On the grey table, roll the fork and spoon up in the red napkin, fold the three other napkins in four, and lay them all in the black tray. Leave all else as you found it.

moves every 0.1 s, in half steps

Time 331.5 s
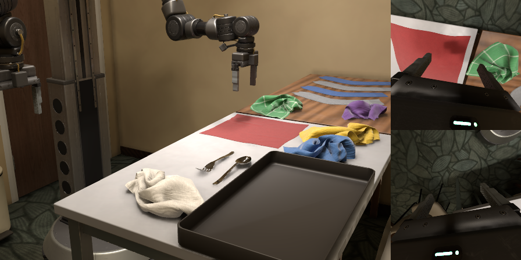C516 R386571522500600500560500580110e335471537 L545579641500600500560500580110e487528693

hold
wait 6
R518486506498500499500 L498484499500500498500e498496490
R538472511497500497500 L493468498497500497500e491498488
R551464514497500495500 L491454496494500493500
R553462516497500495500 L489454498494500493500
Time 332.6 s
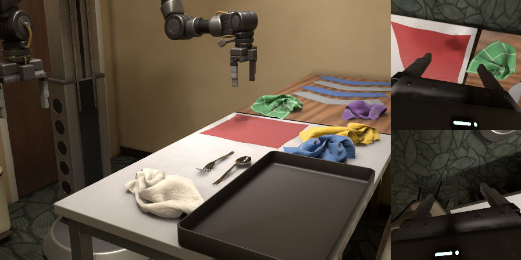C516 R392567523502600498560500580110e337471537 L544573640503600498560500580110e485528691

R558458517496500493500 L488452495497500495500
R561456516494500493500 L488448493497500495500
R568452519494500493500e536498485 L487442491494500493500
R575450519494500493500e546486479 L488446493494500493500
R577444521494500493500e552476475 L493464498e488498482
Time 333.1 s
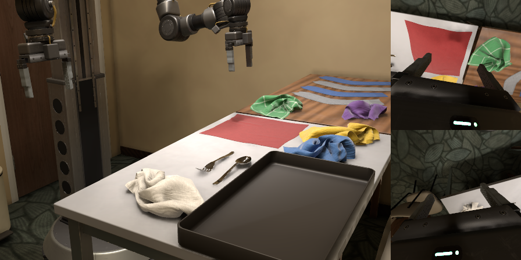C516 R409555528509599493560500580110e345471533 L541559638509599493560500580110e480528689

R571448520496500493500e550476478
R546466513e534484486 L502498500
R517488504500500498500e513492495
hold
hold
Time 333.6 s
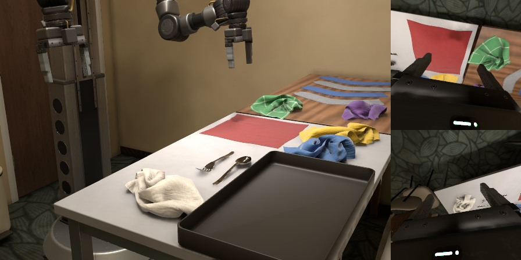C516 R419548530512599491560500580110e352467530 L541558638509599493560500580110e480528687

hold
R500500502
R503500503
hold
R500500502
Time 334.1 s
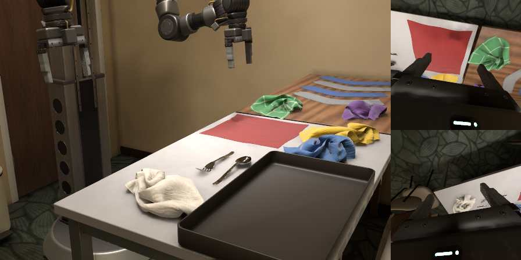C516 R419548531512599491560500580110e352467530 L540558638509599493560500580110e480528687

hold
hold
B502500497
B506500487
B513500472
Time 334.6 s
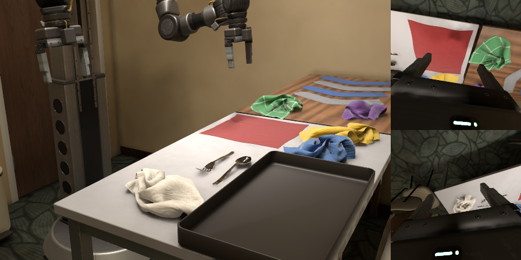C516 R417547530512599491561500579110e351467530 L540558636509599493561500579110e481528685

R499502496 B520499457
L499502494 B526499446
R497502495 L498502492 B531498436
B534498429
B536497424
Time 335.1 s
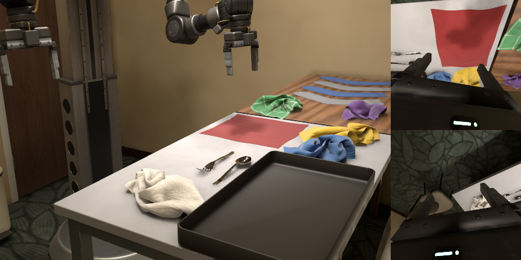C516 R396548520510599489576500565110e331467534 L538558599507599491576500565110e490528660

B536497424
B535497426
B533498433
R499500502 B530498440
B524499450
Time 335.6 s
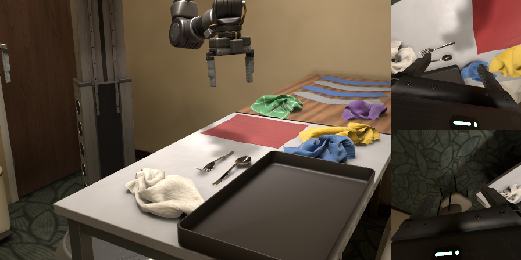C516 R367548514507599487590500544110e308467544 L525558553505599490590500544110e494528625

R501498504 B518499461
R503498503 L501498506 B511499477
B505500491
R504496501 L503498505 B503500504
B505500516
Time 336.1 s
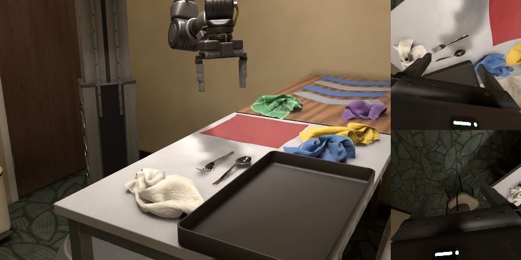C516 R359548513506599486593500537110e302467547 L519558541504599490593500537110e493528615

B508500527
R505502497 L505504497 B511500538
L504502499 B515500548
L504500501500498500500 B518501557
B521501565
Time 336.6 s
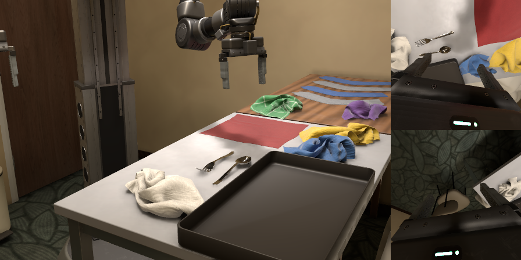C516 R383548499508599487587500550110e322467525 L537558551506599490586500550110e501528619

R504500501 B523501572
L502502501 B524501576
B525502581
R500498500 B527502585
B527502584
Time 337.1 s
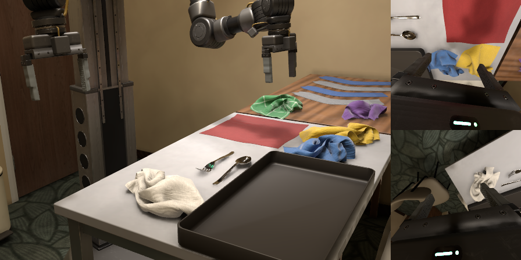C516 R433548484511599490570500572110e367467492 L567558575508599492569500572110e513528631

B527502584
B526502584
B525502578
B523502573
B521502566
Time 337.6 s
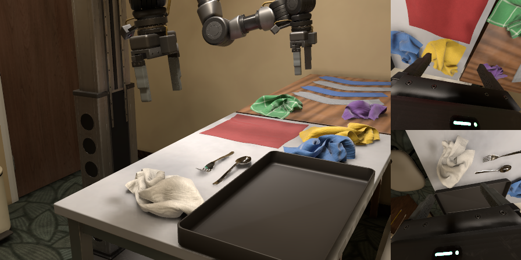C516 R488548482513599493546500589110e422467471 L590558608510599495546500589110e522528647

B519501560
L498498500 B517501549
R496500501 B513501540
L498498499 B510501531
R494498499 L498498499 B506500519
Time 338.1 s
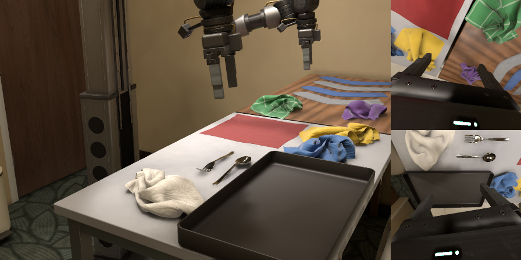C516 R520548489514599496530500595110e457468467 L599558631511599497530500595110e525528657

B503500508
L497498497
R496500499
hold
hold
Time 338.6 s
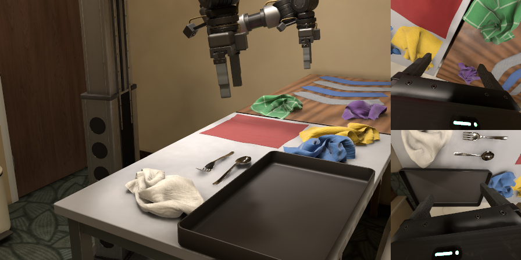C516 R521548489514599496529500596110e459467466 L599558632511599497528500596110e526528658

hold
R500502502 L500504502
R498514500e500514500 L500514500e500514500
R498530500e500532500 L498530499e500532498
R500546500e500544500 L500544500e500544500
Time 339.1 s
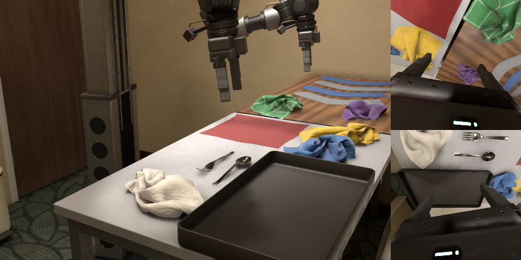C516 R521551490514599496529500596110e459470466 L599561632511599497528500596110e526531658

R502554500e500548502 L502554500e499546504
R502552500e500546502 L502552500e499544504
R500546500e500546500 L499548502e499544502
R500540500e500542500 L499540502e500542500
R498540500e500542500 L498540500e500542500
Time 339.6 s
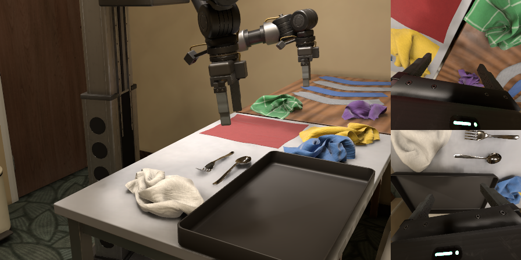C516 R521564490514599496529500596110e459482467 L599574632511599497528500596110e525543658

R500538500e500540500 L500538500e500542498
R500532500e500538498 L500532500e501540496
R500516500e500524498 L500516500e502528493
L500504500
hold
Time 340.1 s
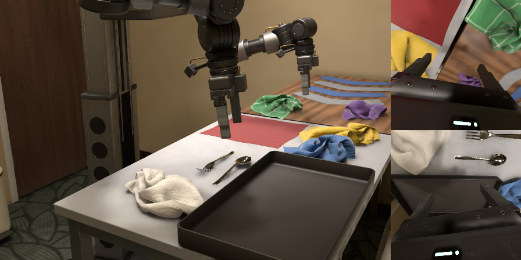C516 R521570489514599496529500596110e459490466 L599580632511599497528500596110e526551657

hold
hold
hold
L503498495500500498500
L507490486499502494500
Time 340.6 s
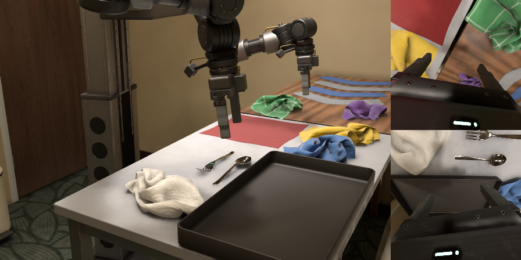C516 R521570490514599496529500596110e459490466 L599580631512599497528500596110e526551657

L515476470497504486500
L526462453494508477500
L538450444492512469500
L550440443493516461500
L557430445493520454500
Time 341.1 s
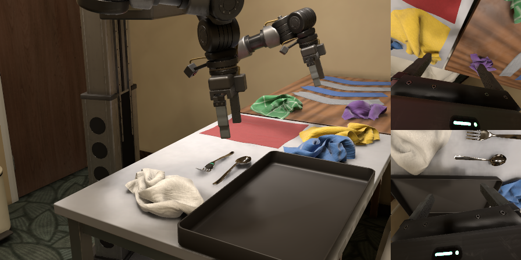C516 R521570489514599496529500596110e459490466 L609568618536593490537496593110e529549659

L558422441494526450500
L546422433494534448500
L526426422492542450500e553478557
L500440416492550457500e554472561
L474460416493558463500e554468569
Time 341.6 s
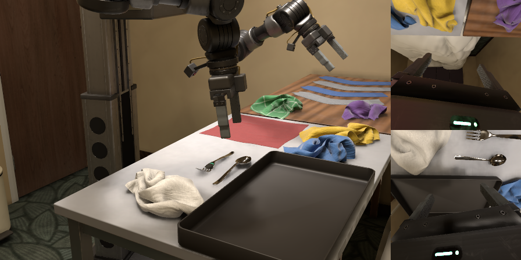C516 R521570489514599496529500596110e459490466 L615550599564569466563479575110e542544672

L448480422499564469500e556462571
L431494434508568475500e563448563
L420506451520570481500e567436554
L411524472527568485500e565428546
L406540496531566491500e561424541
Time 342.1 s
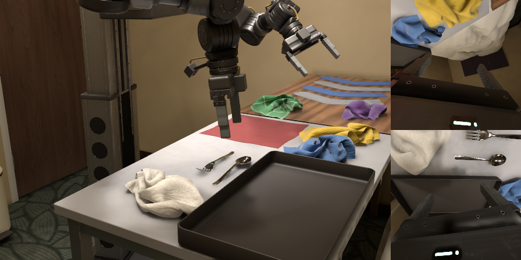C516 R521570490514599496529500596110e459490466 L596551586548565441587458524110e558530688

L407556524536562495500e556422538
L415570558542558502500e552420537
L427576588547550505500e546418536
L438576612547542509500e538422536
L449570630548534513500e531426536
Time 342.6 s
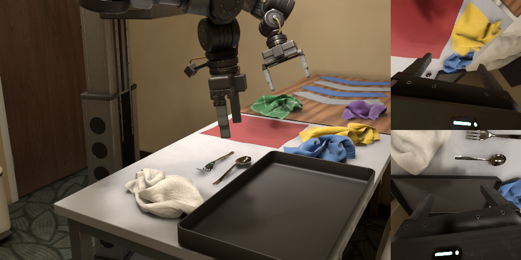C516 R521570490514599496529500596110e459490466 L576569606521587454587462468110e570510697

L458560642547526515500e525430535
L467546644545520514500e520436530
L472536639543514514500e515444527
L477524627538510513500e511450522
L482514613534506512500e509456520
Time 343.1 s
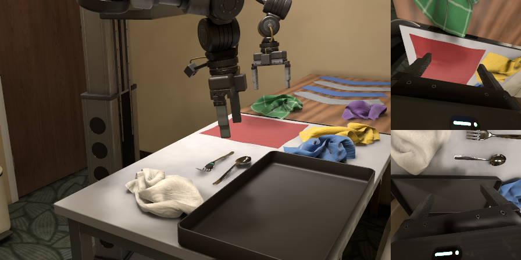C516 R521570490514599496529500596110e459490466 L568579640505599486584488447110e575495706

L486508594527504510500e506466515
R500500500 L491504572520502507500e503476512
L493502547514500505500e501484506
L495500524507500504500
hold
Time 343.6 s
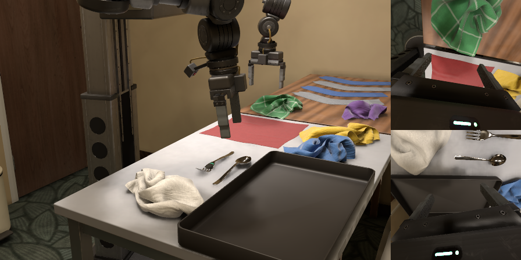C516 R521570490514599496529500596110e459490466 L566580654500600500584500445110e575490710

hold
hold
R501504506500492500460
R501510512499484502460e510492498
R502512516499480502460e516488498
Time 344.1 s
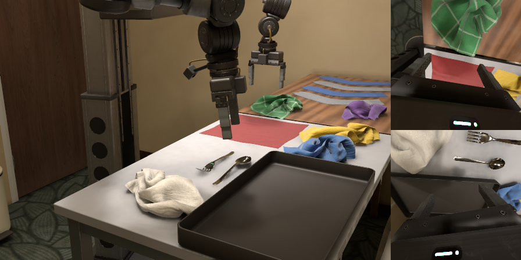C516 R521572491514599496522501598096e460489466 L566580654500600500584500445110e575490709

R502512516499478502460e516492500
R500514516499476504460e515502503
R500514516499476504460e513506503
R502514518499476502500
R503516520499472502500
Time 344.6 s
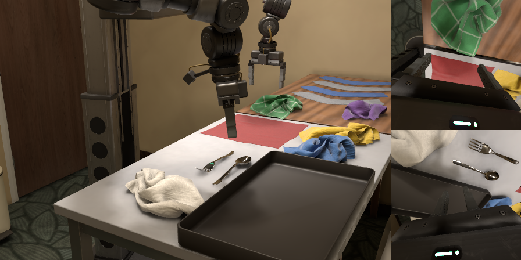C516 R522575496512599498500502600035e464490467 L566580654500600500584500445110e575489709

R501518520499470502500
R501518520499470504500
R501520522499468504500
R504520524499468504500
R502520524499466504500
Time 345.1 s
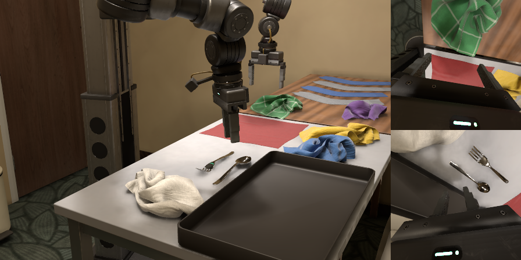C516 R523580501508600500472502596035e468493469 L566580654500600500584500445110e575490709

R502520524499466504500
R502520524499466502500
R502520524499468502500
R501520522499468504500
R503518522499468504500e529504509
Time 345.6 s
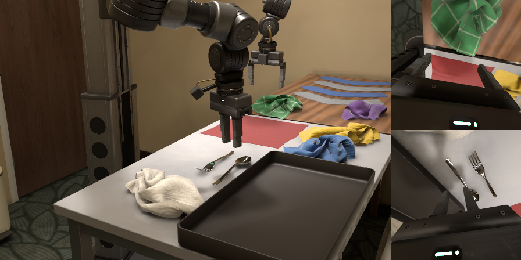C516 R523586507505600501444502583035e474497471 L566580654500600500584500445110e575490709

R503518520499470502500e531494507
R503516520499472502500e527498508
R500514518499474502500e521506509
R500514518499474502500
R501514514499476502500
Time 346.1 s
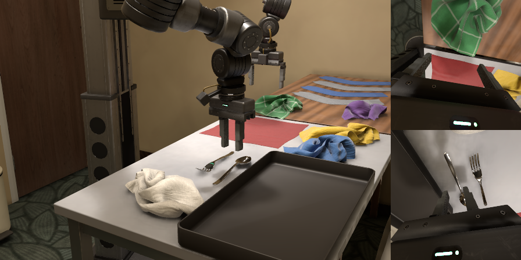C516 R523590512502600501425501566035e480498474 L566580654500600500584500445110e575490709

R501514514499478504500
R501512514499480502500
R501510514499482502500
R500506510500488502500
hold
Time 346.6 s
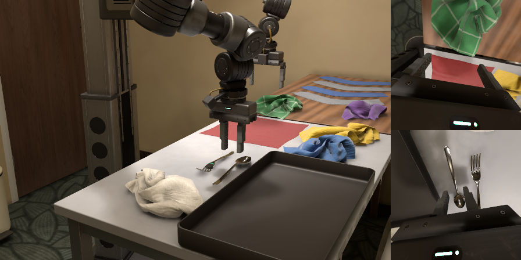C516 R524592515500600500416500555035e484500476 L566580654500600500584500445110e575490709

hold
R500500498
R500502498
R497512497
R497522495
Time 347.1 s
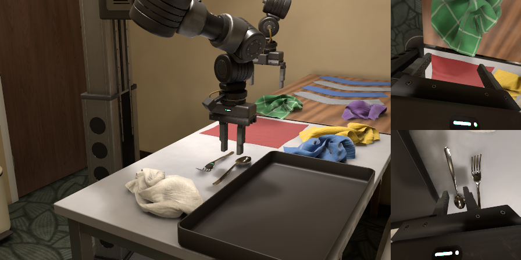C516 R524594515500600500416499555035e484501476 L566580654500600500584500445110e575490709

R494530493
R497536495500502498500
R497540497
R498538499
R500532500
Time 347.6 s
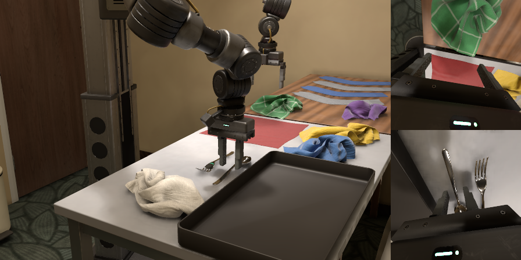C516 R523604514500600500417500555035e482505477 L566580654500600500584500445110e575490709

R500528500
R500516500
hold
hold
R500500500500500500496
hold
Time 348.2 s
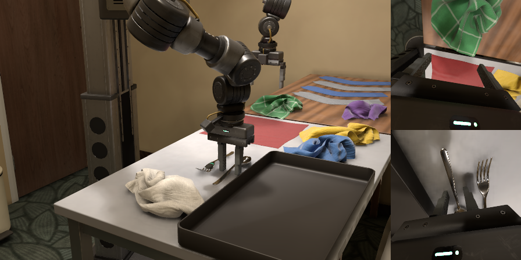C516 R523607514500600500417500555035e482508478 L566580654500600500584500445110e575490709

hold
R500498500500500500496
hold
R500500500500500500496
hold
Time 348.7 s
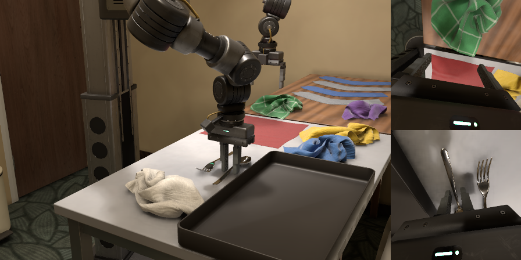C516 R523607514500600500417500555023e482507478 L566580654500600500584500445110e575490709

R500500500500500500496
hold
R500498500500500500496
hold
R500500500500500500496
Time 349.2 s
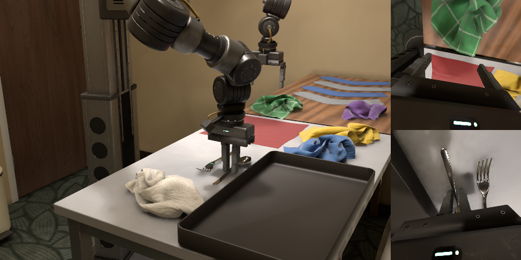C516 R523606514500600500417500555015e482507478 L566580654500600500584500445110e575490709

hold
R500500500500500500497
hold
R500500500500500500497
hold
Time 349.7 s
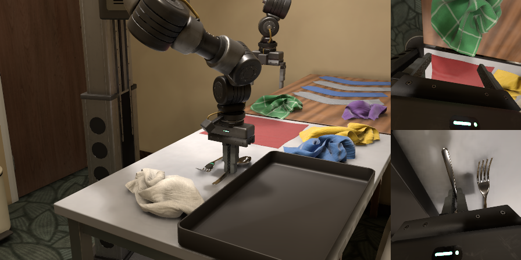C516 R523607514500600500417500555007e482507478 L566580654500600500584500445110e575490709

hold
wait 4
R501474506
R501450512
R502448518
R504462526
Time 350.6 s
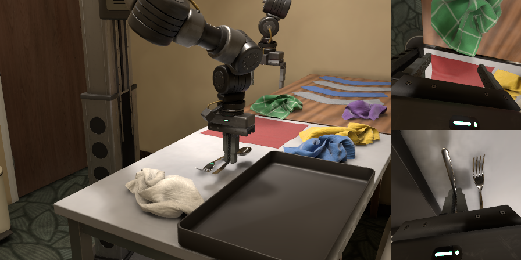C516 R523599516500600500417500555007e483504477 L566580654500600500584500445110e575490709

R508474535
R510478543e536494514
R513482554e552486520
R516482566e569480529
R519484580e586472541
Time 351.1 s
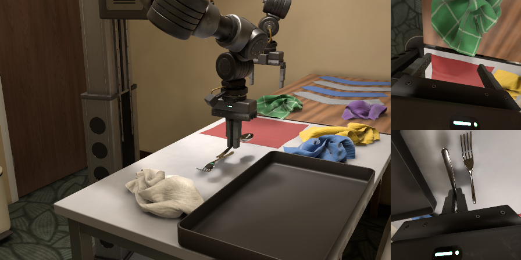C516 R526593528500600500417500555007e494502482 L566580654500600500584500445110e575489709

R521484587e591476552
R525486597e594482566
R524490601e591490577
R525492603e589486586
R523494604e584484593
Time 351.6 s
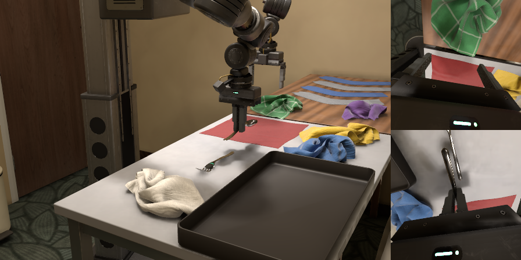C516 R532590553500600500417500555007e518497499 L566580654500600500584500445110e575489709

R524498601
R523500604e562496596
R521504606e558494605
R523508605e548500606
R521512604500498500500
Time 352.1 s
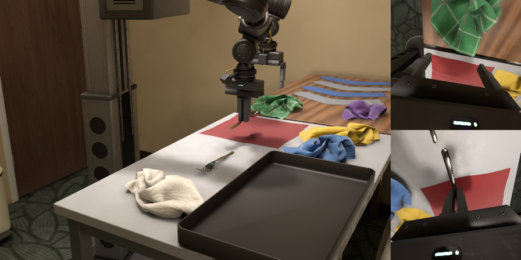C516 R538591580500600500417500556007e534496526 L566580654500600500584500445110e575490709

R520512600
R517514586
R514516577
R513518561
R510520549
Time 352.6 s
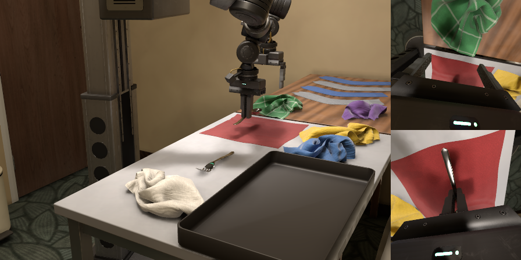C516 R543595602500600500416500555007e538501547 L566580654500600500584500445110e575490709

R508522535
R507526527
R504538517
R502548510
R501534504
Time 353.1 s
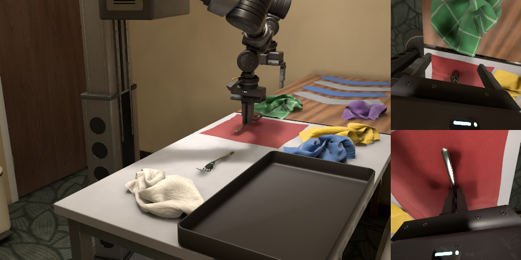C516 R544604609500600500416500555007e536507555 L566580654500600500584500445110e575490709

hold
hold
hold
hold
R500500500500500500523
hold
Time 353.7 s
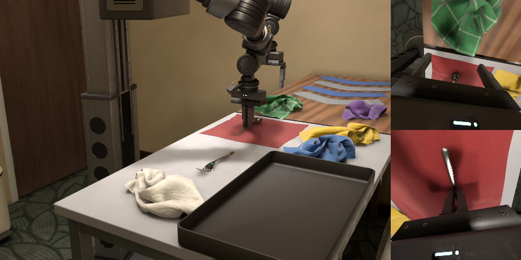C516 R545606609500600500416500555011e536508556 L566580654500600500584500445110e575490709

hold
hold
R498496500
R500486498
R499474496
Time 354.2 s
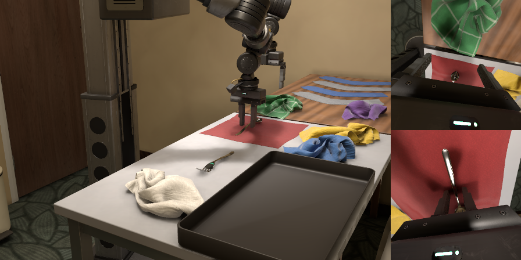C516 R544604608500600500416500555030e536507555 L566580654500600500584500445110e575490709

R499466496
R499468496
R501480498
hold
hold
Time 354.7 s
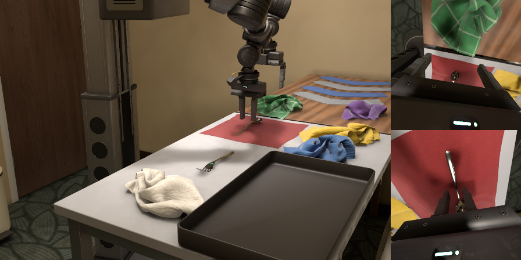C516 R544599608500600500416500555030e537504553 L566580654500600500584500445110e575490709

R491492480
R482482459
R479480445
R478482444
R475482440e501470444
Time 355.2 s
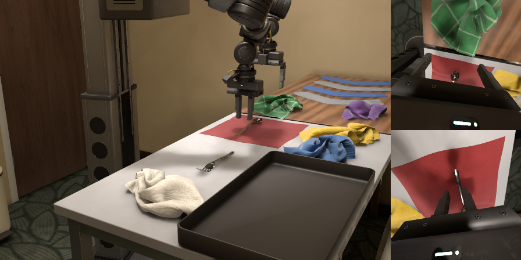C516 R540595596500600500416500555030e537502543 L566580654500600500584500445110e575490709

R474482436e500462442
R473486432e493472436
R470488425e484484426
R469492421e477488421
R467494415
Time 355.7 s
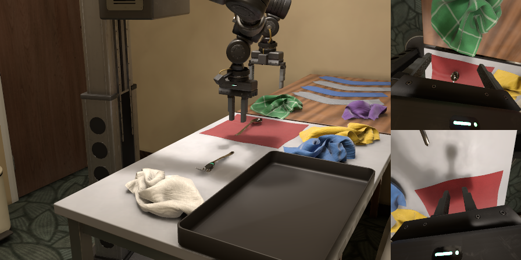C516 R532591578500600500416500555030e534496525 L566580654500600500584500445110e575490709

R466500409
R464504404
R463508400500498500500
R463512400
R466516403
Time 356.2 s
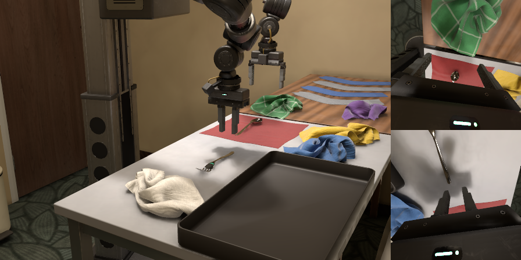C516 R523593552500600500416500554030e520495501 L566580654500600500584500445110e575490709

R469518413
R475520430
R479522445 L500500502
R485524463
R490528476
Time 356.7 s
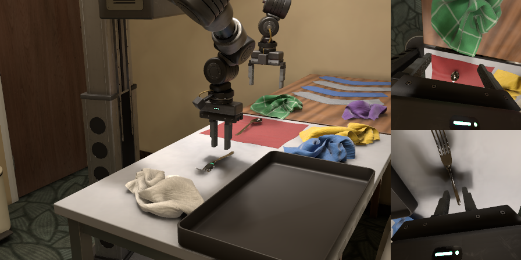C516 R517599537500600500416500554030e505496487 L566580654500600500584500445110e575489710

R494540485
R496548491
R497534495
hold
R500500500
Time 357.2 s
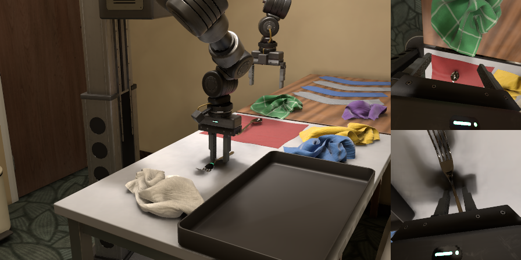C516 R517607535500600500416500554030e502501486 L566580654500600500584500445110e575489710

R498500500500500500496
hold
R500500500
R500500500500500500496
hold
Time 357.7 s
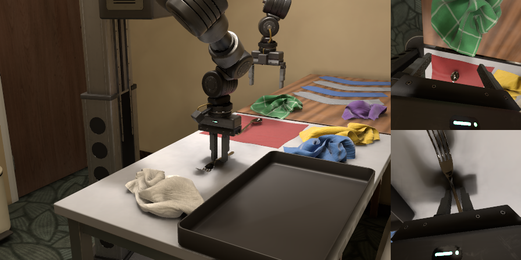C516 R517607535500600500416500554022e502501486 L566580654500600500584500445110e575489710

R500498500500500500496
hold
R500500500500500500496
hold
R500500500500500500496
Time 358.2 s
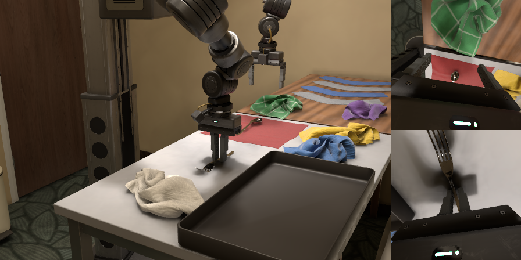C516 R517607535500600500416500554010e502501486 L566580654500600500584500445110e575489710

hold
R500500500500500500497
hold
hold
hold
R500500500500500500497
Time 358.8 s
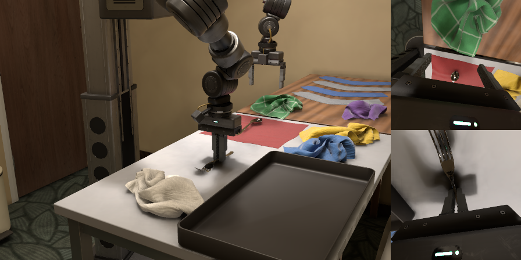C516 R517607535500600500416500554008e502501486 L566580654500600500584500445110e575489710

hold
hold
R501474506
R502450510
R504448516
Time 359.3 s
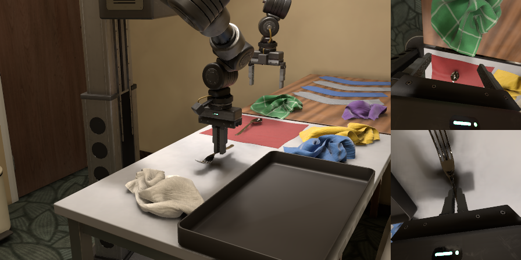C516 R517600536500600500416500554008e503498486 L566580654500600500584500445110e575489710

R505462519
R509472529e533484519
R512476540
R517480553
R522482567
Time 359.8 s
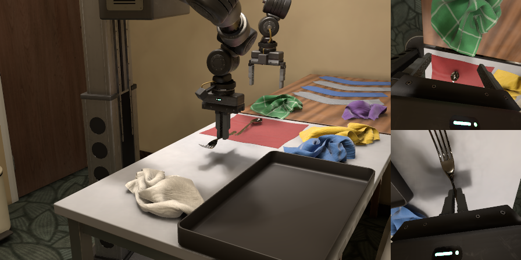C516 R520594546500600500416500554008e511495491 L566580654500600500584500445110e575490709

R527484580
R530484589
R532486599e570500594
R533490601e565498599
R532494599
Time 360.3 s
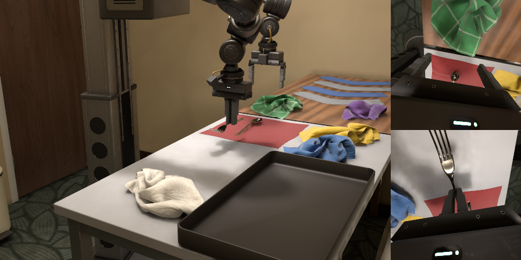C516 R528590571500600500416500554008e528495513 L566580654500600500584500445110e575490709

R530498600
R528502600
R528506600
R529510602
R528512598e518508599
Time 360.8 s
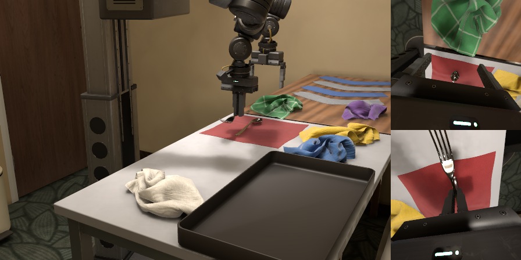C516 R536592597500600500416500554008e537499539 L566580654500600500584500445110e575490709

R524516591
R522518581
R517520564
R516522548
R512524532
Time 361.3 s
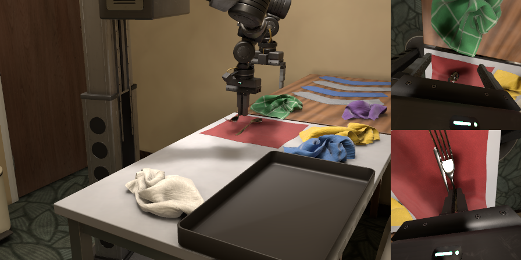C516 R541597615500600500416500554008e538502559 L566580654500600500584500445110e575490709

R509526520
R505540513
R503548505
R502534501
hold
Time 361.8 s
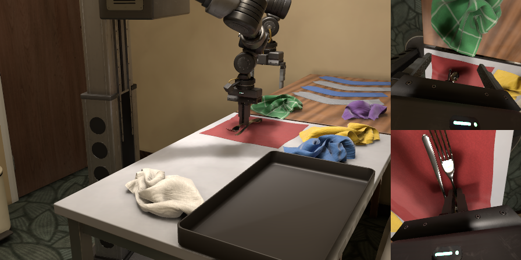C516 R542606617500600500416500554008e535508564 L566580654500600500584500445110e575490709

hold
hold
hold
R500500500500502500509
hold
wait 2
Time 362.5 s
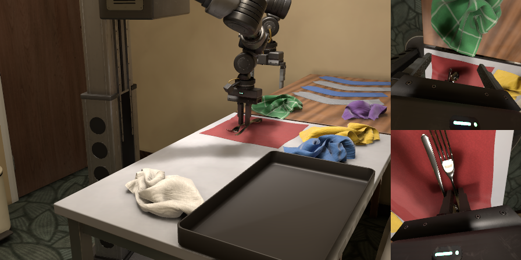C516 R542606617500600500416500555017e535508564 L566580654500600500584500445110e575490710

R498498500
R498486500
R500472498
R500464498e513474493
R499466496
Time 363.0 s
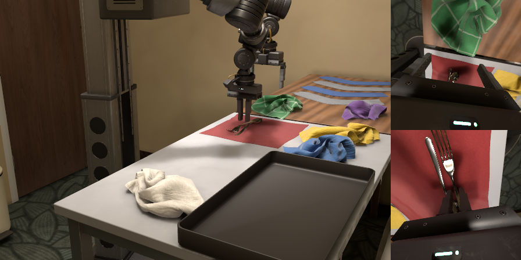C516 R542601617500600500416500555017e537505563 L566580654500600500584500445110e575490710

R498478499
hold
hold
hold
R482496492500500500514 L485504497500500500460e503494489
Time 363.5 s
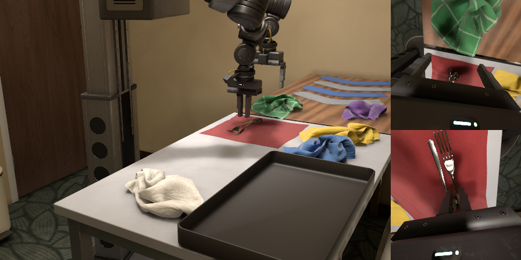C516 R542599617500600500416500555017e537503562 L566580654500600500584500445110e575490710

R464492486 L469510493500500500460e507490480
R451490483 L461514491500500500460e509490469
R448492482 L456518490500500500460e509496467
R446494480 L454522488500500500460
R446494482e502496489 L452526487500500500461
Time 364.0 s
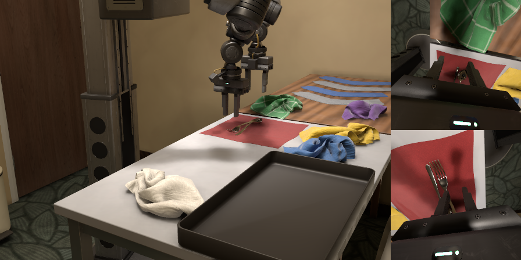C516 R529597612500600500416500555031e537505557 L555585651500600500584500445047e577489703

R449498484e506486499 L449530486
R453500483e504490499 L449534484
R455506484 L450536481
R460510487 L456538480
R466514488 L460538481
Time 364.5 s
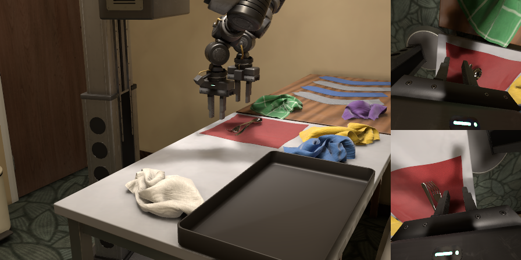C516 R517598608500600500416500555031e537505556 L543594647500600500584500445030e576500693

R471516491 L465536482
R478516493 L470534485
R482516494 L474532486
R489510497 L484520492
L493506498502500500500
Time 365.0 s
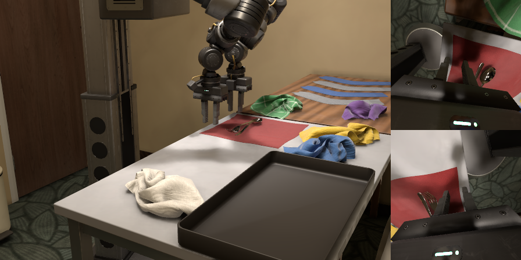C516 R513601607500600500416500555031e535509555 L537601644500600500584500445030e573508687

hold
hold
R495502487 L511502512
R491504473 L522504522
R489510470 L527510526
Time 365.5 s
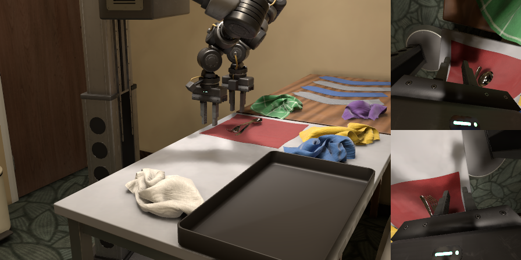C516 R512602603500600500416500555031e535509552 L540602646500600501584500445030e573508690

R490516476 L522516522
R494520485 L514520515
R498520492 L506520507
R498514499
L500504500
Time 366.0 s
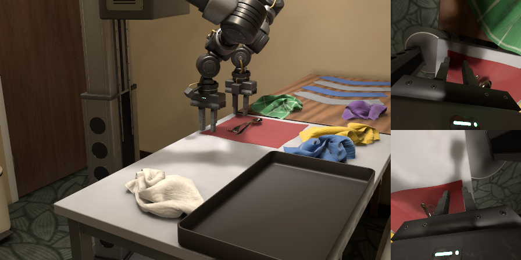C516 R510606601500600500416500555031e533512549 L542606649500600501584500445030e572509695

R500500500
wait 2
R500502500 L500502500
R500504500 L500504498
R500506500 L498506499
R500506500 L498506500
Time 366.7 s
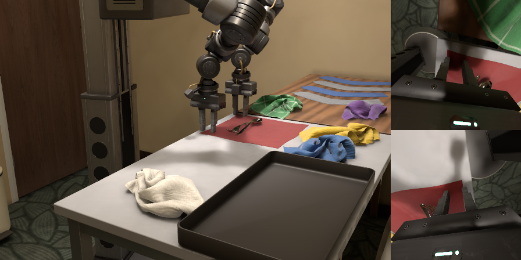C516 R510607601500600500416500555031e532513549 L542607649500600501584500445030e571510695

hold
hold
L500500500
hold
hold
L500502500
L500504500
R500502500
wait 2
R500502500500500500494 L500504500500500500494
hold
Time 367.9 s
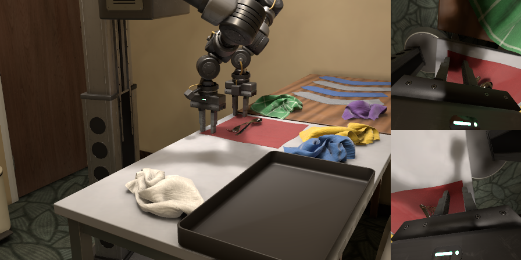C516 R510607601500600500416500555031e532513549 L542607649500600501584500445029e571510696

hold
hold
hold
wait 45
R500502500500500500494 L500504500500500500494
hold
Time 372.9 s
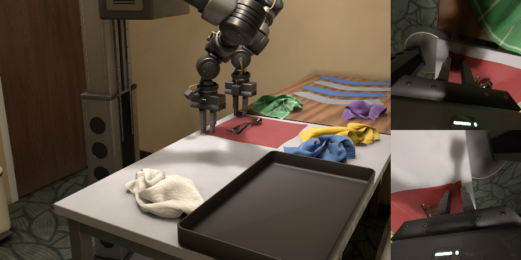C516 R510607601500600500416500555021e532513549 L542607649500600501584500445024e571510696

hold
hold
hold
hold
hold
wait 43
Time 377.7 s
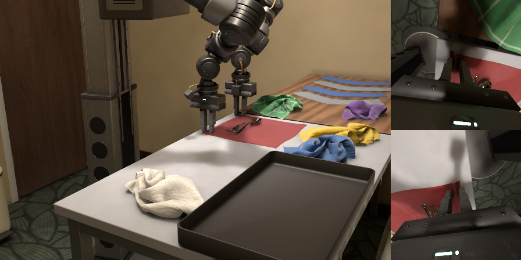C516 R510607601500600500416500555019e532513549 L542607649500600501584500445018e571510696

R500502500500500500494 L500504500500500500494
hold
hold
hold
R500502498500500500497
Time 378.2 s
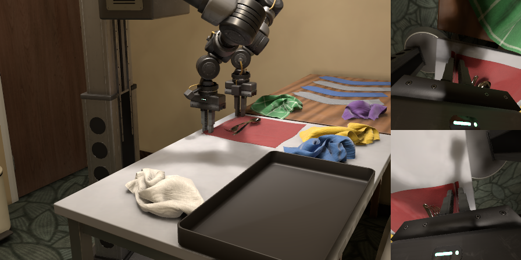C516 R510607601500600500416500555009e532513549 L542607649500600501584500445012e571510695

hold
R500502500500500500495 L500504500500500500494
R500502500500500500495 L500504500500500500494
L500504500500500500494
hold
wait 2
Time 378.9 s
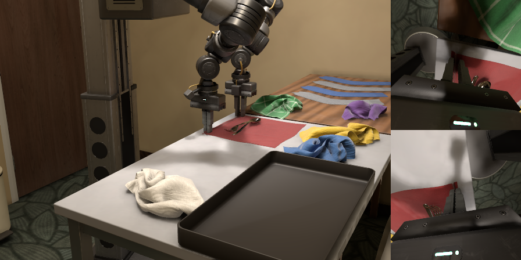C516 R510607601500600500416500555002e532513549 L542607649500600501584500445007e571510695

hold
L500504502500500500495
hold
hold
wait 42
R502494500500500502500 L502494500502500501500
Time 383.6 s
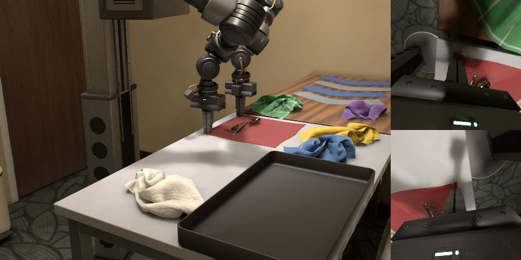C516 R510607601500600500416500555002e532513549 L542607649500600500584500445002e571510696

R501488498501500506500 L504486499503500503500
R503484497503500505500 L505480497503500505500
R505482495503500505500 L505478497503500505500e511478487
R505482495503500505500 L505478495503500505500
R505484497504500507500 L507478494503500505500
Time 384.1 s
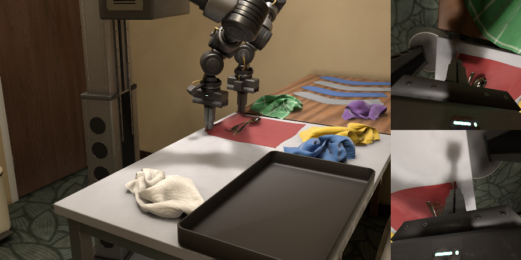C516 R511603600496600503416495555002e533510545 L543603648496600503584505445002e573506693

R507486494506500507500 L511480493506500507500
R509486494506500509500 L513482493506500509500
R510486491507500511500e504480472 L516482490507500511500
R514486490507500511500 L518480489507500513500
R518486489507500511500 L521482487509500512500
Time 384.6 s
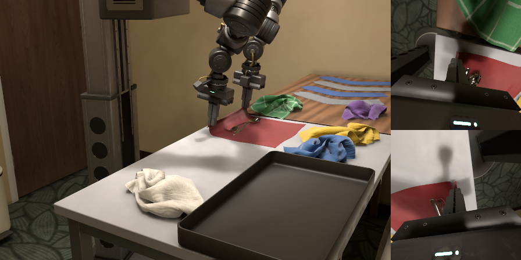C516 R514599598488599508417485554002e534506538 L547598646488599508583515446002e576501690

R520488487509500512500 L523484484509500512500
R521488487510500514500 L524486482509500512500
R521490485510500514500 L524488482509500512500
R521494487507500513500 L525492484509500512500e507478461
R518498489507500513500 L523498486507500513500e508474455
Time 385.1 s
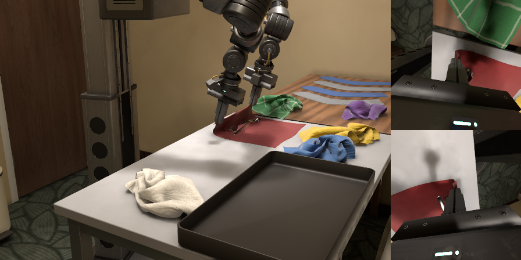C516 R519597595476596515420472552002e533503530 L553594642477596516580528448002e578496681

R516502490507500513500 L523502486507500513500e504482456
R516504488509500512500 L520506487509500510500
R514506488509500510500 L520508487509500510500
R514506490506502509500 L518510489507500511500
R513508493506502509500 L516514490506500509500
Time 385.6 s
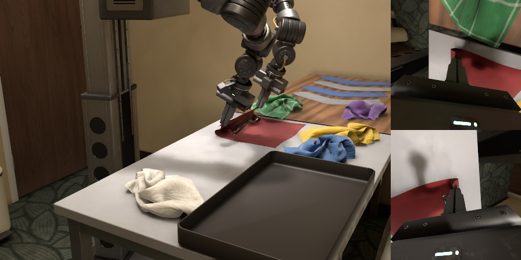C516 R523598592467592522423460550002e532503526 L558596638467592522577540450002e577495670

R513508493506500509500 L516516490506500507500
R510510491506500509500 L514516490506500507500
R510510491504500507500 L514516490506500507500
R508512492504500507500 L513518493506500509500
R507510494504500507500 L513516493504500507500
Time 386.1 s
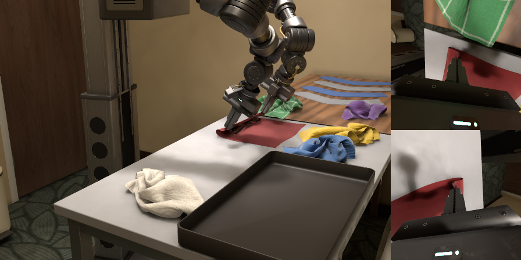C516 R526600590460588527427452548002e531505526 L562600636460588527574548452002e574499660

R505506497 L507510496503500503500
hold
hold
R498500500
hold
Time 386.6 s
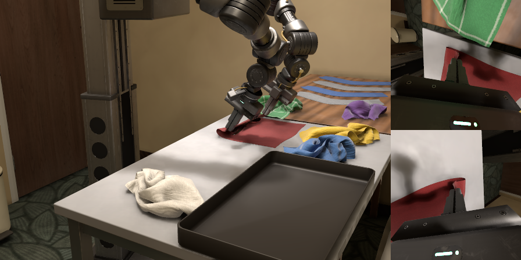C516 R527601590459587527428450548002e531505527 L563601635459587528573550453002e572500657

hold
R500502498
R498502499
hold
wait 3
R501502498 L504502499
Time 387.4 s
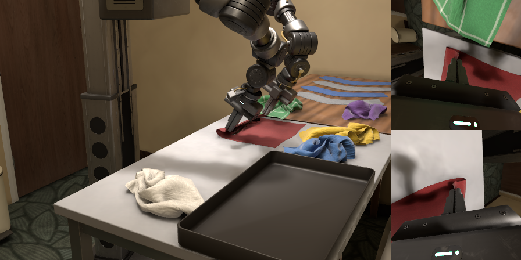C516 R527601589459587528428450548002e531505526 L563601635458587528573550453002e572500657

R503504497 L505504497
R505506495500498502500 L505506497
R505506495500498502520 L503506497500500500520
R503504497500500500500 L502504500
hold
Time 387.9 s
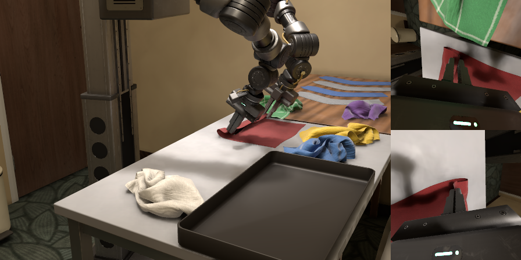C516 R528603588458586527428450547007e531506527 L564603634458587528573550453018e571501655

hold
hold
hold
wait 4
R500498500
hold
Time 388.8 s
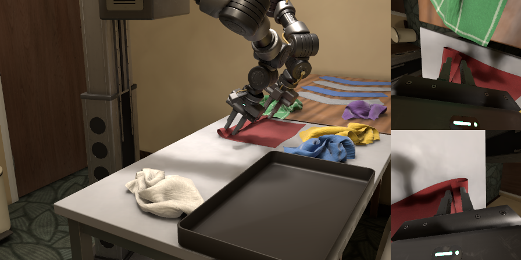C516 R528603589458587528428450547022e531506527 L564603634458587528573550453022e571501655

hold
hold
R511500493 L512500491
R521500485498500499500 L523500484498500499500
R530500478497500497500 L528498479497500497500
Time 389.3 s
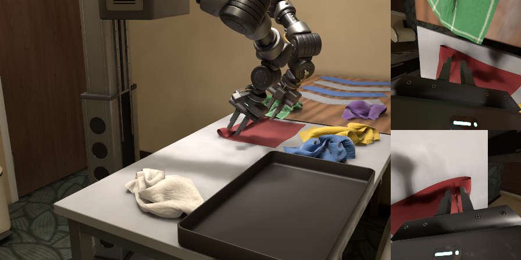C516 R531602587459587527427451548022e531505527 L567603632459587527573549453022e571501652

R530500478497500497508 L530498480499500496508
R532498480497500495500 L530498480497500495500
R534496479496500491500 L530498478494500491500
R536492477490500486500e507474494 L532494480490500484500
R538486477487500480500e508468492 L534488477489500480500
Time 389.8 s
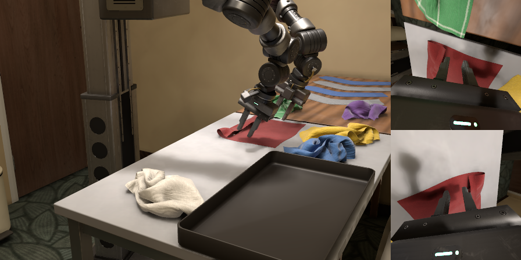C516 R540601581466592522424460550030e533501527 L575602627467592522577540450030e570500649

R539480476486500477500 L534482479487500479500
R537480475486500477500 L532480478484500477500
R537484475485500479500 L530482478484500477500
R538490477485500481500 L530486478487500479500
R538498478487500480500 L530498480488500482500
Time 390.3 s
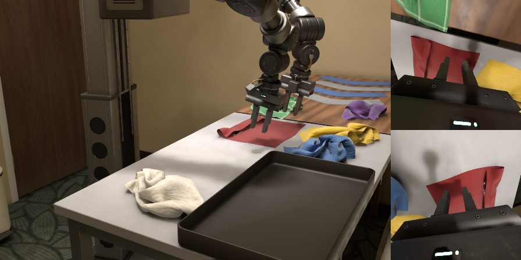C516 R550597574485598510418482554030e534494525 L584597621485598510583518447030e575493659

R534506479489500482500 L529506483488500484500
R532512480490500484500 L527512483490500484500
R532516480490500486500 L523516484490500486500
R529518483491500488500 L521518487491500488500
R527518483493500489500 L520518489493500487500
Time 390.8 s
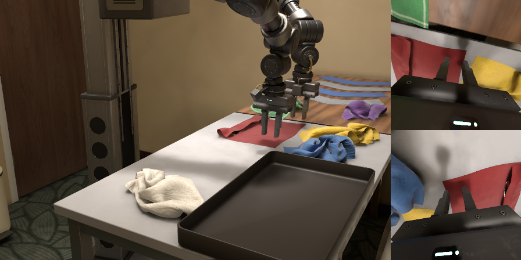C516 R558601569498600501416497555030e535494526 L590601617498600502584503446030e576495662

R516512490496500493500 L513512493
hold
R500500500
hold
R500500502500500500490 L500500500498500500490
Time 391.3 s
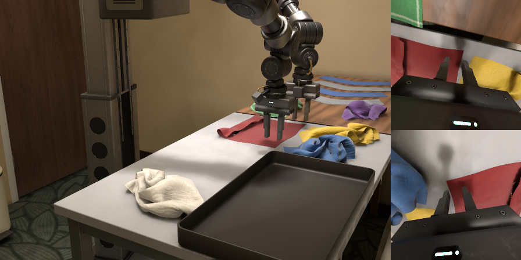C516 R560602568500600500416500555030e535495527 L591602616500600501584500446030e575496662

R502504500 L502504500
R505508497e503498505 L501508498
R505512495 L501512498
R505512497 L501514498
R501514498 L502516500
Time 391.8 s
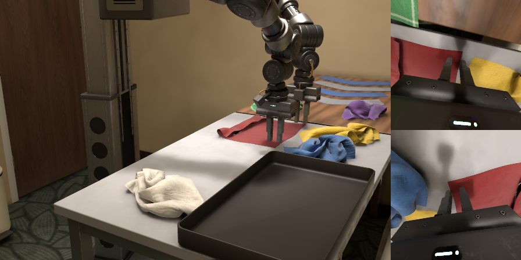C516 R561605568500600500416500555020e535496528 L592605616500600500584500446020e575497661

R501514498 L500514500
R502512500 L500514500
R500510500 L502512500
hold
hold
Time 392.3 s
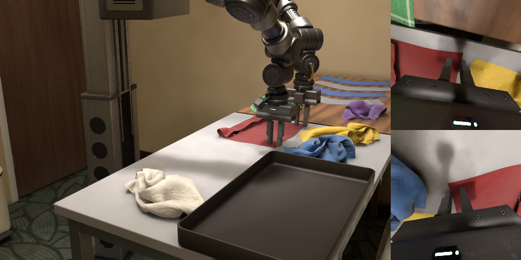C516 R561607567500600500416500555020e534498529 L592607616500600500584500446020e574500660

R500502500
hold
R500500500500500500493 L498502500502500500493
hold
hold
hold
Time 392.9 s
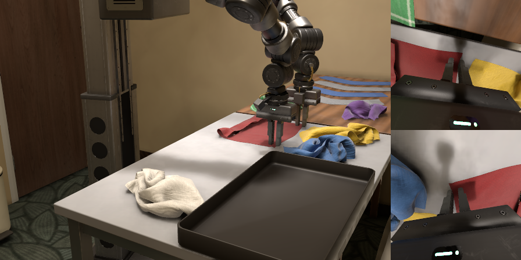C516 R561607567500600500416500555013e534498528 L592607616500600501584500446013e573500660

R500502500500500500494 L500502502500500500494
R500502500500500500494 L500502500500500500494
R500500500500500500495 L500502500500500500495
hold
hold
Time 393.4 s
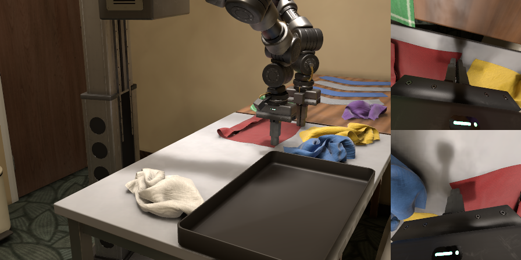C516 R561607567500600500416500555000e534498528 L592607616500600501584500446000e573500660

hold
hold
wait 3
R500496500 L500498500
R500492500500500500532 L498492500500500500532
R499490502 L499490502
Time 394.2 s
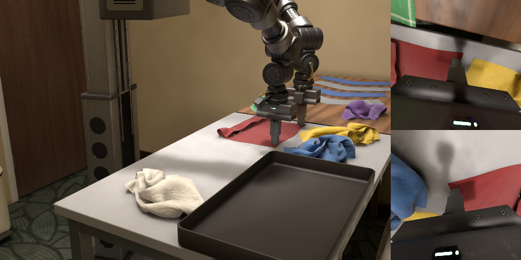C516 R561606567500600500416500555002e534498528 L592606616500600501584500446006e574499660

R497492503 L497490503e505486505
R493494506 L493492506
R489496507 L489496507
L491500506
R497500503
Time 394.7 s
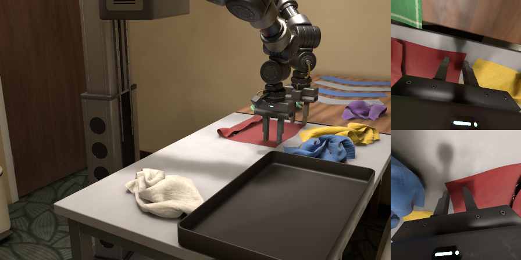C516 R559605569500600500416500555032e534497528 L590605617500600501584500446032e575497662

hold
hold
R498502500 L498502500
R496506501 L498504500
R497508503 L497508503
R497508503 L497508503
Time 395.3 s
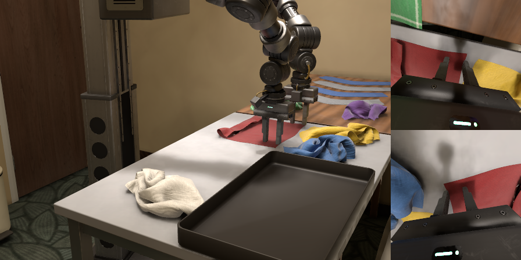C516 R559606569500600500416500555032e534498528 L590606617500600501584500446032e575498662

R497506503 L499508502
R498506500 L499506502
R498504500 L498504500
hold
hold
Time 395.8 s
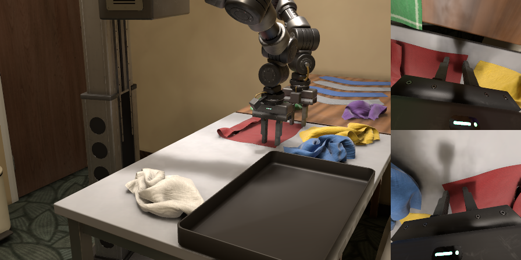C516 R558607569500600500416500555032e534499528 L590607618500600501584500446032e574499662

hold
R500502500500500500494 L500502500500500500494
hold
hold
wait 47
R500502500500500500494 L500502500500500500494
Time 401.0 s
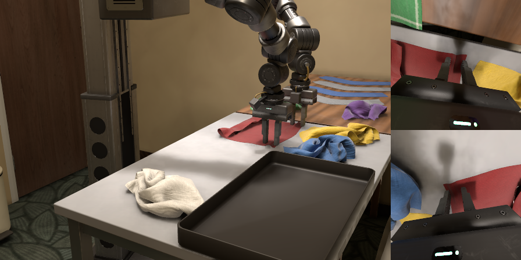C516 R558607569500600500416500555026e534499528 L590607618501600501584500446026e574499662

hold
hold
hold
R500502500500500500494 L500502500500500500494
hold
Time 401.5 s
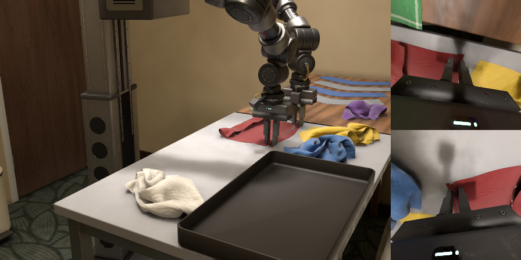C516 R558607569501600500416500555015e534499528 L590607618501600500584500446014e574499662

hold
hold
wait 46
R500502500500500502493 L500502500500500500493
R500502500500500502493 L500502500500500500493
R500502500500500500493 L500502500500500500493
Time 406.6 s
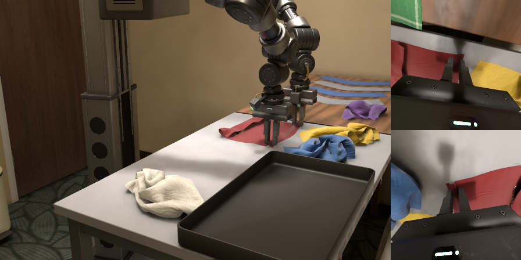C516 R558607569500600500416500555012e534499529 L590607618501600500584500446011e574499662

R500502500500500500494 L500502500500500500495
hold
hold
hold
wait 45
R495488503 L495492503
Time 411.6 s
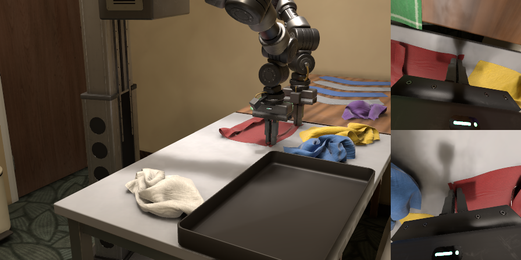C516 R558607570500600500416500555007e534499529 L590607618501600500584500446002e574499662

R489476507 L491480506
R485470508 L490470509500500500495
R482470511 L488470511
R482470512 L484472510
R480472513e506478499 L484474510
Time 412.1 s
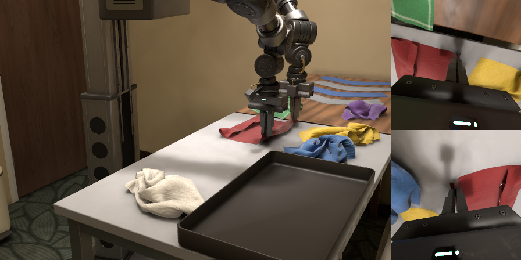C516 R555600572500600500416500555007e535495526 L587601620501600500584499446002e577494667

R477474514498500499500 L482476511
R475472516 L479476515498500499500
R472472519497500497500 L474474519497500497500
R468472522 L470472520497500497500
R465472525497500497500 L468474520497500497500
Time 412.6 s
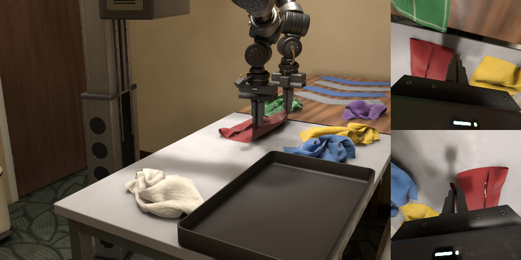C516 R548593576502600498417503555007e536490527 L580594624503600499584497446002e579490675

R463472525497500497500 L466476523
R459474526497500497500 L462476523499500496500e506480525
R457478527497500497500 L459478526497500497500
R456482529497498497500 L457484527497500497500
R456488529497500497500 L460492528497500497500
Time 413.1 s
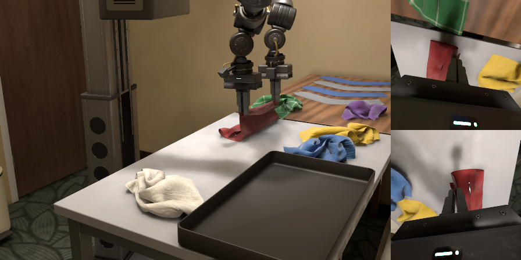C516 R537587583506600496417507555007e538489533 L571588630506600496584493446002e580487683

R456496531497500495500 L460498528497500497500
R456504529497500495500e509510553 L457504527497500495500
R456510529497500495500e511504561 L457510527
R456516529497500497500e511498569 L459512526497500495500
R458518529497500497500e505508571 L461514526497500495500
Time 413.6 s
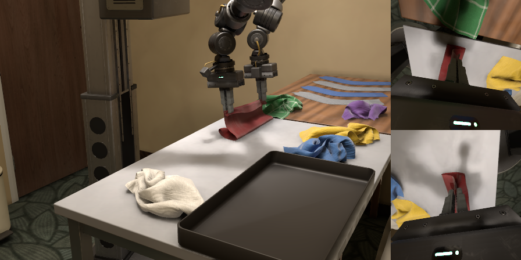C516 R526588591511599493417512555007e541490547 L560589637511599493583488446002e579490688

R459520526497500497500 L461518526497500495500
R461520524497500497500 L465520525
R462522523497500497500 L466520523499500496500
R468522520497500497500 L470518520499502496500
R470522520 L471518517
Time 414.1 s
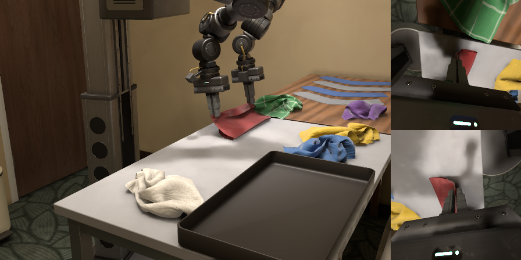C516 R516593597514599491418517554007e540498562 L551594643514599492583483446002e577497692

R471522517 L475520516
R473522517 L475522514
R477522514 L479522513
R479524513e483534516 L479522513e492518510
R479526513e483536514 L482522512e490518511
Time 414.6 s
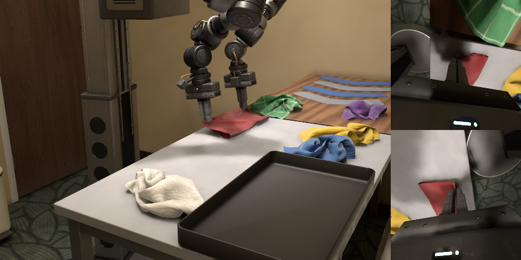C516 R509599602514599490418517554007e536505568 L545600647515599491582483446002e574503694

R480524513 L484522510e490520511
R487514507 L489514507e494514508
Le499504504
hold
hold
hold
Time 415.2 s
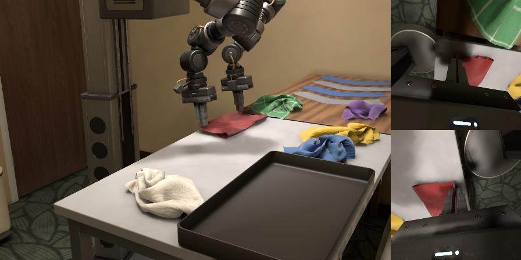C516 R507603603514599491418517554007e534509570 L542603649514599491582483446002e573506696

R500500500500500500523 L500500500500500500528
hold
hold
hold
hold
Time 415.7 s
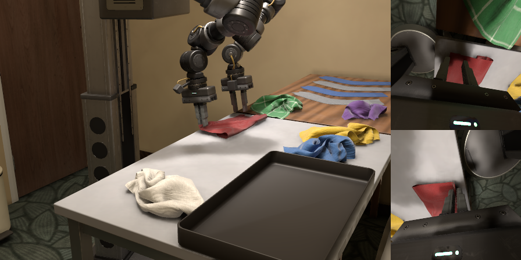C516 R507603603514599491418517554010e534509570 L542603649514599491582483446030e573506696

hold
hold
hold
R500496498 L498496500
R499480494 L496478501
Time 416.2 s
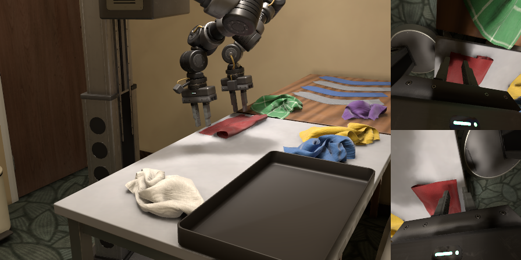C516 R507603603514599491418517554030e534509570 L542603649514599491582483446030e573506696

R497462486 L494462499500500500540
R497460478502502501500 L496462493500500502540
R498466467505502505500 L497472488503498503540
R503474454506504509500 L502478481503500505529
R506478441507506513500 L505480470506500507500
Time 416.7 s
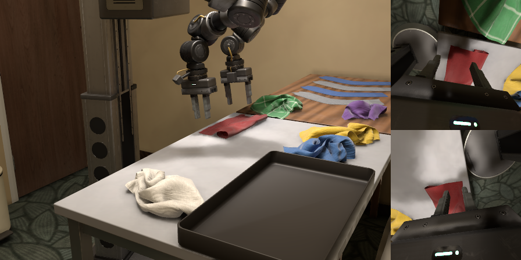C516 R506594597511599493418513556030e538503561 L541595647512599492583485446078e576500690

R509478428507506513500 L508482463506500507500
R511478419509506512500 L508484455506500507500
R512478415509504510500 L505490453504500507500
R513478417506504509500 L505494453504500507500e503484452
R513478419 L502498456503500505500
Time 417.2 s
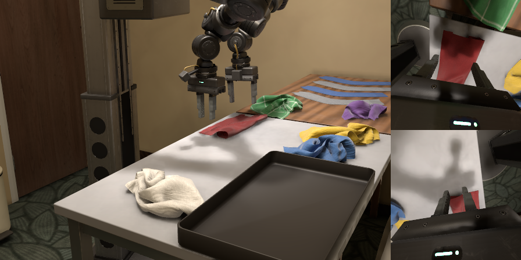C516 R509588576501600500420501560030e535495526 L543591636506600497584493445078e578495678

R516478422 L502500456503500503500
R517480424e464460410 L500502457503500503500
R517482426 L500502457
R516484428 L498504457501500504500
R515486433 L496506460
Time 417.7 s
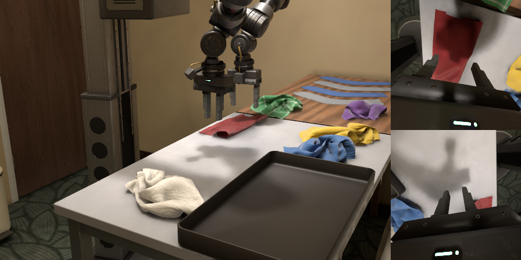C516 R514583556500600500420500560030e524486503 L543592624503600499584497445078e576495667

R514488439 L495506462500500502500
R515488443 L495506464502500501500
R514490447 L496506466
R512492454 L497506470500500502500
R508494471 L498504482500500502500
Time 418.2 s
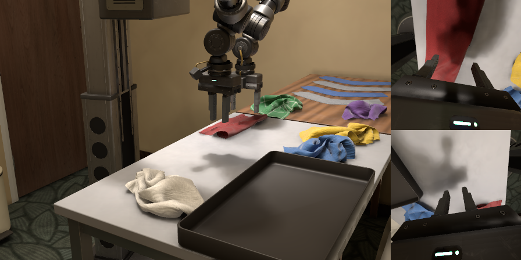C516 R517580541500600500420500560030e513480489 L542594615501600500584500445078e574497658

R503498489 L499502494
R502500500
hold
L500500500
hold
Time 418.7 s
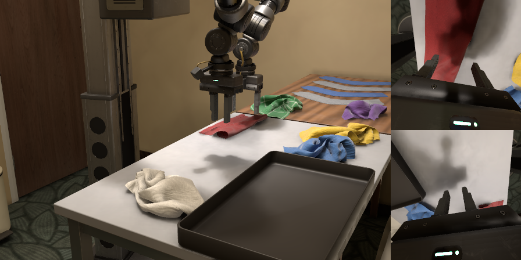C516 R518580540500600500420500560030e512480488 L542594614500600500584500445078e574497658

L500506498500500500496
L500516498
L498526499500502500500
L498532499
L500534498500502500496
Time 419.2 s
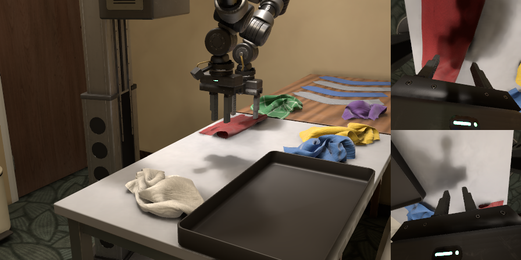C516 R518580540500600500420500560030e512480488 L542599614500600501583500444074e572500657

L500536500
L500534500e491518498
L498530500e493514498
L500520500
L500510500
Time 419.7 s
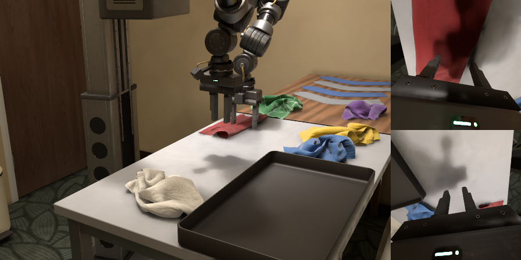C516 R518580540500600500420500560030e512480488 L542607614500600501583500444070e570505657

hold
hold
L500500500500500500496
hold
hold
L498498500500500500496
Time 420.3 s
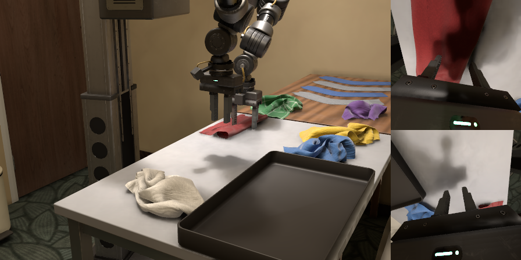C516 R518580540500600500420500560030e512480488 L542607614500600501583500444066e570505657

hold
L500500500500500500496
hold
L500500500500500500496
hold
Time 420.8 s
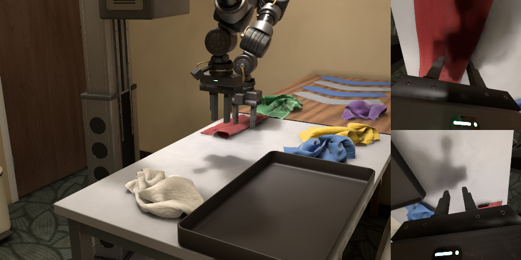C516 R518580540500600500420500560030e512480488 L542607614500600501583500444054e570505657

L500500500500500500496
hold
L500500500500500500496
hold
L500500500500500500496
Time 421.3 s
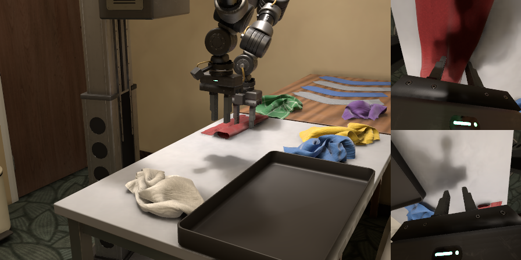C516 R518580540500600500420500560030e512480488 L542607614500600501583500444046e570505657

hold
L500500500500500500496
hold
L500500500500500500496
hold
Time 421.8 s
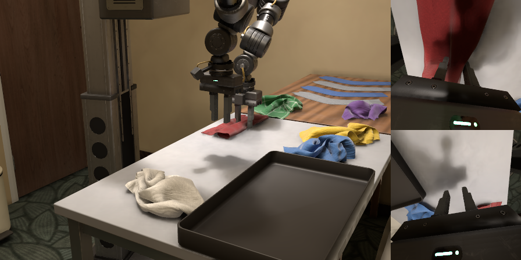C516 R518580540500600500420500560030e512480488 L542607614500600501583501444034e570505657

L500500500500500498496
hold
L498500500500500500496
hold
L500500500500500500496
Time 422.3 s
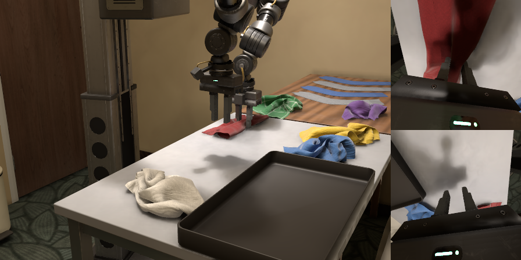C516 R518580540500600500420500560030e512480488 L542607614500600501583500444027e570505657

hold
L500500500500500500496
hold
L500500500500500500496
hold
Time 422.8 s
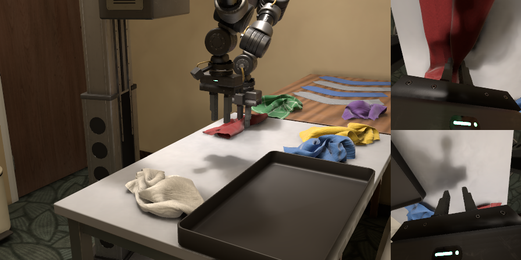C516 R518580540500600500420500560030e512480488 L542607614500600501583500444015e570505657

L500500500500500500496
hold
L500500500500500500497
hold
hold
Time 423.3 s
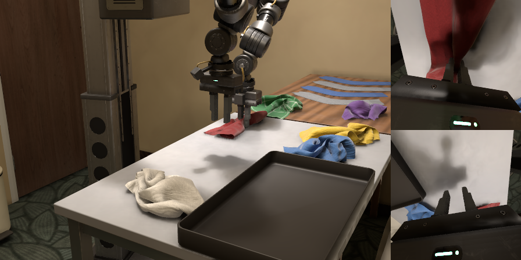C516 R518580540500600500420500560030e512480488 L542607614500600501583500444011e570505657

hold
L500500502500500500497
L500500502500500500506
hold
hold
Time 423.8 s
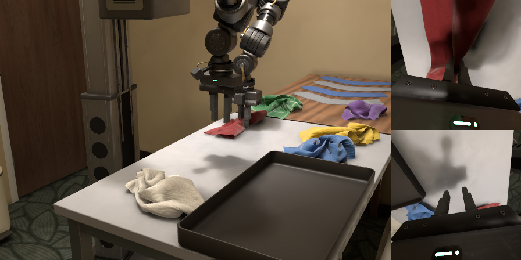C516 R518580540500600500420500560030e512480488 L542607614500600501583500444010e570505657

hold
hold
hold
L498482500
L497466503
L497456503
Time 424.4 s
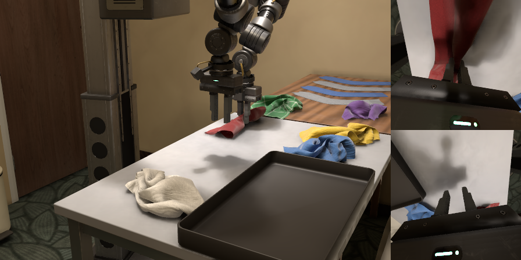C516 R518580540500600500420500560030e512480488 L542603614500600501583500444010e571503657

L499458502
L499462504
L501466504500498500506
L501470504500492500506
L503474503500484500500
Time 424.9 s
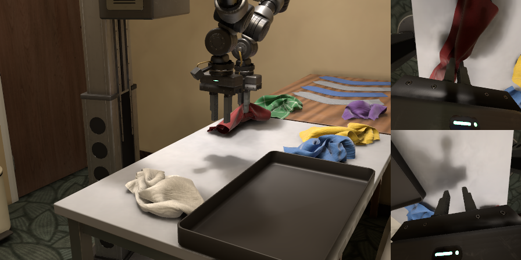C516 R518580540500600500420500560030e512480488 L542594615501600501585500447008e574497658

L506474507500480500506
L508474508500478500500
L511476510500478500506
L513476511500476500500e510480514
L515478513500476500497e510480516
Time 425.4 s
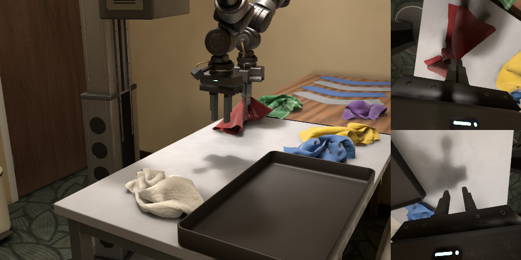C516 R518580540500600500420500560030e512480488 L544587617501600500594500466002e576493661

L516480515500474500500e509484519
L516480517500474500500e510484524
L520482516500472500506e508488525
L520486516500472500500e508486525
L518490516500472500500e509478519
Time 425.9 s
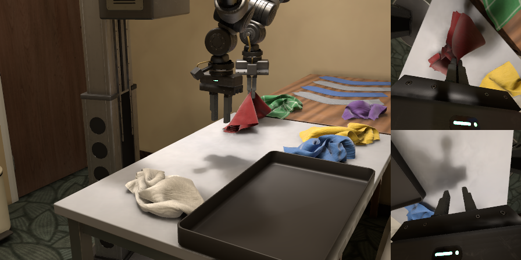C516 R518580540500600500420500560030e512480488 L549583621500600500599500490002e578489667

L516494515500472500500e509472512
L516496515500470500500e508478515
L518496514500470500500
L518498514500470500500
L518500514500470500500
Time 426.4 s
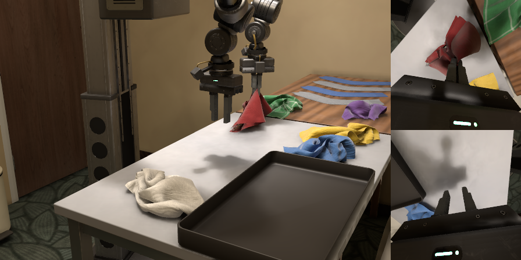C516 R518580540500600500420500560030e512480488 L553582625500600501599500517002e580485671

L518498514500470500500
L517496512500472500500
L515498513500472500500
L515498513500472500500
L515498513500472500500
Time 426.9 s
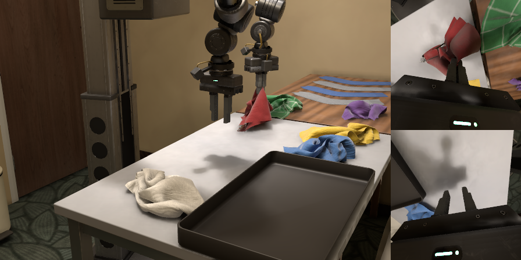C516 R518580540500600500420500560030e512480488 L558581628500600501591500541002e580485677

L515498513500474500500
L515500513500474500500
L515498511500474498500
L515498511500476498500
L514498509500478500500
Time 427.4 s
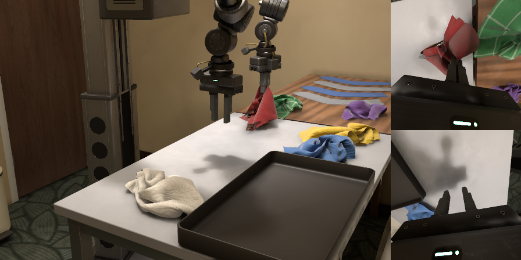C516 R518580540500600500420500560030e512480488 L562581631501600500579499561002e580486682

L513500509500478500500
L513500509500478500500
L513500509500478500500e501496512
L512498507500480500500e502490510
L512498507500482500500
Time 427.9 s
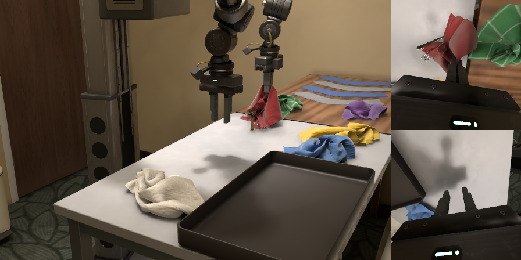C516 R518580540500600500420500560030e512480488 L565581633500600500566499575002e580485685

L510500508500482500500
L510500508500482500500
L511500510500482500500
L510498508500484500500
L505500505500490500500
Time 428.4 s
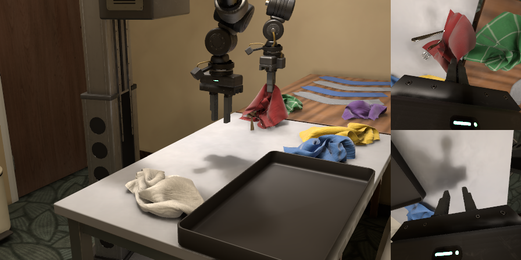C516 R518580540500600500420500560030e512480488 L568581635500600501554500584002e580485688

hold
hold
hold
hold
L500498490500504500490
L498498482500510500500
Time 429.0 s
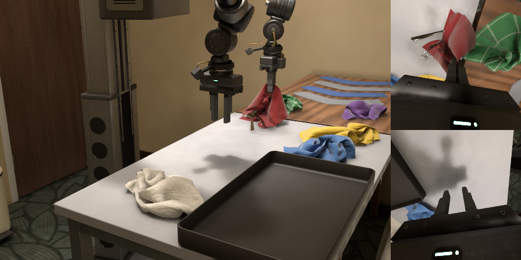C516 R518580540500600500420500560030e512480488 L568581635500600501554500584002e580485687

L496496476500512500500
L496496476500512500500
L496496474500512500500
L494496475500514500500
L493494473500516500500
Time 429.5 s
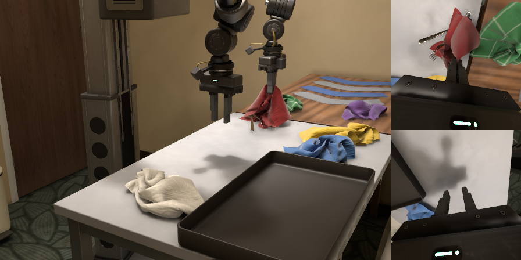C516 R518580540500600500420500560030e512480488 L567580629500600501564499577002e580485681

L493494471500516500500
L493492471500516500500
L492492469500518500500
L492490469500520500500
L490490467500520500500
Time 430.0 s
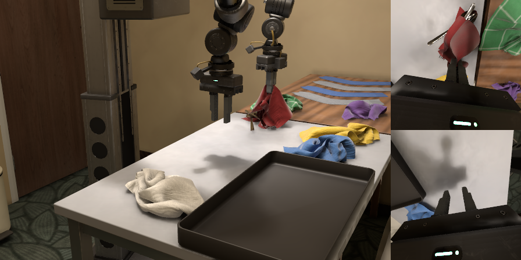C516 R518580540500600500420500560030e512480488 L565578621500600501575500566002e580483673

L491488469500518500500
L489488470500518500500e498482466
L489486470500518500500e496486466
L489484470500518500500e496484468
L489484470500516500500e495490470
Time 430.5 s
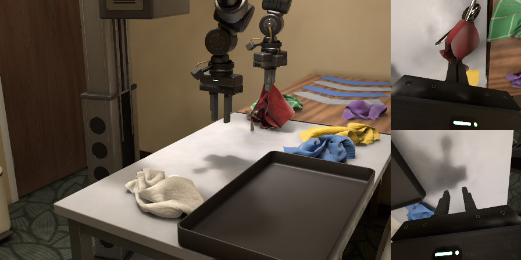C516 R518580540500600500420500560030e512480488 L562575612500600501585500553002e579480664

L490484474500516500500e495488472
L491482473500514500500
L492482475500514500500
L490482478500514500500
L489484480500514500500e496472474
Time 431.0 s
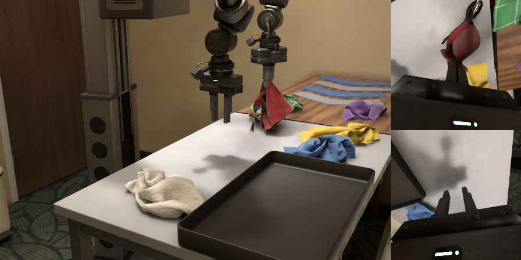C516 R518580540500600500420500560030e512480488 L560571606500600501591499541002e578477657

L491484481500512500500e495468472
Re502494500 L492484483500510500500e495472479
L492484483500510500500e494478485
L492486485500510500500
hold
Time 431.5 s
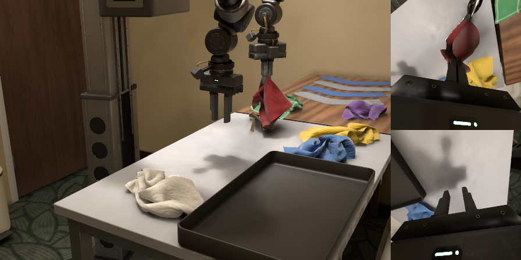C516 R518580540500600500420500560030e512479488 L558566601500600501595499532002e577470651

L498498499
R500498500
hold
hold
hold
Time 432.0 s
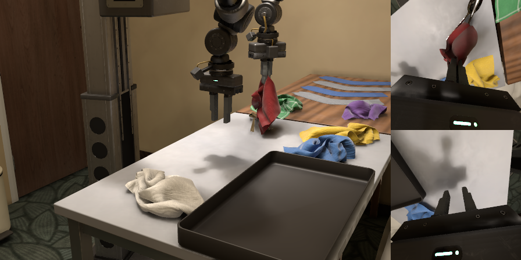C516 R518580540500600500420500560030e512479488 L558566601500600501595500531002e576470651

hold
hold
hold
hold
hold
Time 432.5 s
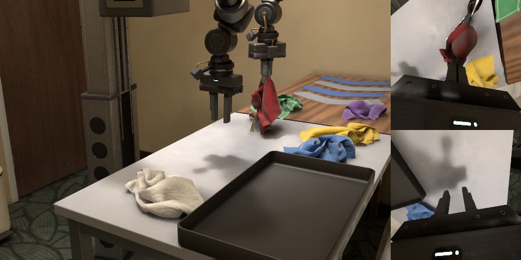C516 R518580540500600500420500560030e512479488 L558566601500600501595499531002e576470651

hold
hold
hold
hold
hold
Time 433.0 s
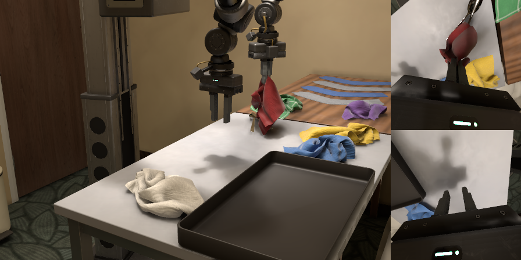C516 R518580540500600500420500560030e512479488 L558566601500600501595499531002e576470651

hold
hold
hold
hold
hold
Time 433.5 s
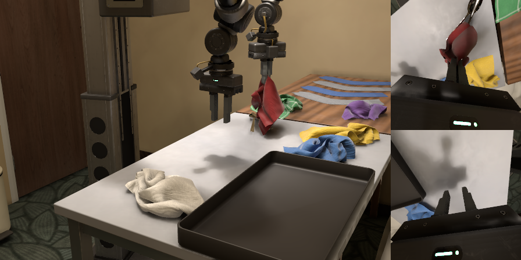C516 R518580540500600500420500560030e512479488 L558566601500600501595499531002e576470651

hold
hold
hold
hold
hold
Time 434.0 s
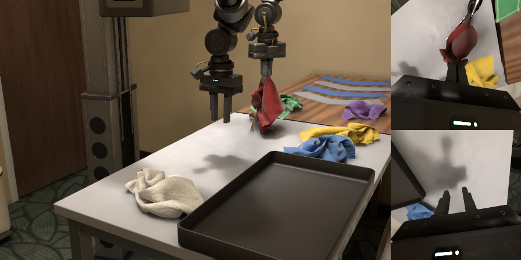C516 R518580540500600500420500560030e512479488 L558566601500600501595499531002e576470651

hold
hold
hold
hold
hold
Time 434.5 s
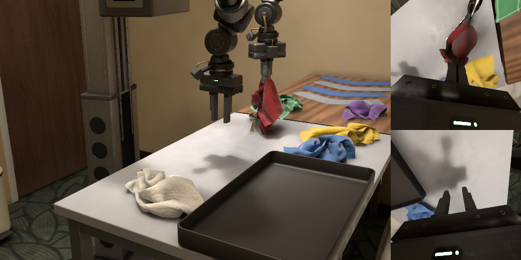C516 R518580540500600500420500560030e512479488 L558566601500600501595499531002e576470651

hold
hold
hold
hold
L486492493500510500500
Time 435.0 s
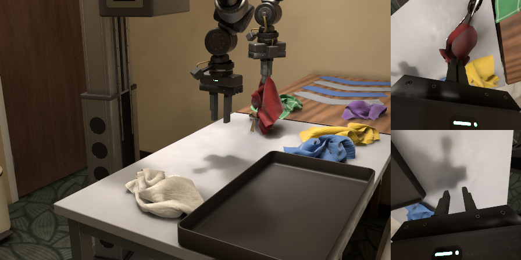C516 R518580540500600500420500560030e512479488 L558566601500600501595499531002e576470651

L472484486500518500500
L461478483500524500500
L456478482500528500500
L458478481500526500500
L466482486500522500500
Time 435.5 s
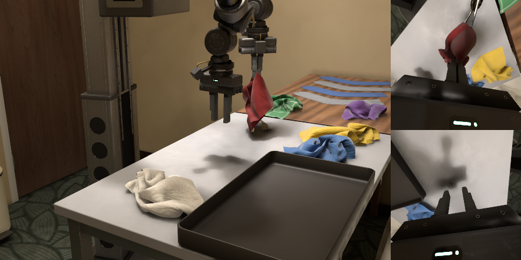C516 R518580540500600500420500560030e512479488 L548561597501600500599499511002e574467645

L480490493500514502500
L493496498
hold
hold
hold
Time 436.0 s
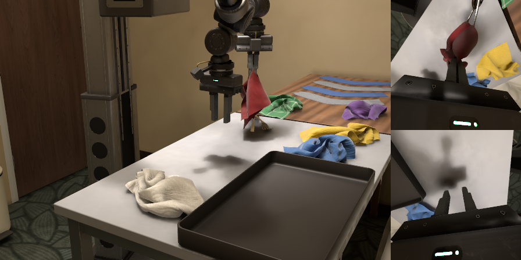C516 R518580540500600500420500560030e512479488 L546560596500600501600500505002e573466643

hold
B500500492
B500500478
B500500462
R497500497 L497500497 B500500448
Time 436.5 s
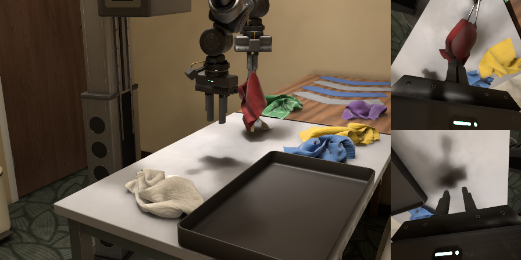C516 R513580537500600500424500565030e504479485 L544560591500600500600500499002e574466636

L497500495 B500500437
R495500497 B500500429
B500500426
B500500426
B500500431
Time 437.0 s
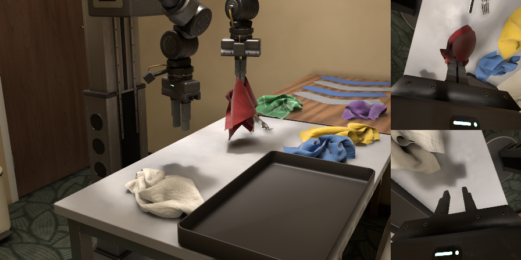C516 R488580524500600500442500582030e467479476 L532560568500600501597500474002e573466605

B500500437
B500500448
R502500501 B500500462
B500500477
L503500503
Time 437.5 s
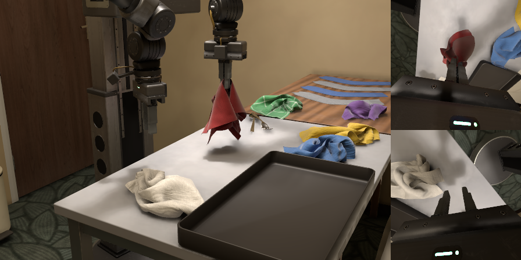C516 R470580519500600500457500590030e442479475 L521560555500600501591500458002e567466585

R505498503 L505500503498500500500
L503500503
hold
hold
hold
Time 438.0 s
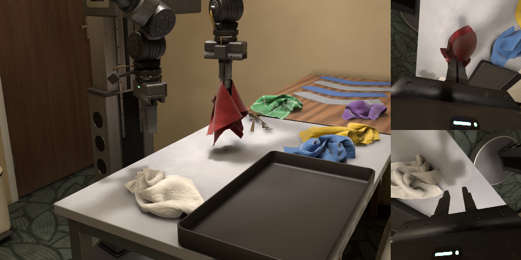C516 R471580519500600500457500590030e442479476 L521560556500600500591500458002e568466585

hold
hold
hold
hold
L501516498
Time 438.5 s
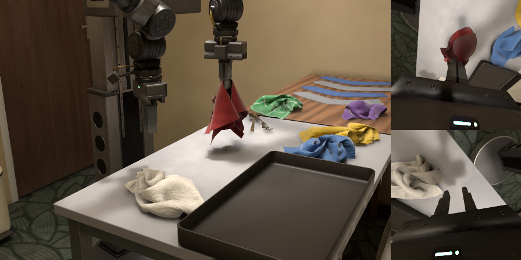C516 R471580519500600500457500590030e442479476 L521560556500600500591500458002e568466585

L505530495
L505540497
L503542497
L500544498
L498546500
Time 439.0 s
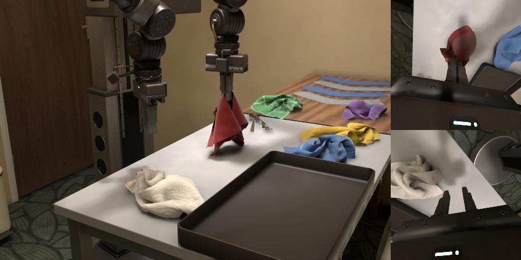C516 R471580519500600500457500590030e442479476 L522570555500600500591500458002e567474585

L493548504500504500500
L485550506500506500500
L476554512500508500500
L471554515498508500500e480540495
L468550520498506500500e478536493
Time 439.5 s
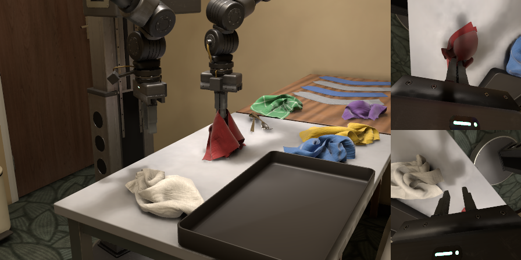C516 R471580519500600500457500590030e442479476 L518584557500600500589500454002e563484584

L468548520500506500500
L466544521500506500500
L468540520
L468536520500504500500
L466534521500504500500
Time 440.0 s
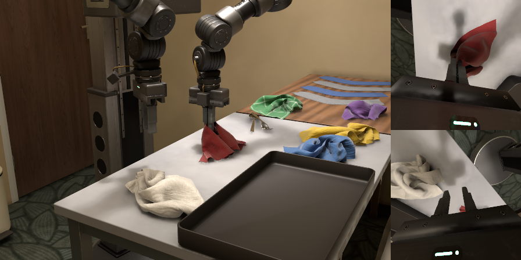C516 R471580519500600500457500590030e442479476 L509595562500600500587500450002e557494583

L468528520500504500500e481538505
L470526522e486546512
L472522519500502500500e486538510
L474520519500502500533
L484512510
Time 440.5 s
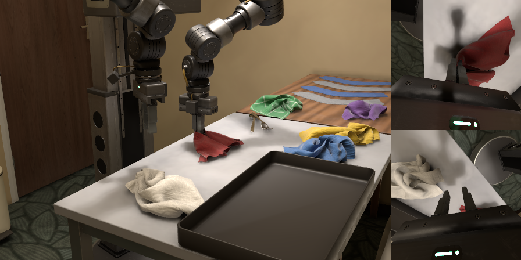C516 R471580519500600500457500590030e442479476 L502602567500600500585500448002e552503584

L493504506500502500500
L500500500
hold
hold
hold
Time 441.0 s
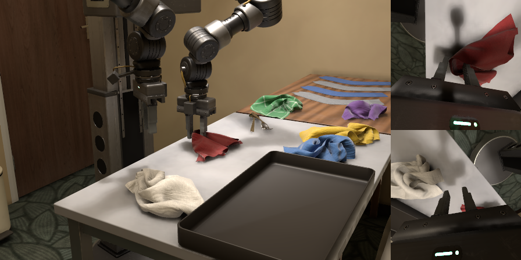C516 R471580519500600500457500590030e442479476 L501602568500600500585500447035e552504584

hold
L500494500
L500476502
L503454503
L506444507
L511442510
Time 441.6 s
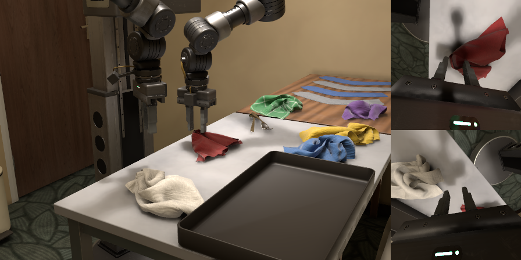C516 R471580519500600500457500590030e442479476 L501594568500600500585500447035e554499583

L520442516
L535444518e538446503
L551446523500500500500e547430507
L564452526e556428517
L571460528
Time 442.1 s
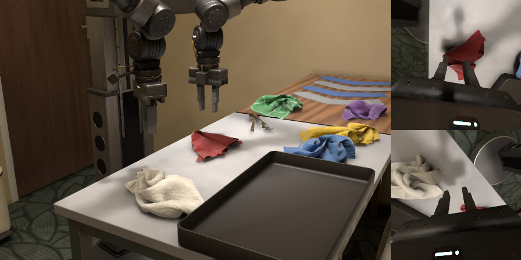C516 R471580519500600500457500590030e442479476 L512580573500600500585500447035e565484585

L575470529
L573478528
L566486525
L541492517
L516496506
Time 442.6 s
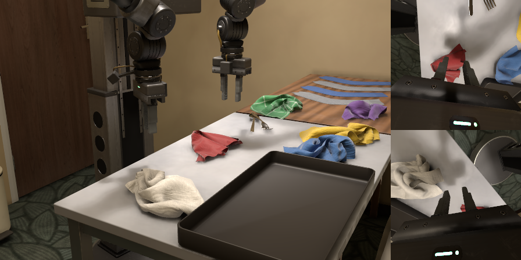C516 R471580519500600500457500590030e442479475 L528575580500600500585500447035e579478597

hold
hold
hold
hold
R505500505500490500503 L500502502500508500497
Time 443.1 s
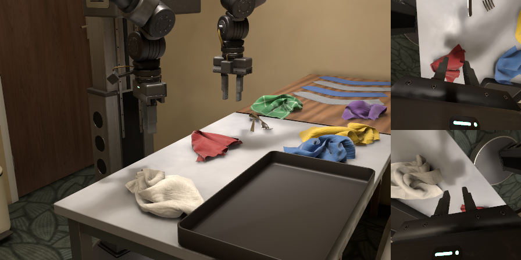C516 R471580519500600500457500590030e442479476 L528575580500600500585500447035e580478597

R508500506500482500500 L500502502500516500500
R510500506500478500500 L500504500500520500500
R510502506500476500500 L500504500500520500500
R510502508500474500500 L500504500500520500500
R510502508500474500500 L500502500500520500500
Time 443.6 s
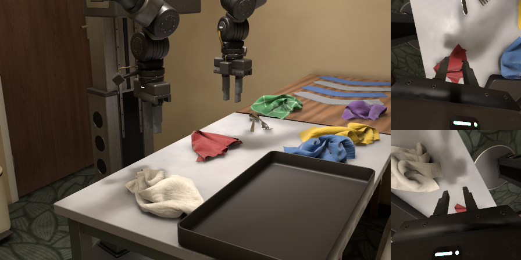C516 R473580521500600500440500580033e445479476 L528576580500600500575500434032e579478597

R512502507500474500500 L498502500500522500500e497492495
R512502507500474500500 L498502500500522500500
R510502508500474500500 L498504500500522500500
R510502508500472500500 L500506500500524500500
R513502509500470500500 L500506500500524500500
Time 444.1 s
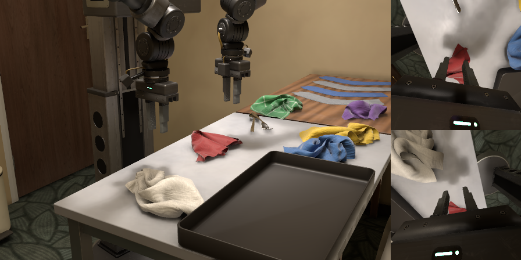C516 R476581523500600500423500563033e449480478 L528577580500600500560500420032e579478596

R513504509500470500500 L500504500500524500500
R513504509500468500500e520500507 L498506500500526500500
R513504509500468500500e523498509 L498506500500528500500
R514504509500466500500e520500507 L498506500500530500500
R514504509500466500500e518502508 L500506500500530500500
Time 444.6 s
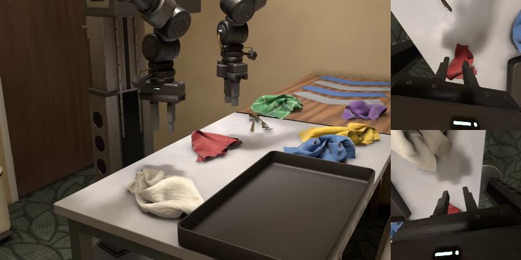C516 R480582525500600500408500538033e454480480 L528578580500600500539500408032e578478596

R515506511500464500500e518502506 L500508500500530500500
R515506511500462500500e518504508 L500508500500530500500
R513506511500462500500e518502508 L498508500498530500500
R515506511500462500500e521502509 L498508500498532500500
R514506509500462500500e518500508 L498508500500532500500
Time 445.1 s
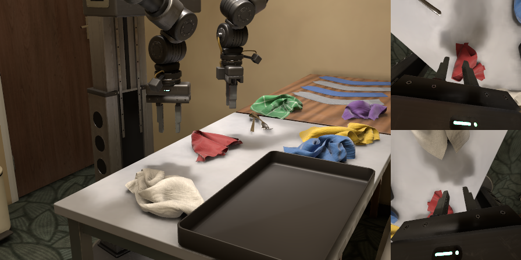C516 R483583528500600500400500505033e460481482 L528580580500600500512500401032e578479595

R515506511500460500500 L500510500500532500500
R515506511500460498500 L500510500500532500500
R515508511500460500500 L500510502500534500500
R514506509500460500500 L498510500500534500500
R514506509500462500500 L498510500500532500500
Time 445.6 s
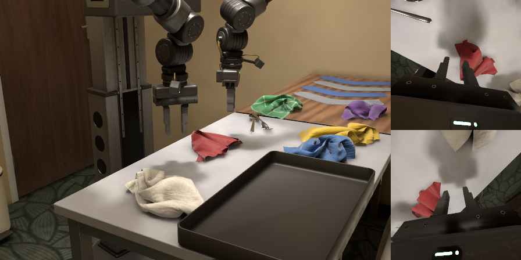C516 R487585530500600500405500469033e464482485 L528583580500600500482500402032e577481595

R514508509500462500500 L498510500500530500500
R514510509500462500500 L498512500500530500500
R514510509500462500500e519500510 L498512500500530500500
R514508509500462500500e519500512 L498512500500530500500
R514508509500464500500e517500510 L498512499500528500500
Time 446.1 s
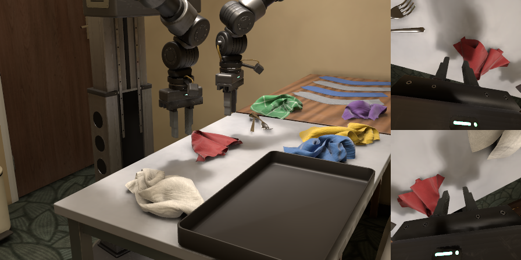C516 R491588533500600500421500438033e469482488 L527586580500600500455500411032e576482594

R513510509500464500500e514502509 L498512499500528500500
R512512507500466500500 L500512500500528500500
R510510508500466500500e503514503 L500512500500528500500
R512508507500468498500e497522503 L500512500498526500500
R510510508500470498500 L498512500498524500500e502522510
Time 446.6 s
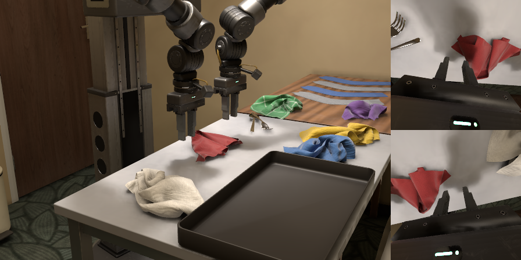C516 R494590535500600500444500417033e471485490 L527589580500600500434500425032e575484594

R510510508500470500500 L498512500500522500500e502524510
R510510508500470500500 L498512500500522500500
R512508505500472500500 L500512500500522498500
R509510504500474500500 L498512500500522500500
R507510504500474500500 L498510499500522500500
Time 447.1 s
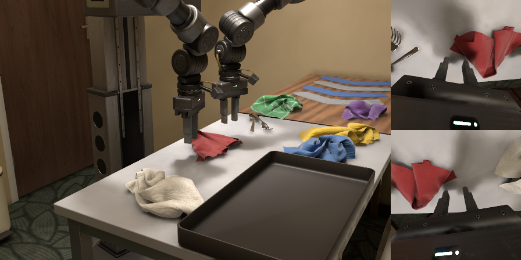C516 R497593536500600500468500405033e474487493 L527593580500600500420500440032e575488594

R508510506500476500500 L498510500500520500500
R510508506500476500500 L498510500500520500500
R508508506500476500500 L500510500500518500500e502516508
R507508504500476500500e501512504 L500510500500518500500e503520512
R507508504500478500500e492522500 L500510500500518500500e502520510
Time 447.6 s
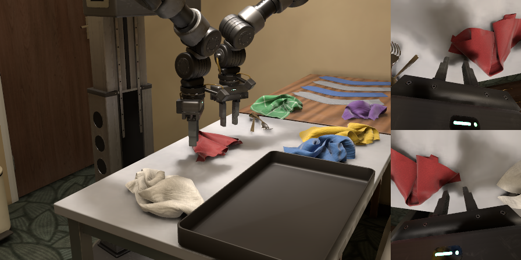C516 R499595538500600500489500401033e476488495 L526595579500600500411500454032e574491595

R505506503500486500500 L498506500
hold
hold
hold
R502506500500504500495 L502508501500500500496
R506514499500506500500 L506514501500502500500
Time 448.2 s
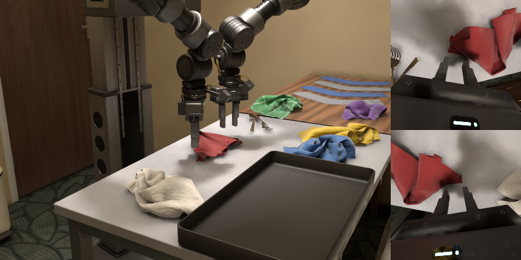C516 R500597538500600500494500400032e475491495 L526596580500600500409500459032e574493596

R506520499500508500500 L508520500
R506522499500508500500 L506522499
R506526499500508500500 L504526499
R504526499500508500500 L504526499500502500500
R502524500500508500500 L502526501
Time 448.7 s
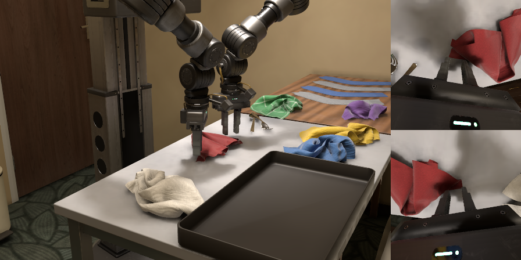C516 R501603538500600500487500401028e475496496 L528603579500600501408500460028e574497598

R500524500 L500524500e499528515
R500520500500502498500 L500520500e500530518
R500516500 L500518500e500528516
R500510502
L500504500
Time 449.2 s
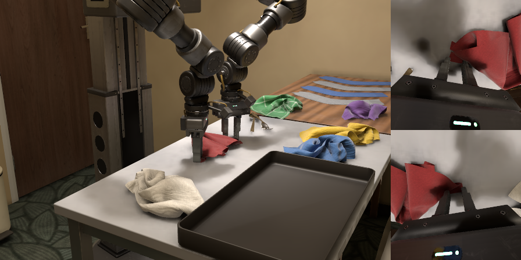C516 R502607538500600500485500401028e474499497 L528607580500600501408500460028e574503601

hold
hold
hold
R500502498500500502493 L500502500500500500493
hold
L500502500500500500493
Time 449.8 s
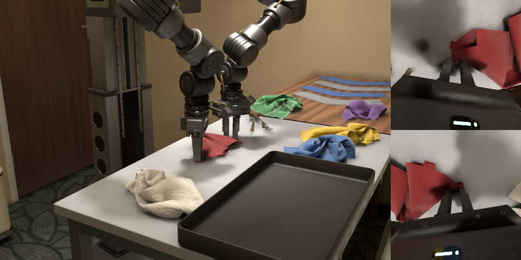C516 R502607538500600500485500401021e474499497 L528607579500600500408500460020e574503601

R500502500500500500493 L500502500500500500493
hold
R500502498498500500495 L502502500500500500494
hold
R500502498500500500497 L502502501500500500497
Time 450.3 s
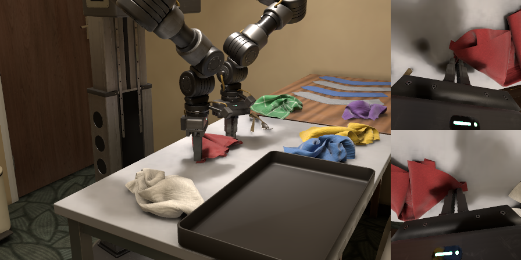C516 R502607538500600500485500401002e475499498 L528607579500600500408500460002e574503601

hold
L500502500500500498497
hold
hold
hold
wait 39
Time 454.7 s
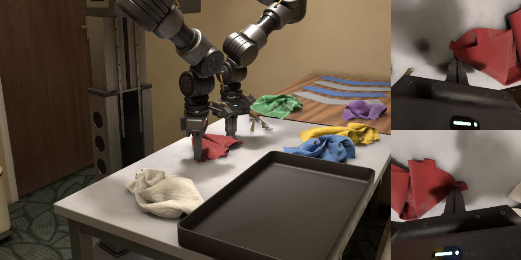C516 R502607538501600500485500401001e474499497 L528607579500600500408500460002e574503601

R499490496498502500500 L500490498500498502500
R499478494498504500500 L501476496500494502500
R498466492500504500500 L503464495500492500500
R498460490500504502500 L501460496502490500500
R498456490500506500500 L499458494502490500500
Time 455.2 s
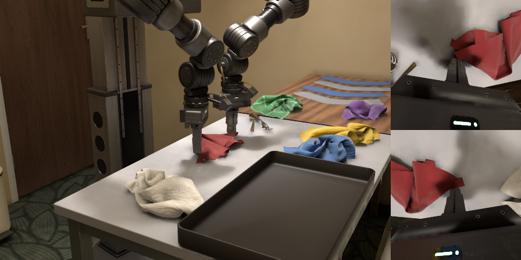C516 R501600536500600500482500402000e474495495 L528600578500600500411500455002e576499600

R498458492500506500500 L499458494500490500500
R498462490500506500500 L501462496500492500500
R498470492 L503468495500494500500
R499482496 L500482498500496500500
hold
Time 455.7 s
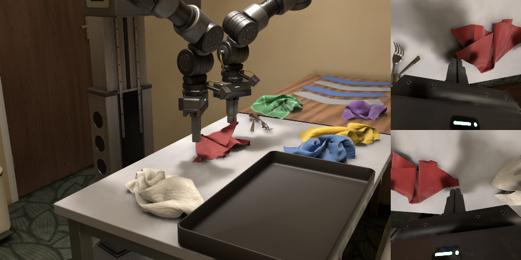C516 R501592534500600500478500402000e472489492 L528592577500600500414500450002e577493599

hold
L500500500
hold
hold
R500500500
R500500500500504500538
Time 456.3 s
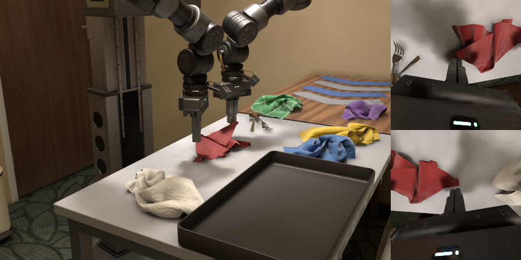C516 R501592534500600500478500402000e473489492 L528592577500600500414500450002e577493599

R502502501500512500500
R502502501500520500500
R503504503500524500500
R501506504500524500500
R501508504500526500500
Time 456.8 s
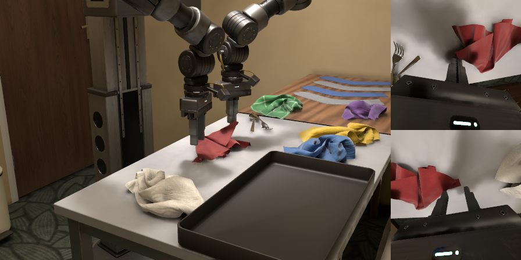C516 R501593535500600500460500408039e472490492 L528592577500600500414500450002e577493599

R502510501500528500500
R503514503500532500500e501512506
R503516503500534500500
R503518503500534500500
R500520502500534500500
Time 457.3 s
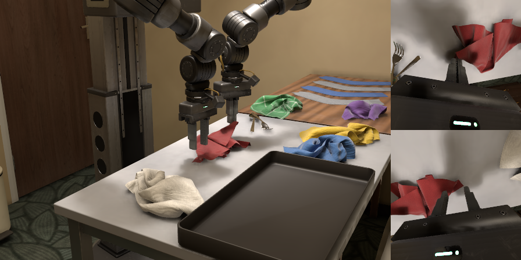C516 R502597536500600500435500424039e472494494 L528592577500600500414500450002e577493599

R500520502500534500500
R500522502500530500500
R502522501500524500500
R500522502500518500500
R500522502500514500500
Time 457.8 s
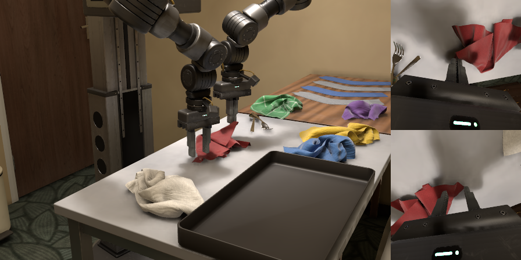C516 R503603536500600500420500441039e471500495 L528592577500600500414500450002e577493599

R500524502500510500500
R500524500500508498500
R500518500500506498500
R498510500
R500502500
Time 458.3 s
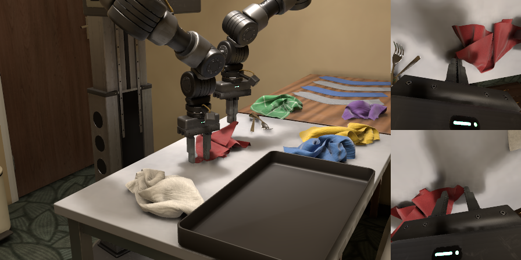C516 R503607536501600500416501445039e469504496 L528592577500600500413500450002e577493599

hold
hold
R500502500499500502493
hold
R500502500500500500493
R498502499500500500493
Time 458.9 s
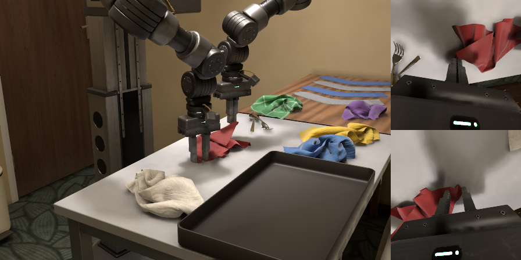C516 R503607536500600500416500445025e470504496 L528592577500600500414500450002e577493599

R498502499500500500493
R498502499500500500493
R500502500500500500493
R500502500500500500493
R498502500498500500495
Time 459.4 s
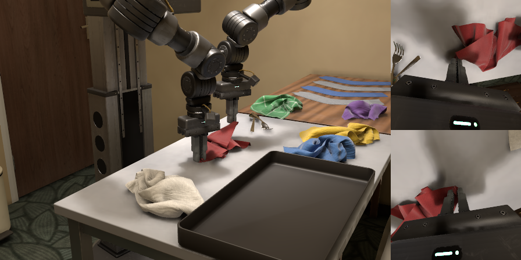C516 R503607536501600500416501446009e470504496 L528592577500600500414500450002e577493599

R498502499498500500496
hold
R500502498500498502497
hold
R500504500500500500500
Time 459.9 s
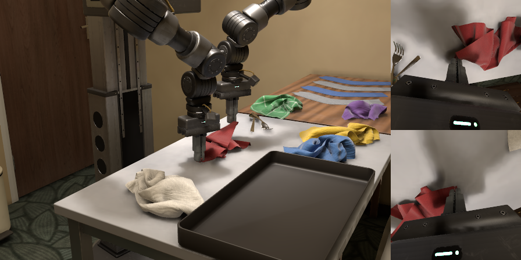C516 R503607536500600500416500445002e470504496 L528592577500600500414500450002e577493599

hold
hold
R497484497 L500492498500496500500
R496466493500502500500 L499484496500492500500
R496454491500504500500 L499480494500490500500
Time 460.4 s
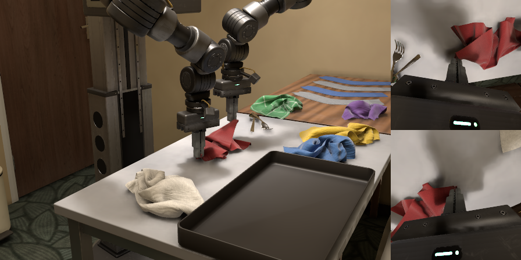C516 R502603535500600500416500446002e469502495 L528590577500600500415500447002e577492599

R495452489e500462482 L497478495500492500500
R497450488500504500500e502456481 L499476494500490500500
R497448488e498460482 L501472494500490500500
R499444488500504502500e496460483 L502470491502488500500
R499442486500504502500e496458483 L502466491502488500500
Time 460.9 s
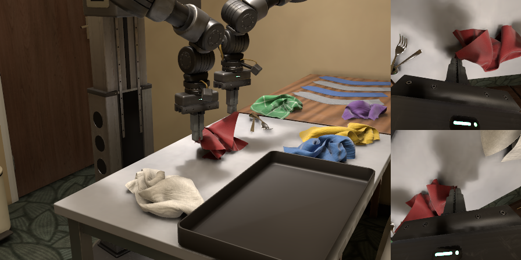C516 R501589532500600500414500449002e468492490 L528583575500600500421500439002e577487597

R501440485500504500500e496454483 L502462489500488500500
R501436485500504500500 L502458489500488500500
R503430485500504500500 L505452488500486500500
R504426483500504502500 L505444486500486500500e504446493
R506424482500504502500e502418489 L509436486500488500500e499420488
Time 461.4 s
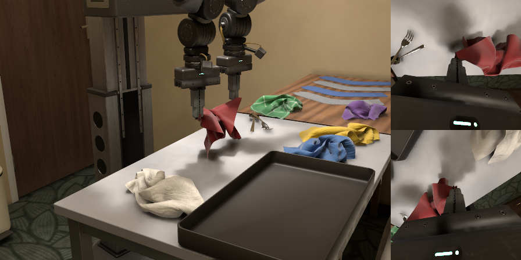C516 R502571528500600500412500452002e467479486 L529570572500600500428500430002e579478596

R510422481500504500500e502412493 L510430483500488500500e500412492
R511420479500504500500e495422495 L514426482500486500500e503450497
R513422478500504502500 L516424480502486500500e503436505
R519426475500504500500e489434497 L519426477502486500500e504428507
R521434474500504500500e495426505 L521432476500488500500e502434510
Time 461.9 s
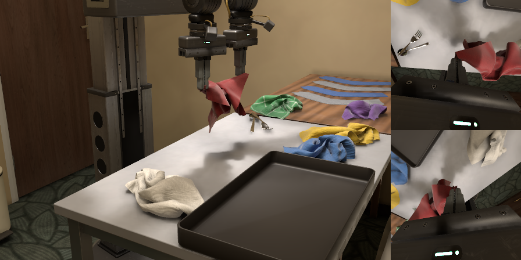C516 R506551522500600500411500455002e465459484 L533551566500600500437500422002e579458596

R521440474500504500500e496434507 L521440476500488500500e500438510
R521450476e495454505 L523450476500488500500e496436509
R525458475500504500500 L524458474500490500500e496450509
R526466471 L528464473500492500500e500468510
R529472468500504500500 L532470470e502478510
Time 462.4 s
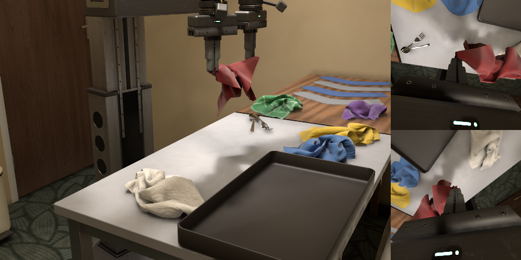C516 R512539515500600500409500458002e464447485 L540539560500600500444500417002e579445598

R535474467 L536474469500496500500e502482508
R538478468500502500500 L536480469500496500500e499486504
R538480468500502500500 L538480468500496500500
R536484469 L536484469500496500500
R534486471498502500500 L534486469
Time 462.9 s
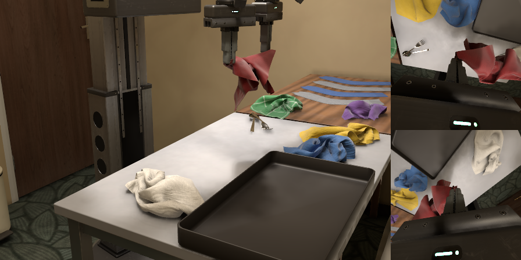C516 R521534506500600501408500460002e467444488 L549534551500600500447500415002e579441599

R522492480 L522492480
hold
hold
hold
hold
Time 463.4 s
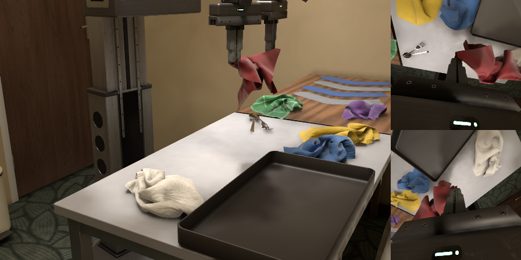C516 R523533505500600500408500460002e468443489 L551533550500600500447500415002e578441599

hold
hold
hold
hold
hold
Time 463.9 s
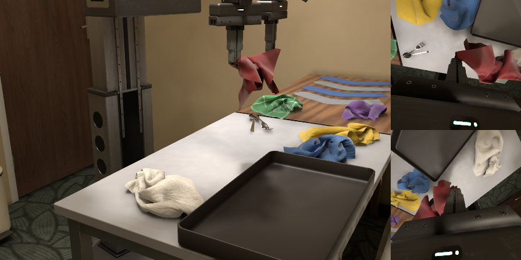C516 R523534505500600500408500460002e468443489 L551534550500600500447500415002e578441599

hold
hold
hold
hold
hold
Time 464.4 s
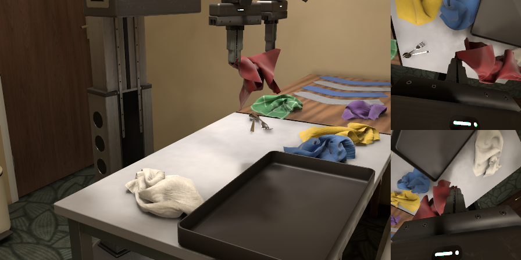C516 R523534505500600500408500460002e468443489 L551534550500600500447500415002e578441599

hold
hold
hold
hold
hold
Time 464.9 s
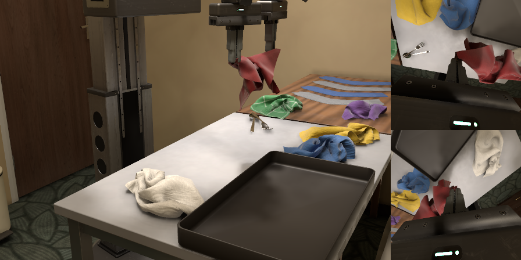C516 R523534505500600500408500460002e468443489 L551534550500600500447500415002e578441599

hold
hold
hold
hold
hold
hold
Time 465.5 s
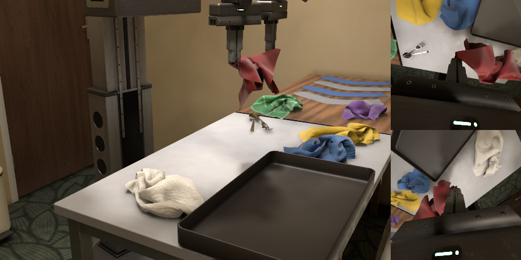C516 R523534505500600500408500460002e468443489 L551534550500600500447500415002e578441599

hold
hold
hold
hold
hold
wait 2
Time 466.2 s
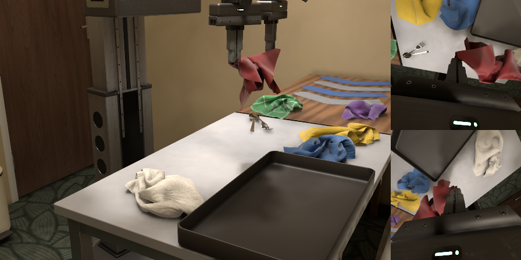C516 R523534505500600500408500460002e468443489 L551534550500600500447500415002e578441599

R498500500 L498500500
R487500507506502507500 L487500507504498507500
R475500514510502514500e508488508 L475500516510498514500
R466500521513500520500e514480515 L469498524513500520500
R462498523514500523500e514482515 L463498527514500523500
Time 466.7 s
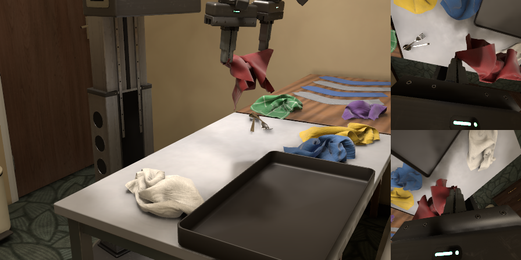C516 R518534508489599507408493460002e469441490 L546533553490599507447500415002e579442600

R459498526517500527500e518490516 L460498530515500527500
R453498528517500529500e523492519 L456498531517500529500
R451498528518500531500e523498517 L454498532520500530500
R453496528518500531500e520500516 L454498530520500530500
R455496527517500529500e523500517 L458496529517500529500
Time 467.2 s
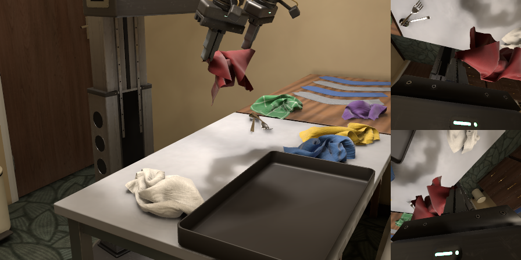C516 R506533515465591522412476458002e474440494 L534533561465591522447500415002e582448601

R461496526516500525500e521494520 L461496526514500525500
R466496523513500521500 L467496524513500521500
R471496517511500518500 L472498521512500518500
R480498511507500513500 L482498512507500511500
hold
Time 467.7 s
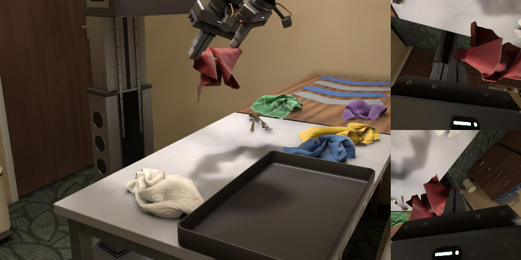C516 R499532519451582530417467455002e478440498 L528532566452582530447500415002e583454601

hold
hold
hold
hold
hold
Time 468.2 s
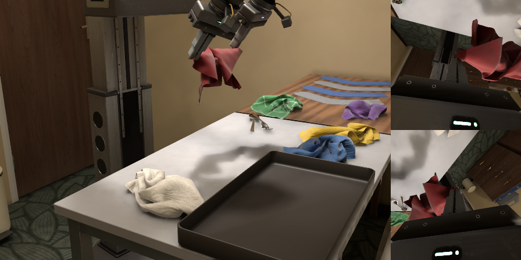C516 R499532519451582530417467455002e479440498 L528532566452582530447500415002e583454601

hold
hold
hold
hold
hold
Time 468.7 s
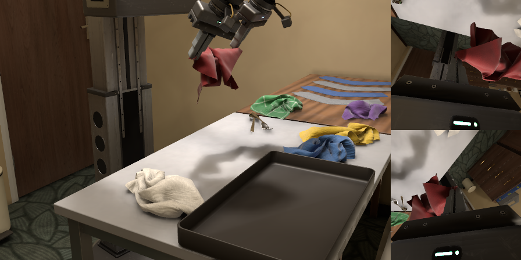C516 R499532519451582530417467455002e479440498 L528532566452582530447500415002e583454601

hold
hold
hold
hold
hold
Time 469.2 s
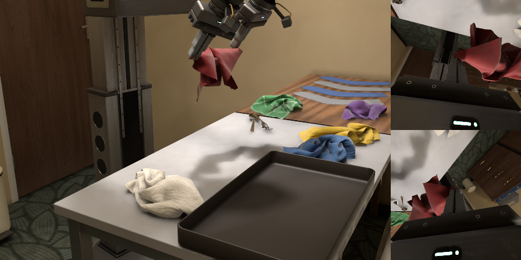C516 R499532519451582530417467455002e479440498 L528532566452582530447500415002e583454601

hold
hold
hold
hold
hold
hold
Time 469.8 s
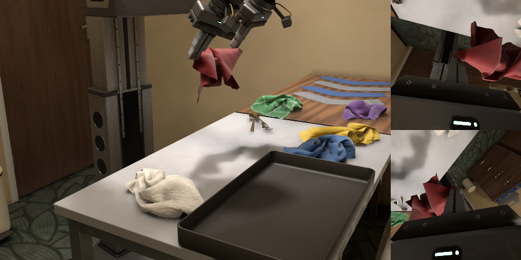C516 R499532519451582530417467455002e479440498 L528532566452582530447500415002e583454601

hold
hold
hold
hold
hold
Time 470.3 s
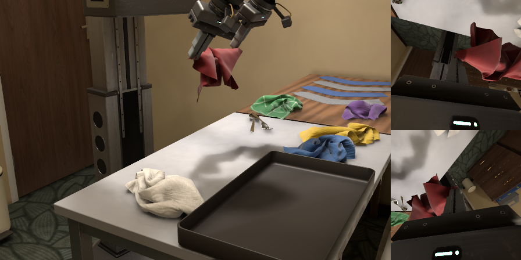C516 R499532519451582530417467455002e479440498 L528532566452582530447500415002e583454601

hold
hold
hold
R516596490 L513596487
R525662486 L522662478
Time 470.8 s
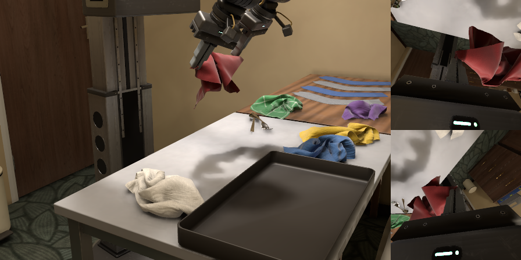C516 R500544519451582530417467455002e481445498 L529544565452582530447500415002e582457600

R497558505 L494558501502500501500
R462382530e437404468 L460382528e522430532
R439310544e412356468 L439312548e525390543
R446380540 L449382545
R481492515 L484494518
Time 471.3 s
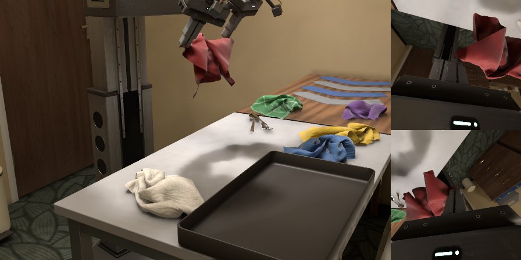C516 R492525525452583530417468455002e472435494 L520525570452583530447500415002e585451603

R537614475 L535616473
R577704444 L574702441
R552624459 L554622460
R485440508e465444484 L488440511e517458519
R435310547e415356465 L436312548e527390545
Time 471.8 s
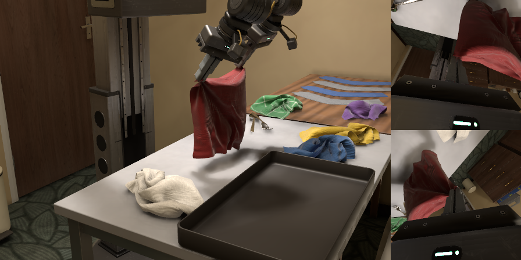C516 R502539517450581531417466455002e481449497 L530539563450581531448500415002e582462599

R442364543e454408490 L448366548
R483482514e526498523 L490484519
R510528498 L513530501
R520520489 L520520491
R524512482
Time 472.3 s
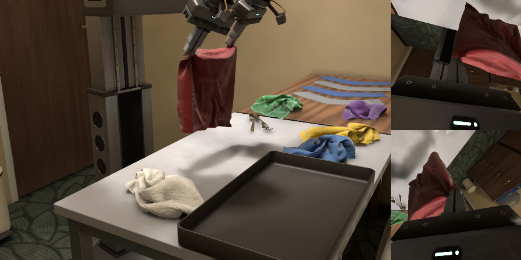C516 R497531522452583529417467455002e478439497 L525531568452583530447500415002e583454602

hold
hold
hold
hold
hold
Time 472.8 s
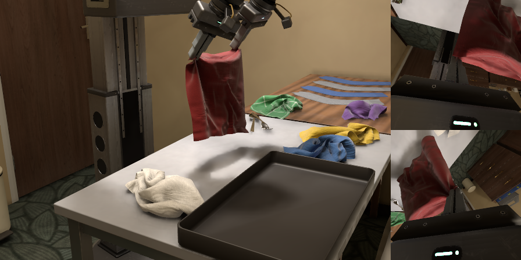C516 R499532520451582530417467455002e479440498 L527532566451582530447500415002e583454601

hold
hold
hold
hold
hold
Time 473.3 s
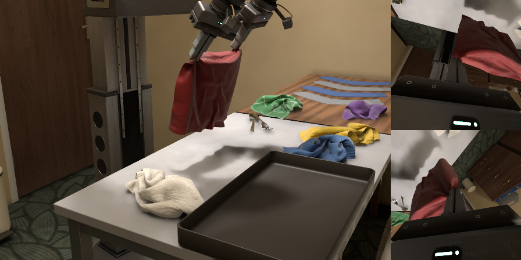C516 R499533519451582530417467455002e479440498 L528533565451582531447500415002e583454601

hold
hold
hold
hold
hold
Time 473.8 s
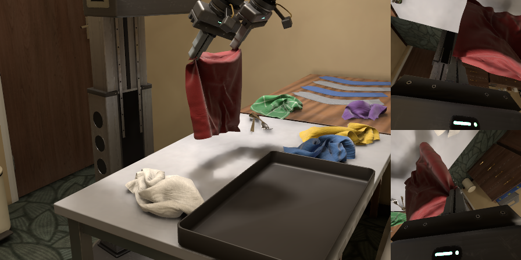C516 R499533519451582530417467455002e479440498 L528532565451582531447500415002e583454601

hold
hold
hold
hold
hold
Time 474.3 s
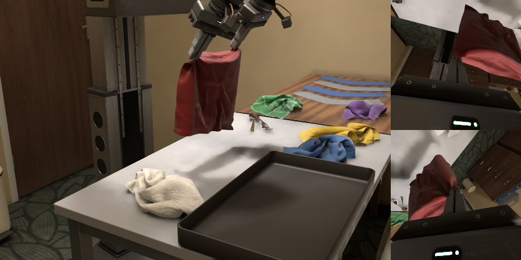C516 R499532520451582530417467455002e479440498 L528532566451582530447500415002e583454601

hold
hold
hold
hold
hold
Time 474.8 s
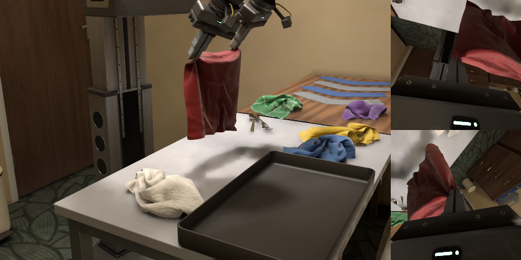C516 R499532520451582530417467455002e479440498 L528532566451582530447500415002e583454601

hold
hold
hold
hold
hold
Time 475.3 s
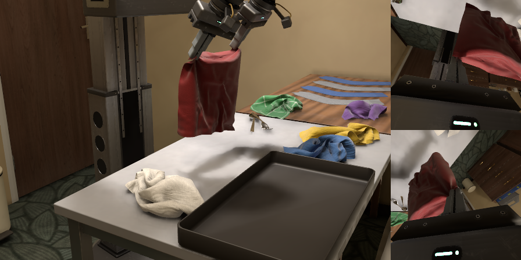C516 R499532520451582530417467455002e479440498 L528532566451582530447500415002e583454601

hold
hold
hold
hold
hold
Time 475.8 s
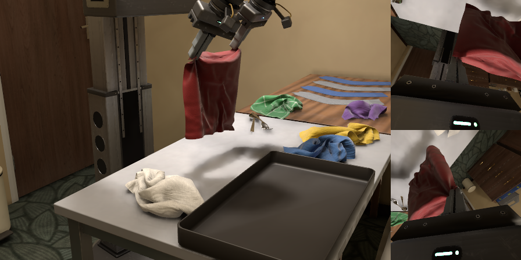C516 R499532520451582530417467455002e479440498 L528532566451582530447500415002e583454601

hold
hold
hold
hold
hold
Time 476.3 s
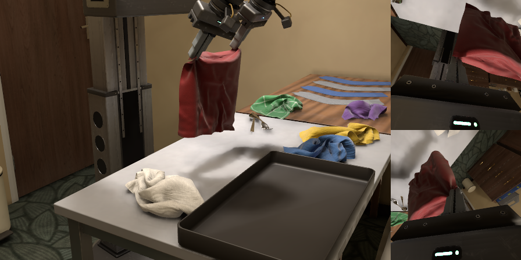C516 R499532520451582530417467455002e479440498 L528532566451582530447500415002e583454601

hold
hold
hold
hold
hold
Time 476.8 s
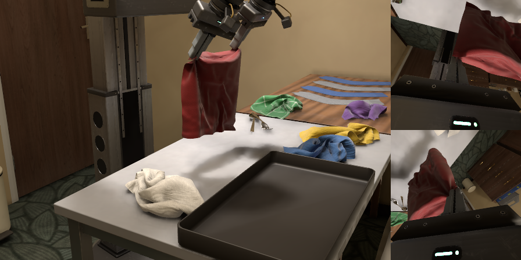C516 R499532520451582530417467455002e479440498 L528532566451582531447500415002e583454601

R522500482497500495500 L524500482496500493500
R547502464493500487500 L547502466493500487500
R559502455490500484500 L558502457490500484500
R555504456490500484500 L556504460490500484500
R552502459490500484500 L555502462490500484500
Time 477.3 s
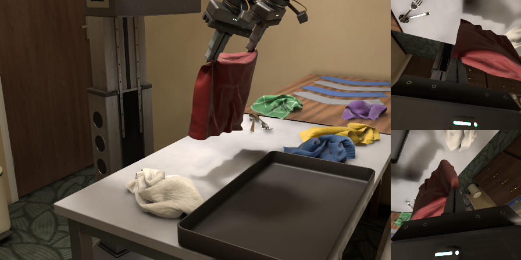C516 R511533510461588525414474457002e482440501 L540533557461589525447500415002e580449598

R548504462488500484500 L551504465490500484500
R545504464488500482500 L545502466489500482500
R540504468489500482500 L542504471489500482500
R536504471489500480500 L537504475487500480500
R531504474487500480500 L532504478487500480500
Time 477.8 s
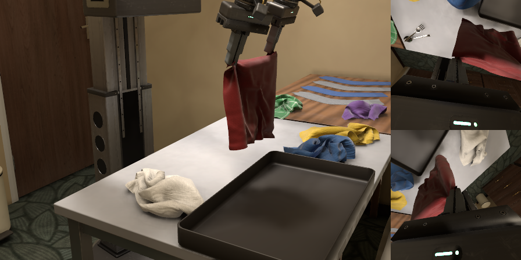C516 R522534502475596516410483459002e482440501 L551534549475596516447500415002e577446596

R522504480487500480500 L524504482487498480500
R516508488487500480500 L516508490487500480500
R507524494490500484500 L507524496490500484500
R500542500493500487500 L500542502493500487500
R496562501495500489500 L497562505494500491500
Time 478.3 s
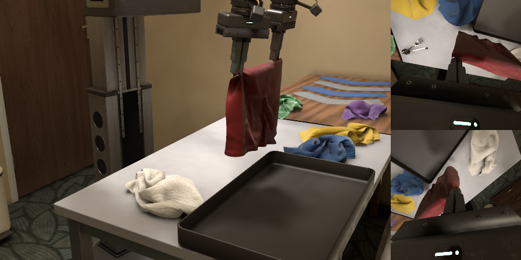C516 R524541500489599507408492460002e477441495 L554540547489599507447500415002e578447597

R493572504496500491500 L495572505494500491500e502536493
R488570509494500493500 L488572509496500491500e502538493
R480560513494500493500e484546477 L483560514496500493500e501538494
R472556519496500493500 L474554521497500495500e503538497
R465556525496500493500 L467554526497500495500e499536494
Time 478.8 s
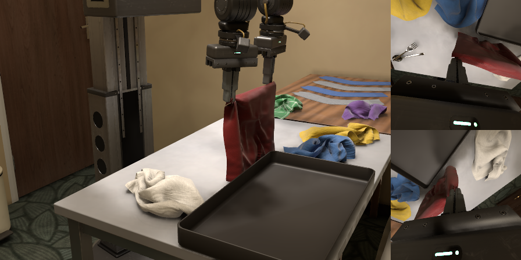C516 R519558503496600503408497461002e473453490 L549558551495600503447500415002e579457595

R462554530497500495500 L461554528497500495500
R460552530497500495500 L458554531497500495500
R458554531497500495500 L459554533497500495500
R460552530 L460552530497500495500
R460552530500500498500e483556488 L462552530
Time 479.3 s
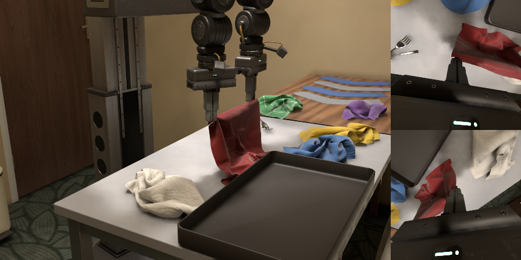C516 R509572511500600500408500461002e468463486 L539572559500600500447500415002e577467593

R462552530e479562489 L462552530
R460552528e484554494 L461550528
R461548528 L460548528
R460548530 L460548532
R462542530 L462544530
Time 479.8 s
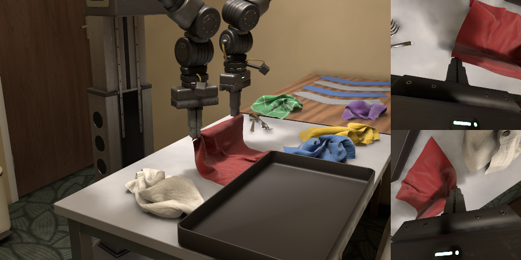C516 R499585518500600500408500461002e465476484 L529584566500600500447500415002e573479591

R461542528 L463542527
R461540528 L461540528
R463536527e486544501 L463536527
R463534527e477548497 L463532527
R465530527e480544501 L465530527
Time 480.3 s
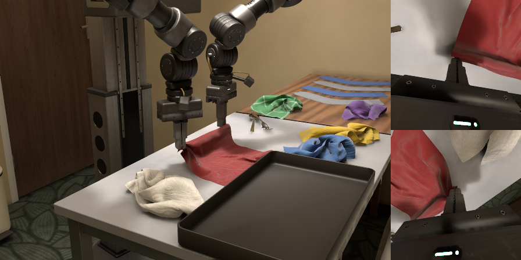C516 R489595525500600500408500461002e461487484 L519594573500600500447500415002e568490589

R465528527 L465528527
R465526527 L465526527
R465526525 L465524527e478528493
R467522524 L467522524
R467522524 L469522524e483536504
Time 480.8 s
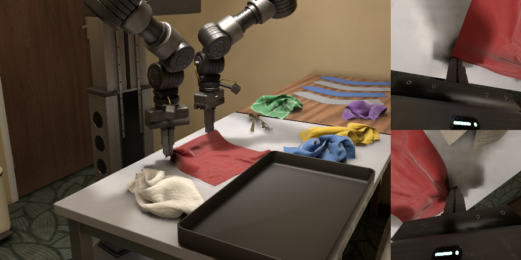C516 R480601532500600500408500461002e458496486 L510601580500600500447500415002e562498588

R469520524e481532505 L469520524e489548515
R469518524e472540505 L469520524
R469516524 L469518524
R470516522 L470516522
R480512513 L481510515
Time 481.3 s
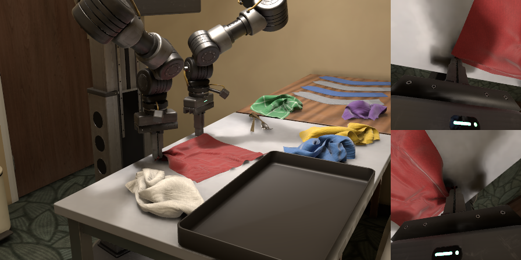C516 R473606538500600500408500461002e453504487 L502606586500600500447500415002e557508589

hold
hold
hold
hold
R498506499 L500506500
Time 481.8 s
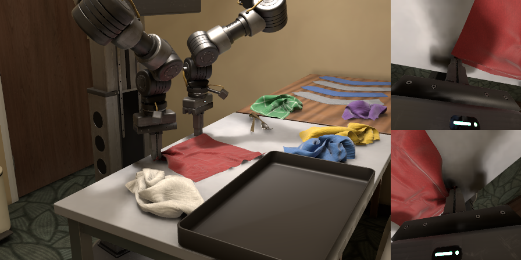C516 R472606538500600500408500461002e453505487 L502606586500600500447500415002e557508589

R498510499500500500532 L500510502500498500532e506518515
R500508498 L500510502
hold
hold
L500500500
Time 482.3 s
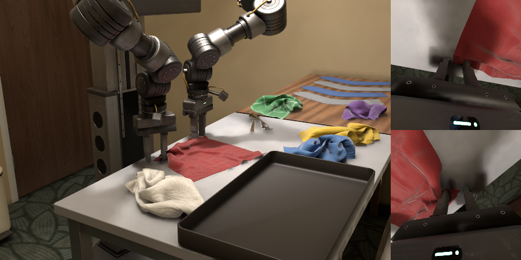C516 R472607538500600500408500461034e452506487 L502607586500600500448500415034e557511591

hold
hold
hold
R500476500 L502472501
R500450498 L504446501
R503440495500502500500 L509440502500496500500
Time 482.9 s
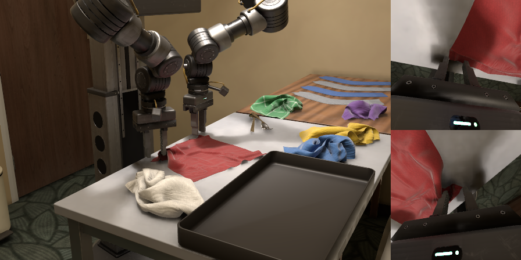C516 R472602537500600500408500461034e453503486 L503602586500600500448500415034e558507590

R502446493500504500500 L514450507500490500500
R503452489500508500500 L528458516500482500500
R504458481500510500500 L544462522500474500500
R506462472500512500500 L568466533500470500500
R508464465500512500500 L584468541500468500500e583462556
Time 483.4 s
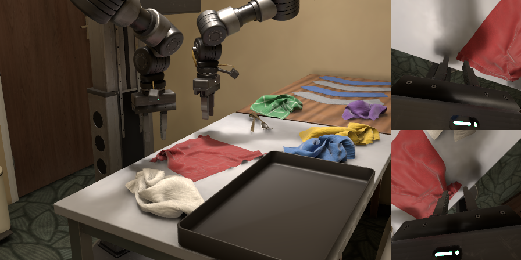C516 R473590533501600500405501468034e452493482 L512591591500600500464500407034e569499594

R510466465500514502500 L594474549500466500500e593464576
R512464464500514502500 L599480552502464500500e592468593
R514462466500516500500 L595486553502466500500e584472601
R516460472498520500500 L586490549500468500500e570474602
R517462475500522500500 L579494545500470500500e559476601
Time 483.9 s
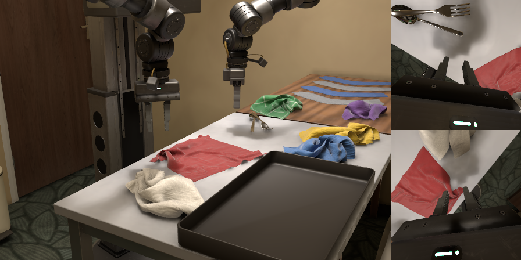C516 R476580524500600500402500481034e448482478 L536586604500600500494500400034e590491617

R517464475500522500500 L574496544500470500500
R517468475500520500500 L568498541500472500500
R518470481500518500500 L561496539500476500500
R517472484500516500500 L558498537500478500500
R515476486500514500500e506472501 L553498532500480500500
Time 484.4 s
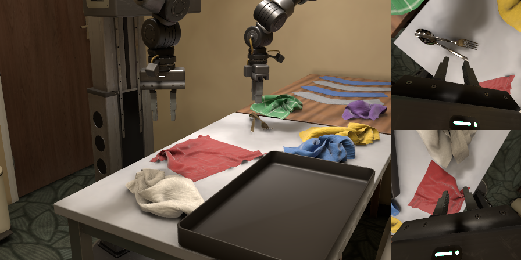C516 R481572519500600500400500499034e447475476 L554585614500600500517500402034e600486642

R510484489500510500500 L531500519500488500500
L512500507
hold
hold
hold
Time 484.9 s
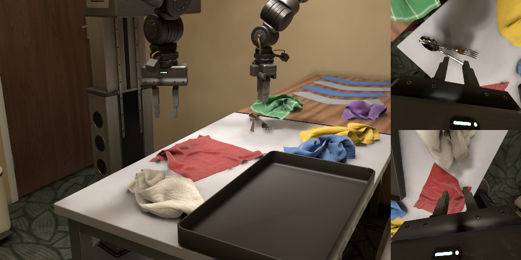C516 R482570517500600500400500503034e447472476 L558585617500600500523500403034e602485649

hold
R501498504
hold
hold
hold
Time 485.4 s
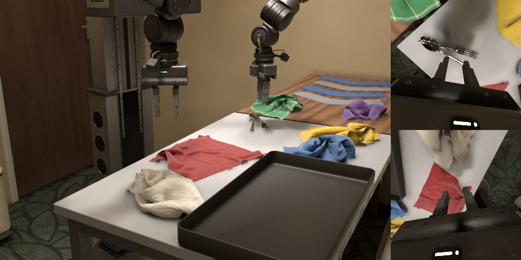C516 R482570518500600500400500503034e447472476 L558585617500600500523500403034e602485648

R510506498500494500500 L496500476500508500500
R519510493500488500500 L495500452500518500500
R524514490500484500500 L495500435500524500500
R524516488500482500500 L494500433500526500500e486492435
R524518488500482500500 L493500430500528500500
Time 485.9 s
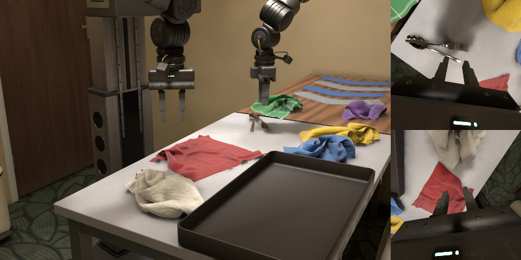C516 R487572516500600500400500493034e450474477 L557585605500600500507500400034e600485637

R524520490500480500500 L490498426500530500500
R526524490500478500500 L489498422500532500500
R528526489500478500500 L488498416500534500500
R528528487500478498500 L487500413500536500500
R526528488500476498500 L487500411500538500500
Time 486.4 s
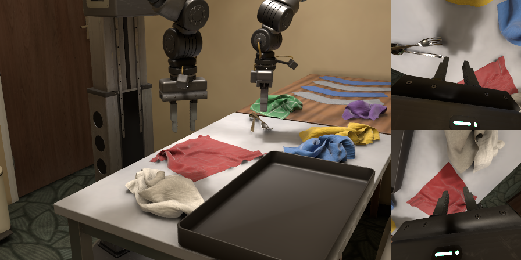C516 R494579513500600501404500473034e454477479 L554585584500600501477500403034e593484619

R524530488500474500500 L485502411500538500500e462492429
R522530490498472500500 L481504414498538500500e458490430
R521532493500472498500 L482512418498536499500e455498435
R519534491500474498500 L484520424500536498500
R517534492500476500500 L483526428500534500500
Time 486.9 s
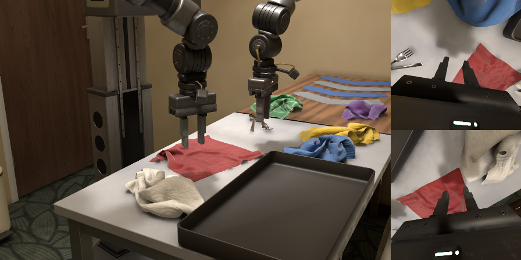C516 R499587510500600500413500451034e458482482 L550587562500600500446500416034e582483601

R515532492500476500500 L484528434500530500500
R511530495500478500500 L484530440498528500500
R509528496500480498500 L484530444498526500500
R509526496500482498500 L486530450498524500500
R507524496500484500500 L485526456500522498500
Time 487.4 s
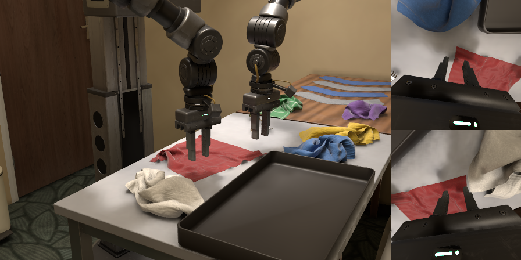C516 R502595509500600500424500435034e461487484 L546595547499600500427500432034e569488589

R506516499500490500500 L491516473500514498500
hold
L502500500
hold
hold
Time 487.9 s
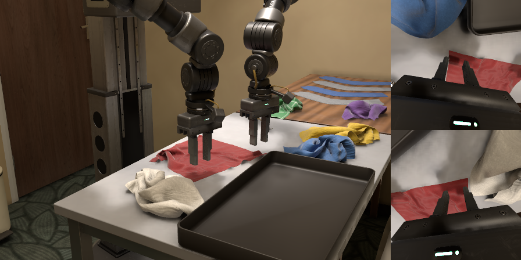C516 R503597509500600500427500432034e462488485 L545597543500600500422500437034e565490587

R497506497 L498506499500502500500
R497512495 L497512497
R498518492 L495518497500504500500
R501520494 L498520499500504500500
R499522496 L498522499500506500500e490526502
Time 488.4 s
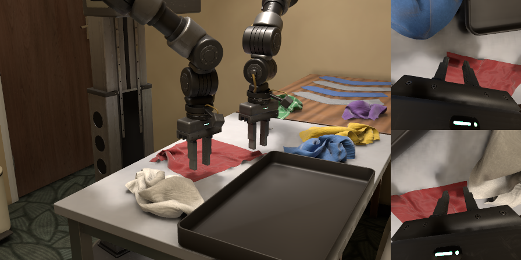C516 R503601507500600500427500432034e462490486 L544601542500600500421500439034e563492586

R499522496 L500524498e491528504
R500522498 L500524500500502500500e490524502
R500522500 L498522500500502500500
R500518500 L500518500
R500514500 L500516500
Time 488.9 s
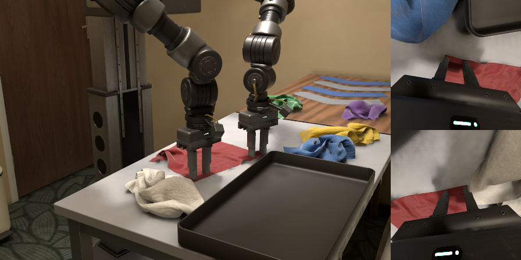C516 R503606507500600500427500432034e462494487 L544606542500600501419500441034e560498586

R500508502 L500510500
hold
R500502500
hold
R500502500500500500493 L500502502500500500493
hold
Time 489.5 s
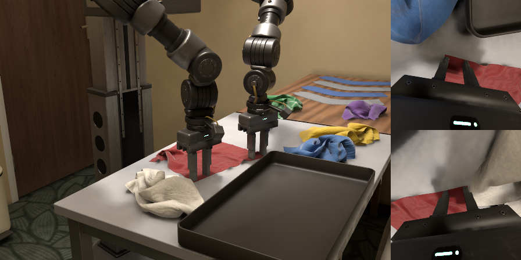C516 R503607507500600500427500432034e463495488 L544607542500600500419500441034e560499587

hold
R500502500500500500493 L500502500500500500493
hold
R500502500500500500493 L500502500500500500493
hold
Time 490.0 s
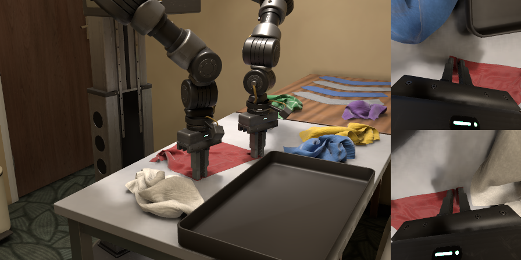C516 R503607507500600500427500432014e463495488 L544607542500600500419500441013e560499587

R500502500500500500495 L500502500500500500495
hold
R498502499500500500497 L500502502500500500497
hold
R497502497500500502497
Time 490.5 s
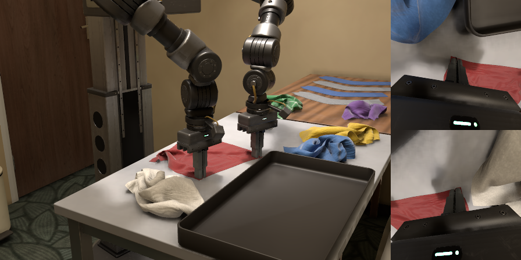C516 R503607507501600500427501432002e462495488 L544607542500600500419500441002e560499587

hold
L505502503502500500497
R495502497498500500500
hold
hold
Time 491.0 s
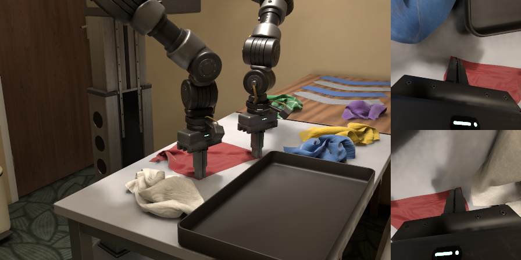C516 R503607507501600500427501432002e462495488 L544607542499600500419499441002e560499587

hold
R497482503 L498482507500494498500
R498462509e502472491 L492460510500488498500
R497448513498502500500e503460489 L491446513502486500500
R496446515 L487444513502486500500
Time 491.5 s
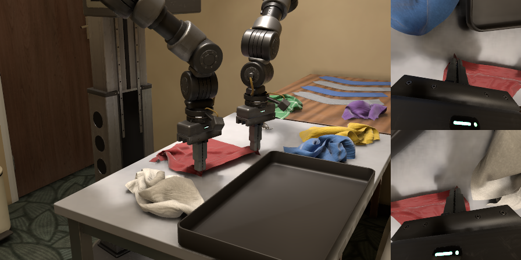C516 R503601509501600500427500432002e463490486 L542601543500600500423500436002e564495588

R493444514500498502500 L481444517500488500500
R493442514502494501500 L478442518500490500500
R492438516500492500500 L477440524500492500500
R488436519500492500500 L476436528500492502500
R485432522500492500500 L471432534500490502500
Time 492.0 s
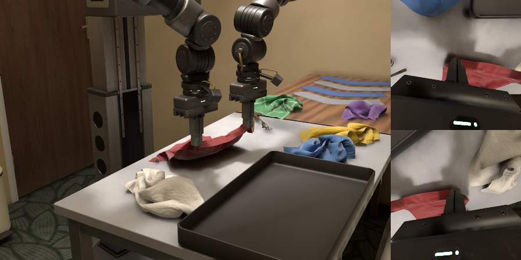C516 R501585513501600500430500429002e461479483 L537585549500600499429500429002e570486590

R481430523500490502500 L468430537502490500500
R479430524500488502500e499444494 L466430537502490500500e513452501
R477428524500490502500 L466428539502490500500e504434493
R477428526500490500500 L466426539502490501500e502432493
R477426526500490500500 L464426539500490502500e498424490
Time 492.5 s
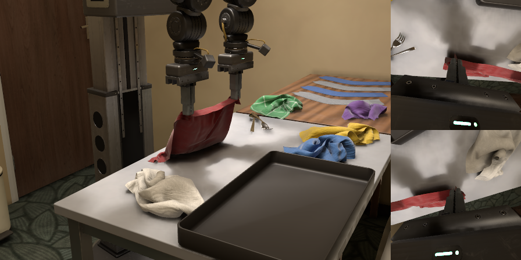C516 R495567519501600499437500423002e460465481 L528567559500600500436500423002e573472590

R480428527502492501500 L464428538500490502500
R480430527500492502500 L466430537502492500500e487426491
R477436526500492502500 L467436535502494500500e484436492
R479436524500492500500 L469436532502494500500e480428493
R479440524500494500500 L468440530502494501500e481424496
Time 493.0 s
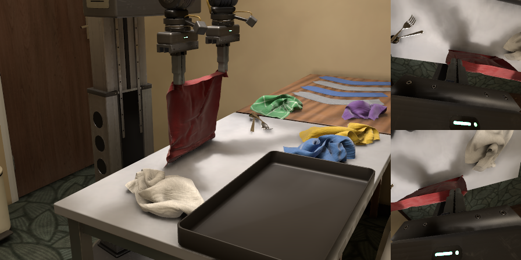C516 R490549526501600500442500418002e459451482 L520549568501600500442500419002e570453588

R479446524500494502500 L470446530500494502500e479434499
R481450523500494502500 L472450529500494500500
R483452523 L476452526502494500500
R484456520500496500500 L477456522
R484462518500494500500 L478460522500496502500
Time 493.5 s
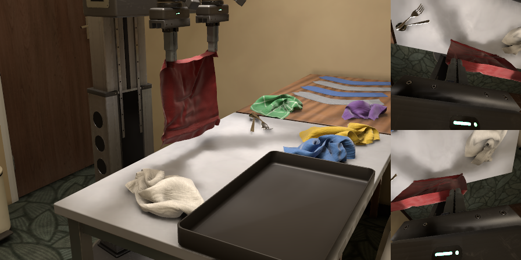C516 R485535531500600499446500416002e458439484 L513535575500600500446500416002e565439588

R488476511 L487476513
R497490505 L495492505500498500500
hold
hold
hold
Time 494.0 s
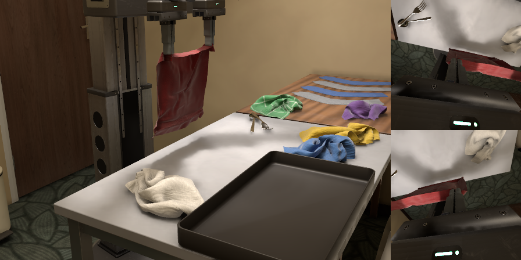C516 R484532533500600500447500415002e457436485 L511532577500600500447500415002e564437588

hold
hold
hold
hold
hold
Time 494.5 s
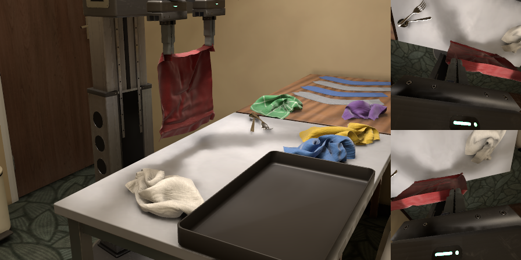C516 R484532533500600500447500415002e457436485 L511532577500600500447500415002e564437588

hold
hold
hold
hold
hold
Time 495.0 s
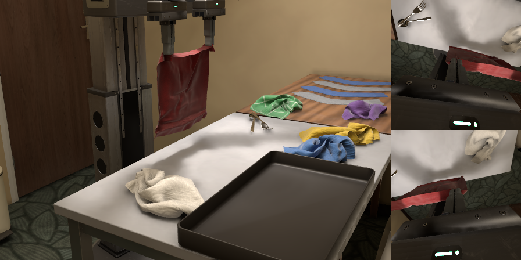C516 R484532533500600500447500415002e457436485 L511532577500600500447500415002e564437588

hold
hold
hold
hold
hold
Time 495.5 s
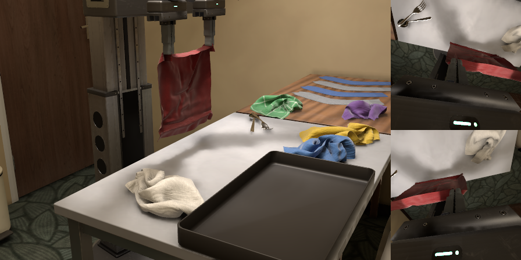C516 R484532533500600500447500415002e457436485 L511532577500600500447500415002e564437588

hold
hold
hold
hold
hold
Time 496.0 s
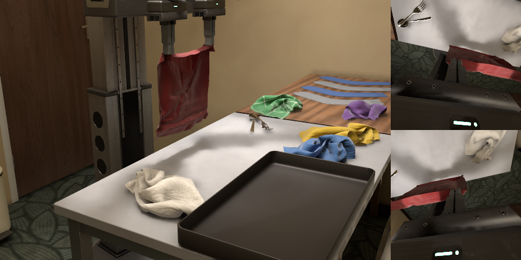C516 R484532533500600500447500415002e457436485 L511532577500600500447500415002e564437588

hold
hold
hold
hold
hold
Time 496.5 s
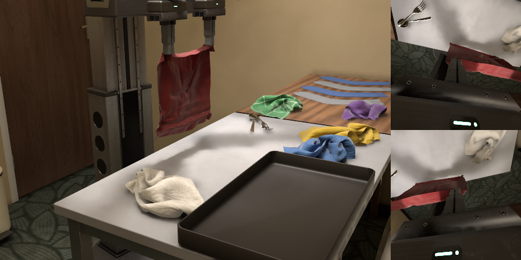C516 R484532533500600500447500415002e457436485 L511532577500600500447500415002e564437588

hold
hold
hold
hold
hold
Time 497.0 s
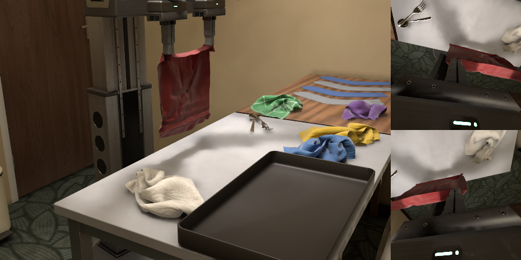C516 R484532533500600500447500415002e457436485 L511532577500600500447500415002e564437588

hold
hold
hold
hold
hold
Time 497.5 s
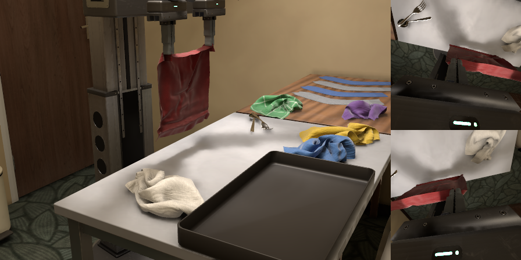C516 R484532533500600500447500415002e457436485 L511532577500600500447500415002e564437588

R493518506 L493516506
R486536512 L486534510
R486544510 L486544510
R489544507 L491544506
R493544506 L493544506
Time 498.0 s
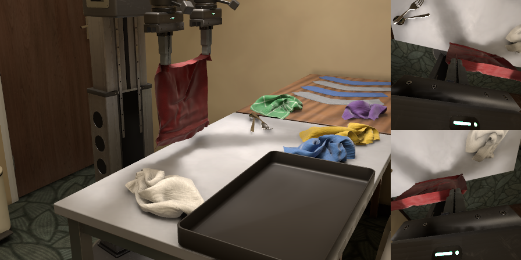C516 R481540534500600500447500415002e461444484 L508540578500600500447500415002e562444584

R497544503e514540497 L497544503
R502544500e509540496 L502544500
R507544496e504542493 L507546496
R518546488e501546494 L518546488
R528546479e496542493 L528544479
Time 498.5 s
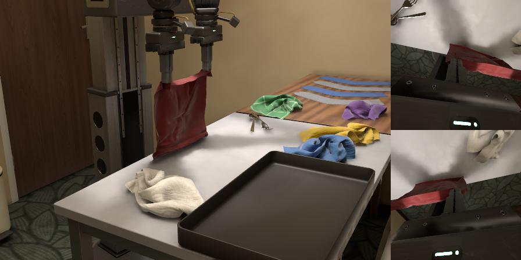C516 R482552534500600500447500415002e463456483 L510552577500600500447500415002e563455582

R537546473e494540493 L537546473
R542546469e494534493 L542548469
R542548469 L542548469
R540550470 L542548469
R540548470 L540548472
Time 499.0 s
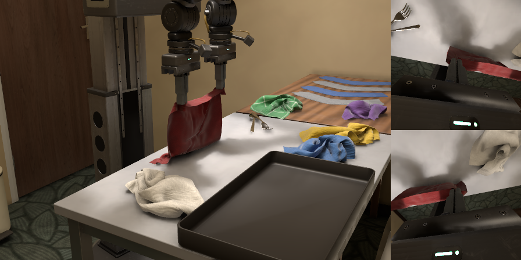C516 R493565526500600500447500415002e463466483 L520565570500600500447500415002e570465586

R542548469 L542548469
R542548469 L542548469e511530512
R542548469 L542548469e509528510
R542546469 L542546469e509526510
R540546470 L542548469e506530509
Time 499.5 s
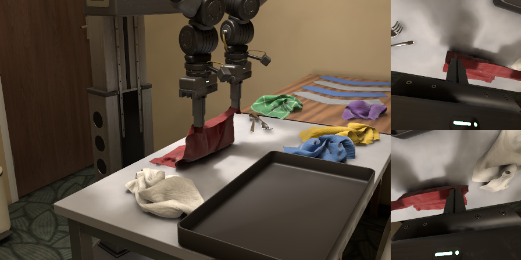C516 R504578518500600500447500415002e465475485 L531578562500600500447500415002e573474590

R540546470 L540546470e501526504
R539544472 L536544471e499526502
R537542473 L537542473
R535540475 L533540474
R533540476 L531540476
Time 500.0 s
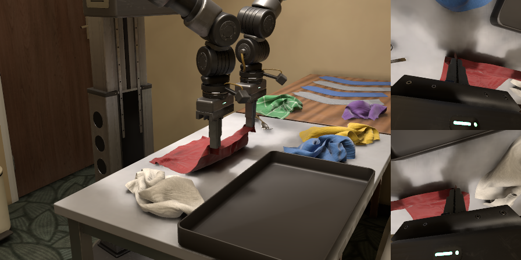C516 R514590510500600500447500415002e470483489 L541589554500600500447500415002e572481590

R532538478 L531538476e492536502
R528536479 L530536478e496542509
R526536481 L528536481
R524534482 L525534484
R523532484 L521532483
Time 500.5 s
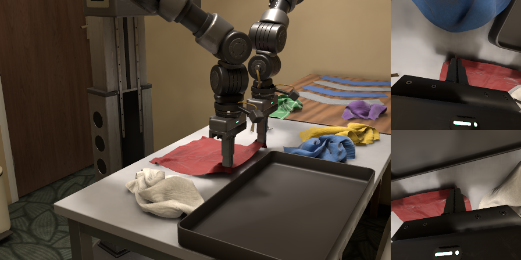C516 R521599505500600500447500415002e475490494 L548599549500600500447500415002e570490591

R521532483500500500500 L521532485e485532499
R519532485 L519532485e486538503
R514528490 L512528491e489532505
R506522499500500500532 L503522497500500500532
R500512498 L500512500
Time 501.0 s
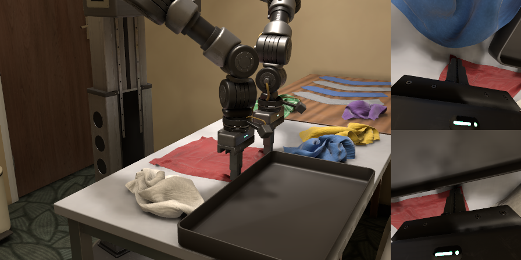C516 R525607502500600500447500415002e479496500 L552607546500600500447500415002e566498591

L500504502
R498502499
hold
hold
hold
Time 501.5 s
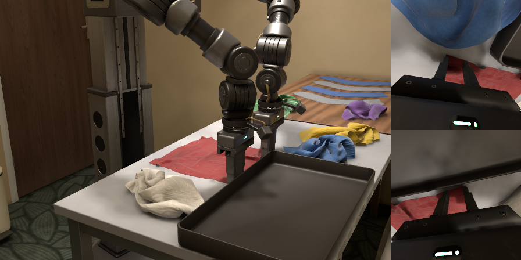C516 R525607502500600500447500415034e479496500 L552607546500600500447500415034e566498591

hold
R498476499 L498474500
R498450499 L499448502500500500490
R500440498 L501440504500498500486
R499448502500502500500 L500452508500496500500
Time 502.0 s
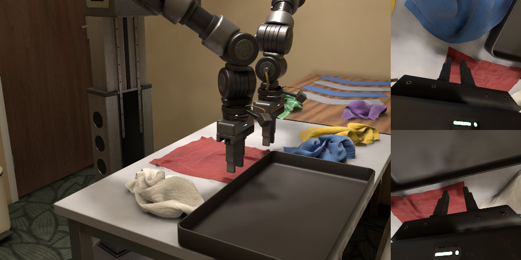C516 R525598502500600500447500415034e477491496 L552598547500600500448500415020e570493592

R498458499500508500500 L502464510500490500500
R497468497500516500500 L503476512500482500500
R493474496500520500500 L504482516500476500500
R488476495500520500500 L503484520500474500500
R484476494500520500500 L505484528500472500500
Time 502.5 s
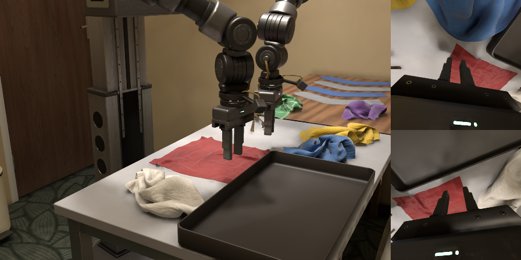C516 R523590500500600500435500424034e474485492 L553592551501600500465500406020e575489596

R482476494500520500500e484480483 L506484534500470502500
R480476493500522500500 L507484539500470502500
R477476491500524500500 L508484543500470500500
R472478488500524502500 L509486547500470500500
R471480489502524501500 L511486553502468500500e532490540
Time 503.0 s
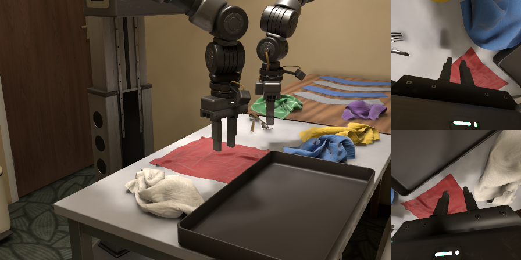C516 R517584498500600500421500439034e468481487 L555588562500600500492500400020e583488605

R466482488502524500500 L510488557502466500500
R464482488500526500500 L510488559500464500500
R464482488500528500500 L511490561500464500500
R465484490500528500500 L511492563500464502500
R463486490500528500500 L511494563500462502500
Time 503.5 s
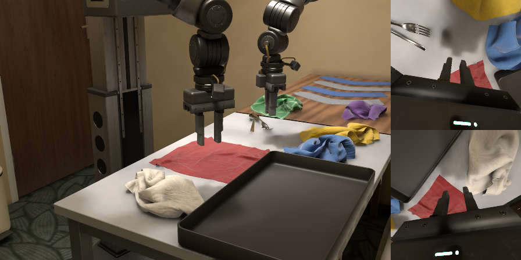C516 R507580495500600500408500460034e458479481 L558585577500600500524500403020e592488617

R465486492500528500500 L509496562500462500500
R468486493500528500500 L507498556500462500500
R470486495500528502500 L504498550500462500500
R473488498500526502500 L503500547502462500500
R475488500500524500500 L503502547502460500500
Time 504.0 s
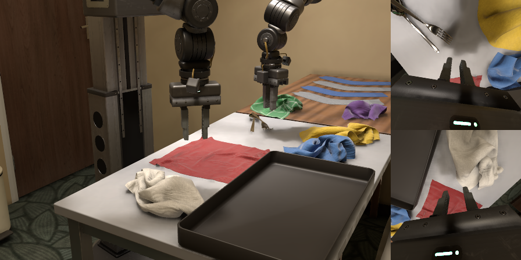C516 R500576494500600500401500484034e450478478 L560585591501600500557500418020e597489630

R475488500500524500500 L503502545500460502500
R475488500500524500500 L500500543500462500500e511500536
R476488502500524500500 L500502543500462500500e510496533
R476490502500522500500 L500502541500464500500e508502535
R478492501500522500500 L501504539500464500500
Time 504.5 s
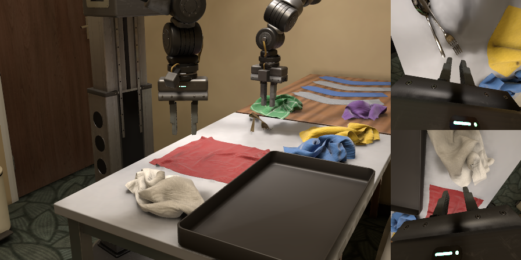C516 R493573494500600500400500505034e443477476 L560585602500600500581500442020e599490640

R478492501500522500500 L499504537500464500500
R478492503500522500500 L499506537500466500500
R479492505500520500500 L498506535500468500500
R480492503500520502500 L500506533500468500500
R482494502502518501500 L499506531500470502500
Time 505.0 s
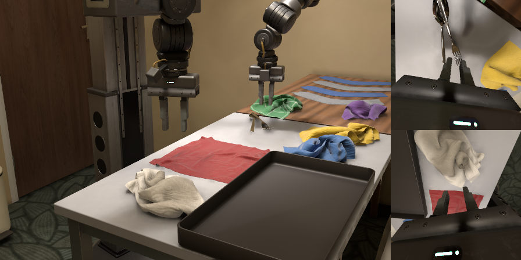C516 R488571495500600500403500524034e438476474 L560587612500600500595500469020e600492649

R483494504502518500500e487492497 L497508530500470502500
R483496506500518500500 L496508528500470500500
R483494506500518500500 L496508528500472500500
R483496506500516500500 L496508526500474500500
R484498504500516500500 L497510523500476500500
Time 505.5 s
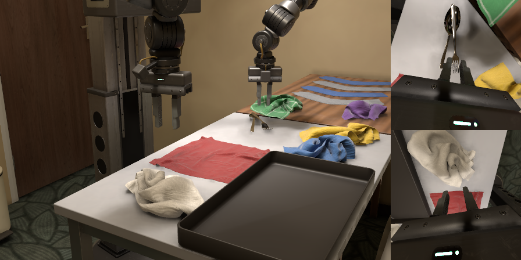C516 R484570496500600500408500539034e434475473 L559589619500600500600500494020e600494656

R487498505500514500500 L497510523500476500500
R487498505500514500500 L497510523500476500500
R487498507500514500500 L497510521500476500500
R487500507500514500500 L495510520500476500500e499502513
R489500505500514500500 L494510518500478500500
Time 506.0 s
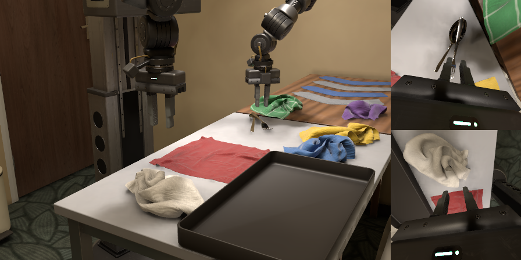C516 R480570497500600500414500550034e431476473 L558592624500600500599500516020e599496661

R493500504 L497506511
L499502504500496500500
hold
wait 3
R498498499
hold
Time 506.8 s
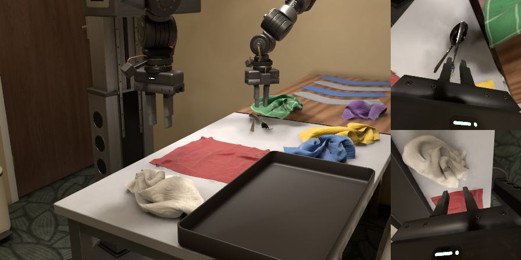C516 R480570498500600500415500552034e430476473 L558592625500600500598500519020e599496663

R500500498
hold
hold
L497510497500500500496
L497520495
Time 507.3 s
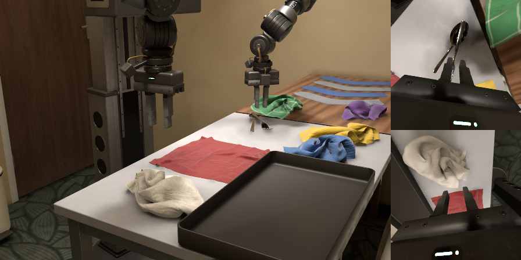C516 R480570497500600500415500552034e430476473 L558594625500600500598500519016e599497662

L496530493
L497534495
L497534497
L500534500
L500532500
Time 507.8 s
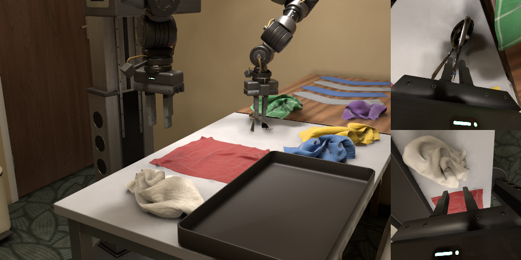C516 R480570497500600500415500552034e430476473 L557602624500600500598500519016e597503662

L500526500
L500514500
hold
hold
L500506500500500500495
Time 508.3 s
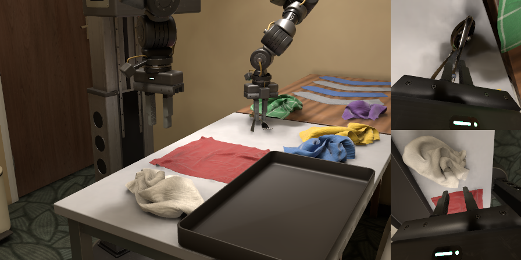C516 R479570497500600500415500552034e430476473 L557604624500600500598500519015e596504662

hold
hold
L500506502500500498497
hold
L500506502500500500497
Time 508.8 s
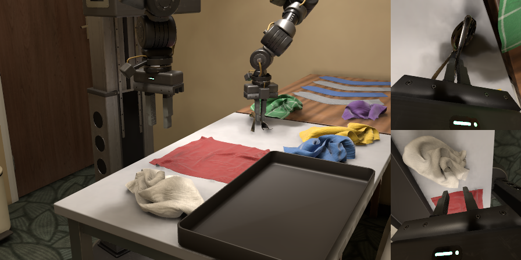C516 R479570497500600500415500552034e430476473 L557605624500600500598500519007e596504662

hold
hold
hold
hold
L500478500500502500500
L499452496500506500500
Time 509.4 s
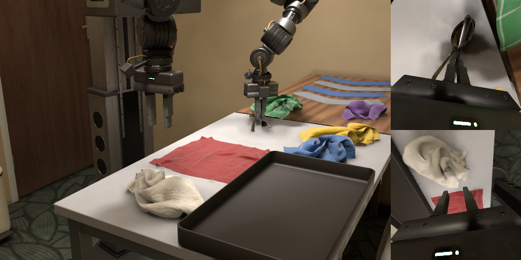C516 R480570497500600500415500552034e430476473 L557602624500600500598500518007e596504662

L498446492500508500500
L496456491500510500500
L490468484500514500500e508480471
L485478473498518500500e505486460
L478484458498520500500
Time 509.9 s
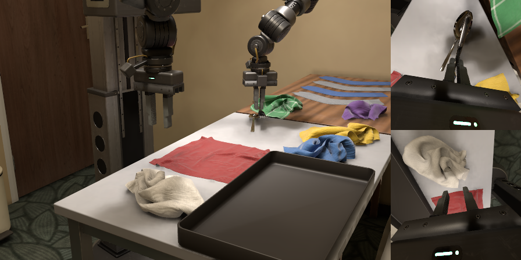C516 R480570497500600500415500552034e430476473 L555593619500600499600500506007e599498656

L469484448498522500500
L459484434498524500500
L453486423498524500500
L444490415499524502500
L442492411497526503500e464498392
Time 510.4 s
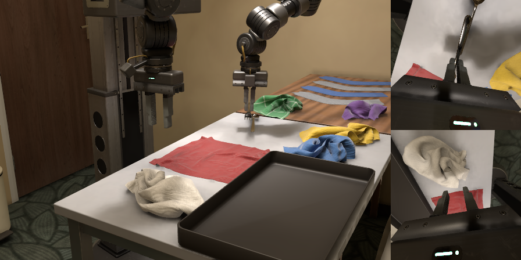C516 R480570497500600500415500552034e430476473 L543589600498600497599502484007e594499633

L440494412496526501500e460484386
L441496416496526501500e454484394
L437500418496522501500e449496407
L438502420496518501500e443506419
L434506421496516501500e439510424
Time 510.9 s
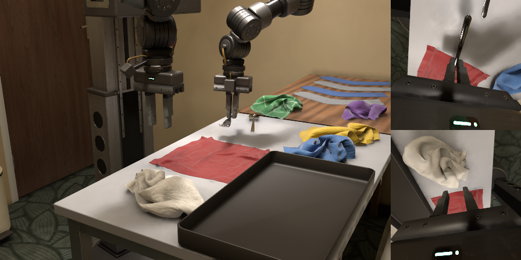C516 R480570497500600500415500552034e430476473 L527589578497600495593501464007e582497607

L431510420496516501500e436512429
L434514423496516501500e435510435
L439516428496516501500e437512445
L446518437496516501500
L452520448496514501500
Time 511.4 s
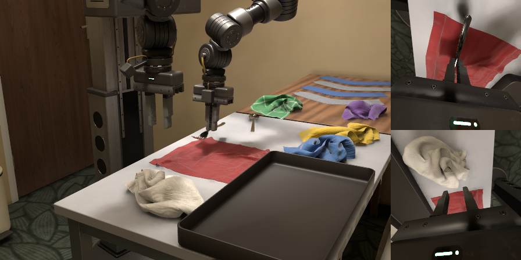C516 R479570497500600500415500552034e430476473 L511593559495600493587501451007e565501591

L463520456496512501500
L469520464496512499500
L477522475498510499500e469522491
L483526481498508500500e477524497
L491538488
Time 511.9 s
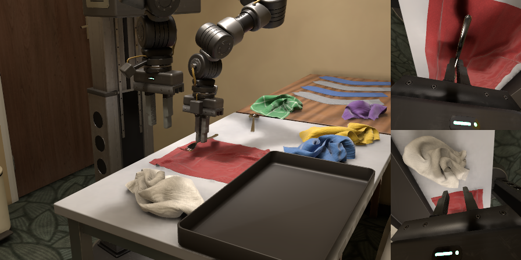C516 R479570497500600500415500552034e430476473 L504600551494599492582500443007e556505587

L496546491
L499532496
L498512499
hold
hold
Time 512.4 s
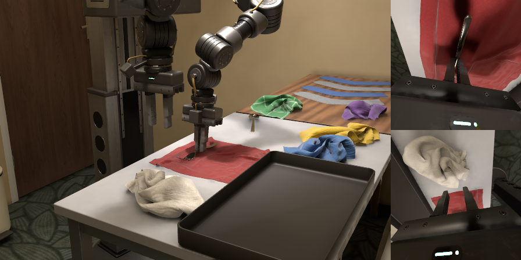C516 R480570497500600500415500552034e430476473 L503606550494599492582500443007e553510588

L500500502500500500521
hold
hold
L500498500
L500496500
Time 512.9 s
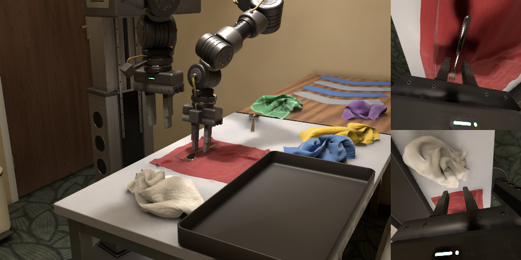C516 R480570497500600500415500552034e430476473 L504605550494599492582500443028e553510588

L502484501
L503470503
L505460505
L503462505
L503476505
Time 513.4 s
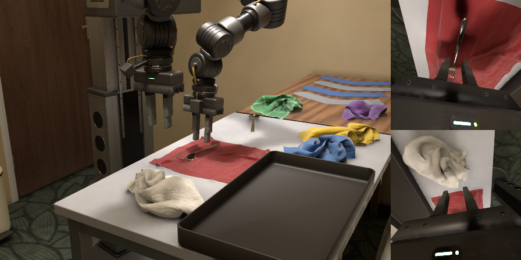C516 R480570497500600500415500552034e430476473 L504598551494599491582500443028e556506587

hold
hold
hold
L513492520502498500500
L528484540503494497500e533488517
L539480552503490497500e543484523
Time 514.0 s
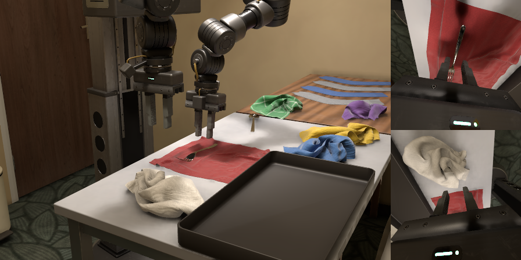C516 R479570497500600500415500552034e430476473 L507596555495600493583500445028e560504589

L540482556504488499500e543486527
L543482560506488499500
L545484565505488497500e546478528
L547486569505488497500e547466526
L553488574505486497500e549472533
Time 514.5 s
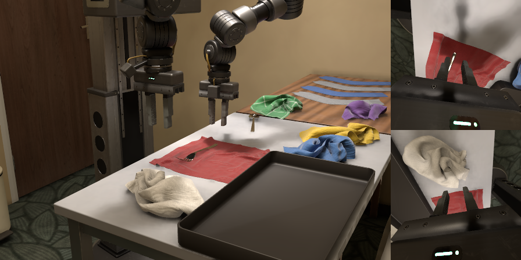C516 R480570497500600500415500552034e430476473 L518591571498600496589500454028e572499596

L557492581507486496500e552484547
L555496583508484498500
L558498585506484499500
L555504583502484500500
L552508580500486500500
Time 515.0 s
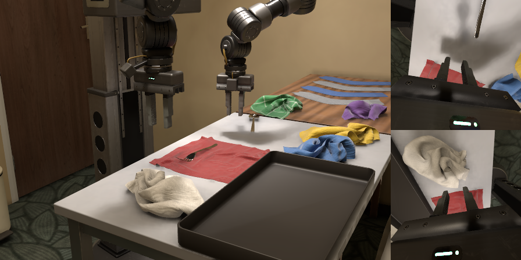C516 R480570497500600500415500552034e430476473 L533590593500600500594500467028e586497612

L549512577500486500500
L546514573502486500500
L544516570502486500500
L540516564500488500500
L537518559500490500500
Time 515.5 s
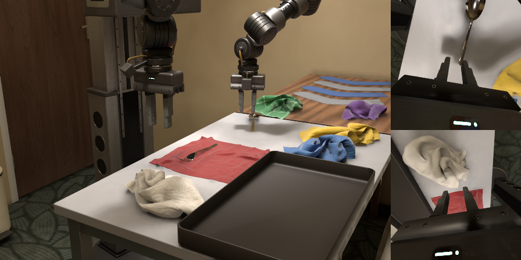C516 R480570497500600500415500552034e430476473 L545594611500600500598500479028e595499636

L534518554500490500500
L530518548500492500500
L520512530
L507504513500498500500
hold
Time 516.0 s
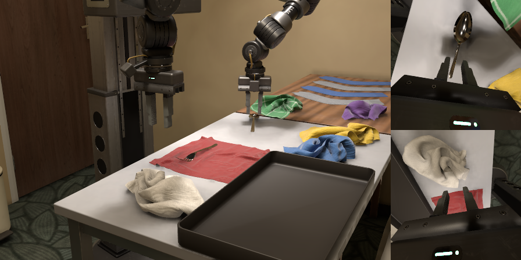C516 R480570498500600500415500552034e430476473 L551597621500600500599500485028e598499651

hold
hold
hold
L499510496500502500500
L496522493
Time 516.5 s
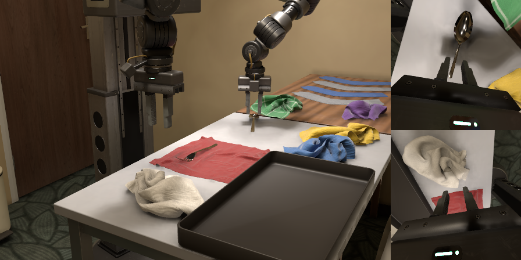C516 R480570497500600500415500552034e430476473 L551598621500600500599500484028e598500651

L496530493500502500500
L499534494500502500500
L500532498
L500526500
L500516502
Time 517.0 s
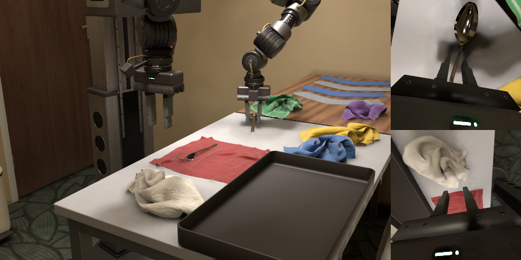C516 R480570497500600500415500552034e430476473 L550606620500600501599500483028e595505651

hold
hold
hold
L500498500500502500495
hold
L500500500
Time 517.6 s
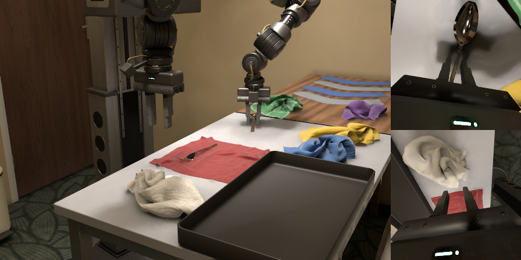C516 R480570497500600500415500552034e430476473 L551606620500600500598500482023e595505651

L500500500500500500495
hold
L500500500500500500495
hold
L500500500500500500496
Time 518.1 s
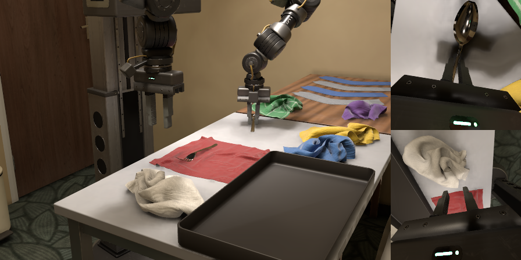C516 R480570497500600500415500552034e430476473 L551606620500600500598500482013e595505651

hold
L498500500500500500497
hold
hold
hold
hold
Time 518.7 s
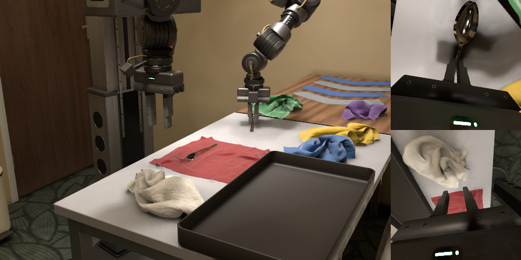C516 R480570497500600500415500552034e430476473 L550606620500600500598500482007e595506651

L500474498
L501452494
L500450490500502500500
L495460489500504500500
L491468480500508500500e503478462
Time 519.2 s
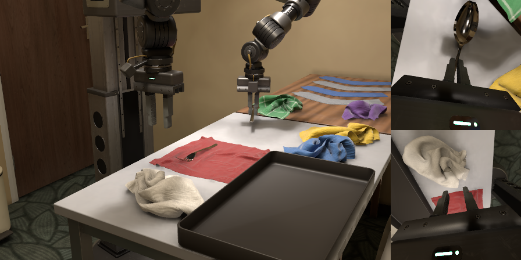C516 R480570497500600500415500552034e430476473 L550596618500600500598500480007e597500648

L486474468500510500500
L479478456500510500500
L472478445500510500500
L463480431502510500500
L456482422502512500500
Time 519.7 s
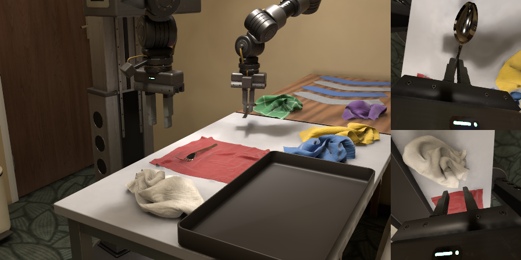C516 R480570497500600500415500552034e430476473 L543591604500600500596500471009e594497631

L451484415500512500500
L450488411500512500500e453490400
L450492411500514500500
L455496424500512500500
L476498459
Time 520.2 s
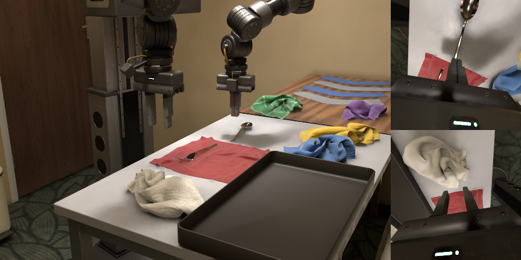C516 R479570497500600500415500552034e430476473 L531589582500600501592500461001e582496607

L493500489
hold
hold
L507508513500500500528
L512518524
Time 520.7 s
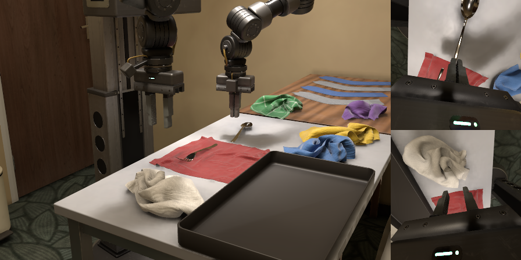C516 R480570497500600500415500552034e430476473 L531590584500600500592500461010e582496606

L517526537
L521530544
L523532546
L521530544
L519526537
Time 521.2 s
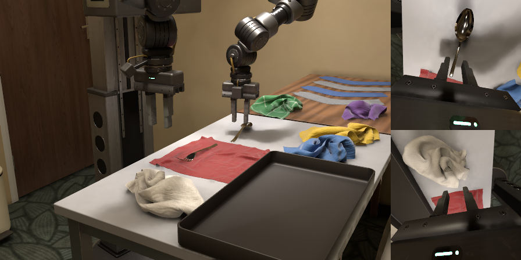C516 R480570497500600500415500552034e430476473 L537597595500600501592500461029e586502618

L513522530
L509514519
hold
hold
hold
L500508500
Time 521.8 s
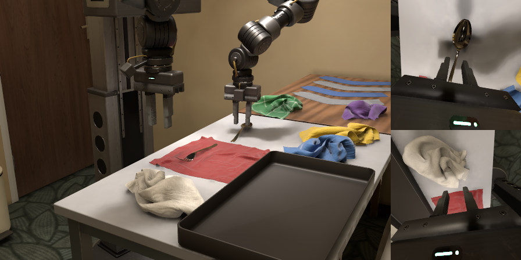C516 R480570497500600500415500552034e430476473 L538600598500600500592500461029e588504623

L502516501
L503524503
L502526501
L500524502498502500500
L500520502
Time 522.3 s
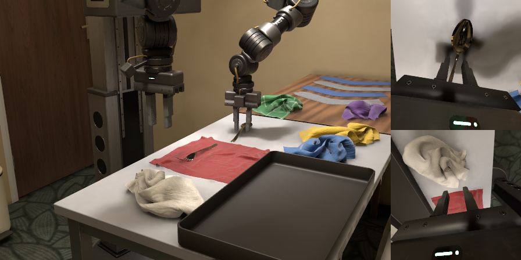C516 R480570497500600500415500552034e430476473 L539606598500600500592500460029e587508625

L500512502
hold
hold
hold
L500500500500500500496
hold
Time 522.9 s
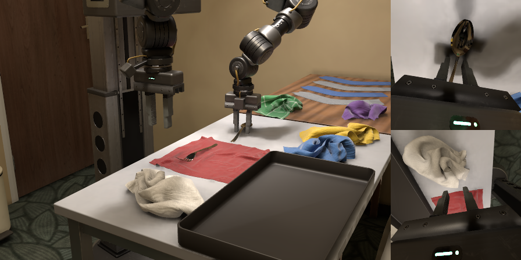C516 R480570497500600500415500552034e430476473 L539607598500600500592500460025e587509626

hold
L500498500500500500496
Le500492490
L500500500500500500496
hold
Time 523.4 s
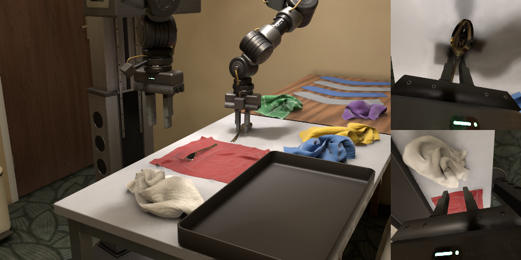C516 R480570497500600500415500552034e430476473 L539607598500600500592500460017e587508625

L500500500500500500496
hold
L500500500500500500497
hold
L498500500500500500497
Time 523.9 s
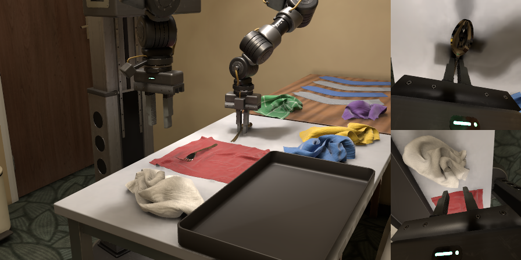C516 R480570497500600500415500552034e430476473 L539607598500600500592500460006e587508625

hold
hold
hold
L500500500500500500497
hold
hold
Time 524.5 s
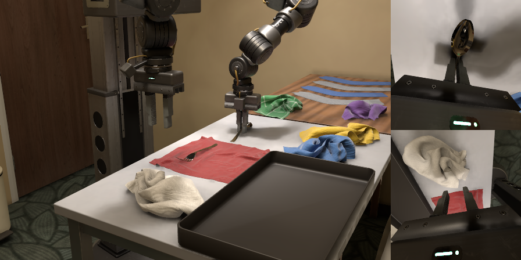C516 R480570497500600500415500552034e430476473 L539607598500600500592500460006e587508625

L501484496500502500505
L500468492
L497466488500504500500
L494476485
L493484481500504500500
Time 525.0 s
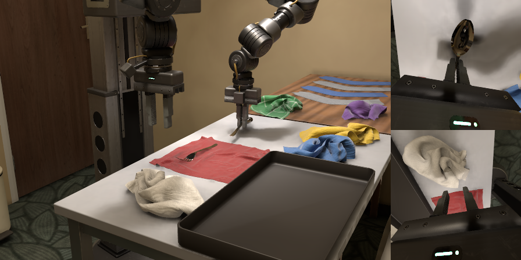C516 R480570497500600500415500552034e430476473 L538601596500600500591500458006e587504622

L490490478502506500500
L487494470502506500500
L484494461500506500500
L481494455500506498500
L476494452500506498500
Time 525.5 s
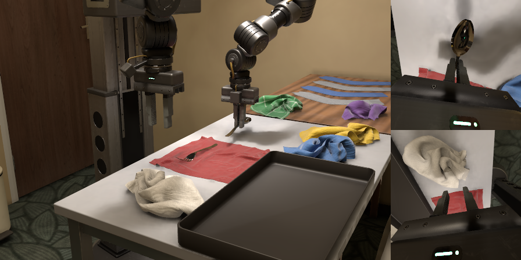C516 R480570497500600500415500552034e430476473 L535599587500600500588500453006e583503613

L471496447500506500500
L470496443500506500500
L467496442500506500500
L467498442498506500500
L466498444498506500500e460494454
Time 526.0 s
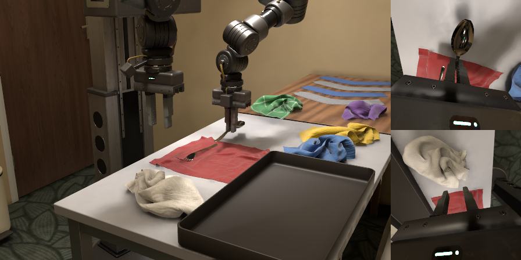C516 R480570497500600500415500552034e430476473 L527599573500600500586500448006e574503601

L465500449500506500500
L465500447
L462502445500504500500
L464502445
L465504449498504500500
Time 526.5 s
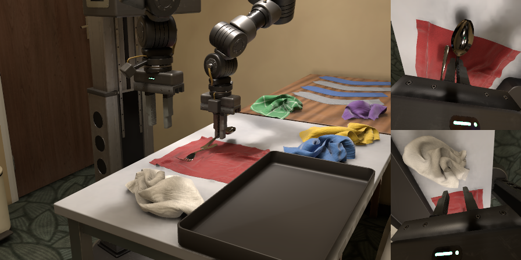C516 R480570497500600500415500552034e430476473 L518599559500600500584500445006e562503590

L469504456
L472504461500504500500
L478504468
L484506475
L488508482498502500500
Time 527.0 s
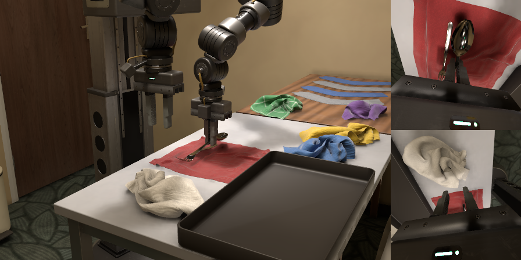C516 R479570497500600500415500552034e430476473 L511600549500600500582500443006e552504584

L489514488
L491524496
L490530500
L494520499e484506494
Le492498494
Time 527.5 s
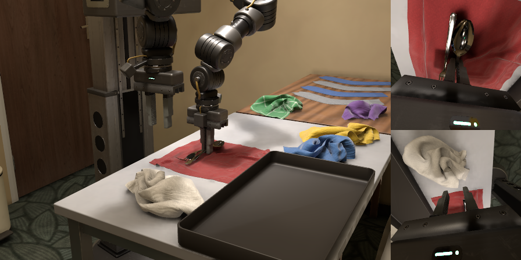C516 R480570497500600500415500552034e430476473 L508606547500600500582500442006e548507583

hold
L500500502
L500500502500500500510
L500500500500500500508
L500500500
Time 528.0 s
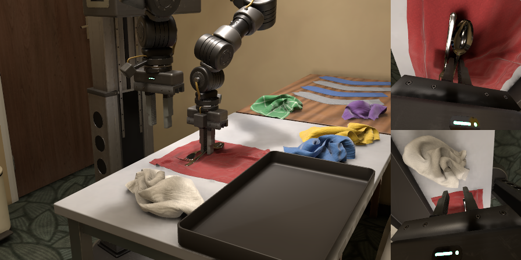C516 R480570497500600500415500552034e430476473 L508606547500600500582500442016e548506583

hold
L500498502
L502482501
L502466501
L502458501
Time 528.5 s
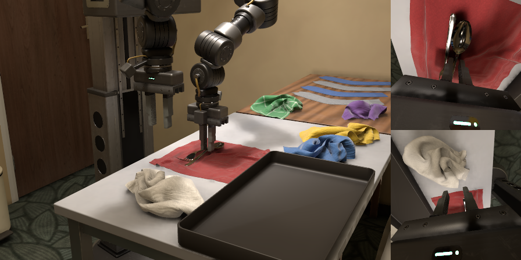C516 R480570497500600500415500552034e430476473 L509603548500600499582500442014e549505583

L501460504
L501476504
hold
hold
L500500500
R499500502500498500500 L500498502500502500520
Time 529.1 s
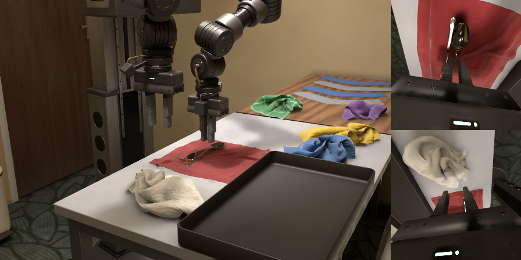C516 R480570497500600500415500552034e430476473 L509597548500600500582500442014e551502583

R496504509500490500500 L501494512500510500500
R494508518500482500500 L503492522500518500500
R492512525500476500500 L503492528500522500500
R492512525500474500500 L503490530500522500500
R490514527500474500500 L501490531502524500500
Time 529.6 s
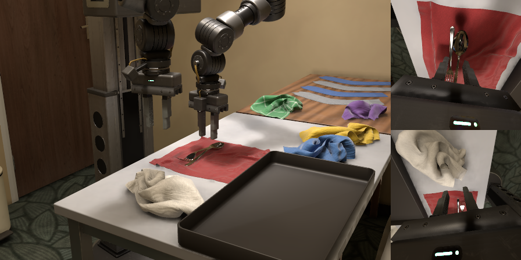C516 R478572502500600500408500538034e431478473 L509595553500600499572500431034e555500584

R490514527500474500500 L503490530502526500500
R490516527500470500500 L501492531500528500500
R491518529500468500500 L502492533500528500500
R491518531500468500500 L500494535500530500500
R490518533500466500500 L500494535500532500500
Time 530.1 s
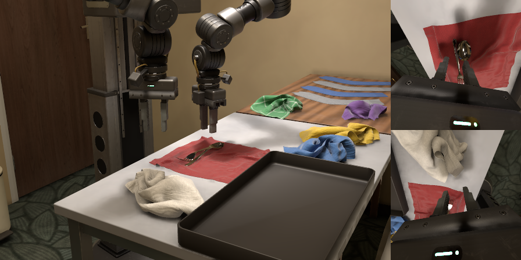C516 R475577509500600500401500512034e433482474 L510593562500600500553500415034e559498586

R490520533500464500500 L498494533500534500500e508486500
R490522533500462500500 L497496532500534500500
R491522533500462500500 L495498530500536500500
R491524533500460500500e520518507 L495498530500538500500
R493524532500462500500 L494500526500538500500
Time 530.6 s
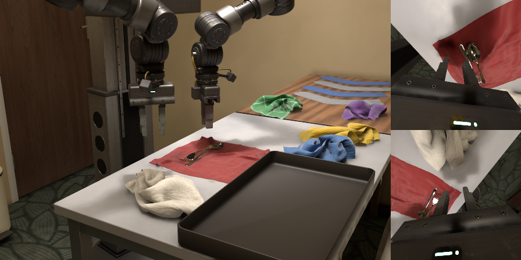C516 R473582518500600500403500478034e437487476 L509592570500600499523500403034e561496586

R495524532500464500500 L493502524502538500500
R495524532500466500500 L492504525502540500500
R495524530500466500500 L491504523500538500500
R495524530500468500500 L491506523500536500500
R494524528500470500500 L493508520500536500500
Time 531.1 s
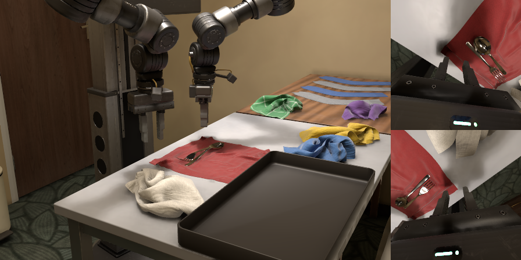C516 R472589526500600500414500449034e442493479 L507593576500600500488500401034e560496586

R496522528500470500500 L492510518500534500500
R498522525500472500500 L492510516500532500500
R499522523500474498500 L492510516500530500500e490500494
R498520519500476498500 L491510513500528500500e491502496
R498518519500476500500 L492510510500528500500e495516505
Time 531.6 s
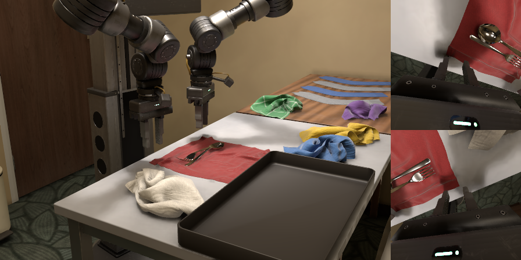C516 R471595532501600500430500429034e445499482 L505596580500600500460500408034e558497585

R500518518500478500500 L492510510500526500500e501528512
R500518518500478500500 L494512510500524500500e498524509
R500514516500480500500 L494510508500522500500
R500508510500488500500 L495506503500514500500
R499504502
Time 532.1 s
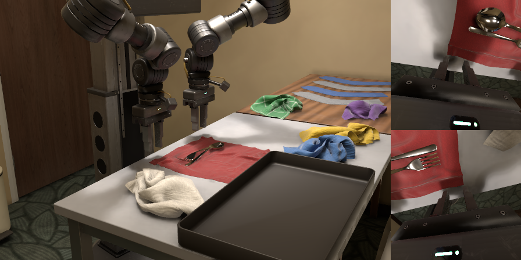C516 R471598536500600500443500418034e448503485 L503599582500600500443500418034e558502586

hold
hold
R502508500 L500508502
R502516500 L501516504
R500522500 L501522504
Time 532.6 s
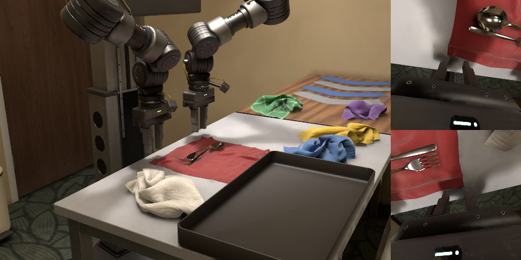C516 R471600536500600500443500418034e448504485 L503600582500600500443500418034e557503587

R502522500 L500522502
R502524500 L498524500
R500524500 L500524500e500528516
R500520500 L500522500e501532520
R500516500 L500518502e503528520
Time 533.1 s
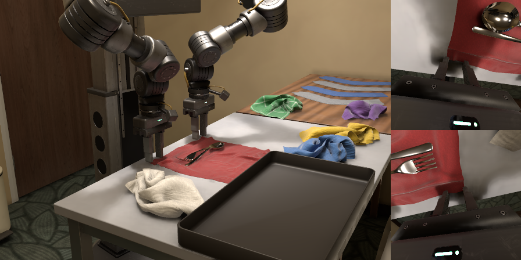C516 R471606536500600500443500418034e446508486 L503606582500600500443500418034e557509590

R500510500 L500512500
R500504500500500500497 L500504500500500500497
L500502500500500500508
hold
hold
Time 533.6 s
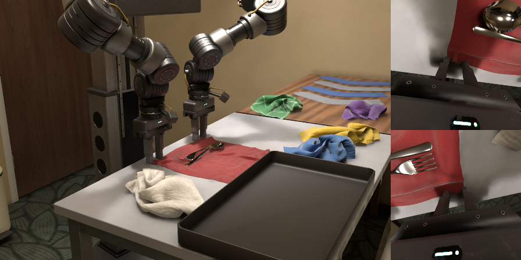C516 R471607536500600500443500418031e446509487 L503607583500600500443500418032e557511592

hold
hold
R500502502500500500493 L500502498500500500493
R501502504 L497502497
R503502503500500500493 L497502495
R503502503 L497502497500500500493
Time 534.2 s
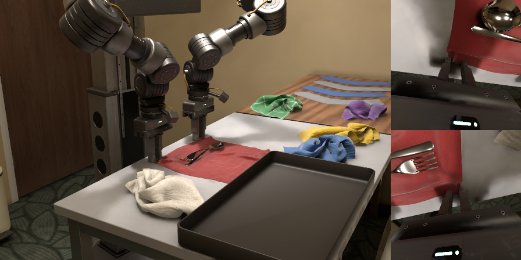C516 R472607536501600500443500418017e446509487 L502607582500600500443500418019e557511591

R503502503500500500493 L497502497
R503502503 L497502497500500500493
R503502503500500500496 L497502497
R503502503 L497502497500500500496
hold
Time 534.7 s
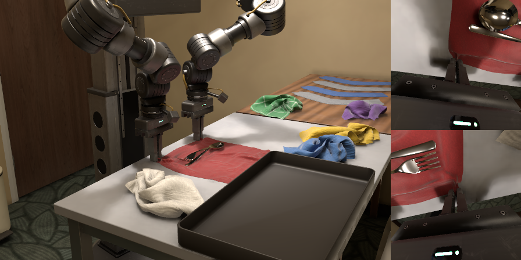C516 R472607537501600500443500418007e447509487 L502607581500600500443500418004e556511591

L500502498500500500497
R500502502500500500497
L500502500
hold
hold
R501492498503500503500 L502492501503500503500
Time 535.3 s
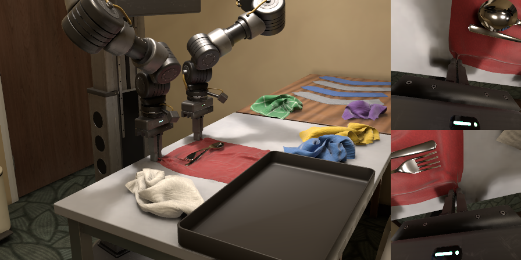C516 R472607537500600500443500418007e447509487 L502607581500600500443500418002e556511591

R501482496504500507500 L506480501504500507500
R504474493504500507500e517472492 L508474498506500507500
R505474495506500507500 L510474498506500507500
R507474494506500509500 L508474498506500509500
R506476492506500509500 L510476498506500509500
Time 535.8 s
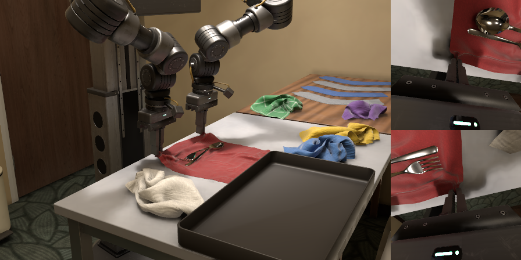C516 R473601536494600505443500418007e450504486 L504601580493600505443500418002e561506592

R510478491506500509500 L513478495506500509500
R510480489507500511500 L515480492507500511500
R514480488507500513500 L518480488507500511500
R520480487509500512500 L519480485509500512500
R523480484510500514500 L524480482510500514500
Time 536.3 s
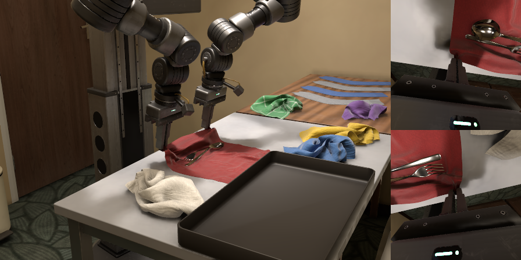C516 R477596532484598512443500418007e453498485 L508595578483598512443500418002e568502594

R524482482510500514500 L526480479510500514500
R528484479510500514500 L530484478510500514500
R528486479510500514500 L530488478510500514500
R528490481510500514500 L530490478510500514500
R526494481510500514500 L530496478510500514500
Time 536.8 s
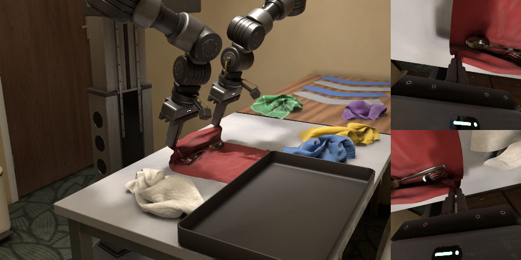C516 R484592527471594520443500418007e460494486 L516592572471594520443500418002e573497597

R526502481510500514500 L528502479512500514500
R524510482510500516500e550494527 L526508479512500514500
R522514482510500516500e557492533 L524514482510500514500
R524516482508498515500e553500539 L525518484510500514500
R523516484507498513500e545512541 L523518484509500512500
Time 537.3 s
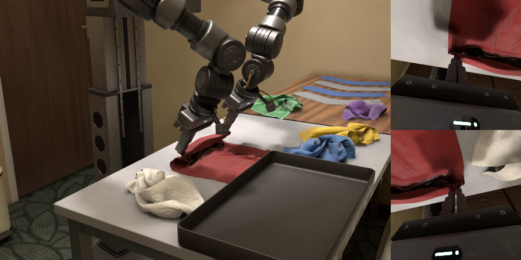C516 R491595523459587528443500418007e473493494 L523595567459587528443500418002e570498595

R518518488507500513500e541518544 L519518485509500510500
R513518487507500511500 L518518488506500509500
R514518488506500507500 L516516488506500509500
R514516490503500505500 L514518490504500507500
R512518491503500505500 L514518490503500505500
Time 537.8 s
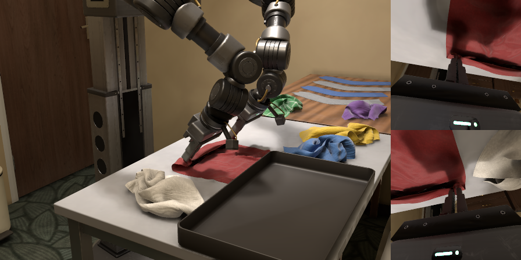C516 R494599520452582533443500418007e483499505 L527600564452581533443500418002e562501589

R510520491503500505500 L512520491503500503500
R511518493 L510516491502500501500
L507510494
R502504500 L503504497500500500500
hold
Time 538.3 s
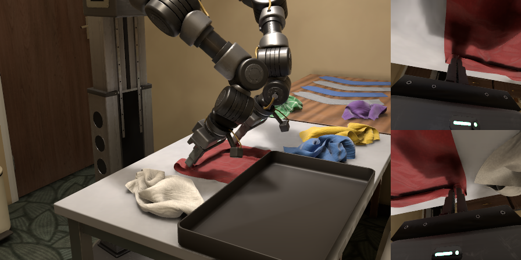C516 R496602518451580534443500418007e488503513 L529602562451580534443500418002e556504586

hold
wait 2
R500502500 L500502500
R500504500500500500526 L498504500500500500530
R500504500 L498504500
hold
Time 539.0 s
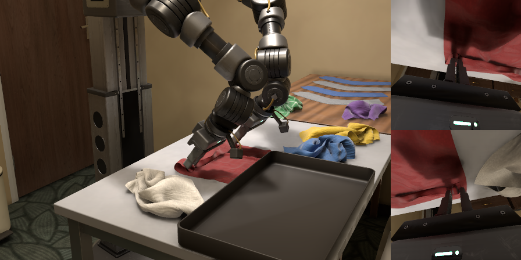C516 R496603518451580534443500418027e488504514 L529603562451580534443500418012e555505586

hold
hold
hold
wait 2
R510486491497500495500 L511486493497500495500
R521472485493500489500 L523472484493500489500
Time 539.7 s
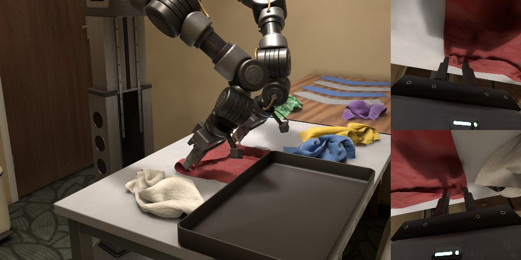C516 R497602518452581533443500418033e487503513 L529602562452581534443500418032e556504586

R529468476488500484500 L531468476488500484500
R534476477488500482500 L531474476488500482500
R539480474487500479500 L535480475485500479500
R545484473484500475500 L541484474484500477500
R549488472481500474500 L545490473481500474500
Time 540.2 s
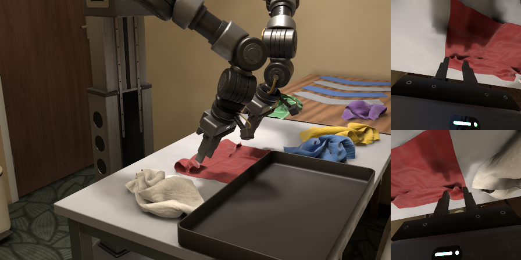C516 R506596511467592523443500418033e482493501 L539596555467591523443500418032e566495589

R551492473481500474500 L544492471481500474500
R551496473483500473500 L545496473481500474500
R549500474483500473500 L543500473482500476500
R543506475484500477500 L539508476484500477500
R542512478487500479500 L536512479485500479500
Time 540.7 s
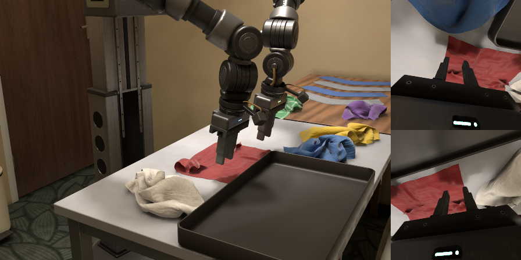C516 R519595504489599508443500418033e478489496 L550596548489599508443500418032e570491591

R538516480487500480500 L533516482487500480500
R531516482488500484500 L527516485490500484500
R518510489493500489500 L514510490493500489500
L505504495
R502500500
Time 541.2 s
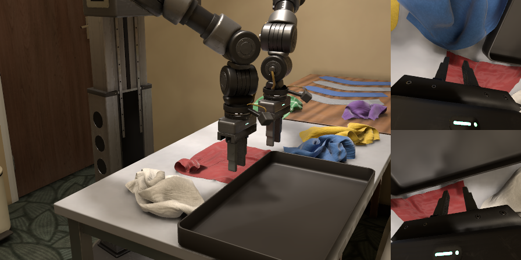C516 R526598501500600500443500418033e477491496 L556599545500600500443500418032e570492591

hold
hold
R502508500 L501506504500502500500
R503514497500496500500 L501514506500504500500
R503522497500494500500 L501522506500506500500
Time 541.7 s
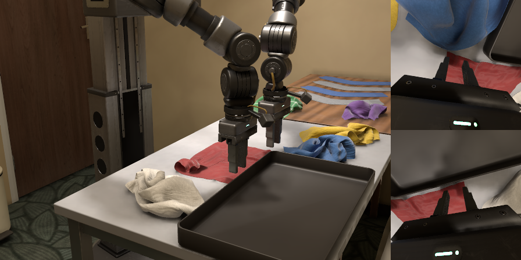C516 R526600501500600500444500417033e478492497 L556600545500600500442500419032e570493592

R505524497500494500500 L501524504500506500500
R504526499500494500500 L500524502
R502522500 L500524500500504500500
R498520500 L500522500
R500518500 L500518500
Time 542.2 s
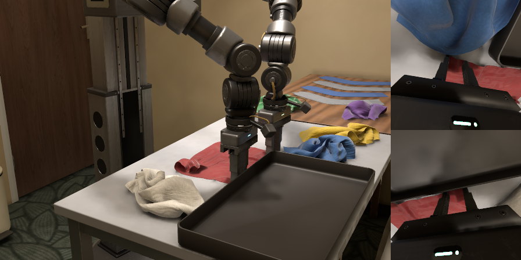C516 R527606500500600500447500415033e479497500 L556606546500600500438500421032e567497591

L500510500
hold
R500502500
hold
hold
R500502502500500500493 L498502499500500500493
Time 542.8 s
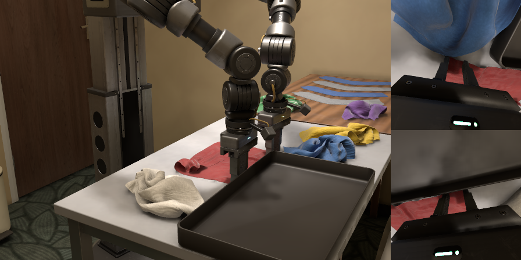C516 R527607500500600500447500415033e480498501 L556607546500600500438500421032e567498591

hold
R503500503 L497502497
R503502503500500500493 L499502496500500500493
R503502503500500500493 L497502497
R501500504500500500493 L498502499500498500493
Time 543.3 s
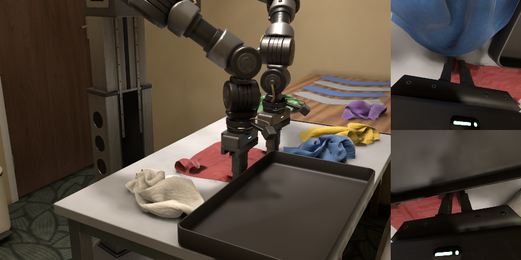C516 R527607501500600500447500415015e480498502 L555607545500600500438500421012e566498591

R501502504500500500493 L498502499
R502502501500500500494 L500502498500500500496
R502500501500500500496
R500502500500500500497 L500502498500500500497
hold
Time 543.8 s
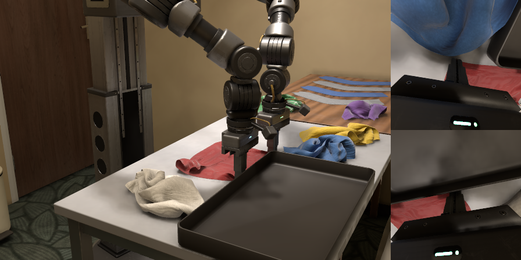C516 R528607501500600500447500415002e480498502 L555607544500600500439500421002e565498591

R500502498500500500497
hold
hold
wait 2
R494488501500502500500 L495490503500498500500
R489476505 L491476506500496500500
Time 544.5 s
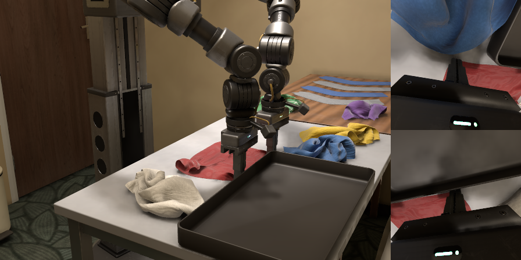C516 R527606502501600500447500415002e480497501 L554606545500600500439500420002e566498591

R485470506500504500500 L490468509500496500500
R482470511500506500500 L486468512500496502500e517472502
R482470511500506500500 L484470512500496500500
R482472511500504500500 L484472512500496500500
R478476511500502500500 L482474512500496500500
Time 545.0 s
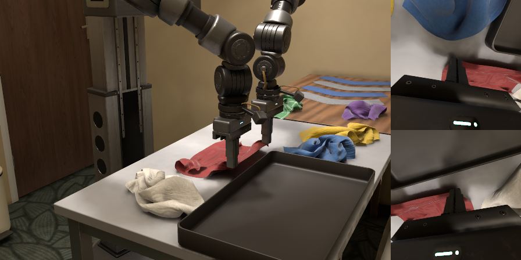C516 R522598504501600500444500417002e475492495 L551598548500600499443500418002e570492592

R475476514498502499500 L479476515500498498500
R473474517497500497500 L478476518499500496500
R470472520497500497500 L474472519497500497500
R466474523 L470472520497500497500
R464474523499500496500 L466474523497500497500
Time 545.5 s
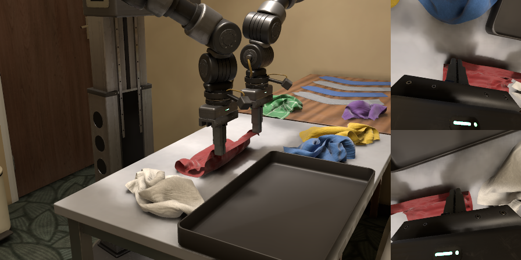C516 R515591509504600498443500418002e468487489 L544591552503600497443499418002e573488593

R462474523497500497500 L464476523499500496500
R459476526497500497500 L462476523499500496500
R458480529497500497500 L461478526497500497500
R458484531497500497500e483490488 L461482528497500495500
R458488531497500497500e487490491 L461488528497500495500
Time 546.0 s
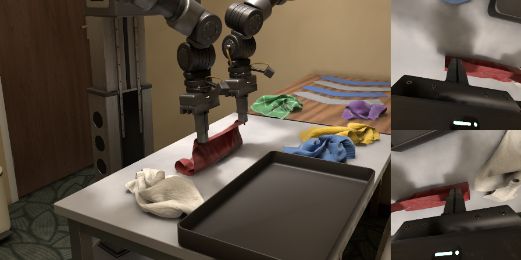C516 R504586516508600495443500418002e462485484 L534586559507600494443500418002e573486592

R458492529497500497500e484500492 L461494526497500495500
R456500529497500495500e485510496 L461500526497500495500
R456506529496500493500 L461504526497500495500
R456510529496500493500 L461510528496500493500
R456512529494500493500 L461512526496500493500
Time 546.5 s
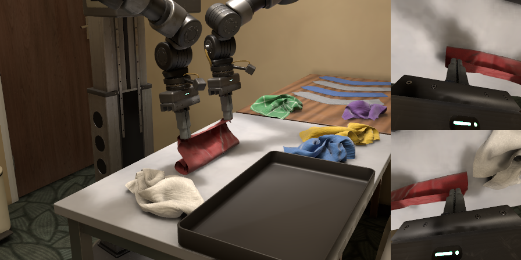C516 R493587524513599491443501418002e457487483 L524587566513599491443500418002e567488588

R458516529494500493500 L463516525496500493500
R460518528494500493500 L465518525496500493500
R461518526497500495500 L466518523494500493500
R463520525497500495500 L468518522496500493500
R467520524495500495500 L472518521496500493500
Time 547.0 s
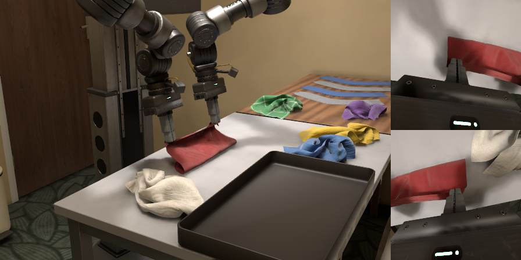C516 R482591531519597487443500418002e455495484 L515591572519597487443500418002e557495583

R468520522495500495500 L472520521497500495500
R472518521497500495500 L474520519497500495500
R474520519497500497500 L476520518497500497500
R473522517497500497500 L479520515497500497500e465518492
R475522516497500497500 L479522515497500497500
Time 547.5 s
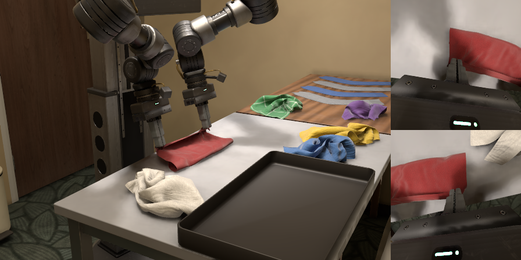C516 R475597536523596484443500418002e454504487 L509597576523596484443500418002e547501580

R477522516497500497500e465546507 L481524515499500496500
R479524515497500497500 L480524513499500496500
R480524513 L484522512497500497500
R482522512497500497500 L484520512
R488514509 L492514508498500499500
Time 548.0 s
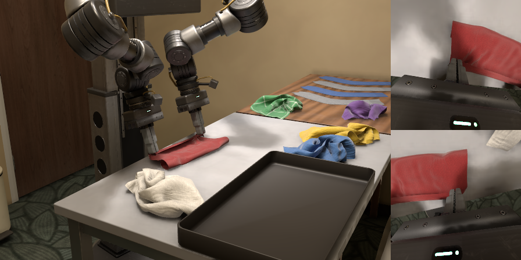C516 R470603539525595482443500418002e446514489 L504602579525595482443500418002e539508580

hold
hold
L500500500
R500502500
R500506500503500503500 L499506502503500503500
R500510500506500509500 L499510502506500507500
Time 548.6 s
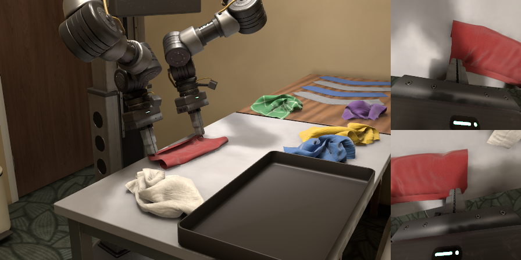C516 R470603539525595483443500418002e444514489 L504603580525595482443500418002e539509581

R500512502509500510500 L500514502509500510500
R499514502509500512500 L500516502509500512500
R498514500507500513500 L500514500507500513500
R498512500507500511532 L498510500507500511532
R498506499 L500506502504500507500
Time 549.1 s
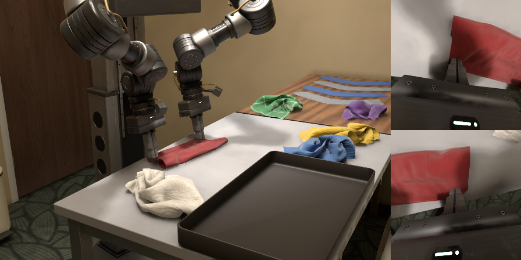C516 R470607540515598489443500418002e446513489 L504607580516598489443500418002e547509584

R497504497 L501504504
hold
hold
hold
hold
hold
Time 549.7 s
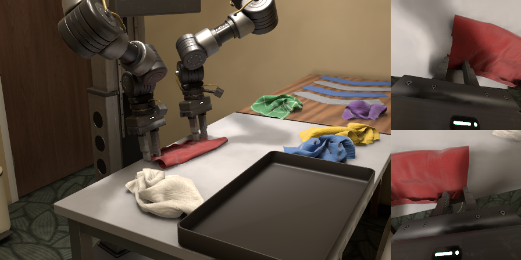C516 R470607539515598490443500418034e445512488 L504607580514598490443500418033e548509585

R498480500500500502500 L500478502
R499456502503500503540 L499456502503500503540
R500450502503500503540 L498450500503500503540
R498460500501502504540 L499460502503496503540
R498474500503512503536 L499474502503490503539
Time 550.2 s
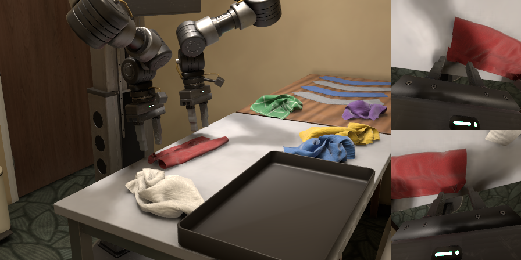C516 R469597540512599492442500419061e450507487 L504597581511599492444500417058e550504583

R500484498503520503500 L502484500501482504500
R501490496503526503500 L504490499501476506500
R505490495505528503500 L506490499501474506500
R506490492505530503500 L510490500501472506500
R506490490505530503500 L510490498501472506500e518488506
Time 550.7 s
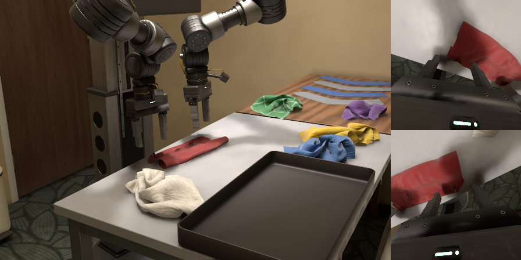C516 R470595538508599493424502435075e452503486 L505594580508600495464498407075e554502585

R508492490505532503500 L514492497501470506500e516476500
R509492487505534503500 L516492496501470506500e518472500
R509494486505536505500 L516494496501468506500e522480505
R511494485505536505500 L517494496501466506500
R511496487505536503500e494486491 L517496496501466506500
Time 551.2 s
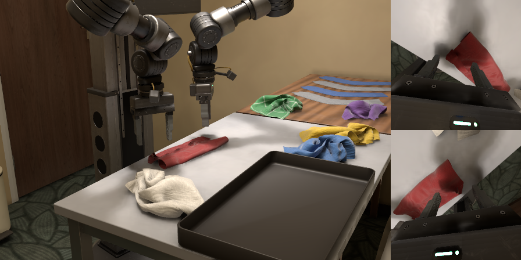C516 R472593535503600496407501462075e451500484 L509593579504600498493499400075e560497586

R511496487507538502500e492484492 L517496494502466508500
R511498487507538502500 L515498492501466506500
R511498487505538503500 L513500495501464506500
R509498487502538501500 L511500495501464504500
R510500489500538500500 L511500495500464502500
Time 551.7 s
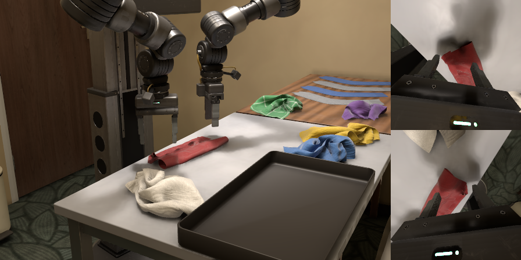C516 R475592531500600500400500496075e449497482 L513592578500600500525500403075e566497591

R510502491500536500500 L511502495500464500500
R510502491500534500500 L511502495500464500500
R508502490500534500500 L511502493500466500500
R508502490500532500500 L511502495500468500500
R508502492500530500500 L509504496500470500500
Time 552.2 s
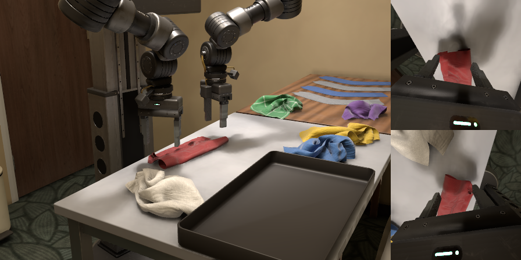C516 R478593529500600500404500527075e448498482 L516593576500600500553500415075e569499593

R509504494500530500500 L507504496500470500500
R507504494500528500500 L507504494500472500500
R506504492500526500500 L507504496500474500500e500500502
R506504492500524500500 L507504496500476500500
R509504494500524500500 L505504497500476500500
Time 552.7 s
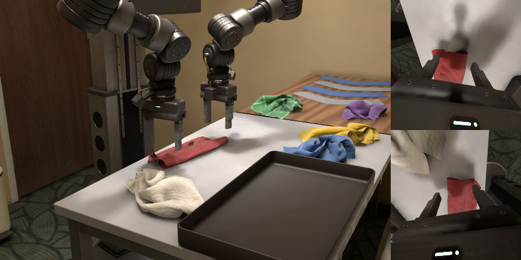C516 R480594527500600500413500549075e447499482 L518594575500600500572500430075e569500595

R507504494500524500500 L505504497500476500500
R507504494500522500500 L505504497500478500500
R503504497 L503504497
R502502500500504500500 L502502500500496500500
L500500500
hold
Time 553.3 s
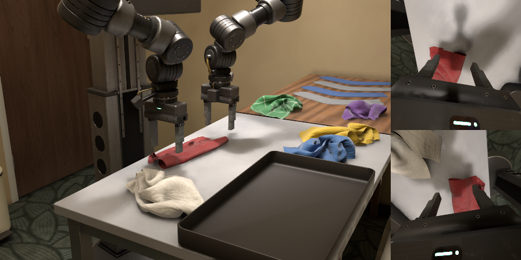C516 R481595526500600500420500560075e447499483 L519595575500600500580500440075e570501596

R498500500500500500497 L500500500500500500495
R497508503500502500500 L501506498500502500500
R493516506500504500500 L501514494500504500500
R494522508500506500500e499512504 L501522494500506500500
R493524506500508498500 L501526494500506498500
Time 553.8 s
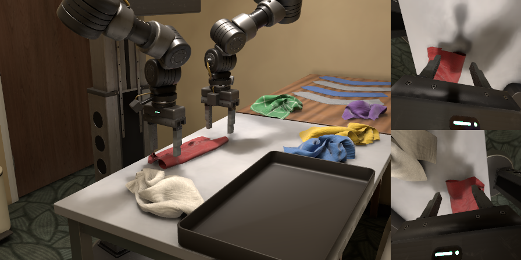C516 R480598527500600500422500562072e446501483 L519598573500600500578500438070e569503596

R495526505500508500500 L501528496
R497528503500506500500 L500528498498504500500
R500528500 L502528500
R500526500 L502528501
R500522502 L500524500
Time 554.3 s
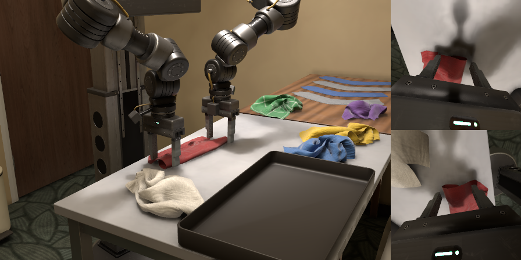C516 R479605528500600500424500565072e445506485 L519606573500600500577500436070e568507598

R500518500 L500520500
R500512500 L498512500
hold
hold
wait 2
R500502500500500500460 L502502500500500498460
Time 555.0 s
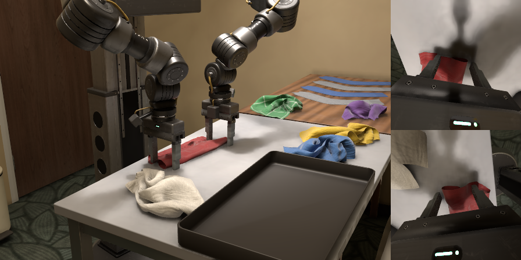C516 R479607528500600500424500565072e445508486 L519607573499600500577500436070e567509598

R500502500500500498460 L502502500500500498460
R500502500500500498460 L500502500500500500460
R500502500498500499460 L500502500500500500460
R500502500498500500490 L502502500500500498460
R500502500500500500490 L502502500500500498490
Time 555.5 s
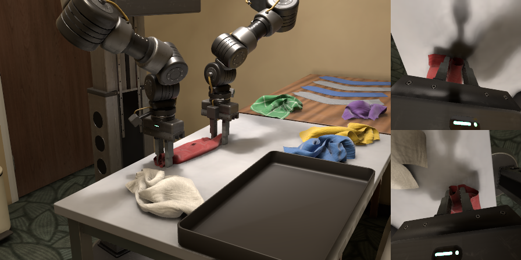C516 R479607528500600500424500565017e445508486 L519607573500600500577500436026e567509598

R501502498500500500491 L502502500500500500490
R500502498500500500490 L502502500500500500494
R500502500500500500494 L502502500500500498494
R500502500500500500495
R500502500500500500492
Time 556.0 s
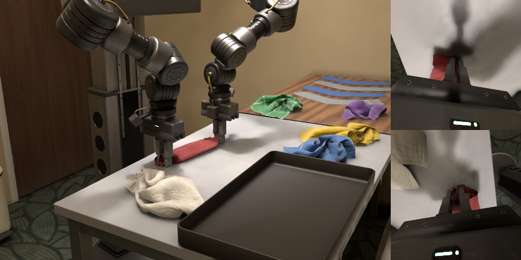C516 R479607528500600500424500565014e445508486 L519607573500600500577500436007e566509598

R500502500500500498493
R500502500500500498495
R500502500500500500500
hold
hold
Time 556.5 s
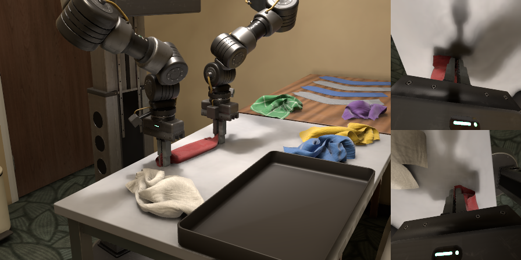C516 R479607528500600500424500565004e445508486 L519607573500600500577500436007e566509598

hold
hold
hold
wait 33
R502498500 L502498500
R501494498 L502494500
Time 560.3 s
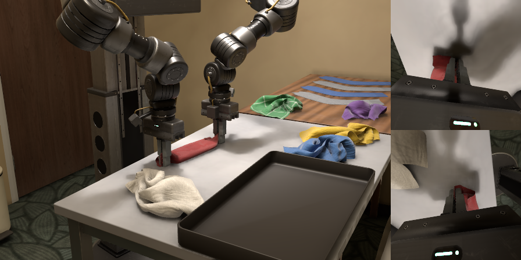C516 R479607528500600500424500565004e445508486 L519607573500600500576500436006e566509598

R501490498 L502490500
R501486498 L502488500
R502484500 L502484500
R502482500 L502484500
R502484500 L502484500
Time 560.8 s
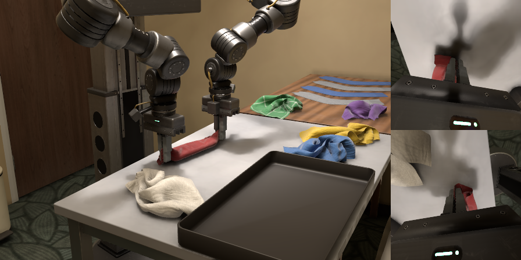C516 R480603527500600500424500565004e445506485 L519603573501600500577500436006e568507597

R503486497 L500484500
R501488498 L500486500
R500490500 L502490500e505488497
R500494500 Le503490497
L500498500
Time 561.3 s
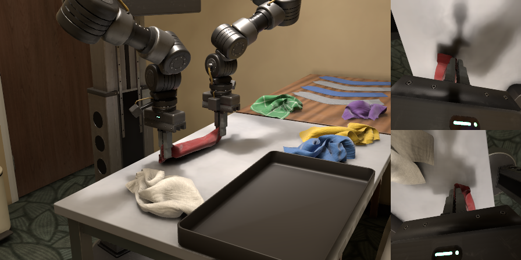C516 R480601527500600500424500565004e446504484 L520601573500600500577500436006e568504596

hold
hold
hold
hold
hold
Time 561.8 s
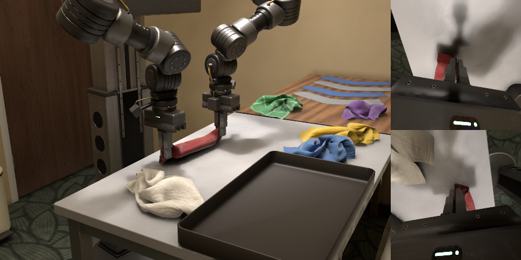C516 R480601527500600500424500565004e446504484 L520601572500600500577500436006e568504596

hold
hold
hold
hold
hold
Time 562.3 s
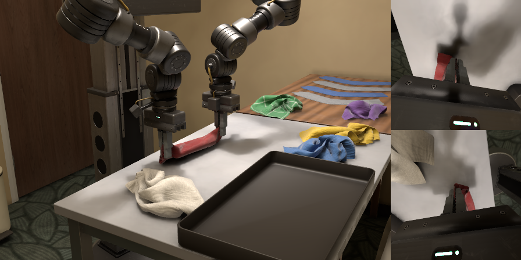C516 R480601527500600500424500565004e446504484 L520601572500600500577500436006e568504596

hold
hold
hold
hold
hold
hold
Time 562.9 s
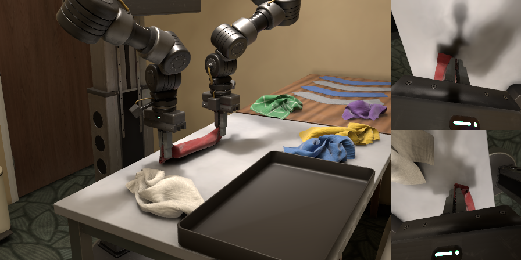C516 R480601527500600500424500565004e446504484 L520601572500600500577500436006e568504596

hold
hold
R518494488497500497500 L518494488498500499500
R537488473494500493500e513482495 L537488473495500495500
R547484466494500491500 L547484466492500492500
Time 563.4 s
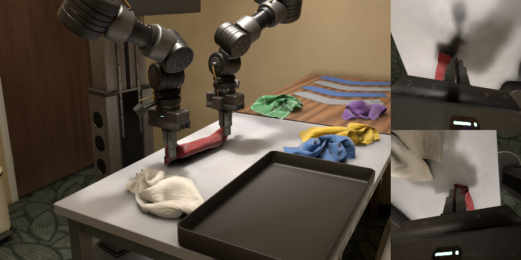C516 R485599523503600497424504565004e447502484 L524599569503600498576496436006e570503596

R549484465492500492500 L545486466492500492500
R547484466491500490500 L545484466491500490500
R545484466491500490500 L543484467491500490500
R545484464491500490500 L545484466491500490500
R547484466491498490500 L545486466491500490500e507476496
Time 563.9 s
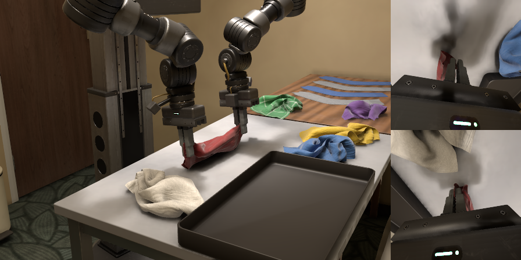C516 R497595514512599490425515564004e449498483 L536595560511599490576485436005e573498597

R545486466491500490500 L544486469491500490500
R544486469491500488500 L542486469491500488500
R539488472489500488500 L539488472491500488500
R533490476488500486500 L533490474489500488500
R528492479488500484500e498496499 L528492479488500486500
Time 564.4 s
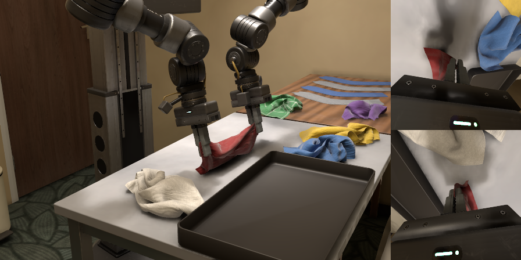C516 R507593507522596482427529562004e451497483 L546593552521596482573472438005e574494596

R524494482486500485500 L524494482486500485500
R521494483486500483500 L521494485485502481500
R519496485485500481500 L521496487483500481500
R519494485483500479500 L519494485483500479495
R518494489482498478500 L518494488483500479500
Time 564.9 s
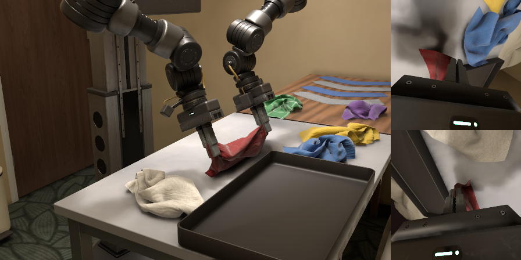C516 R513591503537588469433548557003e448498483 L552591548537588469567452443004e572494595

R518494489482498478500 L514494488483500479500e482508486
R514494488483500479500 L512496491483500479500
R512494491483500479500 L512496491483500479500
R509494494485500479500e504494499 L511496493483500479500
R507494496485500479500 L509494494485500481500
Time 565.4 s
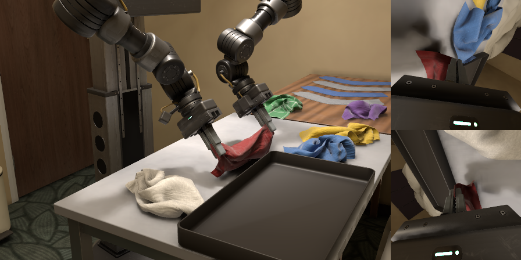C516 R516590500551574457444567548003e445500482 L555590546551574456556433452002e568498592

R506494499483500481500e532488507 L505496497485500481500
R503496497483500481500e540494513 L503498497485500481500
R504500499485500481500e550502521 L501500498483500481500e480548509
R505500497487500480500e529530526 L502500500486500483500e484556520
R506500499488500482500e499564529 L502502500486500485500e488556528
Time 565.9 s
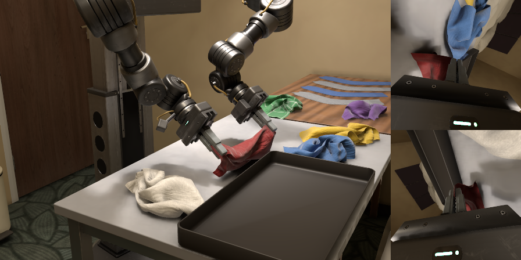C516 R517590500562560448454580538003e453501486 L556590545561559448545419461002e562508593

R502504500488500482500e483578533 L502504500486500485500
R500502498486500483500e489576540 L502504500486500485500e487544524
R501502498486500483500e495566540 L500504500488500484500
R502504500488502484500 L500506502488500486500
R503506503488502484500e486556536 L499506502489500488500
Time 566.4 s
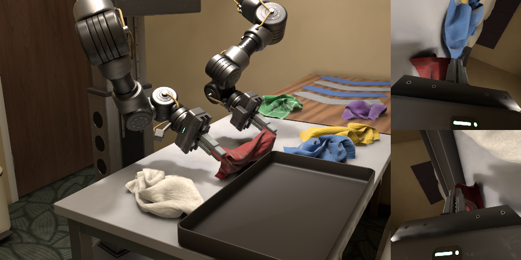C516 R517591499569545443465589529003e450518494 L556591545568545442534411471002e558519598

R501506504488500486500e463564534 L499506502489500488500e490520511
R497506503488500486500e444564532 L497506503488500486500
R494504501490500486500e442558533 L497504503491500488500
R496502499494500491500 L497502503494500493500
hold
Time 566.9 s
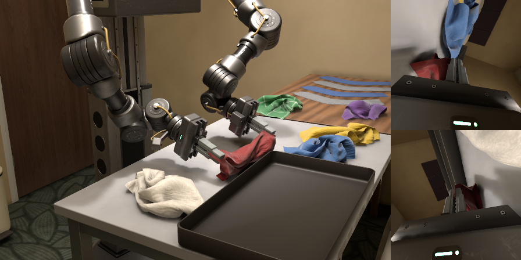C516 R516592500572534440474594522003e440531502 L555592546572534439526406478002e555523600

hold
hold
hold
hold
hold
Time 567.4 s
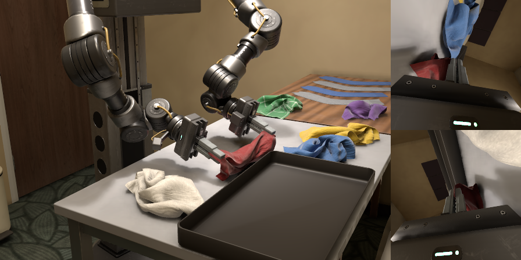C516 R516592500572534440474594522003e440531502 L555592546572534439526406478002e555523600

hold
hold
hold
hold
hold
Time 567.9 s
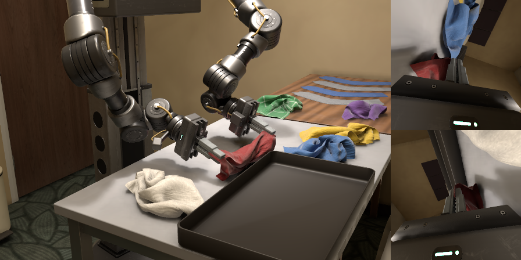C516 R517592500572534440474594522003e440531502 L555592546572534439526406478002e555523600

hold
hold
hold
hold
hold
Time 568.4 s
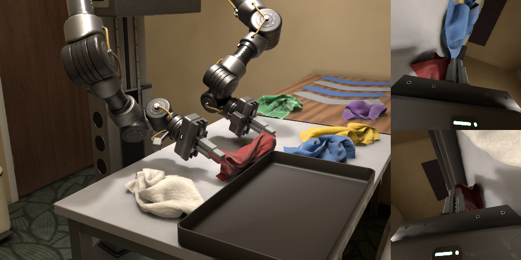C516 R517592500572534440474594522003e440531502 L555592546572534439526406478002e555523600

hold
hold
hold
hold
hold
R493500506502500501500e485506499 L493502504503500503500e510500506
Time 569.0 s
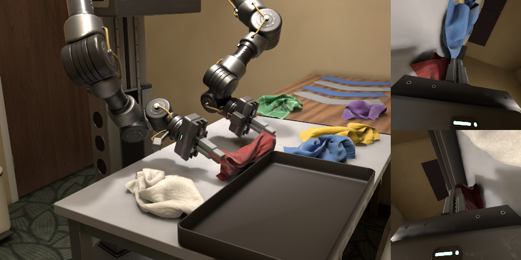C516 R517592500572534440474594522003e440531502 L555592546572534439526406478002e555523600

R486502510506500507500e477504497 L488502509506500507500e515500513
R482504512506500509500e476500493 L485502514508500508500e518502516
R482504512507500511500e478498493 L483504514509500510500e516502517
R483504514509500510500e477498491 L483506514509500510500e515506519
R482504512511500512500e476494487 L483504514509500512500e515508521
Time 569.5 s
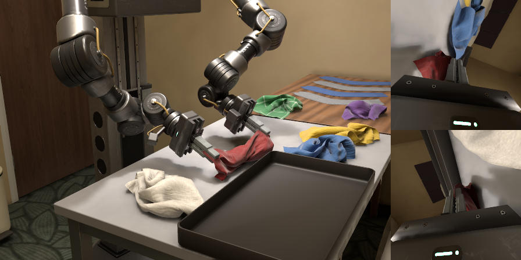C516 R513593503569544442466590528003e434532500 L552593549569544442534410472002e559524604

R480504513512500514500e476492487 L481504515512500514500e516508523
R479504515512500514500e476490485 L481502515512500514500e516508525
R481502515512500514500e480486484 L480502513512500514500e515512527
R483502514512500514500 L481502515512500514500e514516532
R484500512512500514500 L482502512512502514500e512516532
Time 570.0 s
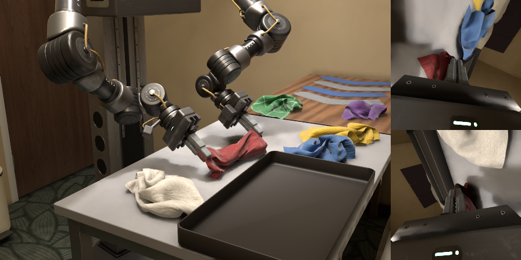C516 R508594506563557447456582537003e429529497 L546594552562558448544419463002e563527611

R484500512512500514500 L484500512510502514500e508518531
R484500510511500512500 L486500510509500512500e503518530
R488500509511500510500 L488500509509500510500e499520529
R490500509509500510500 L490500509508500508500e497520530
R492498508508500508500 L492498508506500509500
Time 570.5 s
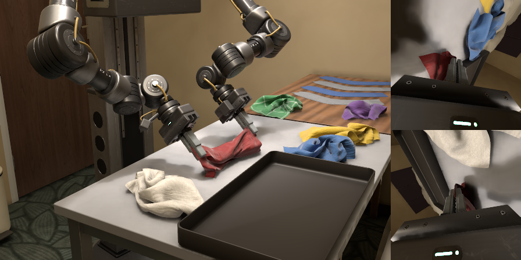C516 R504594509556568453448573544003e425525492 L543594555555569453552427455002e563532619

R493498504
hold
R500500500500498502500
R500500500
hold
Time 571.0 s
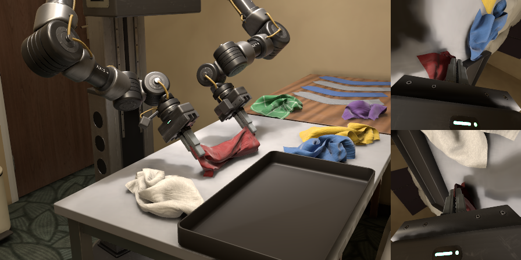C516 R504594509554571455446571545003e423523491 L542594555554570454554429455002e563534621

L500500500
hold
hold
Le505498505
Le513494509
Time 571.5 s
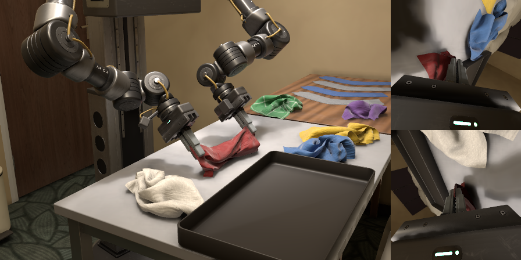C516 R503594509554571455446571545003e423524491 L542594555554570454554429455002e563534621

Le519490512
Le521488511
Le521486509
Le518486508
Le515486504
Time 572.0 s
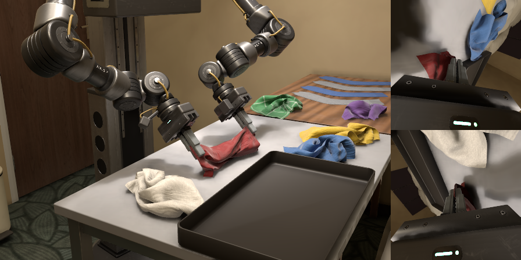C516 R503594509554571455446571545003e423524491 L542594555554570454554429455002e568531624

Le514488505
Le513488503
hold
L498500500500500500500e508490498
Le507490496
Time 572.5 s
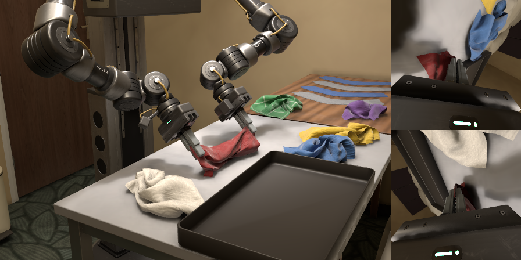C516 R503594509554571455446571545003e423524491 L542594555554571454554429455002e571529624

hold
R501500504505500503500 L498500500503500505500
R501500504508500508500 L496502501509500510500
R501500506511500512500 L495504503511500512500
R497500505512500514500 L497504505509502512500
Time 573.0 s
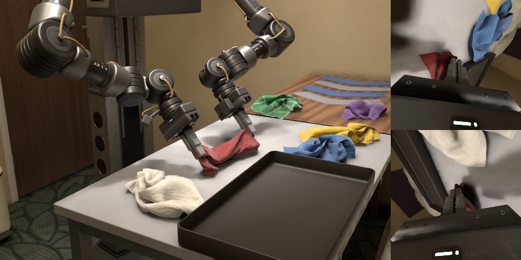C516 R504594510551575458443566548003e419524492 L542595555550576458558435451002e568534631

R494500501512500516500 L497504505512500514500
R494500499512500516500e470542538 L497504503512500514500
R496500501514498517500 L495504503512500516500
R498502500515498519500e510566568 L497504503512500516500
R494504501515500521500 L497508505514500517500
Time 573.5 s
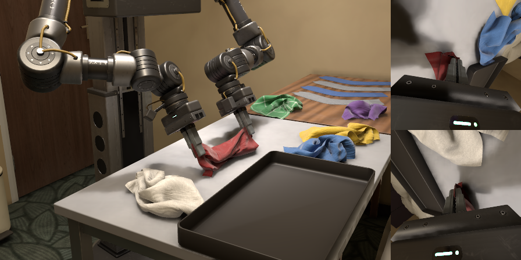C516 R503594510540586468435552555003e413535502 L541596556538586467566449444002e554548644

R495504503515500521500e566538544 L497506503516500517500
R499504504517500521500e586486483 L495508505517500519500
R500504502518500522500e593432432 L495508503517498521500e412528492
R497502497518500524500e585414424 L495508503517498521500e422516482
R495502497518500524500e569424444 L495506503516500517500e436508472
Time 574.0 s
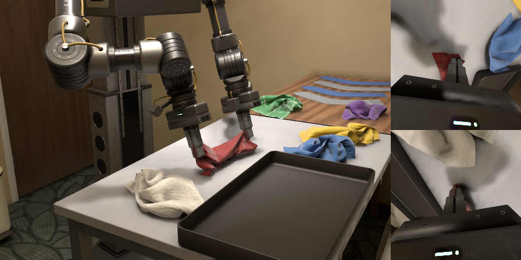C516 R502595511524595481428531562003e431530498 L539598557522596481573471438002e529557645

R496500501518500522500e559440461 L495508505516500517500
R497498503515498519500e549450474 L495508505514500517500
R499498502514498517500e541458482 L495506503514500517500
R500498500512500516500e536466487 L495506503513500513500
R500498500512500516500e533470490 L497506503513500513500
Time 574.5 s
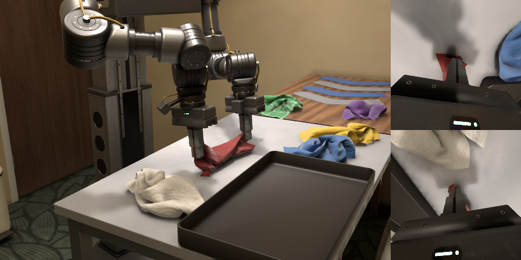C516 R502595511508599494424510564003e443517491 L538600558507600494576491435002e517557637

R498498500512500514500 L497508503511500512500
R500498500509500510500e521480495 L496504501509500510528
L499502502
R500498500
L500500502
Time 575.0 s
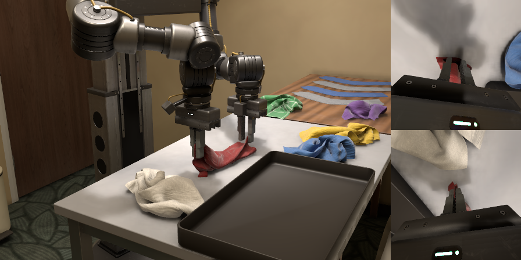C516 R502595511501600500424501565003e447514490 L538601559500600500576500435028e515556632

hold
hold
hold
hold
L500482500
L500466500e501500498
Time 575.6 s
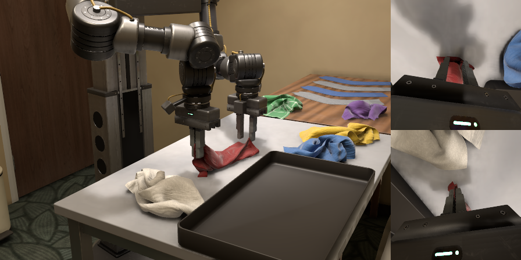C516 R502595511501600499424501565003e447514490 L538599559500600500576500435030e515556632

L500472500e510500500
Le517500504
Le522500505
Le522500505
Le523498503
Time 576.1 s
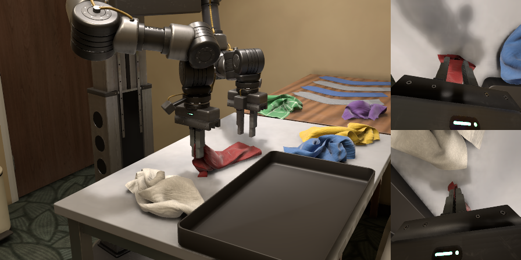C516 R502595511501600499424501565003e447514490 L538597559500600500576500435030e519556633

L498492500500500500540
L498474500500500500540
L498464492500498500540e514496488
L495466479500500500540e515492476
L490476467500500500531
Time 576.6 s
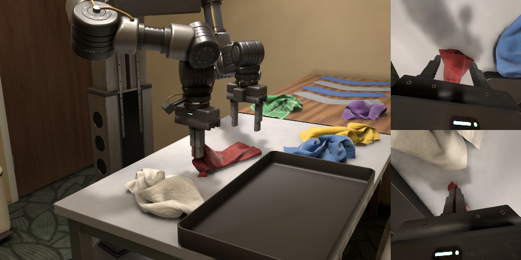C516 R502595511501600499424501565003e447514490 L537590556500600500576500435075e522555631

L486484458
L487490464
L493496479
hold
hold
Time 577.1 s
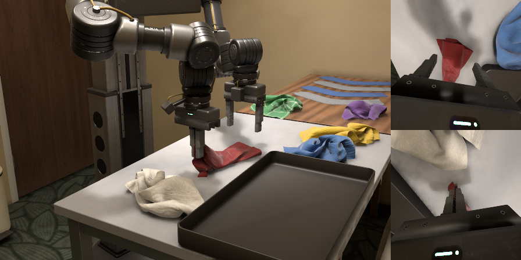C516 R501595511501600499424501565003e447514490 L535589550500600500576500435085e522553624

L500498502
R504500499
R511500493e512490499
R518500489e518484498
R522500489e520482497
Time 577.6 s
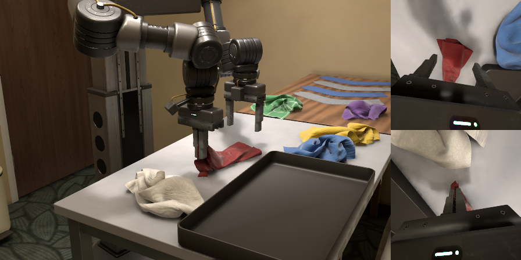C516 R504595509500600499424501565003e449512490 L535588550500600500576500435085e522553624

R522502489e520484499
R524502488e523484501
R525502486e525482500
R527506485e527480502
R529510485e532478503
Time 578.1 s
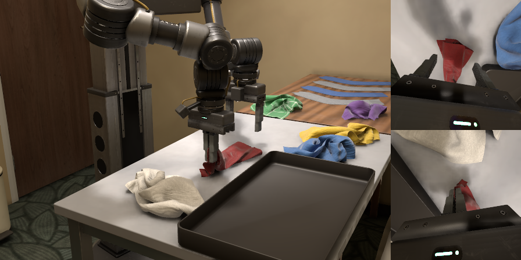C516 R511596506500600500424501565003e455507490 L535588550500600500576500435085e522553624

R527516485e531484507
R525518486
R522520489
R517522492
R513520495
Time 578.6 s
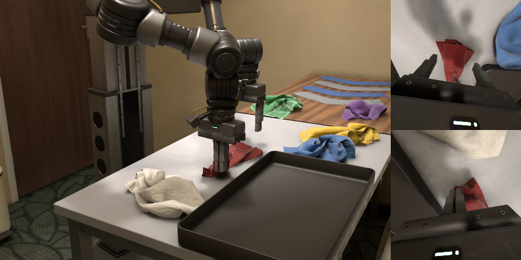C516 R516601503500600500424501565003e462507493 L535588550500600500576500435085e522553624

R511520495500500500500
R507520496
R506516499500500500531
R502508500
hold
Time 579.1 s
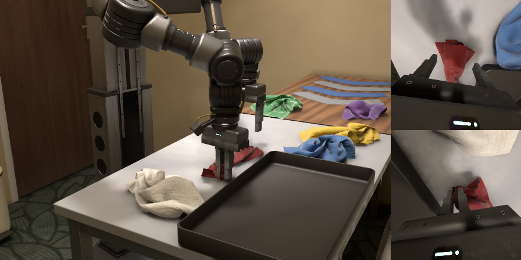C516 R518605502500600500424500565019e464508495 L535588550500600500576500435085e522553624

hold
R500500500
hold
R500488500
R498464500
R498444500
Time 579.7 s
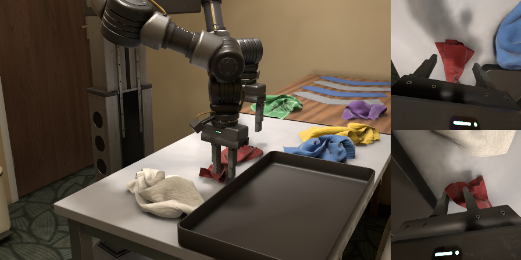C516 R518602502500600500424501565034e463507494 L535588550500600500576500435085e522553624

R496440499
R490444502e492460475
R473458509e485458471
R459470518e478458470
R448484523e473466474
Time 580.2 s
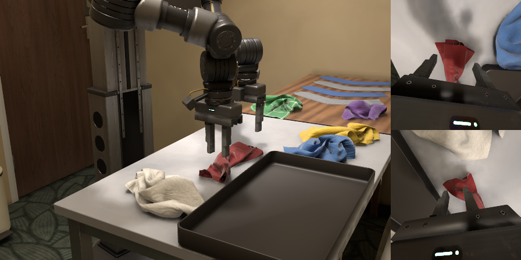C516 R513590504501600499424501565034e459497487 L535588550500600500576500435085e522553624

R454490521e479472480
R472496513
hold
hold
hold
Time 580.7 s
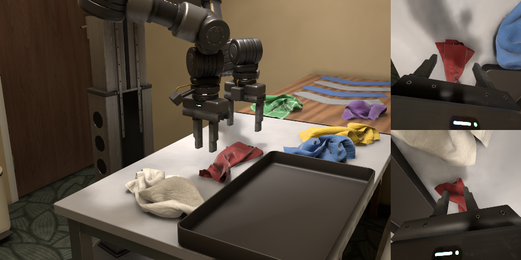C516 R507588507501600500424501565034e456494484 L535588550500600500576500435085e522552624

R500500502
hold
R500500502
hold
hold
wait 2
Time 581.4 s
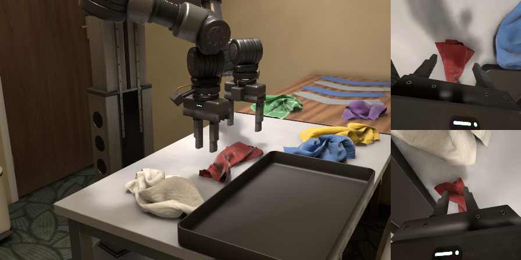C516 R507588507500600500424501565034e457494484 L535588550500600500576500435085e522552624

Le510500498
R500500502 L500500500e522496497
Le527494493
Le527492493
Le526490490
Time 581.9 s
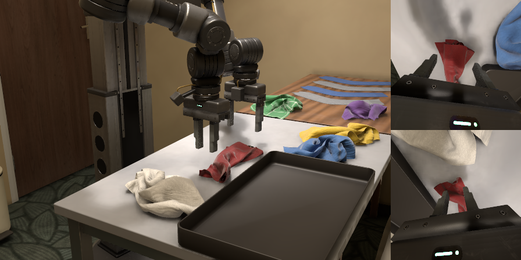C516 R507589507500600500424501565034e457494484 L535589550500600500576500435085e527552624

Le528488487
Le527488485
Le521490487
hold
hold
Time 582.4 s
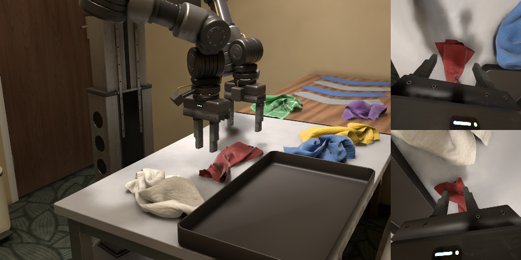C516 R507589507500600500424500565034e457494484 L535589550500600500576500435085e533549621

hold
hold
L503498497500502498500
L516492488496504491500
L529482476491508481500
L543470465487510470500e532488494
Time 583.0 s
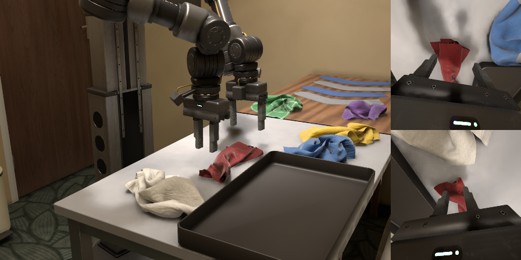C516 R507588507500600500424501565034e457494484 L538587548507600497574493433085e535548620

L554458450482514461500e542484494
L554444435475520457500e550478492
L551430422468528452500e558472492
L539420413463534449500e567464494
L516418412460542452500e571460495
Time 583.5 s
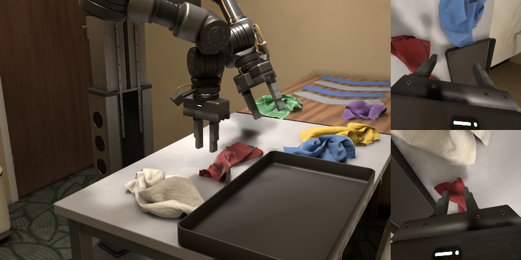C516 R507588507500600500424501565034e457494484 L551571530541586469548451428085e549541618

L490418416459552458500e578452498
L463432431463560466500e579446502
L439454453472566476500e579440504
L423484486482570484500e578436508
L419518522496572493500e576432515
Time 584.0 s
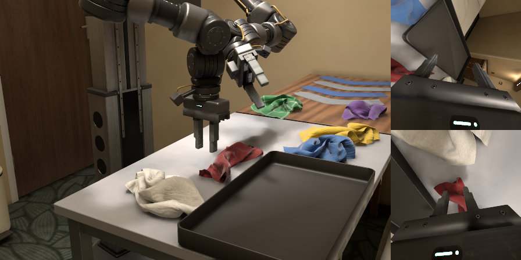C516 R507589507500600500424500565034e457494484 L540557515533559426492424436085e570525617

L429550562515568501500e570430518
L451574602532560505500e567428521
L478588637545550506500e563426522
L508590661555538505500e557424523
L535582679563528503500e551424525
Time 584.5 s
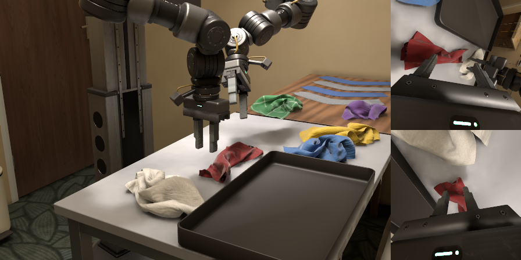C516 R507589507500600500424500565034e457494484 L530575543496578438461442429085e586507623

L555564684566516501500e542428521
L566546680563506497500e533436519
L569526665558500494500e527444516
L565512643550496492500e520454514
L555502616541494492500e514462509
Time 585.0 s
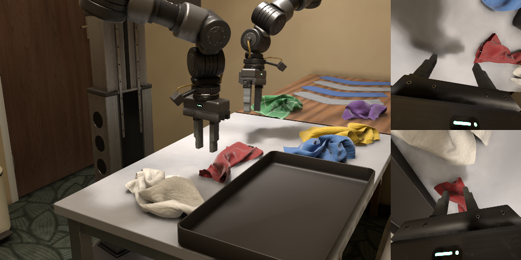C516 R507588507500600500424501565034e457494484 L546585586496599484456484412085e595492630

L541498587531496492500
L527496553519498495500
L512498524510498498500
hold
L500500500
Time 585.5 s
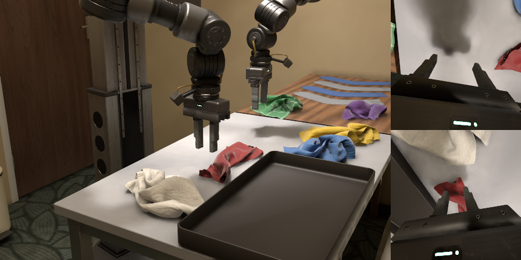C516 R507588507500600500424501565034e457494484 L553585599500600500458500409085e597488631

hold
R500500500500500500496 L498500500500500500460
R498502500500502500500 L488504486500500500460
R496506501500504500500 L478508468500500500460
R496510499500508500500 L468512454500500500460
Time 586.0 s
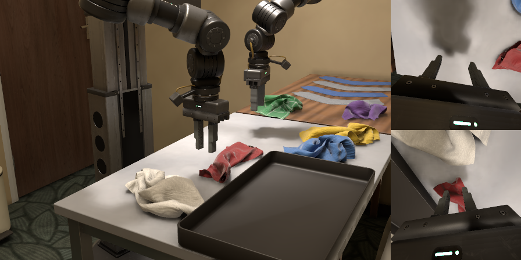C516 R507589507500600500425500566030e456495485 L550586595500600500458500409057e595489627

R495512497500510500500 L465514447500500500468
R494512499500510500500 L459516442
R494512501500510500500 L456516437
R494512501500512500500 L453516431500500500500e451512425
R494514499500512500500 L452518427
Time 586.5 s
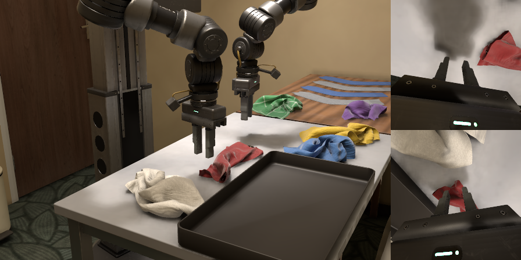C516 R505593507500600500432500573030e455497485 L539590579500600500458500409032e586494611

R494516499500512500500 L450518428
R494514499500512500500 L453518431
R494512501500510500500 L456516437
R494512501500510500500 L459514442
R496510501500510500500 L463512449
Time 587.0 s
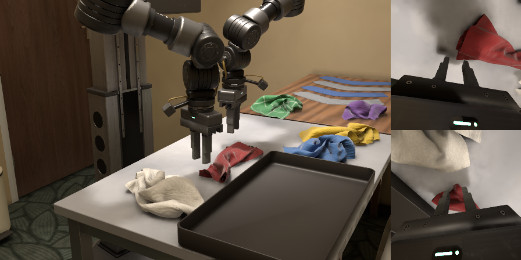C516 R504596507500600500440500580030e454500485 L527595562500600500458500409032e571498596

R496508501500508500500 L468512452
R498506500500504500500 L480508468
L490504486
R500500500 L498500499500500500500
hold
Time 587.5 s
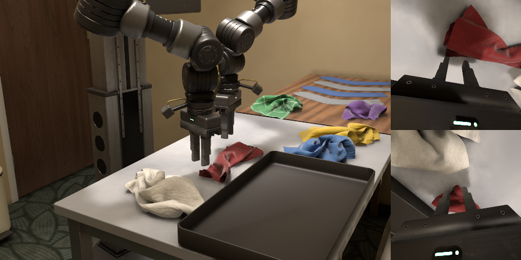C516 R503597507500600500442500581030e453501486 L523596556500600500458500409032e565499591

hold
hold
hold
R500500498
hold
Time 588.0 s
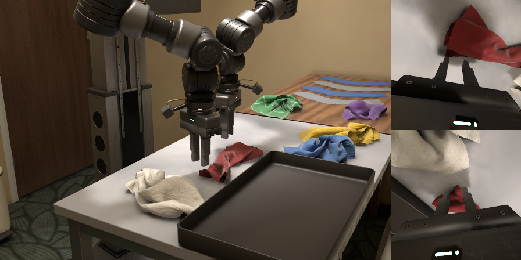C516 R503597507500600500442500581030e453501486 L523596556500600500458500409032e565499591

hold
R500504500 L502508500
R502510501 L502516500
R502516501 L500520502
R502518501 L500522502
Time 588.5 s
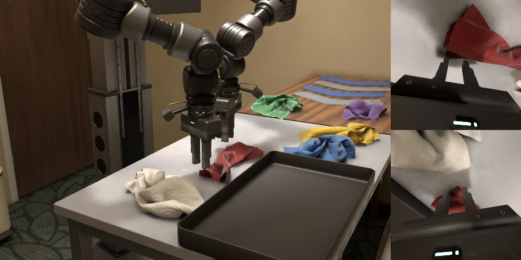C516 R504600507500600500442500581030e454502486 L524599556500600501458500409032e564501591

R502520501 L502524500
R502522501 L502526500
R500520502 L500526502
R500518500 L500524500
R500516500 L500522500
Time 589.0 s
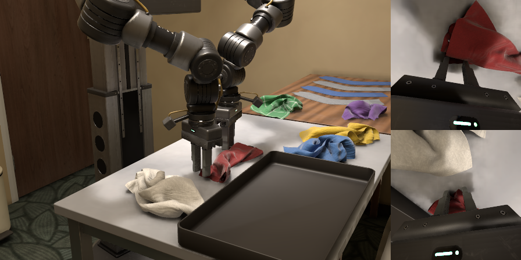C516 R504605507500600500442500581030e454505488 L524606556500600500458500409032e562505592

R500514502 L500518500
R500508500
hold
hold
hold
R500500500500500500493 L500504500500500500493
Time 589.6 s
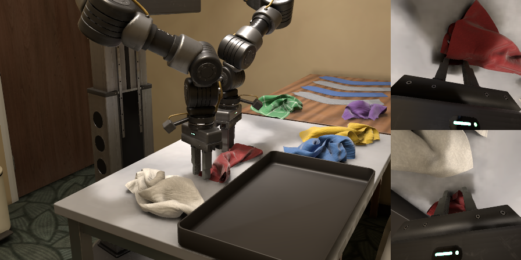C516 R504606507500600500442500581030e454506489 L524607556500600500458500409032e562506592

hold
hold
R500500500500500500493 L500504502502500500493
hold
R502500500500502500493 L500504502502500500493
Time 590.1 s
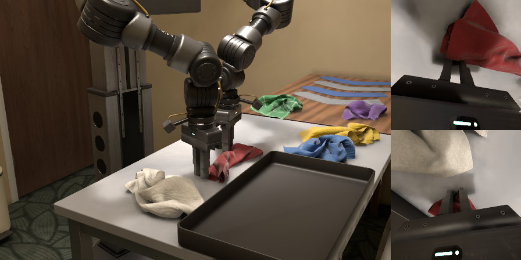C516 R504606507500600500442500581010e454506489 L524607556500600500458500409013e562506592

hold
R500500502500500500497 L500504502500500500495
hold
R500500500500500500497 L501504504502500500497
hold
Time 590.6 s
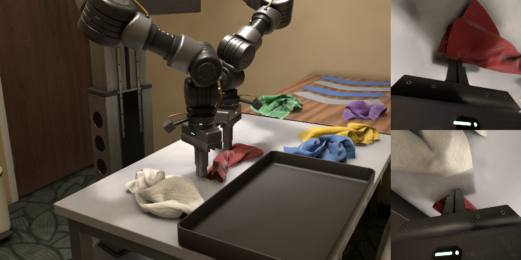C516 R504606507500600500442500582002e454506489 L524607556501600500458500409002e562506592

hold
hold
hold
R507492513 L508496515500500502500
R514484525 L513488530
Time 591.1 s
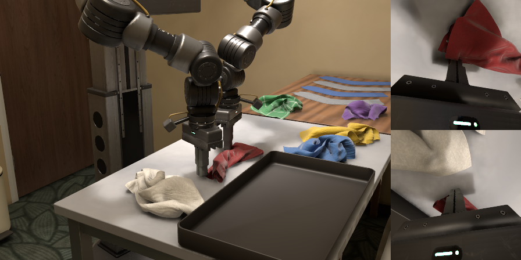C516 R505606509500600500442500582002e455506489 L525607558500600500458500409002e562506592

R518478533 L519482537e535482518
R521480534e529490508 L520482538
R519486537 L522486540
R520492540 L522492540
R522494542 L525496543502502500500
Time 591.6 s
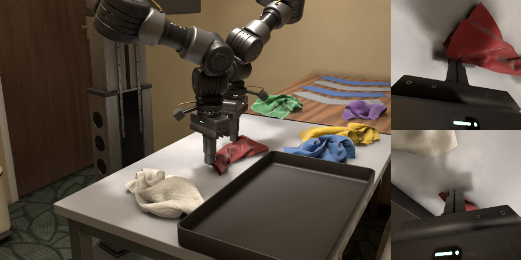C516 R510602518500600500442500582002e461505492 L530603568500600500458500409002e572503599

R525494545 L528498547
R526494549 L531498550
R527494551 L529500553
R530494555 L532500556
R532494556 L534498558500502500500
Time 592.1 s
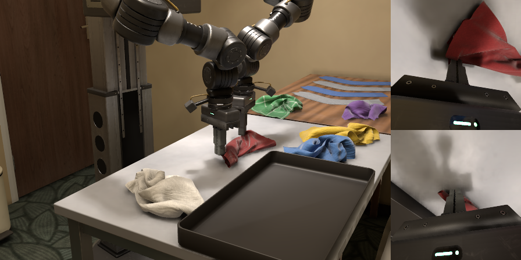C516 R517600532500600500442500582002e471507499 L538603581500600500457500410002e581503609

R531494558 L537498559
R533494558e549490540 L535498559
R533496560e555478540 L535498559
R533496558 L537498559
R531496558 L537500559500502500500e530488557
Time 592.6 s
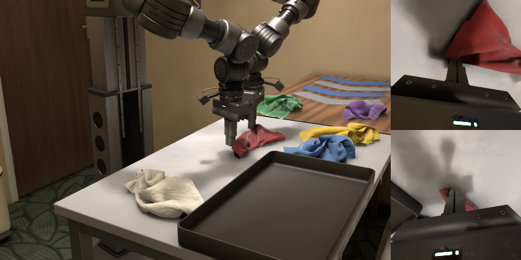C516 R526599547500600500442500582002e483505509 L547602597500600500457500410002e590501624

R530496557 L536500555
R529498553 L533500552
R529498551 L533500550
R526498547 L532498546502502500500
R523498546 L531498544
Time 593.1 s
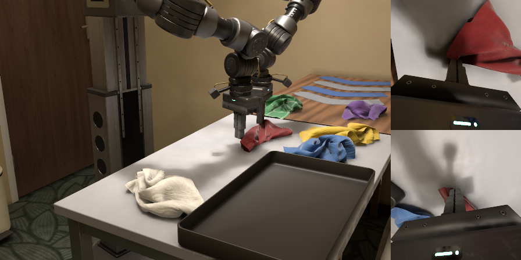C516 R533599561500600500443500582002e492506522 L556602609500600500455500411002e596498639

R523500544 L528500540
R522500542 L526500539
R522500540 L526500539
R519498537 L525500535
R511498522 L515500521
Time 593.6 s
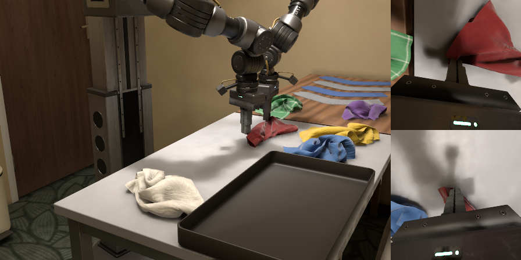C516 R539598571500600500442500582002e497507533 L563602619500600500455500411002e599496652

hold
R500500498
hold
L500500500
Le501496498
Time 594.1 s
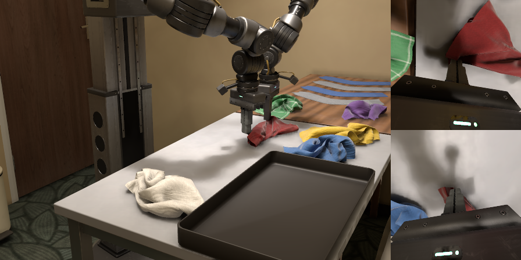C516 R539598571500600500442500582002e498507534 L563602619500600501455501411002e599495653

hold
hold
hold
hold
R500488500500498500500 L500488500
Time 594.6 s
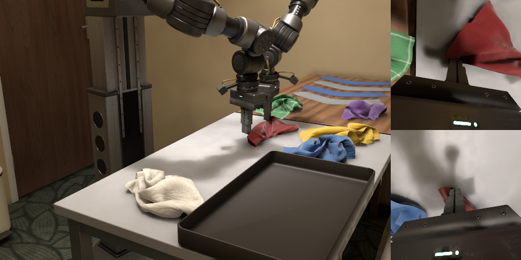C516 R539598571500600500442500582002e498507534 L563602619500600501455501411002e600495653

R500476498 L504478499500502500500
R500468498500496500500e510470489 L506470499
R498468499e514460488 L506468499
R498464499500496502500e512462489 L506464499
R498460499500496502500e512460489 L506462499500502500500
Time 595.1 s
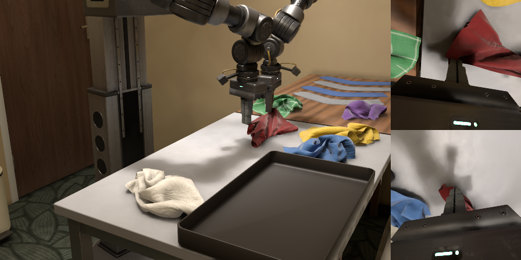C516 R539590571500600500440500580002e500500531 L564594619500600500454500411002e601490654

R500456498500496500500e511454487 L505458497
R500454498500496500500e512454489 L505458497
R498454499500496502500e510454489 L506456499502502500500
R498454499500496502500e511452493 L508456498
R498456499500496500500e509456494 L508458498
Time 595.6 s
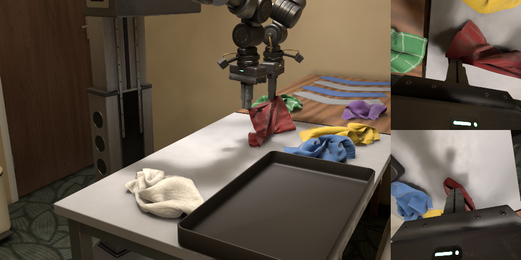C516 R539578570500600500437500578002e503488528 L566583618500600500453500412002e603481654

R500458498500496500500e506452492 L506460499
R500462498500496500500e507448494 L506464499500502500500
R498464499500496502500 L505466497
R498468499500496502500 L506470499
R498472499 L504474499
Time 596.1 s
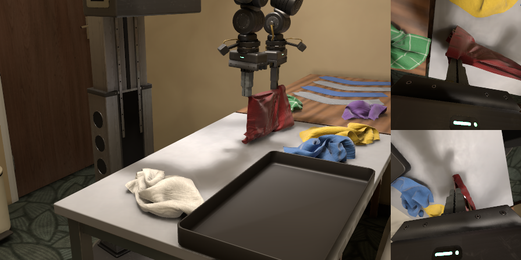C516 R539568570500600501434499575002e504477526 L568574618500600500452500412002e604474656

R500484498 L502484500
R498494499
hold
hold
hold
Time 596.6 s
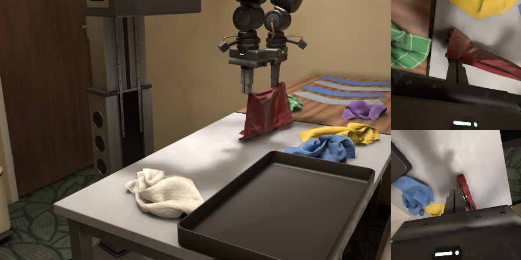C516 R539567570500600501434499575002e504476526 L568572617500600500452500412002e604473656

hold
hold
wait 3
R501488498498498500500 L501486498
R503478495e502468501 L503474497500502500500
R502472493500496500500e504454501 L505468497
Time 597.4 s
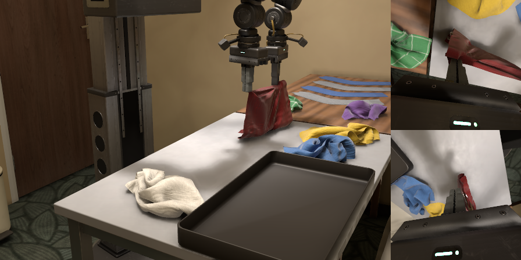C516 R539565570500600500434500575002e504473526 L568570617500600500452500412002e604471656

R501470494500496500500 L503466497502502500500
R502466493500496500500 L505462495
R502464493500496500500 L505460495
R504462491500496500500e499456494 L507456494500502500500
R504460491500496500500e498446500 L507452494e499458504
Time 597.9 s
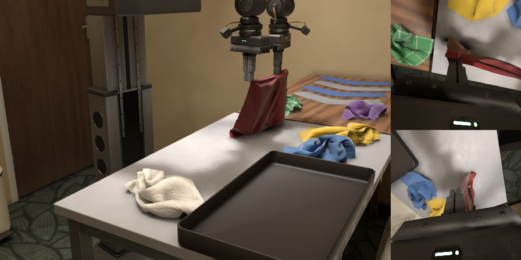C516 R540556568500600501431500573002e504463525 L569560615500600500451500413002e604463657

R504458491498494500500e498450500 L507452494500502500500e496456501
R504456491e496460499 L507450494502502500500
R504456491500496502500e496468499 L506450492502502500500
R503458489500496502500e492466494 L506452492
R503460489500496500500 L506454492500502500500
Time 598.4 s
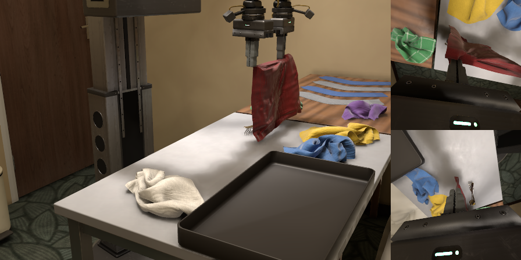C516 R541545566500600500428500570002e503453525 L571547614500600500449500414002e603452658

R502464493500496500500 L507458494
R503466495500496500500 L507462496502502500500
R502468493498496500500 L505466497502502500500
R504470493498496500500 L505468495
R502476493e495470505 L503472497e495468503
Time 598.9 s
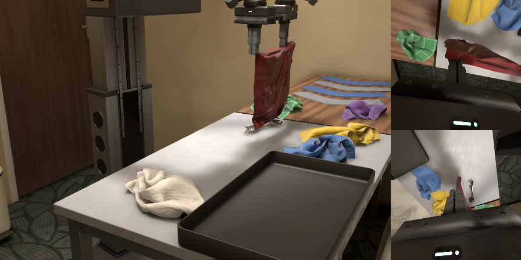C516 R542536565500600500426500567002e501446524 L572537612500600500448500415002e602446660

R501486496 L503482497e493472498
hold
R498500499 L500500502500502500500
hold
R500500498
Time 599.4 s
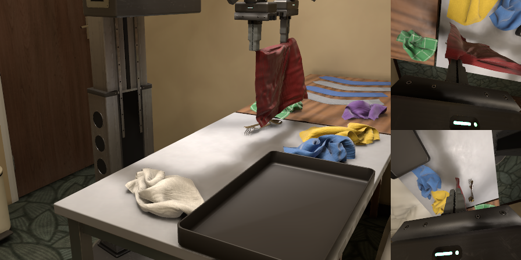C516 R543535564500600500426500567002e501444524 L573535612499600500447500415002e601442660

hold
hold
hold
hold
hold
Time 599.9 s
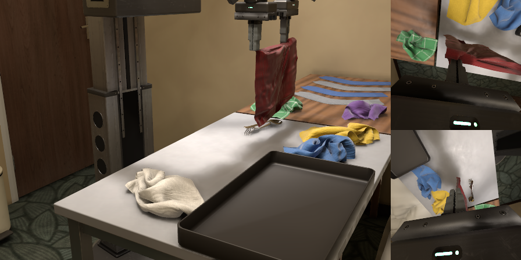C516 R543535564500600500426500567002e501444524 L573535612499600500447500415002e601442660

hold
hold
hold
hold
hold
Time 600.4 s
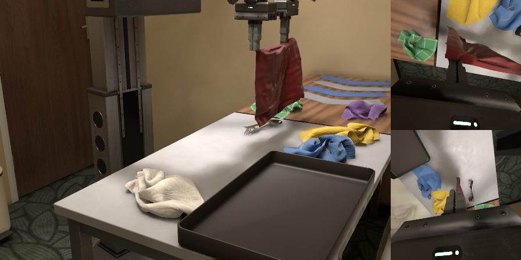C516 R543535564500600500426500567002e501444525 L573535612499600500447500415002e601442660

hold
hold
hold
hold
hold
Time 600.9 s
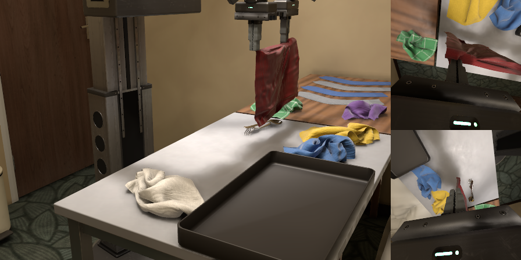C516 R543535564500600500426500567002e501444525 L573535612499600500447500415002e601442660

hold
hold
hold
hold
hold
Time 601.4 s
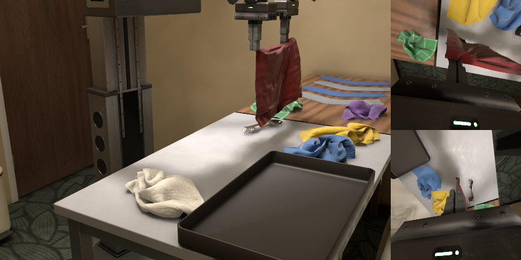C516 R543535564500600500426500567002e501444525 L573535612499600500447500415002e601442660

hold
hold
hold
hold
hold
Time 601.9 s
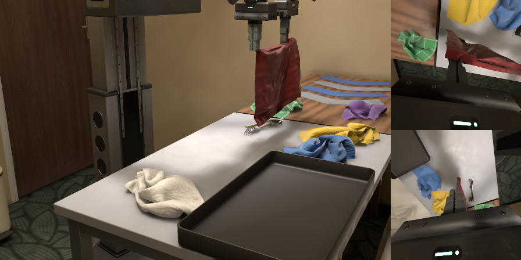C516 R543535564500600500426500567002e501444525 L573535612499600500447500415002e601442660

hold
hold
hold
hold
hold
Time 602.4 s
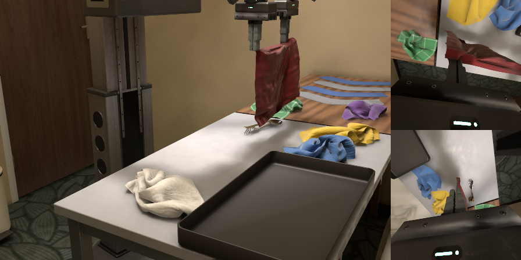C516 R543535564500600500426500567002e501444525 L573535612499600500447500415002e601442660

hold
hold
hold
hold
hold
hold
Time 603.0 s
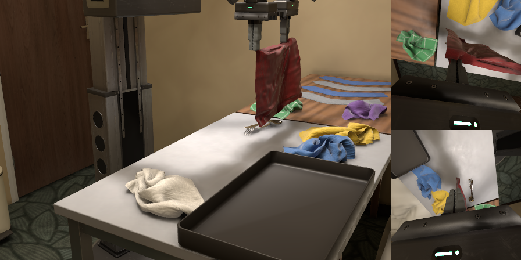C516 R543535564500600500426500567002e501444525 L573535612499600500447500415002e601442660

R483500481503498505500 L486500483505500503500
R467498467507496511500 L469498466508500508500
R458498453509496512500 L456498455509500512500
R452498448510496514500 L453498450509500512500
R450496446510494516500 L449498449510500514500
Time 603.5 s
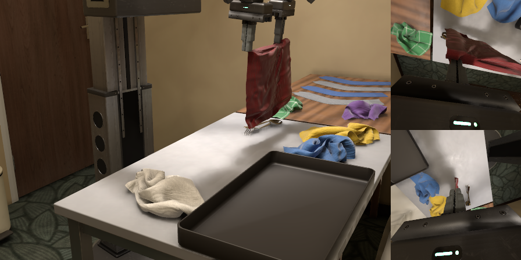C516 R535534556493600506424490565002e496444515 L565534604492600505447500415002e600441648

R446496445510494516500e461492450 L446496447510500516500
R443496442512494518500e458478455 L441496442511500520500
R439494436513494520500e457474459 L439496436511500520500
R436494431513494520500e457484459 L434496432513500520500
R434494430513494520500e460494460 L432496432513500520500
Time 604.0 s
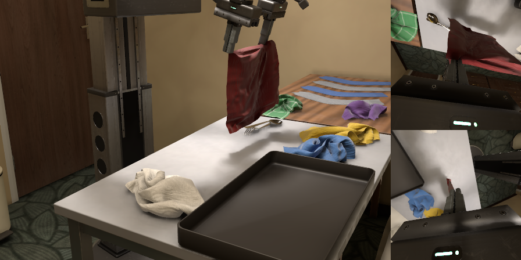C516 R520533541477596516424472558002e485440504 L550533588476596515447500415002e596443627

R434494432515492519500e462498464 L434494432513500520500
R437492435513492520500e466496469 L435494433511500520500
R442494438511494518500e474494479 L440494438511500520500
R447492443511494518500 L443496444511500518500
R450494448510494516500 L448496447510500516500
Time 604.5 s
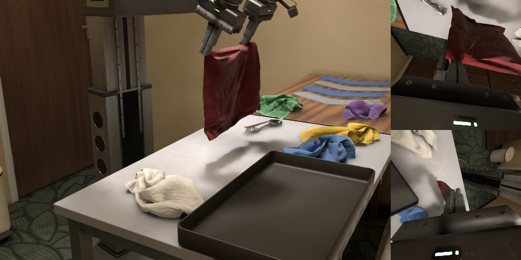C516 R505531524461589526427453549002e476439496 L534531572461589525447500415002e587447608

R453494452510496514500e491488498 L451498452510500514500
R456494455510496514500e497482505 L456498455508500515500
R463494459507496513500e502484508 L460496460507500513500
R478496477504496507500e503492505 L476498477
hold
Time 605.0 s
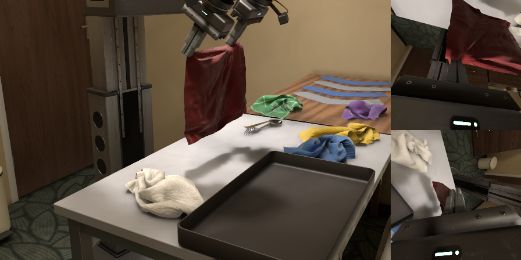C516 R495530513451582531430443543002e475436496 L524530561452582531447501415002e579450597

L500502500
hold
hold
hold
hold
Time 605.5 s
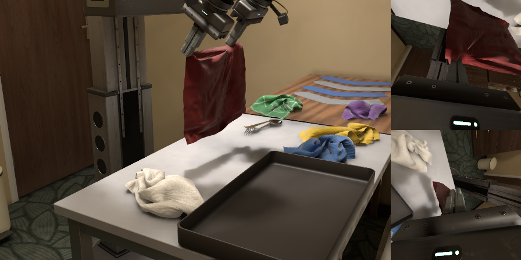C516 R495530514451582530430442543002e475436496 L524530561451582530447500415002e579450597

R516608488 L516606488
R524682482 L523680484
R494572501e508550492 L497572505e497544495
R461388528e432400473 L460388528e524428533
R439312546e408354475 L439314546e527390545
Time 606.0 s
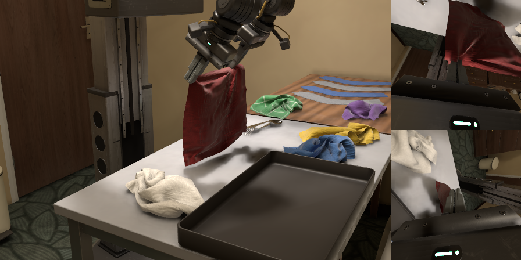C516 R496540513451581531431442543002e476443494 L525540560451581531447500415002e579456596

R444380542 L449382545
R479492517 L484496518
R534614477 L533616476
R575704443 L575702443
R553628454 L556626458
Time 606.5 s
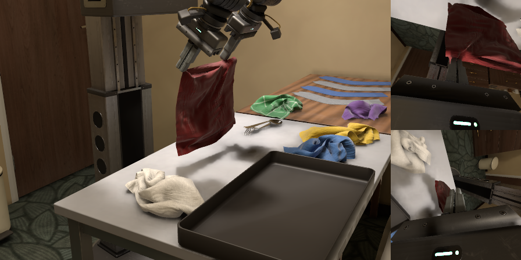C516 R494546515451581531431442543002e480450496 L523546562451582531447500415002e577461594

R489442505e466442488 L491442506e515458519
R437308546e413348474 L437312546e527388545
R445356544e452398497 L448362548e510418526
R482464519 L487470522
R505512503 L509514502
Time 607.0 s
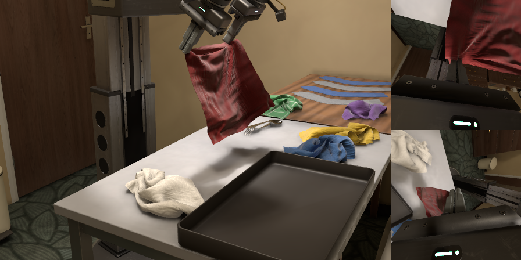C516 R493528514452582530430443543002e469434492 L523528562452582530447500415002e581449599

R511512495 L515512494
hold
hold
hold
hold
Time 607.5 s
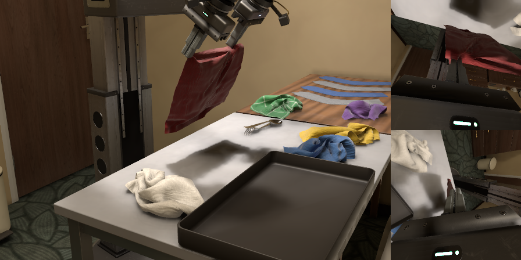C516 R496531512451581531431442542002e475437496 L526531560451581531447500415002e579450597

hold
hold
hold
hold
hold
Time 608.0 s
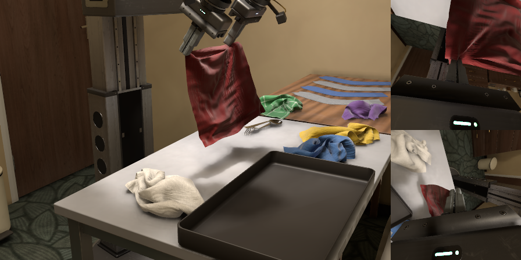C516 R494529514451582530430443543002e475436496 L524530562452582530447500415002e578450597

hold
R498498500
hold
hold
hold
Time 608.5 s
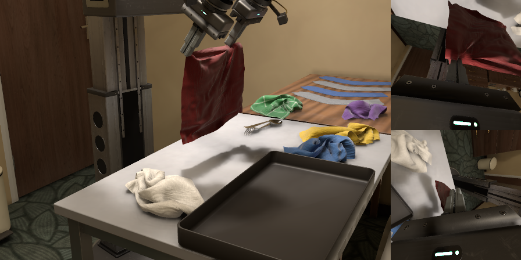C516 R494529514451582530430443543002e475436496 L524530561452582530447500415002e579450597

hold
hold
hold
hold
hold
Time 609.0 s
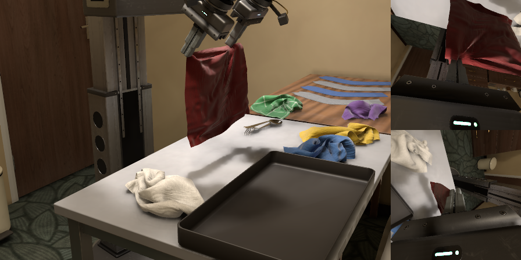C516 R495530514451582530430442543002e475436496 L524530561451582530447500415002e579450597

hold
hold
hold
hold
hold
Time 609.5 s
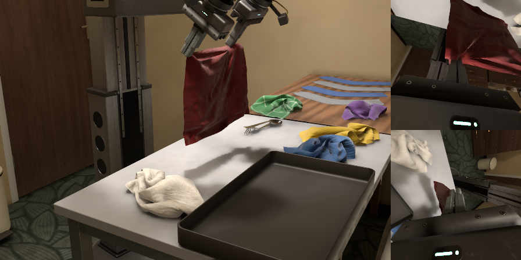C516 R495530513451582530430442543002e475436496 L524530561451582530447500415002e579450597

hold
hold
hold
hold
hold
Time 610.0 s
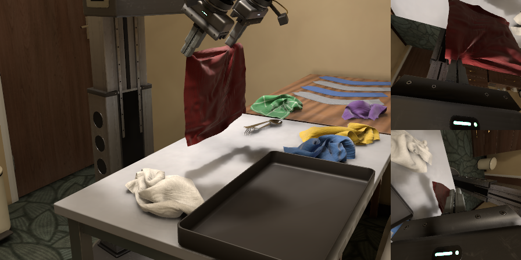C516 R495530513451582530430442543002e475436496 L524530561451582530447500415002e579450597

hold
hold
hold
hold
hold
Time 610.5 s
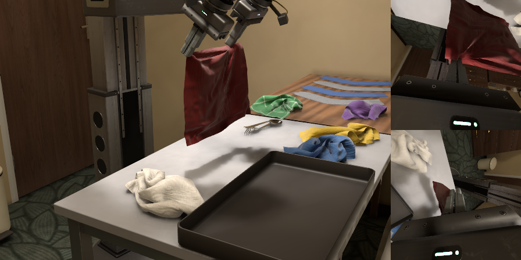C516 R495530514451582530430442543002e475436496 L524530561452582530447500415002e579450597

hold
hold
hold
R523502484497500495500 L523500484497500495500
R545502466494500491500 L546502468494500491500
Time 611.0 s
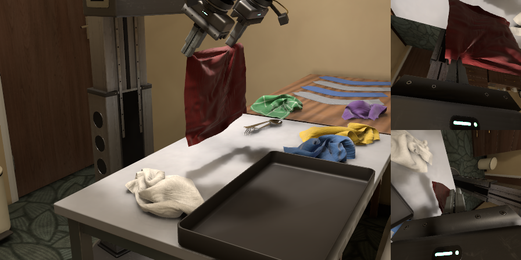C516 R496530513452583530430444543002e476436497 L526530560452583530447500415002e578449596

R554504460491500488500 L555504462493500487500
R553506463491500488500 L553508465493500487500
R549508464490500486500 L549508465492500485500
R543508467490500486500 L544508469492500485500
R538510470490500486500 L540508472492500483500
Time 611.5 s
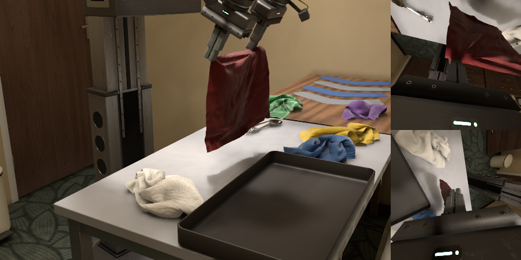C516 R510531503462589524424455547002e481438500 L539532550462589524447500415002e574445593

R533512474490500486500 L535510475490500484500
R526516479490498486500 L527514483490500484500
R519518485490500484500 L520518487490500484500
R510528491490500484500 L513528493490500484500
R501540496490500484500e469526464 L504540499490500486500
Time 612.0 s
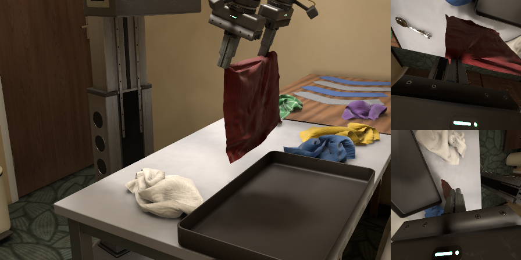C516 R516536498474595516419469550002e478440497 L546536546475595516448500415002e573445593

R498556499490500484500 L499556502490500486500
R498568500490500484500 L499568502492500483500
R495568503490500486500 L495570505492500485500
R487562507493500489500 L490564509493500489500e498530492
R479558515494500491500 L481560517494500491500
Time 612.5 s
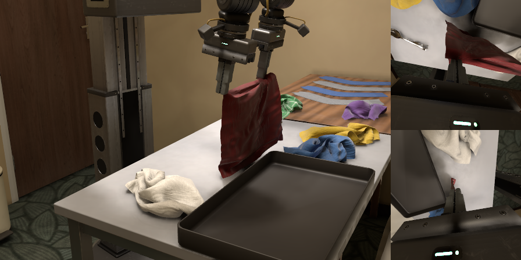C516 R515552499486599509416484552002e472450490 L545552546486599509448500415002e574453591

R471558524494500491500 L474556521496500491500
R463556527494500491500e464550470 L469556526496500491500
R458556531496500491500e465552474 L463556527496500491500
R456554529496500493500 L463556527494500493500
R456554529496500493500 L463556527496500493500
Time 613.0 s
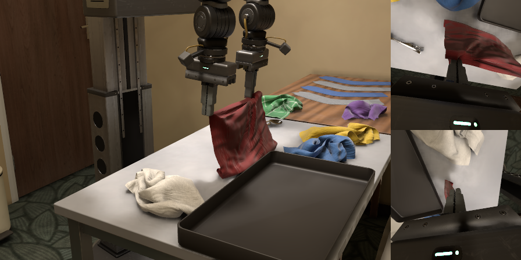C516 R506567505493600504415492552002e465461484 L537567552494600504447500415002e573463589

R460552530497500495500 L468552528497500495500
R460554530497500497500 L467552526
R460552530497500497500e477558491 L467552526500500498500
R460550528e475560492 L469552524499500496500
R458550529498500499500 L467550524
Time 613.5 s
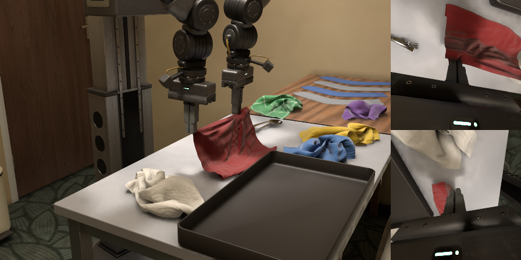C516 R497580513497600502415497552002e460474481 L529581558498600502447500415002e569474587

R460546528498500499500 L467546526498500499500
R461542528497500497500 L469542526498500499500
R462540530 L471540525
R461536528500500498500 L469536526500500498500
R461532526500500498500 L469534526
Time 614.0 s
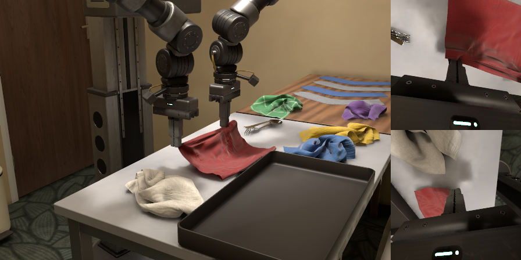C516 R487591520499600501415499552002e456485482 L521592565499600500447500415002e565485585

R461530526 L469530524500500498500e484548504
R463528527e476546504 L471528524e485546506
R465526527 L471526525e484538502
R465526525 L471524524e481532498
R464524523 L469524524e485540506
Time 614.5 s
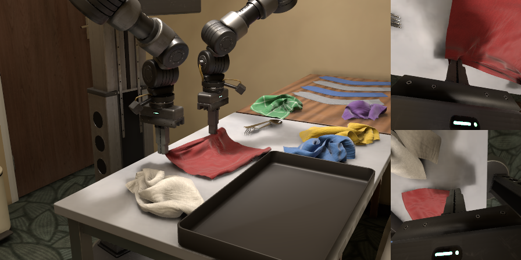C516 R477599527500600500415500552002e451495482 L513599571500600500447500415002e561495586

R464522523 L471522524e486546512
R467520524 L473520523e486542510
R467518524 L473518523
R466516523e477532506 L473518523
R468516520e468538506 L475516523e483530506
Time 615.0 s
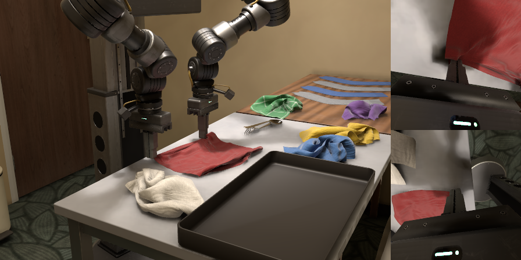C516 R469604534500600500415500552002e448502484 L505604576500600500447500415002e557504588

R479510513e477528506 L483510514e489524507
Le495512503
hold
L502500501
hold
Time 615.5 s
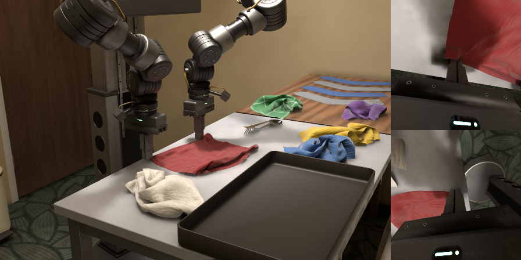C516 R466605535500600501415500552002e444505484 L503606578500600500447500415002e556507589

L500500502
L502506501
L502514501502500500532
L505512505
L506504507
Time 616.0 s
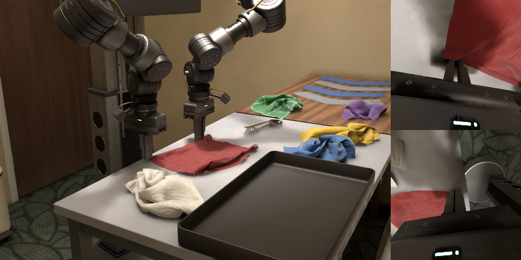C516 R466605535500600500415500552002e444505484 L503607578500600500447500415016e556509589

hold
hold
hold
hold
hold
L499486502
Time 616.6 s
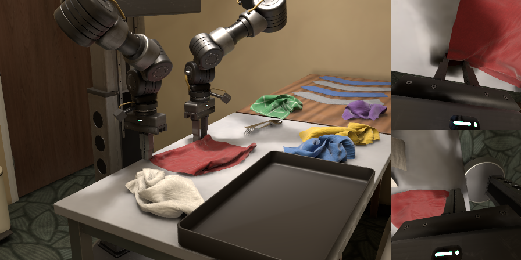C516 R466605535500600500415500552002e445505484 L504607579500600501447501415034e556509589

L495472505
L495464505
L495466503
L496478501
hold
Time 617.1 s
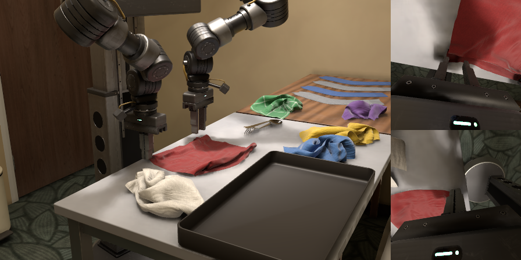C516 R466605535500600500415500552002e445505484 L502600580500600501447500415034e557504587

hold
hold
L493504504
L485510508500498500500
L483516508500496500500
L485520508500496500500
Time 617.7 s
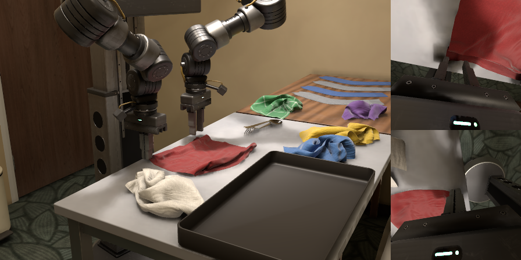C516 R466605535500600500415500552002e445505484 L500602581500600501449501414034e555507587

L489522505500496500500
L495522503
L498520500
L500518500
L500512500
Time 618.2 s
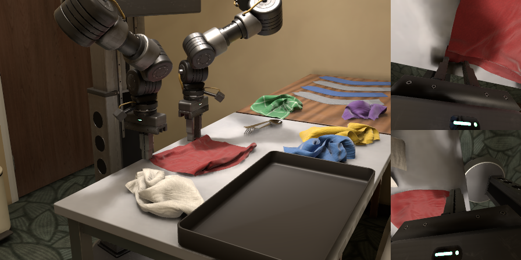C516 R466605535500600500415500552002e445505484 L499607581500600501450501413034e553511589

L500506502500500500497
hold
L500504502500500500500
L500504502500500500496
hold
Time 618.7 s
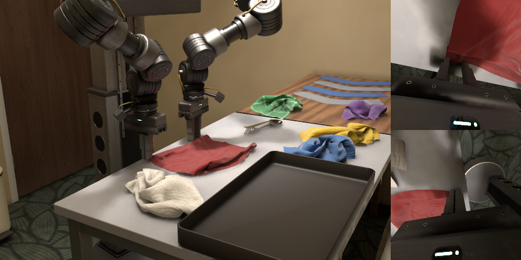C516 R466605535500600500415500552002e445505484 L499607581500600500450500413029e553511589

L500504502500500500503
hold
hold
hold
L500504500500500500493
L500504498
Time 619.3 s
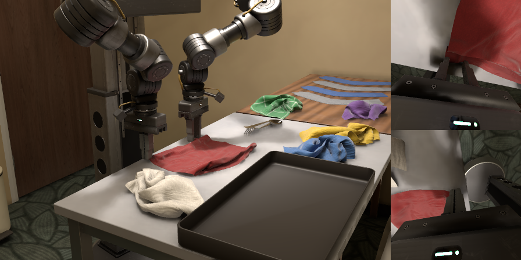C516 R466605535500600500415500552002e445505484 L499607581500600500450500413026e553511589

L498504499500500500493
L498504499500500500493
L497504497
L497504497500500500493
L497504497
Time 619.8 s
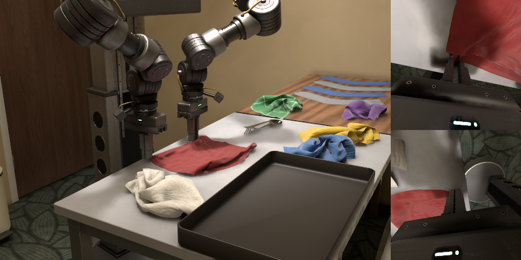C516 R466605535500600500415500552002e445505484 L498607580500600500450500413012e552511588

L500504498500500500496
hold
L500504500500500500497
hold
hold
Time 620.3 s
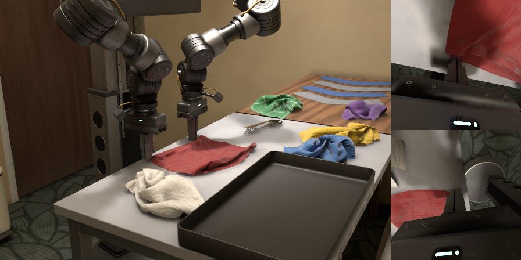C516 R466605535500600500415500552002e445505484 L498607580500600500450500413002e552511588

R505478497503500503500 L504480499503500505500
R512456491504500507500 L507454496506502509500
R518444488505500511500 L511436493507502511500
R518440489507500513500 L511432495507502511500
R520434489507500513500 L513428493507502513500e536442497
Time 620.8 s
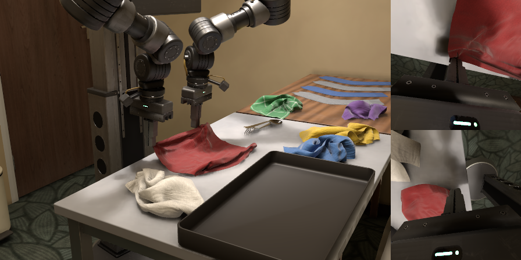C516 R470593533492600505415491552002e449497482 L500594579492600505449500414002e559503588

R521428485508500515500 L512422491510504514500
R524424482510500516500 L516418488510502514500
R526418481510500516500e522422490 L518414488510502516500
R526414481511500518500 L521410485511502518500
R528408481511500520500 L522404482512500518500
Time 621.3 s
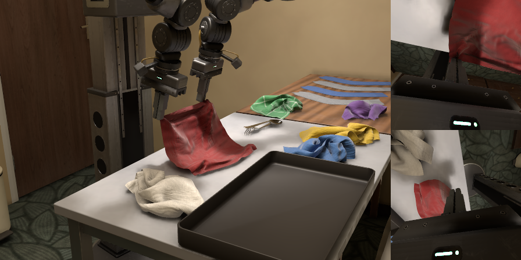C516 R476572528478597514418474551002e455478480 L505571575478597513447500415002e570486590

R530408478511500520500e528410506 L524404482512500518500
R530408478511500518500e529406509 L526406481513500520500
R530410478512500518500e529408518 L530408478513500520500
R528414479512500518500e526416521 L530414478512500518500
R528416479511500518500e526428523 L530418478510500516500e518438514
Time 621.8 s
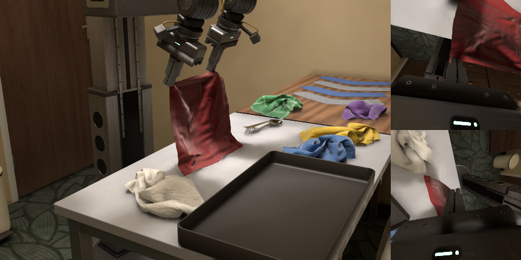C516 R484548522464590523423457547002e461455482 L512547570463590523447500415002e579470595

R526422481510500516500e529434528 L528424479510500516500e511428512
R524428482508500515500e530434532 L528430479510500514500e508434508
R522434482507500513500e531442534 L524438482509500512500
R521438485507500513500e532444538 L524442482507500511500
R519446485507500511500e532450540 L522448482507500511500
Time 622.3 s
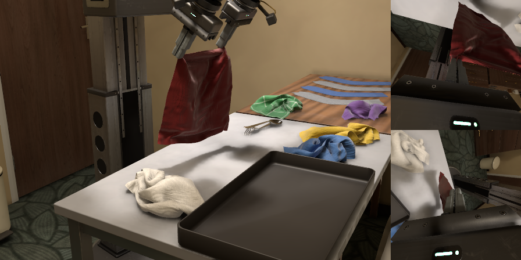C516 R490530518453583529429445544002e468439490 L519530564453583529447500415002e580456598

R512466491504500507500 L514468488
L503490497
L500500500500500500500
hold
R500500500
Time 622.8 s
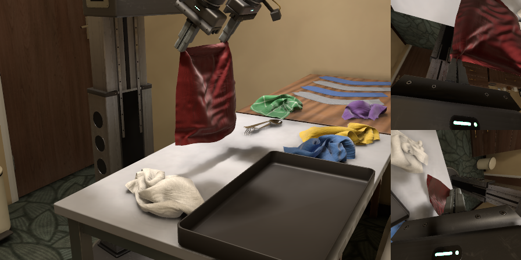C516 R491527517451582530430443543002e471435494 L520527564451582530447500415002e580453598

L500500500
hold
hold
R507588494 L507586494
R512638489 L512638491
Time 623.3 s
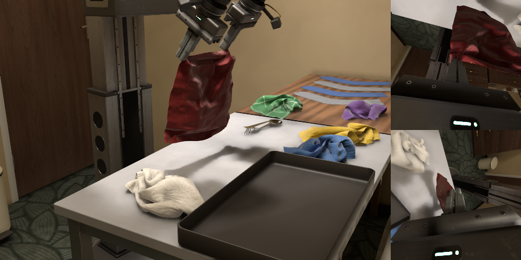C516 R491538517451582531431442543002e473439493 L520538564452582531447500415002e580457597

R505498495e505498505 L505498497
R498316500e454358521 L496316501
R485308514 L487308513
R478434522 L481436523
R494620508 L496622507
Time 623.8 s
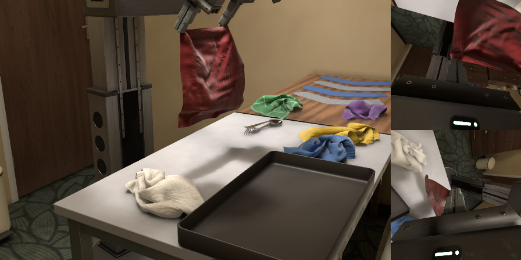C516 R491518518452583530430444544002e468427496 L519518565452583529447500415002e580447599

R515714486 L517714486e490632467
R516568482 L519566483e498534492
R504356491e459382518 L504354493e506396525
R485340514e458374521 L485342516e502384526
R466460537e489472507 L468464537e498464507
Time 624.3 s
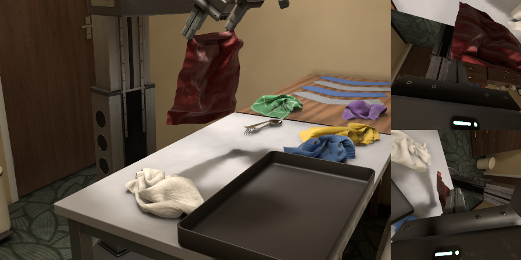C516 R495520514451582530431443543002e468427495 L523520560451582531447500415002e580446599

R465532533494498493500 L471534534494500491500e494506493
R480528513490500486500 L485528514490500484500e491500490
R500514498493500487500
R517512484 L514510482499500496500
hold
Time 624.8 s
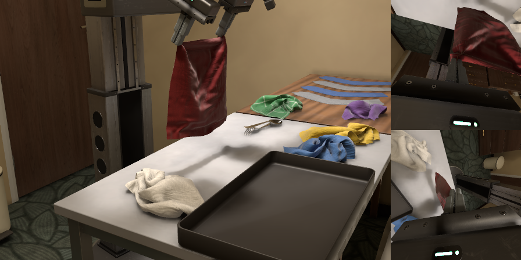C516 R490524518458587526426450545002e466430493 L519525564458587526447500415002e579447599

hold
hold
hold
hold
hold
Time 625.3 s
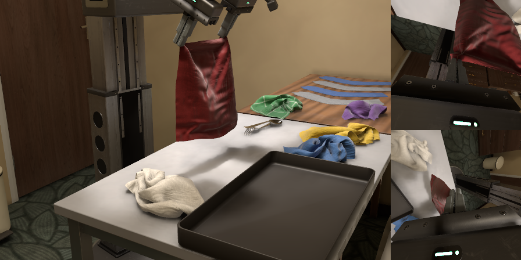C516 R490524518458587526426450545002e467430493 L519524564458587526447500415002e579447598

hold
hold
hold
hold
hold
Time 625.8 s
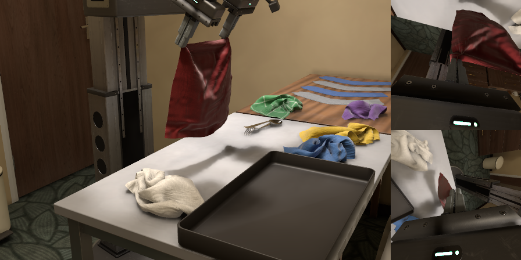C516 R491525517457586526426450545002e467430493 L520525564458587527447500415002e579447598

hold
hold
hold
R500500500
hold
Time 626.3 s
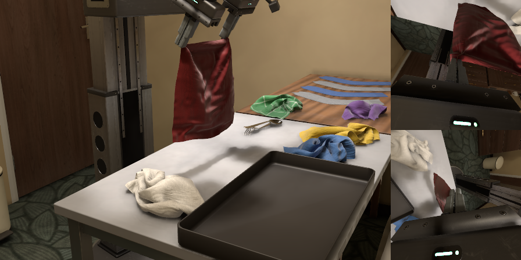C516 R491525517457586526426450545002e466430493 L520525563458587527447500415002e579447598

hold
hold
hold
hold
hold
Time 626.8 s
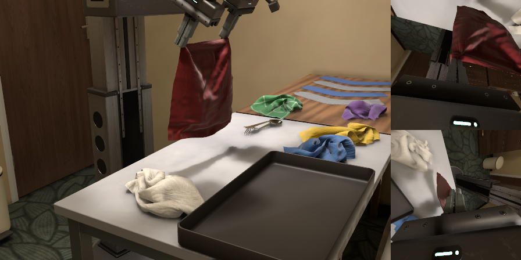C516 R491525517457586526426450545002e466430493 L520525563458587527447500415002e579447598

hold
hold
hold
hold
hold
hold
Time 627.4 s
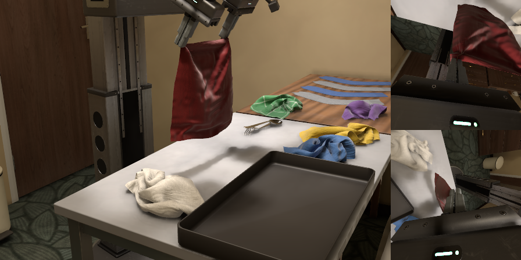C516 R491525517457586526426450545002e466430493 L520525563458587527447500415002e579447598

hold
hold
hold
hold
hold
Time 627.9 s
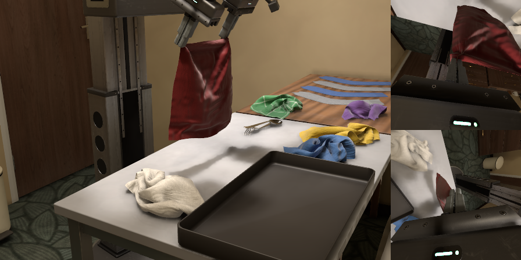C516 R491525517457586526426450545002e466430493 L520525563458587527447500415002e579447598

hold
hold
hold
hold
hold
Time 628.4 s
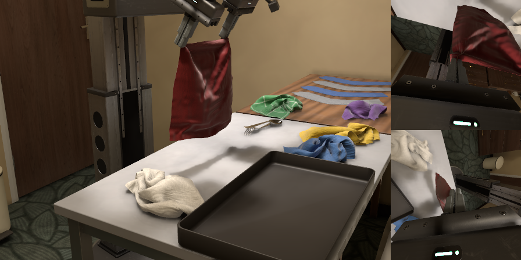C516 R491525517457586526426450545002e466430493 L520525563458587527447500415002e579447598

hold
hold
R482502512500500502500 L482504512500500502500
R467506524 L467506524503500503500
R456508531503500503500 L457508533503500503500
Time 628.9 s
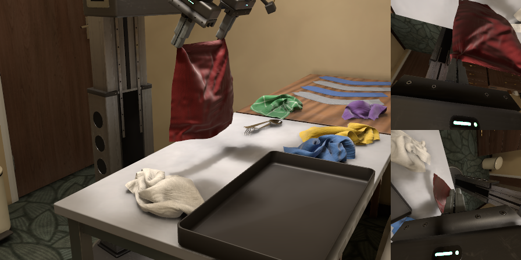C516 R488525519456586526427449545002e465431491 L517526566457586527447500415002e580449598

R452508532 L453508534503500503500
R449510535503500505500 L449512535503500503500
R447512535503500505500 L447512535503500505500
R443516538505500505500e480516484 L444514540503500505500
R440516541505500505500 L440516541503500505500
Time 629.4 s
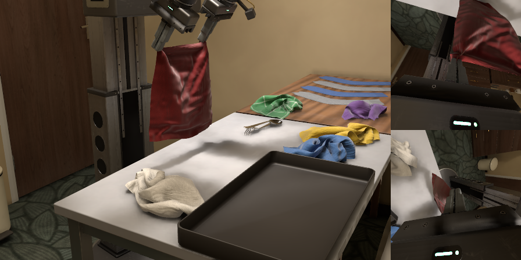C516 R475529528453584529429445544002e458435486 L503529575454584529447501415002e580456597

R433518545503500505500 L435520545503500505500
R429520546 L429520546
R425522547 L425522549500500502500
R427524546502500501500 L425524549e468534469
R443528536 L443528536
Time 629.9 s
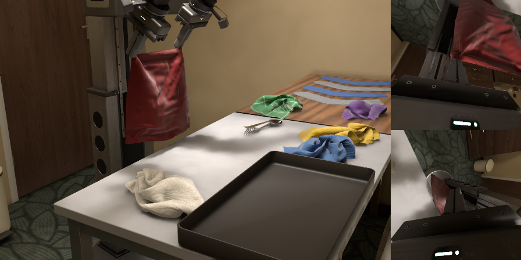C516 R456534540452582530430443543002e453442481 L485534587452582531447501415002e575466591

R462532523 L464534523
R482542512 L482544512
R494550508e518542500 L494550508
R497556505 L499556504
R497560503 L499560502
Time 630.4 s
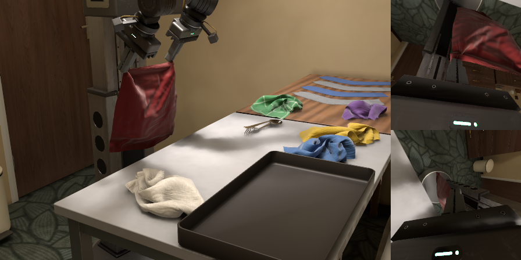C516 R451546544451582531430442542002e456454480 L480546591451582531447501415002e571477588

R498560500 L498562500
R500560498e505562497 L500560500
R507550494498500499500e498560499 L509548496
R516538490497500497500 L516538490497500497500
R521532487497500497500 L521532487
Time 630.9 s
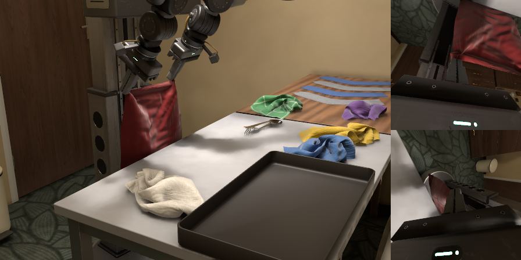C516 R452560543452582530430443543002e457468480 L481560590452582530447501415002e570487590

R521530487497500497500 L521530487497500497500
R521530485497500497500 L523532486497500497500
R523530484497500495500 L523532484497500495500
R525534484 L526532481497500495500
R526534481497500497500 L526532481497500495500
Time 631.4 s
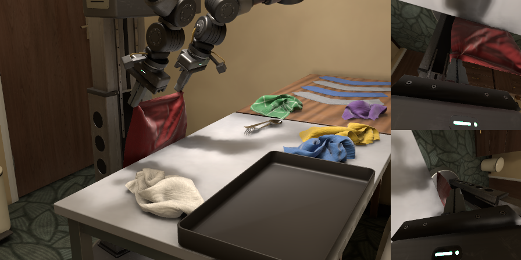C516 R458568539455584528428446544002e459473481 L487568586455585528447500415002e571489591

R530534480497500495500 L531534482497500495500e500500502
R532534480497500495500 L532534480497500495500
R534534477497500495500 L536534477
R535534475497500495500 L536534477497500497500
R541534474497500495500 L541534474497500495500
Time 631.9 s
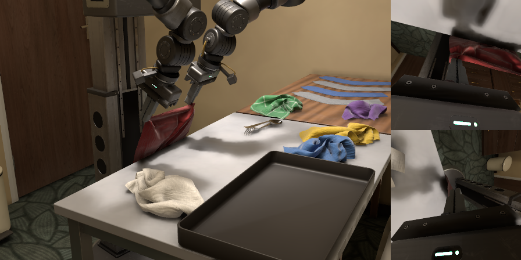C516 R466577533458587526426450545002e462477483 L495577580458587526447500415002e571491592

R545534473497500495500 L543534473497498495500
R547534472497500495500e513526511 L544534471497498495500
R546534470497500495500e509530510 L546534470497500495500
R546534470497500495500e513526513 L548534470497500495500
R548532470497500495500e523516517 L548532470497500495500
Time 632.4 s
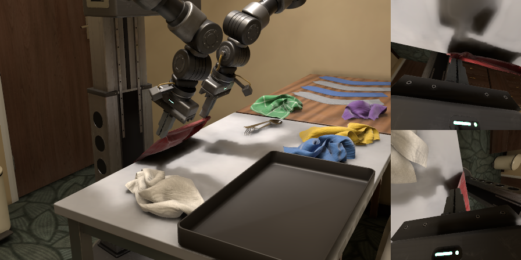C516 R478586526461589524424454547002e466483486 L507586572462589524447500415002e571492593

R550530469494500493500 L550530469497500495500
R550526469494500493500 L550526469497500495500
R548524470497500495500 L550524469496500493500
R548522470497500495500 L548522470496500493500
R548520470494500493500 L546520470496500493500
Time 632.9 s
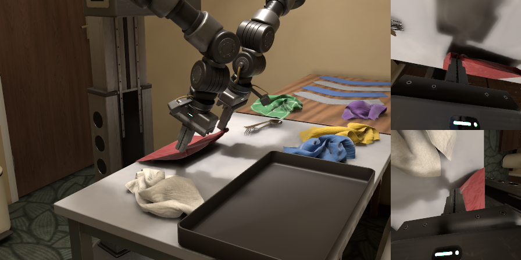C516 R491593518466591522422459548002e472487491 L520593564466592521447500415002e570492592

R546518470494500491500 L547518472496500493500
R544518471496500493500e514518517 L547516472494500493500
R543516473496500493500e514520517 L543516473494500493500
R541514474494500493500 L541514474496500493500
R541512476494500493500 L541514476496500493500
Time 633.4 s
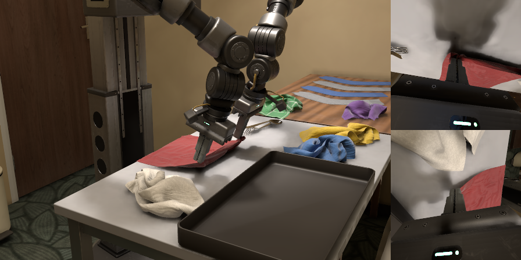C516 R503597510471594518420466549002e477490496 L532598557472594518447500415002e568493590

R539512476497500495500 L539510476497500495500
R538510478497500495500 L536510479497500495500
R536508479497500495500 L536510479497500495500
R536508479497500495500 L534508479497500495500
R534508477497500495500e516518525 L534506477497500495500
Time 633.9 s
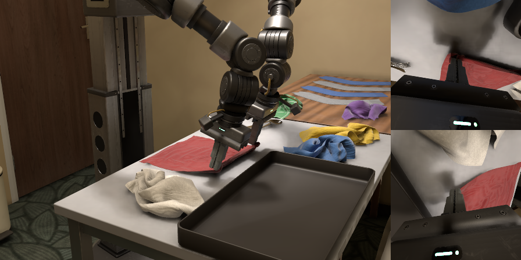C516 R513600505476596516419471550002e483493503 L542600551476596515447500415002e565493588

R530506480495500495500e514518523 L530506480497500495500
R518504488 L520504489
R507500496 L507500496
hold
hold
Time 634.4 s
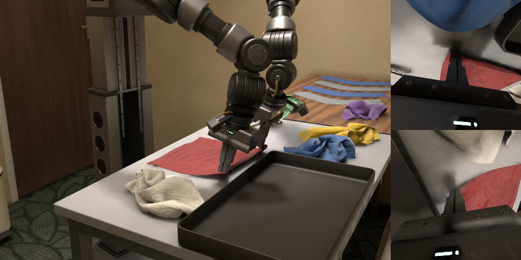C516 R517601502478597514418474551002e485496506 L546601549478597514447500415002e564494587

hold
R492502502497500495500 L497504503496502493500
R487504505493502487500 L491506506493504487500
R483502508489504482500 L488508509489504482500
R482502511487506479500 L488510509487504480500
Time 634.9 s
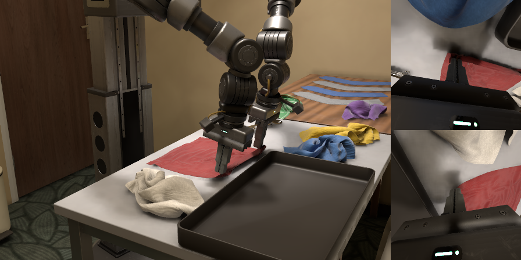C516 R515602503485598509417482553002e478494498 L545602549486599510446501416002e565493588

R482504512487506480500 L488514511488504482500
R483506514490504484500 L488518511490504484500e502520510
R484506512493502487500 L492520508491502488500e500524510
R486506510493502489500 L493518506494502491532e498522507
R491504504 L497510505497502495500e502512508
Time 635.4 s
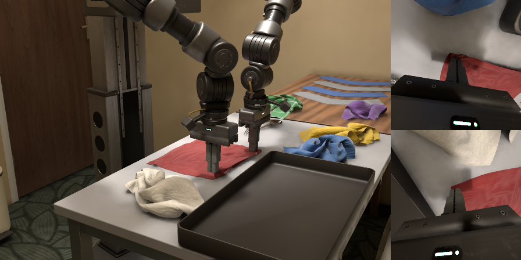C516 R511603506499600501418499557002e467494490 L542607552499600501443500418002e566497591

R493504498 L501504506
R497500495 L505500505
R497500495 L503502505
R494500493 L503500505
R494500493 L503500505
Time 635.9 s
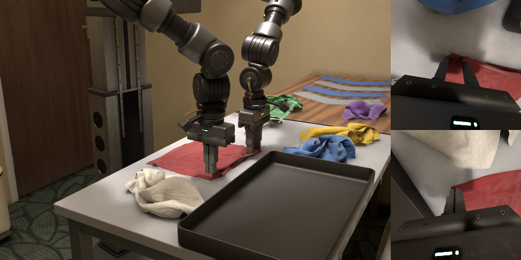C516 R509603505500600500418500557002e465494489 L543607553500600500443500418034e568497592

hold
hold
hold
L500474502
L501450504500498500496
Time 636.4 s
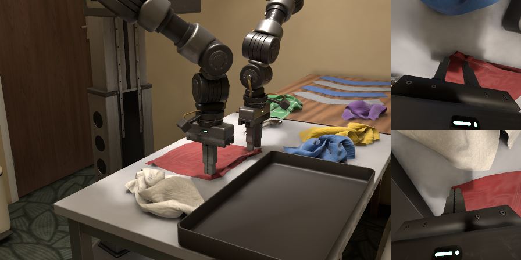C516 R509603504500600500418500557002e465494489 L543604553500600500443500418034e569496592

L501446504500496500500
L498460507500492500500
L500472510500484500500
L503480514500476500500
L505484519500472500500
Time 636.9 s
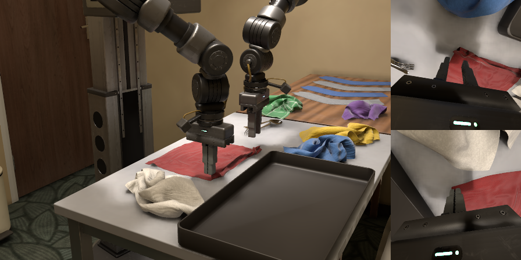C516 R509603504500600500418500557002e465494489 L543595556500600500455500411030e574490594

L506484523500470500500
L509486531500466500500
L513486536500464500500e527494528
L513488544500464500500e531494534
L516488550500462500500
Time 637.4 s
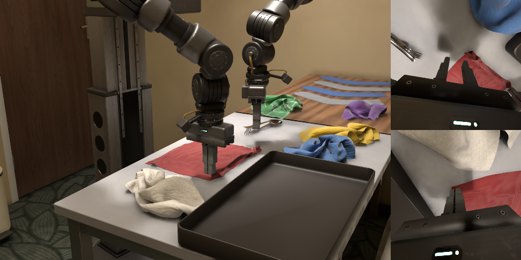C516 R509603504500600500418500557002e465494489 L546591565500600500484500401030e581489601

L517492555502462501500
L520494557502460500500
L518496557500462500500
L518496557500462500500
L518498557500464500500
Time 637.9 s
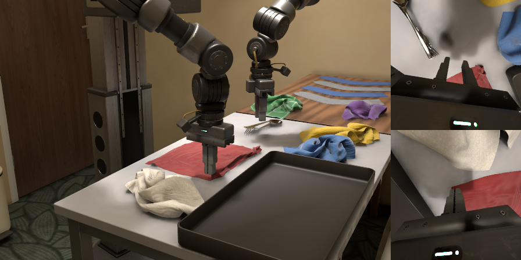C516 R509603504500600500418500557002e465494489 L551590580500600500520500402030e589490614

L518502557500464500500
L516506558500466500500
L516508560500468500500e520504551
L516508560500470500500
L516510558500472500500
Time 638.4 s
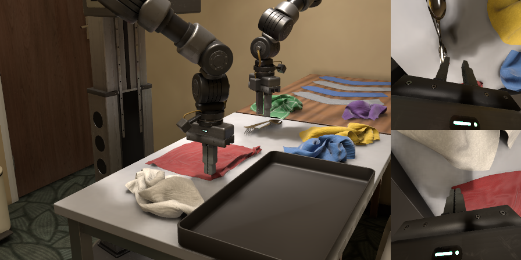C516 R509603504500600500418500557002e465494489 L556591595500600500548500412030e595492629

L516512558500474502500
L516512558500474500500
L516512556500476500500
L514512550500478500500
L508508531
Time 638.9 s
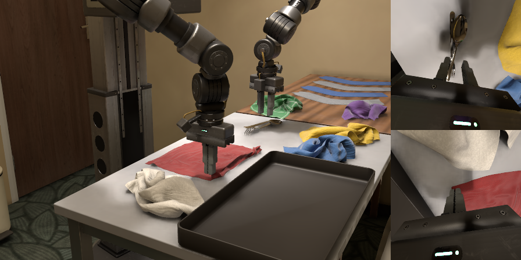C516 R509603504500600500418500557002e465494489 L559595609500600500565500424030e599494644

hold
hold
L500500498502498500500
hold
L500500500500500500500
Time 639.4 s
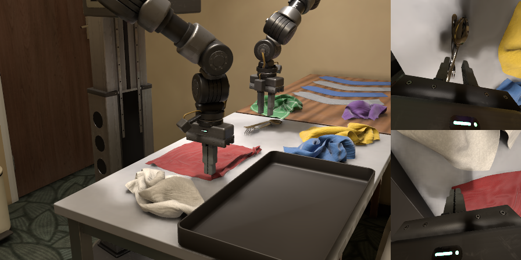C516 R509603504500600500418500557002e465494489 L560595609500600501566500425030e599495645

hold
hold
L499506502500498500503
L497514503500494500500
L495522503500492500500
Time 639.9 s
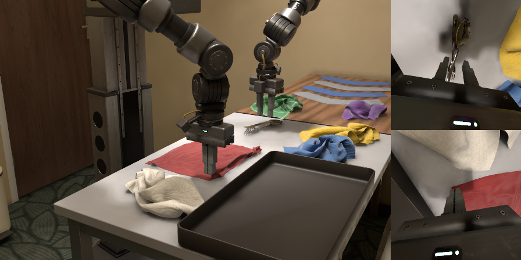C516 R509603504500600500418500557002e465494489 L559597610500600500568500427033e598496646

L495524503500490500500
L497526505500490500500
L497528503500490500500
L498528500500492500500
L500524500e495512497
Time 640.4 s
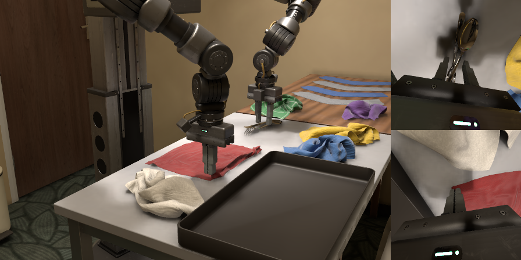C516 R509603504500600500418500557002e465494489 L558604611500600501574500432033e597501646

L500520500e495508497
L500518500e496508499
L498512500
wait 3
L500500500500500500494
hold
hold
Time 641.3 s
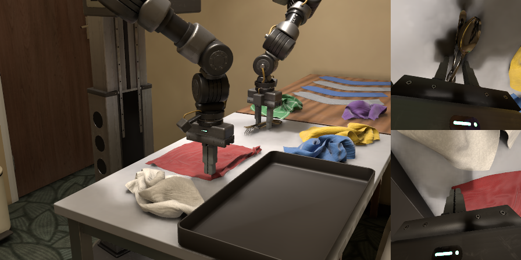C516 R509603504500600500418500557002e465494489 L558607610500600501574500432033e596503646

hold
hold
L500498500500500500494
hold
L500500500500500500494
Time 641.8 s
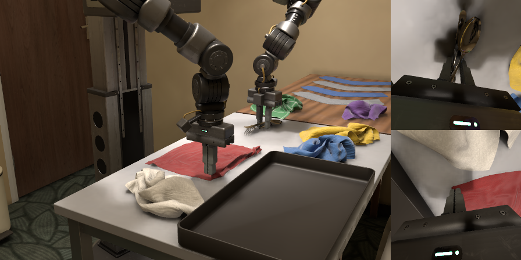C516 R509603504500600500418500557002e465494489 L558607610500600501574500432015e596503646

hold
L500500500500500500495
hold
L500500500500500500497
hold
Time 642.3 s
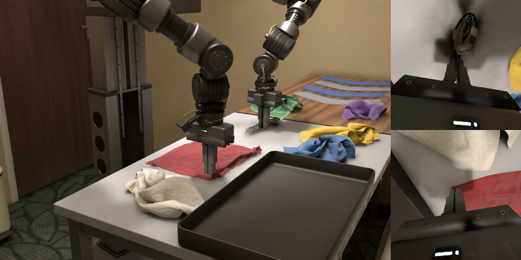C516 R509603504500600500418500557002e465494489 L558607610500600501574500432007e596503646

hold
hold
L500500500500500500497
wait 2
L498496499
L497490497
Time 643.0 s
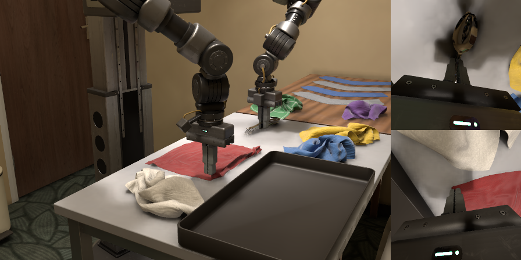C516 R509603504500600500418500557002e465494489 L558607610500600501574500432007e596503646

L499486494
L499484494500498500500
L497484495
L497486495500498500500
L499492496
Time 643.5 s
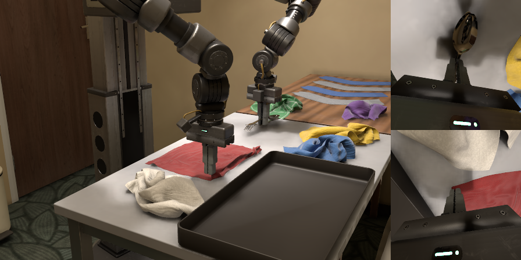C516 R509603504500600500418500557002e465494489 L558603609500600501574500433007e596501644

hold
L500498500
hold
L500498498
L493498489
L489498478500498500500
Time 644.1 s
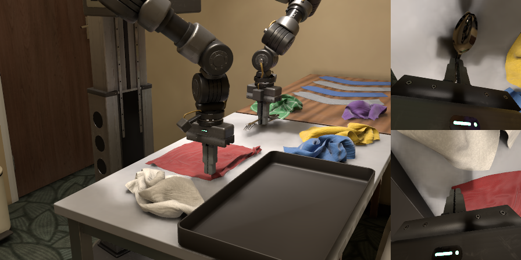C516 R509603504500600500418500557002e465494489 L557603607500600500575500433007e596501643

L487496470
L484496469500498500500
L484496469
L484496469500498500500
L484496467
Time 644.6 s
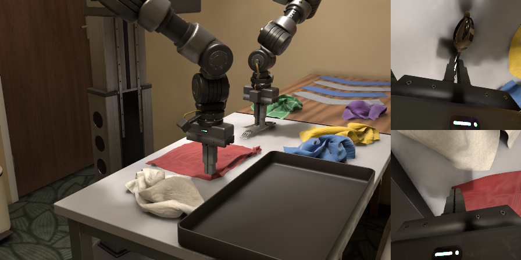C516 R509603504500600500418500557002e465494489 L553602599500600501576500435007e594502635

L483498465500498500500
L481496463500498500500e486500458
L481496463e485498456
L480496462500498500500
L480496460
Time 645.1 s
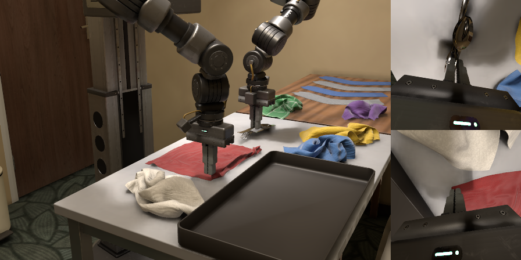C516 R509603504500600500418500557002e465494489 L548601589500600501577501436006e590502625

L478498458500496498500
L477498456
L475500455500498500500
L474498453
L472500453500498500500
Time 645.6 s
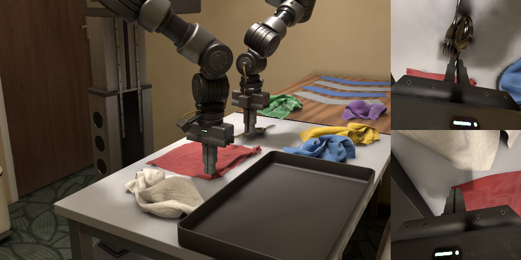C516 R509603504500600500418500557002e465494489 L542601577500600501578500438006e583503614

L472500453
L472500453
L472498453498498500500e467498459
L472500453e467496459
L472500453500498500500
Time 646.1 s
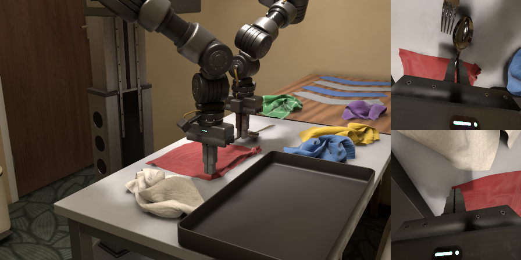C516 R509603504500600500418500557002e465494489 L535601565500600500579500439006e575504603

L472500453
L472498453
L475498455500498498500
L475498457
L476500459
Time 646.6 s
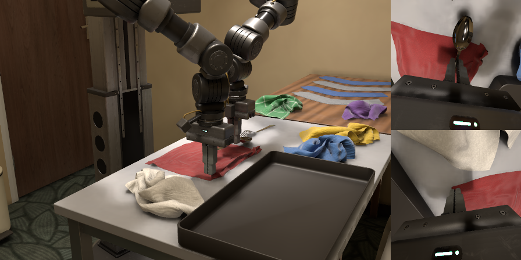C516 R509603504500600500418500557002e465494489 L528601553501600501580500440006e565504593

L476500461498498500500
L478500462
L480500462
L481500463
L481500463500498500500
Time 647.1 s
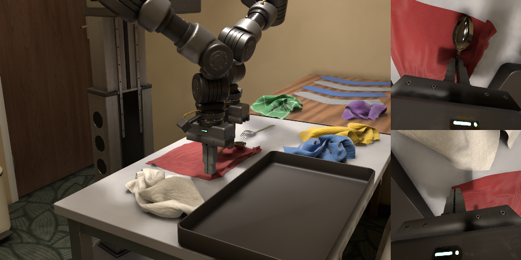C516 R509603504500600500418500557002e465494489 L523601543500600500581500441006e556504587

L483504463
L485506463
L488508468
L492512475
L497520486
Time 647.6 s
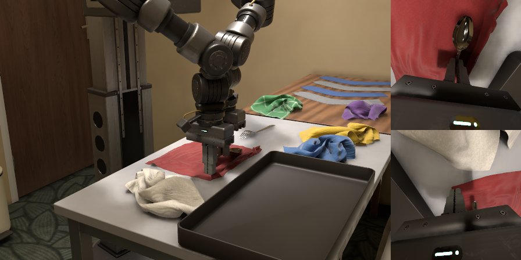C516 R509603504500600500418500557002e465494489 L519604535500600500581500441006e546505581

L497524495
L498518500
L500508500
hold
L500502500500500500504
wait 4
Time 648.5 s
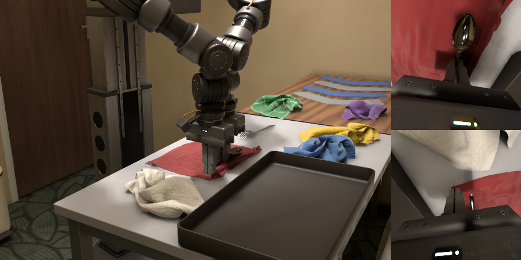C516 R509603504500600500418500557002e465494489 L519606534500600500581500441006e543506581

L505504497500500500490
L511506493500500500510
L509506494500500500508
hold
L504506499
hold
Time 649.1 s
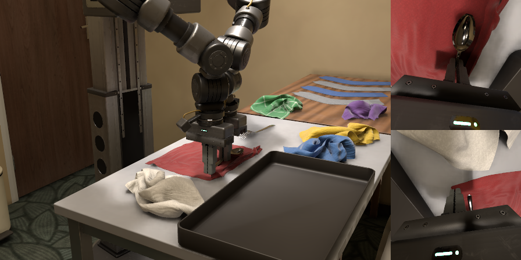C516 R509603504500600500418500557002e465494489 L520606533500600500581500441006e543506581

hold
hold
L500498500
hold
hold
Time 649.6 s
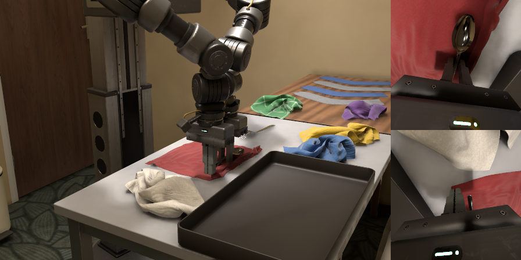C516 R509603504500600500418500557002e465494489 L521607533500600500581500441014e543507581

hold
L502474501
L505450505500500500514e533466498
L509448510
L511462518
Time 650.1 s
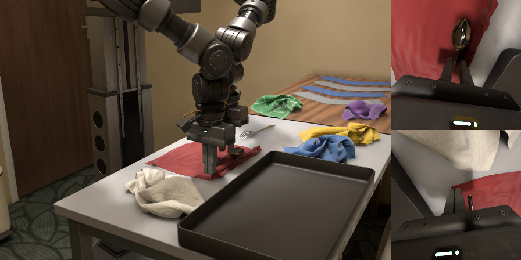C516 R509603504500600500418500557002e465494489 L522599534501600500581499441025e548502581

L515474527
L520482538
L526488557
L532488573
L537488586
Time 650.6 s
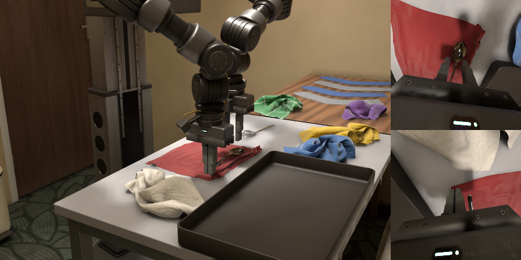C516 R509603504500600500418500557002e465494489 L527594546501600500581499441028e562500589

L542490597e577492562
L543494601e574476558
L543496601e570476561
L541498595e561488565
L540500587e553496567
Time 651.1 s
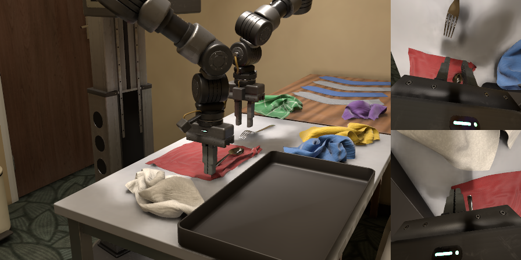C516 R509603504500600500418500557002e465494489 L538592571501600499581499441028e581497605

L538504581
L535508576
L532510573
L529512567
L529512559
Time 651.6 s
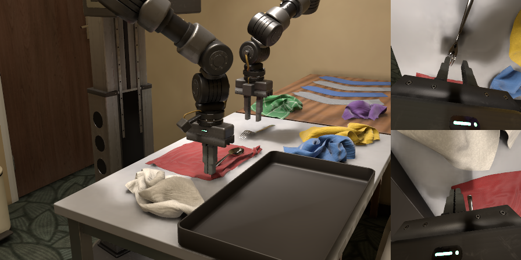C516 R509603504500600500418500557002e465494489 L547594591500600500581500441028e591497623

L528512555
L525512554
L522512548
L513508530
hold
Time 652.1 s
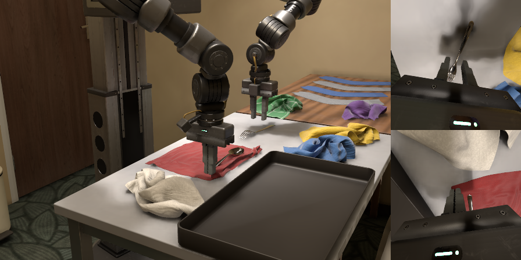C516 R509603504500600500418500557002e465494489 L553597604500600500581500441028e596499637

L500500500
hold
hold
L500502500500500500496
L504508499500502500500
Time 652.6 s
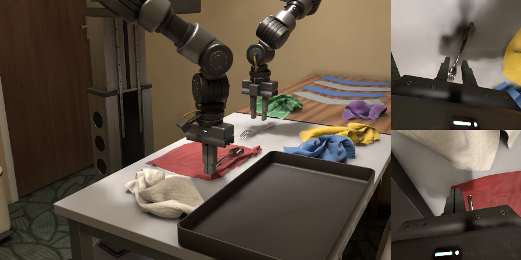C516 R509603504500600500418500557002e465494489 L553597603500600500581500441028e596499637

L505514497500506500500
L505522497500510500500
L505526497500512500500
L503528497500510500500
L501526498500508500500
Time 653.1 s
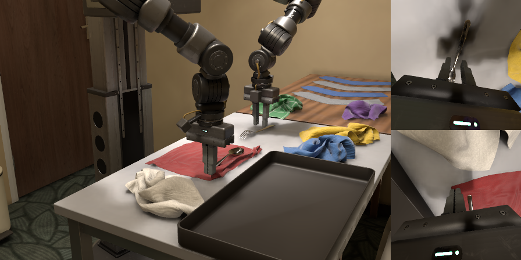C516 R509603504500600500418500557002e465494489 L555603603500600500576500435024e594502637

L500524500
L500520500500502500500
hold
hold
L498500500
hold
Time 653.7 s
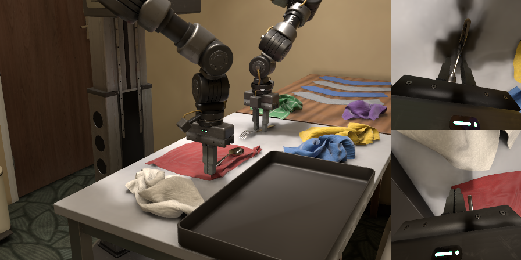C516 R509603504500600500418500557002e465494489 L555607603500600500575500433024e593504637

hold
L500500500
L500500500500500500496
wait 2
L500500500500500500496
hold
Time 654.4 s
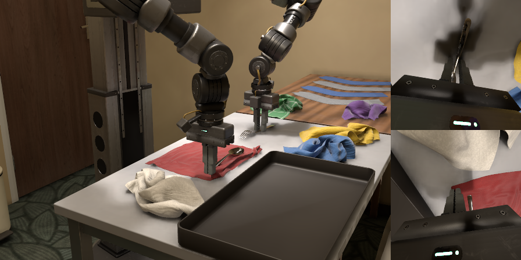C516 R509603504500600500418500557002e465494489 L555607603500600500575500433016e593504637

L500500500500500500496
hold
L500500500500500500497
hold
L500500500500500500497
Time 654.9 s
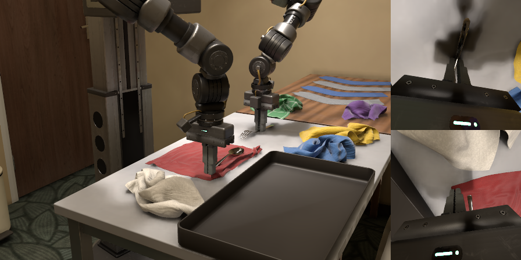C516 R509603504500600500418500557002e465494489 L555607603500600500575500433008e593504637

hold
hold
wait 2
L497488495
L493476489500498500500
L492476483500496500500
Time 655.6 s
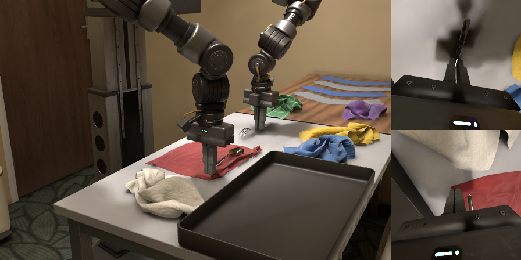C516 R509603504500600500418500557002e465494489 L554604601500600500575500434007e593503636

L491484481
L489492480500498500500
L488494476
L485496473
L484496469500498500500
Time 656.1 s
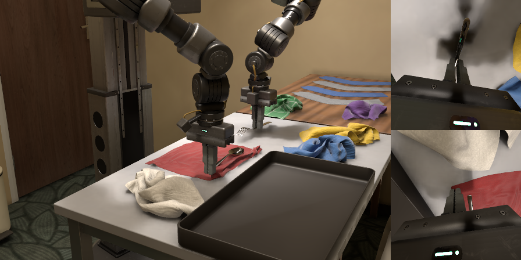C516 R509603504500600500418500557002e465494489 L551602595500600500576500435007e592503630

L482496467
L481494463
L478496462500498500500
L476498459
L473498457
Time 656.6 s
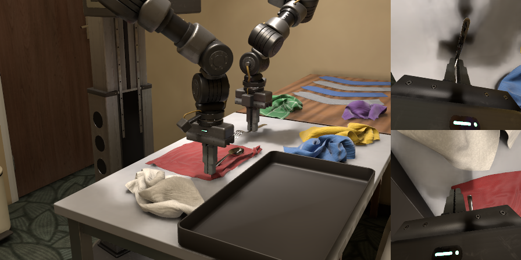C516 R509603504500600500418500557002e465494489 L545602585500600500577500436007e587504621

L475498457500498500500
L473498457
L473498457500498500500e473498455
L471498456
L471500458
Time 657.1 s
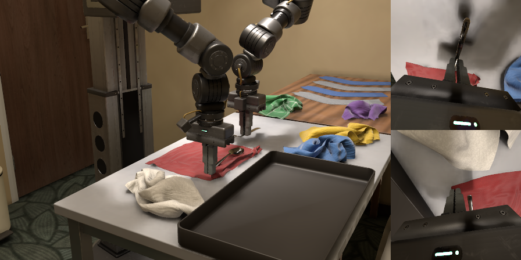C516 R509603504500600500418500557002e465494489 L538601573500600501578500437007e580504609

L471500458498498500500
L471500458
L472500460500498500500
L472500460500498500500
L472498460
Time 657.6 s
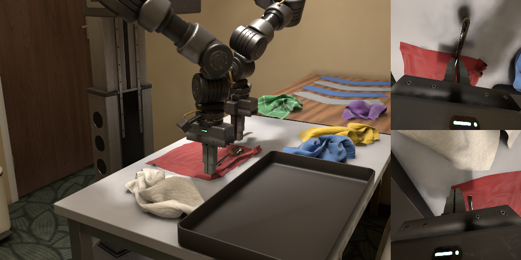C516 R509603504500600500418500557002e465494489 L531602563500600500579500439007e572506600

L472498460500498500500
L475500463
L475500465500498500500
L477500464
L477498466e466494471
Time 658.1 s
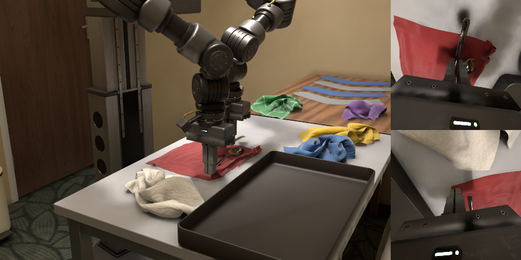C516 R509603504500600500418500557002e465494489 L524602553500600501580501440007e563506592

L478498468498498499500e469492473
L480498470
L482502469
L483502471
L483504471
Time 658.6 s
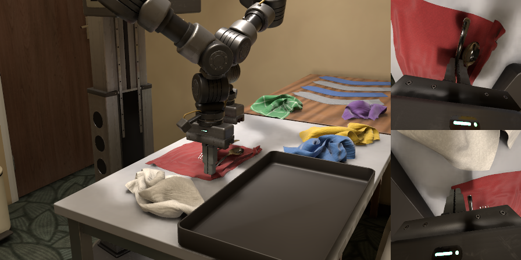C516 R509603504500600500418500557002e465494489 L519602545500600500581500441007e555505586

L485504473500498500500
L485504473
L488504476
L492504485
hold
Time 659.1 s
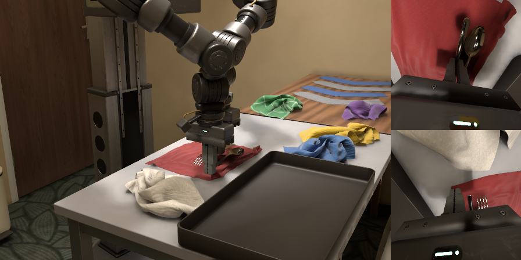C516 R509603504500600500418500557002e465494489 L516603539500600500581500441007e548506583

hold
hold
hold
L500502500
L501508498
L501512498
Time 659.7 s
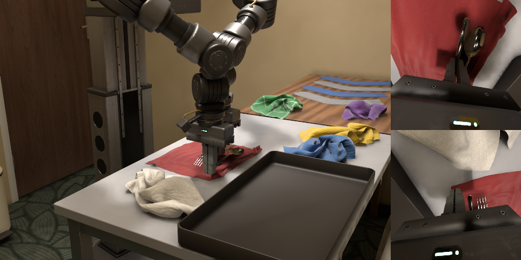C516 R509603504500600500418500557002e465494489 L517604539501600500581500441007e547506583

L501514498
L501512498
L501510496500500500507
hold
hold
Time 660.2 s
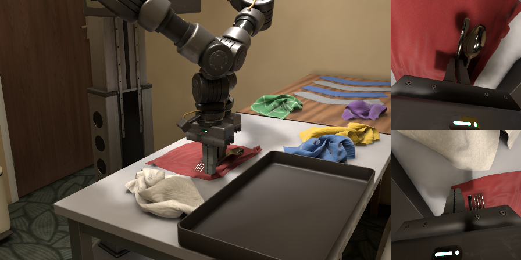C516 R509603504500600500418500557002e465494489 L517607538500600500581500441009e545507583

hold
hold
hold
L500476502
L503452503500500500516
L508446506
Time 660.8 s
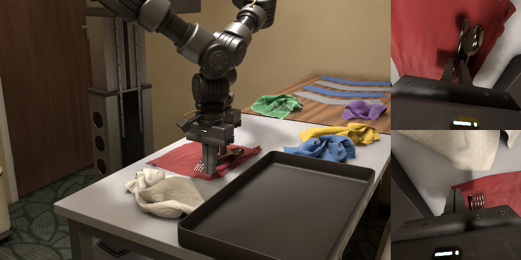C516 R509603504500600500418500557002e465494489 L517602539501600500581500441014e548505583

L515458513
L537468524
L560476535
L576482543e573480540
L581490546e573480546
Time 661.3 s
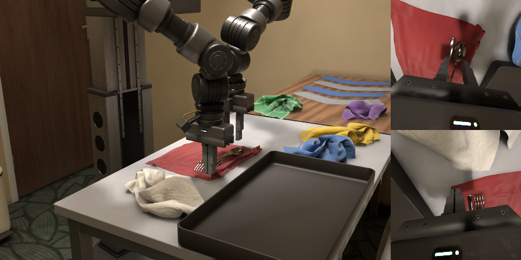C516 R509603504500600500418500557002e465494489 L529594546501600500581499441030e562500589

L574498542
L562506536
L552510529
L544512522
L526508514
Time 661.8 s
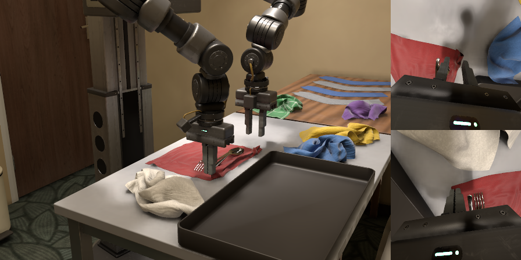C516 R509603504500600500418500557002e465494489 L545595554500600500581500441030e574499599

L510504506
hold
hold
hold
hold
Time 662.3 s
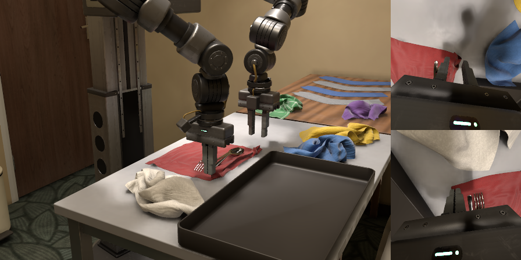C516 R509603504500600500418500557002e465494489 L546596555500600500581500441030e575499600

hold
hold
hold
hold
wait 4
L500500500500502500504
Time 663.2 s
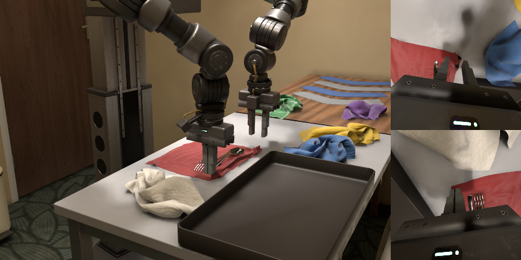C516 R509603504500600500418500557002e465494489 L546596555500600500581500441030e575499600

L500500498500510500500
L498500499500518500500
L498500499500522500500
L498500499500524500500
L498500499500526500500
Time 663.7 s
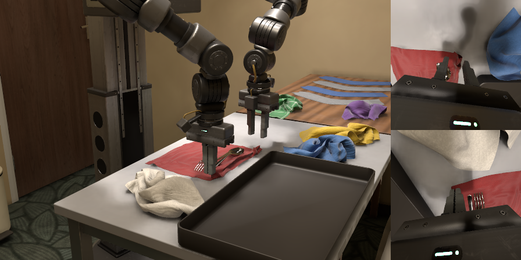C516 R509603504500600500418500557002e465494489 L545596555500600500570500428034e575498599

L497500497500526500500
L497500497500528500500
L497500497500530500500
L498502499500532500500
L498502499500532500500
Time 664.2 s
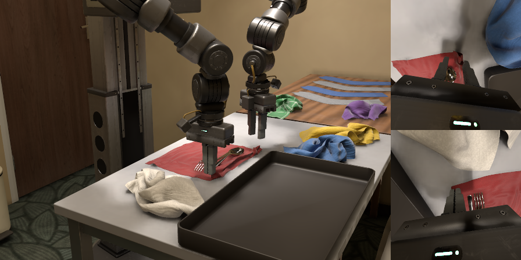C516 R509603504500600500418500557002e465494489 L545596554500600500547500412034e574496597

L498502499500534500500e495488489
L497504497500536500500
L495504497500538500500
L495504497500538500500
L495504497500538500500
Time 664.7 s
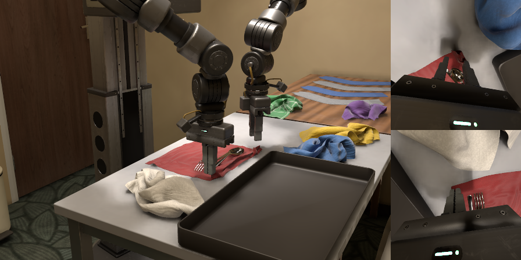C516 R509603504500600500418500557002e465494489 L544597553500600500516500401034e572494595

L497506497500538500500
L497506497500540500500
L498506499500538500500
L495506497500538500500
L497508497500538500500
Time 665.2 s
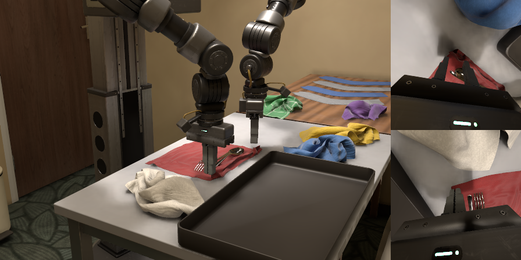C516 R509603504500600500418500557002e465494489 L543599552500600500481500402034e571493593

L498508499500536500500
L498508499500534500500e491490488
L497506497500530500500
L497508497500528500500
L498510499500524500500
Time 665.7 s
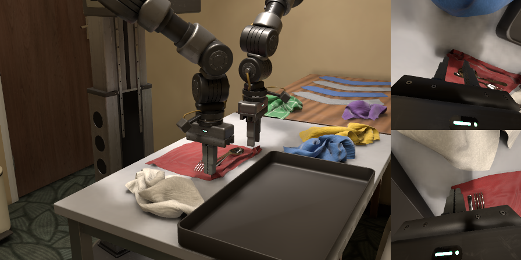C516 R509603504500600500418500557002e465494489 L542601551500600500454501411034e568491590

L498512499500518500500e497514503
L498516499500512500500e495522505
L498522500500510500500e496524507
L498524499500510500500
L498522499500508500500
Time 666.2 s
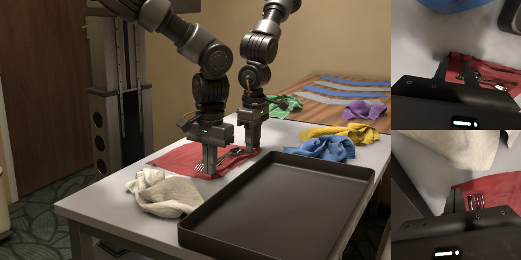C516 R509603504500600500418500557002e465494489 L542606551500600500444500417034e566496590

L498512499
L500504500
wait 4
L500500500500500500493
hold
L498500499
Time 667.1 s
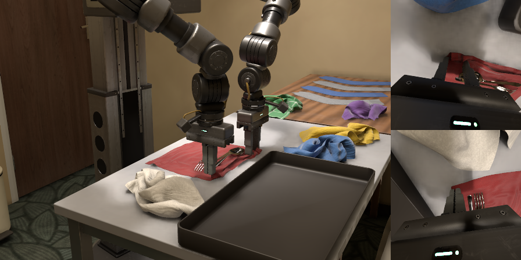C516 R509603504500600500418500557002e465494489 L542607551500600500443500418032e566497590

hold
L498500499500500500493
L500500498
L498500499500500500493
L498500499
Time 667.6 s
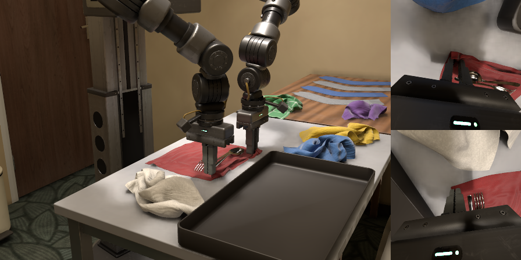C516 R509603504500600500418500557002e465494489 L541607550500600500443500418013e565497590

L498500499500500500495
L500500500
L500500500500500500497
hold
L500500502500500500497
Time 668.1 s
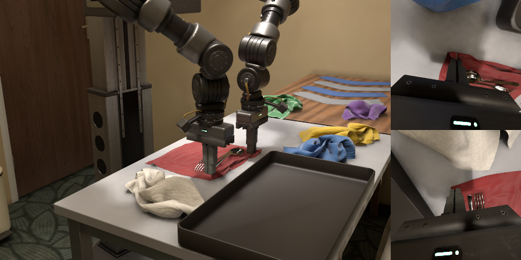C516 R509603504500600500418500557002e465494489 L541607550500600500443500418002e565497590

hold
hold
R498494500 L500492500
R498488500 L500482502
R500482500 L500476502
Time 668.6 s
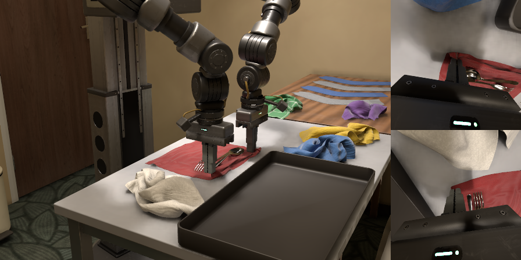C516 R509602504500600500418500557002e464493488 L541605550500600500443500418002e566496590

R499482502 L500476502
R499482502 L500476502
R499482502 L499476502
R497482505500500498500 L497474503500502498500
R492480508497500497500 L493474506499502496500
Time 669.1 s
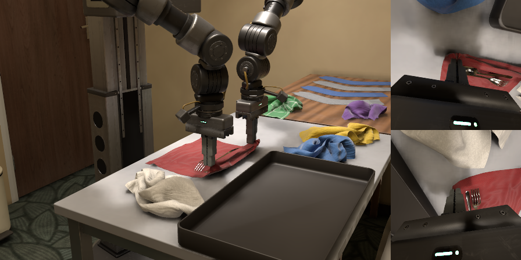C516 R509597505500600500418500557002e463491487 L540599551500600500443500418002e568492590

R486478512497500495500 L488472509497500495500
R479478513497500495500 L482472512497500495500
R475484516497500495500 L479478515497500495500
R476490518495500495500 L479488515497500495500
R478498518495500495500 L481496515497500495500
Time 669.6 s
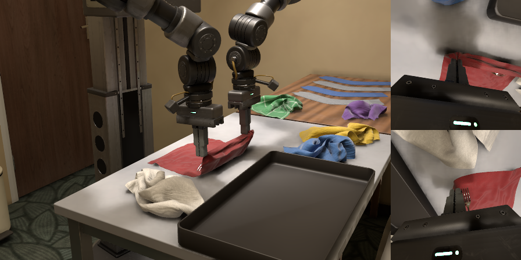C516 R504593509505600496418506557002e458488483 L536593554505600497443500418002e569488590

R481504515497500495500 L483502514497500495500
R480508513497500495500 L483508514497500495500
R482510512 L482510512497500495500
R484512512497500497500 L482512512497500497500
R484516512497500497500 L484516512497500497500
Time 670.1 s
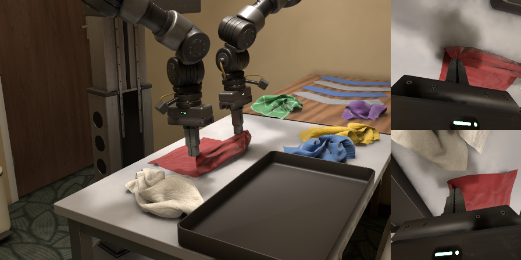C516 R499595512509599494418511556002e455491483 L531595557510599494443500418002e567491589

R484518512497500497500e492512500 L488518511
R488516509499500496500e494510501 L488518509499500496500
R493510506 L493512506
hold
hold
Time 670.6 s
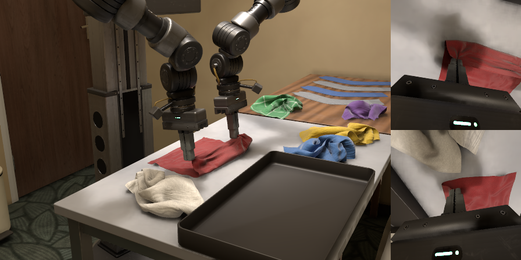C516 R496598514511599493419513556002e453493483 L529598559512599493443501418002e565494588

R500500500
hold
hold
R497506503500500502500 L499506502501500504500
R495512503501500506500 L497514505503500505500
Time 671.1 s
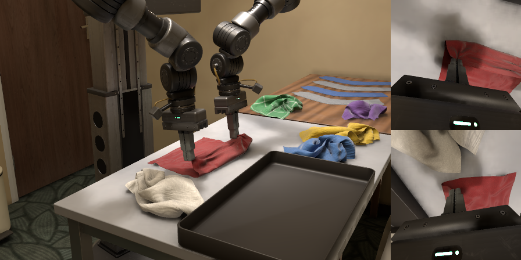C516 R496599515511599493418513556002e453494483 L529599559511599493443500418002e565494589

R495518505504500507500 L498522507506500507500
R495520505506500509500 L498524507506500509500
R493520506506500509500 L498526507506500509500
R493518506506500509500 L495524505506500509500
R494518508506500509500 L498522507506500509500e499510504
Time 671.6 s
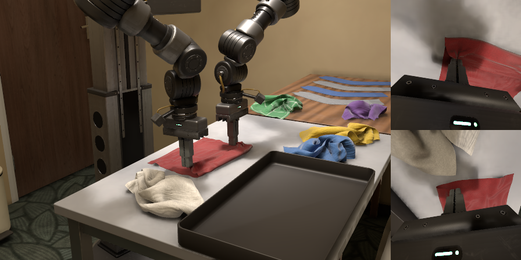C516 R495604516503600498418504557002e455497485 L528605560504600498443501418002e565499591

R495516505504500507520 L499518506504498507538
L502510508503500503500
R500502500500500502500 L504504509
L506502509
L506502509
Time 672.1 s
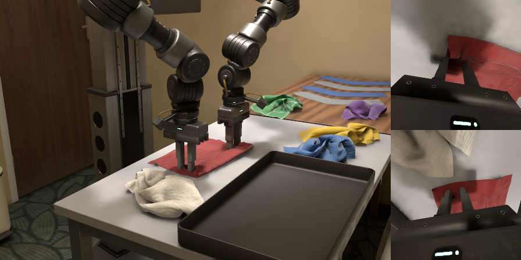C516 R494606517500600500418500557022e457498486 L529607562501600500443501418040e566500592

L506502509
L506502509
L506502507
hold
hold
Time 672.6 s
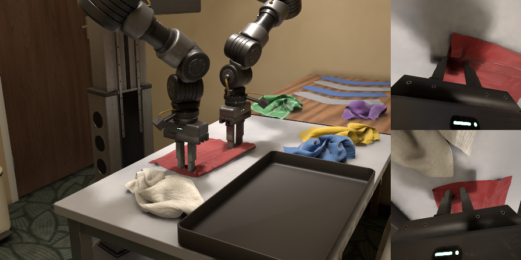C516 R494606517500600500418500557022e457498486 L530607564500600500443500418040e568499593

hold
R498478500500494500500 L500478502
R497456503500486500512 L499456502500500500494
R497452503500482500500 L496452501
R495466503500480500500 L495466503
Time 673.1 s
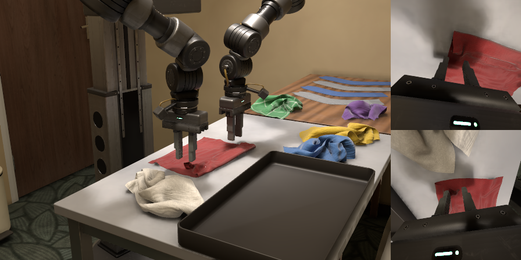C516 R494598517500600500413500549034e456493484 L530600564500600500443500418034e570495593

R493480504500478500500 L493478506
R491488506500474500500 L491486506
R490492509500472500500e506486499 L487490507
R486492512500470500500 L486492510
R482492512500468500500 L482492512
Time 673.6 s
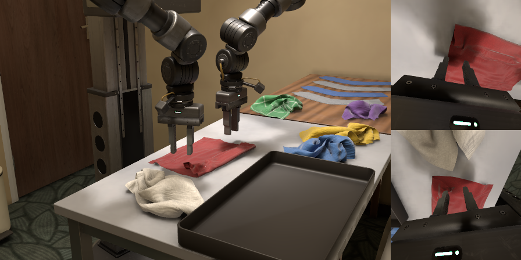C516 R491595519500600500403500525034e457489483 L527597566500600500443500418034e570493592

R480492513500466500500 L479492513500502500500
R479494515500464500500 L473494517
R476494518500464500500 L473496517
R474496521500462500500 L472496519
R476496518500462500500 L474496519e487500489
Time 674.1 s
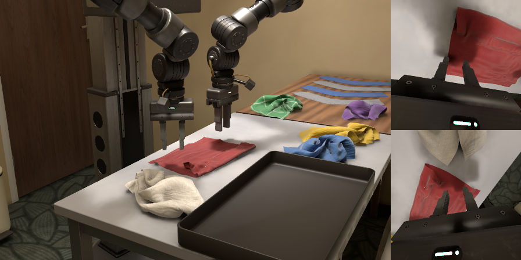C516 R485594524500600500400500493034e456488482 L520595571500600500442500419034e568494591

R476498518500462502500 L474498519500502500500
R478500518500462500500 L475500516
R478502518500462500500e487516499 L475500516
R478502518500462500500e485520499 L475500516
R478502518500464500500 L475502516
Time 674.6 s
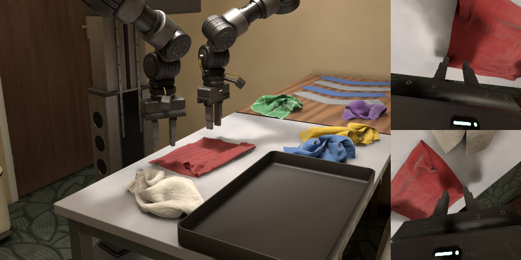C516 R479594528500600500409500459034e454490482 L514595575500600500441500419034e565495589

R481504515500466500500 L477504514500502500500
R481506515500466500500 L479504513
R481506515500468500500 L480504513
R481506517500472500500e492516500 L480504513
R483506514500474500500e484524502 L480504511
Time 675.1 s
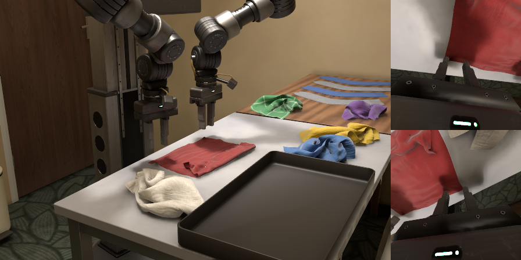C516 R474595532500600500424500435034e453493483 L508596578500600500441500419034e561498587

R484508512500474500500e486522503 L480504511
R484508512500474500500 L482504511
R487508513500476500500 L484506510500502500500
R487506513500480500500 L486506510
R492504508500488500500 L489504507
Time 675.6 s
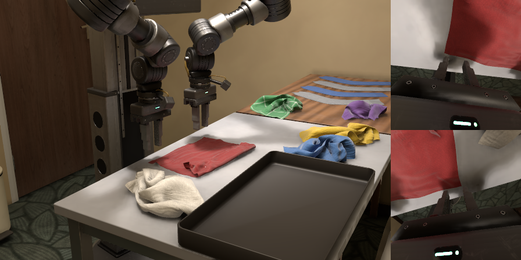C516 R470597535500600500439500421034e452497484 L504597581500600500440500420034e558500586

hold
hold
hold
R502506501 L504506501500500500497
R505512503 L507512502500500500497
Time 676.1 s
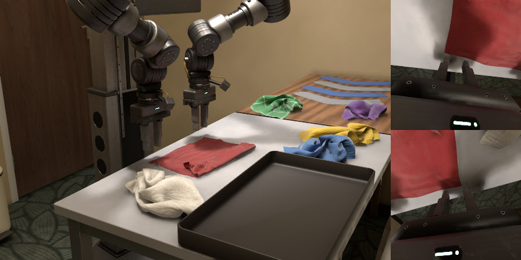C516 R470598535500600500440500420034e452498484 L504598581500600500440500420031e558501586

R505518505 L507518504
R505520505 L507520504
R503522505500498500500 L507522502
R503522503 L505522503
R502522501500500500500 L502522501
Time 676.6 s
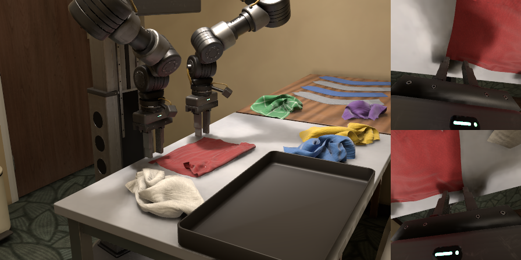C516 R471604536500600500440500420034e452502486 L505604582500600500440500420031e559505589

R500520502 L502522501
R500518502 L500520500
R500516500 L500516500
R500510500 L500508500
L500504500
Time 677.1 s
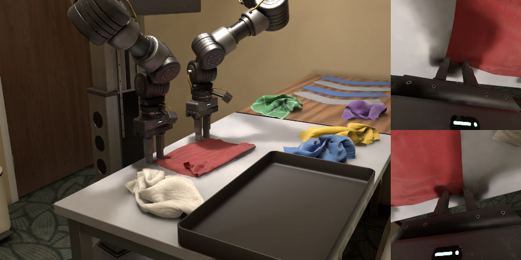C516 R471607537500600500440500420034e451505487 L505607582500600500440500420031e558508590

R500500500500500500497
R500500500500500500496
R500500500500500500508
hold
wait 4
R502500501500500500493 L500504498500500500493
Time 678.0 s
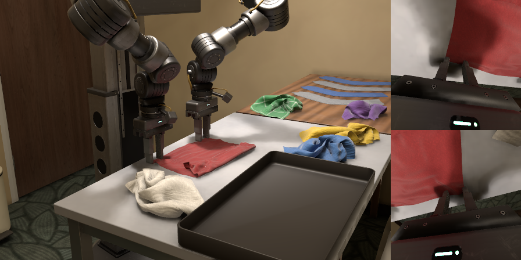C516 R471607537500600500440500420032e451505487 L505607582500600500440500420031e558508590

L497504497e499510504
R503500503 L497504497e500516508
R503500503 L497504497e500516510
R503500505500500500493 L497504497502500501493e499510506
R503500505 L497504497
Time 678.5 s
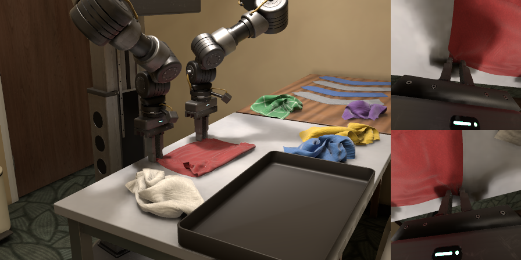C516 R472607538500600500440500420018e452506487 L505607581500600500440500420017e558510591

R503502503500500500493 L497504497500500500493
R502500501 L497504495
R502500501500500500496 L498504499500500500496
hold
R500500500500500500497 L500504500500500500497
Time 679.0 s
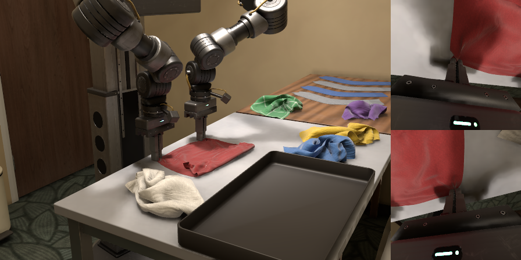C516 R473607538500600500440500420004e453506488 L504607580500600500440500420003e558510591

R500500500
hold
hold
R503488497503500503500 L504492499502500501500
R507476494503500505500 L505480497503500505500
R509470494503500505500 L507470494504500507500
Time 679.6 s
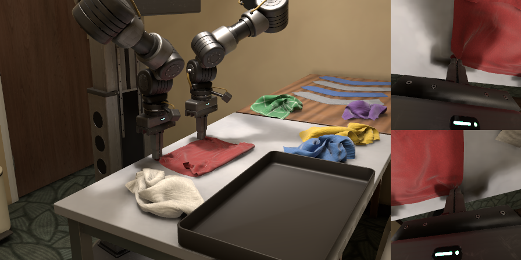C516 R473605538499600501440500420002e454504487 L505606580499600501440500420002e559508591

R509472494503500505500 L509468494506500507500
R511470493506500507500 L510468491505500505500
R510470491506500507500 L510470491505500505500
R514470490503500505500 L514470490503500505500
R518472488503500505500 L518470488503500505500
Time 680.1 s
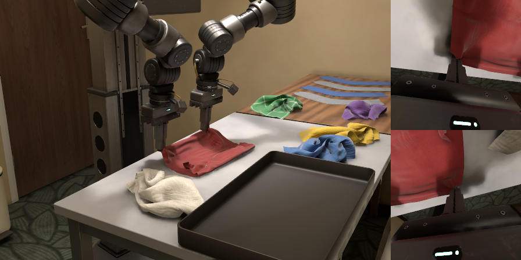C516 R476597535494600505440500420002e456497485 L508597578494600505440500420002e564502591

R521470487503500505500e515464494 L521470487503500505500
R524466482503500505500 L522466482505500505500
R526466479504500507500 L526466479506500507500
R530466478506500507500 L529466476506498507500
R533470476506500507500 L533472476503500505500
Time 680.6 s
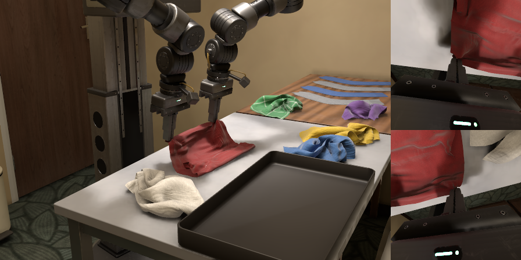C516 R482589531488599509440500420002e459488484 L514589573488599509440501420002e570494593

R535476475503500505500 L535476475503500505500
R535486475503500505500 L537486475504500507500
R537494475506500507500 L535494473506500507500
R540498470506500509500 L537498473506500507500
R540498470506500507500 L540498470506500507500
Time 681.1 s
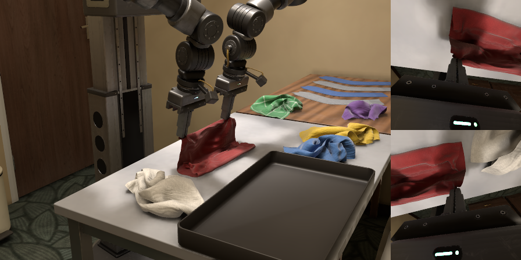C516 R492585524482597514440500420002e464483485 L523585566483598514440501420002e574490594

R540500470506500507500 L542500469506500509500
R540500470504500507500 L540500470506500509500
R539500472504500507500 L539500472504500507500
R535500475504500507500 L535500475503500505500
R533504476503500505500 L533504476503500505500
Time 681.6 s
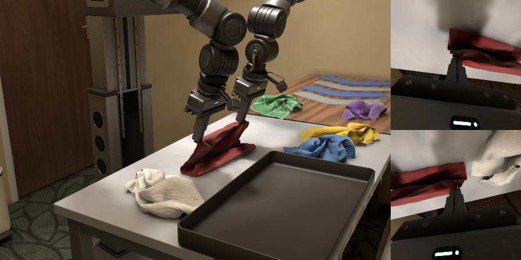C516 R502585516475595518440500420002e472483490 L534585558476595518440500420002e573488593

R529506476503500505500 L529506476503500505500
R526512479503500503500 L528512479503500503500
R524516482502500501500 L524516482502500501500
R525520484500500502500 L522520482502500501500
R523524484500500502500 L523524484
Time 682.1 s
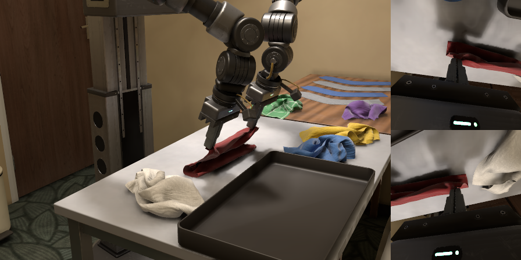C516 R509588511472594521440500420002e479486497 L541589553472594521440500420002e568490589

R521526485500500502500 L521526485500500502500
R519528485501500504500 L520526487502498501500
R517526486 L518526488502498501500
R516524488502500501500 L516526488502500501500
R511516493 L510516491
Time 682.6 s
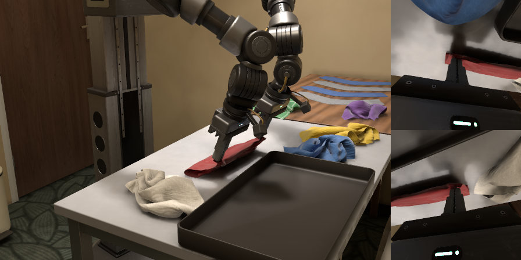C516 R514595507470593523440500420002e487493507 L546596549470593523440500420002e559495584

hold
hold
hold
hold
hold
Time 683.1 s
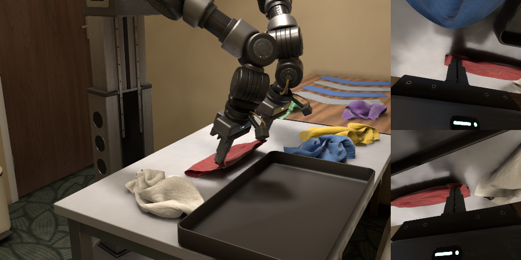C516 R515596507470593523440500420002e488494509 L546596549470593523440501420002e557496584

R498508499495498495500 L500508502497500495500
R500514498491500490500 L500514502491500490500
R502518500488500484500 L500520500488500484500
R502522500488500482500 L500522498486500483500
R502524500487500479500 L500526500485500481500
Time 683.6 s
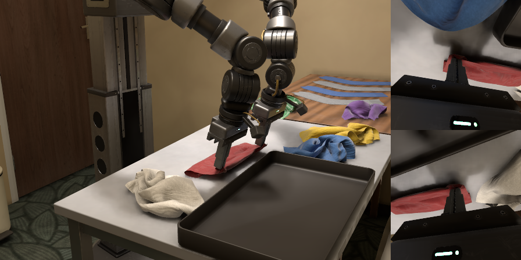C516 R515601507480597514440500420002e482493502 L546601549481597515440501420002e563496588

R500526500485500479500 L500526500483500479500
R500524500485500479500 L498524500485500479500
R499522502487500480500 L497522503485500481500
R499518502488500482500 L497520503488500484500
R497516503490500486534 L497516503489500488534
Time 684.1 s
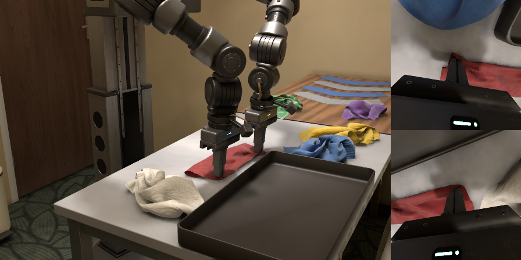C516 R515606507497600502440500420002e473496495 L546607549498600502440500420002e566499592

R496510501 L500510502494500491500
R495504497497500497500 L503504505e502496500
R497500495 L504504507
R496500493500500500500 L503504505
R497500495 L503504505
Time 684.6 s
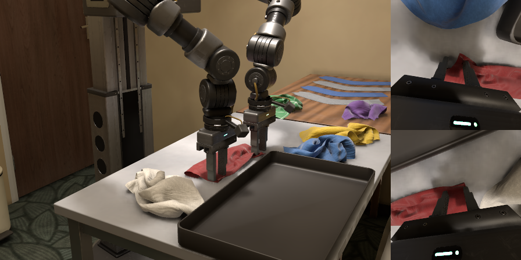C516 R514607506500600500440500420036e470496493 L546607550501600500440500420036e567499592

R497500495 L503504505
L503504505
hold
hold
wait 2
R507502494 L510504500
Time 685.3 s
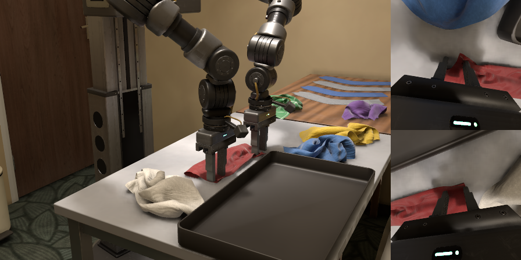C516 R513607506500600500440500420036e470496493 L546607551500600500440500420036e568499593

R514500490 L517502496
R518500488 L523502492
R521500487 L526504490
R521500485 L528502489
R522500482 L528502489
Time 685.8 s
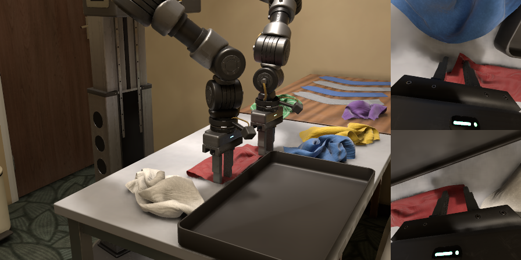C516 R518607502500600500440500420036e473496495 L552607548500600500440500420036e568498593

R522500482 L528504487
R521500485 L526502490
R520500487 L524502490
R516500490 L521502493
R509500494 L511502495
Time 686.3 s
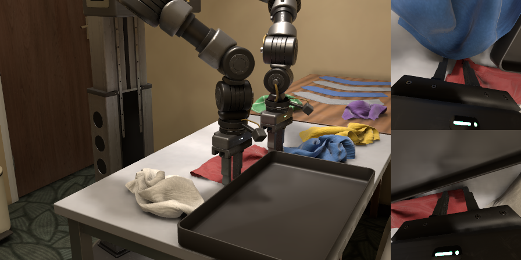C516 R523607499500600500440500420036e476497498 L558607546500600500440500420036e567498592

hold
hold
hold
hold
R498478500500504500500 L498482500500496500500
R497454503500508500500 L499462502500494500500
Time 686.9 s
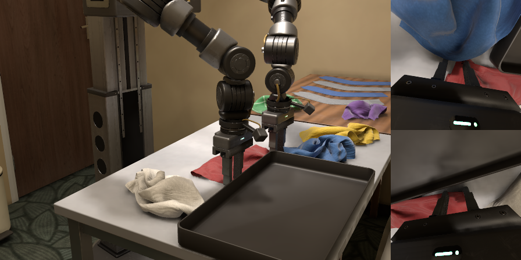C516 R523606498500600500440500420036e476496497 L558606545500600500441500419036e568497592

R497446503500508500500e490456476 L499452502500492500500
R493454506500510500539 L497456503500490500539
R491464504500516500500 L495468503500484502500
R491476504500522500500 L495476503500478502500
R489482507500526500500 L491482506502474500500
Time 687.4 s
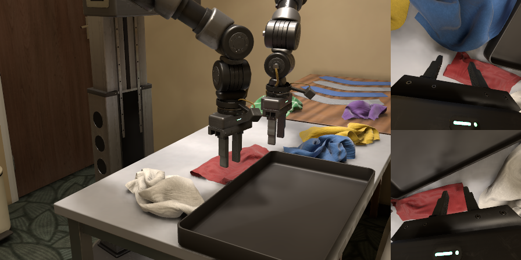C516 R521595499500600500430500429036e473488492 L558596546500600500452500413068e573492594

R487484507500528502500 L489482507500472500500
R485482508500530502500 L488484509500470500500
R481484509500532500500 L486484512500468500500
R482486511500534500500 L482486512500466500500
R480488511500536500500 L480488513500464500500e505500503
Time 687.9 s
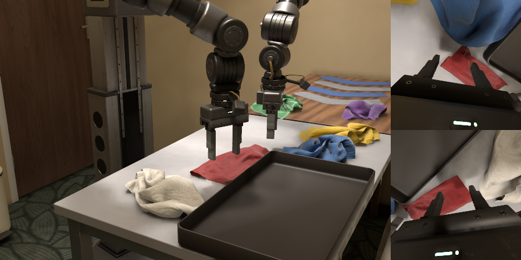C516 R517591502500600500413500451068e468487489 L554592549500600500478500403075e575491596

R478490511500538500500 L479490513500462500500
R476492512500538500500 L480492513500462500500
R478494511502538500500 L479494515500462502500
R480496513502538500500 L480496513500462500500
R480500511500538502500 L482498512500462500500
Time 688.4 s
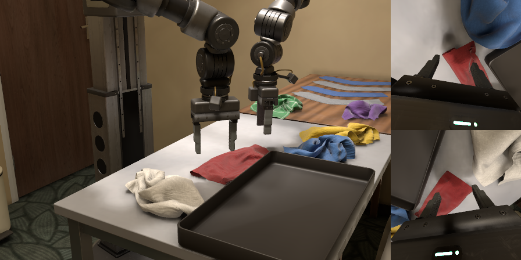C516 R512589504500600500401500484075e462489485 L549590552500600500512500401075e576493598

R482500512500538502500 L482500511500462500500
R482502512500538500500e491504496 L482502511500462500500
R484502510500536500500e488504495 L484502510500464500500
R484502510500536500500 L486500510500464500500
R484504512500534500500 L486502510500466500500e500496498
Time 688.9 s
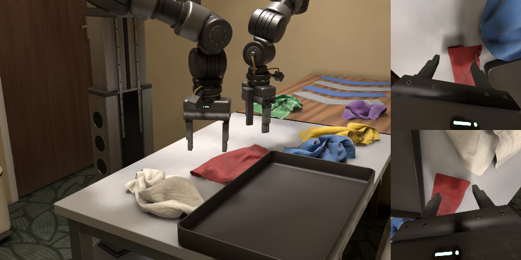C516 R507589507500600500402500518075e459491484 L545590555500600500545500411075e576497600

R488504509500532500500 L486502510500468500500e498488492
R486504510500530500500 L487502507500470500500e497496495
R486506510500528500500 L487504507500472502500
R490506509500526500500 L487504507500474502500
R491506506500524500500 L490506509500476500500
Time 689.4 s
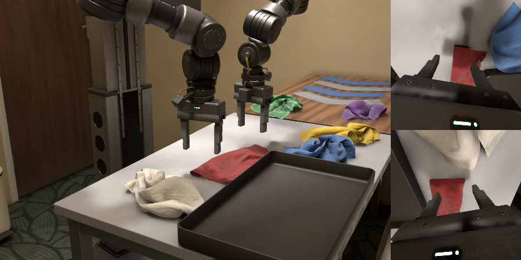C516 R504590510500600500410500543075e456494484 L541591557500600500567500426075e576497600

R489508507500524500500 L491506506500476500500
R490510509500524502500 L491506506500476500500e497500497
R492508508500522502500 L491506504500478500500e498486490
R495504503500512500500 L493504504
L496500501500496500500
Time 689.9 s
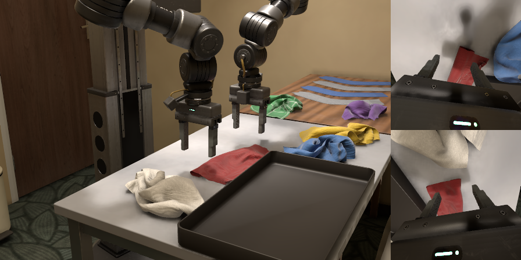C516 R502592511500600500420500560075e454497484 L539593558500600500580500440075e575497599

R500500500500500500500
hold
hold
R500500502 L500500502
R499500504 L499500504 B501500499
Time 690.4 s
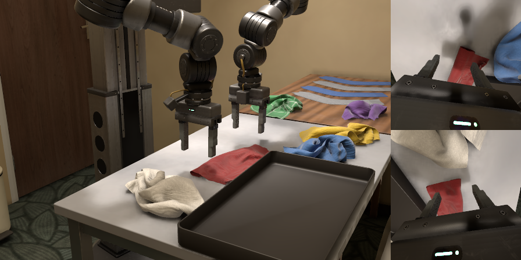C516 R502592511500600500420500560075e454497484 L539592558500600500580500440075e575497599

R497500505 L498500507 B503500498
R495500505 L496500507 B504500496
R496500507 L496500507500498500500 B505500495
R496500509 L494500510 B506500494
R497500513500498500500 L493500514 B507500494
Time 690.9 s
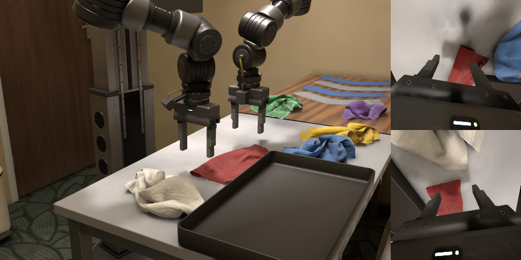C516 R501592511500600500421500561075e454497483 L538592557500600500580500439075e577497596

R497500515 L494500518500498500500 B508500494
R498500517500498500500 L495500520 B508500493
R498500517500498500500 L495500520500498500500 B509500492
R496500519500496500500 L493500522500498500500 B510500491
R496500519 L491500523502496500500 B510500491
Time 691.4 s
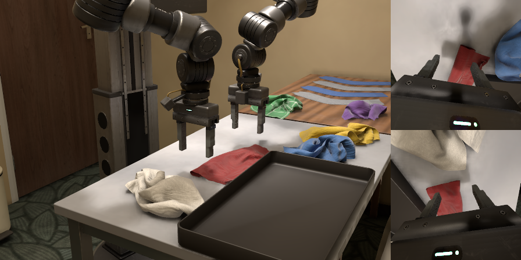C516 R500592511500600500421500561075e454498480 L538592557500600500579500439075e581498592

R496500519500496500500 L492500525 B510500491
R497500521 L492500527500496500500 B511500491
R499500523500496500500 L492500529 B511500491
R499500523500496500500 L494500526500496500500 B511500490
R499500521500496500500 L492500527 B511500490
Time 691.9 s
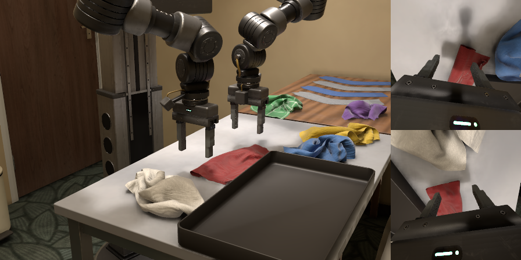C516 R500592511500600500421500561075e455499478 L538592557500600500579500439075e585500586

R499500521 L492500527500496500500 B511500490
R499500521500496500500 L494500526500496500500 B511500491
R499500523 L496500526500496500500 B511500491
R501500522500496500500 L495500524500496502500 B510500492
R500500518500496500500 L495500522 B509500492
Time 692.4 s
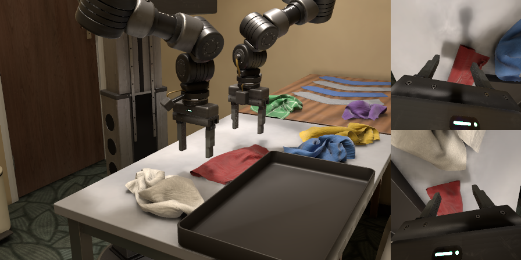C516 R500592511500600500421500561075e457501475 L538593557500600500579500439075e589502581

R500498516500496500500 L493500522500498500500 B508500493
R500498516 L495500522500496500500 B508500493
R500500516500498500500 L496500519 B507500494
R501500514500498500500 L498500517500498500500 B506500494
R502500510500496500500 L497500515500498500500 B505500496
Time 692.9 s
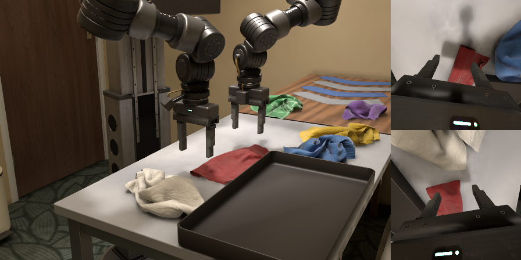C516 R501592511500600500421500561075e458502474 L538593557500600500579500439075e592503577

R504500507 L499500513 B504500497
R504500507500498500500 L500500510502498500500 B503500498
hold
R503500503 L501498504500498500500 B501500499
hold
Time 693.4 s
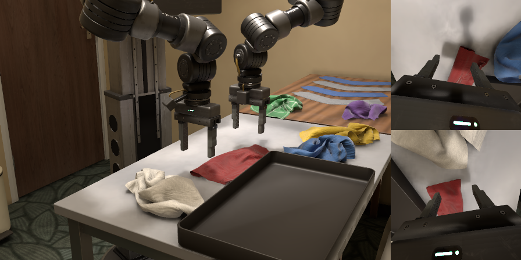C516 R502592511500600500420500560075e459502473 L539592558500600501580500440075e593503575

R502498501500498500500 L500500502
hold
hold
hold
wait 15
R505512503500508500493e509498504 L510510491500508500493e503490497
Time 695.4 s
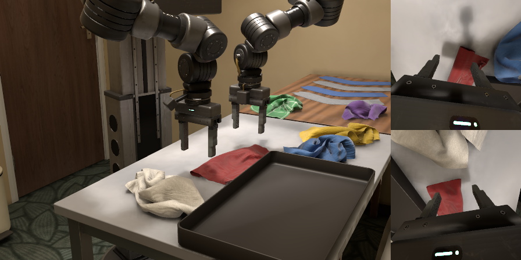C516 R502592511500600500420500560075e460502473 L539593558500600500580500440075e593503575

R510524506500514500500e518498508 L519522483500514500500e505484495
R512530507500518500500e517506510 L523528478500518500500e503490497
R512528507500518500500 L523526478500516500500e503500503
R507518504500512500500 L515516486498510500500e503502505
R502504501
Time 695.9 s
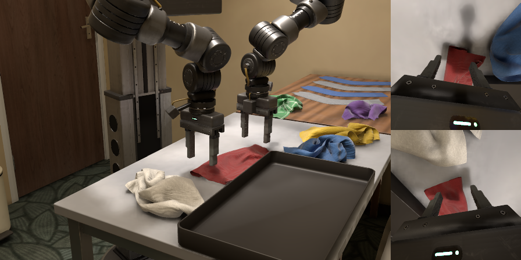C516 R504598512500600500428500570068e463504476 L544598553500600500572500430068e594502575

hold
hold
R501508498 L502506500
R505516497 L504514499
R506522499500498500500 L504522499
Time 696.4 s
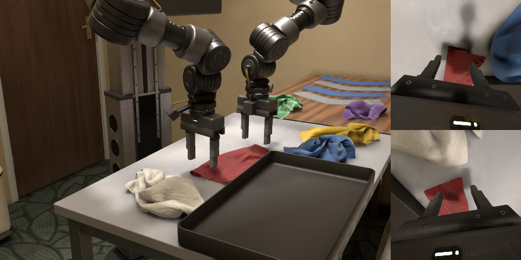C516 R505600512500600500429500570068e463505476 L544600553500600500572500430068e594503576

R504524499 L502524500
R501524498 L500526500
R500524498 L500526500
R500522500 L500524500
R500518500 L500518500
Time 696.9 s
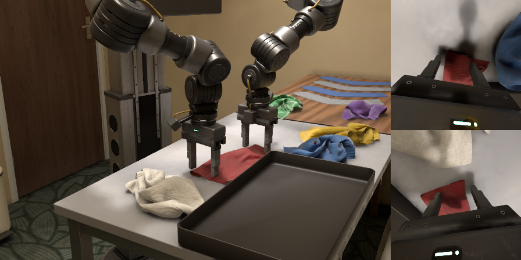C516 R505606512500600500428500569068e463508478 L545606553500600500572500430068e593507577

R500510500 L500510500
hold
R500502500
L500502500
R500502500500500500460 L500502500502500500460
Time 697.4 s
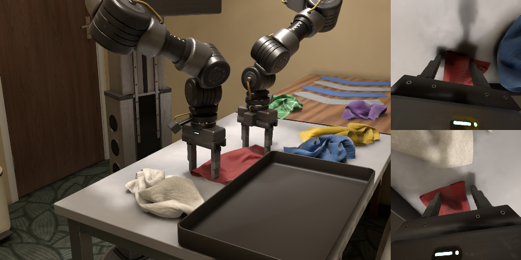C516 R505607512500600500428500569068e463509479 L545607553500600500572500430068e592508577

R500502500500500500460 L500502500502500500460
R498502500502500501460 L500502500500500500460
R498500500502500501460
R498502500500500500490 L498502500500500502460
R500502500500500500490 L498502500500500502490
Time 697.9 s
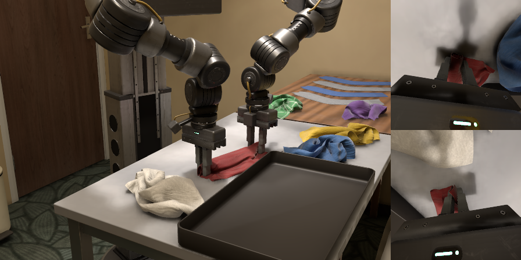C516 R505607512500600500428501569013e463509478 L545607553500600500572500430028e592508577

R499502502500500502495 L500502502500500502490
R500502500500500500490 L500502502500500500490
R500502500500500500490 L500502500502500500491
R500502500500500500495 L498502500502500500494
L500502500500500500491
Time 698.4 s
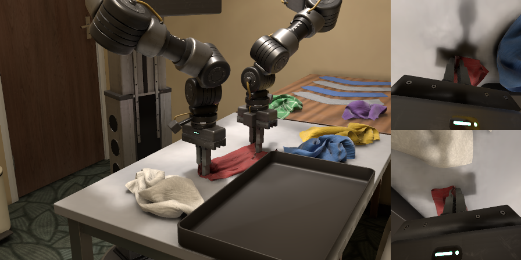C516 R505607512500600500428501569004e463509479 L544607553500600500572500430006e592508577

hold
L500502502500500502495
hold
hold
hold
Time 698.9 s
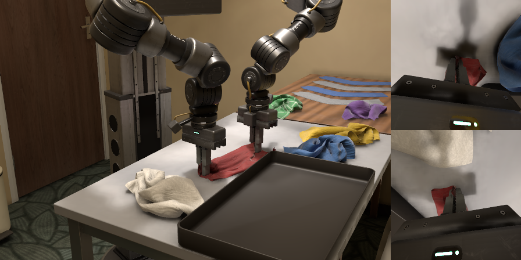C516 R505607512500600500428501569004e463509479 L544607553500600500572500430005e592508577

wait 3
R500498500 L500498500
R500494500 L500494500
R500490498 L500490500
R500486500 L500488500
R500486500 L498486500
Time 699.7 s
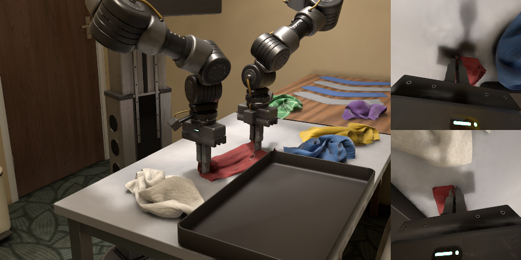C516 R505605512500600500428500569004e463508478 L544605553500600500572500430005e593507577

R498486500 L498484500
R498484500 L498484500
R500484500 L500484500
R500486500 L500486500
R500488500 L498486500
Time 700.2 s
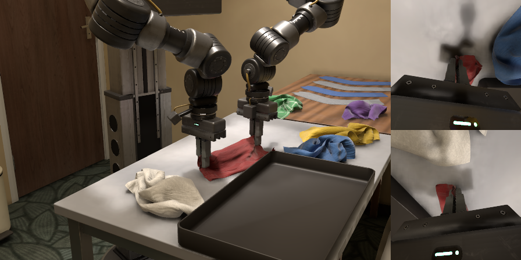C516 R505601512500600500428500569004e463506477 L544602553500600500572500430005e593504577

R500488500 L499488502
R500490500 L498490500
R500494500 L500494500500498500500
hold
hold
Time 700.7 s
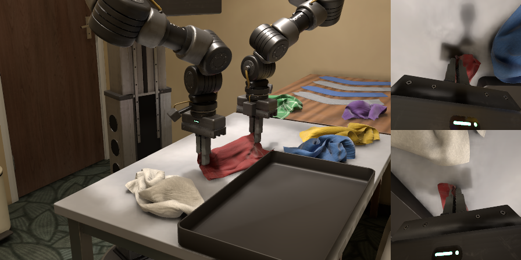C516 R505600512500600500428500569004e463505476 L544600553500600500572500431005e594503576

R500488498 L500488498
R499478496500498500500 L500478498
R499472496 L497472497500498498500
R499472494500498502500 L497472497
R500470492e503472489 L496470493500498500500e501476485
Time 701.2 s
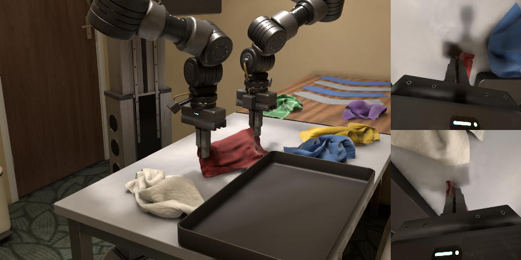C516 R505594511500600500427500568004e463502475 L543594552500600500573500432005e594500575

R498472490500498500500e505464486 L496472493e501474485
R497474488500496500500e503464487 L496476491502496500500
R499476486e501464487 L493476489
R498482484502496500500e497470488 L493480487500496500500
R498486482502494500500e491480490 L492486485500494500500e494480485
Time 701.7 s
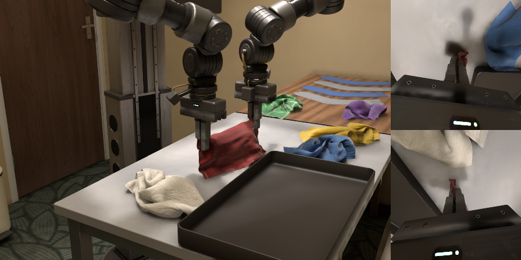C516 R505588507500600500425500566004e464493472 L542588549500600500575500434005e593495571

R497488478500492500500 L492488483500492500500e491476480
R498488474500494500500 L491488480500494500500e487478479
R497490470500494500500 L489490478500494500500e487484480
R498490467500492500500 L488490476500492500500e486488483
R498492466500492500500 L487492472500492500500
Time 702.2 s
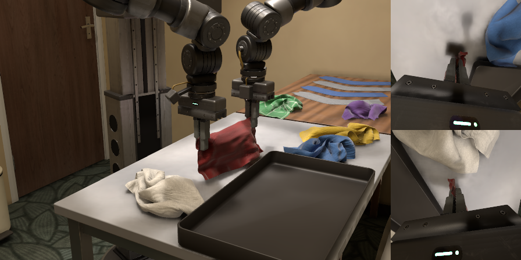C516 R504585500500600500421500561004e460489469 L539585544500600500579500439005e590490566

R497492464500494500500 L487492470500492500500
R497494464500494500500 L485494473498494500500
R497494464500494500500 L485494473498494500500
R496494466500494500500 L487494472500494500500
R496496466500494500500 L487496472500494500500
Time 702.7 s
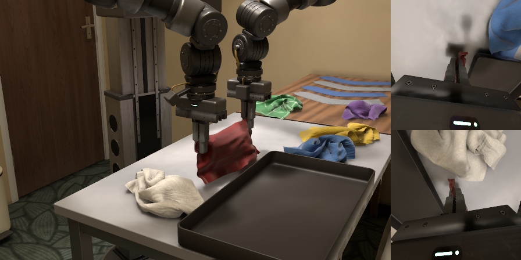C516 R503584490500600501417500556004e456486467 L536584536500600500583500444005e585489562

R498498466500494500500 L487496472500494500500
R498498466498494500500 L486498475500494500500
R498498467 L488498476
R499498471500496498500 L489498478498496500500
R500498482 L492498485
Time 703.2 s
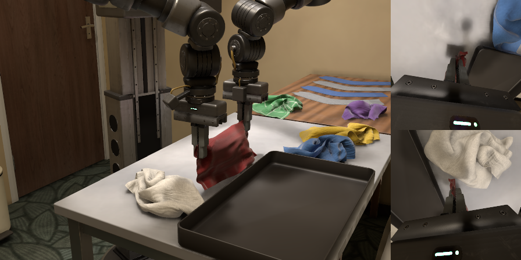C516 R503584482500600500415500553004e453485465 L533583530500600500585500447005e580489558

R499498494500498500500 L497500495
hold
R500500502
hold
hold
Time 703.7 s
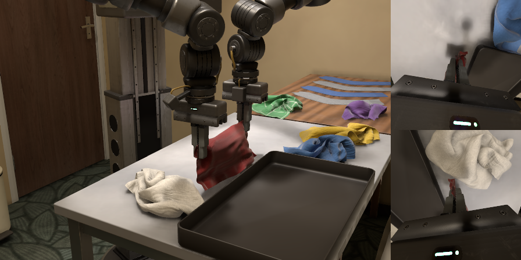C516 R503584482500600500415500553004e453485465 L533584530500600500585500447005e580490558

hold
hold
R500500502
hold
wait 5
R500500500 L500500500
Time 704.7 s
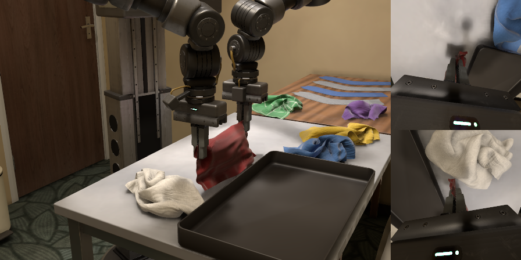C516 R503584482500600500415500553004e453485465 L533584530500600500585500447005e580490558

R503506497 L503506497
R507512494 L507512494
R510514491 L510516491
R512514489 L512516489
R512516489 L512516489
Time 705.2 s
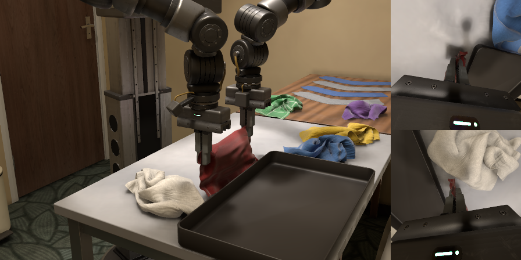C516 R505587480500600500415500553004e454486466 L535587527500600500585500447005e580491558

R512516489 L512514489
R514514488 L514512488
R518512488 L517512486
R519510485 L519510485
R521506483 L521508483
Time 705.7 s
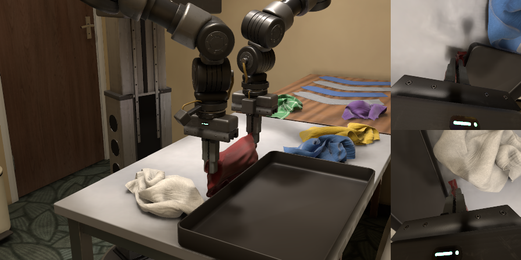C516 R509591476500600500415500553004e458489468 L539590524500600500585500447005e580493559

R522504482 L522506482
R524504482 L524504482e499492494
R524504482 L524502482
R524502482 L524502480
R522500482 L522502482
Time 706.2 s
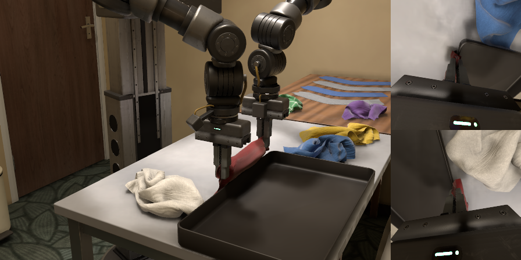C516 R515592471500600500415500553004e463490470 L545592519500600500585500447005e580491558

R523502484 L523502484
R521502485 L521502485
R519502485 L519502485
R517500486 L518502488
R516500488 L516500488
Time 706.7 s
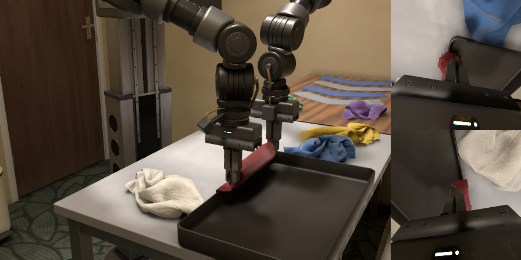C516 R521592467500600500415500553004e469490473 L550592515500600500585500447005e580491558

R516500490 L514500490
R514502490 L514500490
L509500494
hold
R500498500
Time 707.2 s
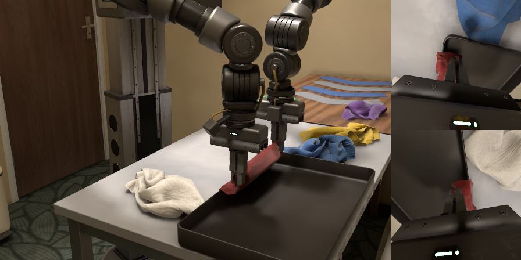C516 R523593466500600500415500553004e472491475 L553592513500600500585500447005e580491558

hold
hold
R502504500 L502504500
R505508497 L505508497
R505510497 L505510497
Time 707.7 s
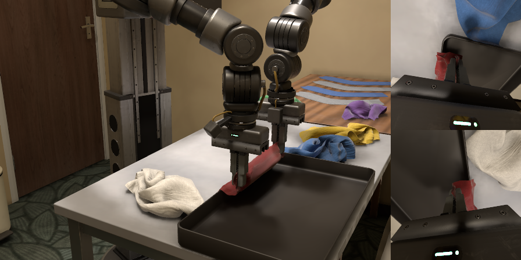C516 R524593465500600500415500553004e473491476 L553593513500600500585500447005e579492558

R505510497 L505512497
R505512497 L505512497
R507514496 L505512497
R505516497 L507514496
R504516499 L506516499
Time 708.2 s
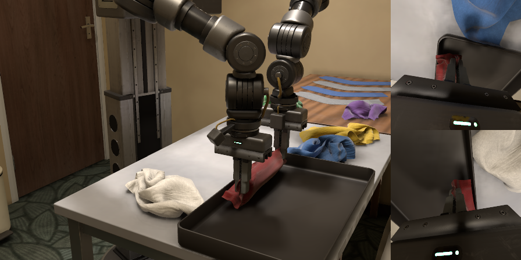C516 R525597464500600500415500553004e476494479 L555597512500600500585500447005e578494558

R502516500 L504518499
R502516500 L500518500
R502516500 L500516500
R502516500 L502514500
R500514502 L500514500
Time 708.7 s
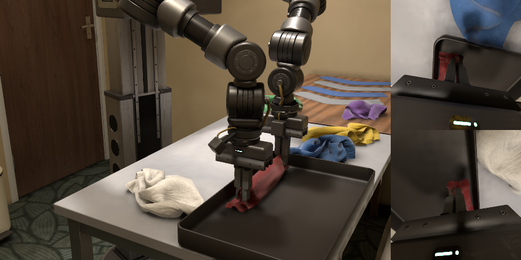C516 R526602464500600500415500553004e478497481 L555601512500600500585500447005e576497558

R500514502 L500514502
R500512500 L500512500
R500510500 L500510500
R500506500
hold
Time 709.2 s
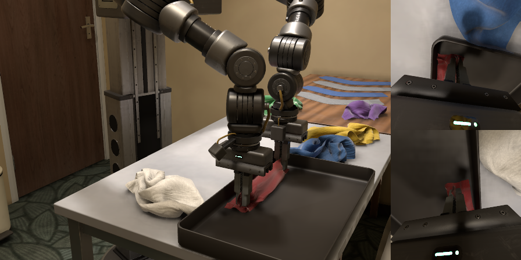C516 R526604464500600500415500553004e479500483 L555604512500600500585500447005e575499558

L500500500
hold
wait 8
R500500500500500500519 L500500500502500500517
R500498500 L500498500
R500484502 L498482500
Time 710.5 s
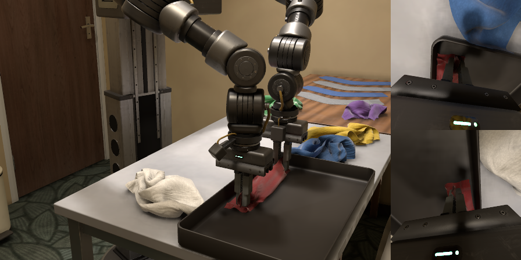C516 R526604464500600500415500553006e479500483 L555604512500600500585500447019e574499558

R500464500 L500464500
R500448500e485456473 L500450500e522460499
R498442500 L500444502
R498444500 L500444500
R498454500 L500454502500500500500
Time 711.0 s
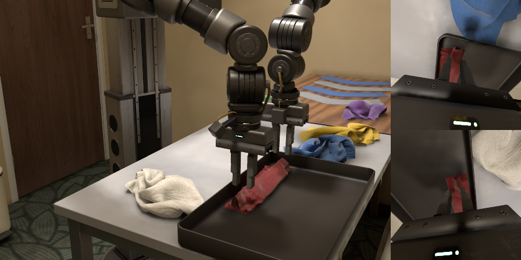C516 R526592464500600500415500553023e475490477 L555592512500600500585500447022e579490558

R500474500 L500474500
R500490500 L500490500
hold
hold
R478496511500492500512 L490494511500504500512
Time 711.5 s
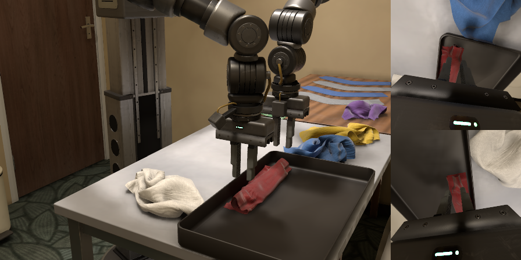C516 R526589464500600500415500553023e474488476 L555589512500600500585500447022e580488558

R456492521500482500500 L480488519500508500500
R437486528500476500500 L471484525500510500500
R431484531500472500500 L468482528500512500500
R424484533500470500500 L467480533500512500500
R418484536502468500500e431474469 L465478535500514500500
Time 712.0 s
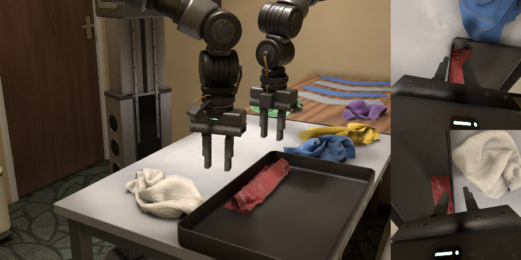C516 R510585471500600499406500533035e459484467 L548585518500600500580500440034e583486559

R415484539502466500500e432472473 L462478538500514500500
R415484539500466502500e433482479 L462478538500514500500
R420484536500468502500e436484483 L465480535500514500500
R428486534502470500500 L468482530502514500500
R437488530502474500500 L472484527502512501500
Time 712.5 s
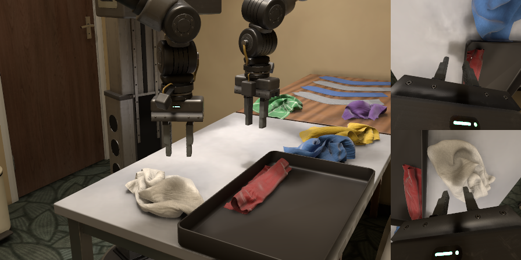C516 R489581481501600500400501504035e442478462 L539579528500600500571499430034e583484559

R446490523500480502500 L477486522500508502500
R468494514500488502500 L487492513500504500500
hold
hold
R502500500 L500500500
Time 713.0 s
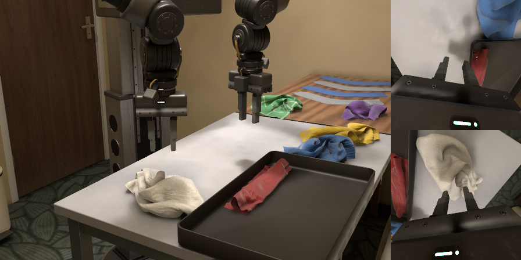C516 R482580484500600500400500494035e436477461 L536577531500600500569500427034e583483558

hold
hold
hold
L498498500
hold
hold
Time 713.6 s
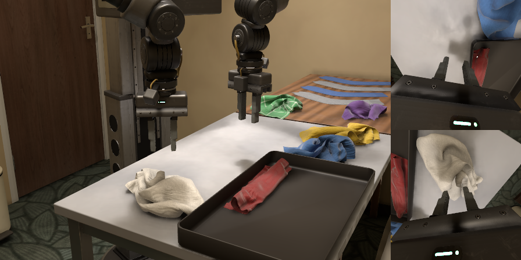C516 R482580484500600500400500495035e436477461 L536577531500600500569500427034e583483558

L500500502
Le500494498
hold
hold
B500500499
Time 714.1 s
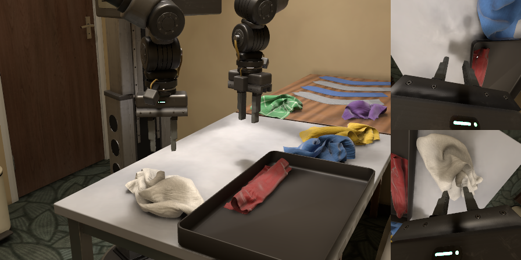C516 R482580484500600500400500495035e436478461 L536577531500600500569500427034e583482558

B500500495
B500500490
B500500489
B500500493
hold
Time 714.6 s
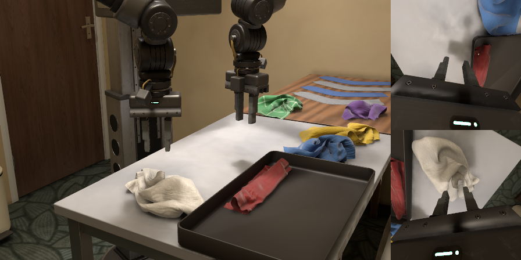C516 R479580483500600500400500497035e433477462 L533577529500600500567500426034e581482555

hold
hold
hold
hold
hold
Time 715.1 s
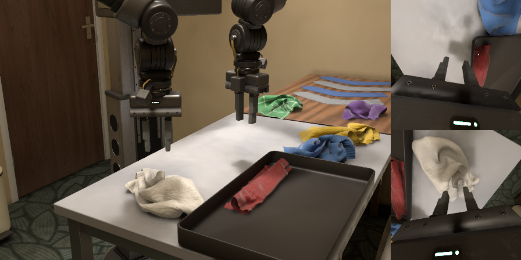C516 R479580483500600500400500497035e433478462 L534577529500600500567500426034e581482555

hold
hold
hold
hold
hold
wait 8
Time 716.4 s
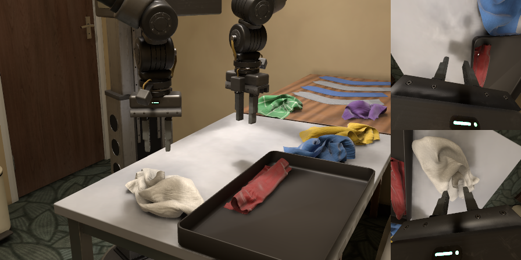C516 R479580483500600500400500497035e433478462 L534577529500600500567500426034e581482555

hold
R499502504500510500500 L498500500500506500500
R498504507500518500500 L496502501500510500500
R498504509500522500500 L496504499500514500500
R498504509500524500500 L496504499500514500500
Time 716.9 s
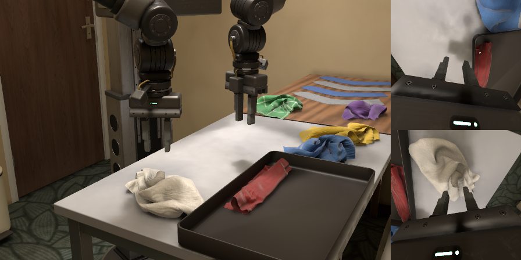C516 R479581485500600500400500510035e432479462 L533578529500600500561500421034e581482555

R498504509500524500500 L494502501500514500500
R498504511500526500500 L494502501500514500500
R498504511500526500500 L496504501500516500500
R498506511500528500500 L496504499500518500500
R498506511500530500500 L494504499500518500500
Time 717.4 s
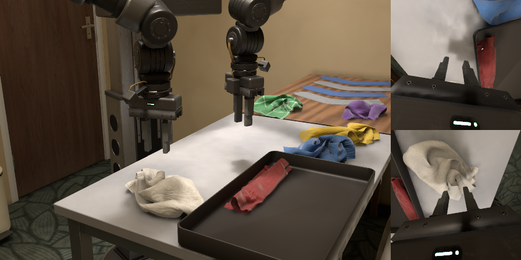C516 R478582487500600500406500533035e432481462 L532579529500600500549500413034e580482554

R498506511500530500500 L492502500500518500500
R497506511500532500500 L492504502500518500500
R497506513500534500500 L494504501500520500500
R497506513500534500500e504504501 L494504499500520500500
R497506513500534500500 L494504499500520500500
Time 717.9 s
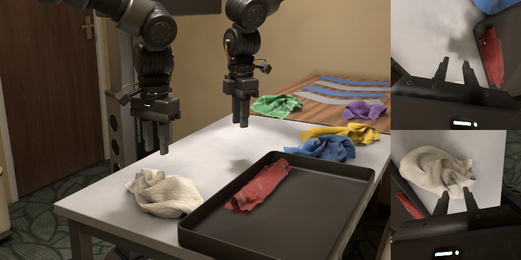C516 R478584490500600500420500560035e432484463 L530580529500600500533500406034e578482553

R497506513500536500500 L492504500500522500500
R497506513500538500500 L492504500500522500500
R497508513500538500500 L492504500500522500500
R497508515500540500500 L492506500500522500500
R497508515500540502500 L492506500500524500500
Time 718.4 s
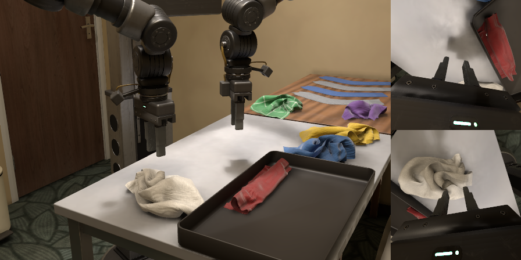C516 R477586494500600500445500584035e432487463 L528581529500600500513500401034e576482551

R497506515500538502500 L494506499500524500500
R497506513500538500500 L494504499500524500500e492490494
R495506514500538500500 L492504500500522500500
R495508514500538500500 L490504500500522500500
R497508513500536500500 L492504502500520500500
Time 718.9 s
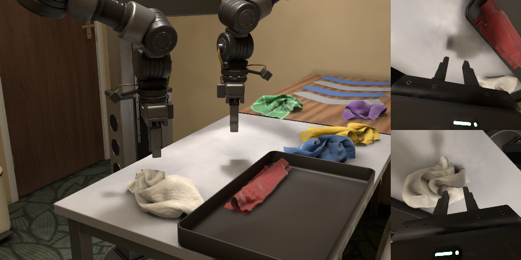C516 R476588497500600500477500597035e433490464 L526582529500600500492500400034e573481550

R499506513500534500500 L494504501500520500500
R499506513500534500500e507504502 L494504499500520500500
R499506513500532500500 L494504499500520500500
R499506513500532500500 L494504501500518500500
R497506511500530500500 L494504501500518500500
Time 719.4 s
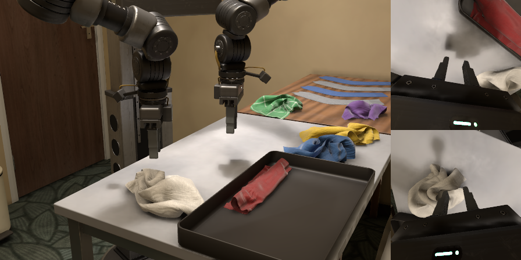C516 R475589500500600500507500600035e434492465 L524583529500600500475500403034e571481549

R497504511500528500500 L494504499500518500500
R498504511500526500500 L494502499500516500500
R498504511500526500500 L496502499500514500500
R498504509500524500500 L496502499498514500500
R498504509500524500500 L496504501498514500500
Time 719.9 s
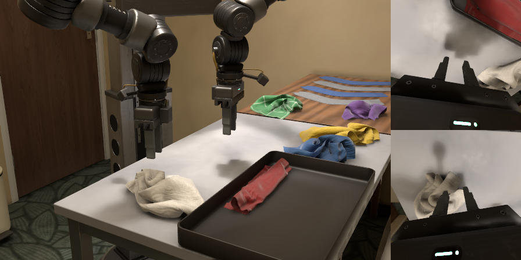C516 R475590503500600500530500595035e434495466 L523584529500600500462500408034e570481548

R498504509500524500500 L494504501500514500500
R498504509500522500500 L494502501500512500500
R499502504500512500500 L496500499500508500500
L500500500
R500500500
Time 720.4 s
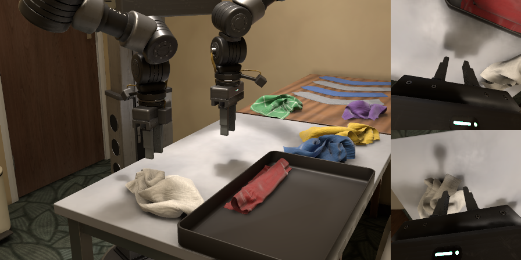C516 R475591504500600500542500591035e434496466 L522585529500600500455500411034e569481548

hold
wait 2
R500500500 L500500498
R503500495 L503500495 B498500500
R506500492 L506500492 B495500500
R508500490 L510500489 B492500500
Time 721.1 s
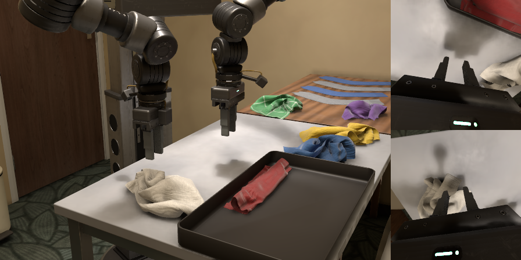C516 R475591504500600501542499591035e433496467 L522585528500600500455500411034e568481548

R511498487 L509498487 B490500500
R514498482 L512498483 B488500500
R515498478 L516498480 B487500500
R517500477 L517500477 B486500500
R519500475 L519500475 B485500500
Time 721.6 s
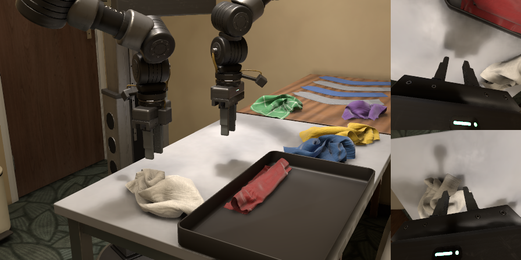C516 R475591504500600501541499591035e430495471 L522585528500600500455500411034e565481554

R519500475 L519500475 B484500500
R519498475e512486497 L519500477 B484500500
R519498477 L519500477 B484500500
R517500477 L517500477 B485500500
R516500480 L515500478 B487500500
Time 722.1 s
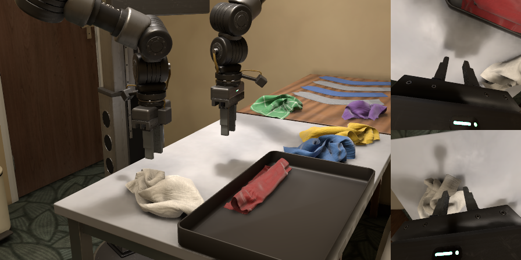C516 R474591504500600500542500591035e428493478 L522585529500600500455500411034e561480560

R514500480 L512500481e495492497 B488500500
R513500485 L512500483 B490500500
R509500487 L509498487 B492500500
R506500492 L506498492 B495500500
hold
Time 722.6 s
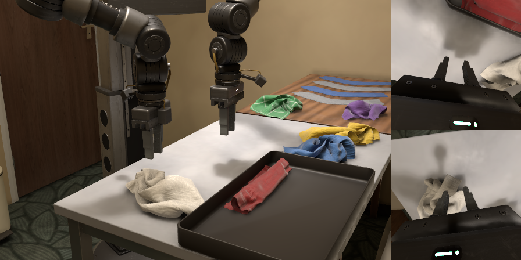C516 R474591504500600500541500591035e426492482 L522585529500600500455500411034e557479563

R504500499 L504502499 B500500499
R504500499 L506502501 B500500497
R506500501 L505500503500498500500 B500500494
R507498502 L503498505 B500500492
R507498502498498500500 L505498505500498500500 B500500489
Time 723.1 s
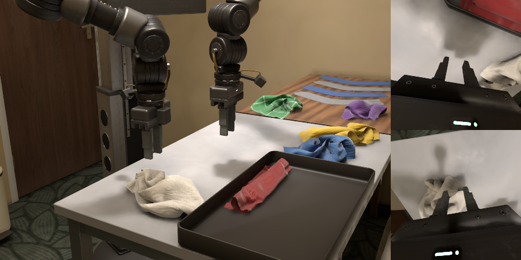C516 R474591504500600500543500590035e425492482 L521585528500600500454500411034e557479563

R511500502500496500500 L510500508500498500500 B500500487
R517502502500496500500 L513500509500496500500 B500500484
R521500503500496500500 L517500510500494500500 B500500482
R524500505500494500500 L520500514500494500500 B500500480
R528498506500492500500 L522500515500494500500 B500500479
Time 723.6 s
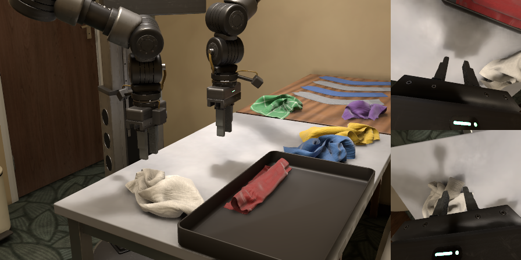C516 R471591504500600500544500590035e421493485 L519585527500600500452500412034e558479558

R530500505500492500500 L525500517500492500500 B500500478
R534500504500492500500 L527500520500492500500 B500500477
R536500506500492500500 L530500522500492500500 B500500476
R539498507500492500500 L529500520500492500500 B500500476
R539498507500490500500 L532500521502490500500 B500500476
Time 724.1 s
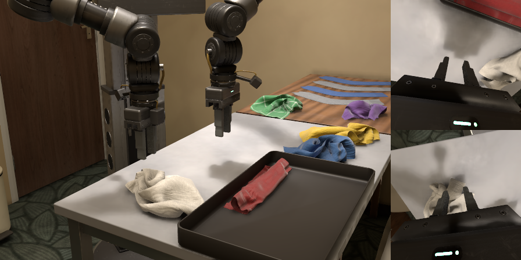C516 R470591504500600500545500589035e419493489 L518585526500600499451500413034e560479553

R539500507500490500500 L532500521502490500500 B500500476
R541500507500490500500 L532500521500490500500 B500500476
R538500505500492500500 L532500521500490500500e532492515 B500500477
R538500505498490500500 L530500524500490500500 B500500478
R538500505498490500500e541494507 L530498522500492500500 B500500480
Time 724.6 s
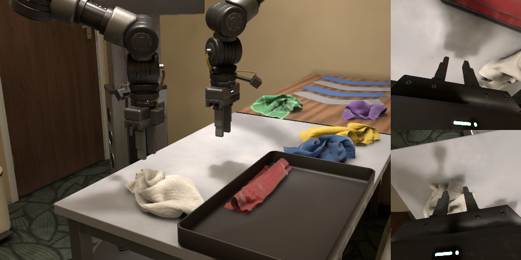C516 R470591504500600500545500589035e418494494 L518585526500600500452500412034e562478548

R536500506500492500500e538494505 L530500522500492500500 B500500482
R534500506500492500500 L527500518500492500500 B500500483
R532500507500492500500 L525500517500492500500 B500500485
R528498504500494498500 L522498515500494500500 B500500487
R523498503500494498500 L520500514500494500500 B500500490
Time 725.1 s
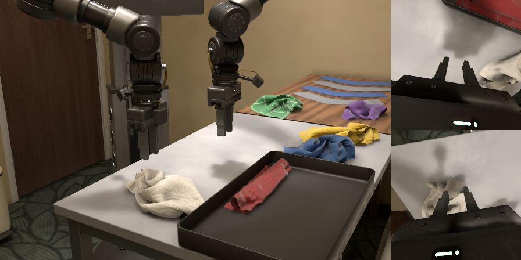C516 R472591504500600500544500590035e419493498 L520585527500600500453500412034e565478545

R521500503 L517500512 B500500492
R519500504500496500500 L515500511500496500500 B500500496
R513500503 L510500508
R507498504500498500500 L506500507502498500500
R503500505 L502500508 B502500500
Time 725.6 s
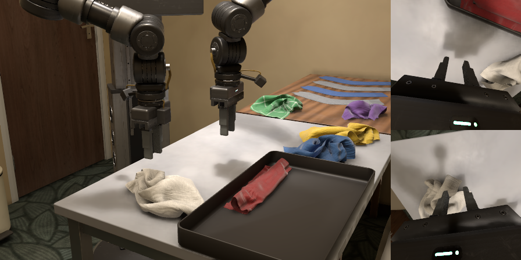C516 R474591504500600500542500591035e421493499 L522585529500600500455500411034e567478545

R502500508500498500500 L500500510500498500500 B504500500
R498500511 L497500511 B506500500
R497500513 L497502513 B508500500
R494500518 L494500516 B509500500
R493500520 L493500520 B510500500
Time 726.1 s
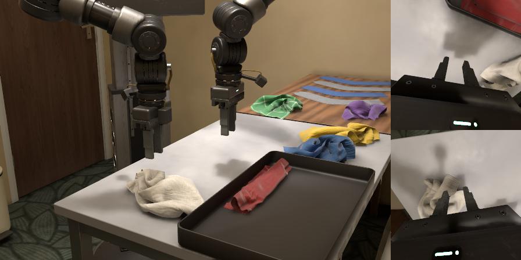C516 R475591504500600500542500591035e421494496 L522585529500600500455500411034e569479543

R491500523 L491500523 B511500500
R492500525 L492500527 B513500500
R492502527 L492500527 B514500500
R492502527 L492500527 B515500500
R489500529 L491500529e495498497 B516500500
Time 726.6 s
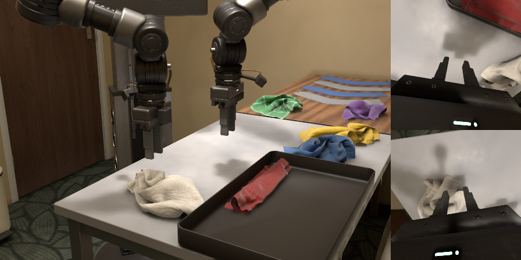C516 R475591504500600500542500591035e422495490 L522585529500600500455500411034e571480537

R489498531 L489500531 B517500500
R487500532 L487498532 B517500500
R489500531 L490500533 B517500500
R490500533e502502501 L491500533 B517500500
R490500533 L490500533 B517500500
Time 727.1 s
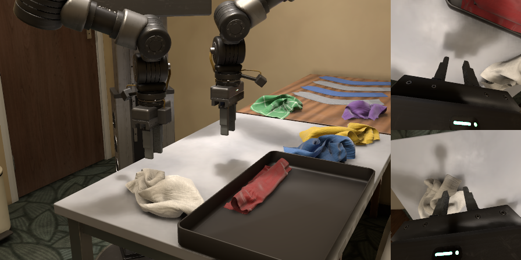C516 R474591504500600500542500591035e424497482 L522585529500600500455500411034e572481528

R490500533 L489500531 B517500500
R489500531 L489500531 B516500500
R491500529 L489500529 B516500500
R491500529 L491500529 B515500500
R490500527 L492500527 B514500500
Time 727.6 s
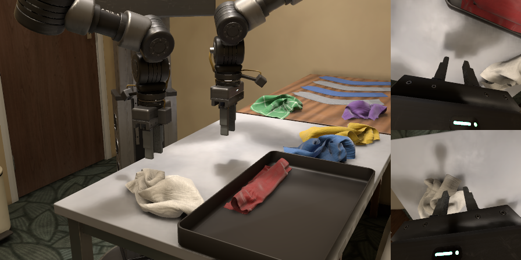C516 R474591504500600500542500591035e427499475 L522585529500600500455500411034e573483519

R492500525 L492500525 B513500500
R493500522 L491500523 B512500500
R495500520 L493500520 B510500500
R494500518 L494500518 B509500500
R496498515 L495500514 B507500500
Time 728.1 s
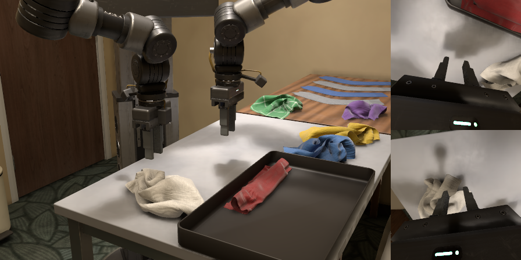C516 R474591504500600500542500591035e430500470 L522585529500600500455500411034e573485513

R497500511 L497500511 B506500500
R498500507 L498500509
R499500504 B502500500
hold
hold
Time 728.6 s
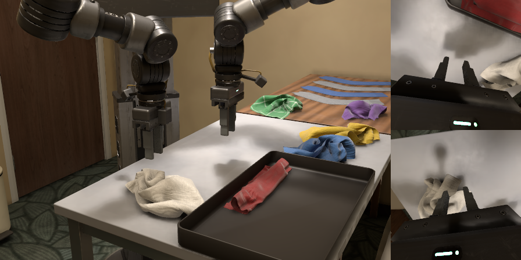C516 R475591504500600500542500591035e431501468 L522585529500600500455500411034e572486511

hold
R500506500500498500496
R498514500500496500500e504498501
R497518503500494500500e504500501
R498520500500494500500
R499524502500494500500
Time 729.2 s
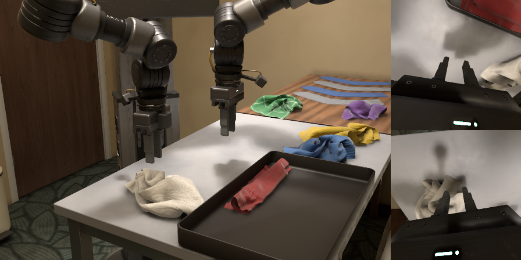C516 R474595504500600500538500592031e431502469 L522585529500600500455500411034e572486511

R498524500500492500500
R497526503500492500500
R497528503500492500500
R499528502500492500500
R500524500500492500500
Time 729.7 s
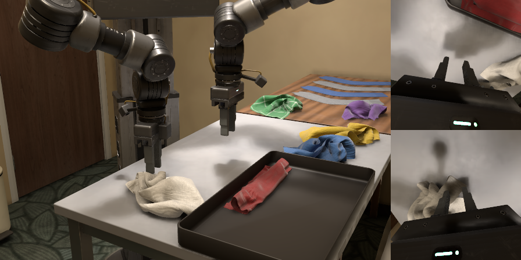C516 R474602505500600500532500595031e430506471 L522585529500600500455500411034e572486511

R500522500500494500500
R500522500500496498500
R500520500
R500516500
R500510500
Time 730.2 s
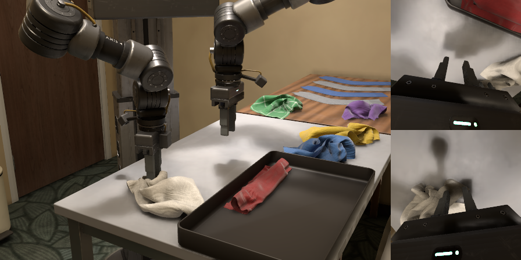C516 R474607505500600500529500596031e429510472 L522585529500600500455500411034e572486511

hold
hold
hold
R500504500500500502493
hold
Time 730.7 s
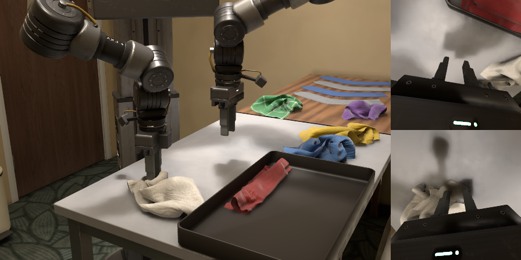C516 R474607505500600499528501596025e430510473 L522585529500600500455500411034e572486511

hold
R499504502502500500493
hold
R500504502502500500493
hold
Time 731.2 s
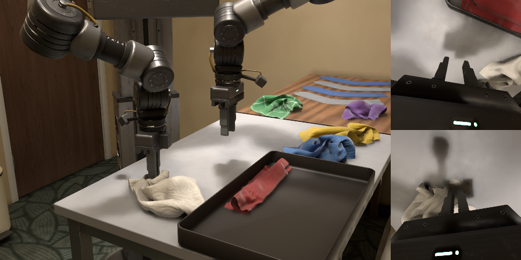C516 R474607505500600499528501596010e430510473 L522585529500600500455500411034e572486511

R500504502502500500496
hold
R499504502502500500497
hold
hold
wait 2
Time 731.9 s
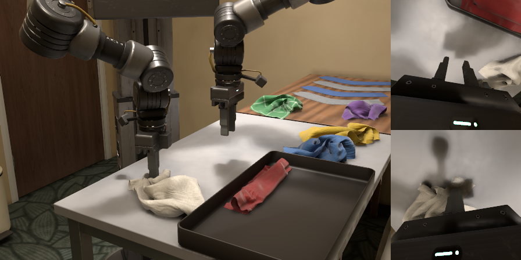C516 R474607505500600500528500596000e430510472 L522585529500600500455500411034e572486511

R500496502500500500532
R501486504
R503476505
R504470509
R505470513e517480494
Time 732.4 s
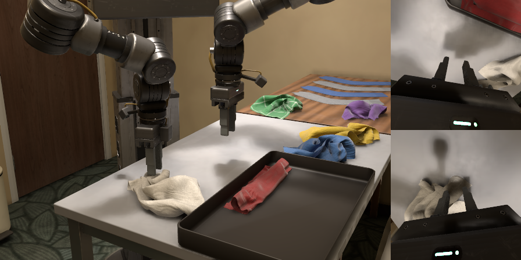C516 R475602506500600500528500596032e431508472 L522585529500600500455500411034e572486511

R504472516
R502476516
R502482516
hold
R501496504
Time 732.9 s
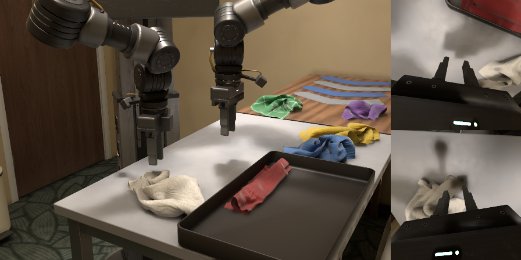C516 R475597509500600500528500596032e434505471 L522585529500600500455500411034e572486511

hold
hold
R502502500500492500500
R504502501500482500500
R504504501500474500500
R504506501500472500500
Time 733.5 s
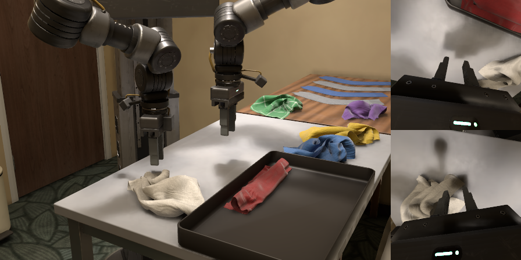C516 R476598510500600500517500598032e435505471 L522585529500600500455500411034e572486511

R506510501500468500500
R506512501500466500500
R504514501500464500500
R502516501500464500500
R502518500500464500500e509498504
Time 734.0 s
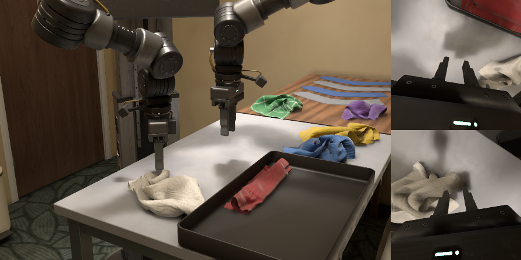C516 R477601510500600500487500599032e437505472 L522585529500600500455500411034e572486511

R502518500500466500500
R502518500500476500500
R500518502500486500500
R500518500
R498518500
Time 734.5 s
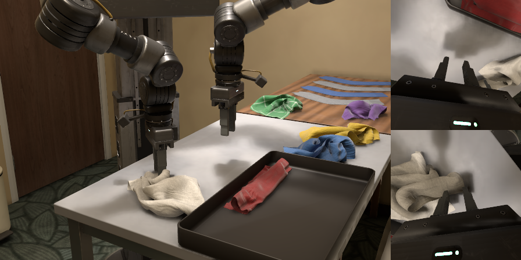C516 R477606510500600500468500595032e438506473 L522585529500600500455500411034e572486511

R498512500
R500506500500500500497
R500504500500500500509
hold
L500500500
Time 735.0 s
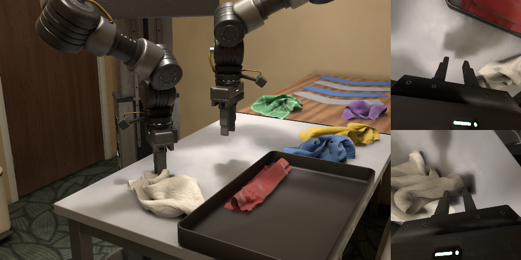C516 R477607510500600499468501595029e438507474 L522585529500600500455500411034e572486511

hold
hold
hold
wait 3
R500502500502500500493
hold
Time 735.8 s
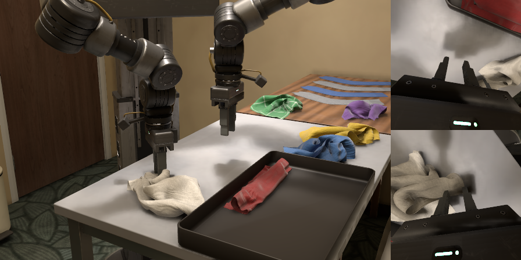C516 R477607510500600499468501595024e438507474 L522585529500600500455500411034e572486511

R500502500502500500493
R498502500500500500493
hold
R499504502500502502493
hold
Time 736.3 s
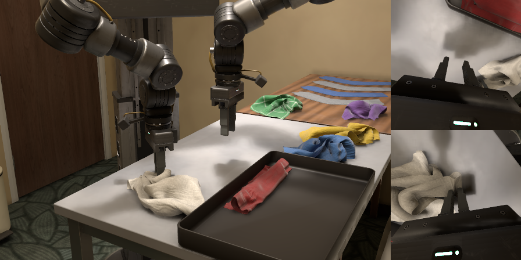C516 R477607510500600499469501595011e438507474 L522585529500600500455500411034e572486511

R500502502502500500496
hold
R500502500502500500497
hold
hold
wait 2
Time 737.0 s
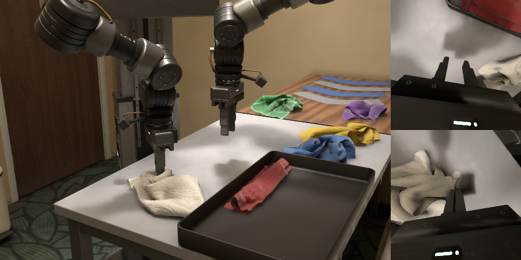C516 R477607510500600500468500595002e437507474 L522585529500600500455500411034e572486511

R489492497500492500500 L498500499500502500500
R480482495500482500500 L493502498
R475476492500476500500 L491502496500502500500
R473474490500474500500 L491502496500504500500
R472474488500474500500 L488502495
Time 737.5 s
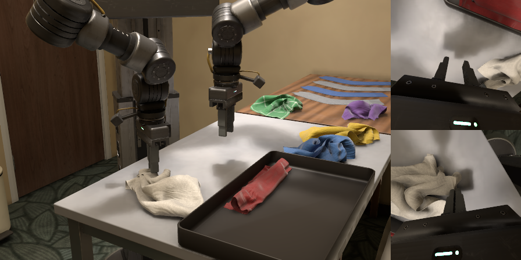C516 R473603508500600500454500589002e434503471 L520585528500600500453500412034e571486511

R472476488500472500500 L486502493500504500500
R472478484500470502500 L486502491500504500500
R471478482500468502500e481468482 L483504490500504500500
R470480478500466500500e475468483 L480506486500504500500
R470482476500466500500e469470483 L476506485500506500500
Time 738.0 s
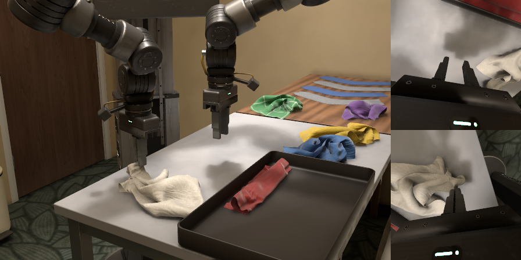C516 R465597504500600500431500573002e428496466 L516586525500600500450500413034e567487509

R465484474500464500500e463472484 L471506482500508500500
R464484470500462500500 L466510479500508500500
R465486467500462500500 L465510474500508500500
R465488467500460500500e450480489 L463510474500508500500
R468492469500460500500e449486492 L465510474498508500500
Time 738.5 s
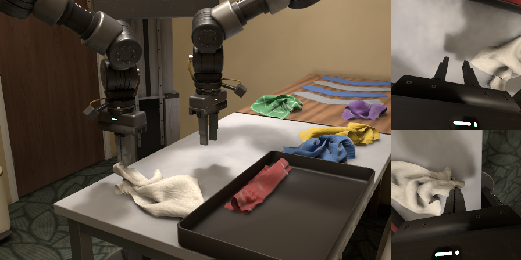C516 R456593496500600500411500545002e417489463 L508589520501600500444501417034e559488506

R471494466500462500500e453488495 L465510474498508500500
R476498467500464500500e456496498 L467510475500506500500
R480500468500464500500e455502501 L468510477500506502500
R482500467500464500500e461500501 L470510478500506502500
R484500469500466500500 L473510480500506500500
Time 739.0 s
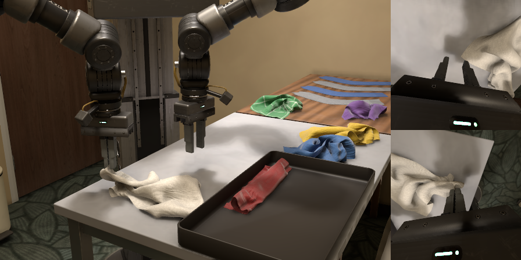C516 R450592487500600500401500513002e406488462 L499591513500600500439500421034e551490505

R487500472500470500500 L475510481500506500500
R489500472500470500500 L477508483500506500500
R491500473500472500500 L479508482498506500500
R492500475500474500500 L480508484
R492500477498476500500 L482508484500504500500
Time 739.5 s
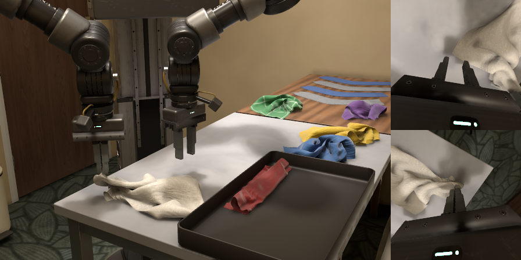C516 R447592480500600500401500487002e402485462 L493594509500600500435500424034e545492504

R495498479498478500500 L482506486500504500500
R499498486500486500500 L487504491
hold
R500500500
hold
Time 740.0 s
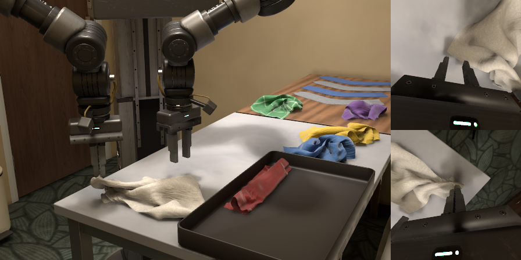C516 R446592477500600500403500477002e401484462 L491595506500600500434500425034e542492504

hold
hold
hold
L502500500
hold
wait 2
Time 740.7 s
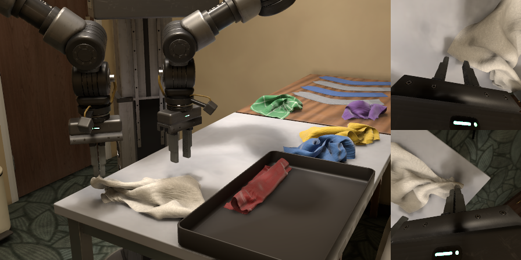C516 R446592477500600500403500477002e401484462 L491595506500600500434500425034e542492504

L500508500500510500497
L500518500500520500500
L500524500500526500500
L502524500500530500500e502524508
L502526500500534500500e502528510
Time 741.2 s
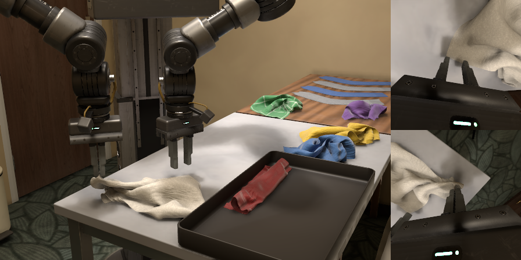C516 R446592477500600500403500477002e401484462 L491600506500600500420500440031e541495505

L502530501500534500500e502530510
L500528500500526500500e500528510
L500528502500514500500e503530512
L500522500498506500500
L500520502
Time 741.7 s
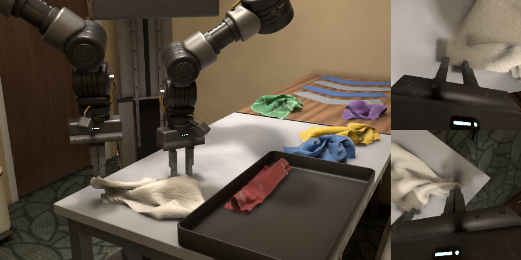C516 R446592477500600500403500477002e401484462 L491607506500600500411500454031e542502508

L500510500
L500504500
L500504500
hold
L500504500500500500493
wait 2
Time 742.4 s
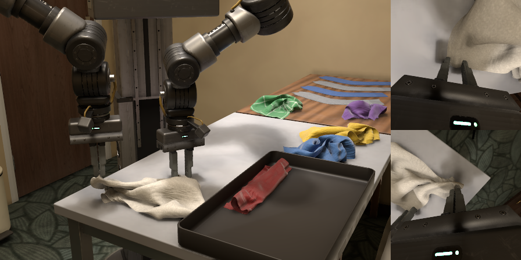C516 R446592477500600500403500477002e401484462 L491607506500600500411500454024e541503508

L500504500500500500493
hold
L502504501500500500493
hold
L502504501500500500496
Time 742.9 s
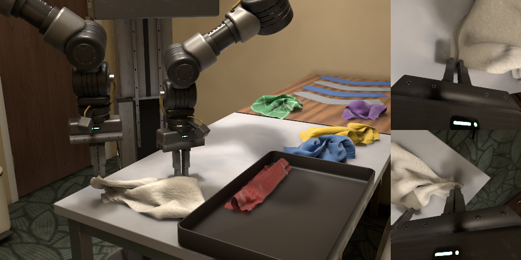C516 R446592477500600500403500477002e401484462 L491607506500600499411500454010e541503508

hold
L500504500502500500497
hold
hold
hold
hold
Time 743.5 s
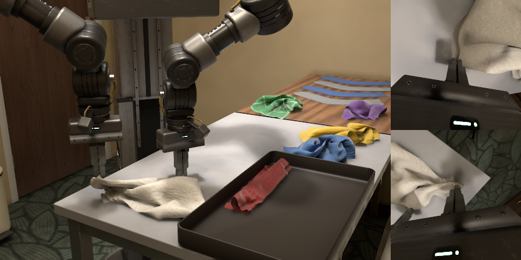C516 R446592477500600500403500477002e401484462 L491607506500600500411500454002e541503508

R507492502502494501500 L506482499502498501500
R511484503505490503500 L512458497505498503500
R515478504507486502500 L517442496507498504500
R516474508509484502500 L518440500507500504500
R518470508509484502500 L518436498507500504500
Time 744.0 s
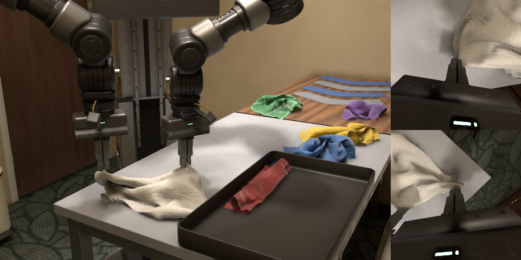C516 R449588478498600504405500468002e404481461 L494597506497600504411500454002e548496506

R519466510509484504500 L518432498509498504500
R519460510509482504500 L522428499509498504500
R521454511509482504500e536458495 L524422498509500504500
R524448515512488505500e532458496 L527416500514502505500
R525442519516496506500e530462497 L528414504516504506500
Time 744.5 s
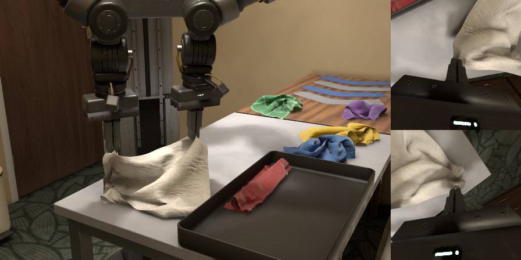C516 R454577481494599512411500455002e411472460 L500577505493599512412500453002e558482505

R526436521518502508500e525458500 L530412505518506506500e542432504
R526430521518506508500 L530412505518508506500
R527422520516508508500 L530408505518508508500
R526422523516508508500 L531414509518508508500
R526416523516508508500 L533414510518508508500e536432514
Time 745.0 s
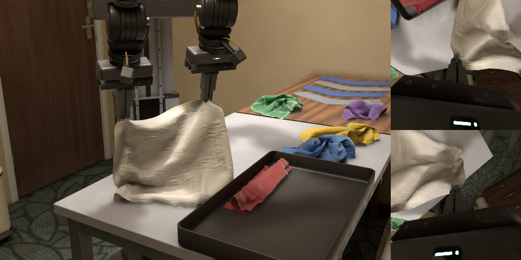C516 R461558486488595528409500459002e417461460 L508554507488595527409501459002e569465507

R526418523516508506500 L531420511516508506500e522424515
R526420521515506504500 L529426509516508506500e518428516
R522422522516506506500 L527430510515508504500e518448516
R521424520514506507500 L527434510514506505500e521458518
R521428518512506505500 L525442510512506505500e518464516
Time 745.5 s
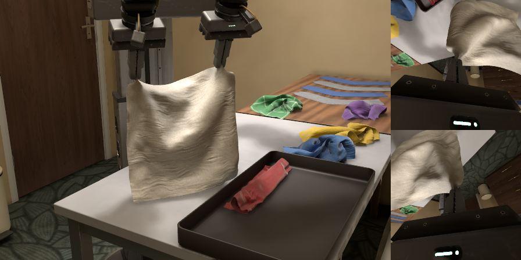C516 R467537492485590541406500465002e421449461 L515535509486590540406501465002e575449512

R521430518512506505500e511454510 L525444510512506505500e512452518
R517436519511504503500e512446516 L521450509511506503500e504446516
R509458512507502502500e509460512 L514468507e503462512
Re503484505 L503488503
hold
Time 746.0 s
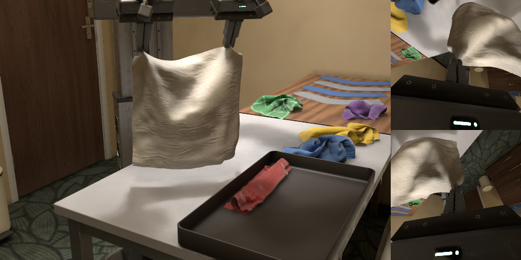C516 R471524495484587547405500468002e423439464 L520525511485587547405500469002e577440515

hold
L501500498500500502500
hold
L500500502
B500500501
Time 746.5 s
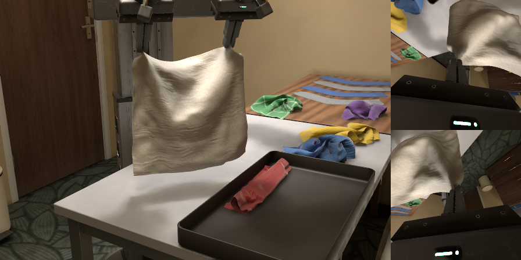C516 R471525495484587547405500468002e423439464 L520525511484587547405500469002e577440515

B500500508
R500500500 B500500520
L502500501 B500500534
B500500545
R507500502 B500500556
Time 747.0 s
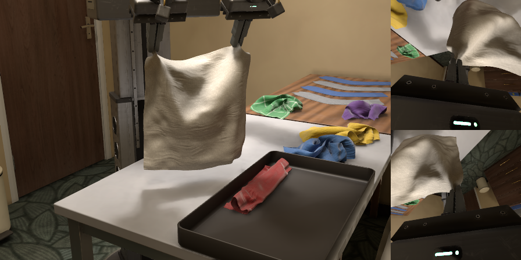C516 R479525496480587546408500460002e434439461 L526525516480587546408500461002e583440525

B500500565
B500500572
R500498502 L500500502 B500500577
R500498502 L500500502500498500500 B500500579
B500500580
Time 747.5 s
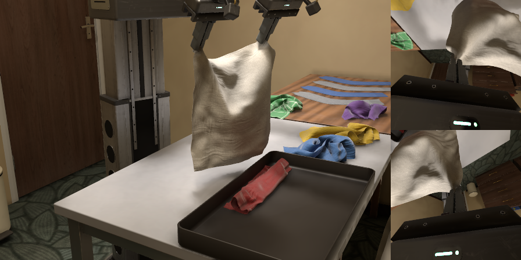C516 R504525502469587539422500438002e469439457 L544525534469587539422500438002e597440558

B500500578
B500500576
B500500569
B500500561
B500500551
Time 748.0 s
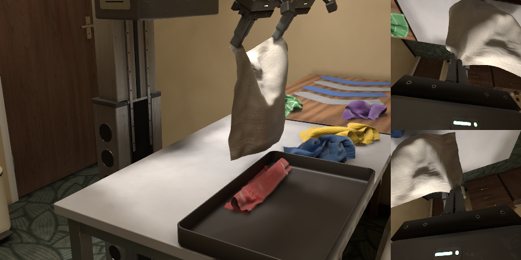C516 R526525516460587529441500420002e504439463 L556525557459587529441499419002e601440593

R498500499 B500500541
B500500528
R497500497 L497498497 B500500515
L497498495502502500500 B496500505
B484500500
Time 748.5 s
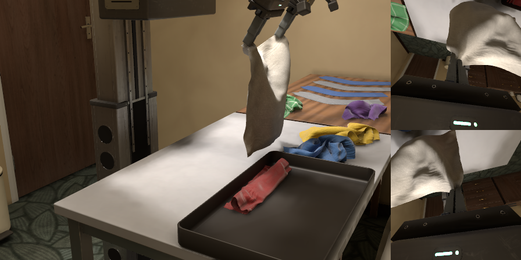C516 R532525521457587526448500414002e515439467 L559525565457586526448500415002e600440605

B468500499
B454500499
R484494512 B448500500
B448500500
B456500500
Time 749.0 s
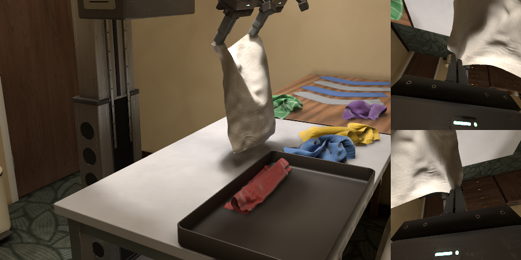C516 R512524533458587526448500415002e496439478 L539524577457587526448500415002e581440616

B470500500
hold
L518508489
hold
hold
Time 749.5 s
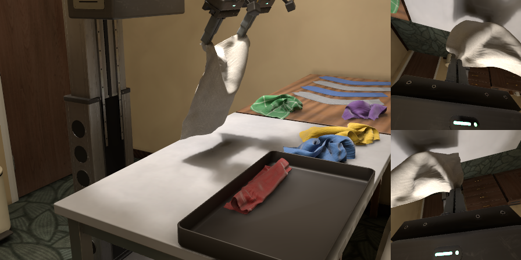C516 R508525536457586526448500415002e490439482 L534525580457586527448500415002e574440620

hold
hold
hold
hold
hold
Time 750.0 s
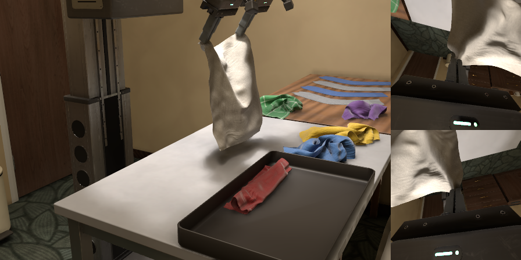C516 R506525537458587526448500415002e490439482 L533525580457587526448500415002e574440620

hold
hold
hold
hold
hold
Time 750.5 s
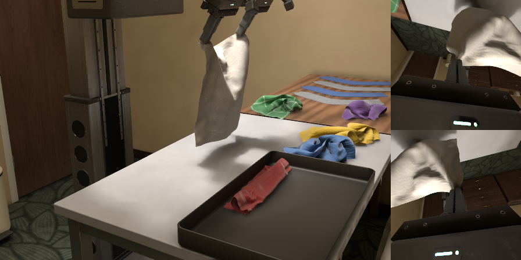C516 R506525537458587526448500415002e490439482 L533525580457587526448500415002e574440620

hold
hold
hold
hold
hold
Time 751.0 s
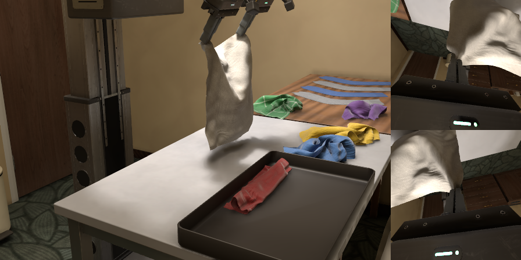C516 R506525537457587526448500415002e490439482 L533525580457586526448500415002e574440620

hold
hold
hold
hold
hold
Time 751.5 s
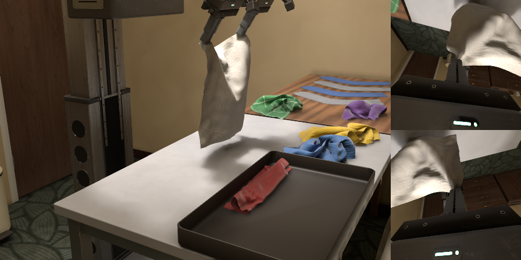C516 R506525537457587526448500415002e490439482 L533525580457586526448500415002e574440620

hold
hold
hold
hold
hold
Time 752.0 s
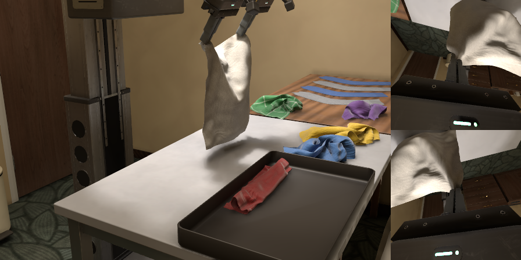C516 R506525537457587526448500415002e490439482 L533525580457586526448500415002e574440620

hold
hold
hold
hold
hold
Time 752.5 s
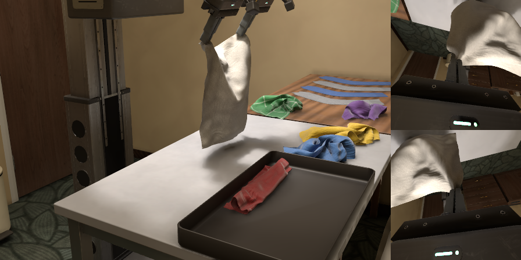C516 R506525537457587526448500415002e490439482 L533525580457586526448500415002e574440620

hold
hold
hold
hold
hold
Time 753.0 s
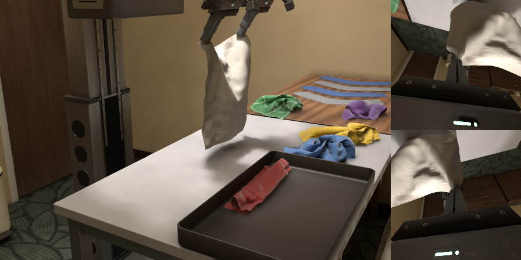C516 R506525537457587526448500415002e490439482 L533525580457586526448500415002e574440620

hold
hold
hold
hold
hold
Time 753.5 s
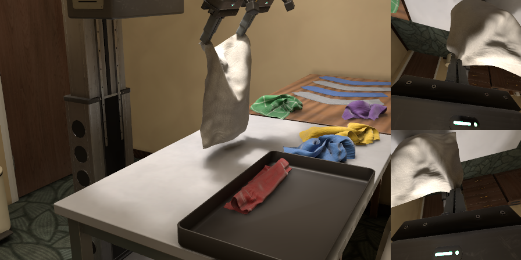C516 R506525537457587526448500415002e490439482 L533525580457586526448500415002e574440620

hold
hold
hold
hold
hold
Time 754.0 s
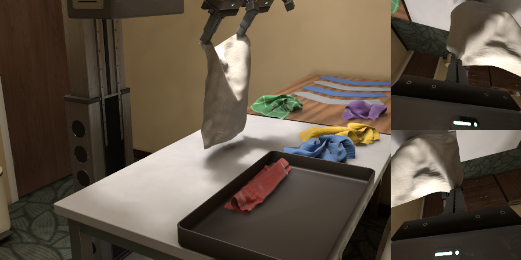C516 R506525537457587526448500415002e490439482 L533525580457586526448500415002e574440620

hold
R480500509500500502500 L482500512500500502500
R461500516503500503500 L465500525
R448500523503500503500 L454500532503500503500
R444500524503502503500 L450500533503500505500
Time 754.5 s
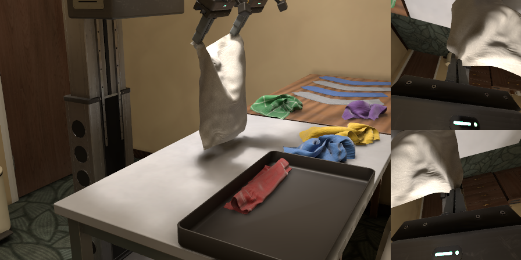C516 R500525539456586527448500415002e488441479 L528525584456586527448500415002e576442622

R443502526503502505500 L449502535503500505500
R439502529503500505500 L445502538503500505500
R436502532503500505500 L441502539503500505500
R431504537504500507500e495520489 L436504542503500505500e507518504
R425506541e502522491 L429506546
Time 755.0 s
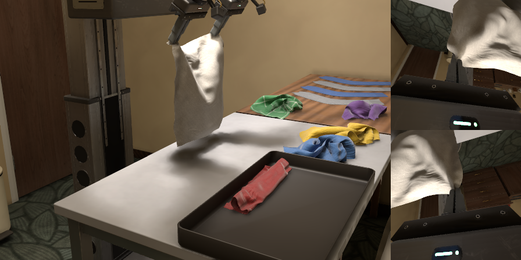C516 R484526547452583529447500415002e486446475 L513526594453583530447500415002e578447625

R423508545503500503500e508524498 L423508549501500504500
R420514550e516530508 L421514550
R425520549 L425520547
R445526536e526526523 L443524536
R466530523e526484531 L464530523
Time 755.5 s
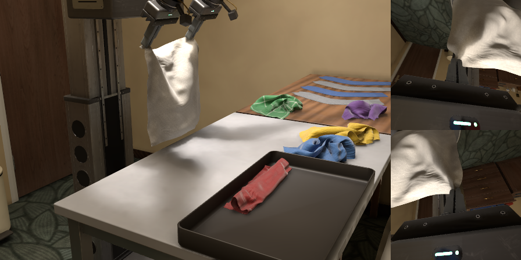C516 R465530559451582530447500415002e491454478 L494530606452582530447500415002e577455620

R484540510e523486525 L484542510
R493550504e518518516 L493552506
R498560500 L499560502
R500564500 L500562498
R500568500 L500566498
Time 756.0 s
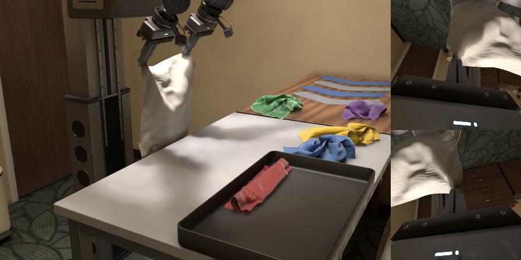C516 R462544561451582530447500415002e495460483 L492544608451582530447500415002e577469617

R500564500 L500564500
R509550494 L509550496
R520534487497500497500 L520534489500500498500
R525526484 L525526484499500496500
R527526483 L527526483497500497500
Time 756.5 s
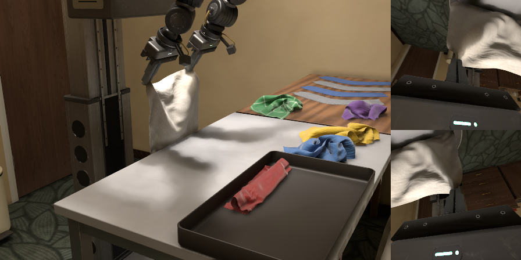C516 R465556559452583530447500415002e495470483 L495556606452582530447500415002e576478617

R528526481500500498500 L529526483
R530526480499500496500e497502497 L531526482498500499500e500500502
R532528480497500497500 L532528480499500496500
R534528479497500497500 L534528477
R536526477 L536526477497500497500
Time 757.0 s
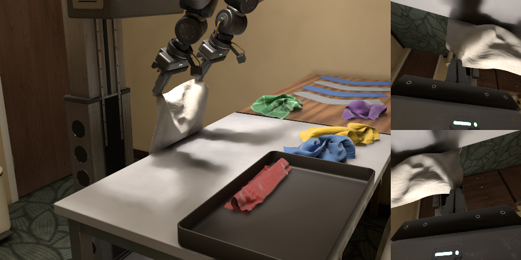C516 R473563553454584529447500415002e494472482 L503563600454584529447500415002e576479618

R539526476499500496500 L539524476
R541524474497500497500 L541524476497500497500
R545524473497500497500 L545524473
R547524472497500497500 L546524470499500496500
R548524470499500496500 L550524467499500496500
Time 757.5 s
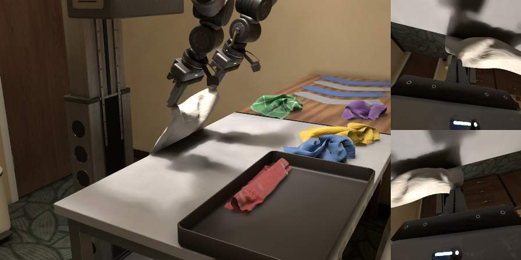C516 R485569546456585527447500415002e494473482 L514569594456585528447500415002e576480618

R552522467499500496500e506494507 L552522467497500495500
R554522466497500495500 L552520467
R554520466 L554520466497500497500
R554518466497500497500 L554520466497500497500
R554516466497500497500 L554516466497498495500
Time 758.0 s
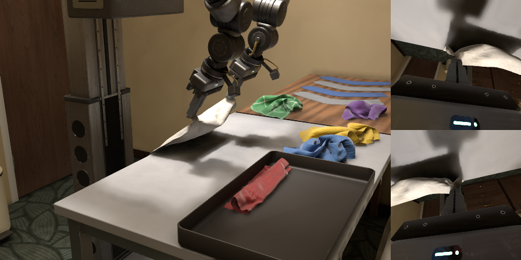C516 R498575538458587526447500415002e496473484 L528575585458587526447500415002e575479615

R554514466497500497500 L554512466
R552510467497500495500 L552510467499500494500
R550508469497500495500e504512507 L550510469497500495500
R548508470497500495500 L548508470497500495500
R546508470497500495500 L548506470497500495500
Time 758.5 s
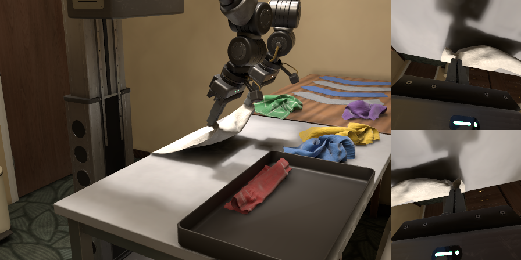C516 R512578529461589524447500415002e498475487 L541578577461589524447500415002e573479610

R545506473497500495500 L544504471497500495500
R543504473497500495500 L541506474497500495500
R539504476497500495500 L539506476497500495500
R539504476497500495500e505514511 L539504476497500495500
R536504477497500495500 L536502477497500495500
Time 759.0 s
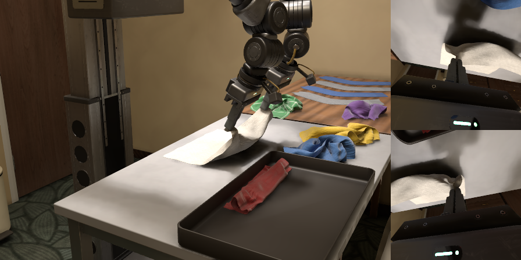C516 R523579523466591522447500415002e501475491 L553579570465591522447500415002e570478604

R534502477 L534502477
R534502479497498497500 L534502477499500496500
R533502482497500497500 L530502480497500497500
R520500489497500497500 L520500487497500497500
hold
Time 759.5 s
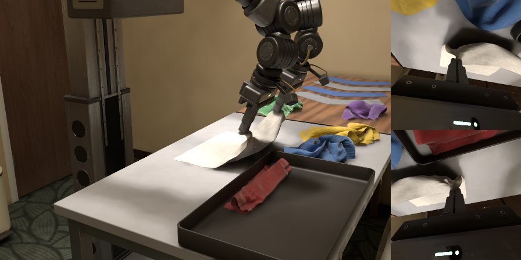C516 R531580517468593520447500415002e503477495 L560580564468593520447500415002e567478600

hold
hold
R500500500
hold
R498500500 L499500502
R490494509500500498500 L490494511500500498500
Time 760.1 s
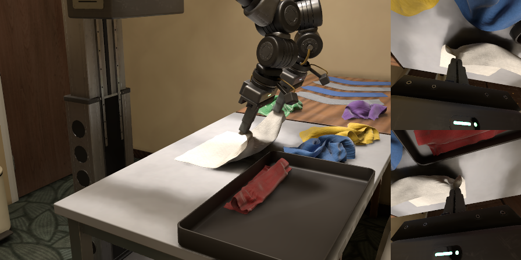C516 R531580518468593520447500415002e503476495 L560580565468593520447500415002e567478600

R481486517499500496500 L482488519499500496500e519478526
R474484521497500497500 L477484524497500497500
R473486523497500497500 L475484525497500497500
R473490523497500497500 L473488525497500497500
R473492523499500496500 L474492527497500497500
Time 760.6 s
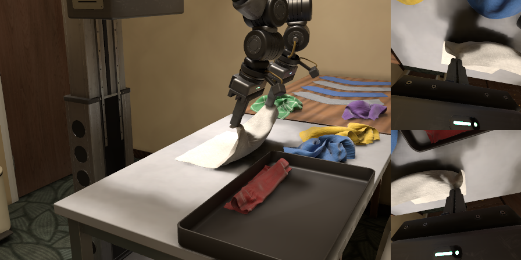C516 R525576523472594517447500415002e499473489 L555576570472594518447500415002e572474608

R469496524499500494500 L471496525497498495500
R465498527497500495500 L467500526496498493500
R463506527494500493500 L463506527496500493500
R464514529494500491500 L464514529494500491500
R464522529493500489500 L464522529493500489500
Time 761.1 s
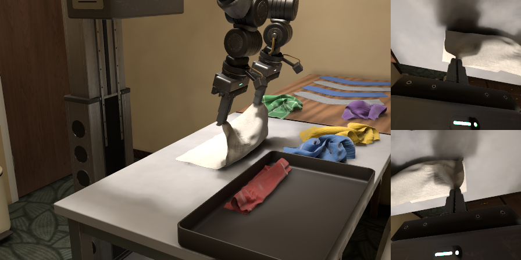C516 R516577529478596514447500415002e496474485 L546577577478597514447500415002e576474615

R463528527493500489500 L464528529493500489500
R461532528493498489500e499522502 L462532530493500489500
R461534528493498487500e502524508 L461534528493500489500
R465532527493500489500 L465532525493500489500
R465532525493502489500 L467530524493500489500
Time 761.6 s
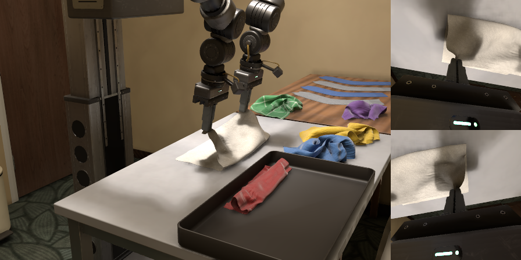C516 R507585537487599508447500415002e496481486 L537585584488599508447500415002e576481618

R468528522496500491500 L468530522494500491500
R470528522496500491500 L472528519494502491500
R472528519494500493500 L473528517496502493500
R473526517494500493500 L475526516496500493500
R475526514496502493500 L475526516496500493500
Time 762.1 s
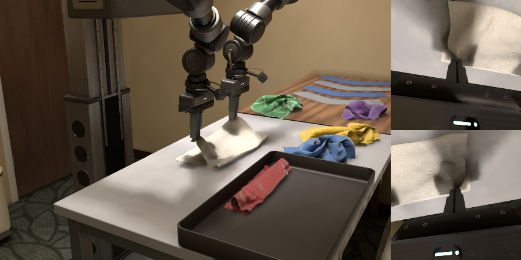C516 R499593542495600503447500416002e497489489 L529593589495600503446500416002e574490617

R477524514496502493500 L479524513494500493500
R478522511497500495500 L480522511497502495500
R482520511497500495500 L482522511497502495500e489540507
R487514507497500497500e495524505 L489514505e492532510
hold
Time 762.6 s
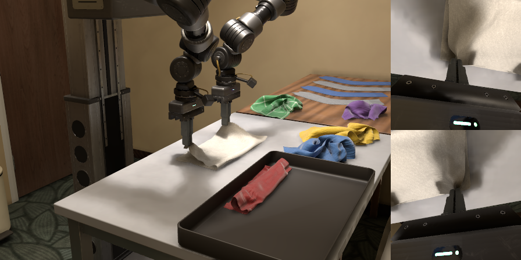C516 R494598545500600500446500416002e496496492 L524598592500600500445500416002e571498618

hold
hold
hold
R498504500 L499504502
R498510500 L499510502
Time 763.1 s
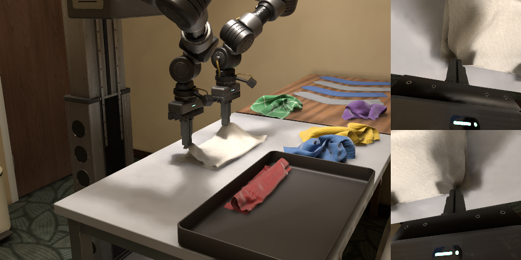C516 R494599545500600500446500416002e496497492 L524599592500600500445500416002e571498618

R496516501 L497516505500498500500
R496516501 L497516503
R496518501 L497518503
R495520503e485528496 L495520503
R495520503e480532495 L495520505
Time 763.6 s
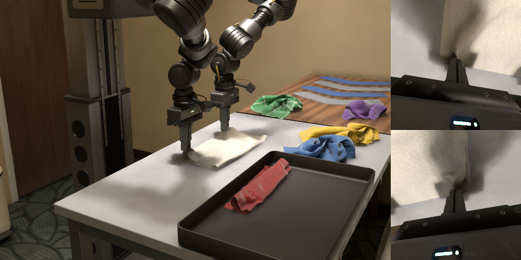C516 R493603545500600500446500416002e494502492 L524603593500600500446500416002e570502619

R496518501e483528496 L495516503
R496514501 L497514503
R496512501500498500530 L497514503500500500530
R498508499 L501508504
R497504497500500500500 L503502505
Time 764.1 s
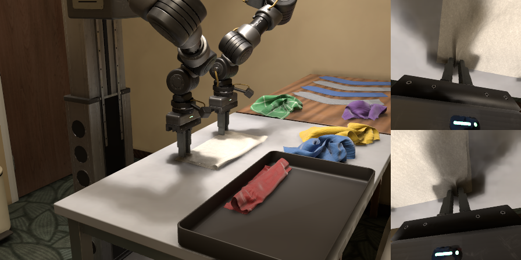C516 R492607545500600500446500416021e491506492 L523607594500600500446500416021e569505620

R495500495 L504500507
R494500491 L504500507
R493500489 L506500509
R493500489 L507500511
R496500493 L504500509
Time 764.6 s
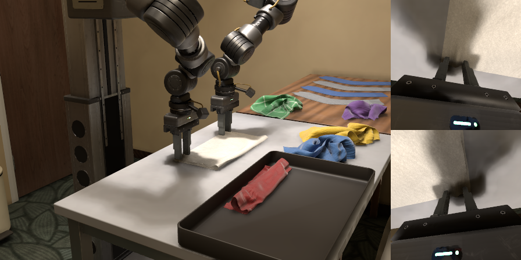C516 R490607543500600500446500416032e489506490 L524607596500600500446500416032e570505623

R497500495 L503500505
hold
hold
hold
R500486500 L500486500
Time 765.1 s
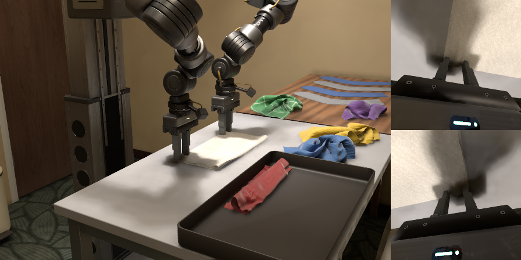C516 R490607543500600500446500416032e489506489 L525607597500600500446500416032e571505624

R500470500 L499470502
R502458500 L499458502500498500500
R500456500 L498456500
R502458500500498500500 L500458500
R500466500 L500464500
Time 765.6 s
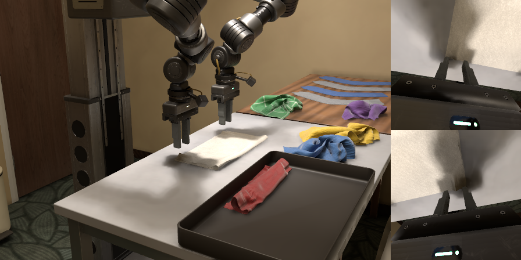C516 R490597542500600500447500415032e491500488 L525597597500600500447500415032e573498622

R500478500 L498478500
hold
L500500500
hold
R500500500500500500506 L503500497500500500506
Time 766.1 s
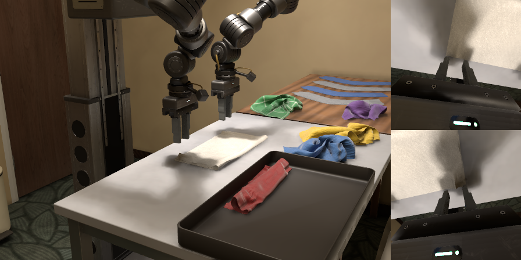C516 R490595542500600500447500415032e492498488 L525595597500600500447500415032e573496621

R499500504500500498500 L521500483
R498498511497500495500 L541498463502500501500e508476498
R500498518496500493500 L550498451503500503500e506472492
R504498524496500493500 L550498443501500504500
R507500527494500493500 L547498437501500504500
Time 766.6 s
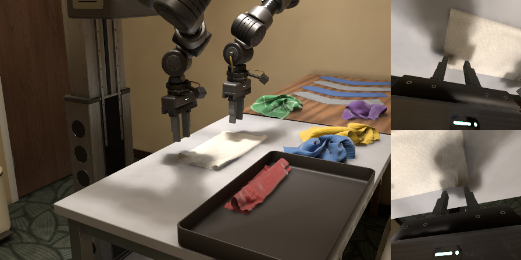C516 R490594546504600498447500415038e495499492 L534594587498600501447500415038e574492620

R512500534494500491500 L541496432503500503500
R518500539494500491500 L533498430503500503500
R524500541494500491500 L522500429503500503500
R531500544 L510502432501500504500
R534504547497500497500e526498556 L499504435
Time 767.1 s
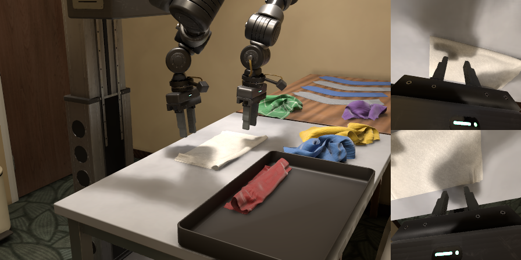C516 R496594556511599493447500415038e502501507 L541594569494600504447500415038e570490610

R536508549 L488506435
R539510550 L478510435
R539510550 L472510437
R534510545 L473510447
R522506530 L482506467
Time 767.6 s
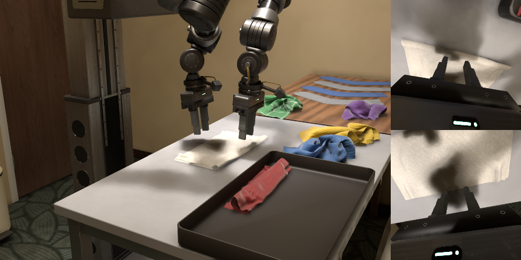C516 R505597568512599492447499415038e507502520 L536597553494600504447500415038e561493597

hold
hold
L500500500
hold
hold
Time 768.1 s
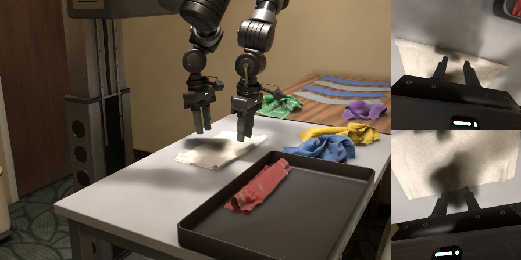C516 R507597570512599492447500415038e507502521 L535597552494600503447500415038e560494596

hold
R500500498
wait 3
R500508500 L500508500
R500516500 L500516500
R500524500 L500524500
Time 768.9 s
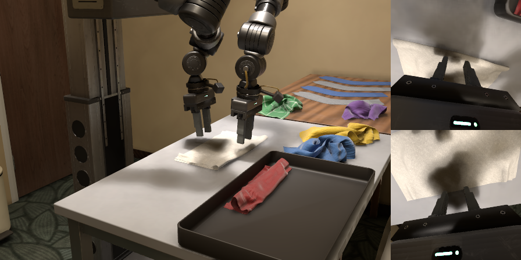C516 R507599570512599492447500415038e506503521 L535599552494600503447500415038e559495596

R498526500 L500526500
R500528500 L500528500
R500526500 L500528500
R500522500 L500526500e487514491
R498518500e490518494 L500520500
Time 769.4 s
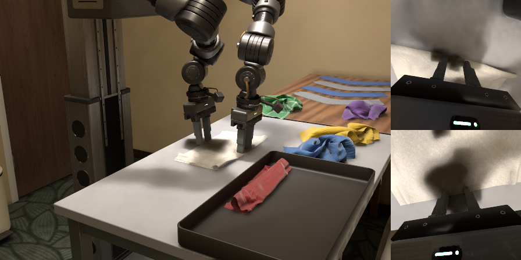C516 R507606570512599492447500415038e504508522 L536606552494600504447500415038e556499595

Re490516494 L500510500
hold
R500500500
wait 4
R500500500500500500493 L500500500500500500493
hold
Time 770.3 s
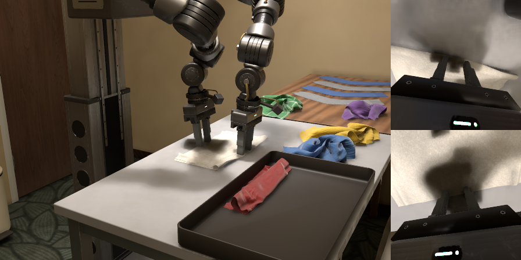C516 R506607570512599492447500415037e503510521 L536607552494600503447500415038e556500595

R500500500500500500493
R500500500500500500493 L498500500500500500493
L498500500500500500493
R500500500500500500493 L500500500500500500493
L500500500500500500493
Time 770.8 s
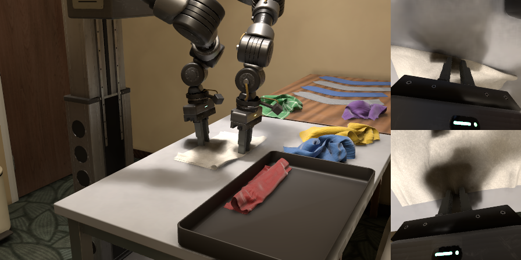C516 R506607570512599492447500415017e503510521 L535607552494600503447500415020e556500595

R500500500500500500493 L500500500500500500493
L500500500500500500493
R500500500500500500496 L500500500500500500495
L500500500500500500497
R500500500500500500497 L500500500500500500497
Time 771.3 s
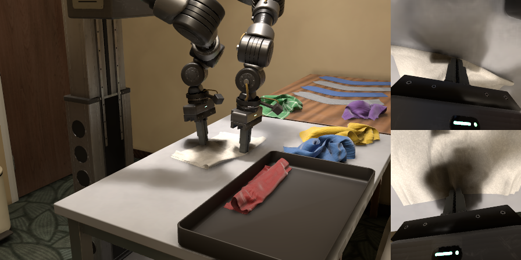C516 R507607570512599492447500415003e503510521 L535607552494600503447500415004e556500595

hold
hold
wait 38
L498494500500502500540
L496490501500506498540
L496486499500510498540
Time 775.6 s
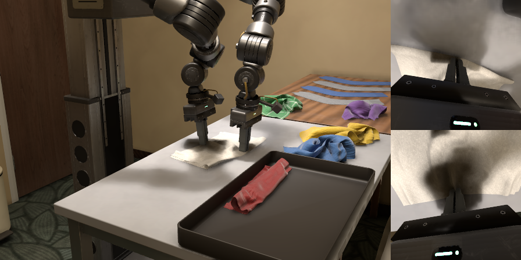C516 R507607570512599492447500415002e503510521 L535606552495600503444500417012e556499595

L493486498498510499540
L493488496498508499531
L491494496500506500500
L490496494
L492498492
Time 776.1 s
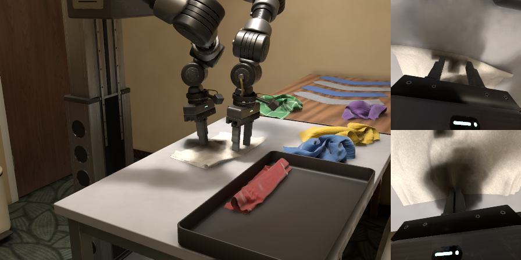C516 R507607570512599492447500415002e503510521 L533604551496600503440500420050e556497593

L494504493
L498512499
L500518500
L500520500
L500514500
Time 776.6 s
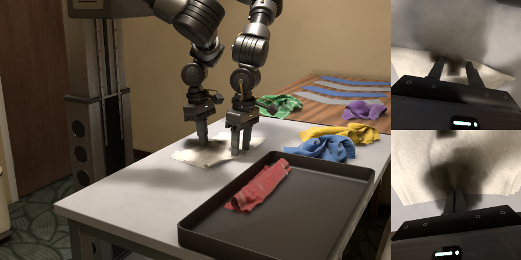C516 R507607570512599492447500415002e503510521 L533607550495600503440500420050e554500592

hold
hold
hold
L500502500500500500493
hold
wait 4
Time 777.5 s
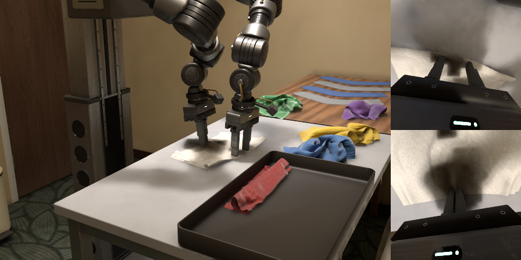C516 R506607570512599492447500415002e503510521 L533607550496600503440500420050e554500592

hold
L500502502498500500493
hold
L500502500500500500493
hold
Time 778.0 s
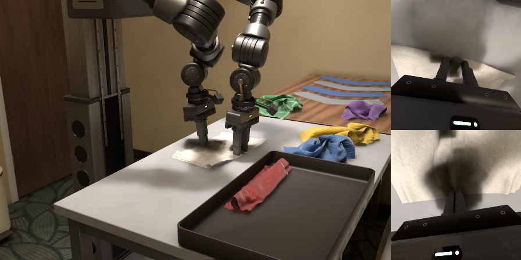C516 R507607570512599492447500415002e503510521 L533607550496600503440500420029e554500593

R500500500 L500502500500500500493
hold
L500502500500500500493
hold
L500502500500500500494
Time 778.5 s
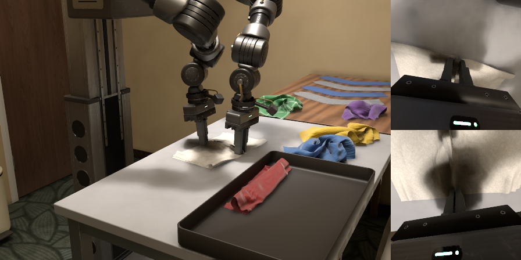C516 R507607570512599492447500415002e503510521 L533607550496600503440500420016e554500592

hold
L500502500500500500496
hold
L500502500500500500497
hold
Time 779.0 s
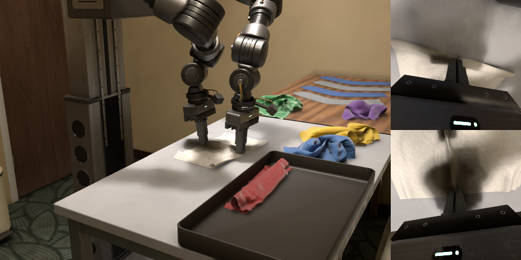C516 R507607570512599492447500415002e503510521 L533607550496600503440500420003e554500592

L500502502500500500497
hold
hold
R500492500 L500496502
R500484500 L500488502500498502500
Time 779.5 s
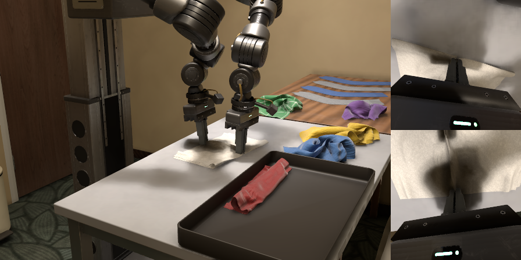C516 R506606570512599492447500415002e503509521 L533607550496600503440500420002e554500593

R500478498 L502480501500496502500
R498476499 L502476501
R498474499 L502474501500496500500
R498472499 L501472504502494500500
R498470499 L503470503502494500500
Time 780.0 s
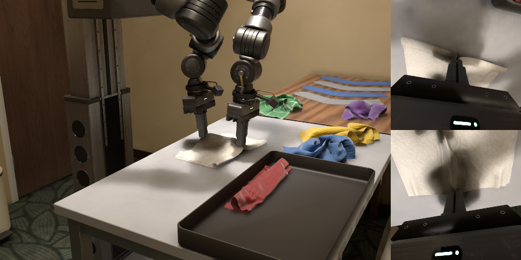C516 R506600569512599492447500415002e505505520 L533601551495600503443500418002e557496594

R498470499 L502470501500496502500
R500472498e513472501 L501474504500496502500
R500474498e515466504 L501476504
R500478500e516466506 L502478501502496500500
R498480500e514470505 L502482501
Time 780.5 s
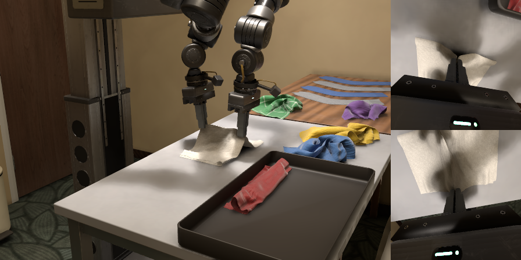C516 R506593569512599492447500415002e508498520 L534594551495600503446500416002e560491595

Re507484504 L500490500
R498496499 L498496500500498500500
R500500498
hold
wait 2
L500500500
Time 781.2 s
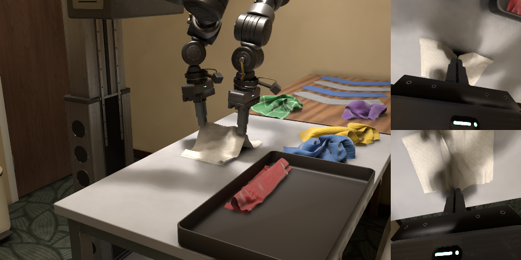C516 R506591569512599492447500415002e509496521 L534593552495600504447500415002e560491595

R500488500 L502488500
R500468500500496500500 L504468499500498500500
R502452500e515452503 L504452499500496500500
R501448498500496500500e520434505 L504448501500496502500
R503448495500494500500e517432502 L506446501500494500500
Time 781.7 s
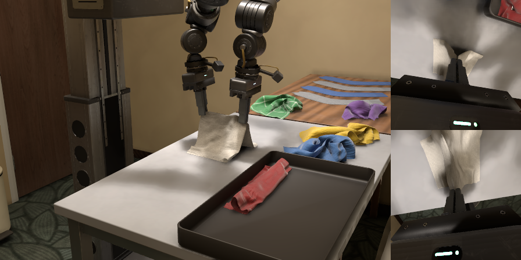C516 R506581568513599493449500414002e511487521 L535583551494600503449500414002e562485596

R503448495e510444500 L506448501500494500500
R502452493500496502500e504456493 L506454499500494500500
R504458491500494502500e502462489 L506458499500494500500
R505462488500488500500 L508462500500490500500
R505466488500482500500 L511466502500482502500
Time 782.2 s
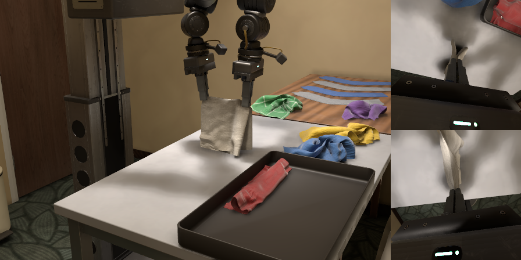C516 R507570566513599494456500410002e513475519 L536572551494600502456500410002e566477598

R507468486500476500500e497460480 L513468501500476502500
R508468482500472500500e496454474 L513468503500474500500
R508468475500472500500e494454466 L515468503500472500500e511470510
R509468471500472500500e486464458 L519468504502470500500e508458506
R509470469500470500500 L519470504502470500500e508464508
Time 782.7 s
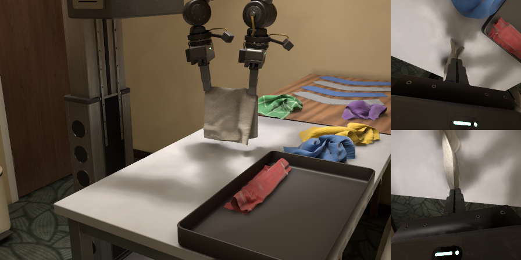C516 R510562560514599497480500402002e511465511 L541563552493600501480500402002e568470601

R510470465500468500500 L519470504500470500500e512476516
R511474462500468500500 L520472505500468500500e513484520
R515474461500468500500 L522474507500468500500e513486520
R514480464500468502500 L518480506500468500500e512484516
R516482465500468500500 L514482505500468500500e509472512
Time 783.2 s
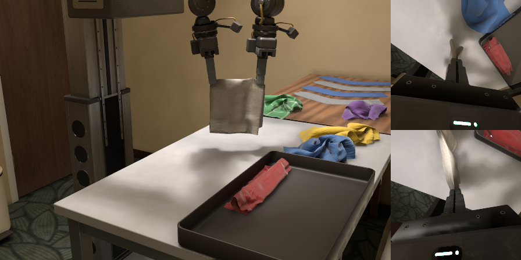C516 R513555550514599501509500400002e505458497 L546557553493600499508500400002e571465605

R515488468500468500500 L509488504500466500500e504482509
R515488470500468500500 L507490504500466500500e507488511
R516492472500468500500 L505492505500468500500
R515494476500468500500 L503494503500468500500
R515496476500468500500 L501496504500470500500
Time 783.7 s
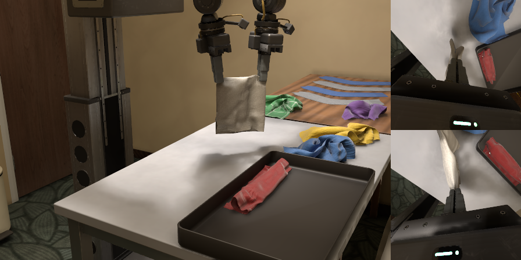C516 R517553543513599505537500407002e498456487 L547555554494600497537500407003e573462608

R515494476500468500500 L499494504500470500500
R515496478500470500500 L499494504500470500500
R513496478500472500500 L499496504500470500500
R514496480500474500500 L499498506500472500500e506496509
R514496482500474500500 L498498507500474500500e503484505
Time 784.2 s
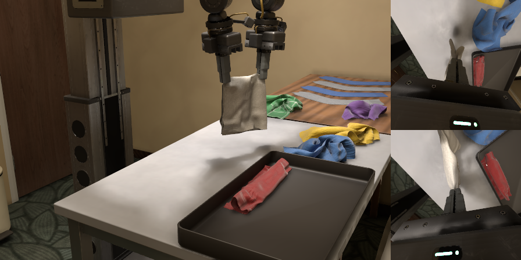C516 R521552537511599508560500420002e494455481 L547554556495600496560500420003e574463610

R514496482500474500500 L497496505500476500500
R514496482500476500500 L495494503500478500500e503490503
R512498483500478500500 L495498505500478500500
R511498485500478500500 L495500505500478500500
R511500487500478498500 L495500505500478500500
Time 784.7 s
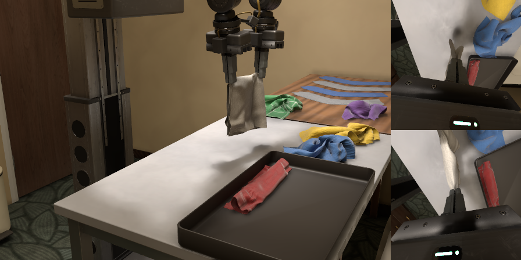C516 R524551533509599510575500434002e491455479 L546553557496600495575500434003e574461611

R514500488500480500500 L495498505500480500500
R512498489500480500500 L493498506500480500500
R511498487500482500500 L493500506500480500500
R508500490500486500500 L495500503500484500500
R505500495500492500500
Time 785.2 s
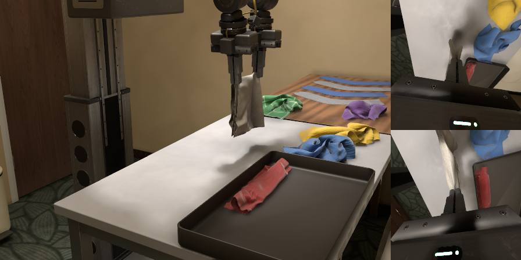C516 R527551530507599512585500447002e490454478 L545553558497600494585500447003e575462611

hold
hold
hold
hold
hold
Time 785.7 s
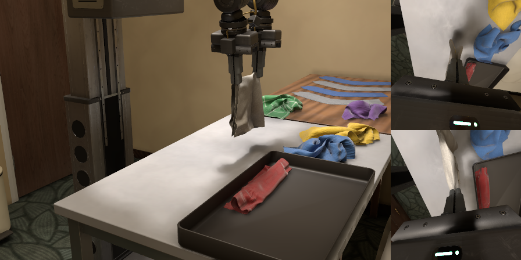C516 R527551530507599512585500447002e490454478 L545553558497600494585500447003e574463611

R499500502
hold
hold
hold
hold
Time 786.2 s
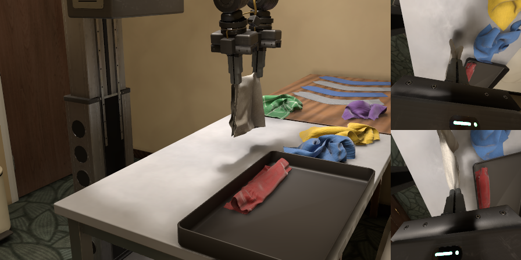C516 R527551530507599512585500447002e490454478 L545553558497600494585500447003e574462611

hold
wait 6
B501500498
B505500489
B512500475
B520499460
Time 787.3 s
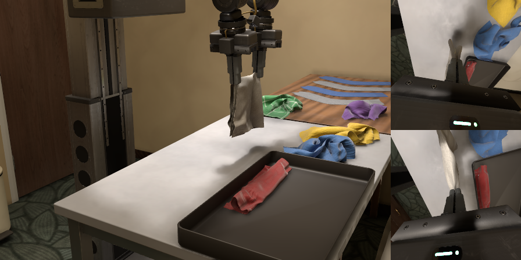C516 R526551527508599511583500444002e488454475 L544552554497600494583499444003e577462606

B527499448
R500502492 B532498438
L501502494 B536498430
L497500497 B538497426
B538497425
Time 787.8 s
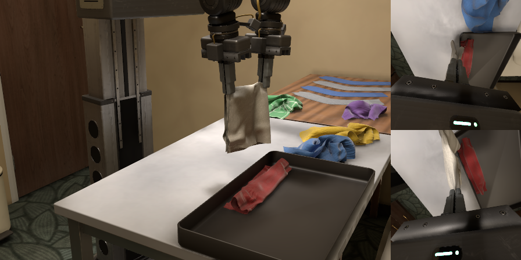C516 R519551498510599509568500427002e470454457 L543553520495600495568500427003e586463564

B537497427
R498500500 B536498431
B532498440
B526499449
L501498504 B519499461
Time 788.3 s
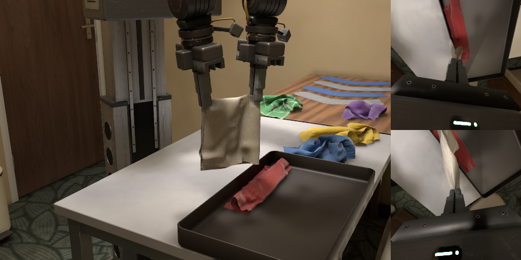C516 R505552472512599507549500413002e447454444 L533553487494600497549500413003e585463521

R499496506 B512499475
B505500489
R503498505 L502498508
R503498505 L503498505
hold
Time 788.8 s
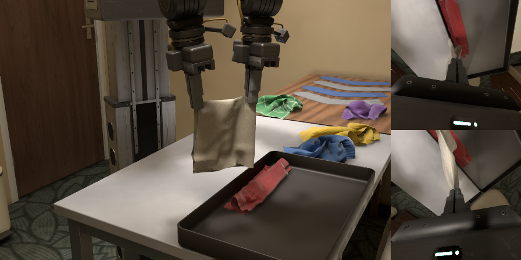C516 R502551468512599506545500411002e443454442 L531553483494600496545499411003e584463513

hold
hold
hold
hold
hold
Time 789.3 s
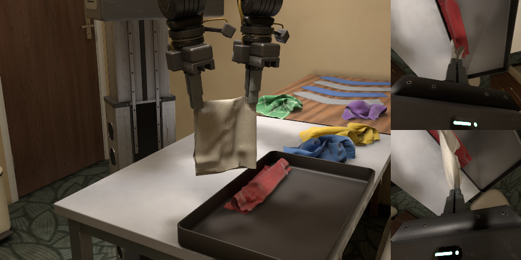C516 R502551468512599506545500411002e443454442 L531553483494600497545500411003e584462513

hold
hold
hold
hold
hold
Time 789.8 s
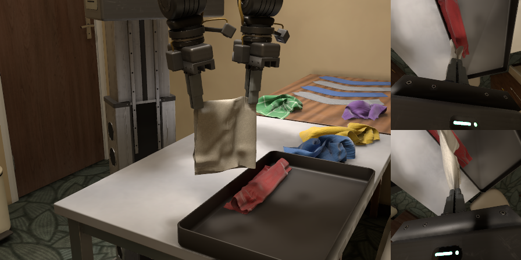C516 R502551468512599506545500411002e443454442 L531553483494600497545500411003e584462513

R512500483497496497500 L509500487497496497500
R524502463495492495500 L518502471495490495500
R531504451492488494500 L522504462492488494500
R535504450492488494500 L525504459492488494500
R538504445492486492500 L527504459492488492500
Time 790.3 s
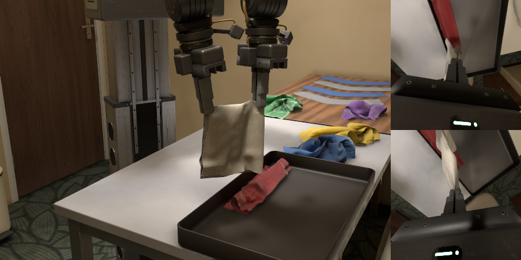C516 R508552459516599503552494415002e444455442 L535553476499600492552494415003e583463512

R540504443492486492500 L528504456492486492500
R543504438489484490500 L529504452489484490500
R546504433489484490500 L532504447487482491500
R549504429489482488500 L536504444487482491500
R550504426487482489500 L536504444489482490500
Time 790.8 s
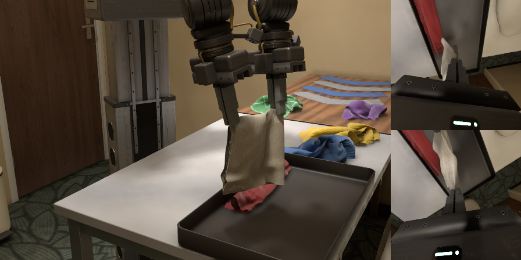C516 R519553443524597498563483424002e448457443 L543555463508598484563482424003e580464510

R550504426487482489500 L536504444489482488500e474498486
R552504428487482489500 L536504444487482489500
R549504431489482488500 L534502444487482491500
R548504433489484490500 L534504446489482490500
R546504435489484490500 L533504451489484490500
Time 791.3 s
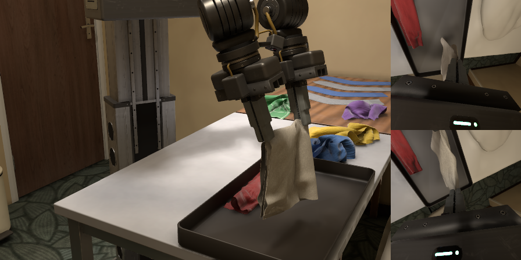C516 R532554424533594493572470437002e455462446 L553556448520595477572470437003e573465507

R543502440489484490500 L530504454489484490500
R538504445490486492500 L527502459490486492500
R535502450490488492500 L526500461492488492500
R534502453492488492500 L524502463492488494500
R529502460492490494500 L521502466492488494500
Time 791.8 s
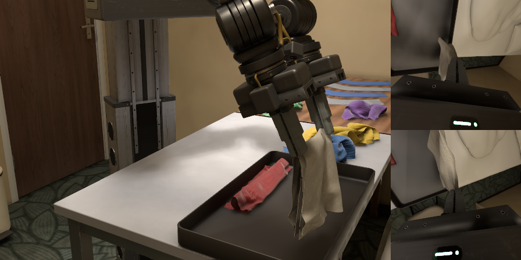C516 R542555410541591491577460450002e465468451 L560557437530592473576460449003e566468504

R519502475 L512502481
R506500490498498499500
hold
hold
L500498500
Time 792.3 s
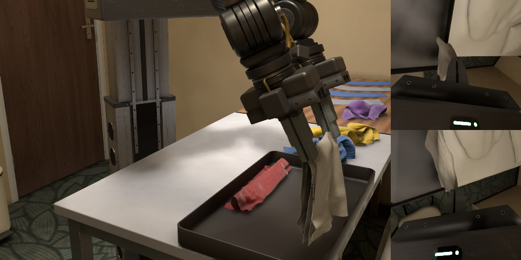C516 R544555406543590490577458453002e468471453 L562557435532590472577458452003e564469503

hold
R502500500
hold
hold
hold
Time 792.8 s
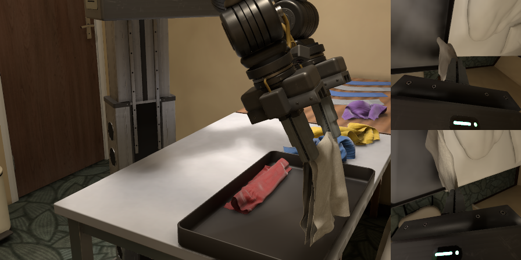C516 R545555406543590490577458453002e468471453 L562557434532590472577458452003e564469503

hold
hold
hold
hold
hold
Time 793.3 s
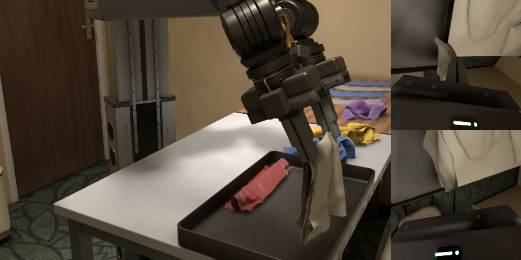C516 R545555406543590490577458453002e468471453 L562557434532590472577458452003e564469503

hold
hold
hold
hold
hold
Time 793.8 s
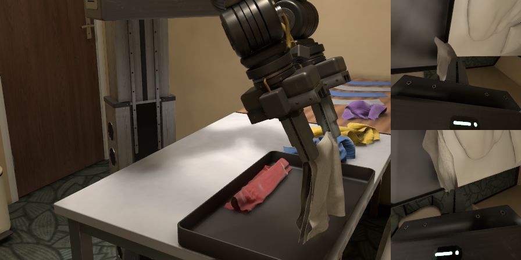C516 R545555406543590490577458453002e468471453 L562557434532590472577458452003e564469503

hold
hold
hold
hold
hold
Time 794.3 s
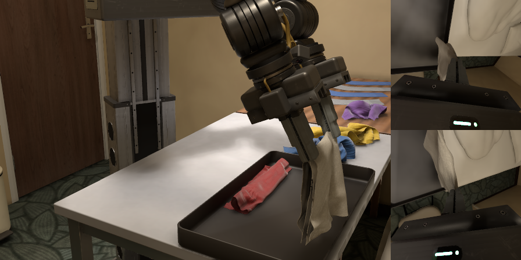C516 R545555406543590490577458453002e468471453 L562557434532590472577458452003e564469503

hold
hold
R507512494 L507512494
R514524488500500498500 L514522490500500498500
R516530488 L516530488
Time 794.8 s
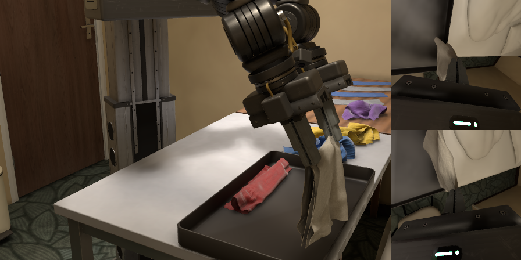C516 R546558405543590490577458453002e471475455 L563559433533590472577458452003e563471503

R514528488498500499500 L514530490498500499500
R508530492498500499500 L508528492
R505528495 L505526495497500497500
R503526495497500497500 L501526496
R503526495e506538517 L501526496
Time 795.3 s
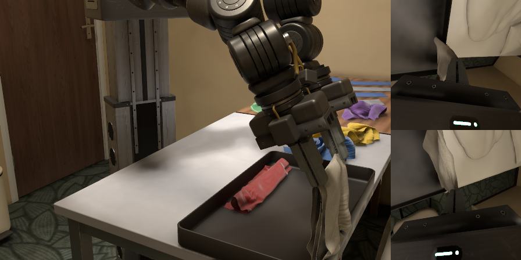C516 R548565404544589489577456453002e478487463 L565566431534589471576456453003e560477503

R499526496e500532510 L500526498500498498500
R498526500500500498500e497520505 L496524501
R487524505 L487522507498500499500
R477524514 L477520514e498506500
R468518520 L468520520e496504499
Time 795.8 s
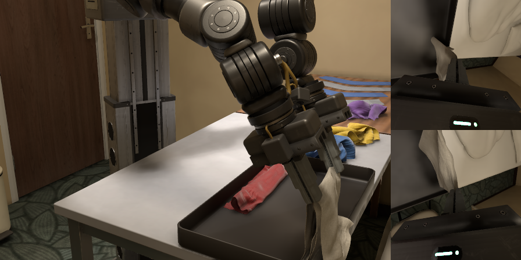C516 R546572404546588488576454453002e474488460 L563573432535589470576454454003e558481503

R462516523 L462520523
R462520523 L464524523
R468524522 L468526520
R472526521 L470528520502500501500
R470528520500500502500 L470528520
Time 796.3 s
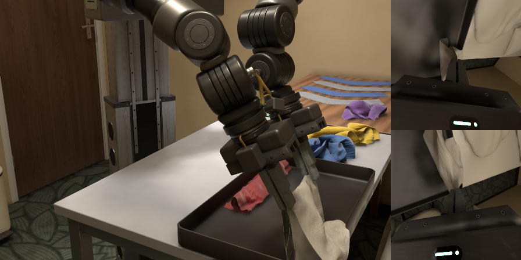C516 R537578410546588488576454453002e461484450 L554579438535589471576455453003e556485503

R469530518 L471528517500500502500
R469530518 L469528518
R471530517502500501500 L471528517
R473530517e476518493 L473530517
R475528516e478520493 L478530518500500502500
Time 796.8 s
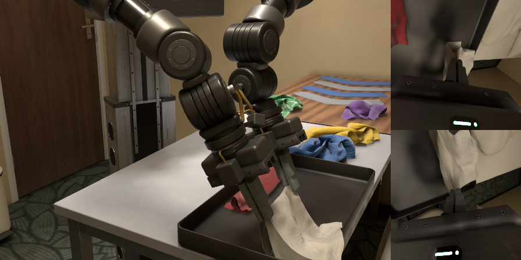C516 R529586414544589489576456453002e454487448 L547587442534589471576456453003e553490503

R477528514500500502500 L477528516
R477528514 L477528514502500501500
R479528513501498504500 L479528513503500503500
R480526513503500503500 L480526513
R482526512503500503500 L482526512501500504500
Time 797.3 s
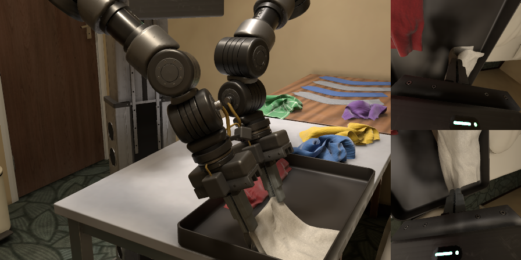C516 R524593418543590490577458453002e450491448 L541594446532591472577458452003e550496504

R482524512503500503500 L482524511501500504500
R484524510 L484524510503500503500
R483522508501500504500 L484524510503500503500
R483524508501500504500 L486522510
R488522509 L486522510500500502500
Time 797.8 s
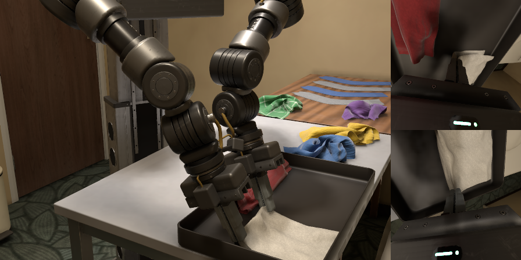C516 R519599420540591492579461452002e449494448 L537601449529592474578461452003e547500506

R488520509502500501500 L487520507500500502500
R493512504 L493512504
R496504501
hold
hold
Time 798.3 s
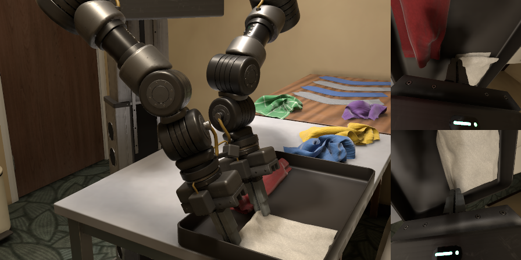C516 R518602422539592493579462451002e449496449 L535603450529592474579462451003e546502506

hold
hold
R495504503501500504500 L495506503503500503500
R489508507504500507514 L489510507504500507513
R493508506 L491508506
L499504502
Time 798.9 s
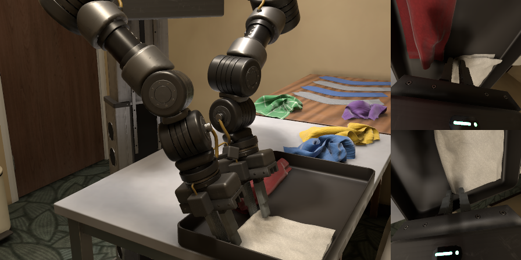C516 R516603422536593494580466451016e450496449 L533605451526594476580465451015e546503506

R500500502
R498496500 L500498500
R495482503500500502500 L495484503502500501500
R491466504 L491466506503500503500
R491454506501500504500 L489454507
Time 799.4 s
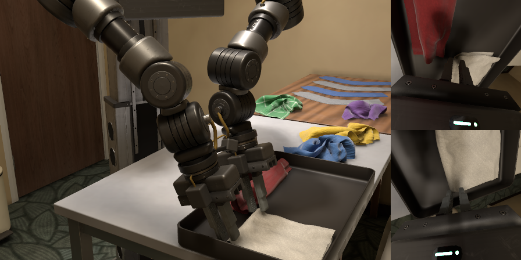C516 R515599423535593494580467451016e448493447 L532600451524594477580467450016e548501506

R492452508503500505500 L491452506503500505500
R497448505506500509500 L500450508506500509500
R503450503510500514500 L509448510507498513500
R514454507510500516500 L518454516510500516500
R520460507510500516500 L529460520510500516500
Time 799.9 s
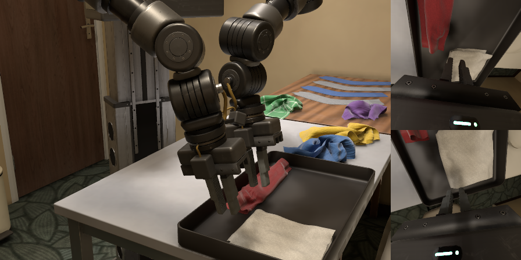C516 R516586425526597501583478449016e451482446 L534588454515597483583478449016e558492505

R524464507508500515500 L534466523510500514500
R522472505507500511500 L532474521507500511500
R513484503 L519484512504500507500
R504496501503500503500
R500500500
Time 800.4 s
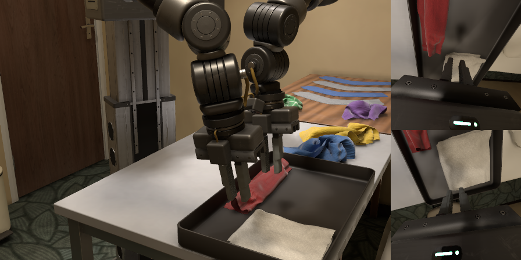C516 R520581425519598505584486448016e460479449 L539583457508599486584486448016e569488508

hold
R498500500500500500518 L500500502502500500518
R499498504500508498500 L503498503501506498500
R496496509501518498500 L503496505501514496500
R495496512501522498500 L502496508501518496500
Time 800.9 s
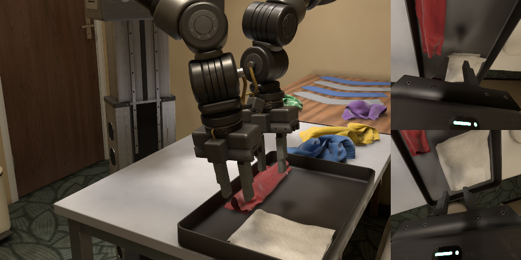C516 R519581426520598504580486441034e458478448 L540583458509599487581485443034e569488508

R493496512503522497500 L502496508501518496500
R495496514503524497500 L504496507501518496500
R495496514503524497500 L506494507501518496500
R495496514503524497500 L504494507501518496500
R493494512503526495500 L504494507501520496500
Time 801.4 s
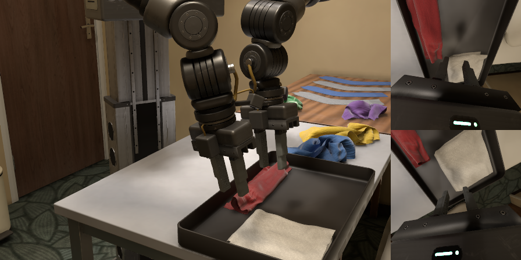C516 R518580430523597502565486425034e452478446 L541581460511598486569482430034e571486508

R491496514503526495500 L504496507501522494500
R491496514503526497500 L504494507502522493500
R494494516503528497500 L502494510502522493500
R496494515503530497500 L504494509501522496500
R494494516503530495500 L506494509501522494500
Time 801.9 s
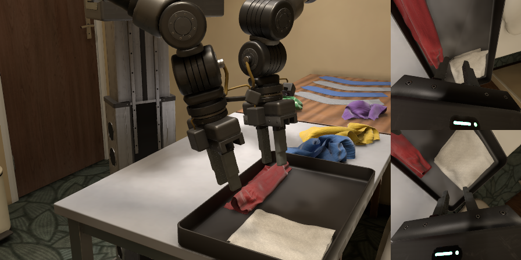C516 R516579433527596498543486411034e446479443 L542580462513598485553480418034e572483508

R492494516503532495500 L504494509502524493500
R490494517503534495500 L502494510502526493500
R490494517503534497500 L502492510502526493500
R492494518505534497500 L507492511501528494500
R492494518505536495500 L507492511501528494500e508478500
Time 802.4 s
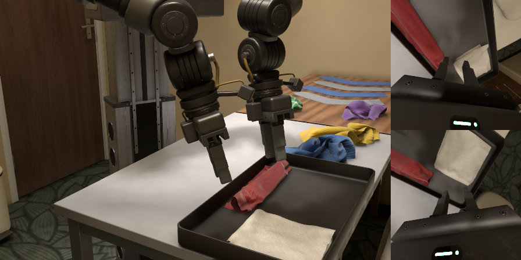C516 R513577438529595493513489402034e440481442 L543578465515597483530479407034e574480508

R490494519505536495500 L507494511502528493500e504480499
R490494519505536495500 L505492511502528491500
R488494519505538495500 L505492511502530491500
R489494521503538497500 L505494511502530493500
R490492519503538495500 L505494511502530493500
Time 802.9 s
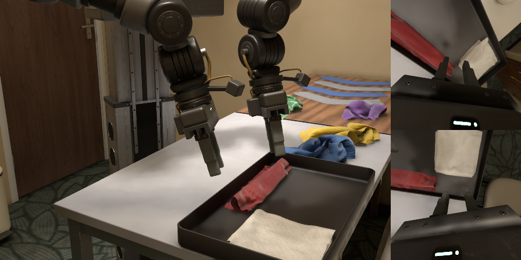C516 R511575443530595486479492403034e435483442 L544577467517597480503479402034e575476508

R490494519503538495500 L507492511502528493500
R490494519505538495500 L507492511502528491500
R490494519505538495500 L505492511502530491500
R488494517505536497500 L503492512502530493500
R488494519505536497500 L504492509501528494500
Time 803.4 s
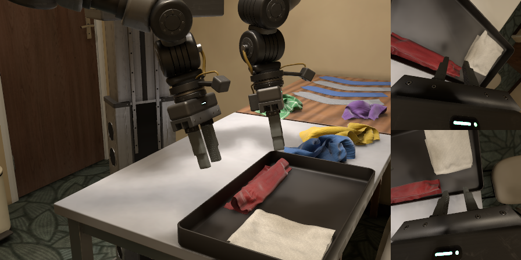C516 R508574447528594480447498415034e434486442 L545574470517596477476482405034e577473509

R490494519503534497500 L504494509501526494500
R490494519503534495500 L505494511502526493500
R490494517503534495500 L505494511502526493500e502480500
R489496515503532497500 L504492509502524493500e504480499
R492494516503532497500 L502492508501524494500
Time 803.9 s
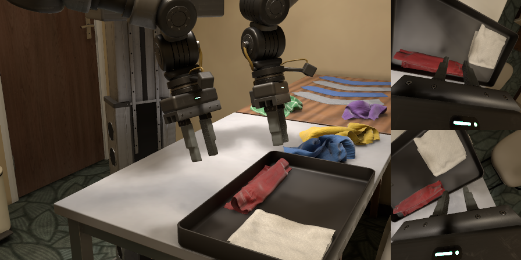C516 R505572452525594475424503435034e436488442 L546573473518595475454485413034e578469509

R492494516503530497500 L504494507501524494500
R492496516503528497500 L504496507501522494500
R491496514503528497500e519486502 L504494509503522495500
R491496514503528497500e527472500 L502494508503522495500
R493494512503526497500e527468500 L502494508501520496500
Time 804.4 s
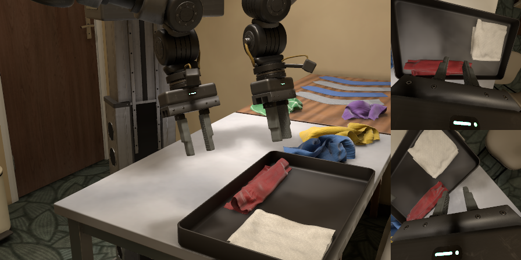C516 R503571456521594472410507457034e441485443 L547571475517595472436489424034e580466510

R491496513503526497500e530468503 L502496508501518496500
R493496512501524498500e529466501 L504494507501518496500
R493496514501522498500e532468505 L504496507501518496500
R493496512503522497500e524478507 L504496507501518496500
R493496512503522497500e522480505 L503496505501518496500
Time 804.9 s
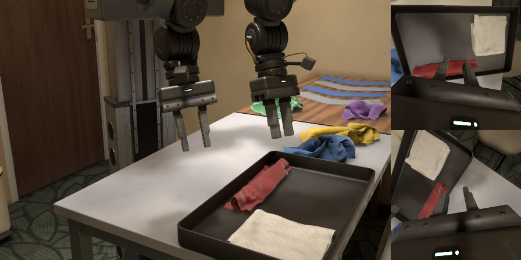C516 R501570459518594470403511477034e448478444 L548570476516594470424492435034e581464511

R492496510503522497500e524476507 L501496506501516496500e512500505
R496498507
L500498502500504498500
R499500502
hold
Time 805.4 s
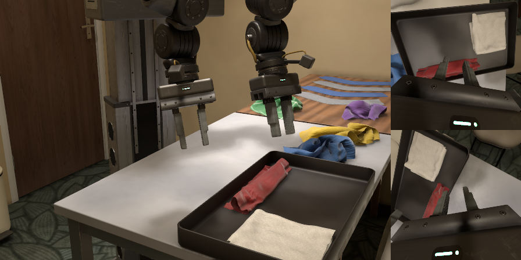C516 R500570460516594470402512485034e451475444 L549570477516594469420494440034e582464512

hold
B500500506
B500500516
B500500528
R504500501 B500500539
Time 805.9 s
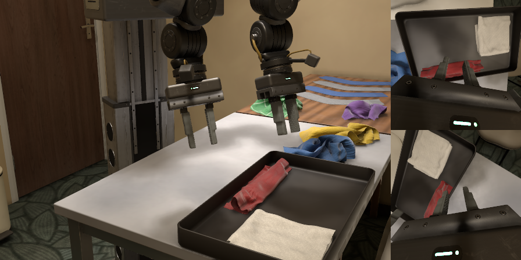C516 R506570462518594471403512479034e456475444 L554570481518594470424494436034e585464516

L503500503 B500500550
L503500503 B500500559
B500500567
R500498502 B500500573
L500500502 B500500577
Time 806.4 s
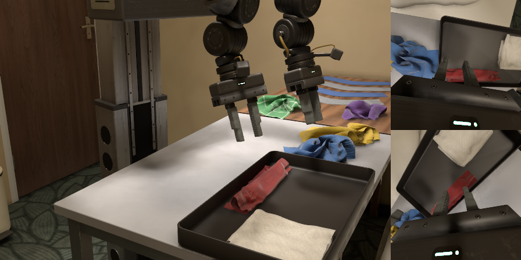C516 R533570474524594476410512457034e485475445 L574570504524594475441494420034e596464544

R500500502 L500500502500498500500 B500500581
R500500502 B500500582
B500500581
B500500580
B500500573
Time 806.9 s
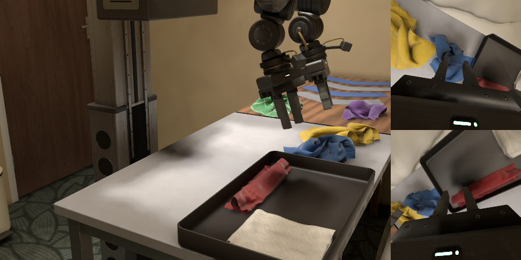C516 R560570498530594484427512433034e524475456 L591570539530594483467494406034e600464582

B500500568
B500500562
B500500553
B500500542
B500500531
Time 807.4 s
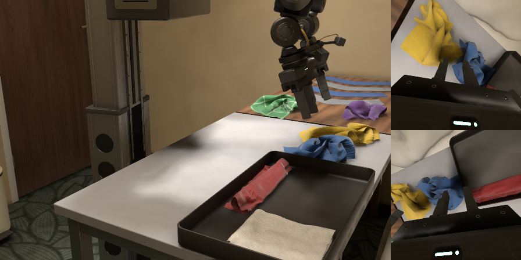C516 R574570518533594490441512420034e548475471 L596570564533594490486494401034e597464610

R497500497 L499498496 B500500520
hold
R499500496500502500500 L499500494500502500500
hold
R500500500500500500500
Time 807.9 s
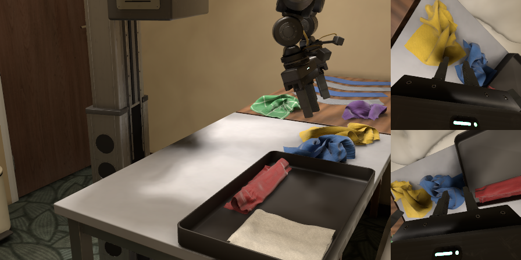C516 R575570520533594490442512419034e552475474 L597570566533594490488494401034e595464615

hold
hold
hold
hold
R499500494499496502500 L495506497502508501497
R495502489499490504500 L488514495505518505500
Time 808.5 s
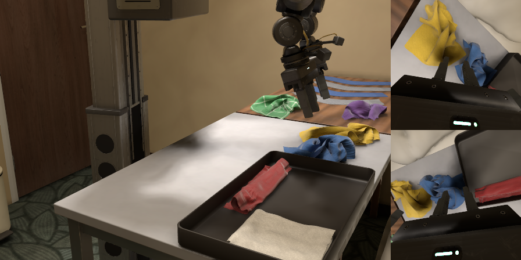C516 R575570519532594490443511418034e552475473 L596570566532594490486494401034e595465614

R495502487499486504500 L486520491505522505500
R494502485499486504500 L485520489505524505500
R494502485497486505500 L483522490506526507500e501522504
R494502483498484507500 L482522492508528508500e500534508
R493502481498482509500 L480526493508530508500e498530500
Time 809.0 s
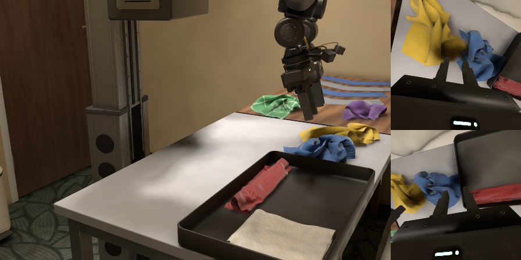C516 R573571515529595493454507412034e549474468 L592576563525596489464499407031e595470615

R495502481498482507500 L479528491508530508500
R492502477498482507500 L479528489508534508500
R490502478498480509500 L478528487508534508500
R492502477498480509500 L479528489508534508500
R493502479498480507500 L479528489508534508500e492528483
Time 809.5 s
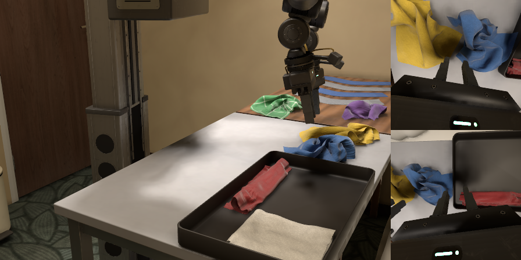C516 R572571510523597495470502405034e546473462 L587583560514599491438502421031e594475611

R493502479496482507500 L477528491508534508500e494532491
R493502479496482509500 L478528493508534508500e492526485
R493502481498482509500 L482526492508532508500e491520480
R493502481499484506500 L483524490508528506500e489526482
R491502481499486504500 L484522492508526506500e491528488
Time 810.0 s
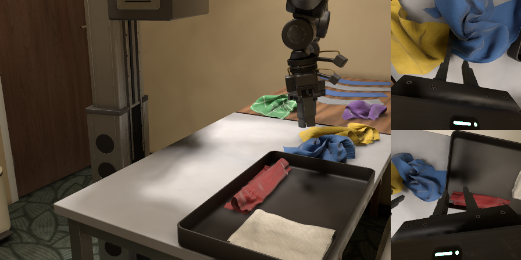C516 R570572505517598496486499401034e543472457 L582590558505600496418502443031e592482606

R494502485497486505500 L484520494506524507500e490524486
R495502487498486507500 L486518495505522505500e489518482
R497500488497488505500 L487516497505520505500e491508480
R496502493499494502500 L491510498503512503500e495504487
R497500497 Le499500494
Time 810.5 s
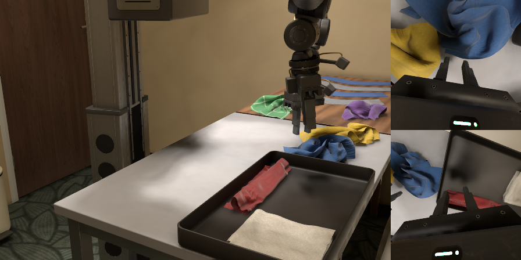C516 R569572501514599496496496400034e542471456 L578595557500600500409500459031e589486602

hold
hold
hold
hold
L502508501500504500500
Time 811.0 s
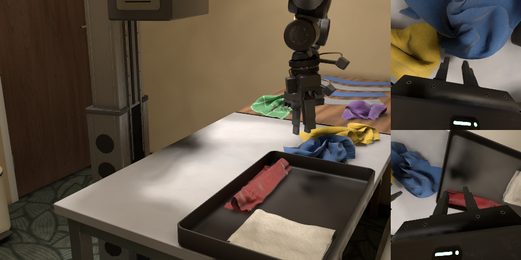C516 R569572501513599496496496400034e542471456 L578595557500600500409500459031e589486602

L503516505500506500500
L504522507500508500500
L506524507500508500500e496528509
L503528505500508500500e494534510
L503530505500510500500e493532506
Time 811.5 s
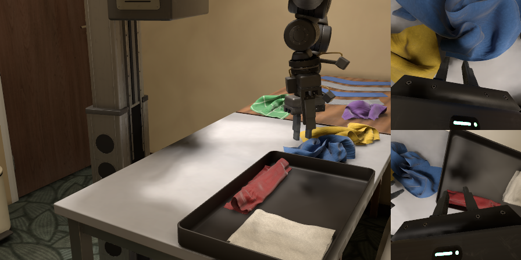C516 R569572501513599496496496400034e542471456 L579600558500600500406500465031e588491604

L502530501e492526500
L501526498500504498500e491522496
L499524496e491522496
L500520498e492522500
Le496514501
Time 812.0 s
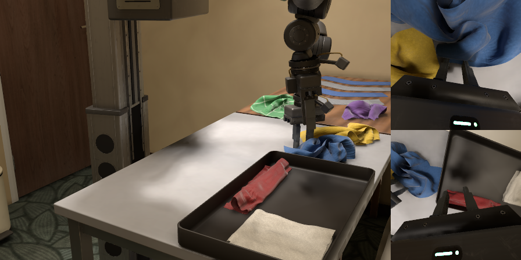C516 R569572501513599496496496400034e542471456 L580607558500600500405500469031e586497603

L502502500500500500500
hold
hold
L500502500500500500493
hold
hold
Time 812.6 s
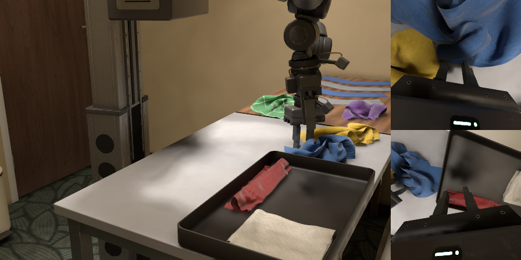C516 R569572501513599496496496400034e542471456 L580607558500600500405500469029e586497604

hold
L500502502500500500493
hold
L500502502500500500493
hold
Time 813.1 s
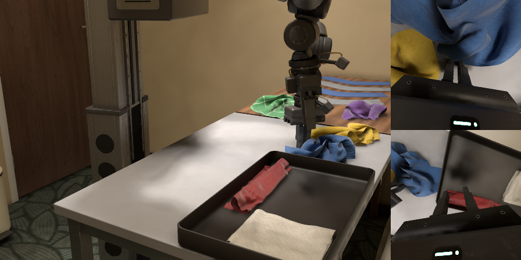C516 R569572501513599496496496400034e542471456 L580607558500600500405500469010e586497604

L500502500502500500497
hold
L500502500500500500497
hold
hold
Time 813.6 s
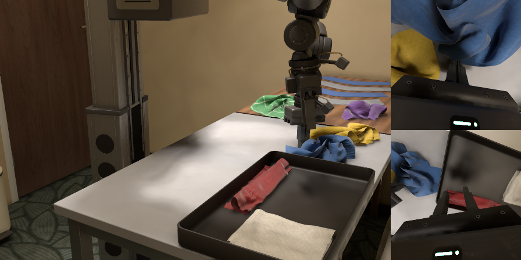C516 R569572501513599496496496400034e542471456 L580607558500600500405500469002e586497603

hold
hold
R501500504500500502500 L496490509500498500500
R501500506501500504500 L490476517500496500500
R503500512501500504500 L487468522500494500500
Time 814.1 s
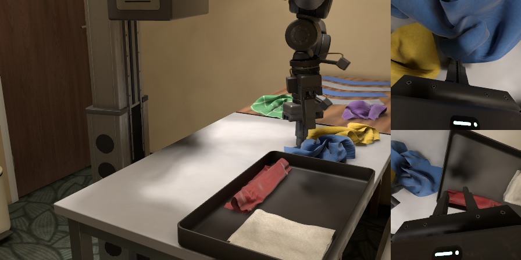C516 R569572502512599496496497400034e543471456 L579604560500600500405500467002e587496605

R503500514501500504500 L483472525500492500500
R502500516501496504500 L477480526500492500500
R503502520501494504500 L474488529500490502500
R504504526501492506500 L471494532500490502500
R505506530501492506500 L468498537502488500500
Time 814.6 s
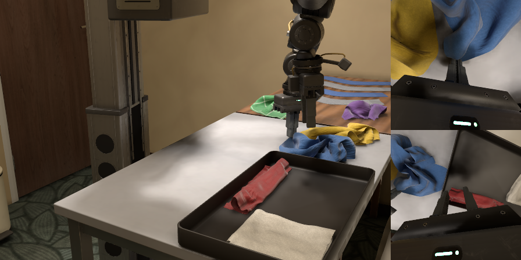C516 R570573507508600498501498400034e545471460 L572600567500600500409500460002e590494612

R507510535501490506500 L464498539500488500500
R505514538501490506500 L462498540500488500500
R505514540501490506500 L462498538500490500500
R505514540501492504500 L462498538500490500500
R505516540501492504500 L463498534500490500500
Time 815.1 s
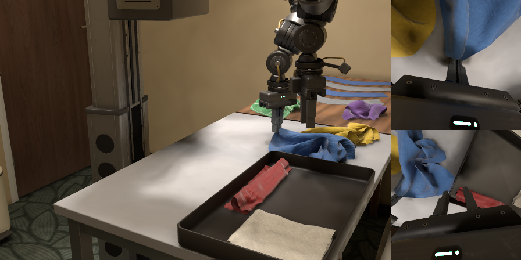C516 R571576517503600499509499400034e550474469 L562600577500600499413500451002e591496619

R505518540501492504500 L463500534502490500500
R505516538501494504500e515508537 L464500531502492501500
R504514534501494504500 L469500526500494502500
R503508520 L481500515500496500500
hold
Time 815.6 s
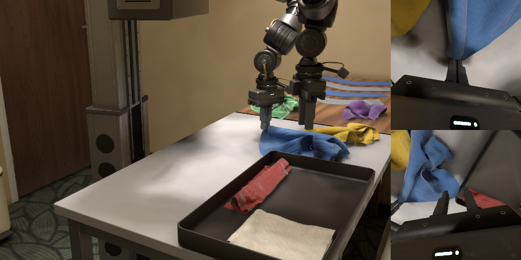C516 R573580525500600500514500401034e553477478 L555600583500600500416500446002e591499623

hold
hold
R500500500
hold
hold
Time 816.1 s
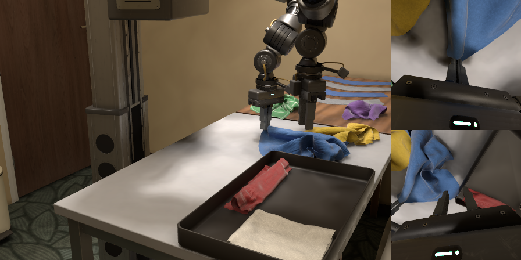C516 R573580525500600500514500401034e553477478 L555600583500600500416500446002e591499623

hold
hold
R494500508 L495500514500492500500
R486502518 L490500527500486500500
R481502525 L487502538500482500500
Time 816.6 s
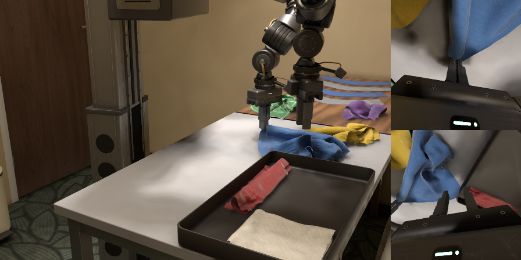C516 R571580527500600500514500401034e554478479 L554600587500600500420500441002e591499625

R480502529 L486502543500482500500
R479502532 L485502547500480500500
R475504533 L483502547500476500500
R473504533 L481502550500474500500
R474504535 L482502552500474500500e497508546
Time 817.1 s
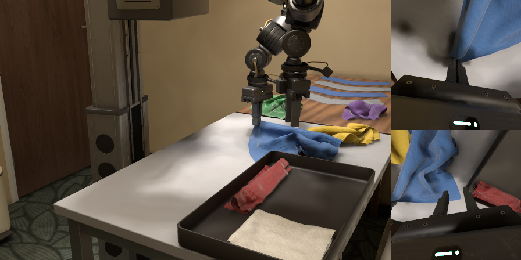C516 R565581536500600500514500401034e555480484 L550600599500600500433500425002e590502636

R474504535 L482502554500476500500e495506548
R475504535 L482502552500476500500e489516558
R478504530 L483502547500478500500e484522563
R480504527 L488502542500480500500e485518557
R481502525 L488502536500482500500
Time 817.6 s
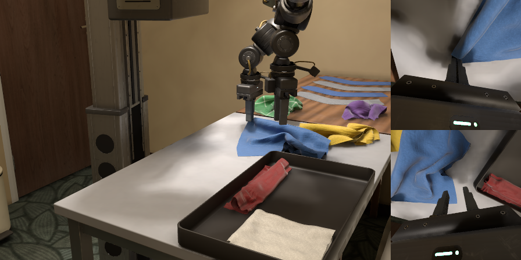C516 R559582544500600500514500401034e556483490 L546601611500600500450500414002e587506650

R482502521 L489502531500484500500
R491502513 L492500518
hold
R500500500 L500500500
hold
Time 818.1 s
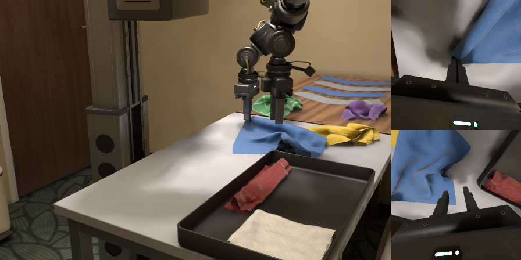C516 R557582546500600500514500401034e557484493 L545601615500600500454500411002e586506655

L500500500
hold
R488502503500502500497
R471508507500508500500
R454514513500514500500
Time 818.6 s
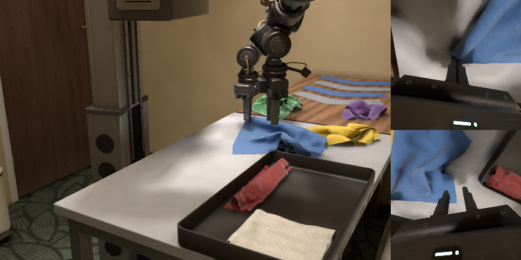C516 R553583547500600500510500401031e557485493 L545601615500600500454500411002e586506655

R448520515500516500500
R445526517500516500500
R443534518500518500500
R444538516500520500500
R446542515500522500500e487546524
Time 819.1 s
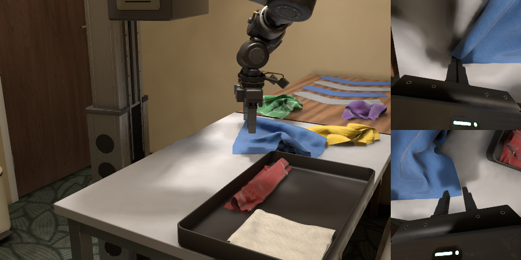C516 R539592551500600500493500400031e555495498 L545601615500600500454500411002e586506655

R452544516500518500500e487542524
R460542514500510500500
R468542512500504500500
R475540508
R481532505
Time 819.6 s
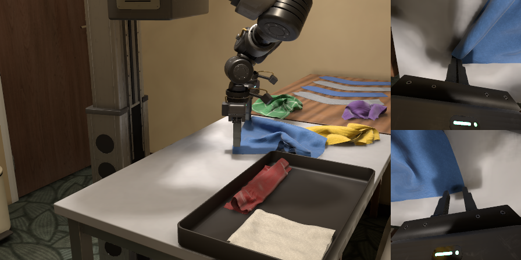C516 R530603554500600500486500401031e551506503 L545601615500600500454500411002e586506655

R490516502
R498504500
hold
hold
R500506500
R500514500
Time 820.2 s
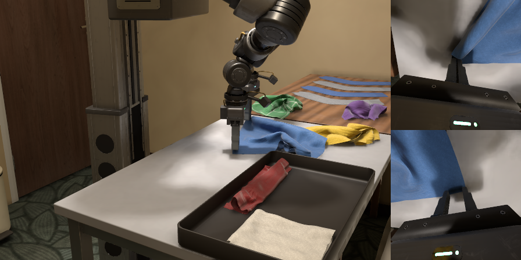C516 R529605555500600500487500401031e550508503 L545601615500600500454500411002e586506655

R500518498
R500516500
R500510500
hold
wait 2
R500502500500502500493
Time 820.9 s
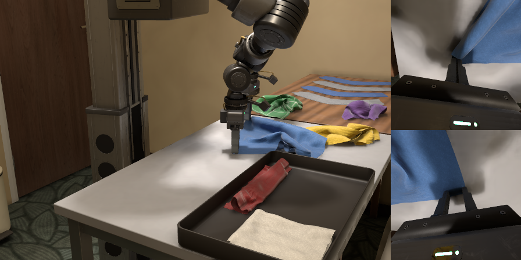C516 R529607555500600500486500401031e549510503 L545601615500600500454500411002e586506655

hold
R500502500500500500500
R500502498500500500493
hold
R500502498500500500493
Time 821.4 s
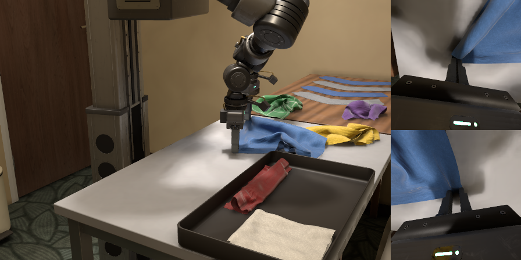C516 R529607555500600500486500401011e549510503 L545601615500600500454500411002e586506655

hold
R500502500500500500496
hold
R500502500498500500497
hold
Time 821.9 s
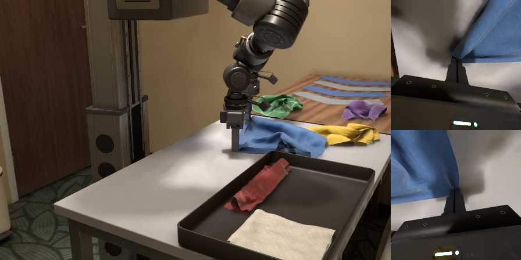C516 R529607555500600500486500401002e549510503 L545601615500600500454500411002e586506655

hold
hold
R501502498
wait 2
R500500498500500500500 L500498500500498502500
R499482496501502504500 L501486496503496503500
R501462496502504508500 L502470491504492507500
R501448496502506510500 L503462487504490509500
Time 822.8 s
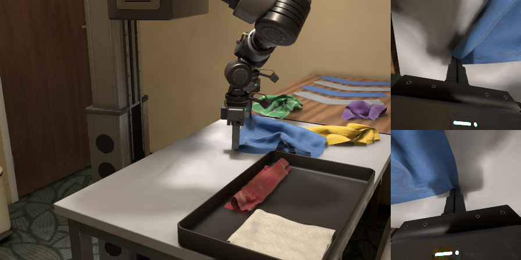C516 R529603554497600501484500401002e550508502 L545598614498600501457500410002e588504653

R501446494502508510500 L503460487505490511500
R501442494503508512500 L503456487505490511500
R502438491501508512500 L503452485505488511500
R502434491501508514500 L502448483505488511500
R502430489504510516500e514446472 L504442481505488513500
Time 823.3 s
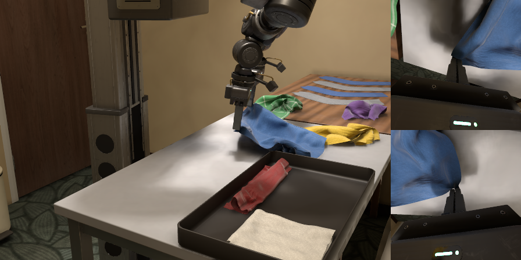C516 R530588552487599503477500403002e553497496 L546586610488599504466500406002e592494649

R501426487504508516500 L504438481506490515500
R501422487504506516500 L505434478506490515500
R503420485503504514500e511420471 L505428478506494515500e515432484
R504418483503502514500e509412471 L507426476505498513500
R505418480503502514500e502422467 L507426476503502514500
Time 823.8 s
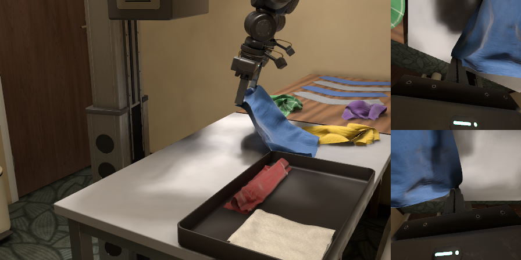C516 R531567549476597507472500404002e556479488 L547568605475597508472500404002e596478645

R505418480504502516500e494434458 L507424476504502516500
R505422478504500516500 L507422476503500514500
R507422476503500514500 L507424476505500513500
R507426476503500514500 L507426478505500513500
R505430478503500514500 L509430477505500513500
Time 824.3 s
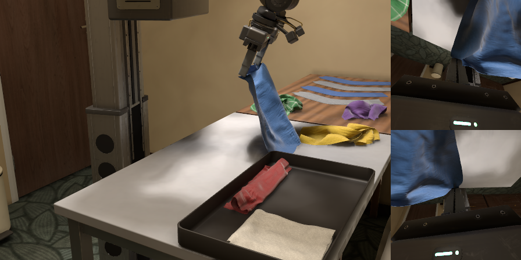C516 R532547543464593511471500404002e554463477 L549548599464593511472500404002e597462643

R505436478503500512500 L507432478503500512500
R505440478502500510500 L505436480502502510500
R507444480502500510500 L505438480502502510500
R505448480502500510500 L506444482502500510500e494458493
R505450480502502510500 L506446482502500510500e494458493
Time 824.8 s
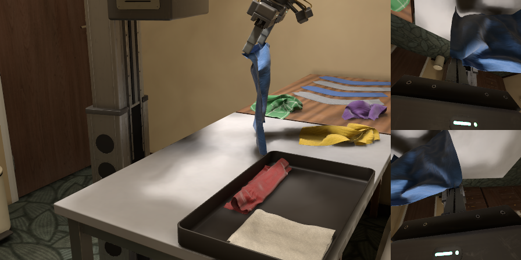C516 R534531537456589513471500404002e550453470 L551532593456589514471500404002e596450641

R505454480502502510500 L506450484502500508500
R503474489 L503470489
hold
L500498500500500502500
L500500502
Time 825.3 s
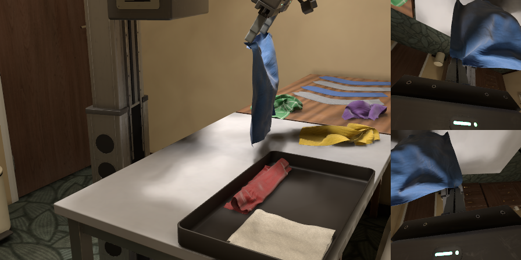C516 R535525535452587515470500404002e548449467 L552525591452587514471500404002e595445640

R500500500
hold
hold
hold
hold
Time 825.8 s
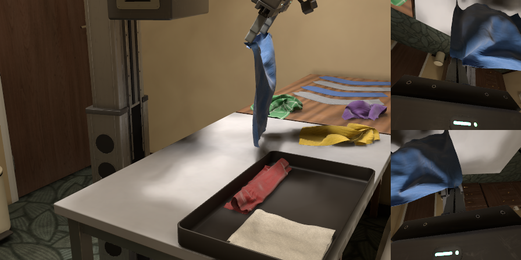C516 R535525535452587515470500404002e548449467 L552525591452586515471500404002e595446640

hold
hold
hold
hold
hold
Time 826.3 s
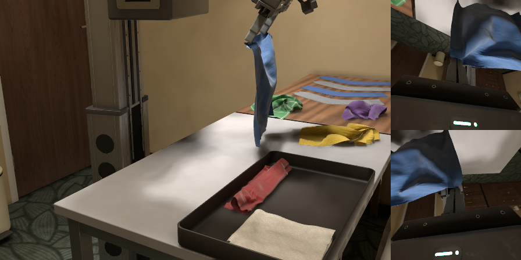C516 R535525535452587515470500404002e548449467 L552525591452586515471500404002e595446640

B497500497
B487500487
B471501473
R489498498 B456502458
B448502450
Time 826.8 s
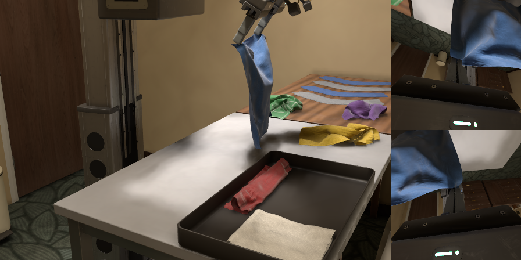C516 R523525533452586518464500407002e529449465 L545525588452586518464500407002e589446634

L482494500 B443503446
B444503447
B450502453
L511504502500500500500 B463501467
B477501479
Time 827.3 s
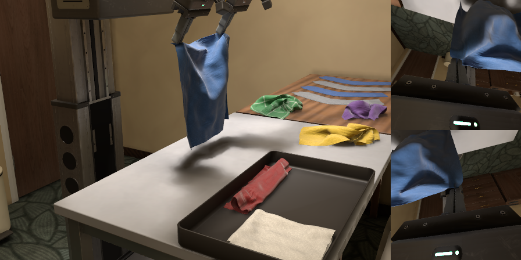C516 R487525535458587526448500415002e484449465 L517524585458587526448500414002e573445622

hold
R508500498
L506502499
hold
hold
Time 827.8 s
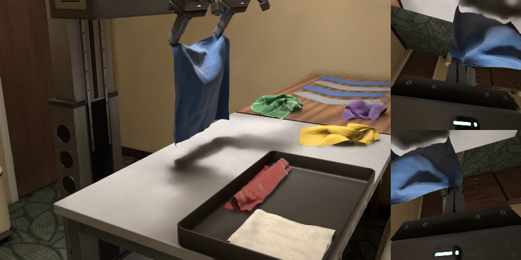C516 R486525535457586527447500415002e481449466 L517525585457587526447500415002e571445621

hold
hold
hold
hold
hold
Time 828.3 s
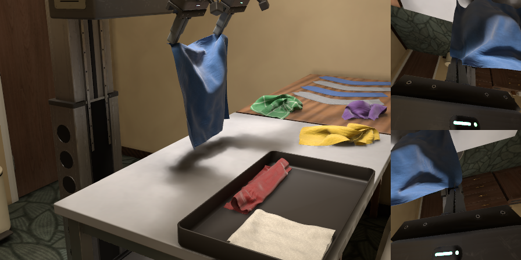C516 R486525535458587526447500415002e481449466 L517525585458587526447500415002e571445621

hold
hold
hold
hold
hold
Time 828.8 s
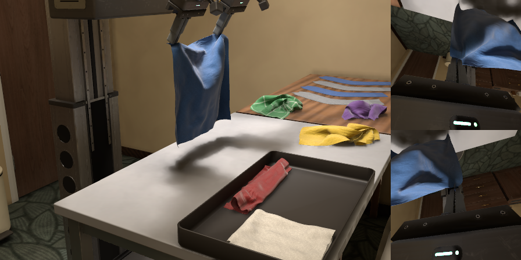C516 R486525535458587526447500415002e481449466 L517525585458587526447500415002e571445621

hold
hold
hold
hold
hold
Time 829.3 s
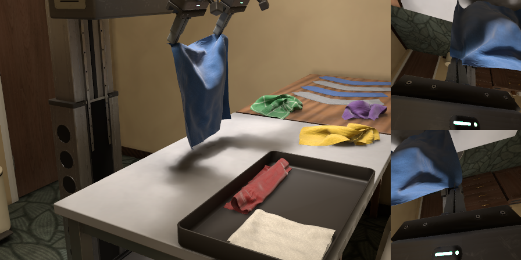C516 R486525535458587526447500415002e481449466 L517525585458587526447500415002e571445621

hold
hold
hold
hold
hold
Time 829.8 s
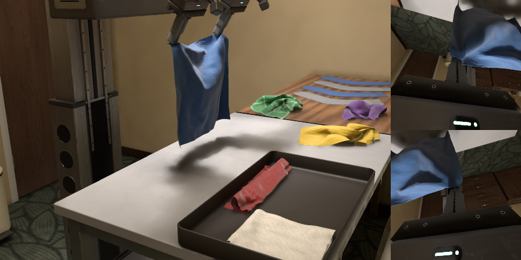C516 R486525535458587526447500415002e481449466 L517525585458587526447500415002e571445621

hold
hold
hold
hold
hold
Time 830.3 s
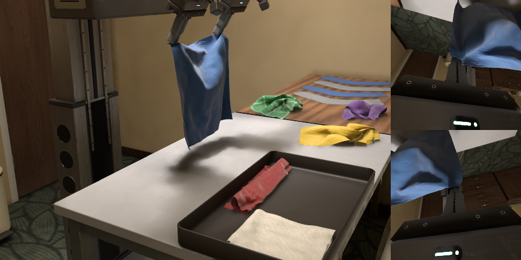C516 R486525535458587526447500415002e481449466 L517525585458587526447500415002e571445621

hold
hold
hold
hold
hold
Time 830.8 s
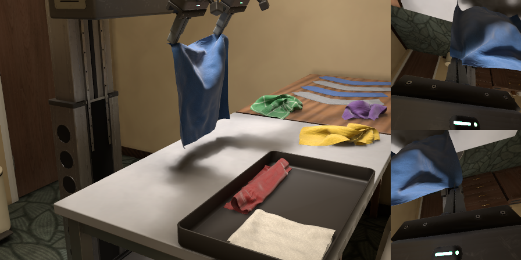C516 R486525535458587526447500415002e481449466 L517525585458587526447500415002e571445621

hold
hold
hold
hold
hold
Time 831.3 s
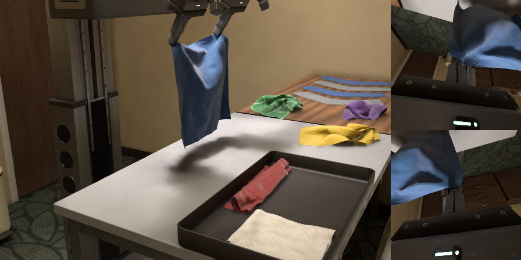C516 R486525535458587526447500415002e481449466 L517525585458587526447500415002e571445621

hold
hold
hold
hold
hold
hold
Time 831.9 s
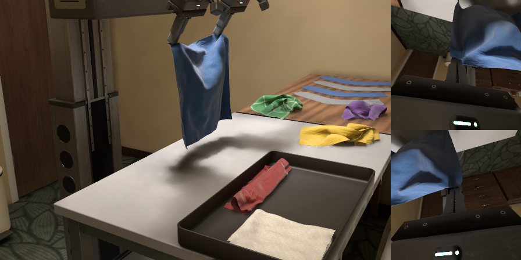C516 R486525535458587526447500415002e481449466 L517525585458587526447500415002e571445621

hold
R474500496503500503500 L475502500503500503500
R447500492504500507500 L452506499504500507500
R433500496506500509500 L437510503507500511500
R429502505506500509500 L434512510507500511500
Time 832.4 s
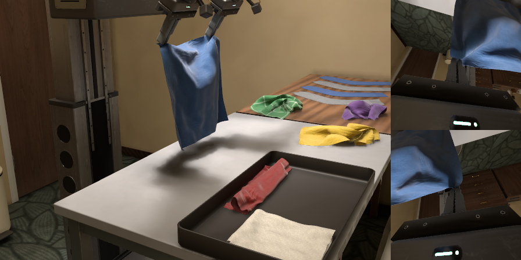C516 R477525534454584529447500415002e477451461 L509526585454584529447500415002e571449617

R423508523504500507500 L426518526
R421512540 L422522544501500504500
R423518549500500502500 L422528552e497540480
R429526548 L429534548
R452536532 L452544532
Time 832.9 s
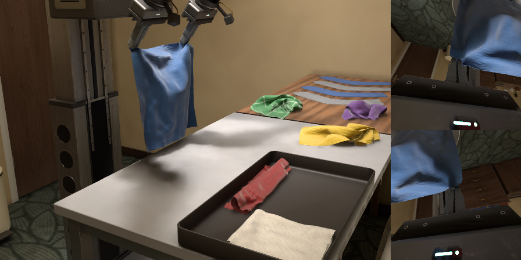C516 R457529543452582530447500415002e479460462 L489533595451582530447500415002e571460611

R477546514e515542513 L477552514
R493560504 L493564504
R498568500 L498570500
R499570502 L499572502
R500568500 L500570502
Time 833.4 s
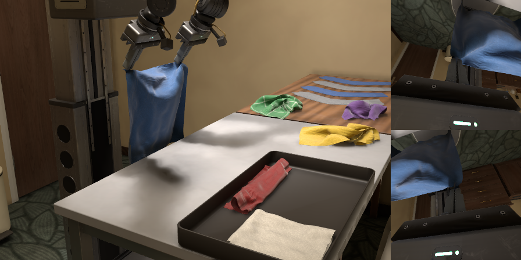C516 R454545545451582530447500415002e481475465 L486549597451581531447500415002e569477609

R510556491 L511554495
R523542484500500498500 L521538487497500497500
R532534480499498496500 L528530481497498497500
R532532480497498497500 L528528481499498496500
R536532479497498497500 L533528482499498496500
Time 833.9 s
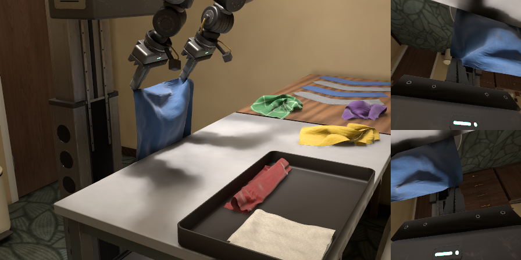C516 R460556542452583529448500414002e479482464 L491560594452583529448500415002e569483611

R539532476497498497500 L534530479497498497500
R541534474497498497500 L538530477497498497500e501502506
R545534473499498496500 L541530474497498497500e500498500
R550532469499498496500 L546528470497498497500
R554530466497498495500 L548528470499498496500
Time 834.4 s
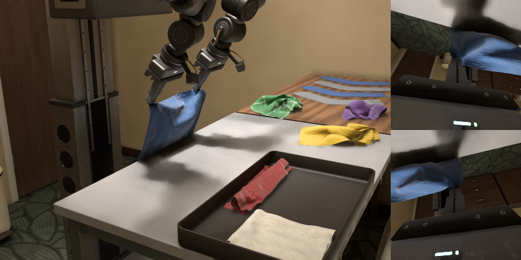C516 R471565535453584527450500413002e479484465 L501568587454584527450500414002e569484612

R558530466497498495500 L552526469499498494500
R559528465497498495500e513490511 L554524466497498495500
R560528461 L557524464497496495500
R564526460497498495500 L561524463
R564524460497498495500 L561520463497498497500
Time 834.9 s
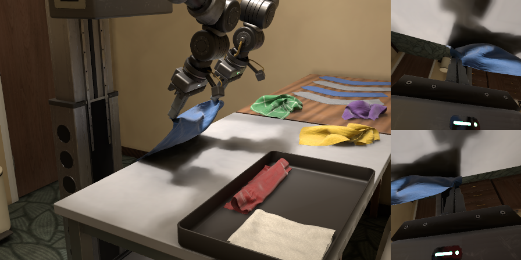C516 R487572525456586524452500413002e482482468 L516575578456586524452500412002e569484610

R564520460497498495500 L560516461497498495500
R562518460497498497500 L559514461497498495500
R561514463497498495500 L557512464497498495500
R559512465496498493500 L556510466496500493500
R556510466496500493500 L554510468496500493500
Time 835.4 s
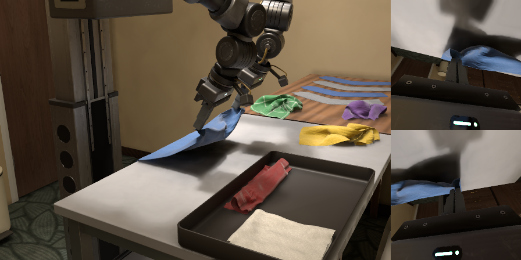C516 R503577515459589522453500412002e487481473 L531578569459589521453500412002e567482605

R552508467496500493500 L552508469496500493500
R550508469496500493500 L548506468496500493500
R544506471496500493500 L546504470498500492500
R543506473496500493500 L545504473498500492500
R543504473496500493500 L543502473496500493500
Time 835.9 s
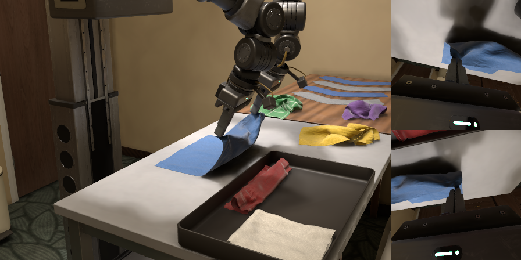C516 R516579507465592519453500412002e491480479 L544580561465591519453500412002e564481598

R540504478497500495500 L537502475497500495500
R523500486 L525502486
R507500496
L500500500500500498500
R500500500
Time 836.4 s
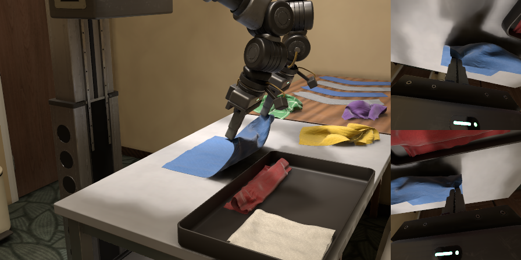C516 R521579504467593518453500412002e493480482 L550580557467593518453500412002e563480595

hold
hold
hold
R498498500 L499498502e502492500
R488492509498502499500 L491494506498502499500
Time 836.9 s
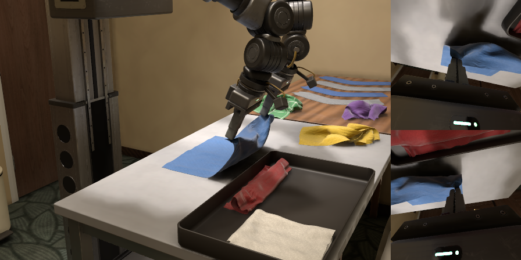C516 R521579504467593518453500412002e493480482 L549580558467593518453500412002e563480595

R479484517497502495500 L482492512497502497500
R473482523497502495500 L478490518497502495500
R471484524499504494500 L476492518497502495500
R469490524499504494500e478488468 L474494519497504495500
R469494524497504495500 L474498521497504495500
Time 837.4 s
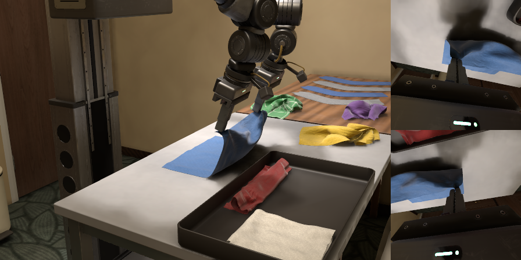C516 R514576509472595516451500413002e488477473 L544578562472595516451500413002e566478601

R465500527494504493500 L472502521496504493500
R464508529496504491500 L471508524496504491500
R462518530495504489500 L467516524493504489500
R460526528493504489500 L467522524493504489500
R460532530493504489500 L467528526493504489500
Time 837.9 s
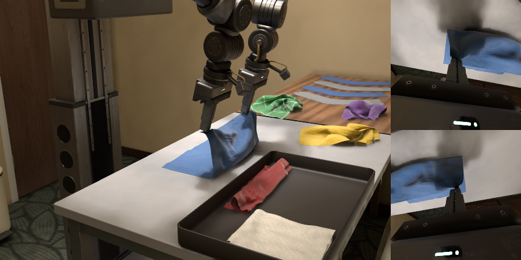C516 R505579516480597512448500415002e484480469 L536581568480597512448500415002e568480607

R460536530493504489500 L469532526493504489500
R461536528493504487500 L469534524491504490500
R461536528493504489500 L469532524493504489500
R465534525493504489500 L470530522493504489500
R468532522494502491500 L472528519493502489500
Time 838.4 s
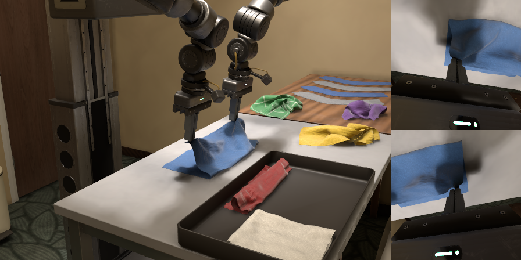C516 R495588524491599506445500416002e482490470 L528590574490599506445500416002e567487609

R470532522494502491500 L474528519494502491500
R472532521494502493500 L476528518494502493500e491524496
R476530518496502493500 L479526515496502493500
R477530516496502493500 L479524515496502493500
R478528511497500495500 L480524513497502495500
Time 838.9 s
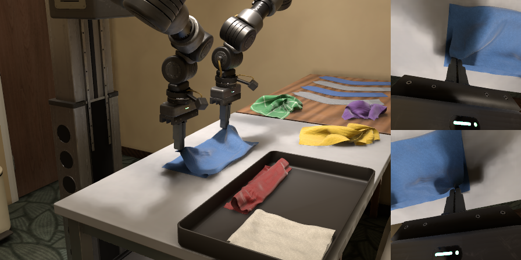C516 R488596529498600502444500417002e482498474 L522597578498600502444500417002e565494608

R480526511497500495500 L482522511497502495500
R490516509 L489514507
L497504503498500499500
hold
hold
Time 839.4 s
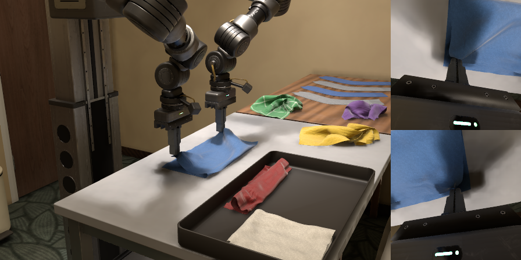C516 R486600530500600500444500417002e481502475 L520600580500600500443500418002e564498608

hold
hold
R493500504 L493502504
R487504507e506500509 L487504507
R484508510e505506511 L484508510
R486510510 L486510510
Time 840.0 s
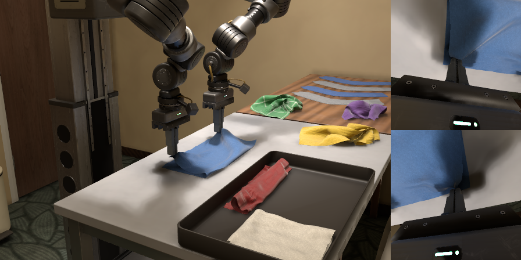C516 R484601531500600500444500417002e482503477 L518601581500600500443500418002e563499608

R487512507 L488512509
R489516507 L491516506
R493518504 L495518503
R496516501 L496516501
L498508500
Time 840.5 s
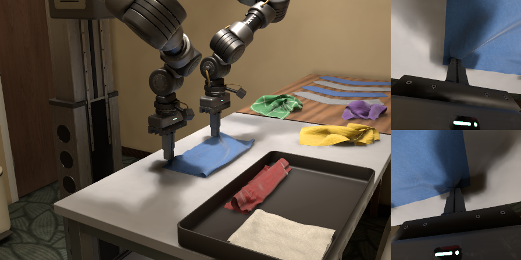C516 R482605533500600500444500417002e480506478 L516605582500600500443500418002e562503609

hold
R500500502
hold
R500502502 L500502500
R500508500 L500508500
R500514500498500500531 L500514500500500500530
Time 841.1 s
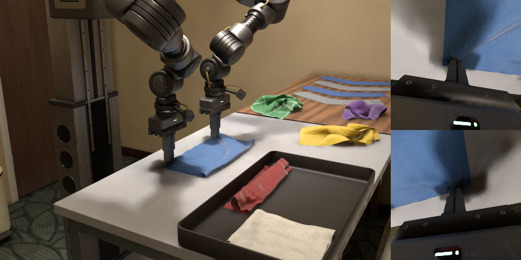C516 R482606533500600501444500417002e480507478 L516606582500600500443500418002e562504609

R497512497 L500512502
R497504497 L501504504e499510513
R494500493 L504500507e501512520
R494500491 L506500509e504512524
R493500489 L507500511e505506519
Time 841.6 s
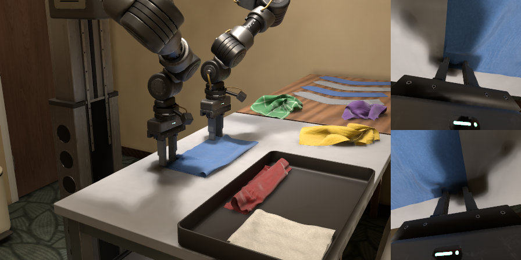C516 R481607532500600500444500417033e479508477 L516607584500600500443500418032e562506613

R493500489 L507500511e503500514
R494500491 L506500509e502498510
L503500505e501500506
R498500499 Le500500502
R500500498
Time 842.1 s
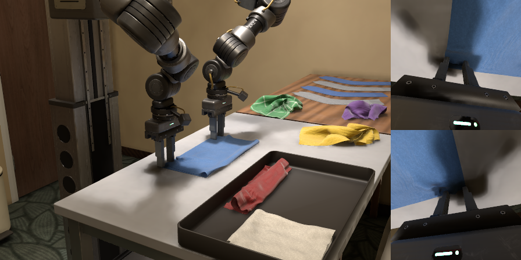C516 R479607530500600500444500417033e478508476 L517607585500600500443500418032e563506615

hold
hold
R500484500 L500484500
R500468500 L502468500
R502456500 L502456500
R502452500 L502452500
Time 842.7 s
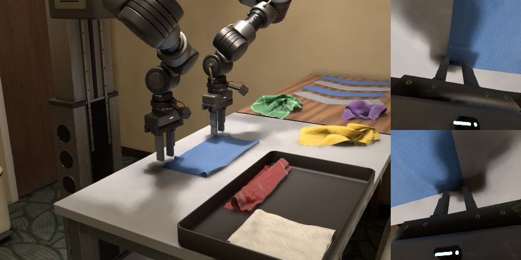C516 R480601530500600500444500417033e479504475 L518602585500600499443500418032e564502614

R502454500 L501454498
R500462500 L501460498
R500478500 L500478500
L500492500
hold
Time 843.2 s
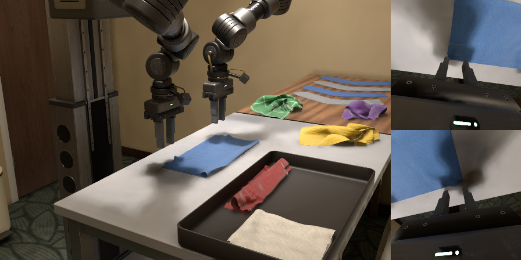C516 R480594530500600500444500417033e482499474 L518594585500600500443500418032e566497613

hold
R503500503500500498506 L519500485502500501518
R504500507499500496500 L538500468
R506500509497498497500 L549500455500498502500
R509500510497498495500 L548500453500498502500
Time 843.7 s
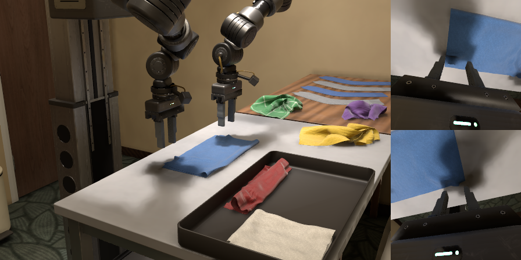C516 R481594531502600498444500417039e483499476 L526594578499600501444500417050e567495613

R512500516497498495500 L547500449500498502500
R511502520497498495500 L542500445502498501500
R516502523496498493500 L537500440503496503500
R519502526496498493500 L532502437e489488462
R520502532494498493500 L523502441501498504500
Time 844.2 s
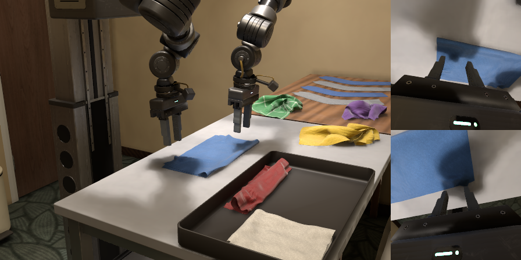C516 R485594537508600495446500416039e488500484 L536594563496600503446500416050e565492606

R523504536494498493500e530502555 L514504445501498504500
R523506538497498495500e527500551 L501504452500498502500
R526506539497498497500e520506547 L492506457502498500500
R524510541e515510546 L481510457
R524516541 L477516456500500500500
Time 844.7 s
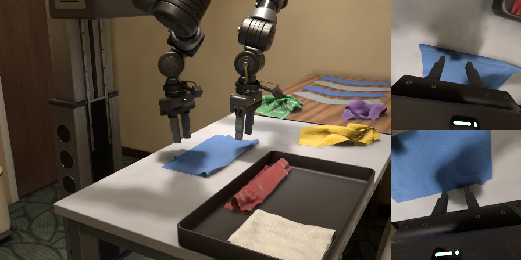C516 R491596547511599493447500415039e494502497 L534596551494600504447501415050e560493595

R527520543 L473520455
R527522545 L473522457
R527522543 L472522460
R523520538 L473520463
R514510523 L482512476
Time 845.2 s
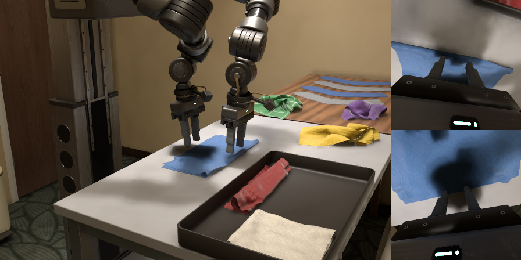C516 R498602558511599492447499415039e495506507 L527602540494600504447500415050e551498585

hold
hold
hold
R500508500 L500506500
R500516500 L500514500
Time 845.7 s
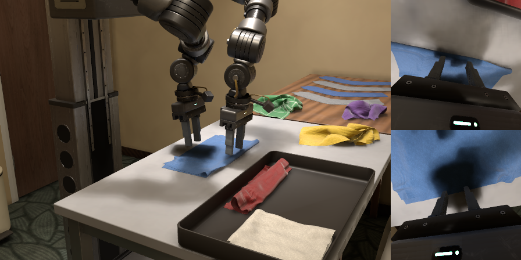C516 R498603558511599493447500415039e495507509 L527603540494600504447500415050e549499584

R500520498 L498520500
R500520498 L500522500
R498518500 L500522500
R500514502 L500518500
R500508502
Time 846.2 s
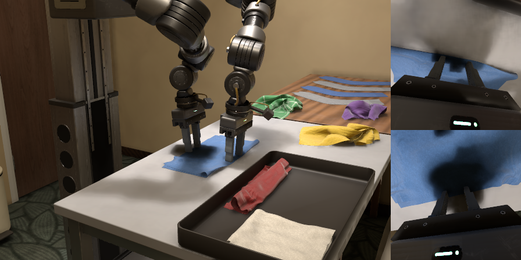C516 R498607558511599493447500415038e494510509 L527607540494600504447500415050e547502584

hold
hold
R500504498500500500493 L500504502500500500493
hold
hold
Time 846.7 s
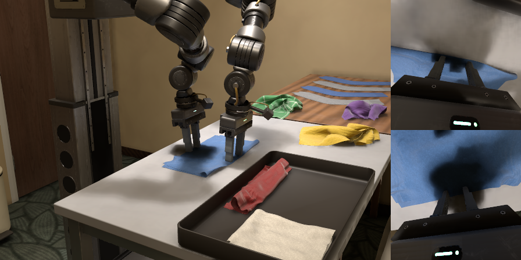C516 R498607558512599493447500415032e494510508 L527607540495600503447500415044e547502584

R500504500500500500493
L500504500500500502493
R500504498500500500493
L500504500500500500493
R500504500498498500493
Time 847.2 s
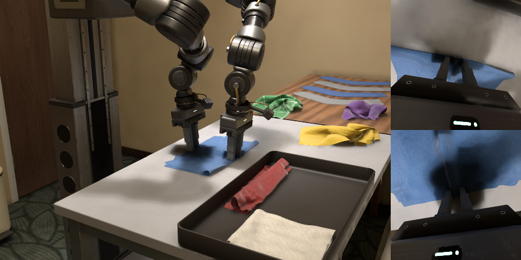C516 R498607558512599493447500415014e494510508 L527607540495600503447500415029e547502584

L498504500500500500493
R500504500500500500495
L500504500500500502493
R500504498500500500497
L500504500500500500494
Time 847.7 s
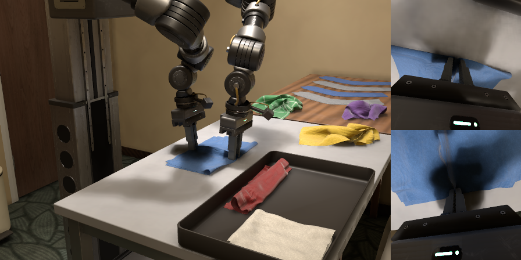C516 R498607558512599493447500415003e494510509 L527607540494600503447500415010e547502584

hold
L500504502500500500496
R500504498500500502497
L500504500502500501497
hold
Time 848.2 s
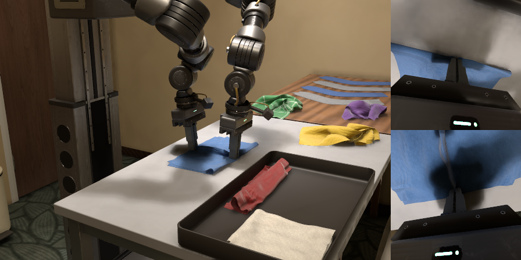C516 R498607558512599493447500415003e494510508 L527607540494600504447500415002e547502584

L500504500500500500500
hold
hold
hold
R500486498 L500486502
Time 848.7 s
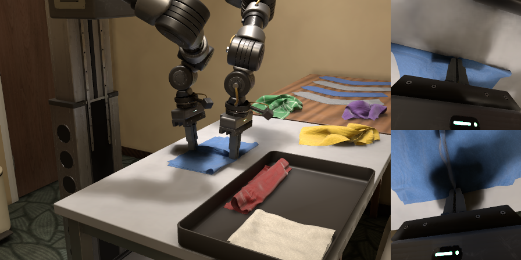C516 R498607558512599493447500415003e494510508 L527607540494600504447500415002e547502584

R500470498 L500468502
R500458500 L502456500
R499456502 L500454500
R499452502 L498452500
R500452500e520458505 L500450500
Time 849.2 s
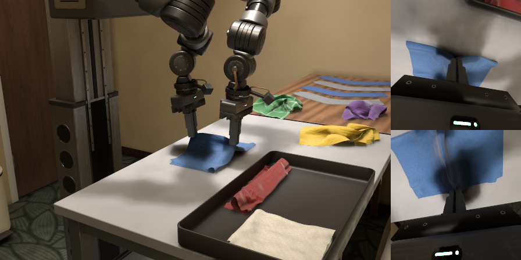C516 R498595558512599493447500415003e497504508 L527596540494600503447500415002e551496585

R500450500498498500500e525448508 L500450500500498500500
R500448500498496500500e526440512 L502448500500496500500
R500440498500496500500e525428508 L502444501502494500500
R501436496500494500500e525416508 L502442501500494502500
R501436494500494500500e519422504 L504440501500494500500
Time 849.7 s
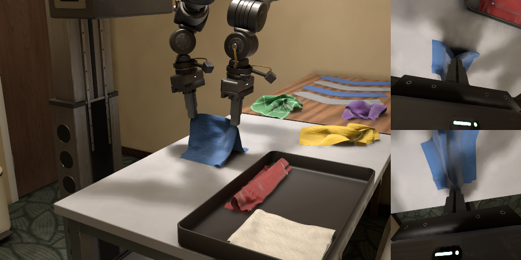C516 R498580557513599493451500413003e503486510 L528581540494600503451500413002e556486586

R499438494500494502500e512436497 L504442501500494500500
R500442492500492502500e506444492 L506446501500492500500e511456502
R502450489498490500500e505440495 L506454501500490500500e510454500
R503460487498482499500e504440499 L509462502500482500500e508456500
R502466483498474499500e501448494 L509468504498474499500e510466508
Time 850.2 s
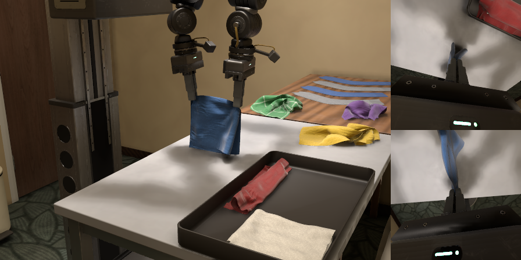C516 R499567555514599494461500408003e505470509 L529569540494600502461500408002e559475587

R505472478498468499500e496462476 L514470505498468499500
R508474471498466499500e494470468 L514472507498466499500
R509476467497466497500 L518476506498466499500
R510476463495464497500 L518478508495466497500e515480519
R511480460495464497500 L521480509497464497500e511470518
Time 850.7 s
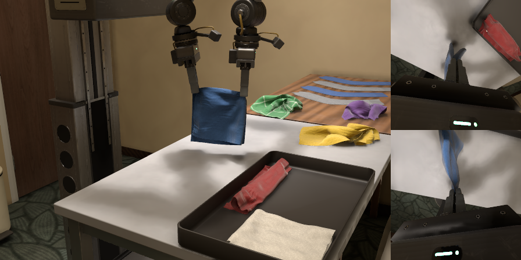C516 R501561546518598495491497400003e503461501 L534562542497600497490497401002e562470592

R513482460496466499500 L519480510497466497500e510476516
R515484461498466499500 L520482507497466497500e510486516
R518488463497466497500 L518488508495466497500e511496522
R522484464497466497500 L517486504496466499500e510494516
R523488468495466497500e477498454 L515490503496466499500
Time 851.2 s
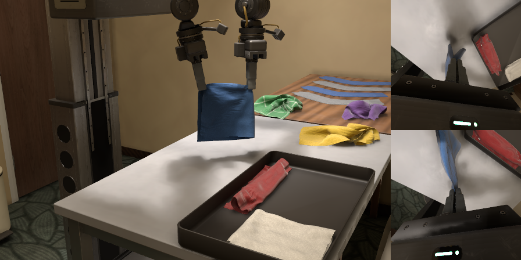C516 R506556536521598498522494403003e497457487 L539558544500600494522494403002e565466597

R524490470493466498500e478504458 L513490501493466498500
R522490470493468498500 L510490500493468496500
R526488471493470498500 L512490499493470498500
R526490471493472498500 L512490499493472498500
R526492471493472498500 L513492501493472498500
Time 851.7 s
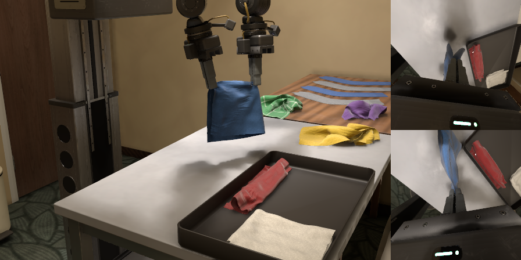C516 R512554529523597498547487413003e492456478 L542555544505599488547487413002e567466601

R526492473493472498500 L510492500493472498500
R526494473493472498500 L510494498493472498500e503488503
R528494473493474498500 L508494498493474498500e500476498
R526494473493476498500 L508494498493476498500e498478500
R525496475493476498500 L508494500494478499500e500488502
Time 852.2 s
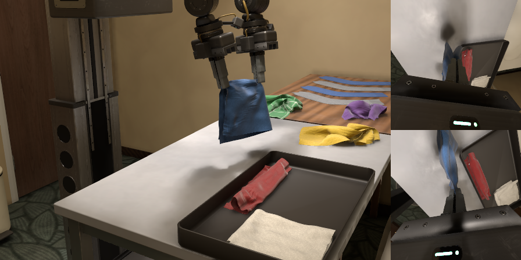C516 R519553522525597498566481427003e488455472 L544554543511598484566481427002e567463601

R527496477495478497500 L508496500496478499500e500496502
R529492476495478497500 L510492498494478499500e500496500
R526498479496478499500 L508500498496478499500e500506498
R525496477494480499500 L507498496495480497500
R526500479495480497500 L505500497495480497500
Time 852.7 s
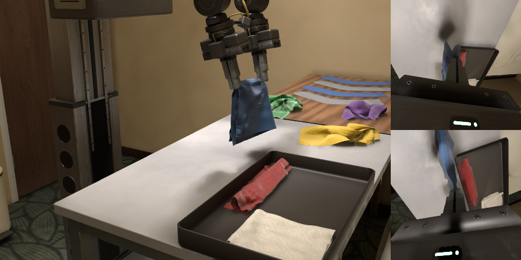C516 R526552516527596499579477443003e485454469 L546553543515597482578477442002e567463602

R524500482495482497500 L505498497496482499500
R516500488498488499500 L504498499496488499500
hold
hold
hold
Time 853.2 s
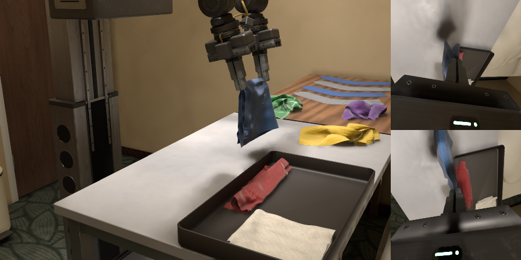C516 R529552514528596499582476449003e484454468 L547553543517597481582475449002e567463602

hold
hold
hold
hold
hold
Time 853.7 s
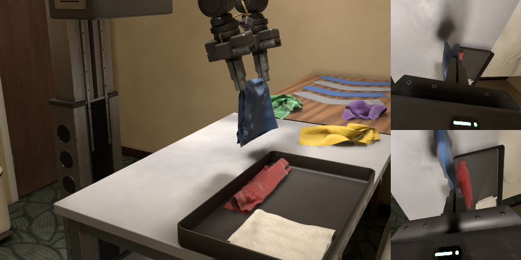C516 R529552514528596499582476449003e484454468 L547553543517597481582475449002e567463602

hold
hold
hold
hold
B504500496
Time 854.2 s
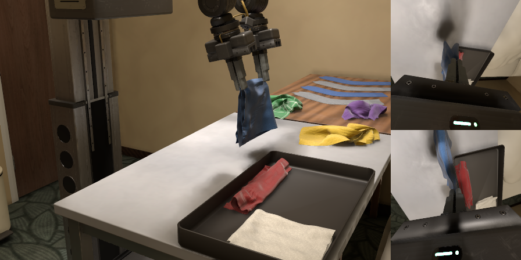C516 R529552514528596499582476449003e484454468 L547553543517597481582475449002e567463602

B515500485
B529499468
L504504493 B543498448
R507506486500500502500 L507508486502500501500 B551496438
L501504487 B555496435
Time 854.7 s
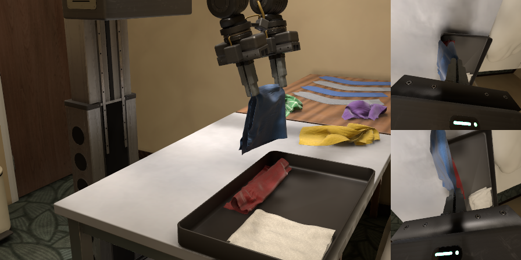C516 R534552491527596495575476439003e484454454 L556553517514597479575476438002e581463578

B551496441
B543497451
B529497465
L498496511 B513498483
R496496509
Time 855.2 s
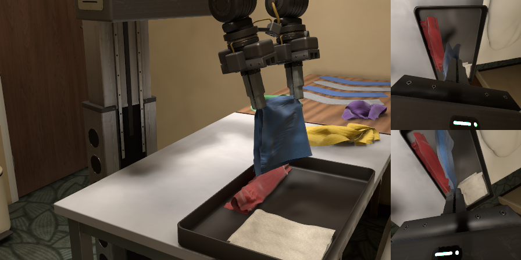C516 R534552469526596493567476430003e478454437 L558554493512597478567476429002e592463546

R498496509 L498496509
hold
hold
hold
hold
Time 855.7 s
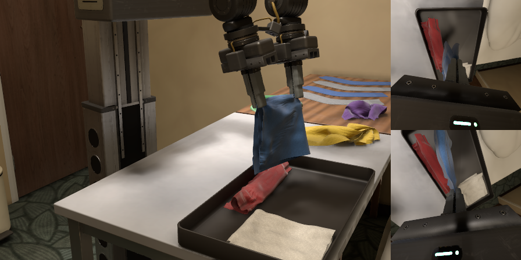C516 R534552471526596492567476430003e479454438 L559553494512597478567476430002e592463547

hold
hold
hold
hold
B500500500
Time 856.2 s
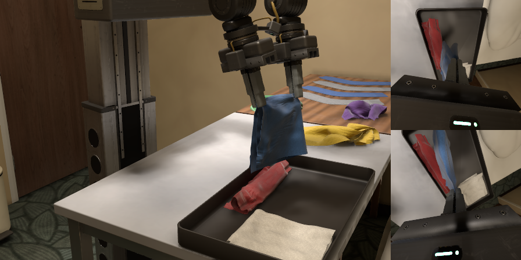C516 R534551471527596492567476430003e479454438 L558553495512597477567475430002e592463547

hold
hold
hold
R512502489498498499500 L510502491498496499500
R525506475497494497500 L520506481497494497500
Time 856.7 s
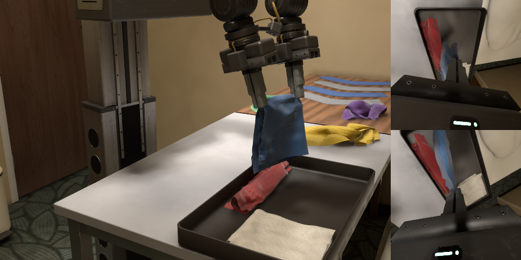C516 R536552470527596491568475431003e479454438 L560553493513596477568474431002e592463547

R535508465497492495500 L526508473497492495500
R538508462496490493500 L527508469497490495500
R542508459494490493500 L531508466494490493500
R543508457494488493500 L535510465494488493500
R547510456494488493500 L539510464494488493500
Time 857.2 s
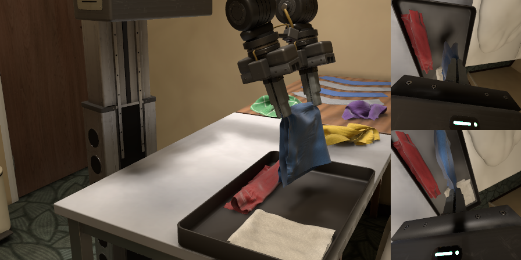C516 R546554459533594491573469439003e478458437 L568556485520595475572469439002e590466544

R548510453494488491500 L541510463494488491500
R550510451494488491500 L538510462492488492500
R546510454494488491500 L534510463492488494500
R542508459494490493500 L533508465494490493500e486504485
R539506464494492493500 L530506470496490493500
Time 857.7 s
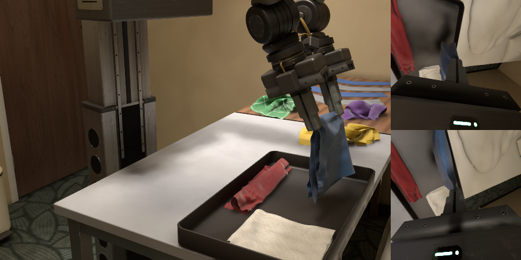C516 R558557447540591490576461448003e479462437 L578559475529592473576461448002e587469541

R535506467496492493500 L526504473495490495500
R528506473497492495500 L523506478495492495500
R517504484 L515502486
R507500494
hold
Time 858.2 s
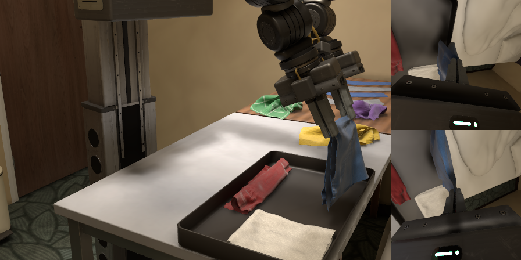C516 R563558442543590490577458452003e481464438 L581559471532590472577458452002e585470539

hold
hold
hold
hold
hold
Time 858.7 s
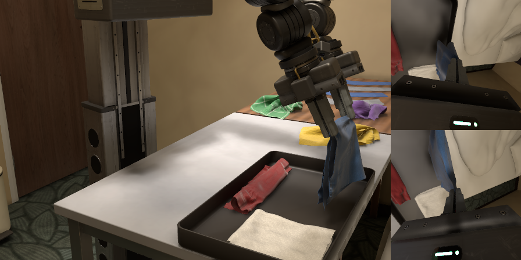C516 R563558442543590490577458452003e481464438 L581559471532590472577458452002e585470539

hold
hold
L500500500
hold
hold
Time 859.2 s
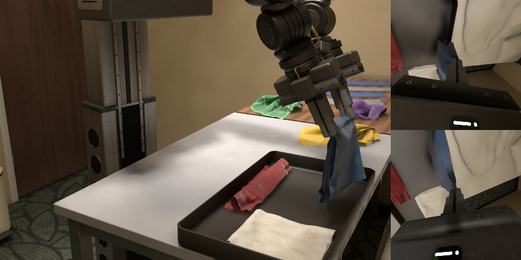C516 R563558442543590490577458452003e481464438 L581559471532590472577458452002e585470539

hold
hold
hold
hold
hold
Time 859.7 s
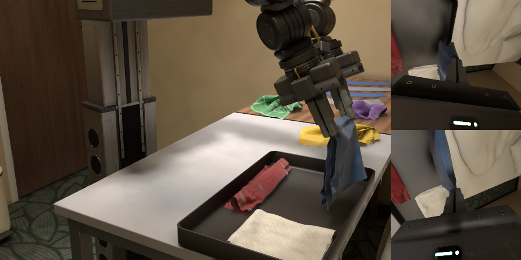C516 R563558442543590490577458452003e481464438 L581559471532590472577458452002e585470539

hold
hold
hold
R497512505 L496512507
R493522512498500499500 L493524512500498498500
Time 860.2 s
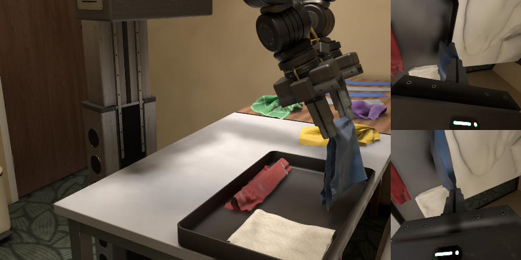C516 R563560443543590490577458452003e481465438 L581561472532590472577458452002e585470539

R493528512 L493528512
R496526509500500498500 L496524507
R501522504500500498500 L501522504498500499500
R506518501 L508520500
R519514491500498498500 L519514493
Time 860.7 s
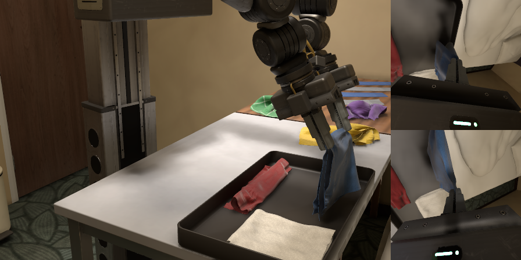C516 R563565444544589489576456452003e481469439 L581567473534590471577456453002e585475540

R529512485 L529510485500500498500
R534510477498500499500 L534510479
R532512478498500499500 L532512478498500499500
R518520488 L518520488
R502526500500500498500 L502526500e493516496
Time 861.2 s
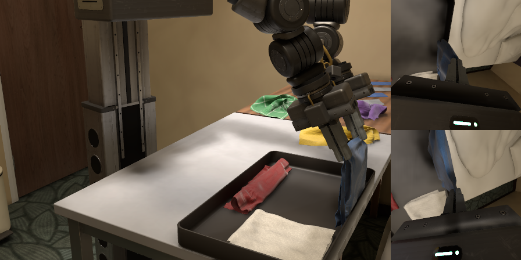C516 R570570440545589489576455453003e486474443 L588571469534589470576455453002e584478539

R486528510 L486528510500500498500e493514496
R473526515 L475524514
R466522521 L466522521
R464518523 L464520523
R464520523 L466522523
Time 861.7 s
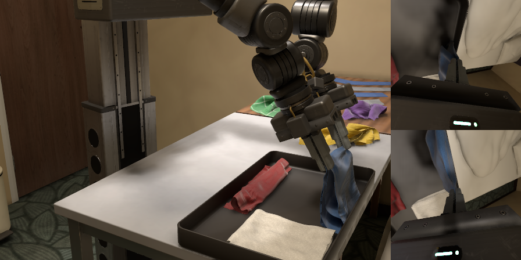C516 R563576445546588488576455453003e482477440 L581577473535589470576454453002e583482539

R466524521e490506492 L466524523
R468528520e490510494 L466528521500500502500
R469528518500500502500 L469528518
R469530518 L471530517
R471530517 L472530519
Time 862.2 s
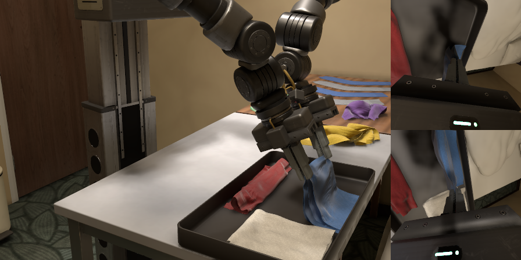C516 R555583449545589488576456453003e479481439 L573585479534589470576455453002e582488539

R474530519 L473528517500500502500
R475530516 L475530516
R477528514502500501500e485528497 L477528514502500501500e488516495
R479528513503500503500e481534496 L477528514502500501500e488514495
R479526513503500503500e483530498 L479526513503500503500
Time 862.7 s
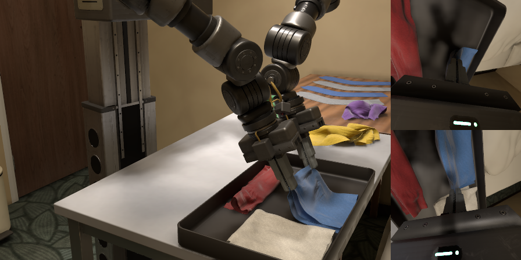C516 R548591454543590490577458452003e476487438 L566592483533590472577457452002e579493539

R479526513501500504500 L479526513
R482524511501500504500 L482524512501500504500
R482526512503500503500 L482526512501500504500
R484522510503500503500 L484522510501500504500
R484522510 L481522509503500503500
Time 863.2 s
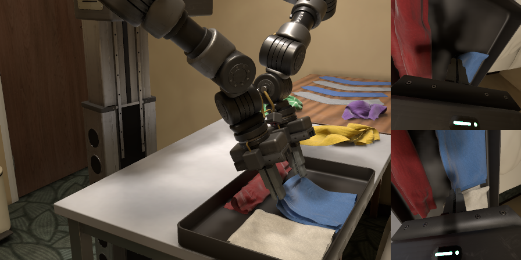C516 R544597456540591491578461451003e474492438 L561599485530592473578461452002e578498539

R484522510501500504500 L483522508503498503500
R486520510 L488520509
R491512506 L493512506500500502500
R497504503
L500500502
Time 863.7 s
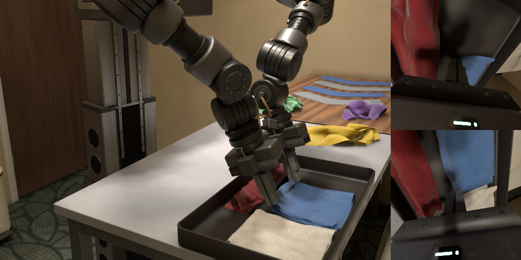C516 R541601458539592492579462451003e474495439 L559602487528592474579463451002e576501540

hold
L498500500
R498504500 L496504501
R495508503 L495508503
R493512504 L495510503
R493510504502500500513 L495510503500500500514
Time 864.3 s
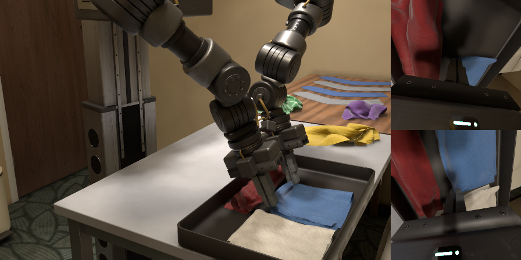C516 R540602458539592492579462451003e473496439 L558604487528592474579463451002e576502540

R497506503
hold
hold
hold
hold
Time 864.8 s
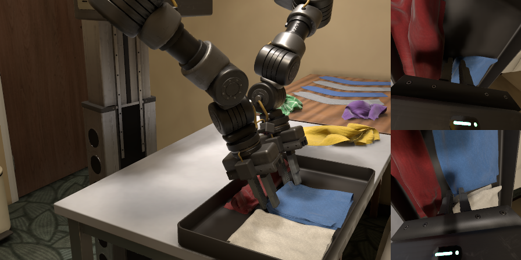C516 R540603459539592492579462451016e473496439 L558604488528593474579463451016e575502540

R493484504500500502500 L493484504500500502500
R487466507501500504500 L487468507503500503500
R485454508501500504500 L486454510503500503500e511470493
R488450509503500505500 L488450509503500503500e513464493
R493446506504500507500 L496446507503500505500
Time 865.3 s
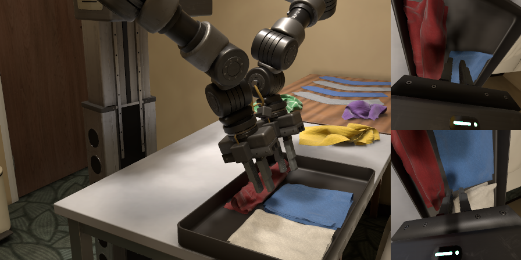C516 R537593460536593494580466450016e472490436 L555595489525594476580466451016e578497539

R498442500504500507500 L502442508504500507500
R500440502504500507500 L509440512504500507500
R502440501506500507500 L511440520506500507500
R502444501506500507500 L513444521506500507500
R502448500504500507500 L515448521503500505500
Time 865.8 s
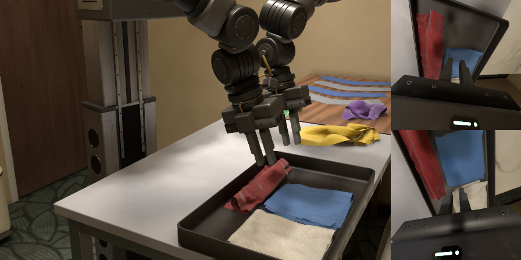C516 R537578460531595498582473449016e473478434 L558579494519596480582473449016e585487542

R504456501 L518456522503500505500
R505464503503500505500 L515462521503500505500e523466517
R504478501503500503500 L511478512
R502490500
L500500500
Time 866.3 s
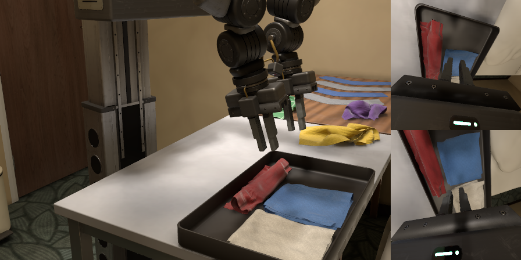C516 R538571461528596499582476449016e474472434 L560573497517597481583476449016e590480546

hold
hold
B500500506
B500500516
B500500529
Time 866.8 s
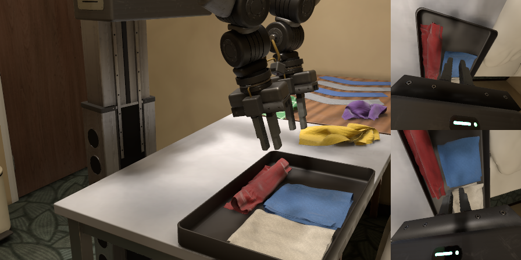C516 R541572463528596500584476451016e476472434 L562573500518597482584476451016e591480548

B500500539
R503500503 L503500503 B500500550
R503500503 B500500559
L501500504 B500500567
B500500573
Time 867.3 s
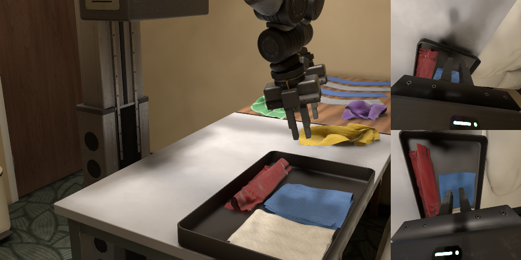C516 R562572482527596506592476469016e502472440 L575573522521597486592476469016e593480573

L500500502500498500500 B500500578
R500500502 B500500581
B500500583
B500500581
B500500579
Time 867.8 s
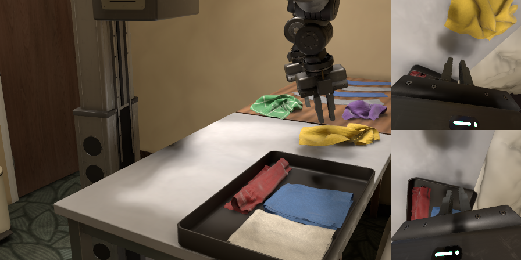C516 R584572516524596513597476497016e538472458 L585573558524597492597476498016e587480612

L498498500 B500500575
B500500568
B500500560
B500500551
R499498496 L499500496 B500500541
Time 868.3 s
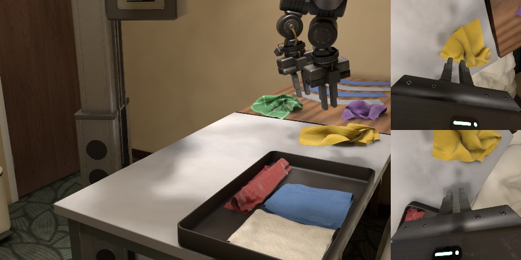C516 R593572545521596518595476519016e563472480 L585573587525597498595476520016e574480641

B500500530
B500500519
hold
R499500496 L501500496500502500500
hold
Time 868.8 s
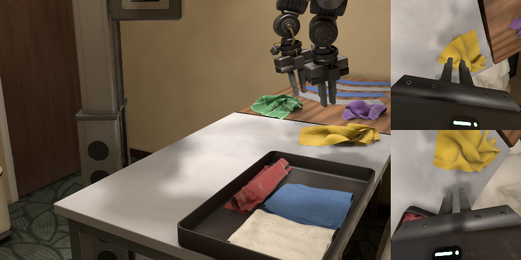C516 R594572551520596519594476523016e569472487 L584573592525597499594476524016e570480648

hold
hold
hold
R500500500499504502515 L501500504500508502515
R500502500499508502500 L503500505503518503500
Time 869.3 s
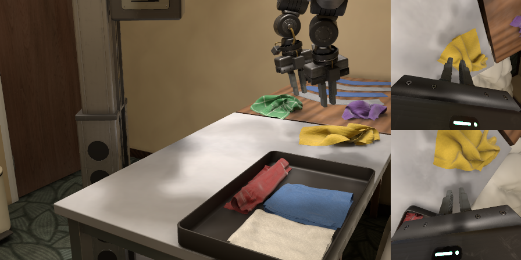C516 R595572551519596519595477522023e569472486 L584573592524597498595476520016e570480648

R500502500499510504500 L505500505503522503500
R500504498497510505500 L503500505503522503500
R500502498497512505500 L504500507503524503500
R500502500497512505500 L504500507503524503500
R502502500497512505500 L504502507503524503500
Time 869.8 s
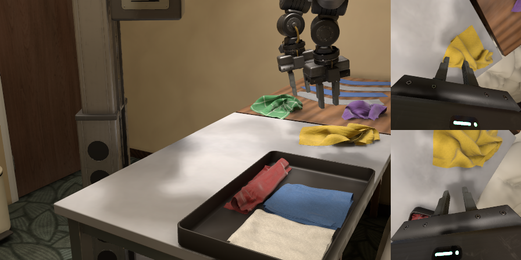C516 R595572550517597515597481512031e569473489 L586573594521598496598479498031e570479651

R502504500497512505500 L504502507503524505500
R500504500497512505500 L506502507503526505500
R500504500497512505500 L506500507503528503500
R500504500497512505500 L506500507503528503500
R500504500498514507500 L506500507505528505500
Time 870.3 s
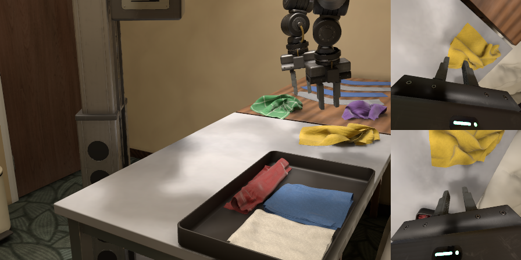C516 R595574550514598510599486502031e570474492 L587574596515599495595484474031e570478653

R500504498498514507500 L506502509505530505500
R500504498498514507500 L506502507505530505500e502484500
R501506498495514505500 L506504509503532505500
R500506500496516507500 L506502507503534505500
R500506502496516507500 L506504509506534507500
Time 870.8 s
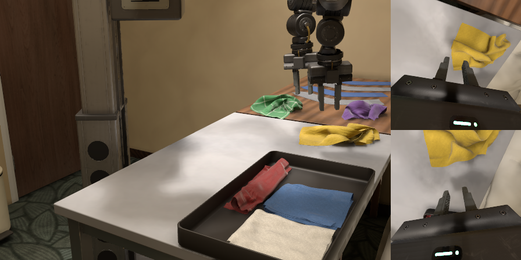C516 R595575550509599506599492488031e570475496 L589575598509599495584490447031e570475653

R500504502496516507500 L508502508506534507500
R500504500496516507500 L506502509505536505500
R500506498496518507500 L506504509505536505500
R500506500498518507500 L506504509506536507500
R500506502498518507500 L506504509506538507500
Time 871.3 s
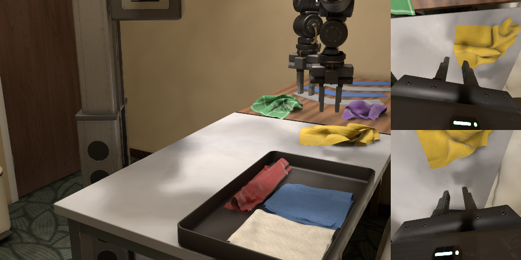C516 R595576550503600502596498473031e570477501 L591576600502600498563497422031e570473650

R500506502497518505500 L508504508503538505500
R500508502497518505500 L508504508503538503500
R500508502497518503500 L509504510502538501500
R500508502498518500500 L508504508500538500500e504490491
R500506502500516500500 L510506508500536500500e502488491
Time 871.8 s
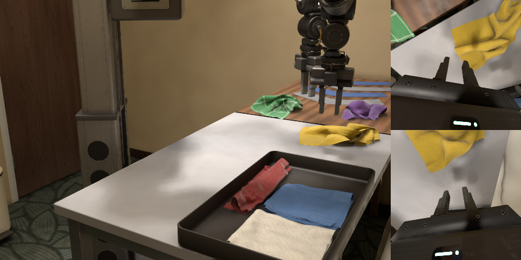C516 R595579551500600500591500458031e570479504 L593577603500600500532500405031e571471647

R502506501500516500500 L510506506500538500500
R502508501500518500500 L509508504500538500500
R500508502500518500500 L509508504500536500500
R500508502500516500500 L510508506500534500500
R503508503500516498500 L510508506500534500500e500506498
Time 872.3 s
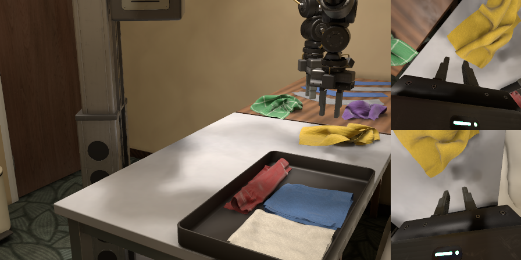C516 R596581551500600500583500445031e570482505 L596579604500600500500500400031e571470645

R503508503500516498500 L509508504500534500500e497514505
R501508504500514500500 L509510504500532500500
R500508502500514500500 L507510504500530500500
R502506501500514500500 L507510504500530500500
R502506501500514500500 L507508502500528498500e500508500
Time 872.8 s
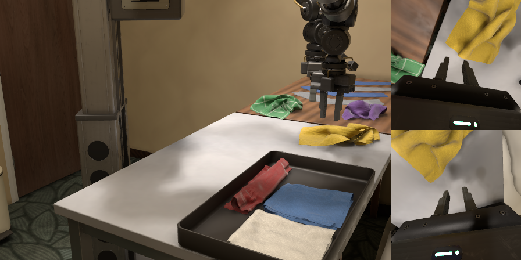C516 R597583552500600499575500434031e569484506 L598582605500600500471500404031e571472644

R501506504502512500500 L507508502500528498500e499514504
R501508504500512500500 L507508504500526500500
R500508502500512500500 L509508504500526500500
R500506502500512500500 L509508502500526500500
R502506501500512500500 L507508502500524500500e500510498
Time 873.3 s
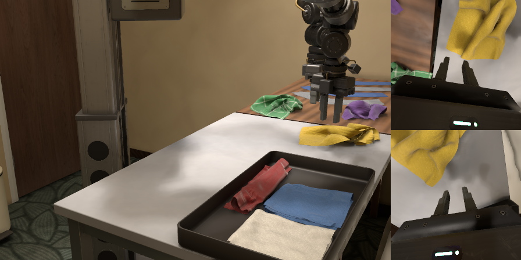C516 R597584553500600500567500426031e569486507 L600584606500600500449500414031e571474644

R502506501500512500500 L506508501500524500500e498516500
R500506502500510500500 L505508503500524500500e498512500
R501506504500510500500 L507508502500522500500
R501506504500510500500 L506508501500520500500
L504506499500514500500
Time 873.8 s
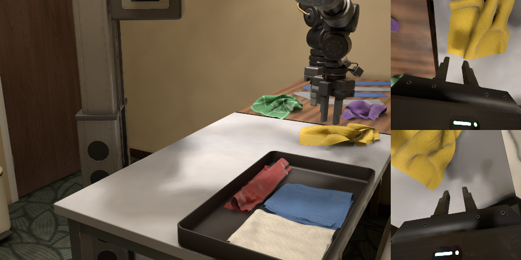C516 R597586553500600500560500420031e569488508 L602586606500600500433500426031e571477643

hold
hold
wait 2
L499518502e497520503
L498540507500498500500e493546506
L494560510e490556500
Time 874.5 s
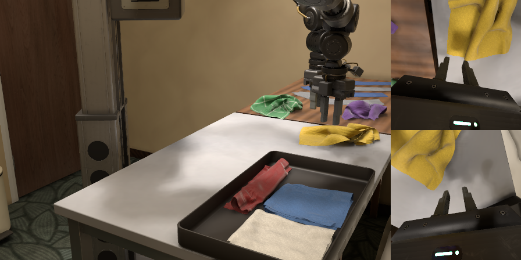C516 R597586553500600500560500420031e569488508 L601590607500600500433500426031e570481643

L496564509500498500500
L496562507
L496552507500498498500
R500500498 L499528502
L500510502
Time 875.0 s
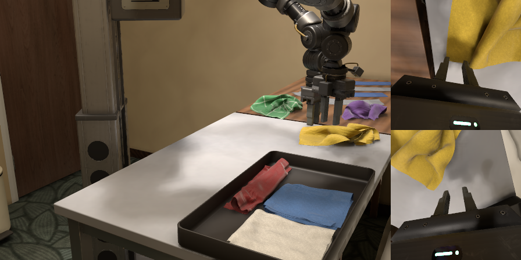C516 R597586553500600500560500420031e569488508 L600604609500600500434500425031e568492641

L500500500
hold
hold
hold
L500508500
L500514500
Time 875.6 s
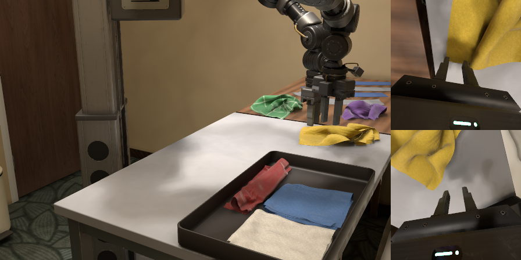C516 R597586553500600500560500420031e569488508 L601604609500600500434500425031e567493641

L498518500
L500516500
L500512500
hold
hold
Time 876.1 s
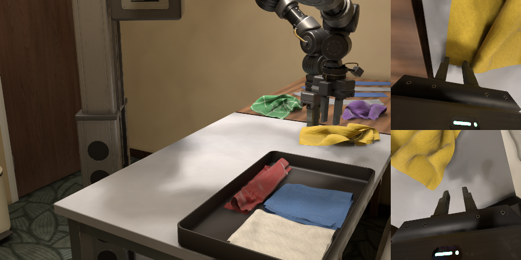C516 R597586553500600500560500420031e569488508 L600607609500600500434500425031e567495639

hold
L500502500500500500493
hold
hold
L500502500500500500493
hold
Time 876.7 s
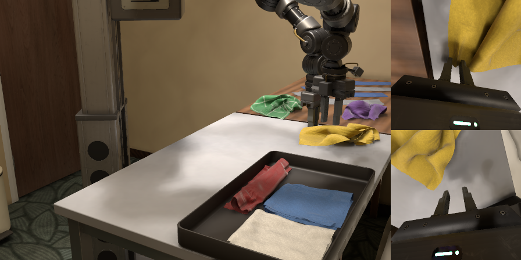C516 R597586553500600500560500420031e569488508 L600607609500600500434500425017e567495639

L500502500500500500493
hold
L500502500500500500496
hold
L499502502500500500497
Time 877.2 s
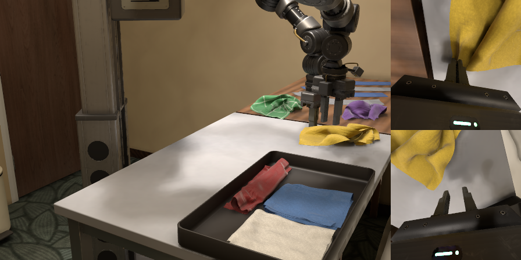C516 R597586553500600500560500420031e569488508 L600607608500600500434500425003e567495639

hold
hold
L500502500
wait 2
R495500503500504500500 L492488508500496500500
R490498509500506500500 L485472516500492500500
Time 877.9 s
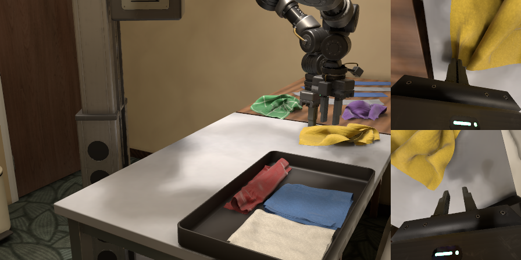C516 R597586553500600500559500419031e569488508 L599606610500600500435500424002e567495641

R486496512500508500500 L481462523500492500500
R484496512500508500500 L479460524500492502500
R484498510500508500500 L477462524500490502500
R484498510500508500500 L475462523500490500500
R482498512500508500500 L473464525500490500500
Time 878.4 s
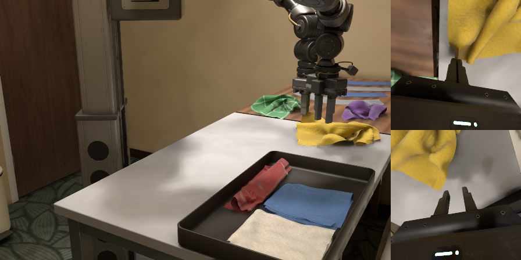C516 R593585556500600500553500415031e568489508 L594596615501600500442500419002e568486653

R481496517500508500500 L470466528500488500500
R479496517500510500500 L466470529500488502500
R478498518500510500500 L462476532500488502500
R475500516500512500500 L460486532500486500500
R476500518500512500500 L459494533500484500500
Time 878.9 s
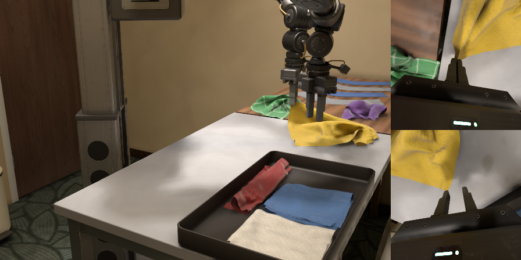C516 R587585561500600500544500410031e568490509 L584590623501600500452500413002e566481666

R474500521500512500500 L455500534500484500500
R474500521500512500500 L453502534500486500500
R474500521500512500500 L451502536500486502500
R475498523500512500500e500496516 L453504534500484502500
R477500522500512500500e503486522 L453506534500484500500
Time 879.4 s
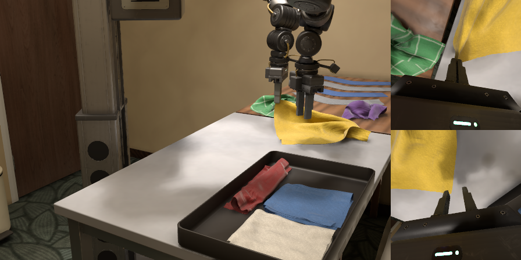C516 R581585566500600500534500406031e568492512 L572590632500600500464500407002e561482678

R478500522500510500500e501492522 L452508532500486500500
R476500520500510500500e500498516 L452510532500488500500
R478500520500510500500e497504515 L454512532500488500500
R480500519500510500500e498502517 L456514529500488502500
R482500519500510500500e498498517 L459516526500488502500
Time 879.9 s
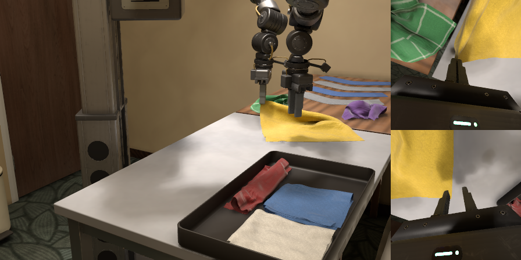C516 R575585572500600500525500403031e567491517 L560593641500600500475500403002e555485687

R481500517500508500500e500494518 L461518524500488500500
R481500517500508500500e500494518 L462518523500490498500
R483500516500508500500 L462520523500490500500
R485498516500506500500 L466518521500492500500
L479512513500494500500
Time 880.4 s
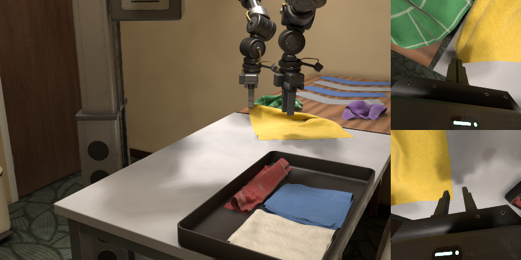C516 R571585576500600500519500402031e567490521 L551598646500600500483500401002e549489694

R497500503500502500500
L500500500
hold
R496500501
R482506511500504500500 L500500498500498500500
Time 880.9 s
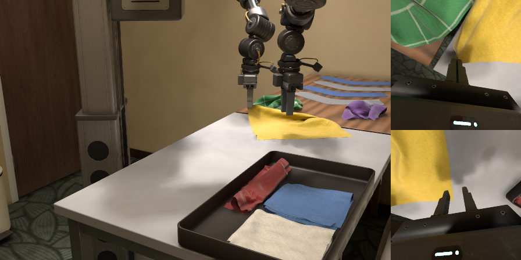C516 R570585576500600500518500402031e567490522 L551599647500600500484500401002e549490695

R467514518500510500500 L500500498500496500500
R458524522500516500500 L499500496500494500500
R455530525500518500500 L499500496500494500500
R451536528500518500500 L500502492500492500500
R453542526500518500500 L500502492500492500500
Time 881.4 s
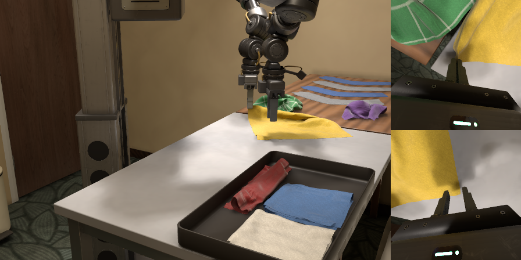C516 R559592583500600500504500400031e564498527 L551599645500600500490500400002e549490694

R458544522500516500500 L500502490500492500500
R465544519500512500500 L498504490500490500500
R473542515 L497504488500490500500
R481540509 L500504490500492500500
R489524505 L500502492
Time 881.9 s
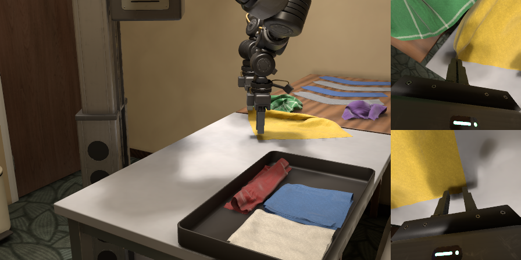C516 R552603587500600499497499400031e558507533 L550600643500600500497500400002e550492692

hold
R500500500
hold
R500502500
R500506498
R498512499
R500516498
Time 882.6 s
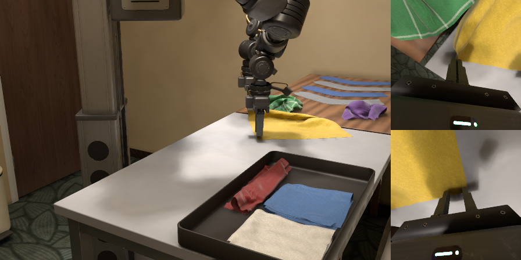C516 R551605587500600500497500400031e557509533 L550600643500600500497500400002e550492692

R500518500
R500512500
hold
hold
hold
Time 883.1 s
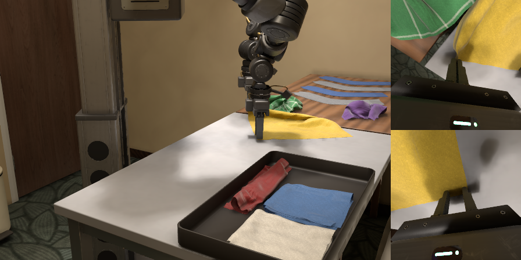C516 R551607587500600500497500400031e556510533 L550600643500600500497500400002e550492692

hold
hold
R498504499500500500493
hold
R500502498500500500493
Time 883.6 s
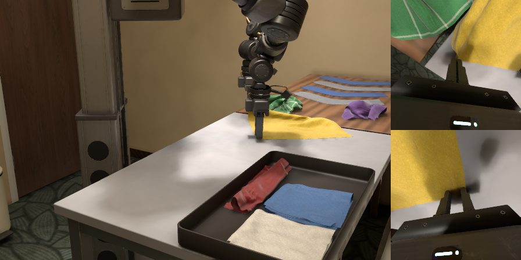C516 R551607587500600500497500400024e556510533 L550600643500600500497500400002e550492692

R500504500500500500493
R500504500
R500502500500500500493
hold
R500504500500500500497
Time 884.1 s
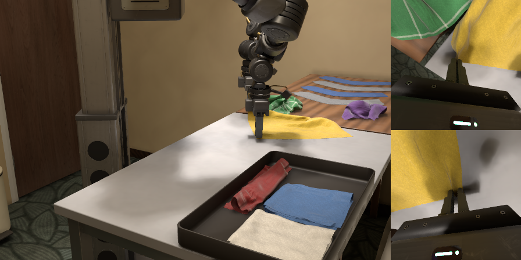C516 R551607587500600500497500400010e556510533 L550600643500600500497500400002e550492692

hold
R500502500500500500497
hold
R500504500
hold
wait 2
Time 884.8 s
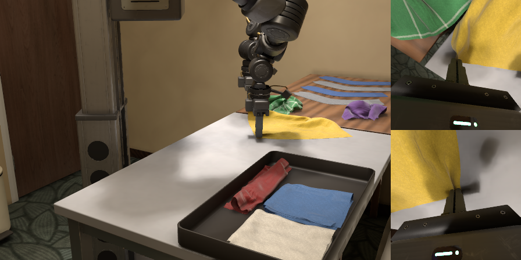C516 R551607587501600500497500400002e556510533 L550600643500600500497500400002e550492692

R501484494501500504500 L503486495499498504500
R502462489500500508500 L503472489500498508500
R501448485500500510500 L504462485500500510500
R500448484500498510500 L502462483500500510500
R500444482500498510500e524456482 L502458483500498510500
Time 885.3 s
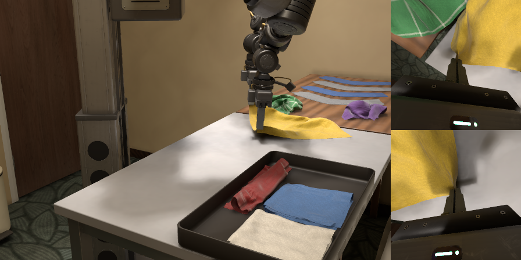C516 R551598584495600500498500400002e560505529 L551593640494600500498500400002e553488690

R500440484499498513500e527440485 L500458482500498510500
R499438480499498513500e526442481 L499454480501500512500
R497434478499498513500e525438475 L499450478501500512500
R496432476499500515500e523434476 L498446476501498514500
R496428474499500515500e523424474 L497440472501498514500
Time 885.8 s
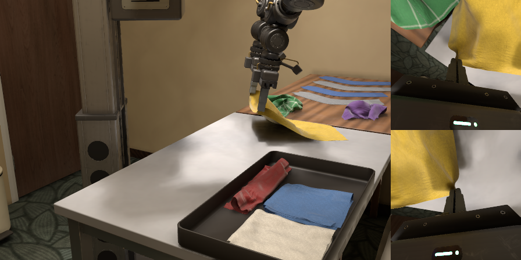C516 R551581579484599500499500400002e567489524 L551580635484599500499500400002e558479685

R493426471499498515500e520426471 L495436470499500515500
R492424469499498515500e516430463 L495434470499500515500
R492422467499500515500e512426464 L492432467499500515500
R490422465499500515500e510430463 L490430465501500514500
R487424464499500515500e507442459 L489430464501500512500
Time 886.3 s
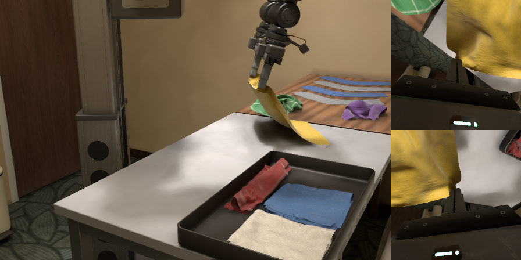C516 R549561571472596500499500400002e571470515 L550563626472596500500500400002e562468680

R485426463499500515500e503454454 L487430462501500514500
R487424462501500514500e500450451 L486428460499500515500
R485430463501500514500e499458455 L485432463499500515500e507446469
R485434463499500513500 L485434463499500513500e507438468
R483440463499500513500e493456461 L481438465501500512500
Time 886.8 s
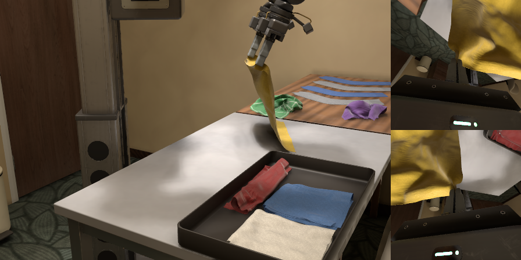C516 R545543561461592500499500400002e571458503 L546545617461592500499500400002e565455672

R486440466500500510500e490442465 L483436465500500510500
R484446467500500510500e489452464 L484442467500500510500
R484450469500500510500e489464464 L484446469500500510500
R485454471500500510500 L484448469500500510500
R485456471498500511500 L484450469500500508500
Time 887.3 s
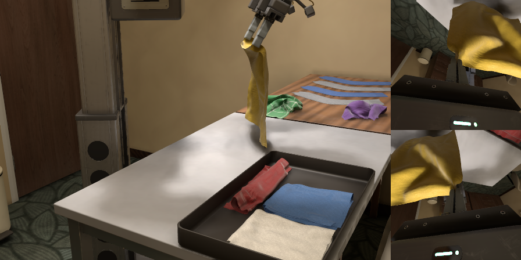C516 R541529553453589501499500400002e568447493 L542530608453588501499500400002e565445665

R487460472498500509500 L485454473500500508500
R491474481 L490472484
hold
hold
hold
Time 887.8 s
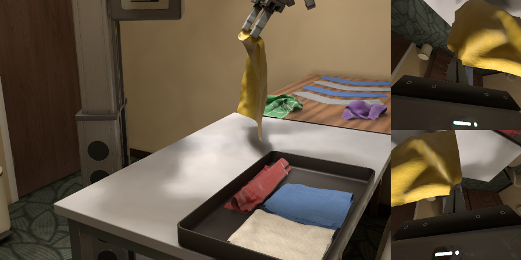C516 R539523549450587500499500400002e567444488 L540524604450587501499500400002e565443663

hold
hold
hold
hold
hold
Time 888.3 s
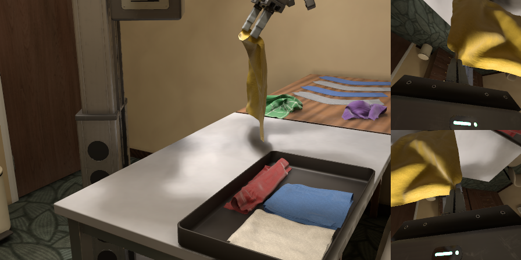C516 R539524549450587500499500400002e567444489 L540524604450587501499500400002e565443663

hold
hold
hold
hold
B498500496
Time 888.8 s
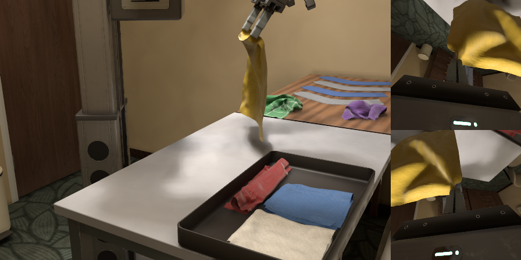C516 R539524549450587500499500400002e567444489 L540524604450587501499500400002e565443663

B493500485
B486500470
B479501455
R492498494502500500500 L492496494 B473501443
B469502434
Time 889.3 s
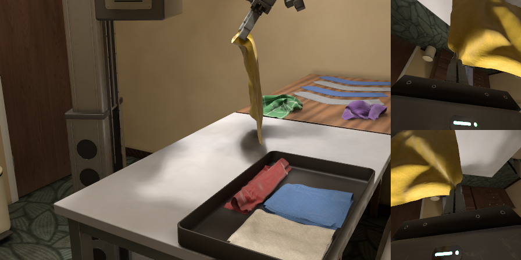C516 R528524540450587506487500401002e548444477 L535524595450587507487500401002e567443650

L497498497 B466502427
B465503424
R499500502 B464503423
B465503426
B467502433
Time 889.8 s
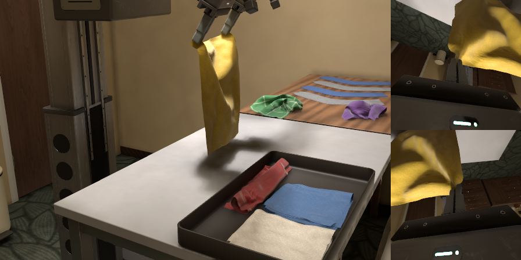C516 R498524524454586520461500408002e500444458 L520524575454587520461500408002e566443620

B472502442
B477501451
R507500502 B483501464
L505502503 B490501479
hold
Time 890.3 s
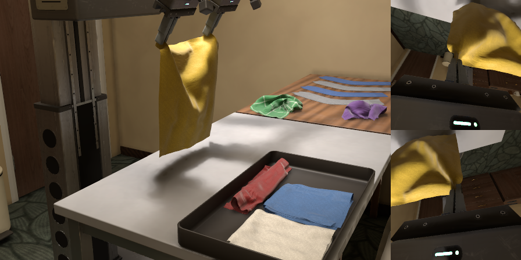C516 R479523520458587527447500415002e471444454 L508523567458587527447501415002e561443604

R505500503
L504500501
hold
hold
hold
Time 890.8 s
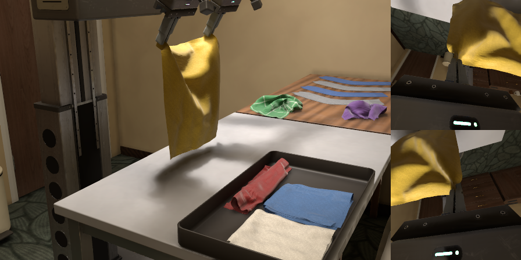C516 R479524520458587527447500415002e471444454 L509524567458587527447500415002e561443604

hold
hold
B500500500
hold
hold
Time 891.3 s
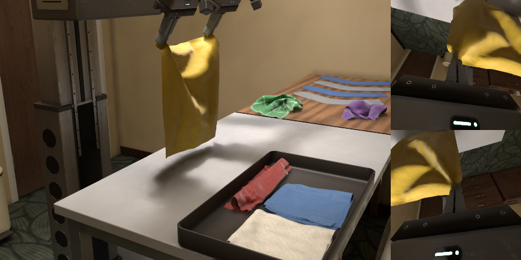C516 R479524520458587527447500415002e471444454 L509524567458587527447500415002e561443604

hold
hold
hold
hold
hold
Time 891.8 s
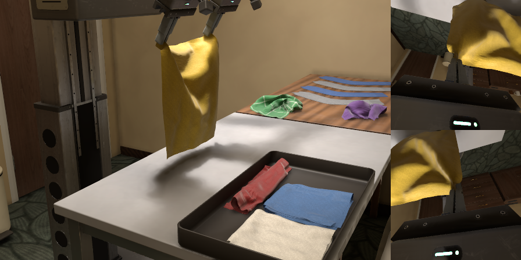C516 R479524520458587527447500415002e471444454 L509524567458587527447500415002e561443604

hold
hold
hold
hold
hold
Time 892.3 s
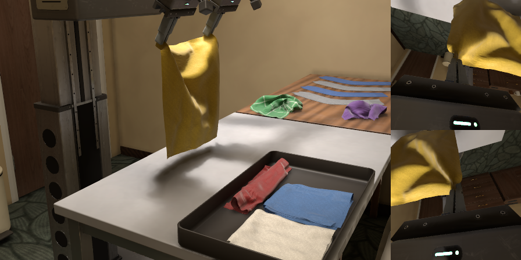C516 R479523520458587527447500415002e471444454 L509523567458587527447500415002e561443604

hold
hold
hold
hold
R477502508503500503500 L478502511503500503500
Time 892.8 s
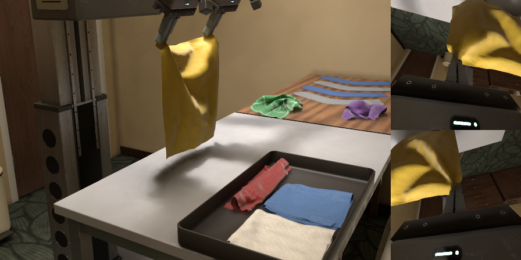C516 R479523520458587527447500415002e471444454 L509523567458587527447500415002e561443604

R452502516504500507500 L454504521504500507500
R435504522506500509500 L439506529505500511500
R430508527507500511500 L434506532505500511500
R423514539 L426512543504498507500
R419518548 L419518548
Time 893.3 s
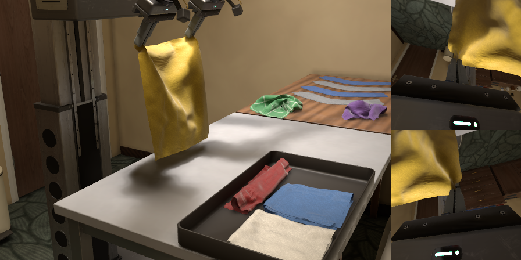C516 R463525527452582530447500415002e469451451 L494525575452582530447500415002e563450603

R420524550e519536512 L420526552500500502500e499536480
R429530546e524540521 L429530546
R454542530e521546520 L454542530
R479554513 L479554513
R494564501 L495564503
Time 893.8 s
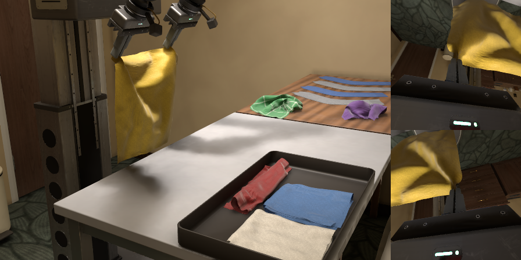C516 R448535536451582530447500415002e475463455 L478535584451582530447500415002e562462597

R498572500 L500572500
R499576502500500500500 L498576500
R500572500 L500572500
R511558493 L511556495
R523540484499500496500 L523540486
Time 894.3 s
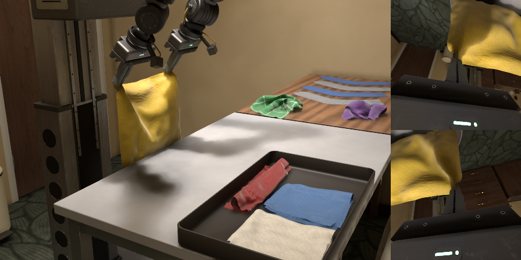C516 R449553536451582531447500415002e474479456 L479553584451582530447500415002e561478597

R530532480 L530532480497500497500
R532532478497500497500 L532532480
R534532479 L534532479499500496500
R538532478497500497500 L536532477499500496500
R541532476497500497500e500498500 L539532474497500497500e499500496
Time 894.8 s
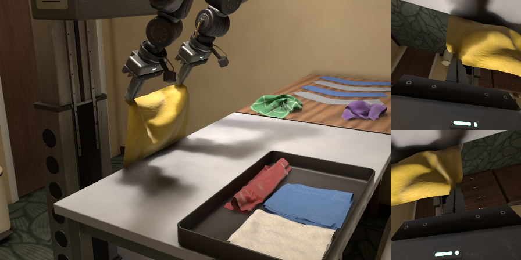C516 R458562530453583529447500415002e473482455 L488562579453583529447500415002e561481598

R544532471497500497500e502496501 L545532473497500497500
R548530470497500497500 L548530470497500497500
R552528469497500495500 L552528467497500495500
R554528466 L556528466497500495500
R557528464497502495500 L559526463497500495500
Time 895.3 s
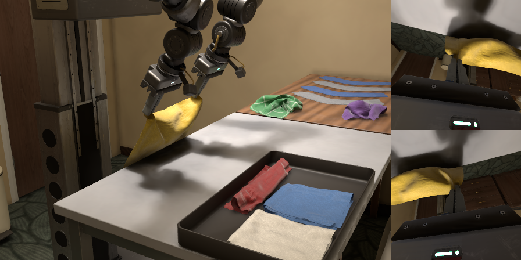C516 R470570522455585527447500415002e474481456 L501570571456585527447500415002e561481597

R560526461 L561526463
R564524460497500495500 L562524460497500495500
R564522460497500495500 L562522460
R563518462497500495500 L562518460497500495500
R561516463497500495500 L561516463497500495500
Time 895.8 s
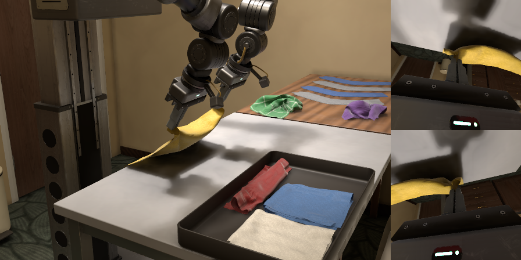C516 R487576512458587526447500415002e477481460 L517576560458587526447500415002e559480592

R559512463497500495500 L559514463497500495500
R558512466497500495500 L557512464497500495500
R554510466496500493500 L554508466496500493500e489488472
R550508469496500493500 L550508469496500493500
R546506470496500493500 L546506470496500493500
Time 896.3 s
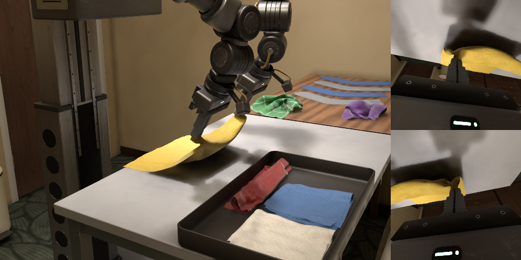C516 R501579503463590523447500415002e481480465 L532579551463590523447500415002e556479585

R545506473496500493500 L545506473496500493500
R543504473494500493500 L543504473496502493500
R541504476495500495500 L541504476497500495500
R538502477497500495500 L536502477497500495500
R523500486 L523500486
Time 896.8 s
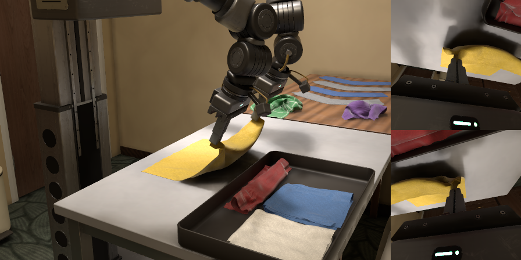C516 R512580496467592520447500415002e485479471 L543580545467592520447500415002e553478580

hold
hold
L498500500
R500500500
hold
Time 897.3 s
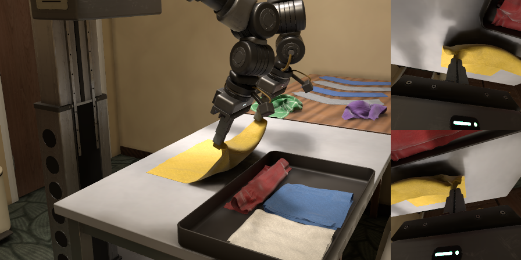C516 R513580495468593520447500415002e485479471 L544580544468593520447500415002e553478579

R495496503 L495496503498500499500
R484490512497500497500e491484480 L484490512497500497500
R476486518497500495500e482480469 L476486520497500497500
R471486524497502495500 L471486524497500497500
R471490524497502495500 L470488522497500495500
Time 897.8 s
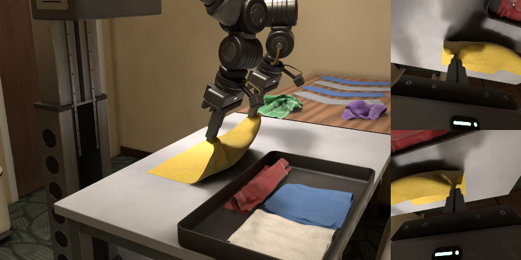C516 R509577499472594518447500415002e483476466 L539577548471594518447500415002e556476585

R469492524497500495500 L470492522497500495500
R469498524497500495500 L469498524497500495500
R467502526496500493500 L467504526496500493500
R463510527496500491500 L464510529494500491500
R461518528495500489500 L464518529493500489500
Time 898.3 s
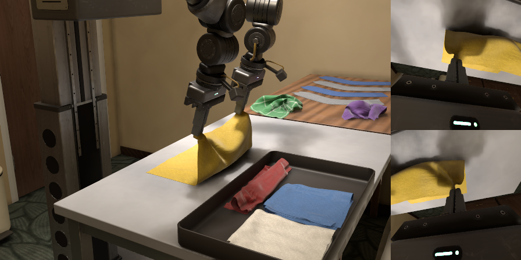C516 R500578506478597514447500415002e479477461 L530578554478597513447500415002e560476593

R461526528493500489500 L461526528493500489500
R460532530493500489500 L460532528493500489500e500522510
R462534530493500489500 L461532528493500489500
R461534528493500489500 L461532528493500487500
R463532527493500489500 L463534527493500487500
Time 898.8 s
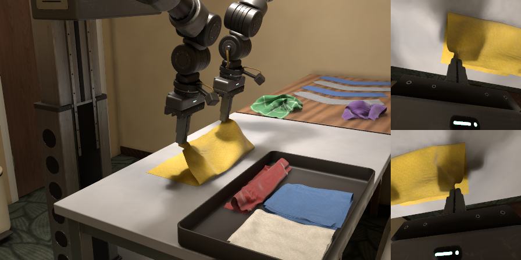C516 R490586513488599508447500415002e477484461 L520586562488599507447500415002e560483596

R463532525493500489500 L463534527493502489500
R467532524493500489500e507528519 L467532524494500491500
R468534522494500491500 L466532523494500491500
R470532520494500491500 L472532519494500491500
R473530517494500491500 L473530517494500493500
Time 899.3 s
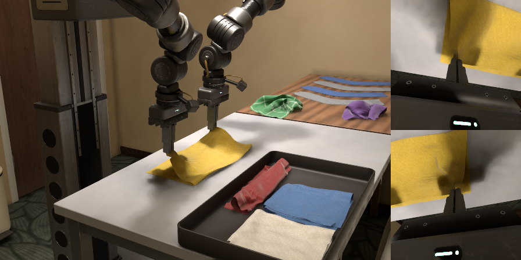C516 R482595519497600502447500415002e478493465 L512595568496600502447500415002e558492596

R475528516496500493500 L475530516496500493500
R479528515497500495500 L479528515497500495500
R479528513 L479528513
R482528511 L482526512500500498500
R485522508 L486522510
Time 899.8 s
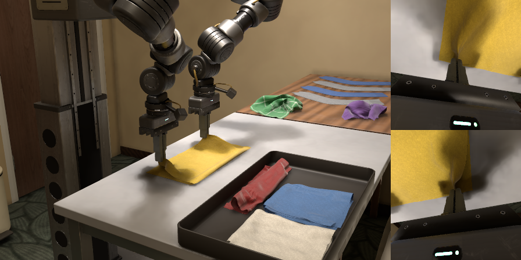C516 R476602523500600500447500415002e477501469 L506602571500600500447500415002e554501596

R493510504
L498502500e499506506
R500500500 Le500506508
hold
hold
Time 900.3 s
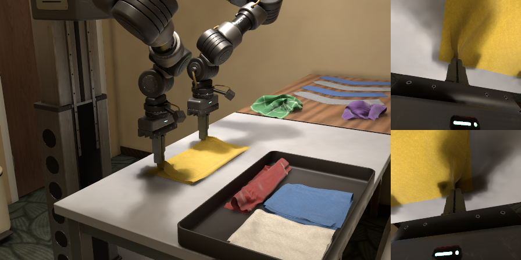C516 R476603523500600500447500415002e477502470 L506603572500600500447500415002e554503597

hold
R498508500 L498508500
R498516500 L498516500
R499520502 L499520502
R498518500500500500530 L499516502500500500530
L500510502
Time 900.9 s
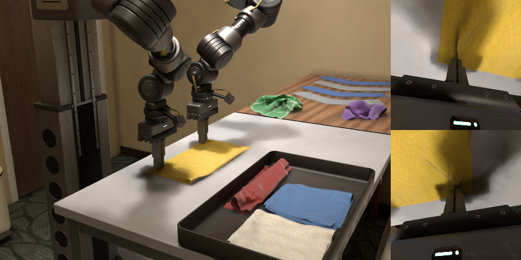C516 R475607523500600500447500415002e476505470 L506607572500600500447500415002e553506597

R497504497 L501504504
R497502495 L504500507
R496500491e487508487 L504500509
R493502489e482512484 L507500511
R493502489e480514484 L506500509
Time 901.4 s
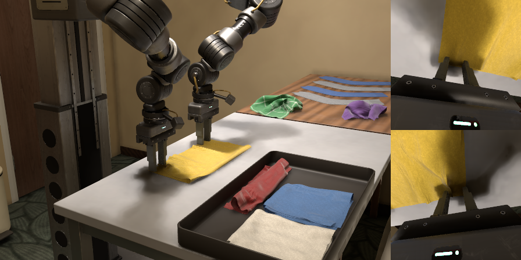C516 R474607522500600500447500415032e473506468 L507607574500600500447500415032e554506600

R494502491 L506500507
R494502493 L503500505e502506516
hold
hold
hold
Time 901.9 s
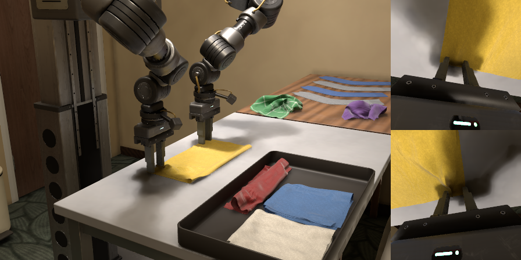C516 R473607520500600500447500415032e471507466 L507607575500600500447500415032e554506602

hold
R500486498 L500484500
R500470498 L502468500
R502456500 L502456500
R502450500 L502452500
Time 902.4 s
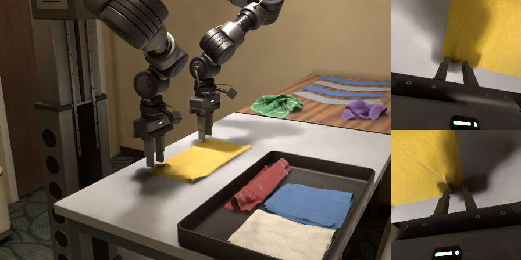C516 R473602520500600500447500415032e473504465 L508602575500600500448500415032e556503601

R502452500 L502454500
R500462500 L501462498
R500478500 L500478498
L500492500
hold
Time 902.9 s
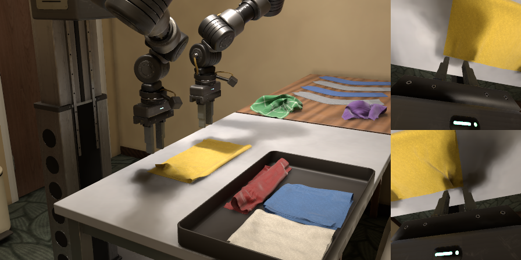C516 R474594520500600500447500415032e475498464 L508594574500600500447500415032e557497600

hold
hold
hold
R499500502
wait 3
R501500504500500498506 L521498483500502500518
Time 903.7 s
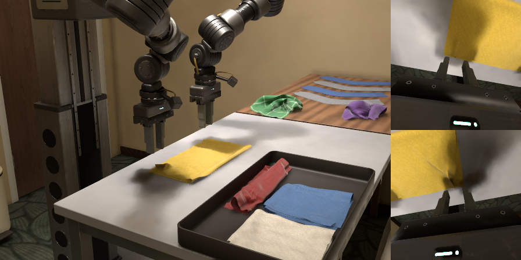C516 R474594520500600500447500415032e475498465 L508594575500600500447500415032e557497600

R502500508497502497500 L539498466500502502500
R503500514497502495500 L551500457
R506500515497502495500 L551502455500502502500e507478494
R509500519497502495500 L549500449503502503500
R511502522497502495500 L547500446
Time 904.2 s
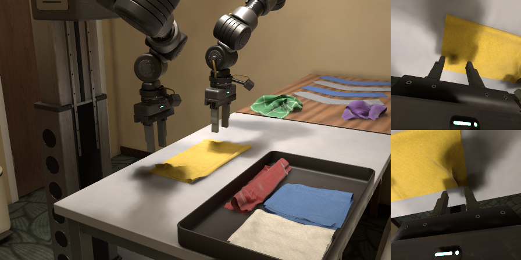C516 R475594524504600498446500416038e478500470 L520594564498600501446500416050e559492599

R512502526497502495500 L542500443501502504500
R515502529494502493500 L537502442501502504500
R519502535494502493500 L528502444
R522504538494500493500 L518504448502502501500
R522506540497500495500 L505504453502502501500
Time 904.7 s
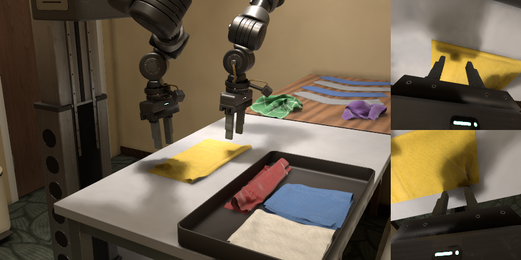C516 R479594532509599493445500417038e484501482 L528595549495600503445500417050e556491591

R522508538497502495500 L494506458500502502500
R524512539e516504548 L482512461
R525516543 L478518458500500500500
R527520545 L473522457
R527524543 L471522458
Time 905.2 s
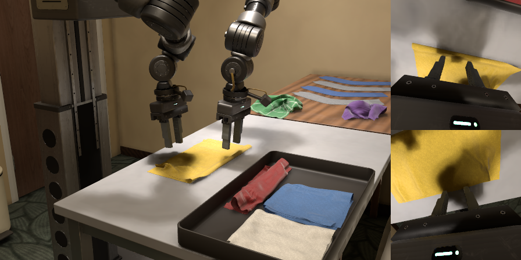C516 R486598543511599492444499417038e487504494 L524598538494600504444500417050e549494581

R526524541 L471522458
R523520538 L474522461
R514512523 L484514475
R506504509
hold
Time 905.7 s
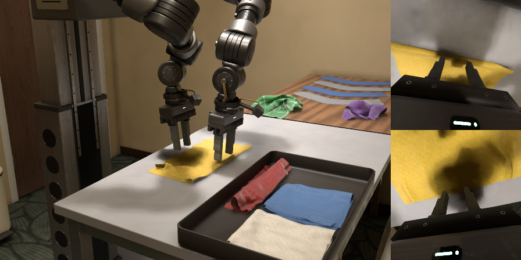C516 R491602550511599492444500417038e488507501 L519602530494600504444500417050e543498574

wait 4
R500500498
hold
hold
L498500500
hold
R500504500 L498502500
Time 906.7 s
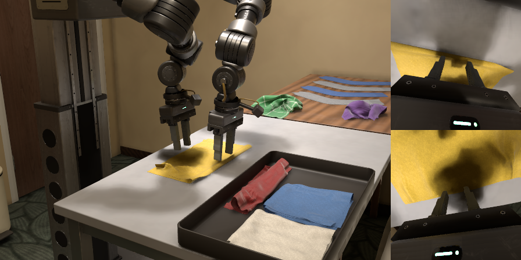C516 R491602550511599492444500417038e488507501 L519602531494600504444500417050e543498574

R501510498 L500508500
R501514498 L500516500
R501518498 L500520500
R502518500 L500520500
R502514500 L500518502
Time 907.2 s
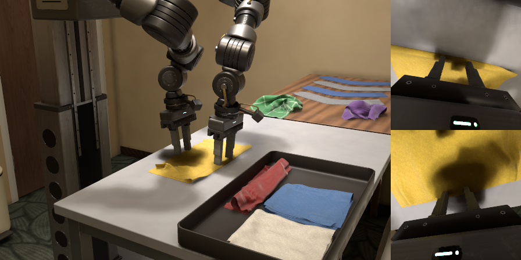C516 R491606549511599492444500417038e487509501 L519606531494600504444500417050e541501573

R500510502e490516494 L498512500
L500506500
hold
hold
R500504498500498500493 L500504500500500500493
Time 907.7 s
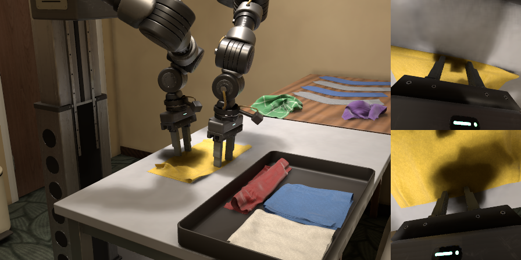C516 R491607549512599492444500417038e485511500 L519607531494600504444500417050e541502573

hold
hold
R500504500500500500493 L500504502500500502493
hold
R500504500500500500493 L500506502500500500493
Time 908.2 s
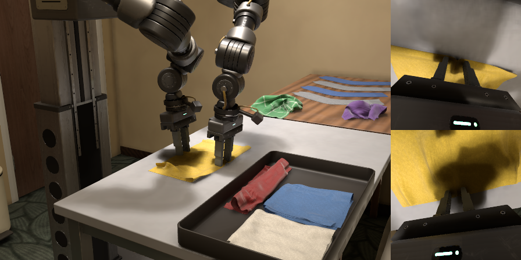C516 R491607549512599492444500417024e485511500 L519607531494600504444500417036e541502574

hold
R500504498500500502493 L500504500500500500493
hold
R500504498500500500496 L502504500500500502493
hold
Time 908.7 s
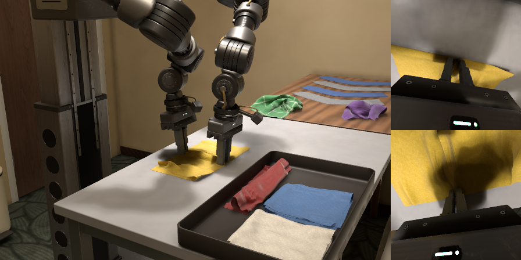C516 R491607549511599493444500417005e485511500 L519607531494600504444500417016e541502574

R500504500500500500497 L500504502500498500494
hold
L500506502500500500497
hold
L500504500500500500497
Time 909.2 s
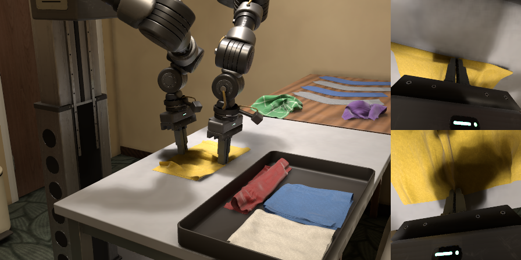C516 R491607549512599493444500417003e485511500 L519607531494600503444500417005e541502574

hold
hold
hold
hold
R500486500 L502486501
R500470500 L502468501
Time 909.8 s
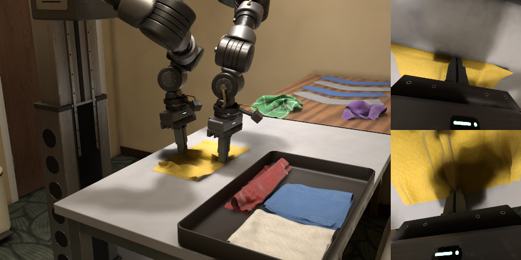C516 R491605549512599493444500417003e486510499 L519605531495600503444500417002e541501574

R502458500 L502456500e516464498
R500454502 L498452500
R500452500 L498452500
R500452500e523454509 L500450500
R500450500498498500500e528440514 L500450500502498501500
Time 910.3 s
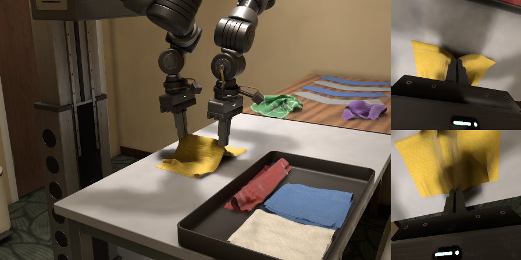C516 R491593549512599493444501417003e490502499 L519593531495600503444500417002e546492574

R500448500498496500500e530428515 L502448500502496501500
R500442498500494500500e527422510 L502444501500494500500
R499436494500494500500 L502440501500492500500
R501434494500492502500e514432497 L504440501500492500500
R500436492500492502500e514420499 L504442501500492500500
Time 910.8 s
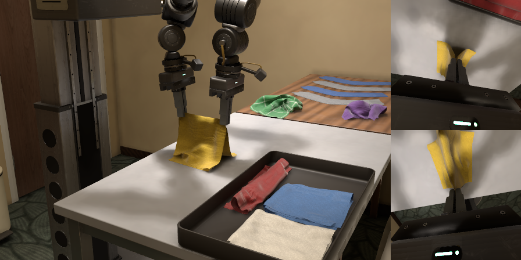C516 R491577548512599493449500414003e496483501 L520578531494600503450500414002e550483576

R500442490500490500500e510426500 L507446502500492500500
R500452490498488500500 L507454502500488500500
R503462485498482500500 L509462502500480500500
R504468481498472499500 L511468502498472499500e511468510
R504472474497468497500 L513474503498468499500e511464512
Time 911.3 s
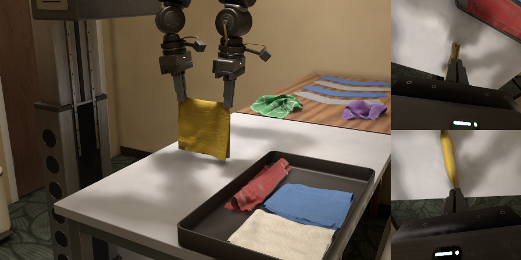C516 R491566544514599494465499406003e497470498 L522567531495600501465499406002e553474578

R505474470497466497500 L516476506498466499500e512472514
R506476466496466499500 L516476508498466499500
R510478463496466499500 L518478508497466497500
R511480458497464497500 L518480506497466497500
R514482455497464497500 L519482504495464497500
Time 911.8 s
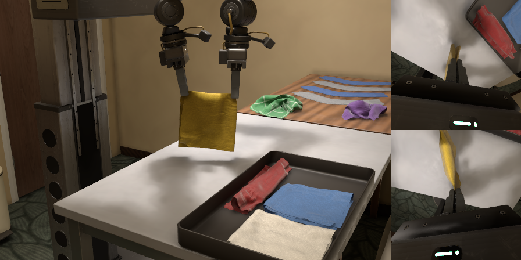C516 R494560535518598496496497400003e494463487 L527561533497600497496497400002e556469583

R514484455497464497500 L517484502495464497500
R517486459497466497500 L517484502497466497500
R518486463495466497500 L515486501498466499500e504478507
R520488464495466497500 L512488497496466499500e504472501
R523490466493468498500 L512490497493468498500e504482507
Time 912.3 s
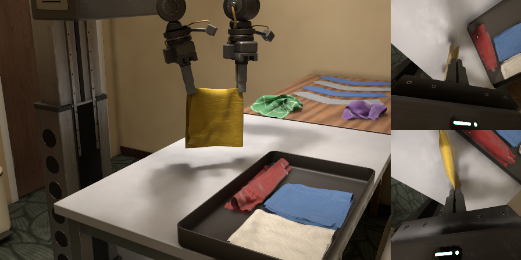C516 R499556524521598498527493404003e488459474 L531558533501600493527493404002e558466586

R523490466493468498500 L511490495493468498500e506492509
R523490468493468498500 L511490495493468498500
R525490467493470498500 L511490495493470498500
R527492467493472498500 L509492496493472498500
R527492467493472498500e478502468 L509492494491472498500
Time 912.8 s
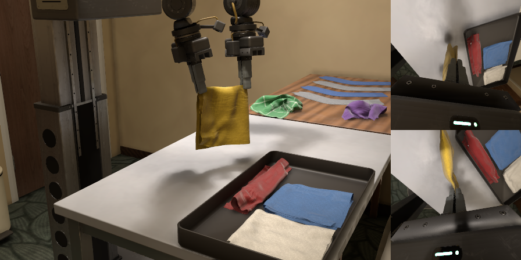C516 R505554516524597498551486415003e482457465 L534555532506599487551486415002e559465588

R527492469493472498500 L509492494493474498500
R528492471493474498500 L511494493493474498500
R528494471493476498500 L509494494493474498500
R526496471493476498500 L509496496493476498500
R526496473493476498500 L509496496496478499500
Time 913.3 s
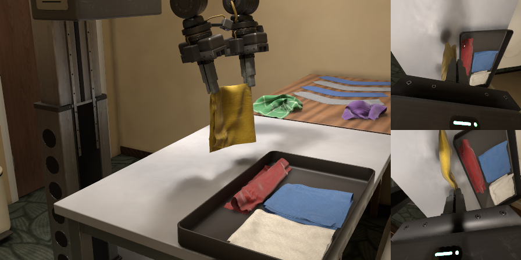C516 R512552508526597498569480430003e477457459 L536554530511598483569480430002e559465589

R527496475496478499500 L509496496496478499500
R527496475496480499500 L507496494496478499500
R525498475496480499500 L507498494493480498500e496482491
R525498475495480497500 L507498494493480498500e496476493
R525498477495480497500 L507498496496482499500e496484493
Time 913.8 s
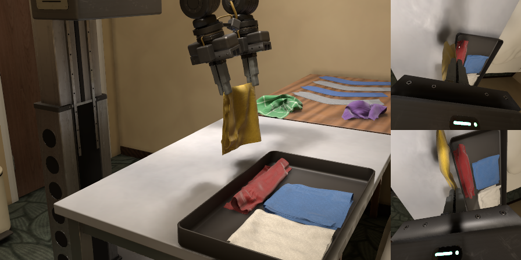C516 R519552501528596499580476445003e474456455 L538553529516597481580476446002e558462588

R515498486 L504498499498488500500e497492495
hold
L500498500
R500498502500498500500
hold
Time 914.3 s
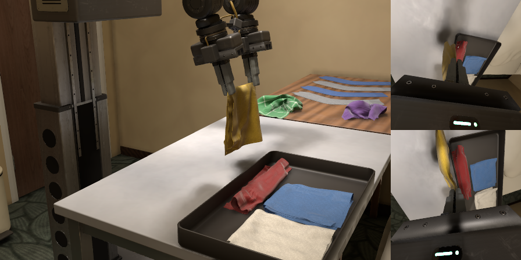C516 R521551500528596499582476449003e473456454 L539553529516597481582476449002e558461587

hold
hold
hold
hold
hold
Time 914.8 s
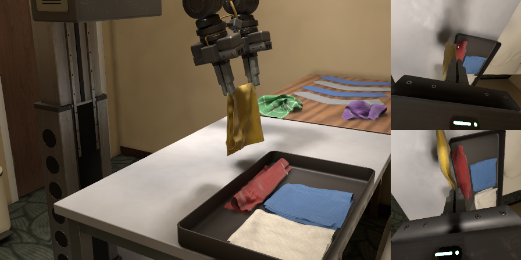C516 R521552500528596499582476449003e473456454 L539553529516597481582476448002e558462587

hold
hold
hold
R500500500
hold
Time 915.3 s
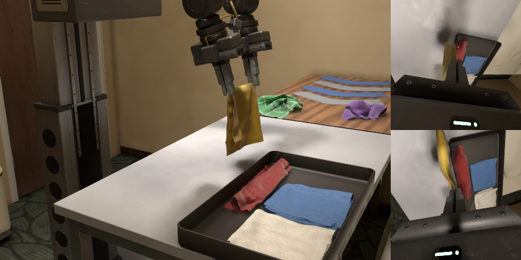C516 R521552500528596499582476449003e473456454 L539553529516597481582476448002e558462587

B506500500
B520500500
B535500500
R509506494500500502500 B547500500
B552500500
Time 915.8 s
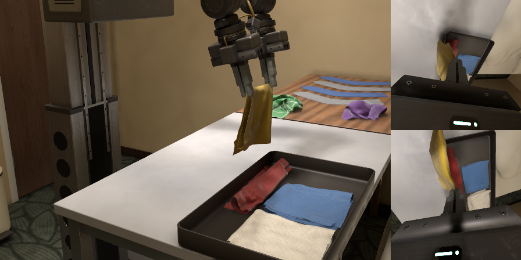C516 R534551492528596499582476449003e484456448 L552553521517597481582476448002e569461581

B552500500
B545500499
B534500499
B518500500
hold
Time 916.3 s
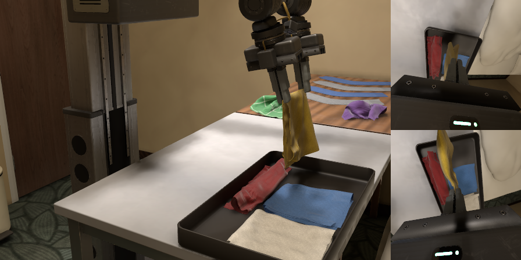C516 R549552482527596500582476449003e501456437 L567554511516597482582477448002e586461570

hold
hold
hold
hold
hold
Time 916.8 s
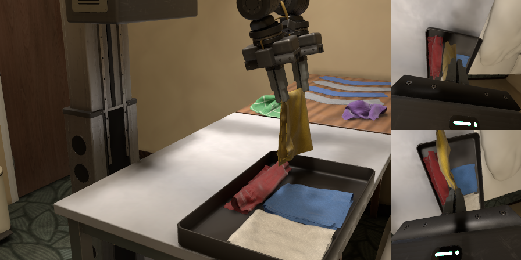C516 R549552483528596499582476449003e501456437 L567553511516597481582476448002e586462570

hold
R499498502
hold
hold
hold
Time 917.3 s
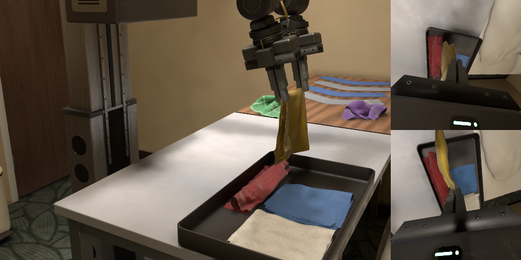C516 R548552483528596499582476449003e501456437 L566553511516597481582476448002e586462570

hold
hold
hold
R516502490497500497500 L516502490497500497500
R534508477497500495500 L534508477497500495500
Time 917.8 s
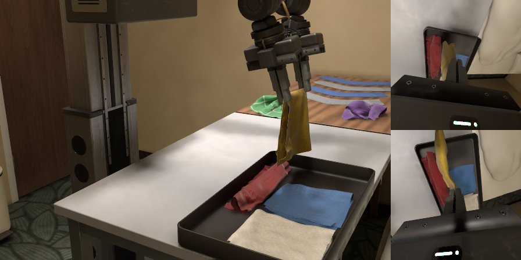C516 R551552482529596498582474449003e501457437 L568553510518596480582474449002e586462570

R548512468496500493500 L546512468496500493500
R553514463494500491500 L553514465493500489500
R556514460493500487500 L557514462493500487500
R560512461493500487500 L560512459493500487500
R559512461493500487500 L558512459493498489500
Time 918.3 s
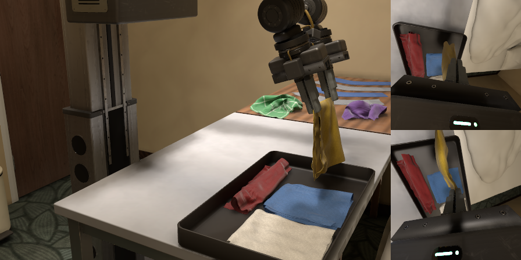C516 R565555472537593493579465450003e502461437 L583557500526593476579465450002e585466568

R555512462493500489500 L555512462491498490500e495508489
R547512466494500491500 L550512467491500490500
R539508474496500493500 L541508474494500491500
R523504486497500495500 L523504484
hold
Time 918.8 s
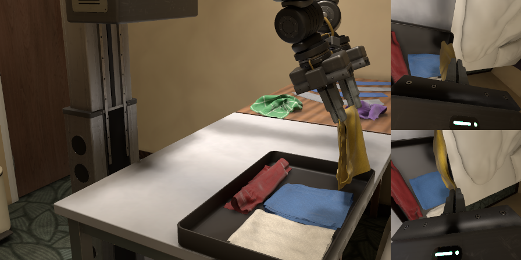C516 R575558465542590490577458452003e503465439 L593559493532591472577458452002e584468566

hold
hold
hold
hold
hold
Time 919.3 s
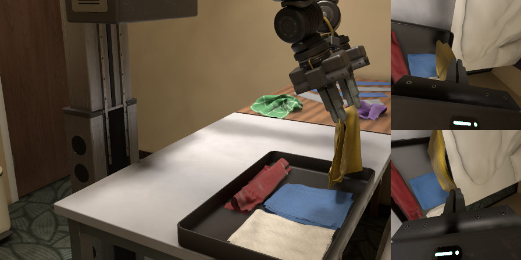C516 R575558465543590490577458452003e503465439 L593559493532590472577458452002e584468566

hold
hold
hold
hold
hold
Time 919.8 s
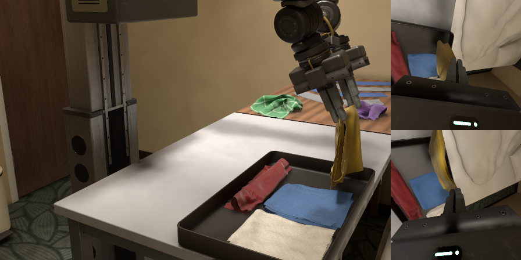C516 R575558465543590490577458452003e503465439 L593559493532590472577458452002e584468566

hold
hold
hold
hold
hold
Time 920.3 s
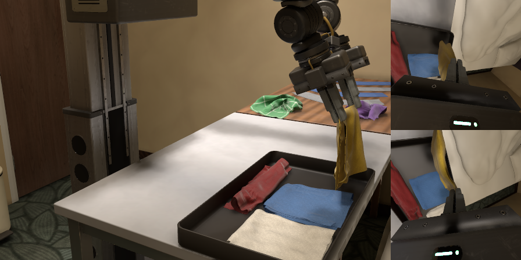C516 R575558465543590489577458452003e503465439 L593559493532590472577458452002e584468566

hold
hold
hold
hold
hold
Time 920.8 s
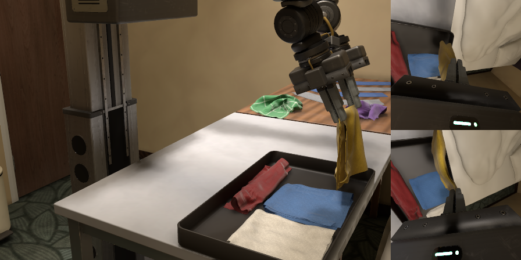C516 R575558465543590490577458452003e503465439 L593559493532590472577458452002e584468566

R500502500 L500502500
R502512501 L502512501500500498500
R502522501500500498500 L503522503
R504526501 L505526503500500498500
R508526500497500497500 L508524500498500499500
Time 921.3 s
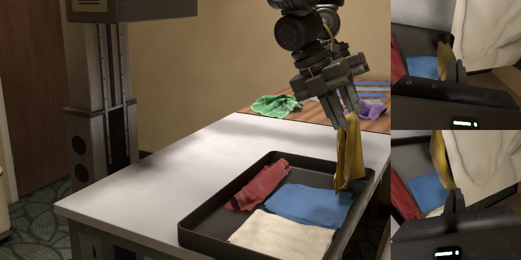C516 R576562465543589489576457452003e504467439 L594564494533590472577457452002e584471566

R514520497 L513520495498500499500
R519516491 L519518491497500497500
R524514488500498498500 L523514486
R525516484 L525514484
R514522488499500496500 L516520488
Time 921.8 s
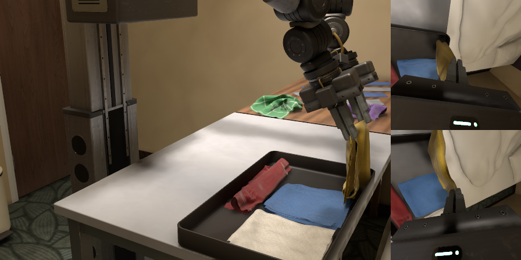C516 R581567462545589488576455453003e506472441 L599568491534589470576455453002e583475565

R501528498 L502528500500500498500
R485528508 L488528509
R479524515 L477524514
R470522520 L470522520
R466522521 L466522523e501508504
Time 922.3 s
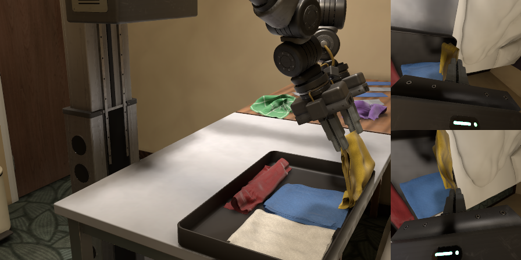C516 R576574465546588488575454453003e505477441 L594575494535589470575454453002e583480565

R465522519 L468522520
R468524520500500502500 L467524518500500502500
R470526520e501512504 L470528520
R472528519 L472528519
R472530519500500502500 L472528519
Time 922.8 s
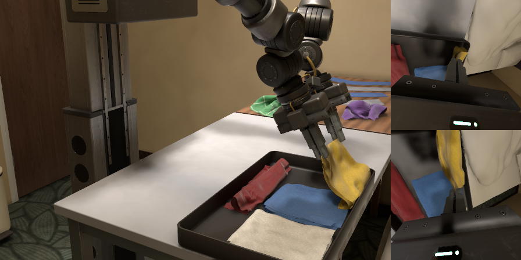C516 R568581470545589488576455453003e504480441 L586582499534589470576455453002e583484567

R473530517 L471530517500500502500
R475530516 L473530515
R475530514 L475530514
R475528514502500501500 L477530514502500501500
R477528514503500503500 L479528513
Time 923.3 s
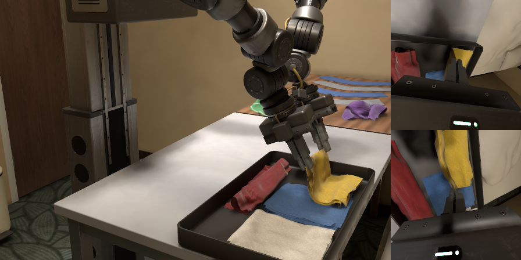C516 R562588474544589489576457452003e503486441 L580590503533590471576457452002e582490568

R479528513 L479528513503500503500
R480526513501500504500 L480526513501500504500
R482526512503500503500 L482524512501500504500
R484524510503500503500 L482524512503500503500e495512497
R484524510 L484524510503500503500e492512494
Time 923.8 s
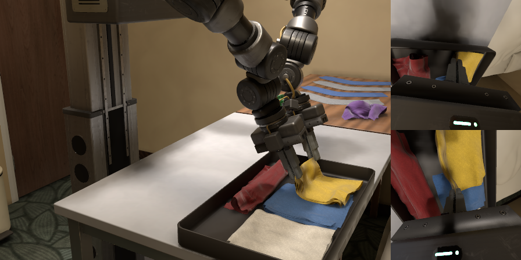C516 R557595477541591491578460451003e502491442 L575597506530591473578460451002e580495568

R484522510501500504500 L485522508503500503500e493514498
R485522508501500504500 L485522508501500504500e494516501
R487520507503498503500 L488522509501500504500
R491514506 L493514506
hold
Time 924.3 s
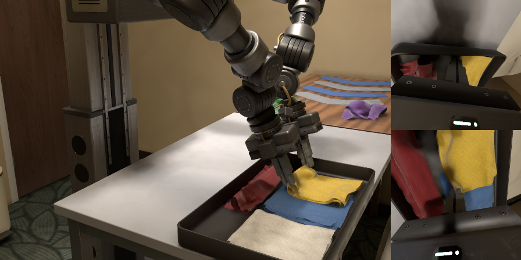C516 R554600479539592493579463451003e501495443 L572601508528593474579463451002e579498568

hold
hold
R498502500 L497504503
R495508503 L493508506
R493510504 L491510506
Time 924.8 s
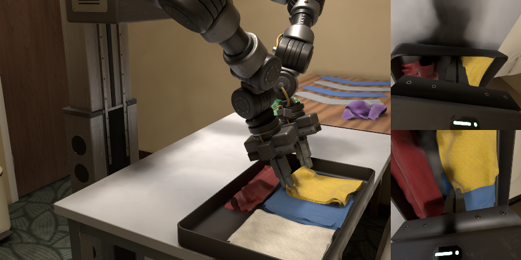C516 R553601480539592493579463451003e501495443 L571602508528593474579463451002e579499568

R493510506500502500513 L493510504500500500514
hold
R499502502500500500500
R500500500
hold
hold
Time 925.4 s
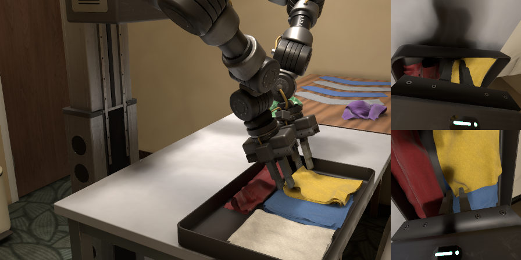C516 R553602480539592492579463451016e501496443 L570604508528593474579463451016e578500568

R495482503500500502500 L495484503
R489466507 L490466509502500501500
R488456509501500504500 L488456509503500503500
R485456508503500503535 L485456508503500505534
R486454503503500505500 L487454505e512464497
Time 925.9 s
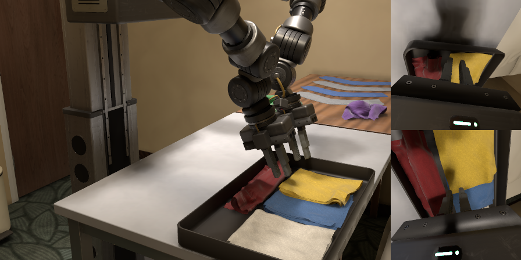C516 R550594482537593493579465450016e501491441 L568596510526593476579465450016e581495569

R487452497 L486452503503500503500
R481450488503500503500 L487450499503500505500
R475446481503500505500 L485446496503500505500
R471444472503500505500 L482446494503500503500
R465444467501500506529e475446463 L479444491503500503530
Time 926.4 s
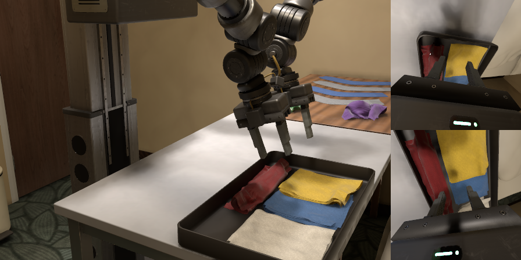C516 R545580478533594496581469450051e498480434 L564582510522595477581469450050e582485567

R462446464503500505500e468444462 L479446491503500505500
R462446464503500505500e462450464 L479444489503500505500
R463448466e460454462 L479446489503500503500
R463450468 L476450487
R463452468500500502500 L476454487502500501500
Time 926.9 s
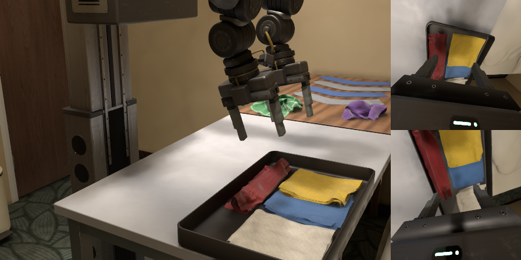C516 R535567469530595498581473449080e488467425 L559568507519596480582473449080e581476563

R466456469501500504500 L476456487e488462476
R466460469 L476460487502500501500e488462476
R468464471500500502500 L478464485500500502500e486456475
R469468473e474484488 L478468485e484454475
R471470474500500502500e458476479 L478470487500500502500e482460476
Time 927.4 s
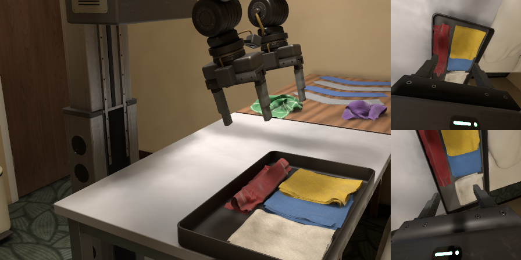C516 R526556461529596498582474449080e477459418 L553558503518596480582474449080e578465556

R471472474502500501500e454478478 L479472489502500501500
R474476477e459480483 L481476488
R484486485 L490486492500500502500
L497496497
hold
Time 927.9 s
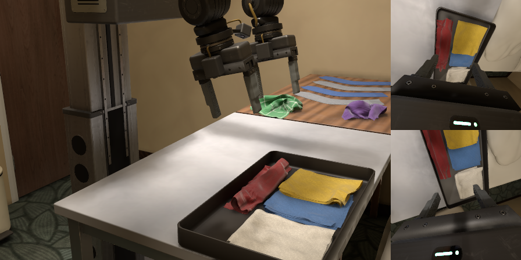C516 R521552456528596499582475448080e469455414 L549553501517597481582476449080e575461553

hold
hold
hold
L498498500
L498498500
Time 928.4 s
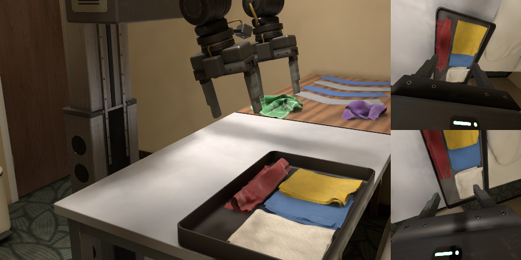C516 R521552456528596499582475448080e469455414 L549553501517597481582476449080e575461553

hold
hold
B497500500
B486500500
B471500500
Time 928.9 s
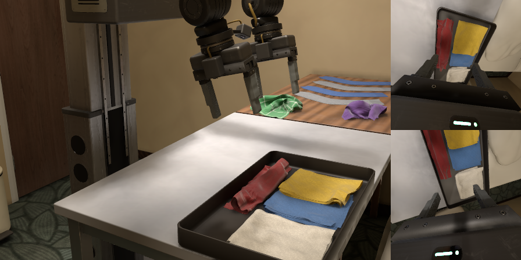C516 R520552457528596499582476448080e467455416 L548554501516597481582476449080e573460554

B457500500
B448500500
B441500500
B440500500
B443500501
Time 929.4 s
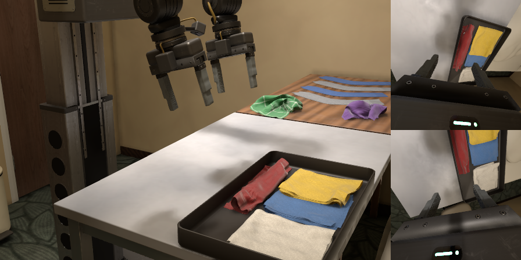C516 R496551472528596499582475448080e444455430 L524553517517597481582476449080e551460568

B453500501
B465500500
B479500500
hold
hold
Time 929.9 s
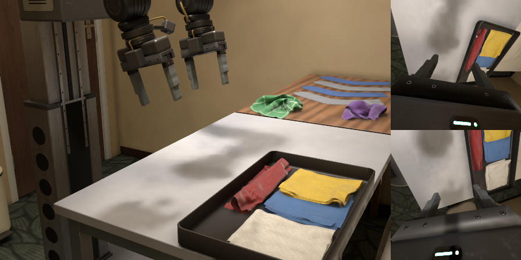C516 R482551481528596499582475449080e431455438 L510553525517597481582475449080e537460577

hold
hold
hold
hold
hold
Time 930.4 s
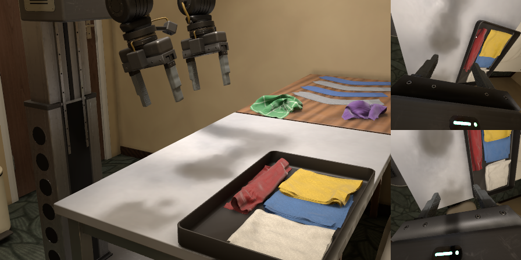C516 R483551480528596499582475448080e431455438 L511553525517597481582476449080e537460577

hold
hold
hold
hold
hold
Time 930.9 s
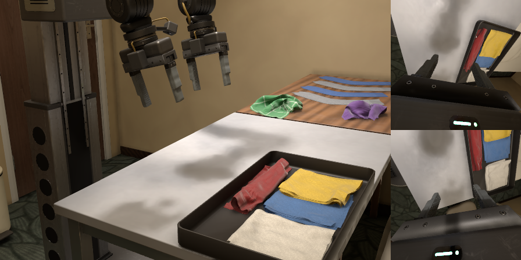C516 R483552480528596499582476448080e431455438 L511553525517597481582476449080e537460577

hold
hold
hold
hold
hold
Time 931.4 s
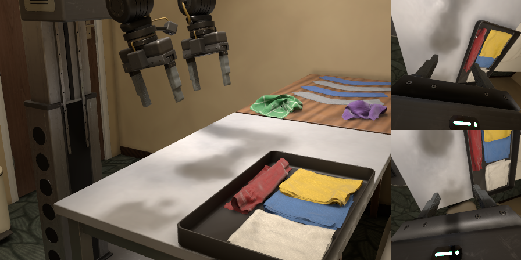C516 R483552480528596499582476448080e431455438 L511553525517597481582476449080e537460577

hold
hold
hold
hold
hold
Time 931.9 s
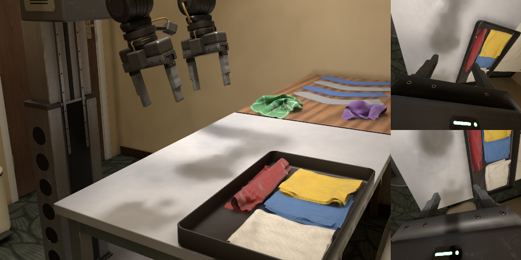C516 R483552480528596499582476448080e431455438 L511553525517597481582476449080e537460577

done
